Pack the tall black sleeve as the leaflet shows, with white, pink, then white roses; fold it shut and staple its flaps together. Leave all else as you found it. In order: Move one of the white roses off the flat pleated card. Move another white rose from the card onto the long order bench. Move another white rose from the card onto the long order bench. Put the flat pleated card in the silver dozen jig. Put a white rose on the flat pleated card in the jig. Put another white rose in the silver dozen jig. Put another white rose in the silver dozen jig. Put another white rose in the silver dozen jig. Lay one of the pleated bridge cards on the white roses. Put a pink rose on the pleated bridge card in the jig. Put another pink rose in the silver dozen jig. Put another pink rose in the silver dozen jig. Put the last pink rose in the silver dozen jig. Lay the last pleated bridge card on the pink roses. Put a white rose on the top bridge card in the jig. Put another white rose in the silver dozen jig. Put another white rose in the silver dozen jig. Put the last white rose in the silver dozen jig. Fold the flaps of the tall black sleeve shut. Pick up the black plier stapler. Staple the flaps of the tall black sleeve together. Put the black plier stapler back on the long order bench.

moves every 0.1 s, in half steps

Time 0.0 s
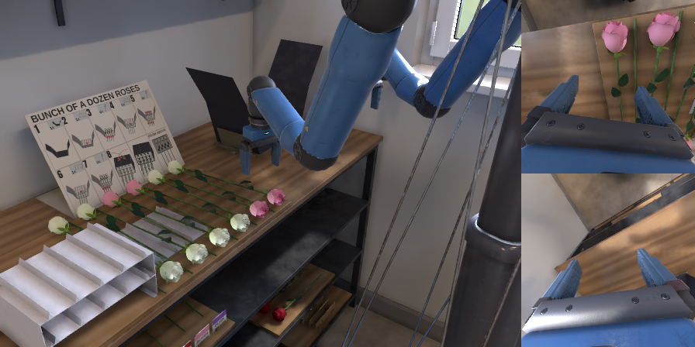C528 R589635627500600500419500442094e619601557 L506656561500600500419500442094e536606487

hold
B502500502
B506499506
B513497511
B519496516
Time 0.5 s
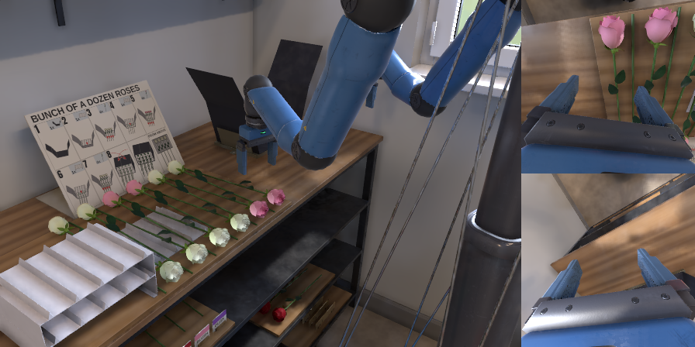C528 R584634629500600500420500440094e616601560 L502655561500600500420500440094e534606488

B524496521
B527495525
B530494527
B531494527
B530495527
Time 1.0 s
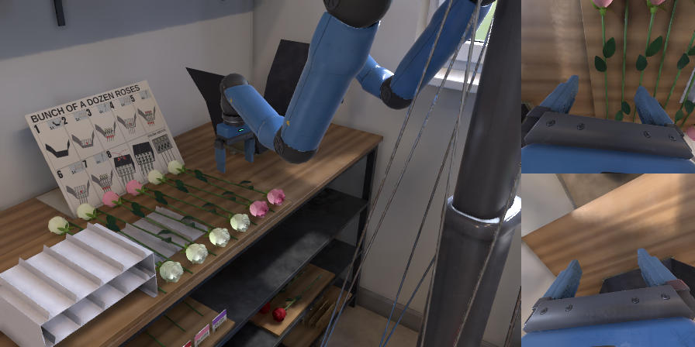C528 R561635642500600500427500432094e601601574 L486656566500600500427500432094e525606495

B527495526
B524496522
B520496518
B515497513
B509498508
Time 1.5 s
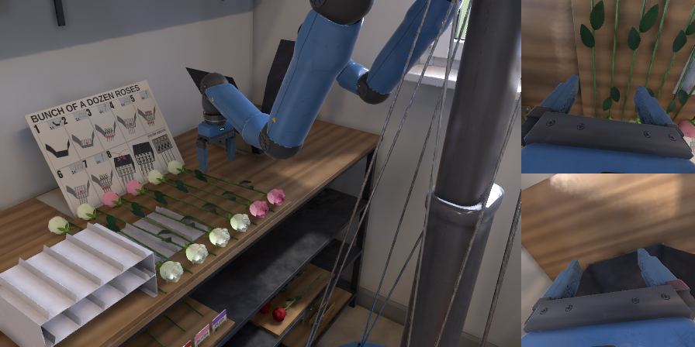C528 R543635648500600500432500427094e587601585 L473656567500600500431500427094e518606500

hold
hold
hold
hold
hold
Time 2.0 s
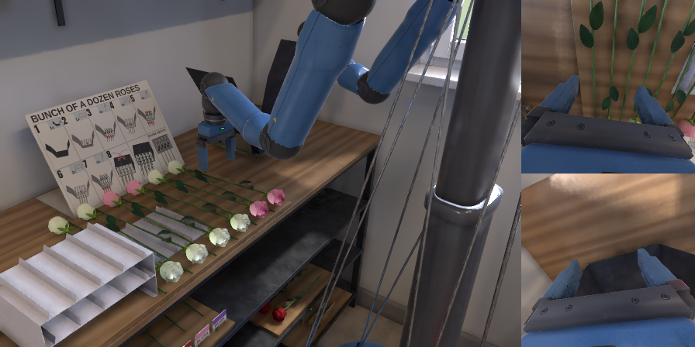C528 R543635648500600500432500427094e586601585 L474655566500600500432500427094e517606500

hold
L481498495499498498466
L461496485
L431492473497496499500
L404490463496492498500
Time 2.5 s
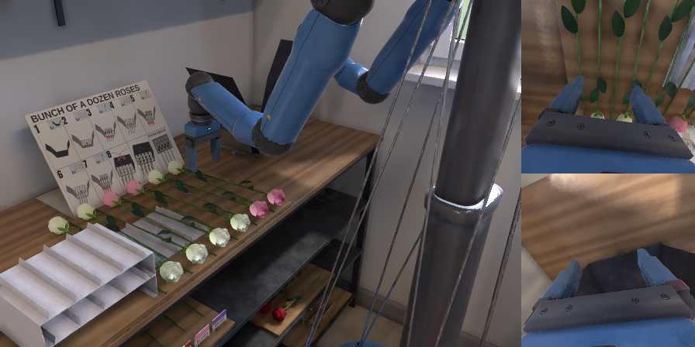C528 R543635648500600500432500427094e586601586 L462654563501600499434500425072e513604501

L387488457496490498500
L382488456497492499500
L379486455500492500500
L382484453501492502500
R502498499 L388482451502494503500
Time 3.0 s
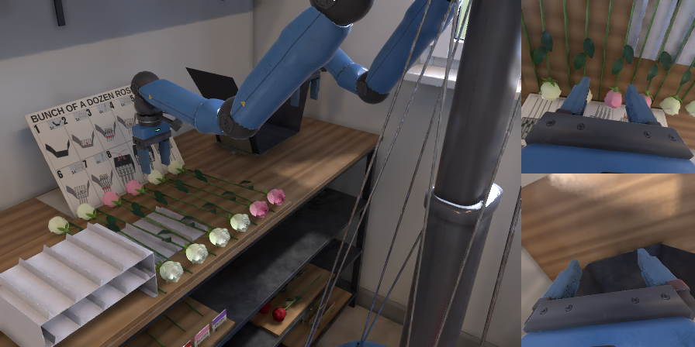C528 R543635648500600500432500427094e586601585 L433652551503600498439500420060e494595503

L398484455503496505500
L423486466503496505500
L450490478
L478494490
L495498499
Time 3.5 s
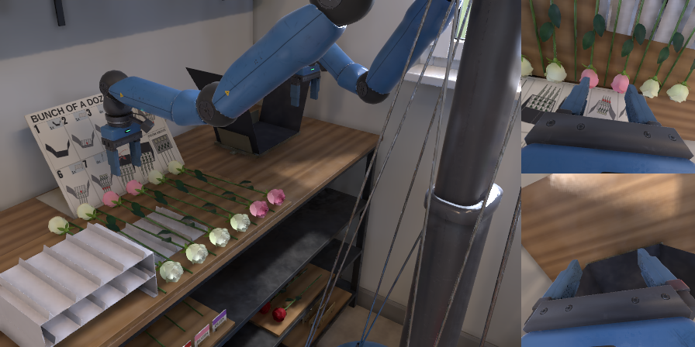C528 R543635648500600500432500427094e586601585 L415649543500600500441500419060e483587501

hold
hold
hold
hold
L507510496503500501460
L514522492504500502460
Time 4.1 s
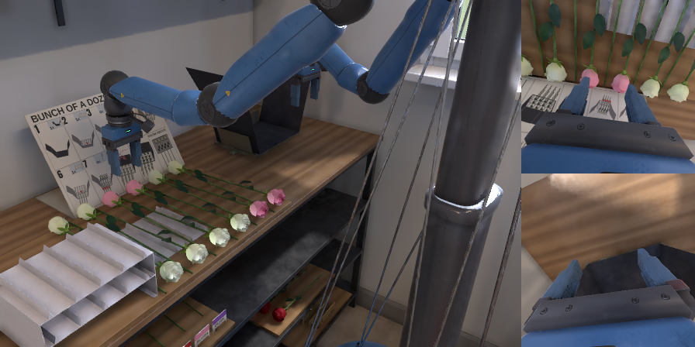C528 R543635648500600500432500427094e586601585 L415649543500600500441500419060e484588501

L523540484503500505460
L529554478505500509500
L533562476507500508466
L531562477507500508500
L520554483
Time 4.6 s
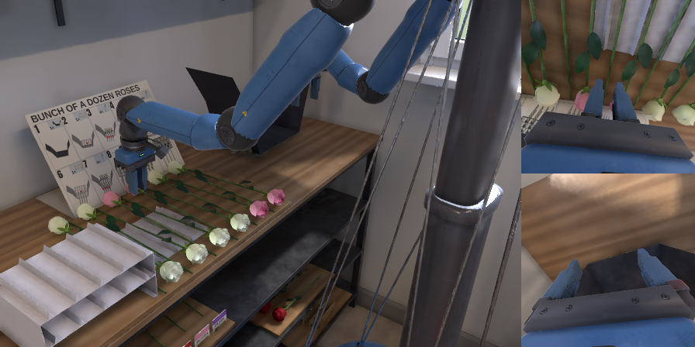C528 R543635648500600500432500427094e586601585 L423664537493600505441500419020e495599493

L513548490502500503500
L505538497
L503534498
L500522500
L500512500
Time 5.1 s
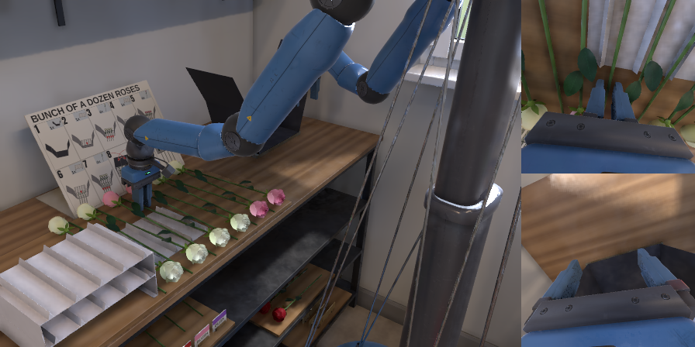C528 R543635648500600500432500427094e586601585 L425674536492600506441500419017e497601492

L500504500
hold
hold
L500500500500500500484
hold
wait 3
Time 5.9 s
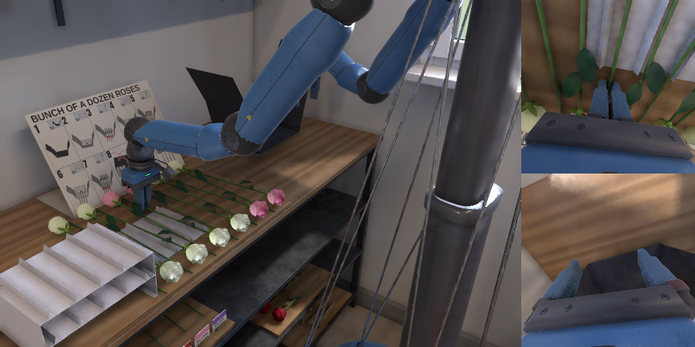C528 R543635648500600500432500427094e586601585 L424675536492600506441500419005e496600493

hold
hold
hold
L502490499
L502478499
L502458499
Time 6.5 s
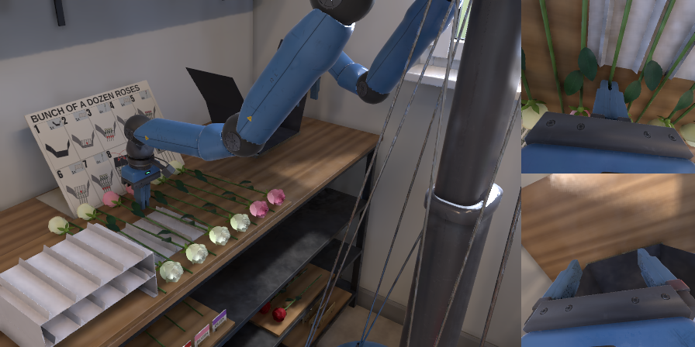C528 R543635648500600500432500427094e586601585 L425673536492599506441500419004e497601492

L503438501500502500500
L510430506500512500500
L520432511498524501500
L537448520497540502500
L553466527495556503500
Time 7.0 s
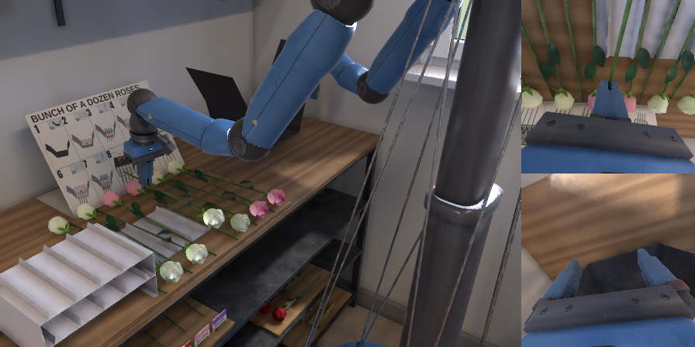C528 R543635648500600500432500427094e586601585 L428657538491599507431499427004e501603492

L562480531493564504500
L566490531493566504500
L565496529492568502500
L565500529492568502500
L567502528494566501500
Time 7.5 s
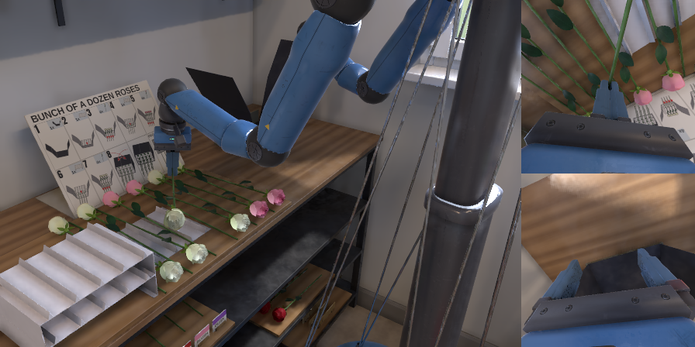C528 R543635648500600500432500427094e586601585 L445653546492600505402493481004e511607492

L566504526494568501500
L566506526491568501500
L568504525492566502500
L568506525494566501500
L567508524494568501500
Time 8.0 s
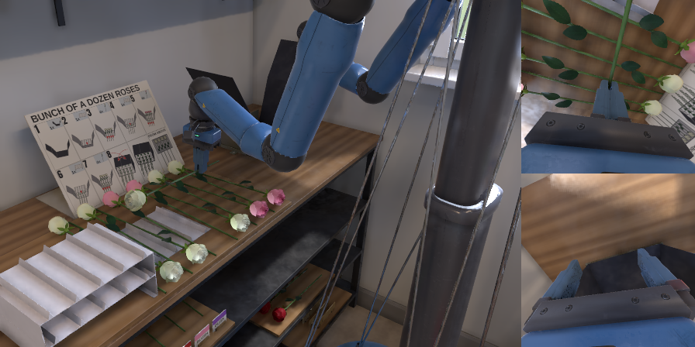C528 R543635648500600500432500427094e586601585 L465655555492600503414492550004e519609492

L567508524493568500500
L567508524494568501500
L566506522496568500500
L568508521495568499500
L568510521495568499500
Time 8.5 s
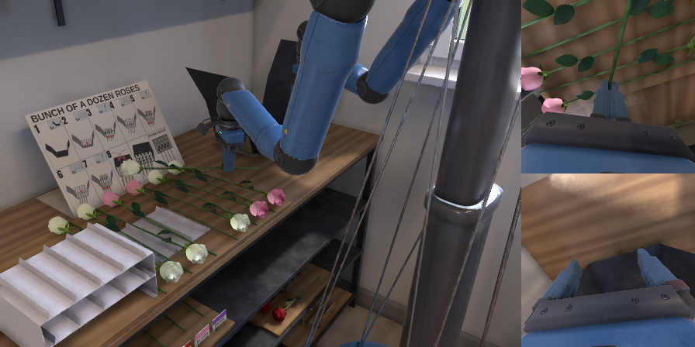C528 R543635648500600500432500427094e586601585 L484657561493600502463496593004e526611491

L568510521496566498500
L569510520495566496500
L570512517496568493500
L571516514494566490500
L570520513495564487500
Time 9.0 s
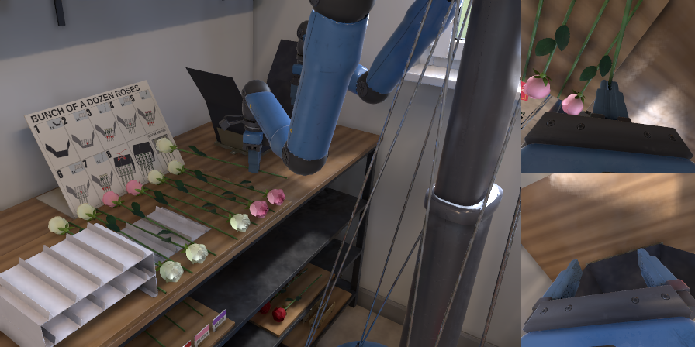C528 R543635648500600500432500427094e586601585 L501660566498600500520500598004e530611492

L557526511496556486500
L543534510495544487500
L519544512497526490500
L500550512500512496500
L492546507
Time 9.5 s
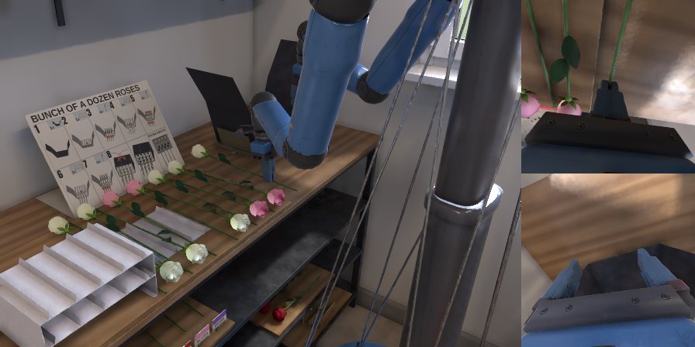C528 R543635648500600500432500427094e586601585 L512671570508600494558500581004e530610497

L495536503
L498524501
L500512500
L500504500
L500502500500500500516
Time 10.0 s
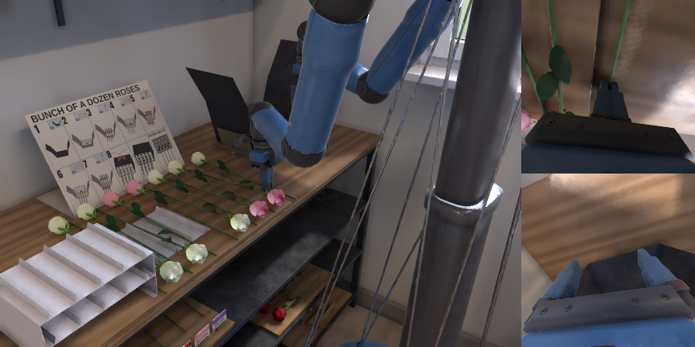C528 R543635648500600500432500427094e586601585 L511677570508600495558500581004e530609498

hold
hold
hold
hold
hold
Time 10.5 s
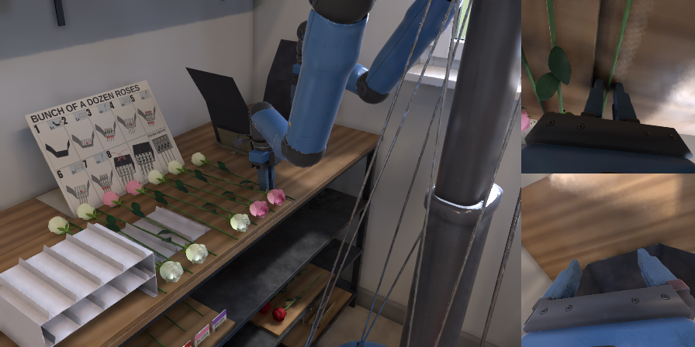C528 R543635648500600500432500427094e586601585 L511678570508600495558500581020e530609498

hold
hold
L502488499
L502476496
L505456493500496500500
L506442490498488501540
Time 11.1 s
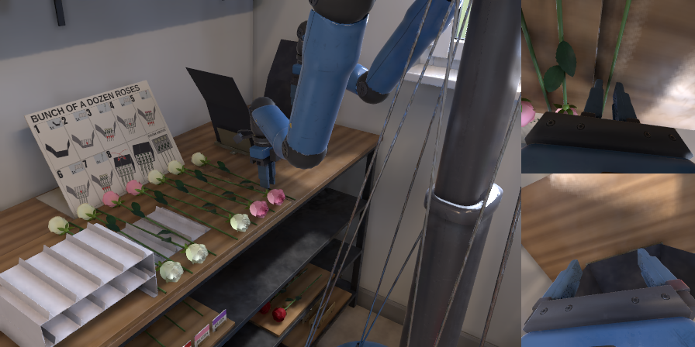C528 R543635648500600500432500427094e586601585 L511674570508600495558500582020e530610496

L496444486497470502500
L484456484496452500500
L468472484496436500500
L457484486496424500500
L456490484494420501500
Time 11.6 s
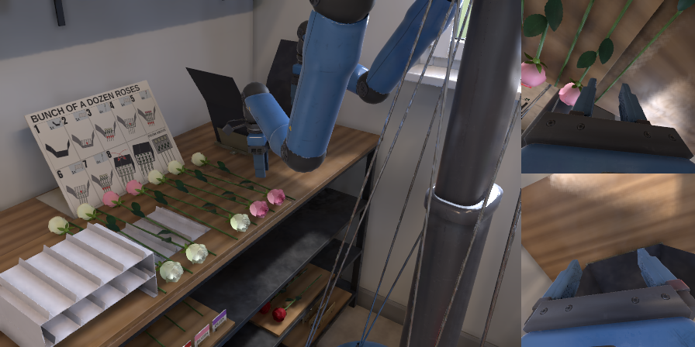C528 R543635648500600500432500427094e586601585 L506662566509599496511503599047e529611494

L455490482495418503500
L455492482495418503500
L457494481496418500500
L458492480496420500500
L457494478496420500500
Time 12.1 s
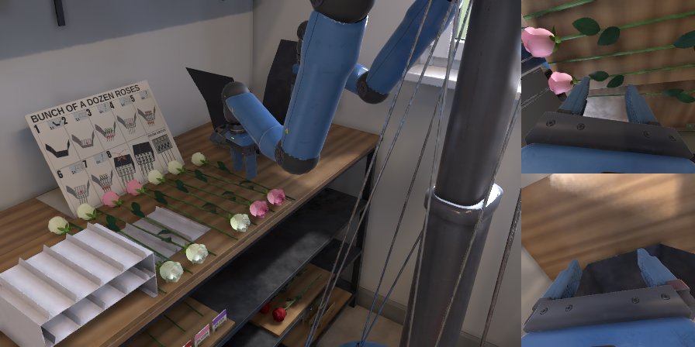C528 R543635648500600500432500427094e586601585 L494660560510599499438507578060e526611491

L457496478496418500500
L457496478496418500500
L459494477496418500500
L459494477495418499500
L459496477495420499500
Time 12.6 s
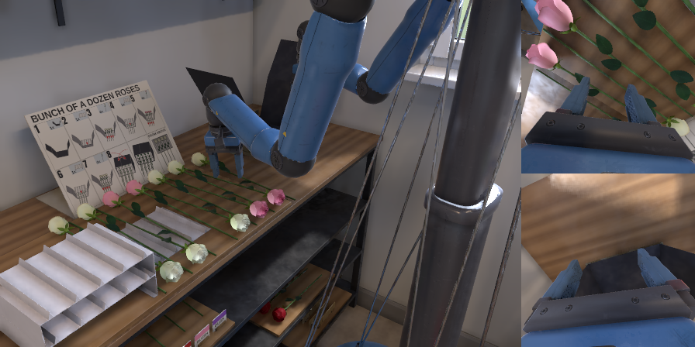C528 R543635648500600500432500427094e586601585 L482658554510599503401510511060e523611489

L458496476496420498500
L458496476497418499500
L460496475496418498500
L460494475496418498500
L461494476497426499500
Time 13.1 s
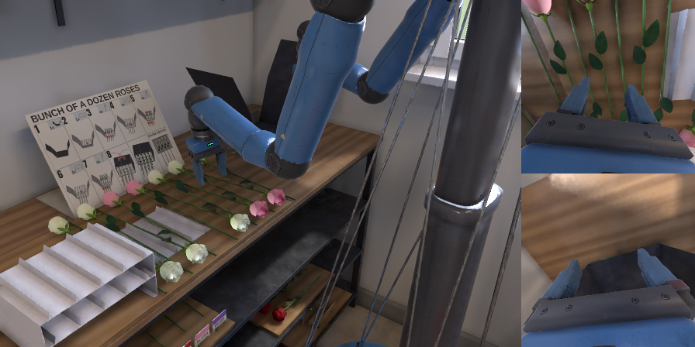C528 R543635648500600500432500427094e586601585 L470657547508599508422511438060e521611486

L478496485499454498500
L494500494
L500500500500498500500
hold
L497498499500496500500
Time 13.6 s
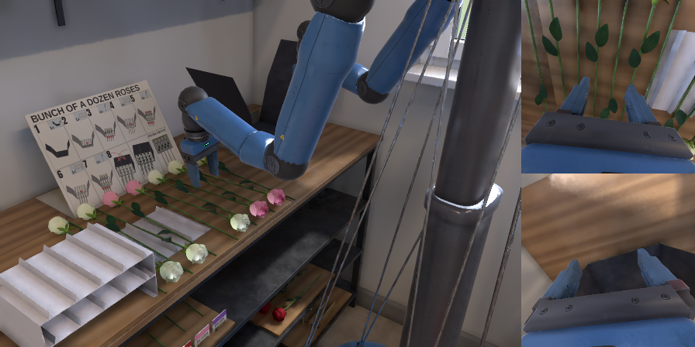C528 R543635648500600500432500427094e586601585 L467657546507599509437512423060e520611485

L482498489499466498500
L466496478499434498500
L459494473498420497500
L459496473500418496500
L459496473500420496500
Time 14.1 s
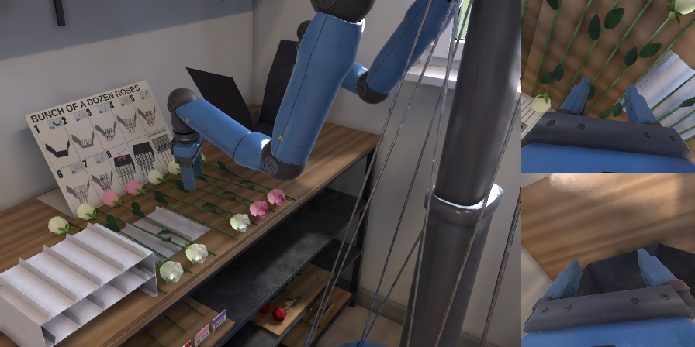C528 R543635648500600500432500427094e586601585 L459656540504599511489512401060e518611484

L461494472500420496500
L461494472501418497500
L459494473501418497500
L458494471501418495500
L458494471502418496500
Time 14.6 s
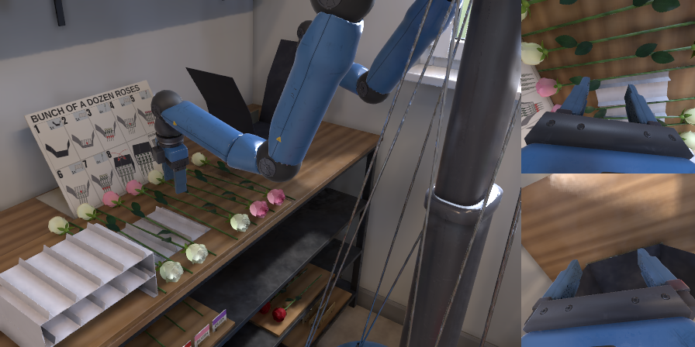C528 R543635648500600500432500427094e586601585 L448655532499599514562511422060e515611482

L460494470502418496500
L461494469504420495500
L460494470504420495500
L460494470504418495500
L461492469507418496500
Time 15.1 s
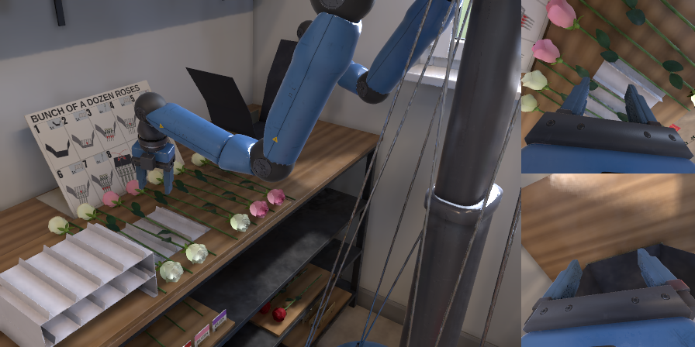C528 R543635648500600500432500427094e586601585 L438653525493599514598510481060e511610481

L461494469507418496500
L461494469507420496500
L461494469507420496500
L463492468507422496500
L466492473507430496500
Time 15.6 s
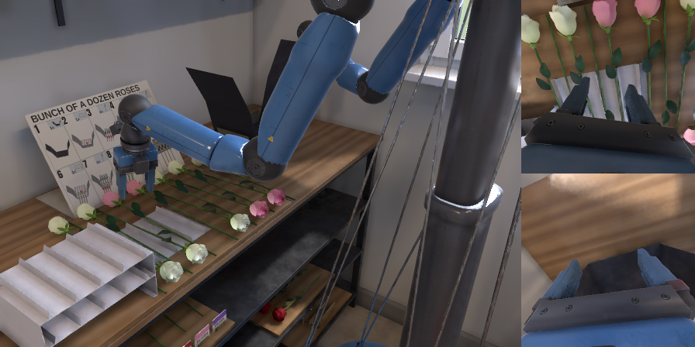C528 R543635648500600500432500427094e586601585 L426651516486598513579503561060e507609479

L475496480505446497500
L486498487504466500500
L493498492501484502500
L498498497500494500500
hold
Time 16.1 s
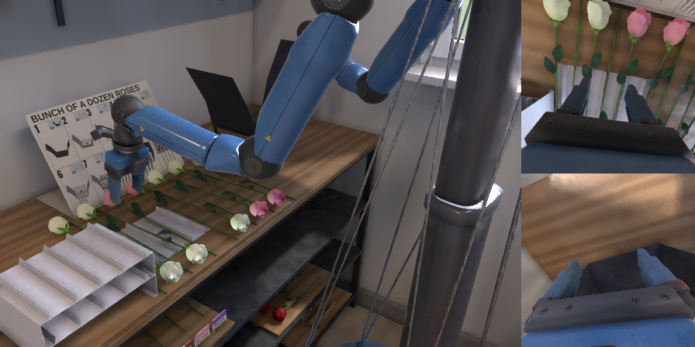C528 R543635648500600500432500427094e586601585 L422651512484598512558500582060e506608479

hold
L492512507499502498460
L483528515495502496460
L472548523493502492460
L464562530493502492500
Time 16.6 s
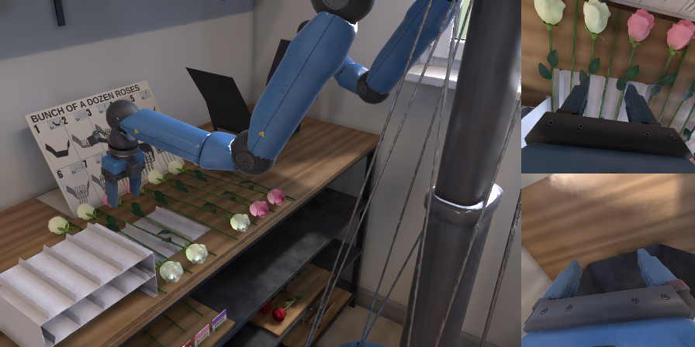C528 R543635648500600500432500427094e586601585 L419655514486599509559500581060e500605482

L466564529494502494500
L475560521497502495467
L487550510498500497500
L497540502
L502528499
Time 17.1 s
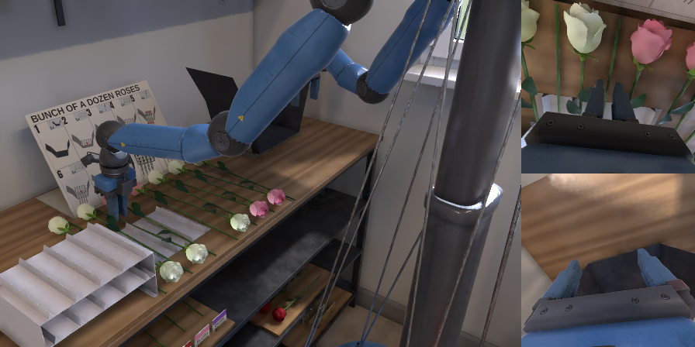C528 R543635648500600500432500427094e586601585 L413673520493600505559500581016e490598487

L502516499
L500506500
L500502500
hold
L500500500500500500484
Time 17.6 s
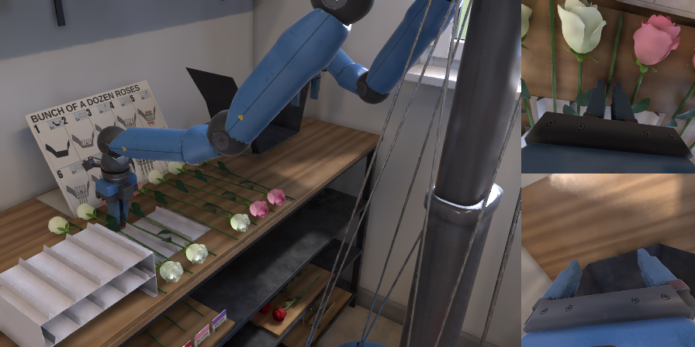C528 R543635648500600500432500427094e586601585 L413675520492600506559500580016e490598487

hold
hold
hold
hold
hold
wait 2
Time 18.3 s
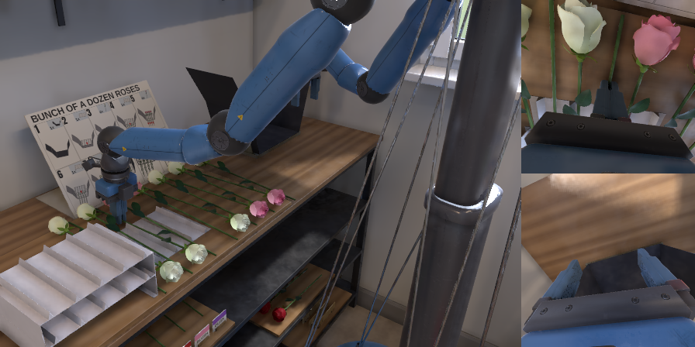C528 R543635648500600500432500427094e586601585 L413675520492600506559500581004e489598487

hold
hold
L500490500
L500478500
L502458499
L503440501500504500500
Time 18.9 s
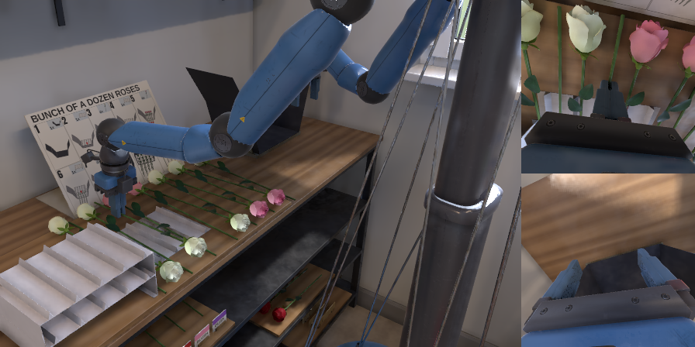C528 R543635648500600500432500427094e586601585 L413668520492599506560500580004e491599487

L515430510500512500500
L529434522498524501500
L550450538498540501500
L569468550498556501500
L579484556497564502500
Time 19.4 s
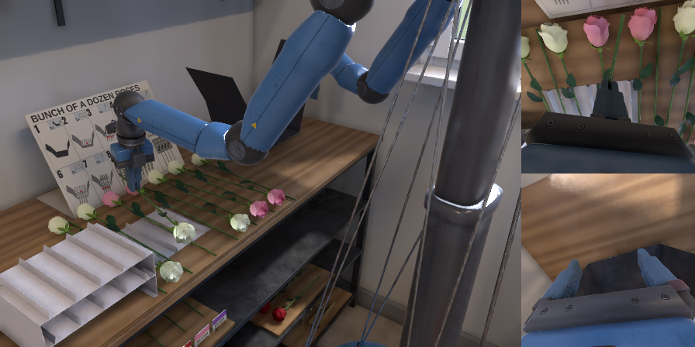C528 R543635648500600500432500427094e586601585 L425654529492599507584503554004e499603487

L582492557494568501500
L585498555494568501500
L586502552493568500500
L584504548493568500500
L581506548493566500500
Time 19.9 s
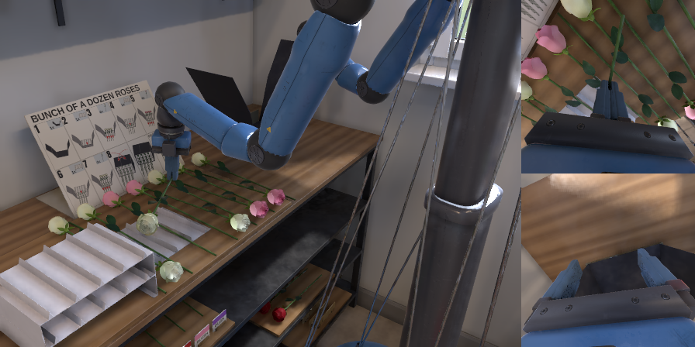C528 R543635648500600500432500427094e586601585 L446654543494600505600506498004e511607490

L582508545493566500500
L581506543493568500500
L580506542496568500500
L579508540496566500500
L579508540494566501500
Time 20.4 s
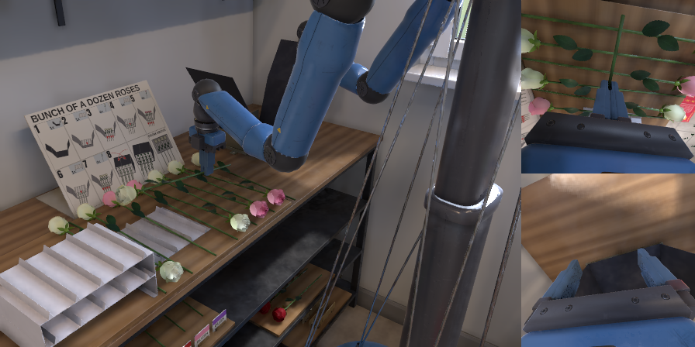C528 R543635648500600500432500427094e586601585 L470657556496600501574504433004e519609492

L579508537494568501500
L579508537495568499500
L579508537496566498500
L579506537496566498500
L579508537496568498500
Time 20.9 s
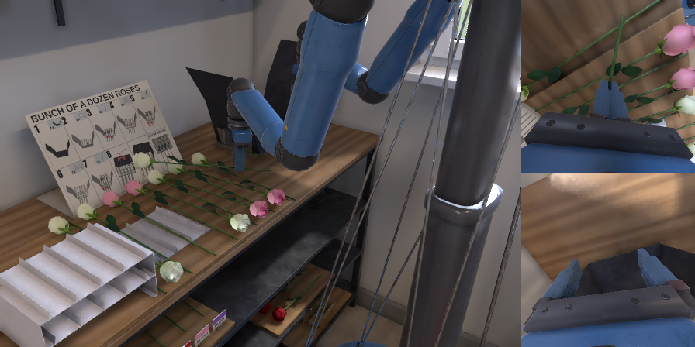C528 R543635648500600500432500427094e586601585 L492659567496600499518500402004e526610494

L581510536498568497500
L582510533497566495500
L584512532497566490500
L583516531497564488500
L571524526497554488500
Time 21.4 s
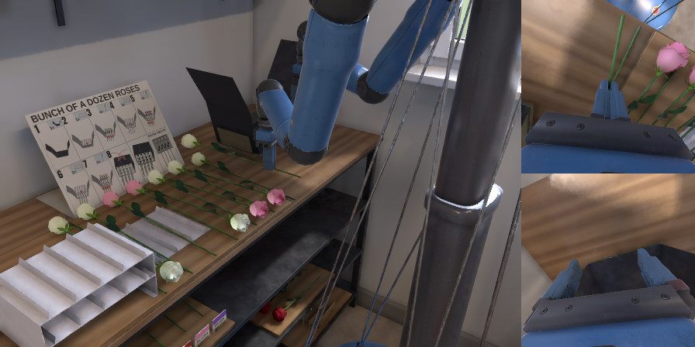C528 R543635648500600500432500427094e586601585 L514663576502600497456498410004e531609499

L553532523497542488500
L524542518498526489500
L502548515500512496500
L493546508
L495536503502500499500
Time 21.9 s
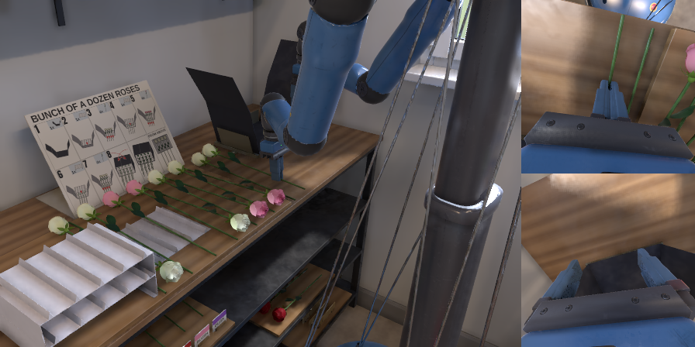C528 R543635648500600500432500427094e586601585 L519674580507600494441499419004e531606506

L497524499
L500514500
hold
L500500500500500500516
hold
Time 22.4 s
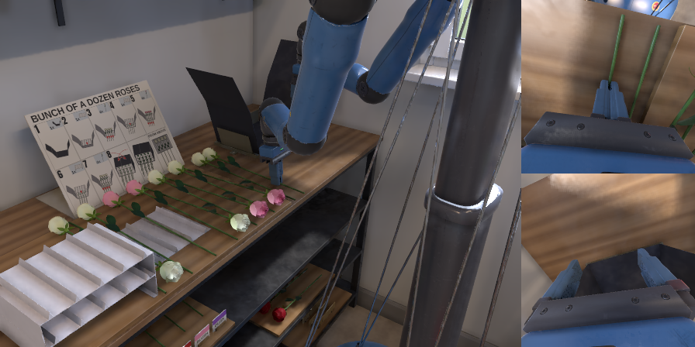C528 R543635648500600500432500427094e586601585 L518678580508600495441500419004e531606506

hold
hold
hold
hold
L502488499
L501474497
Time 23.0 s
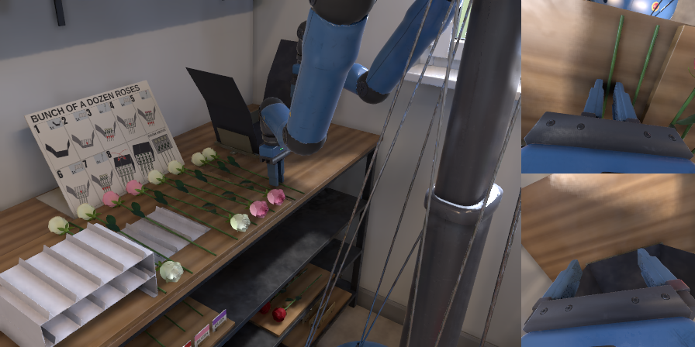C528 R543635648500600500432500427094e586601585 L518677580508600495441500419020e531606506

L500456493498500501500
L495442484497500499540
L469444474495500499500
L437456463489498497500
L407470455486498496500
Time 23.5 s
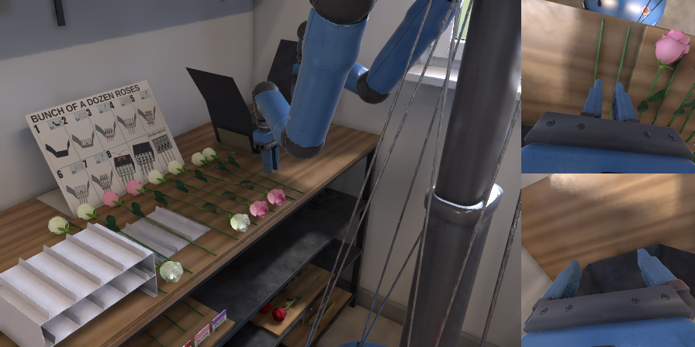C528 R543635648500600500432500427094e586601585 L512664574509599491442497419028e529607503

L386482451487498494500
L378490446489498493500
L377492444490496494500
L379490443493496495500
L381488442495498496500
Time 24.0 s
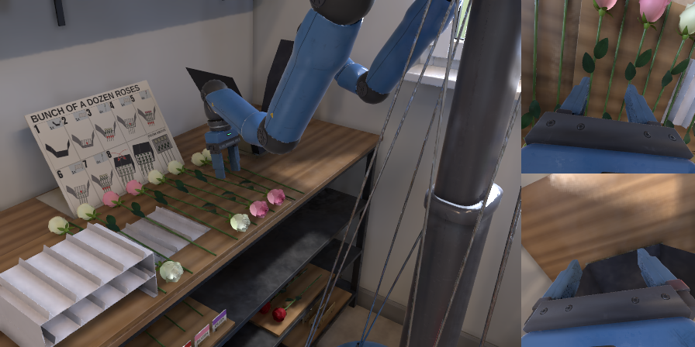C528 R543635648500600500432500427094e586601585 L479660559516597482444494417060e515604504

L381488442498498497500
L380490440499498498500
L381490439502498499500
L381488439
L383486438505500501500
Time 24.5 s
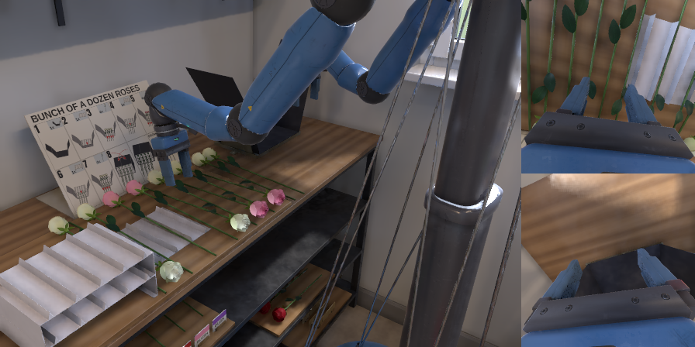C528 R543635648500600500432500427094e586601585 L450658544519597482445496416060e497597502

L383484438507500505500
L384484436508502507500
L385482433509502508500
L385480433512502512500
L386480435514504515500
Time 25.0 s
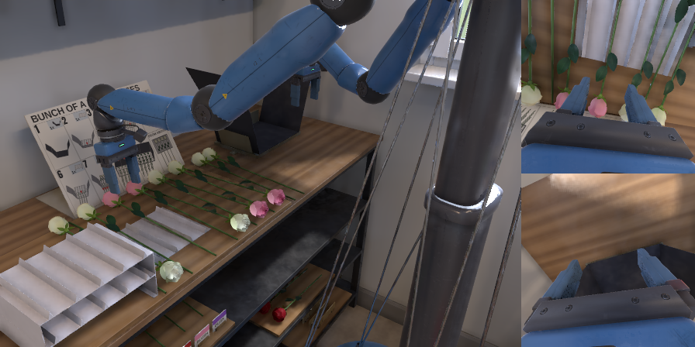C528 R543635648500600500432500427094e586601585 L415653524513599491444500417060e479586496

L391480436512504516500
L400480440510504517500
L423482455509504516500
L451488471506502510500
L477494488503500505500
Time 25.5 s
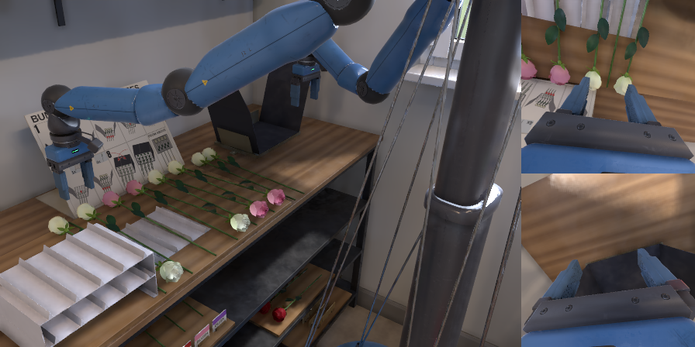C528 R543635648500600500432500427094e586601585 L392648510501600500442500419060e467575488

L494496497
hold
hold
L505510497501500502460
L511524491502500503460
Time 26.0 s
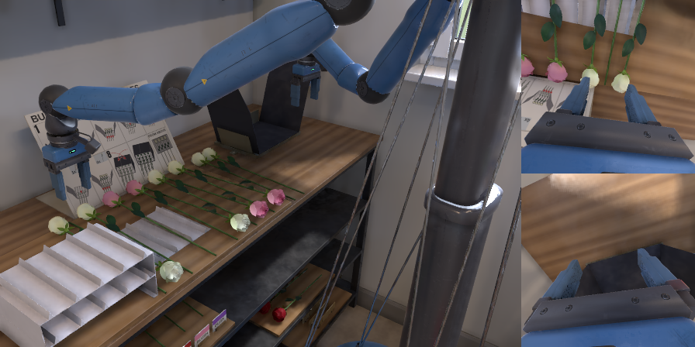C528 R543635648500600500432500427094e586601585 L391649509500600500442500419060e467576487

L523542484504500507460
L530556480505500509500
L533564476505500509468
L529562478505500509500
L522558482
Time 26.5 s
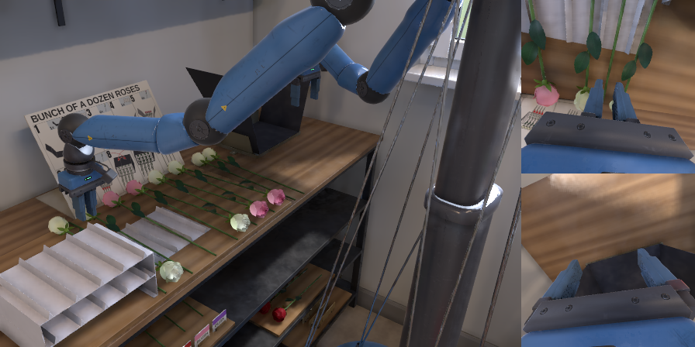C528 R543635648500600500432500427094e586601585 L399664504493600504442499419020e479591482

L513548490504502502500
L505540497
L502532499500500500500
L500520500
L502514499
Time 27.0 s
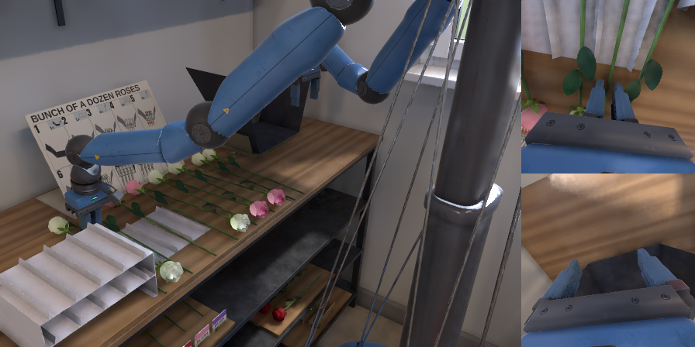C528 R543635648500600500432500427094e586601585 L400674503492599506441500419017e479591481

L500506500
hold
hold
L500500500500500500483
hold
hold
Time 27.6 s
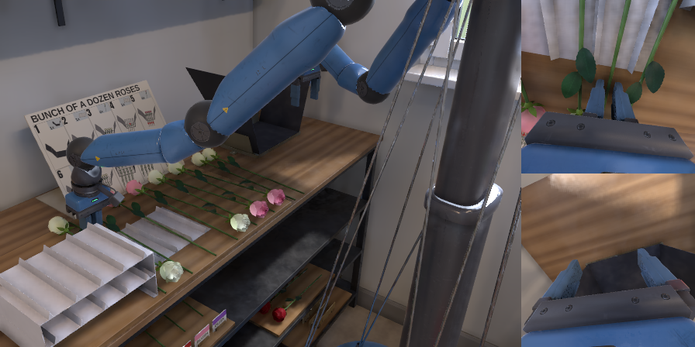C528 R543635648500600500432500427094e586601585 L400675503492599506441500419017e479591482

hold
hold
hold
hold
hold
L500490500
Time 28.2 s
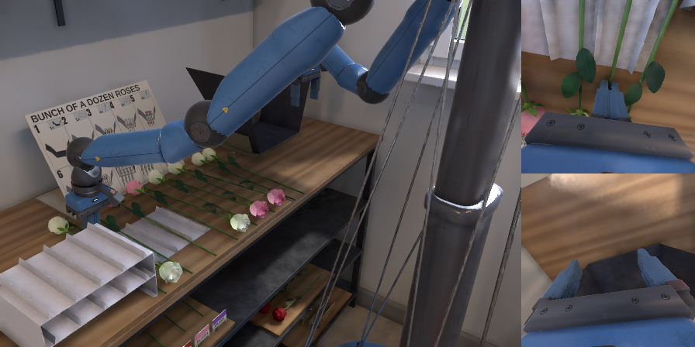C528 R543635648500600500432500427094e586601585 L400675503492599506441500419004e479591482

L500478500
L502460499
L505442501
L515432514502506499500
L530434531502514499500
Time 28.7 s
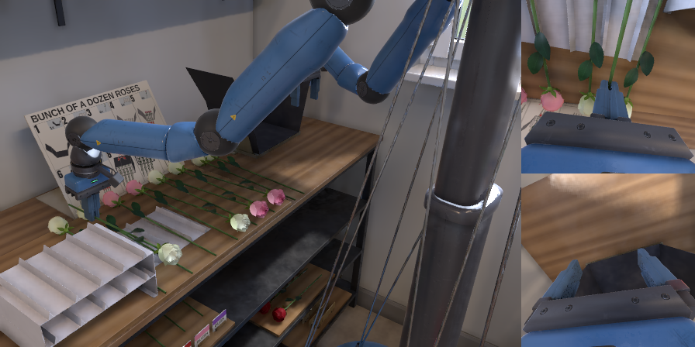C528 R543635648500600500432500427094e586601585 L402661505491599507439500421004e484595481

L554450554502528499500
L578468575503538498500
L594482586502548496500
L602492589500556496500
L605498585496562498500
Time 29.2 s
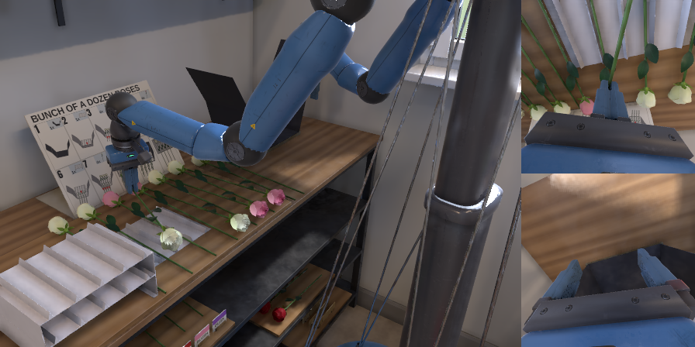C528 R543635648500600500432500427094e586601585 L422654524496599510414502448004e497603485

L605502580496564498500
L602506575495564499500
L598508568495566499500
L593506564495568499500
L590508559493566500500
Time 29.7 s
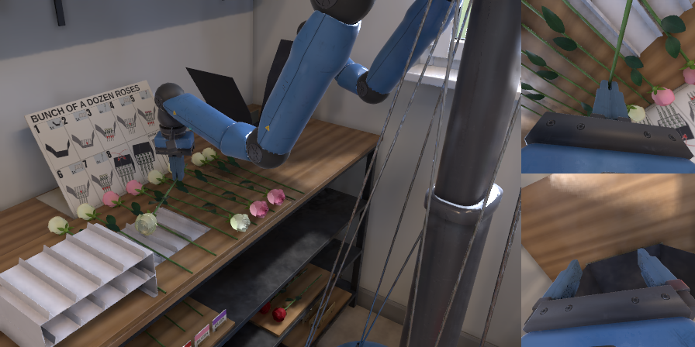C528 R543635648500600500432500427094e586601585 L452656546502600505401501515004e510607491

L586508556494566501500
L587508554494566501500
L585506550496566500500
L584506548496566500500
L584506548497564502500
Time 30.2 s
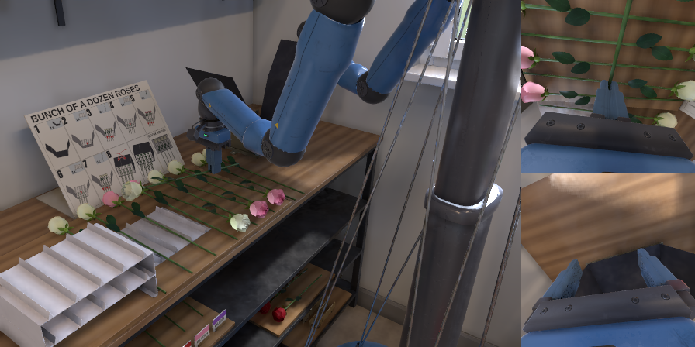C528 R543635648500600500432500427094e586601585 L473658559501600498425502566004e518608496

L584508548498564501500
L581508548497566499500
L583508547497566499500
L585506547499566498500
L584508546501566497500
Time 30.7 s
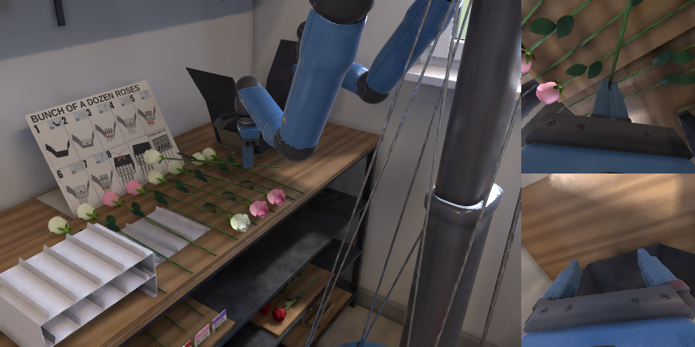C528 R543635648500600500432500427094e586601585 L496660573499600496479504598004e526607501

L585508543500564496500
L587510542500564493500
L587512542501564490500
L585514539500562488500
L571522535502552487500
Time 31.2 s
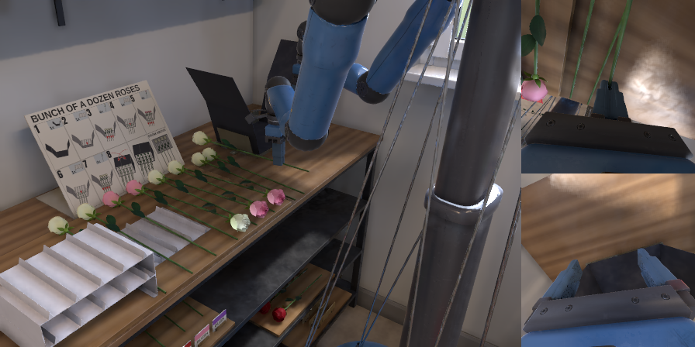C528 R543635648500600500432500427094e586601585 L520663585503600495540503591004e532605509

L549532529501540490500
L522542522501524495500
L501546513502510496500
L493544508
L494534506
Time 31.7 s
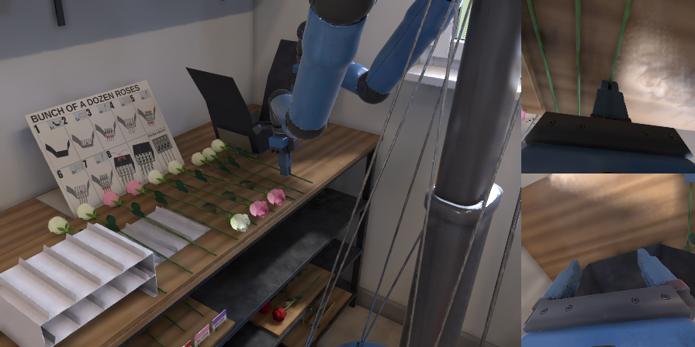C528 R543635648500600500432500427094e586601585 L525676591508600495559500581004e532601516

L497522502
L499512498
hold
L500502500500500500516
hold
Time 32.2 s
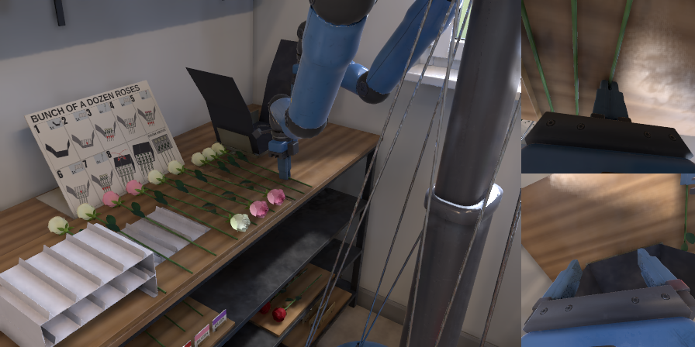C528 R543635648500600500432500427094e586601585 L525678590508600495558500581004e532600517

hold
hold
hold
hold
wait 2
R487488501508498507500 L502488499
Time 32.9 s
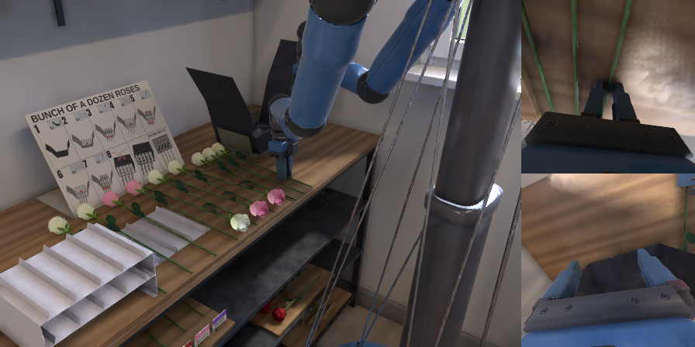C528 R543635648500600500432500427094e586601585 L525678591508600495558500581020e532600517

R471472505517496513500 L502474496
R450446506528494521500 L508456493
R434424506537490527500 L512442488
R425408502539488531500 L515446489
R421396500537488532500 L513462490
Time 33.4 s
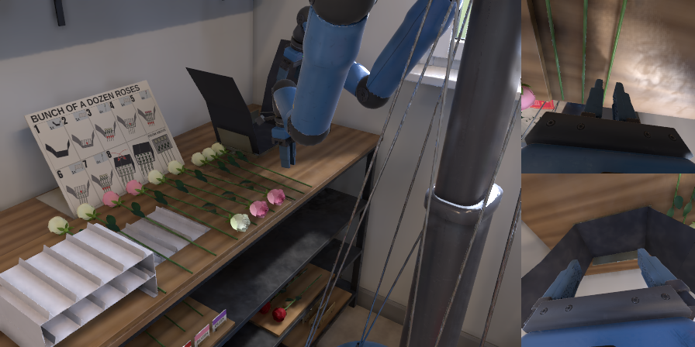C528 R526616649475593529437507422094e585603581 L528666588508600495558499581020e533603513

R423392494537488532500 L508480493
R424392493534490531500
R429398493530490529500 L500500500
R438404492528490528500
R454428492521492520500
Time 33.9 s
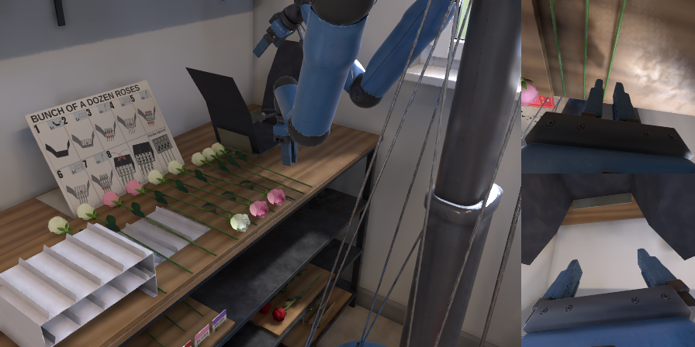C528 R507588647449570549442514420094e579602578 L528664588508600495558500581020e534603512

R471454494513494514500
R487478498507498508500
R497492499
hold
hold
hold
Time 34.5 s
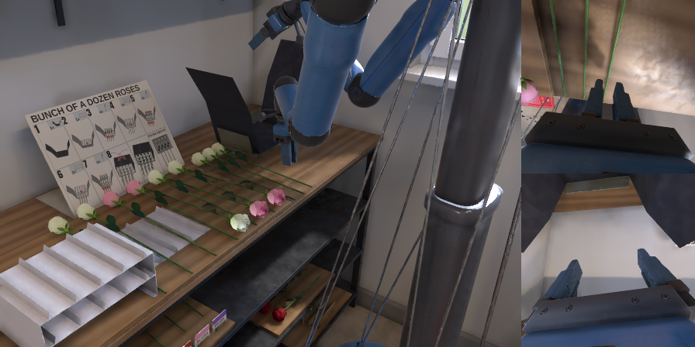C528 R505584647445566551443515420094e578602578 L528664588508600495558500581020e534603512

B500495500
B502486500
B503476500
B504467500
B505458500
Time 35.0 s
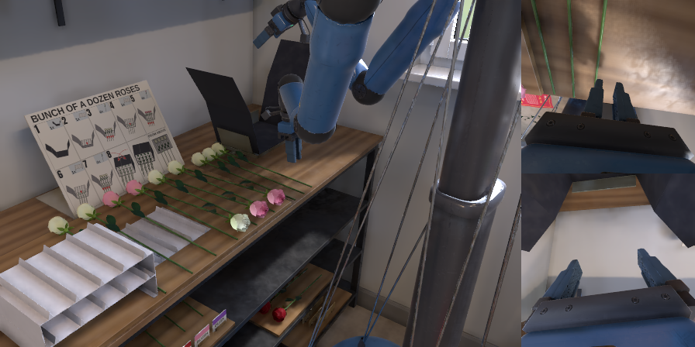C528 R508583651445566552443516420094e584602586 L532664593508600495558499581020e539603519

B507451499
B507446499
B507443500
B507442500
B507442500
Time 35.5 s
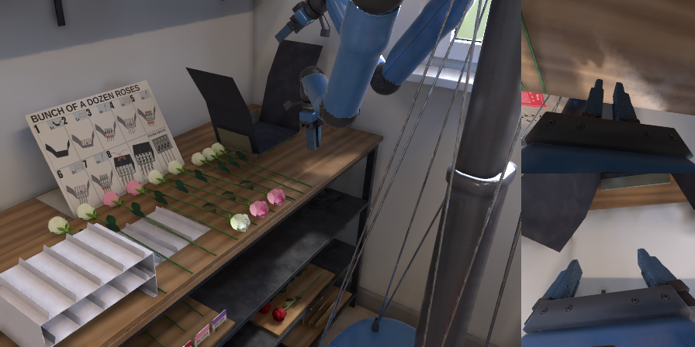C528 R528584679445566552442515420094e601602610 L552664620508600495558500581020e557603544

B507444500
B507447500
B507451499
B505458499
B504467500
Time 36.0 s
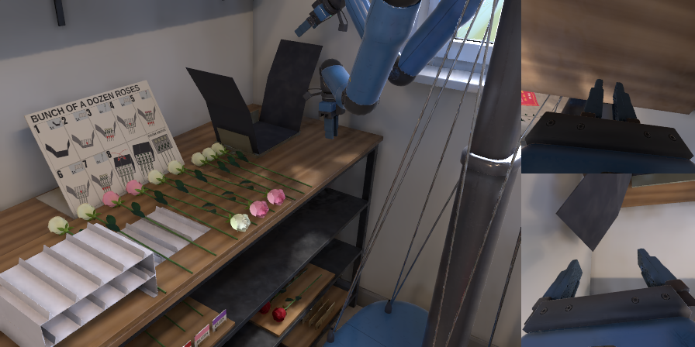C528 R544584701445566551442515420094e618602633 L567664642508600495559500581020e573603567

B503475500
B502485500
B501494500
hold
hold
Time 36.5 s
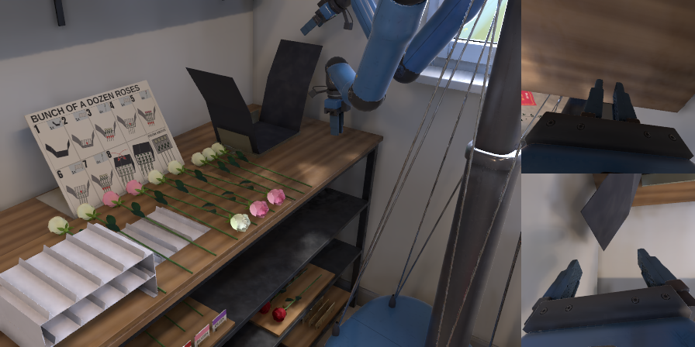C528 R550584708445566551442515420094e622602639 L573664649508600495559500581020e578603573

hold
hold
hold
hold
hold
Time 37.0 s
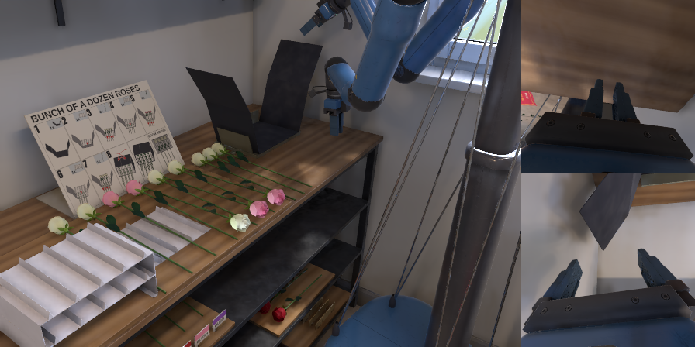C528 R549584708445566552442515420094e622602639 L573664649508600495559500581020e578603573

hold
hold
R500504500 L500504500
R500518500e500518500 L500518500e500518500
R503530501e498532501 L500528500e500534500
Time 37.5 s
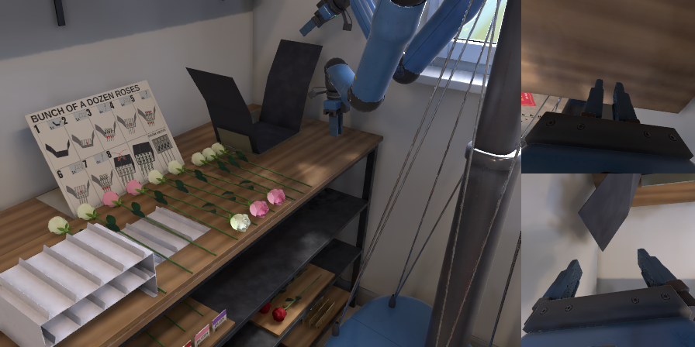C528 R549585708445566552442515420094e623603639 L573666649508600495559500581020e578604573

R500530500e498532501 L500528500e500534500
R500514500e498518501 L501516502e500518500
R499504498
hold
hold
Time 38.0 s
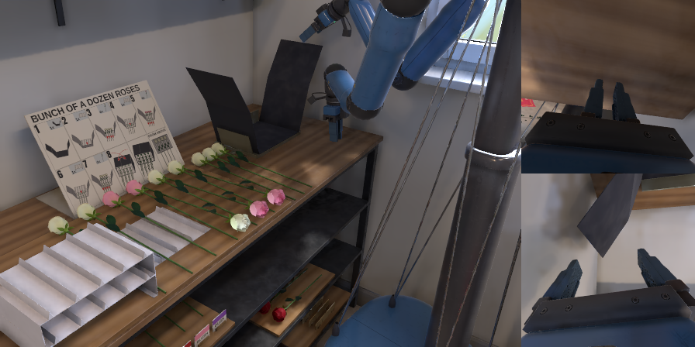C528 R549590708445566552442515420094e622608639 L573670649508600495559500581020e578609573

hold
L496500498500498500540
L483498487498492501500
L467496471496482500500
L441496446493466500500
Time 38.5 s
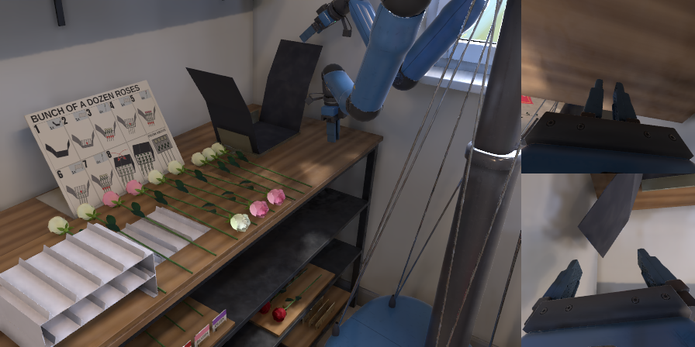C528 R549590708445566552442515420094e622608639 L569669646508599494553501585025e577610571

L417492425491454501500
L406492414490446503500
L401492409489442504500
L400492408490442503500
L402492407491440505500
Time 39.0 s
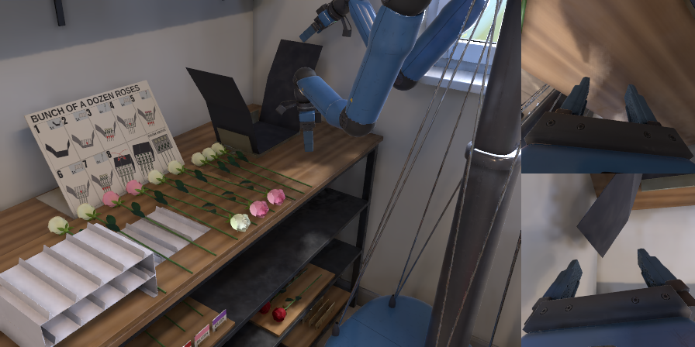C528 R549590708445566552442515420094e622608639 L544667623511599491505509599060e571616556

L404492406492440507500
L404492406492440507500
L404492403495438507500
L405490400495436507500
L407490399495436507500
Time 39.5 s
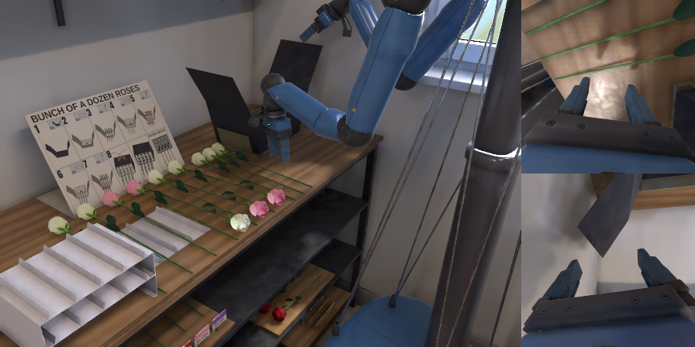C528 R549590708445566552442515420094e622608639 L518665596511599492448512585060e567618545

L408490398495438507500
L412490396495438507500
L414488395495436507500
L414488392494436506500
L416490391494438506500
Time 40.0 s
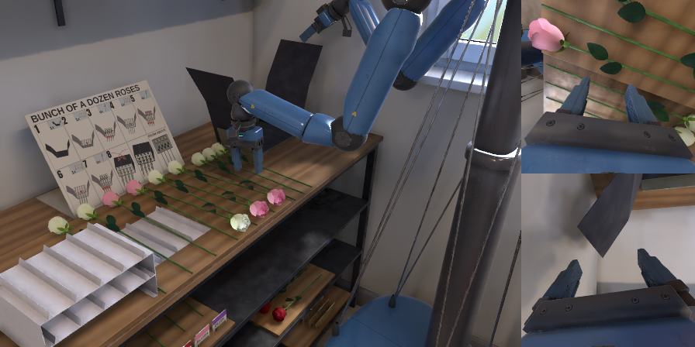C528 R549590708445566552442515420094e622608639 L497662571509599495411511545060e561618538

L418490390495438503500
L420488387495438503500
L422488386496438505500
L425488386496440505500
L426486385496440505500
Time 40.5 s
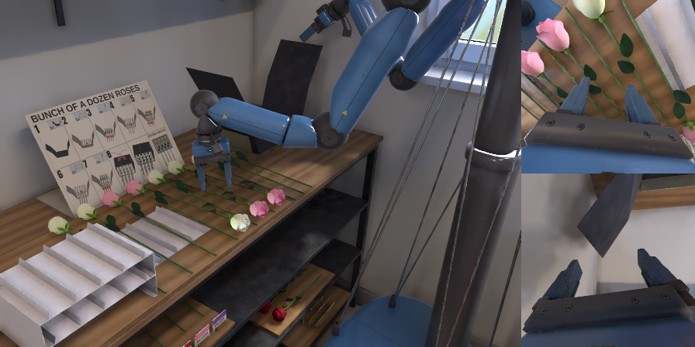C528 R549590708445566552442515420094e622608639 L476660540510599497401509488060e547614531

L427484383497440506500
L429482382497442506500
L430482383498442508500
L434482386499444510500
L439482395499450510500
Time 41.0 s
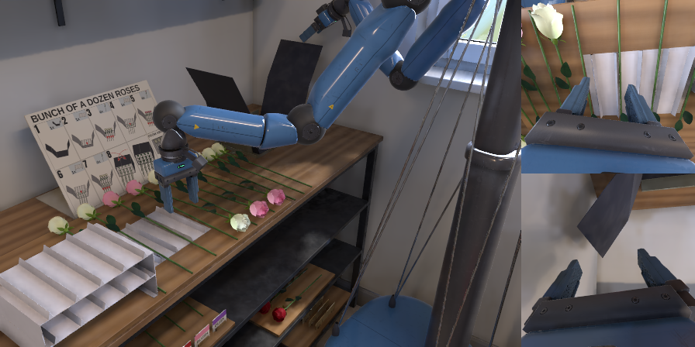C528 R549590708445566552442515420094e622608639 L455655505505600500426503433060e531604519

L454484420500462507500
L470490448499474505500
L485494474
L494496494499498503500
hold
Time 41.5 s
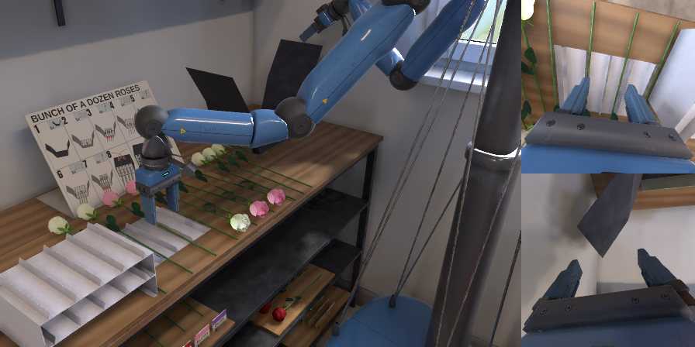C528 R549590708445566552442515420094e622608639 L448653492500600500441501419060e525599513

hold
hold
hold
L502512499500500500466
L502528499
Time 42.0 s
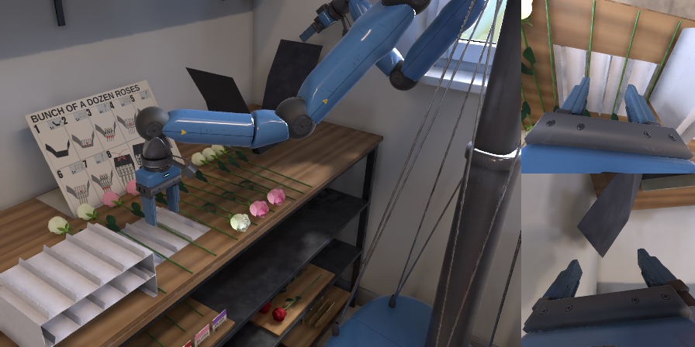C528 R549590708445566552442515420094e622608639 L448655492500600500441500419060e525599513

L502548499
L502560499
L502560499
L500552500
L500542500
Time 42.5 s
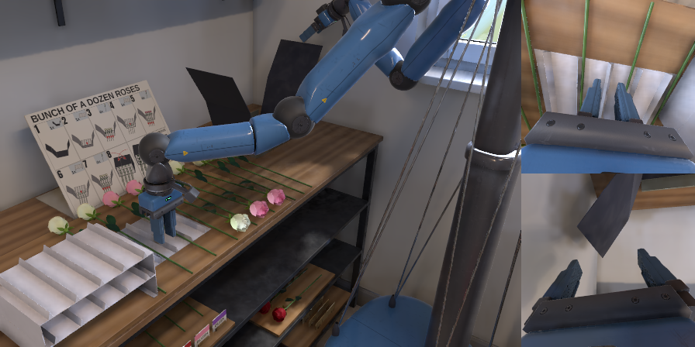C528 R549590708445566552442515420094e622608639 L449670492501600500441501419026e525598512

L500534500
L502524499
L502514499
hold
L500500500
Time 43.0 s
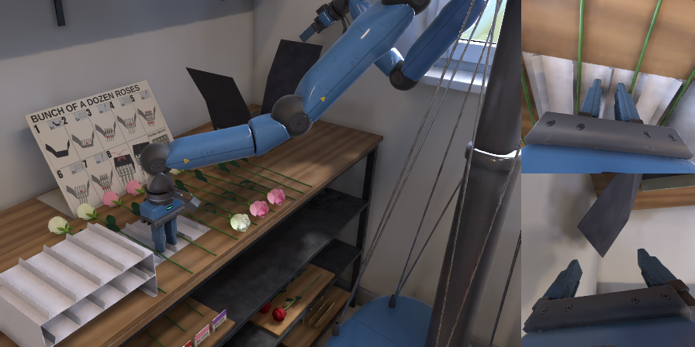C528 R549590708445566552442515420094e622608639 L449675492500600500441500419026e524597512

L500500500498500501474
hold
hold
hold
hold
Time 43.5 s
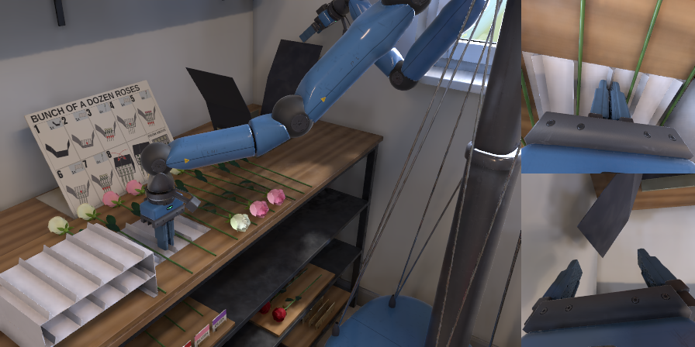C528 R549590708445566552442515420094e622608639 L449675492500600499441499419008e524597512

hold
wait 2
L503498501
L505498501
L512498497
L518498492
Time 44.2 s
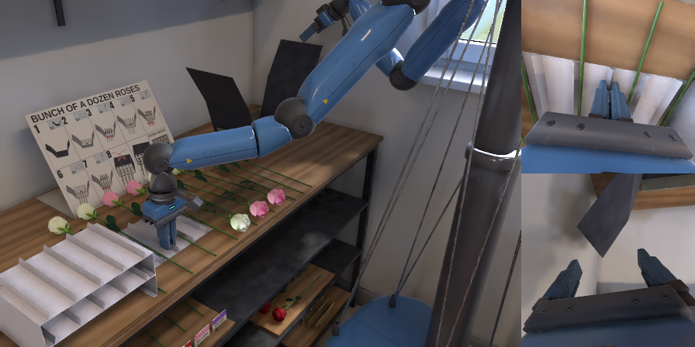C528 R549590708445566552442515420094e622608639 L451675492500600499441499419008e526599513

L526498485
L532500479
L538500471
L544498465
L554500462
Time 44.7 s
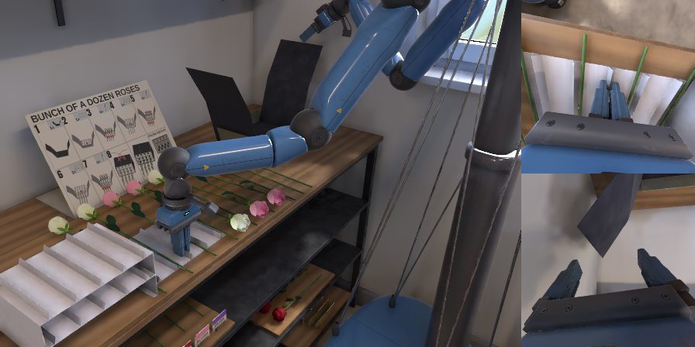C528 R549590708445566552442515420094e622608639 L459675485500600499441499419008e535605511

L559500459
L560500456
L560500456
L560500456
L558498457
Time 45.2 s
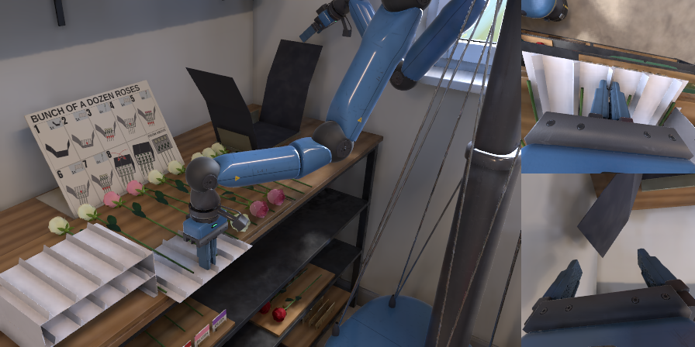C528 R549590708445566552442515420094e622608639 L477675473500600500441499419008e547612510

L558498457
L560500456
L560500456
L558500457
L558500457
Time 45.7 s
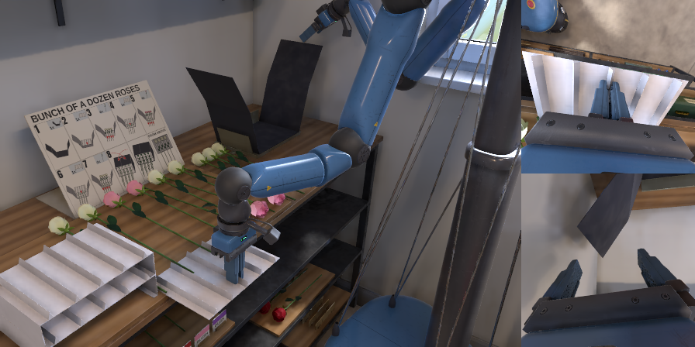C528 R549590708445566552442515420094e622608639 L494675461500600500441499419008e557615509

L558500457
L557500460
L552498463
L538498471
L524500481
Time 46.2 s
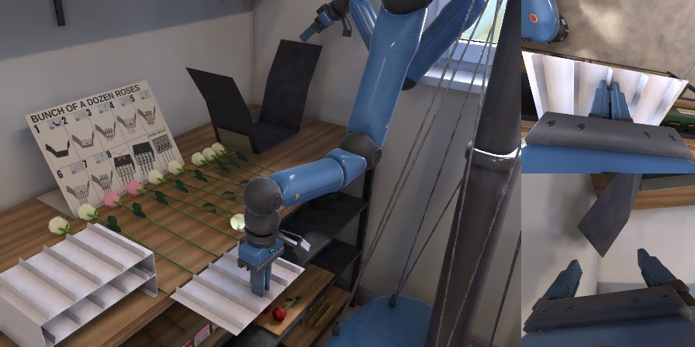C528 R549590708445566552442515420094e622608639 L507674451500600500441500419008e563617508

L511500491
hold
hold
R508502486501502497500 L500492500
R520506470500504496500 L499484498
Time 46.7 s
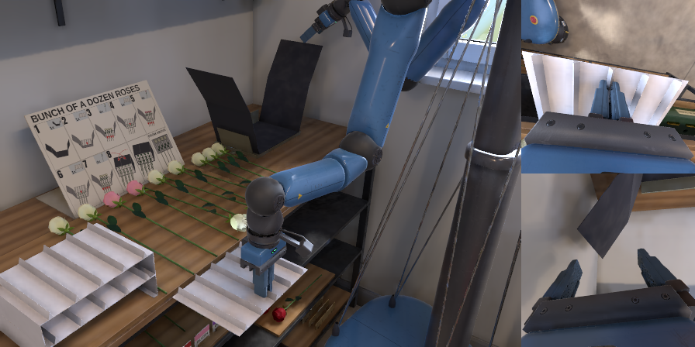C528 R550590707446566552442516420094e623608638 L508674451500600499441499419008e564617508

R537518456497508490500 L501470497
R551536445493510483500 L501454497
R554564450486508480500 L499442498
R551586464479506480500 L500440500
R534598483476498482500 L501452502502498499500
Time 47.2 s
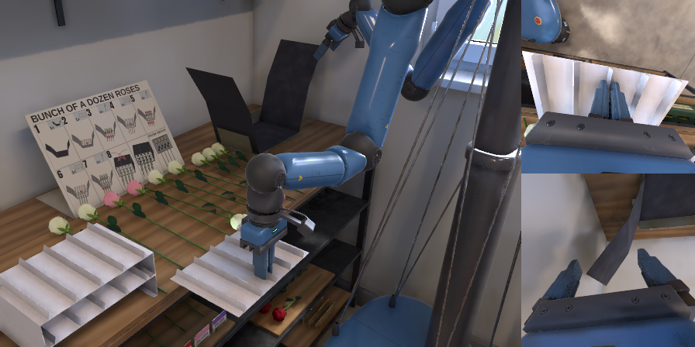C528 R563606694461580546439516422094e629614630 L508660450500600499441499419008e563616507

R514596496475492485500 L501468502
R500574504480492489500 L498484501
R496548505487492494500
R498520501 L499500498
R502504499
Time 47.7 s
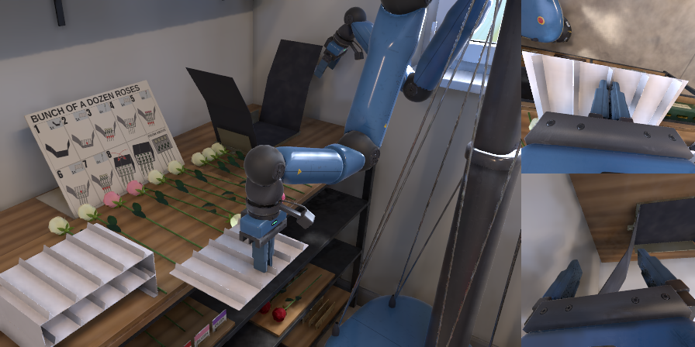C528 R563621695465588533445510417094e632614630 L508657450500600500442500419008e562616506

L502498499
hold
hold
R498500501499500498500
R498504501 L500504500
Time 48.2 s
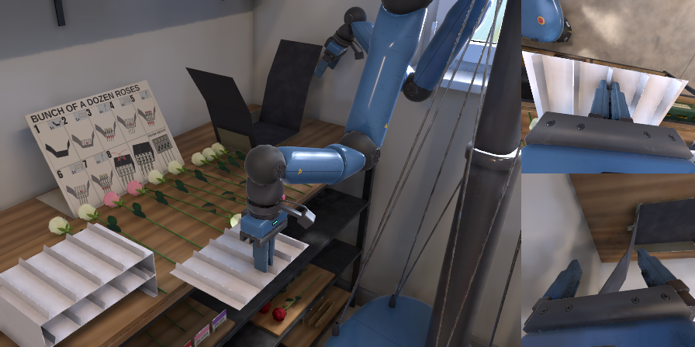C528 R564621695465588533445510417094e632614630 L508657450500600500442500419008e562616506

R500516500e500518500 L500518500e501518502
R502534499e502536499 L500534500e500536500
R502544499e502544499 L500544500e501544502
R500544500e502542499 L500544500e501542502
R498540501e500540500 L500538500e500540500
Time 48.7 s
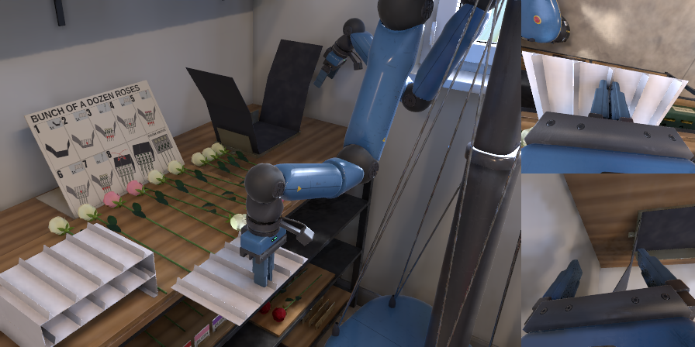C528 R564630695465588533445510417094e632623630 L508666450500600500442500419008e562624506

R500524500e498532504 L500524500e500532500
R500508500
hold
hold
R502500499
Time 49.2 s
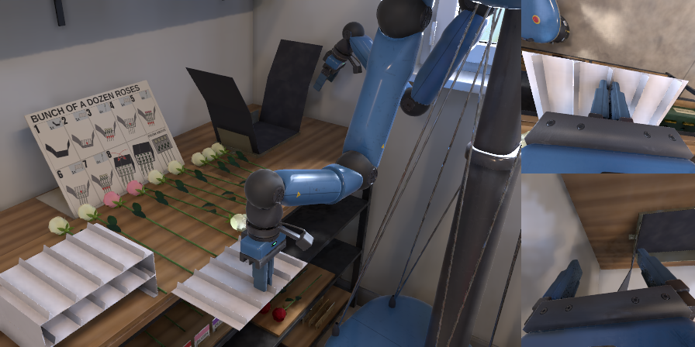C528 R563633695465588533445510417094e632627630 L508669450500600500442500419008e562628506

hold
L500496504499498503500
L499488519501494506500
L496476541502490511500
L495462568503482517500
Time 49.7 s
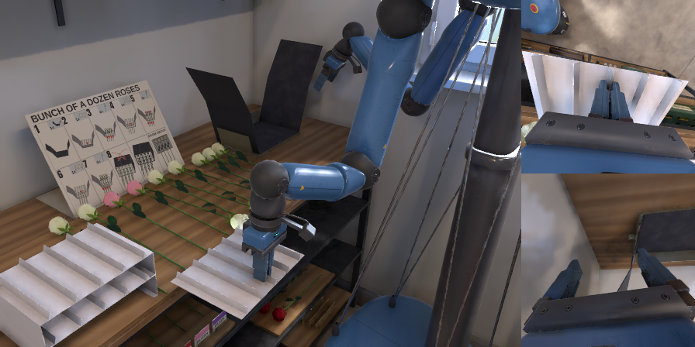C528 R563633694466588533445510417094e632627630 L507666457494600500447497415008e564630509

L496452588503478521500
L497452601502480520500
L499456609500482516500
L503462612498486513500
L506468610496490509500
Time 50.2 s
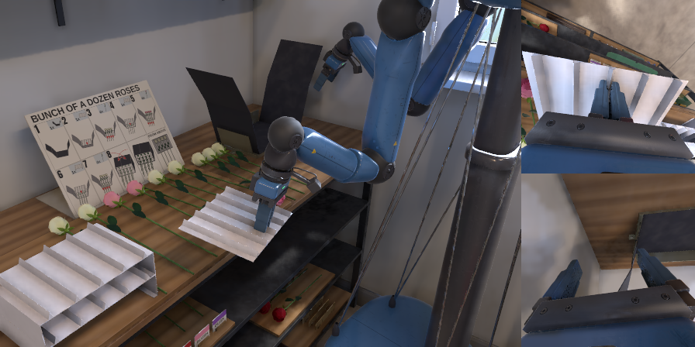C528 R564633695466588533445510417094e632627630 L507654485478598496463488408008e577633524

L509472611492494507500
L513474613491498505500
L515478614491500505500
L518482614494504506500
L521482615494508506500
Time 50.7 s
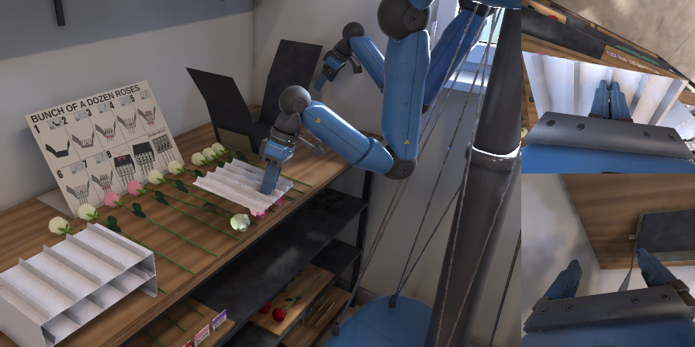C528 R564633695465588533445510417094e632627630 L510647516473595488465478409008e593633529

L522484614493510508500
L524486613494512510500
L529488613497514511500
L530488615498516513500
L532488615499516514500
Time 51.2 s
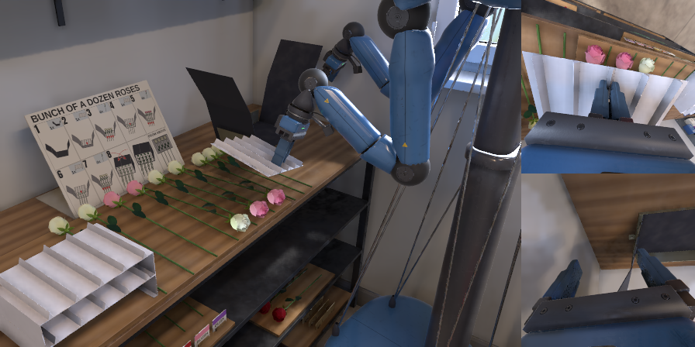C528 R564633695465588533445510417094e632627630 L517643547461591486457469415008e598632520

L535490616501518513500
L535492616504518514500
L535494616504516514500
L535494616504516514500
L535496616504514514500
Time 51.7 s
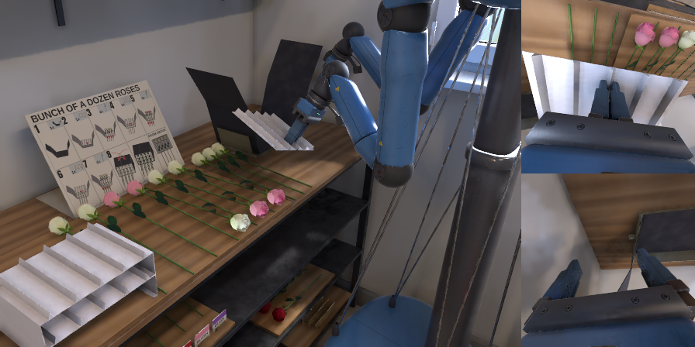C528 R564633695466588533445510417094e632627630 L527641579447585495450464421008e588633519

L533498617504510514500
L532500618503510510500
L525504619501508506500
R500500500 L519508621499506503500
L512514620496504498500
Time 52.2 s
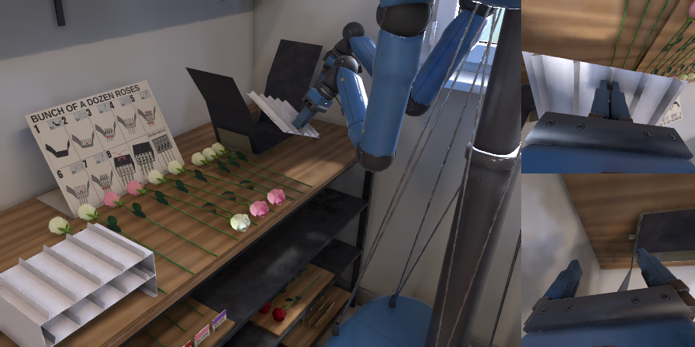C528 R564633695465588533445510417094e632627630 L534642611441581498448460425008e581633540

L504522618495502491500
L493528615495500484500
L483534610495498475500
L473540604497496467500
L462546598500496461500
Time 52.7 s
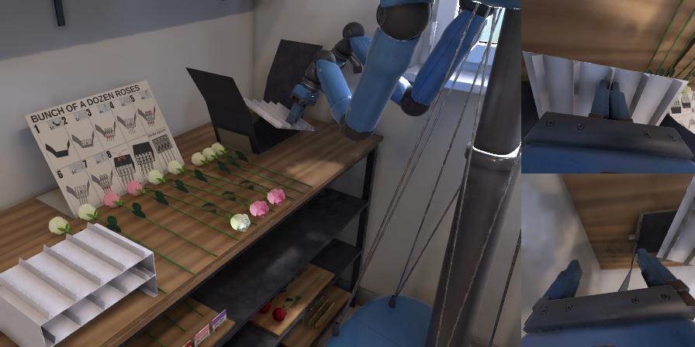C528 R564633695465588533445510417094e632627630 L529652641460591493442469425008e574624568

L456550591504494456500
L452550581508492454500
L455544566511490455500
L464532546509492464500
L477518527508494477500
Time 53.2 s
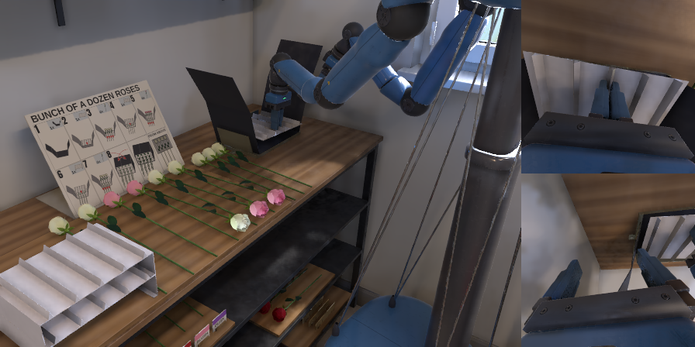C528 R563633695466588533445510417094e632627630 L518664658497600497441496419008e556607587

L489508513506498490500
hold
hold
hold
L496504500
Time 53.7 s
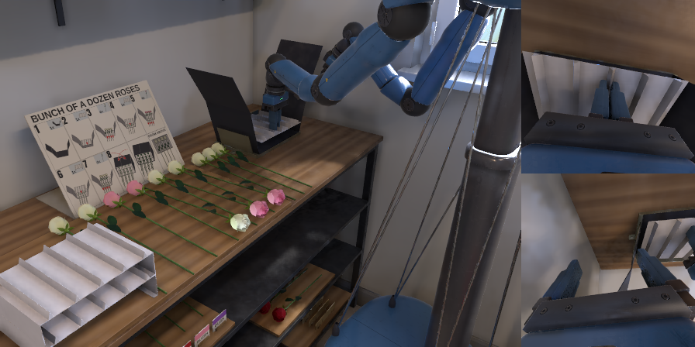C528 R564633695465588533445510417094e632627630 L518664659499600499441499419008e554604588

L494510501
L490518503500498500500
L489524504
L491526505
L495524503
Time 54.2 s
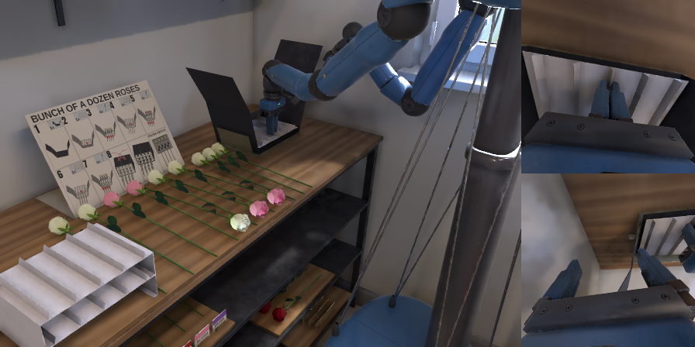C528 R564633695465588533445510417094e632627630 L515670660500600499442499419008e552601590

L497520502
L498516501502500499500
L500512500
L502508499
hold
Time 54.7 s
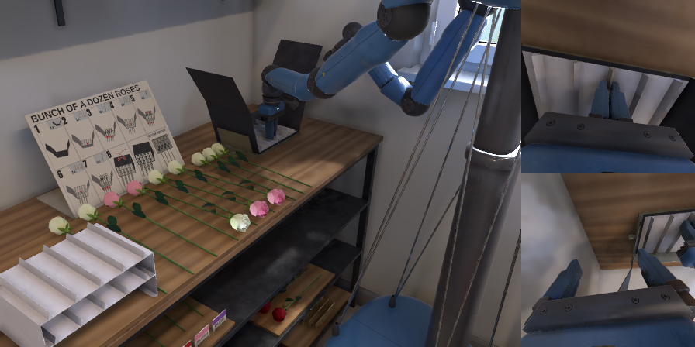C528 R563633695465588533445510417094e632627630 L515674660500600500442500419008e551600591

L502500499500500500517
hold
hold
hold
hold
hold
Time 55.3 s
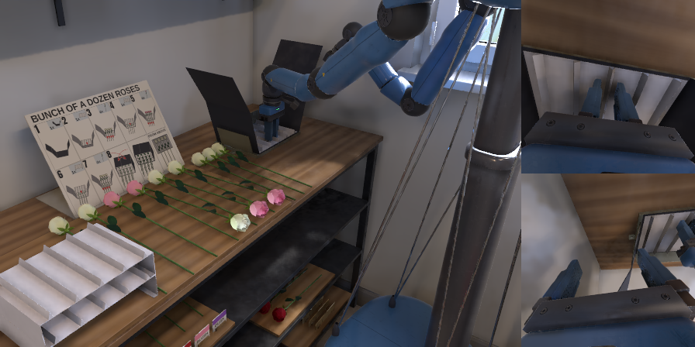C528 R564633695465588533445510417094e632627630 L515674660500600500442500419025e551600591

L500488500
L502474496500500500536
L507458480498500501500
L511448459
L514454432499502503500
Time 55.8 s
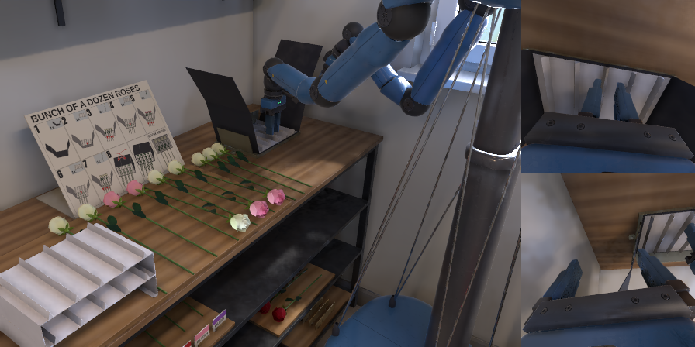C528 R563633695465588533445510417094e632627630 L516667658499600499442499419025e554607585

L512466410502504503500
L507476389503502505500
L497482372504502507500
L483488367507502508500
L467490369508502509500
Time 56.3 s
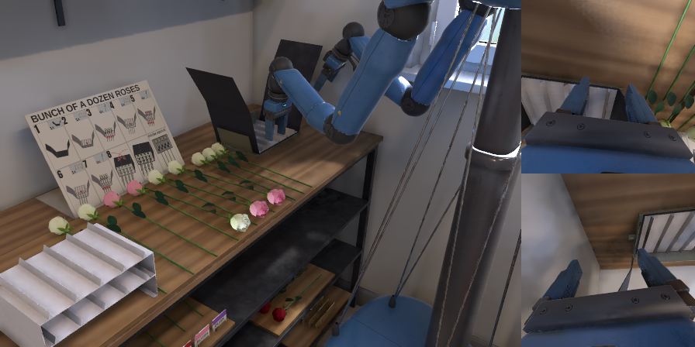C528 R564633695465588533445510417094e632627630 L517659626493600504440500420061e562625560

L448490375506500510500
L432492382505498509500
L416492391503498505500
L404490399500498504500
L395490406500496504500
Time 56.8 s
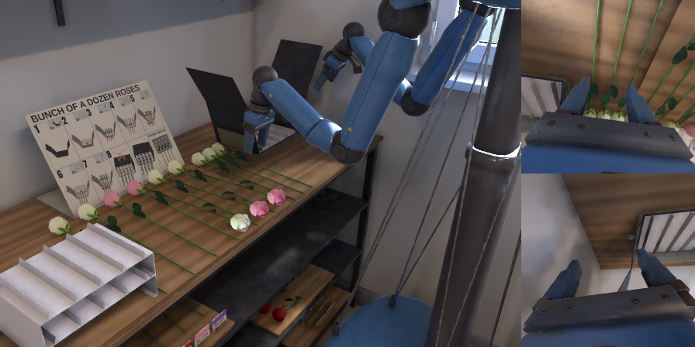C528 R564633695465588533445510417094e632627630 L498656595487599509440500420061e563630544

L390490411
L394490413501498502500
L396488417502498503500
L414490432
L440492452500500504500
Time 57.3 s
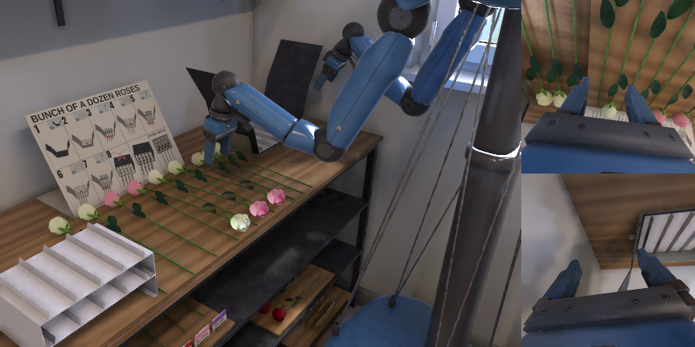C528 R563633695465588533445510417094e632627630 L471653572485598511442500419061e549626540

L466494473
hold
hold
L500500500
L499500498500500500464
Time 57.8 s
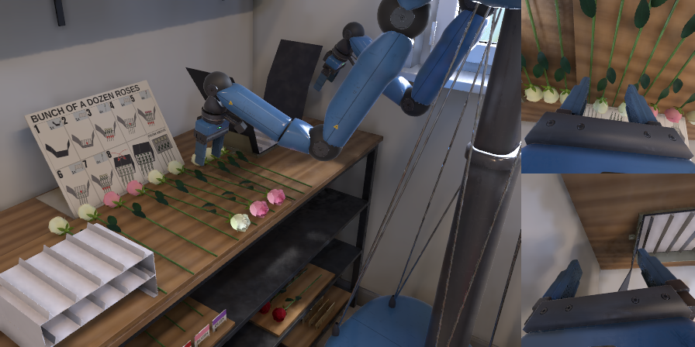C528 R564633695465588533445510417094e632627630 L467653569483598511442499419061e547625540

L506506494
L515516489498500497500
L527534479496500493500
L540552470494500490500
L542560469495500491500
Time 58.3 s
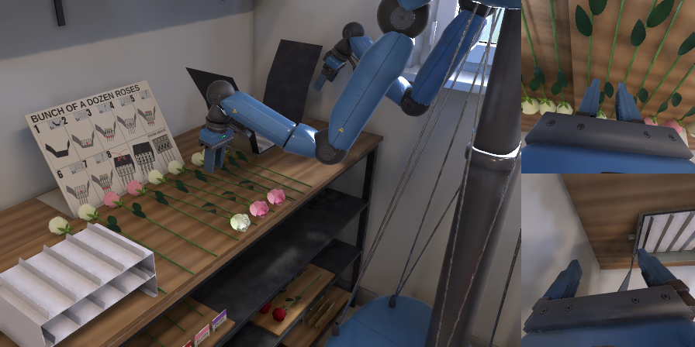C528 R563633695465588533445510417094e632627630 L472660565488599508442500419025e552628538

L534558475496502493500
L520550486497500495500
L509542495
L502532499
L500520500
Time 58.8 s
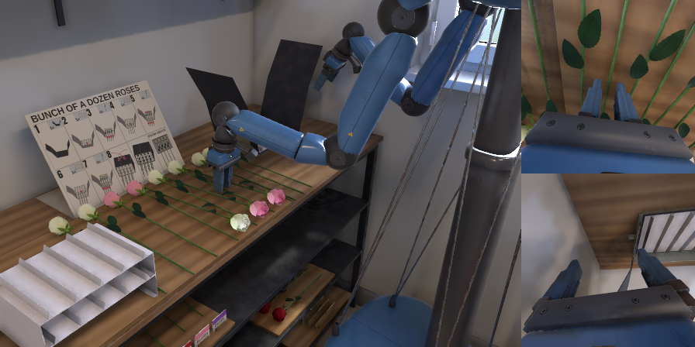C528 R563633695465588533445510417094e632627630 L477673561492599506442501419025e557630536

L500510500
hold
hold
L500500500500500500476
L500500500
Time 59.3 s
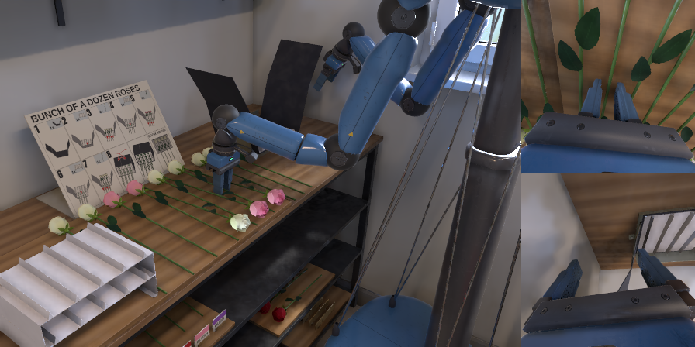C528 R564633695465588533445510417094e632627630 L477675561492599506442501419025e558630535

hold
hold
hold
hold
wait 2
L500490500
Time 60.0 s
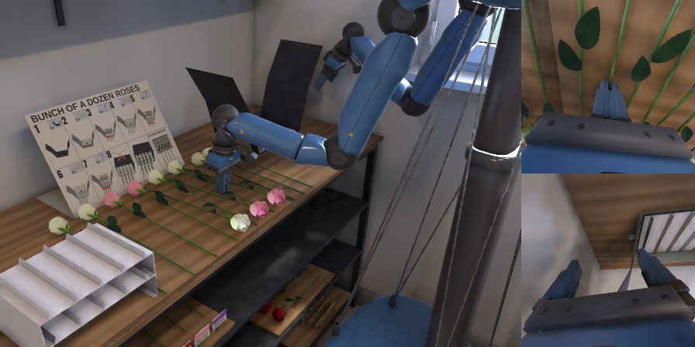C528 R564633695465588533445510417094e632627630 L477675561492600506442501419004e558630535

L500478500501502502500
L500456500504502507500
L503438501506502510500
L517430502501508513500
L539436500495516515500
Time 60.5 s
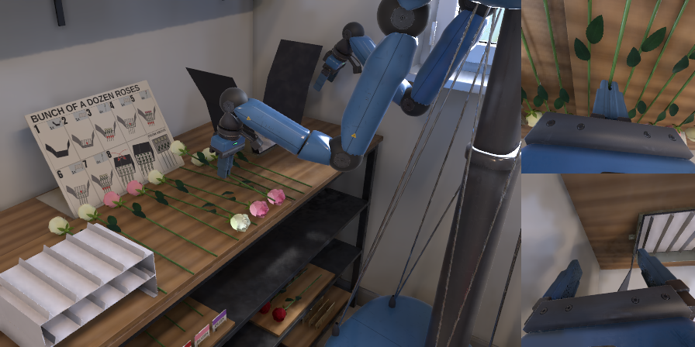C528 R563633695465588533445510417094e632627630 L480660561483598508438496422004e560630535

L573456499481530511500
L604478500467544507500
L621496506465552507500
L629508515468554505500
L627514535478552501500
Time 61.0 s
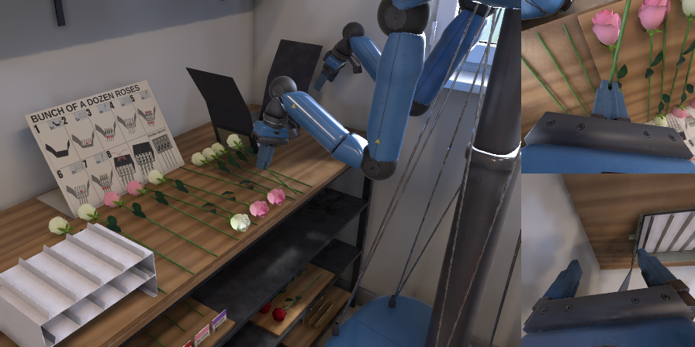C528 R564633695465588533445510417094e632627630 L510657564476597491412474459004e581634529

L617516557487548498500
L598516584500534496500
L579516609508518493500
L561514624514502492500
L548512634517488490500
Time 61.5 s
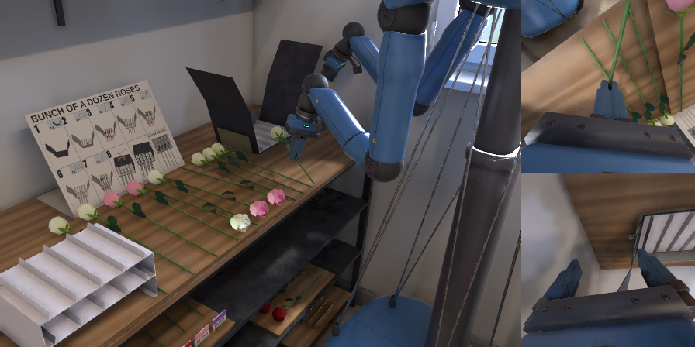C528 R563633695466588533445510417094e632627630 L532660591478597498406478476004e584634527

L539510639517478490500
L533506640516472491500
L529504641516466491500
L526504640514462492500
L526502640511460491500
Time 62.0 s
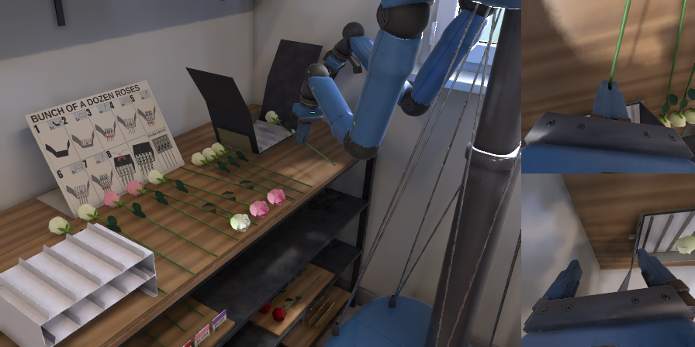C528 R564633695465588533445510417094e632627630 L540662629484599505416489446004e575630552

L526500640511458491500
L524498637511458491500
L524498625509460492500
L518498594509468495500
L512496560507478496500
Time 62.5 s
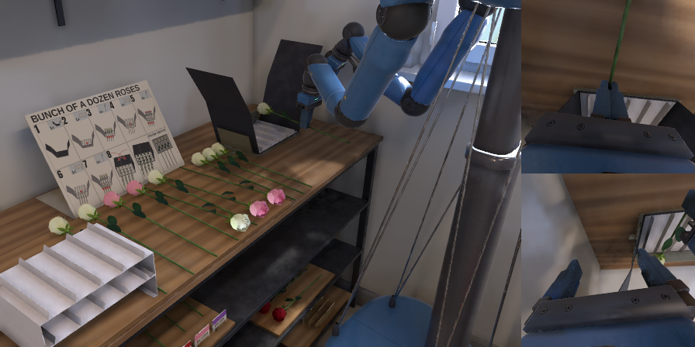C528 R564633695465588533445510417094e632627630 L545662660488599507439499421004e571618578

L506498531
L503498510502496499500
hold
hold
L495510503
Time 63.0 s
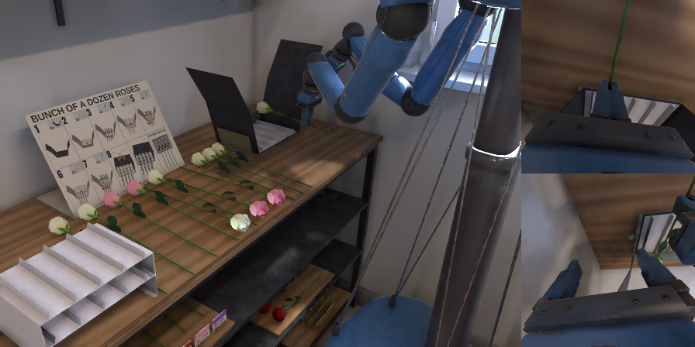C528 R564633695465588533445510417094e632627630 L545662663489599508442500419004e571616581

L490522506
L486536508
L485544511503500501500
L487544510
L491536505
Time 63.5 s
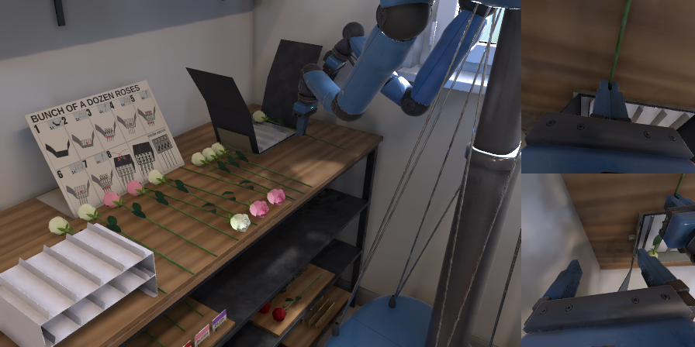C528 R563633695465588533445510417094e632627630 L542672665489599509442501419004e569614583

L498524501
L500514500
hold
L500500500500500500516
hold
hold
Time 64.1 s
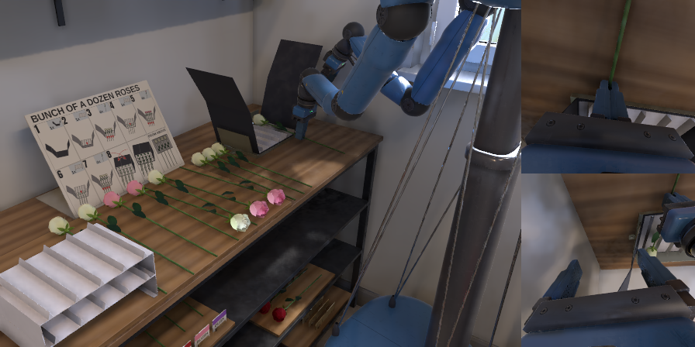C528 R564633695465588533445510417094e632627630 L542675665489599509442501419004e569614583

hold
hold
hold
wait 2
L502490499
L502476496
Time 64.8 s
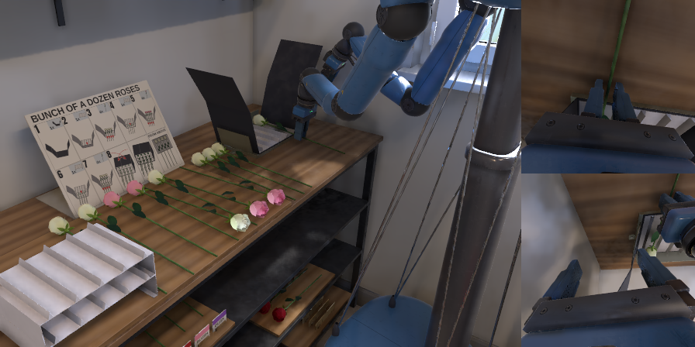C528 R564633695465588533445510417094e632627630 L542675665489599509442501419020e569614583

L506458490
L504446479500500500540
L492450458
L473462434501500502500
L452478414504502502500
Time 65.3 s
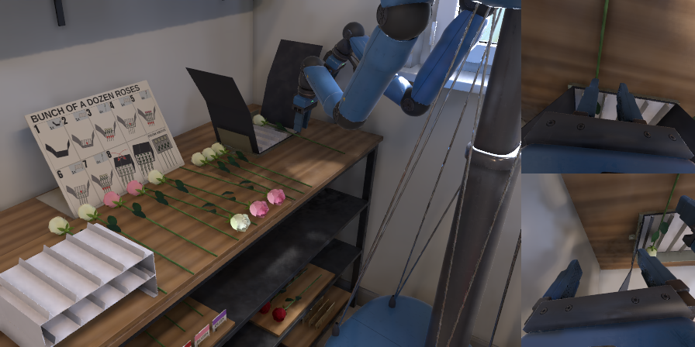C528 R564633695465588533445510417094e632627630 L541663659488599510442501419033e569619575

L436492398505502501500
L429498393505502501500
L428498392505500504500
L429498393506500506500
L427496394506500506500
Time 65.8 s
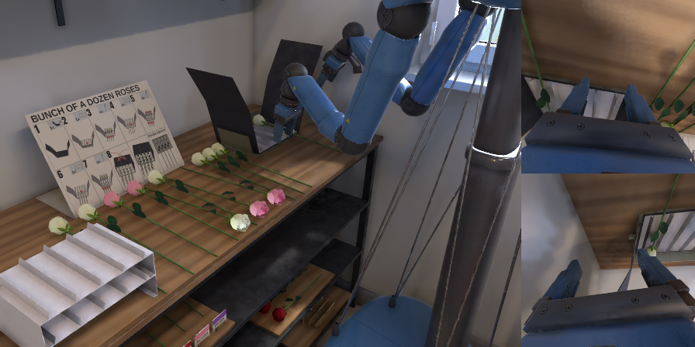C528 R563633695465588533445510417094e632627630 L524661631486598516441504420060e569629553

L423494395504498507500
L418492399501496506500
L409490407
L402490416495498503500
L402488427491498501500
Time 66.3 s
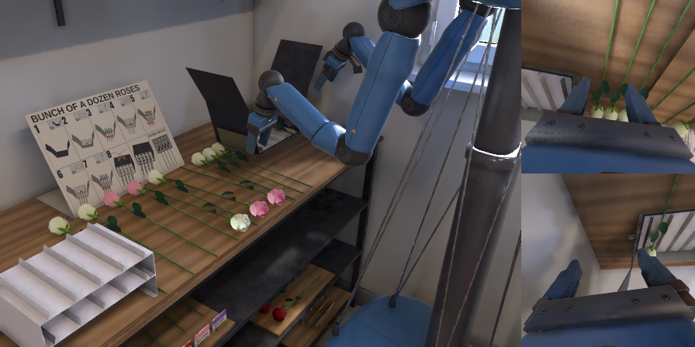C528 R564633695465588533445510417094e632627630 L502659604482597518442504419060e566631543

L406486439490500499500
L425488455492500498500
L453492472494500497500
L478496485
hold
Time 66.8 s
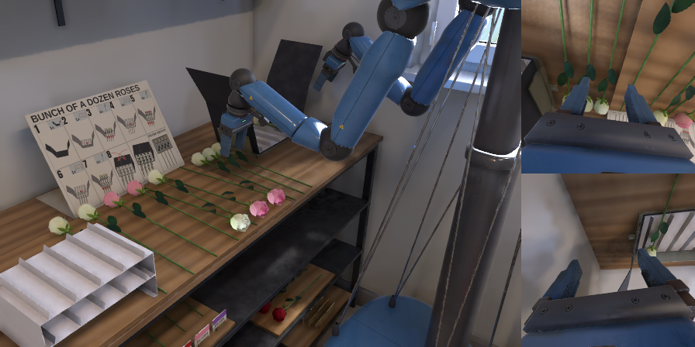C528 R563633695465588533445510417094e632627630 L483656591484598512441500419060e556628545

L500498500
hold
hold
hold
L508512493499500498464
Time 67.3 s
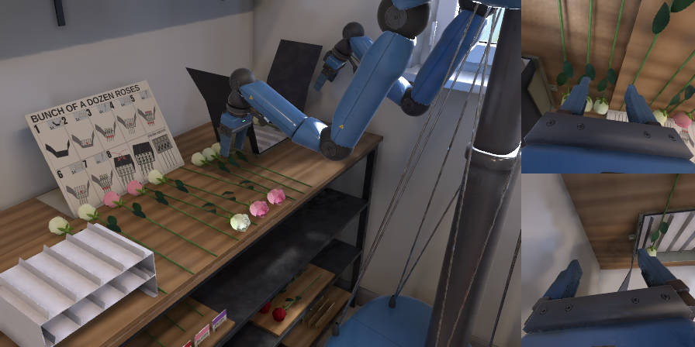C528 R564633695465588533445510417094e632627630 L483656591484598511442500419060e556628545

L519526484498500497500
L533542474496500493500
L542554469492500491500
L537558472493500492500
L527554479496500493500
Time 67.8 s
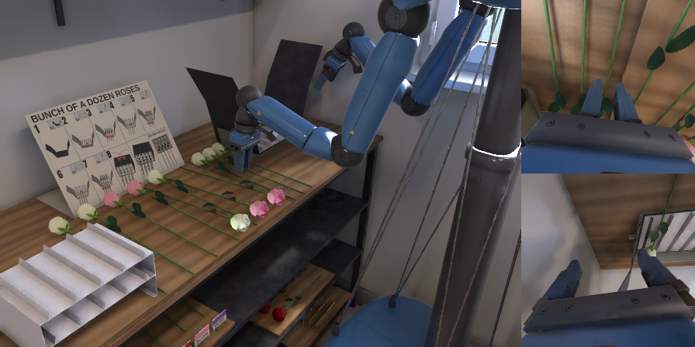C528 R564633695465588533445510417094e632627630 L491668584490599507442500419024e563630540

L514546487
L504540495
L500528500
L500516500
L500508500
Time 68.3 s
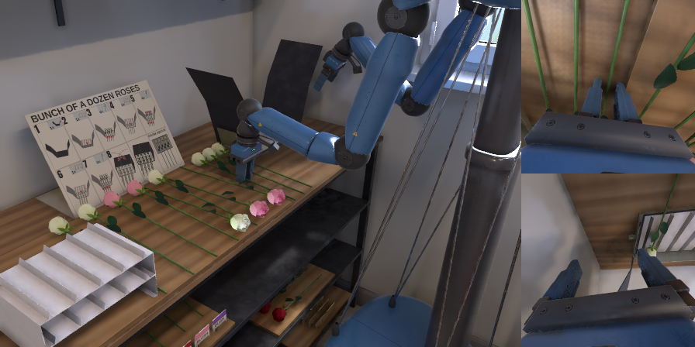C528 R563633695465588533445510417094e632627630 L493678583492599506442500419024e565631539

L502502499
hold
hold
L500498500500500500476
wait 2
L500500500
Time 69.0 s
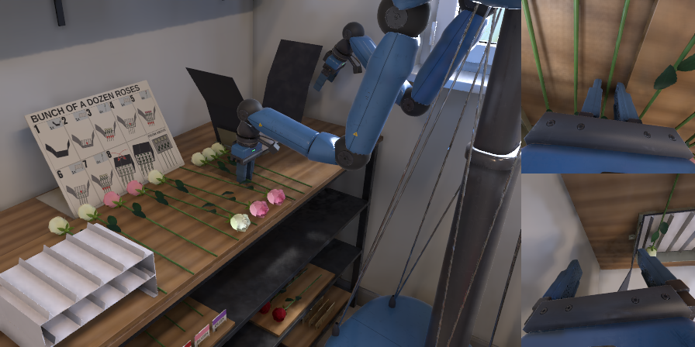C528 R564633695465588533445510417094e632627630 L493678583492599506442500419019e565631539

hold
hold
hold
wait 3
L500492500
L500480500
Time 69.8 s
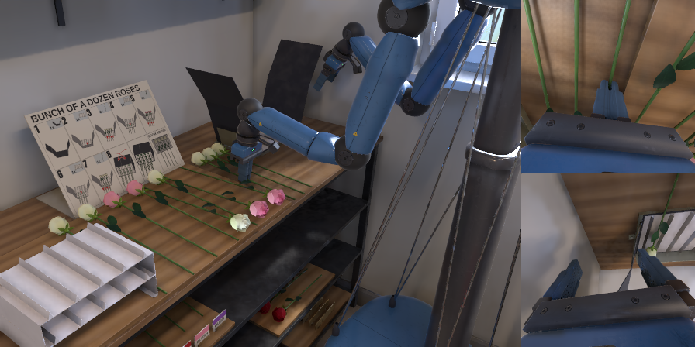C528 R564633695465588533445510417094e632627630 L493676583492599506442500419004e565631539

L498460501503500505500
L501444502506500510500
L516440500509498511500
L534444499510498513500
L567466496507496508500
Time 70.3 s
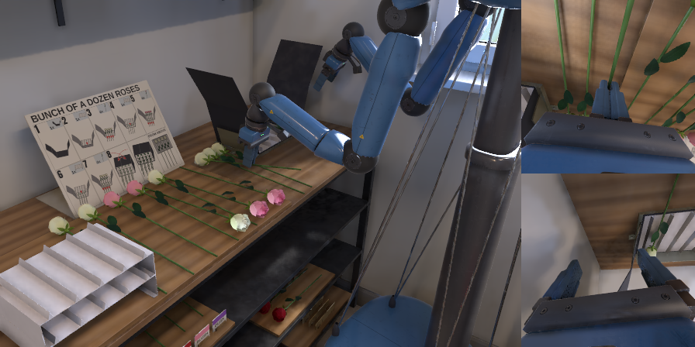C528 R563633695465588533445510417094e632627630 L496663583483598512442500418006e570632536

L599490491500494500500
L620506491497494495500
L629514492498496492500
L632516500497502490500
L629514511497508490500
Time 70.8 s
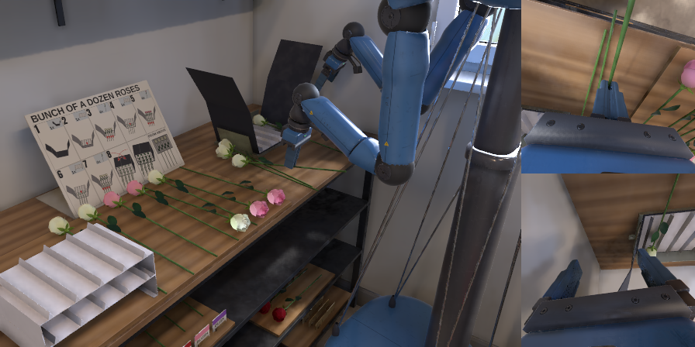C528 R564633695465588533445510417094e632627630 L531664582485598510445500417004e589633522

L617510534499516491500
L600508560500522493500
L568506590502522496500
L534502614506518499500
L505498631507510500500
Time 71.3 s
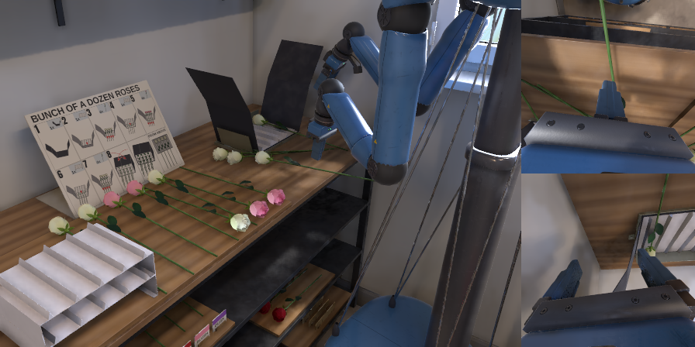C528 R564633694465588533445510417094e632627630 L550665600488598513434502425000e585634523

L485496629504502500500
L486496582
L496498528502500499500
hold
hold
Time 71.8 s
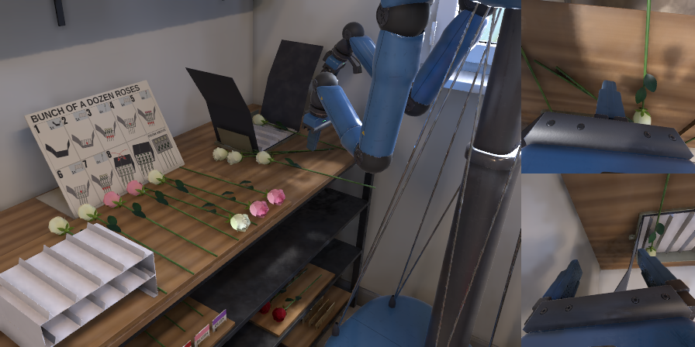C528 R564633695465588533445510417094e632627630 L547665618488598515433504425000e580633538

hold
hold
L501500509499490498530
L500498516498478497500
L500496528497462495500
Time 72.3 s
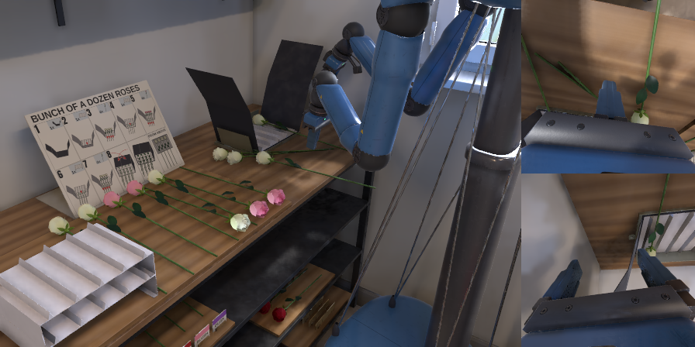C528 R564633695465588533445510417094e632627630 L547665620489599513443504418003e579633540

L501496537496446493500
L503496545493438492500
L504496546492436491500
L503496545495438491500
L502496543495442491500
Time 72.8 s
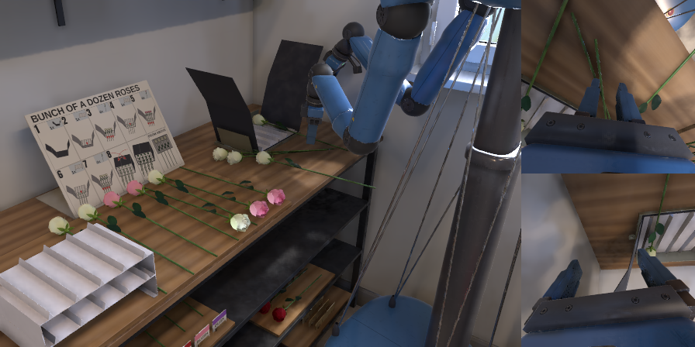C528 R564633695465588533445510417094e632627630 L548664631492600502492502400030e575629557

L502496531496456493500
L502496520500470496500
L502498508
L501498502500496500500
hold
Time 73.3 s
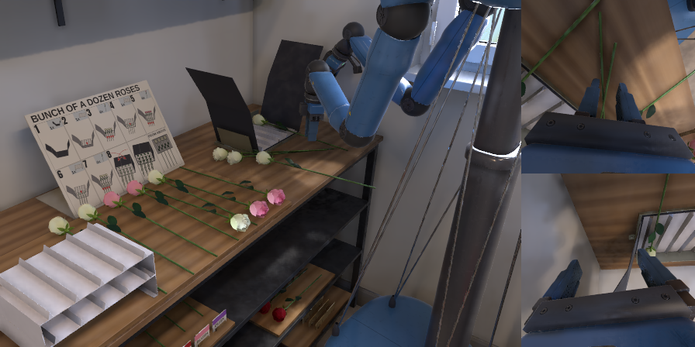C528 R564633695465588533445510417094e632627630 L548663636495600499517500401030e573626563

hold
L503504501500500500486
L506508499
L514514496
L520518498
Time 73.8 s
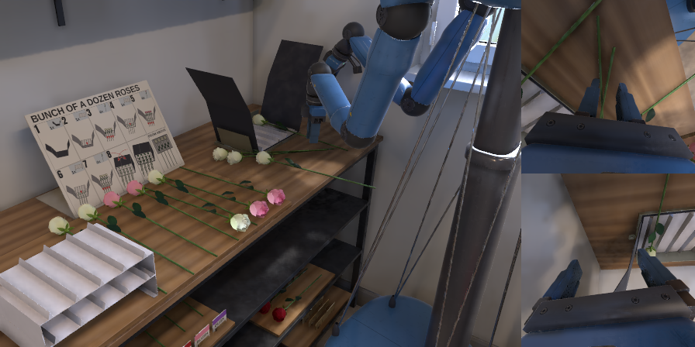C528 R563633695465588533445510417094e632627630 L550665636495600499517499401030e574626562

L521520497502502499500
L521520497
L515514498
L509508499
L504504500
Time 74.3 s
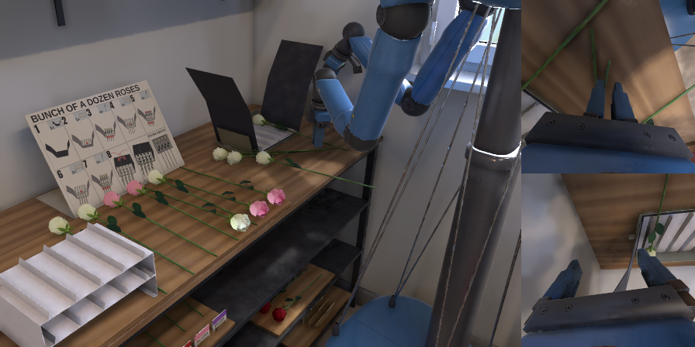C528 R564633695465588533445510417094e632627630 L554670636495600499516500401016e575627560

L502502499
L500502500
L500506500
L500510500
L500514500
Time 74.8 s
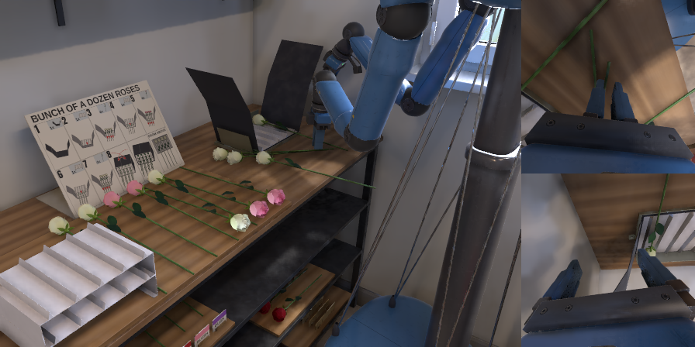C528 R564633695465588533445510417094e632627630 L554672636496600499516500401016e576628560

L500518500
L499520498
L501518497
L502516499
L500512500
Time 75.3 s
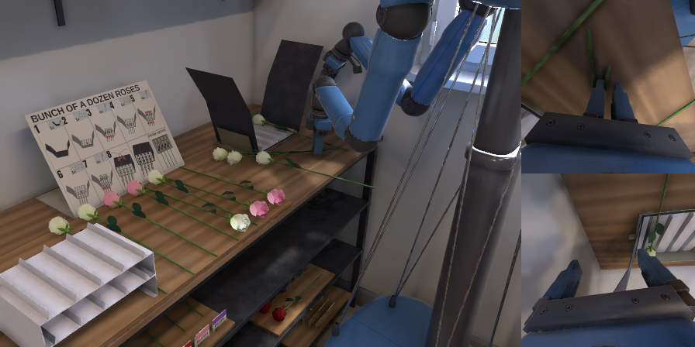C528 R564633695465588533445510417094e632627630 L555676636496600499516500401016e576628559

L500508500
hold
hold
L500498500500500500484
hold
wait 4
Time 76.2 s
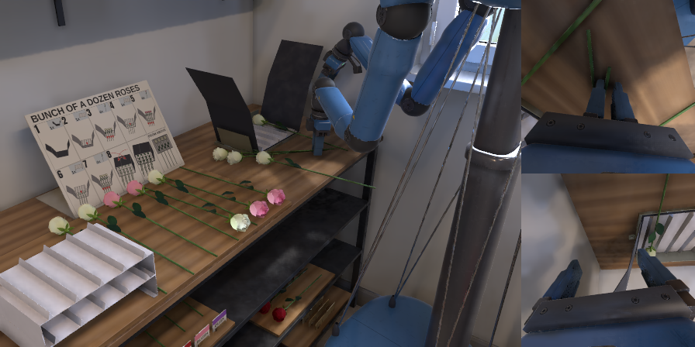C528 R564633695465588533445510417094e632627630 L554677636496600499516500401016e576628559

hold
hold
hold
hold
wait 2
L502496499
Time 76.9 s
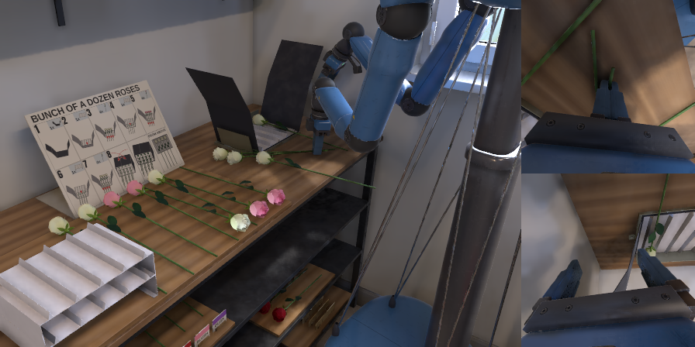C528 R564633695465588533445510417094e632627630 L554677636496600499516500401004e576628559

L501492497
L500488496
L500482496
L500476493499500503500
L501470490
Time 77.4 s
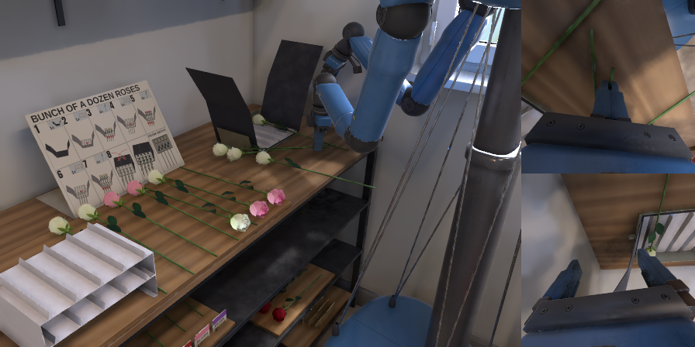C528 R564633695465588533445510417094e632627630 L555672634495600499516500401004e576628558

L504468486499500503500
L503464485499500503500
L503464485499500503500
L501466486499500503500
L500474488
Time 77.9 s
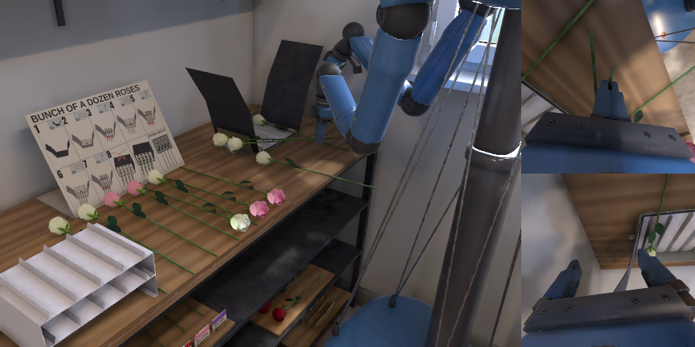C528 R564633695465588533445510417094e632627630 L555663630493600499516501401004e577629557

L500484493
hold
L502498499499500503500
hold
hold
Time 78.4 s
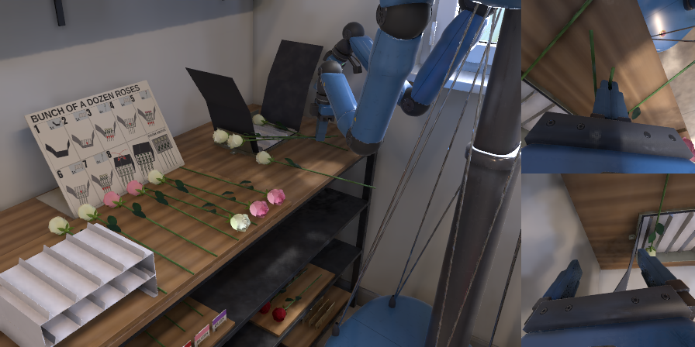C528 R564633695465588533445510417094e632627630 L555662630492600499516500401004e577629557

hold
L493502492500504500500
L487504482499508503500
L479506468499512505500
L470508457500518507500
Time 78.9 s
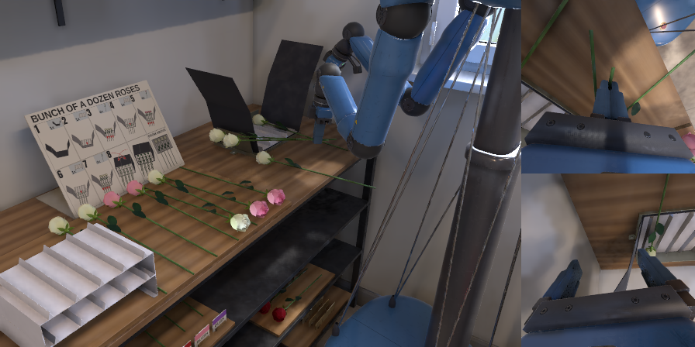C528 R564633695465588533445510417094e632627630 L552663625490599499508500400004e577630553

L464508449500522507500
L461508444499522505500
L459506441500524504500
L457504437499526503500
L457502435499528503500
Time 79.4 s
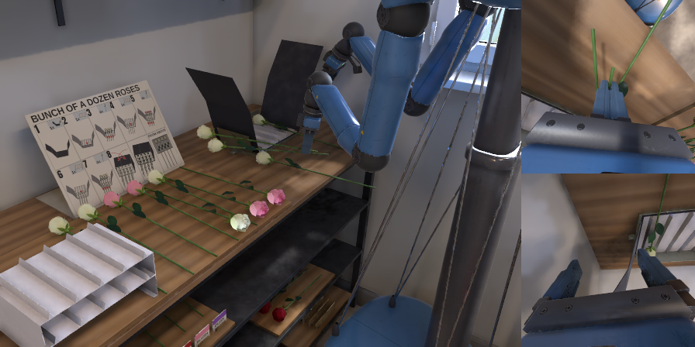C528 R564633695465588533445510417094e632627630 L541665609487599502484500401004e579633539

L456502433499528503500
L455500434500528500500
L455500434500530500500
L454500432498530501500
L456502433498528501500
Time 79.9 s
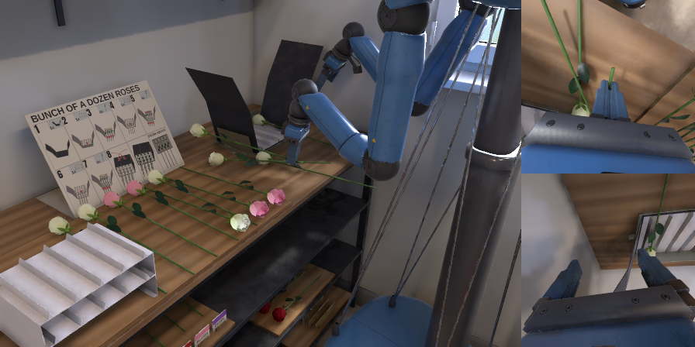C528 R564633695465588533445510417094e632627630 L528665590488599506457500410004e583634529

L458504436498526501500
L461506442498526501500
L472516456496520498500
L484526472495512496500
L493532488494504494500
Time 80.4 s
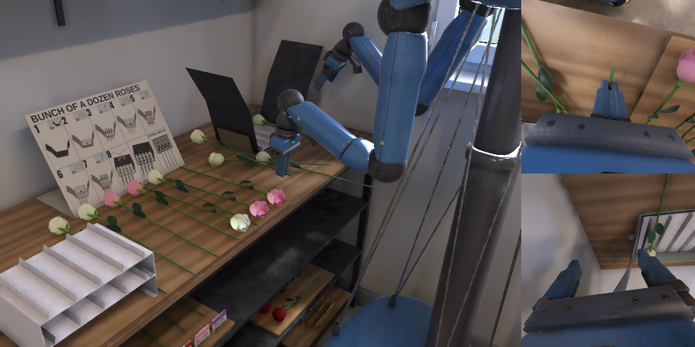C528 R564633695465588533445510417094e632627630 L521670578492600505442500419004e585634526

L500536496494500494500
L502532499497500495500
L502524499498500497500
L503516498497500495500
L502510499
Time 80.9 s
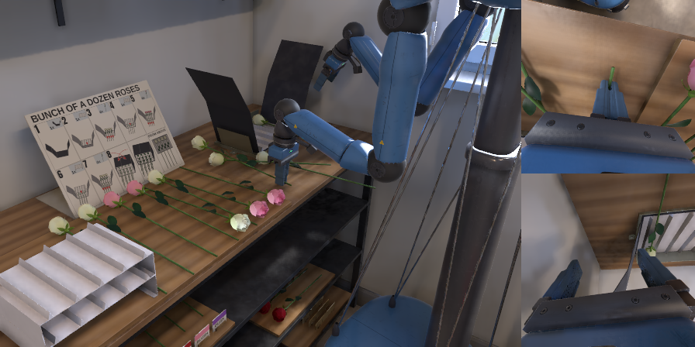C528 R564633695465588533445510417094e632627630 L521676578495600503441500419004e585634527

hold
hold
L502502499
L501502497499502498500
L502502496499506498500
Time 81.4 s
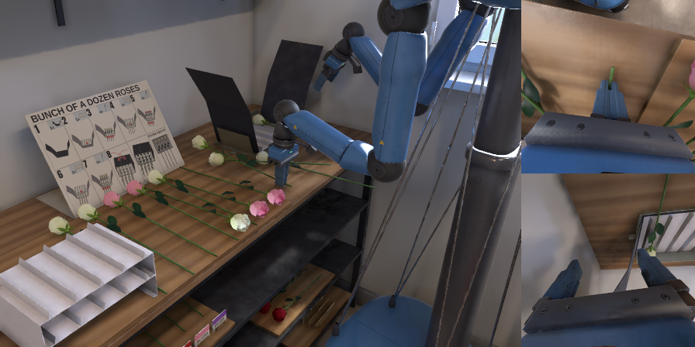C528 R564633695465588533445510417094e632627630 L521677577496600503441500419004e585634527

L503500498499508498500
L503498498500510500500
L503498498500510500500
L503500498500510500500
L502498499501510502500
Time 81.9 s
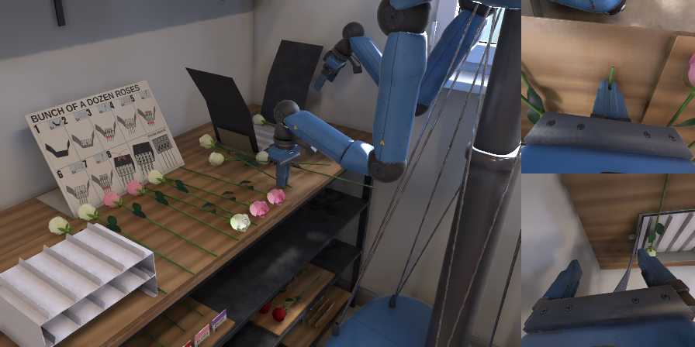C528 R564633695465588533445510417094e632627630 L522677577497600503433500426004e585634526

L502498499501506502500
L502500499500504500500
hold
L500498500
hold
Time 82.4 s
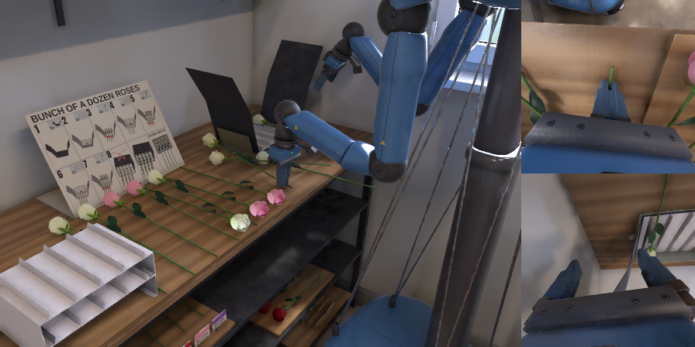C528 R564633695465588533445510417094e632627630 L522677577497600503431500428004e586634526

hold
L500494500501500502500
L500488500
L500480496504498502500
L498476492504496502500
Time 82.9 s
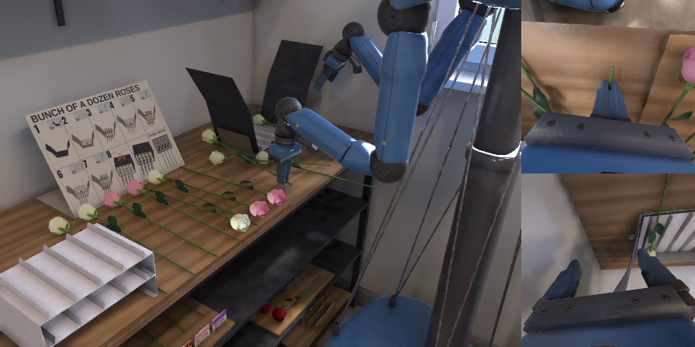C528 R564633695465588533445510417094e632627630 L522674576495600505432500427004e586634526

L494478482501494502500
L493484472501490502500
L491492464501486502500
L491498461500484500500
L493504467498486497500
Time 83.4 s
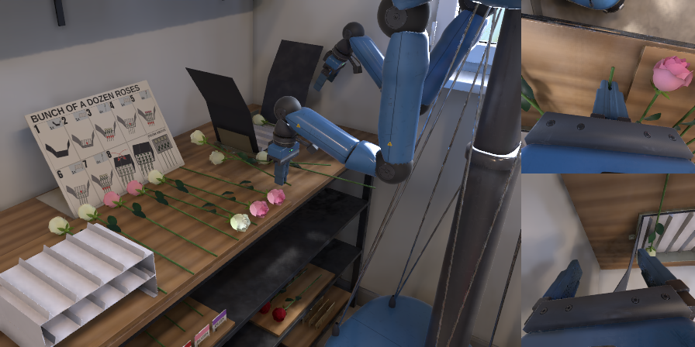C528 R564633695465588533445510417094e632627630 L520671568495600505441501420004e589633524

L496510477495490496500
L498516489494496494500
L501520497494500494500
L502520499494500494500
L502516499497500495500
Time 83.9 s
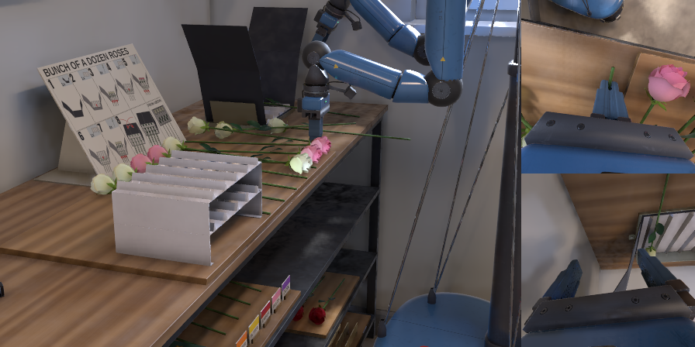C517 R544590863458588523469510405094e627584819 L537633727501600500467500406004e612591706

L502512499499500496500
L502506499
L502502499
L500500500500500500516
L500500500
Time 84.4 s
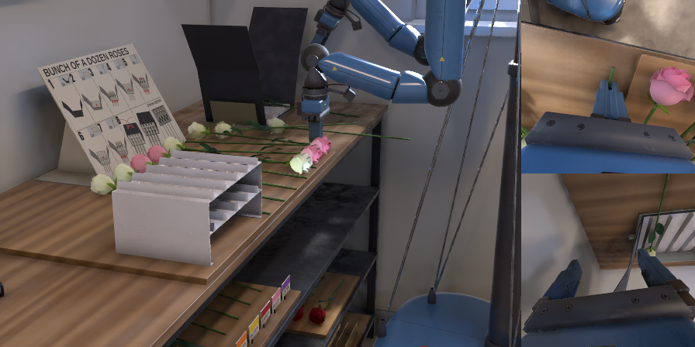C517 R544590863458588523469510405094e627584819 L537635726502600499467500406004e611591706

hold
hold
hold
hold
hold
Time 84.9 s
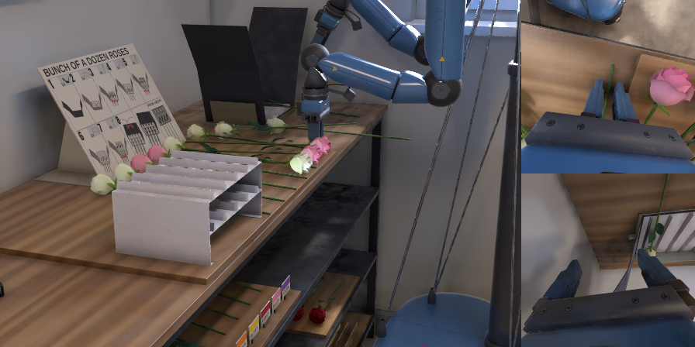C517 R544590863458588523469510405094e627584819 L537635726502600499467500406020e612591706

hold
L498490501501500502500
L493478504504502507540
L476460512506504513500
L454446522506504515500
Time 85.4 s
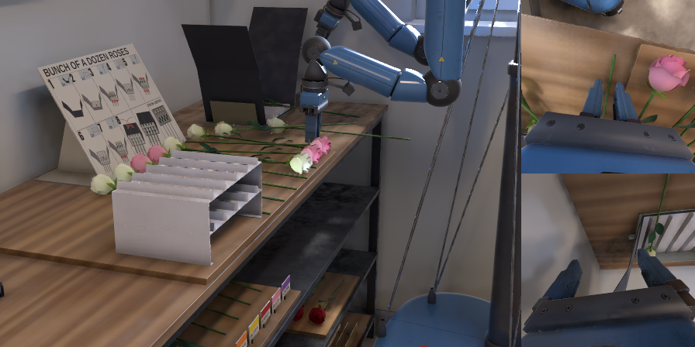C517 R544590863458588523469510405094e627584819 L533628728495600502465500406030e611591706

L424442533508504514500
L401446539509502512500
L385454536508498508500
L381462534507496504500
L386466532502496499500
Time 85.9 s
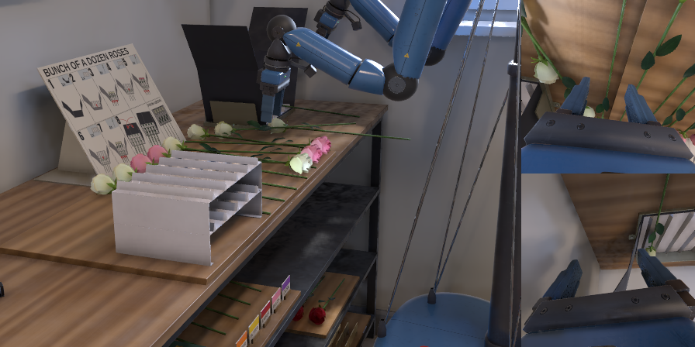C517 R544590863458588523469510405094e627584819 L504615738487599509466504406060e587588713

L399470531495496495500
L426478526493496496500
L453484519493498498500
L480492509496498499500
hold
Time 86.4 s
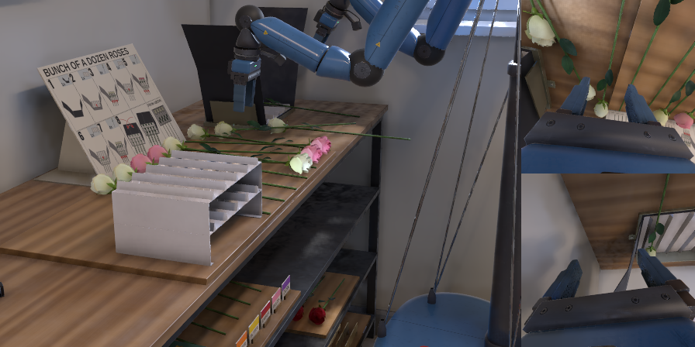C517 R544590863458588523469510405094e627584819 L489611743491600504468500405060e567580719

L502500499500500500500
hold
L502502499500500500464
L509514496
L521526492
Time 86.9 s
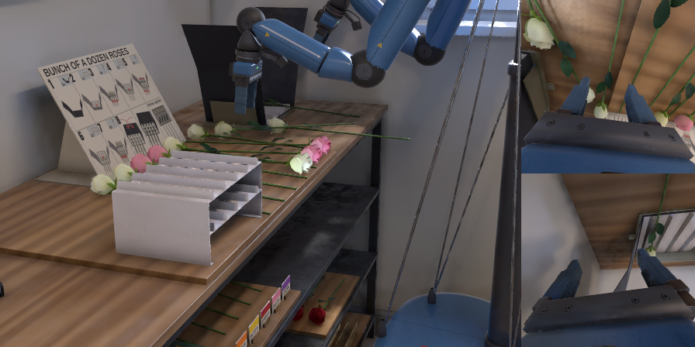C517 R544590863458588523469510405094e627584819 L491613742491600503468500405056e568581719

L537546484
L546562480
L543564482500502500500
L532558487
L516550492
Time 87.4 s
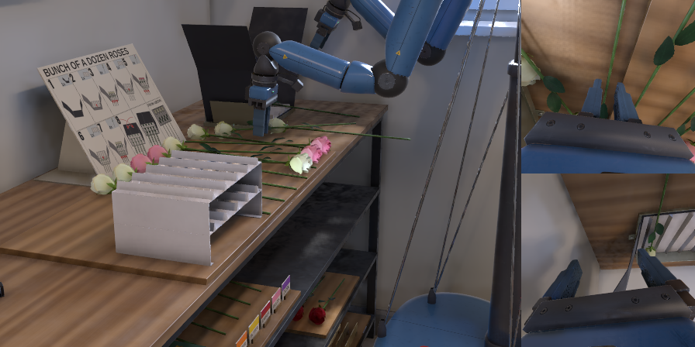C517 R544590863458588523469510405094e627584819 L501629738491600503467500406024e581587715

L505542497
L502530499
L500518500
L500508500
hold
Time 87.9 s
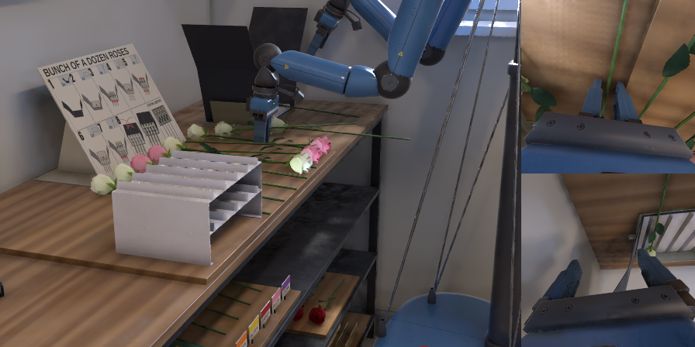C517 R544590863458588523469510405094e627584819 L501635738491600503467500406024e583587714

hold
L500498500500500500476
hold
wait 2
L502500499
hold
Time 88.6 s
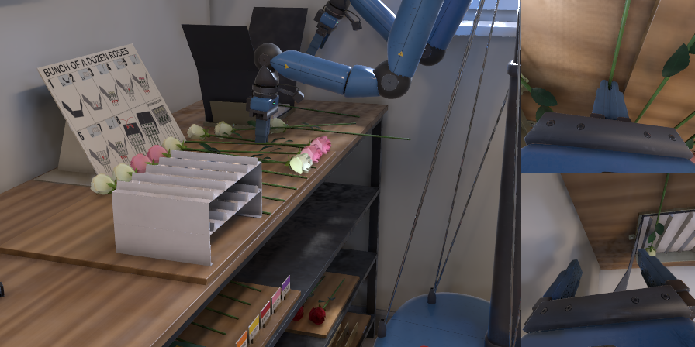C517 R544590863458588523469510405094e627584819 L501635738491600503467500406004e583587714

hold
L500500500
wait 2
L500492500
L500480500
L500460500
L504442501
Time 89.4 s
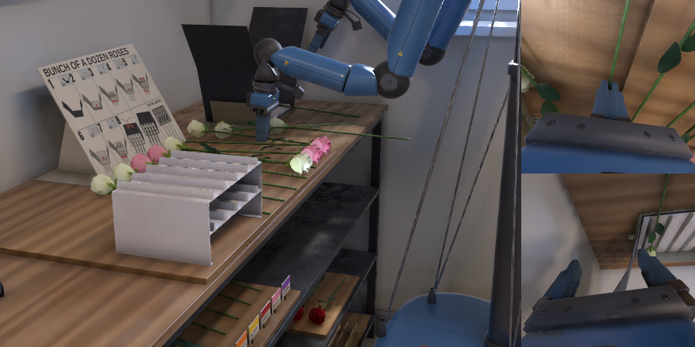C517 R544590863458588523469510405094e627584819 L501630738491600503467500406004e582587715

L518434504499498502500
L539440506499494504500
L574460514502490506500
L602478519502488508500
L620492522504490507500
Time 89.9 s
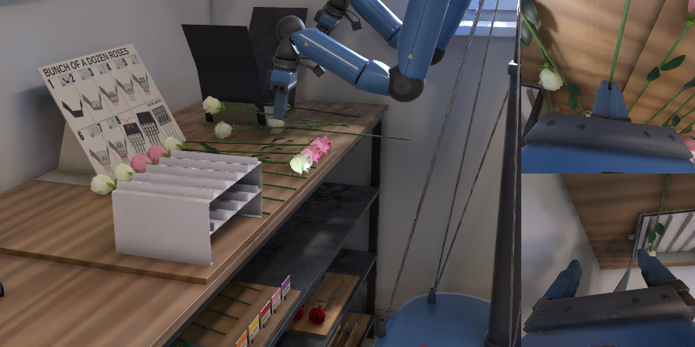C517 R544590863458588523469510405094e627584819 L513618740486599503472499404004e594590713

L628500524505492503500
L630504530504498499500
L626506539503504497500
L612506557506512498500
L591504577508520500500
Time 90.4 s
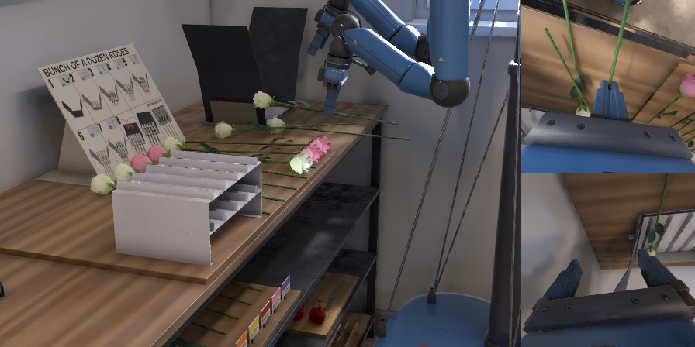C517 R544590863458588523469510405094e627584819 L549617751483598507473502404004e616590700

L556502601509524502500
L519500619507522504500
L484500626507514502500
L458500625504506501500
L443502621500500500500
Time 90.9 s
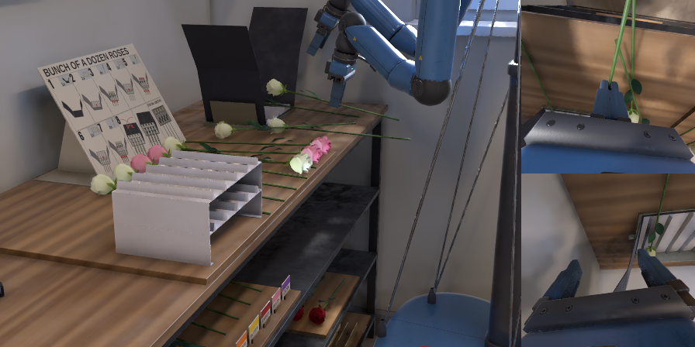C517 R544590863458588523469510405094e627584819 L552618782483597514459506409004e604591713

L434504617496496499500
L428504612493494498500
L429506606493492496500
L435514590492494494500
L444526571495496495500
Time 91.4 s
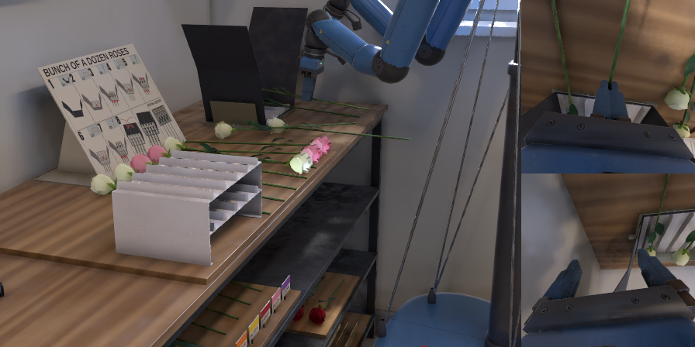C517 R544590863458588523469510405094e627584819 L535620808485599507463501407004e584581742

L458538546
L473546524500498500500
L486542508
L492534502
L496524501
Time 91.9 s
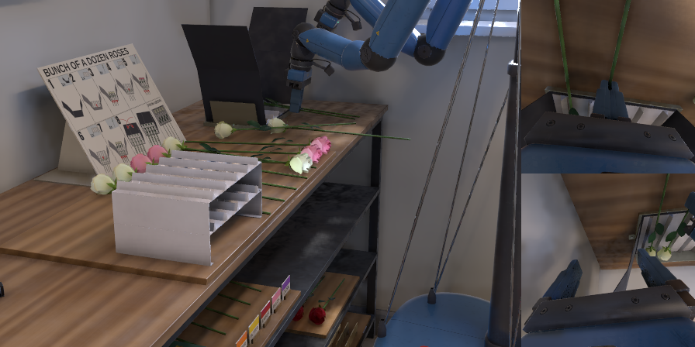C517 R544590863458588523469510405094e627584819 L526631817487599505465500406004e579576749

L498514501
L500506500
L501502498500500500516
hold
hold
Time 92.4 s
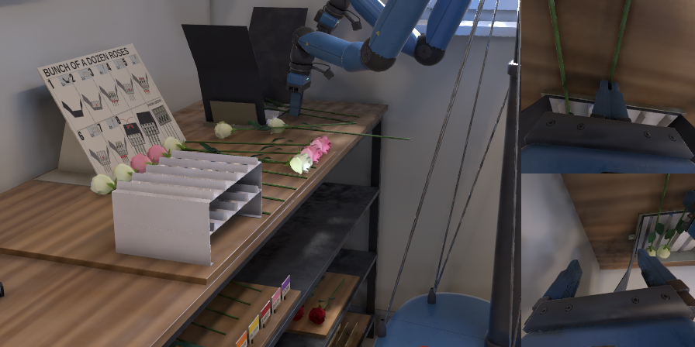C517 R544590863458588523469510405094e627584819 L526633817487599505465500406004e579576748

hold
hold
hold
L500488500
L504474499
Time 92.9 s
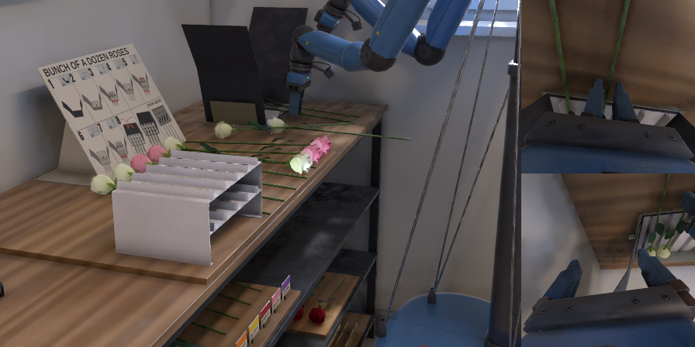C517 R544590863458588523469510405094e627584819 L526631817487599505465500406020e579576748

L510452491501498502500
L516438475501494502540
L519442445502486506500
L521456414501476510500
L519470385500466515500
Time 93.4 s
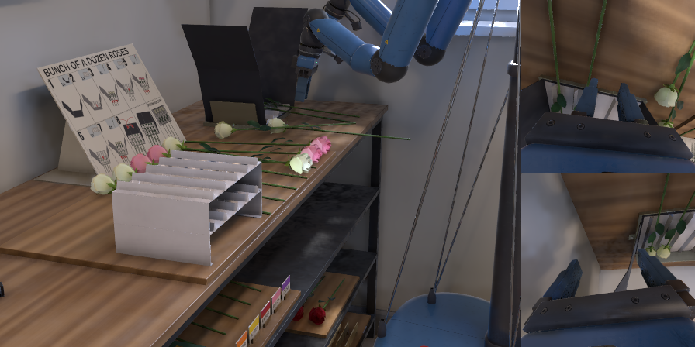C517 R544590863458588523469510405094e627584819 L531617803480598504478499402043e585582740

L515478368500460516500
L514482366500458516500
L515484378502462516500
L511488408501472512500
L506492438500480508500
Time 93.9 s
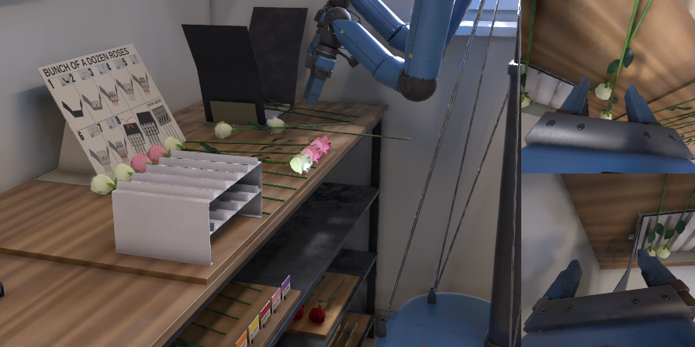C517 R544590863458588523469510405094e627584819 L535613772467594497510501400060e599590718

L503496470499488504500
L502500491
hold
hold
L513510501498500494460
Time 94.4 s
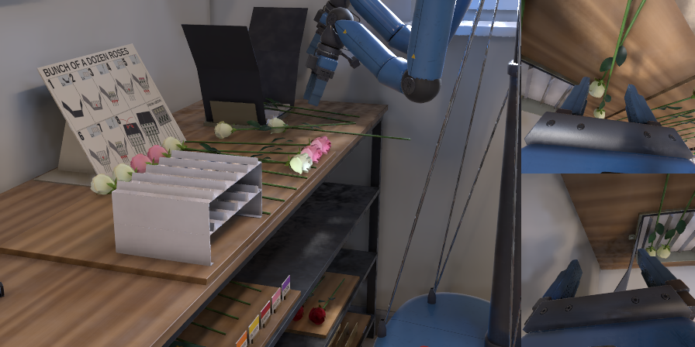C517 R544590863458588523469510405094e627584819 L535613770466594496514500401060e601590715

L529520501501500489500
L548534502502500483500
L561546505502500477500
L555550504503500479500
L540548502502500485500
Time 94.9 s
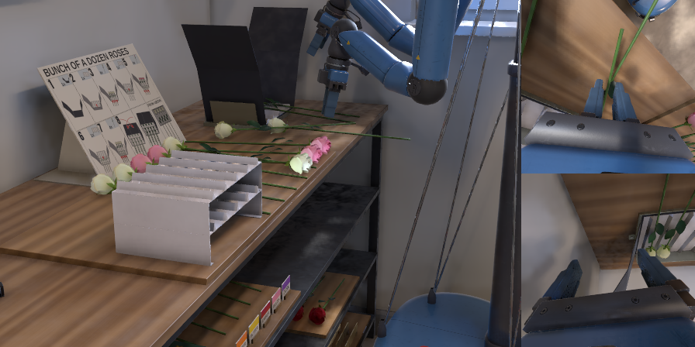C517 R544590863458588523469510405094e627584819 L549624771483598497513500401020e604591712

L521544501502500491500
L506536500
L500526500
L500516500
L500508500
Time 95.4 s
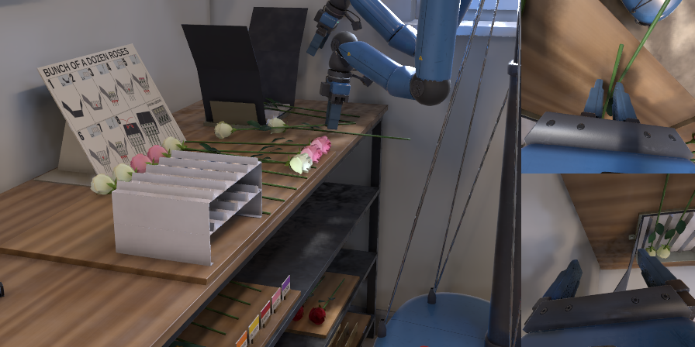C517 R544590863458588523469510405094e627584819 L550632771485599498514500401020e606591710

hold
hold
L500498500500500500480
hold
hold
hold
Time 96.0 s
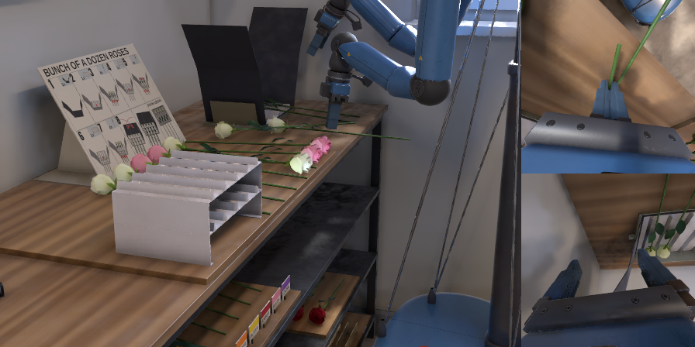C517 R544590863458588523469510405094e627584819 L550632771485599498514500401004e606591710

hold
hold
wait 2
L500496500
L500492500
L500482500
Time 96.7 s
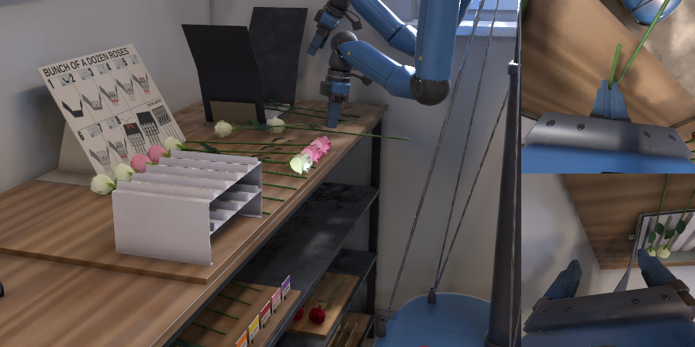C517 R544590863458588523469510405094e627584819 L550631771485599498514500401004e605591710

L502476499
L502472499
L499472498
L500476500
L500484500
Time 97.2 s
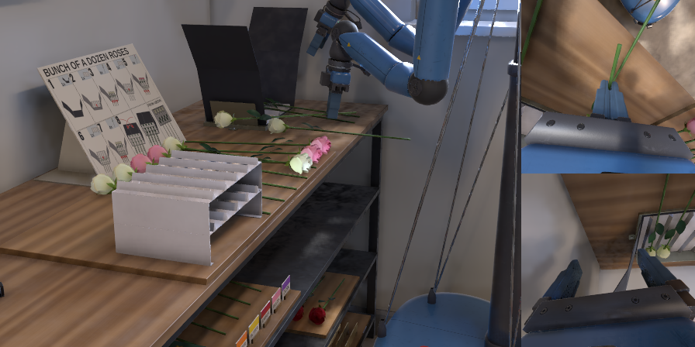C517 R544590863458588523469510405094e627584819 L550624771485599498514500401004e605591711

L500492500
L500496500
hold
hold
L504492499500502500500
L512482497502502501500
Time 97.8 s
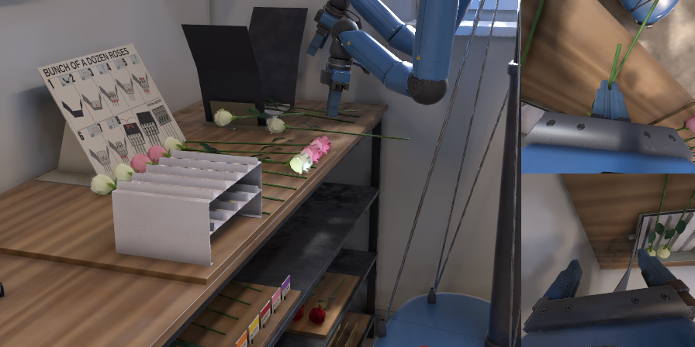C517 R544590863458588523469510405094e627584819 L550623771485599498513500401004e604591712

L531478492511504501500
L552478486517508502500
L570480482521510503500
L579484479525510502500
L583486478523512502500
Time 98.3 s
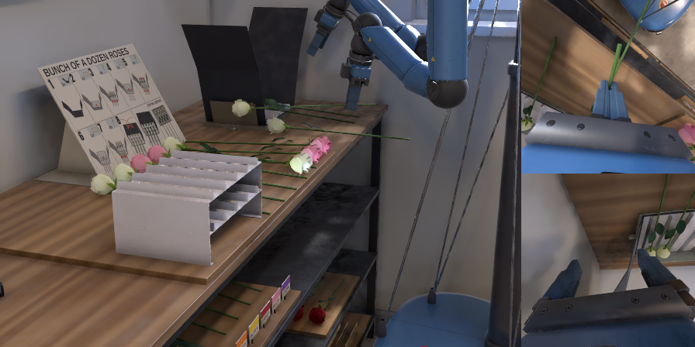C517 R544590863458588523469510405094e627584819 L566617767484597515506516401004e615590696

L586488479519514501500
L585492484515516500500
L582494489508516498500
L572496506500520500500
L555500527494522502500
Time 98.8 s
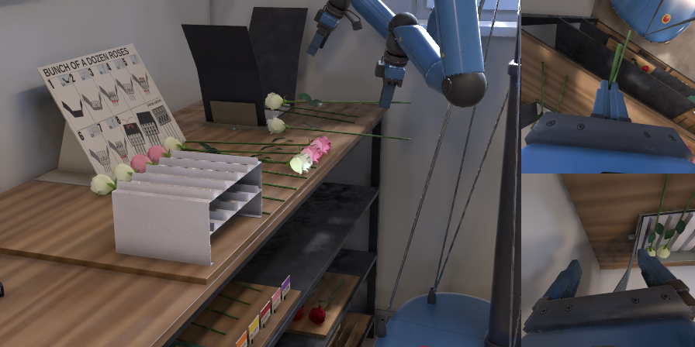C517 R544590863458588523469510405094e627584819 L588615764486595527490526404004e616585676

L522506550488522501500
L486508564483520505500
L457510563483516507500
L441512557486512508500
L430514547486510508500
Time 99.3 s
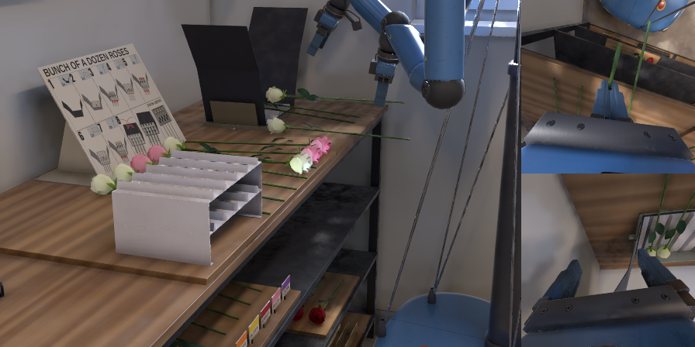C517 R544590863458588523469510405094e627584819 L585617778486597518474514404004e610590698

L424512541488510509500
L421510539490508509500
L421508537492506508500
L420506535494504508500
L424506533498502507500
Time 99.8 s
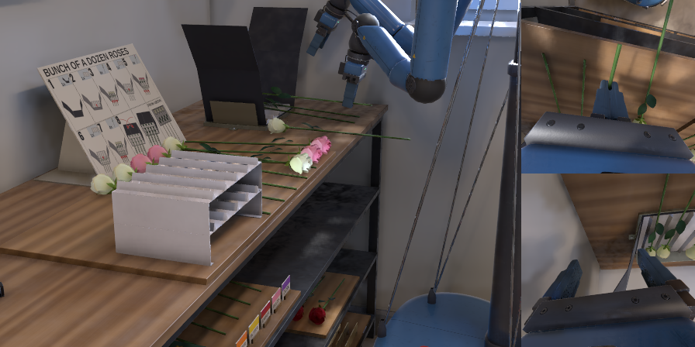C517 R544590863458588523469510405094e627584819 L561620790481598508466501406004e603590717

L434516526499502504500
L449528520499502504500
L468538513
L481542507
L490538503
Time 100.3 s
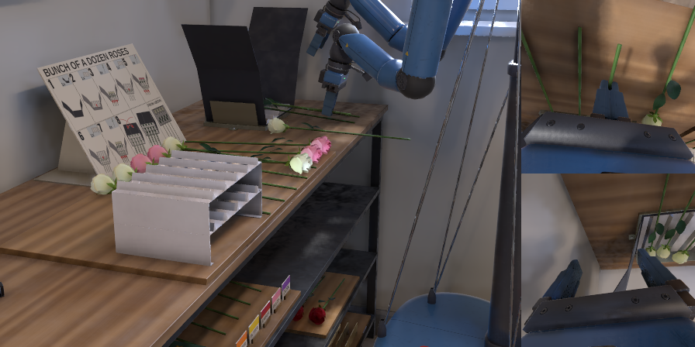C517 R544590863458588523469510405094e627584819 L549629795478597507465499406004e599589722

L498530501
L500522500
L500512500
L500504500
L502502499500500500516
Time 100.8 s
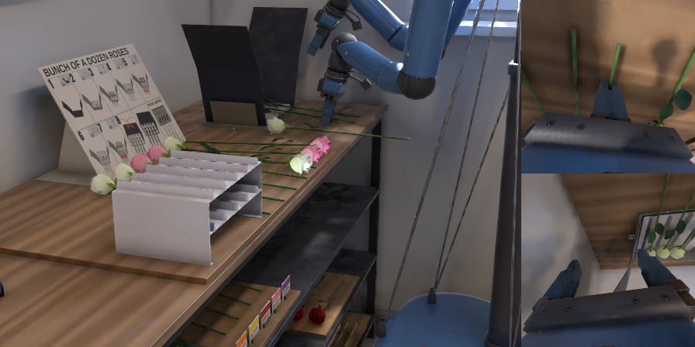C517 R544590863458588523469510405094e627584819 L548634795478597507465499406004e600589722

hold
L500498500
hold
hold
hold
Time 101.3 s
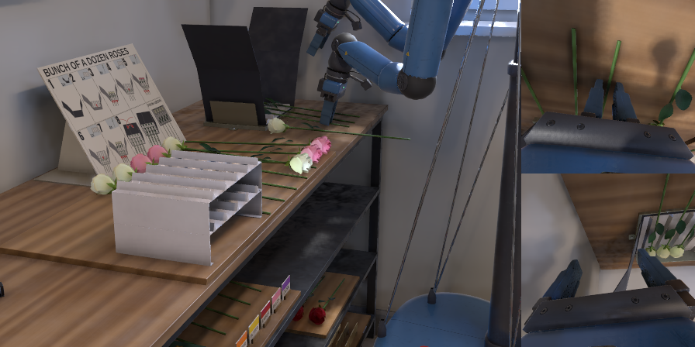C517 R544590863458588523469510405094e627584819 L548634795478597507465499406020e600589722

hold
L502490499
L503476497
L504456493499498498500
L504442482501494498540
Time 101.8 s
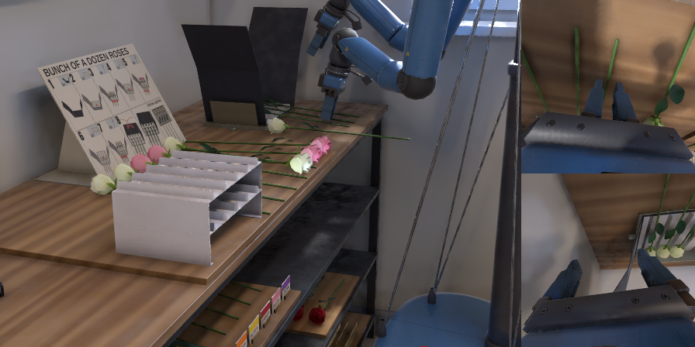C517 R544590863458588523469510405094e627584819 L549630794478597507465499406020e599589722

L489442459501488498500
L470450433499482498500
L455464415501476504500
L446480407501474510500
L457488422501478512500
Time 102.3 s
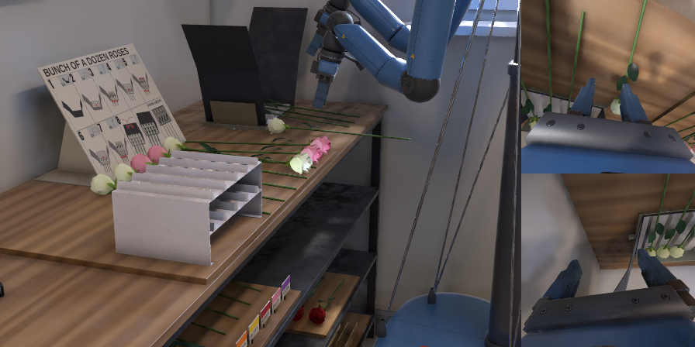C517 R544590863458588523469510405094e627584819 L542617778476597506480501402043e601590715

L472492449501486510500
L487496474
L496498493499498502500
L498500501
hold
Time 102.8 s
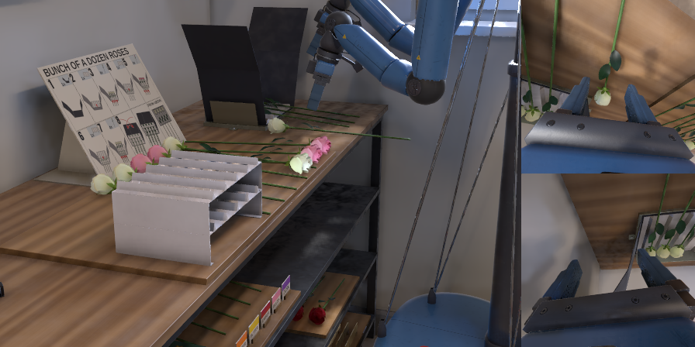C517 R544590863458588523469510405094e627584819 L537616769471596503489500401060e603591712

L502502499500500500464
L514510498500500494500
L528522497498500486500
L544538495496500476500
L554552494496500470500
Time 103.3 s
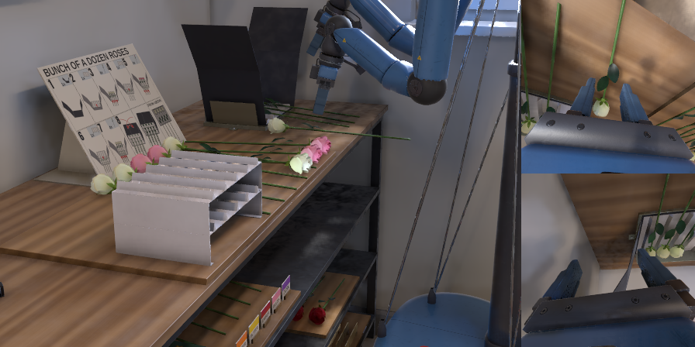C517 R544590863458588523469510405094e627584819 L542621768481598502489500401036e604591711

L546552494498498476500
L530546496498500484500
L514540498
L504534499
L502524499
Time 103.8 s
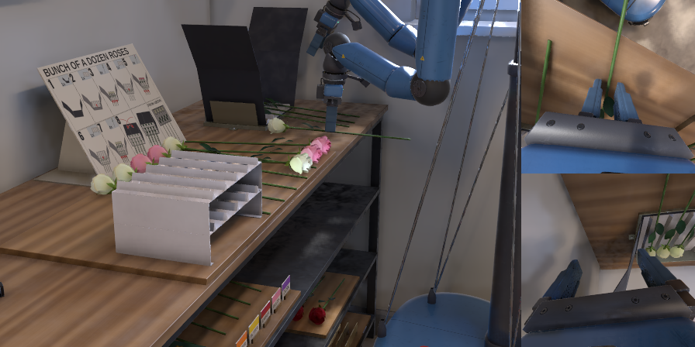C517 R544590863458588523469510405094e627584819 L549633768493600501489500401024e606591709

L500514500
L500506500
hold
L500500500499500498500
L500498500499500498476
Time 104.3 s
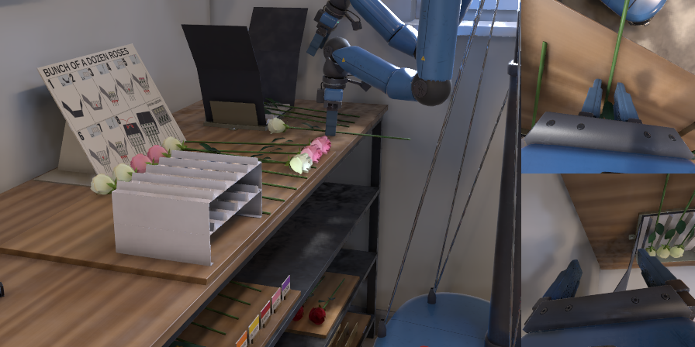C517 R544590863458588523469510405094e627584819 L550635768494600501489500401024e606591709

hold
hold
L500500500
hold
hold
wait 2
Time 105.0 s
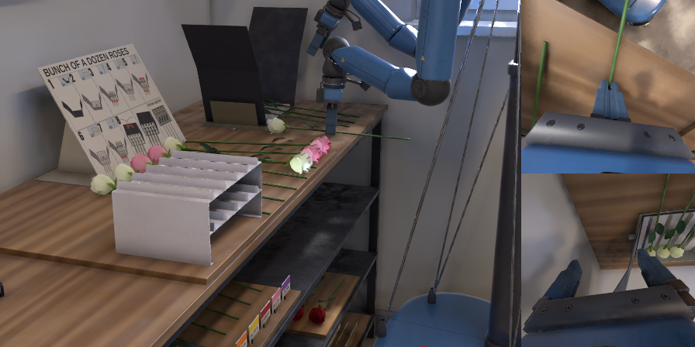C517 R544590863458588523469510405094e627584819 L550635768494600501489500401004e606591709

L500490500
L500478500501500502500
L498456501502500508500
L497438503502502514500
L495432514503510520500
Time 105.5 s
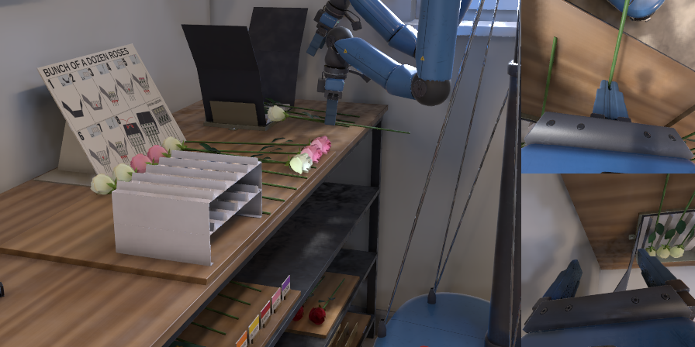C517 R544590863458588523469510405094e627584819 L549626768488599502489500401004e606591709

L491436529504520522500
L473454548502528514500
L452476560500528506500
L427492561499518498500
L407498556498506494500
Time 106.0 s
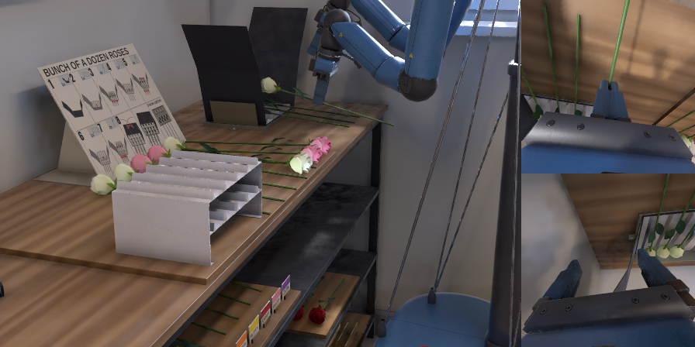C517 R544590863458588523469510405094e627584819 L539616781480598506468500405004e597589720

L400500551497500490500
L401504549495498489500
L412514544496500486500
L425524538496504486500
L447538528497504490500
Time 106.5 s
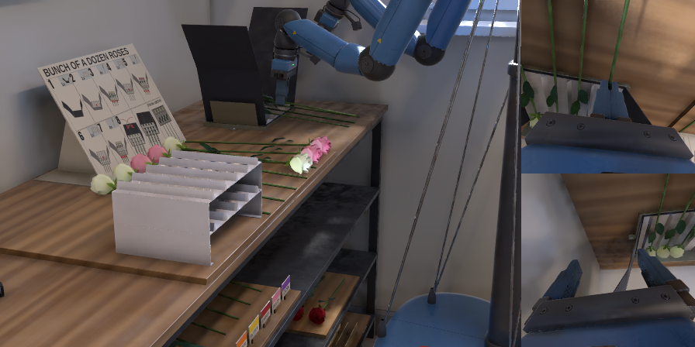C517 R544590863458588523469510405094e627584819 L513619793492600502467499406004e575579738

L467548517499504496500
L483548507
L492538502
L498526501
L500516500
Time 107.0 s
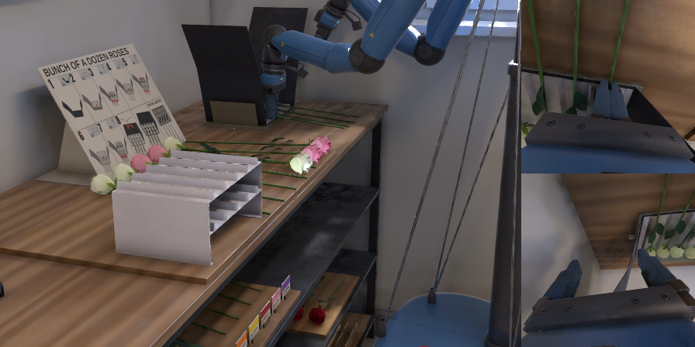C517 R544590863458588523469510405094e627584819 L508630796494600502465500406004e571576741

hold
L502502499500500500510
hold
hold
hold
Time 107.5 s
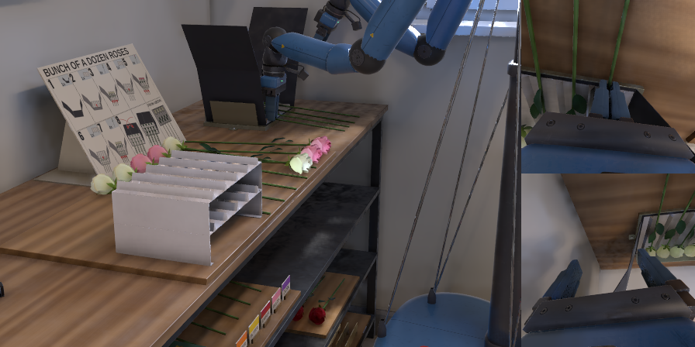C517 R544590863458588523469510405094e627584819 L508631796494600502465500406014e571576741

hold
hold
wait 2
R500474494497508503500 L502488499
R500450492491516504500 L503472497
R499440498489522505500 L511452489502500499500
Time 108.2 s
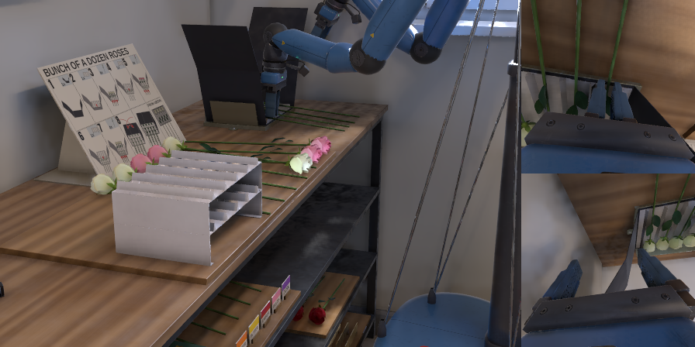C517 R544585862458588522464506407094e625583820 L509628796493600502465500406014e571576741

R502446506489524505500 L522438474504502501500
R502466506493514504500 L527440445508504508500
R501488502 L528450416512506513500
R501498498 L515464391512506515500
L492472376514504515500
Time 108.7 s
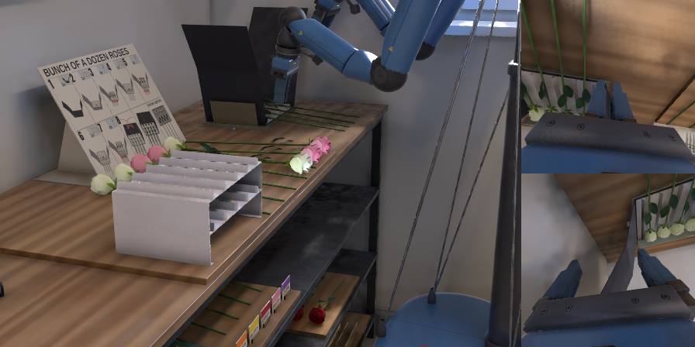C517 R544577863458588522454500411094e620580823 L514613775484598513461505408014e582585726

L463478375512504513500
L438478384509502510500
L417476398505502505500
L401474408501502502500
L392466421494504500500
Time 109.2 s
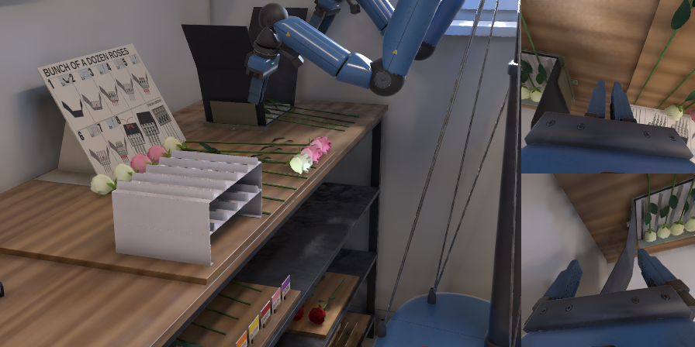C517 R544577863458588522454500411094e620580823 L497607748478596520458509410014e579586716

L388458434488504495500
L387452449481504492500
L397450461480506493500
L421456473482504494500
L450468484487502497500
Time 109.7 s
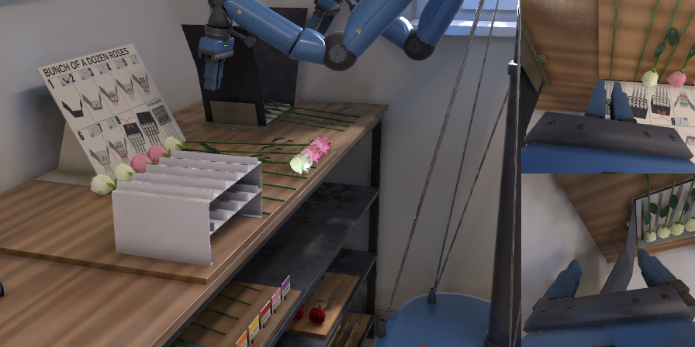C517 R544578863458588522454500411094e620580822 L468595734486599505454498411014e550570718

L478482493492500500500
L494492500496500501500
R502498499
L500500500
R500498500 L500500500
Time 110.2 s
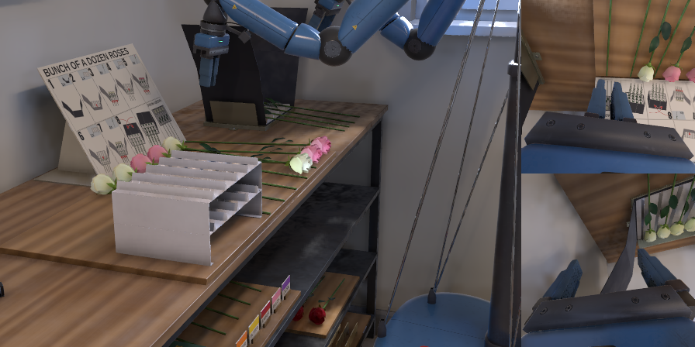C517 R544577863458588522454500411094e620580823 L466593734485599503454496411014e547567719

R500490500e500490500 L500490500e500490500
R500474500e502474499 L500472500e500474500
R500458500e500460500 L502458499e498460501
R502450499e498456501 L502452499e498456501
R502452499e498456501 L502452499e498456501
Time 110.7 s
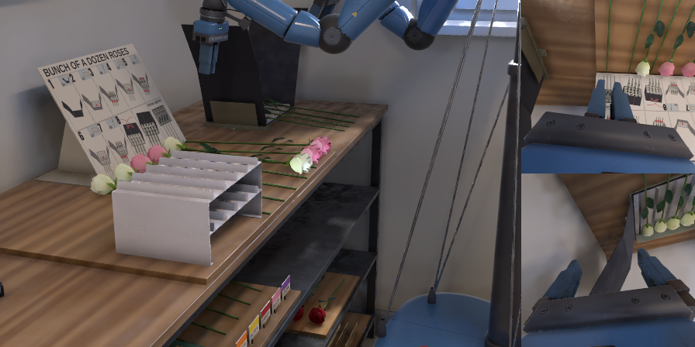C517 R544568863458588522454500411094e620573823 L466584734485599503454496411014e547560719

R500460500e502460499 L500460500e500458500
R500474500e505470497 L500474500e502468499
hold
hold
hold
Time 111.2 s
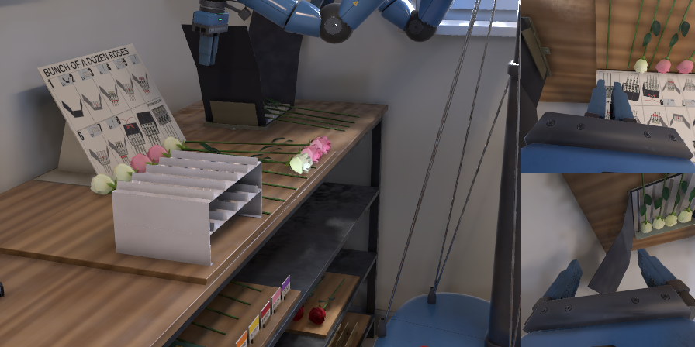C517 R544563863458588522454500411094e621567822 L466580734486599503454496411014e547553719

hold
hold
B500502500
B499509500
B497519500
B496530501
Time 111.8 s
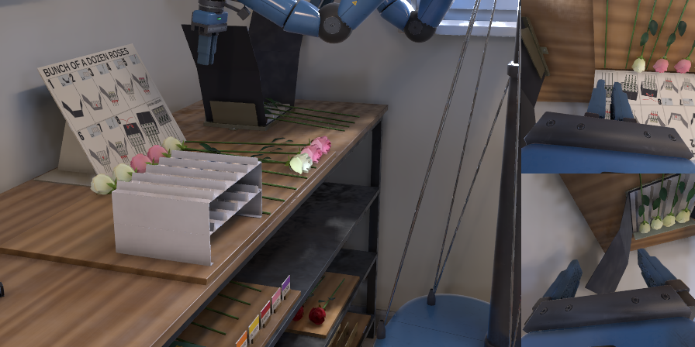C517 R543564860458588522454500411094e619566819 L465579731485599502454495411014e546553715

B495539501
B494545501
B493548501
B493548501
B494545501
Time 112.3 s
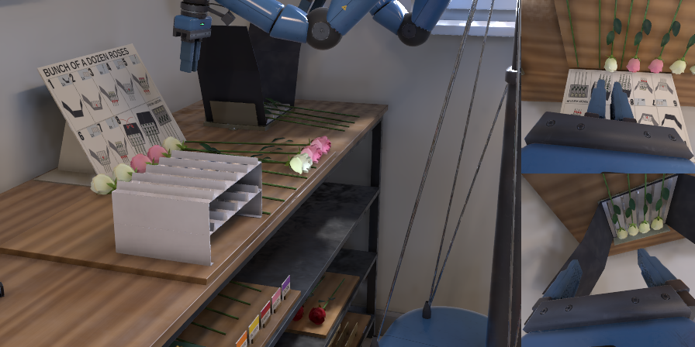C517 R534563835458588522454500411094e610566795 L456580705486599503454496411014e537553691

B495539501
B496531500
B497520500
B499509500
hold
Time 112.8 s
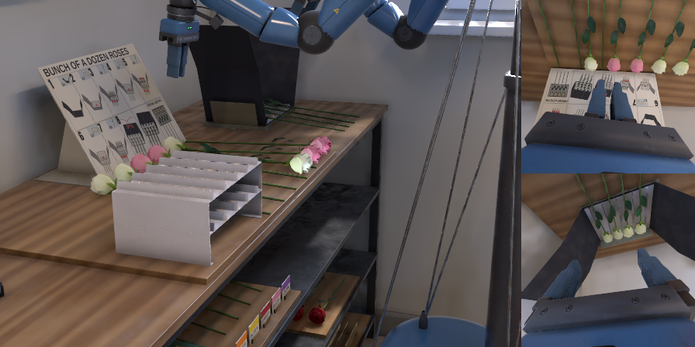C517 R528563820458588523454501411094e605567782 L451580691486599503454496411014e532553677

hold
hold
hold
hold
L497506474497498497540
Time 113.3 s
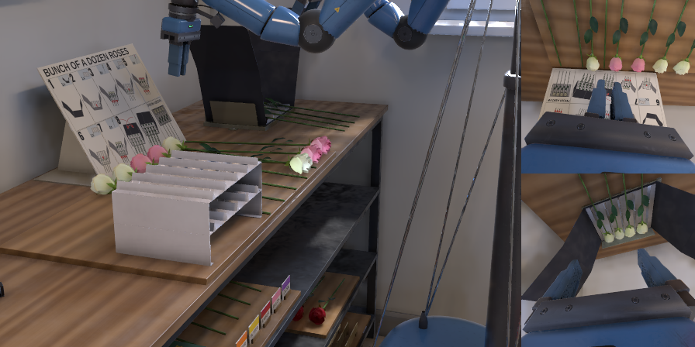C517 R529563822458588522454500411094e605566782 L452579693485599503454496411014e533553678

L497510451494498493540
L495514419491496488540
L494520390488494485540
L497522371485494483526
L501522361485494481500
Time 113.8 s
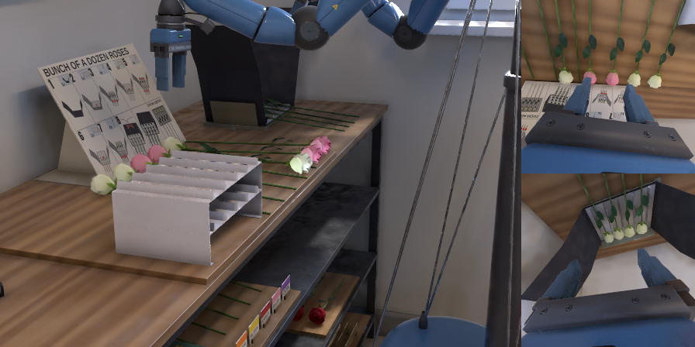C517 R529563822458588522454500411094e605566782 L451584668497600493457493410060e528550669

L506518358487492481500
L515516360489494480500
L522510362489494480500
L528506364489494482500
L537502366491496482500
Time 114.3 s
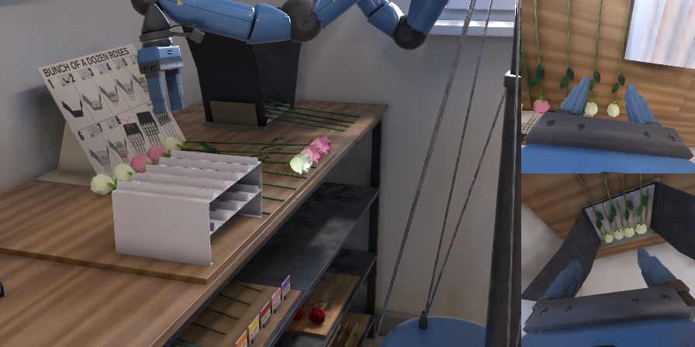C517 R529563822458588522454500411094e605566782 L455588630517597483461491408060e523543654

L543498367492496479500
L550496369494496479500
L555494372496496478500
L562488376497496480500
L565484379499496480500
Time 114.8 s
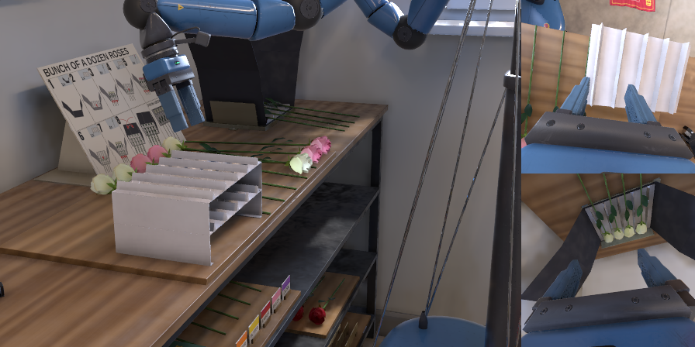C517 R529563822458588522454500411094e605566782 L470587594536591481463495407060e522535637

L569484387499496482500
L566482398500498484500
L550486423499498488500
L532490450498500494500
L517496477499500498500
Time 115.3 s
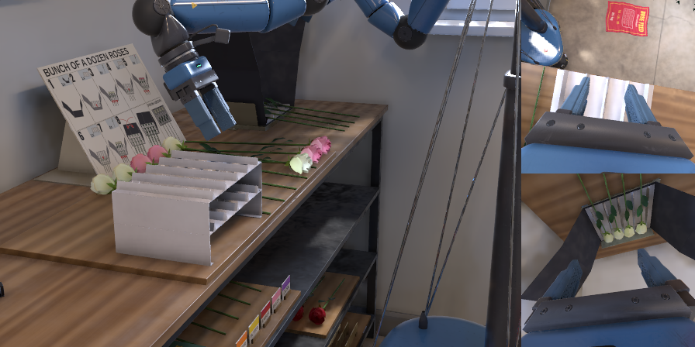C517 R529563822458588522454500411094e605566782 L485584571548586482466500406060e524527623

hold
hold
hold
hold
hold
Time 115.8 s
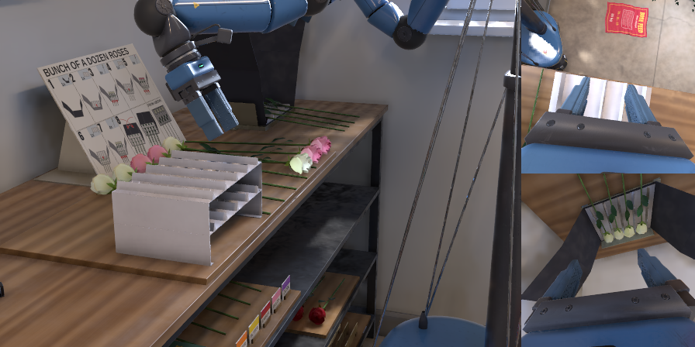C517 R529563822458588522454500411094e605566782 L486583569549585482465500406060e525527623

L500506500502500508467
L498516501507500517500
L498530501513500532500
L496538501518500545500
L497544503519500549500
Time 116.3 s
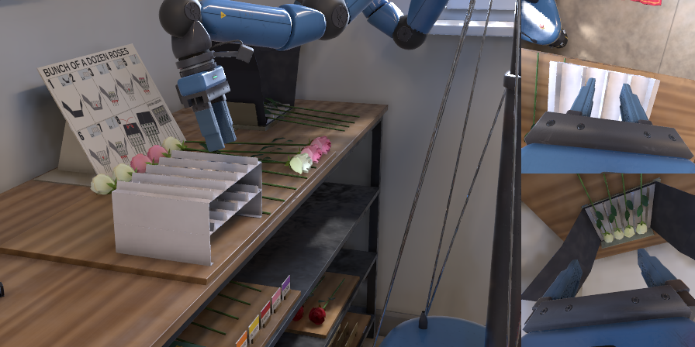C517 R529563822458588522454500411094e605566782 L485590569528595490466500406043e533539623

L497544503519502547500
L499542502514502536500
L498538501508500521500
L498536501504500509500
L499532502
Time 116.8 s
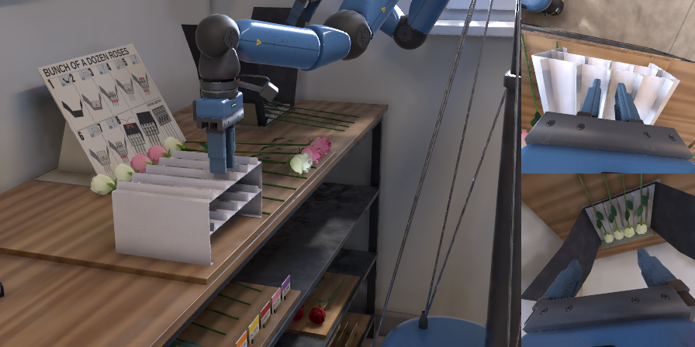C517 R529563822458588522454500411094e605566782 L485602570501600500465500407027e544549623

L500524500
L500514500
L502506499
L502500499498500501474
L500498500
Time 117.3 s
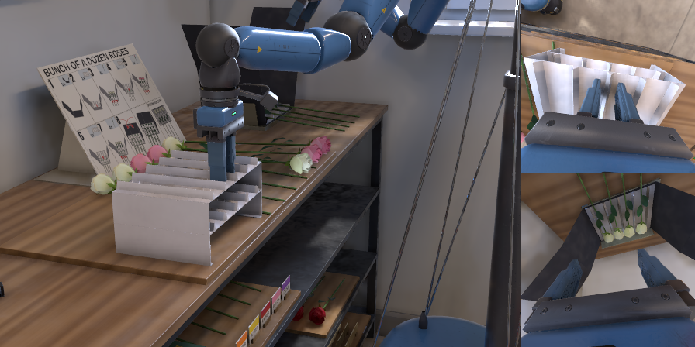C517 R529563822458588522454500411094e605566782 L485604570500600499465500406027e544549623

hold
hold
hold
hold
hold
hold
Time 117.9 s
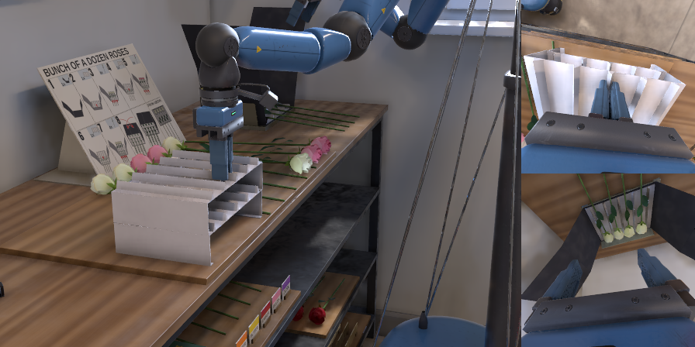C517 R529563822458588522454500411094e605566782 L485604570501600499465500407007e544549623

hold
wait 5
L501492502
L501482502
L500466500502500501500
L499448498
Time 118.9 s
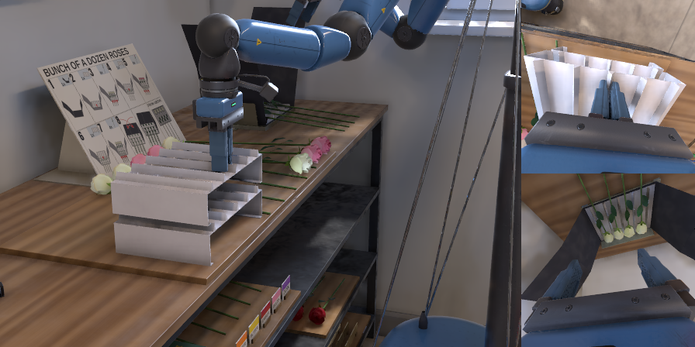C517 R529563822458588522454500411094e605566782 L484601570500600500465500407007e544549623

L499432498
L500424500
L502436501
L502456501499500498500
L502478499
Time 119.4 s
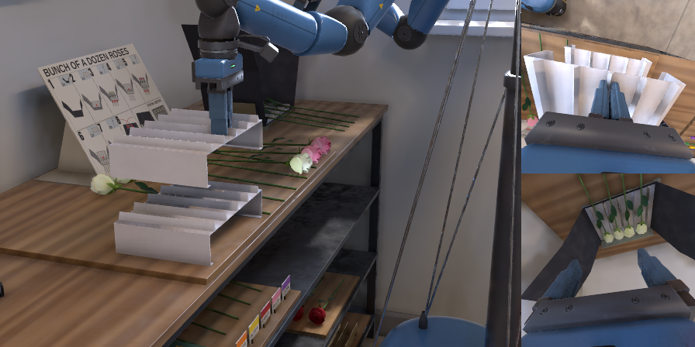C517 R529563822458588522454500411094e605566782 L485583570500600500465500406007e542546621

hold
L500500500
hold
B500499500
B501491500
B503478499
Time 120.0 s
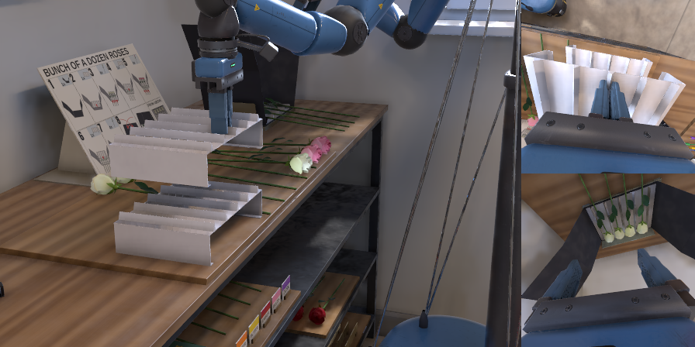C517 R529563823458588522454501411094e606566783 L485584571501600500465501407007e542546622

B505463499
B506452500
B507446500
B507444499
B507448499
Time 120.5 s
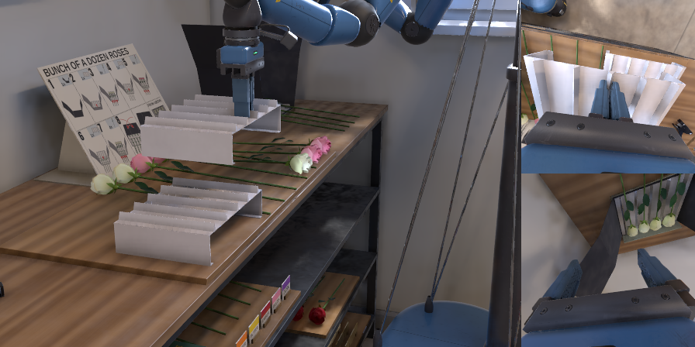C517 R540564852458588522454500411094e615566808 L495582600500600499464500407007e551546647

B506457500
B504470500
B502484500
hold
hold
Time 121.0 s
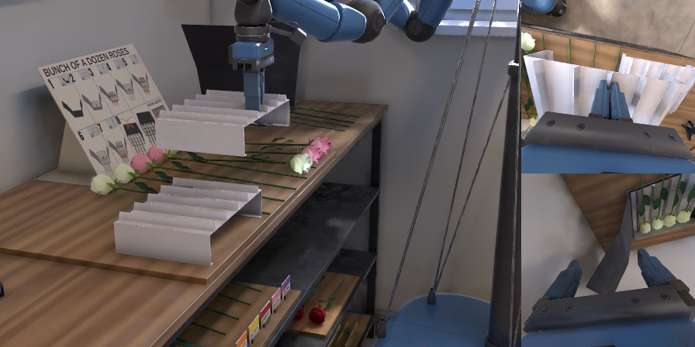C517 R544563862458588522454500411094e620566821 L499583610500600500464500407007e556546661

hold
hold
hold
hold
hold
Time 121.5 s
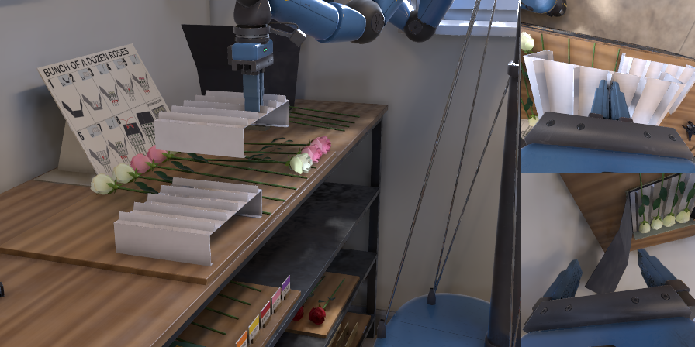C517 R544563862458588522454500411094e620566821 L499583610500600500464500407007e556546660

hold
hold
L502504516499498504500
L507508542499496511500
L511512574498494517500
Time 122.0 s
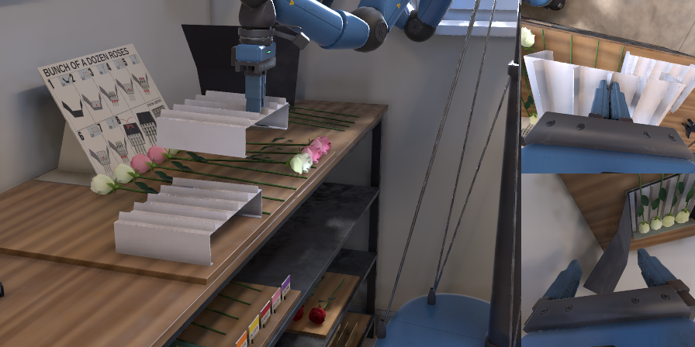C517 R543563861458588522454500411094e620566821 L499585615495600499466497406007e559550664

L518514599500490523500
L523514612502490524500
L527514617506492521500
L529512618509492518500
L533510617510492516500
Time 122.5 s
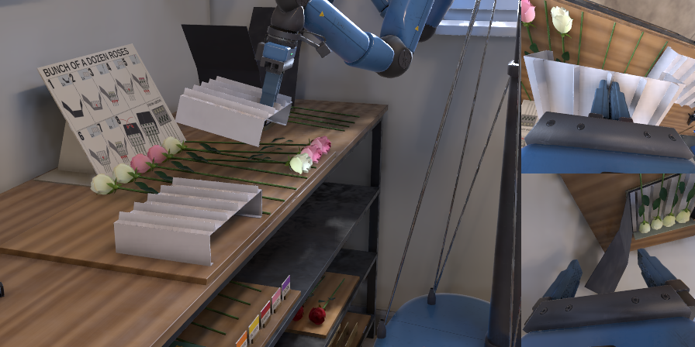C517 R544563861458588522454500411094e620566821 L506588647475597500476494403007e576569684

L535508619512494513500
L538504622513496511500
L540500622517498508500
L542500621518500506500
L544500621519502501500
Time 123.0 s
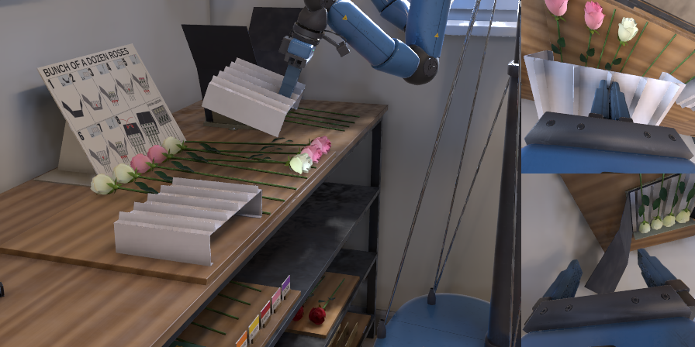C517 R544563861458588522454500411094e620566821 L515589676467594510479503402007e596576700

L546498620520502499500
L546498620522504498500
L546498620522506496500
L549496622523508492500
L551494621524510490500
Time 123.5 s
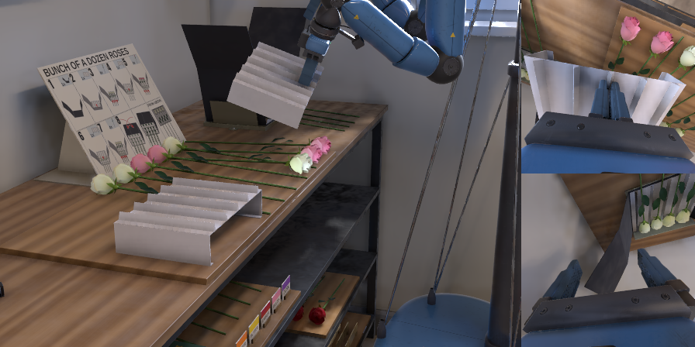C517 R544563861458588522454500411094e620566821 L529588713472591531475524406007e612577707

L551494621523512486500
L551496621523514484500
L551496621522516480500
L549496622521516478500
L547498622518518475500
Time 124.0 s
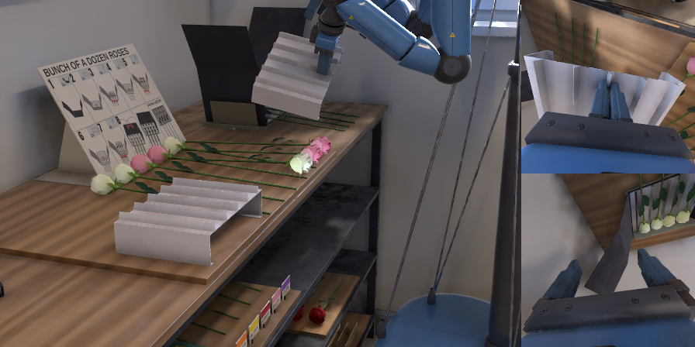C517 R544563861458588522454500411094e620566821 L542587743490587548469544415007e616576705

L543498623516520473500
L537500623510520475500
L526500621504518476500
L511502621499518480500
L494506619494516485500
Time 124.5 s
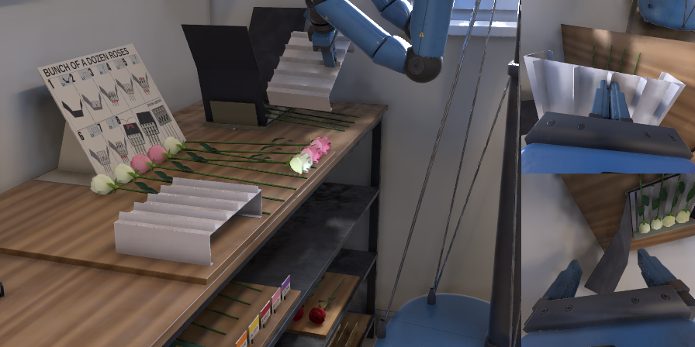C517 R544563861458588522454500411094e620566821 L550587779520583552466555424007e600577710

L470512613486510493500
L449518604479506499500
L429522593473500507500
L415528585468496513500
L405536573465494517500
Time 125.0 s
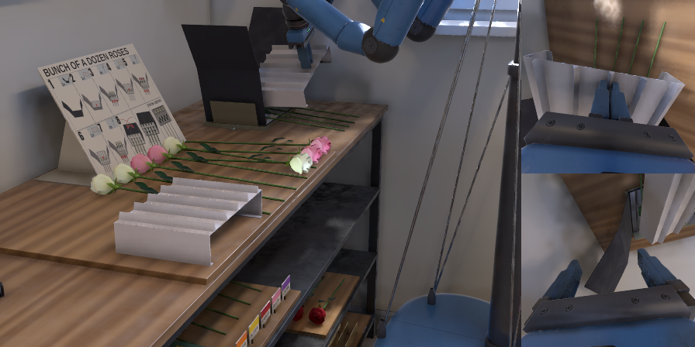C517 R543563861458588522454500411094e620566821 L533594805519594529463535414007e578568733

L401540563466492519500
L407542549468494519500
L417540538470496518500
L431534529475496517500
L447524520481498515500
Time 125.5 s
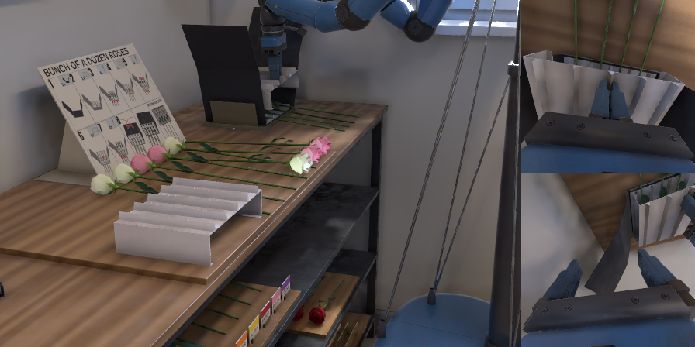C517 R543563861458588522454500411094e620566821 L511605816504600503465504406007e563550754

L468514511489500511500
hold
hold
L500498500
hold
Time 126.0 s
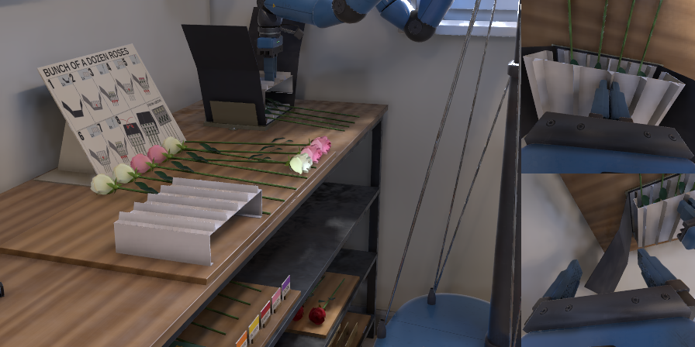C517 R544563861458588522454500411094e620566821 L508606817500600499465500406007e561545757

L498502501
L498508501
L496518501
L496526501500498500500
L496528501
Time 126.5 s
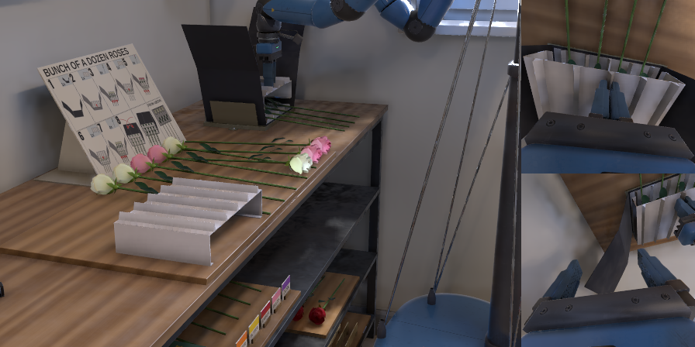C517 R543563861458588522454500411094e620566821 L507611817501600499465499406007e560544758

L496528501
L498526501
L500520500
L500514500
L500508500
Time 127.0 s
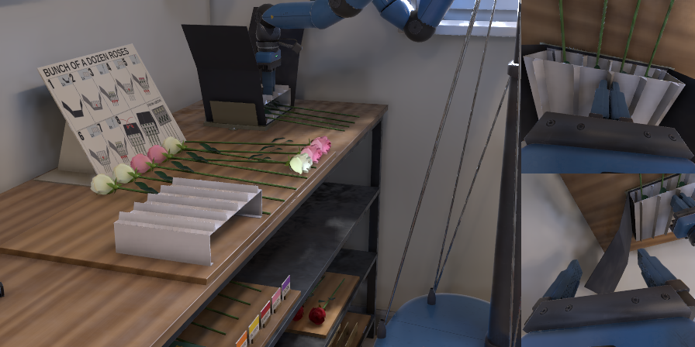C517 R543563861458588522454500411094e620566821 L507617817501600499465499406007e559542759

L500504500
L500502500500500500517
hold
hold
hold
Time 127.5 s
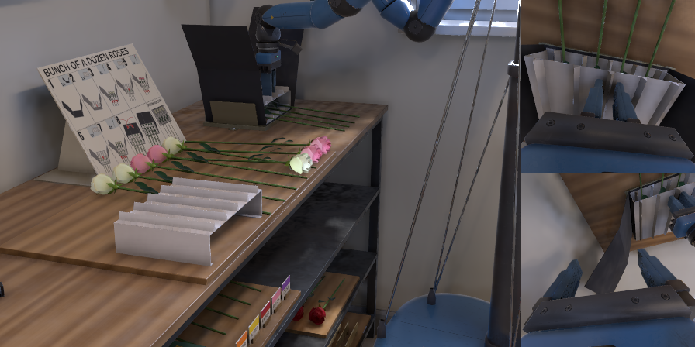C517 R543563861458588522454500411094e620566821 L507618817500600499465499406021e559541760

hold
hold
L500488500
L501474498500500500536
L509456485
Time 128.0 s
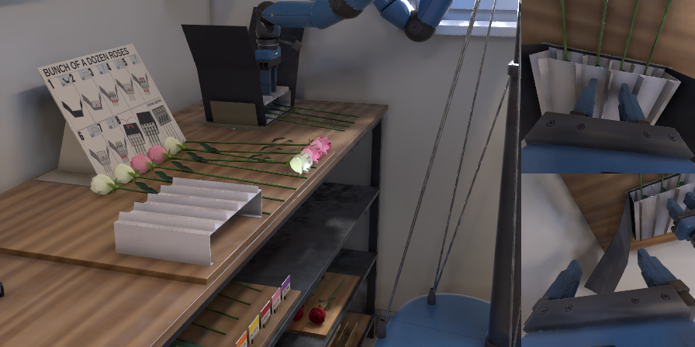C517 R543563861458588522454500411094e620566821 L507614817501600499465500406045e559542759

L516446465498502501500
L522456434496504501500
L528472410496504501500
L529484389494504502500
L527492373495504503500
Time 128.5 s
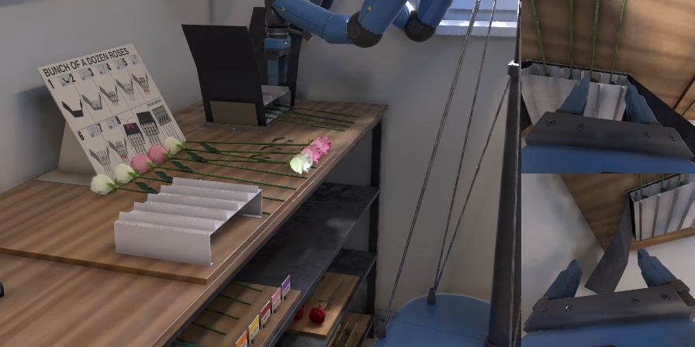C517 R544563861458588522454500411094e620566821 L514604795498600497462496407060e569560744

L520500364497504505500
L511504361498502507500
L496504360496500507500
L484506361495498505500
L470506363
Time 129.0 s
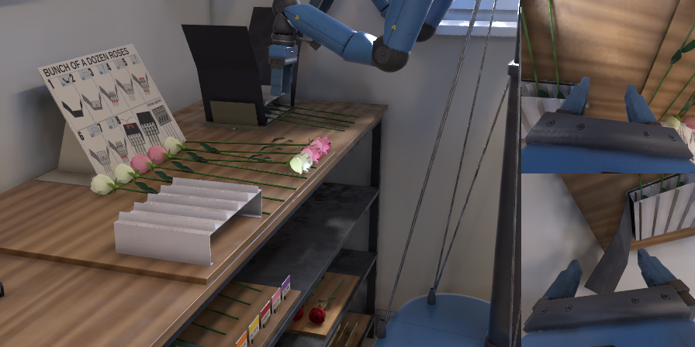C517 R544563861458588522454500411094e620566821 L514605757493600495462493408060e582572722

L459506368496496499500
L449506371495494497500
L444508372496494493500
L438506374498496492500
L434504377498496492500
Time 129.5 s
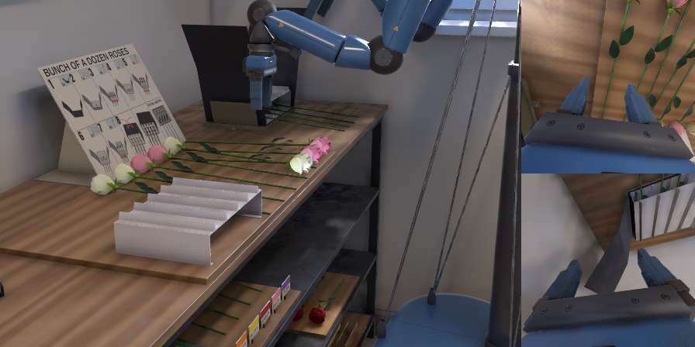C517 R544563861458588522454500411094e620566821 L500607722498600493466493406060e577572713

L434502377498496492500
L432500377500498494500
L432500377503498495500
L433498379503498497500
L435496379504500499500
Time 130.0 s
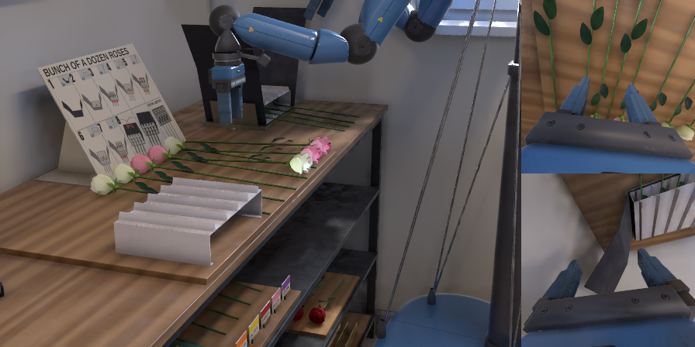C517 R543563861458588522454500411094e620566821 L482607689504600496467498405060e560563702

L434496377504502501500
L437494378503502503500
L440492383503504505500
L453492407
L469492436502502506500
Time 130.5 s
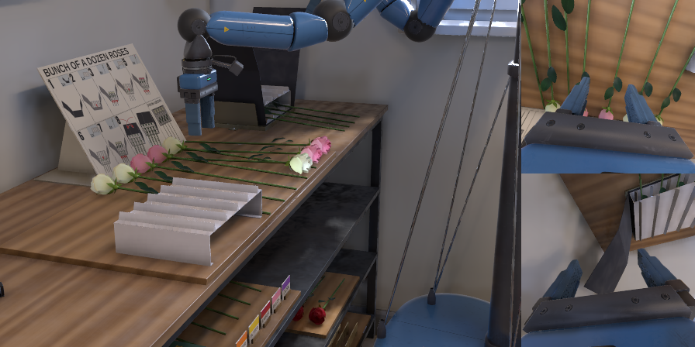C517 R543563861458588522454500411094e620566821 L467606660502600500465501406060e543548686

L483494465
L494498487
hold
hold
L505508497499500502464
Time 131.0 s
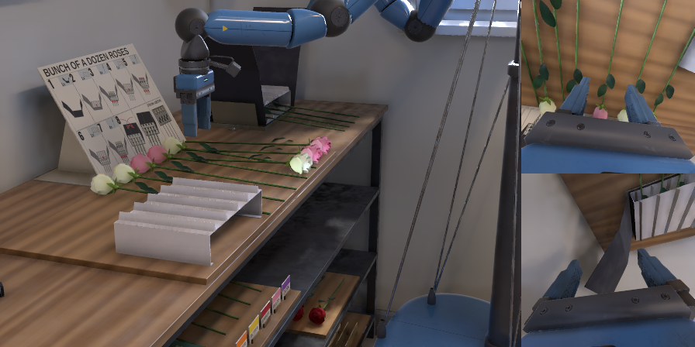C517 R544563861458588522454500411094e620566821 L466605657500600500465500406060e541545683

L513522493501500504500
L524540490502500508500
L531554486503500510500
L535564485503500510500
L531562486504500509500
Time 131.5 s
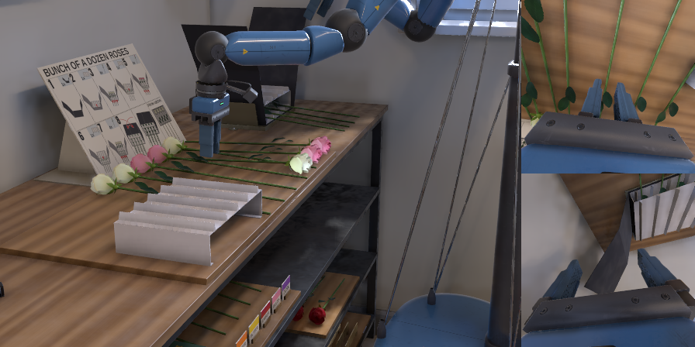C517 R543563861458588522454500411094e620566821 L473617654494600502465499406024e550553683

L522554490502500508500
L513546493
L506538498501500502500
L502530499
L500522500
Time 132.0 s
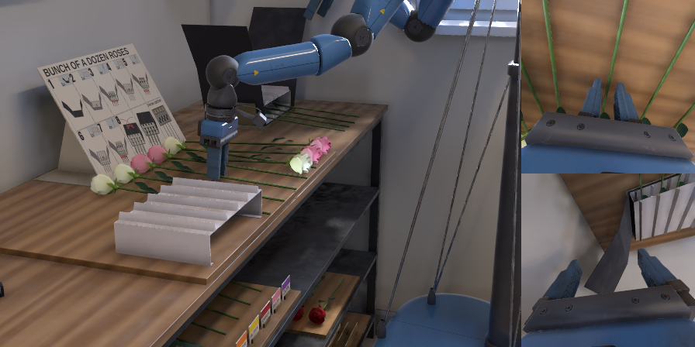C517 R543563861458588522454500411094e620566821 L476630653490599503465500406024e554556683

L500514500
hold
hold
L500500500500500500476
hold
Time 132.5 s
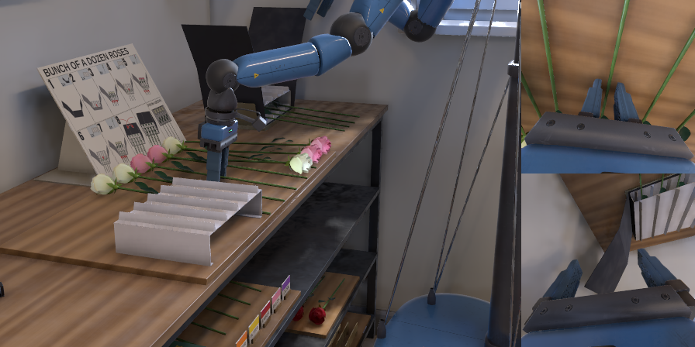C517 R544563861458588522454500411094e620566821 L476632653490599503465500406024e553555682

hold
hold
hold
L502498499
hold
hold
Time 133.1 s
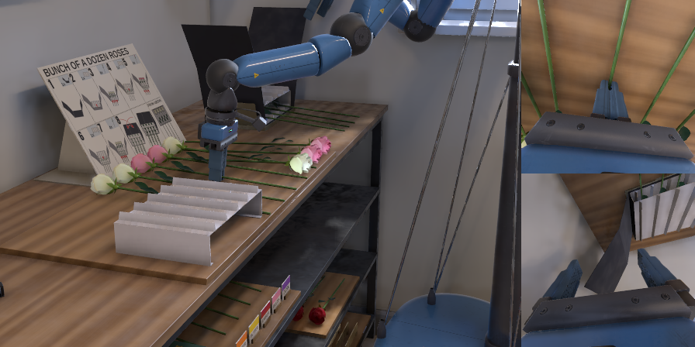C517 R543563861458588522454500411094e620566821 L476632653490599503465499406004e553556682

hold
R496484501503502505500 L500490500
R490464503507504511500 L500478500
R474442511511504520500 L500458500
R458428519515504527500 L503438503500502500500
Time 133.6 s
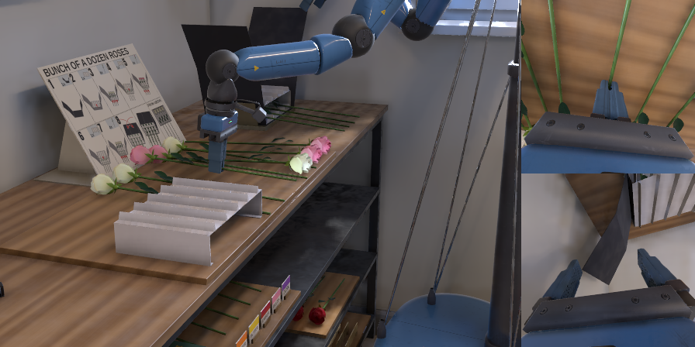C517 R539554863449581529452501412094e618566821 L476625653490599503465499406004e554557683

R444426529516500529500 L513432519500508500500
R437434535513496527500 L529438540502516501500
R449454532510496522500 L551456569502528501500
R467472525508498514500 L570474593500538500500
R487486514 L584486606499542498500
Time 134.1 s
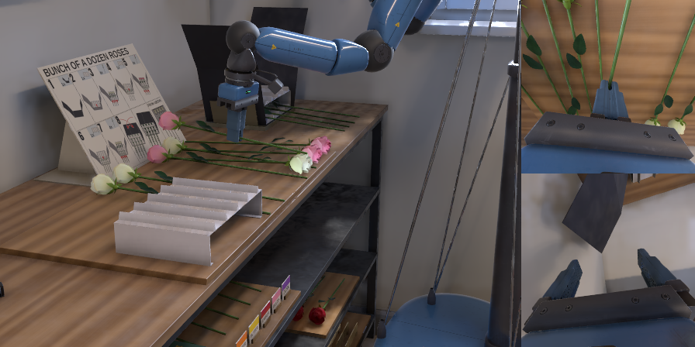C517 R526541870434567535453500412094e612562825 L488612670490599505444499417004e567566691

L589492609498544499500
R502498499501500502500 L589496609497546497500
L587498609497546495500
L585498612497546495500
L582498615497544495500
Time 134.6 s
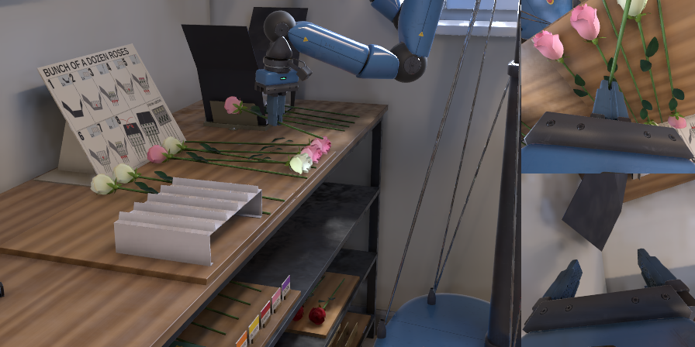C517 R526541870434566535453500412094e612561825 L510611697494600505417498445004e589575704

L577496618497540497500
L571494622499536498500
L560492625504528501500
L549492630509518502500
L538490635511506501500
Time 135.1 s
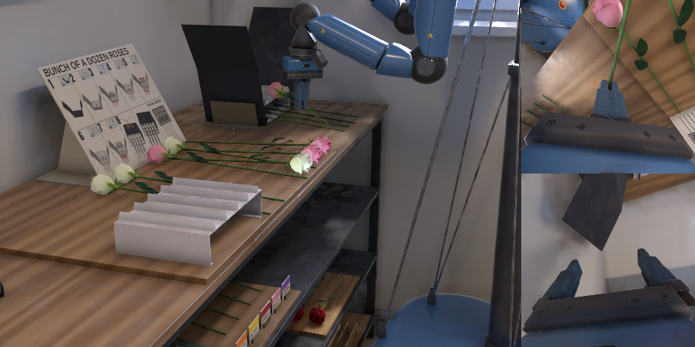C517 R526541870434566535453500412094e612562825 L527609731495600506404497471004e602577707

L528488637511496501500
L520490639511486501500
L515492643509476502500
L511492642508468500500
L506494641508464500500
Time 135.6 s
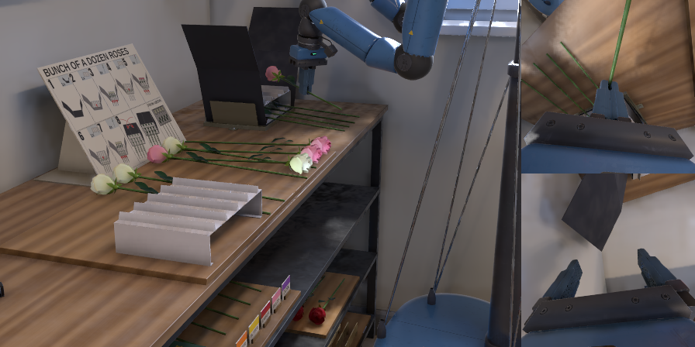C517 R526541870434566535453500412094e612562825 L532606772491599512412498452004e595576715

L506496641506460500500
L506498641504454499500
L506500641502450499500
L506500639502448501500
L507500635502448501500
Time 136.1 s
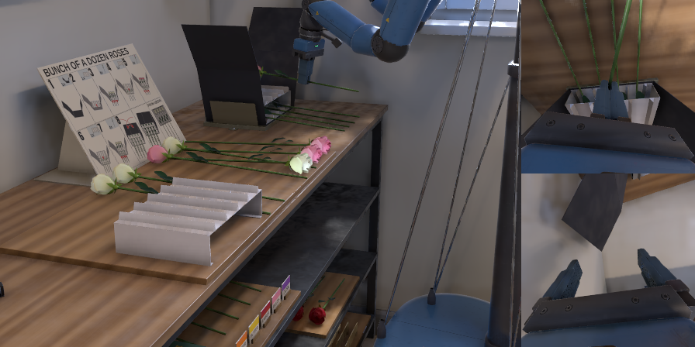C517 R526541870434566535453500412094e612562825 L533606810486599508442499418004e585568737

L506500625502450501500
L507500595503462503500
L506500561503474503500
L503500528502486501500
L502498508
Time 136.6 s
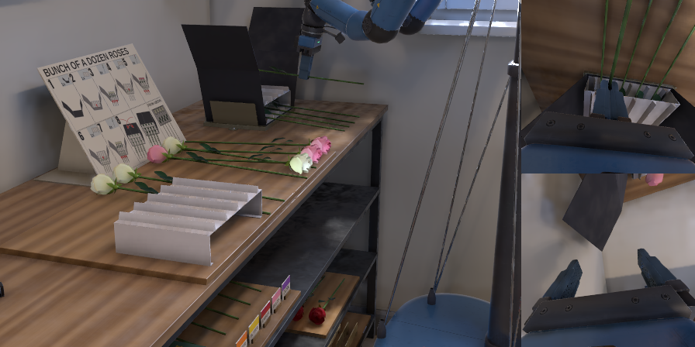C517 R526541870434566535453500412094e612562825 L534606828483598505466499406004e581558755

L500498500
hold
L499500502
L497510503
L493522504
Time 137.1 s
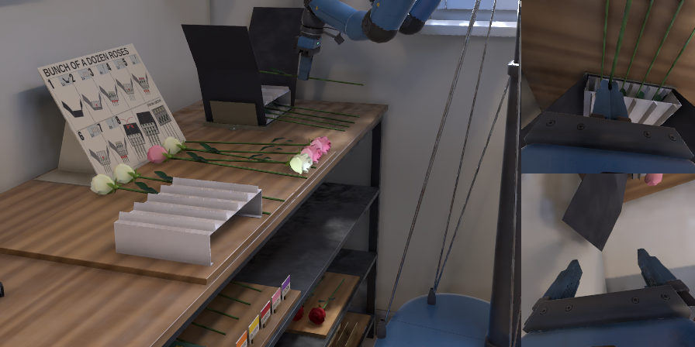C517 R526541870434566535453500412094e612562825 L533608828483598506465499406004e581558755

L489536505
L485544506
L488544503
L494536502
L499524502
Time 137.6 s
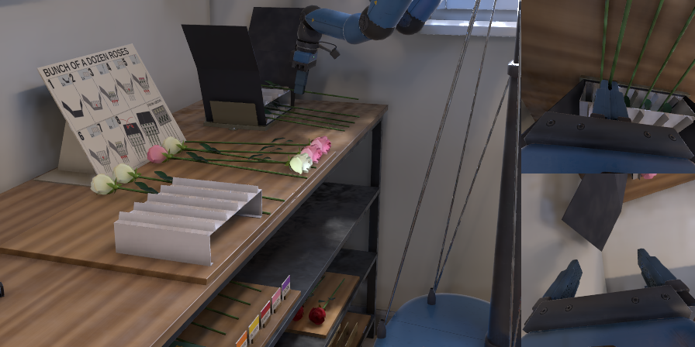C517 R526541870434566535453500412094e612562825 L530619830482598506465500406004e579556756

L500514500
hold
L502504499499500496516
hold
hold
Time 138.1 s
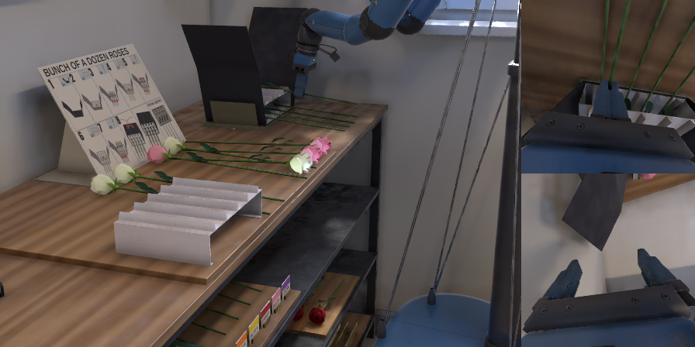C517 R526541870434566535453500412094e612562825 L530620830482598506466500406004e579556756

hold
hold
hold
hold
hold
L501488498
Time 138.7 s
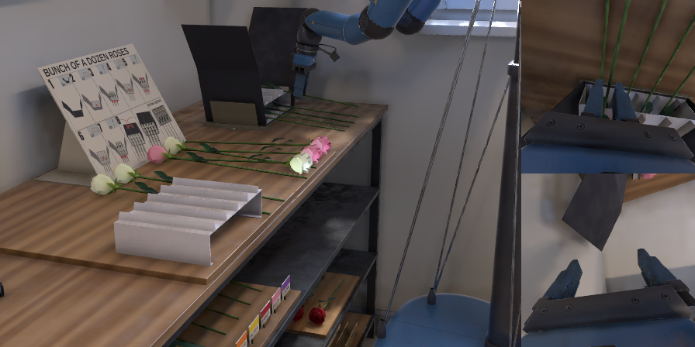C517 R526541870434566535453500412094e612562825 L530620830483598506465500406020e579556757

L503474497
L508456490
L508444475498502501540
L502452446
L490468416496502499500
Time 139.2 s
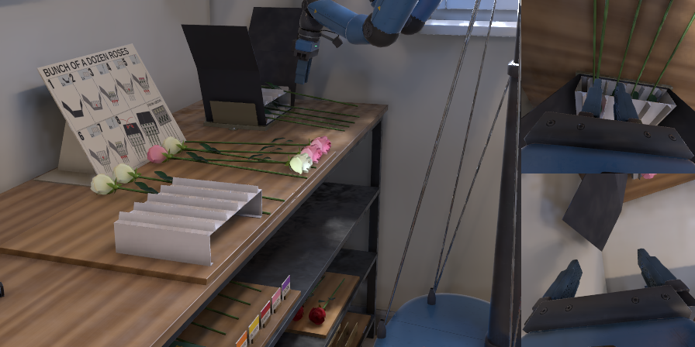C517 R526541870433566535453500412094e612562825 L531608821483598505465499407031e581560751

L477490388493504498500
L466502372493504498500
L463508367493502498500
L463508367493502498500
L463506367
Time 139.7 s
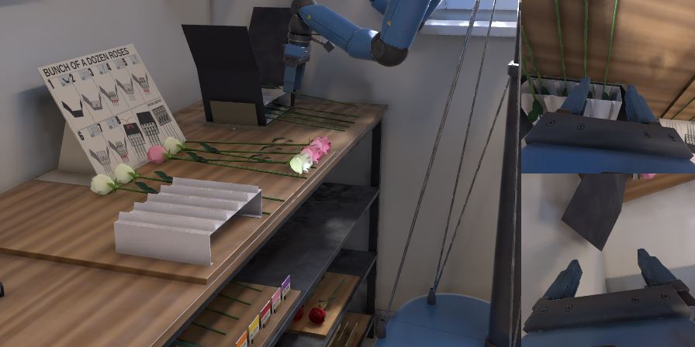C517 R526541870434566535453500412094e612562825 L523608790485599501462496408060e584570732

L461504368496500499500
L459504368493498498500
L455504369493496498500
L449502371495496497500
L446502374495496495500
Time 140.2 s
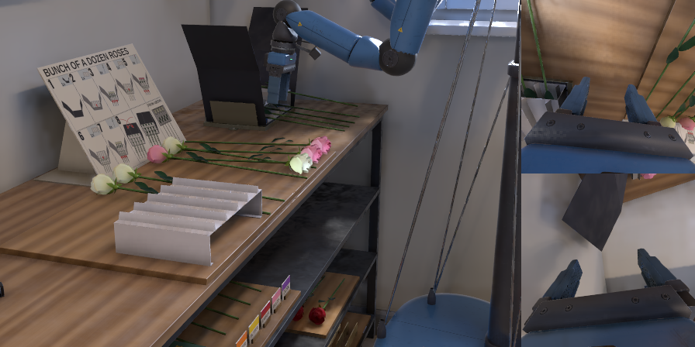C517 R526541870433566535453500412094e612562825 L510609751488599497464493407060e586574718

L440500375496496493500
L437498378496496493500
L435496381496496493500
L435496381498496492500
L433496379500498492500
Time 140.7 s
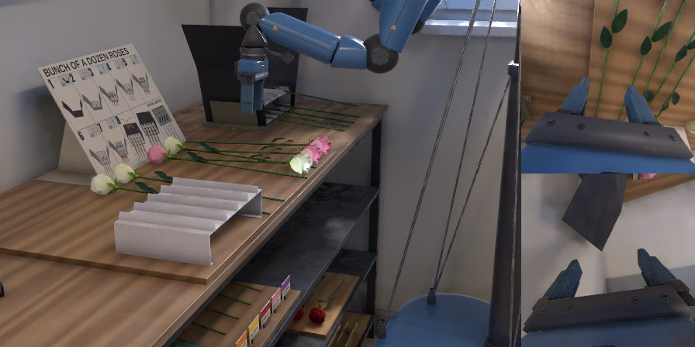C517 R526541870433566535453500412094e612562825 L494608718496600496466495406060e574571711

L432494382500498494500
L432492382501500496500
L433490381503500495500
L437490386503502497500
L443490393502502501500
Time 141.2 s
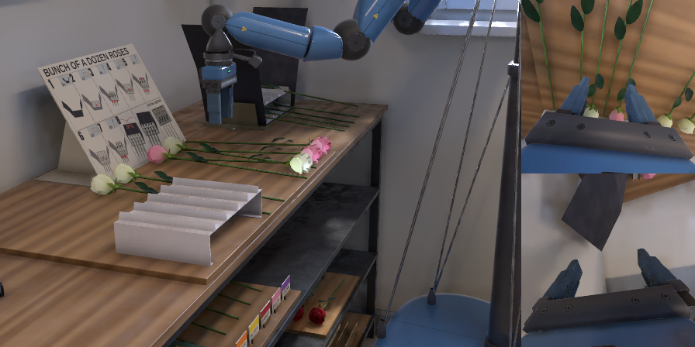C517 R526541870433566535453500412094e612562825 L478606690501600499466499406060e556561700

L458490418502502501500
L474492447
L487496474
hold
hold
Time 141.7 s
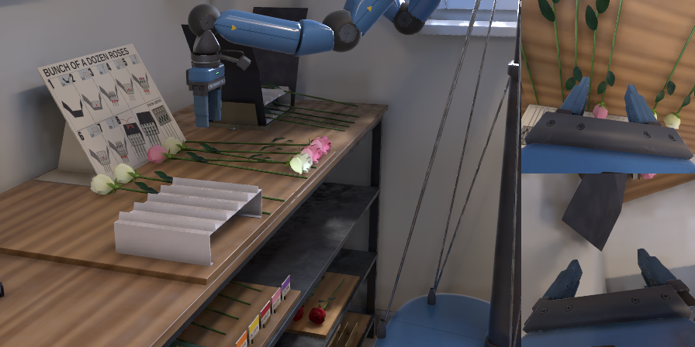C517 R526541870434566535453500412094e612562825 L471605677500600500465500406060e549555694

hold
L505510497501500502464
L514524492501500504500
L526542489502500508500
L536554486504500509500
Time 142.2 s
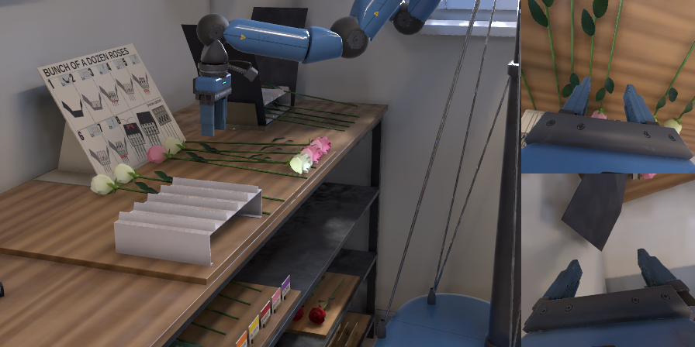C517 R526541870434566535453500412094e612562825 L475612676496600501465500406049e553558694

L539562483504500509500
L535562485503500510500
L526556489502500506500
L515548494501500504500
L506540498
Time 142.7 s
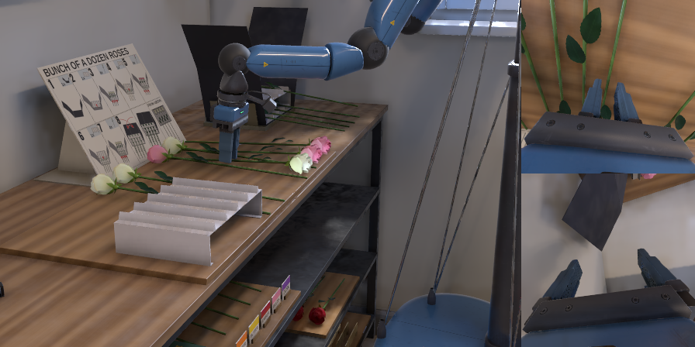C517 R526541870434566535453500412094e612561825 L482627673490599503465500406024e564565693

L502532499
L500522500
L500514500
hold
hold
L502498499500500500476
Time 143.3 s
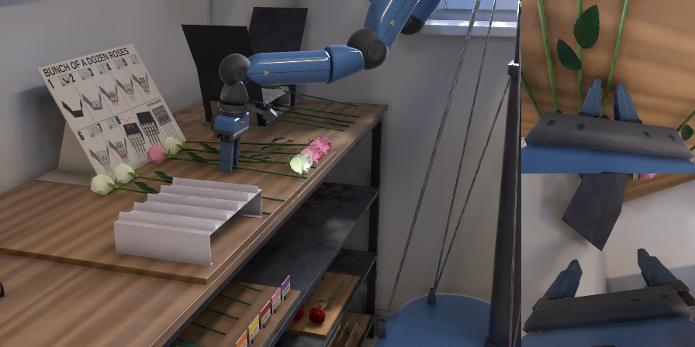C517 R526541870434566535453500412094e612562825 L482632673490599503465500406024e564565693

hold
L500500500
hold
hold
hold
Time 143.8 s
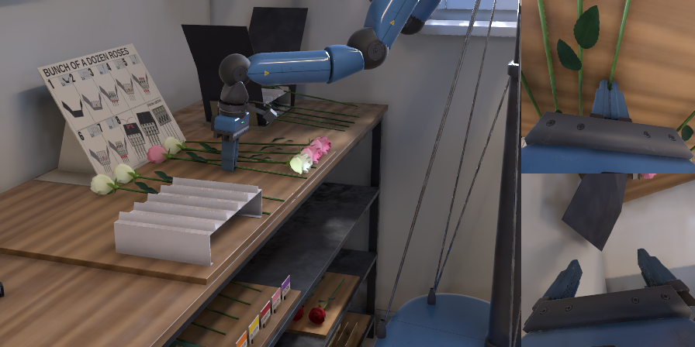C517 R526541870434566535453500412094e612562825 L482632673490599503465500406006e564565693

hold
hold
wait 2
L500490500
L500480500
L500460500
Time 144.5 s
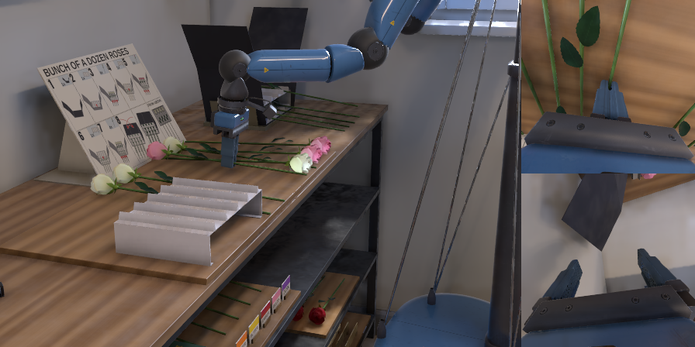C517 R526541870434566535453500412094e612562825 L482629673490599503465500406004e564565693

L505442503500502500500
L516430512500508500500
L530432529498518499500
L555446552496534499500
L577464573494546500500
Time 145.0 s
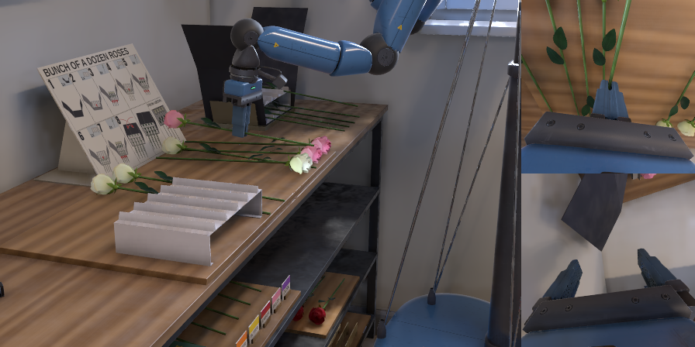C517 R526541870434566535453500412094e612562825 L491612681490599502448497415004e571569697

L589478586491552498500
L595486593493554496500
L596494597495554495500
L592498600495552495500
L585498604497548497500
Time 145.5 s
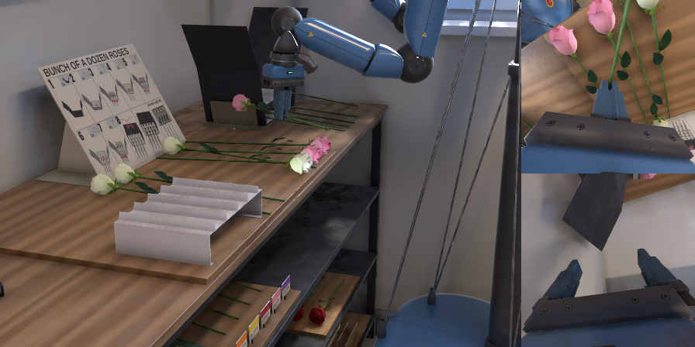C517 R526541870434566535453500412094e612562825 L513609705493600499416494446004e593576706

L579496610499544498500
L566494617504534499500
L553492623507522502500
L538490629511506503500
L525490634513492503500
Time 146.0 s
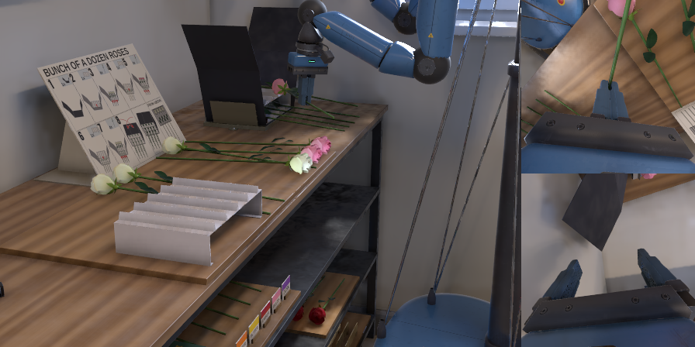C517 R526541870434566535453500412094e612562825 L530607740491600505406493468004e604577707

L514492639515478502500
L506494639513468503500
L499494639511460501500
L497496637510456499500
L497500637510452497500
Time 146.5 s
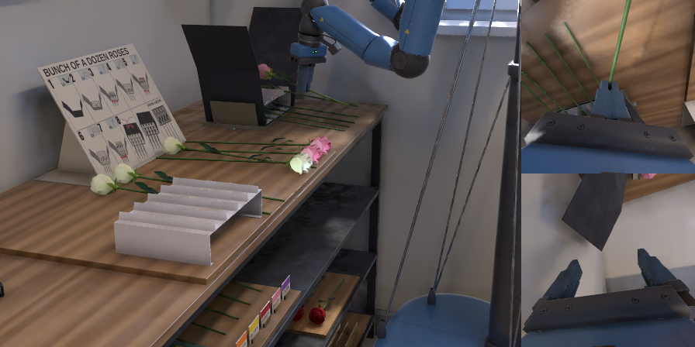C517 R526541870434566535453500412094e612562825 L531606774487599510420496441004e594575718

L497502637508448498500
L496502635506446500500
L497504631504448501500
L495514615504454499500
L491524591504464499500
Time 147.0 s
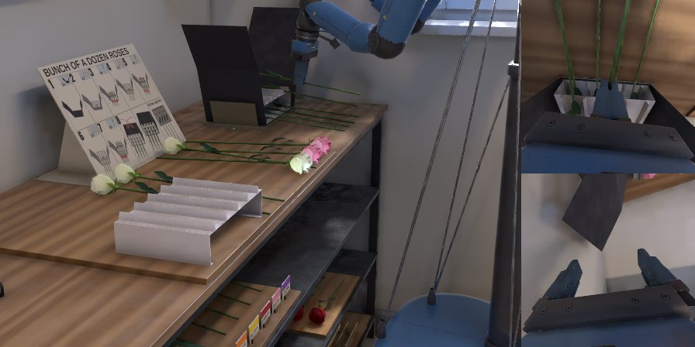C517 R526541870434566535453500412094e612562825 L529608811484599506459499409004e583567741

L488538557502480501500
L487546528502490501500
L489544511
L493536504
L496524501
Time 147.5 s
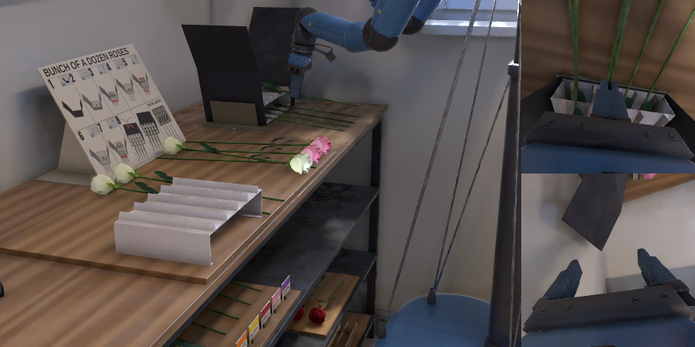C517 R526541870434566535453500412094e612562825 L526619817483598506465500406004e580563747

L500514500
hold
L500502500500500500516
hold
hold
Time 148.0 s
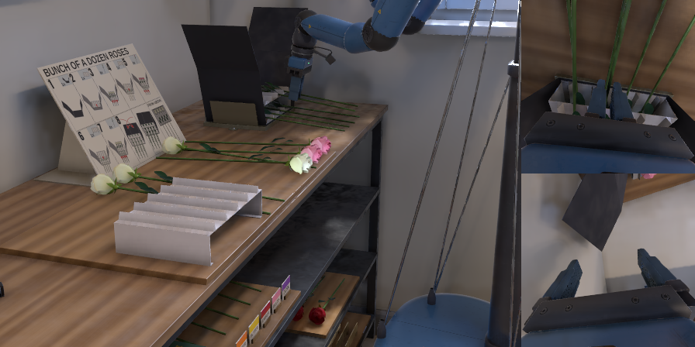C517 R526541870434566535453500412094e612562825 L526620817483598506465500406014e580563747

hold
hold
hold
hold
L502488499
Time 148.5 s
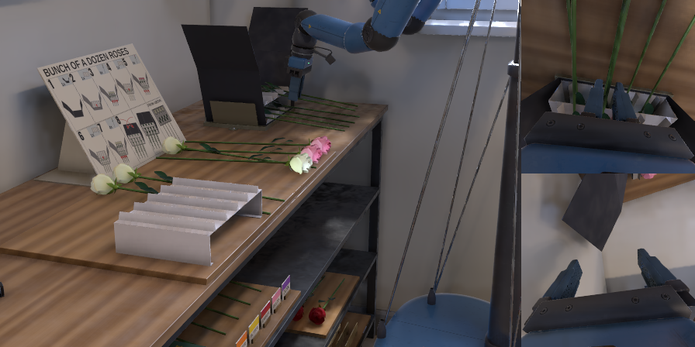C517 R526541870434566535453500412094e612562825 L526620817483598506465500406020e580563747

L504474499
L508456492500496500500
L511444479499488498540
L506450453498472494500
L499466426500454492500
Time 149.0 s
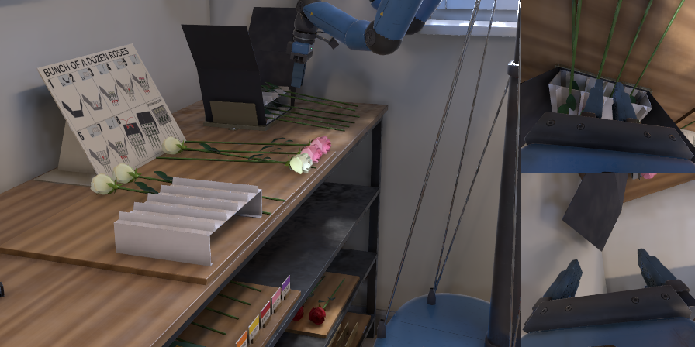C517 R526541870433566535453500412094e612562825 L528608810485599504480501402020e581564744

L489484402501436487500
L480496385502422485500
L479502379503418487500
L479502381501418489500
L480502383502418491500
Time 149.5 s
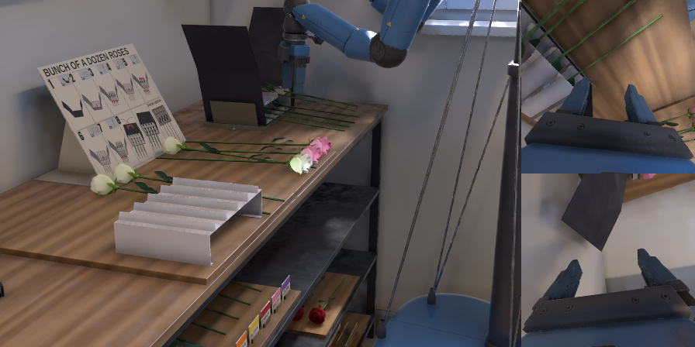C517 R526541870434566535453500412094e612562825 L523607779495600500551502414060e583570729

L478502386504416493500
L477504388505418495500
L475504391505418497500
L472502394506418498500
L470502394506418500500
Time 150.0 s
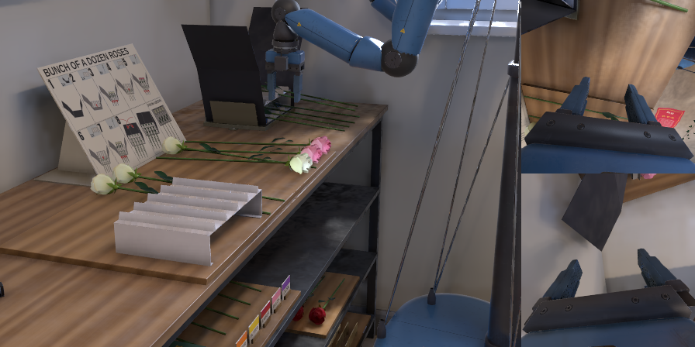C517 R526541870433566535453500412094e612562825 L516608749498600504597503476060e586574716

L471502396504418501500
L468500401504420501500
L464500404505420503500
L463498406505418503500
L461498409507418502500
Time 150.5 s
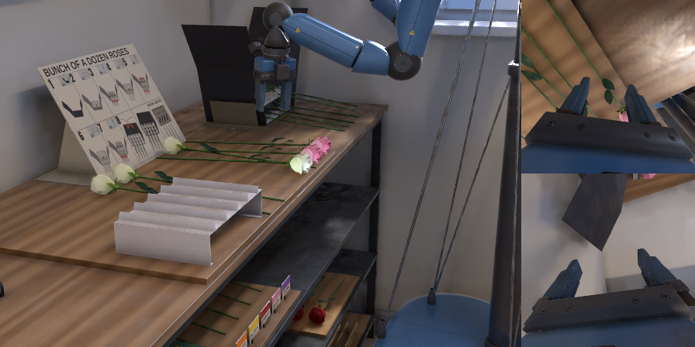C517 R526541870433566535453500412094e612562825 L507608722492599507586503552060e587575709

L458498410507420502500
L459498414505422503500
L465496420505428503500
L472496441503446503500
L482498463502466501500
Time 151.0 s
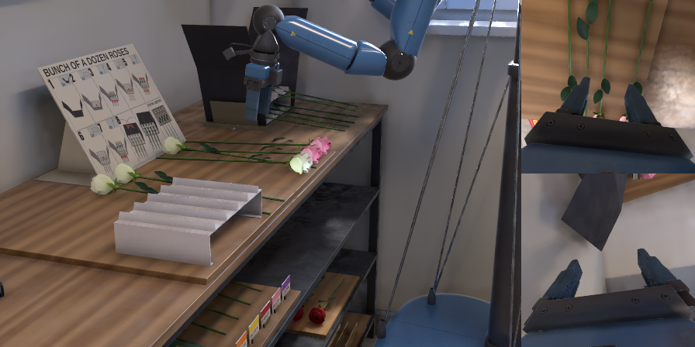C517 R526541870434566535453500412094e612562825 L499607702486599506541500591060e583574704

L492498484500484500500
L498498494
hold
hold
L493510504499500498464
L485522506
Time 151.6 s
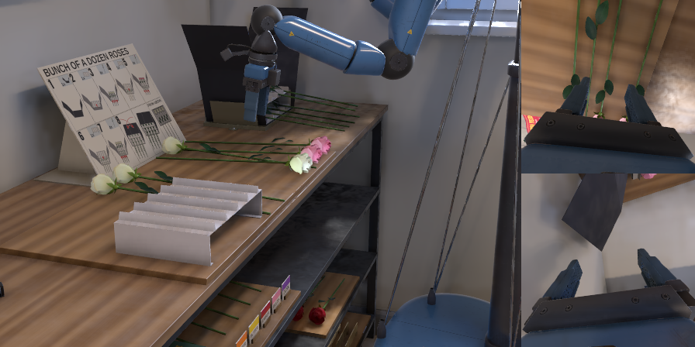C517 R526541870434566535453500412094e612562825 L497608700487599505535500594060e581573704

L474536511498500494500
L467550515496500491500
L463556516496500493500
L467558515498500492500
L476552510498500494500
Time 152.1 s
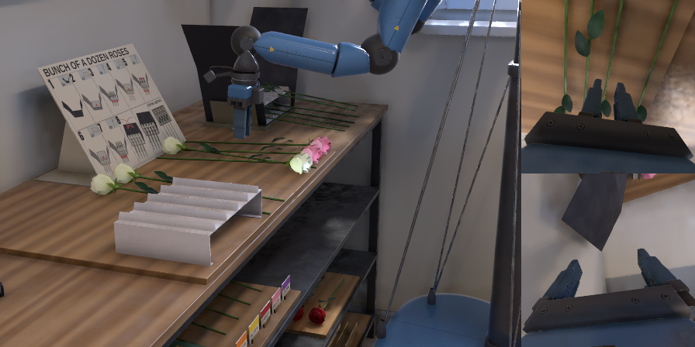C517 R526541870434566535453500412094e612562825 L489620704493600503535500594024e572570705

L487544506
L496536501
L500528500
L500520500
L500512500
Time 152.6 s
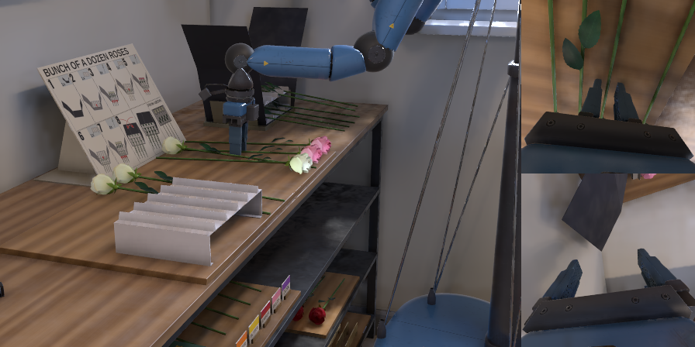C517 R526541870434566535453500412094e612562825 L487631705495600502535500594024e569569705

L500506500
hold
hold
L500498500500500500476
hold
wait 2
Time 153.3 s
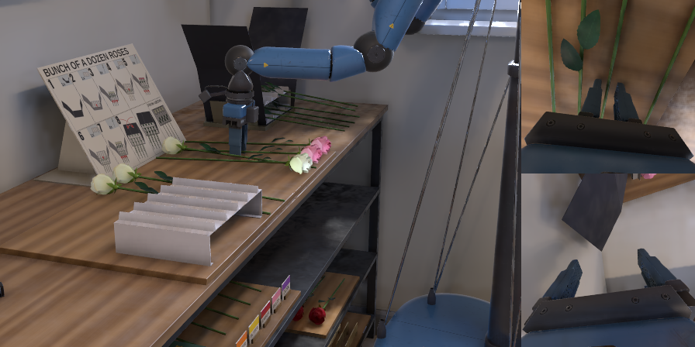C517 R526541870434566535453500412094e612562825 L486632705495600502535500594022e569569705

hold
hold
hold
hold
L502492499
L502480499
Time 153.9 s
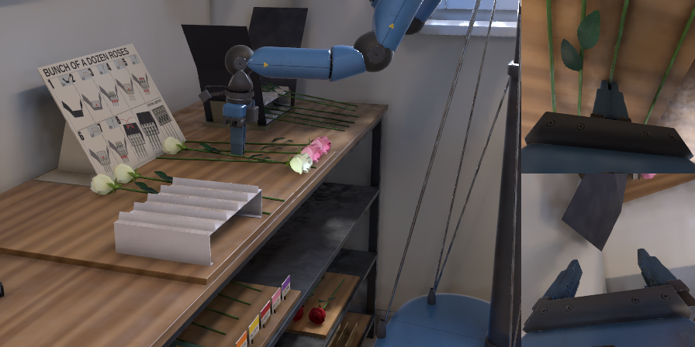C517 R526541870434566535453500412094e612562825 L486631705495600502535500594004e569569705

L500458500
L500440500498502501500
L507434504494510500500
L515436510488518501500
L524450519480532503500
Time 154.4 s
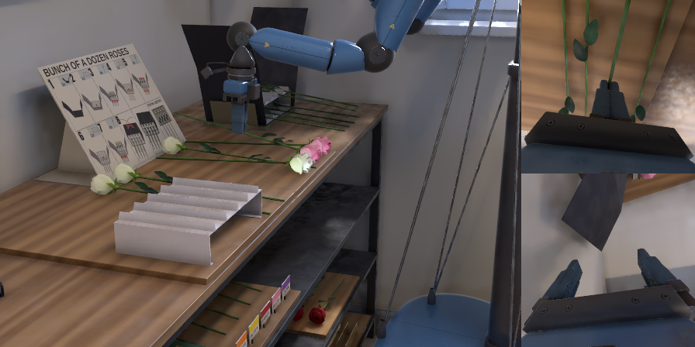C517 R526541870434566535453500412094e612562825 L487618705494600499540503592006e571569706

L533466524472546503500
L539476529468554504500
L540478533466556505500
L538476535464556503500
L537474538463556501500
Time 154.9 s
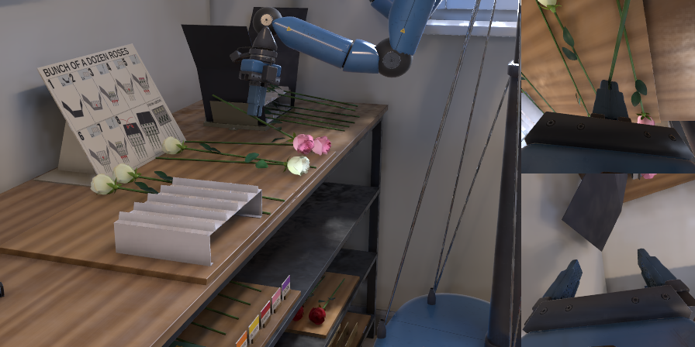C517 R526541870434566535453500412094e612562825 L498608714482595473578530555004e583574712

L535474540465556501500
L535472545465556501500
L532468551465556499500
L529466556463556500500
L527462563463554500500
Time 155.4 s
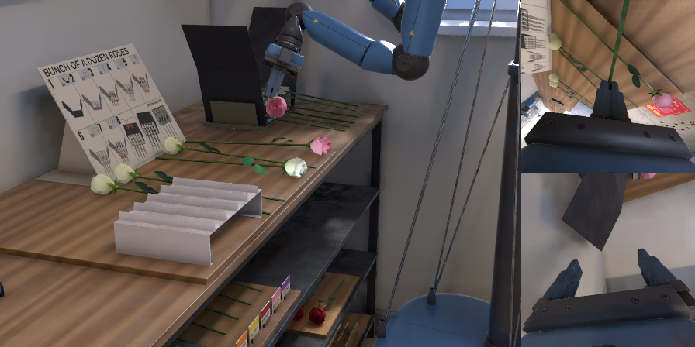C517 R526541870434566535453500412094e612561825 L507600728462582457592539494004e594576714

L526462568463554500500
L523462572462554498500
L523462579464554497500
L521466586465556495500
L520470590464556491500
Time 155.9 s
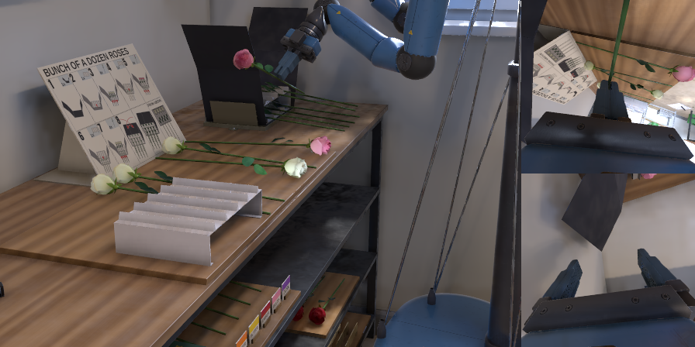C517 R526541870434566535453500412094e612562825 L513590749441567456574524437004e597576717

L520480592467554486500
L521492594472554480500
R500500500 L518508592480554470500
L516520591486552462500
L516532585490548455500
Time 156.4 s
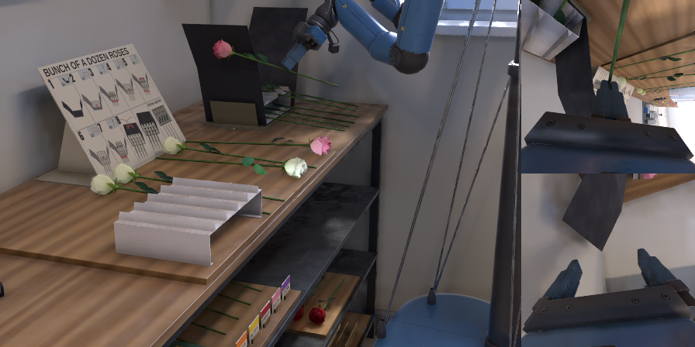C517 R526541870434566535453500412094e612562825 L518589774437573472534493406004e594574727

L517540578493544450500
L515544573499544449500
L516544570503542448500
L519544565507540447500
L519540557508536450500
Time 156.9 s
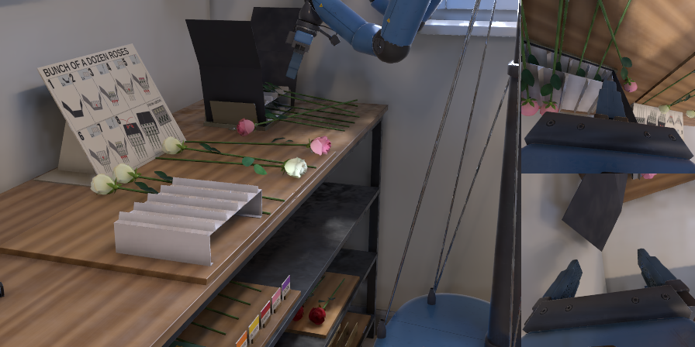C517 R526541870434566535453500412094e612562825 L523601795471595491487487402000e584568738

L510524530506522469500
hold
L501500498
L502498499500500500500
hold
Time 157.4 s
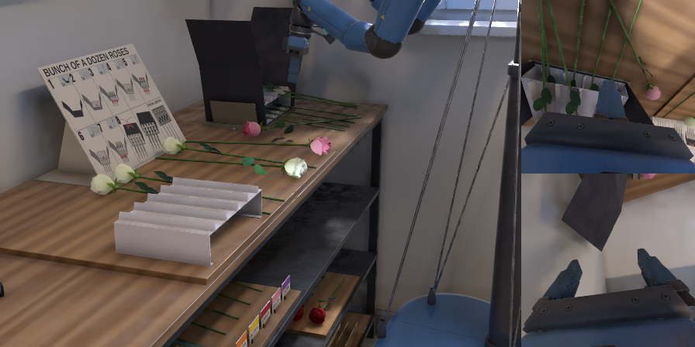C517 R526541870434566535453500412094e612562825 L524604799484599496476492403000e581566740

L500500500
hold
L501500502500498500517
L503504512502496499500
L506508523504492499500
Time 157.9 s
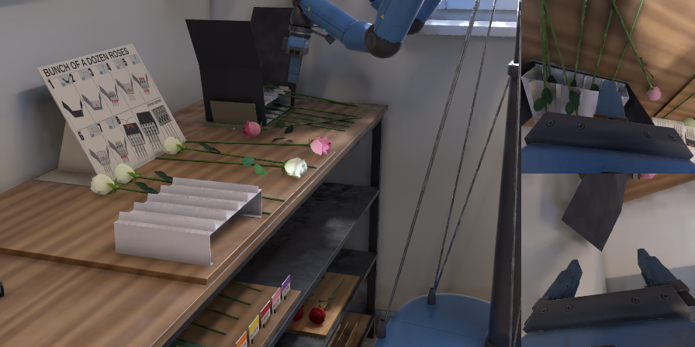C517 R526541870434566535453500412094e612562825 L524604799484599496477492403000e581566741

L509514541503488497500
L511520557505484495500
L512522563507482494500
L512524561507482496500
L510526555507482496500
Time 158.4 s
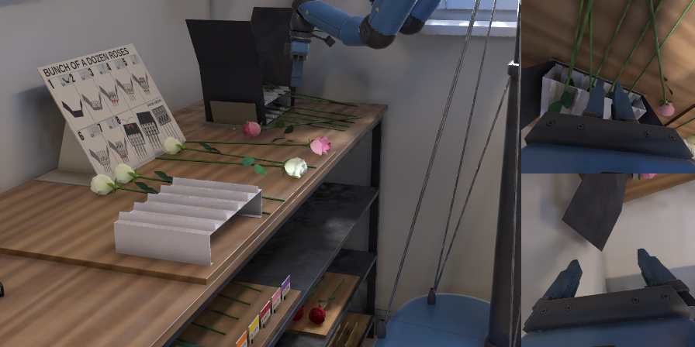C517 R526541870434566535453500412094e612562825 L527610815488599498492497400017e578560749

L509526543505486497500
L507528525503492497500
L503532512
L501534504
L501532502
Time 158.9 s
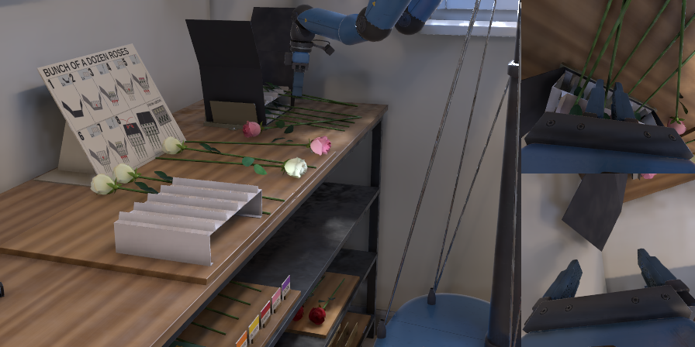C517 R526541870434566535453500412094e612562825 L528619821490600500499500400017e577557754

L500522500
L502512499
L501506498
hold
hold
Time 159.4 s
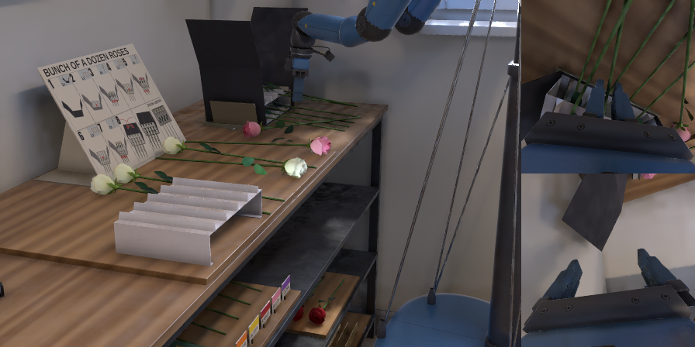C517 R526541870434566535453500412094e612562825 L528622821490600500499500400017e577557754

L500500500500500500483
hold
hold
L500498500
hold
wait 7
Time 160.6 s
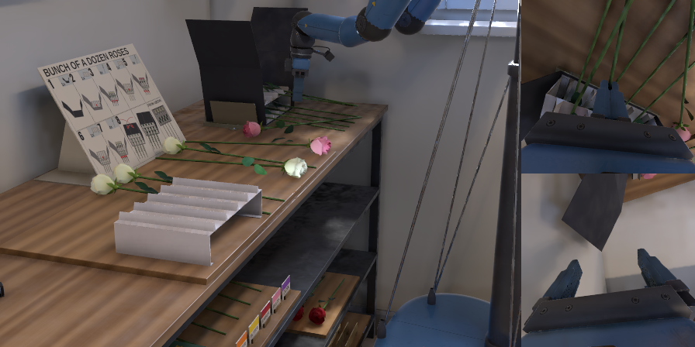C517 R526541870434566535453500412094e612562825 L528622821490600500499500400004e577557754

L501496496501502502500
L500494492501504504500
L498494486501508504500
L497492480499514502500
L495494474499516502500
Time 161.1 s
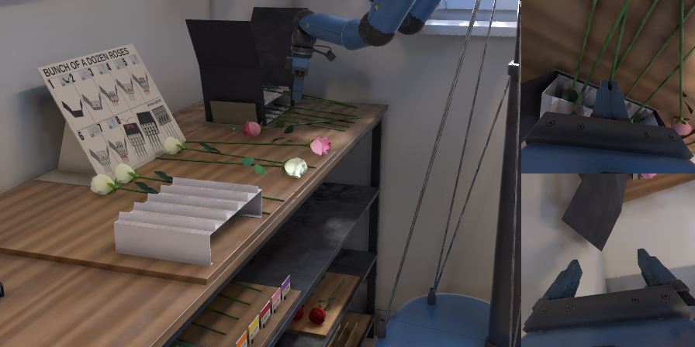C517 R526541870434566535453500412094e612562825 L528621818488599501490500400004e578560751

L495494474500518500500
L497490482499520498500
L496486493499522498500
L497486503499522496500
L499492511498520492500
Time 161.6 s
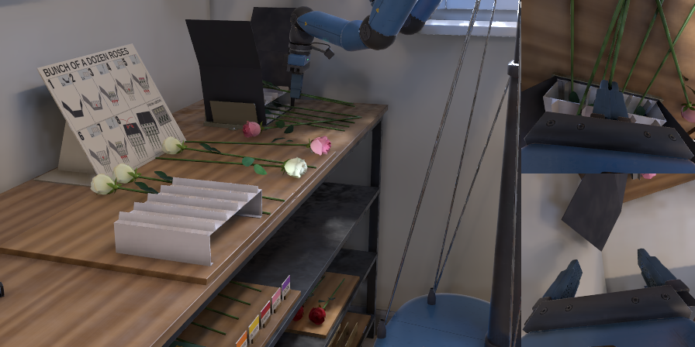C517 R526541870434566535453500412094e612562825 L527618815490599503473500404004e578562747

L501502512498516494500
L502512508499510496500
L501514502
L500510500
L500504500500500500500
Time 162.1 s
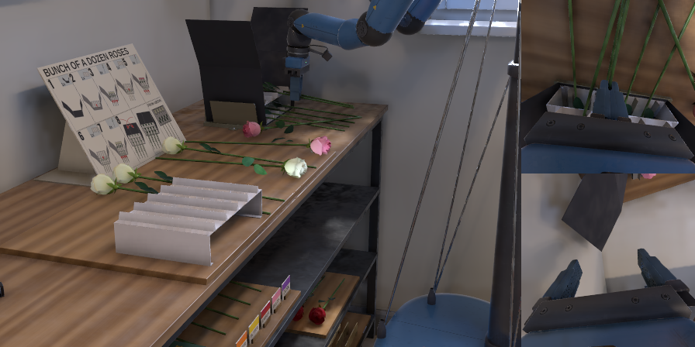C517 R526541870434566535453500412094e612562825 L527621817494600502465500406004e576560750

L500502500500500500516
L500500500
hold
hold
hold
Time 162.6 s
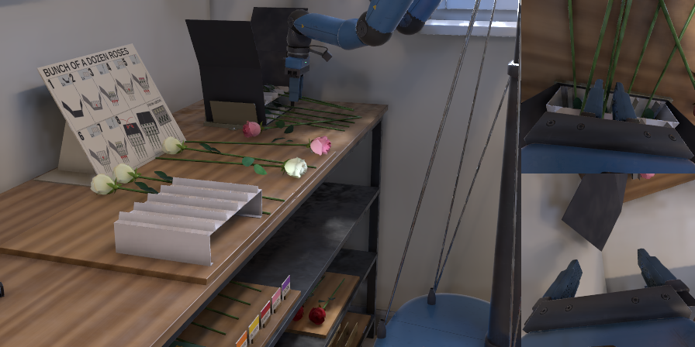C517 R526541870434566535453500412094e612562825 L527621817494600502465500406020e576559750

hold
hold
hold
hold
L500490500
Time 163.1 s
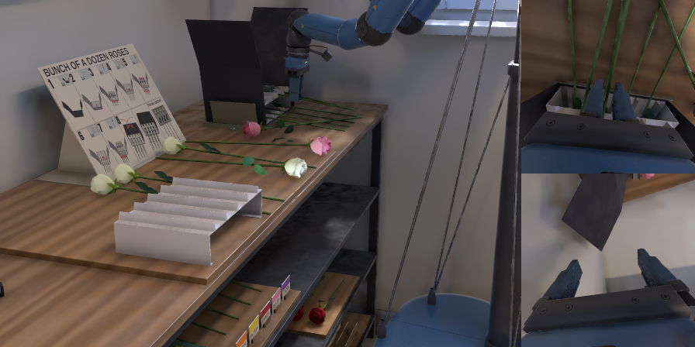C517 R526541870434566535453500412094e612562825 L527621817494600502465500406020e576559750

L499480498500500500520
L500464492502494499500
L501452479506484498500
L498454455510466499500
L498468428513450501500
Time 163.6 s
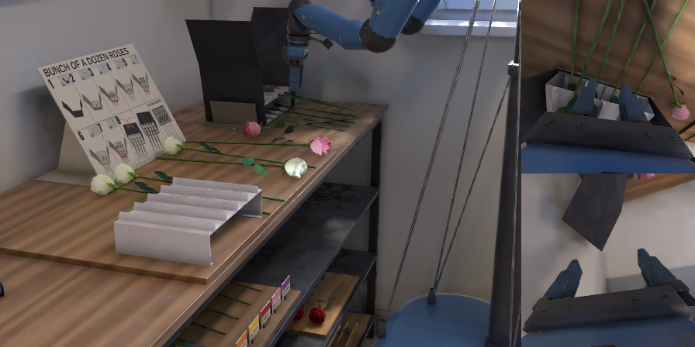C517 R526541871434566535453500412094e612562825 L526610810493600507483506402040e578563744

L493488405515438502500
L490508391515432502500
L489520389511434503500
L492524399509440504500
L495518425507456504500
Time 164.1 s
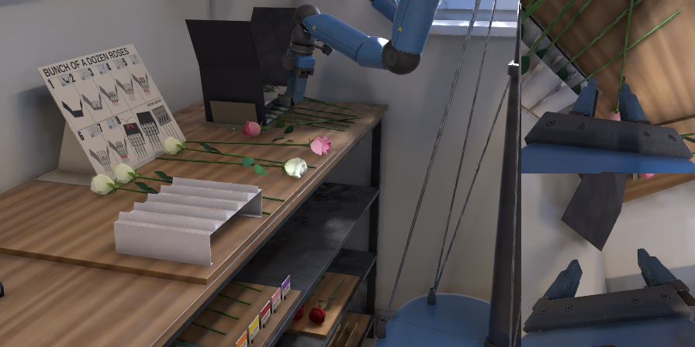C517 R526541870433566535453500412094e612562825 L524613782484598513539518410040e590574723

L495512452503472503500
L496506478501486502500
L498502494
hold
hold
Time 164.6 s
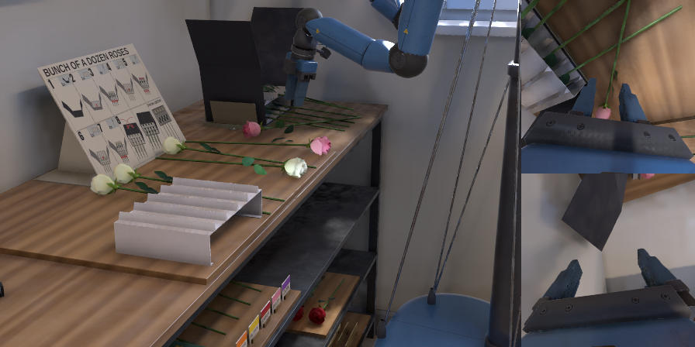C517 R526541870434566535453500412094e612562825 L524614778482598512547520414040e593575718

L507508502504500501477
L516518504511500503500
L526530505520502507500
L533540508527502509500
L529544509527502507500
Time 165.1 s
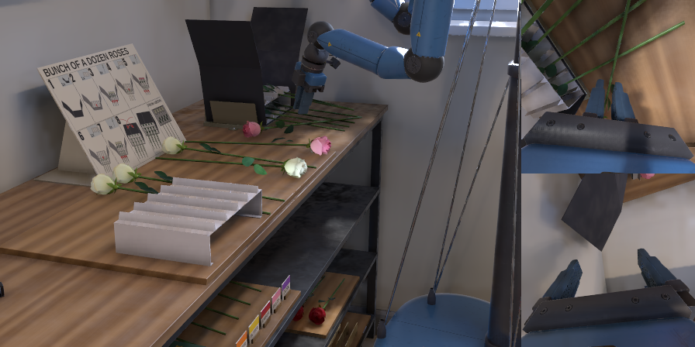C517 R526541870434566535453500412094e612562825 L530622779477593528545536418017e601577711

L521540511522502507500
L509534512
L501530510504500501500
L494526510
L494524510
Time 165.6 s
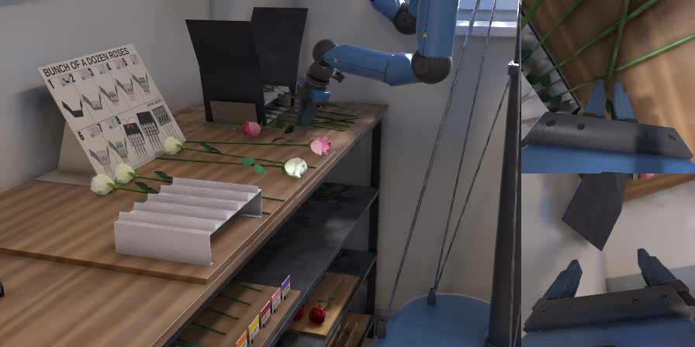C517 R526541870434566535453500412094e612562825 L531630782475590535544543421017e605577708

L496516507
L497508503
L500504500
hold
hold
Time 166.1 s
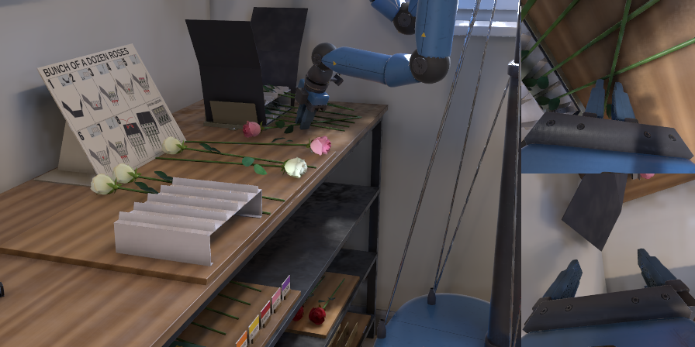C517 R526541870434566535453500412094e612562825 L530633783475590535544543421017e604577709

L500502500500502500483
hold
L500500500500500500500
hold
hold
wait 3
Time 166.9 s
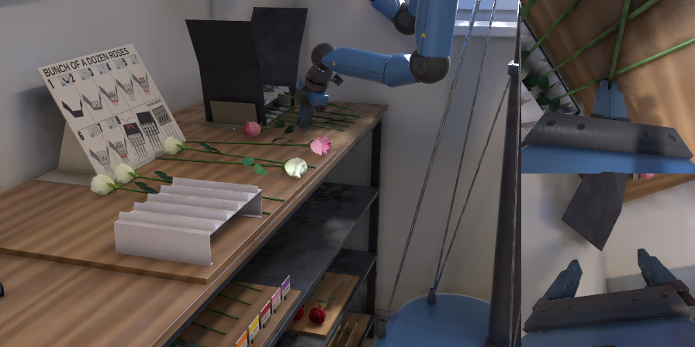C517 R526541870434566535453500412094e612562825 L530633783475590536543543421004e604577709

L502496499
L505490497
L513486494
L523484492
L534486487
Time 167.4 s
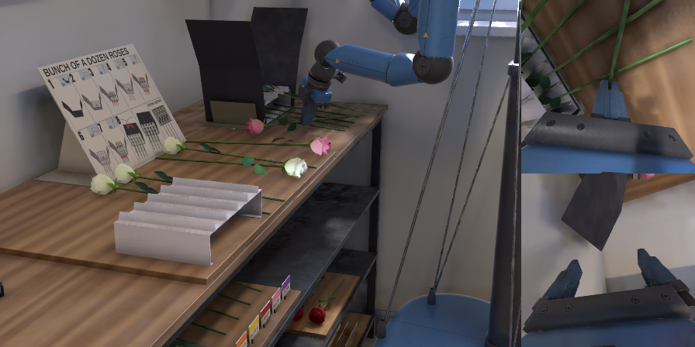C517 R526541870434566535453500412094e612562825 L532631782475590536543543421004e606577707

L543488484
L543484484
L538474486
L532456487
L525446491
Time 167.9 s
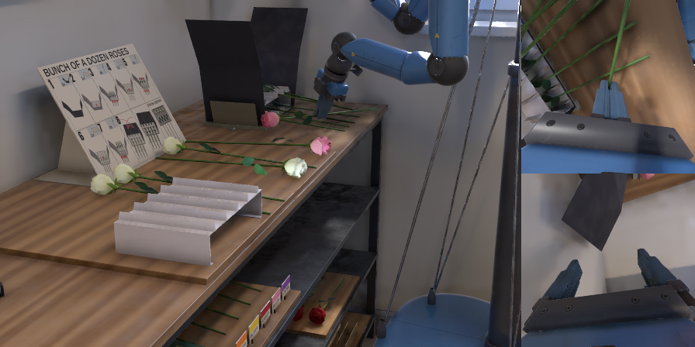C517 R526541870434566535453500412094e612562825 L544623778475590536543544421004e613576699

L517452493
L514466496
L508482498
hold
hold
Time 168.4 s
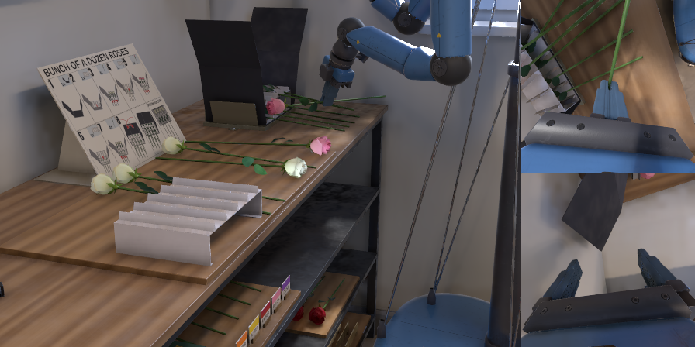C517 R526541870434566535453500412094e612562825 L547616777475590536543543421004e614576698

hold
hold
L508492506498506501500
L519484516496512499500
L532472527491520498500
L540466535487528499500
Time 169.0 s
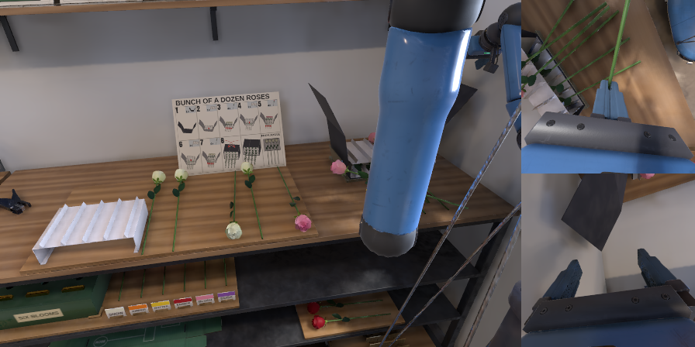C530 R663560519500566575400500499094e664581421 L594633455520591536445541427004e553596362

L556466491492534515500
L558472506491538519500
L552482525491540522500
L541492543490540526500
L521498558488538532500
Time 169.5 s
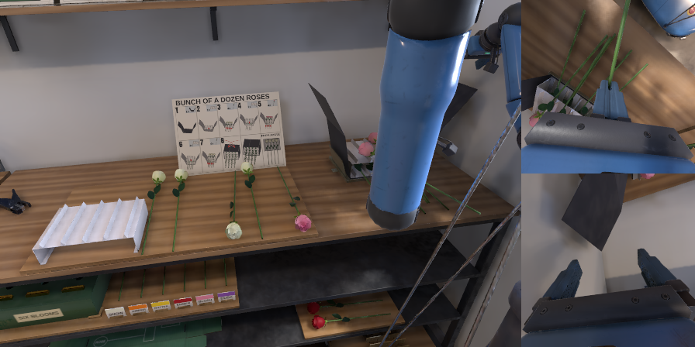C530 R663560519500566575400500499094e664581421 L609626458512597521415521451004e563595381

L502502568489534536500
L491502574489528538500
L482502576490524543500
L479504577489518545500
L480508575491514545500
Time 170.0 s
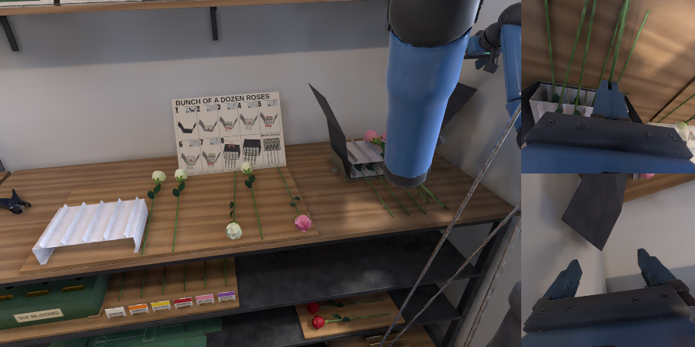C530 R663560519500566575400500499094e664581421 L607627477482598511405486473004e579586406

L481512571494508542500
L483516564495504538500
L487522553497502530500
L490532541499502522500
L494534525499502512500
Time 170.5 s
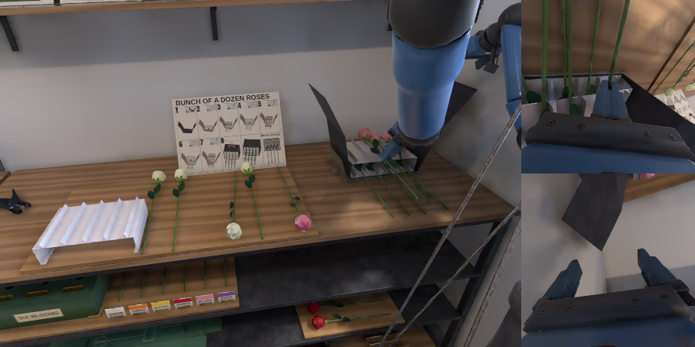C530 R663560519500566575400500499094e664581421 L602632494450586505415452481004e591569425

L497532512501500504500
L499524504
L500514500
hold
L500502498500500500514
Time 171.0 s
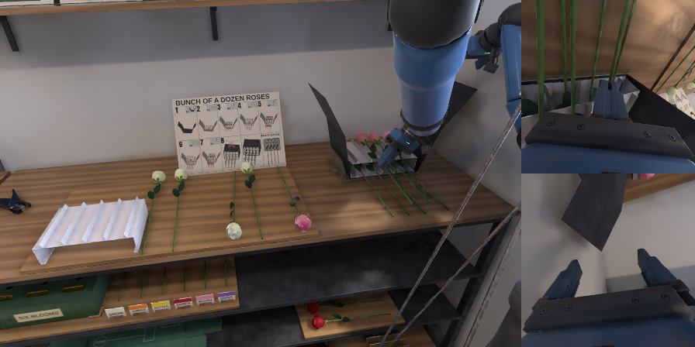C530 R663560519500566575400500499094e664581421 L602638497447584505417448481004e593565428

hold
L500500500
hold
hold
hold
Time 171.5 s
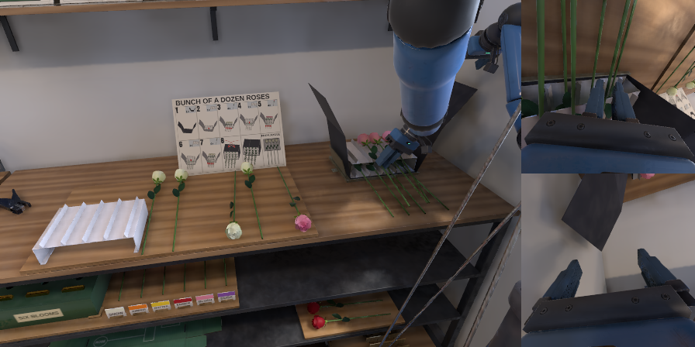C530 R663560519500566575400500499094e664581421 L602638497446584505417448481018e593565428

hold
hold
hold
L509488498
L519478498501502496497
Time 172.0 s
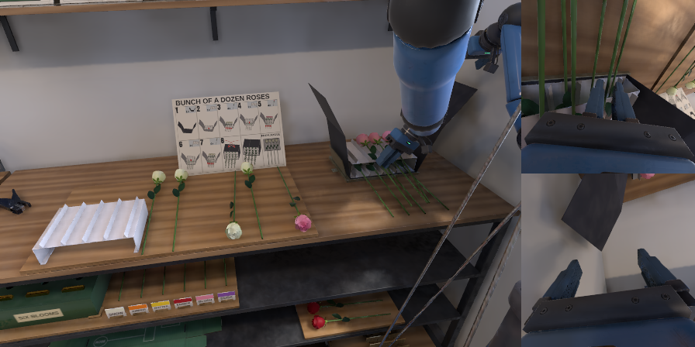C530 R663560519500566575400500499094e664581421 L602638496446584505417448481018e593565428

L537474499502506482500
L552478498504512466500
L564484499507520452500
L568492500509524445500
L562498500508522449500
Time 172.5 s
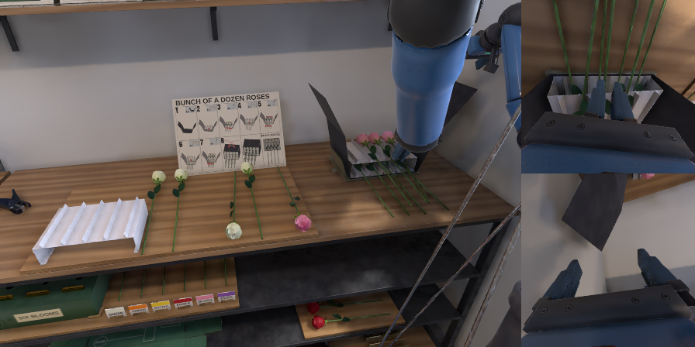C530 R663560519499566575400500499094e664581421 L617632496479597516402480492015e587575419

L549504500508516459500
L529516501504508476500
L510528500500504492500
L502532500
L500530500
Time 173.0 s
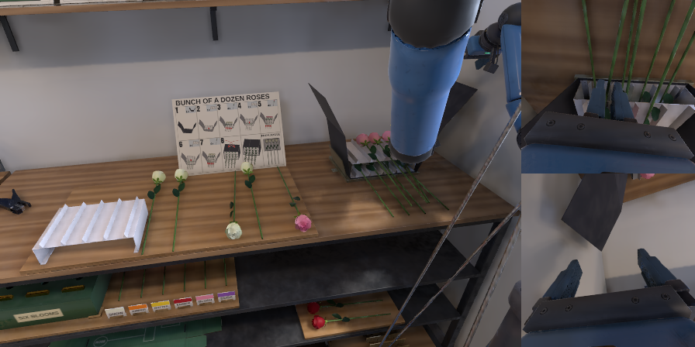C530 R663560519500566575400500499094e664581421 L624638496500598520400500500015e584579416

L498524500
L498516500
L498508500
L500502500500500500485
L500500498
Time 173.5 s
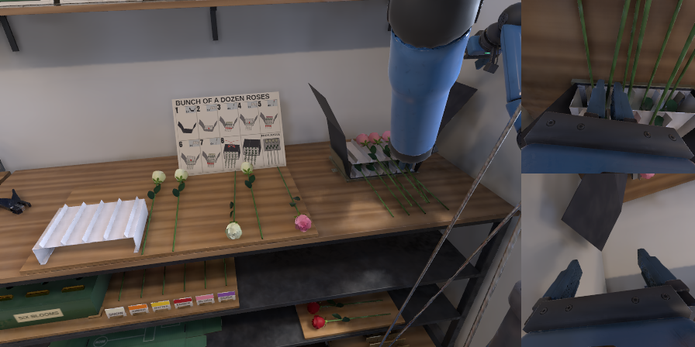C530 R663560519500566575400500499094e664581421 L624642497500598520400500500015e584579416

hold
hold
hold
hold
hold
hold
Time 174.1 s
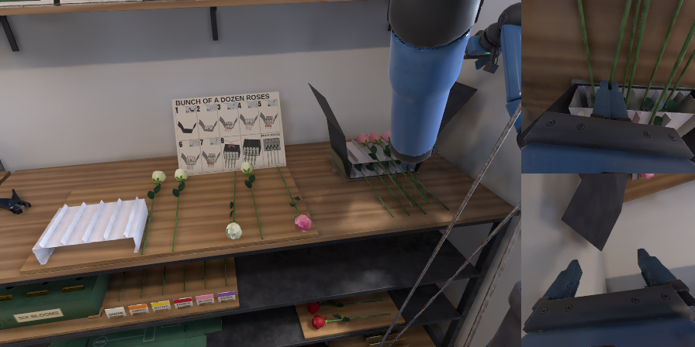C530 R663560519500566575400500499094e664581421 L624642496500598520400500500004e584579416

L502496500502498500500
L504494501502496500500
L508494502500492500500
L514494503500488500500
L518498504500486500500
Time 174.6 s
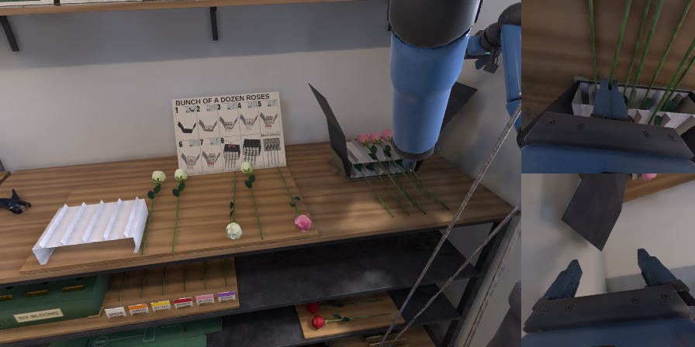C530 R663560519500566575400500499094e664581421 L626641497498598520400500493004e585578417

L519500505500486498500
L514502501500490498500
L506504499
L502500500502498500500
L500498500502498500514
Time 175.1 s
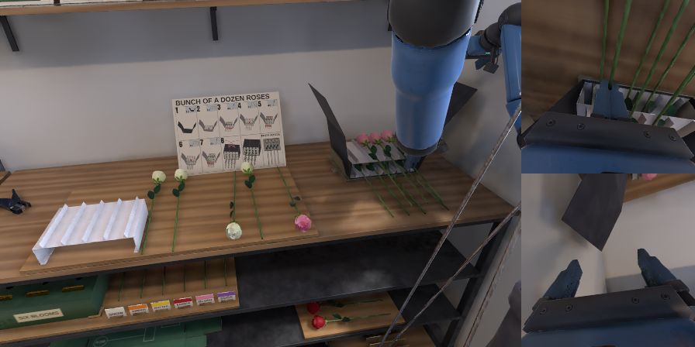C530 R663560519500566575400500499094e664581421 L629641498497598520401500486004e587576418

L500500500500500500500
L500500500
hold
hold
hold
L500492498
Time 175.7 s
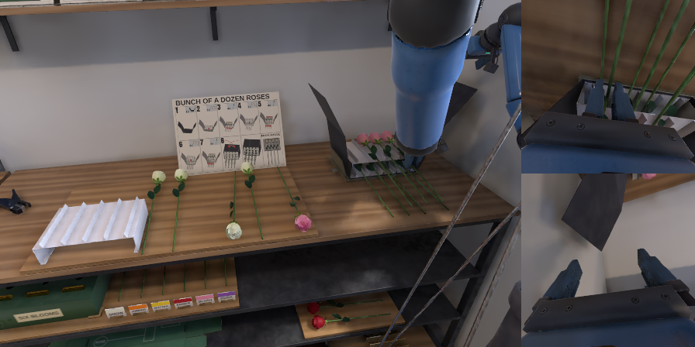C530 R663560519500566575400500499094e664581421 L629641498497598520401500486018e588576418

L501480496
L504464491
L508452483499500498500
L519450474494502492500
L529460466490504489500
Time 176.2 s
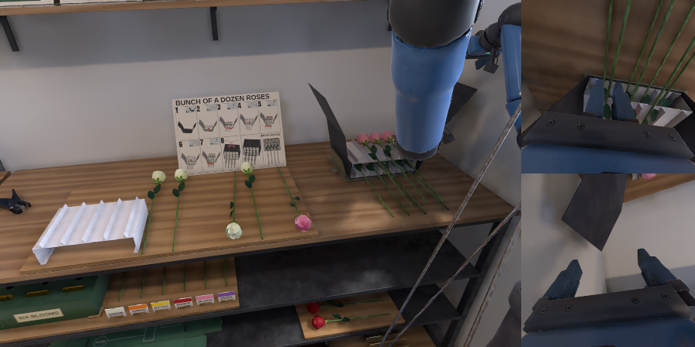C530 R663560519499566575400500499094e664581421 L630632495499598519401502487018e587577416

L530474468490506489500
L526488475490504489500
L515498487494502492500
L507500498
hold
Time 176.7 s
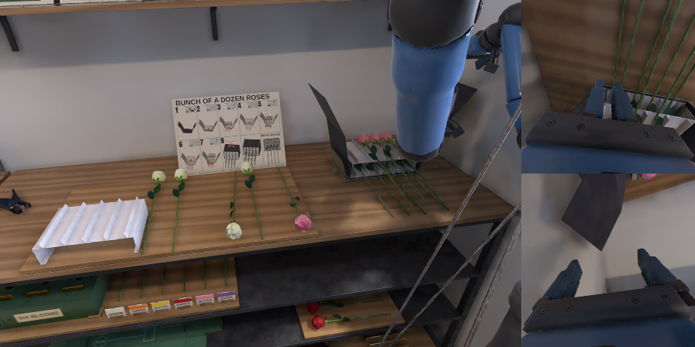C530 R663560519500566575400500499094e664581421 L636628489508599512401509490018e587578415

L500498500
hold
B499506500
B498516500
B496527500
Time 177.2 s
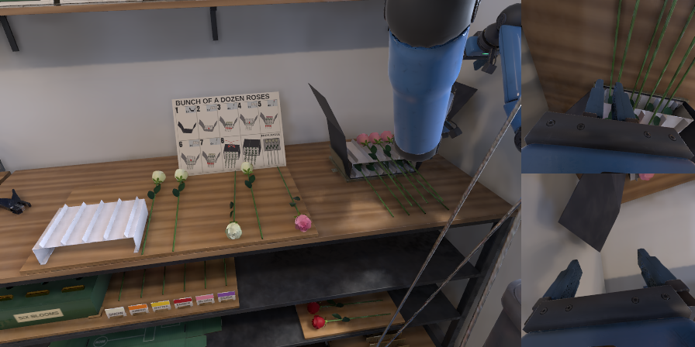C530 R662561518499566575400499499094e661581421 L635628488508599512401509490018e584578415

B495537500
B494545500
B493551500
B493554500
B493555500
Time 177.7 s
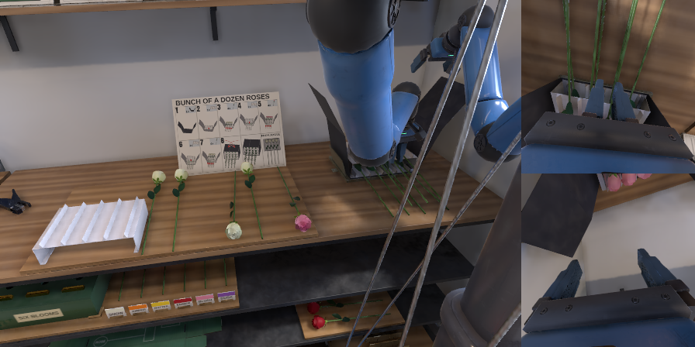C530 R631560514500566575400500499094e636581417 L605628484508599512401510490018e559578411

B493553500
B493550500
B494544500
B495536500
B496527500
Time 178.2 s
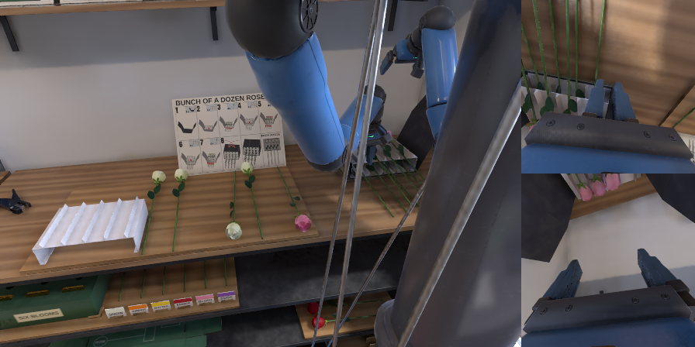C530 R607560511500566575400500499094e610581413 L580628481509599512401510490018e534578408

B498516500
hold
hold
hold
hold
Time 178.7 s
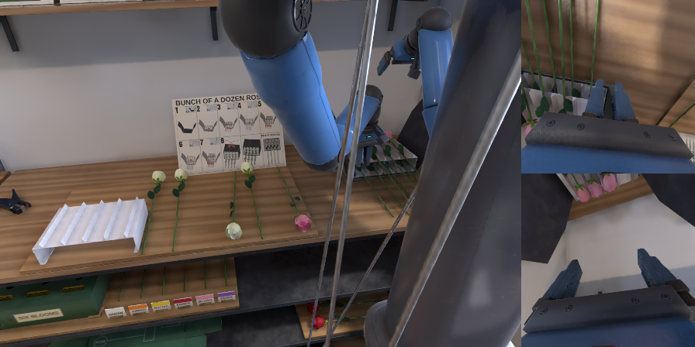C530 R606561511499566575400500500094e606581413 L580628481508599512401509490018e530578407

hold
hold
hold
hold
hold
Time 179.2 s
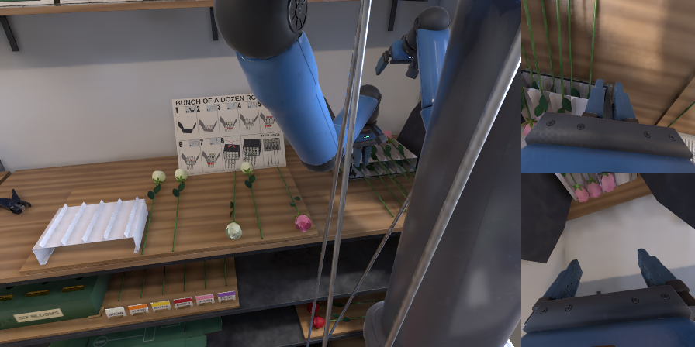C530 R605560510500566575400500499094e606581413 L578628480508599512401510490018e530578407

hold
L492500498501512502540
L479500495501530504540
L462500489503550505540
L452500486504568507540
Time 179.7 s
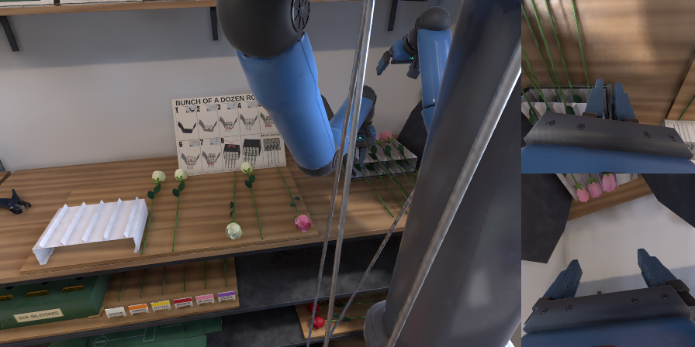C530 R605560510499566575400500499094e606581413 L573628479508599512402506518025e527580406

L446502485504578509540
L446502485504582511528
L446500487504584511500
L445498489504586511500
L444500486504586509500
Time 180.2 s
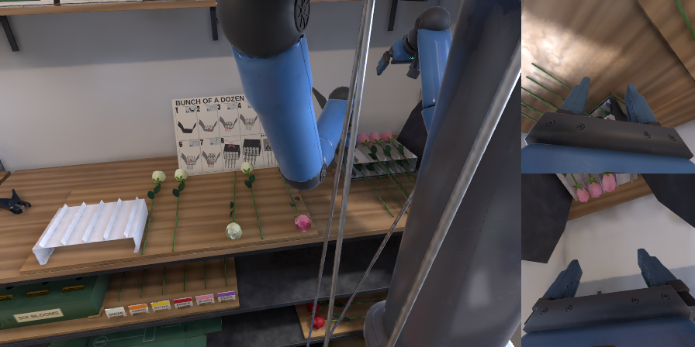C530 R605560510499566575400500499094e606581413 L558628475507599509444496583060e519585400

L444500486504586509500
L443498488504586509500
L445496489504584509500
L446498487502584511500
L445496489502586511500
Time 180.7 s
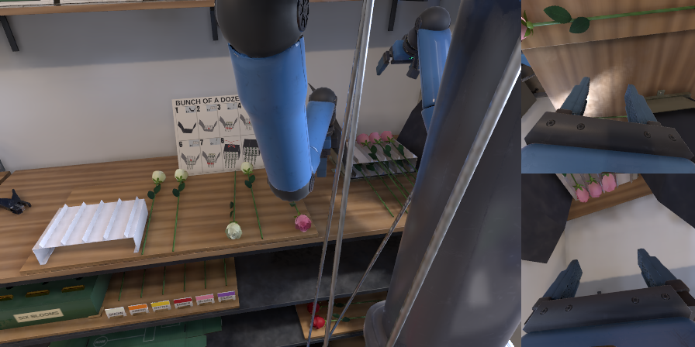C530 R605560510499566575400500499094e606581413 L544628472506600507514492599060e512589396

L443496488502586509500
L443496488500584508500
L444496486500586508500
L446494487498586508500
L446494485496582507500
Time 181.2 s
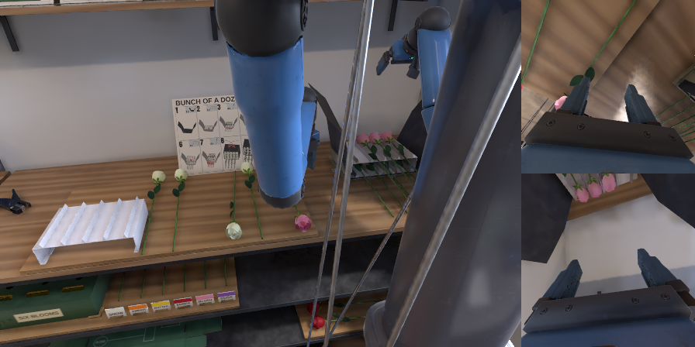C530 R605560510499566575400500499094e606581413 L527626468502600504586496550060e507591392

L450494486497574505500
L462494489497558505500
L475494492495538503500
L489498495498518501500
hold
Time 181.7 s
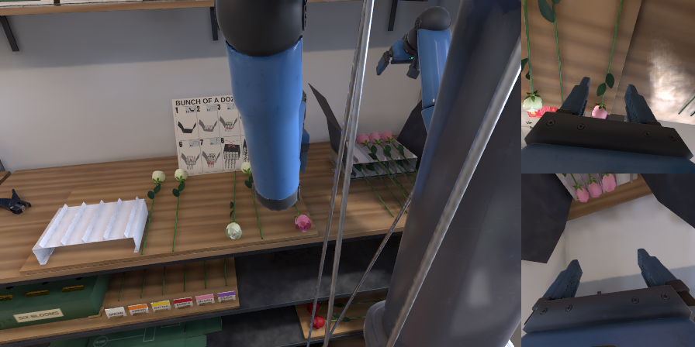C530 R605560510500566575400500499094e606581413 L520625466500600500599500514060e505591391

hold
L502498500500500500500
L500500502500500500464
L499510506498500500500
L499522514496500501500
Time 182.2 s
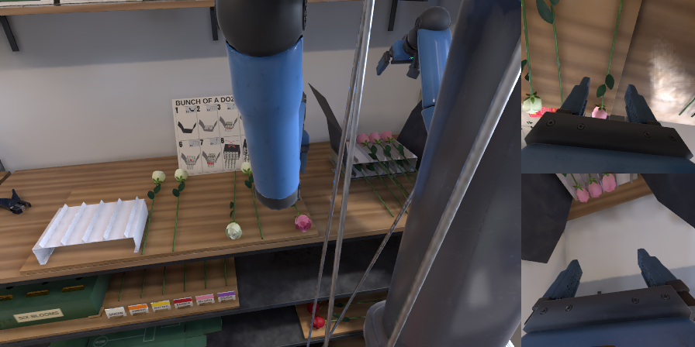C530 R605560510500566575400500499094e606581413 L520627467500600499599500514055e505591392

L498540526494500501500
L497554536492500498500
L497560538490500498500
L497562536492502500500
L498556526494502499500
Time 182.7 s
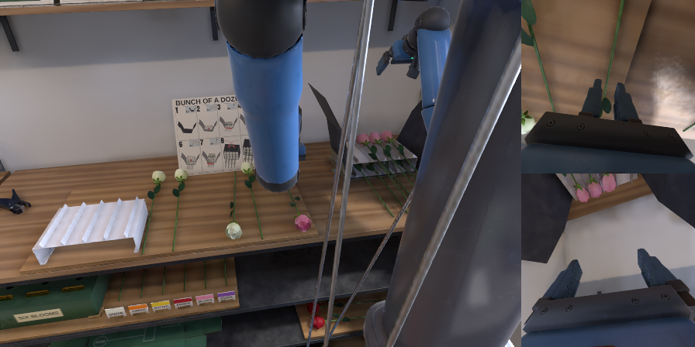C530 R605560510500566575400500499094e606581413 L519641475501600491599501513024e506587402

L499546514
L499538506500500500500
L500530502
L500522500
L500514500
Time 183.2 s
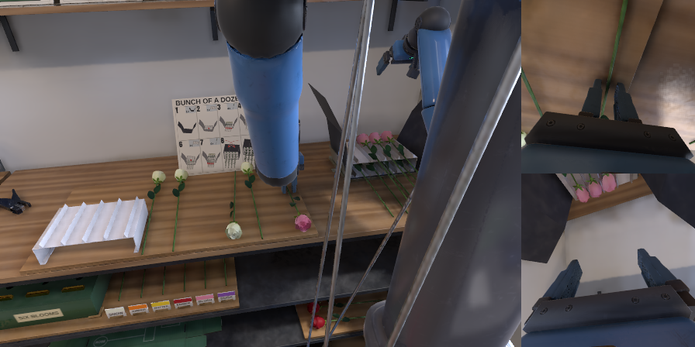C530 R605560510500566575400500499094e606581413 L519651478501599490599500513024e506585405

L500506500
hold
L500500498500500500476
hold
hold
hold
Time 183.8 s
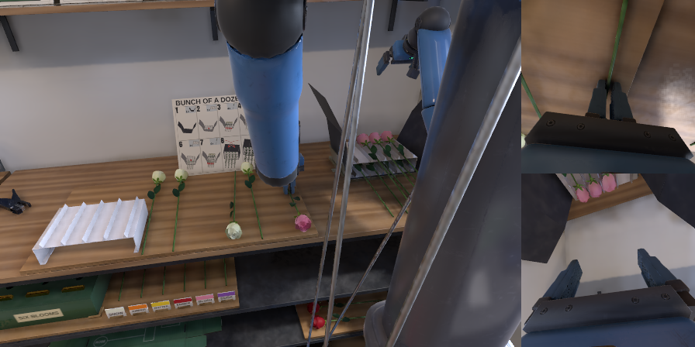C530 R605560510500566575400500499094e606581413 L519652478501599490599500513006e506585405

hold
hold
hold
hold
L500492500
L500484500
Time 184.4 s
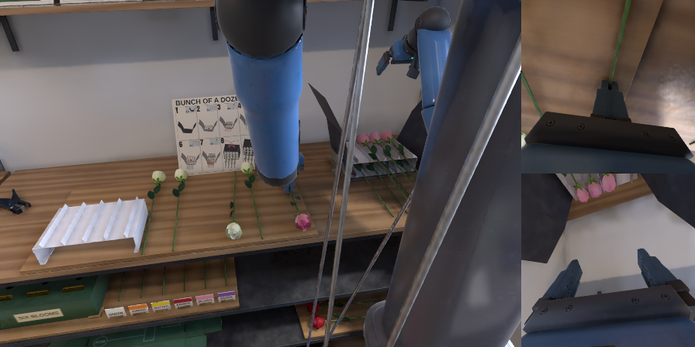C530 R605560510500566575400500499094e606581413 L519651478501599490599500513004e506585405

L500468500
L500454500
L500442500
L500440498
L500452498
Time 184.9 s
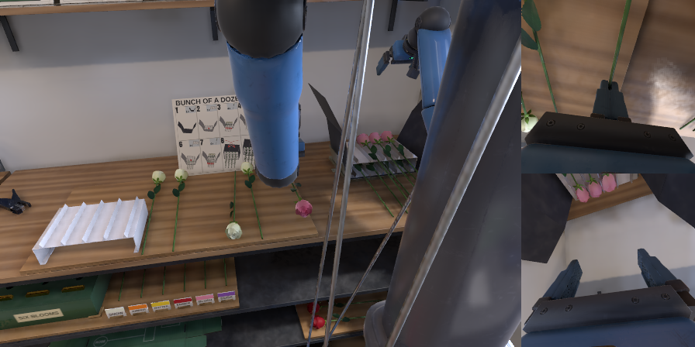C530 R605560510500566575400500499094e606581413 L519637477501600490599500513004e506585404

L500468500
L500484500
L498494500
hold
hold
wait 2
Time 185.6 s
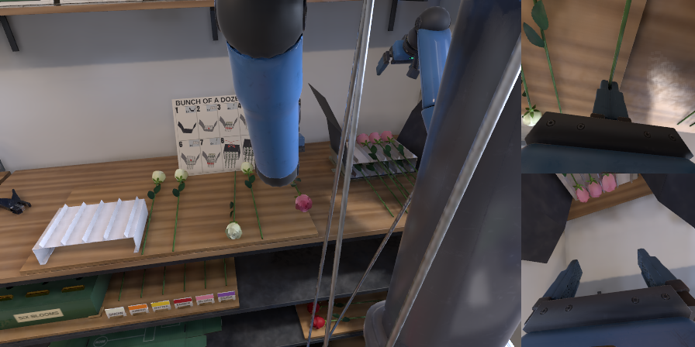C530 R605560510500566575400500499094e606581413 L519634477501599490599500513004e506585405

R500476500 L510498500502490500500
R500450500 L521496499504476499500
R500442498 L535494498506460499500
R500448498 L548492499508446500500
R500466500 L553488500509436498500
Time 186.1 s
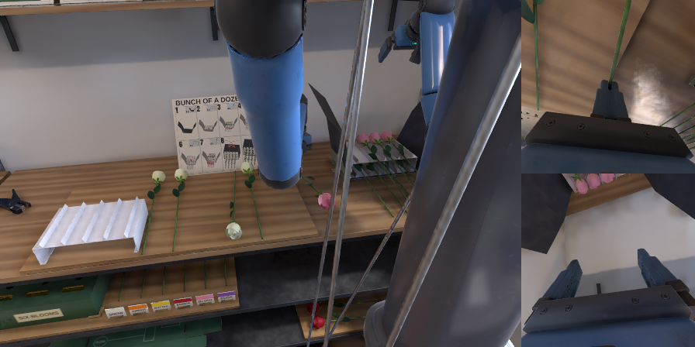C530 R605549510500566575400500499094e606576420 L526633478503600495591499541004e508586403

L556488499509434496500
L558490498510432494500
R500500498 L558490499510432494500
L558488499508432492500
L556488499508432492500
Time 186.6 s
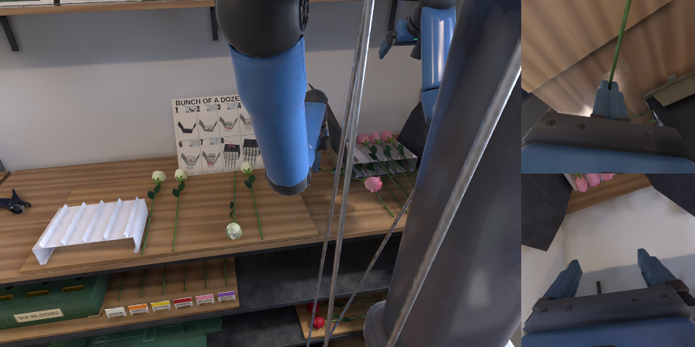C530 R605548510500566575400500499094e606575421 L540630478507600507554491584004e512587399

L556490499509432490500
L555488501509432490500
L555488503507434489500
L556488505507434487500
L556490505507432487500
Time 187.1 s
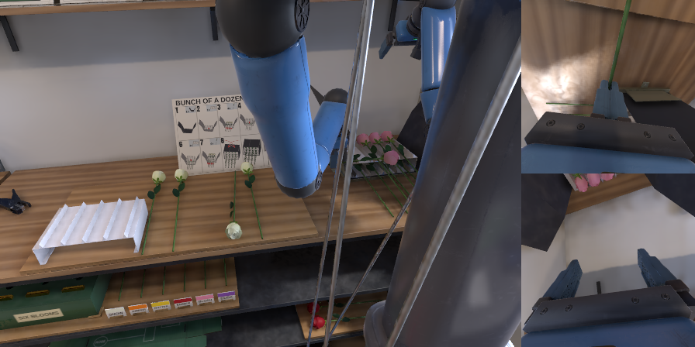C530 R605548510500566575400500499094e606575421 L557627478508598521485481597004e517587397

L556492507505432487500
L555492511505432487500
L554490513503432486500
L554492515501434486500
L552494516501434486500
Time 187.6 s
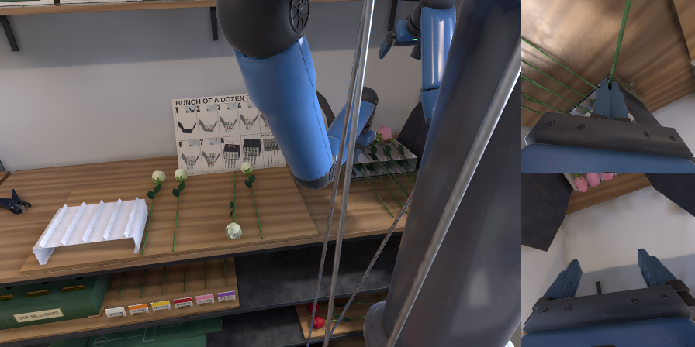C530 R605548510500566575400500499094e606575421 L572625482503596528428483567004e526583400

L552496516499432485500
L554496517497432485500
L552500515493434486500
L549506512491436487500
L540516512489444487500
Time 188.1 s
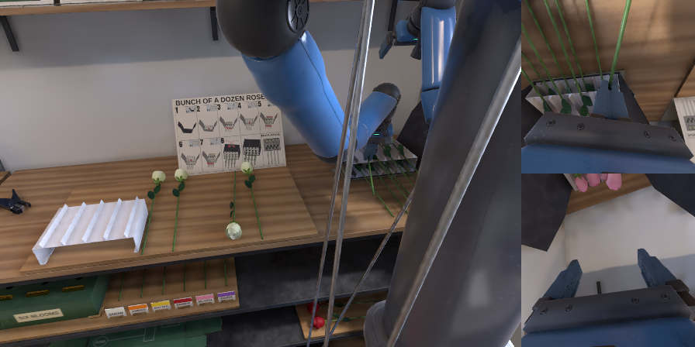C530 R605548510500566575400500499094e606575421 L586625486498597524401495511004e538572410

L532526514490454489500
L517540516493472494500
L506548516497488497500
L501546513499496498500
L499536506
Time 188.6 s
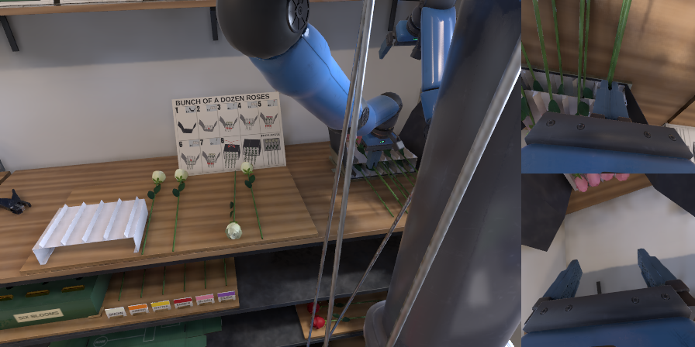C530 R605548510500566575400500499094e606575421 L591636490498598518401500487004e544559419

L498524501
L500514500
hold
L500500500500500500516
hold
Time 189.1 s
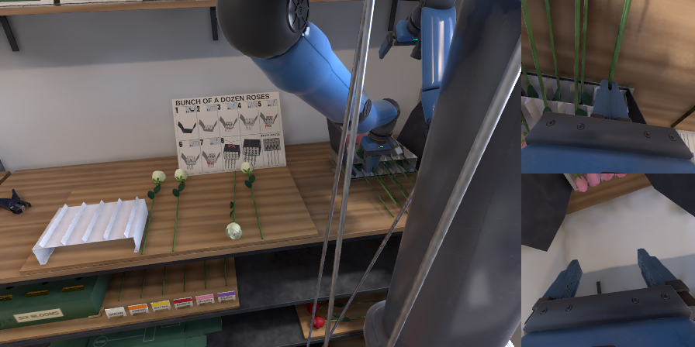C530 R605548510500566575400500499094e606575421 L591640491498598518401500487004e545557420

hold
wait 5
R498498500
hold
hold
hold
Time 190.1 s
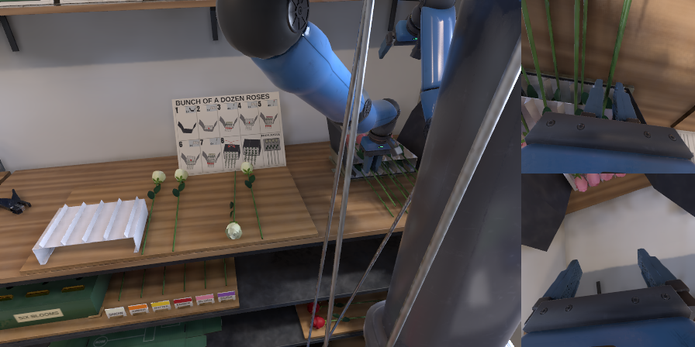C530 R605548510500566575400500499094e606575421 L591640491498598518401500487020e545557420

L500488500
L501474496
L495458488
L483446477500500502540
L453454464497502503500
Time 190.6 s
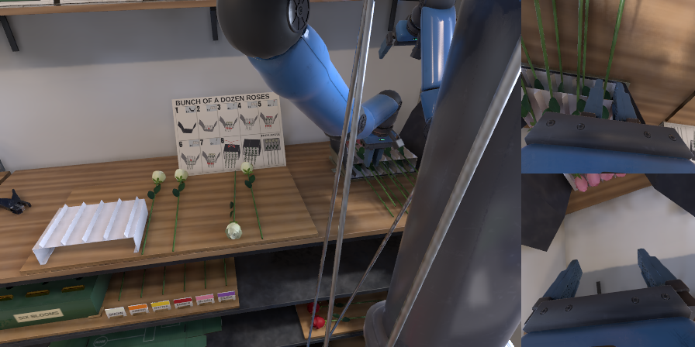C530 R605548510499566575400500499094e606575421 L589632488498598518401500487020e541565415

L422472457492504506500
L391494455490506508500
L374506458488506507500
L366512460488504505500
L367510462489504504500
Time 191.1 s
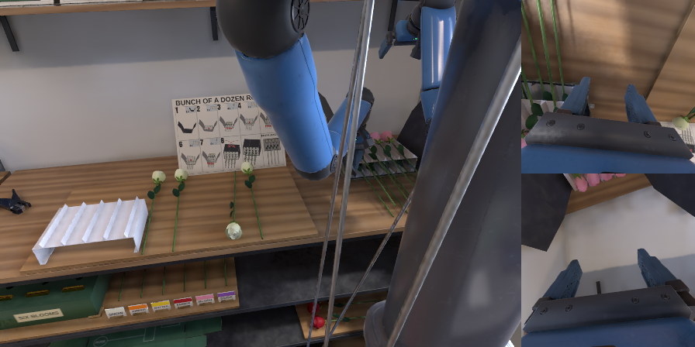C530 R605548510499566575400500499094e606575421 L561629477494599510401495492060e524583403

L367508462489504502500
L367506464490502500500
L367504464492500500500
L366502466492500498500
L366502466495500497500
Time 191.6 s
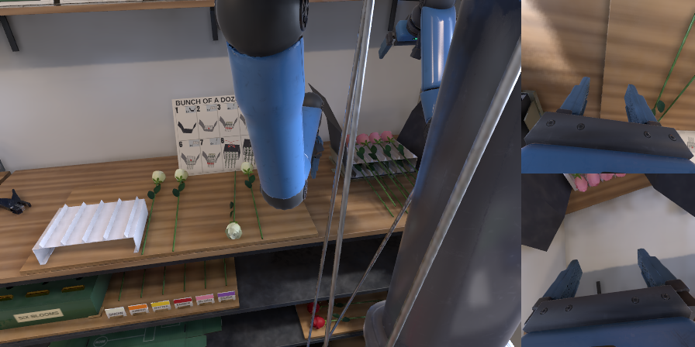C530 R605548510499566575400500499094e606575421 L525630466495600502400496494060e507591390

L366502468497498497500
L366502468499496498500
L368500466500496498500
L369498464502496499500
L367498464503496497500
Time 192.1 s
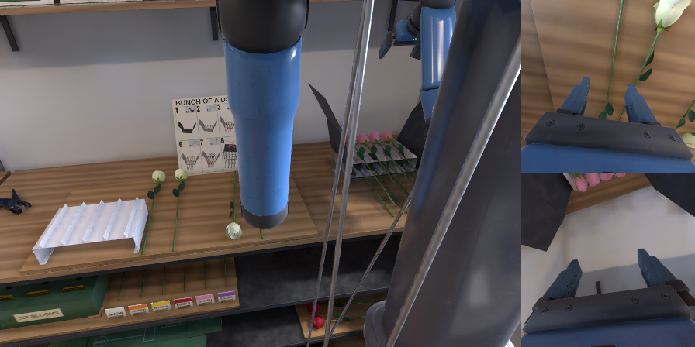C530 R605548510499566575400500499094e606575421 L489630457499600502400499491060e497595380

L367496464503494497500
L367494464504494499500
L367494462504494501500
L370492460504496499500
L370490459506496499500
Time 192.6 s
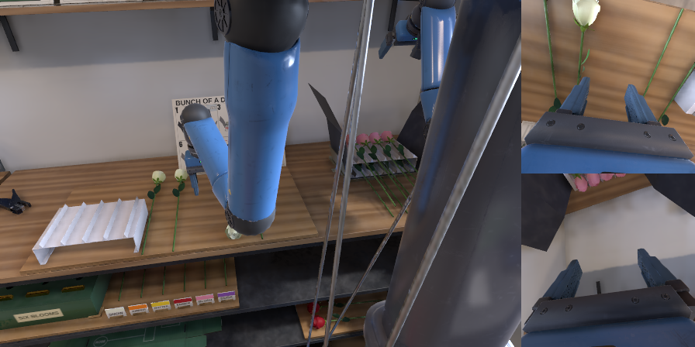C530 R605548510499566575400500499094e606575421 L453628446503600506401503487060e490595377

L369488456506496501500
L369488454506496501500
L371486453506496501500
L371484453508498502500
L370484452509500504500
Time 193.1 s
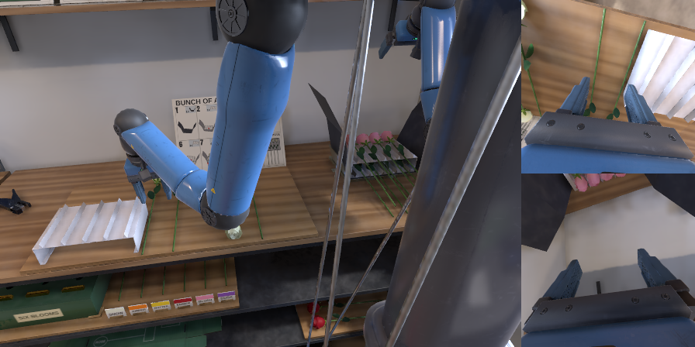C530 R605548510499566575400500499094e606575421 L419625433503599513401505484060e477592379

L370484450509500504500
L372482449509500506500
L378480450511502507500
L388480453511502507500
L414484463509500506500
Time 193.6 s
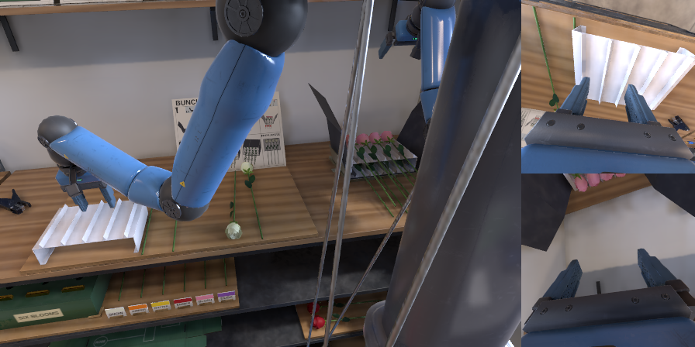C530 R605548510499566575400500499094e606575421 L386620420499597523401502486060e458585378

L444490474505500505500
L472494487
hold
hold
hold
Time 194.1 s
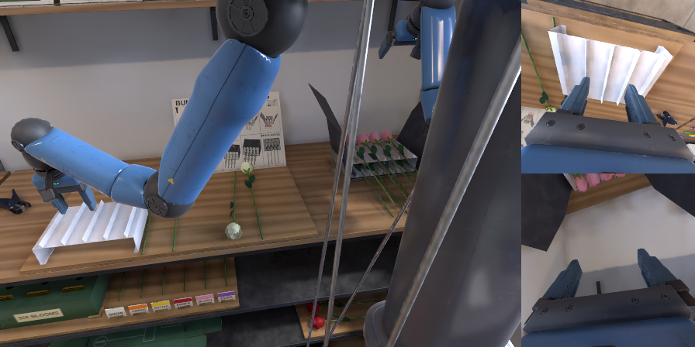C530 R605548510500566575400500499094e606575421 L378618416497597525401500486060e453583377

L499514498492500500466
L499528496484500498500
L499542496476500496500
L499552494470500497500
L501554496474502498500
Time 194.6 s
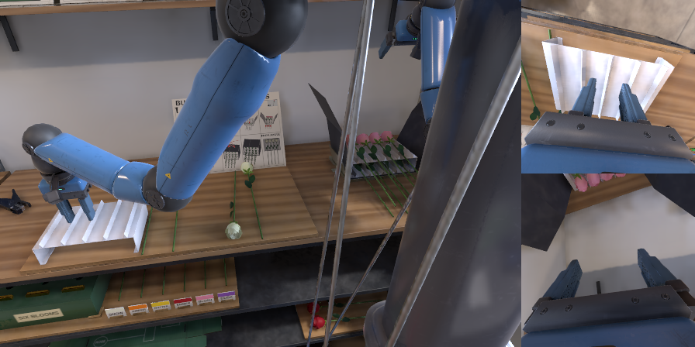C530 R605548510500566575400500499094e606575421 L378627415499600508401500486033e452581381

L501548496484502498500
L499538498492500500500
L499530498
L500520498
L502512499
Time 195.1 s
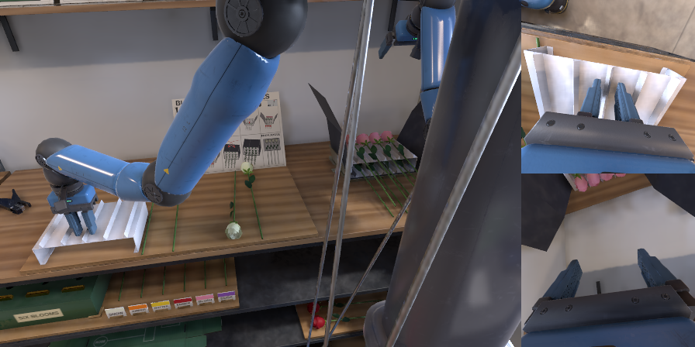C530 R605548510500566575400500499094e606575421 L378637415500600500401500487026e451580383

L502506500
hold
hold
L500498500500500500474
hold
hold
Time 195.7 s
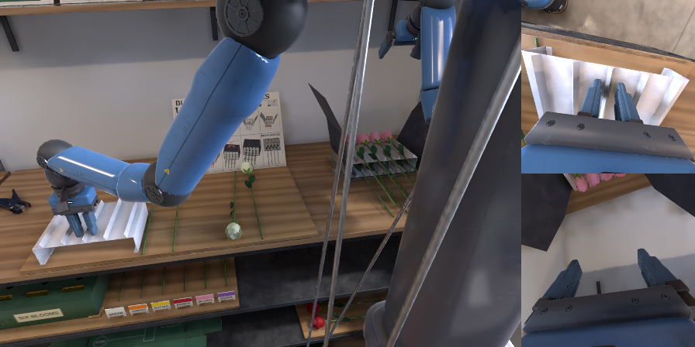C530 R605548510500566575400500499094e606575421 L378638415500600500401500487026e451580383

hold
L500500500
hold
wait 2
L500494500
L500484500
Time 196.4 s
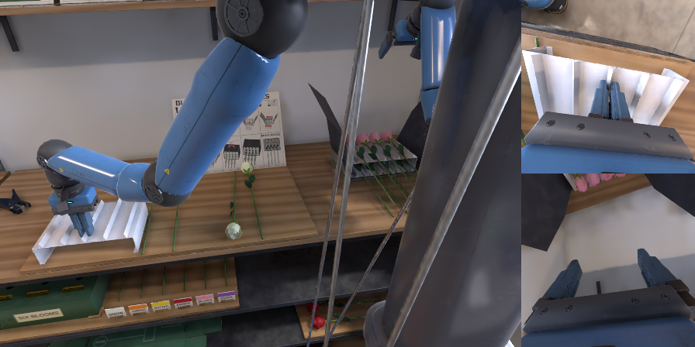C530 R605548510500566575400500499094e606575421 L378638415500600500401500487008e451580383

L500468498
L500454498
L500442500
L500438500
L500450500
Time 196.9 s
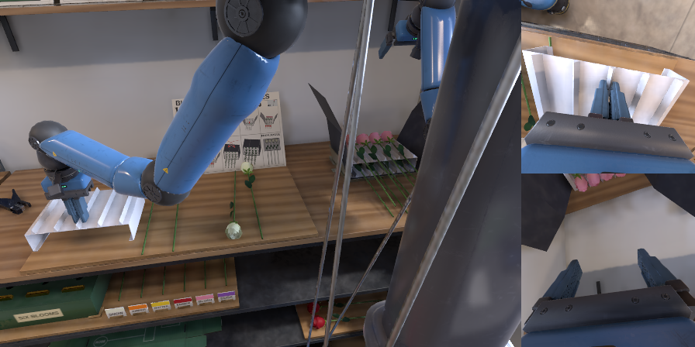C530 R605548510500566575400500499094e606575421 L378625415499600500401499487008e450580383

L500468500
L500484500
hold
hold
L500500498
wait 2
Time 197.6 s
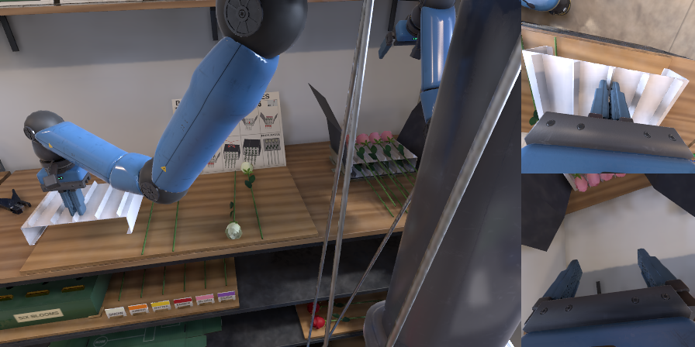C530 R605548510500566575400500499094e606575421 L378621415500600500401500487008e450579383

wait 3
B500497500
B502486500
B504472500
L508492500 B506459500
L514488501 B507449500
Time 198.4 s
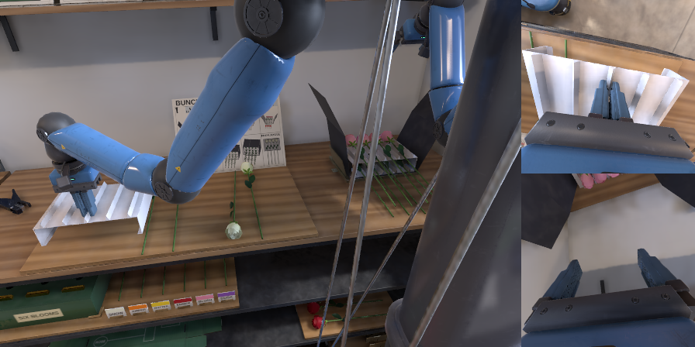C530 R614547512500566575400501499094e617575423 L387622416501600500401501487008e460579385

B508443500
B508443500
B507447500
B506456500
B504468500
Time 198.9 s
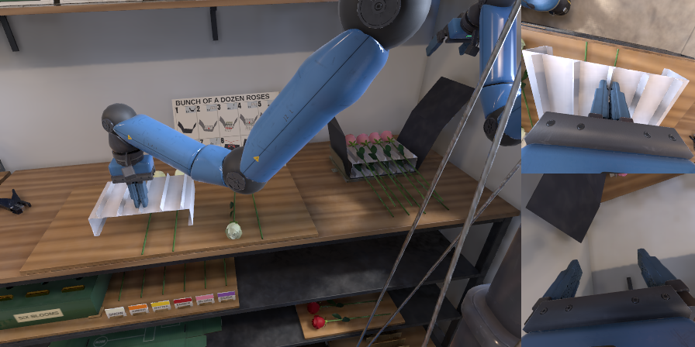C530 R647548516499566575400499499094e646575427 L419620421499600500401499487008e490579389

B502482500
hold
hold
hold
hold
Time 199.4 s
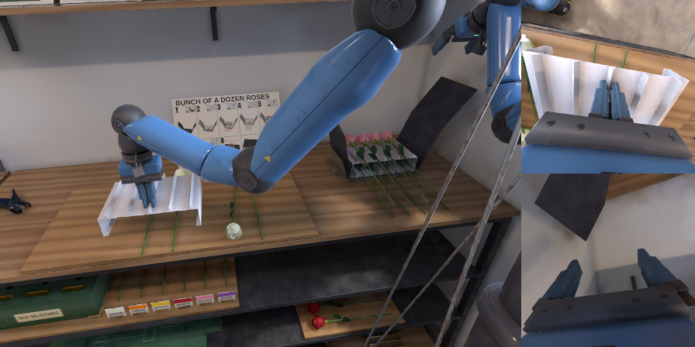C530 R649547517500566575400500499094e650575428 L422621421500600500401500487008e494579390

hold
hold
R504504499 L504500499
R498514500e500516500 L500516500e500516500
R496528499e500530502 L496532499e500532500
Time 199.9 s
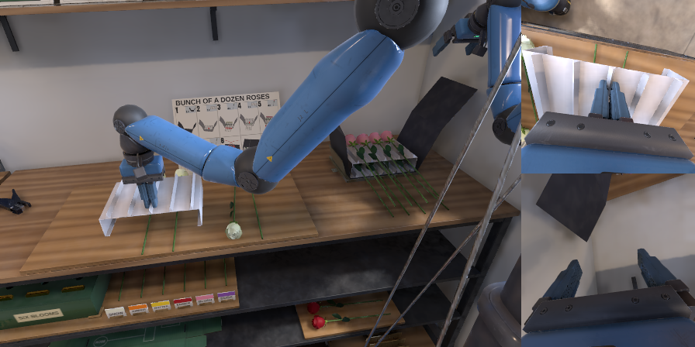C530 R650548517499566575400500499094e651576427 L423621421500600500401500487008e494580390

R496534499e500536502 L496536499e498536500
R500524500e500526502 L498524500e498526500
R502510500 L502508500
hold
hold
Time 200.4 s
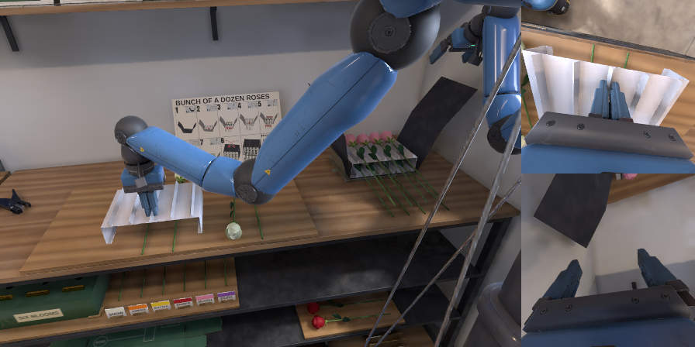C530 R649554517500566575400500499094e650582428 L422628421500600500401500487008e494586390

hold
hold
L507494514506500499500
L517484531514500501500
L535474550522500503500
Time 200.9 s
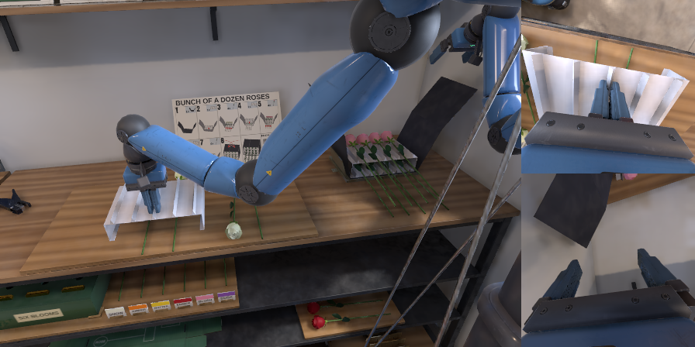C530 R649554517500566575400500499094e650582427 L424626424499600505401500487008e496587389

L553466562528500503500
L572468558528498503500
L589474550524500502500
L600480538518500500500
L604484531516500502500
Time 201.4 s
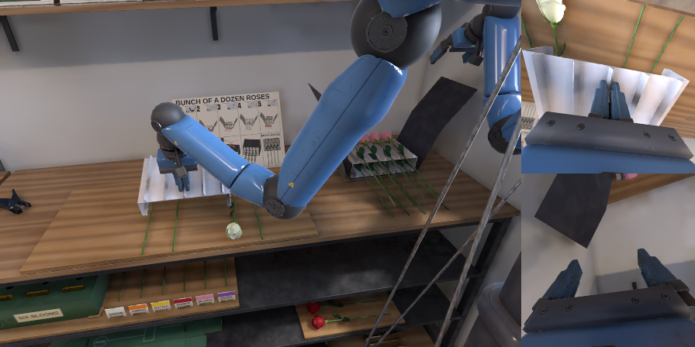C530 R650555517500566575400500500094e650582427 L445619439496596527401500486008e510595387

L607488524514500501500
L609490518513500499500
L611494510511500498500
L610498504510500500500
L611500500510502500500
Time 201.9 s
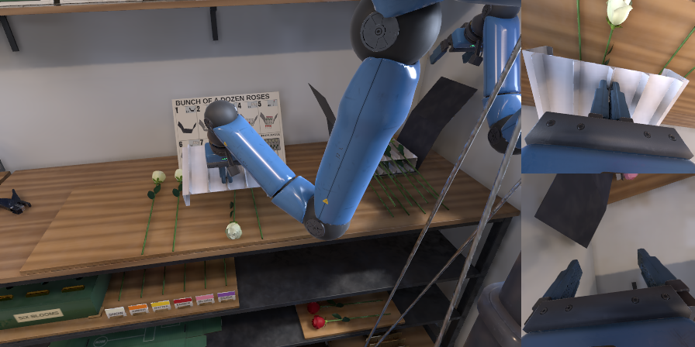C530 R650555517500566575400500499094e650582427 L474616443494593537401500486008e531602378

L611500500508502500500
L611500500508500500500
L612500498508500500500
L612500498508500500500
L611502500506500499500
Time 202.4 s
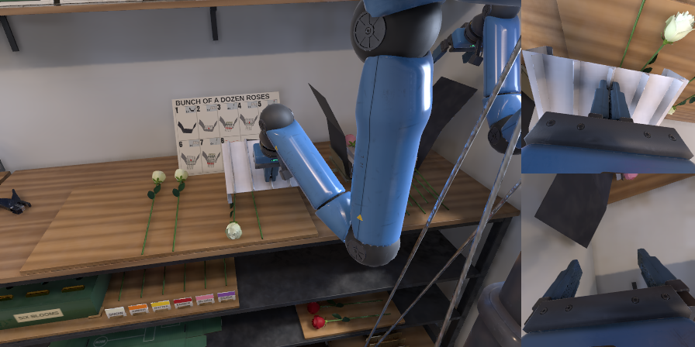C530 R650555517500566575400500499094e650582427 L505616444493589544401500486008e549603360

L611502502506500499500
L611500502
L611500502504502499500
L611500502
L610500504504500499500
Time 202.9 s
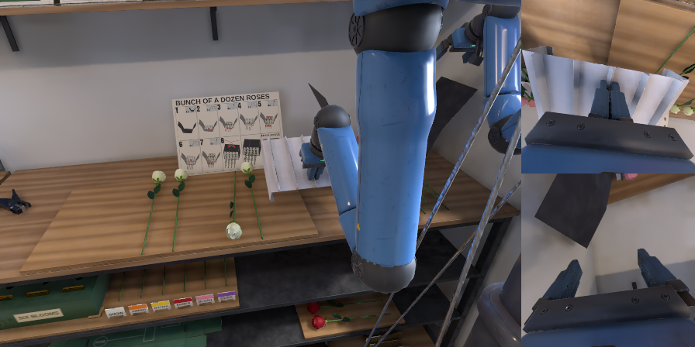C530 R650555517500566575400500499094e650582427 L536616444493588548401500486008e545600345

L610500506
L611496508502502500500
L611492510502502500500
L610492514
L612490514
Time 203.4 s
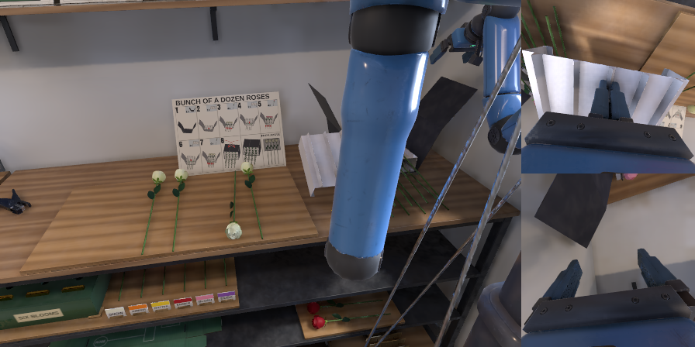C530 R650555517500566575400500499094e650582427 L562615446492586550401499486008e537602355

L613490517502500499500
L611490518
L610488520
L607488524
L602490531498502500500
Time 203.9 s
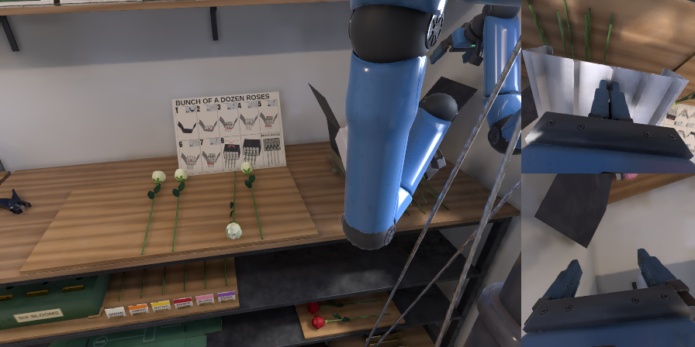C530 R650555517500566575400500500094e650582427 L593612452493586551401500486008e551603375

L591490540494502499500
L570492558486500497500
L547494577480500497500
L523496592476500496500
L507498598472500495500
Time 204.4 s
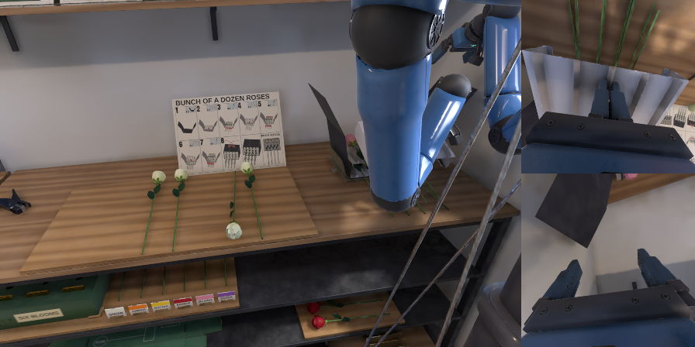C530 R650554517500566575400500499094e650582427 L612611470494592538401499486008e569595396

L494500601470500495500
L488500600470500495500
L485500595472500495500
L484502591474500496500
L486504583479500495500
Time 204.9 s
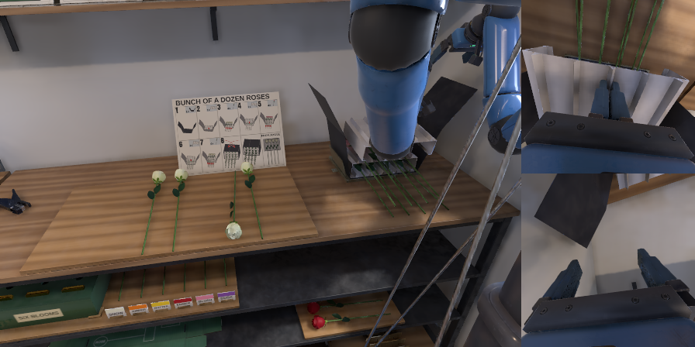C530 R650555517500566575400500499094e650582427 L610611495497599513401499486008e574577424

L487504573482500496500
L489502553488502497500
L494500534492500498500
L496500516
hold
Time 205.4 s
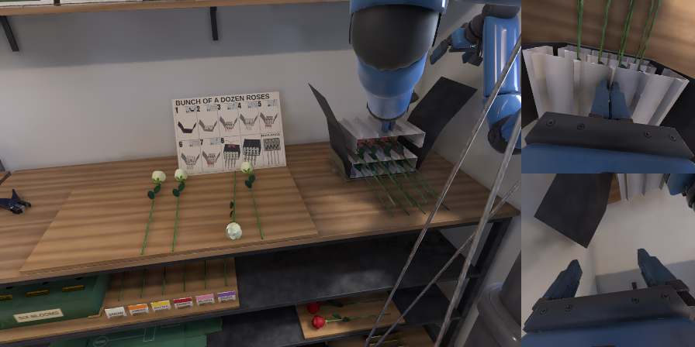C530 R650555517500566575400500499094e650582427 L607612510500600499401500486008e575561438

hold
L500498500
L500500502
L499506504
L499512504
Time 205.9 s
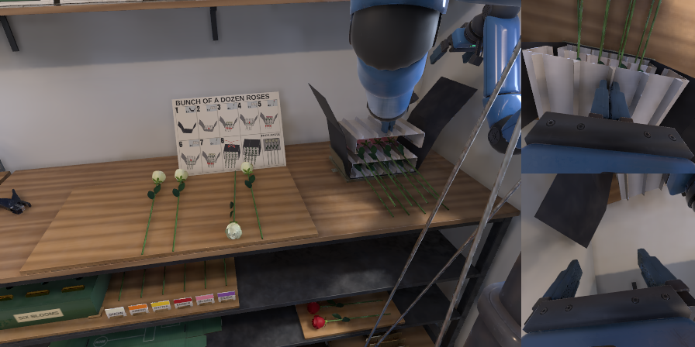C530 R650555517500566575400500499094e650582427 L607613510500600500401500486008e575561438

L499520506
L498528508500502500500
L500530508
L501528506502500500500
L499524504
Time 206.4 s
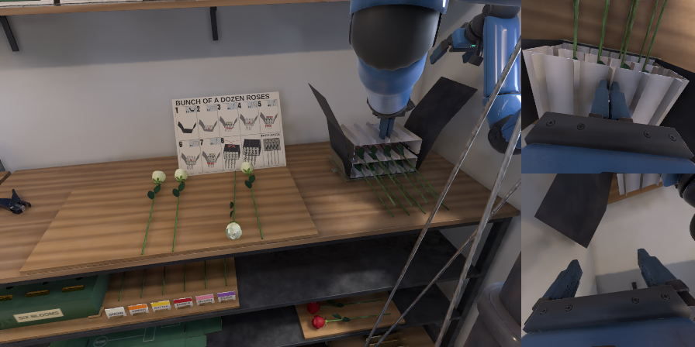C530 R650555517500566575400500499094e650582427 L607619512500600499401500487008e575559439

L500518500
L500512498
L500508500
hold
L500500500500500500517
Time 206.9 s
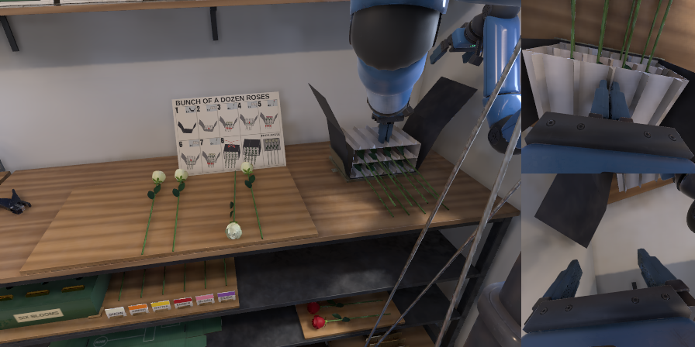C530 R650555517500566575400500499094e650582427 L607623512500600500401500487008e575559439

hold
hold
hold
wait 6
L498498500
hold
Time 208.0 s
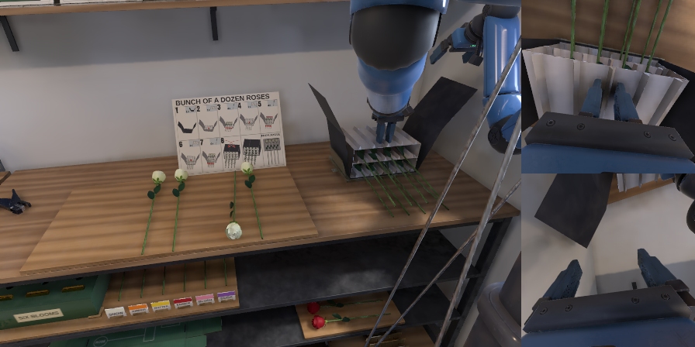C530 R650555517500566575400500499094e650582427 L607623512500600500401500487025e575559439

hold
hold
L500488500
L499476496500498500536
L493460486500492498500
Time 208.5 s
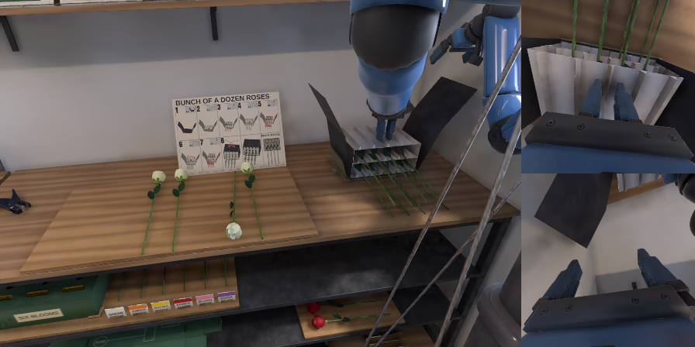C530 R650555517500566575400500499094e650582427 L607621512500600500401500486025e575560439

L484450473500484498500
L467460459503470497500
L453474448506458493500
L440486440509448490500
L428498433511440488500
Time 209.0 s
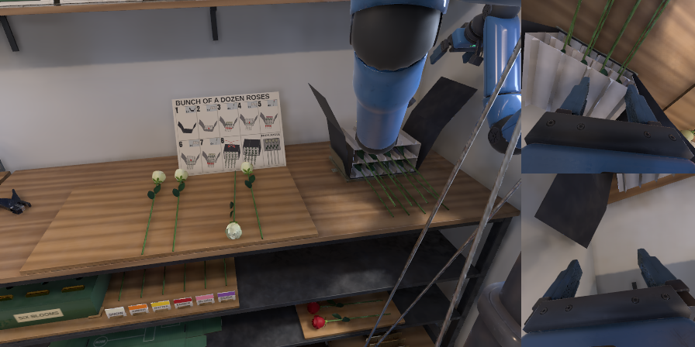C530 R650555517499566575400500499094e651582428 L595611499506600508413509451061e567578426

L415508426512434486500
L407512424512428484500
L396516426510424484500
L388520434508422485500
L382520445505422487500
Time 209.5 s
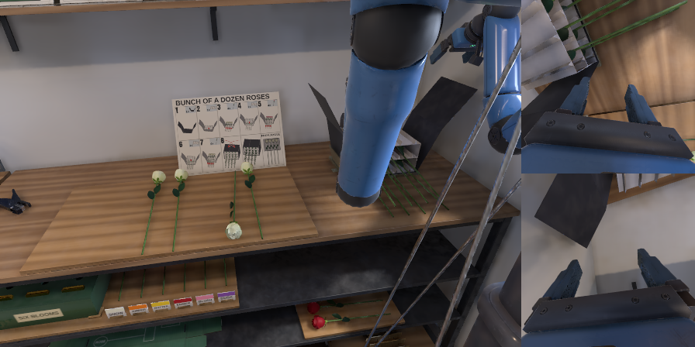C530 R650554517499566575400500499094e651582427 L568615479509597524467525409061e551597400

L377522456503420486500
L371522465501418488500
L367520472499418487500
L365520478496418489500
L365520480495420488500
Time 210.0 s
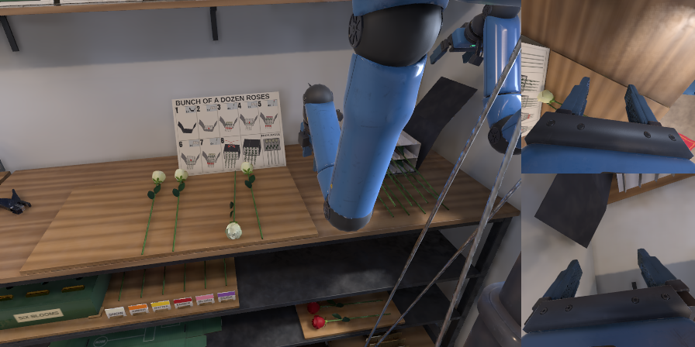C530 R650555517499566575400500499094e651582427 L533620471501596527541524412061e542602385

L365518480493422488500
L364516482493422488500
L364516482493422488500
L365516480493424486500
L367514480493426486500
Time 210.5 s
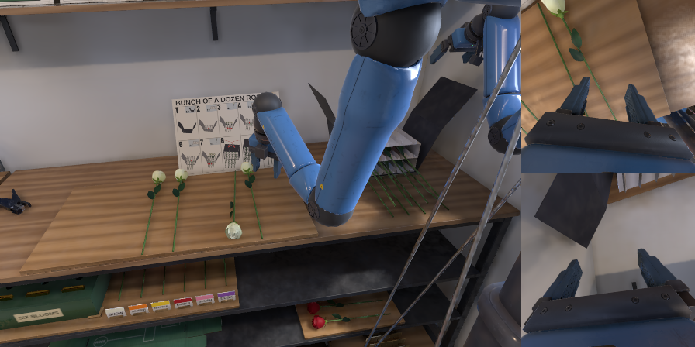C530 R650555517499566575400500499094e651582427 L497625465498598520592510461061e533600388

L373512480491430487500
L385510481493436488500
L413506485496452491500
L445502491497470495500
L474500496498486500500
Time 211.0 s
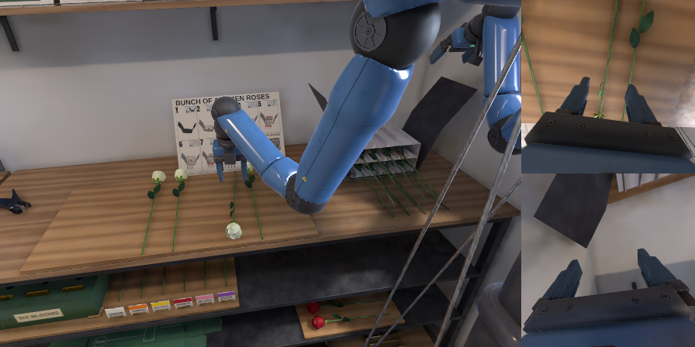C530 R649555517500566575400500499094e651582427 L473627461500599515600500504061e522597394

L492500498
hold
L500500500500500500500
L500502502500500500464
L498510508498500500500
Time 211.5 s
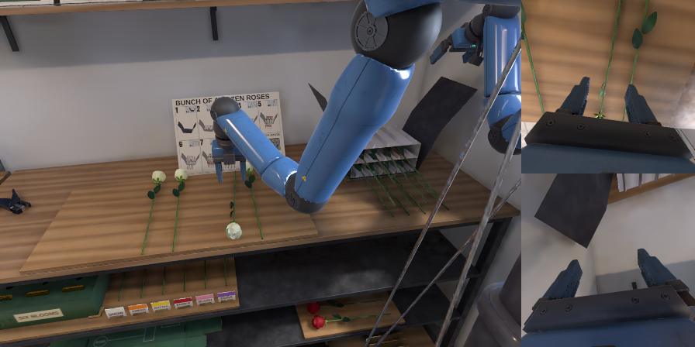C530 R650555517500566575400500499094e651582427 L473627461499599514600500505060e521596395

L501522515496500499500
L502538527494500501500
L501552537492500500500
L499558539490500500500
L500558535492500500500
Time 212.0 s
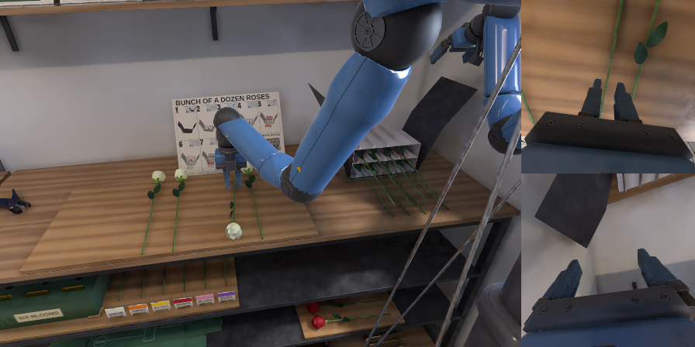C530 R650555517500566575400500499094e650582427 L473640470500600506600500505025e519594401

L500552525
L501544513498500500500
L499534504
L500528500
L500520500
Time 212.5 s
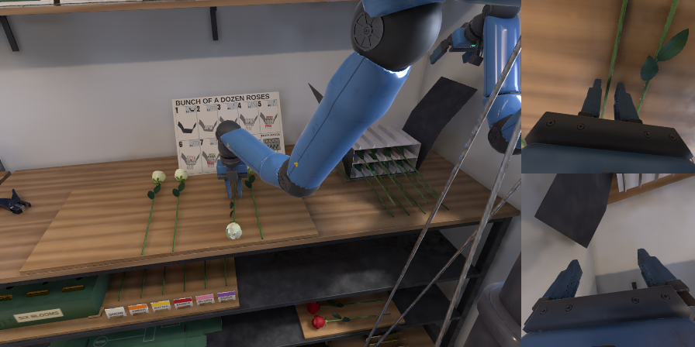C530 R650555517500566575400500499094e650582427 L473650472500600505600500505025e518592404

L500512500
hold
hold
L500500500500500500476
hold
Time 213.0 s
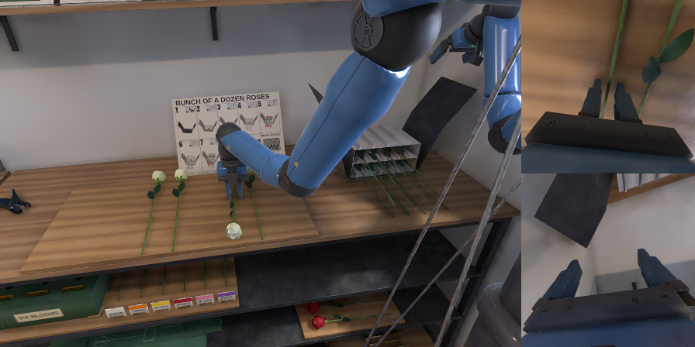C530 R650555517500566575400500499094e651582427 L473652473500600505600500505025e518592404

L500498500
hold
hold
hold
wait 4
L500494500
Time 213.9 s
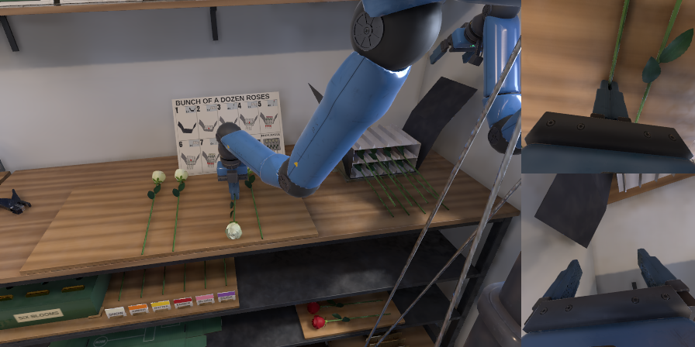C530 R650555517500566575400500499094e650582427 L473652473500600505600500505004e518592404

L500484500
L500468498
L500454498
L500442500
L500438500
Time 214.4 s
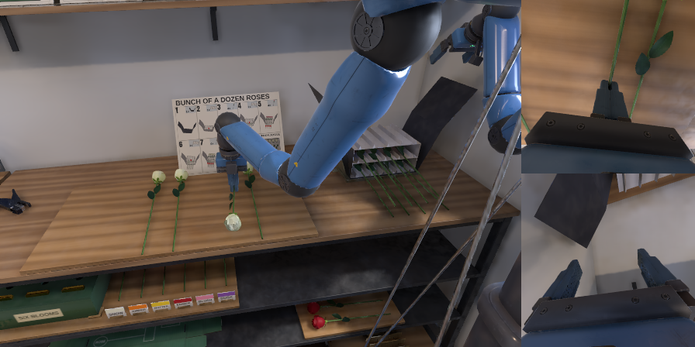C530 R650555517500566575400500499094e650582427 L473642473500600505600500505004e518592404

L500452498
L500470498
L500484500
hold
hold
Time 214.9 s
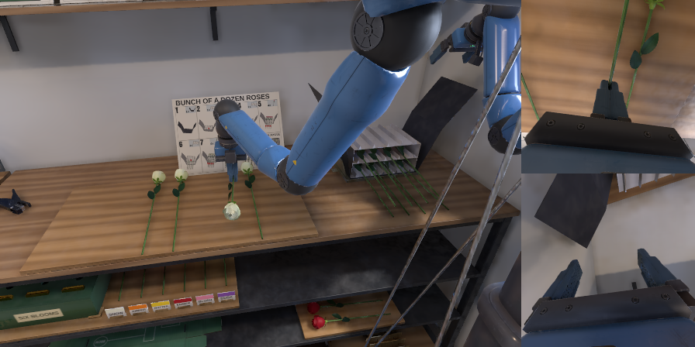C530 R650555517500566575400500499094e650582427 L473634472500600505600500505004e518591405

hold
L514496501502510500500
L532490504506522499500
L556486507510536500500
L576480510513548499500
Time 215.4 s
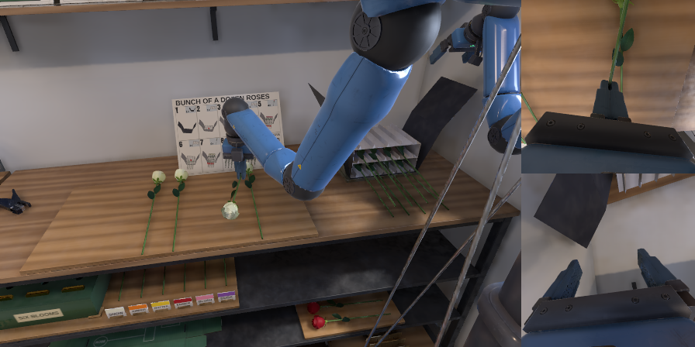C530 R649555517500566575400500499094e650582427 L482632474501599510599500484004e521593403

L589478507515558499500
L594476504516562500500
L595476500516562500500
L594476494518562502500
L594476487518564502500
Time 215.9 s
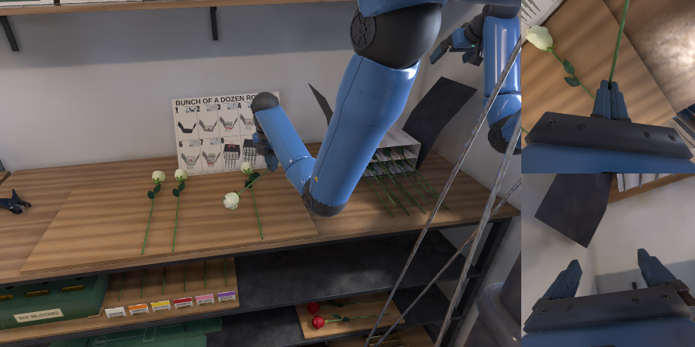C530 R650555517500566575400500499094e650582427 L508626474509597523573509432004e531599394

L592476483518564502500
L592476477520562503500
L591476471522562503500
L588474466521560505500
L586472459521560505500
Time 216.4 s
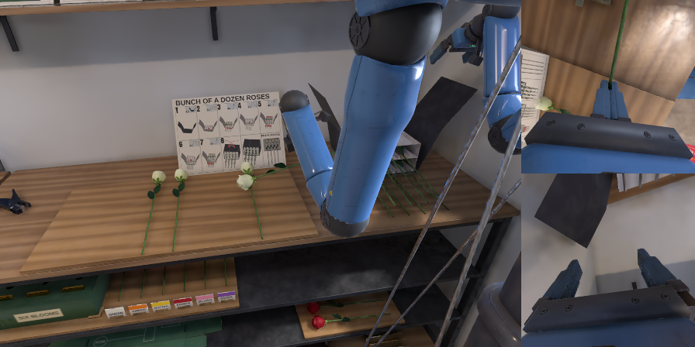C530 R650555517500566575400500499094e650582427 L530619468520593532528526408004e539602381

L583472452521562505500
L584470448523562506500
L583468444523560506500
L584468440525560506500
L587470439527558507500
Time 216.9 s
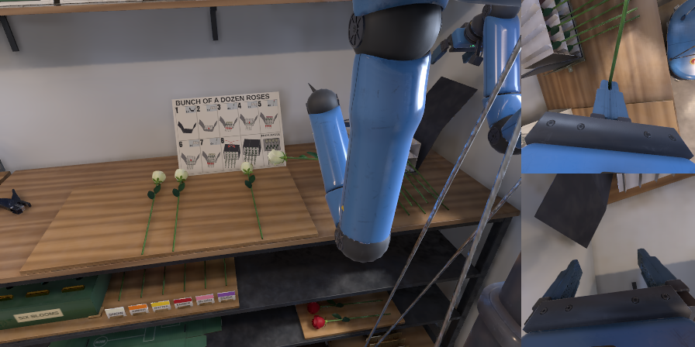C530 R650555517500566575400500499094e650582427 L556610452535586537467549419004e544603365

L591472439530558505500
L597476447532556506500
L604480459534554506500
L611488481535552506500
L616496507534548504500
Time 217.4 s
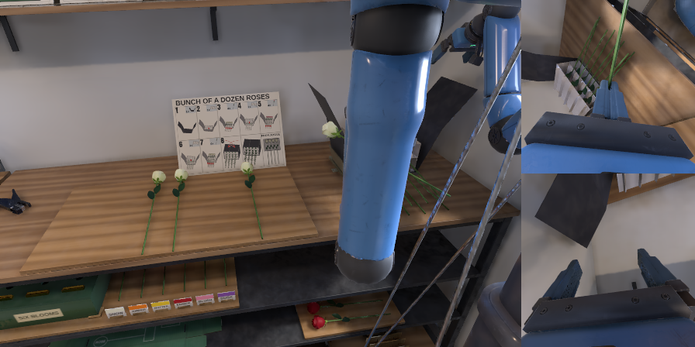C530 R650554516500566575400500499094e650582427 L585605442549577541431563464004e540602351

L612506537527544498500
L606514564518540494500
L597520585508534492500
L590520596500528490500
L582520602496524489500
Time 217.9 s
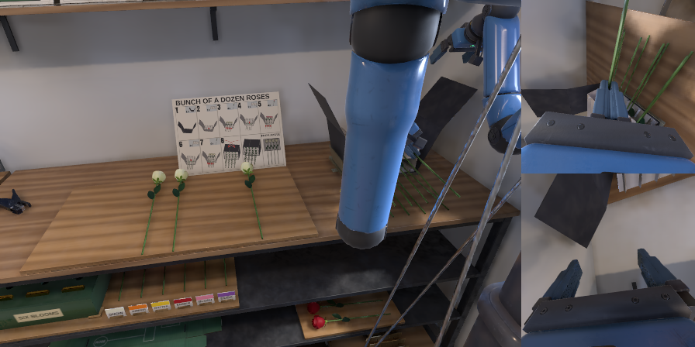C530 R650555517500566575400500500094e650582427 L612610462566569529429570496004e546603374

L576516605492522490500
L573512606490520489500
L569510605490518489500
L555516596492514490500
L541524580494508492500
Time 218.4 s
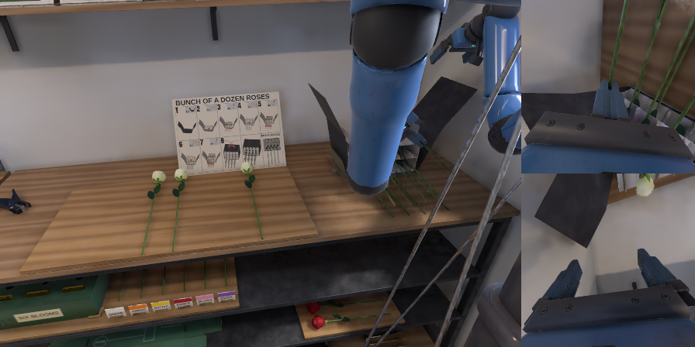C530 R650555517500566575400500499094e650582427 L630614488576564511435576502004e557594406

L522536555495504495500
L504544534
L498542518
L496534509
L497522503
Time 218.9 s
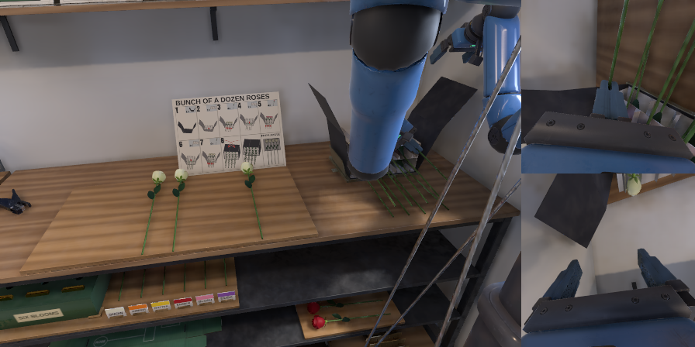C530 R650555517500566575400500499094e650582427 L631624495577563508437577502004e560589414

L500514502
hold
L500502500500500500516
hold
hold
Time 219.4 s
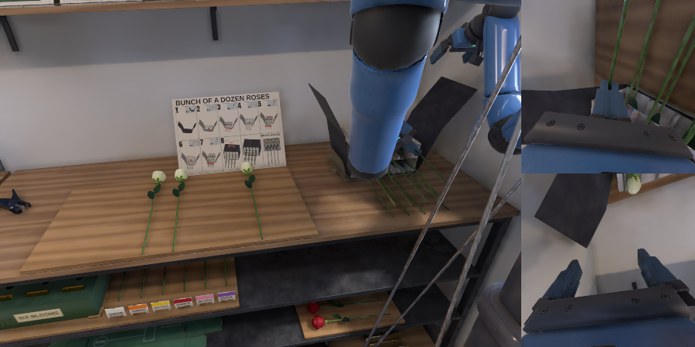C530 R650555517500566575400500499094e651582427 L631626495577563509437577502004e560589414

hold
hold
hold
hold
hold
L494490499
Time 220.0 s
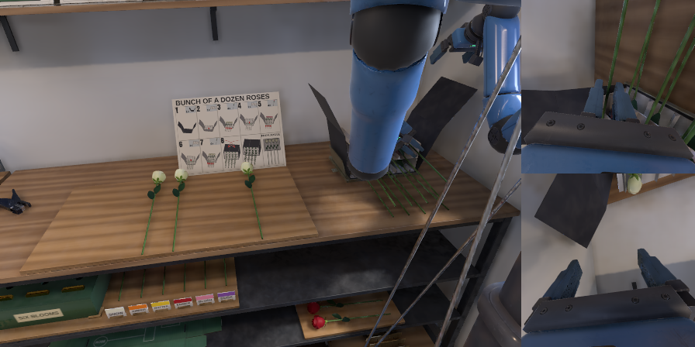C530 R650555517500566575400500499094e651582427 L631626495577563509437577502020e560589414

L489480495
L488462489
L488446483501500502540
L473448477503500505500
L449462471506502508500
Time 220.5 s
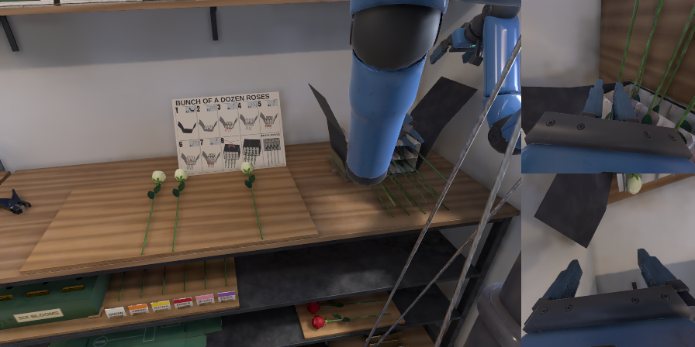C530 R650555517500566575400500499094e651582427 L627616492576564510435576502020e558591411

L412484471510504511500
L382504470513504513500
L365514470512504517500
L363514471512502519500
L364514474510500519500
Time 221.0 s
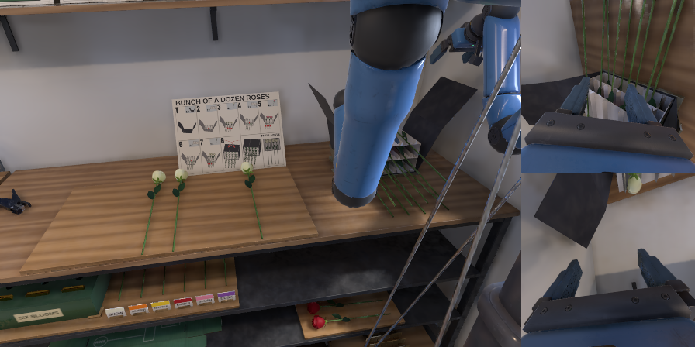C530 R649555517499566575400500499094e651582427 L596615483567573516425566512060e547598399

L364516476508498518500
L363516481504498517500
L362514485502496517500
L359514487501494515500
L359514489501494515500
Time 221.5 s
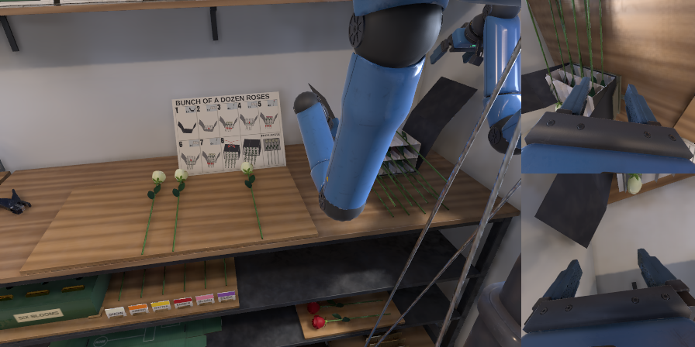C530 R650555517499566575400500499094e651582427 L558619478554581521416553512060e539600392

L360512493498494516500
L360510493498492516500
L360510493499492514500
L360510493497492512500
L358508493497492512500
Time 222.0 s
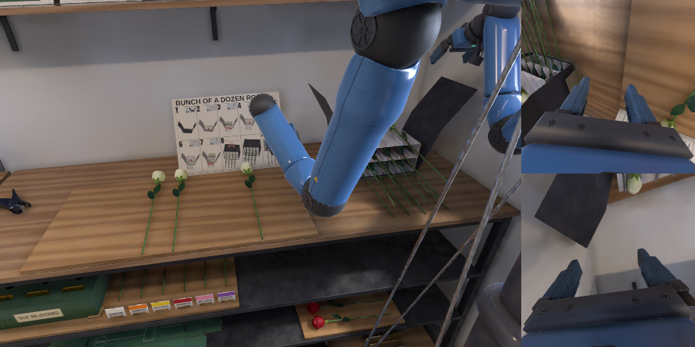C530 R650555517499566575400500499094e651582427 L521622475543587524410543505060e530598395

L358508493499492514500
L358506493499492514500
L358506491497492512500
L359504489497492512500
L357502486499492514500
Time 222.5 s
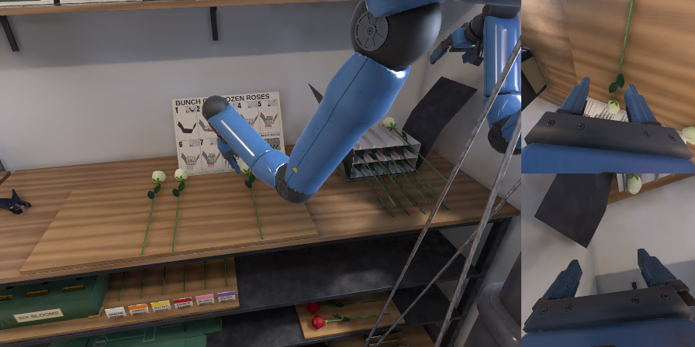C530 R650555517499566575400500499094e651582427 L482623472531592524406533497060e515592400

L358500484499492514500
L358500484499492514500
L358498482498494516500
L359496480498494518500
L359494479499494520500
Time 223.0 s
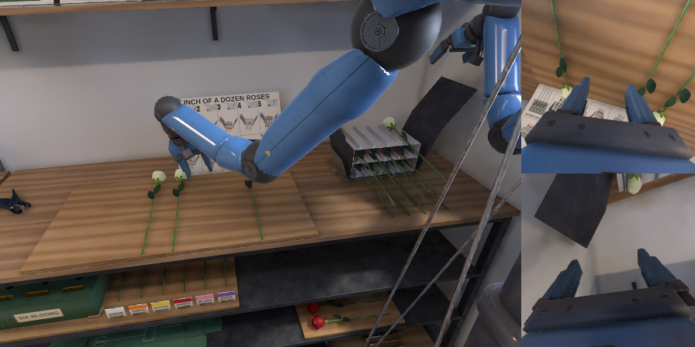C530 R650555517499566575400500499094e651582427 L444623467518595524403520491060e496581405

L360494477499494520500
L364492476501496523500
L374490476501496523500
L404492481500496518500
L435494487499498512500
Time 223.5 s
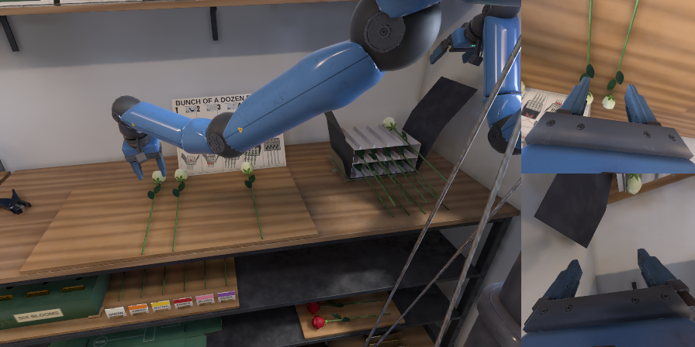C530 R649554517500566575400500499094e651582427 L411621461500597524401503487060e480565406

L469496493500500508500
hold
L500500500
hold
hold
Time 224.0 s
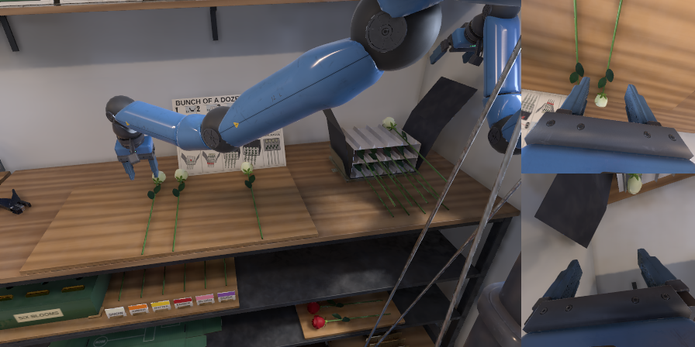C530 R650555517500566575400500499094e651582427 L407621460496597524401500487060e478563406

L499512494502500500464
L501528486504500501500
L504546476506500499500
L504562468508500500500
L502572466510500500500
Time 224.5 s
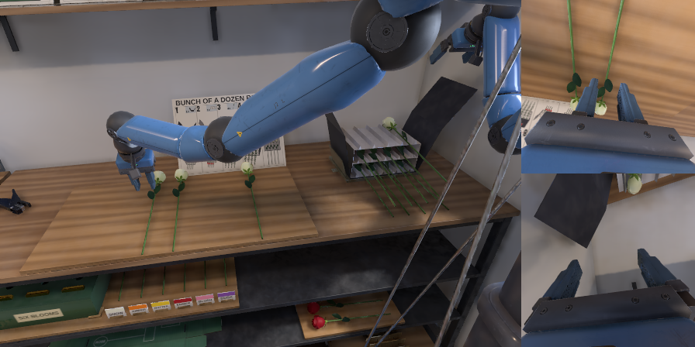C530 R650555517500566575400500499094e650582427 L407630455496596529401500487028e480568401

L504574466510500502500
L502564474508500502500
L502554484
L501542494
L500534498
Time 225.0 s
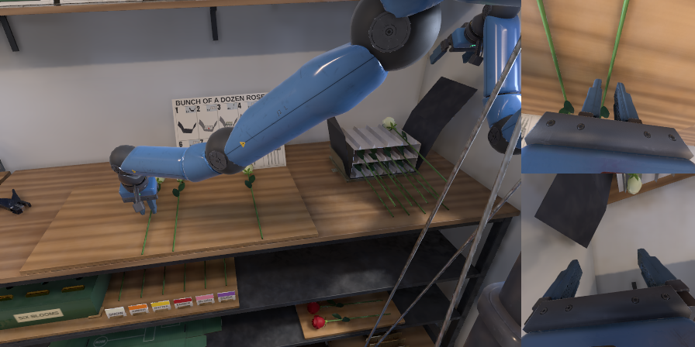C530 R650554517500566575400500499094e651582427 L408647450496594534401500487024e480571397

L500524500
L500514500
L500506498
hold
L500498500502500500476
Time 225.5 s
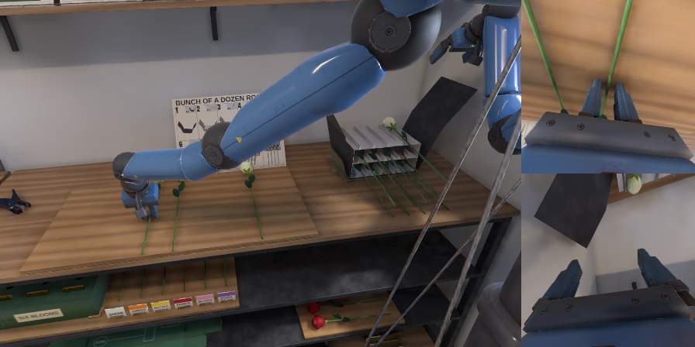C530 R650555517500566575400500499094e650582427 L408651449496594534401500487024e479569398

hold
L500500500500500500500
hold
hold
hold
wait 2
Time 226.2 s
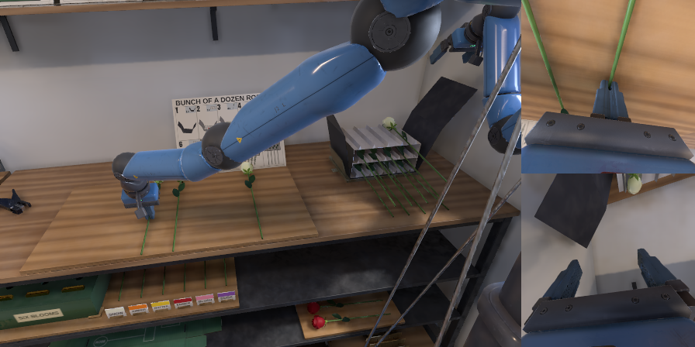C530 R650555517500566575400500499094e650582427 L408651450496594534401500487004e479569398

L500492500
L500484500
L500470500
L500454500
L500442500
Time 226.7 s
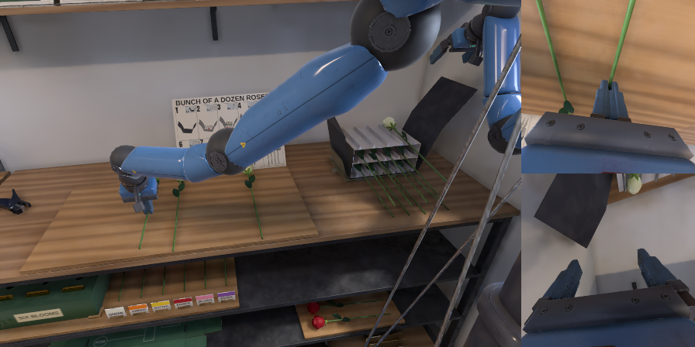C530 R650555517500566575400500499094e650582427 L408645450495594534401500487004e481572397

L502440499
L500450498
L500468500
L500484500
hold
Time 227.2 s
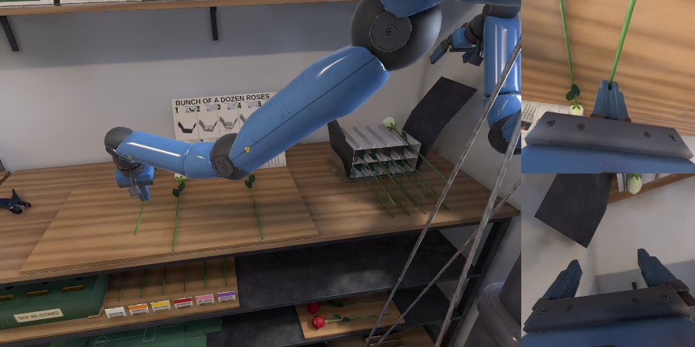C530 R650555517500566575400500499094e651582427 L408634450495594534401500487004e483574396

hold
L517490506
L536478513502500499500
L565464522503500497500
L590452530503500497500
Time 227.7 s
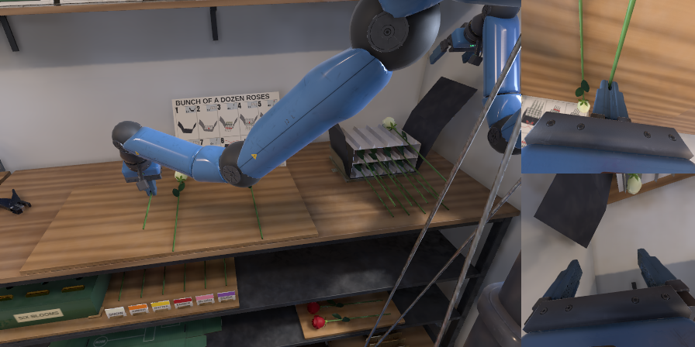C530 R649554517500566575400500499094e650582427 L415629452496594535401501487004e489580395

L604444531505502497500
L610440530507502498500
L610438530506500499500
L610438529508500502500
L611440527510502502500
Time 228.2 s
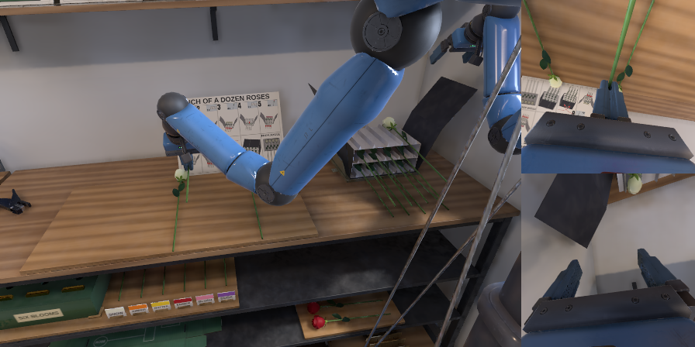C530 R650555517500566575400500500094e650582427 L445613461495591540401501487004e507591394

L611440527510502502500
L611438527510502502500
L611438525512502503500
L612438523514502503500
L614440521516504502500
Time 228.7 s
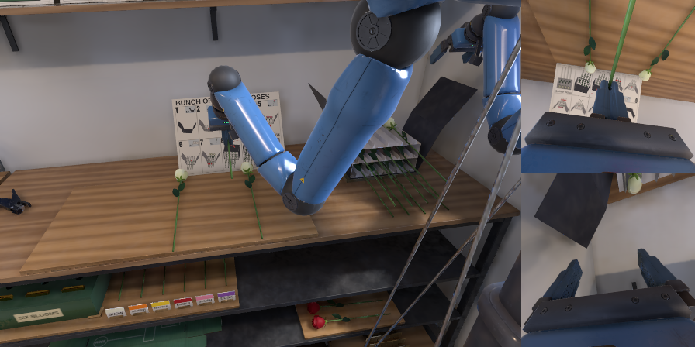C530 R650555517500566575400500499094e650582427 L475596468492587549401498487004e521597393

L614440521516504502500
L615440519516506500500
L617442518516508500500
L619446518517508498500
L621448517517508496500
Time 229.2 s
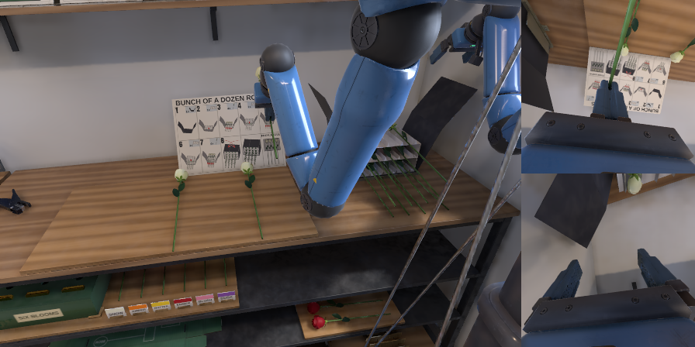C530 R650555517500566575400500499094e650582427 L507580473494578563400498492004e531599393

L622452515515510495500
L624458515514512493500
L628466514511512490500
L631478513507510489500
L631492513500510490500
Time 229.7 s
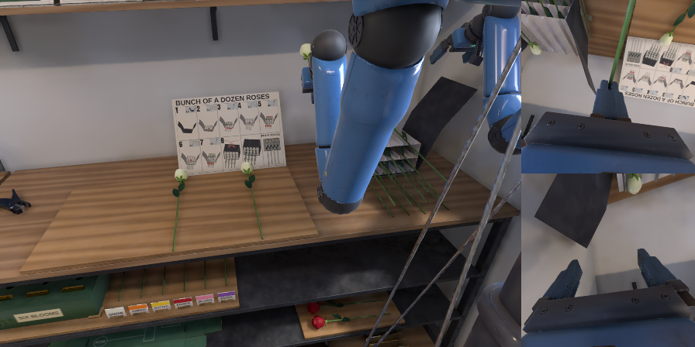C530 R650555517500566575400500499094e650582427 L541570477504570571400505501004e541599396

L629510512494508490500
L627526512490504491500
L620542512485502492500
L616554513482498496500
L612564514480496499500
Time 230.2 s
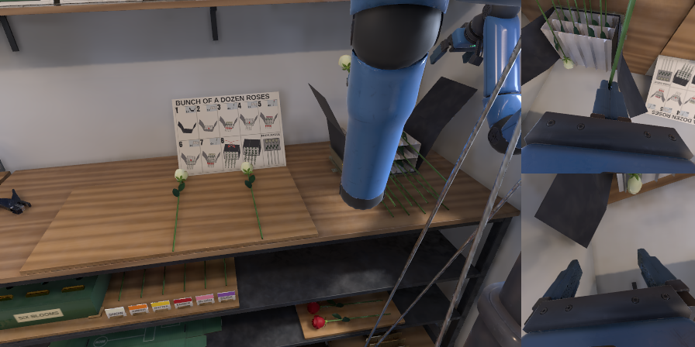C530 R650555517500566575400500500094e650582427 L575579480511577563401512502004e553597398

L608570514479494501500
L602574514481492504500
L600578514482492506500
L598580511484490508500
L594582510486490509500
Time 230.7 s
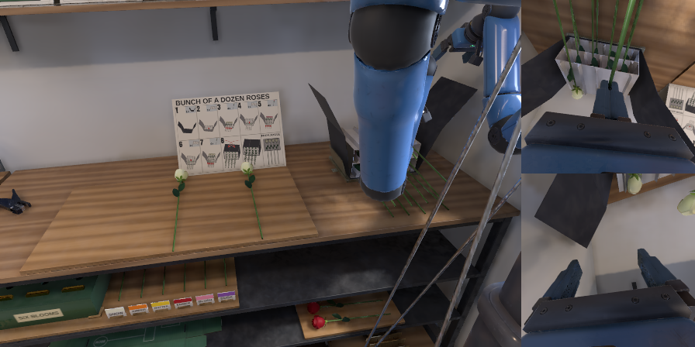C530 R650555517500566575400500499094e650582427 L603599484502588548401507492004e566594401

L579580513489492510500
L562578515492494508500
L539570518495496503500
L516562518
L503552515500500500500
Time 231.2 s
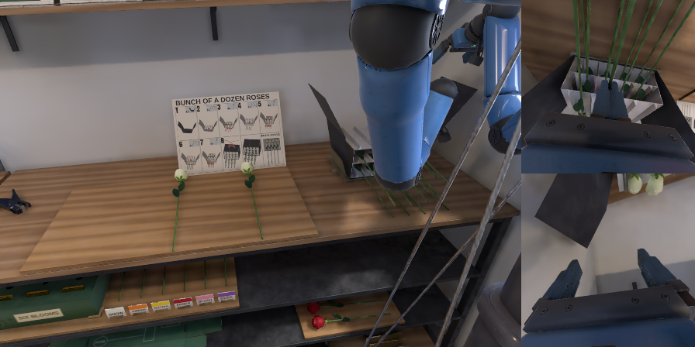C530 R650555517500566575400500499094e650582427 L617619489494591542401500486004e573590404

L498540508
L497526503
L500514500
L500506500
L500502500500500500516
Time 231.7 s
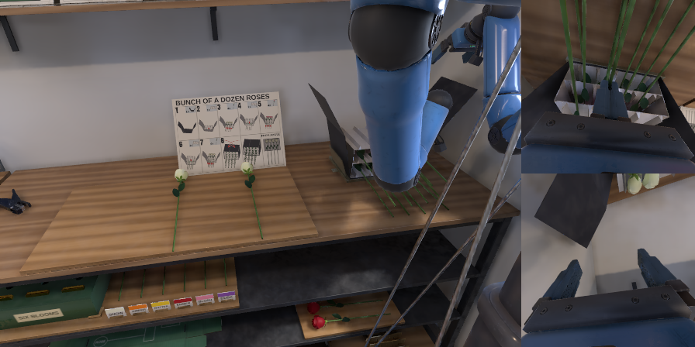C530 R650555517500566575400500499094e650582427 L617626490494591542401500486004e572591404

hold
hold
L500498500
hold
hold
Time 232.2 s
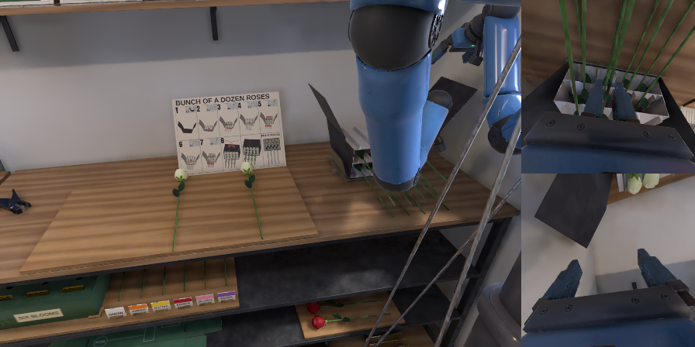C530 R650555517500566575400500499094e650582427 L617626490494591541401500486020e572591404

hold
hold
L500488498
L499474496
L494456490
L484446482498500501540
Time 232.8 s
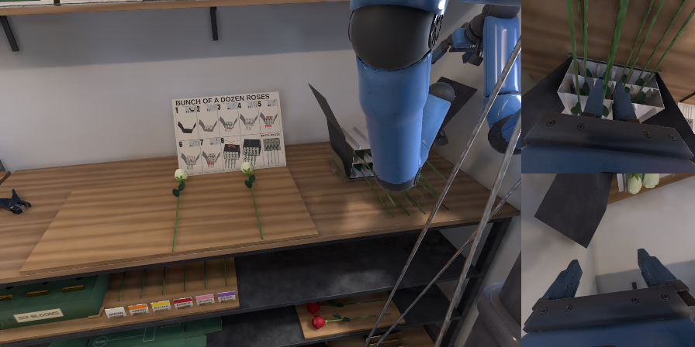C530 R650555517500566575400500499094e650582427 L616619488494591541401500486020e572591404

L456454479493500502500
L425472480491500502500
L393494483489500504500
L372510486488500505500
L363516488488498505500
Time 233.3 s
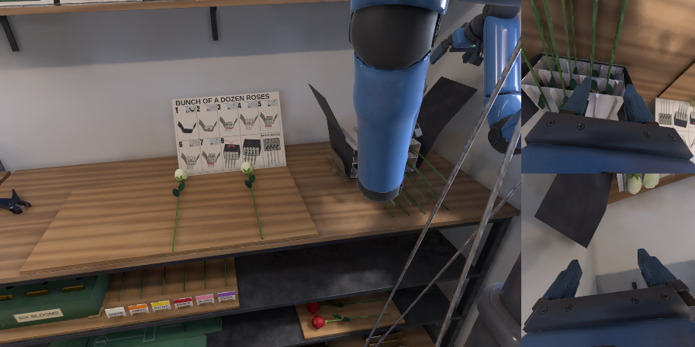C530 R650555517499566575400500499094e651582427 L590615483492594533401496487060e563595401

L361516487487498503500
L363514488487498503500
L365514488489498504500
L365512488489496504500
L365512488489496502500
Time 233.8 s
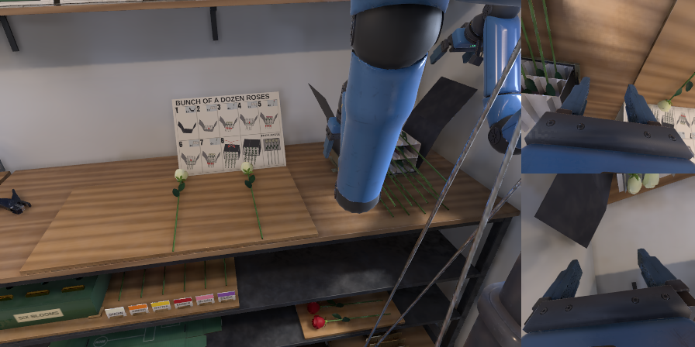C530 R650555517499566575400500499094e651582427 L553619480490597523401493485060e549598396

L364512492489496502500
L364510494491496502500
L366508494492496500500
L366508493492496498500
L366508493492496498500
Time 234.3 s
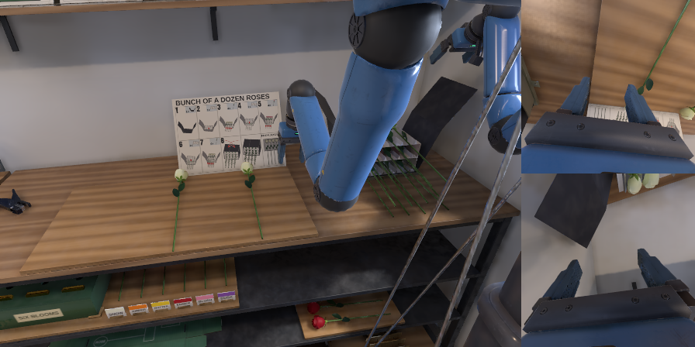C530 R650555517499566575400500499094e651582427 L517622477491599514402493483060e538598398

L366506493494498499500
L364506492495498497500
L364504492497498497500
L366502493499500496500
L366502493499502496500
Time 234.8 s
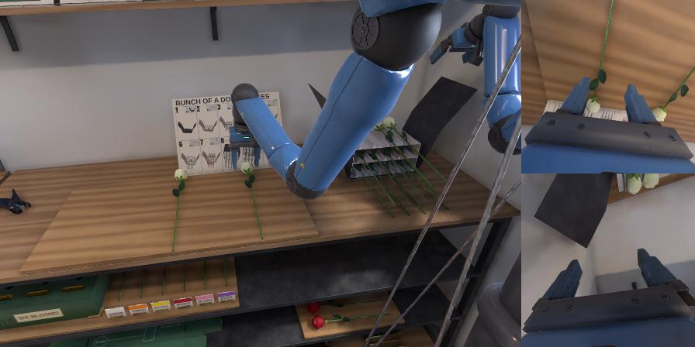C530 R650555517499566575400500499094e651582427 L480623475495599511402497482060e523593404

L367502491501502496500
L367500489504502499500
L367498487506502499500
L367498487506504499500
L372498486508504500500
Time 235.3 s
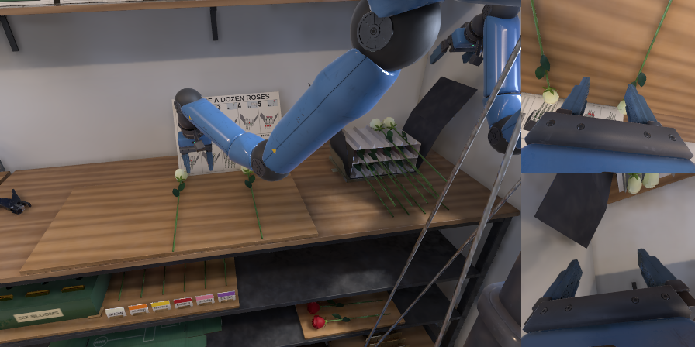C530 R650555517499566575400500499094e651582427 L443623471499599515401501486060e503583408

L384496487508502502500
L412496489507502504500
L442496494505502503500
L472496497
hold
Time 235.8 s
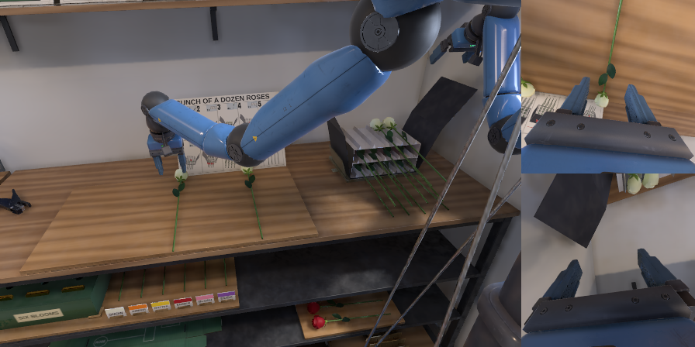C530 R649554517500566575400500499094e650582427 L426623469498598519401500487060e490574409

hold
hold
L501512494502500500464
L501526486504500501500
L502544474508498500500
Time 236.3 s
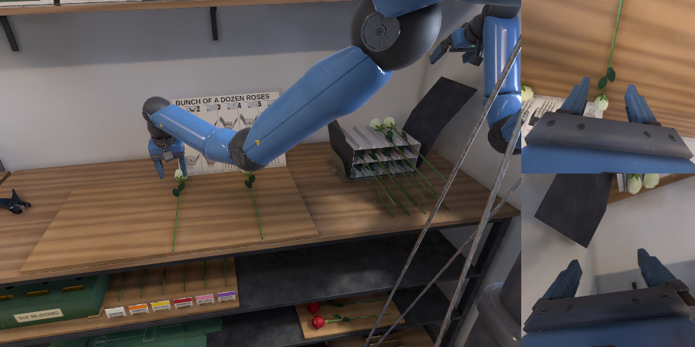C530 R650555517500566575400500499094e651582427 L426626467497598521401500487060e491576407

L504558466510498500500
L505568460510500502500
L505568462510500502500
L504562474508500502500
L502552484504500501500
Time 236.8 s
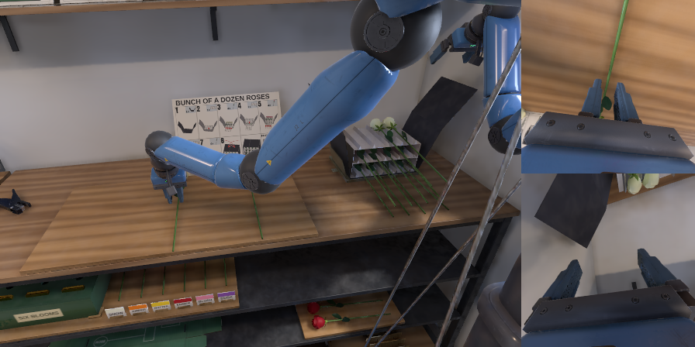C530 R650554517500566575400500499094e651582427 L428644458496596529401500486024e497585398

L501542494
L500534498
L500522500
L500514498
hold
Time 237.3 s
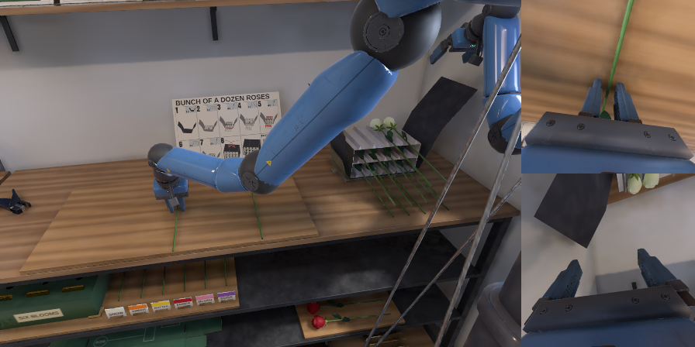C530 R650555517500566575400500499094e651582427 L428651457496595529401500486024e497585397

hold
L500500500500500500476
hold
hold
hold
hold
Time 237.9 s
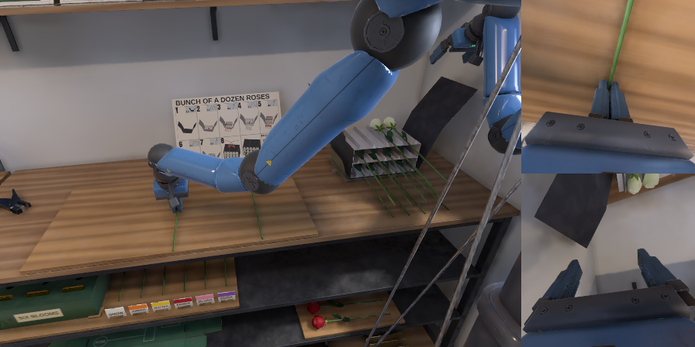C530 R650555517500566575400500499094e650582427 L428651457496595529401500486005e497585397

hold
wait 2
L500494500
L500484500
L500468500
L500452500
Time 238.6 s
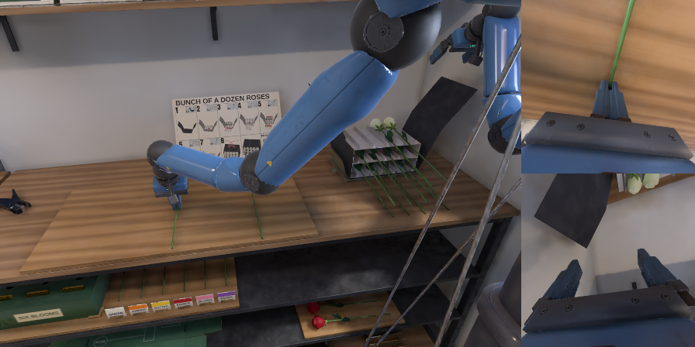C530 R650555517500566575400500499094e651582427 L428649458496596529401500486004e497585397

L500442498
L500440498
L500452500
L500468500
L500484500
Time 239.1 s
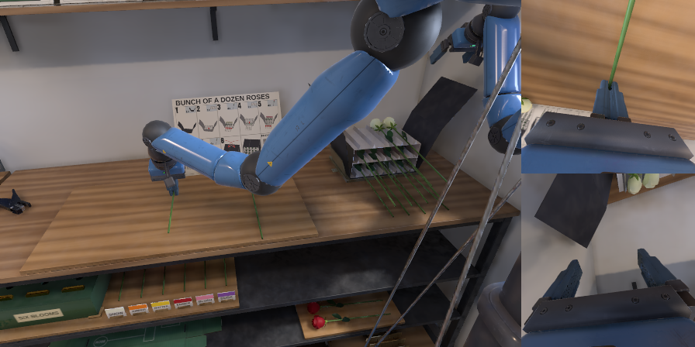C530 R650555517500566575400500499094e651582427 L428635457496596529401500486004e497585397

hold
hold
hold
L519498498500506500500
L542496496500514502500
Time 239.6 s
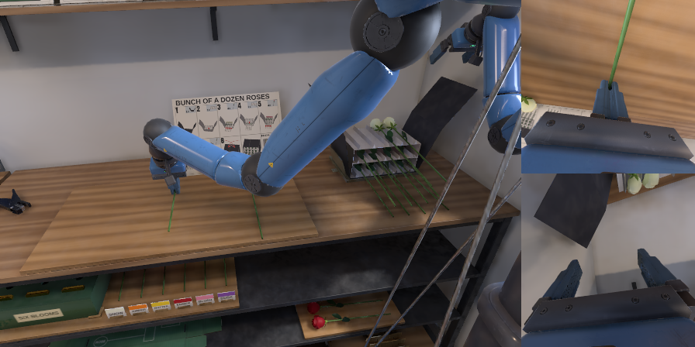C530 R649555517500566575400500499094e650582427 L430634457497596529401500490004e498586397

L572494493499524504500
L597492490497534503500
L616490489497540505500
L623488486497542505500
L625488485497542503500
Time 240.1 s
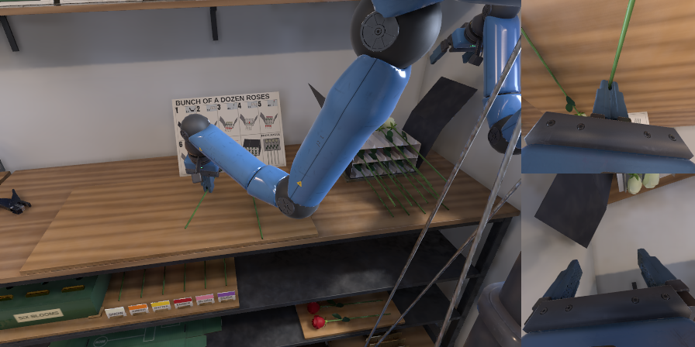C530 R650555517500566575400500500094e650582427 L459631454501596527403494523004e516596390

L625488487499542504500
L623486486499540504500
L623484484499540504500
L625482487501540504500
L624482489501540502500
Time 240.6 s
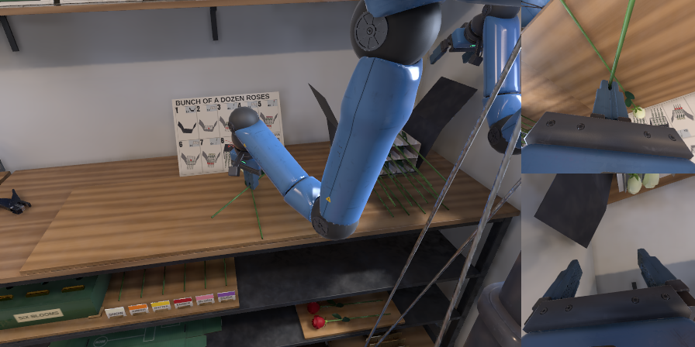C530 R650555517500566575400500499094e650582427 L493627451506596526419489558004e534602380

L624480491501538502500
L623480493502536500500
L624478497504532499500
L623476503505526497500
L623474511505518495500
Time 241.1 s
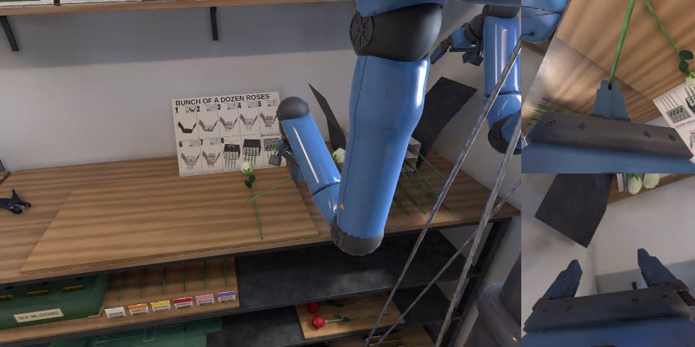C530 R650555517500566575400500499094e650582427 L526621450512596526439486578004e543603370

L622474521506508493500
L620474531506494491500
L616476540507484489500
L614478548505472487500
L612480556504462484500
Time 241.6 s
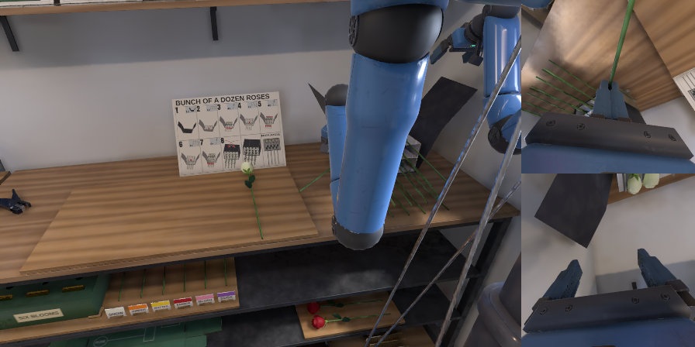C530 R650555517500566575400500499094e650582427 L558614461515593533427488568004e544603373

L609482561501454486500
L606486564501448488500
L605490566501442488500
L605494566499440487500
L603498566498438491500
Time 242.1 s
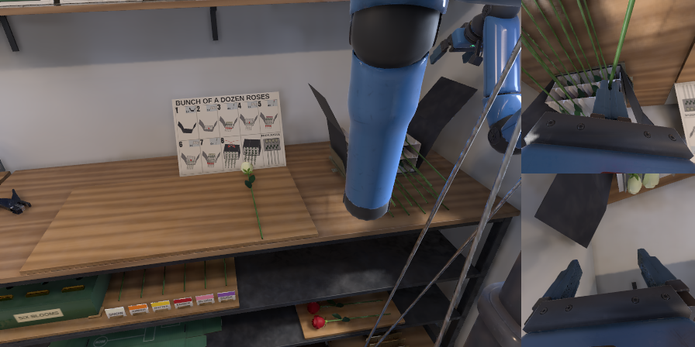C530 R650555517500566575400500500094e650582427 L586612478506592538403497522004e553600391

L600502563499440494500
L585512555499450496500
L563524548499462496500
L536536537501476496500
L514546526
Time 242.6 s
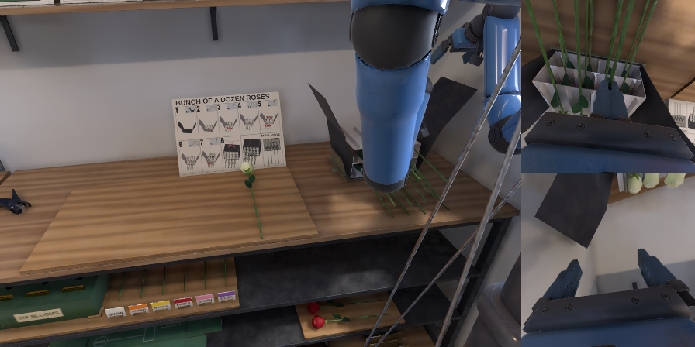C530 R650555517500566575400500499094e650582427 L603619491495593537401500486004e567592405

L503542515
L498534508500498500500
L499524504
L501514502
hold
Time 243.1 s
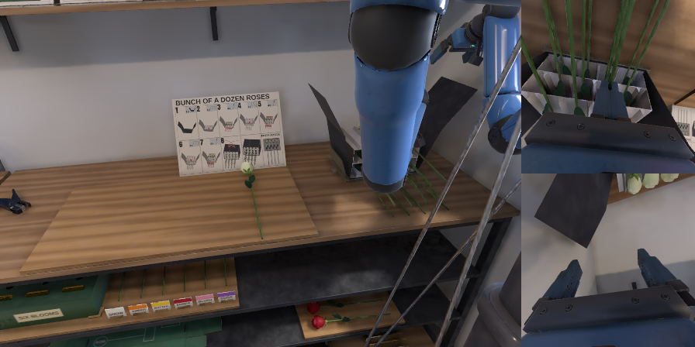C530 R650555517500566575400500499094e650582427 L603626493494593537401500486004e566592405

L500500498500500500516
hold
hold
hold
hold
hold
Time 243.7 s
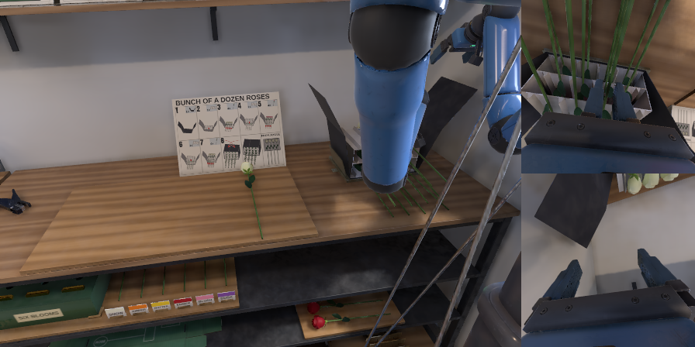C530 R650555517500566575400500499094e650582427 L603626493494593537401500486020e566592405

hold
hold
L500488500
L499476498
L495458488
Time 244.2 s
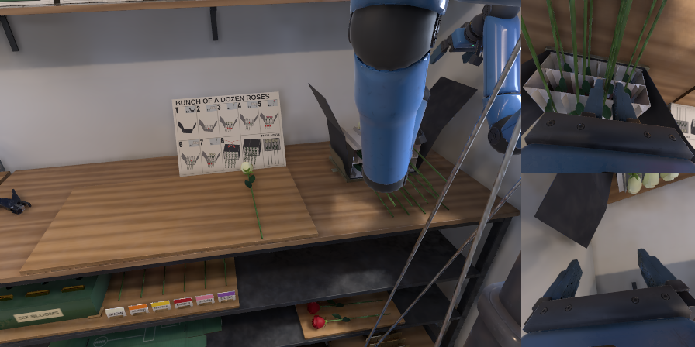C530 R650555517500566575400500499094e651582427 L603623493494593537401500486020e567592406

L484446480500502500540
L457454475498502500500
L424472474496502501500
L393494474493502502500
L376510478493500502500
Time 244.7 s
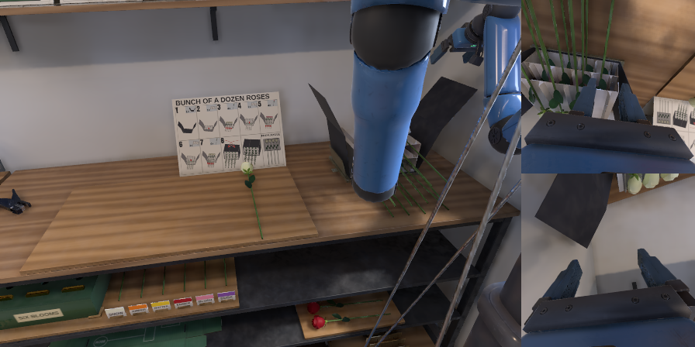C530 R650555517499566575400500499094e651582427 L584614485495594534401499488047e560595402

L367516480494500501500
L367514480493500502500
L366514482493498502500
L367514487493498502500
L367512491491498502500
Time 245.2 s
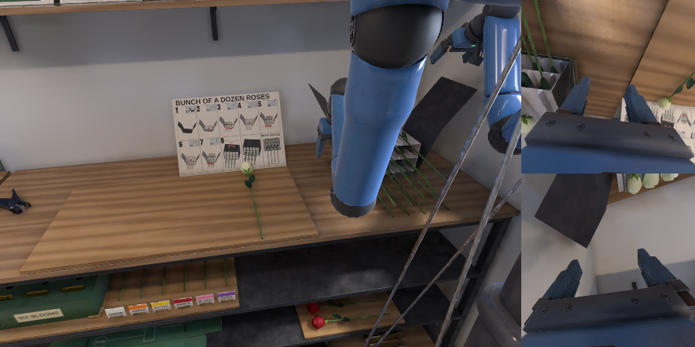C530 R650555517499566575400500499094e651582427 L548618481494596528401497487060e546599394

L368512493492498500500
L367512497492498500500
L367510499492498500500
L367508499494498499500
L369508499497498497500
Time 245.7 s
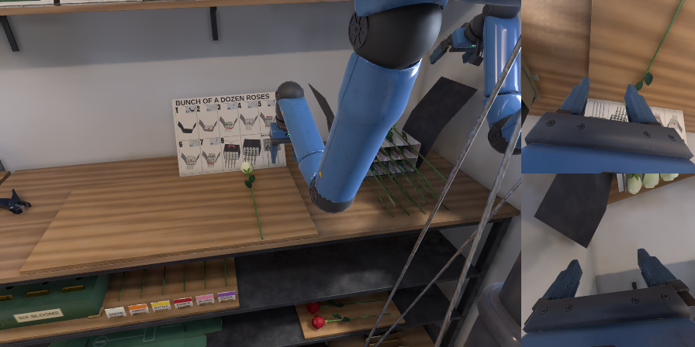C530 R650555517499566575400500499094e651582427 L511621479496598521401499486060e536598397

L373506498
L384504497498500500500
L412502497498500500500
L444502501
L473500502500500500500
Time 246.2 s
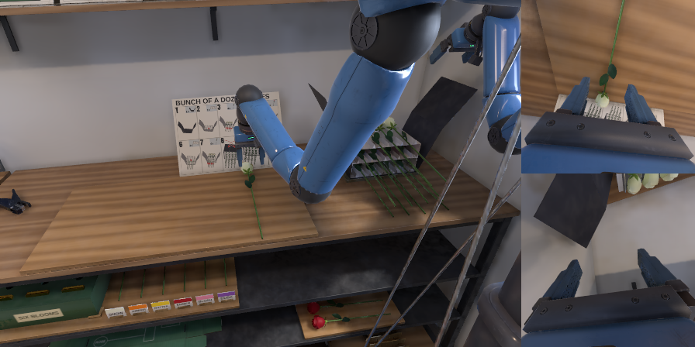C530 R649555517500566575400500499094e651582427 L487623479498598520401500486060e525595402

hold
hold
hold
hold
hold
L500512492502500500464
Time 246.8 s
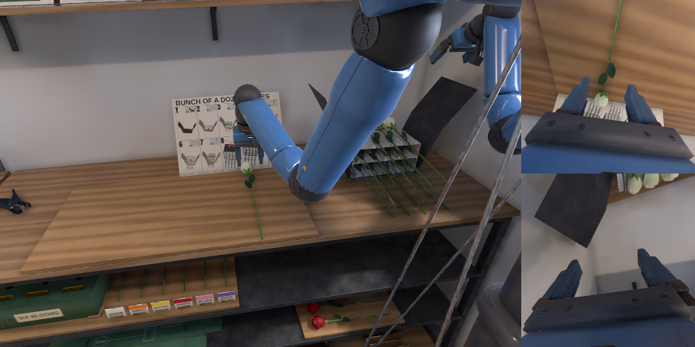C530 R650555517500566575400500499094e651582427 L487622479497598520401500486060e524594402

L502526484504500501500
L504544474506500501500
L506558466508502502500
L505568460510502500500
L505568462510500500500
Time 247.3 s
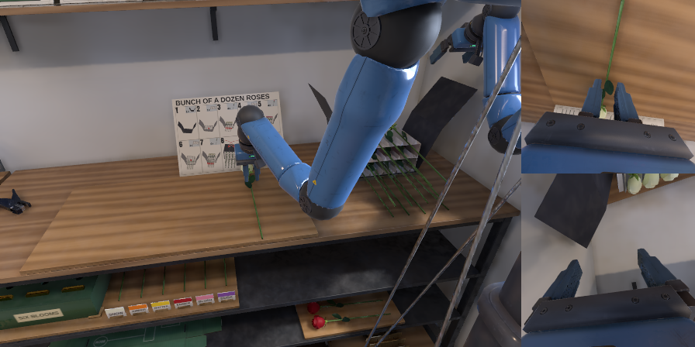C530 R650555517500566575400500499094e651582427 L488636471497597526401500487024e530599390

L503562472508500502500
L502552484
L502542492
L500532498
L500524500
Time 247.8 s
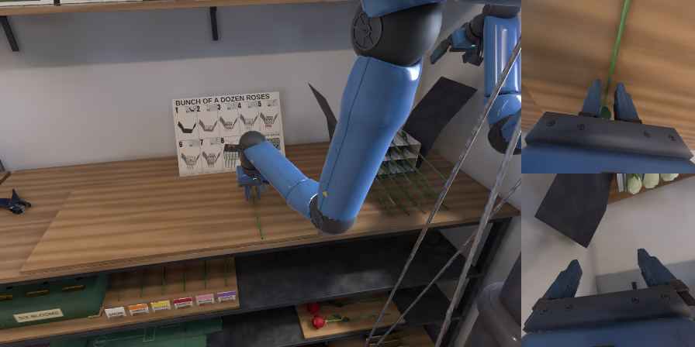C530 R650555517500566575400500499094e651582427 L488649467496596529401500487024e534601383

L500516500
hold
L500500498
L500500498500500500476
hold
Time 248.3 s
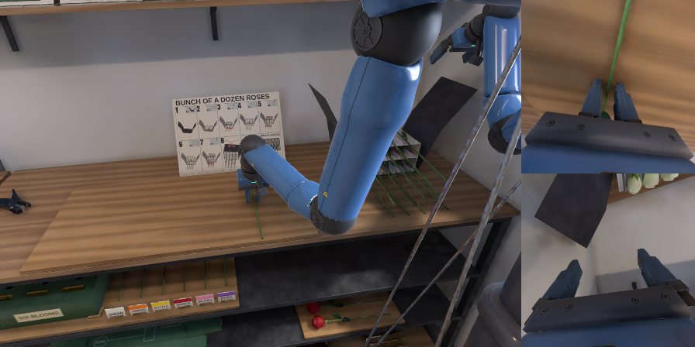C530 R650555517500566575400500499094e650582427 L488651467496596529401500487024e534602383

hold
hold
hold
hold
hold
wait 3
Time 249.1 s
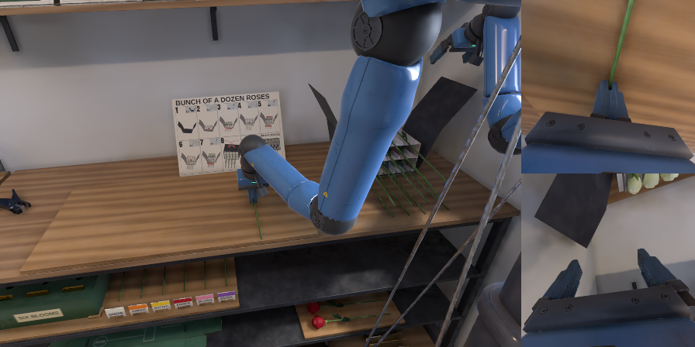C530 R650555517500566575400500499094e650582427 L488651467496596529401500487004e534602383

L500492500
L500484500
L500468500
L500454500
L500442500
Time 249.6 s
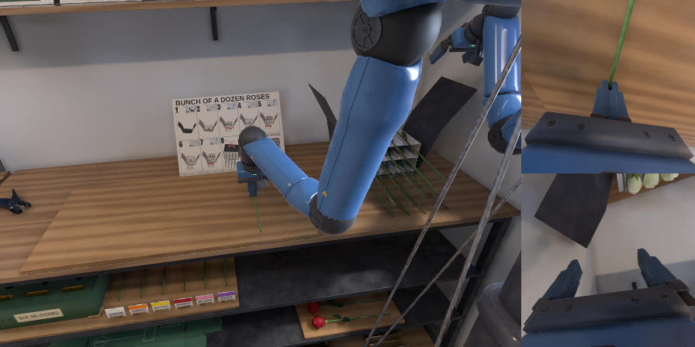C530 R650555517500566575400500499094e650582427 L488643467496596529401500487004e533601383

L500440500
L500450500
L500466500
L498484500
hold
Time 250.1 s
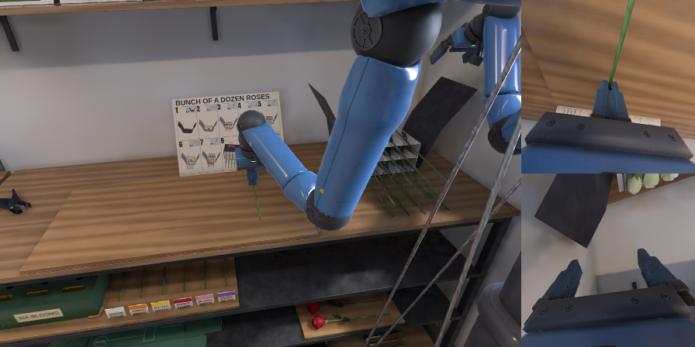C530 R650555517500566575400500499094e650582427 L488634467496596529401500487004e532601385

L500500500
hold
L502498499
L517494490500508500500
L534488477500518500500
L559480459500530500500
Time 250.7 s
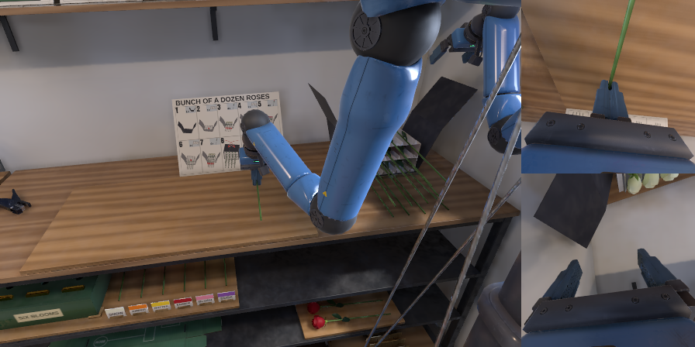C530 R650555517500566575400500499094e650582427 L494632464499596529400500497004e534601383

L582472441500540500500
L593468428502548499500
L597468422500552498500
L600470427500552498500
L605472439502548499500
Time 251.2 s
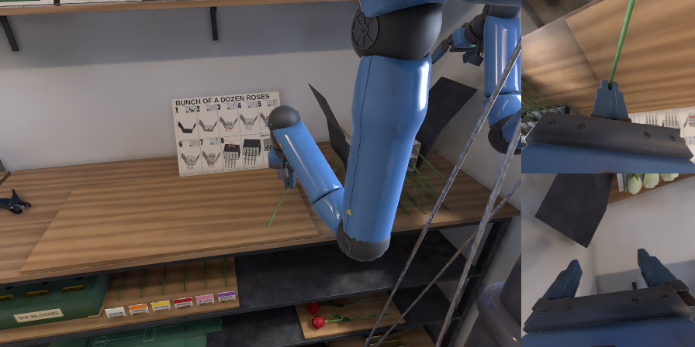C530 R650554517500566575400500499094e651582427 L520624445512595528409499541004e544603366

L613472459503540497500
L618472479503530495500
L621472500505518495500
L619474520505506495500
L616476538505494495500
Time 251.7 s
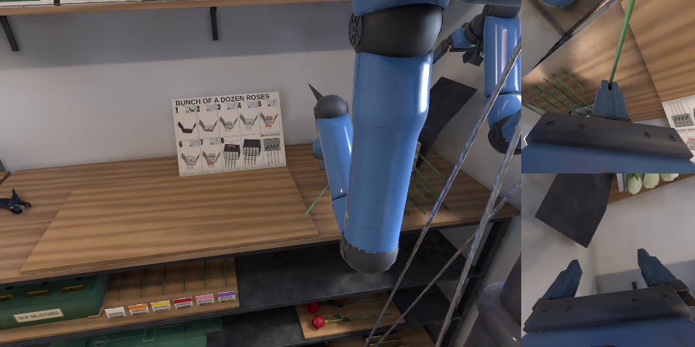C530 R650554517500566575400500499094e650582427 L552616444519594529417499556004e544603358

L613478554505484495500
L603480570505472495500
L595482583503462495500
L587486591503456497500
L580488595502452499500
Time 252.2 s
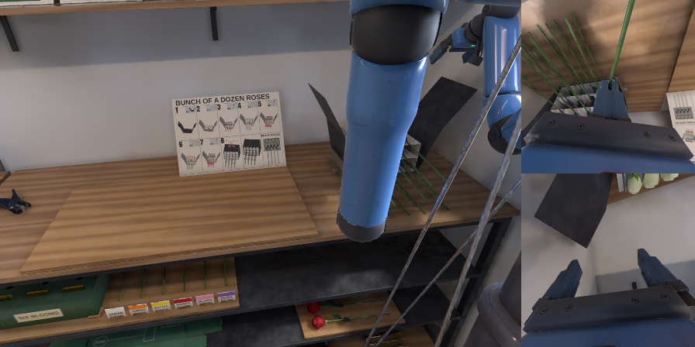C530 R650555517500566575400500499094e650582427 L577612465510592537404499527004e547603378

L571492597502450499500
L562498595500450498500
L545510585498456500500
L532522571498466500500
L518536554500480498500
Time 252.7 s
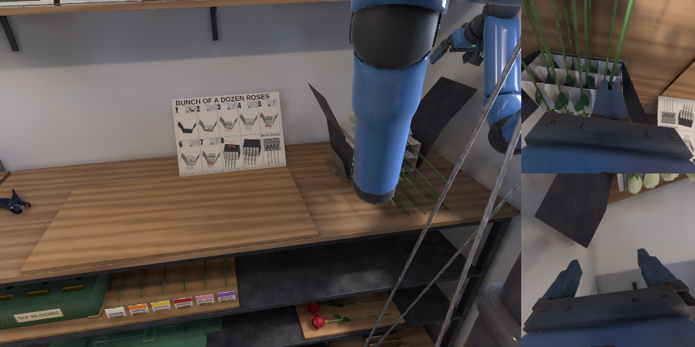C530 R650555517500566575400500499094e650582427 L590616487496593536401500489004e560596400

L506544534502490499500
L502544519
L500536510
L499524504
L500514500
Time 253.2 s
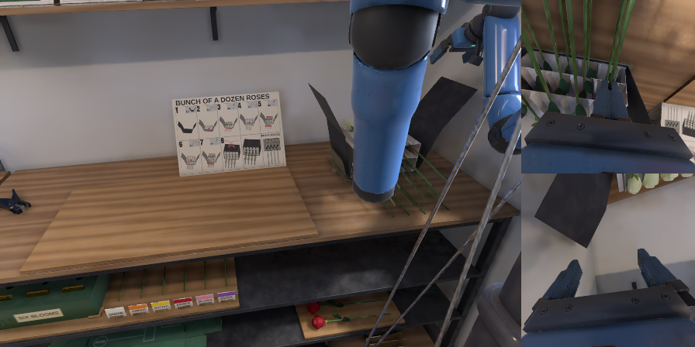C530 R650555517500566575400500499094e650582427 L590625491495593537401500487004e560595401

hold
L500502500500500500516
hold
hold
hold
hold
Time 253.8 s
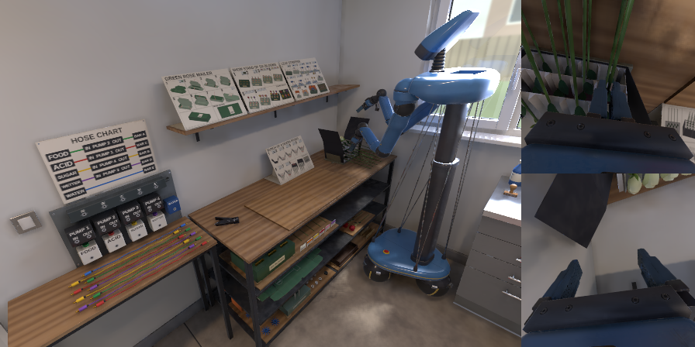C525 R711632824457566562418500443094e762659752 L677703769475593528426500433018e703673678

hold
hold
hold
R506518495501494501460 L501490499
R515544490504488502460 L503478497
R528574483510482505460 L505462493
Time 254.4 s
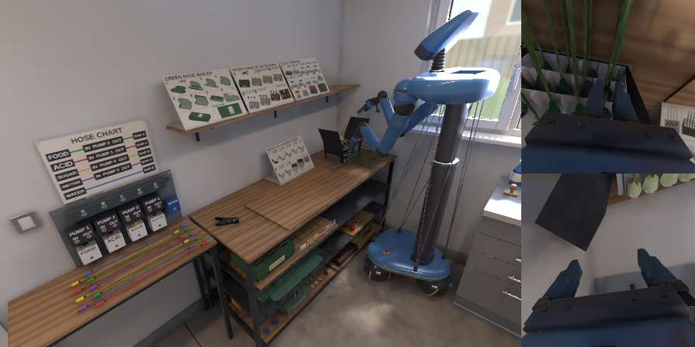C525 R712637823454565560421500439094e766663749 L677701769475593528426500433020e703673678

R537600475512476508500 L504450486504500504480
R543616467511474509500 L493456471515502511500
R544620466511476512460 L475472458529506517500
R543620467510482515460 L452494446542510529500
R538618471510488515460 L437510441552512537500
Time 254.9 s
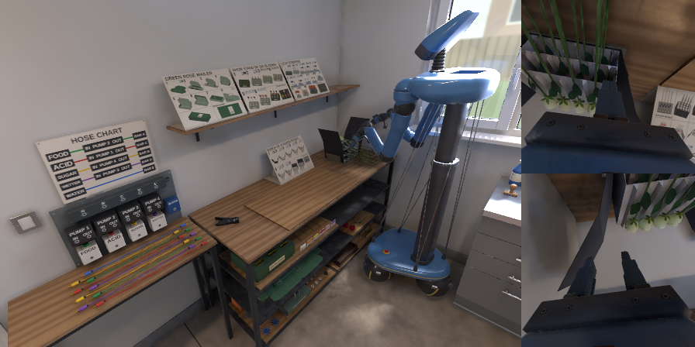C525 R722665817437555555435500424044e789679722 L674692763467584543424503435000e705679662

R528612483511494512463 L430514442552510540500
R521608497511498512500 L431512446546510539500
R517590507508500512500 L446510460536508532500
R509568510505502509500 L460506474527504524500
R502538509 L475504487516502515500
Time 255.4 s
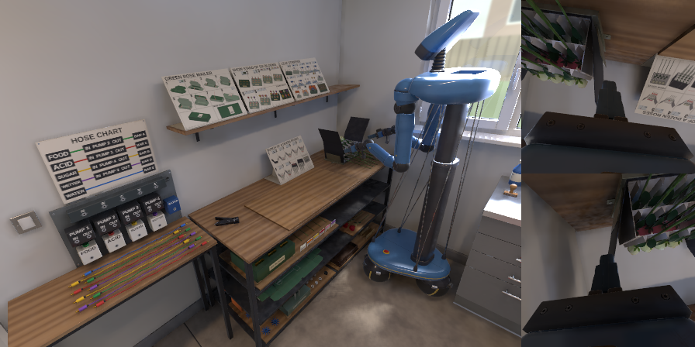C525 R729694815429541557438500422000e796681706 L657695748450544574417501444000e712680630

R501514504
hold
hold
hold
hold
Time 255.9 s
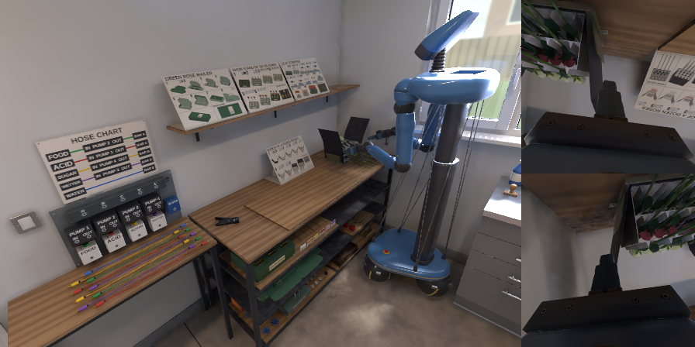C525 R729696815429541557437500422000e796681706 L655696748449541576417500444000e713680629

R493500507 L495502507
R482502513500498500500 L488504516500502500500
R472506522501496499500 L478506530500506500500
R461508532501494499500 L472508541500508500500
R456508531500490500500 L473508545500508500500
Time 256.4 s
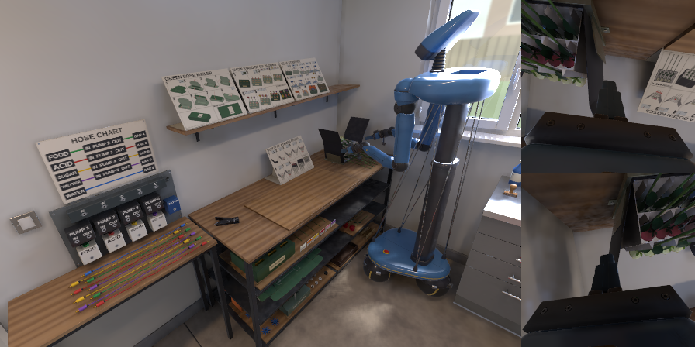C525 R723697820427541555440501420000e793680713 L651697754452541577415500447000e711681635

R455506524500488500500 L480506547500510500500
R459502505500486500500 L499504544500514500500
R462498488500484500500 L516500536500516500500
R469494477500484500500 L527496527500516500500
R472494471500486500500 L530494522500514500500
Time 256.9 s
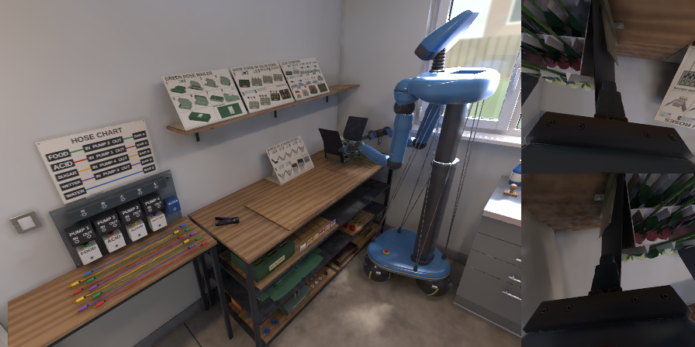C525 R712697820420541545451500413000e790679720 L652698765462541583409500458000e707681644

R476496476500490500500 L526494520500512500500
R484498482500494500500 L519496515500508500500
R491498487500496500500 L514498509
R494498490500496500500 L510498505500502500500
hold
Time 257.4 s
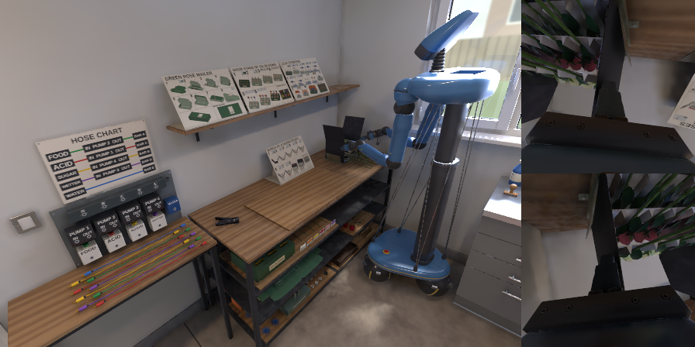C525 R708697816418541540456501410000e789679720 L656697768467541585407500464000e707681645

L503500500
hold
L500500500
R500498500 L500498500
R501490501 L499490499
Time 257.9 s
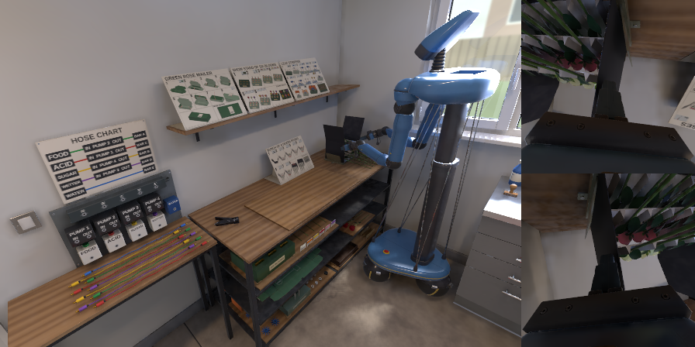C525 R708697816418541540457500410000e789679720 L657697768467541585407500464000e707681645

R503478503 L496478496
R505462506 L492462494
R508448509 L490446495
R509434510499500499500 L489434494499500499500
R509424510 L488426492
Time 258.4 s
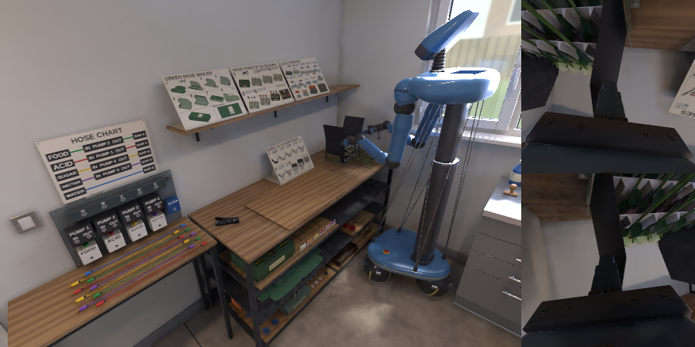C525 R709685817418541539457500410000e788679723 L655685767467542585407500464000e706681647

R511420512497500497500 L486420491496500498500
R508420512496500496500 L488420492493500498500
R500432503497500494500 L497430500
R491448492497500494500 L507446507496500498500
R480464483497500494500 L517464517495498497500
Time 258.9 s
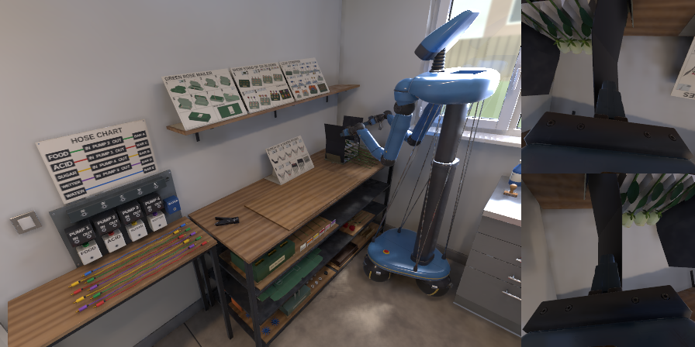C525 R709665818420546539456500410000e785676731 L654665767468546583407500464000e702680655

R472478477499502496500 L525476526495498497500
R469484474497502497500 L532486530496498498500
R472488474497502497500 L532492530496498498500
R476492479 L534498532493498498500
R481500482499500499500 L536506535493498498500
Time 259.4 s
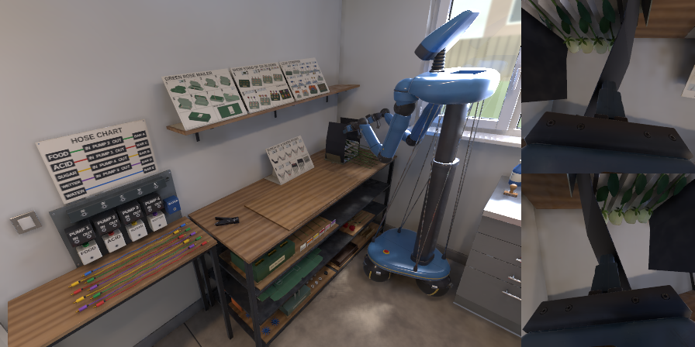C525 R702662812422549539455500411000e781676730 L662663775467551579408500462000e701678664

R485504486497500497500 L539516535495498497500
R487504488 L538524536495496497500
R487504488500502497500 L534530532492494497500
R487506488 L531534529492494497500
R488506489499500499500 L527538524492496497500
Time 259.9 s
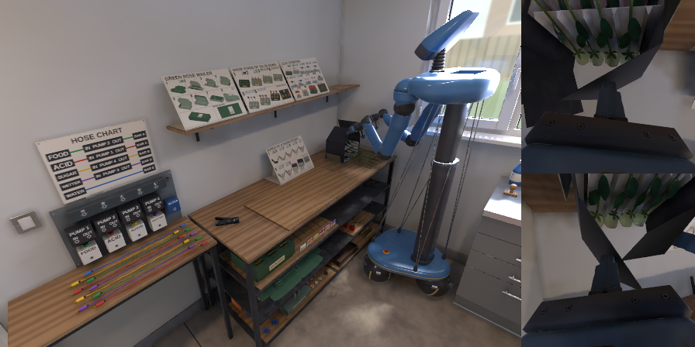C525 R699663809424551540454500411000e780676729 L671670784465557575409500458000e703676671

R489506488499500499500 L520538517492496497500
R487504488499500499500 L513524499493496495500
R487506488499502499500 L506506476495496497500
R485508486499502496500 L495486446495496497500
R483514483499502496500 L486474421496496498500
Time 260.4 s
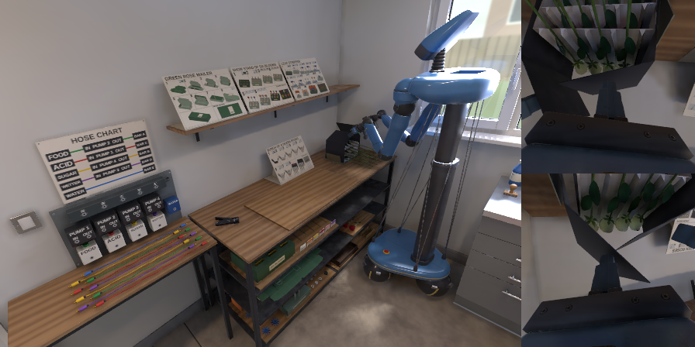C525 R695666805426554540453500412000e779676728 L673673778464563569411500454000e704676670

R481520482497504497500 L480472405496492498500
R479526479496504496500 L480478405495490497500
R478528482497504494500 L483484427495492497500
R481530485497504494500 L487492453496494498500
R485532489496504493500 L493496477
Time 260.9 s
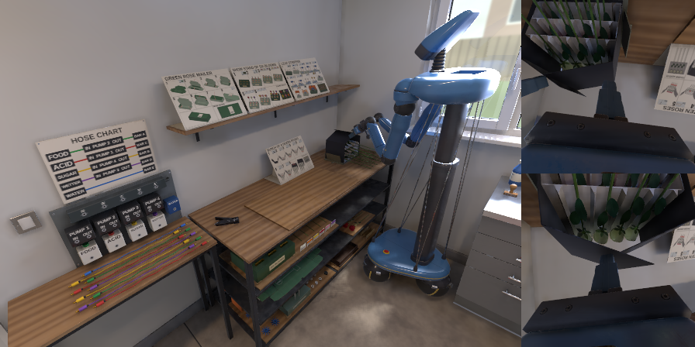C525 R689672801430558541450500413000e778676725 L669669759461566565414500449000e705679659

R491532492
R492528494497502497500
R495526494497502497500
R496520496 L501500499
R497512497499500499500
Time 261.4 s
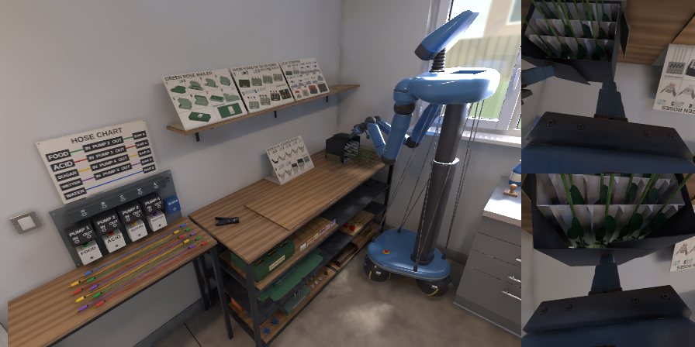C525 R687680799433562541448500414000e778677723 L669669758461566564415500448000e705679659

R499504499
hold
hold
hold
R509492498 L485500484502492496540
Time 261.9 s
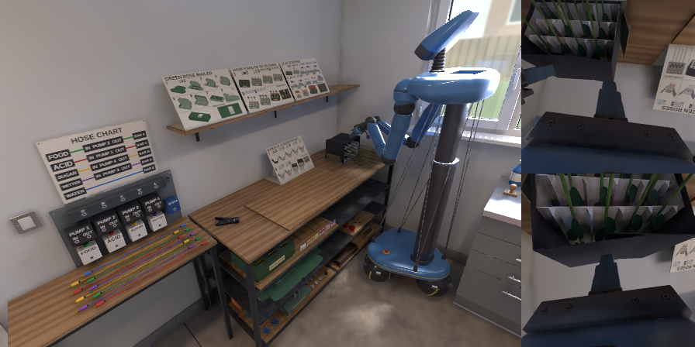C525 R687681799433562540448500414000e778677723 L669669758461566564415500448000e705679659

R517482495 L468500461505482490540
R527472494 L444502435509468484540
R533466495 L424502409513456478540
R530470495 L414504395514448477540
R520478495 L409504389514442477540
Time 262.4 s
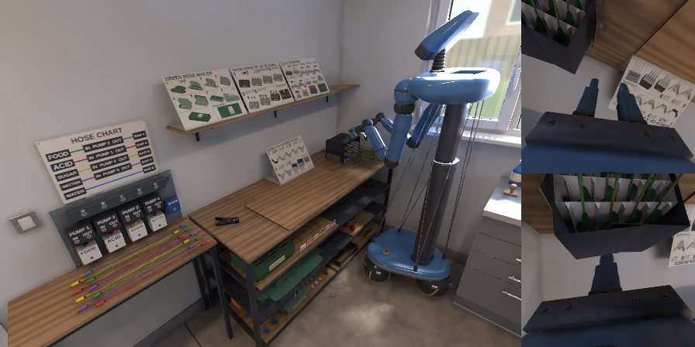C525 R695673798433562541448500414000e780677723 L650670735451568554442521421041e705681649

R510490499 L409504386517440477527
L410506384518440478500
L412506383518438481500
L413504382519436483500
L415504380521434484500
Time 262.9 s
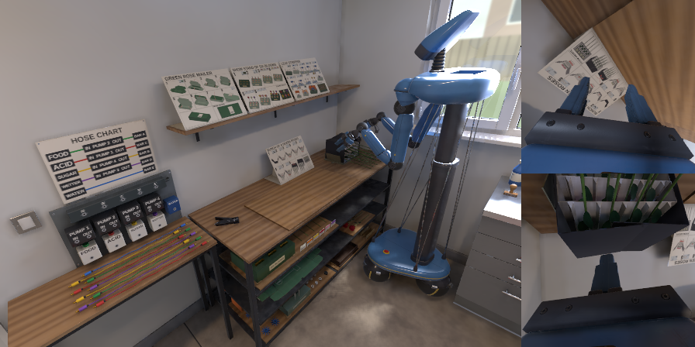C525 R695673798433562540448500414000e780677723 L627671703438570535499544410061e708681642

L415504380521434487500
L416504379522436488500
L418504378523436490500
L421504378525436491500
L422504377526438493500
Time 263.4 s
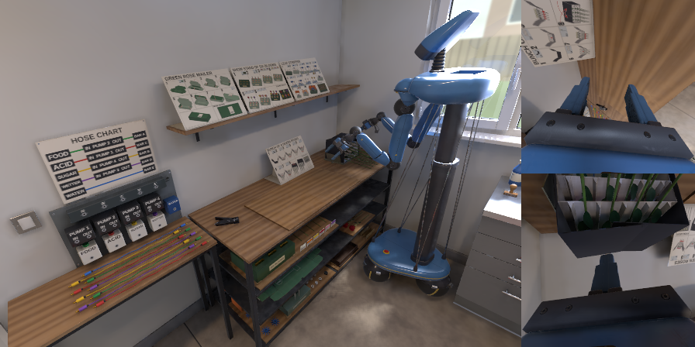C525 R695673798433562540448500414000e780677723 L605672670432572512552559438061e704681643

L424504375524438494500
L426502375526440496500
L430502380527444497500
L435502389526448499500
L451500415518460500500
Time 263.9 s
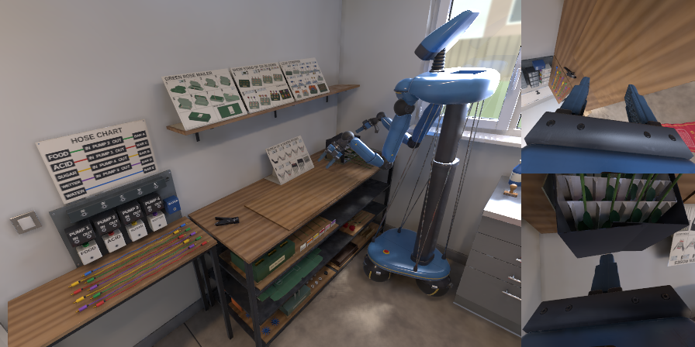C525 R695673798433562540448500414000e780677723 L587673638433574495574566488061e691679642

L468498443511474501500
L483498472506488500500
hold
hold
hold
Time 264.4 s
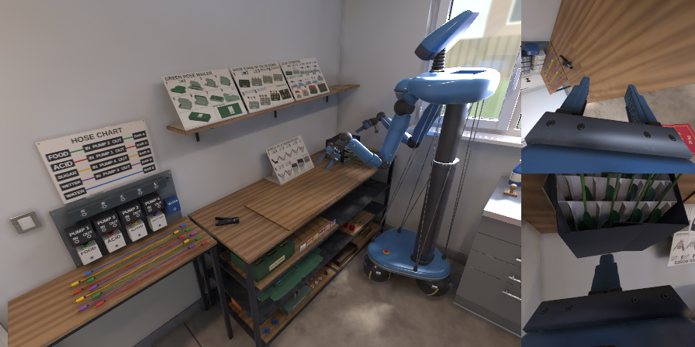C525 R695673798433562540448500414000e780677723 L584673633433574493574567496061e687678640

B500501500
B500502500
B500505501
R499498499 B500509501
B499513500
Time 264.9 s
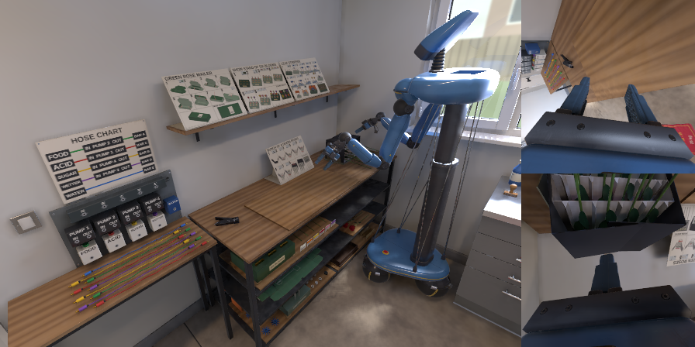C525 R693673796433562540448500414000e778677721 L582673631433574492574567496061e685678639

L497502497 B499516500
B500520501
B500524502
B499527502
B499529502
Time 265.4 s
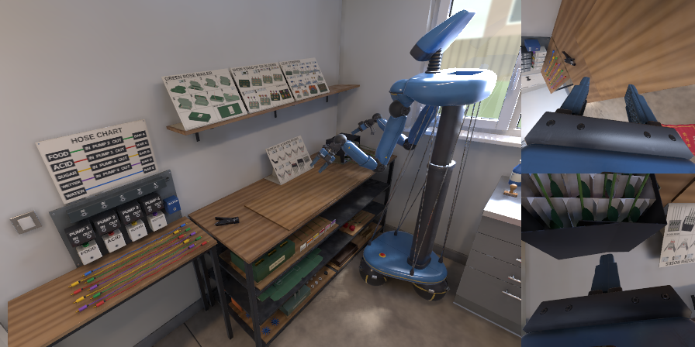C525 R682673788432562540449500414000e768677714 L572673623433574492574567497061e676678632

B499533502
B499536502
B499539502
B499541502
B499544502
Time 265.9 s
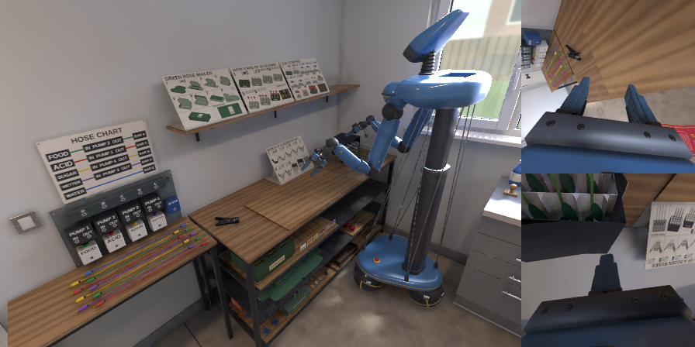C525 R664672775432562539450500414000e752677702 L555673608433574492574567497061e660678619

B499547502
B498549503
B498551503
B498553503
B499554503
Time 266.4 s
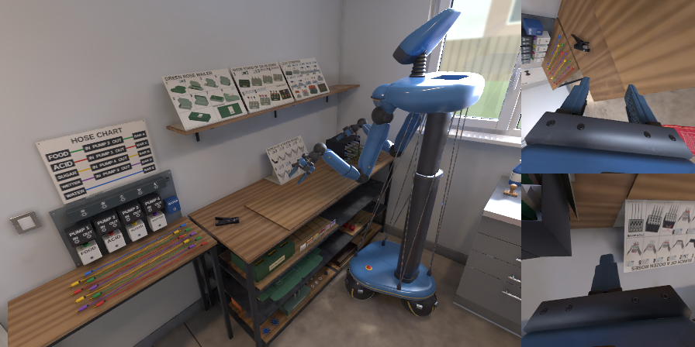C525 R641672757432562539451500413000e729677685 L533673589433574491574567498061e638678601

B499555503
B499557503
B498558503
B498558503
B498559503
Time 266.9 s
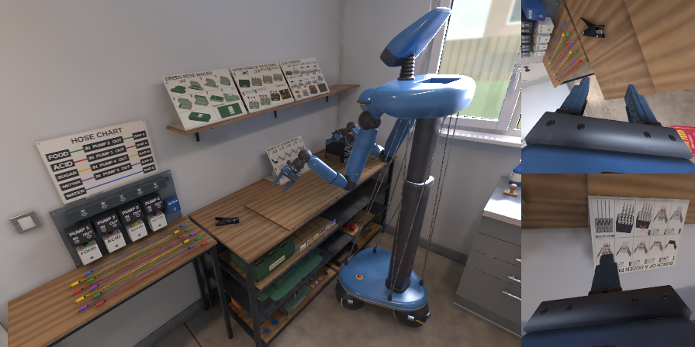C525 R614672736431562538452500413000e704677666 L509673567433574490574567499061e614678581

B498560503
B498559503
B498559504
B499559504
B499558503
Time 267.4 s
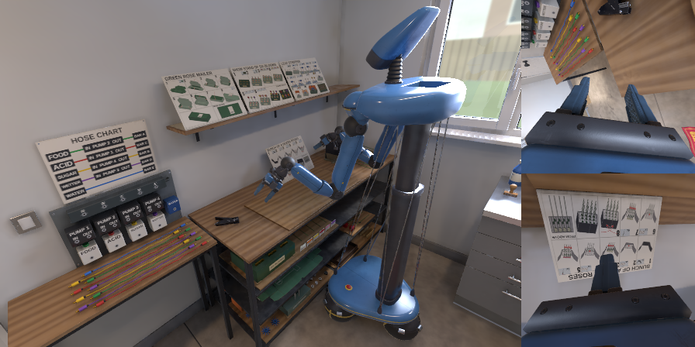C525 R589672716431562537453500412000e678677646 L486673546434574489574567500061e588678559

B498557503
B498557503
B499555503
B499553503
B498552503
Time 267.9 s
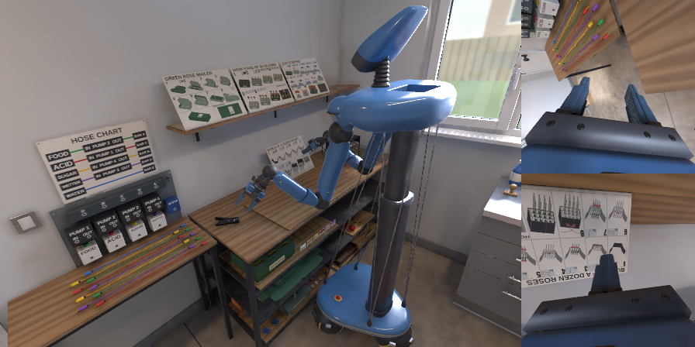C525 R562672694430562536454500411000e653677626 L460674522434574489574567501061e565678538

B498550502
B499547502
B499545503
B499543503
B499540502
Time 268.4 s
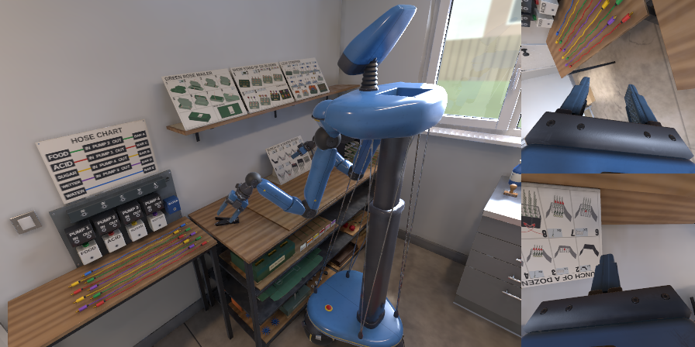C525 R541672677430562536454500411000e633677609 L442674504434574488574567501061e545678521

B499537502
B499535502
B499532502
B499528501
B499525501
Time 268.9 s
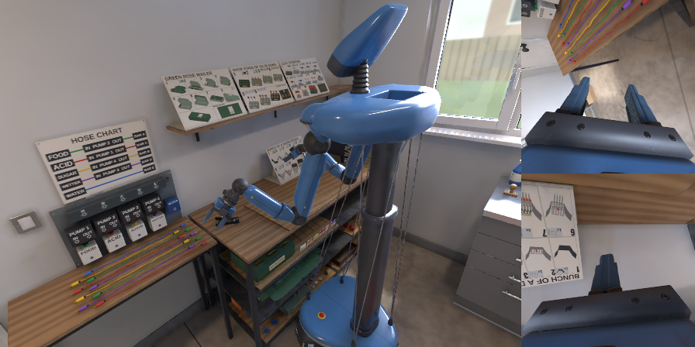C525 R527672664430562535455500411000e618677597 L428674492434574488575567502061e532678508

B499521501
B499518501
B500514501
B500511501
B500507500
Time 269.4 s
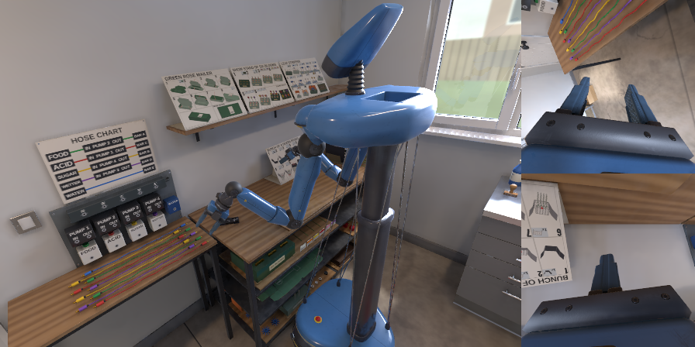C525 R520672659430562535455500411000e611677591 L422674485434574487574567502061e525678502

hold
B500501500
B500501501
B500502500
B500503500
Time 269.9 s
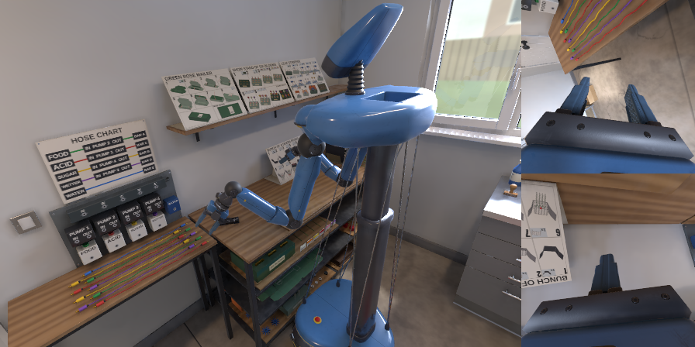C525 R520672658430562535455500411000e610677590 L422673485434574487574567502061e524678501

B500505500
B500506501
B500506501
B500506500
B500507500
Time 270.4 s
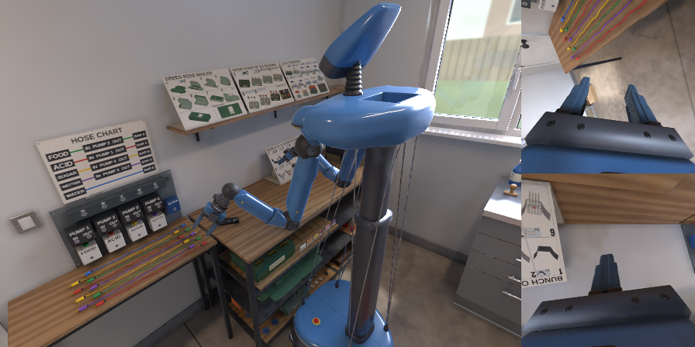C525 R517672656430562535455500410000e608677588 L419673483434574487574567502061e522678499

B499508500
B499509501
B500510501
B500510500
B500510500
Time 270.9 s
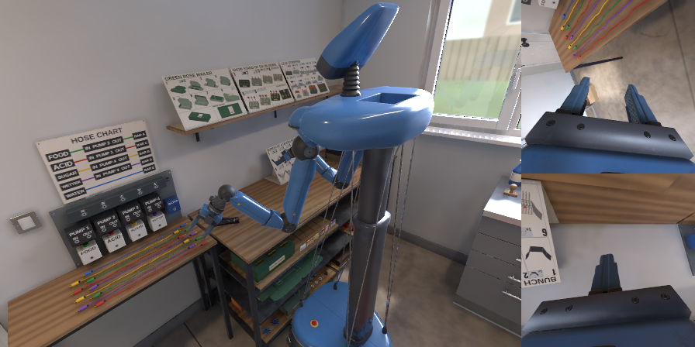C525 R513672652430562535456500410000e604677585 L416674479434574487574567502061e518678495

B500510501
B500511501
B499511500
B499511500
B500510501
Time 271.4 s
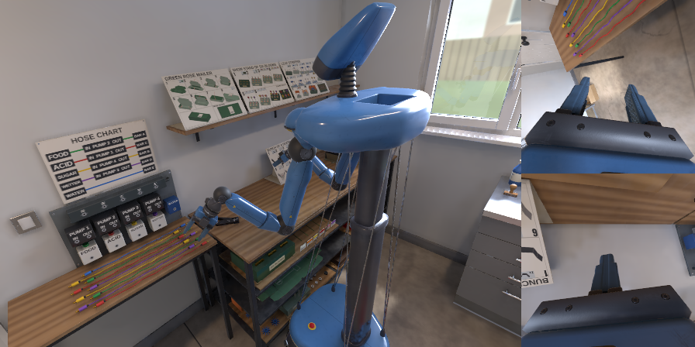C525 R508672648430562535456500410000e600677581 L411673474434574487574567502061e514678491

B500510501
B500509501
B500509500
B500509500
B499508500
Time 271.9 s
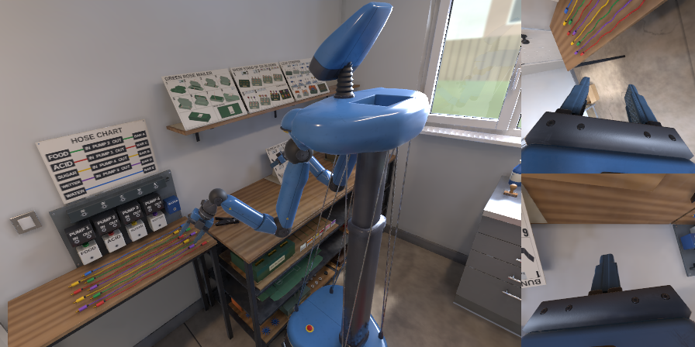C525 R504673645429562534456500410000e595677578 L408673471434574487574567503061e510678488

B499507501
B500507501
B500506500
B500504500
B500503500
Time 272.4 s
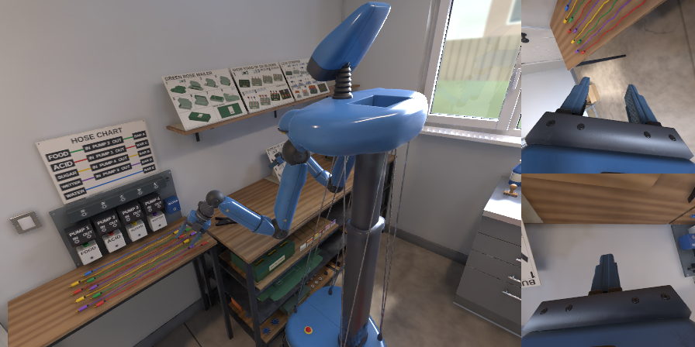C525 R502672642429562534456500410000e593677575 L405674468434574487574567503061e507678485

B500503500
hold
hold
B500501500
hold
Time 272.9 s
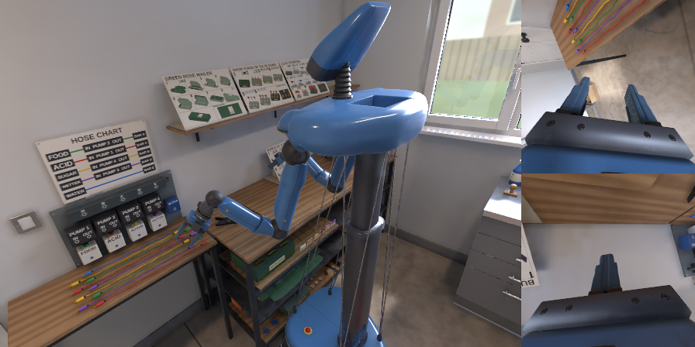C525 R501672642429562534456500410000e592677575 L405673468434574487574567503061e507678484

hold
B500501500
hold
B500502500
B500503501
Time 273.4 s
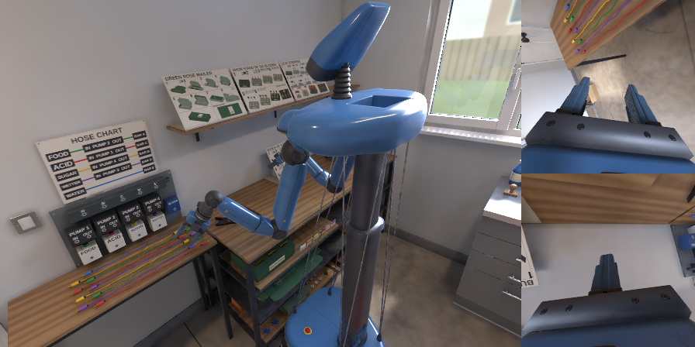C525 R501672642429562534456500410000e592677574 L404673467434574487574567503061e506678484

B500503501
B500503500
B500503500
B500503500
B500504500
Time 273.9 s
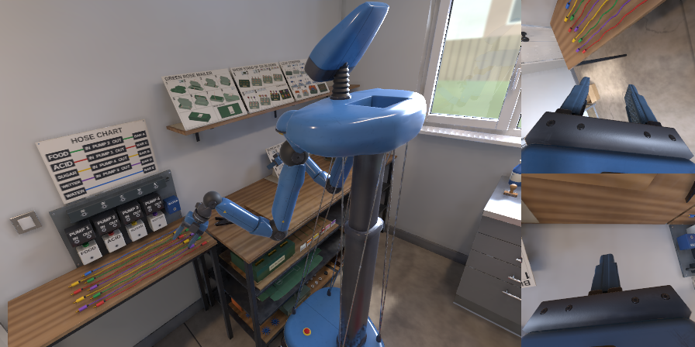C525 R499672640429562534456500410000e590677573 L403673466434574487574567503061e505678483

B500504500
B500504500
B500504500
B500505500
B500505501
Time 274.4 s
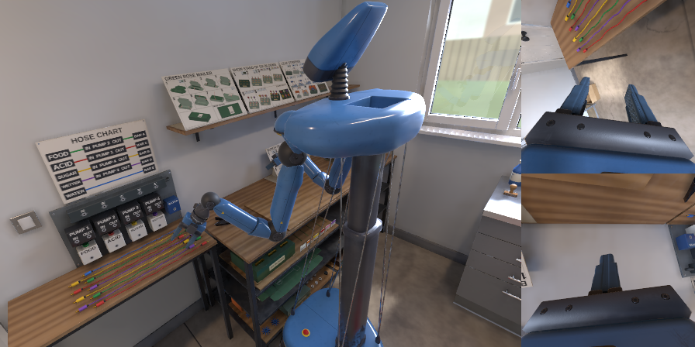C525 R497672639429562534456500410000e589677572 L401673464434574487574567503061e503678481

B500505501
B500505500
B499505500
B499505500
B500506500
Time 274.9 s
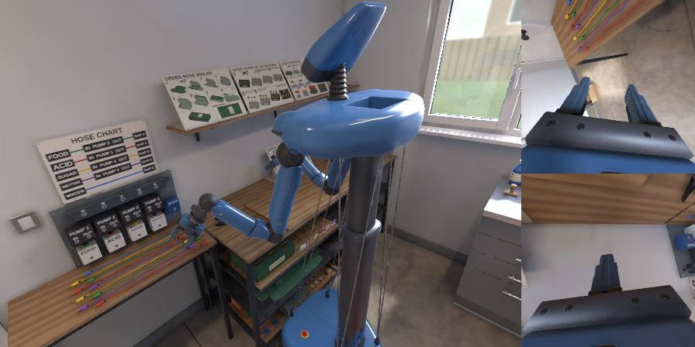C525 R495672637429562534456500410000e587677570 L399673462434574487574567503061e501678479

B500506500
B500505501
R500500500 B500505501
B500506500
B500505500
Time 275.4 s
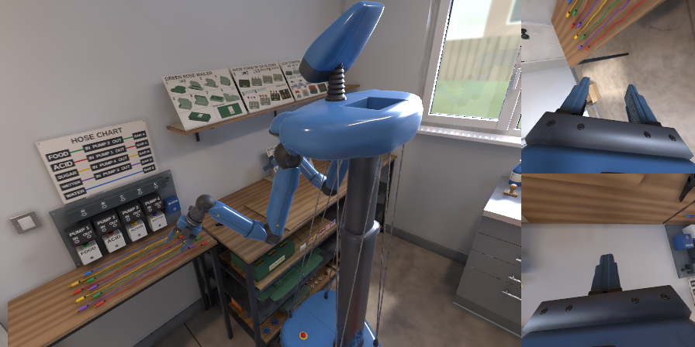C525 R493673635429562534457500410000e584677568 L397673460434574486574567503061e499678477

B500505500
B500505500
B500505500
B500505501
B500505501
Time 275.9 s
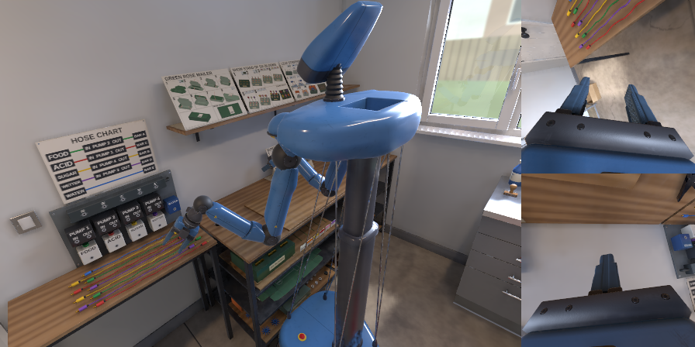C525 R491672633429562534457500410000e582677566 L395673458434574486574567503061e497678475

B500504500
B500504500
B499504500
B499504500
B500503500
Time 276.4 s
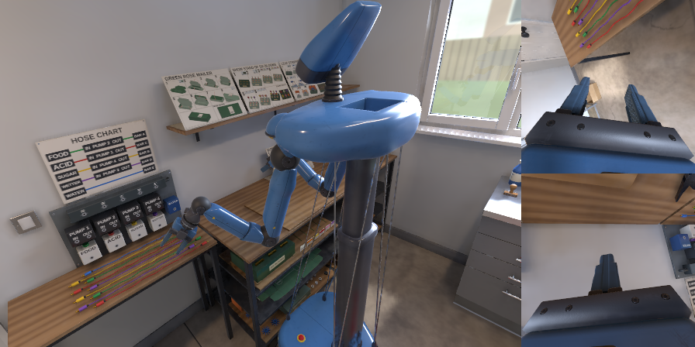C525 R489673631429562534457500410000e580677564 L394673456434574486574567503061e495678473

B500503500
B500502500
B500502500
B500502501
B500502500
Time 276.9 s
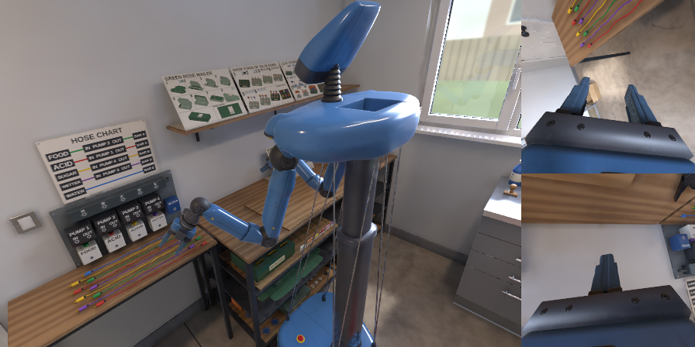C525 R488673630429562534457500410000e579677563 L393673455434574486574567503061e494678473

hold
B500501500
hold
B500501500
B500507500
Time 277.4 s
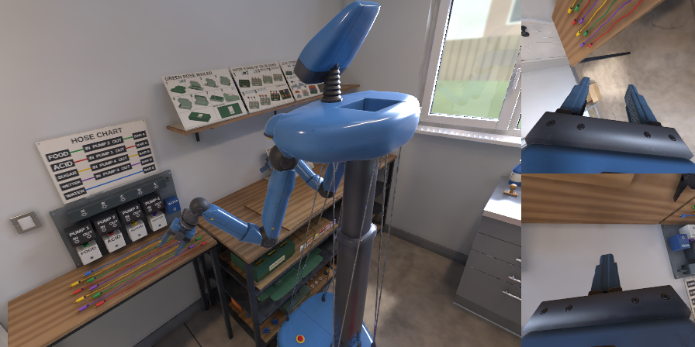C525 R487672630429562534457500410000e579677563 L392673455434574486574567503061e494678472

B500519501
B499530502
B499535502
B499532502
B499522501
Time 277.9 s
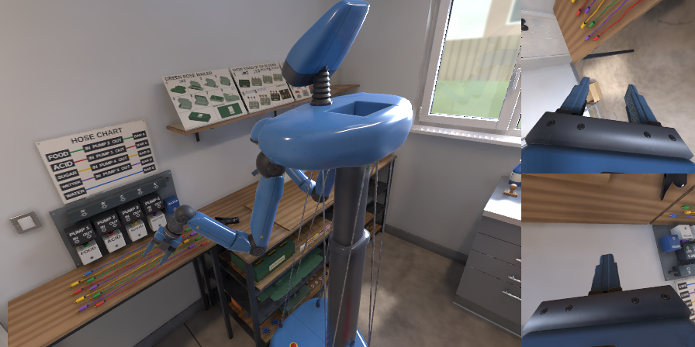C525 R473672617429562534457500410000e568677553 L379675442435574486575566504061e483678462

hold
hold
B500499500
B500502500
B500504501
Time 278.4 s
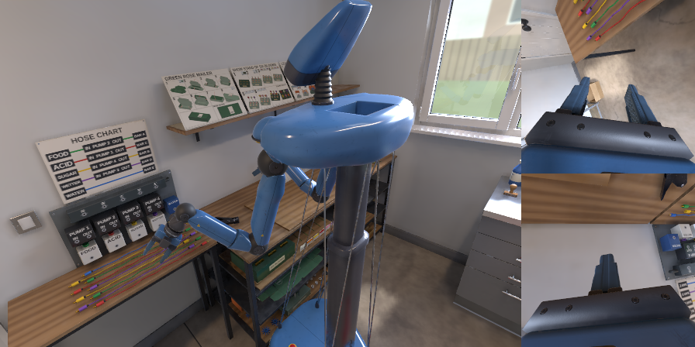C525 R475673619429562533457499410000e566677552 L381672444434574486574567503061e481678460

B500505501
B500506501
B500506500
B500506500
B500507500
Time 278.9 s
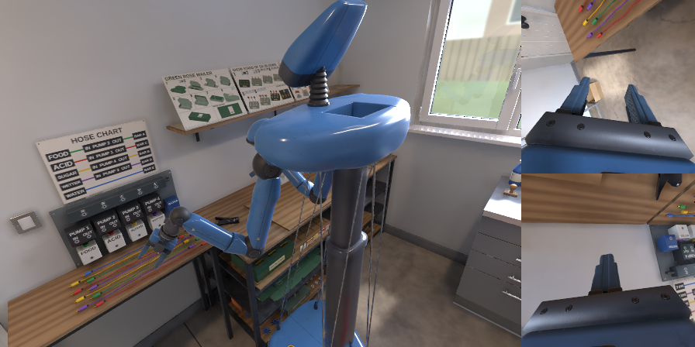C525 R471672615429562533458500409000e563677549 L378673440434574486574567504061e479678458

B500508500
B500509500
B500509501
B500510501
B499510501
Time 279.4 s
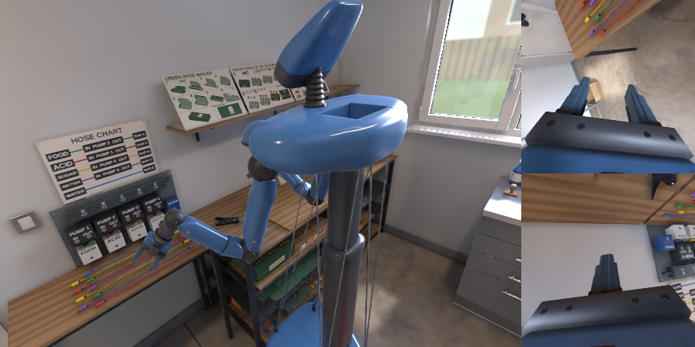C525 R467672612429562533458500409000e560677546 L374674436434574486574567504061e476678455

B499510500
B500510500
B500511501
B500511501
B500510500
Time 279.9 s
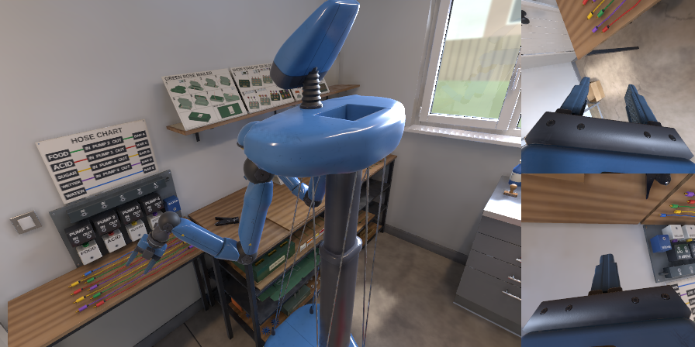C525 R463672607429562533458500409000e555677542 L369673432434574485574567504061e471678450

B500510500
B499511501
B499510501
B500509501
B500509500
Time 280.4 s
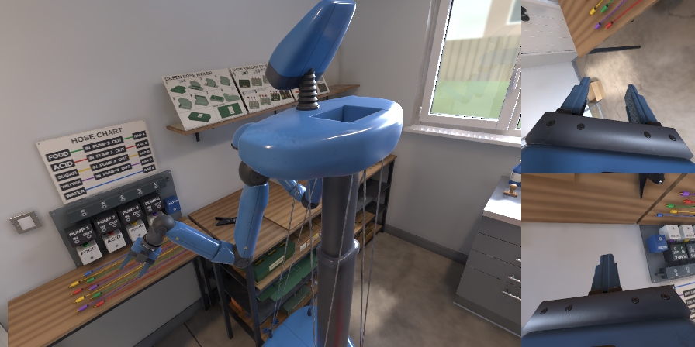C525 R458672603429562533458500409000e551677539 L366673427434574485574567504061e468678447

B500509500
B500508500
B500508501
B500507501
B500506500
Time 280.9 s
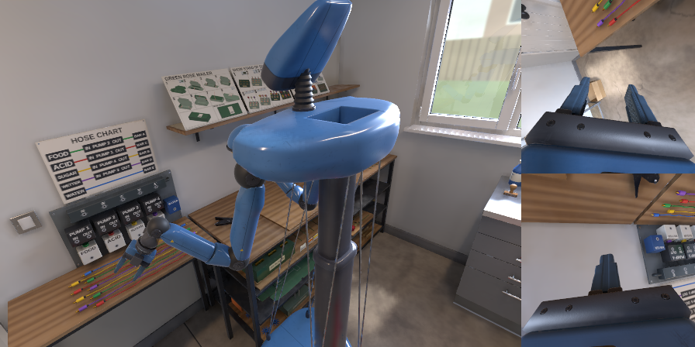C525 R455672601429562533458500409000e548677536 L362673424434574485574567504061e464678443

B500505500
B499505500
B500504500
B500503500
hold
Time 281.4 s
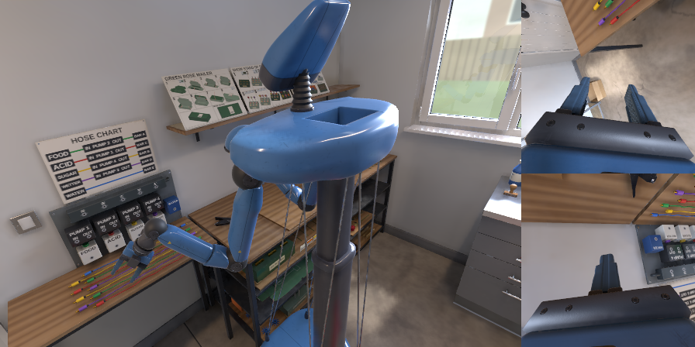C525 R453672599429562533458500409000e546677534 L361673423434574485574567504061e462678442

hold
hold
hold
hold
hold
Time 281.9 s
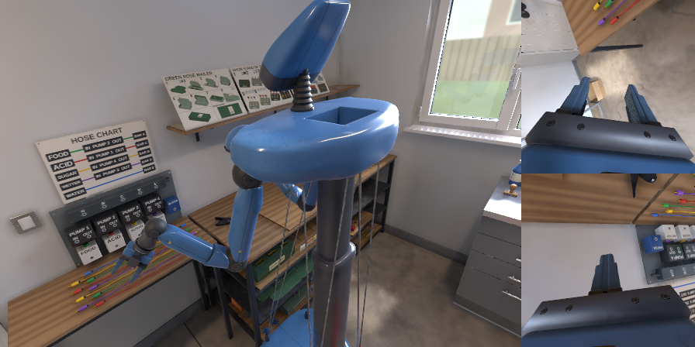C525 R454672599429562533458500409000e546677534 L361673423434574485574567504061e462678442

hold
hold
hold
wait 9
R500500500 L500500500
R500508500e500508500 L500508500e500510500
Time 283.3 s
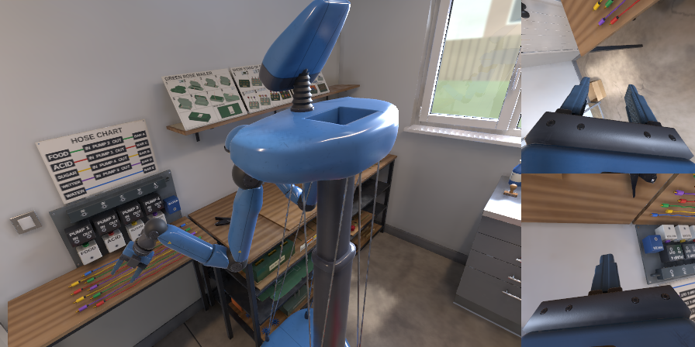C525 R453672599429562533458500409000e546677534 L361673423434574485574567504061e462678442

R500522500e500524500 L500522500e500524500
R500536500e500536500 L500536500e500536500
R500546500e503542497 L500548500e504542502
R500552500e504544496 L500554500e508544500
R500546500e503542497 L501546499e503542500
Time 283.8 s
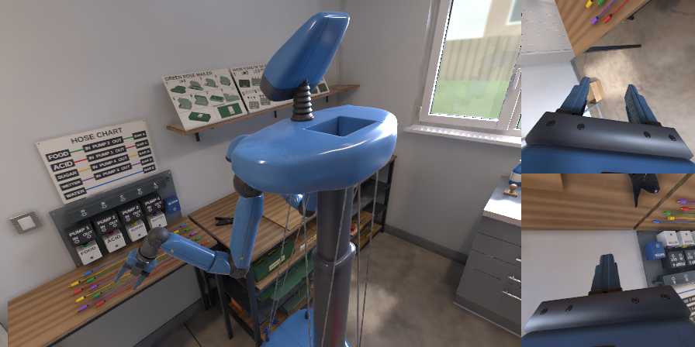C525 R453682599429562533458500409000e547687533 L361683423434574485574567504061e464688442

R501540499e500540500 L501538499e500540500
R501540499e500540500 L500538500e500540500
R500538500e500540500 L500538500e500540500
R500536500e499540501 L500538500e500540500
R500538500e499540501 L500538500e499540499
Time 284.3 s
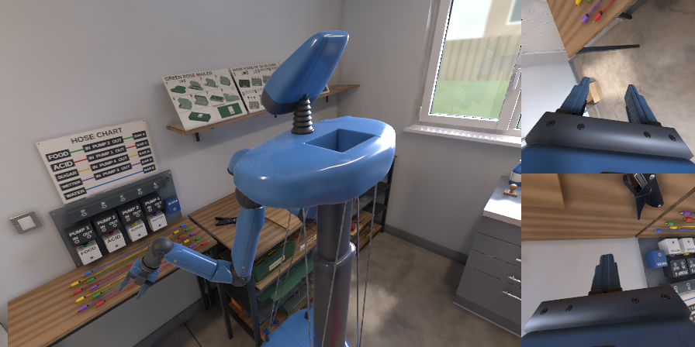C525 R453694599429562533458500409000e547698533 L361695423434574485574567504061e464699442

R500538500e499540501 L500538500e497540500
R500532500e497540503 L500530500e494540500
R500518500e496530504 L500518500e493530498
hold
hold
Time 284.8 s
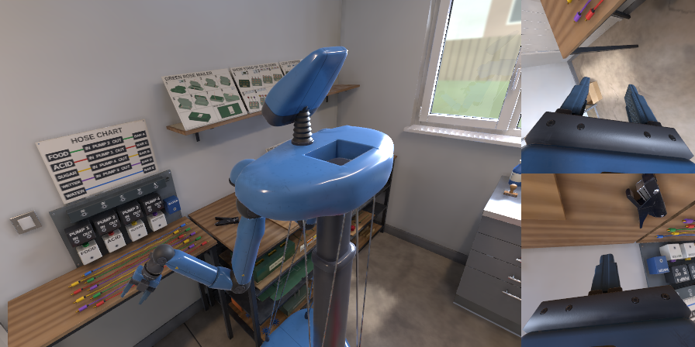C525 R453701599429562533458500409000e546706534 L361702423434574485574567504061e462707442

hold
hold
hold
R496502498490508501540
R489506497479518500540
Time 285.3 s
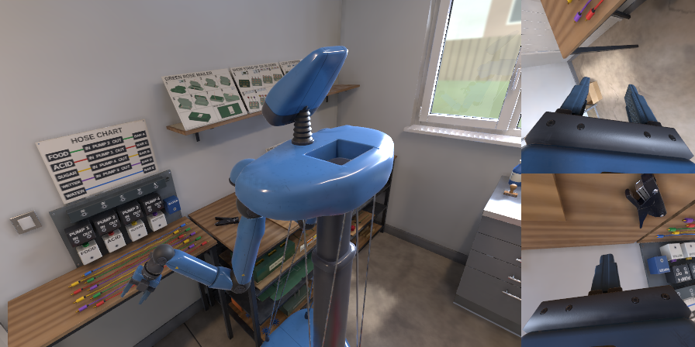C525 R453701599429563533456497410000e545706534 L361702423434574485574567504061e462707442

R481510493466532501540
R474512489452544503540
R471514486445552501540
R470516487443558500540
R468516485446562500540
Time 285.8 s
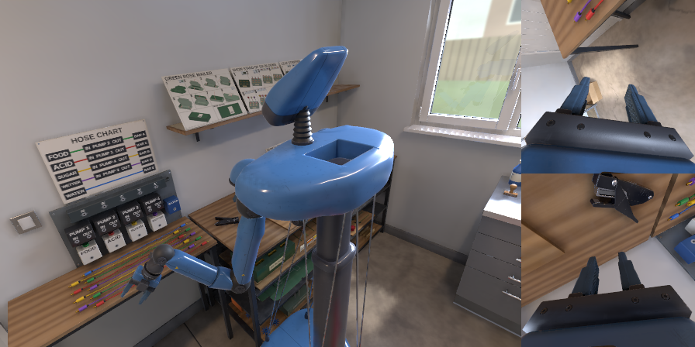C525 R446705596442576529424464445042e535702539 L361702423434574485574567504061e462707442

R471514483448564498536
R473514481449566497500
R473512481452568497500
R473512481455570495500
R471512480456570493500
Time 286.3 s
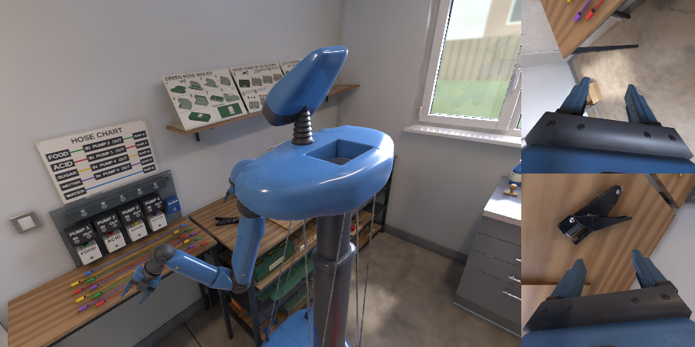C525 R438709591462590521412458520078e521694543 L361702423434574485574567504061e462707442

R473510479461572492500
R474510477462572491500
R477508477465574491500
R477506477468574488500
R477506477472572487500
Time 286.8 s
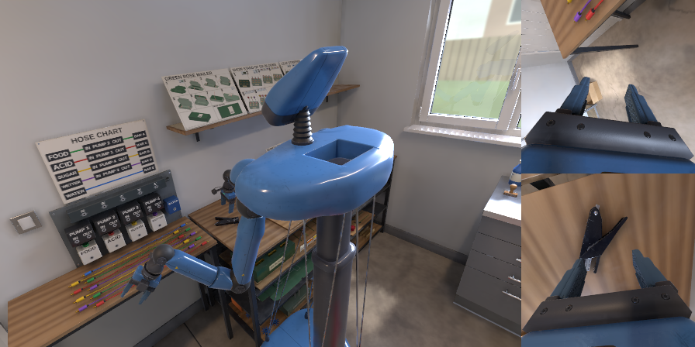C525 R432711586480597509442480579078e508684546 L361702423434574485574567504061e462707442

R479506479475566487500
R484504482481550490500
R492500488489534494500
R497500494 L503498500
R499500499500504500500
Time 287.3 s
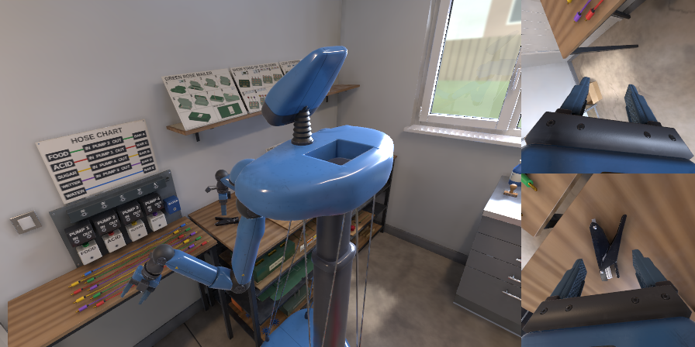C525 R428713581491600499484500599078e502677548 L361702423434574485574567504061e462707442

hold
hold
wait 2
R501500501
hold
hold
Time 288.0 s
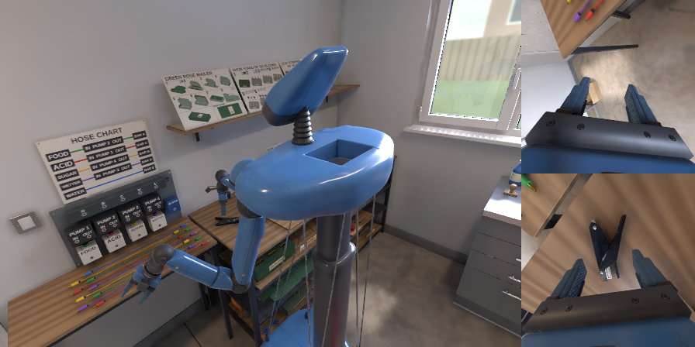C525 R427713581491600499484499599078e502677548 L361702423434574485574567504061e462707442

hold
R506510500499500493500
R510524499501502486500
R513542496503502476500
R516554497503502470500
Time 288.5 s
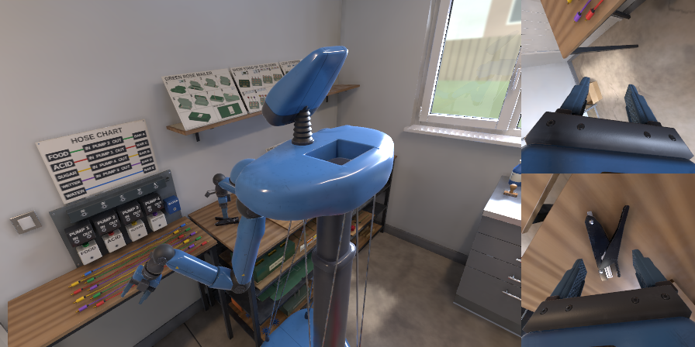C525 R430720581505600500486501599078e499674548 L361702423434574485574567504061e462707442

R513554496503500476500
R509548498504500483500
R504538499
R503528500500500497500
R503522500
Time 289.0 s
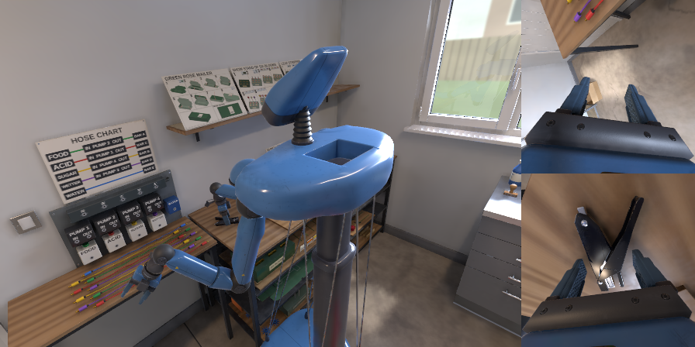C525 R432731581516599502486501599078e495669547 L361702423434574485574567504061e462707442

R500512500
hold
R500502500
R500500500500500500460
R500500500500500500460
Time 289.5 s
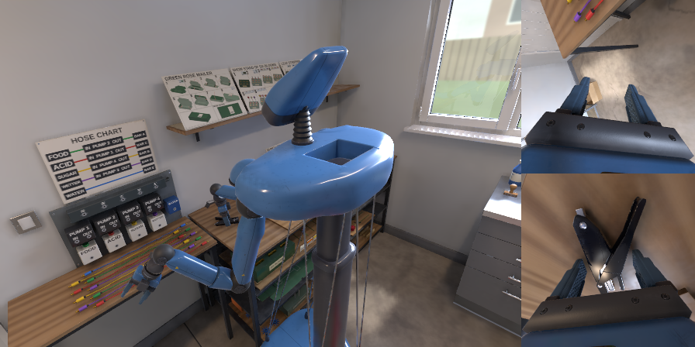C525 R432732581516599502486501599077e495669547 L361702423434574485574567504061e462707442

R500500500501500501460
R501500499500500500460
R501498499500500500460
R500498500500500500490
R500498500500500500490
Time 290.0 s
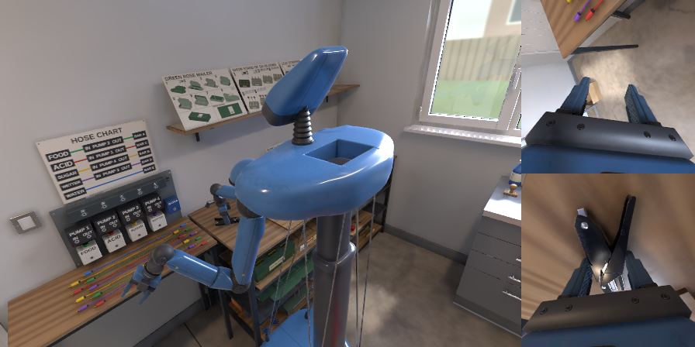C525 R432732580516599502486500599055e495669547 L361702423434574485574567504061e462707442

R500498500500500500490
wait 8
R501490499
R501478499
R499454501500502503500
R498432504502502509500
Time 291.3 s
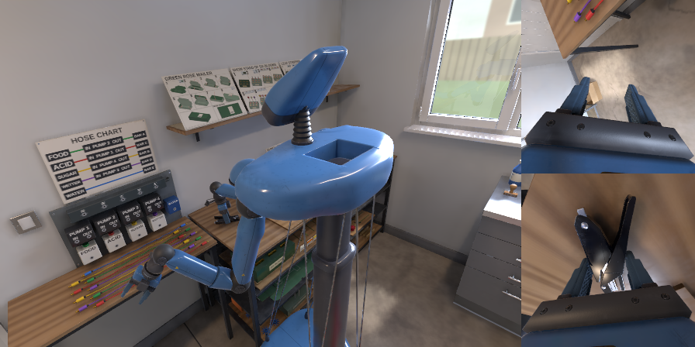C525 R431728581515599502486500599055e496670547 L361702423434574485574567504061e462707442

R499410514508502517500
R500400521511504528500
R501390526515506538500
R506384527519508545500
R508376527521508551500
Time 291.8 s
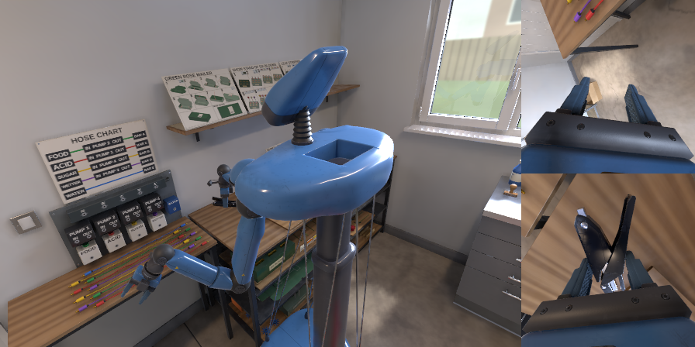C525 R431700586485598514493485599055e504679547 L361702423434574485574567504061e462707442

R515366526522506555500
R518360524527506557500
R523364523525506555500
R523382517523504547500
R518414511517502534500
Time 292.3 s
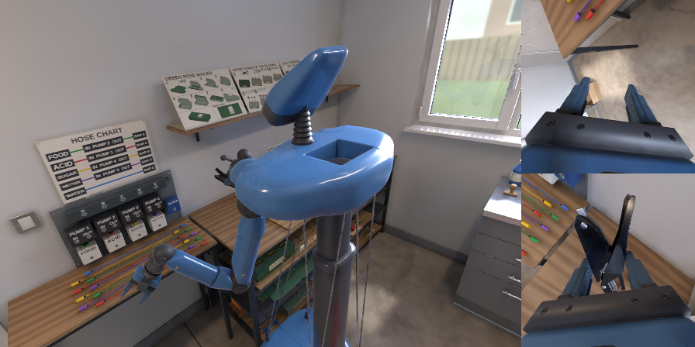C525 R436667592445576533510466594055e511686548 L361702423434574485574567504061e462707442

R508448506510502520500
R503478503505502509500
hold
hold
hold
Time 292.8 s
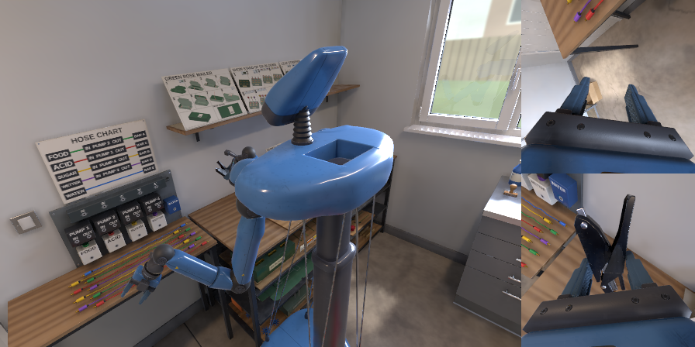C525 R438658594436566539516461591055e512686548 L361702423434574485574567504061e462707442

hold
hold
R501500499
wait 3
B500498500
B500492500
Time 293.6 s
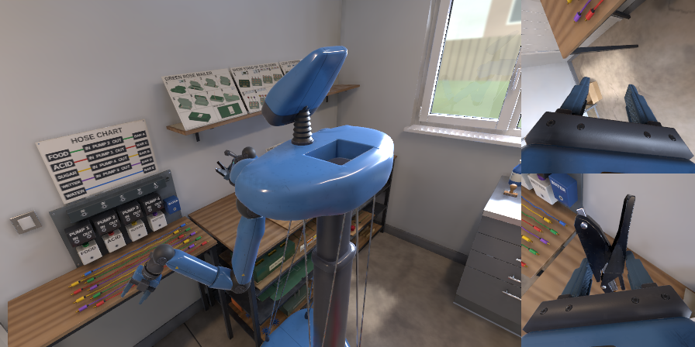C525 R438658594436566539516461591055e513686548 L361702423434574485574567504061e463707442

B500487499
R505498503500500503500 B500490499
hold
B500499500
hold
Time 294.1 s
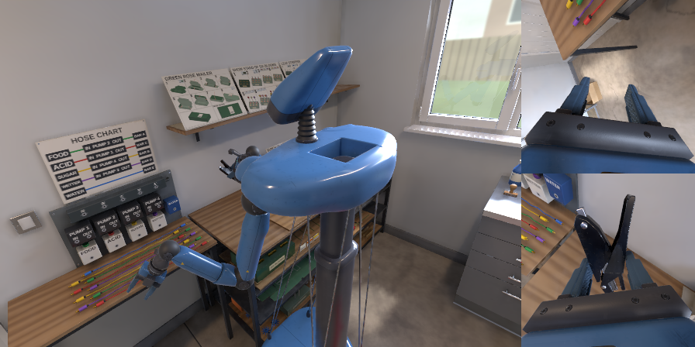C525 R442658597436566539516462591055e516687551 L365701427434574485574567504061e466707445

B500499500
B501498500
B501496500
B500495500
B500495500
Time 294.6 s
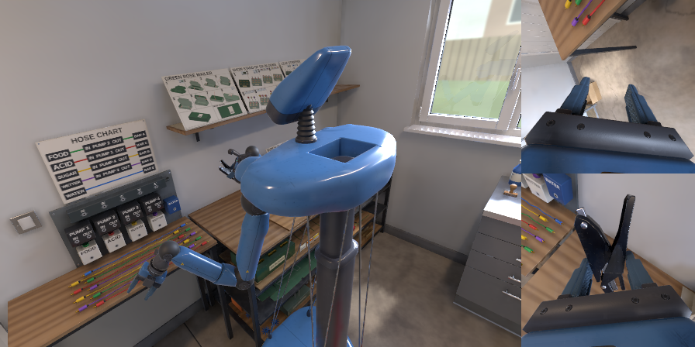C525 R442658598436566539516462591055e517687552 L365702427434574485574567504061e467707446

B500495500
B500495500
B500495499
B500494499
B500493500
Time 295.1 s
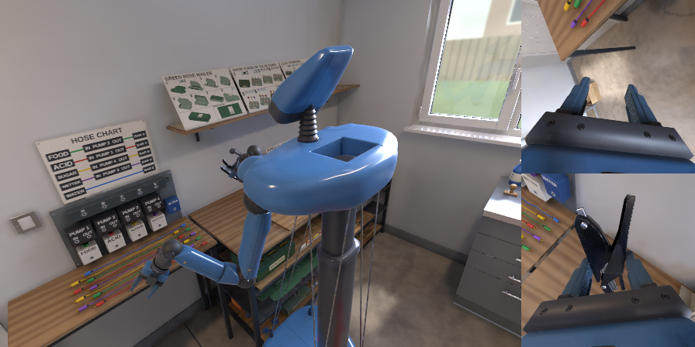C525 R444658600436566539516461591055e519687554 L367702429434574485574567504061e469707448

B500492500
B500492499
B500491499
B501491500
B501491500
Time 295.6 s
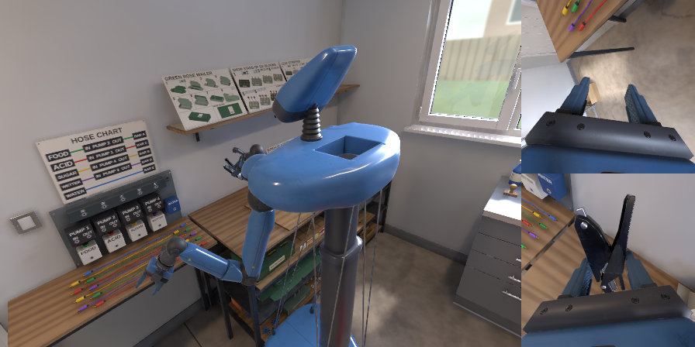C525 R448658603436566539516461591055e523687557 L371702433434574485574567504061e472707451

B500491500
B500490499
B500490499
B500490500
B500490500
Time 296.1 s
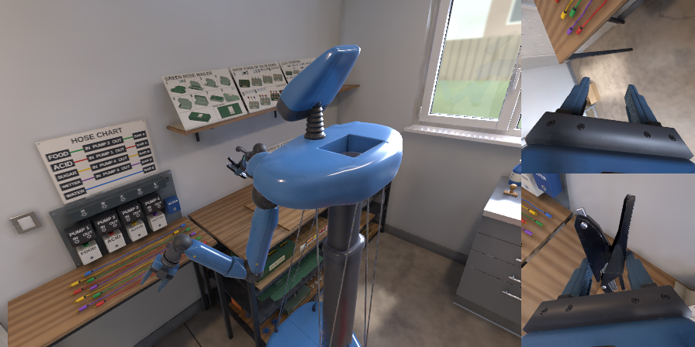C525 R452658607436566540516461591055e527687561 L374702437434574486574567504061e476707455

B501489499
B501489499
B500489500
B500489500
B500489499
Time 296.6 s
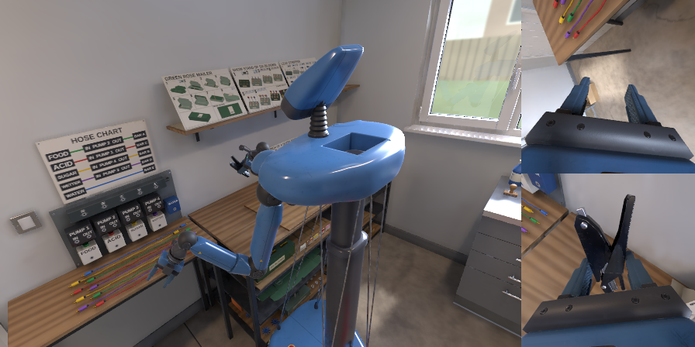C525 R457658611436566540517461591055e531687565 L379702441434574486574567504061e480707459

B500489499
B500489500
B501490500
B501490499
B500490499
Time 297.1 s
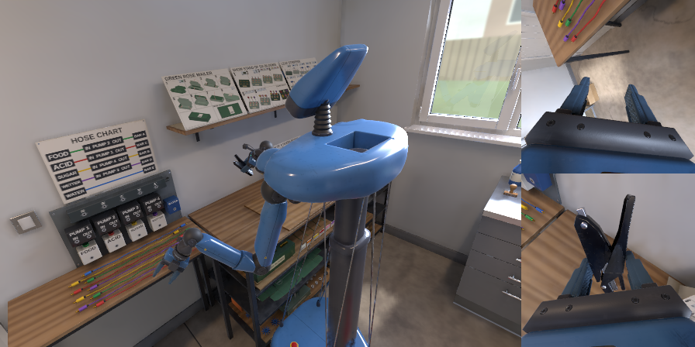C525 R461658615436566540517461591055e536687569 L383702445434574486574567504061e484707463

B500490500
B500490500
B500490499
B500490499
B501491500
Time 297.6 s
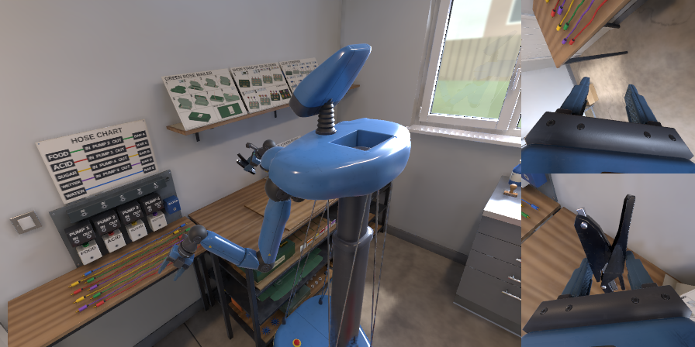C525 R466658619436566540517461591055e540687573 L387702449434574486574567503061e489707467

B500491500
B500492499
B500492499
B500493500
B500493500
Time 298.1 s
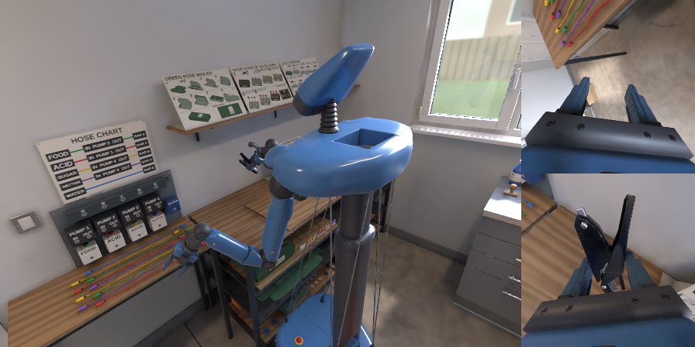C525 R469658622436566540517461591055e544687576 L390702453434574486574567503061e492707470

B501494500
B501494500
B500495500
B500495499
B500496499
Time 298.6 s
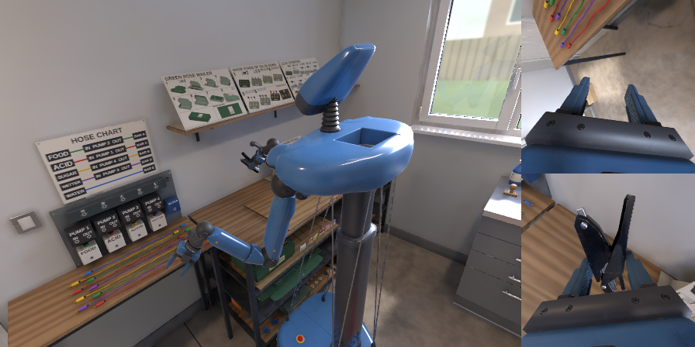C525 R471658625436566540517462591055e546687578 L392702455434574486574567503061e494707472

B500497500
B500497500
hold
B500498500
hold
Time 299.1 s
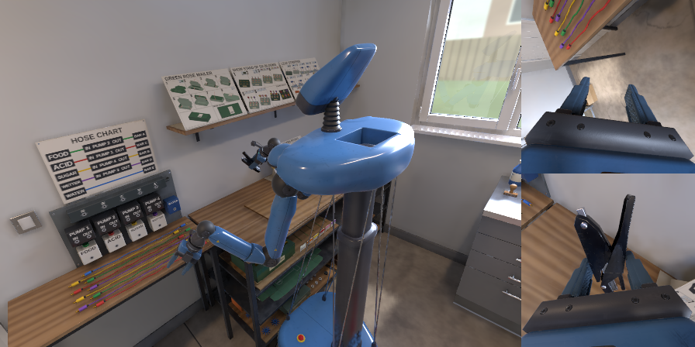C525 R473658626436566540517461591055e547687579 L393702456434574486574567503061e495707473

hold
B500498500
B500494500
B500489499
B500484499
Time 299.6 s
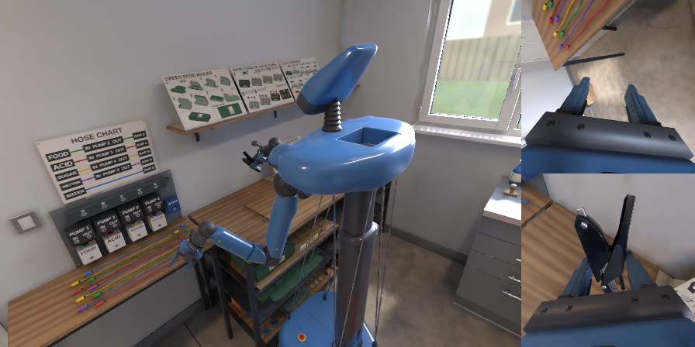C525 R474658627437566540517461591055e549687581 L395702458434574486575567503061e497707475

B501479499
B501475499
L501498501 B501471499
B501467498
B501463498
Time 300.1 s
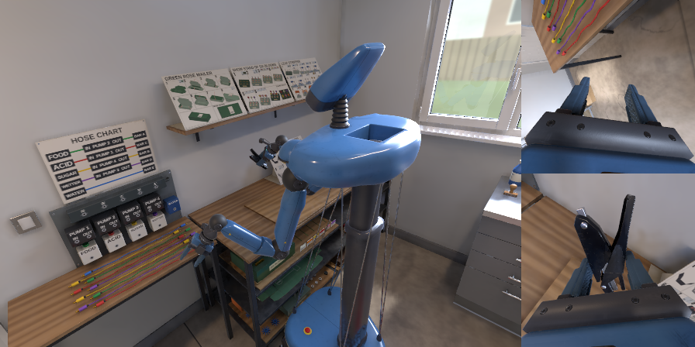C525 R486658638437566541518461590055e560687591 L406702469434574487574567503061e508707485

B501458498
B501454498
B501451497
B501448497
B501444497
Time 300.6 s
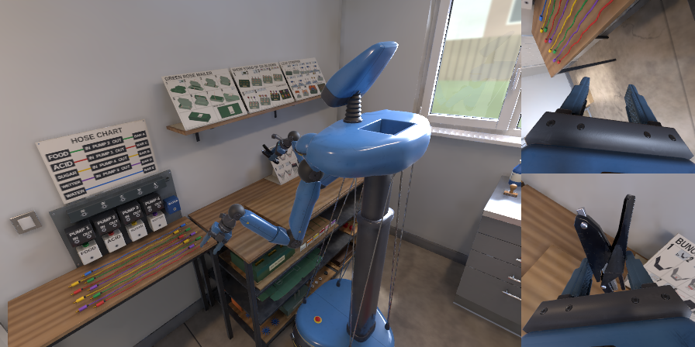C525 R507658656437566541519461590055e580687608 L425702488434574487574567502061e527707503

B502441498
B502439497
B502436497
B501434497
B501432497
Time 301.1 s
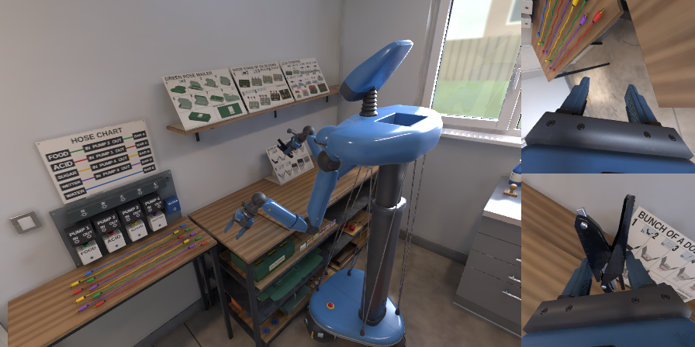C525 R534658679437566542520461590055e607687631 L450702512434574488574567501061e552707527

B501431496
B502429496
B502428496
B502427497
B502427497
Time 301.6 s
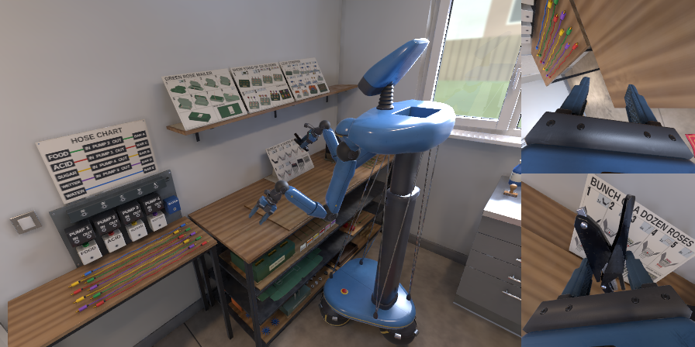C525 R566658706438566543521461590055e638687657 L480702540434574489574567500061e582707553

B502427496
B501427496
B501428496
B502428496
B502429497
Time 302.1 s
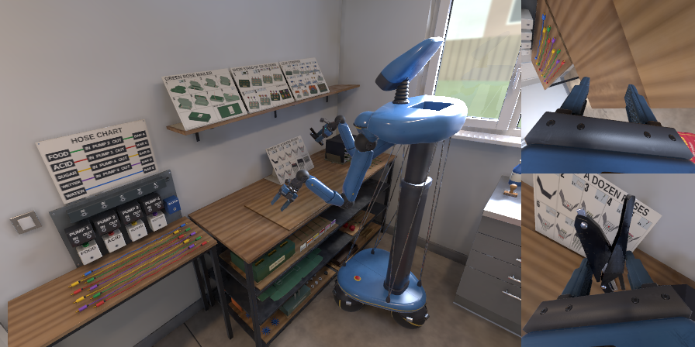C525 R596658731439566544522461590055e670687683 L507702566433574490574567499061e613707580

B502431497
B502432496
B502434496
B501437497
B501439497
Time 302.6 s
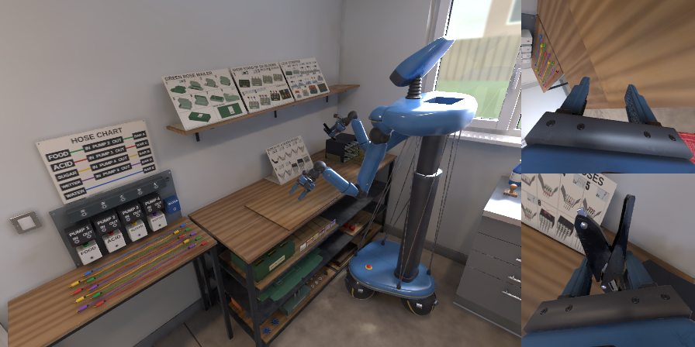C525 R630658758439566544523462589055e700687706 L539702594433574491574567498061e641707604

B501441497
B502445498
B502449498
B501451498
B501455497
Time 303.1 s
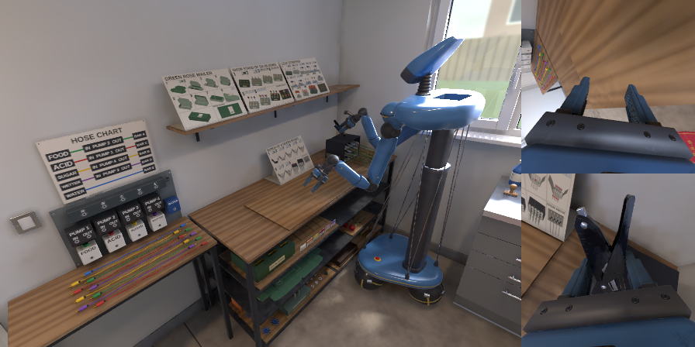C525 R654658777440566545524462589055e725687725 L562702615433574491574567497061e665707624

B501459498
B501463498
B501467498
B501472498
B500476499
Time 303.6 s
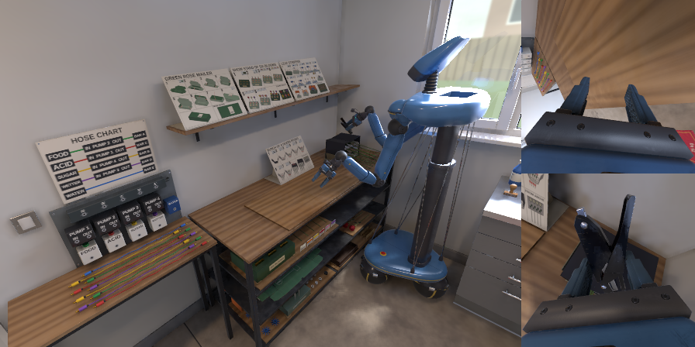C525 R671658790440566545525462589055e741687737 L577702628433574492574567497061e680707636

B500480499
B501485499
B501490500
B500494500
hold
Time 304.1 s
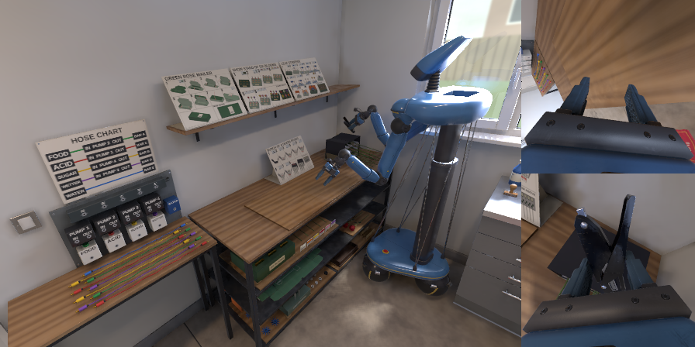C525 R677658795440566545525462589055e747687742 L583702633433574492574567497061e686707641

hold
hold
hold
hold
R506500495503492500500 L509498513491508502534
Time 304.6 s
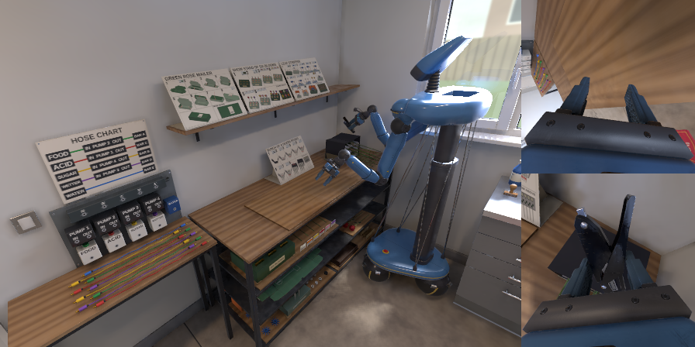C525 R677658794440566546525461589055e747687742 L583702633433574492574567497061e686707641

R509504486507482502500 L520496528481518506500
R515508478513468502500 L537494550470532511500
R520510471518454502500 L548492569458544513500
R525512465521446505500 L558490583452552516500
R528514459522444507500 L561488590449554518500
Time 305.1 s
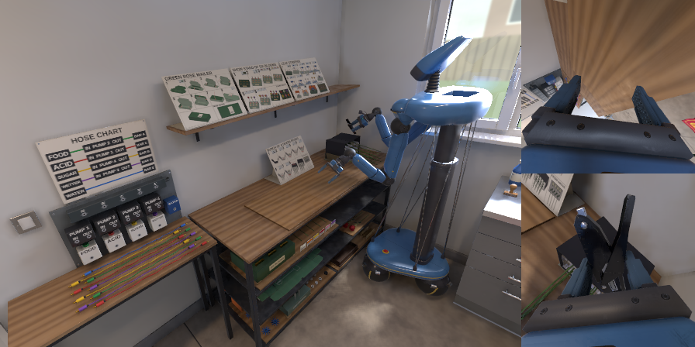C525 R681661788426559531496450586055e757693741 L593701648424564494559565452094e702709643

R529516458524442508500 L563490591448556520500
R528518456525442510500 L561490590449558518500
R528520456525442513500 L563490589449558518500
R529520458525444516500 L564490590449558521500
R529522461524446518500 L567490590452558524500
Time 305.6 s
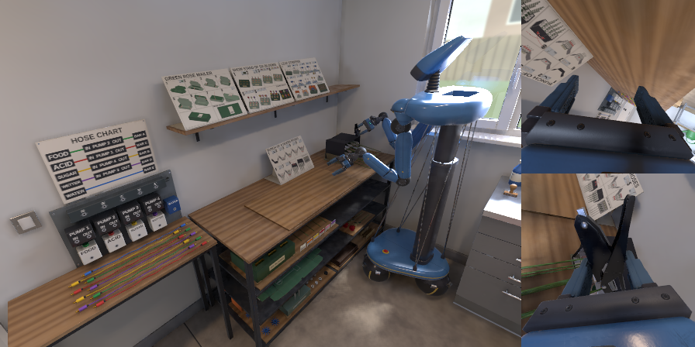C525 R689666777412547498462429559055e772701737 L611698674414550509509534406094e722708634

R529528461523446523500 L569490589453558526500
R527532465522448528500 L570490588453558528500
R525536467524452533500 L573490588454558530500
R520542474522456537500 L574490586456556531500
R517546480520458541500 L579488585458556534500
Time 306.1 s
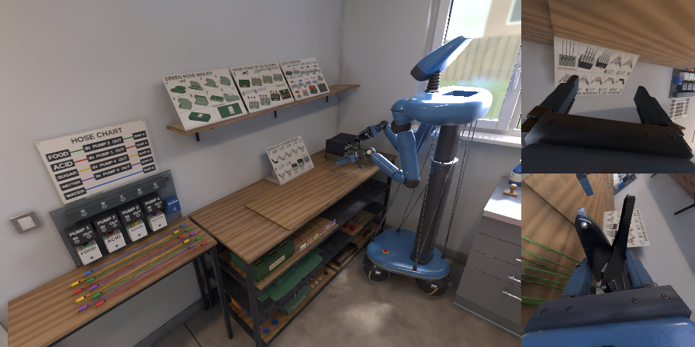C525 R696676767410525464465409523055e781705730 L630695698414536537456485412094e727705619

R511552488520464544500 L583488584461558537500
R506554495518472541500 L586488584462558542500
R504544499512482532500 L590488583464556543500
R501530499507490520500 L595488582466554546500
R500516500504496510500 L599488578469554549500
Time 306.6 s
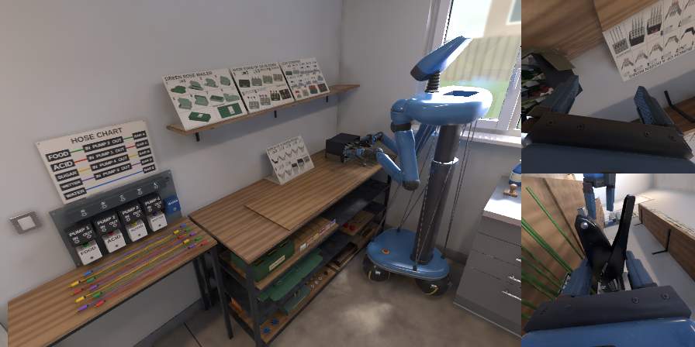C525 R698688766416502445494400505055e783706729 L654691721430524568436436457094e719703609

L605486578472552552500
L607486578474550555500
L610488576478548557500
L609492571483544556500
L601492565486540553500
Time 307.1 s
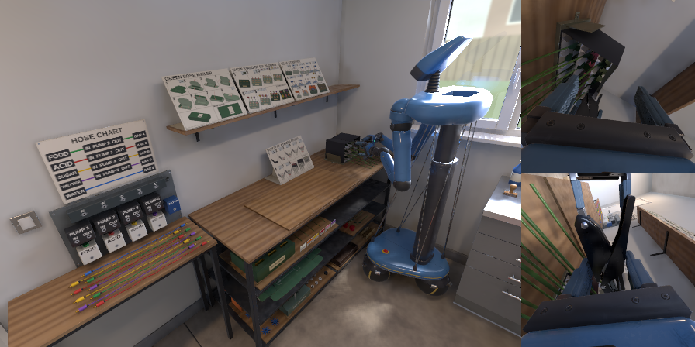C525 R698689766417501445496400504055e783706729 L684687741457513589471404499094e707705613

L577496550489530539500
L551498533493518525500
L525498516498508513500
hold
hold
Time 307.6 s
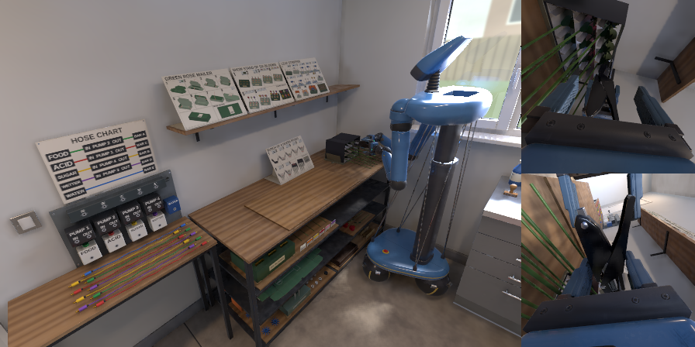C525 R698689766416502445496400504055e783706729 L696687749468510594493401508094e705706618

hold
R499498501499500501509
R497498503
R494498505
R491498508
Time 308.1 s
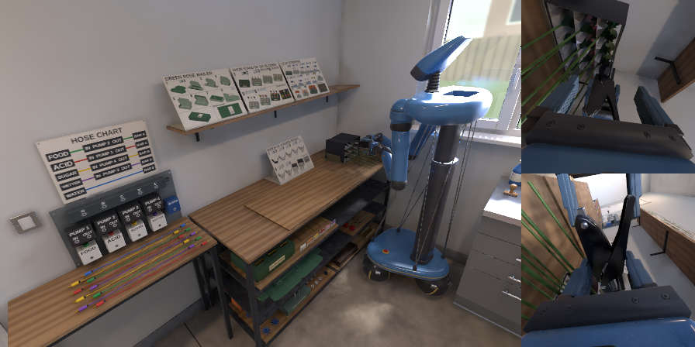C525 R698689766417501445496400505055e783705730 L695687749468510594493401508094e705706618

R490498509500500500509
R490498509
R494498508500500500509
R497498505
hold
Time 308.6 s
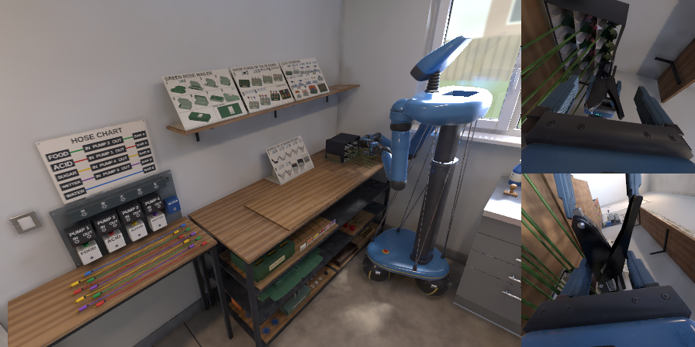C525 R695689769417501445496400504058e781704732 L695687749468510594493401508094e705706618

R499498499500500500509
hold
hold
R500500503 L500500503
R498500504497498500500 L500500506
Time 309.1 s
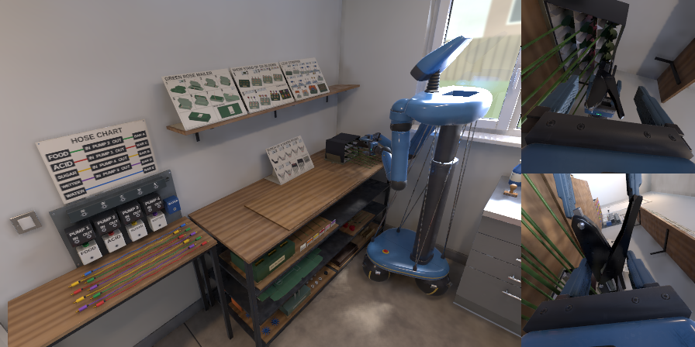C525 R695689769417501445496400504058e781704732 L695687749468510594493401508094e705706619

R497500505495498497500 L498498510
R497500508495498497500 L498496515
R494498511496498498500 L496496520
R491498511 L496498520
R491498508499500499500 L495498518500502500500
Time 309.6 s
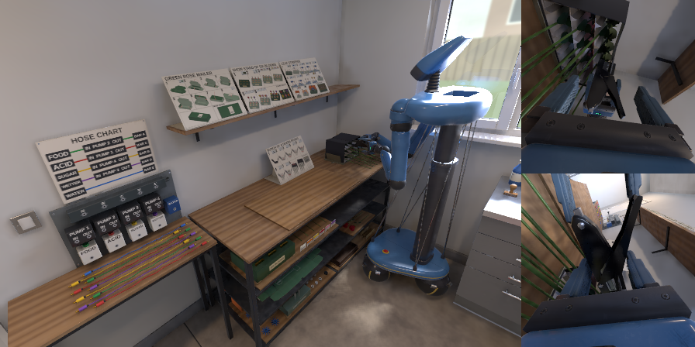C525 R693689772418501443494400508058e779703736 L694686754468510594493401508094e706708623

R491498508 L495498518
R491498511 L495496518
R489498512 L496498517
R489498512 L498500513
R491498511 L500498508
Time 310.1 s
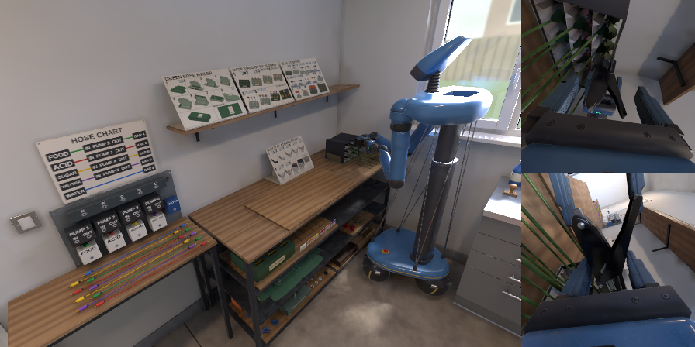C525 R691689775418501443493401508058e777701739 L693686758469510595493401508094e707709628

R493498507
R496498504
hold
hold
R500500500
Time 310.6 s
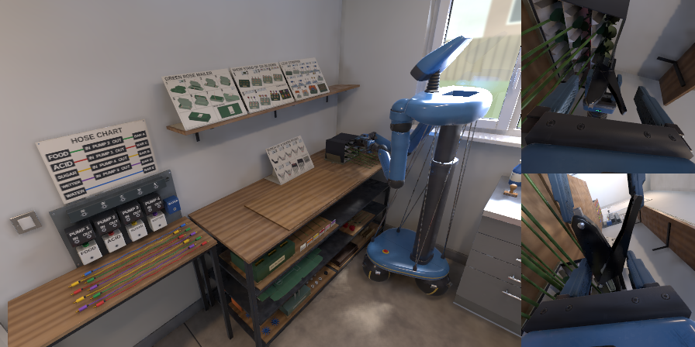C525 R689689776418501443493401508058e776701740 L693686759469510595493401508094e707709629

hold
R500498500
hold
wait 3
R500496500499500501490 L504500504
L511500509
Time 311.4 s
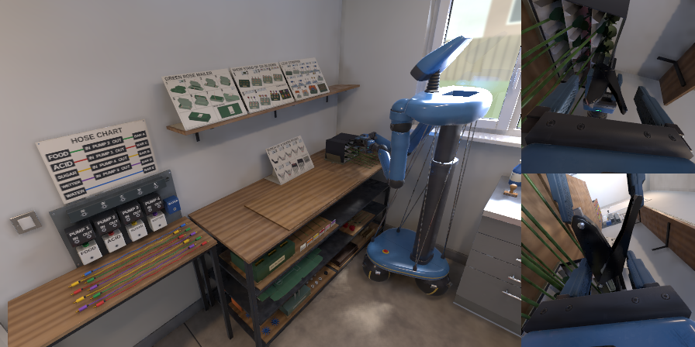C525 R689689776418500443494401509058e776700740 L694686760469510595493401508094e707709629

L520500517
L524500521
R501500499500500500490 L526502523
R501500499500500500490 L522500518
R499498499500500500490 L515500514
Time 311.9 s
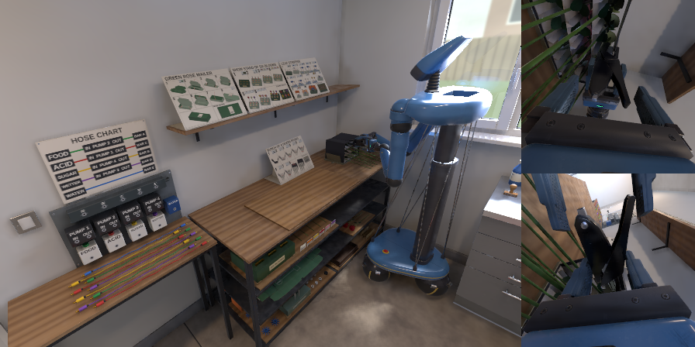C525 R689689776418501443494401508055e776701740 L700686765469510595493401508094e707709635

L509500508
hold
L500500500500500500460
L500502500500500500460
L501502499500500500460
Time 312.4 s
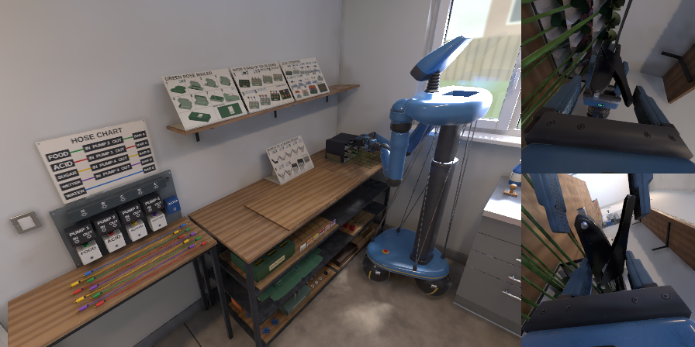C525 R689689776418501443493401508055e776700740 L700687766469510594493401508079e707709637

L501502499500500500460
L500506500499500499460
L499508499499500499490
L499508499497500500490
L500508500497500500490
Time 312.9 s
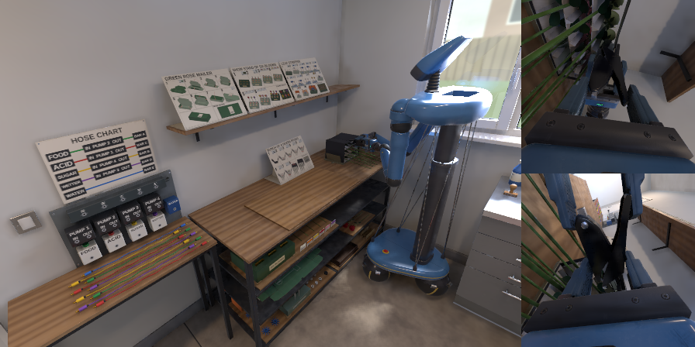C525 R689689776417501444494400507054e776701740 L700686766469509595493400507064e707709636

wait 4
R501496499
hold
hold
R500498500500500500500
hold
hold
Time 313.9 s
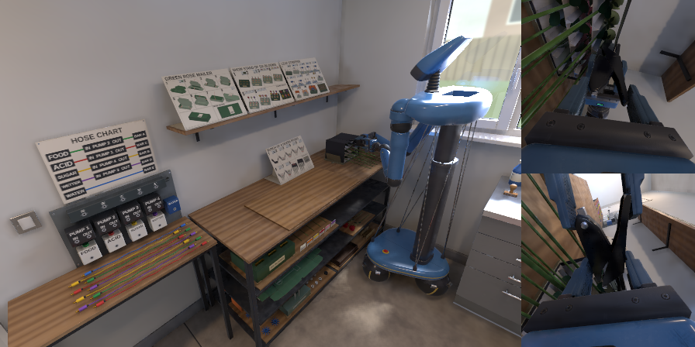C525 R689689776417501444494400507054e776700740 L701686766469508595493400507064e707709636

hold
R500498500500500500500
hold
hold
hold
R500498500500500500516
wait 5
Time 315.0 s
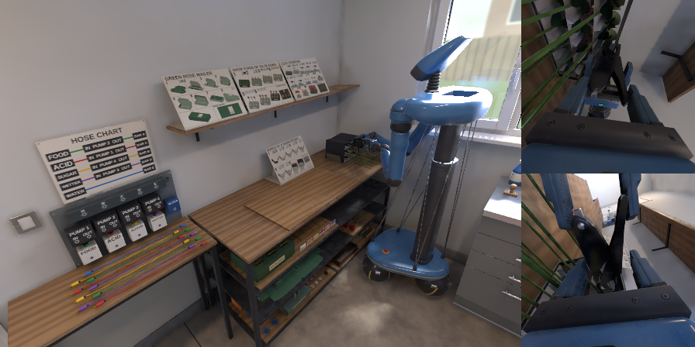C525 R689689776417501444494400506070e776700740 L700687766469509595493400507065e707709636

R501502499
R506498495497500500500
R509494489496500498500
R514492482
R520492477
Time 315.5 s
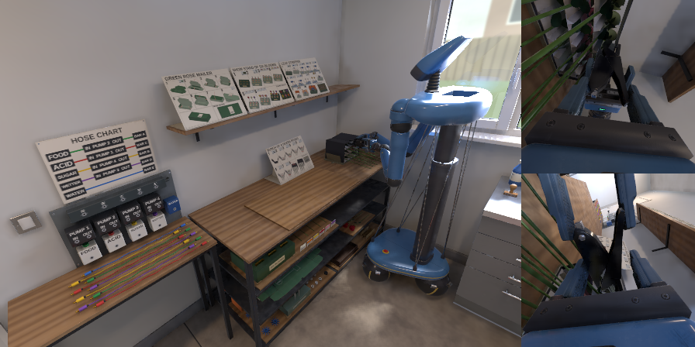C525 R691688774417501444493401508070e777702738 L700687766469509595493400507065e707709636

R521492476
R520492477
R517492483
R511494488
hold
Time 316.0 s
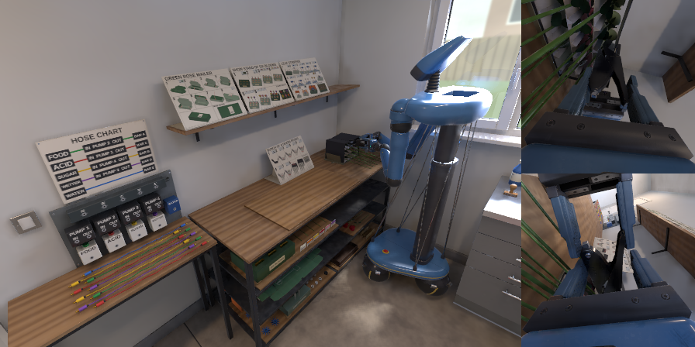C525 R696687769417502444493401508071e781704733 L701687766469509595493401508065e707709636

hold
R501496499500498500460
R501496499500498500460
R501498499499500501460
hold
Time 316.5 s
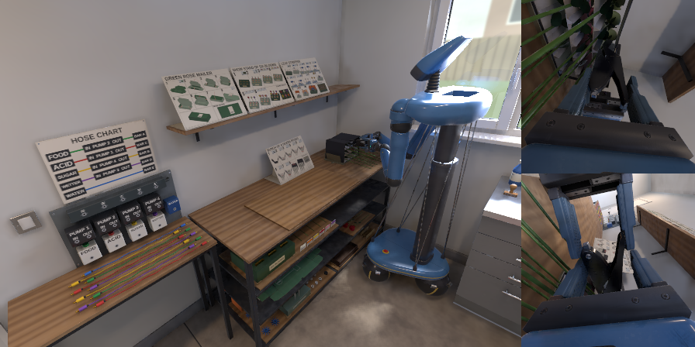C525 R696687769417502444493401507067e781704733 L701687766469509595493401507064e707709636

hold
R500492500499500501460
R500496500499500499490 L499508501496500498460
R500494500499500501490 L499508501496500498460
R500494500499500501490 L499508501497500500460
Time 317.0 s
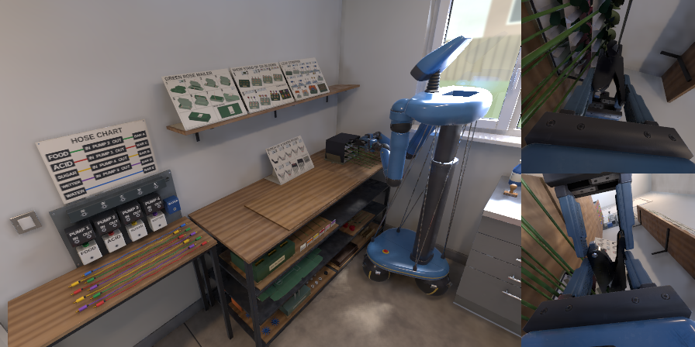C525 R696687769417502444493400507053e781704733 L701686766469509595493401507055e707709636

L499508501497500500460
L499508501497498500490
L497508500497498500490
L499508501497500500490
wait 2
R500500500500500500500 L500500500500500500500
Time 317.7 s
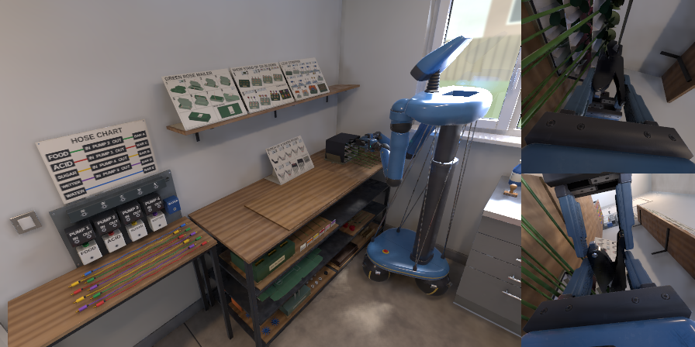C525 R696687769417502444493400507053e781704733 L700686766469509595492401507054e707709636

hold
hold
hold
hold
R500498500500500500513
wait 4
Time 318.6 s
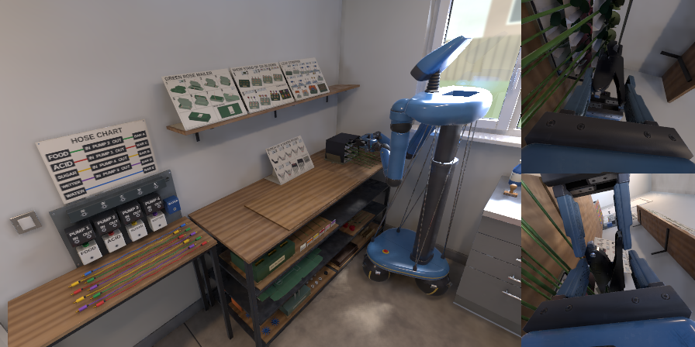C525 R696687769417502444493400507066e781704733 L701686766469509595493401507055e707709636

hold
R499502501
R494502505
R489502512501500501500
R482502519
R479502524501500501500
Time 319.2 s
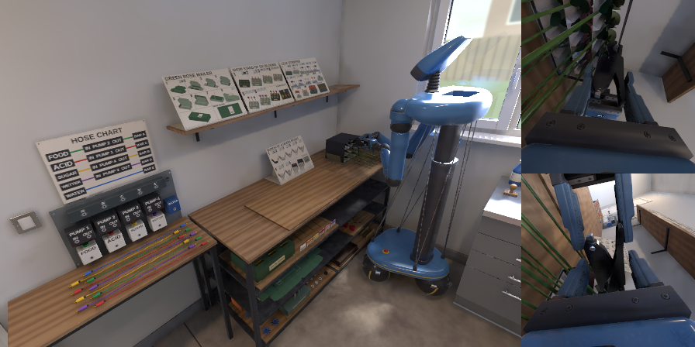C525 R694687771417502444494400506066e779703736 L701686766469509595492401507055e707709636

R476504527
R479502524503500500500 L500498500
R485502516
R492502509501502501500
R497500503
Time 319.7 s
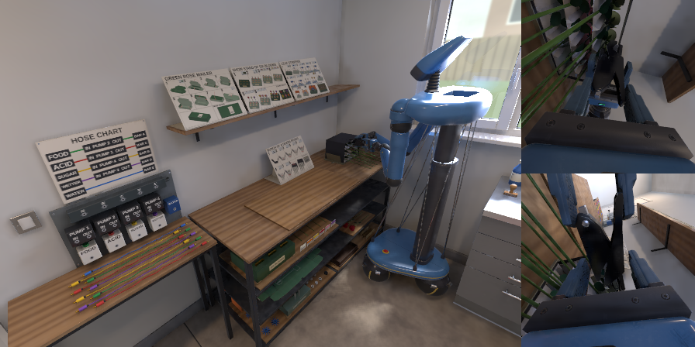C525 R689688777417502444495400505066e776700741 L701686766469509595492401507055e707709636

R500498500500500500500
hold
hold
R500500500500500500460
R500500500500500500460
R500498500500500500460
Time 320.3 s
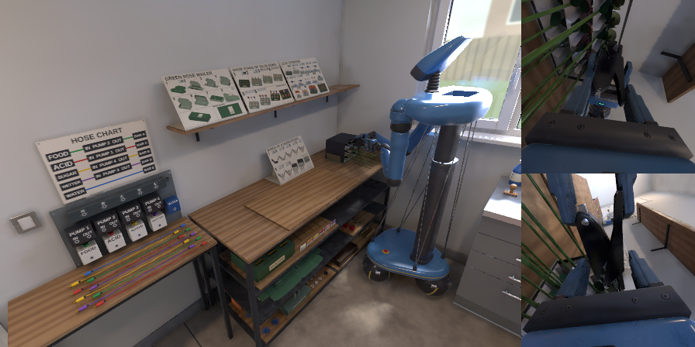C525 R689688777417501444495400505066e776700741 L701686766469510595492401507055e707709636

R501498499500500500460
R501498499500500500460
R501498499500500500490
R501498499501500501490
R501498499501500501490
hold
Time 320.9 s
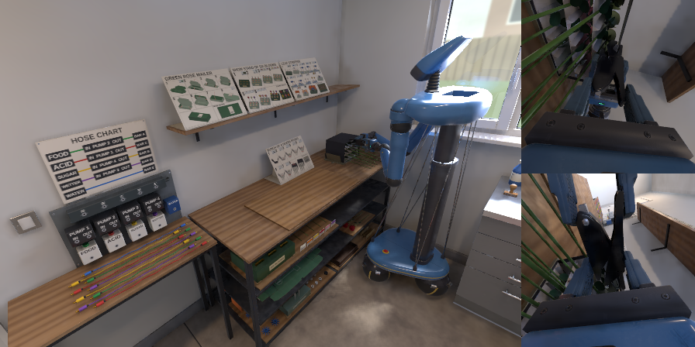C525 R689688777417502444495400504052e776700741 L701686766469509595492401507054e707709636

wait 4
R501498499500500500505 L500498500500500500540
hold
hold
hold
R500498500500500500505
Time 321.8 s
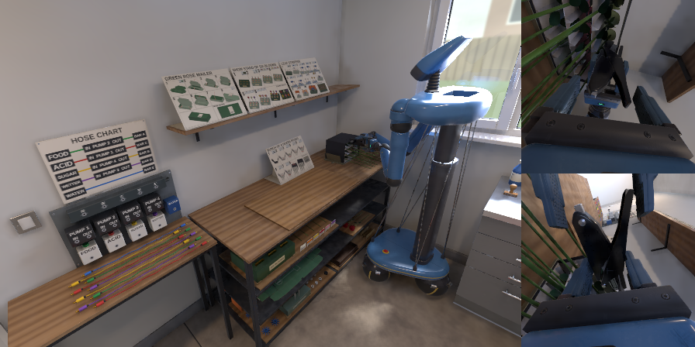C525 R689688777417502444495400504054e776700741 L701686766469509595492401507090e707709636

hold
L499500496
L495500486501500501500
R499498499497500500500 L490498474504500502500
R500498497496500498500 L482498459504500502500
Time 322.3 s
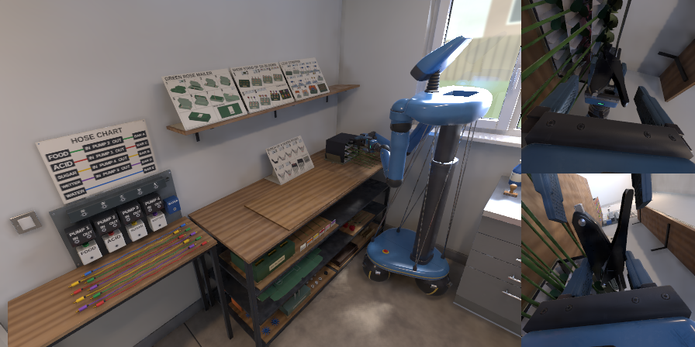C525 R689688777417502444495400505054e776700741 L699686763469508595493400506094e706709633

R501498499496500496500 L476498452504500502500
R501500499495500494500 L472498450
R503500497492500494500 L473498457
R505500493493500495500 L479500470
R508500491495500497500 L488500484
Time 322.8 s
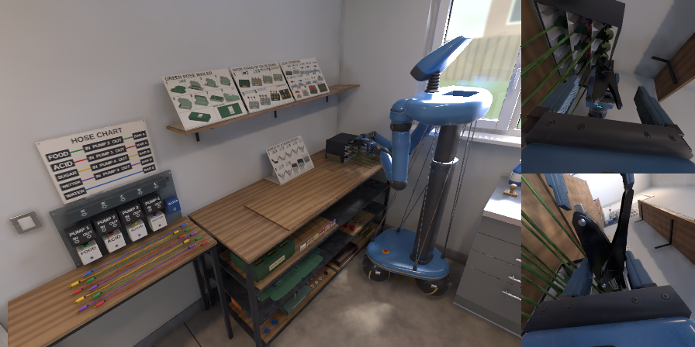C525 R689689776417503444490401510054e776700740 L693686751469506595494400504094e707707619

R511500488 L496500493
R514498485
R518498481
R520498477
R521500476
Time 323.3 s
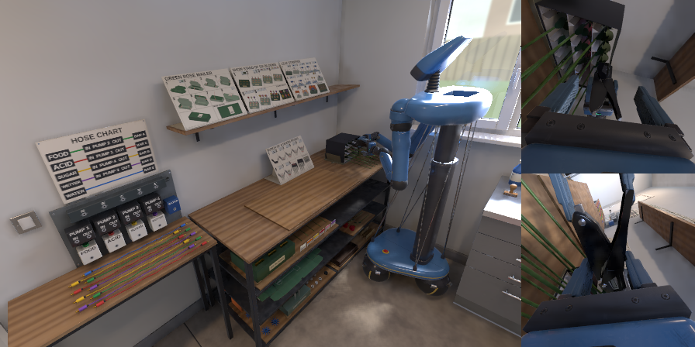C525 R694689771417503444489401511054e779703736 L692686750469506595494400504094e707706618

R518498478
R514498485
R508498491
hold
hold
hold
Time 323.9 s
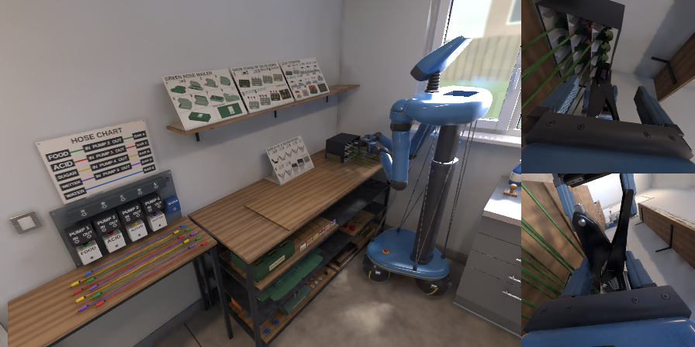C525 R696689768417503444489401511054e781704732 L692686750469506595494400504094e707706618

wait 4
R501500499500500500490
R504498496
R507498493
R509498489
R511498488
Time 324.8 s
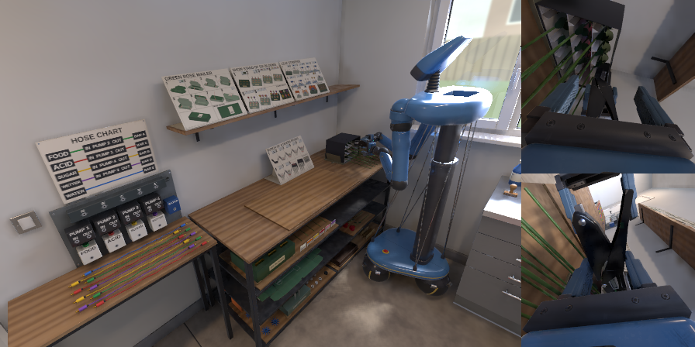C525 R697689767417503444489401511054e782705731 L692686751469506595494400504094e707706618

R512498487
R511498488
R509498489
R508498491
R505498493
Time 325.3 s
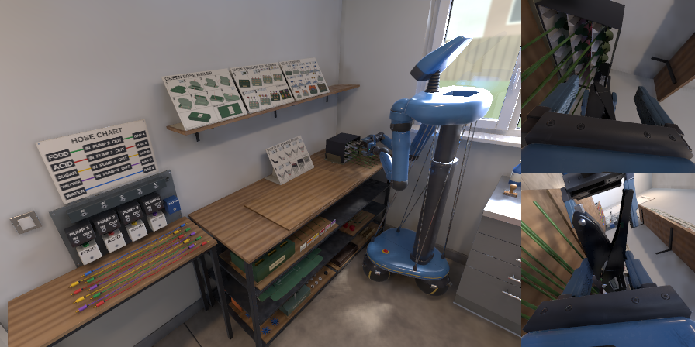C525 R700689764417503444489401511054e784706728 L692686750469506595494400504094e707706618

hold
hold
hold
R501498501507500493500 L488494492500498494500
R501496501519500486500 L471490486498492486500
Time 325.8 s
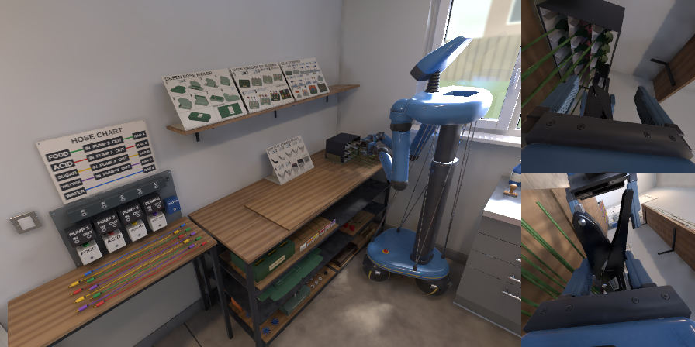C525 R701689764417506444487401509054e784706728 L691686750469506595492400504094e707706618

R503494503533500476500 L451498482490486471500
R504494504543500467500 L440512481481482458500
R504490510549506462500 L443534487472480447500
R504484513549512462500 L452554497465480440500
R501468513541518468500 L463562504465484440500
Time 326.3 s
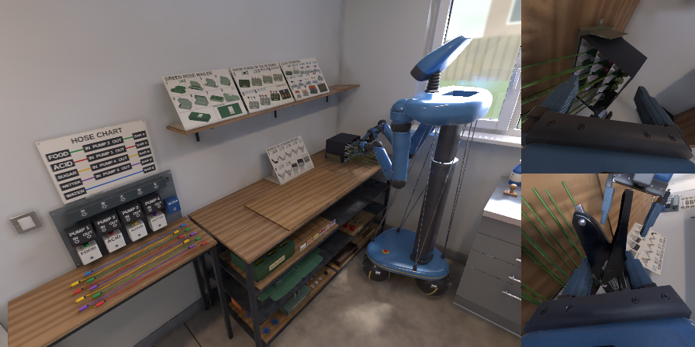C525 R701687766424551459458414472054e779703734 L677692746463539584451415518094e710708628

R497450511528520480500 L473560506466490447500
R493438501503512497500 L481546503473494460500
R492436494478498514500 L490528501482496473500
R495444488460488527500 L497514500
R501452486453482537500 L500502500497498497500
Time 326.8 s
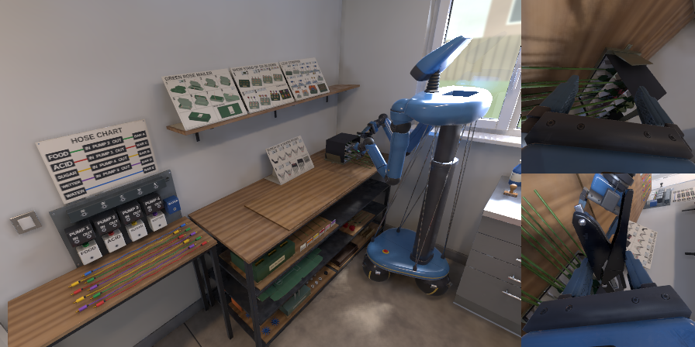C525 R700671765421543457461410481054e775700740 L672703747476565572425441529094e708710642

R505460488452486543500
R505466490454490541500
R503474495464494532500
R501484499478498520500
R500492497490500509500 L500500500
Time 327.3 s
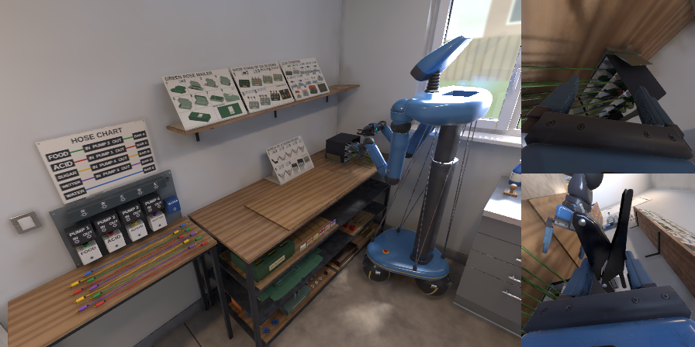C525 R701664764417505444488401510054e780703736 L672703747476566572425441529094e708710643

hold
hold
R500498500
hold
B500502500
B500505500
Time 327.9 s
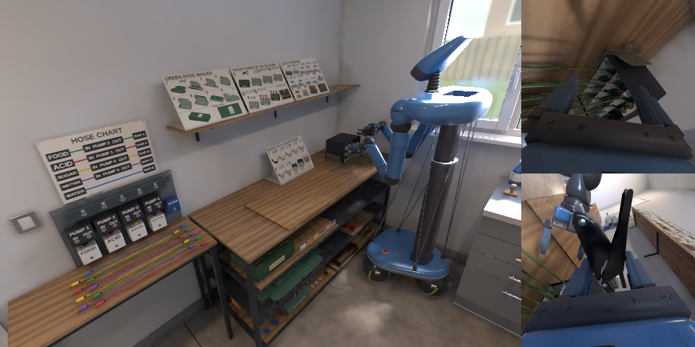C525 R700663764417503444489401511054e780703735 L672703747476566571425441529094e707710643

B500508501
B500511501
B500515501
B500519502
R499498499499500501500 B500522502
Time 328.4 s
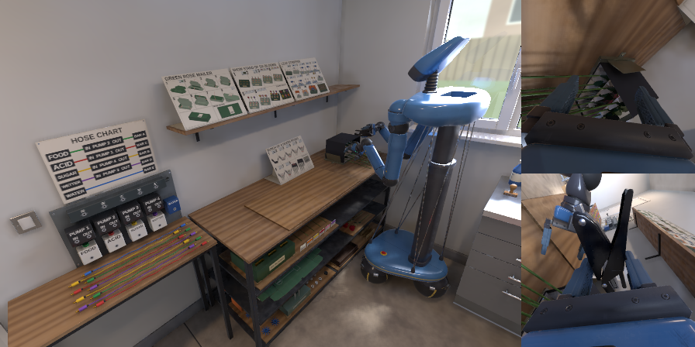C525 R693663759417503444489401511054e774703731 L665703742475566571425441529094e702710638

B500525502
B499528503
R500498497 B499531503
B500534503
B500537503
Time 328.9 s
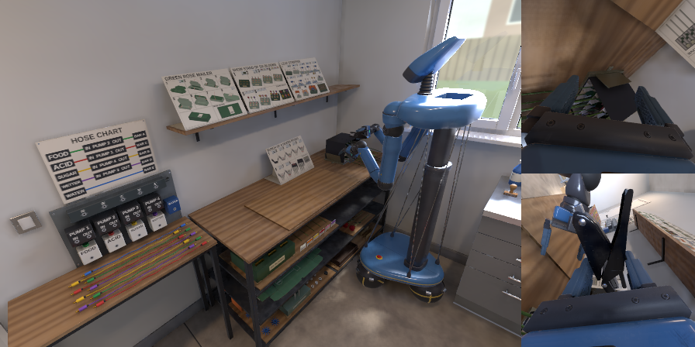C525 R681663749418502443489401511054e760703722 L653703732475566571424441528094e689710628

B500540503
B500543504
B499545504
B499548504
B499550504
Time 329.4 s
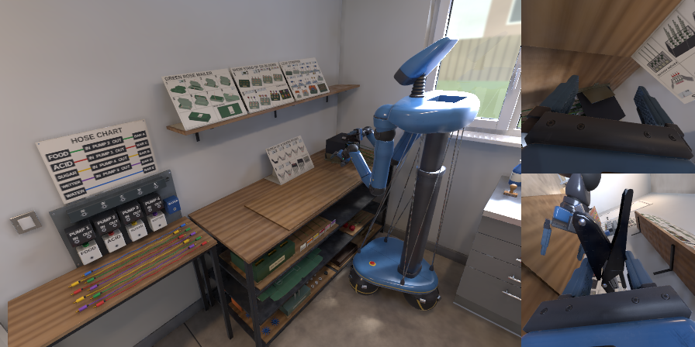C525 R657663732419502442489401511054e740703707 L630703714474566571424441527094e670710613

B500552505
B500554505
B500557505
B499558505
B499560505
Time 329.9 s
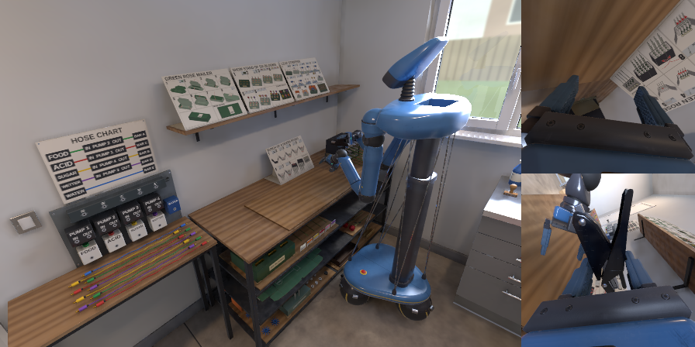C525 R631664711420502440489401511054e715703689 L604703693472566570423441525094e647710593

B499562505
B499563506
B499564506
B499565506
B499567506
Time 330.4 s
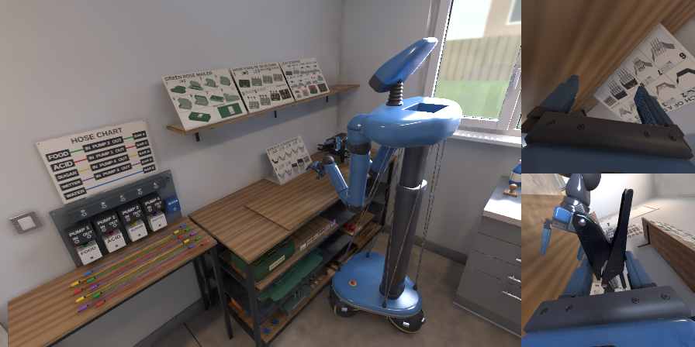C525 R602664687421502438489401511054e686703667 L575703669471566570423441524094e620710569

B499567506
B500567505
B500568506
B499568506
B499568506
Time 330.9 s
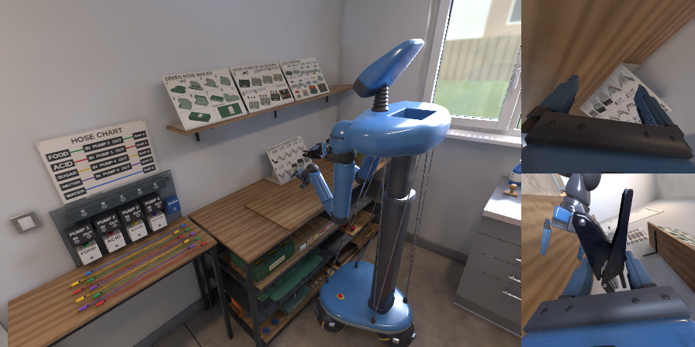C525 R571664661423502437488401510054e656703642 L544703642469566569422441522094e592710544

B499568506
B499568506
B499567506
B499567506
B499566506
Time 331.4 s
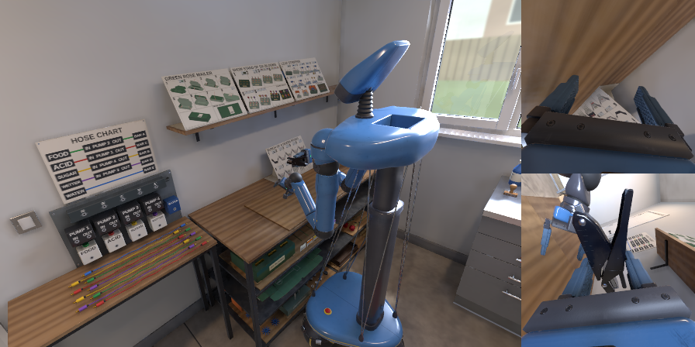C525 R541663634424502435488401510054e626703617 L515703614468566568422441520094e565710517

B500565506
B500563505
B499562505
B499561505
B499560505
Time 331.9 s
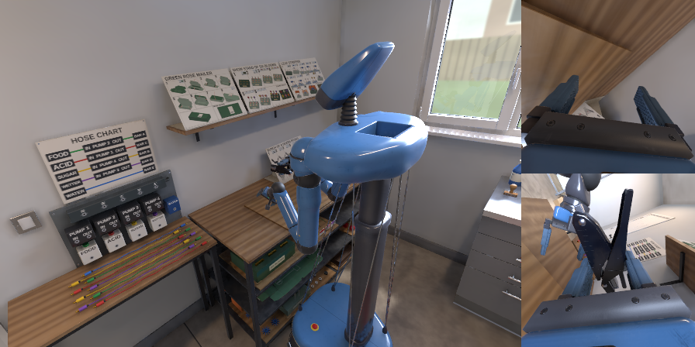C525 R514663609426502433488401510054e599703594 L488703589466566568422441518094e540710492

B499558505
B499556505
B500554505
B500551505
B500549504
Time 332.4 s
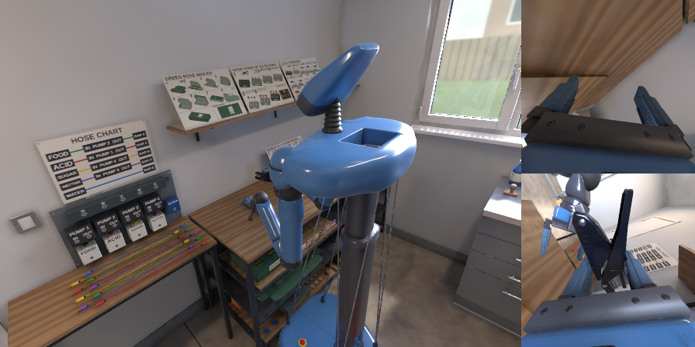C525 R491663586427503432488401509054e576703572 L465703565465566567421441517094e519710470

B499546504
B499544504
B499542504
B500539503
B500536503
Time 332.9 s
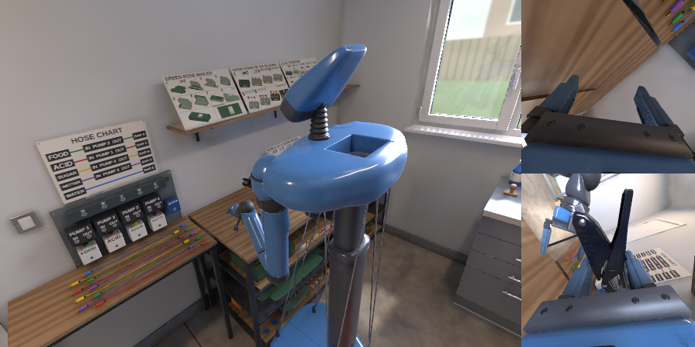C525 R473663568428503431488401509054e558703555 L448703547464566567421441516094e502710452

B500532503
B500529503
B500527502
B500524502
B500520502
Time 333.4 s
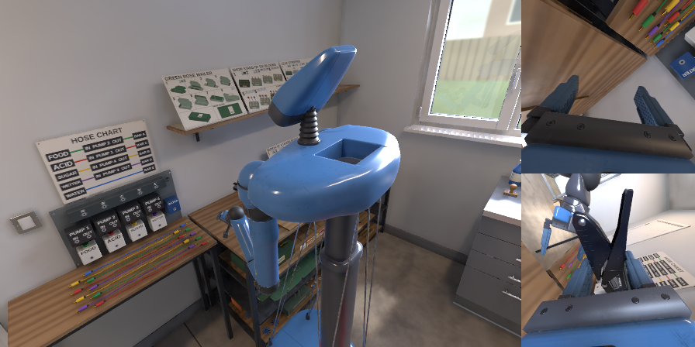C525 R462663557428503430488401509054e546703544 L437703536464566566421441515094e491710440

B500517502
B499514501
B500510501
B500506501
B500503500
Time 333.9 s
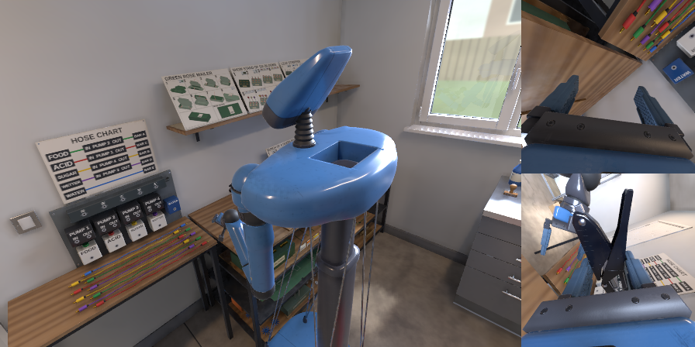C525 R457663552429503430487401509054e541703539 L433703531463566566421441515094e487710435

hold
hold
hold
hold
R499500499499500499500
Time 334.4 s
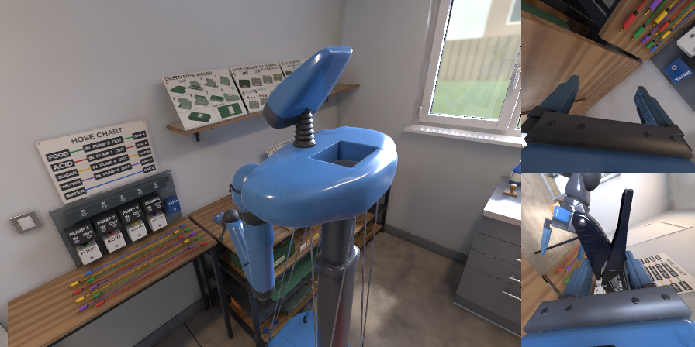C525 R458663552429502430487401509054e541703539 L433703531463566566421441515094e487710435

R493508504499502490500
R487518509497506479500
R476534518494512463500
R467548526493518450500
R463554530493522442500
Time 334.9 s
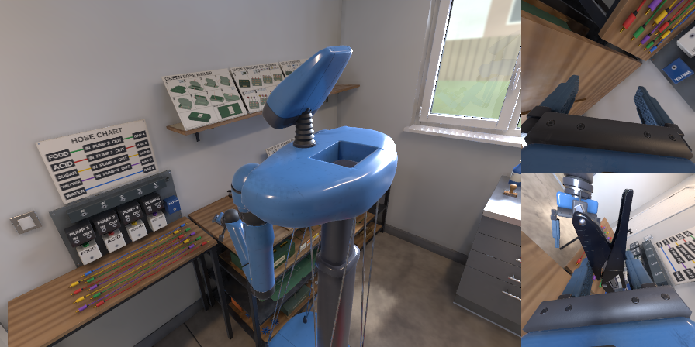C525 R451673557426524437458411516054e538702541 L433703531463566566421441515094e487710435

R463556530491526439500
R464556532491528439500
R466556531491530439500
R470554529491534441500
R471552528492536443500
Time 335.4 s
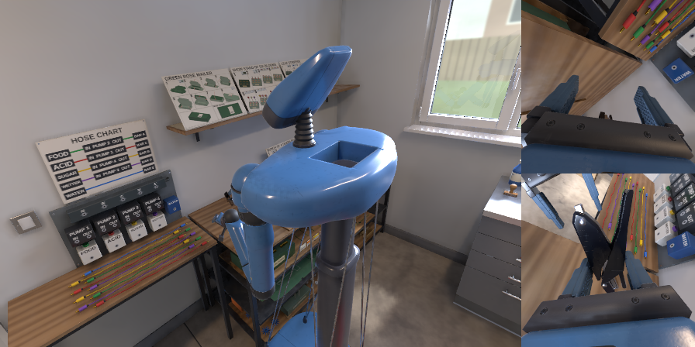C525 R442689565435561454424449541054e529697545 L433703531463566566421441515094e487710435

R471550528493536444500
R473550527495538446500
R477550526497542446500
R479546524499542448500
R480544523500544449500
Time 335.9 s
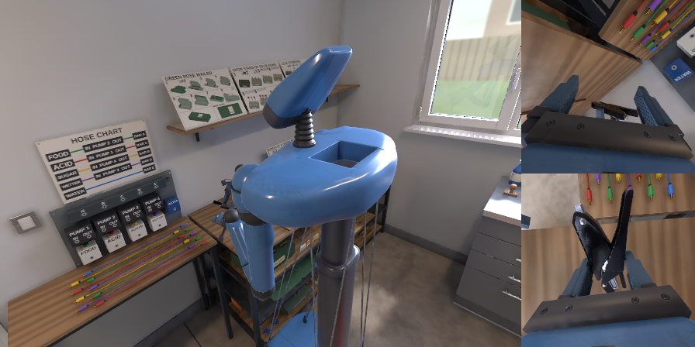C525 R435703573460587472430491571054e516690547 L433703531463566566421441515094e487710435

R485544522501546451500
R486542520506546452500
R489540521510546454500
R492540518514548455500
R495540515517548456500
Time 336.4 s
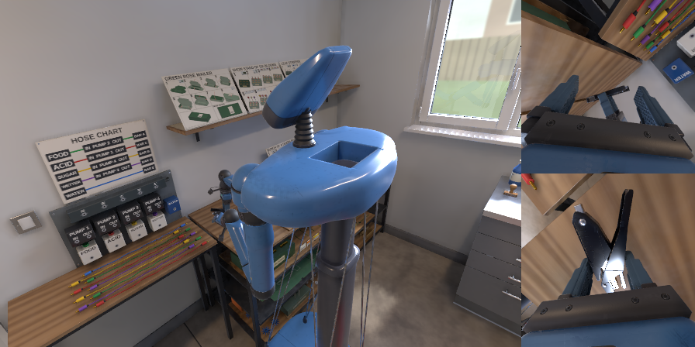C525 R431715578496599491470508595054e503679546 L433703531463566566421441515094e487710435

R498540513516542461500
R499542511516534470500
R501546507512522481500
R501548501508512491500
R500542500
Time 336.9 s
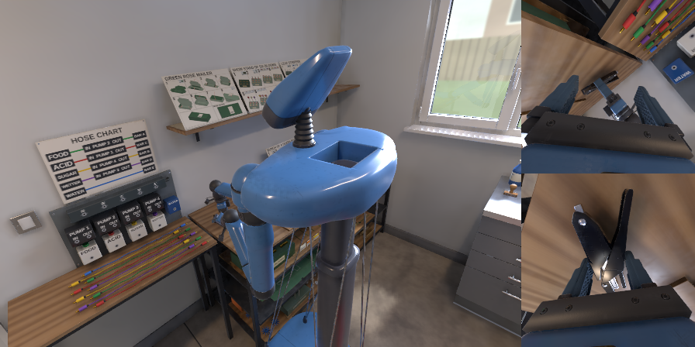C525 R431728580516599501494501600054e494670545 L433703531463566566421441515094e487710435

R500530500
R500518500
R500508500
R500502500
R501502499500500500524
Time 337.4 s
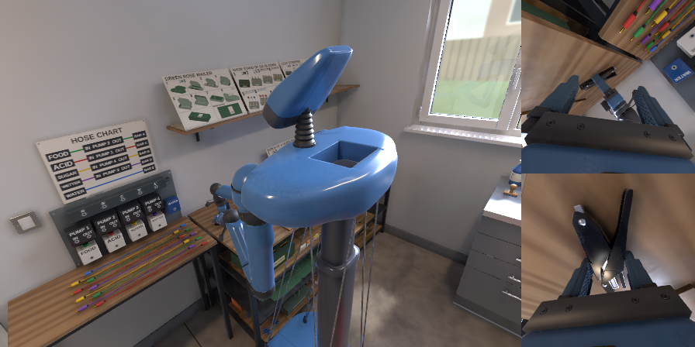C525 R431732580516599501494500600054e494670545 L433703531463566566421441515094e487710435

hold
R501502499500500500500
R500500500
hold
hold
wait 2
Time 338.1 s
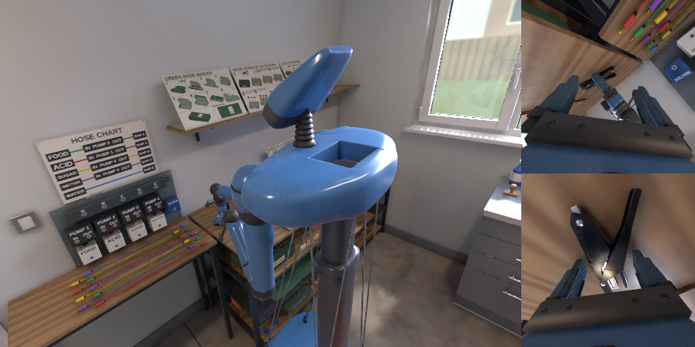C525 R431732580516599501494500600078e494670545 L433703531463566566421441515094e487710435

R500488500
R500472500
R499450501500500503500
R494432503500500508516
R487420509499500520500
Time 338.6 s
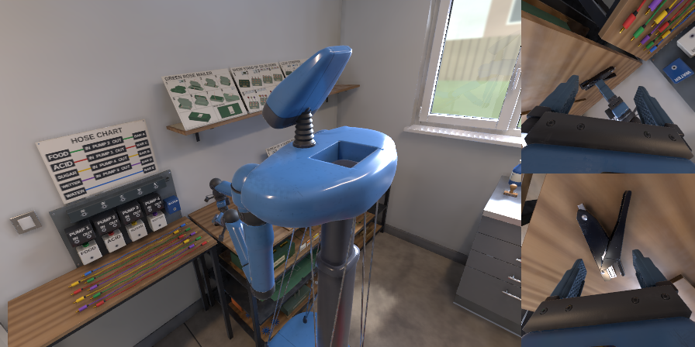C525 R431722581512599501494500600078e495671545 L433703531463566566421441515094e487710435

R479420513498500528500
R481436514498500528500
R485456510499500523500
R491478505498500513500
hold
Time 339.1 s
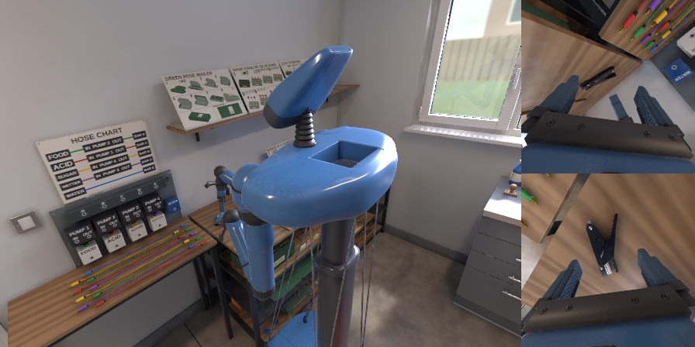C525 R426707584491600499493500600094e498674547 L433703531463566566421441515094e487710435

hold
hold
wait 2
R500500500
R500502500
hold
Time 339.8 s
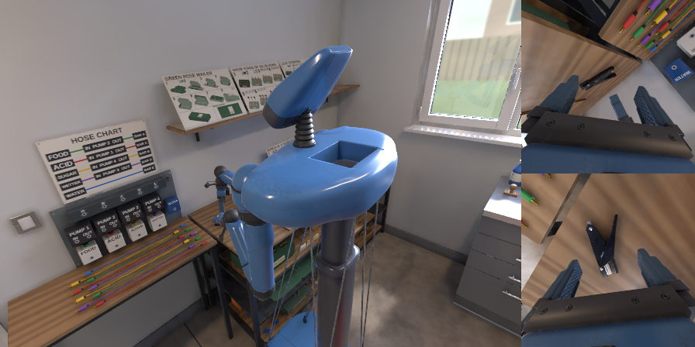C525 R426707584491600499494500600094e498674547 L433703531463566566421441515094e487710435

hold
hold
hold
hold
hold
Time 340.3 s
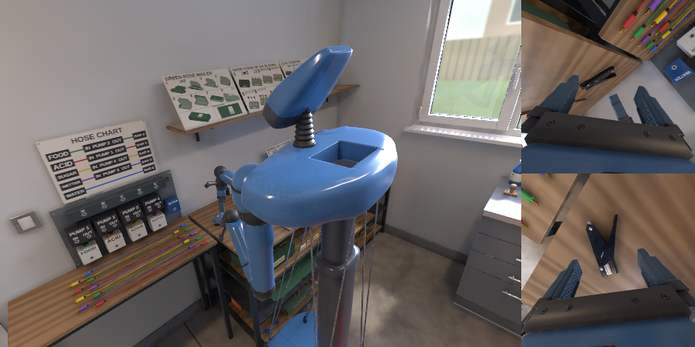C525 R426708584491600499494500600094e498674547 L433703531463566566421441515094e487710435

hold
hold
hold
hold
hold
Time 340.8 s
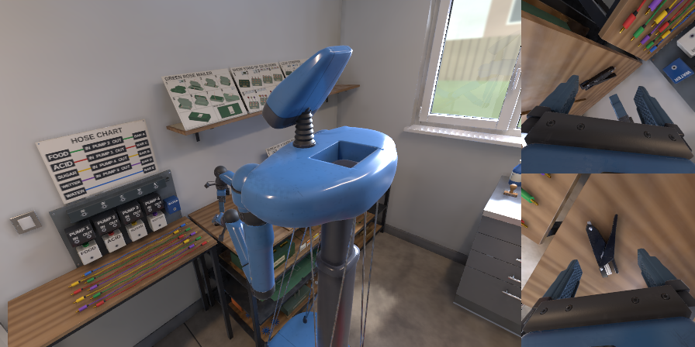C525 R426708584491600499494500600094e498674547 L433703531463566566421441515094e487710435

done
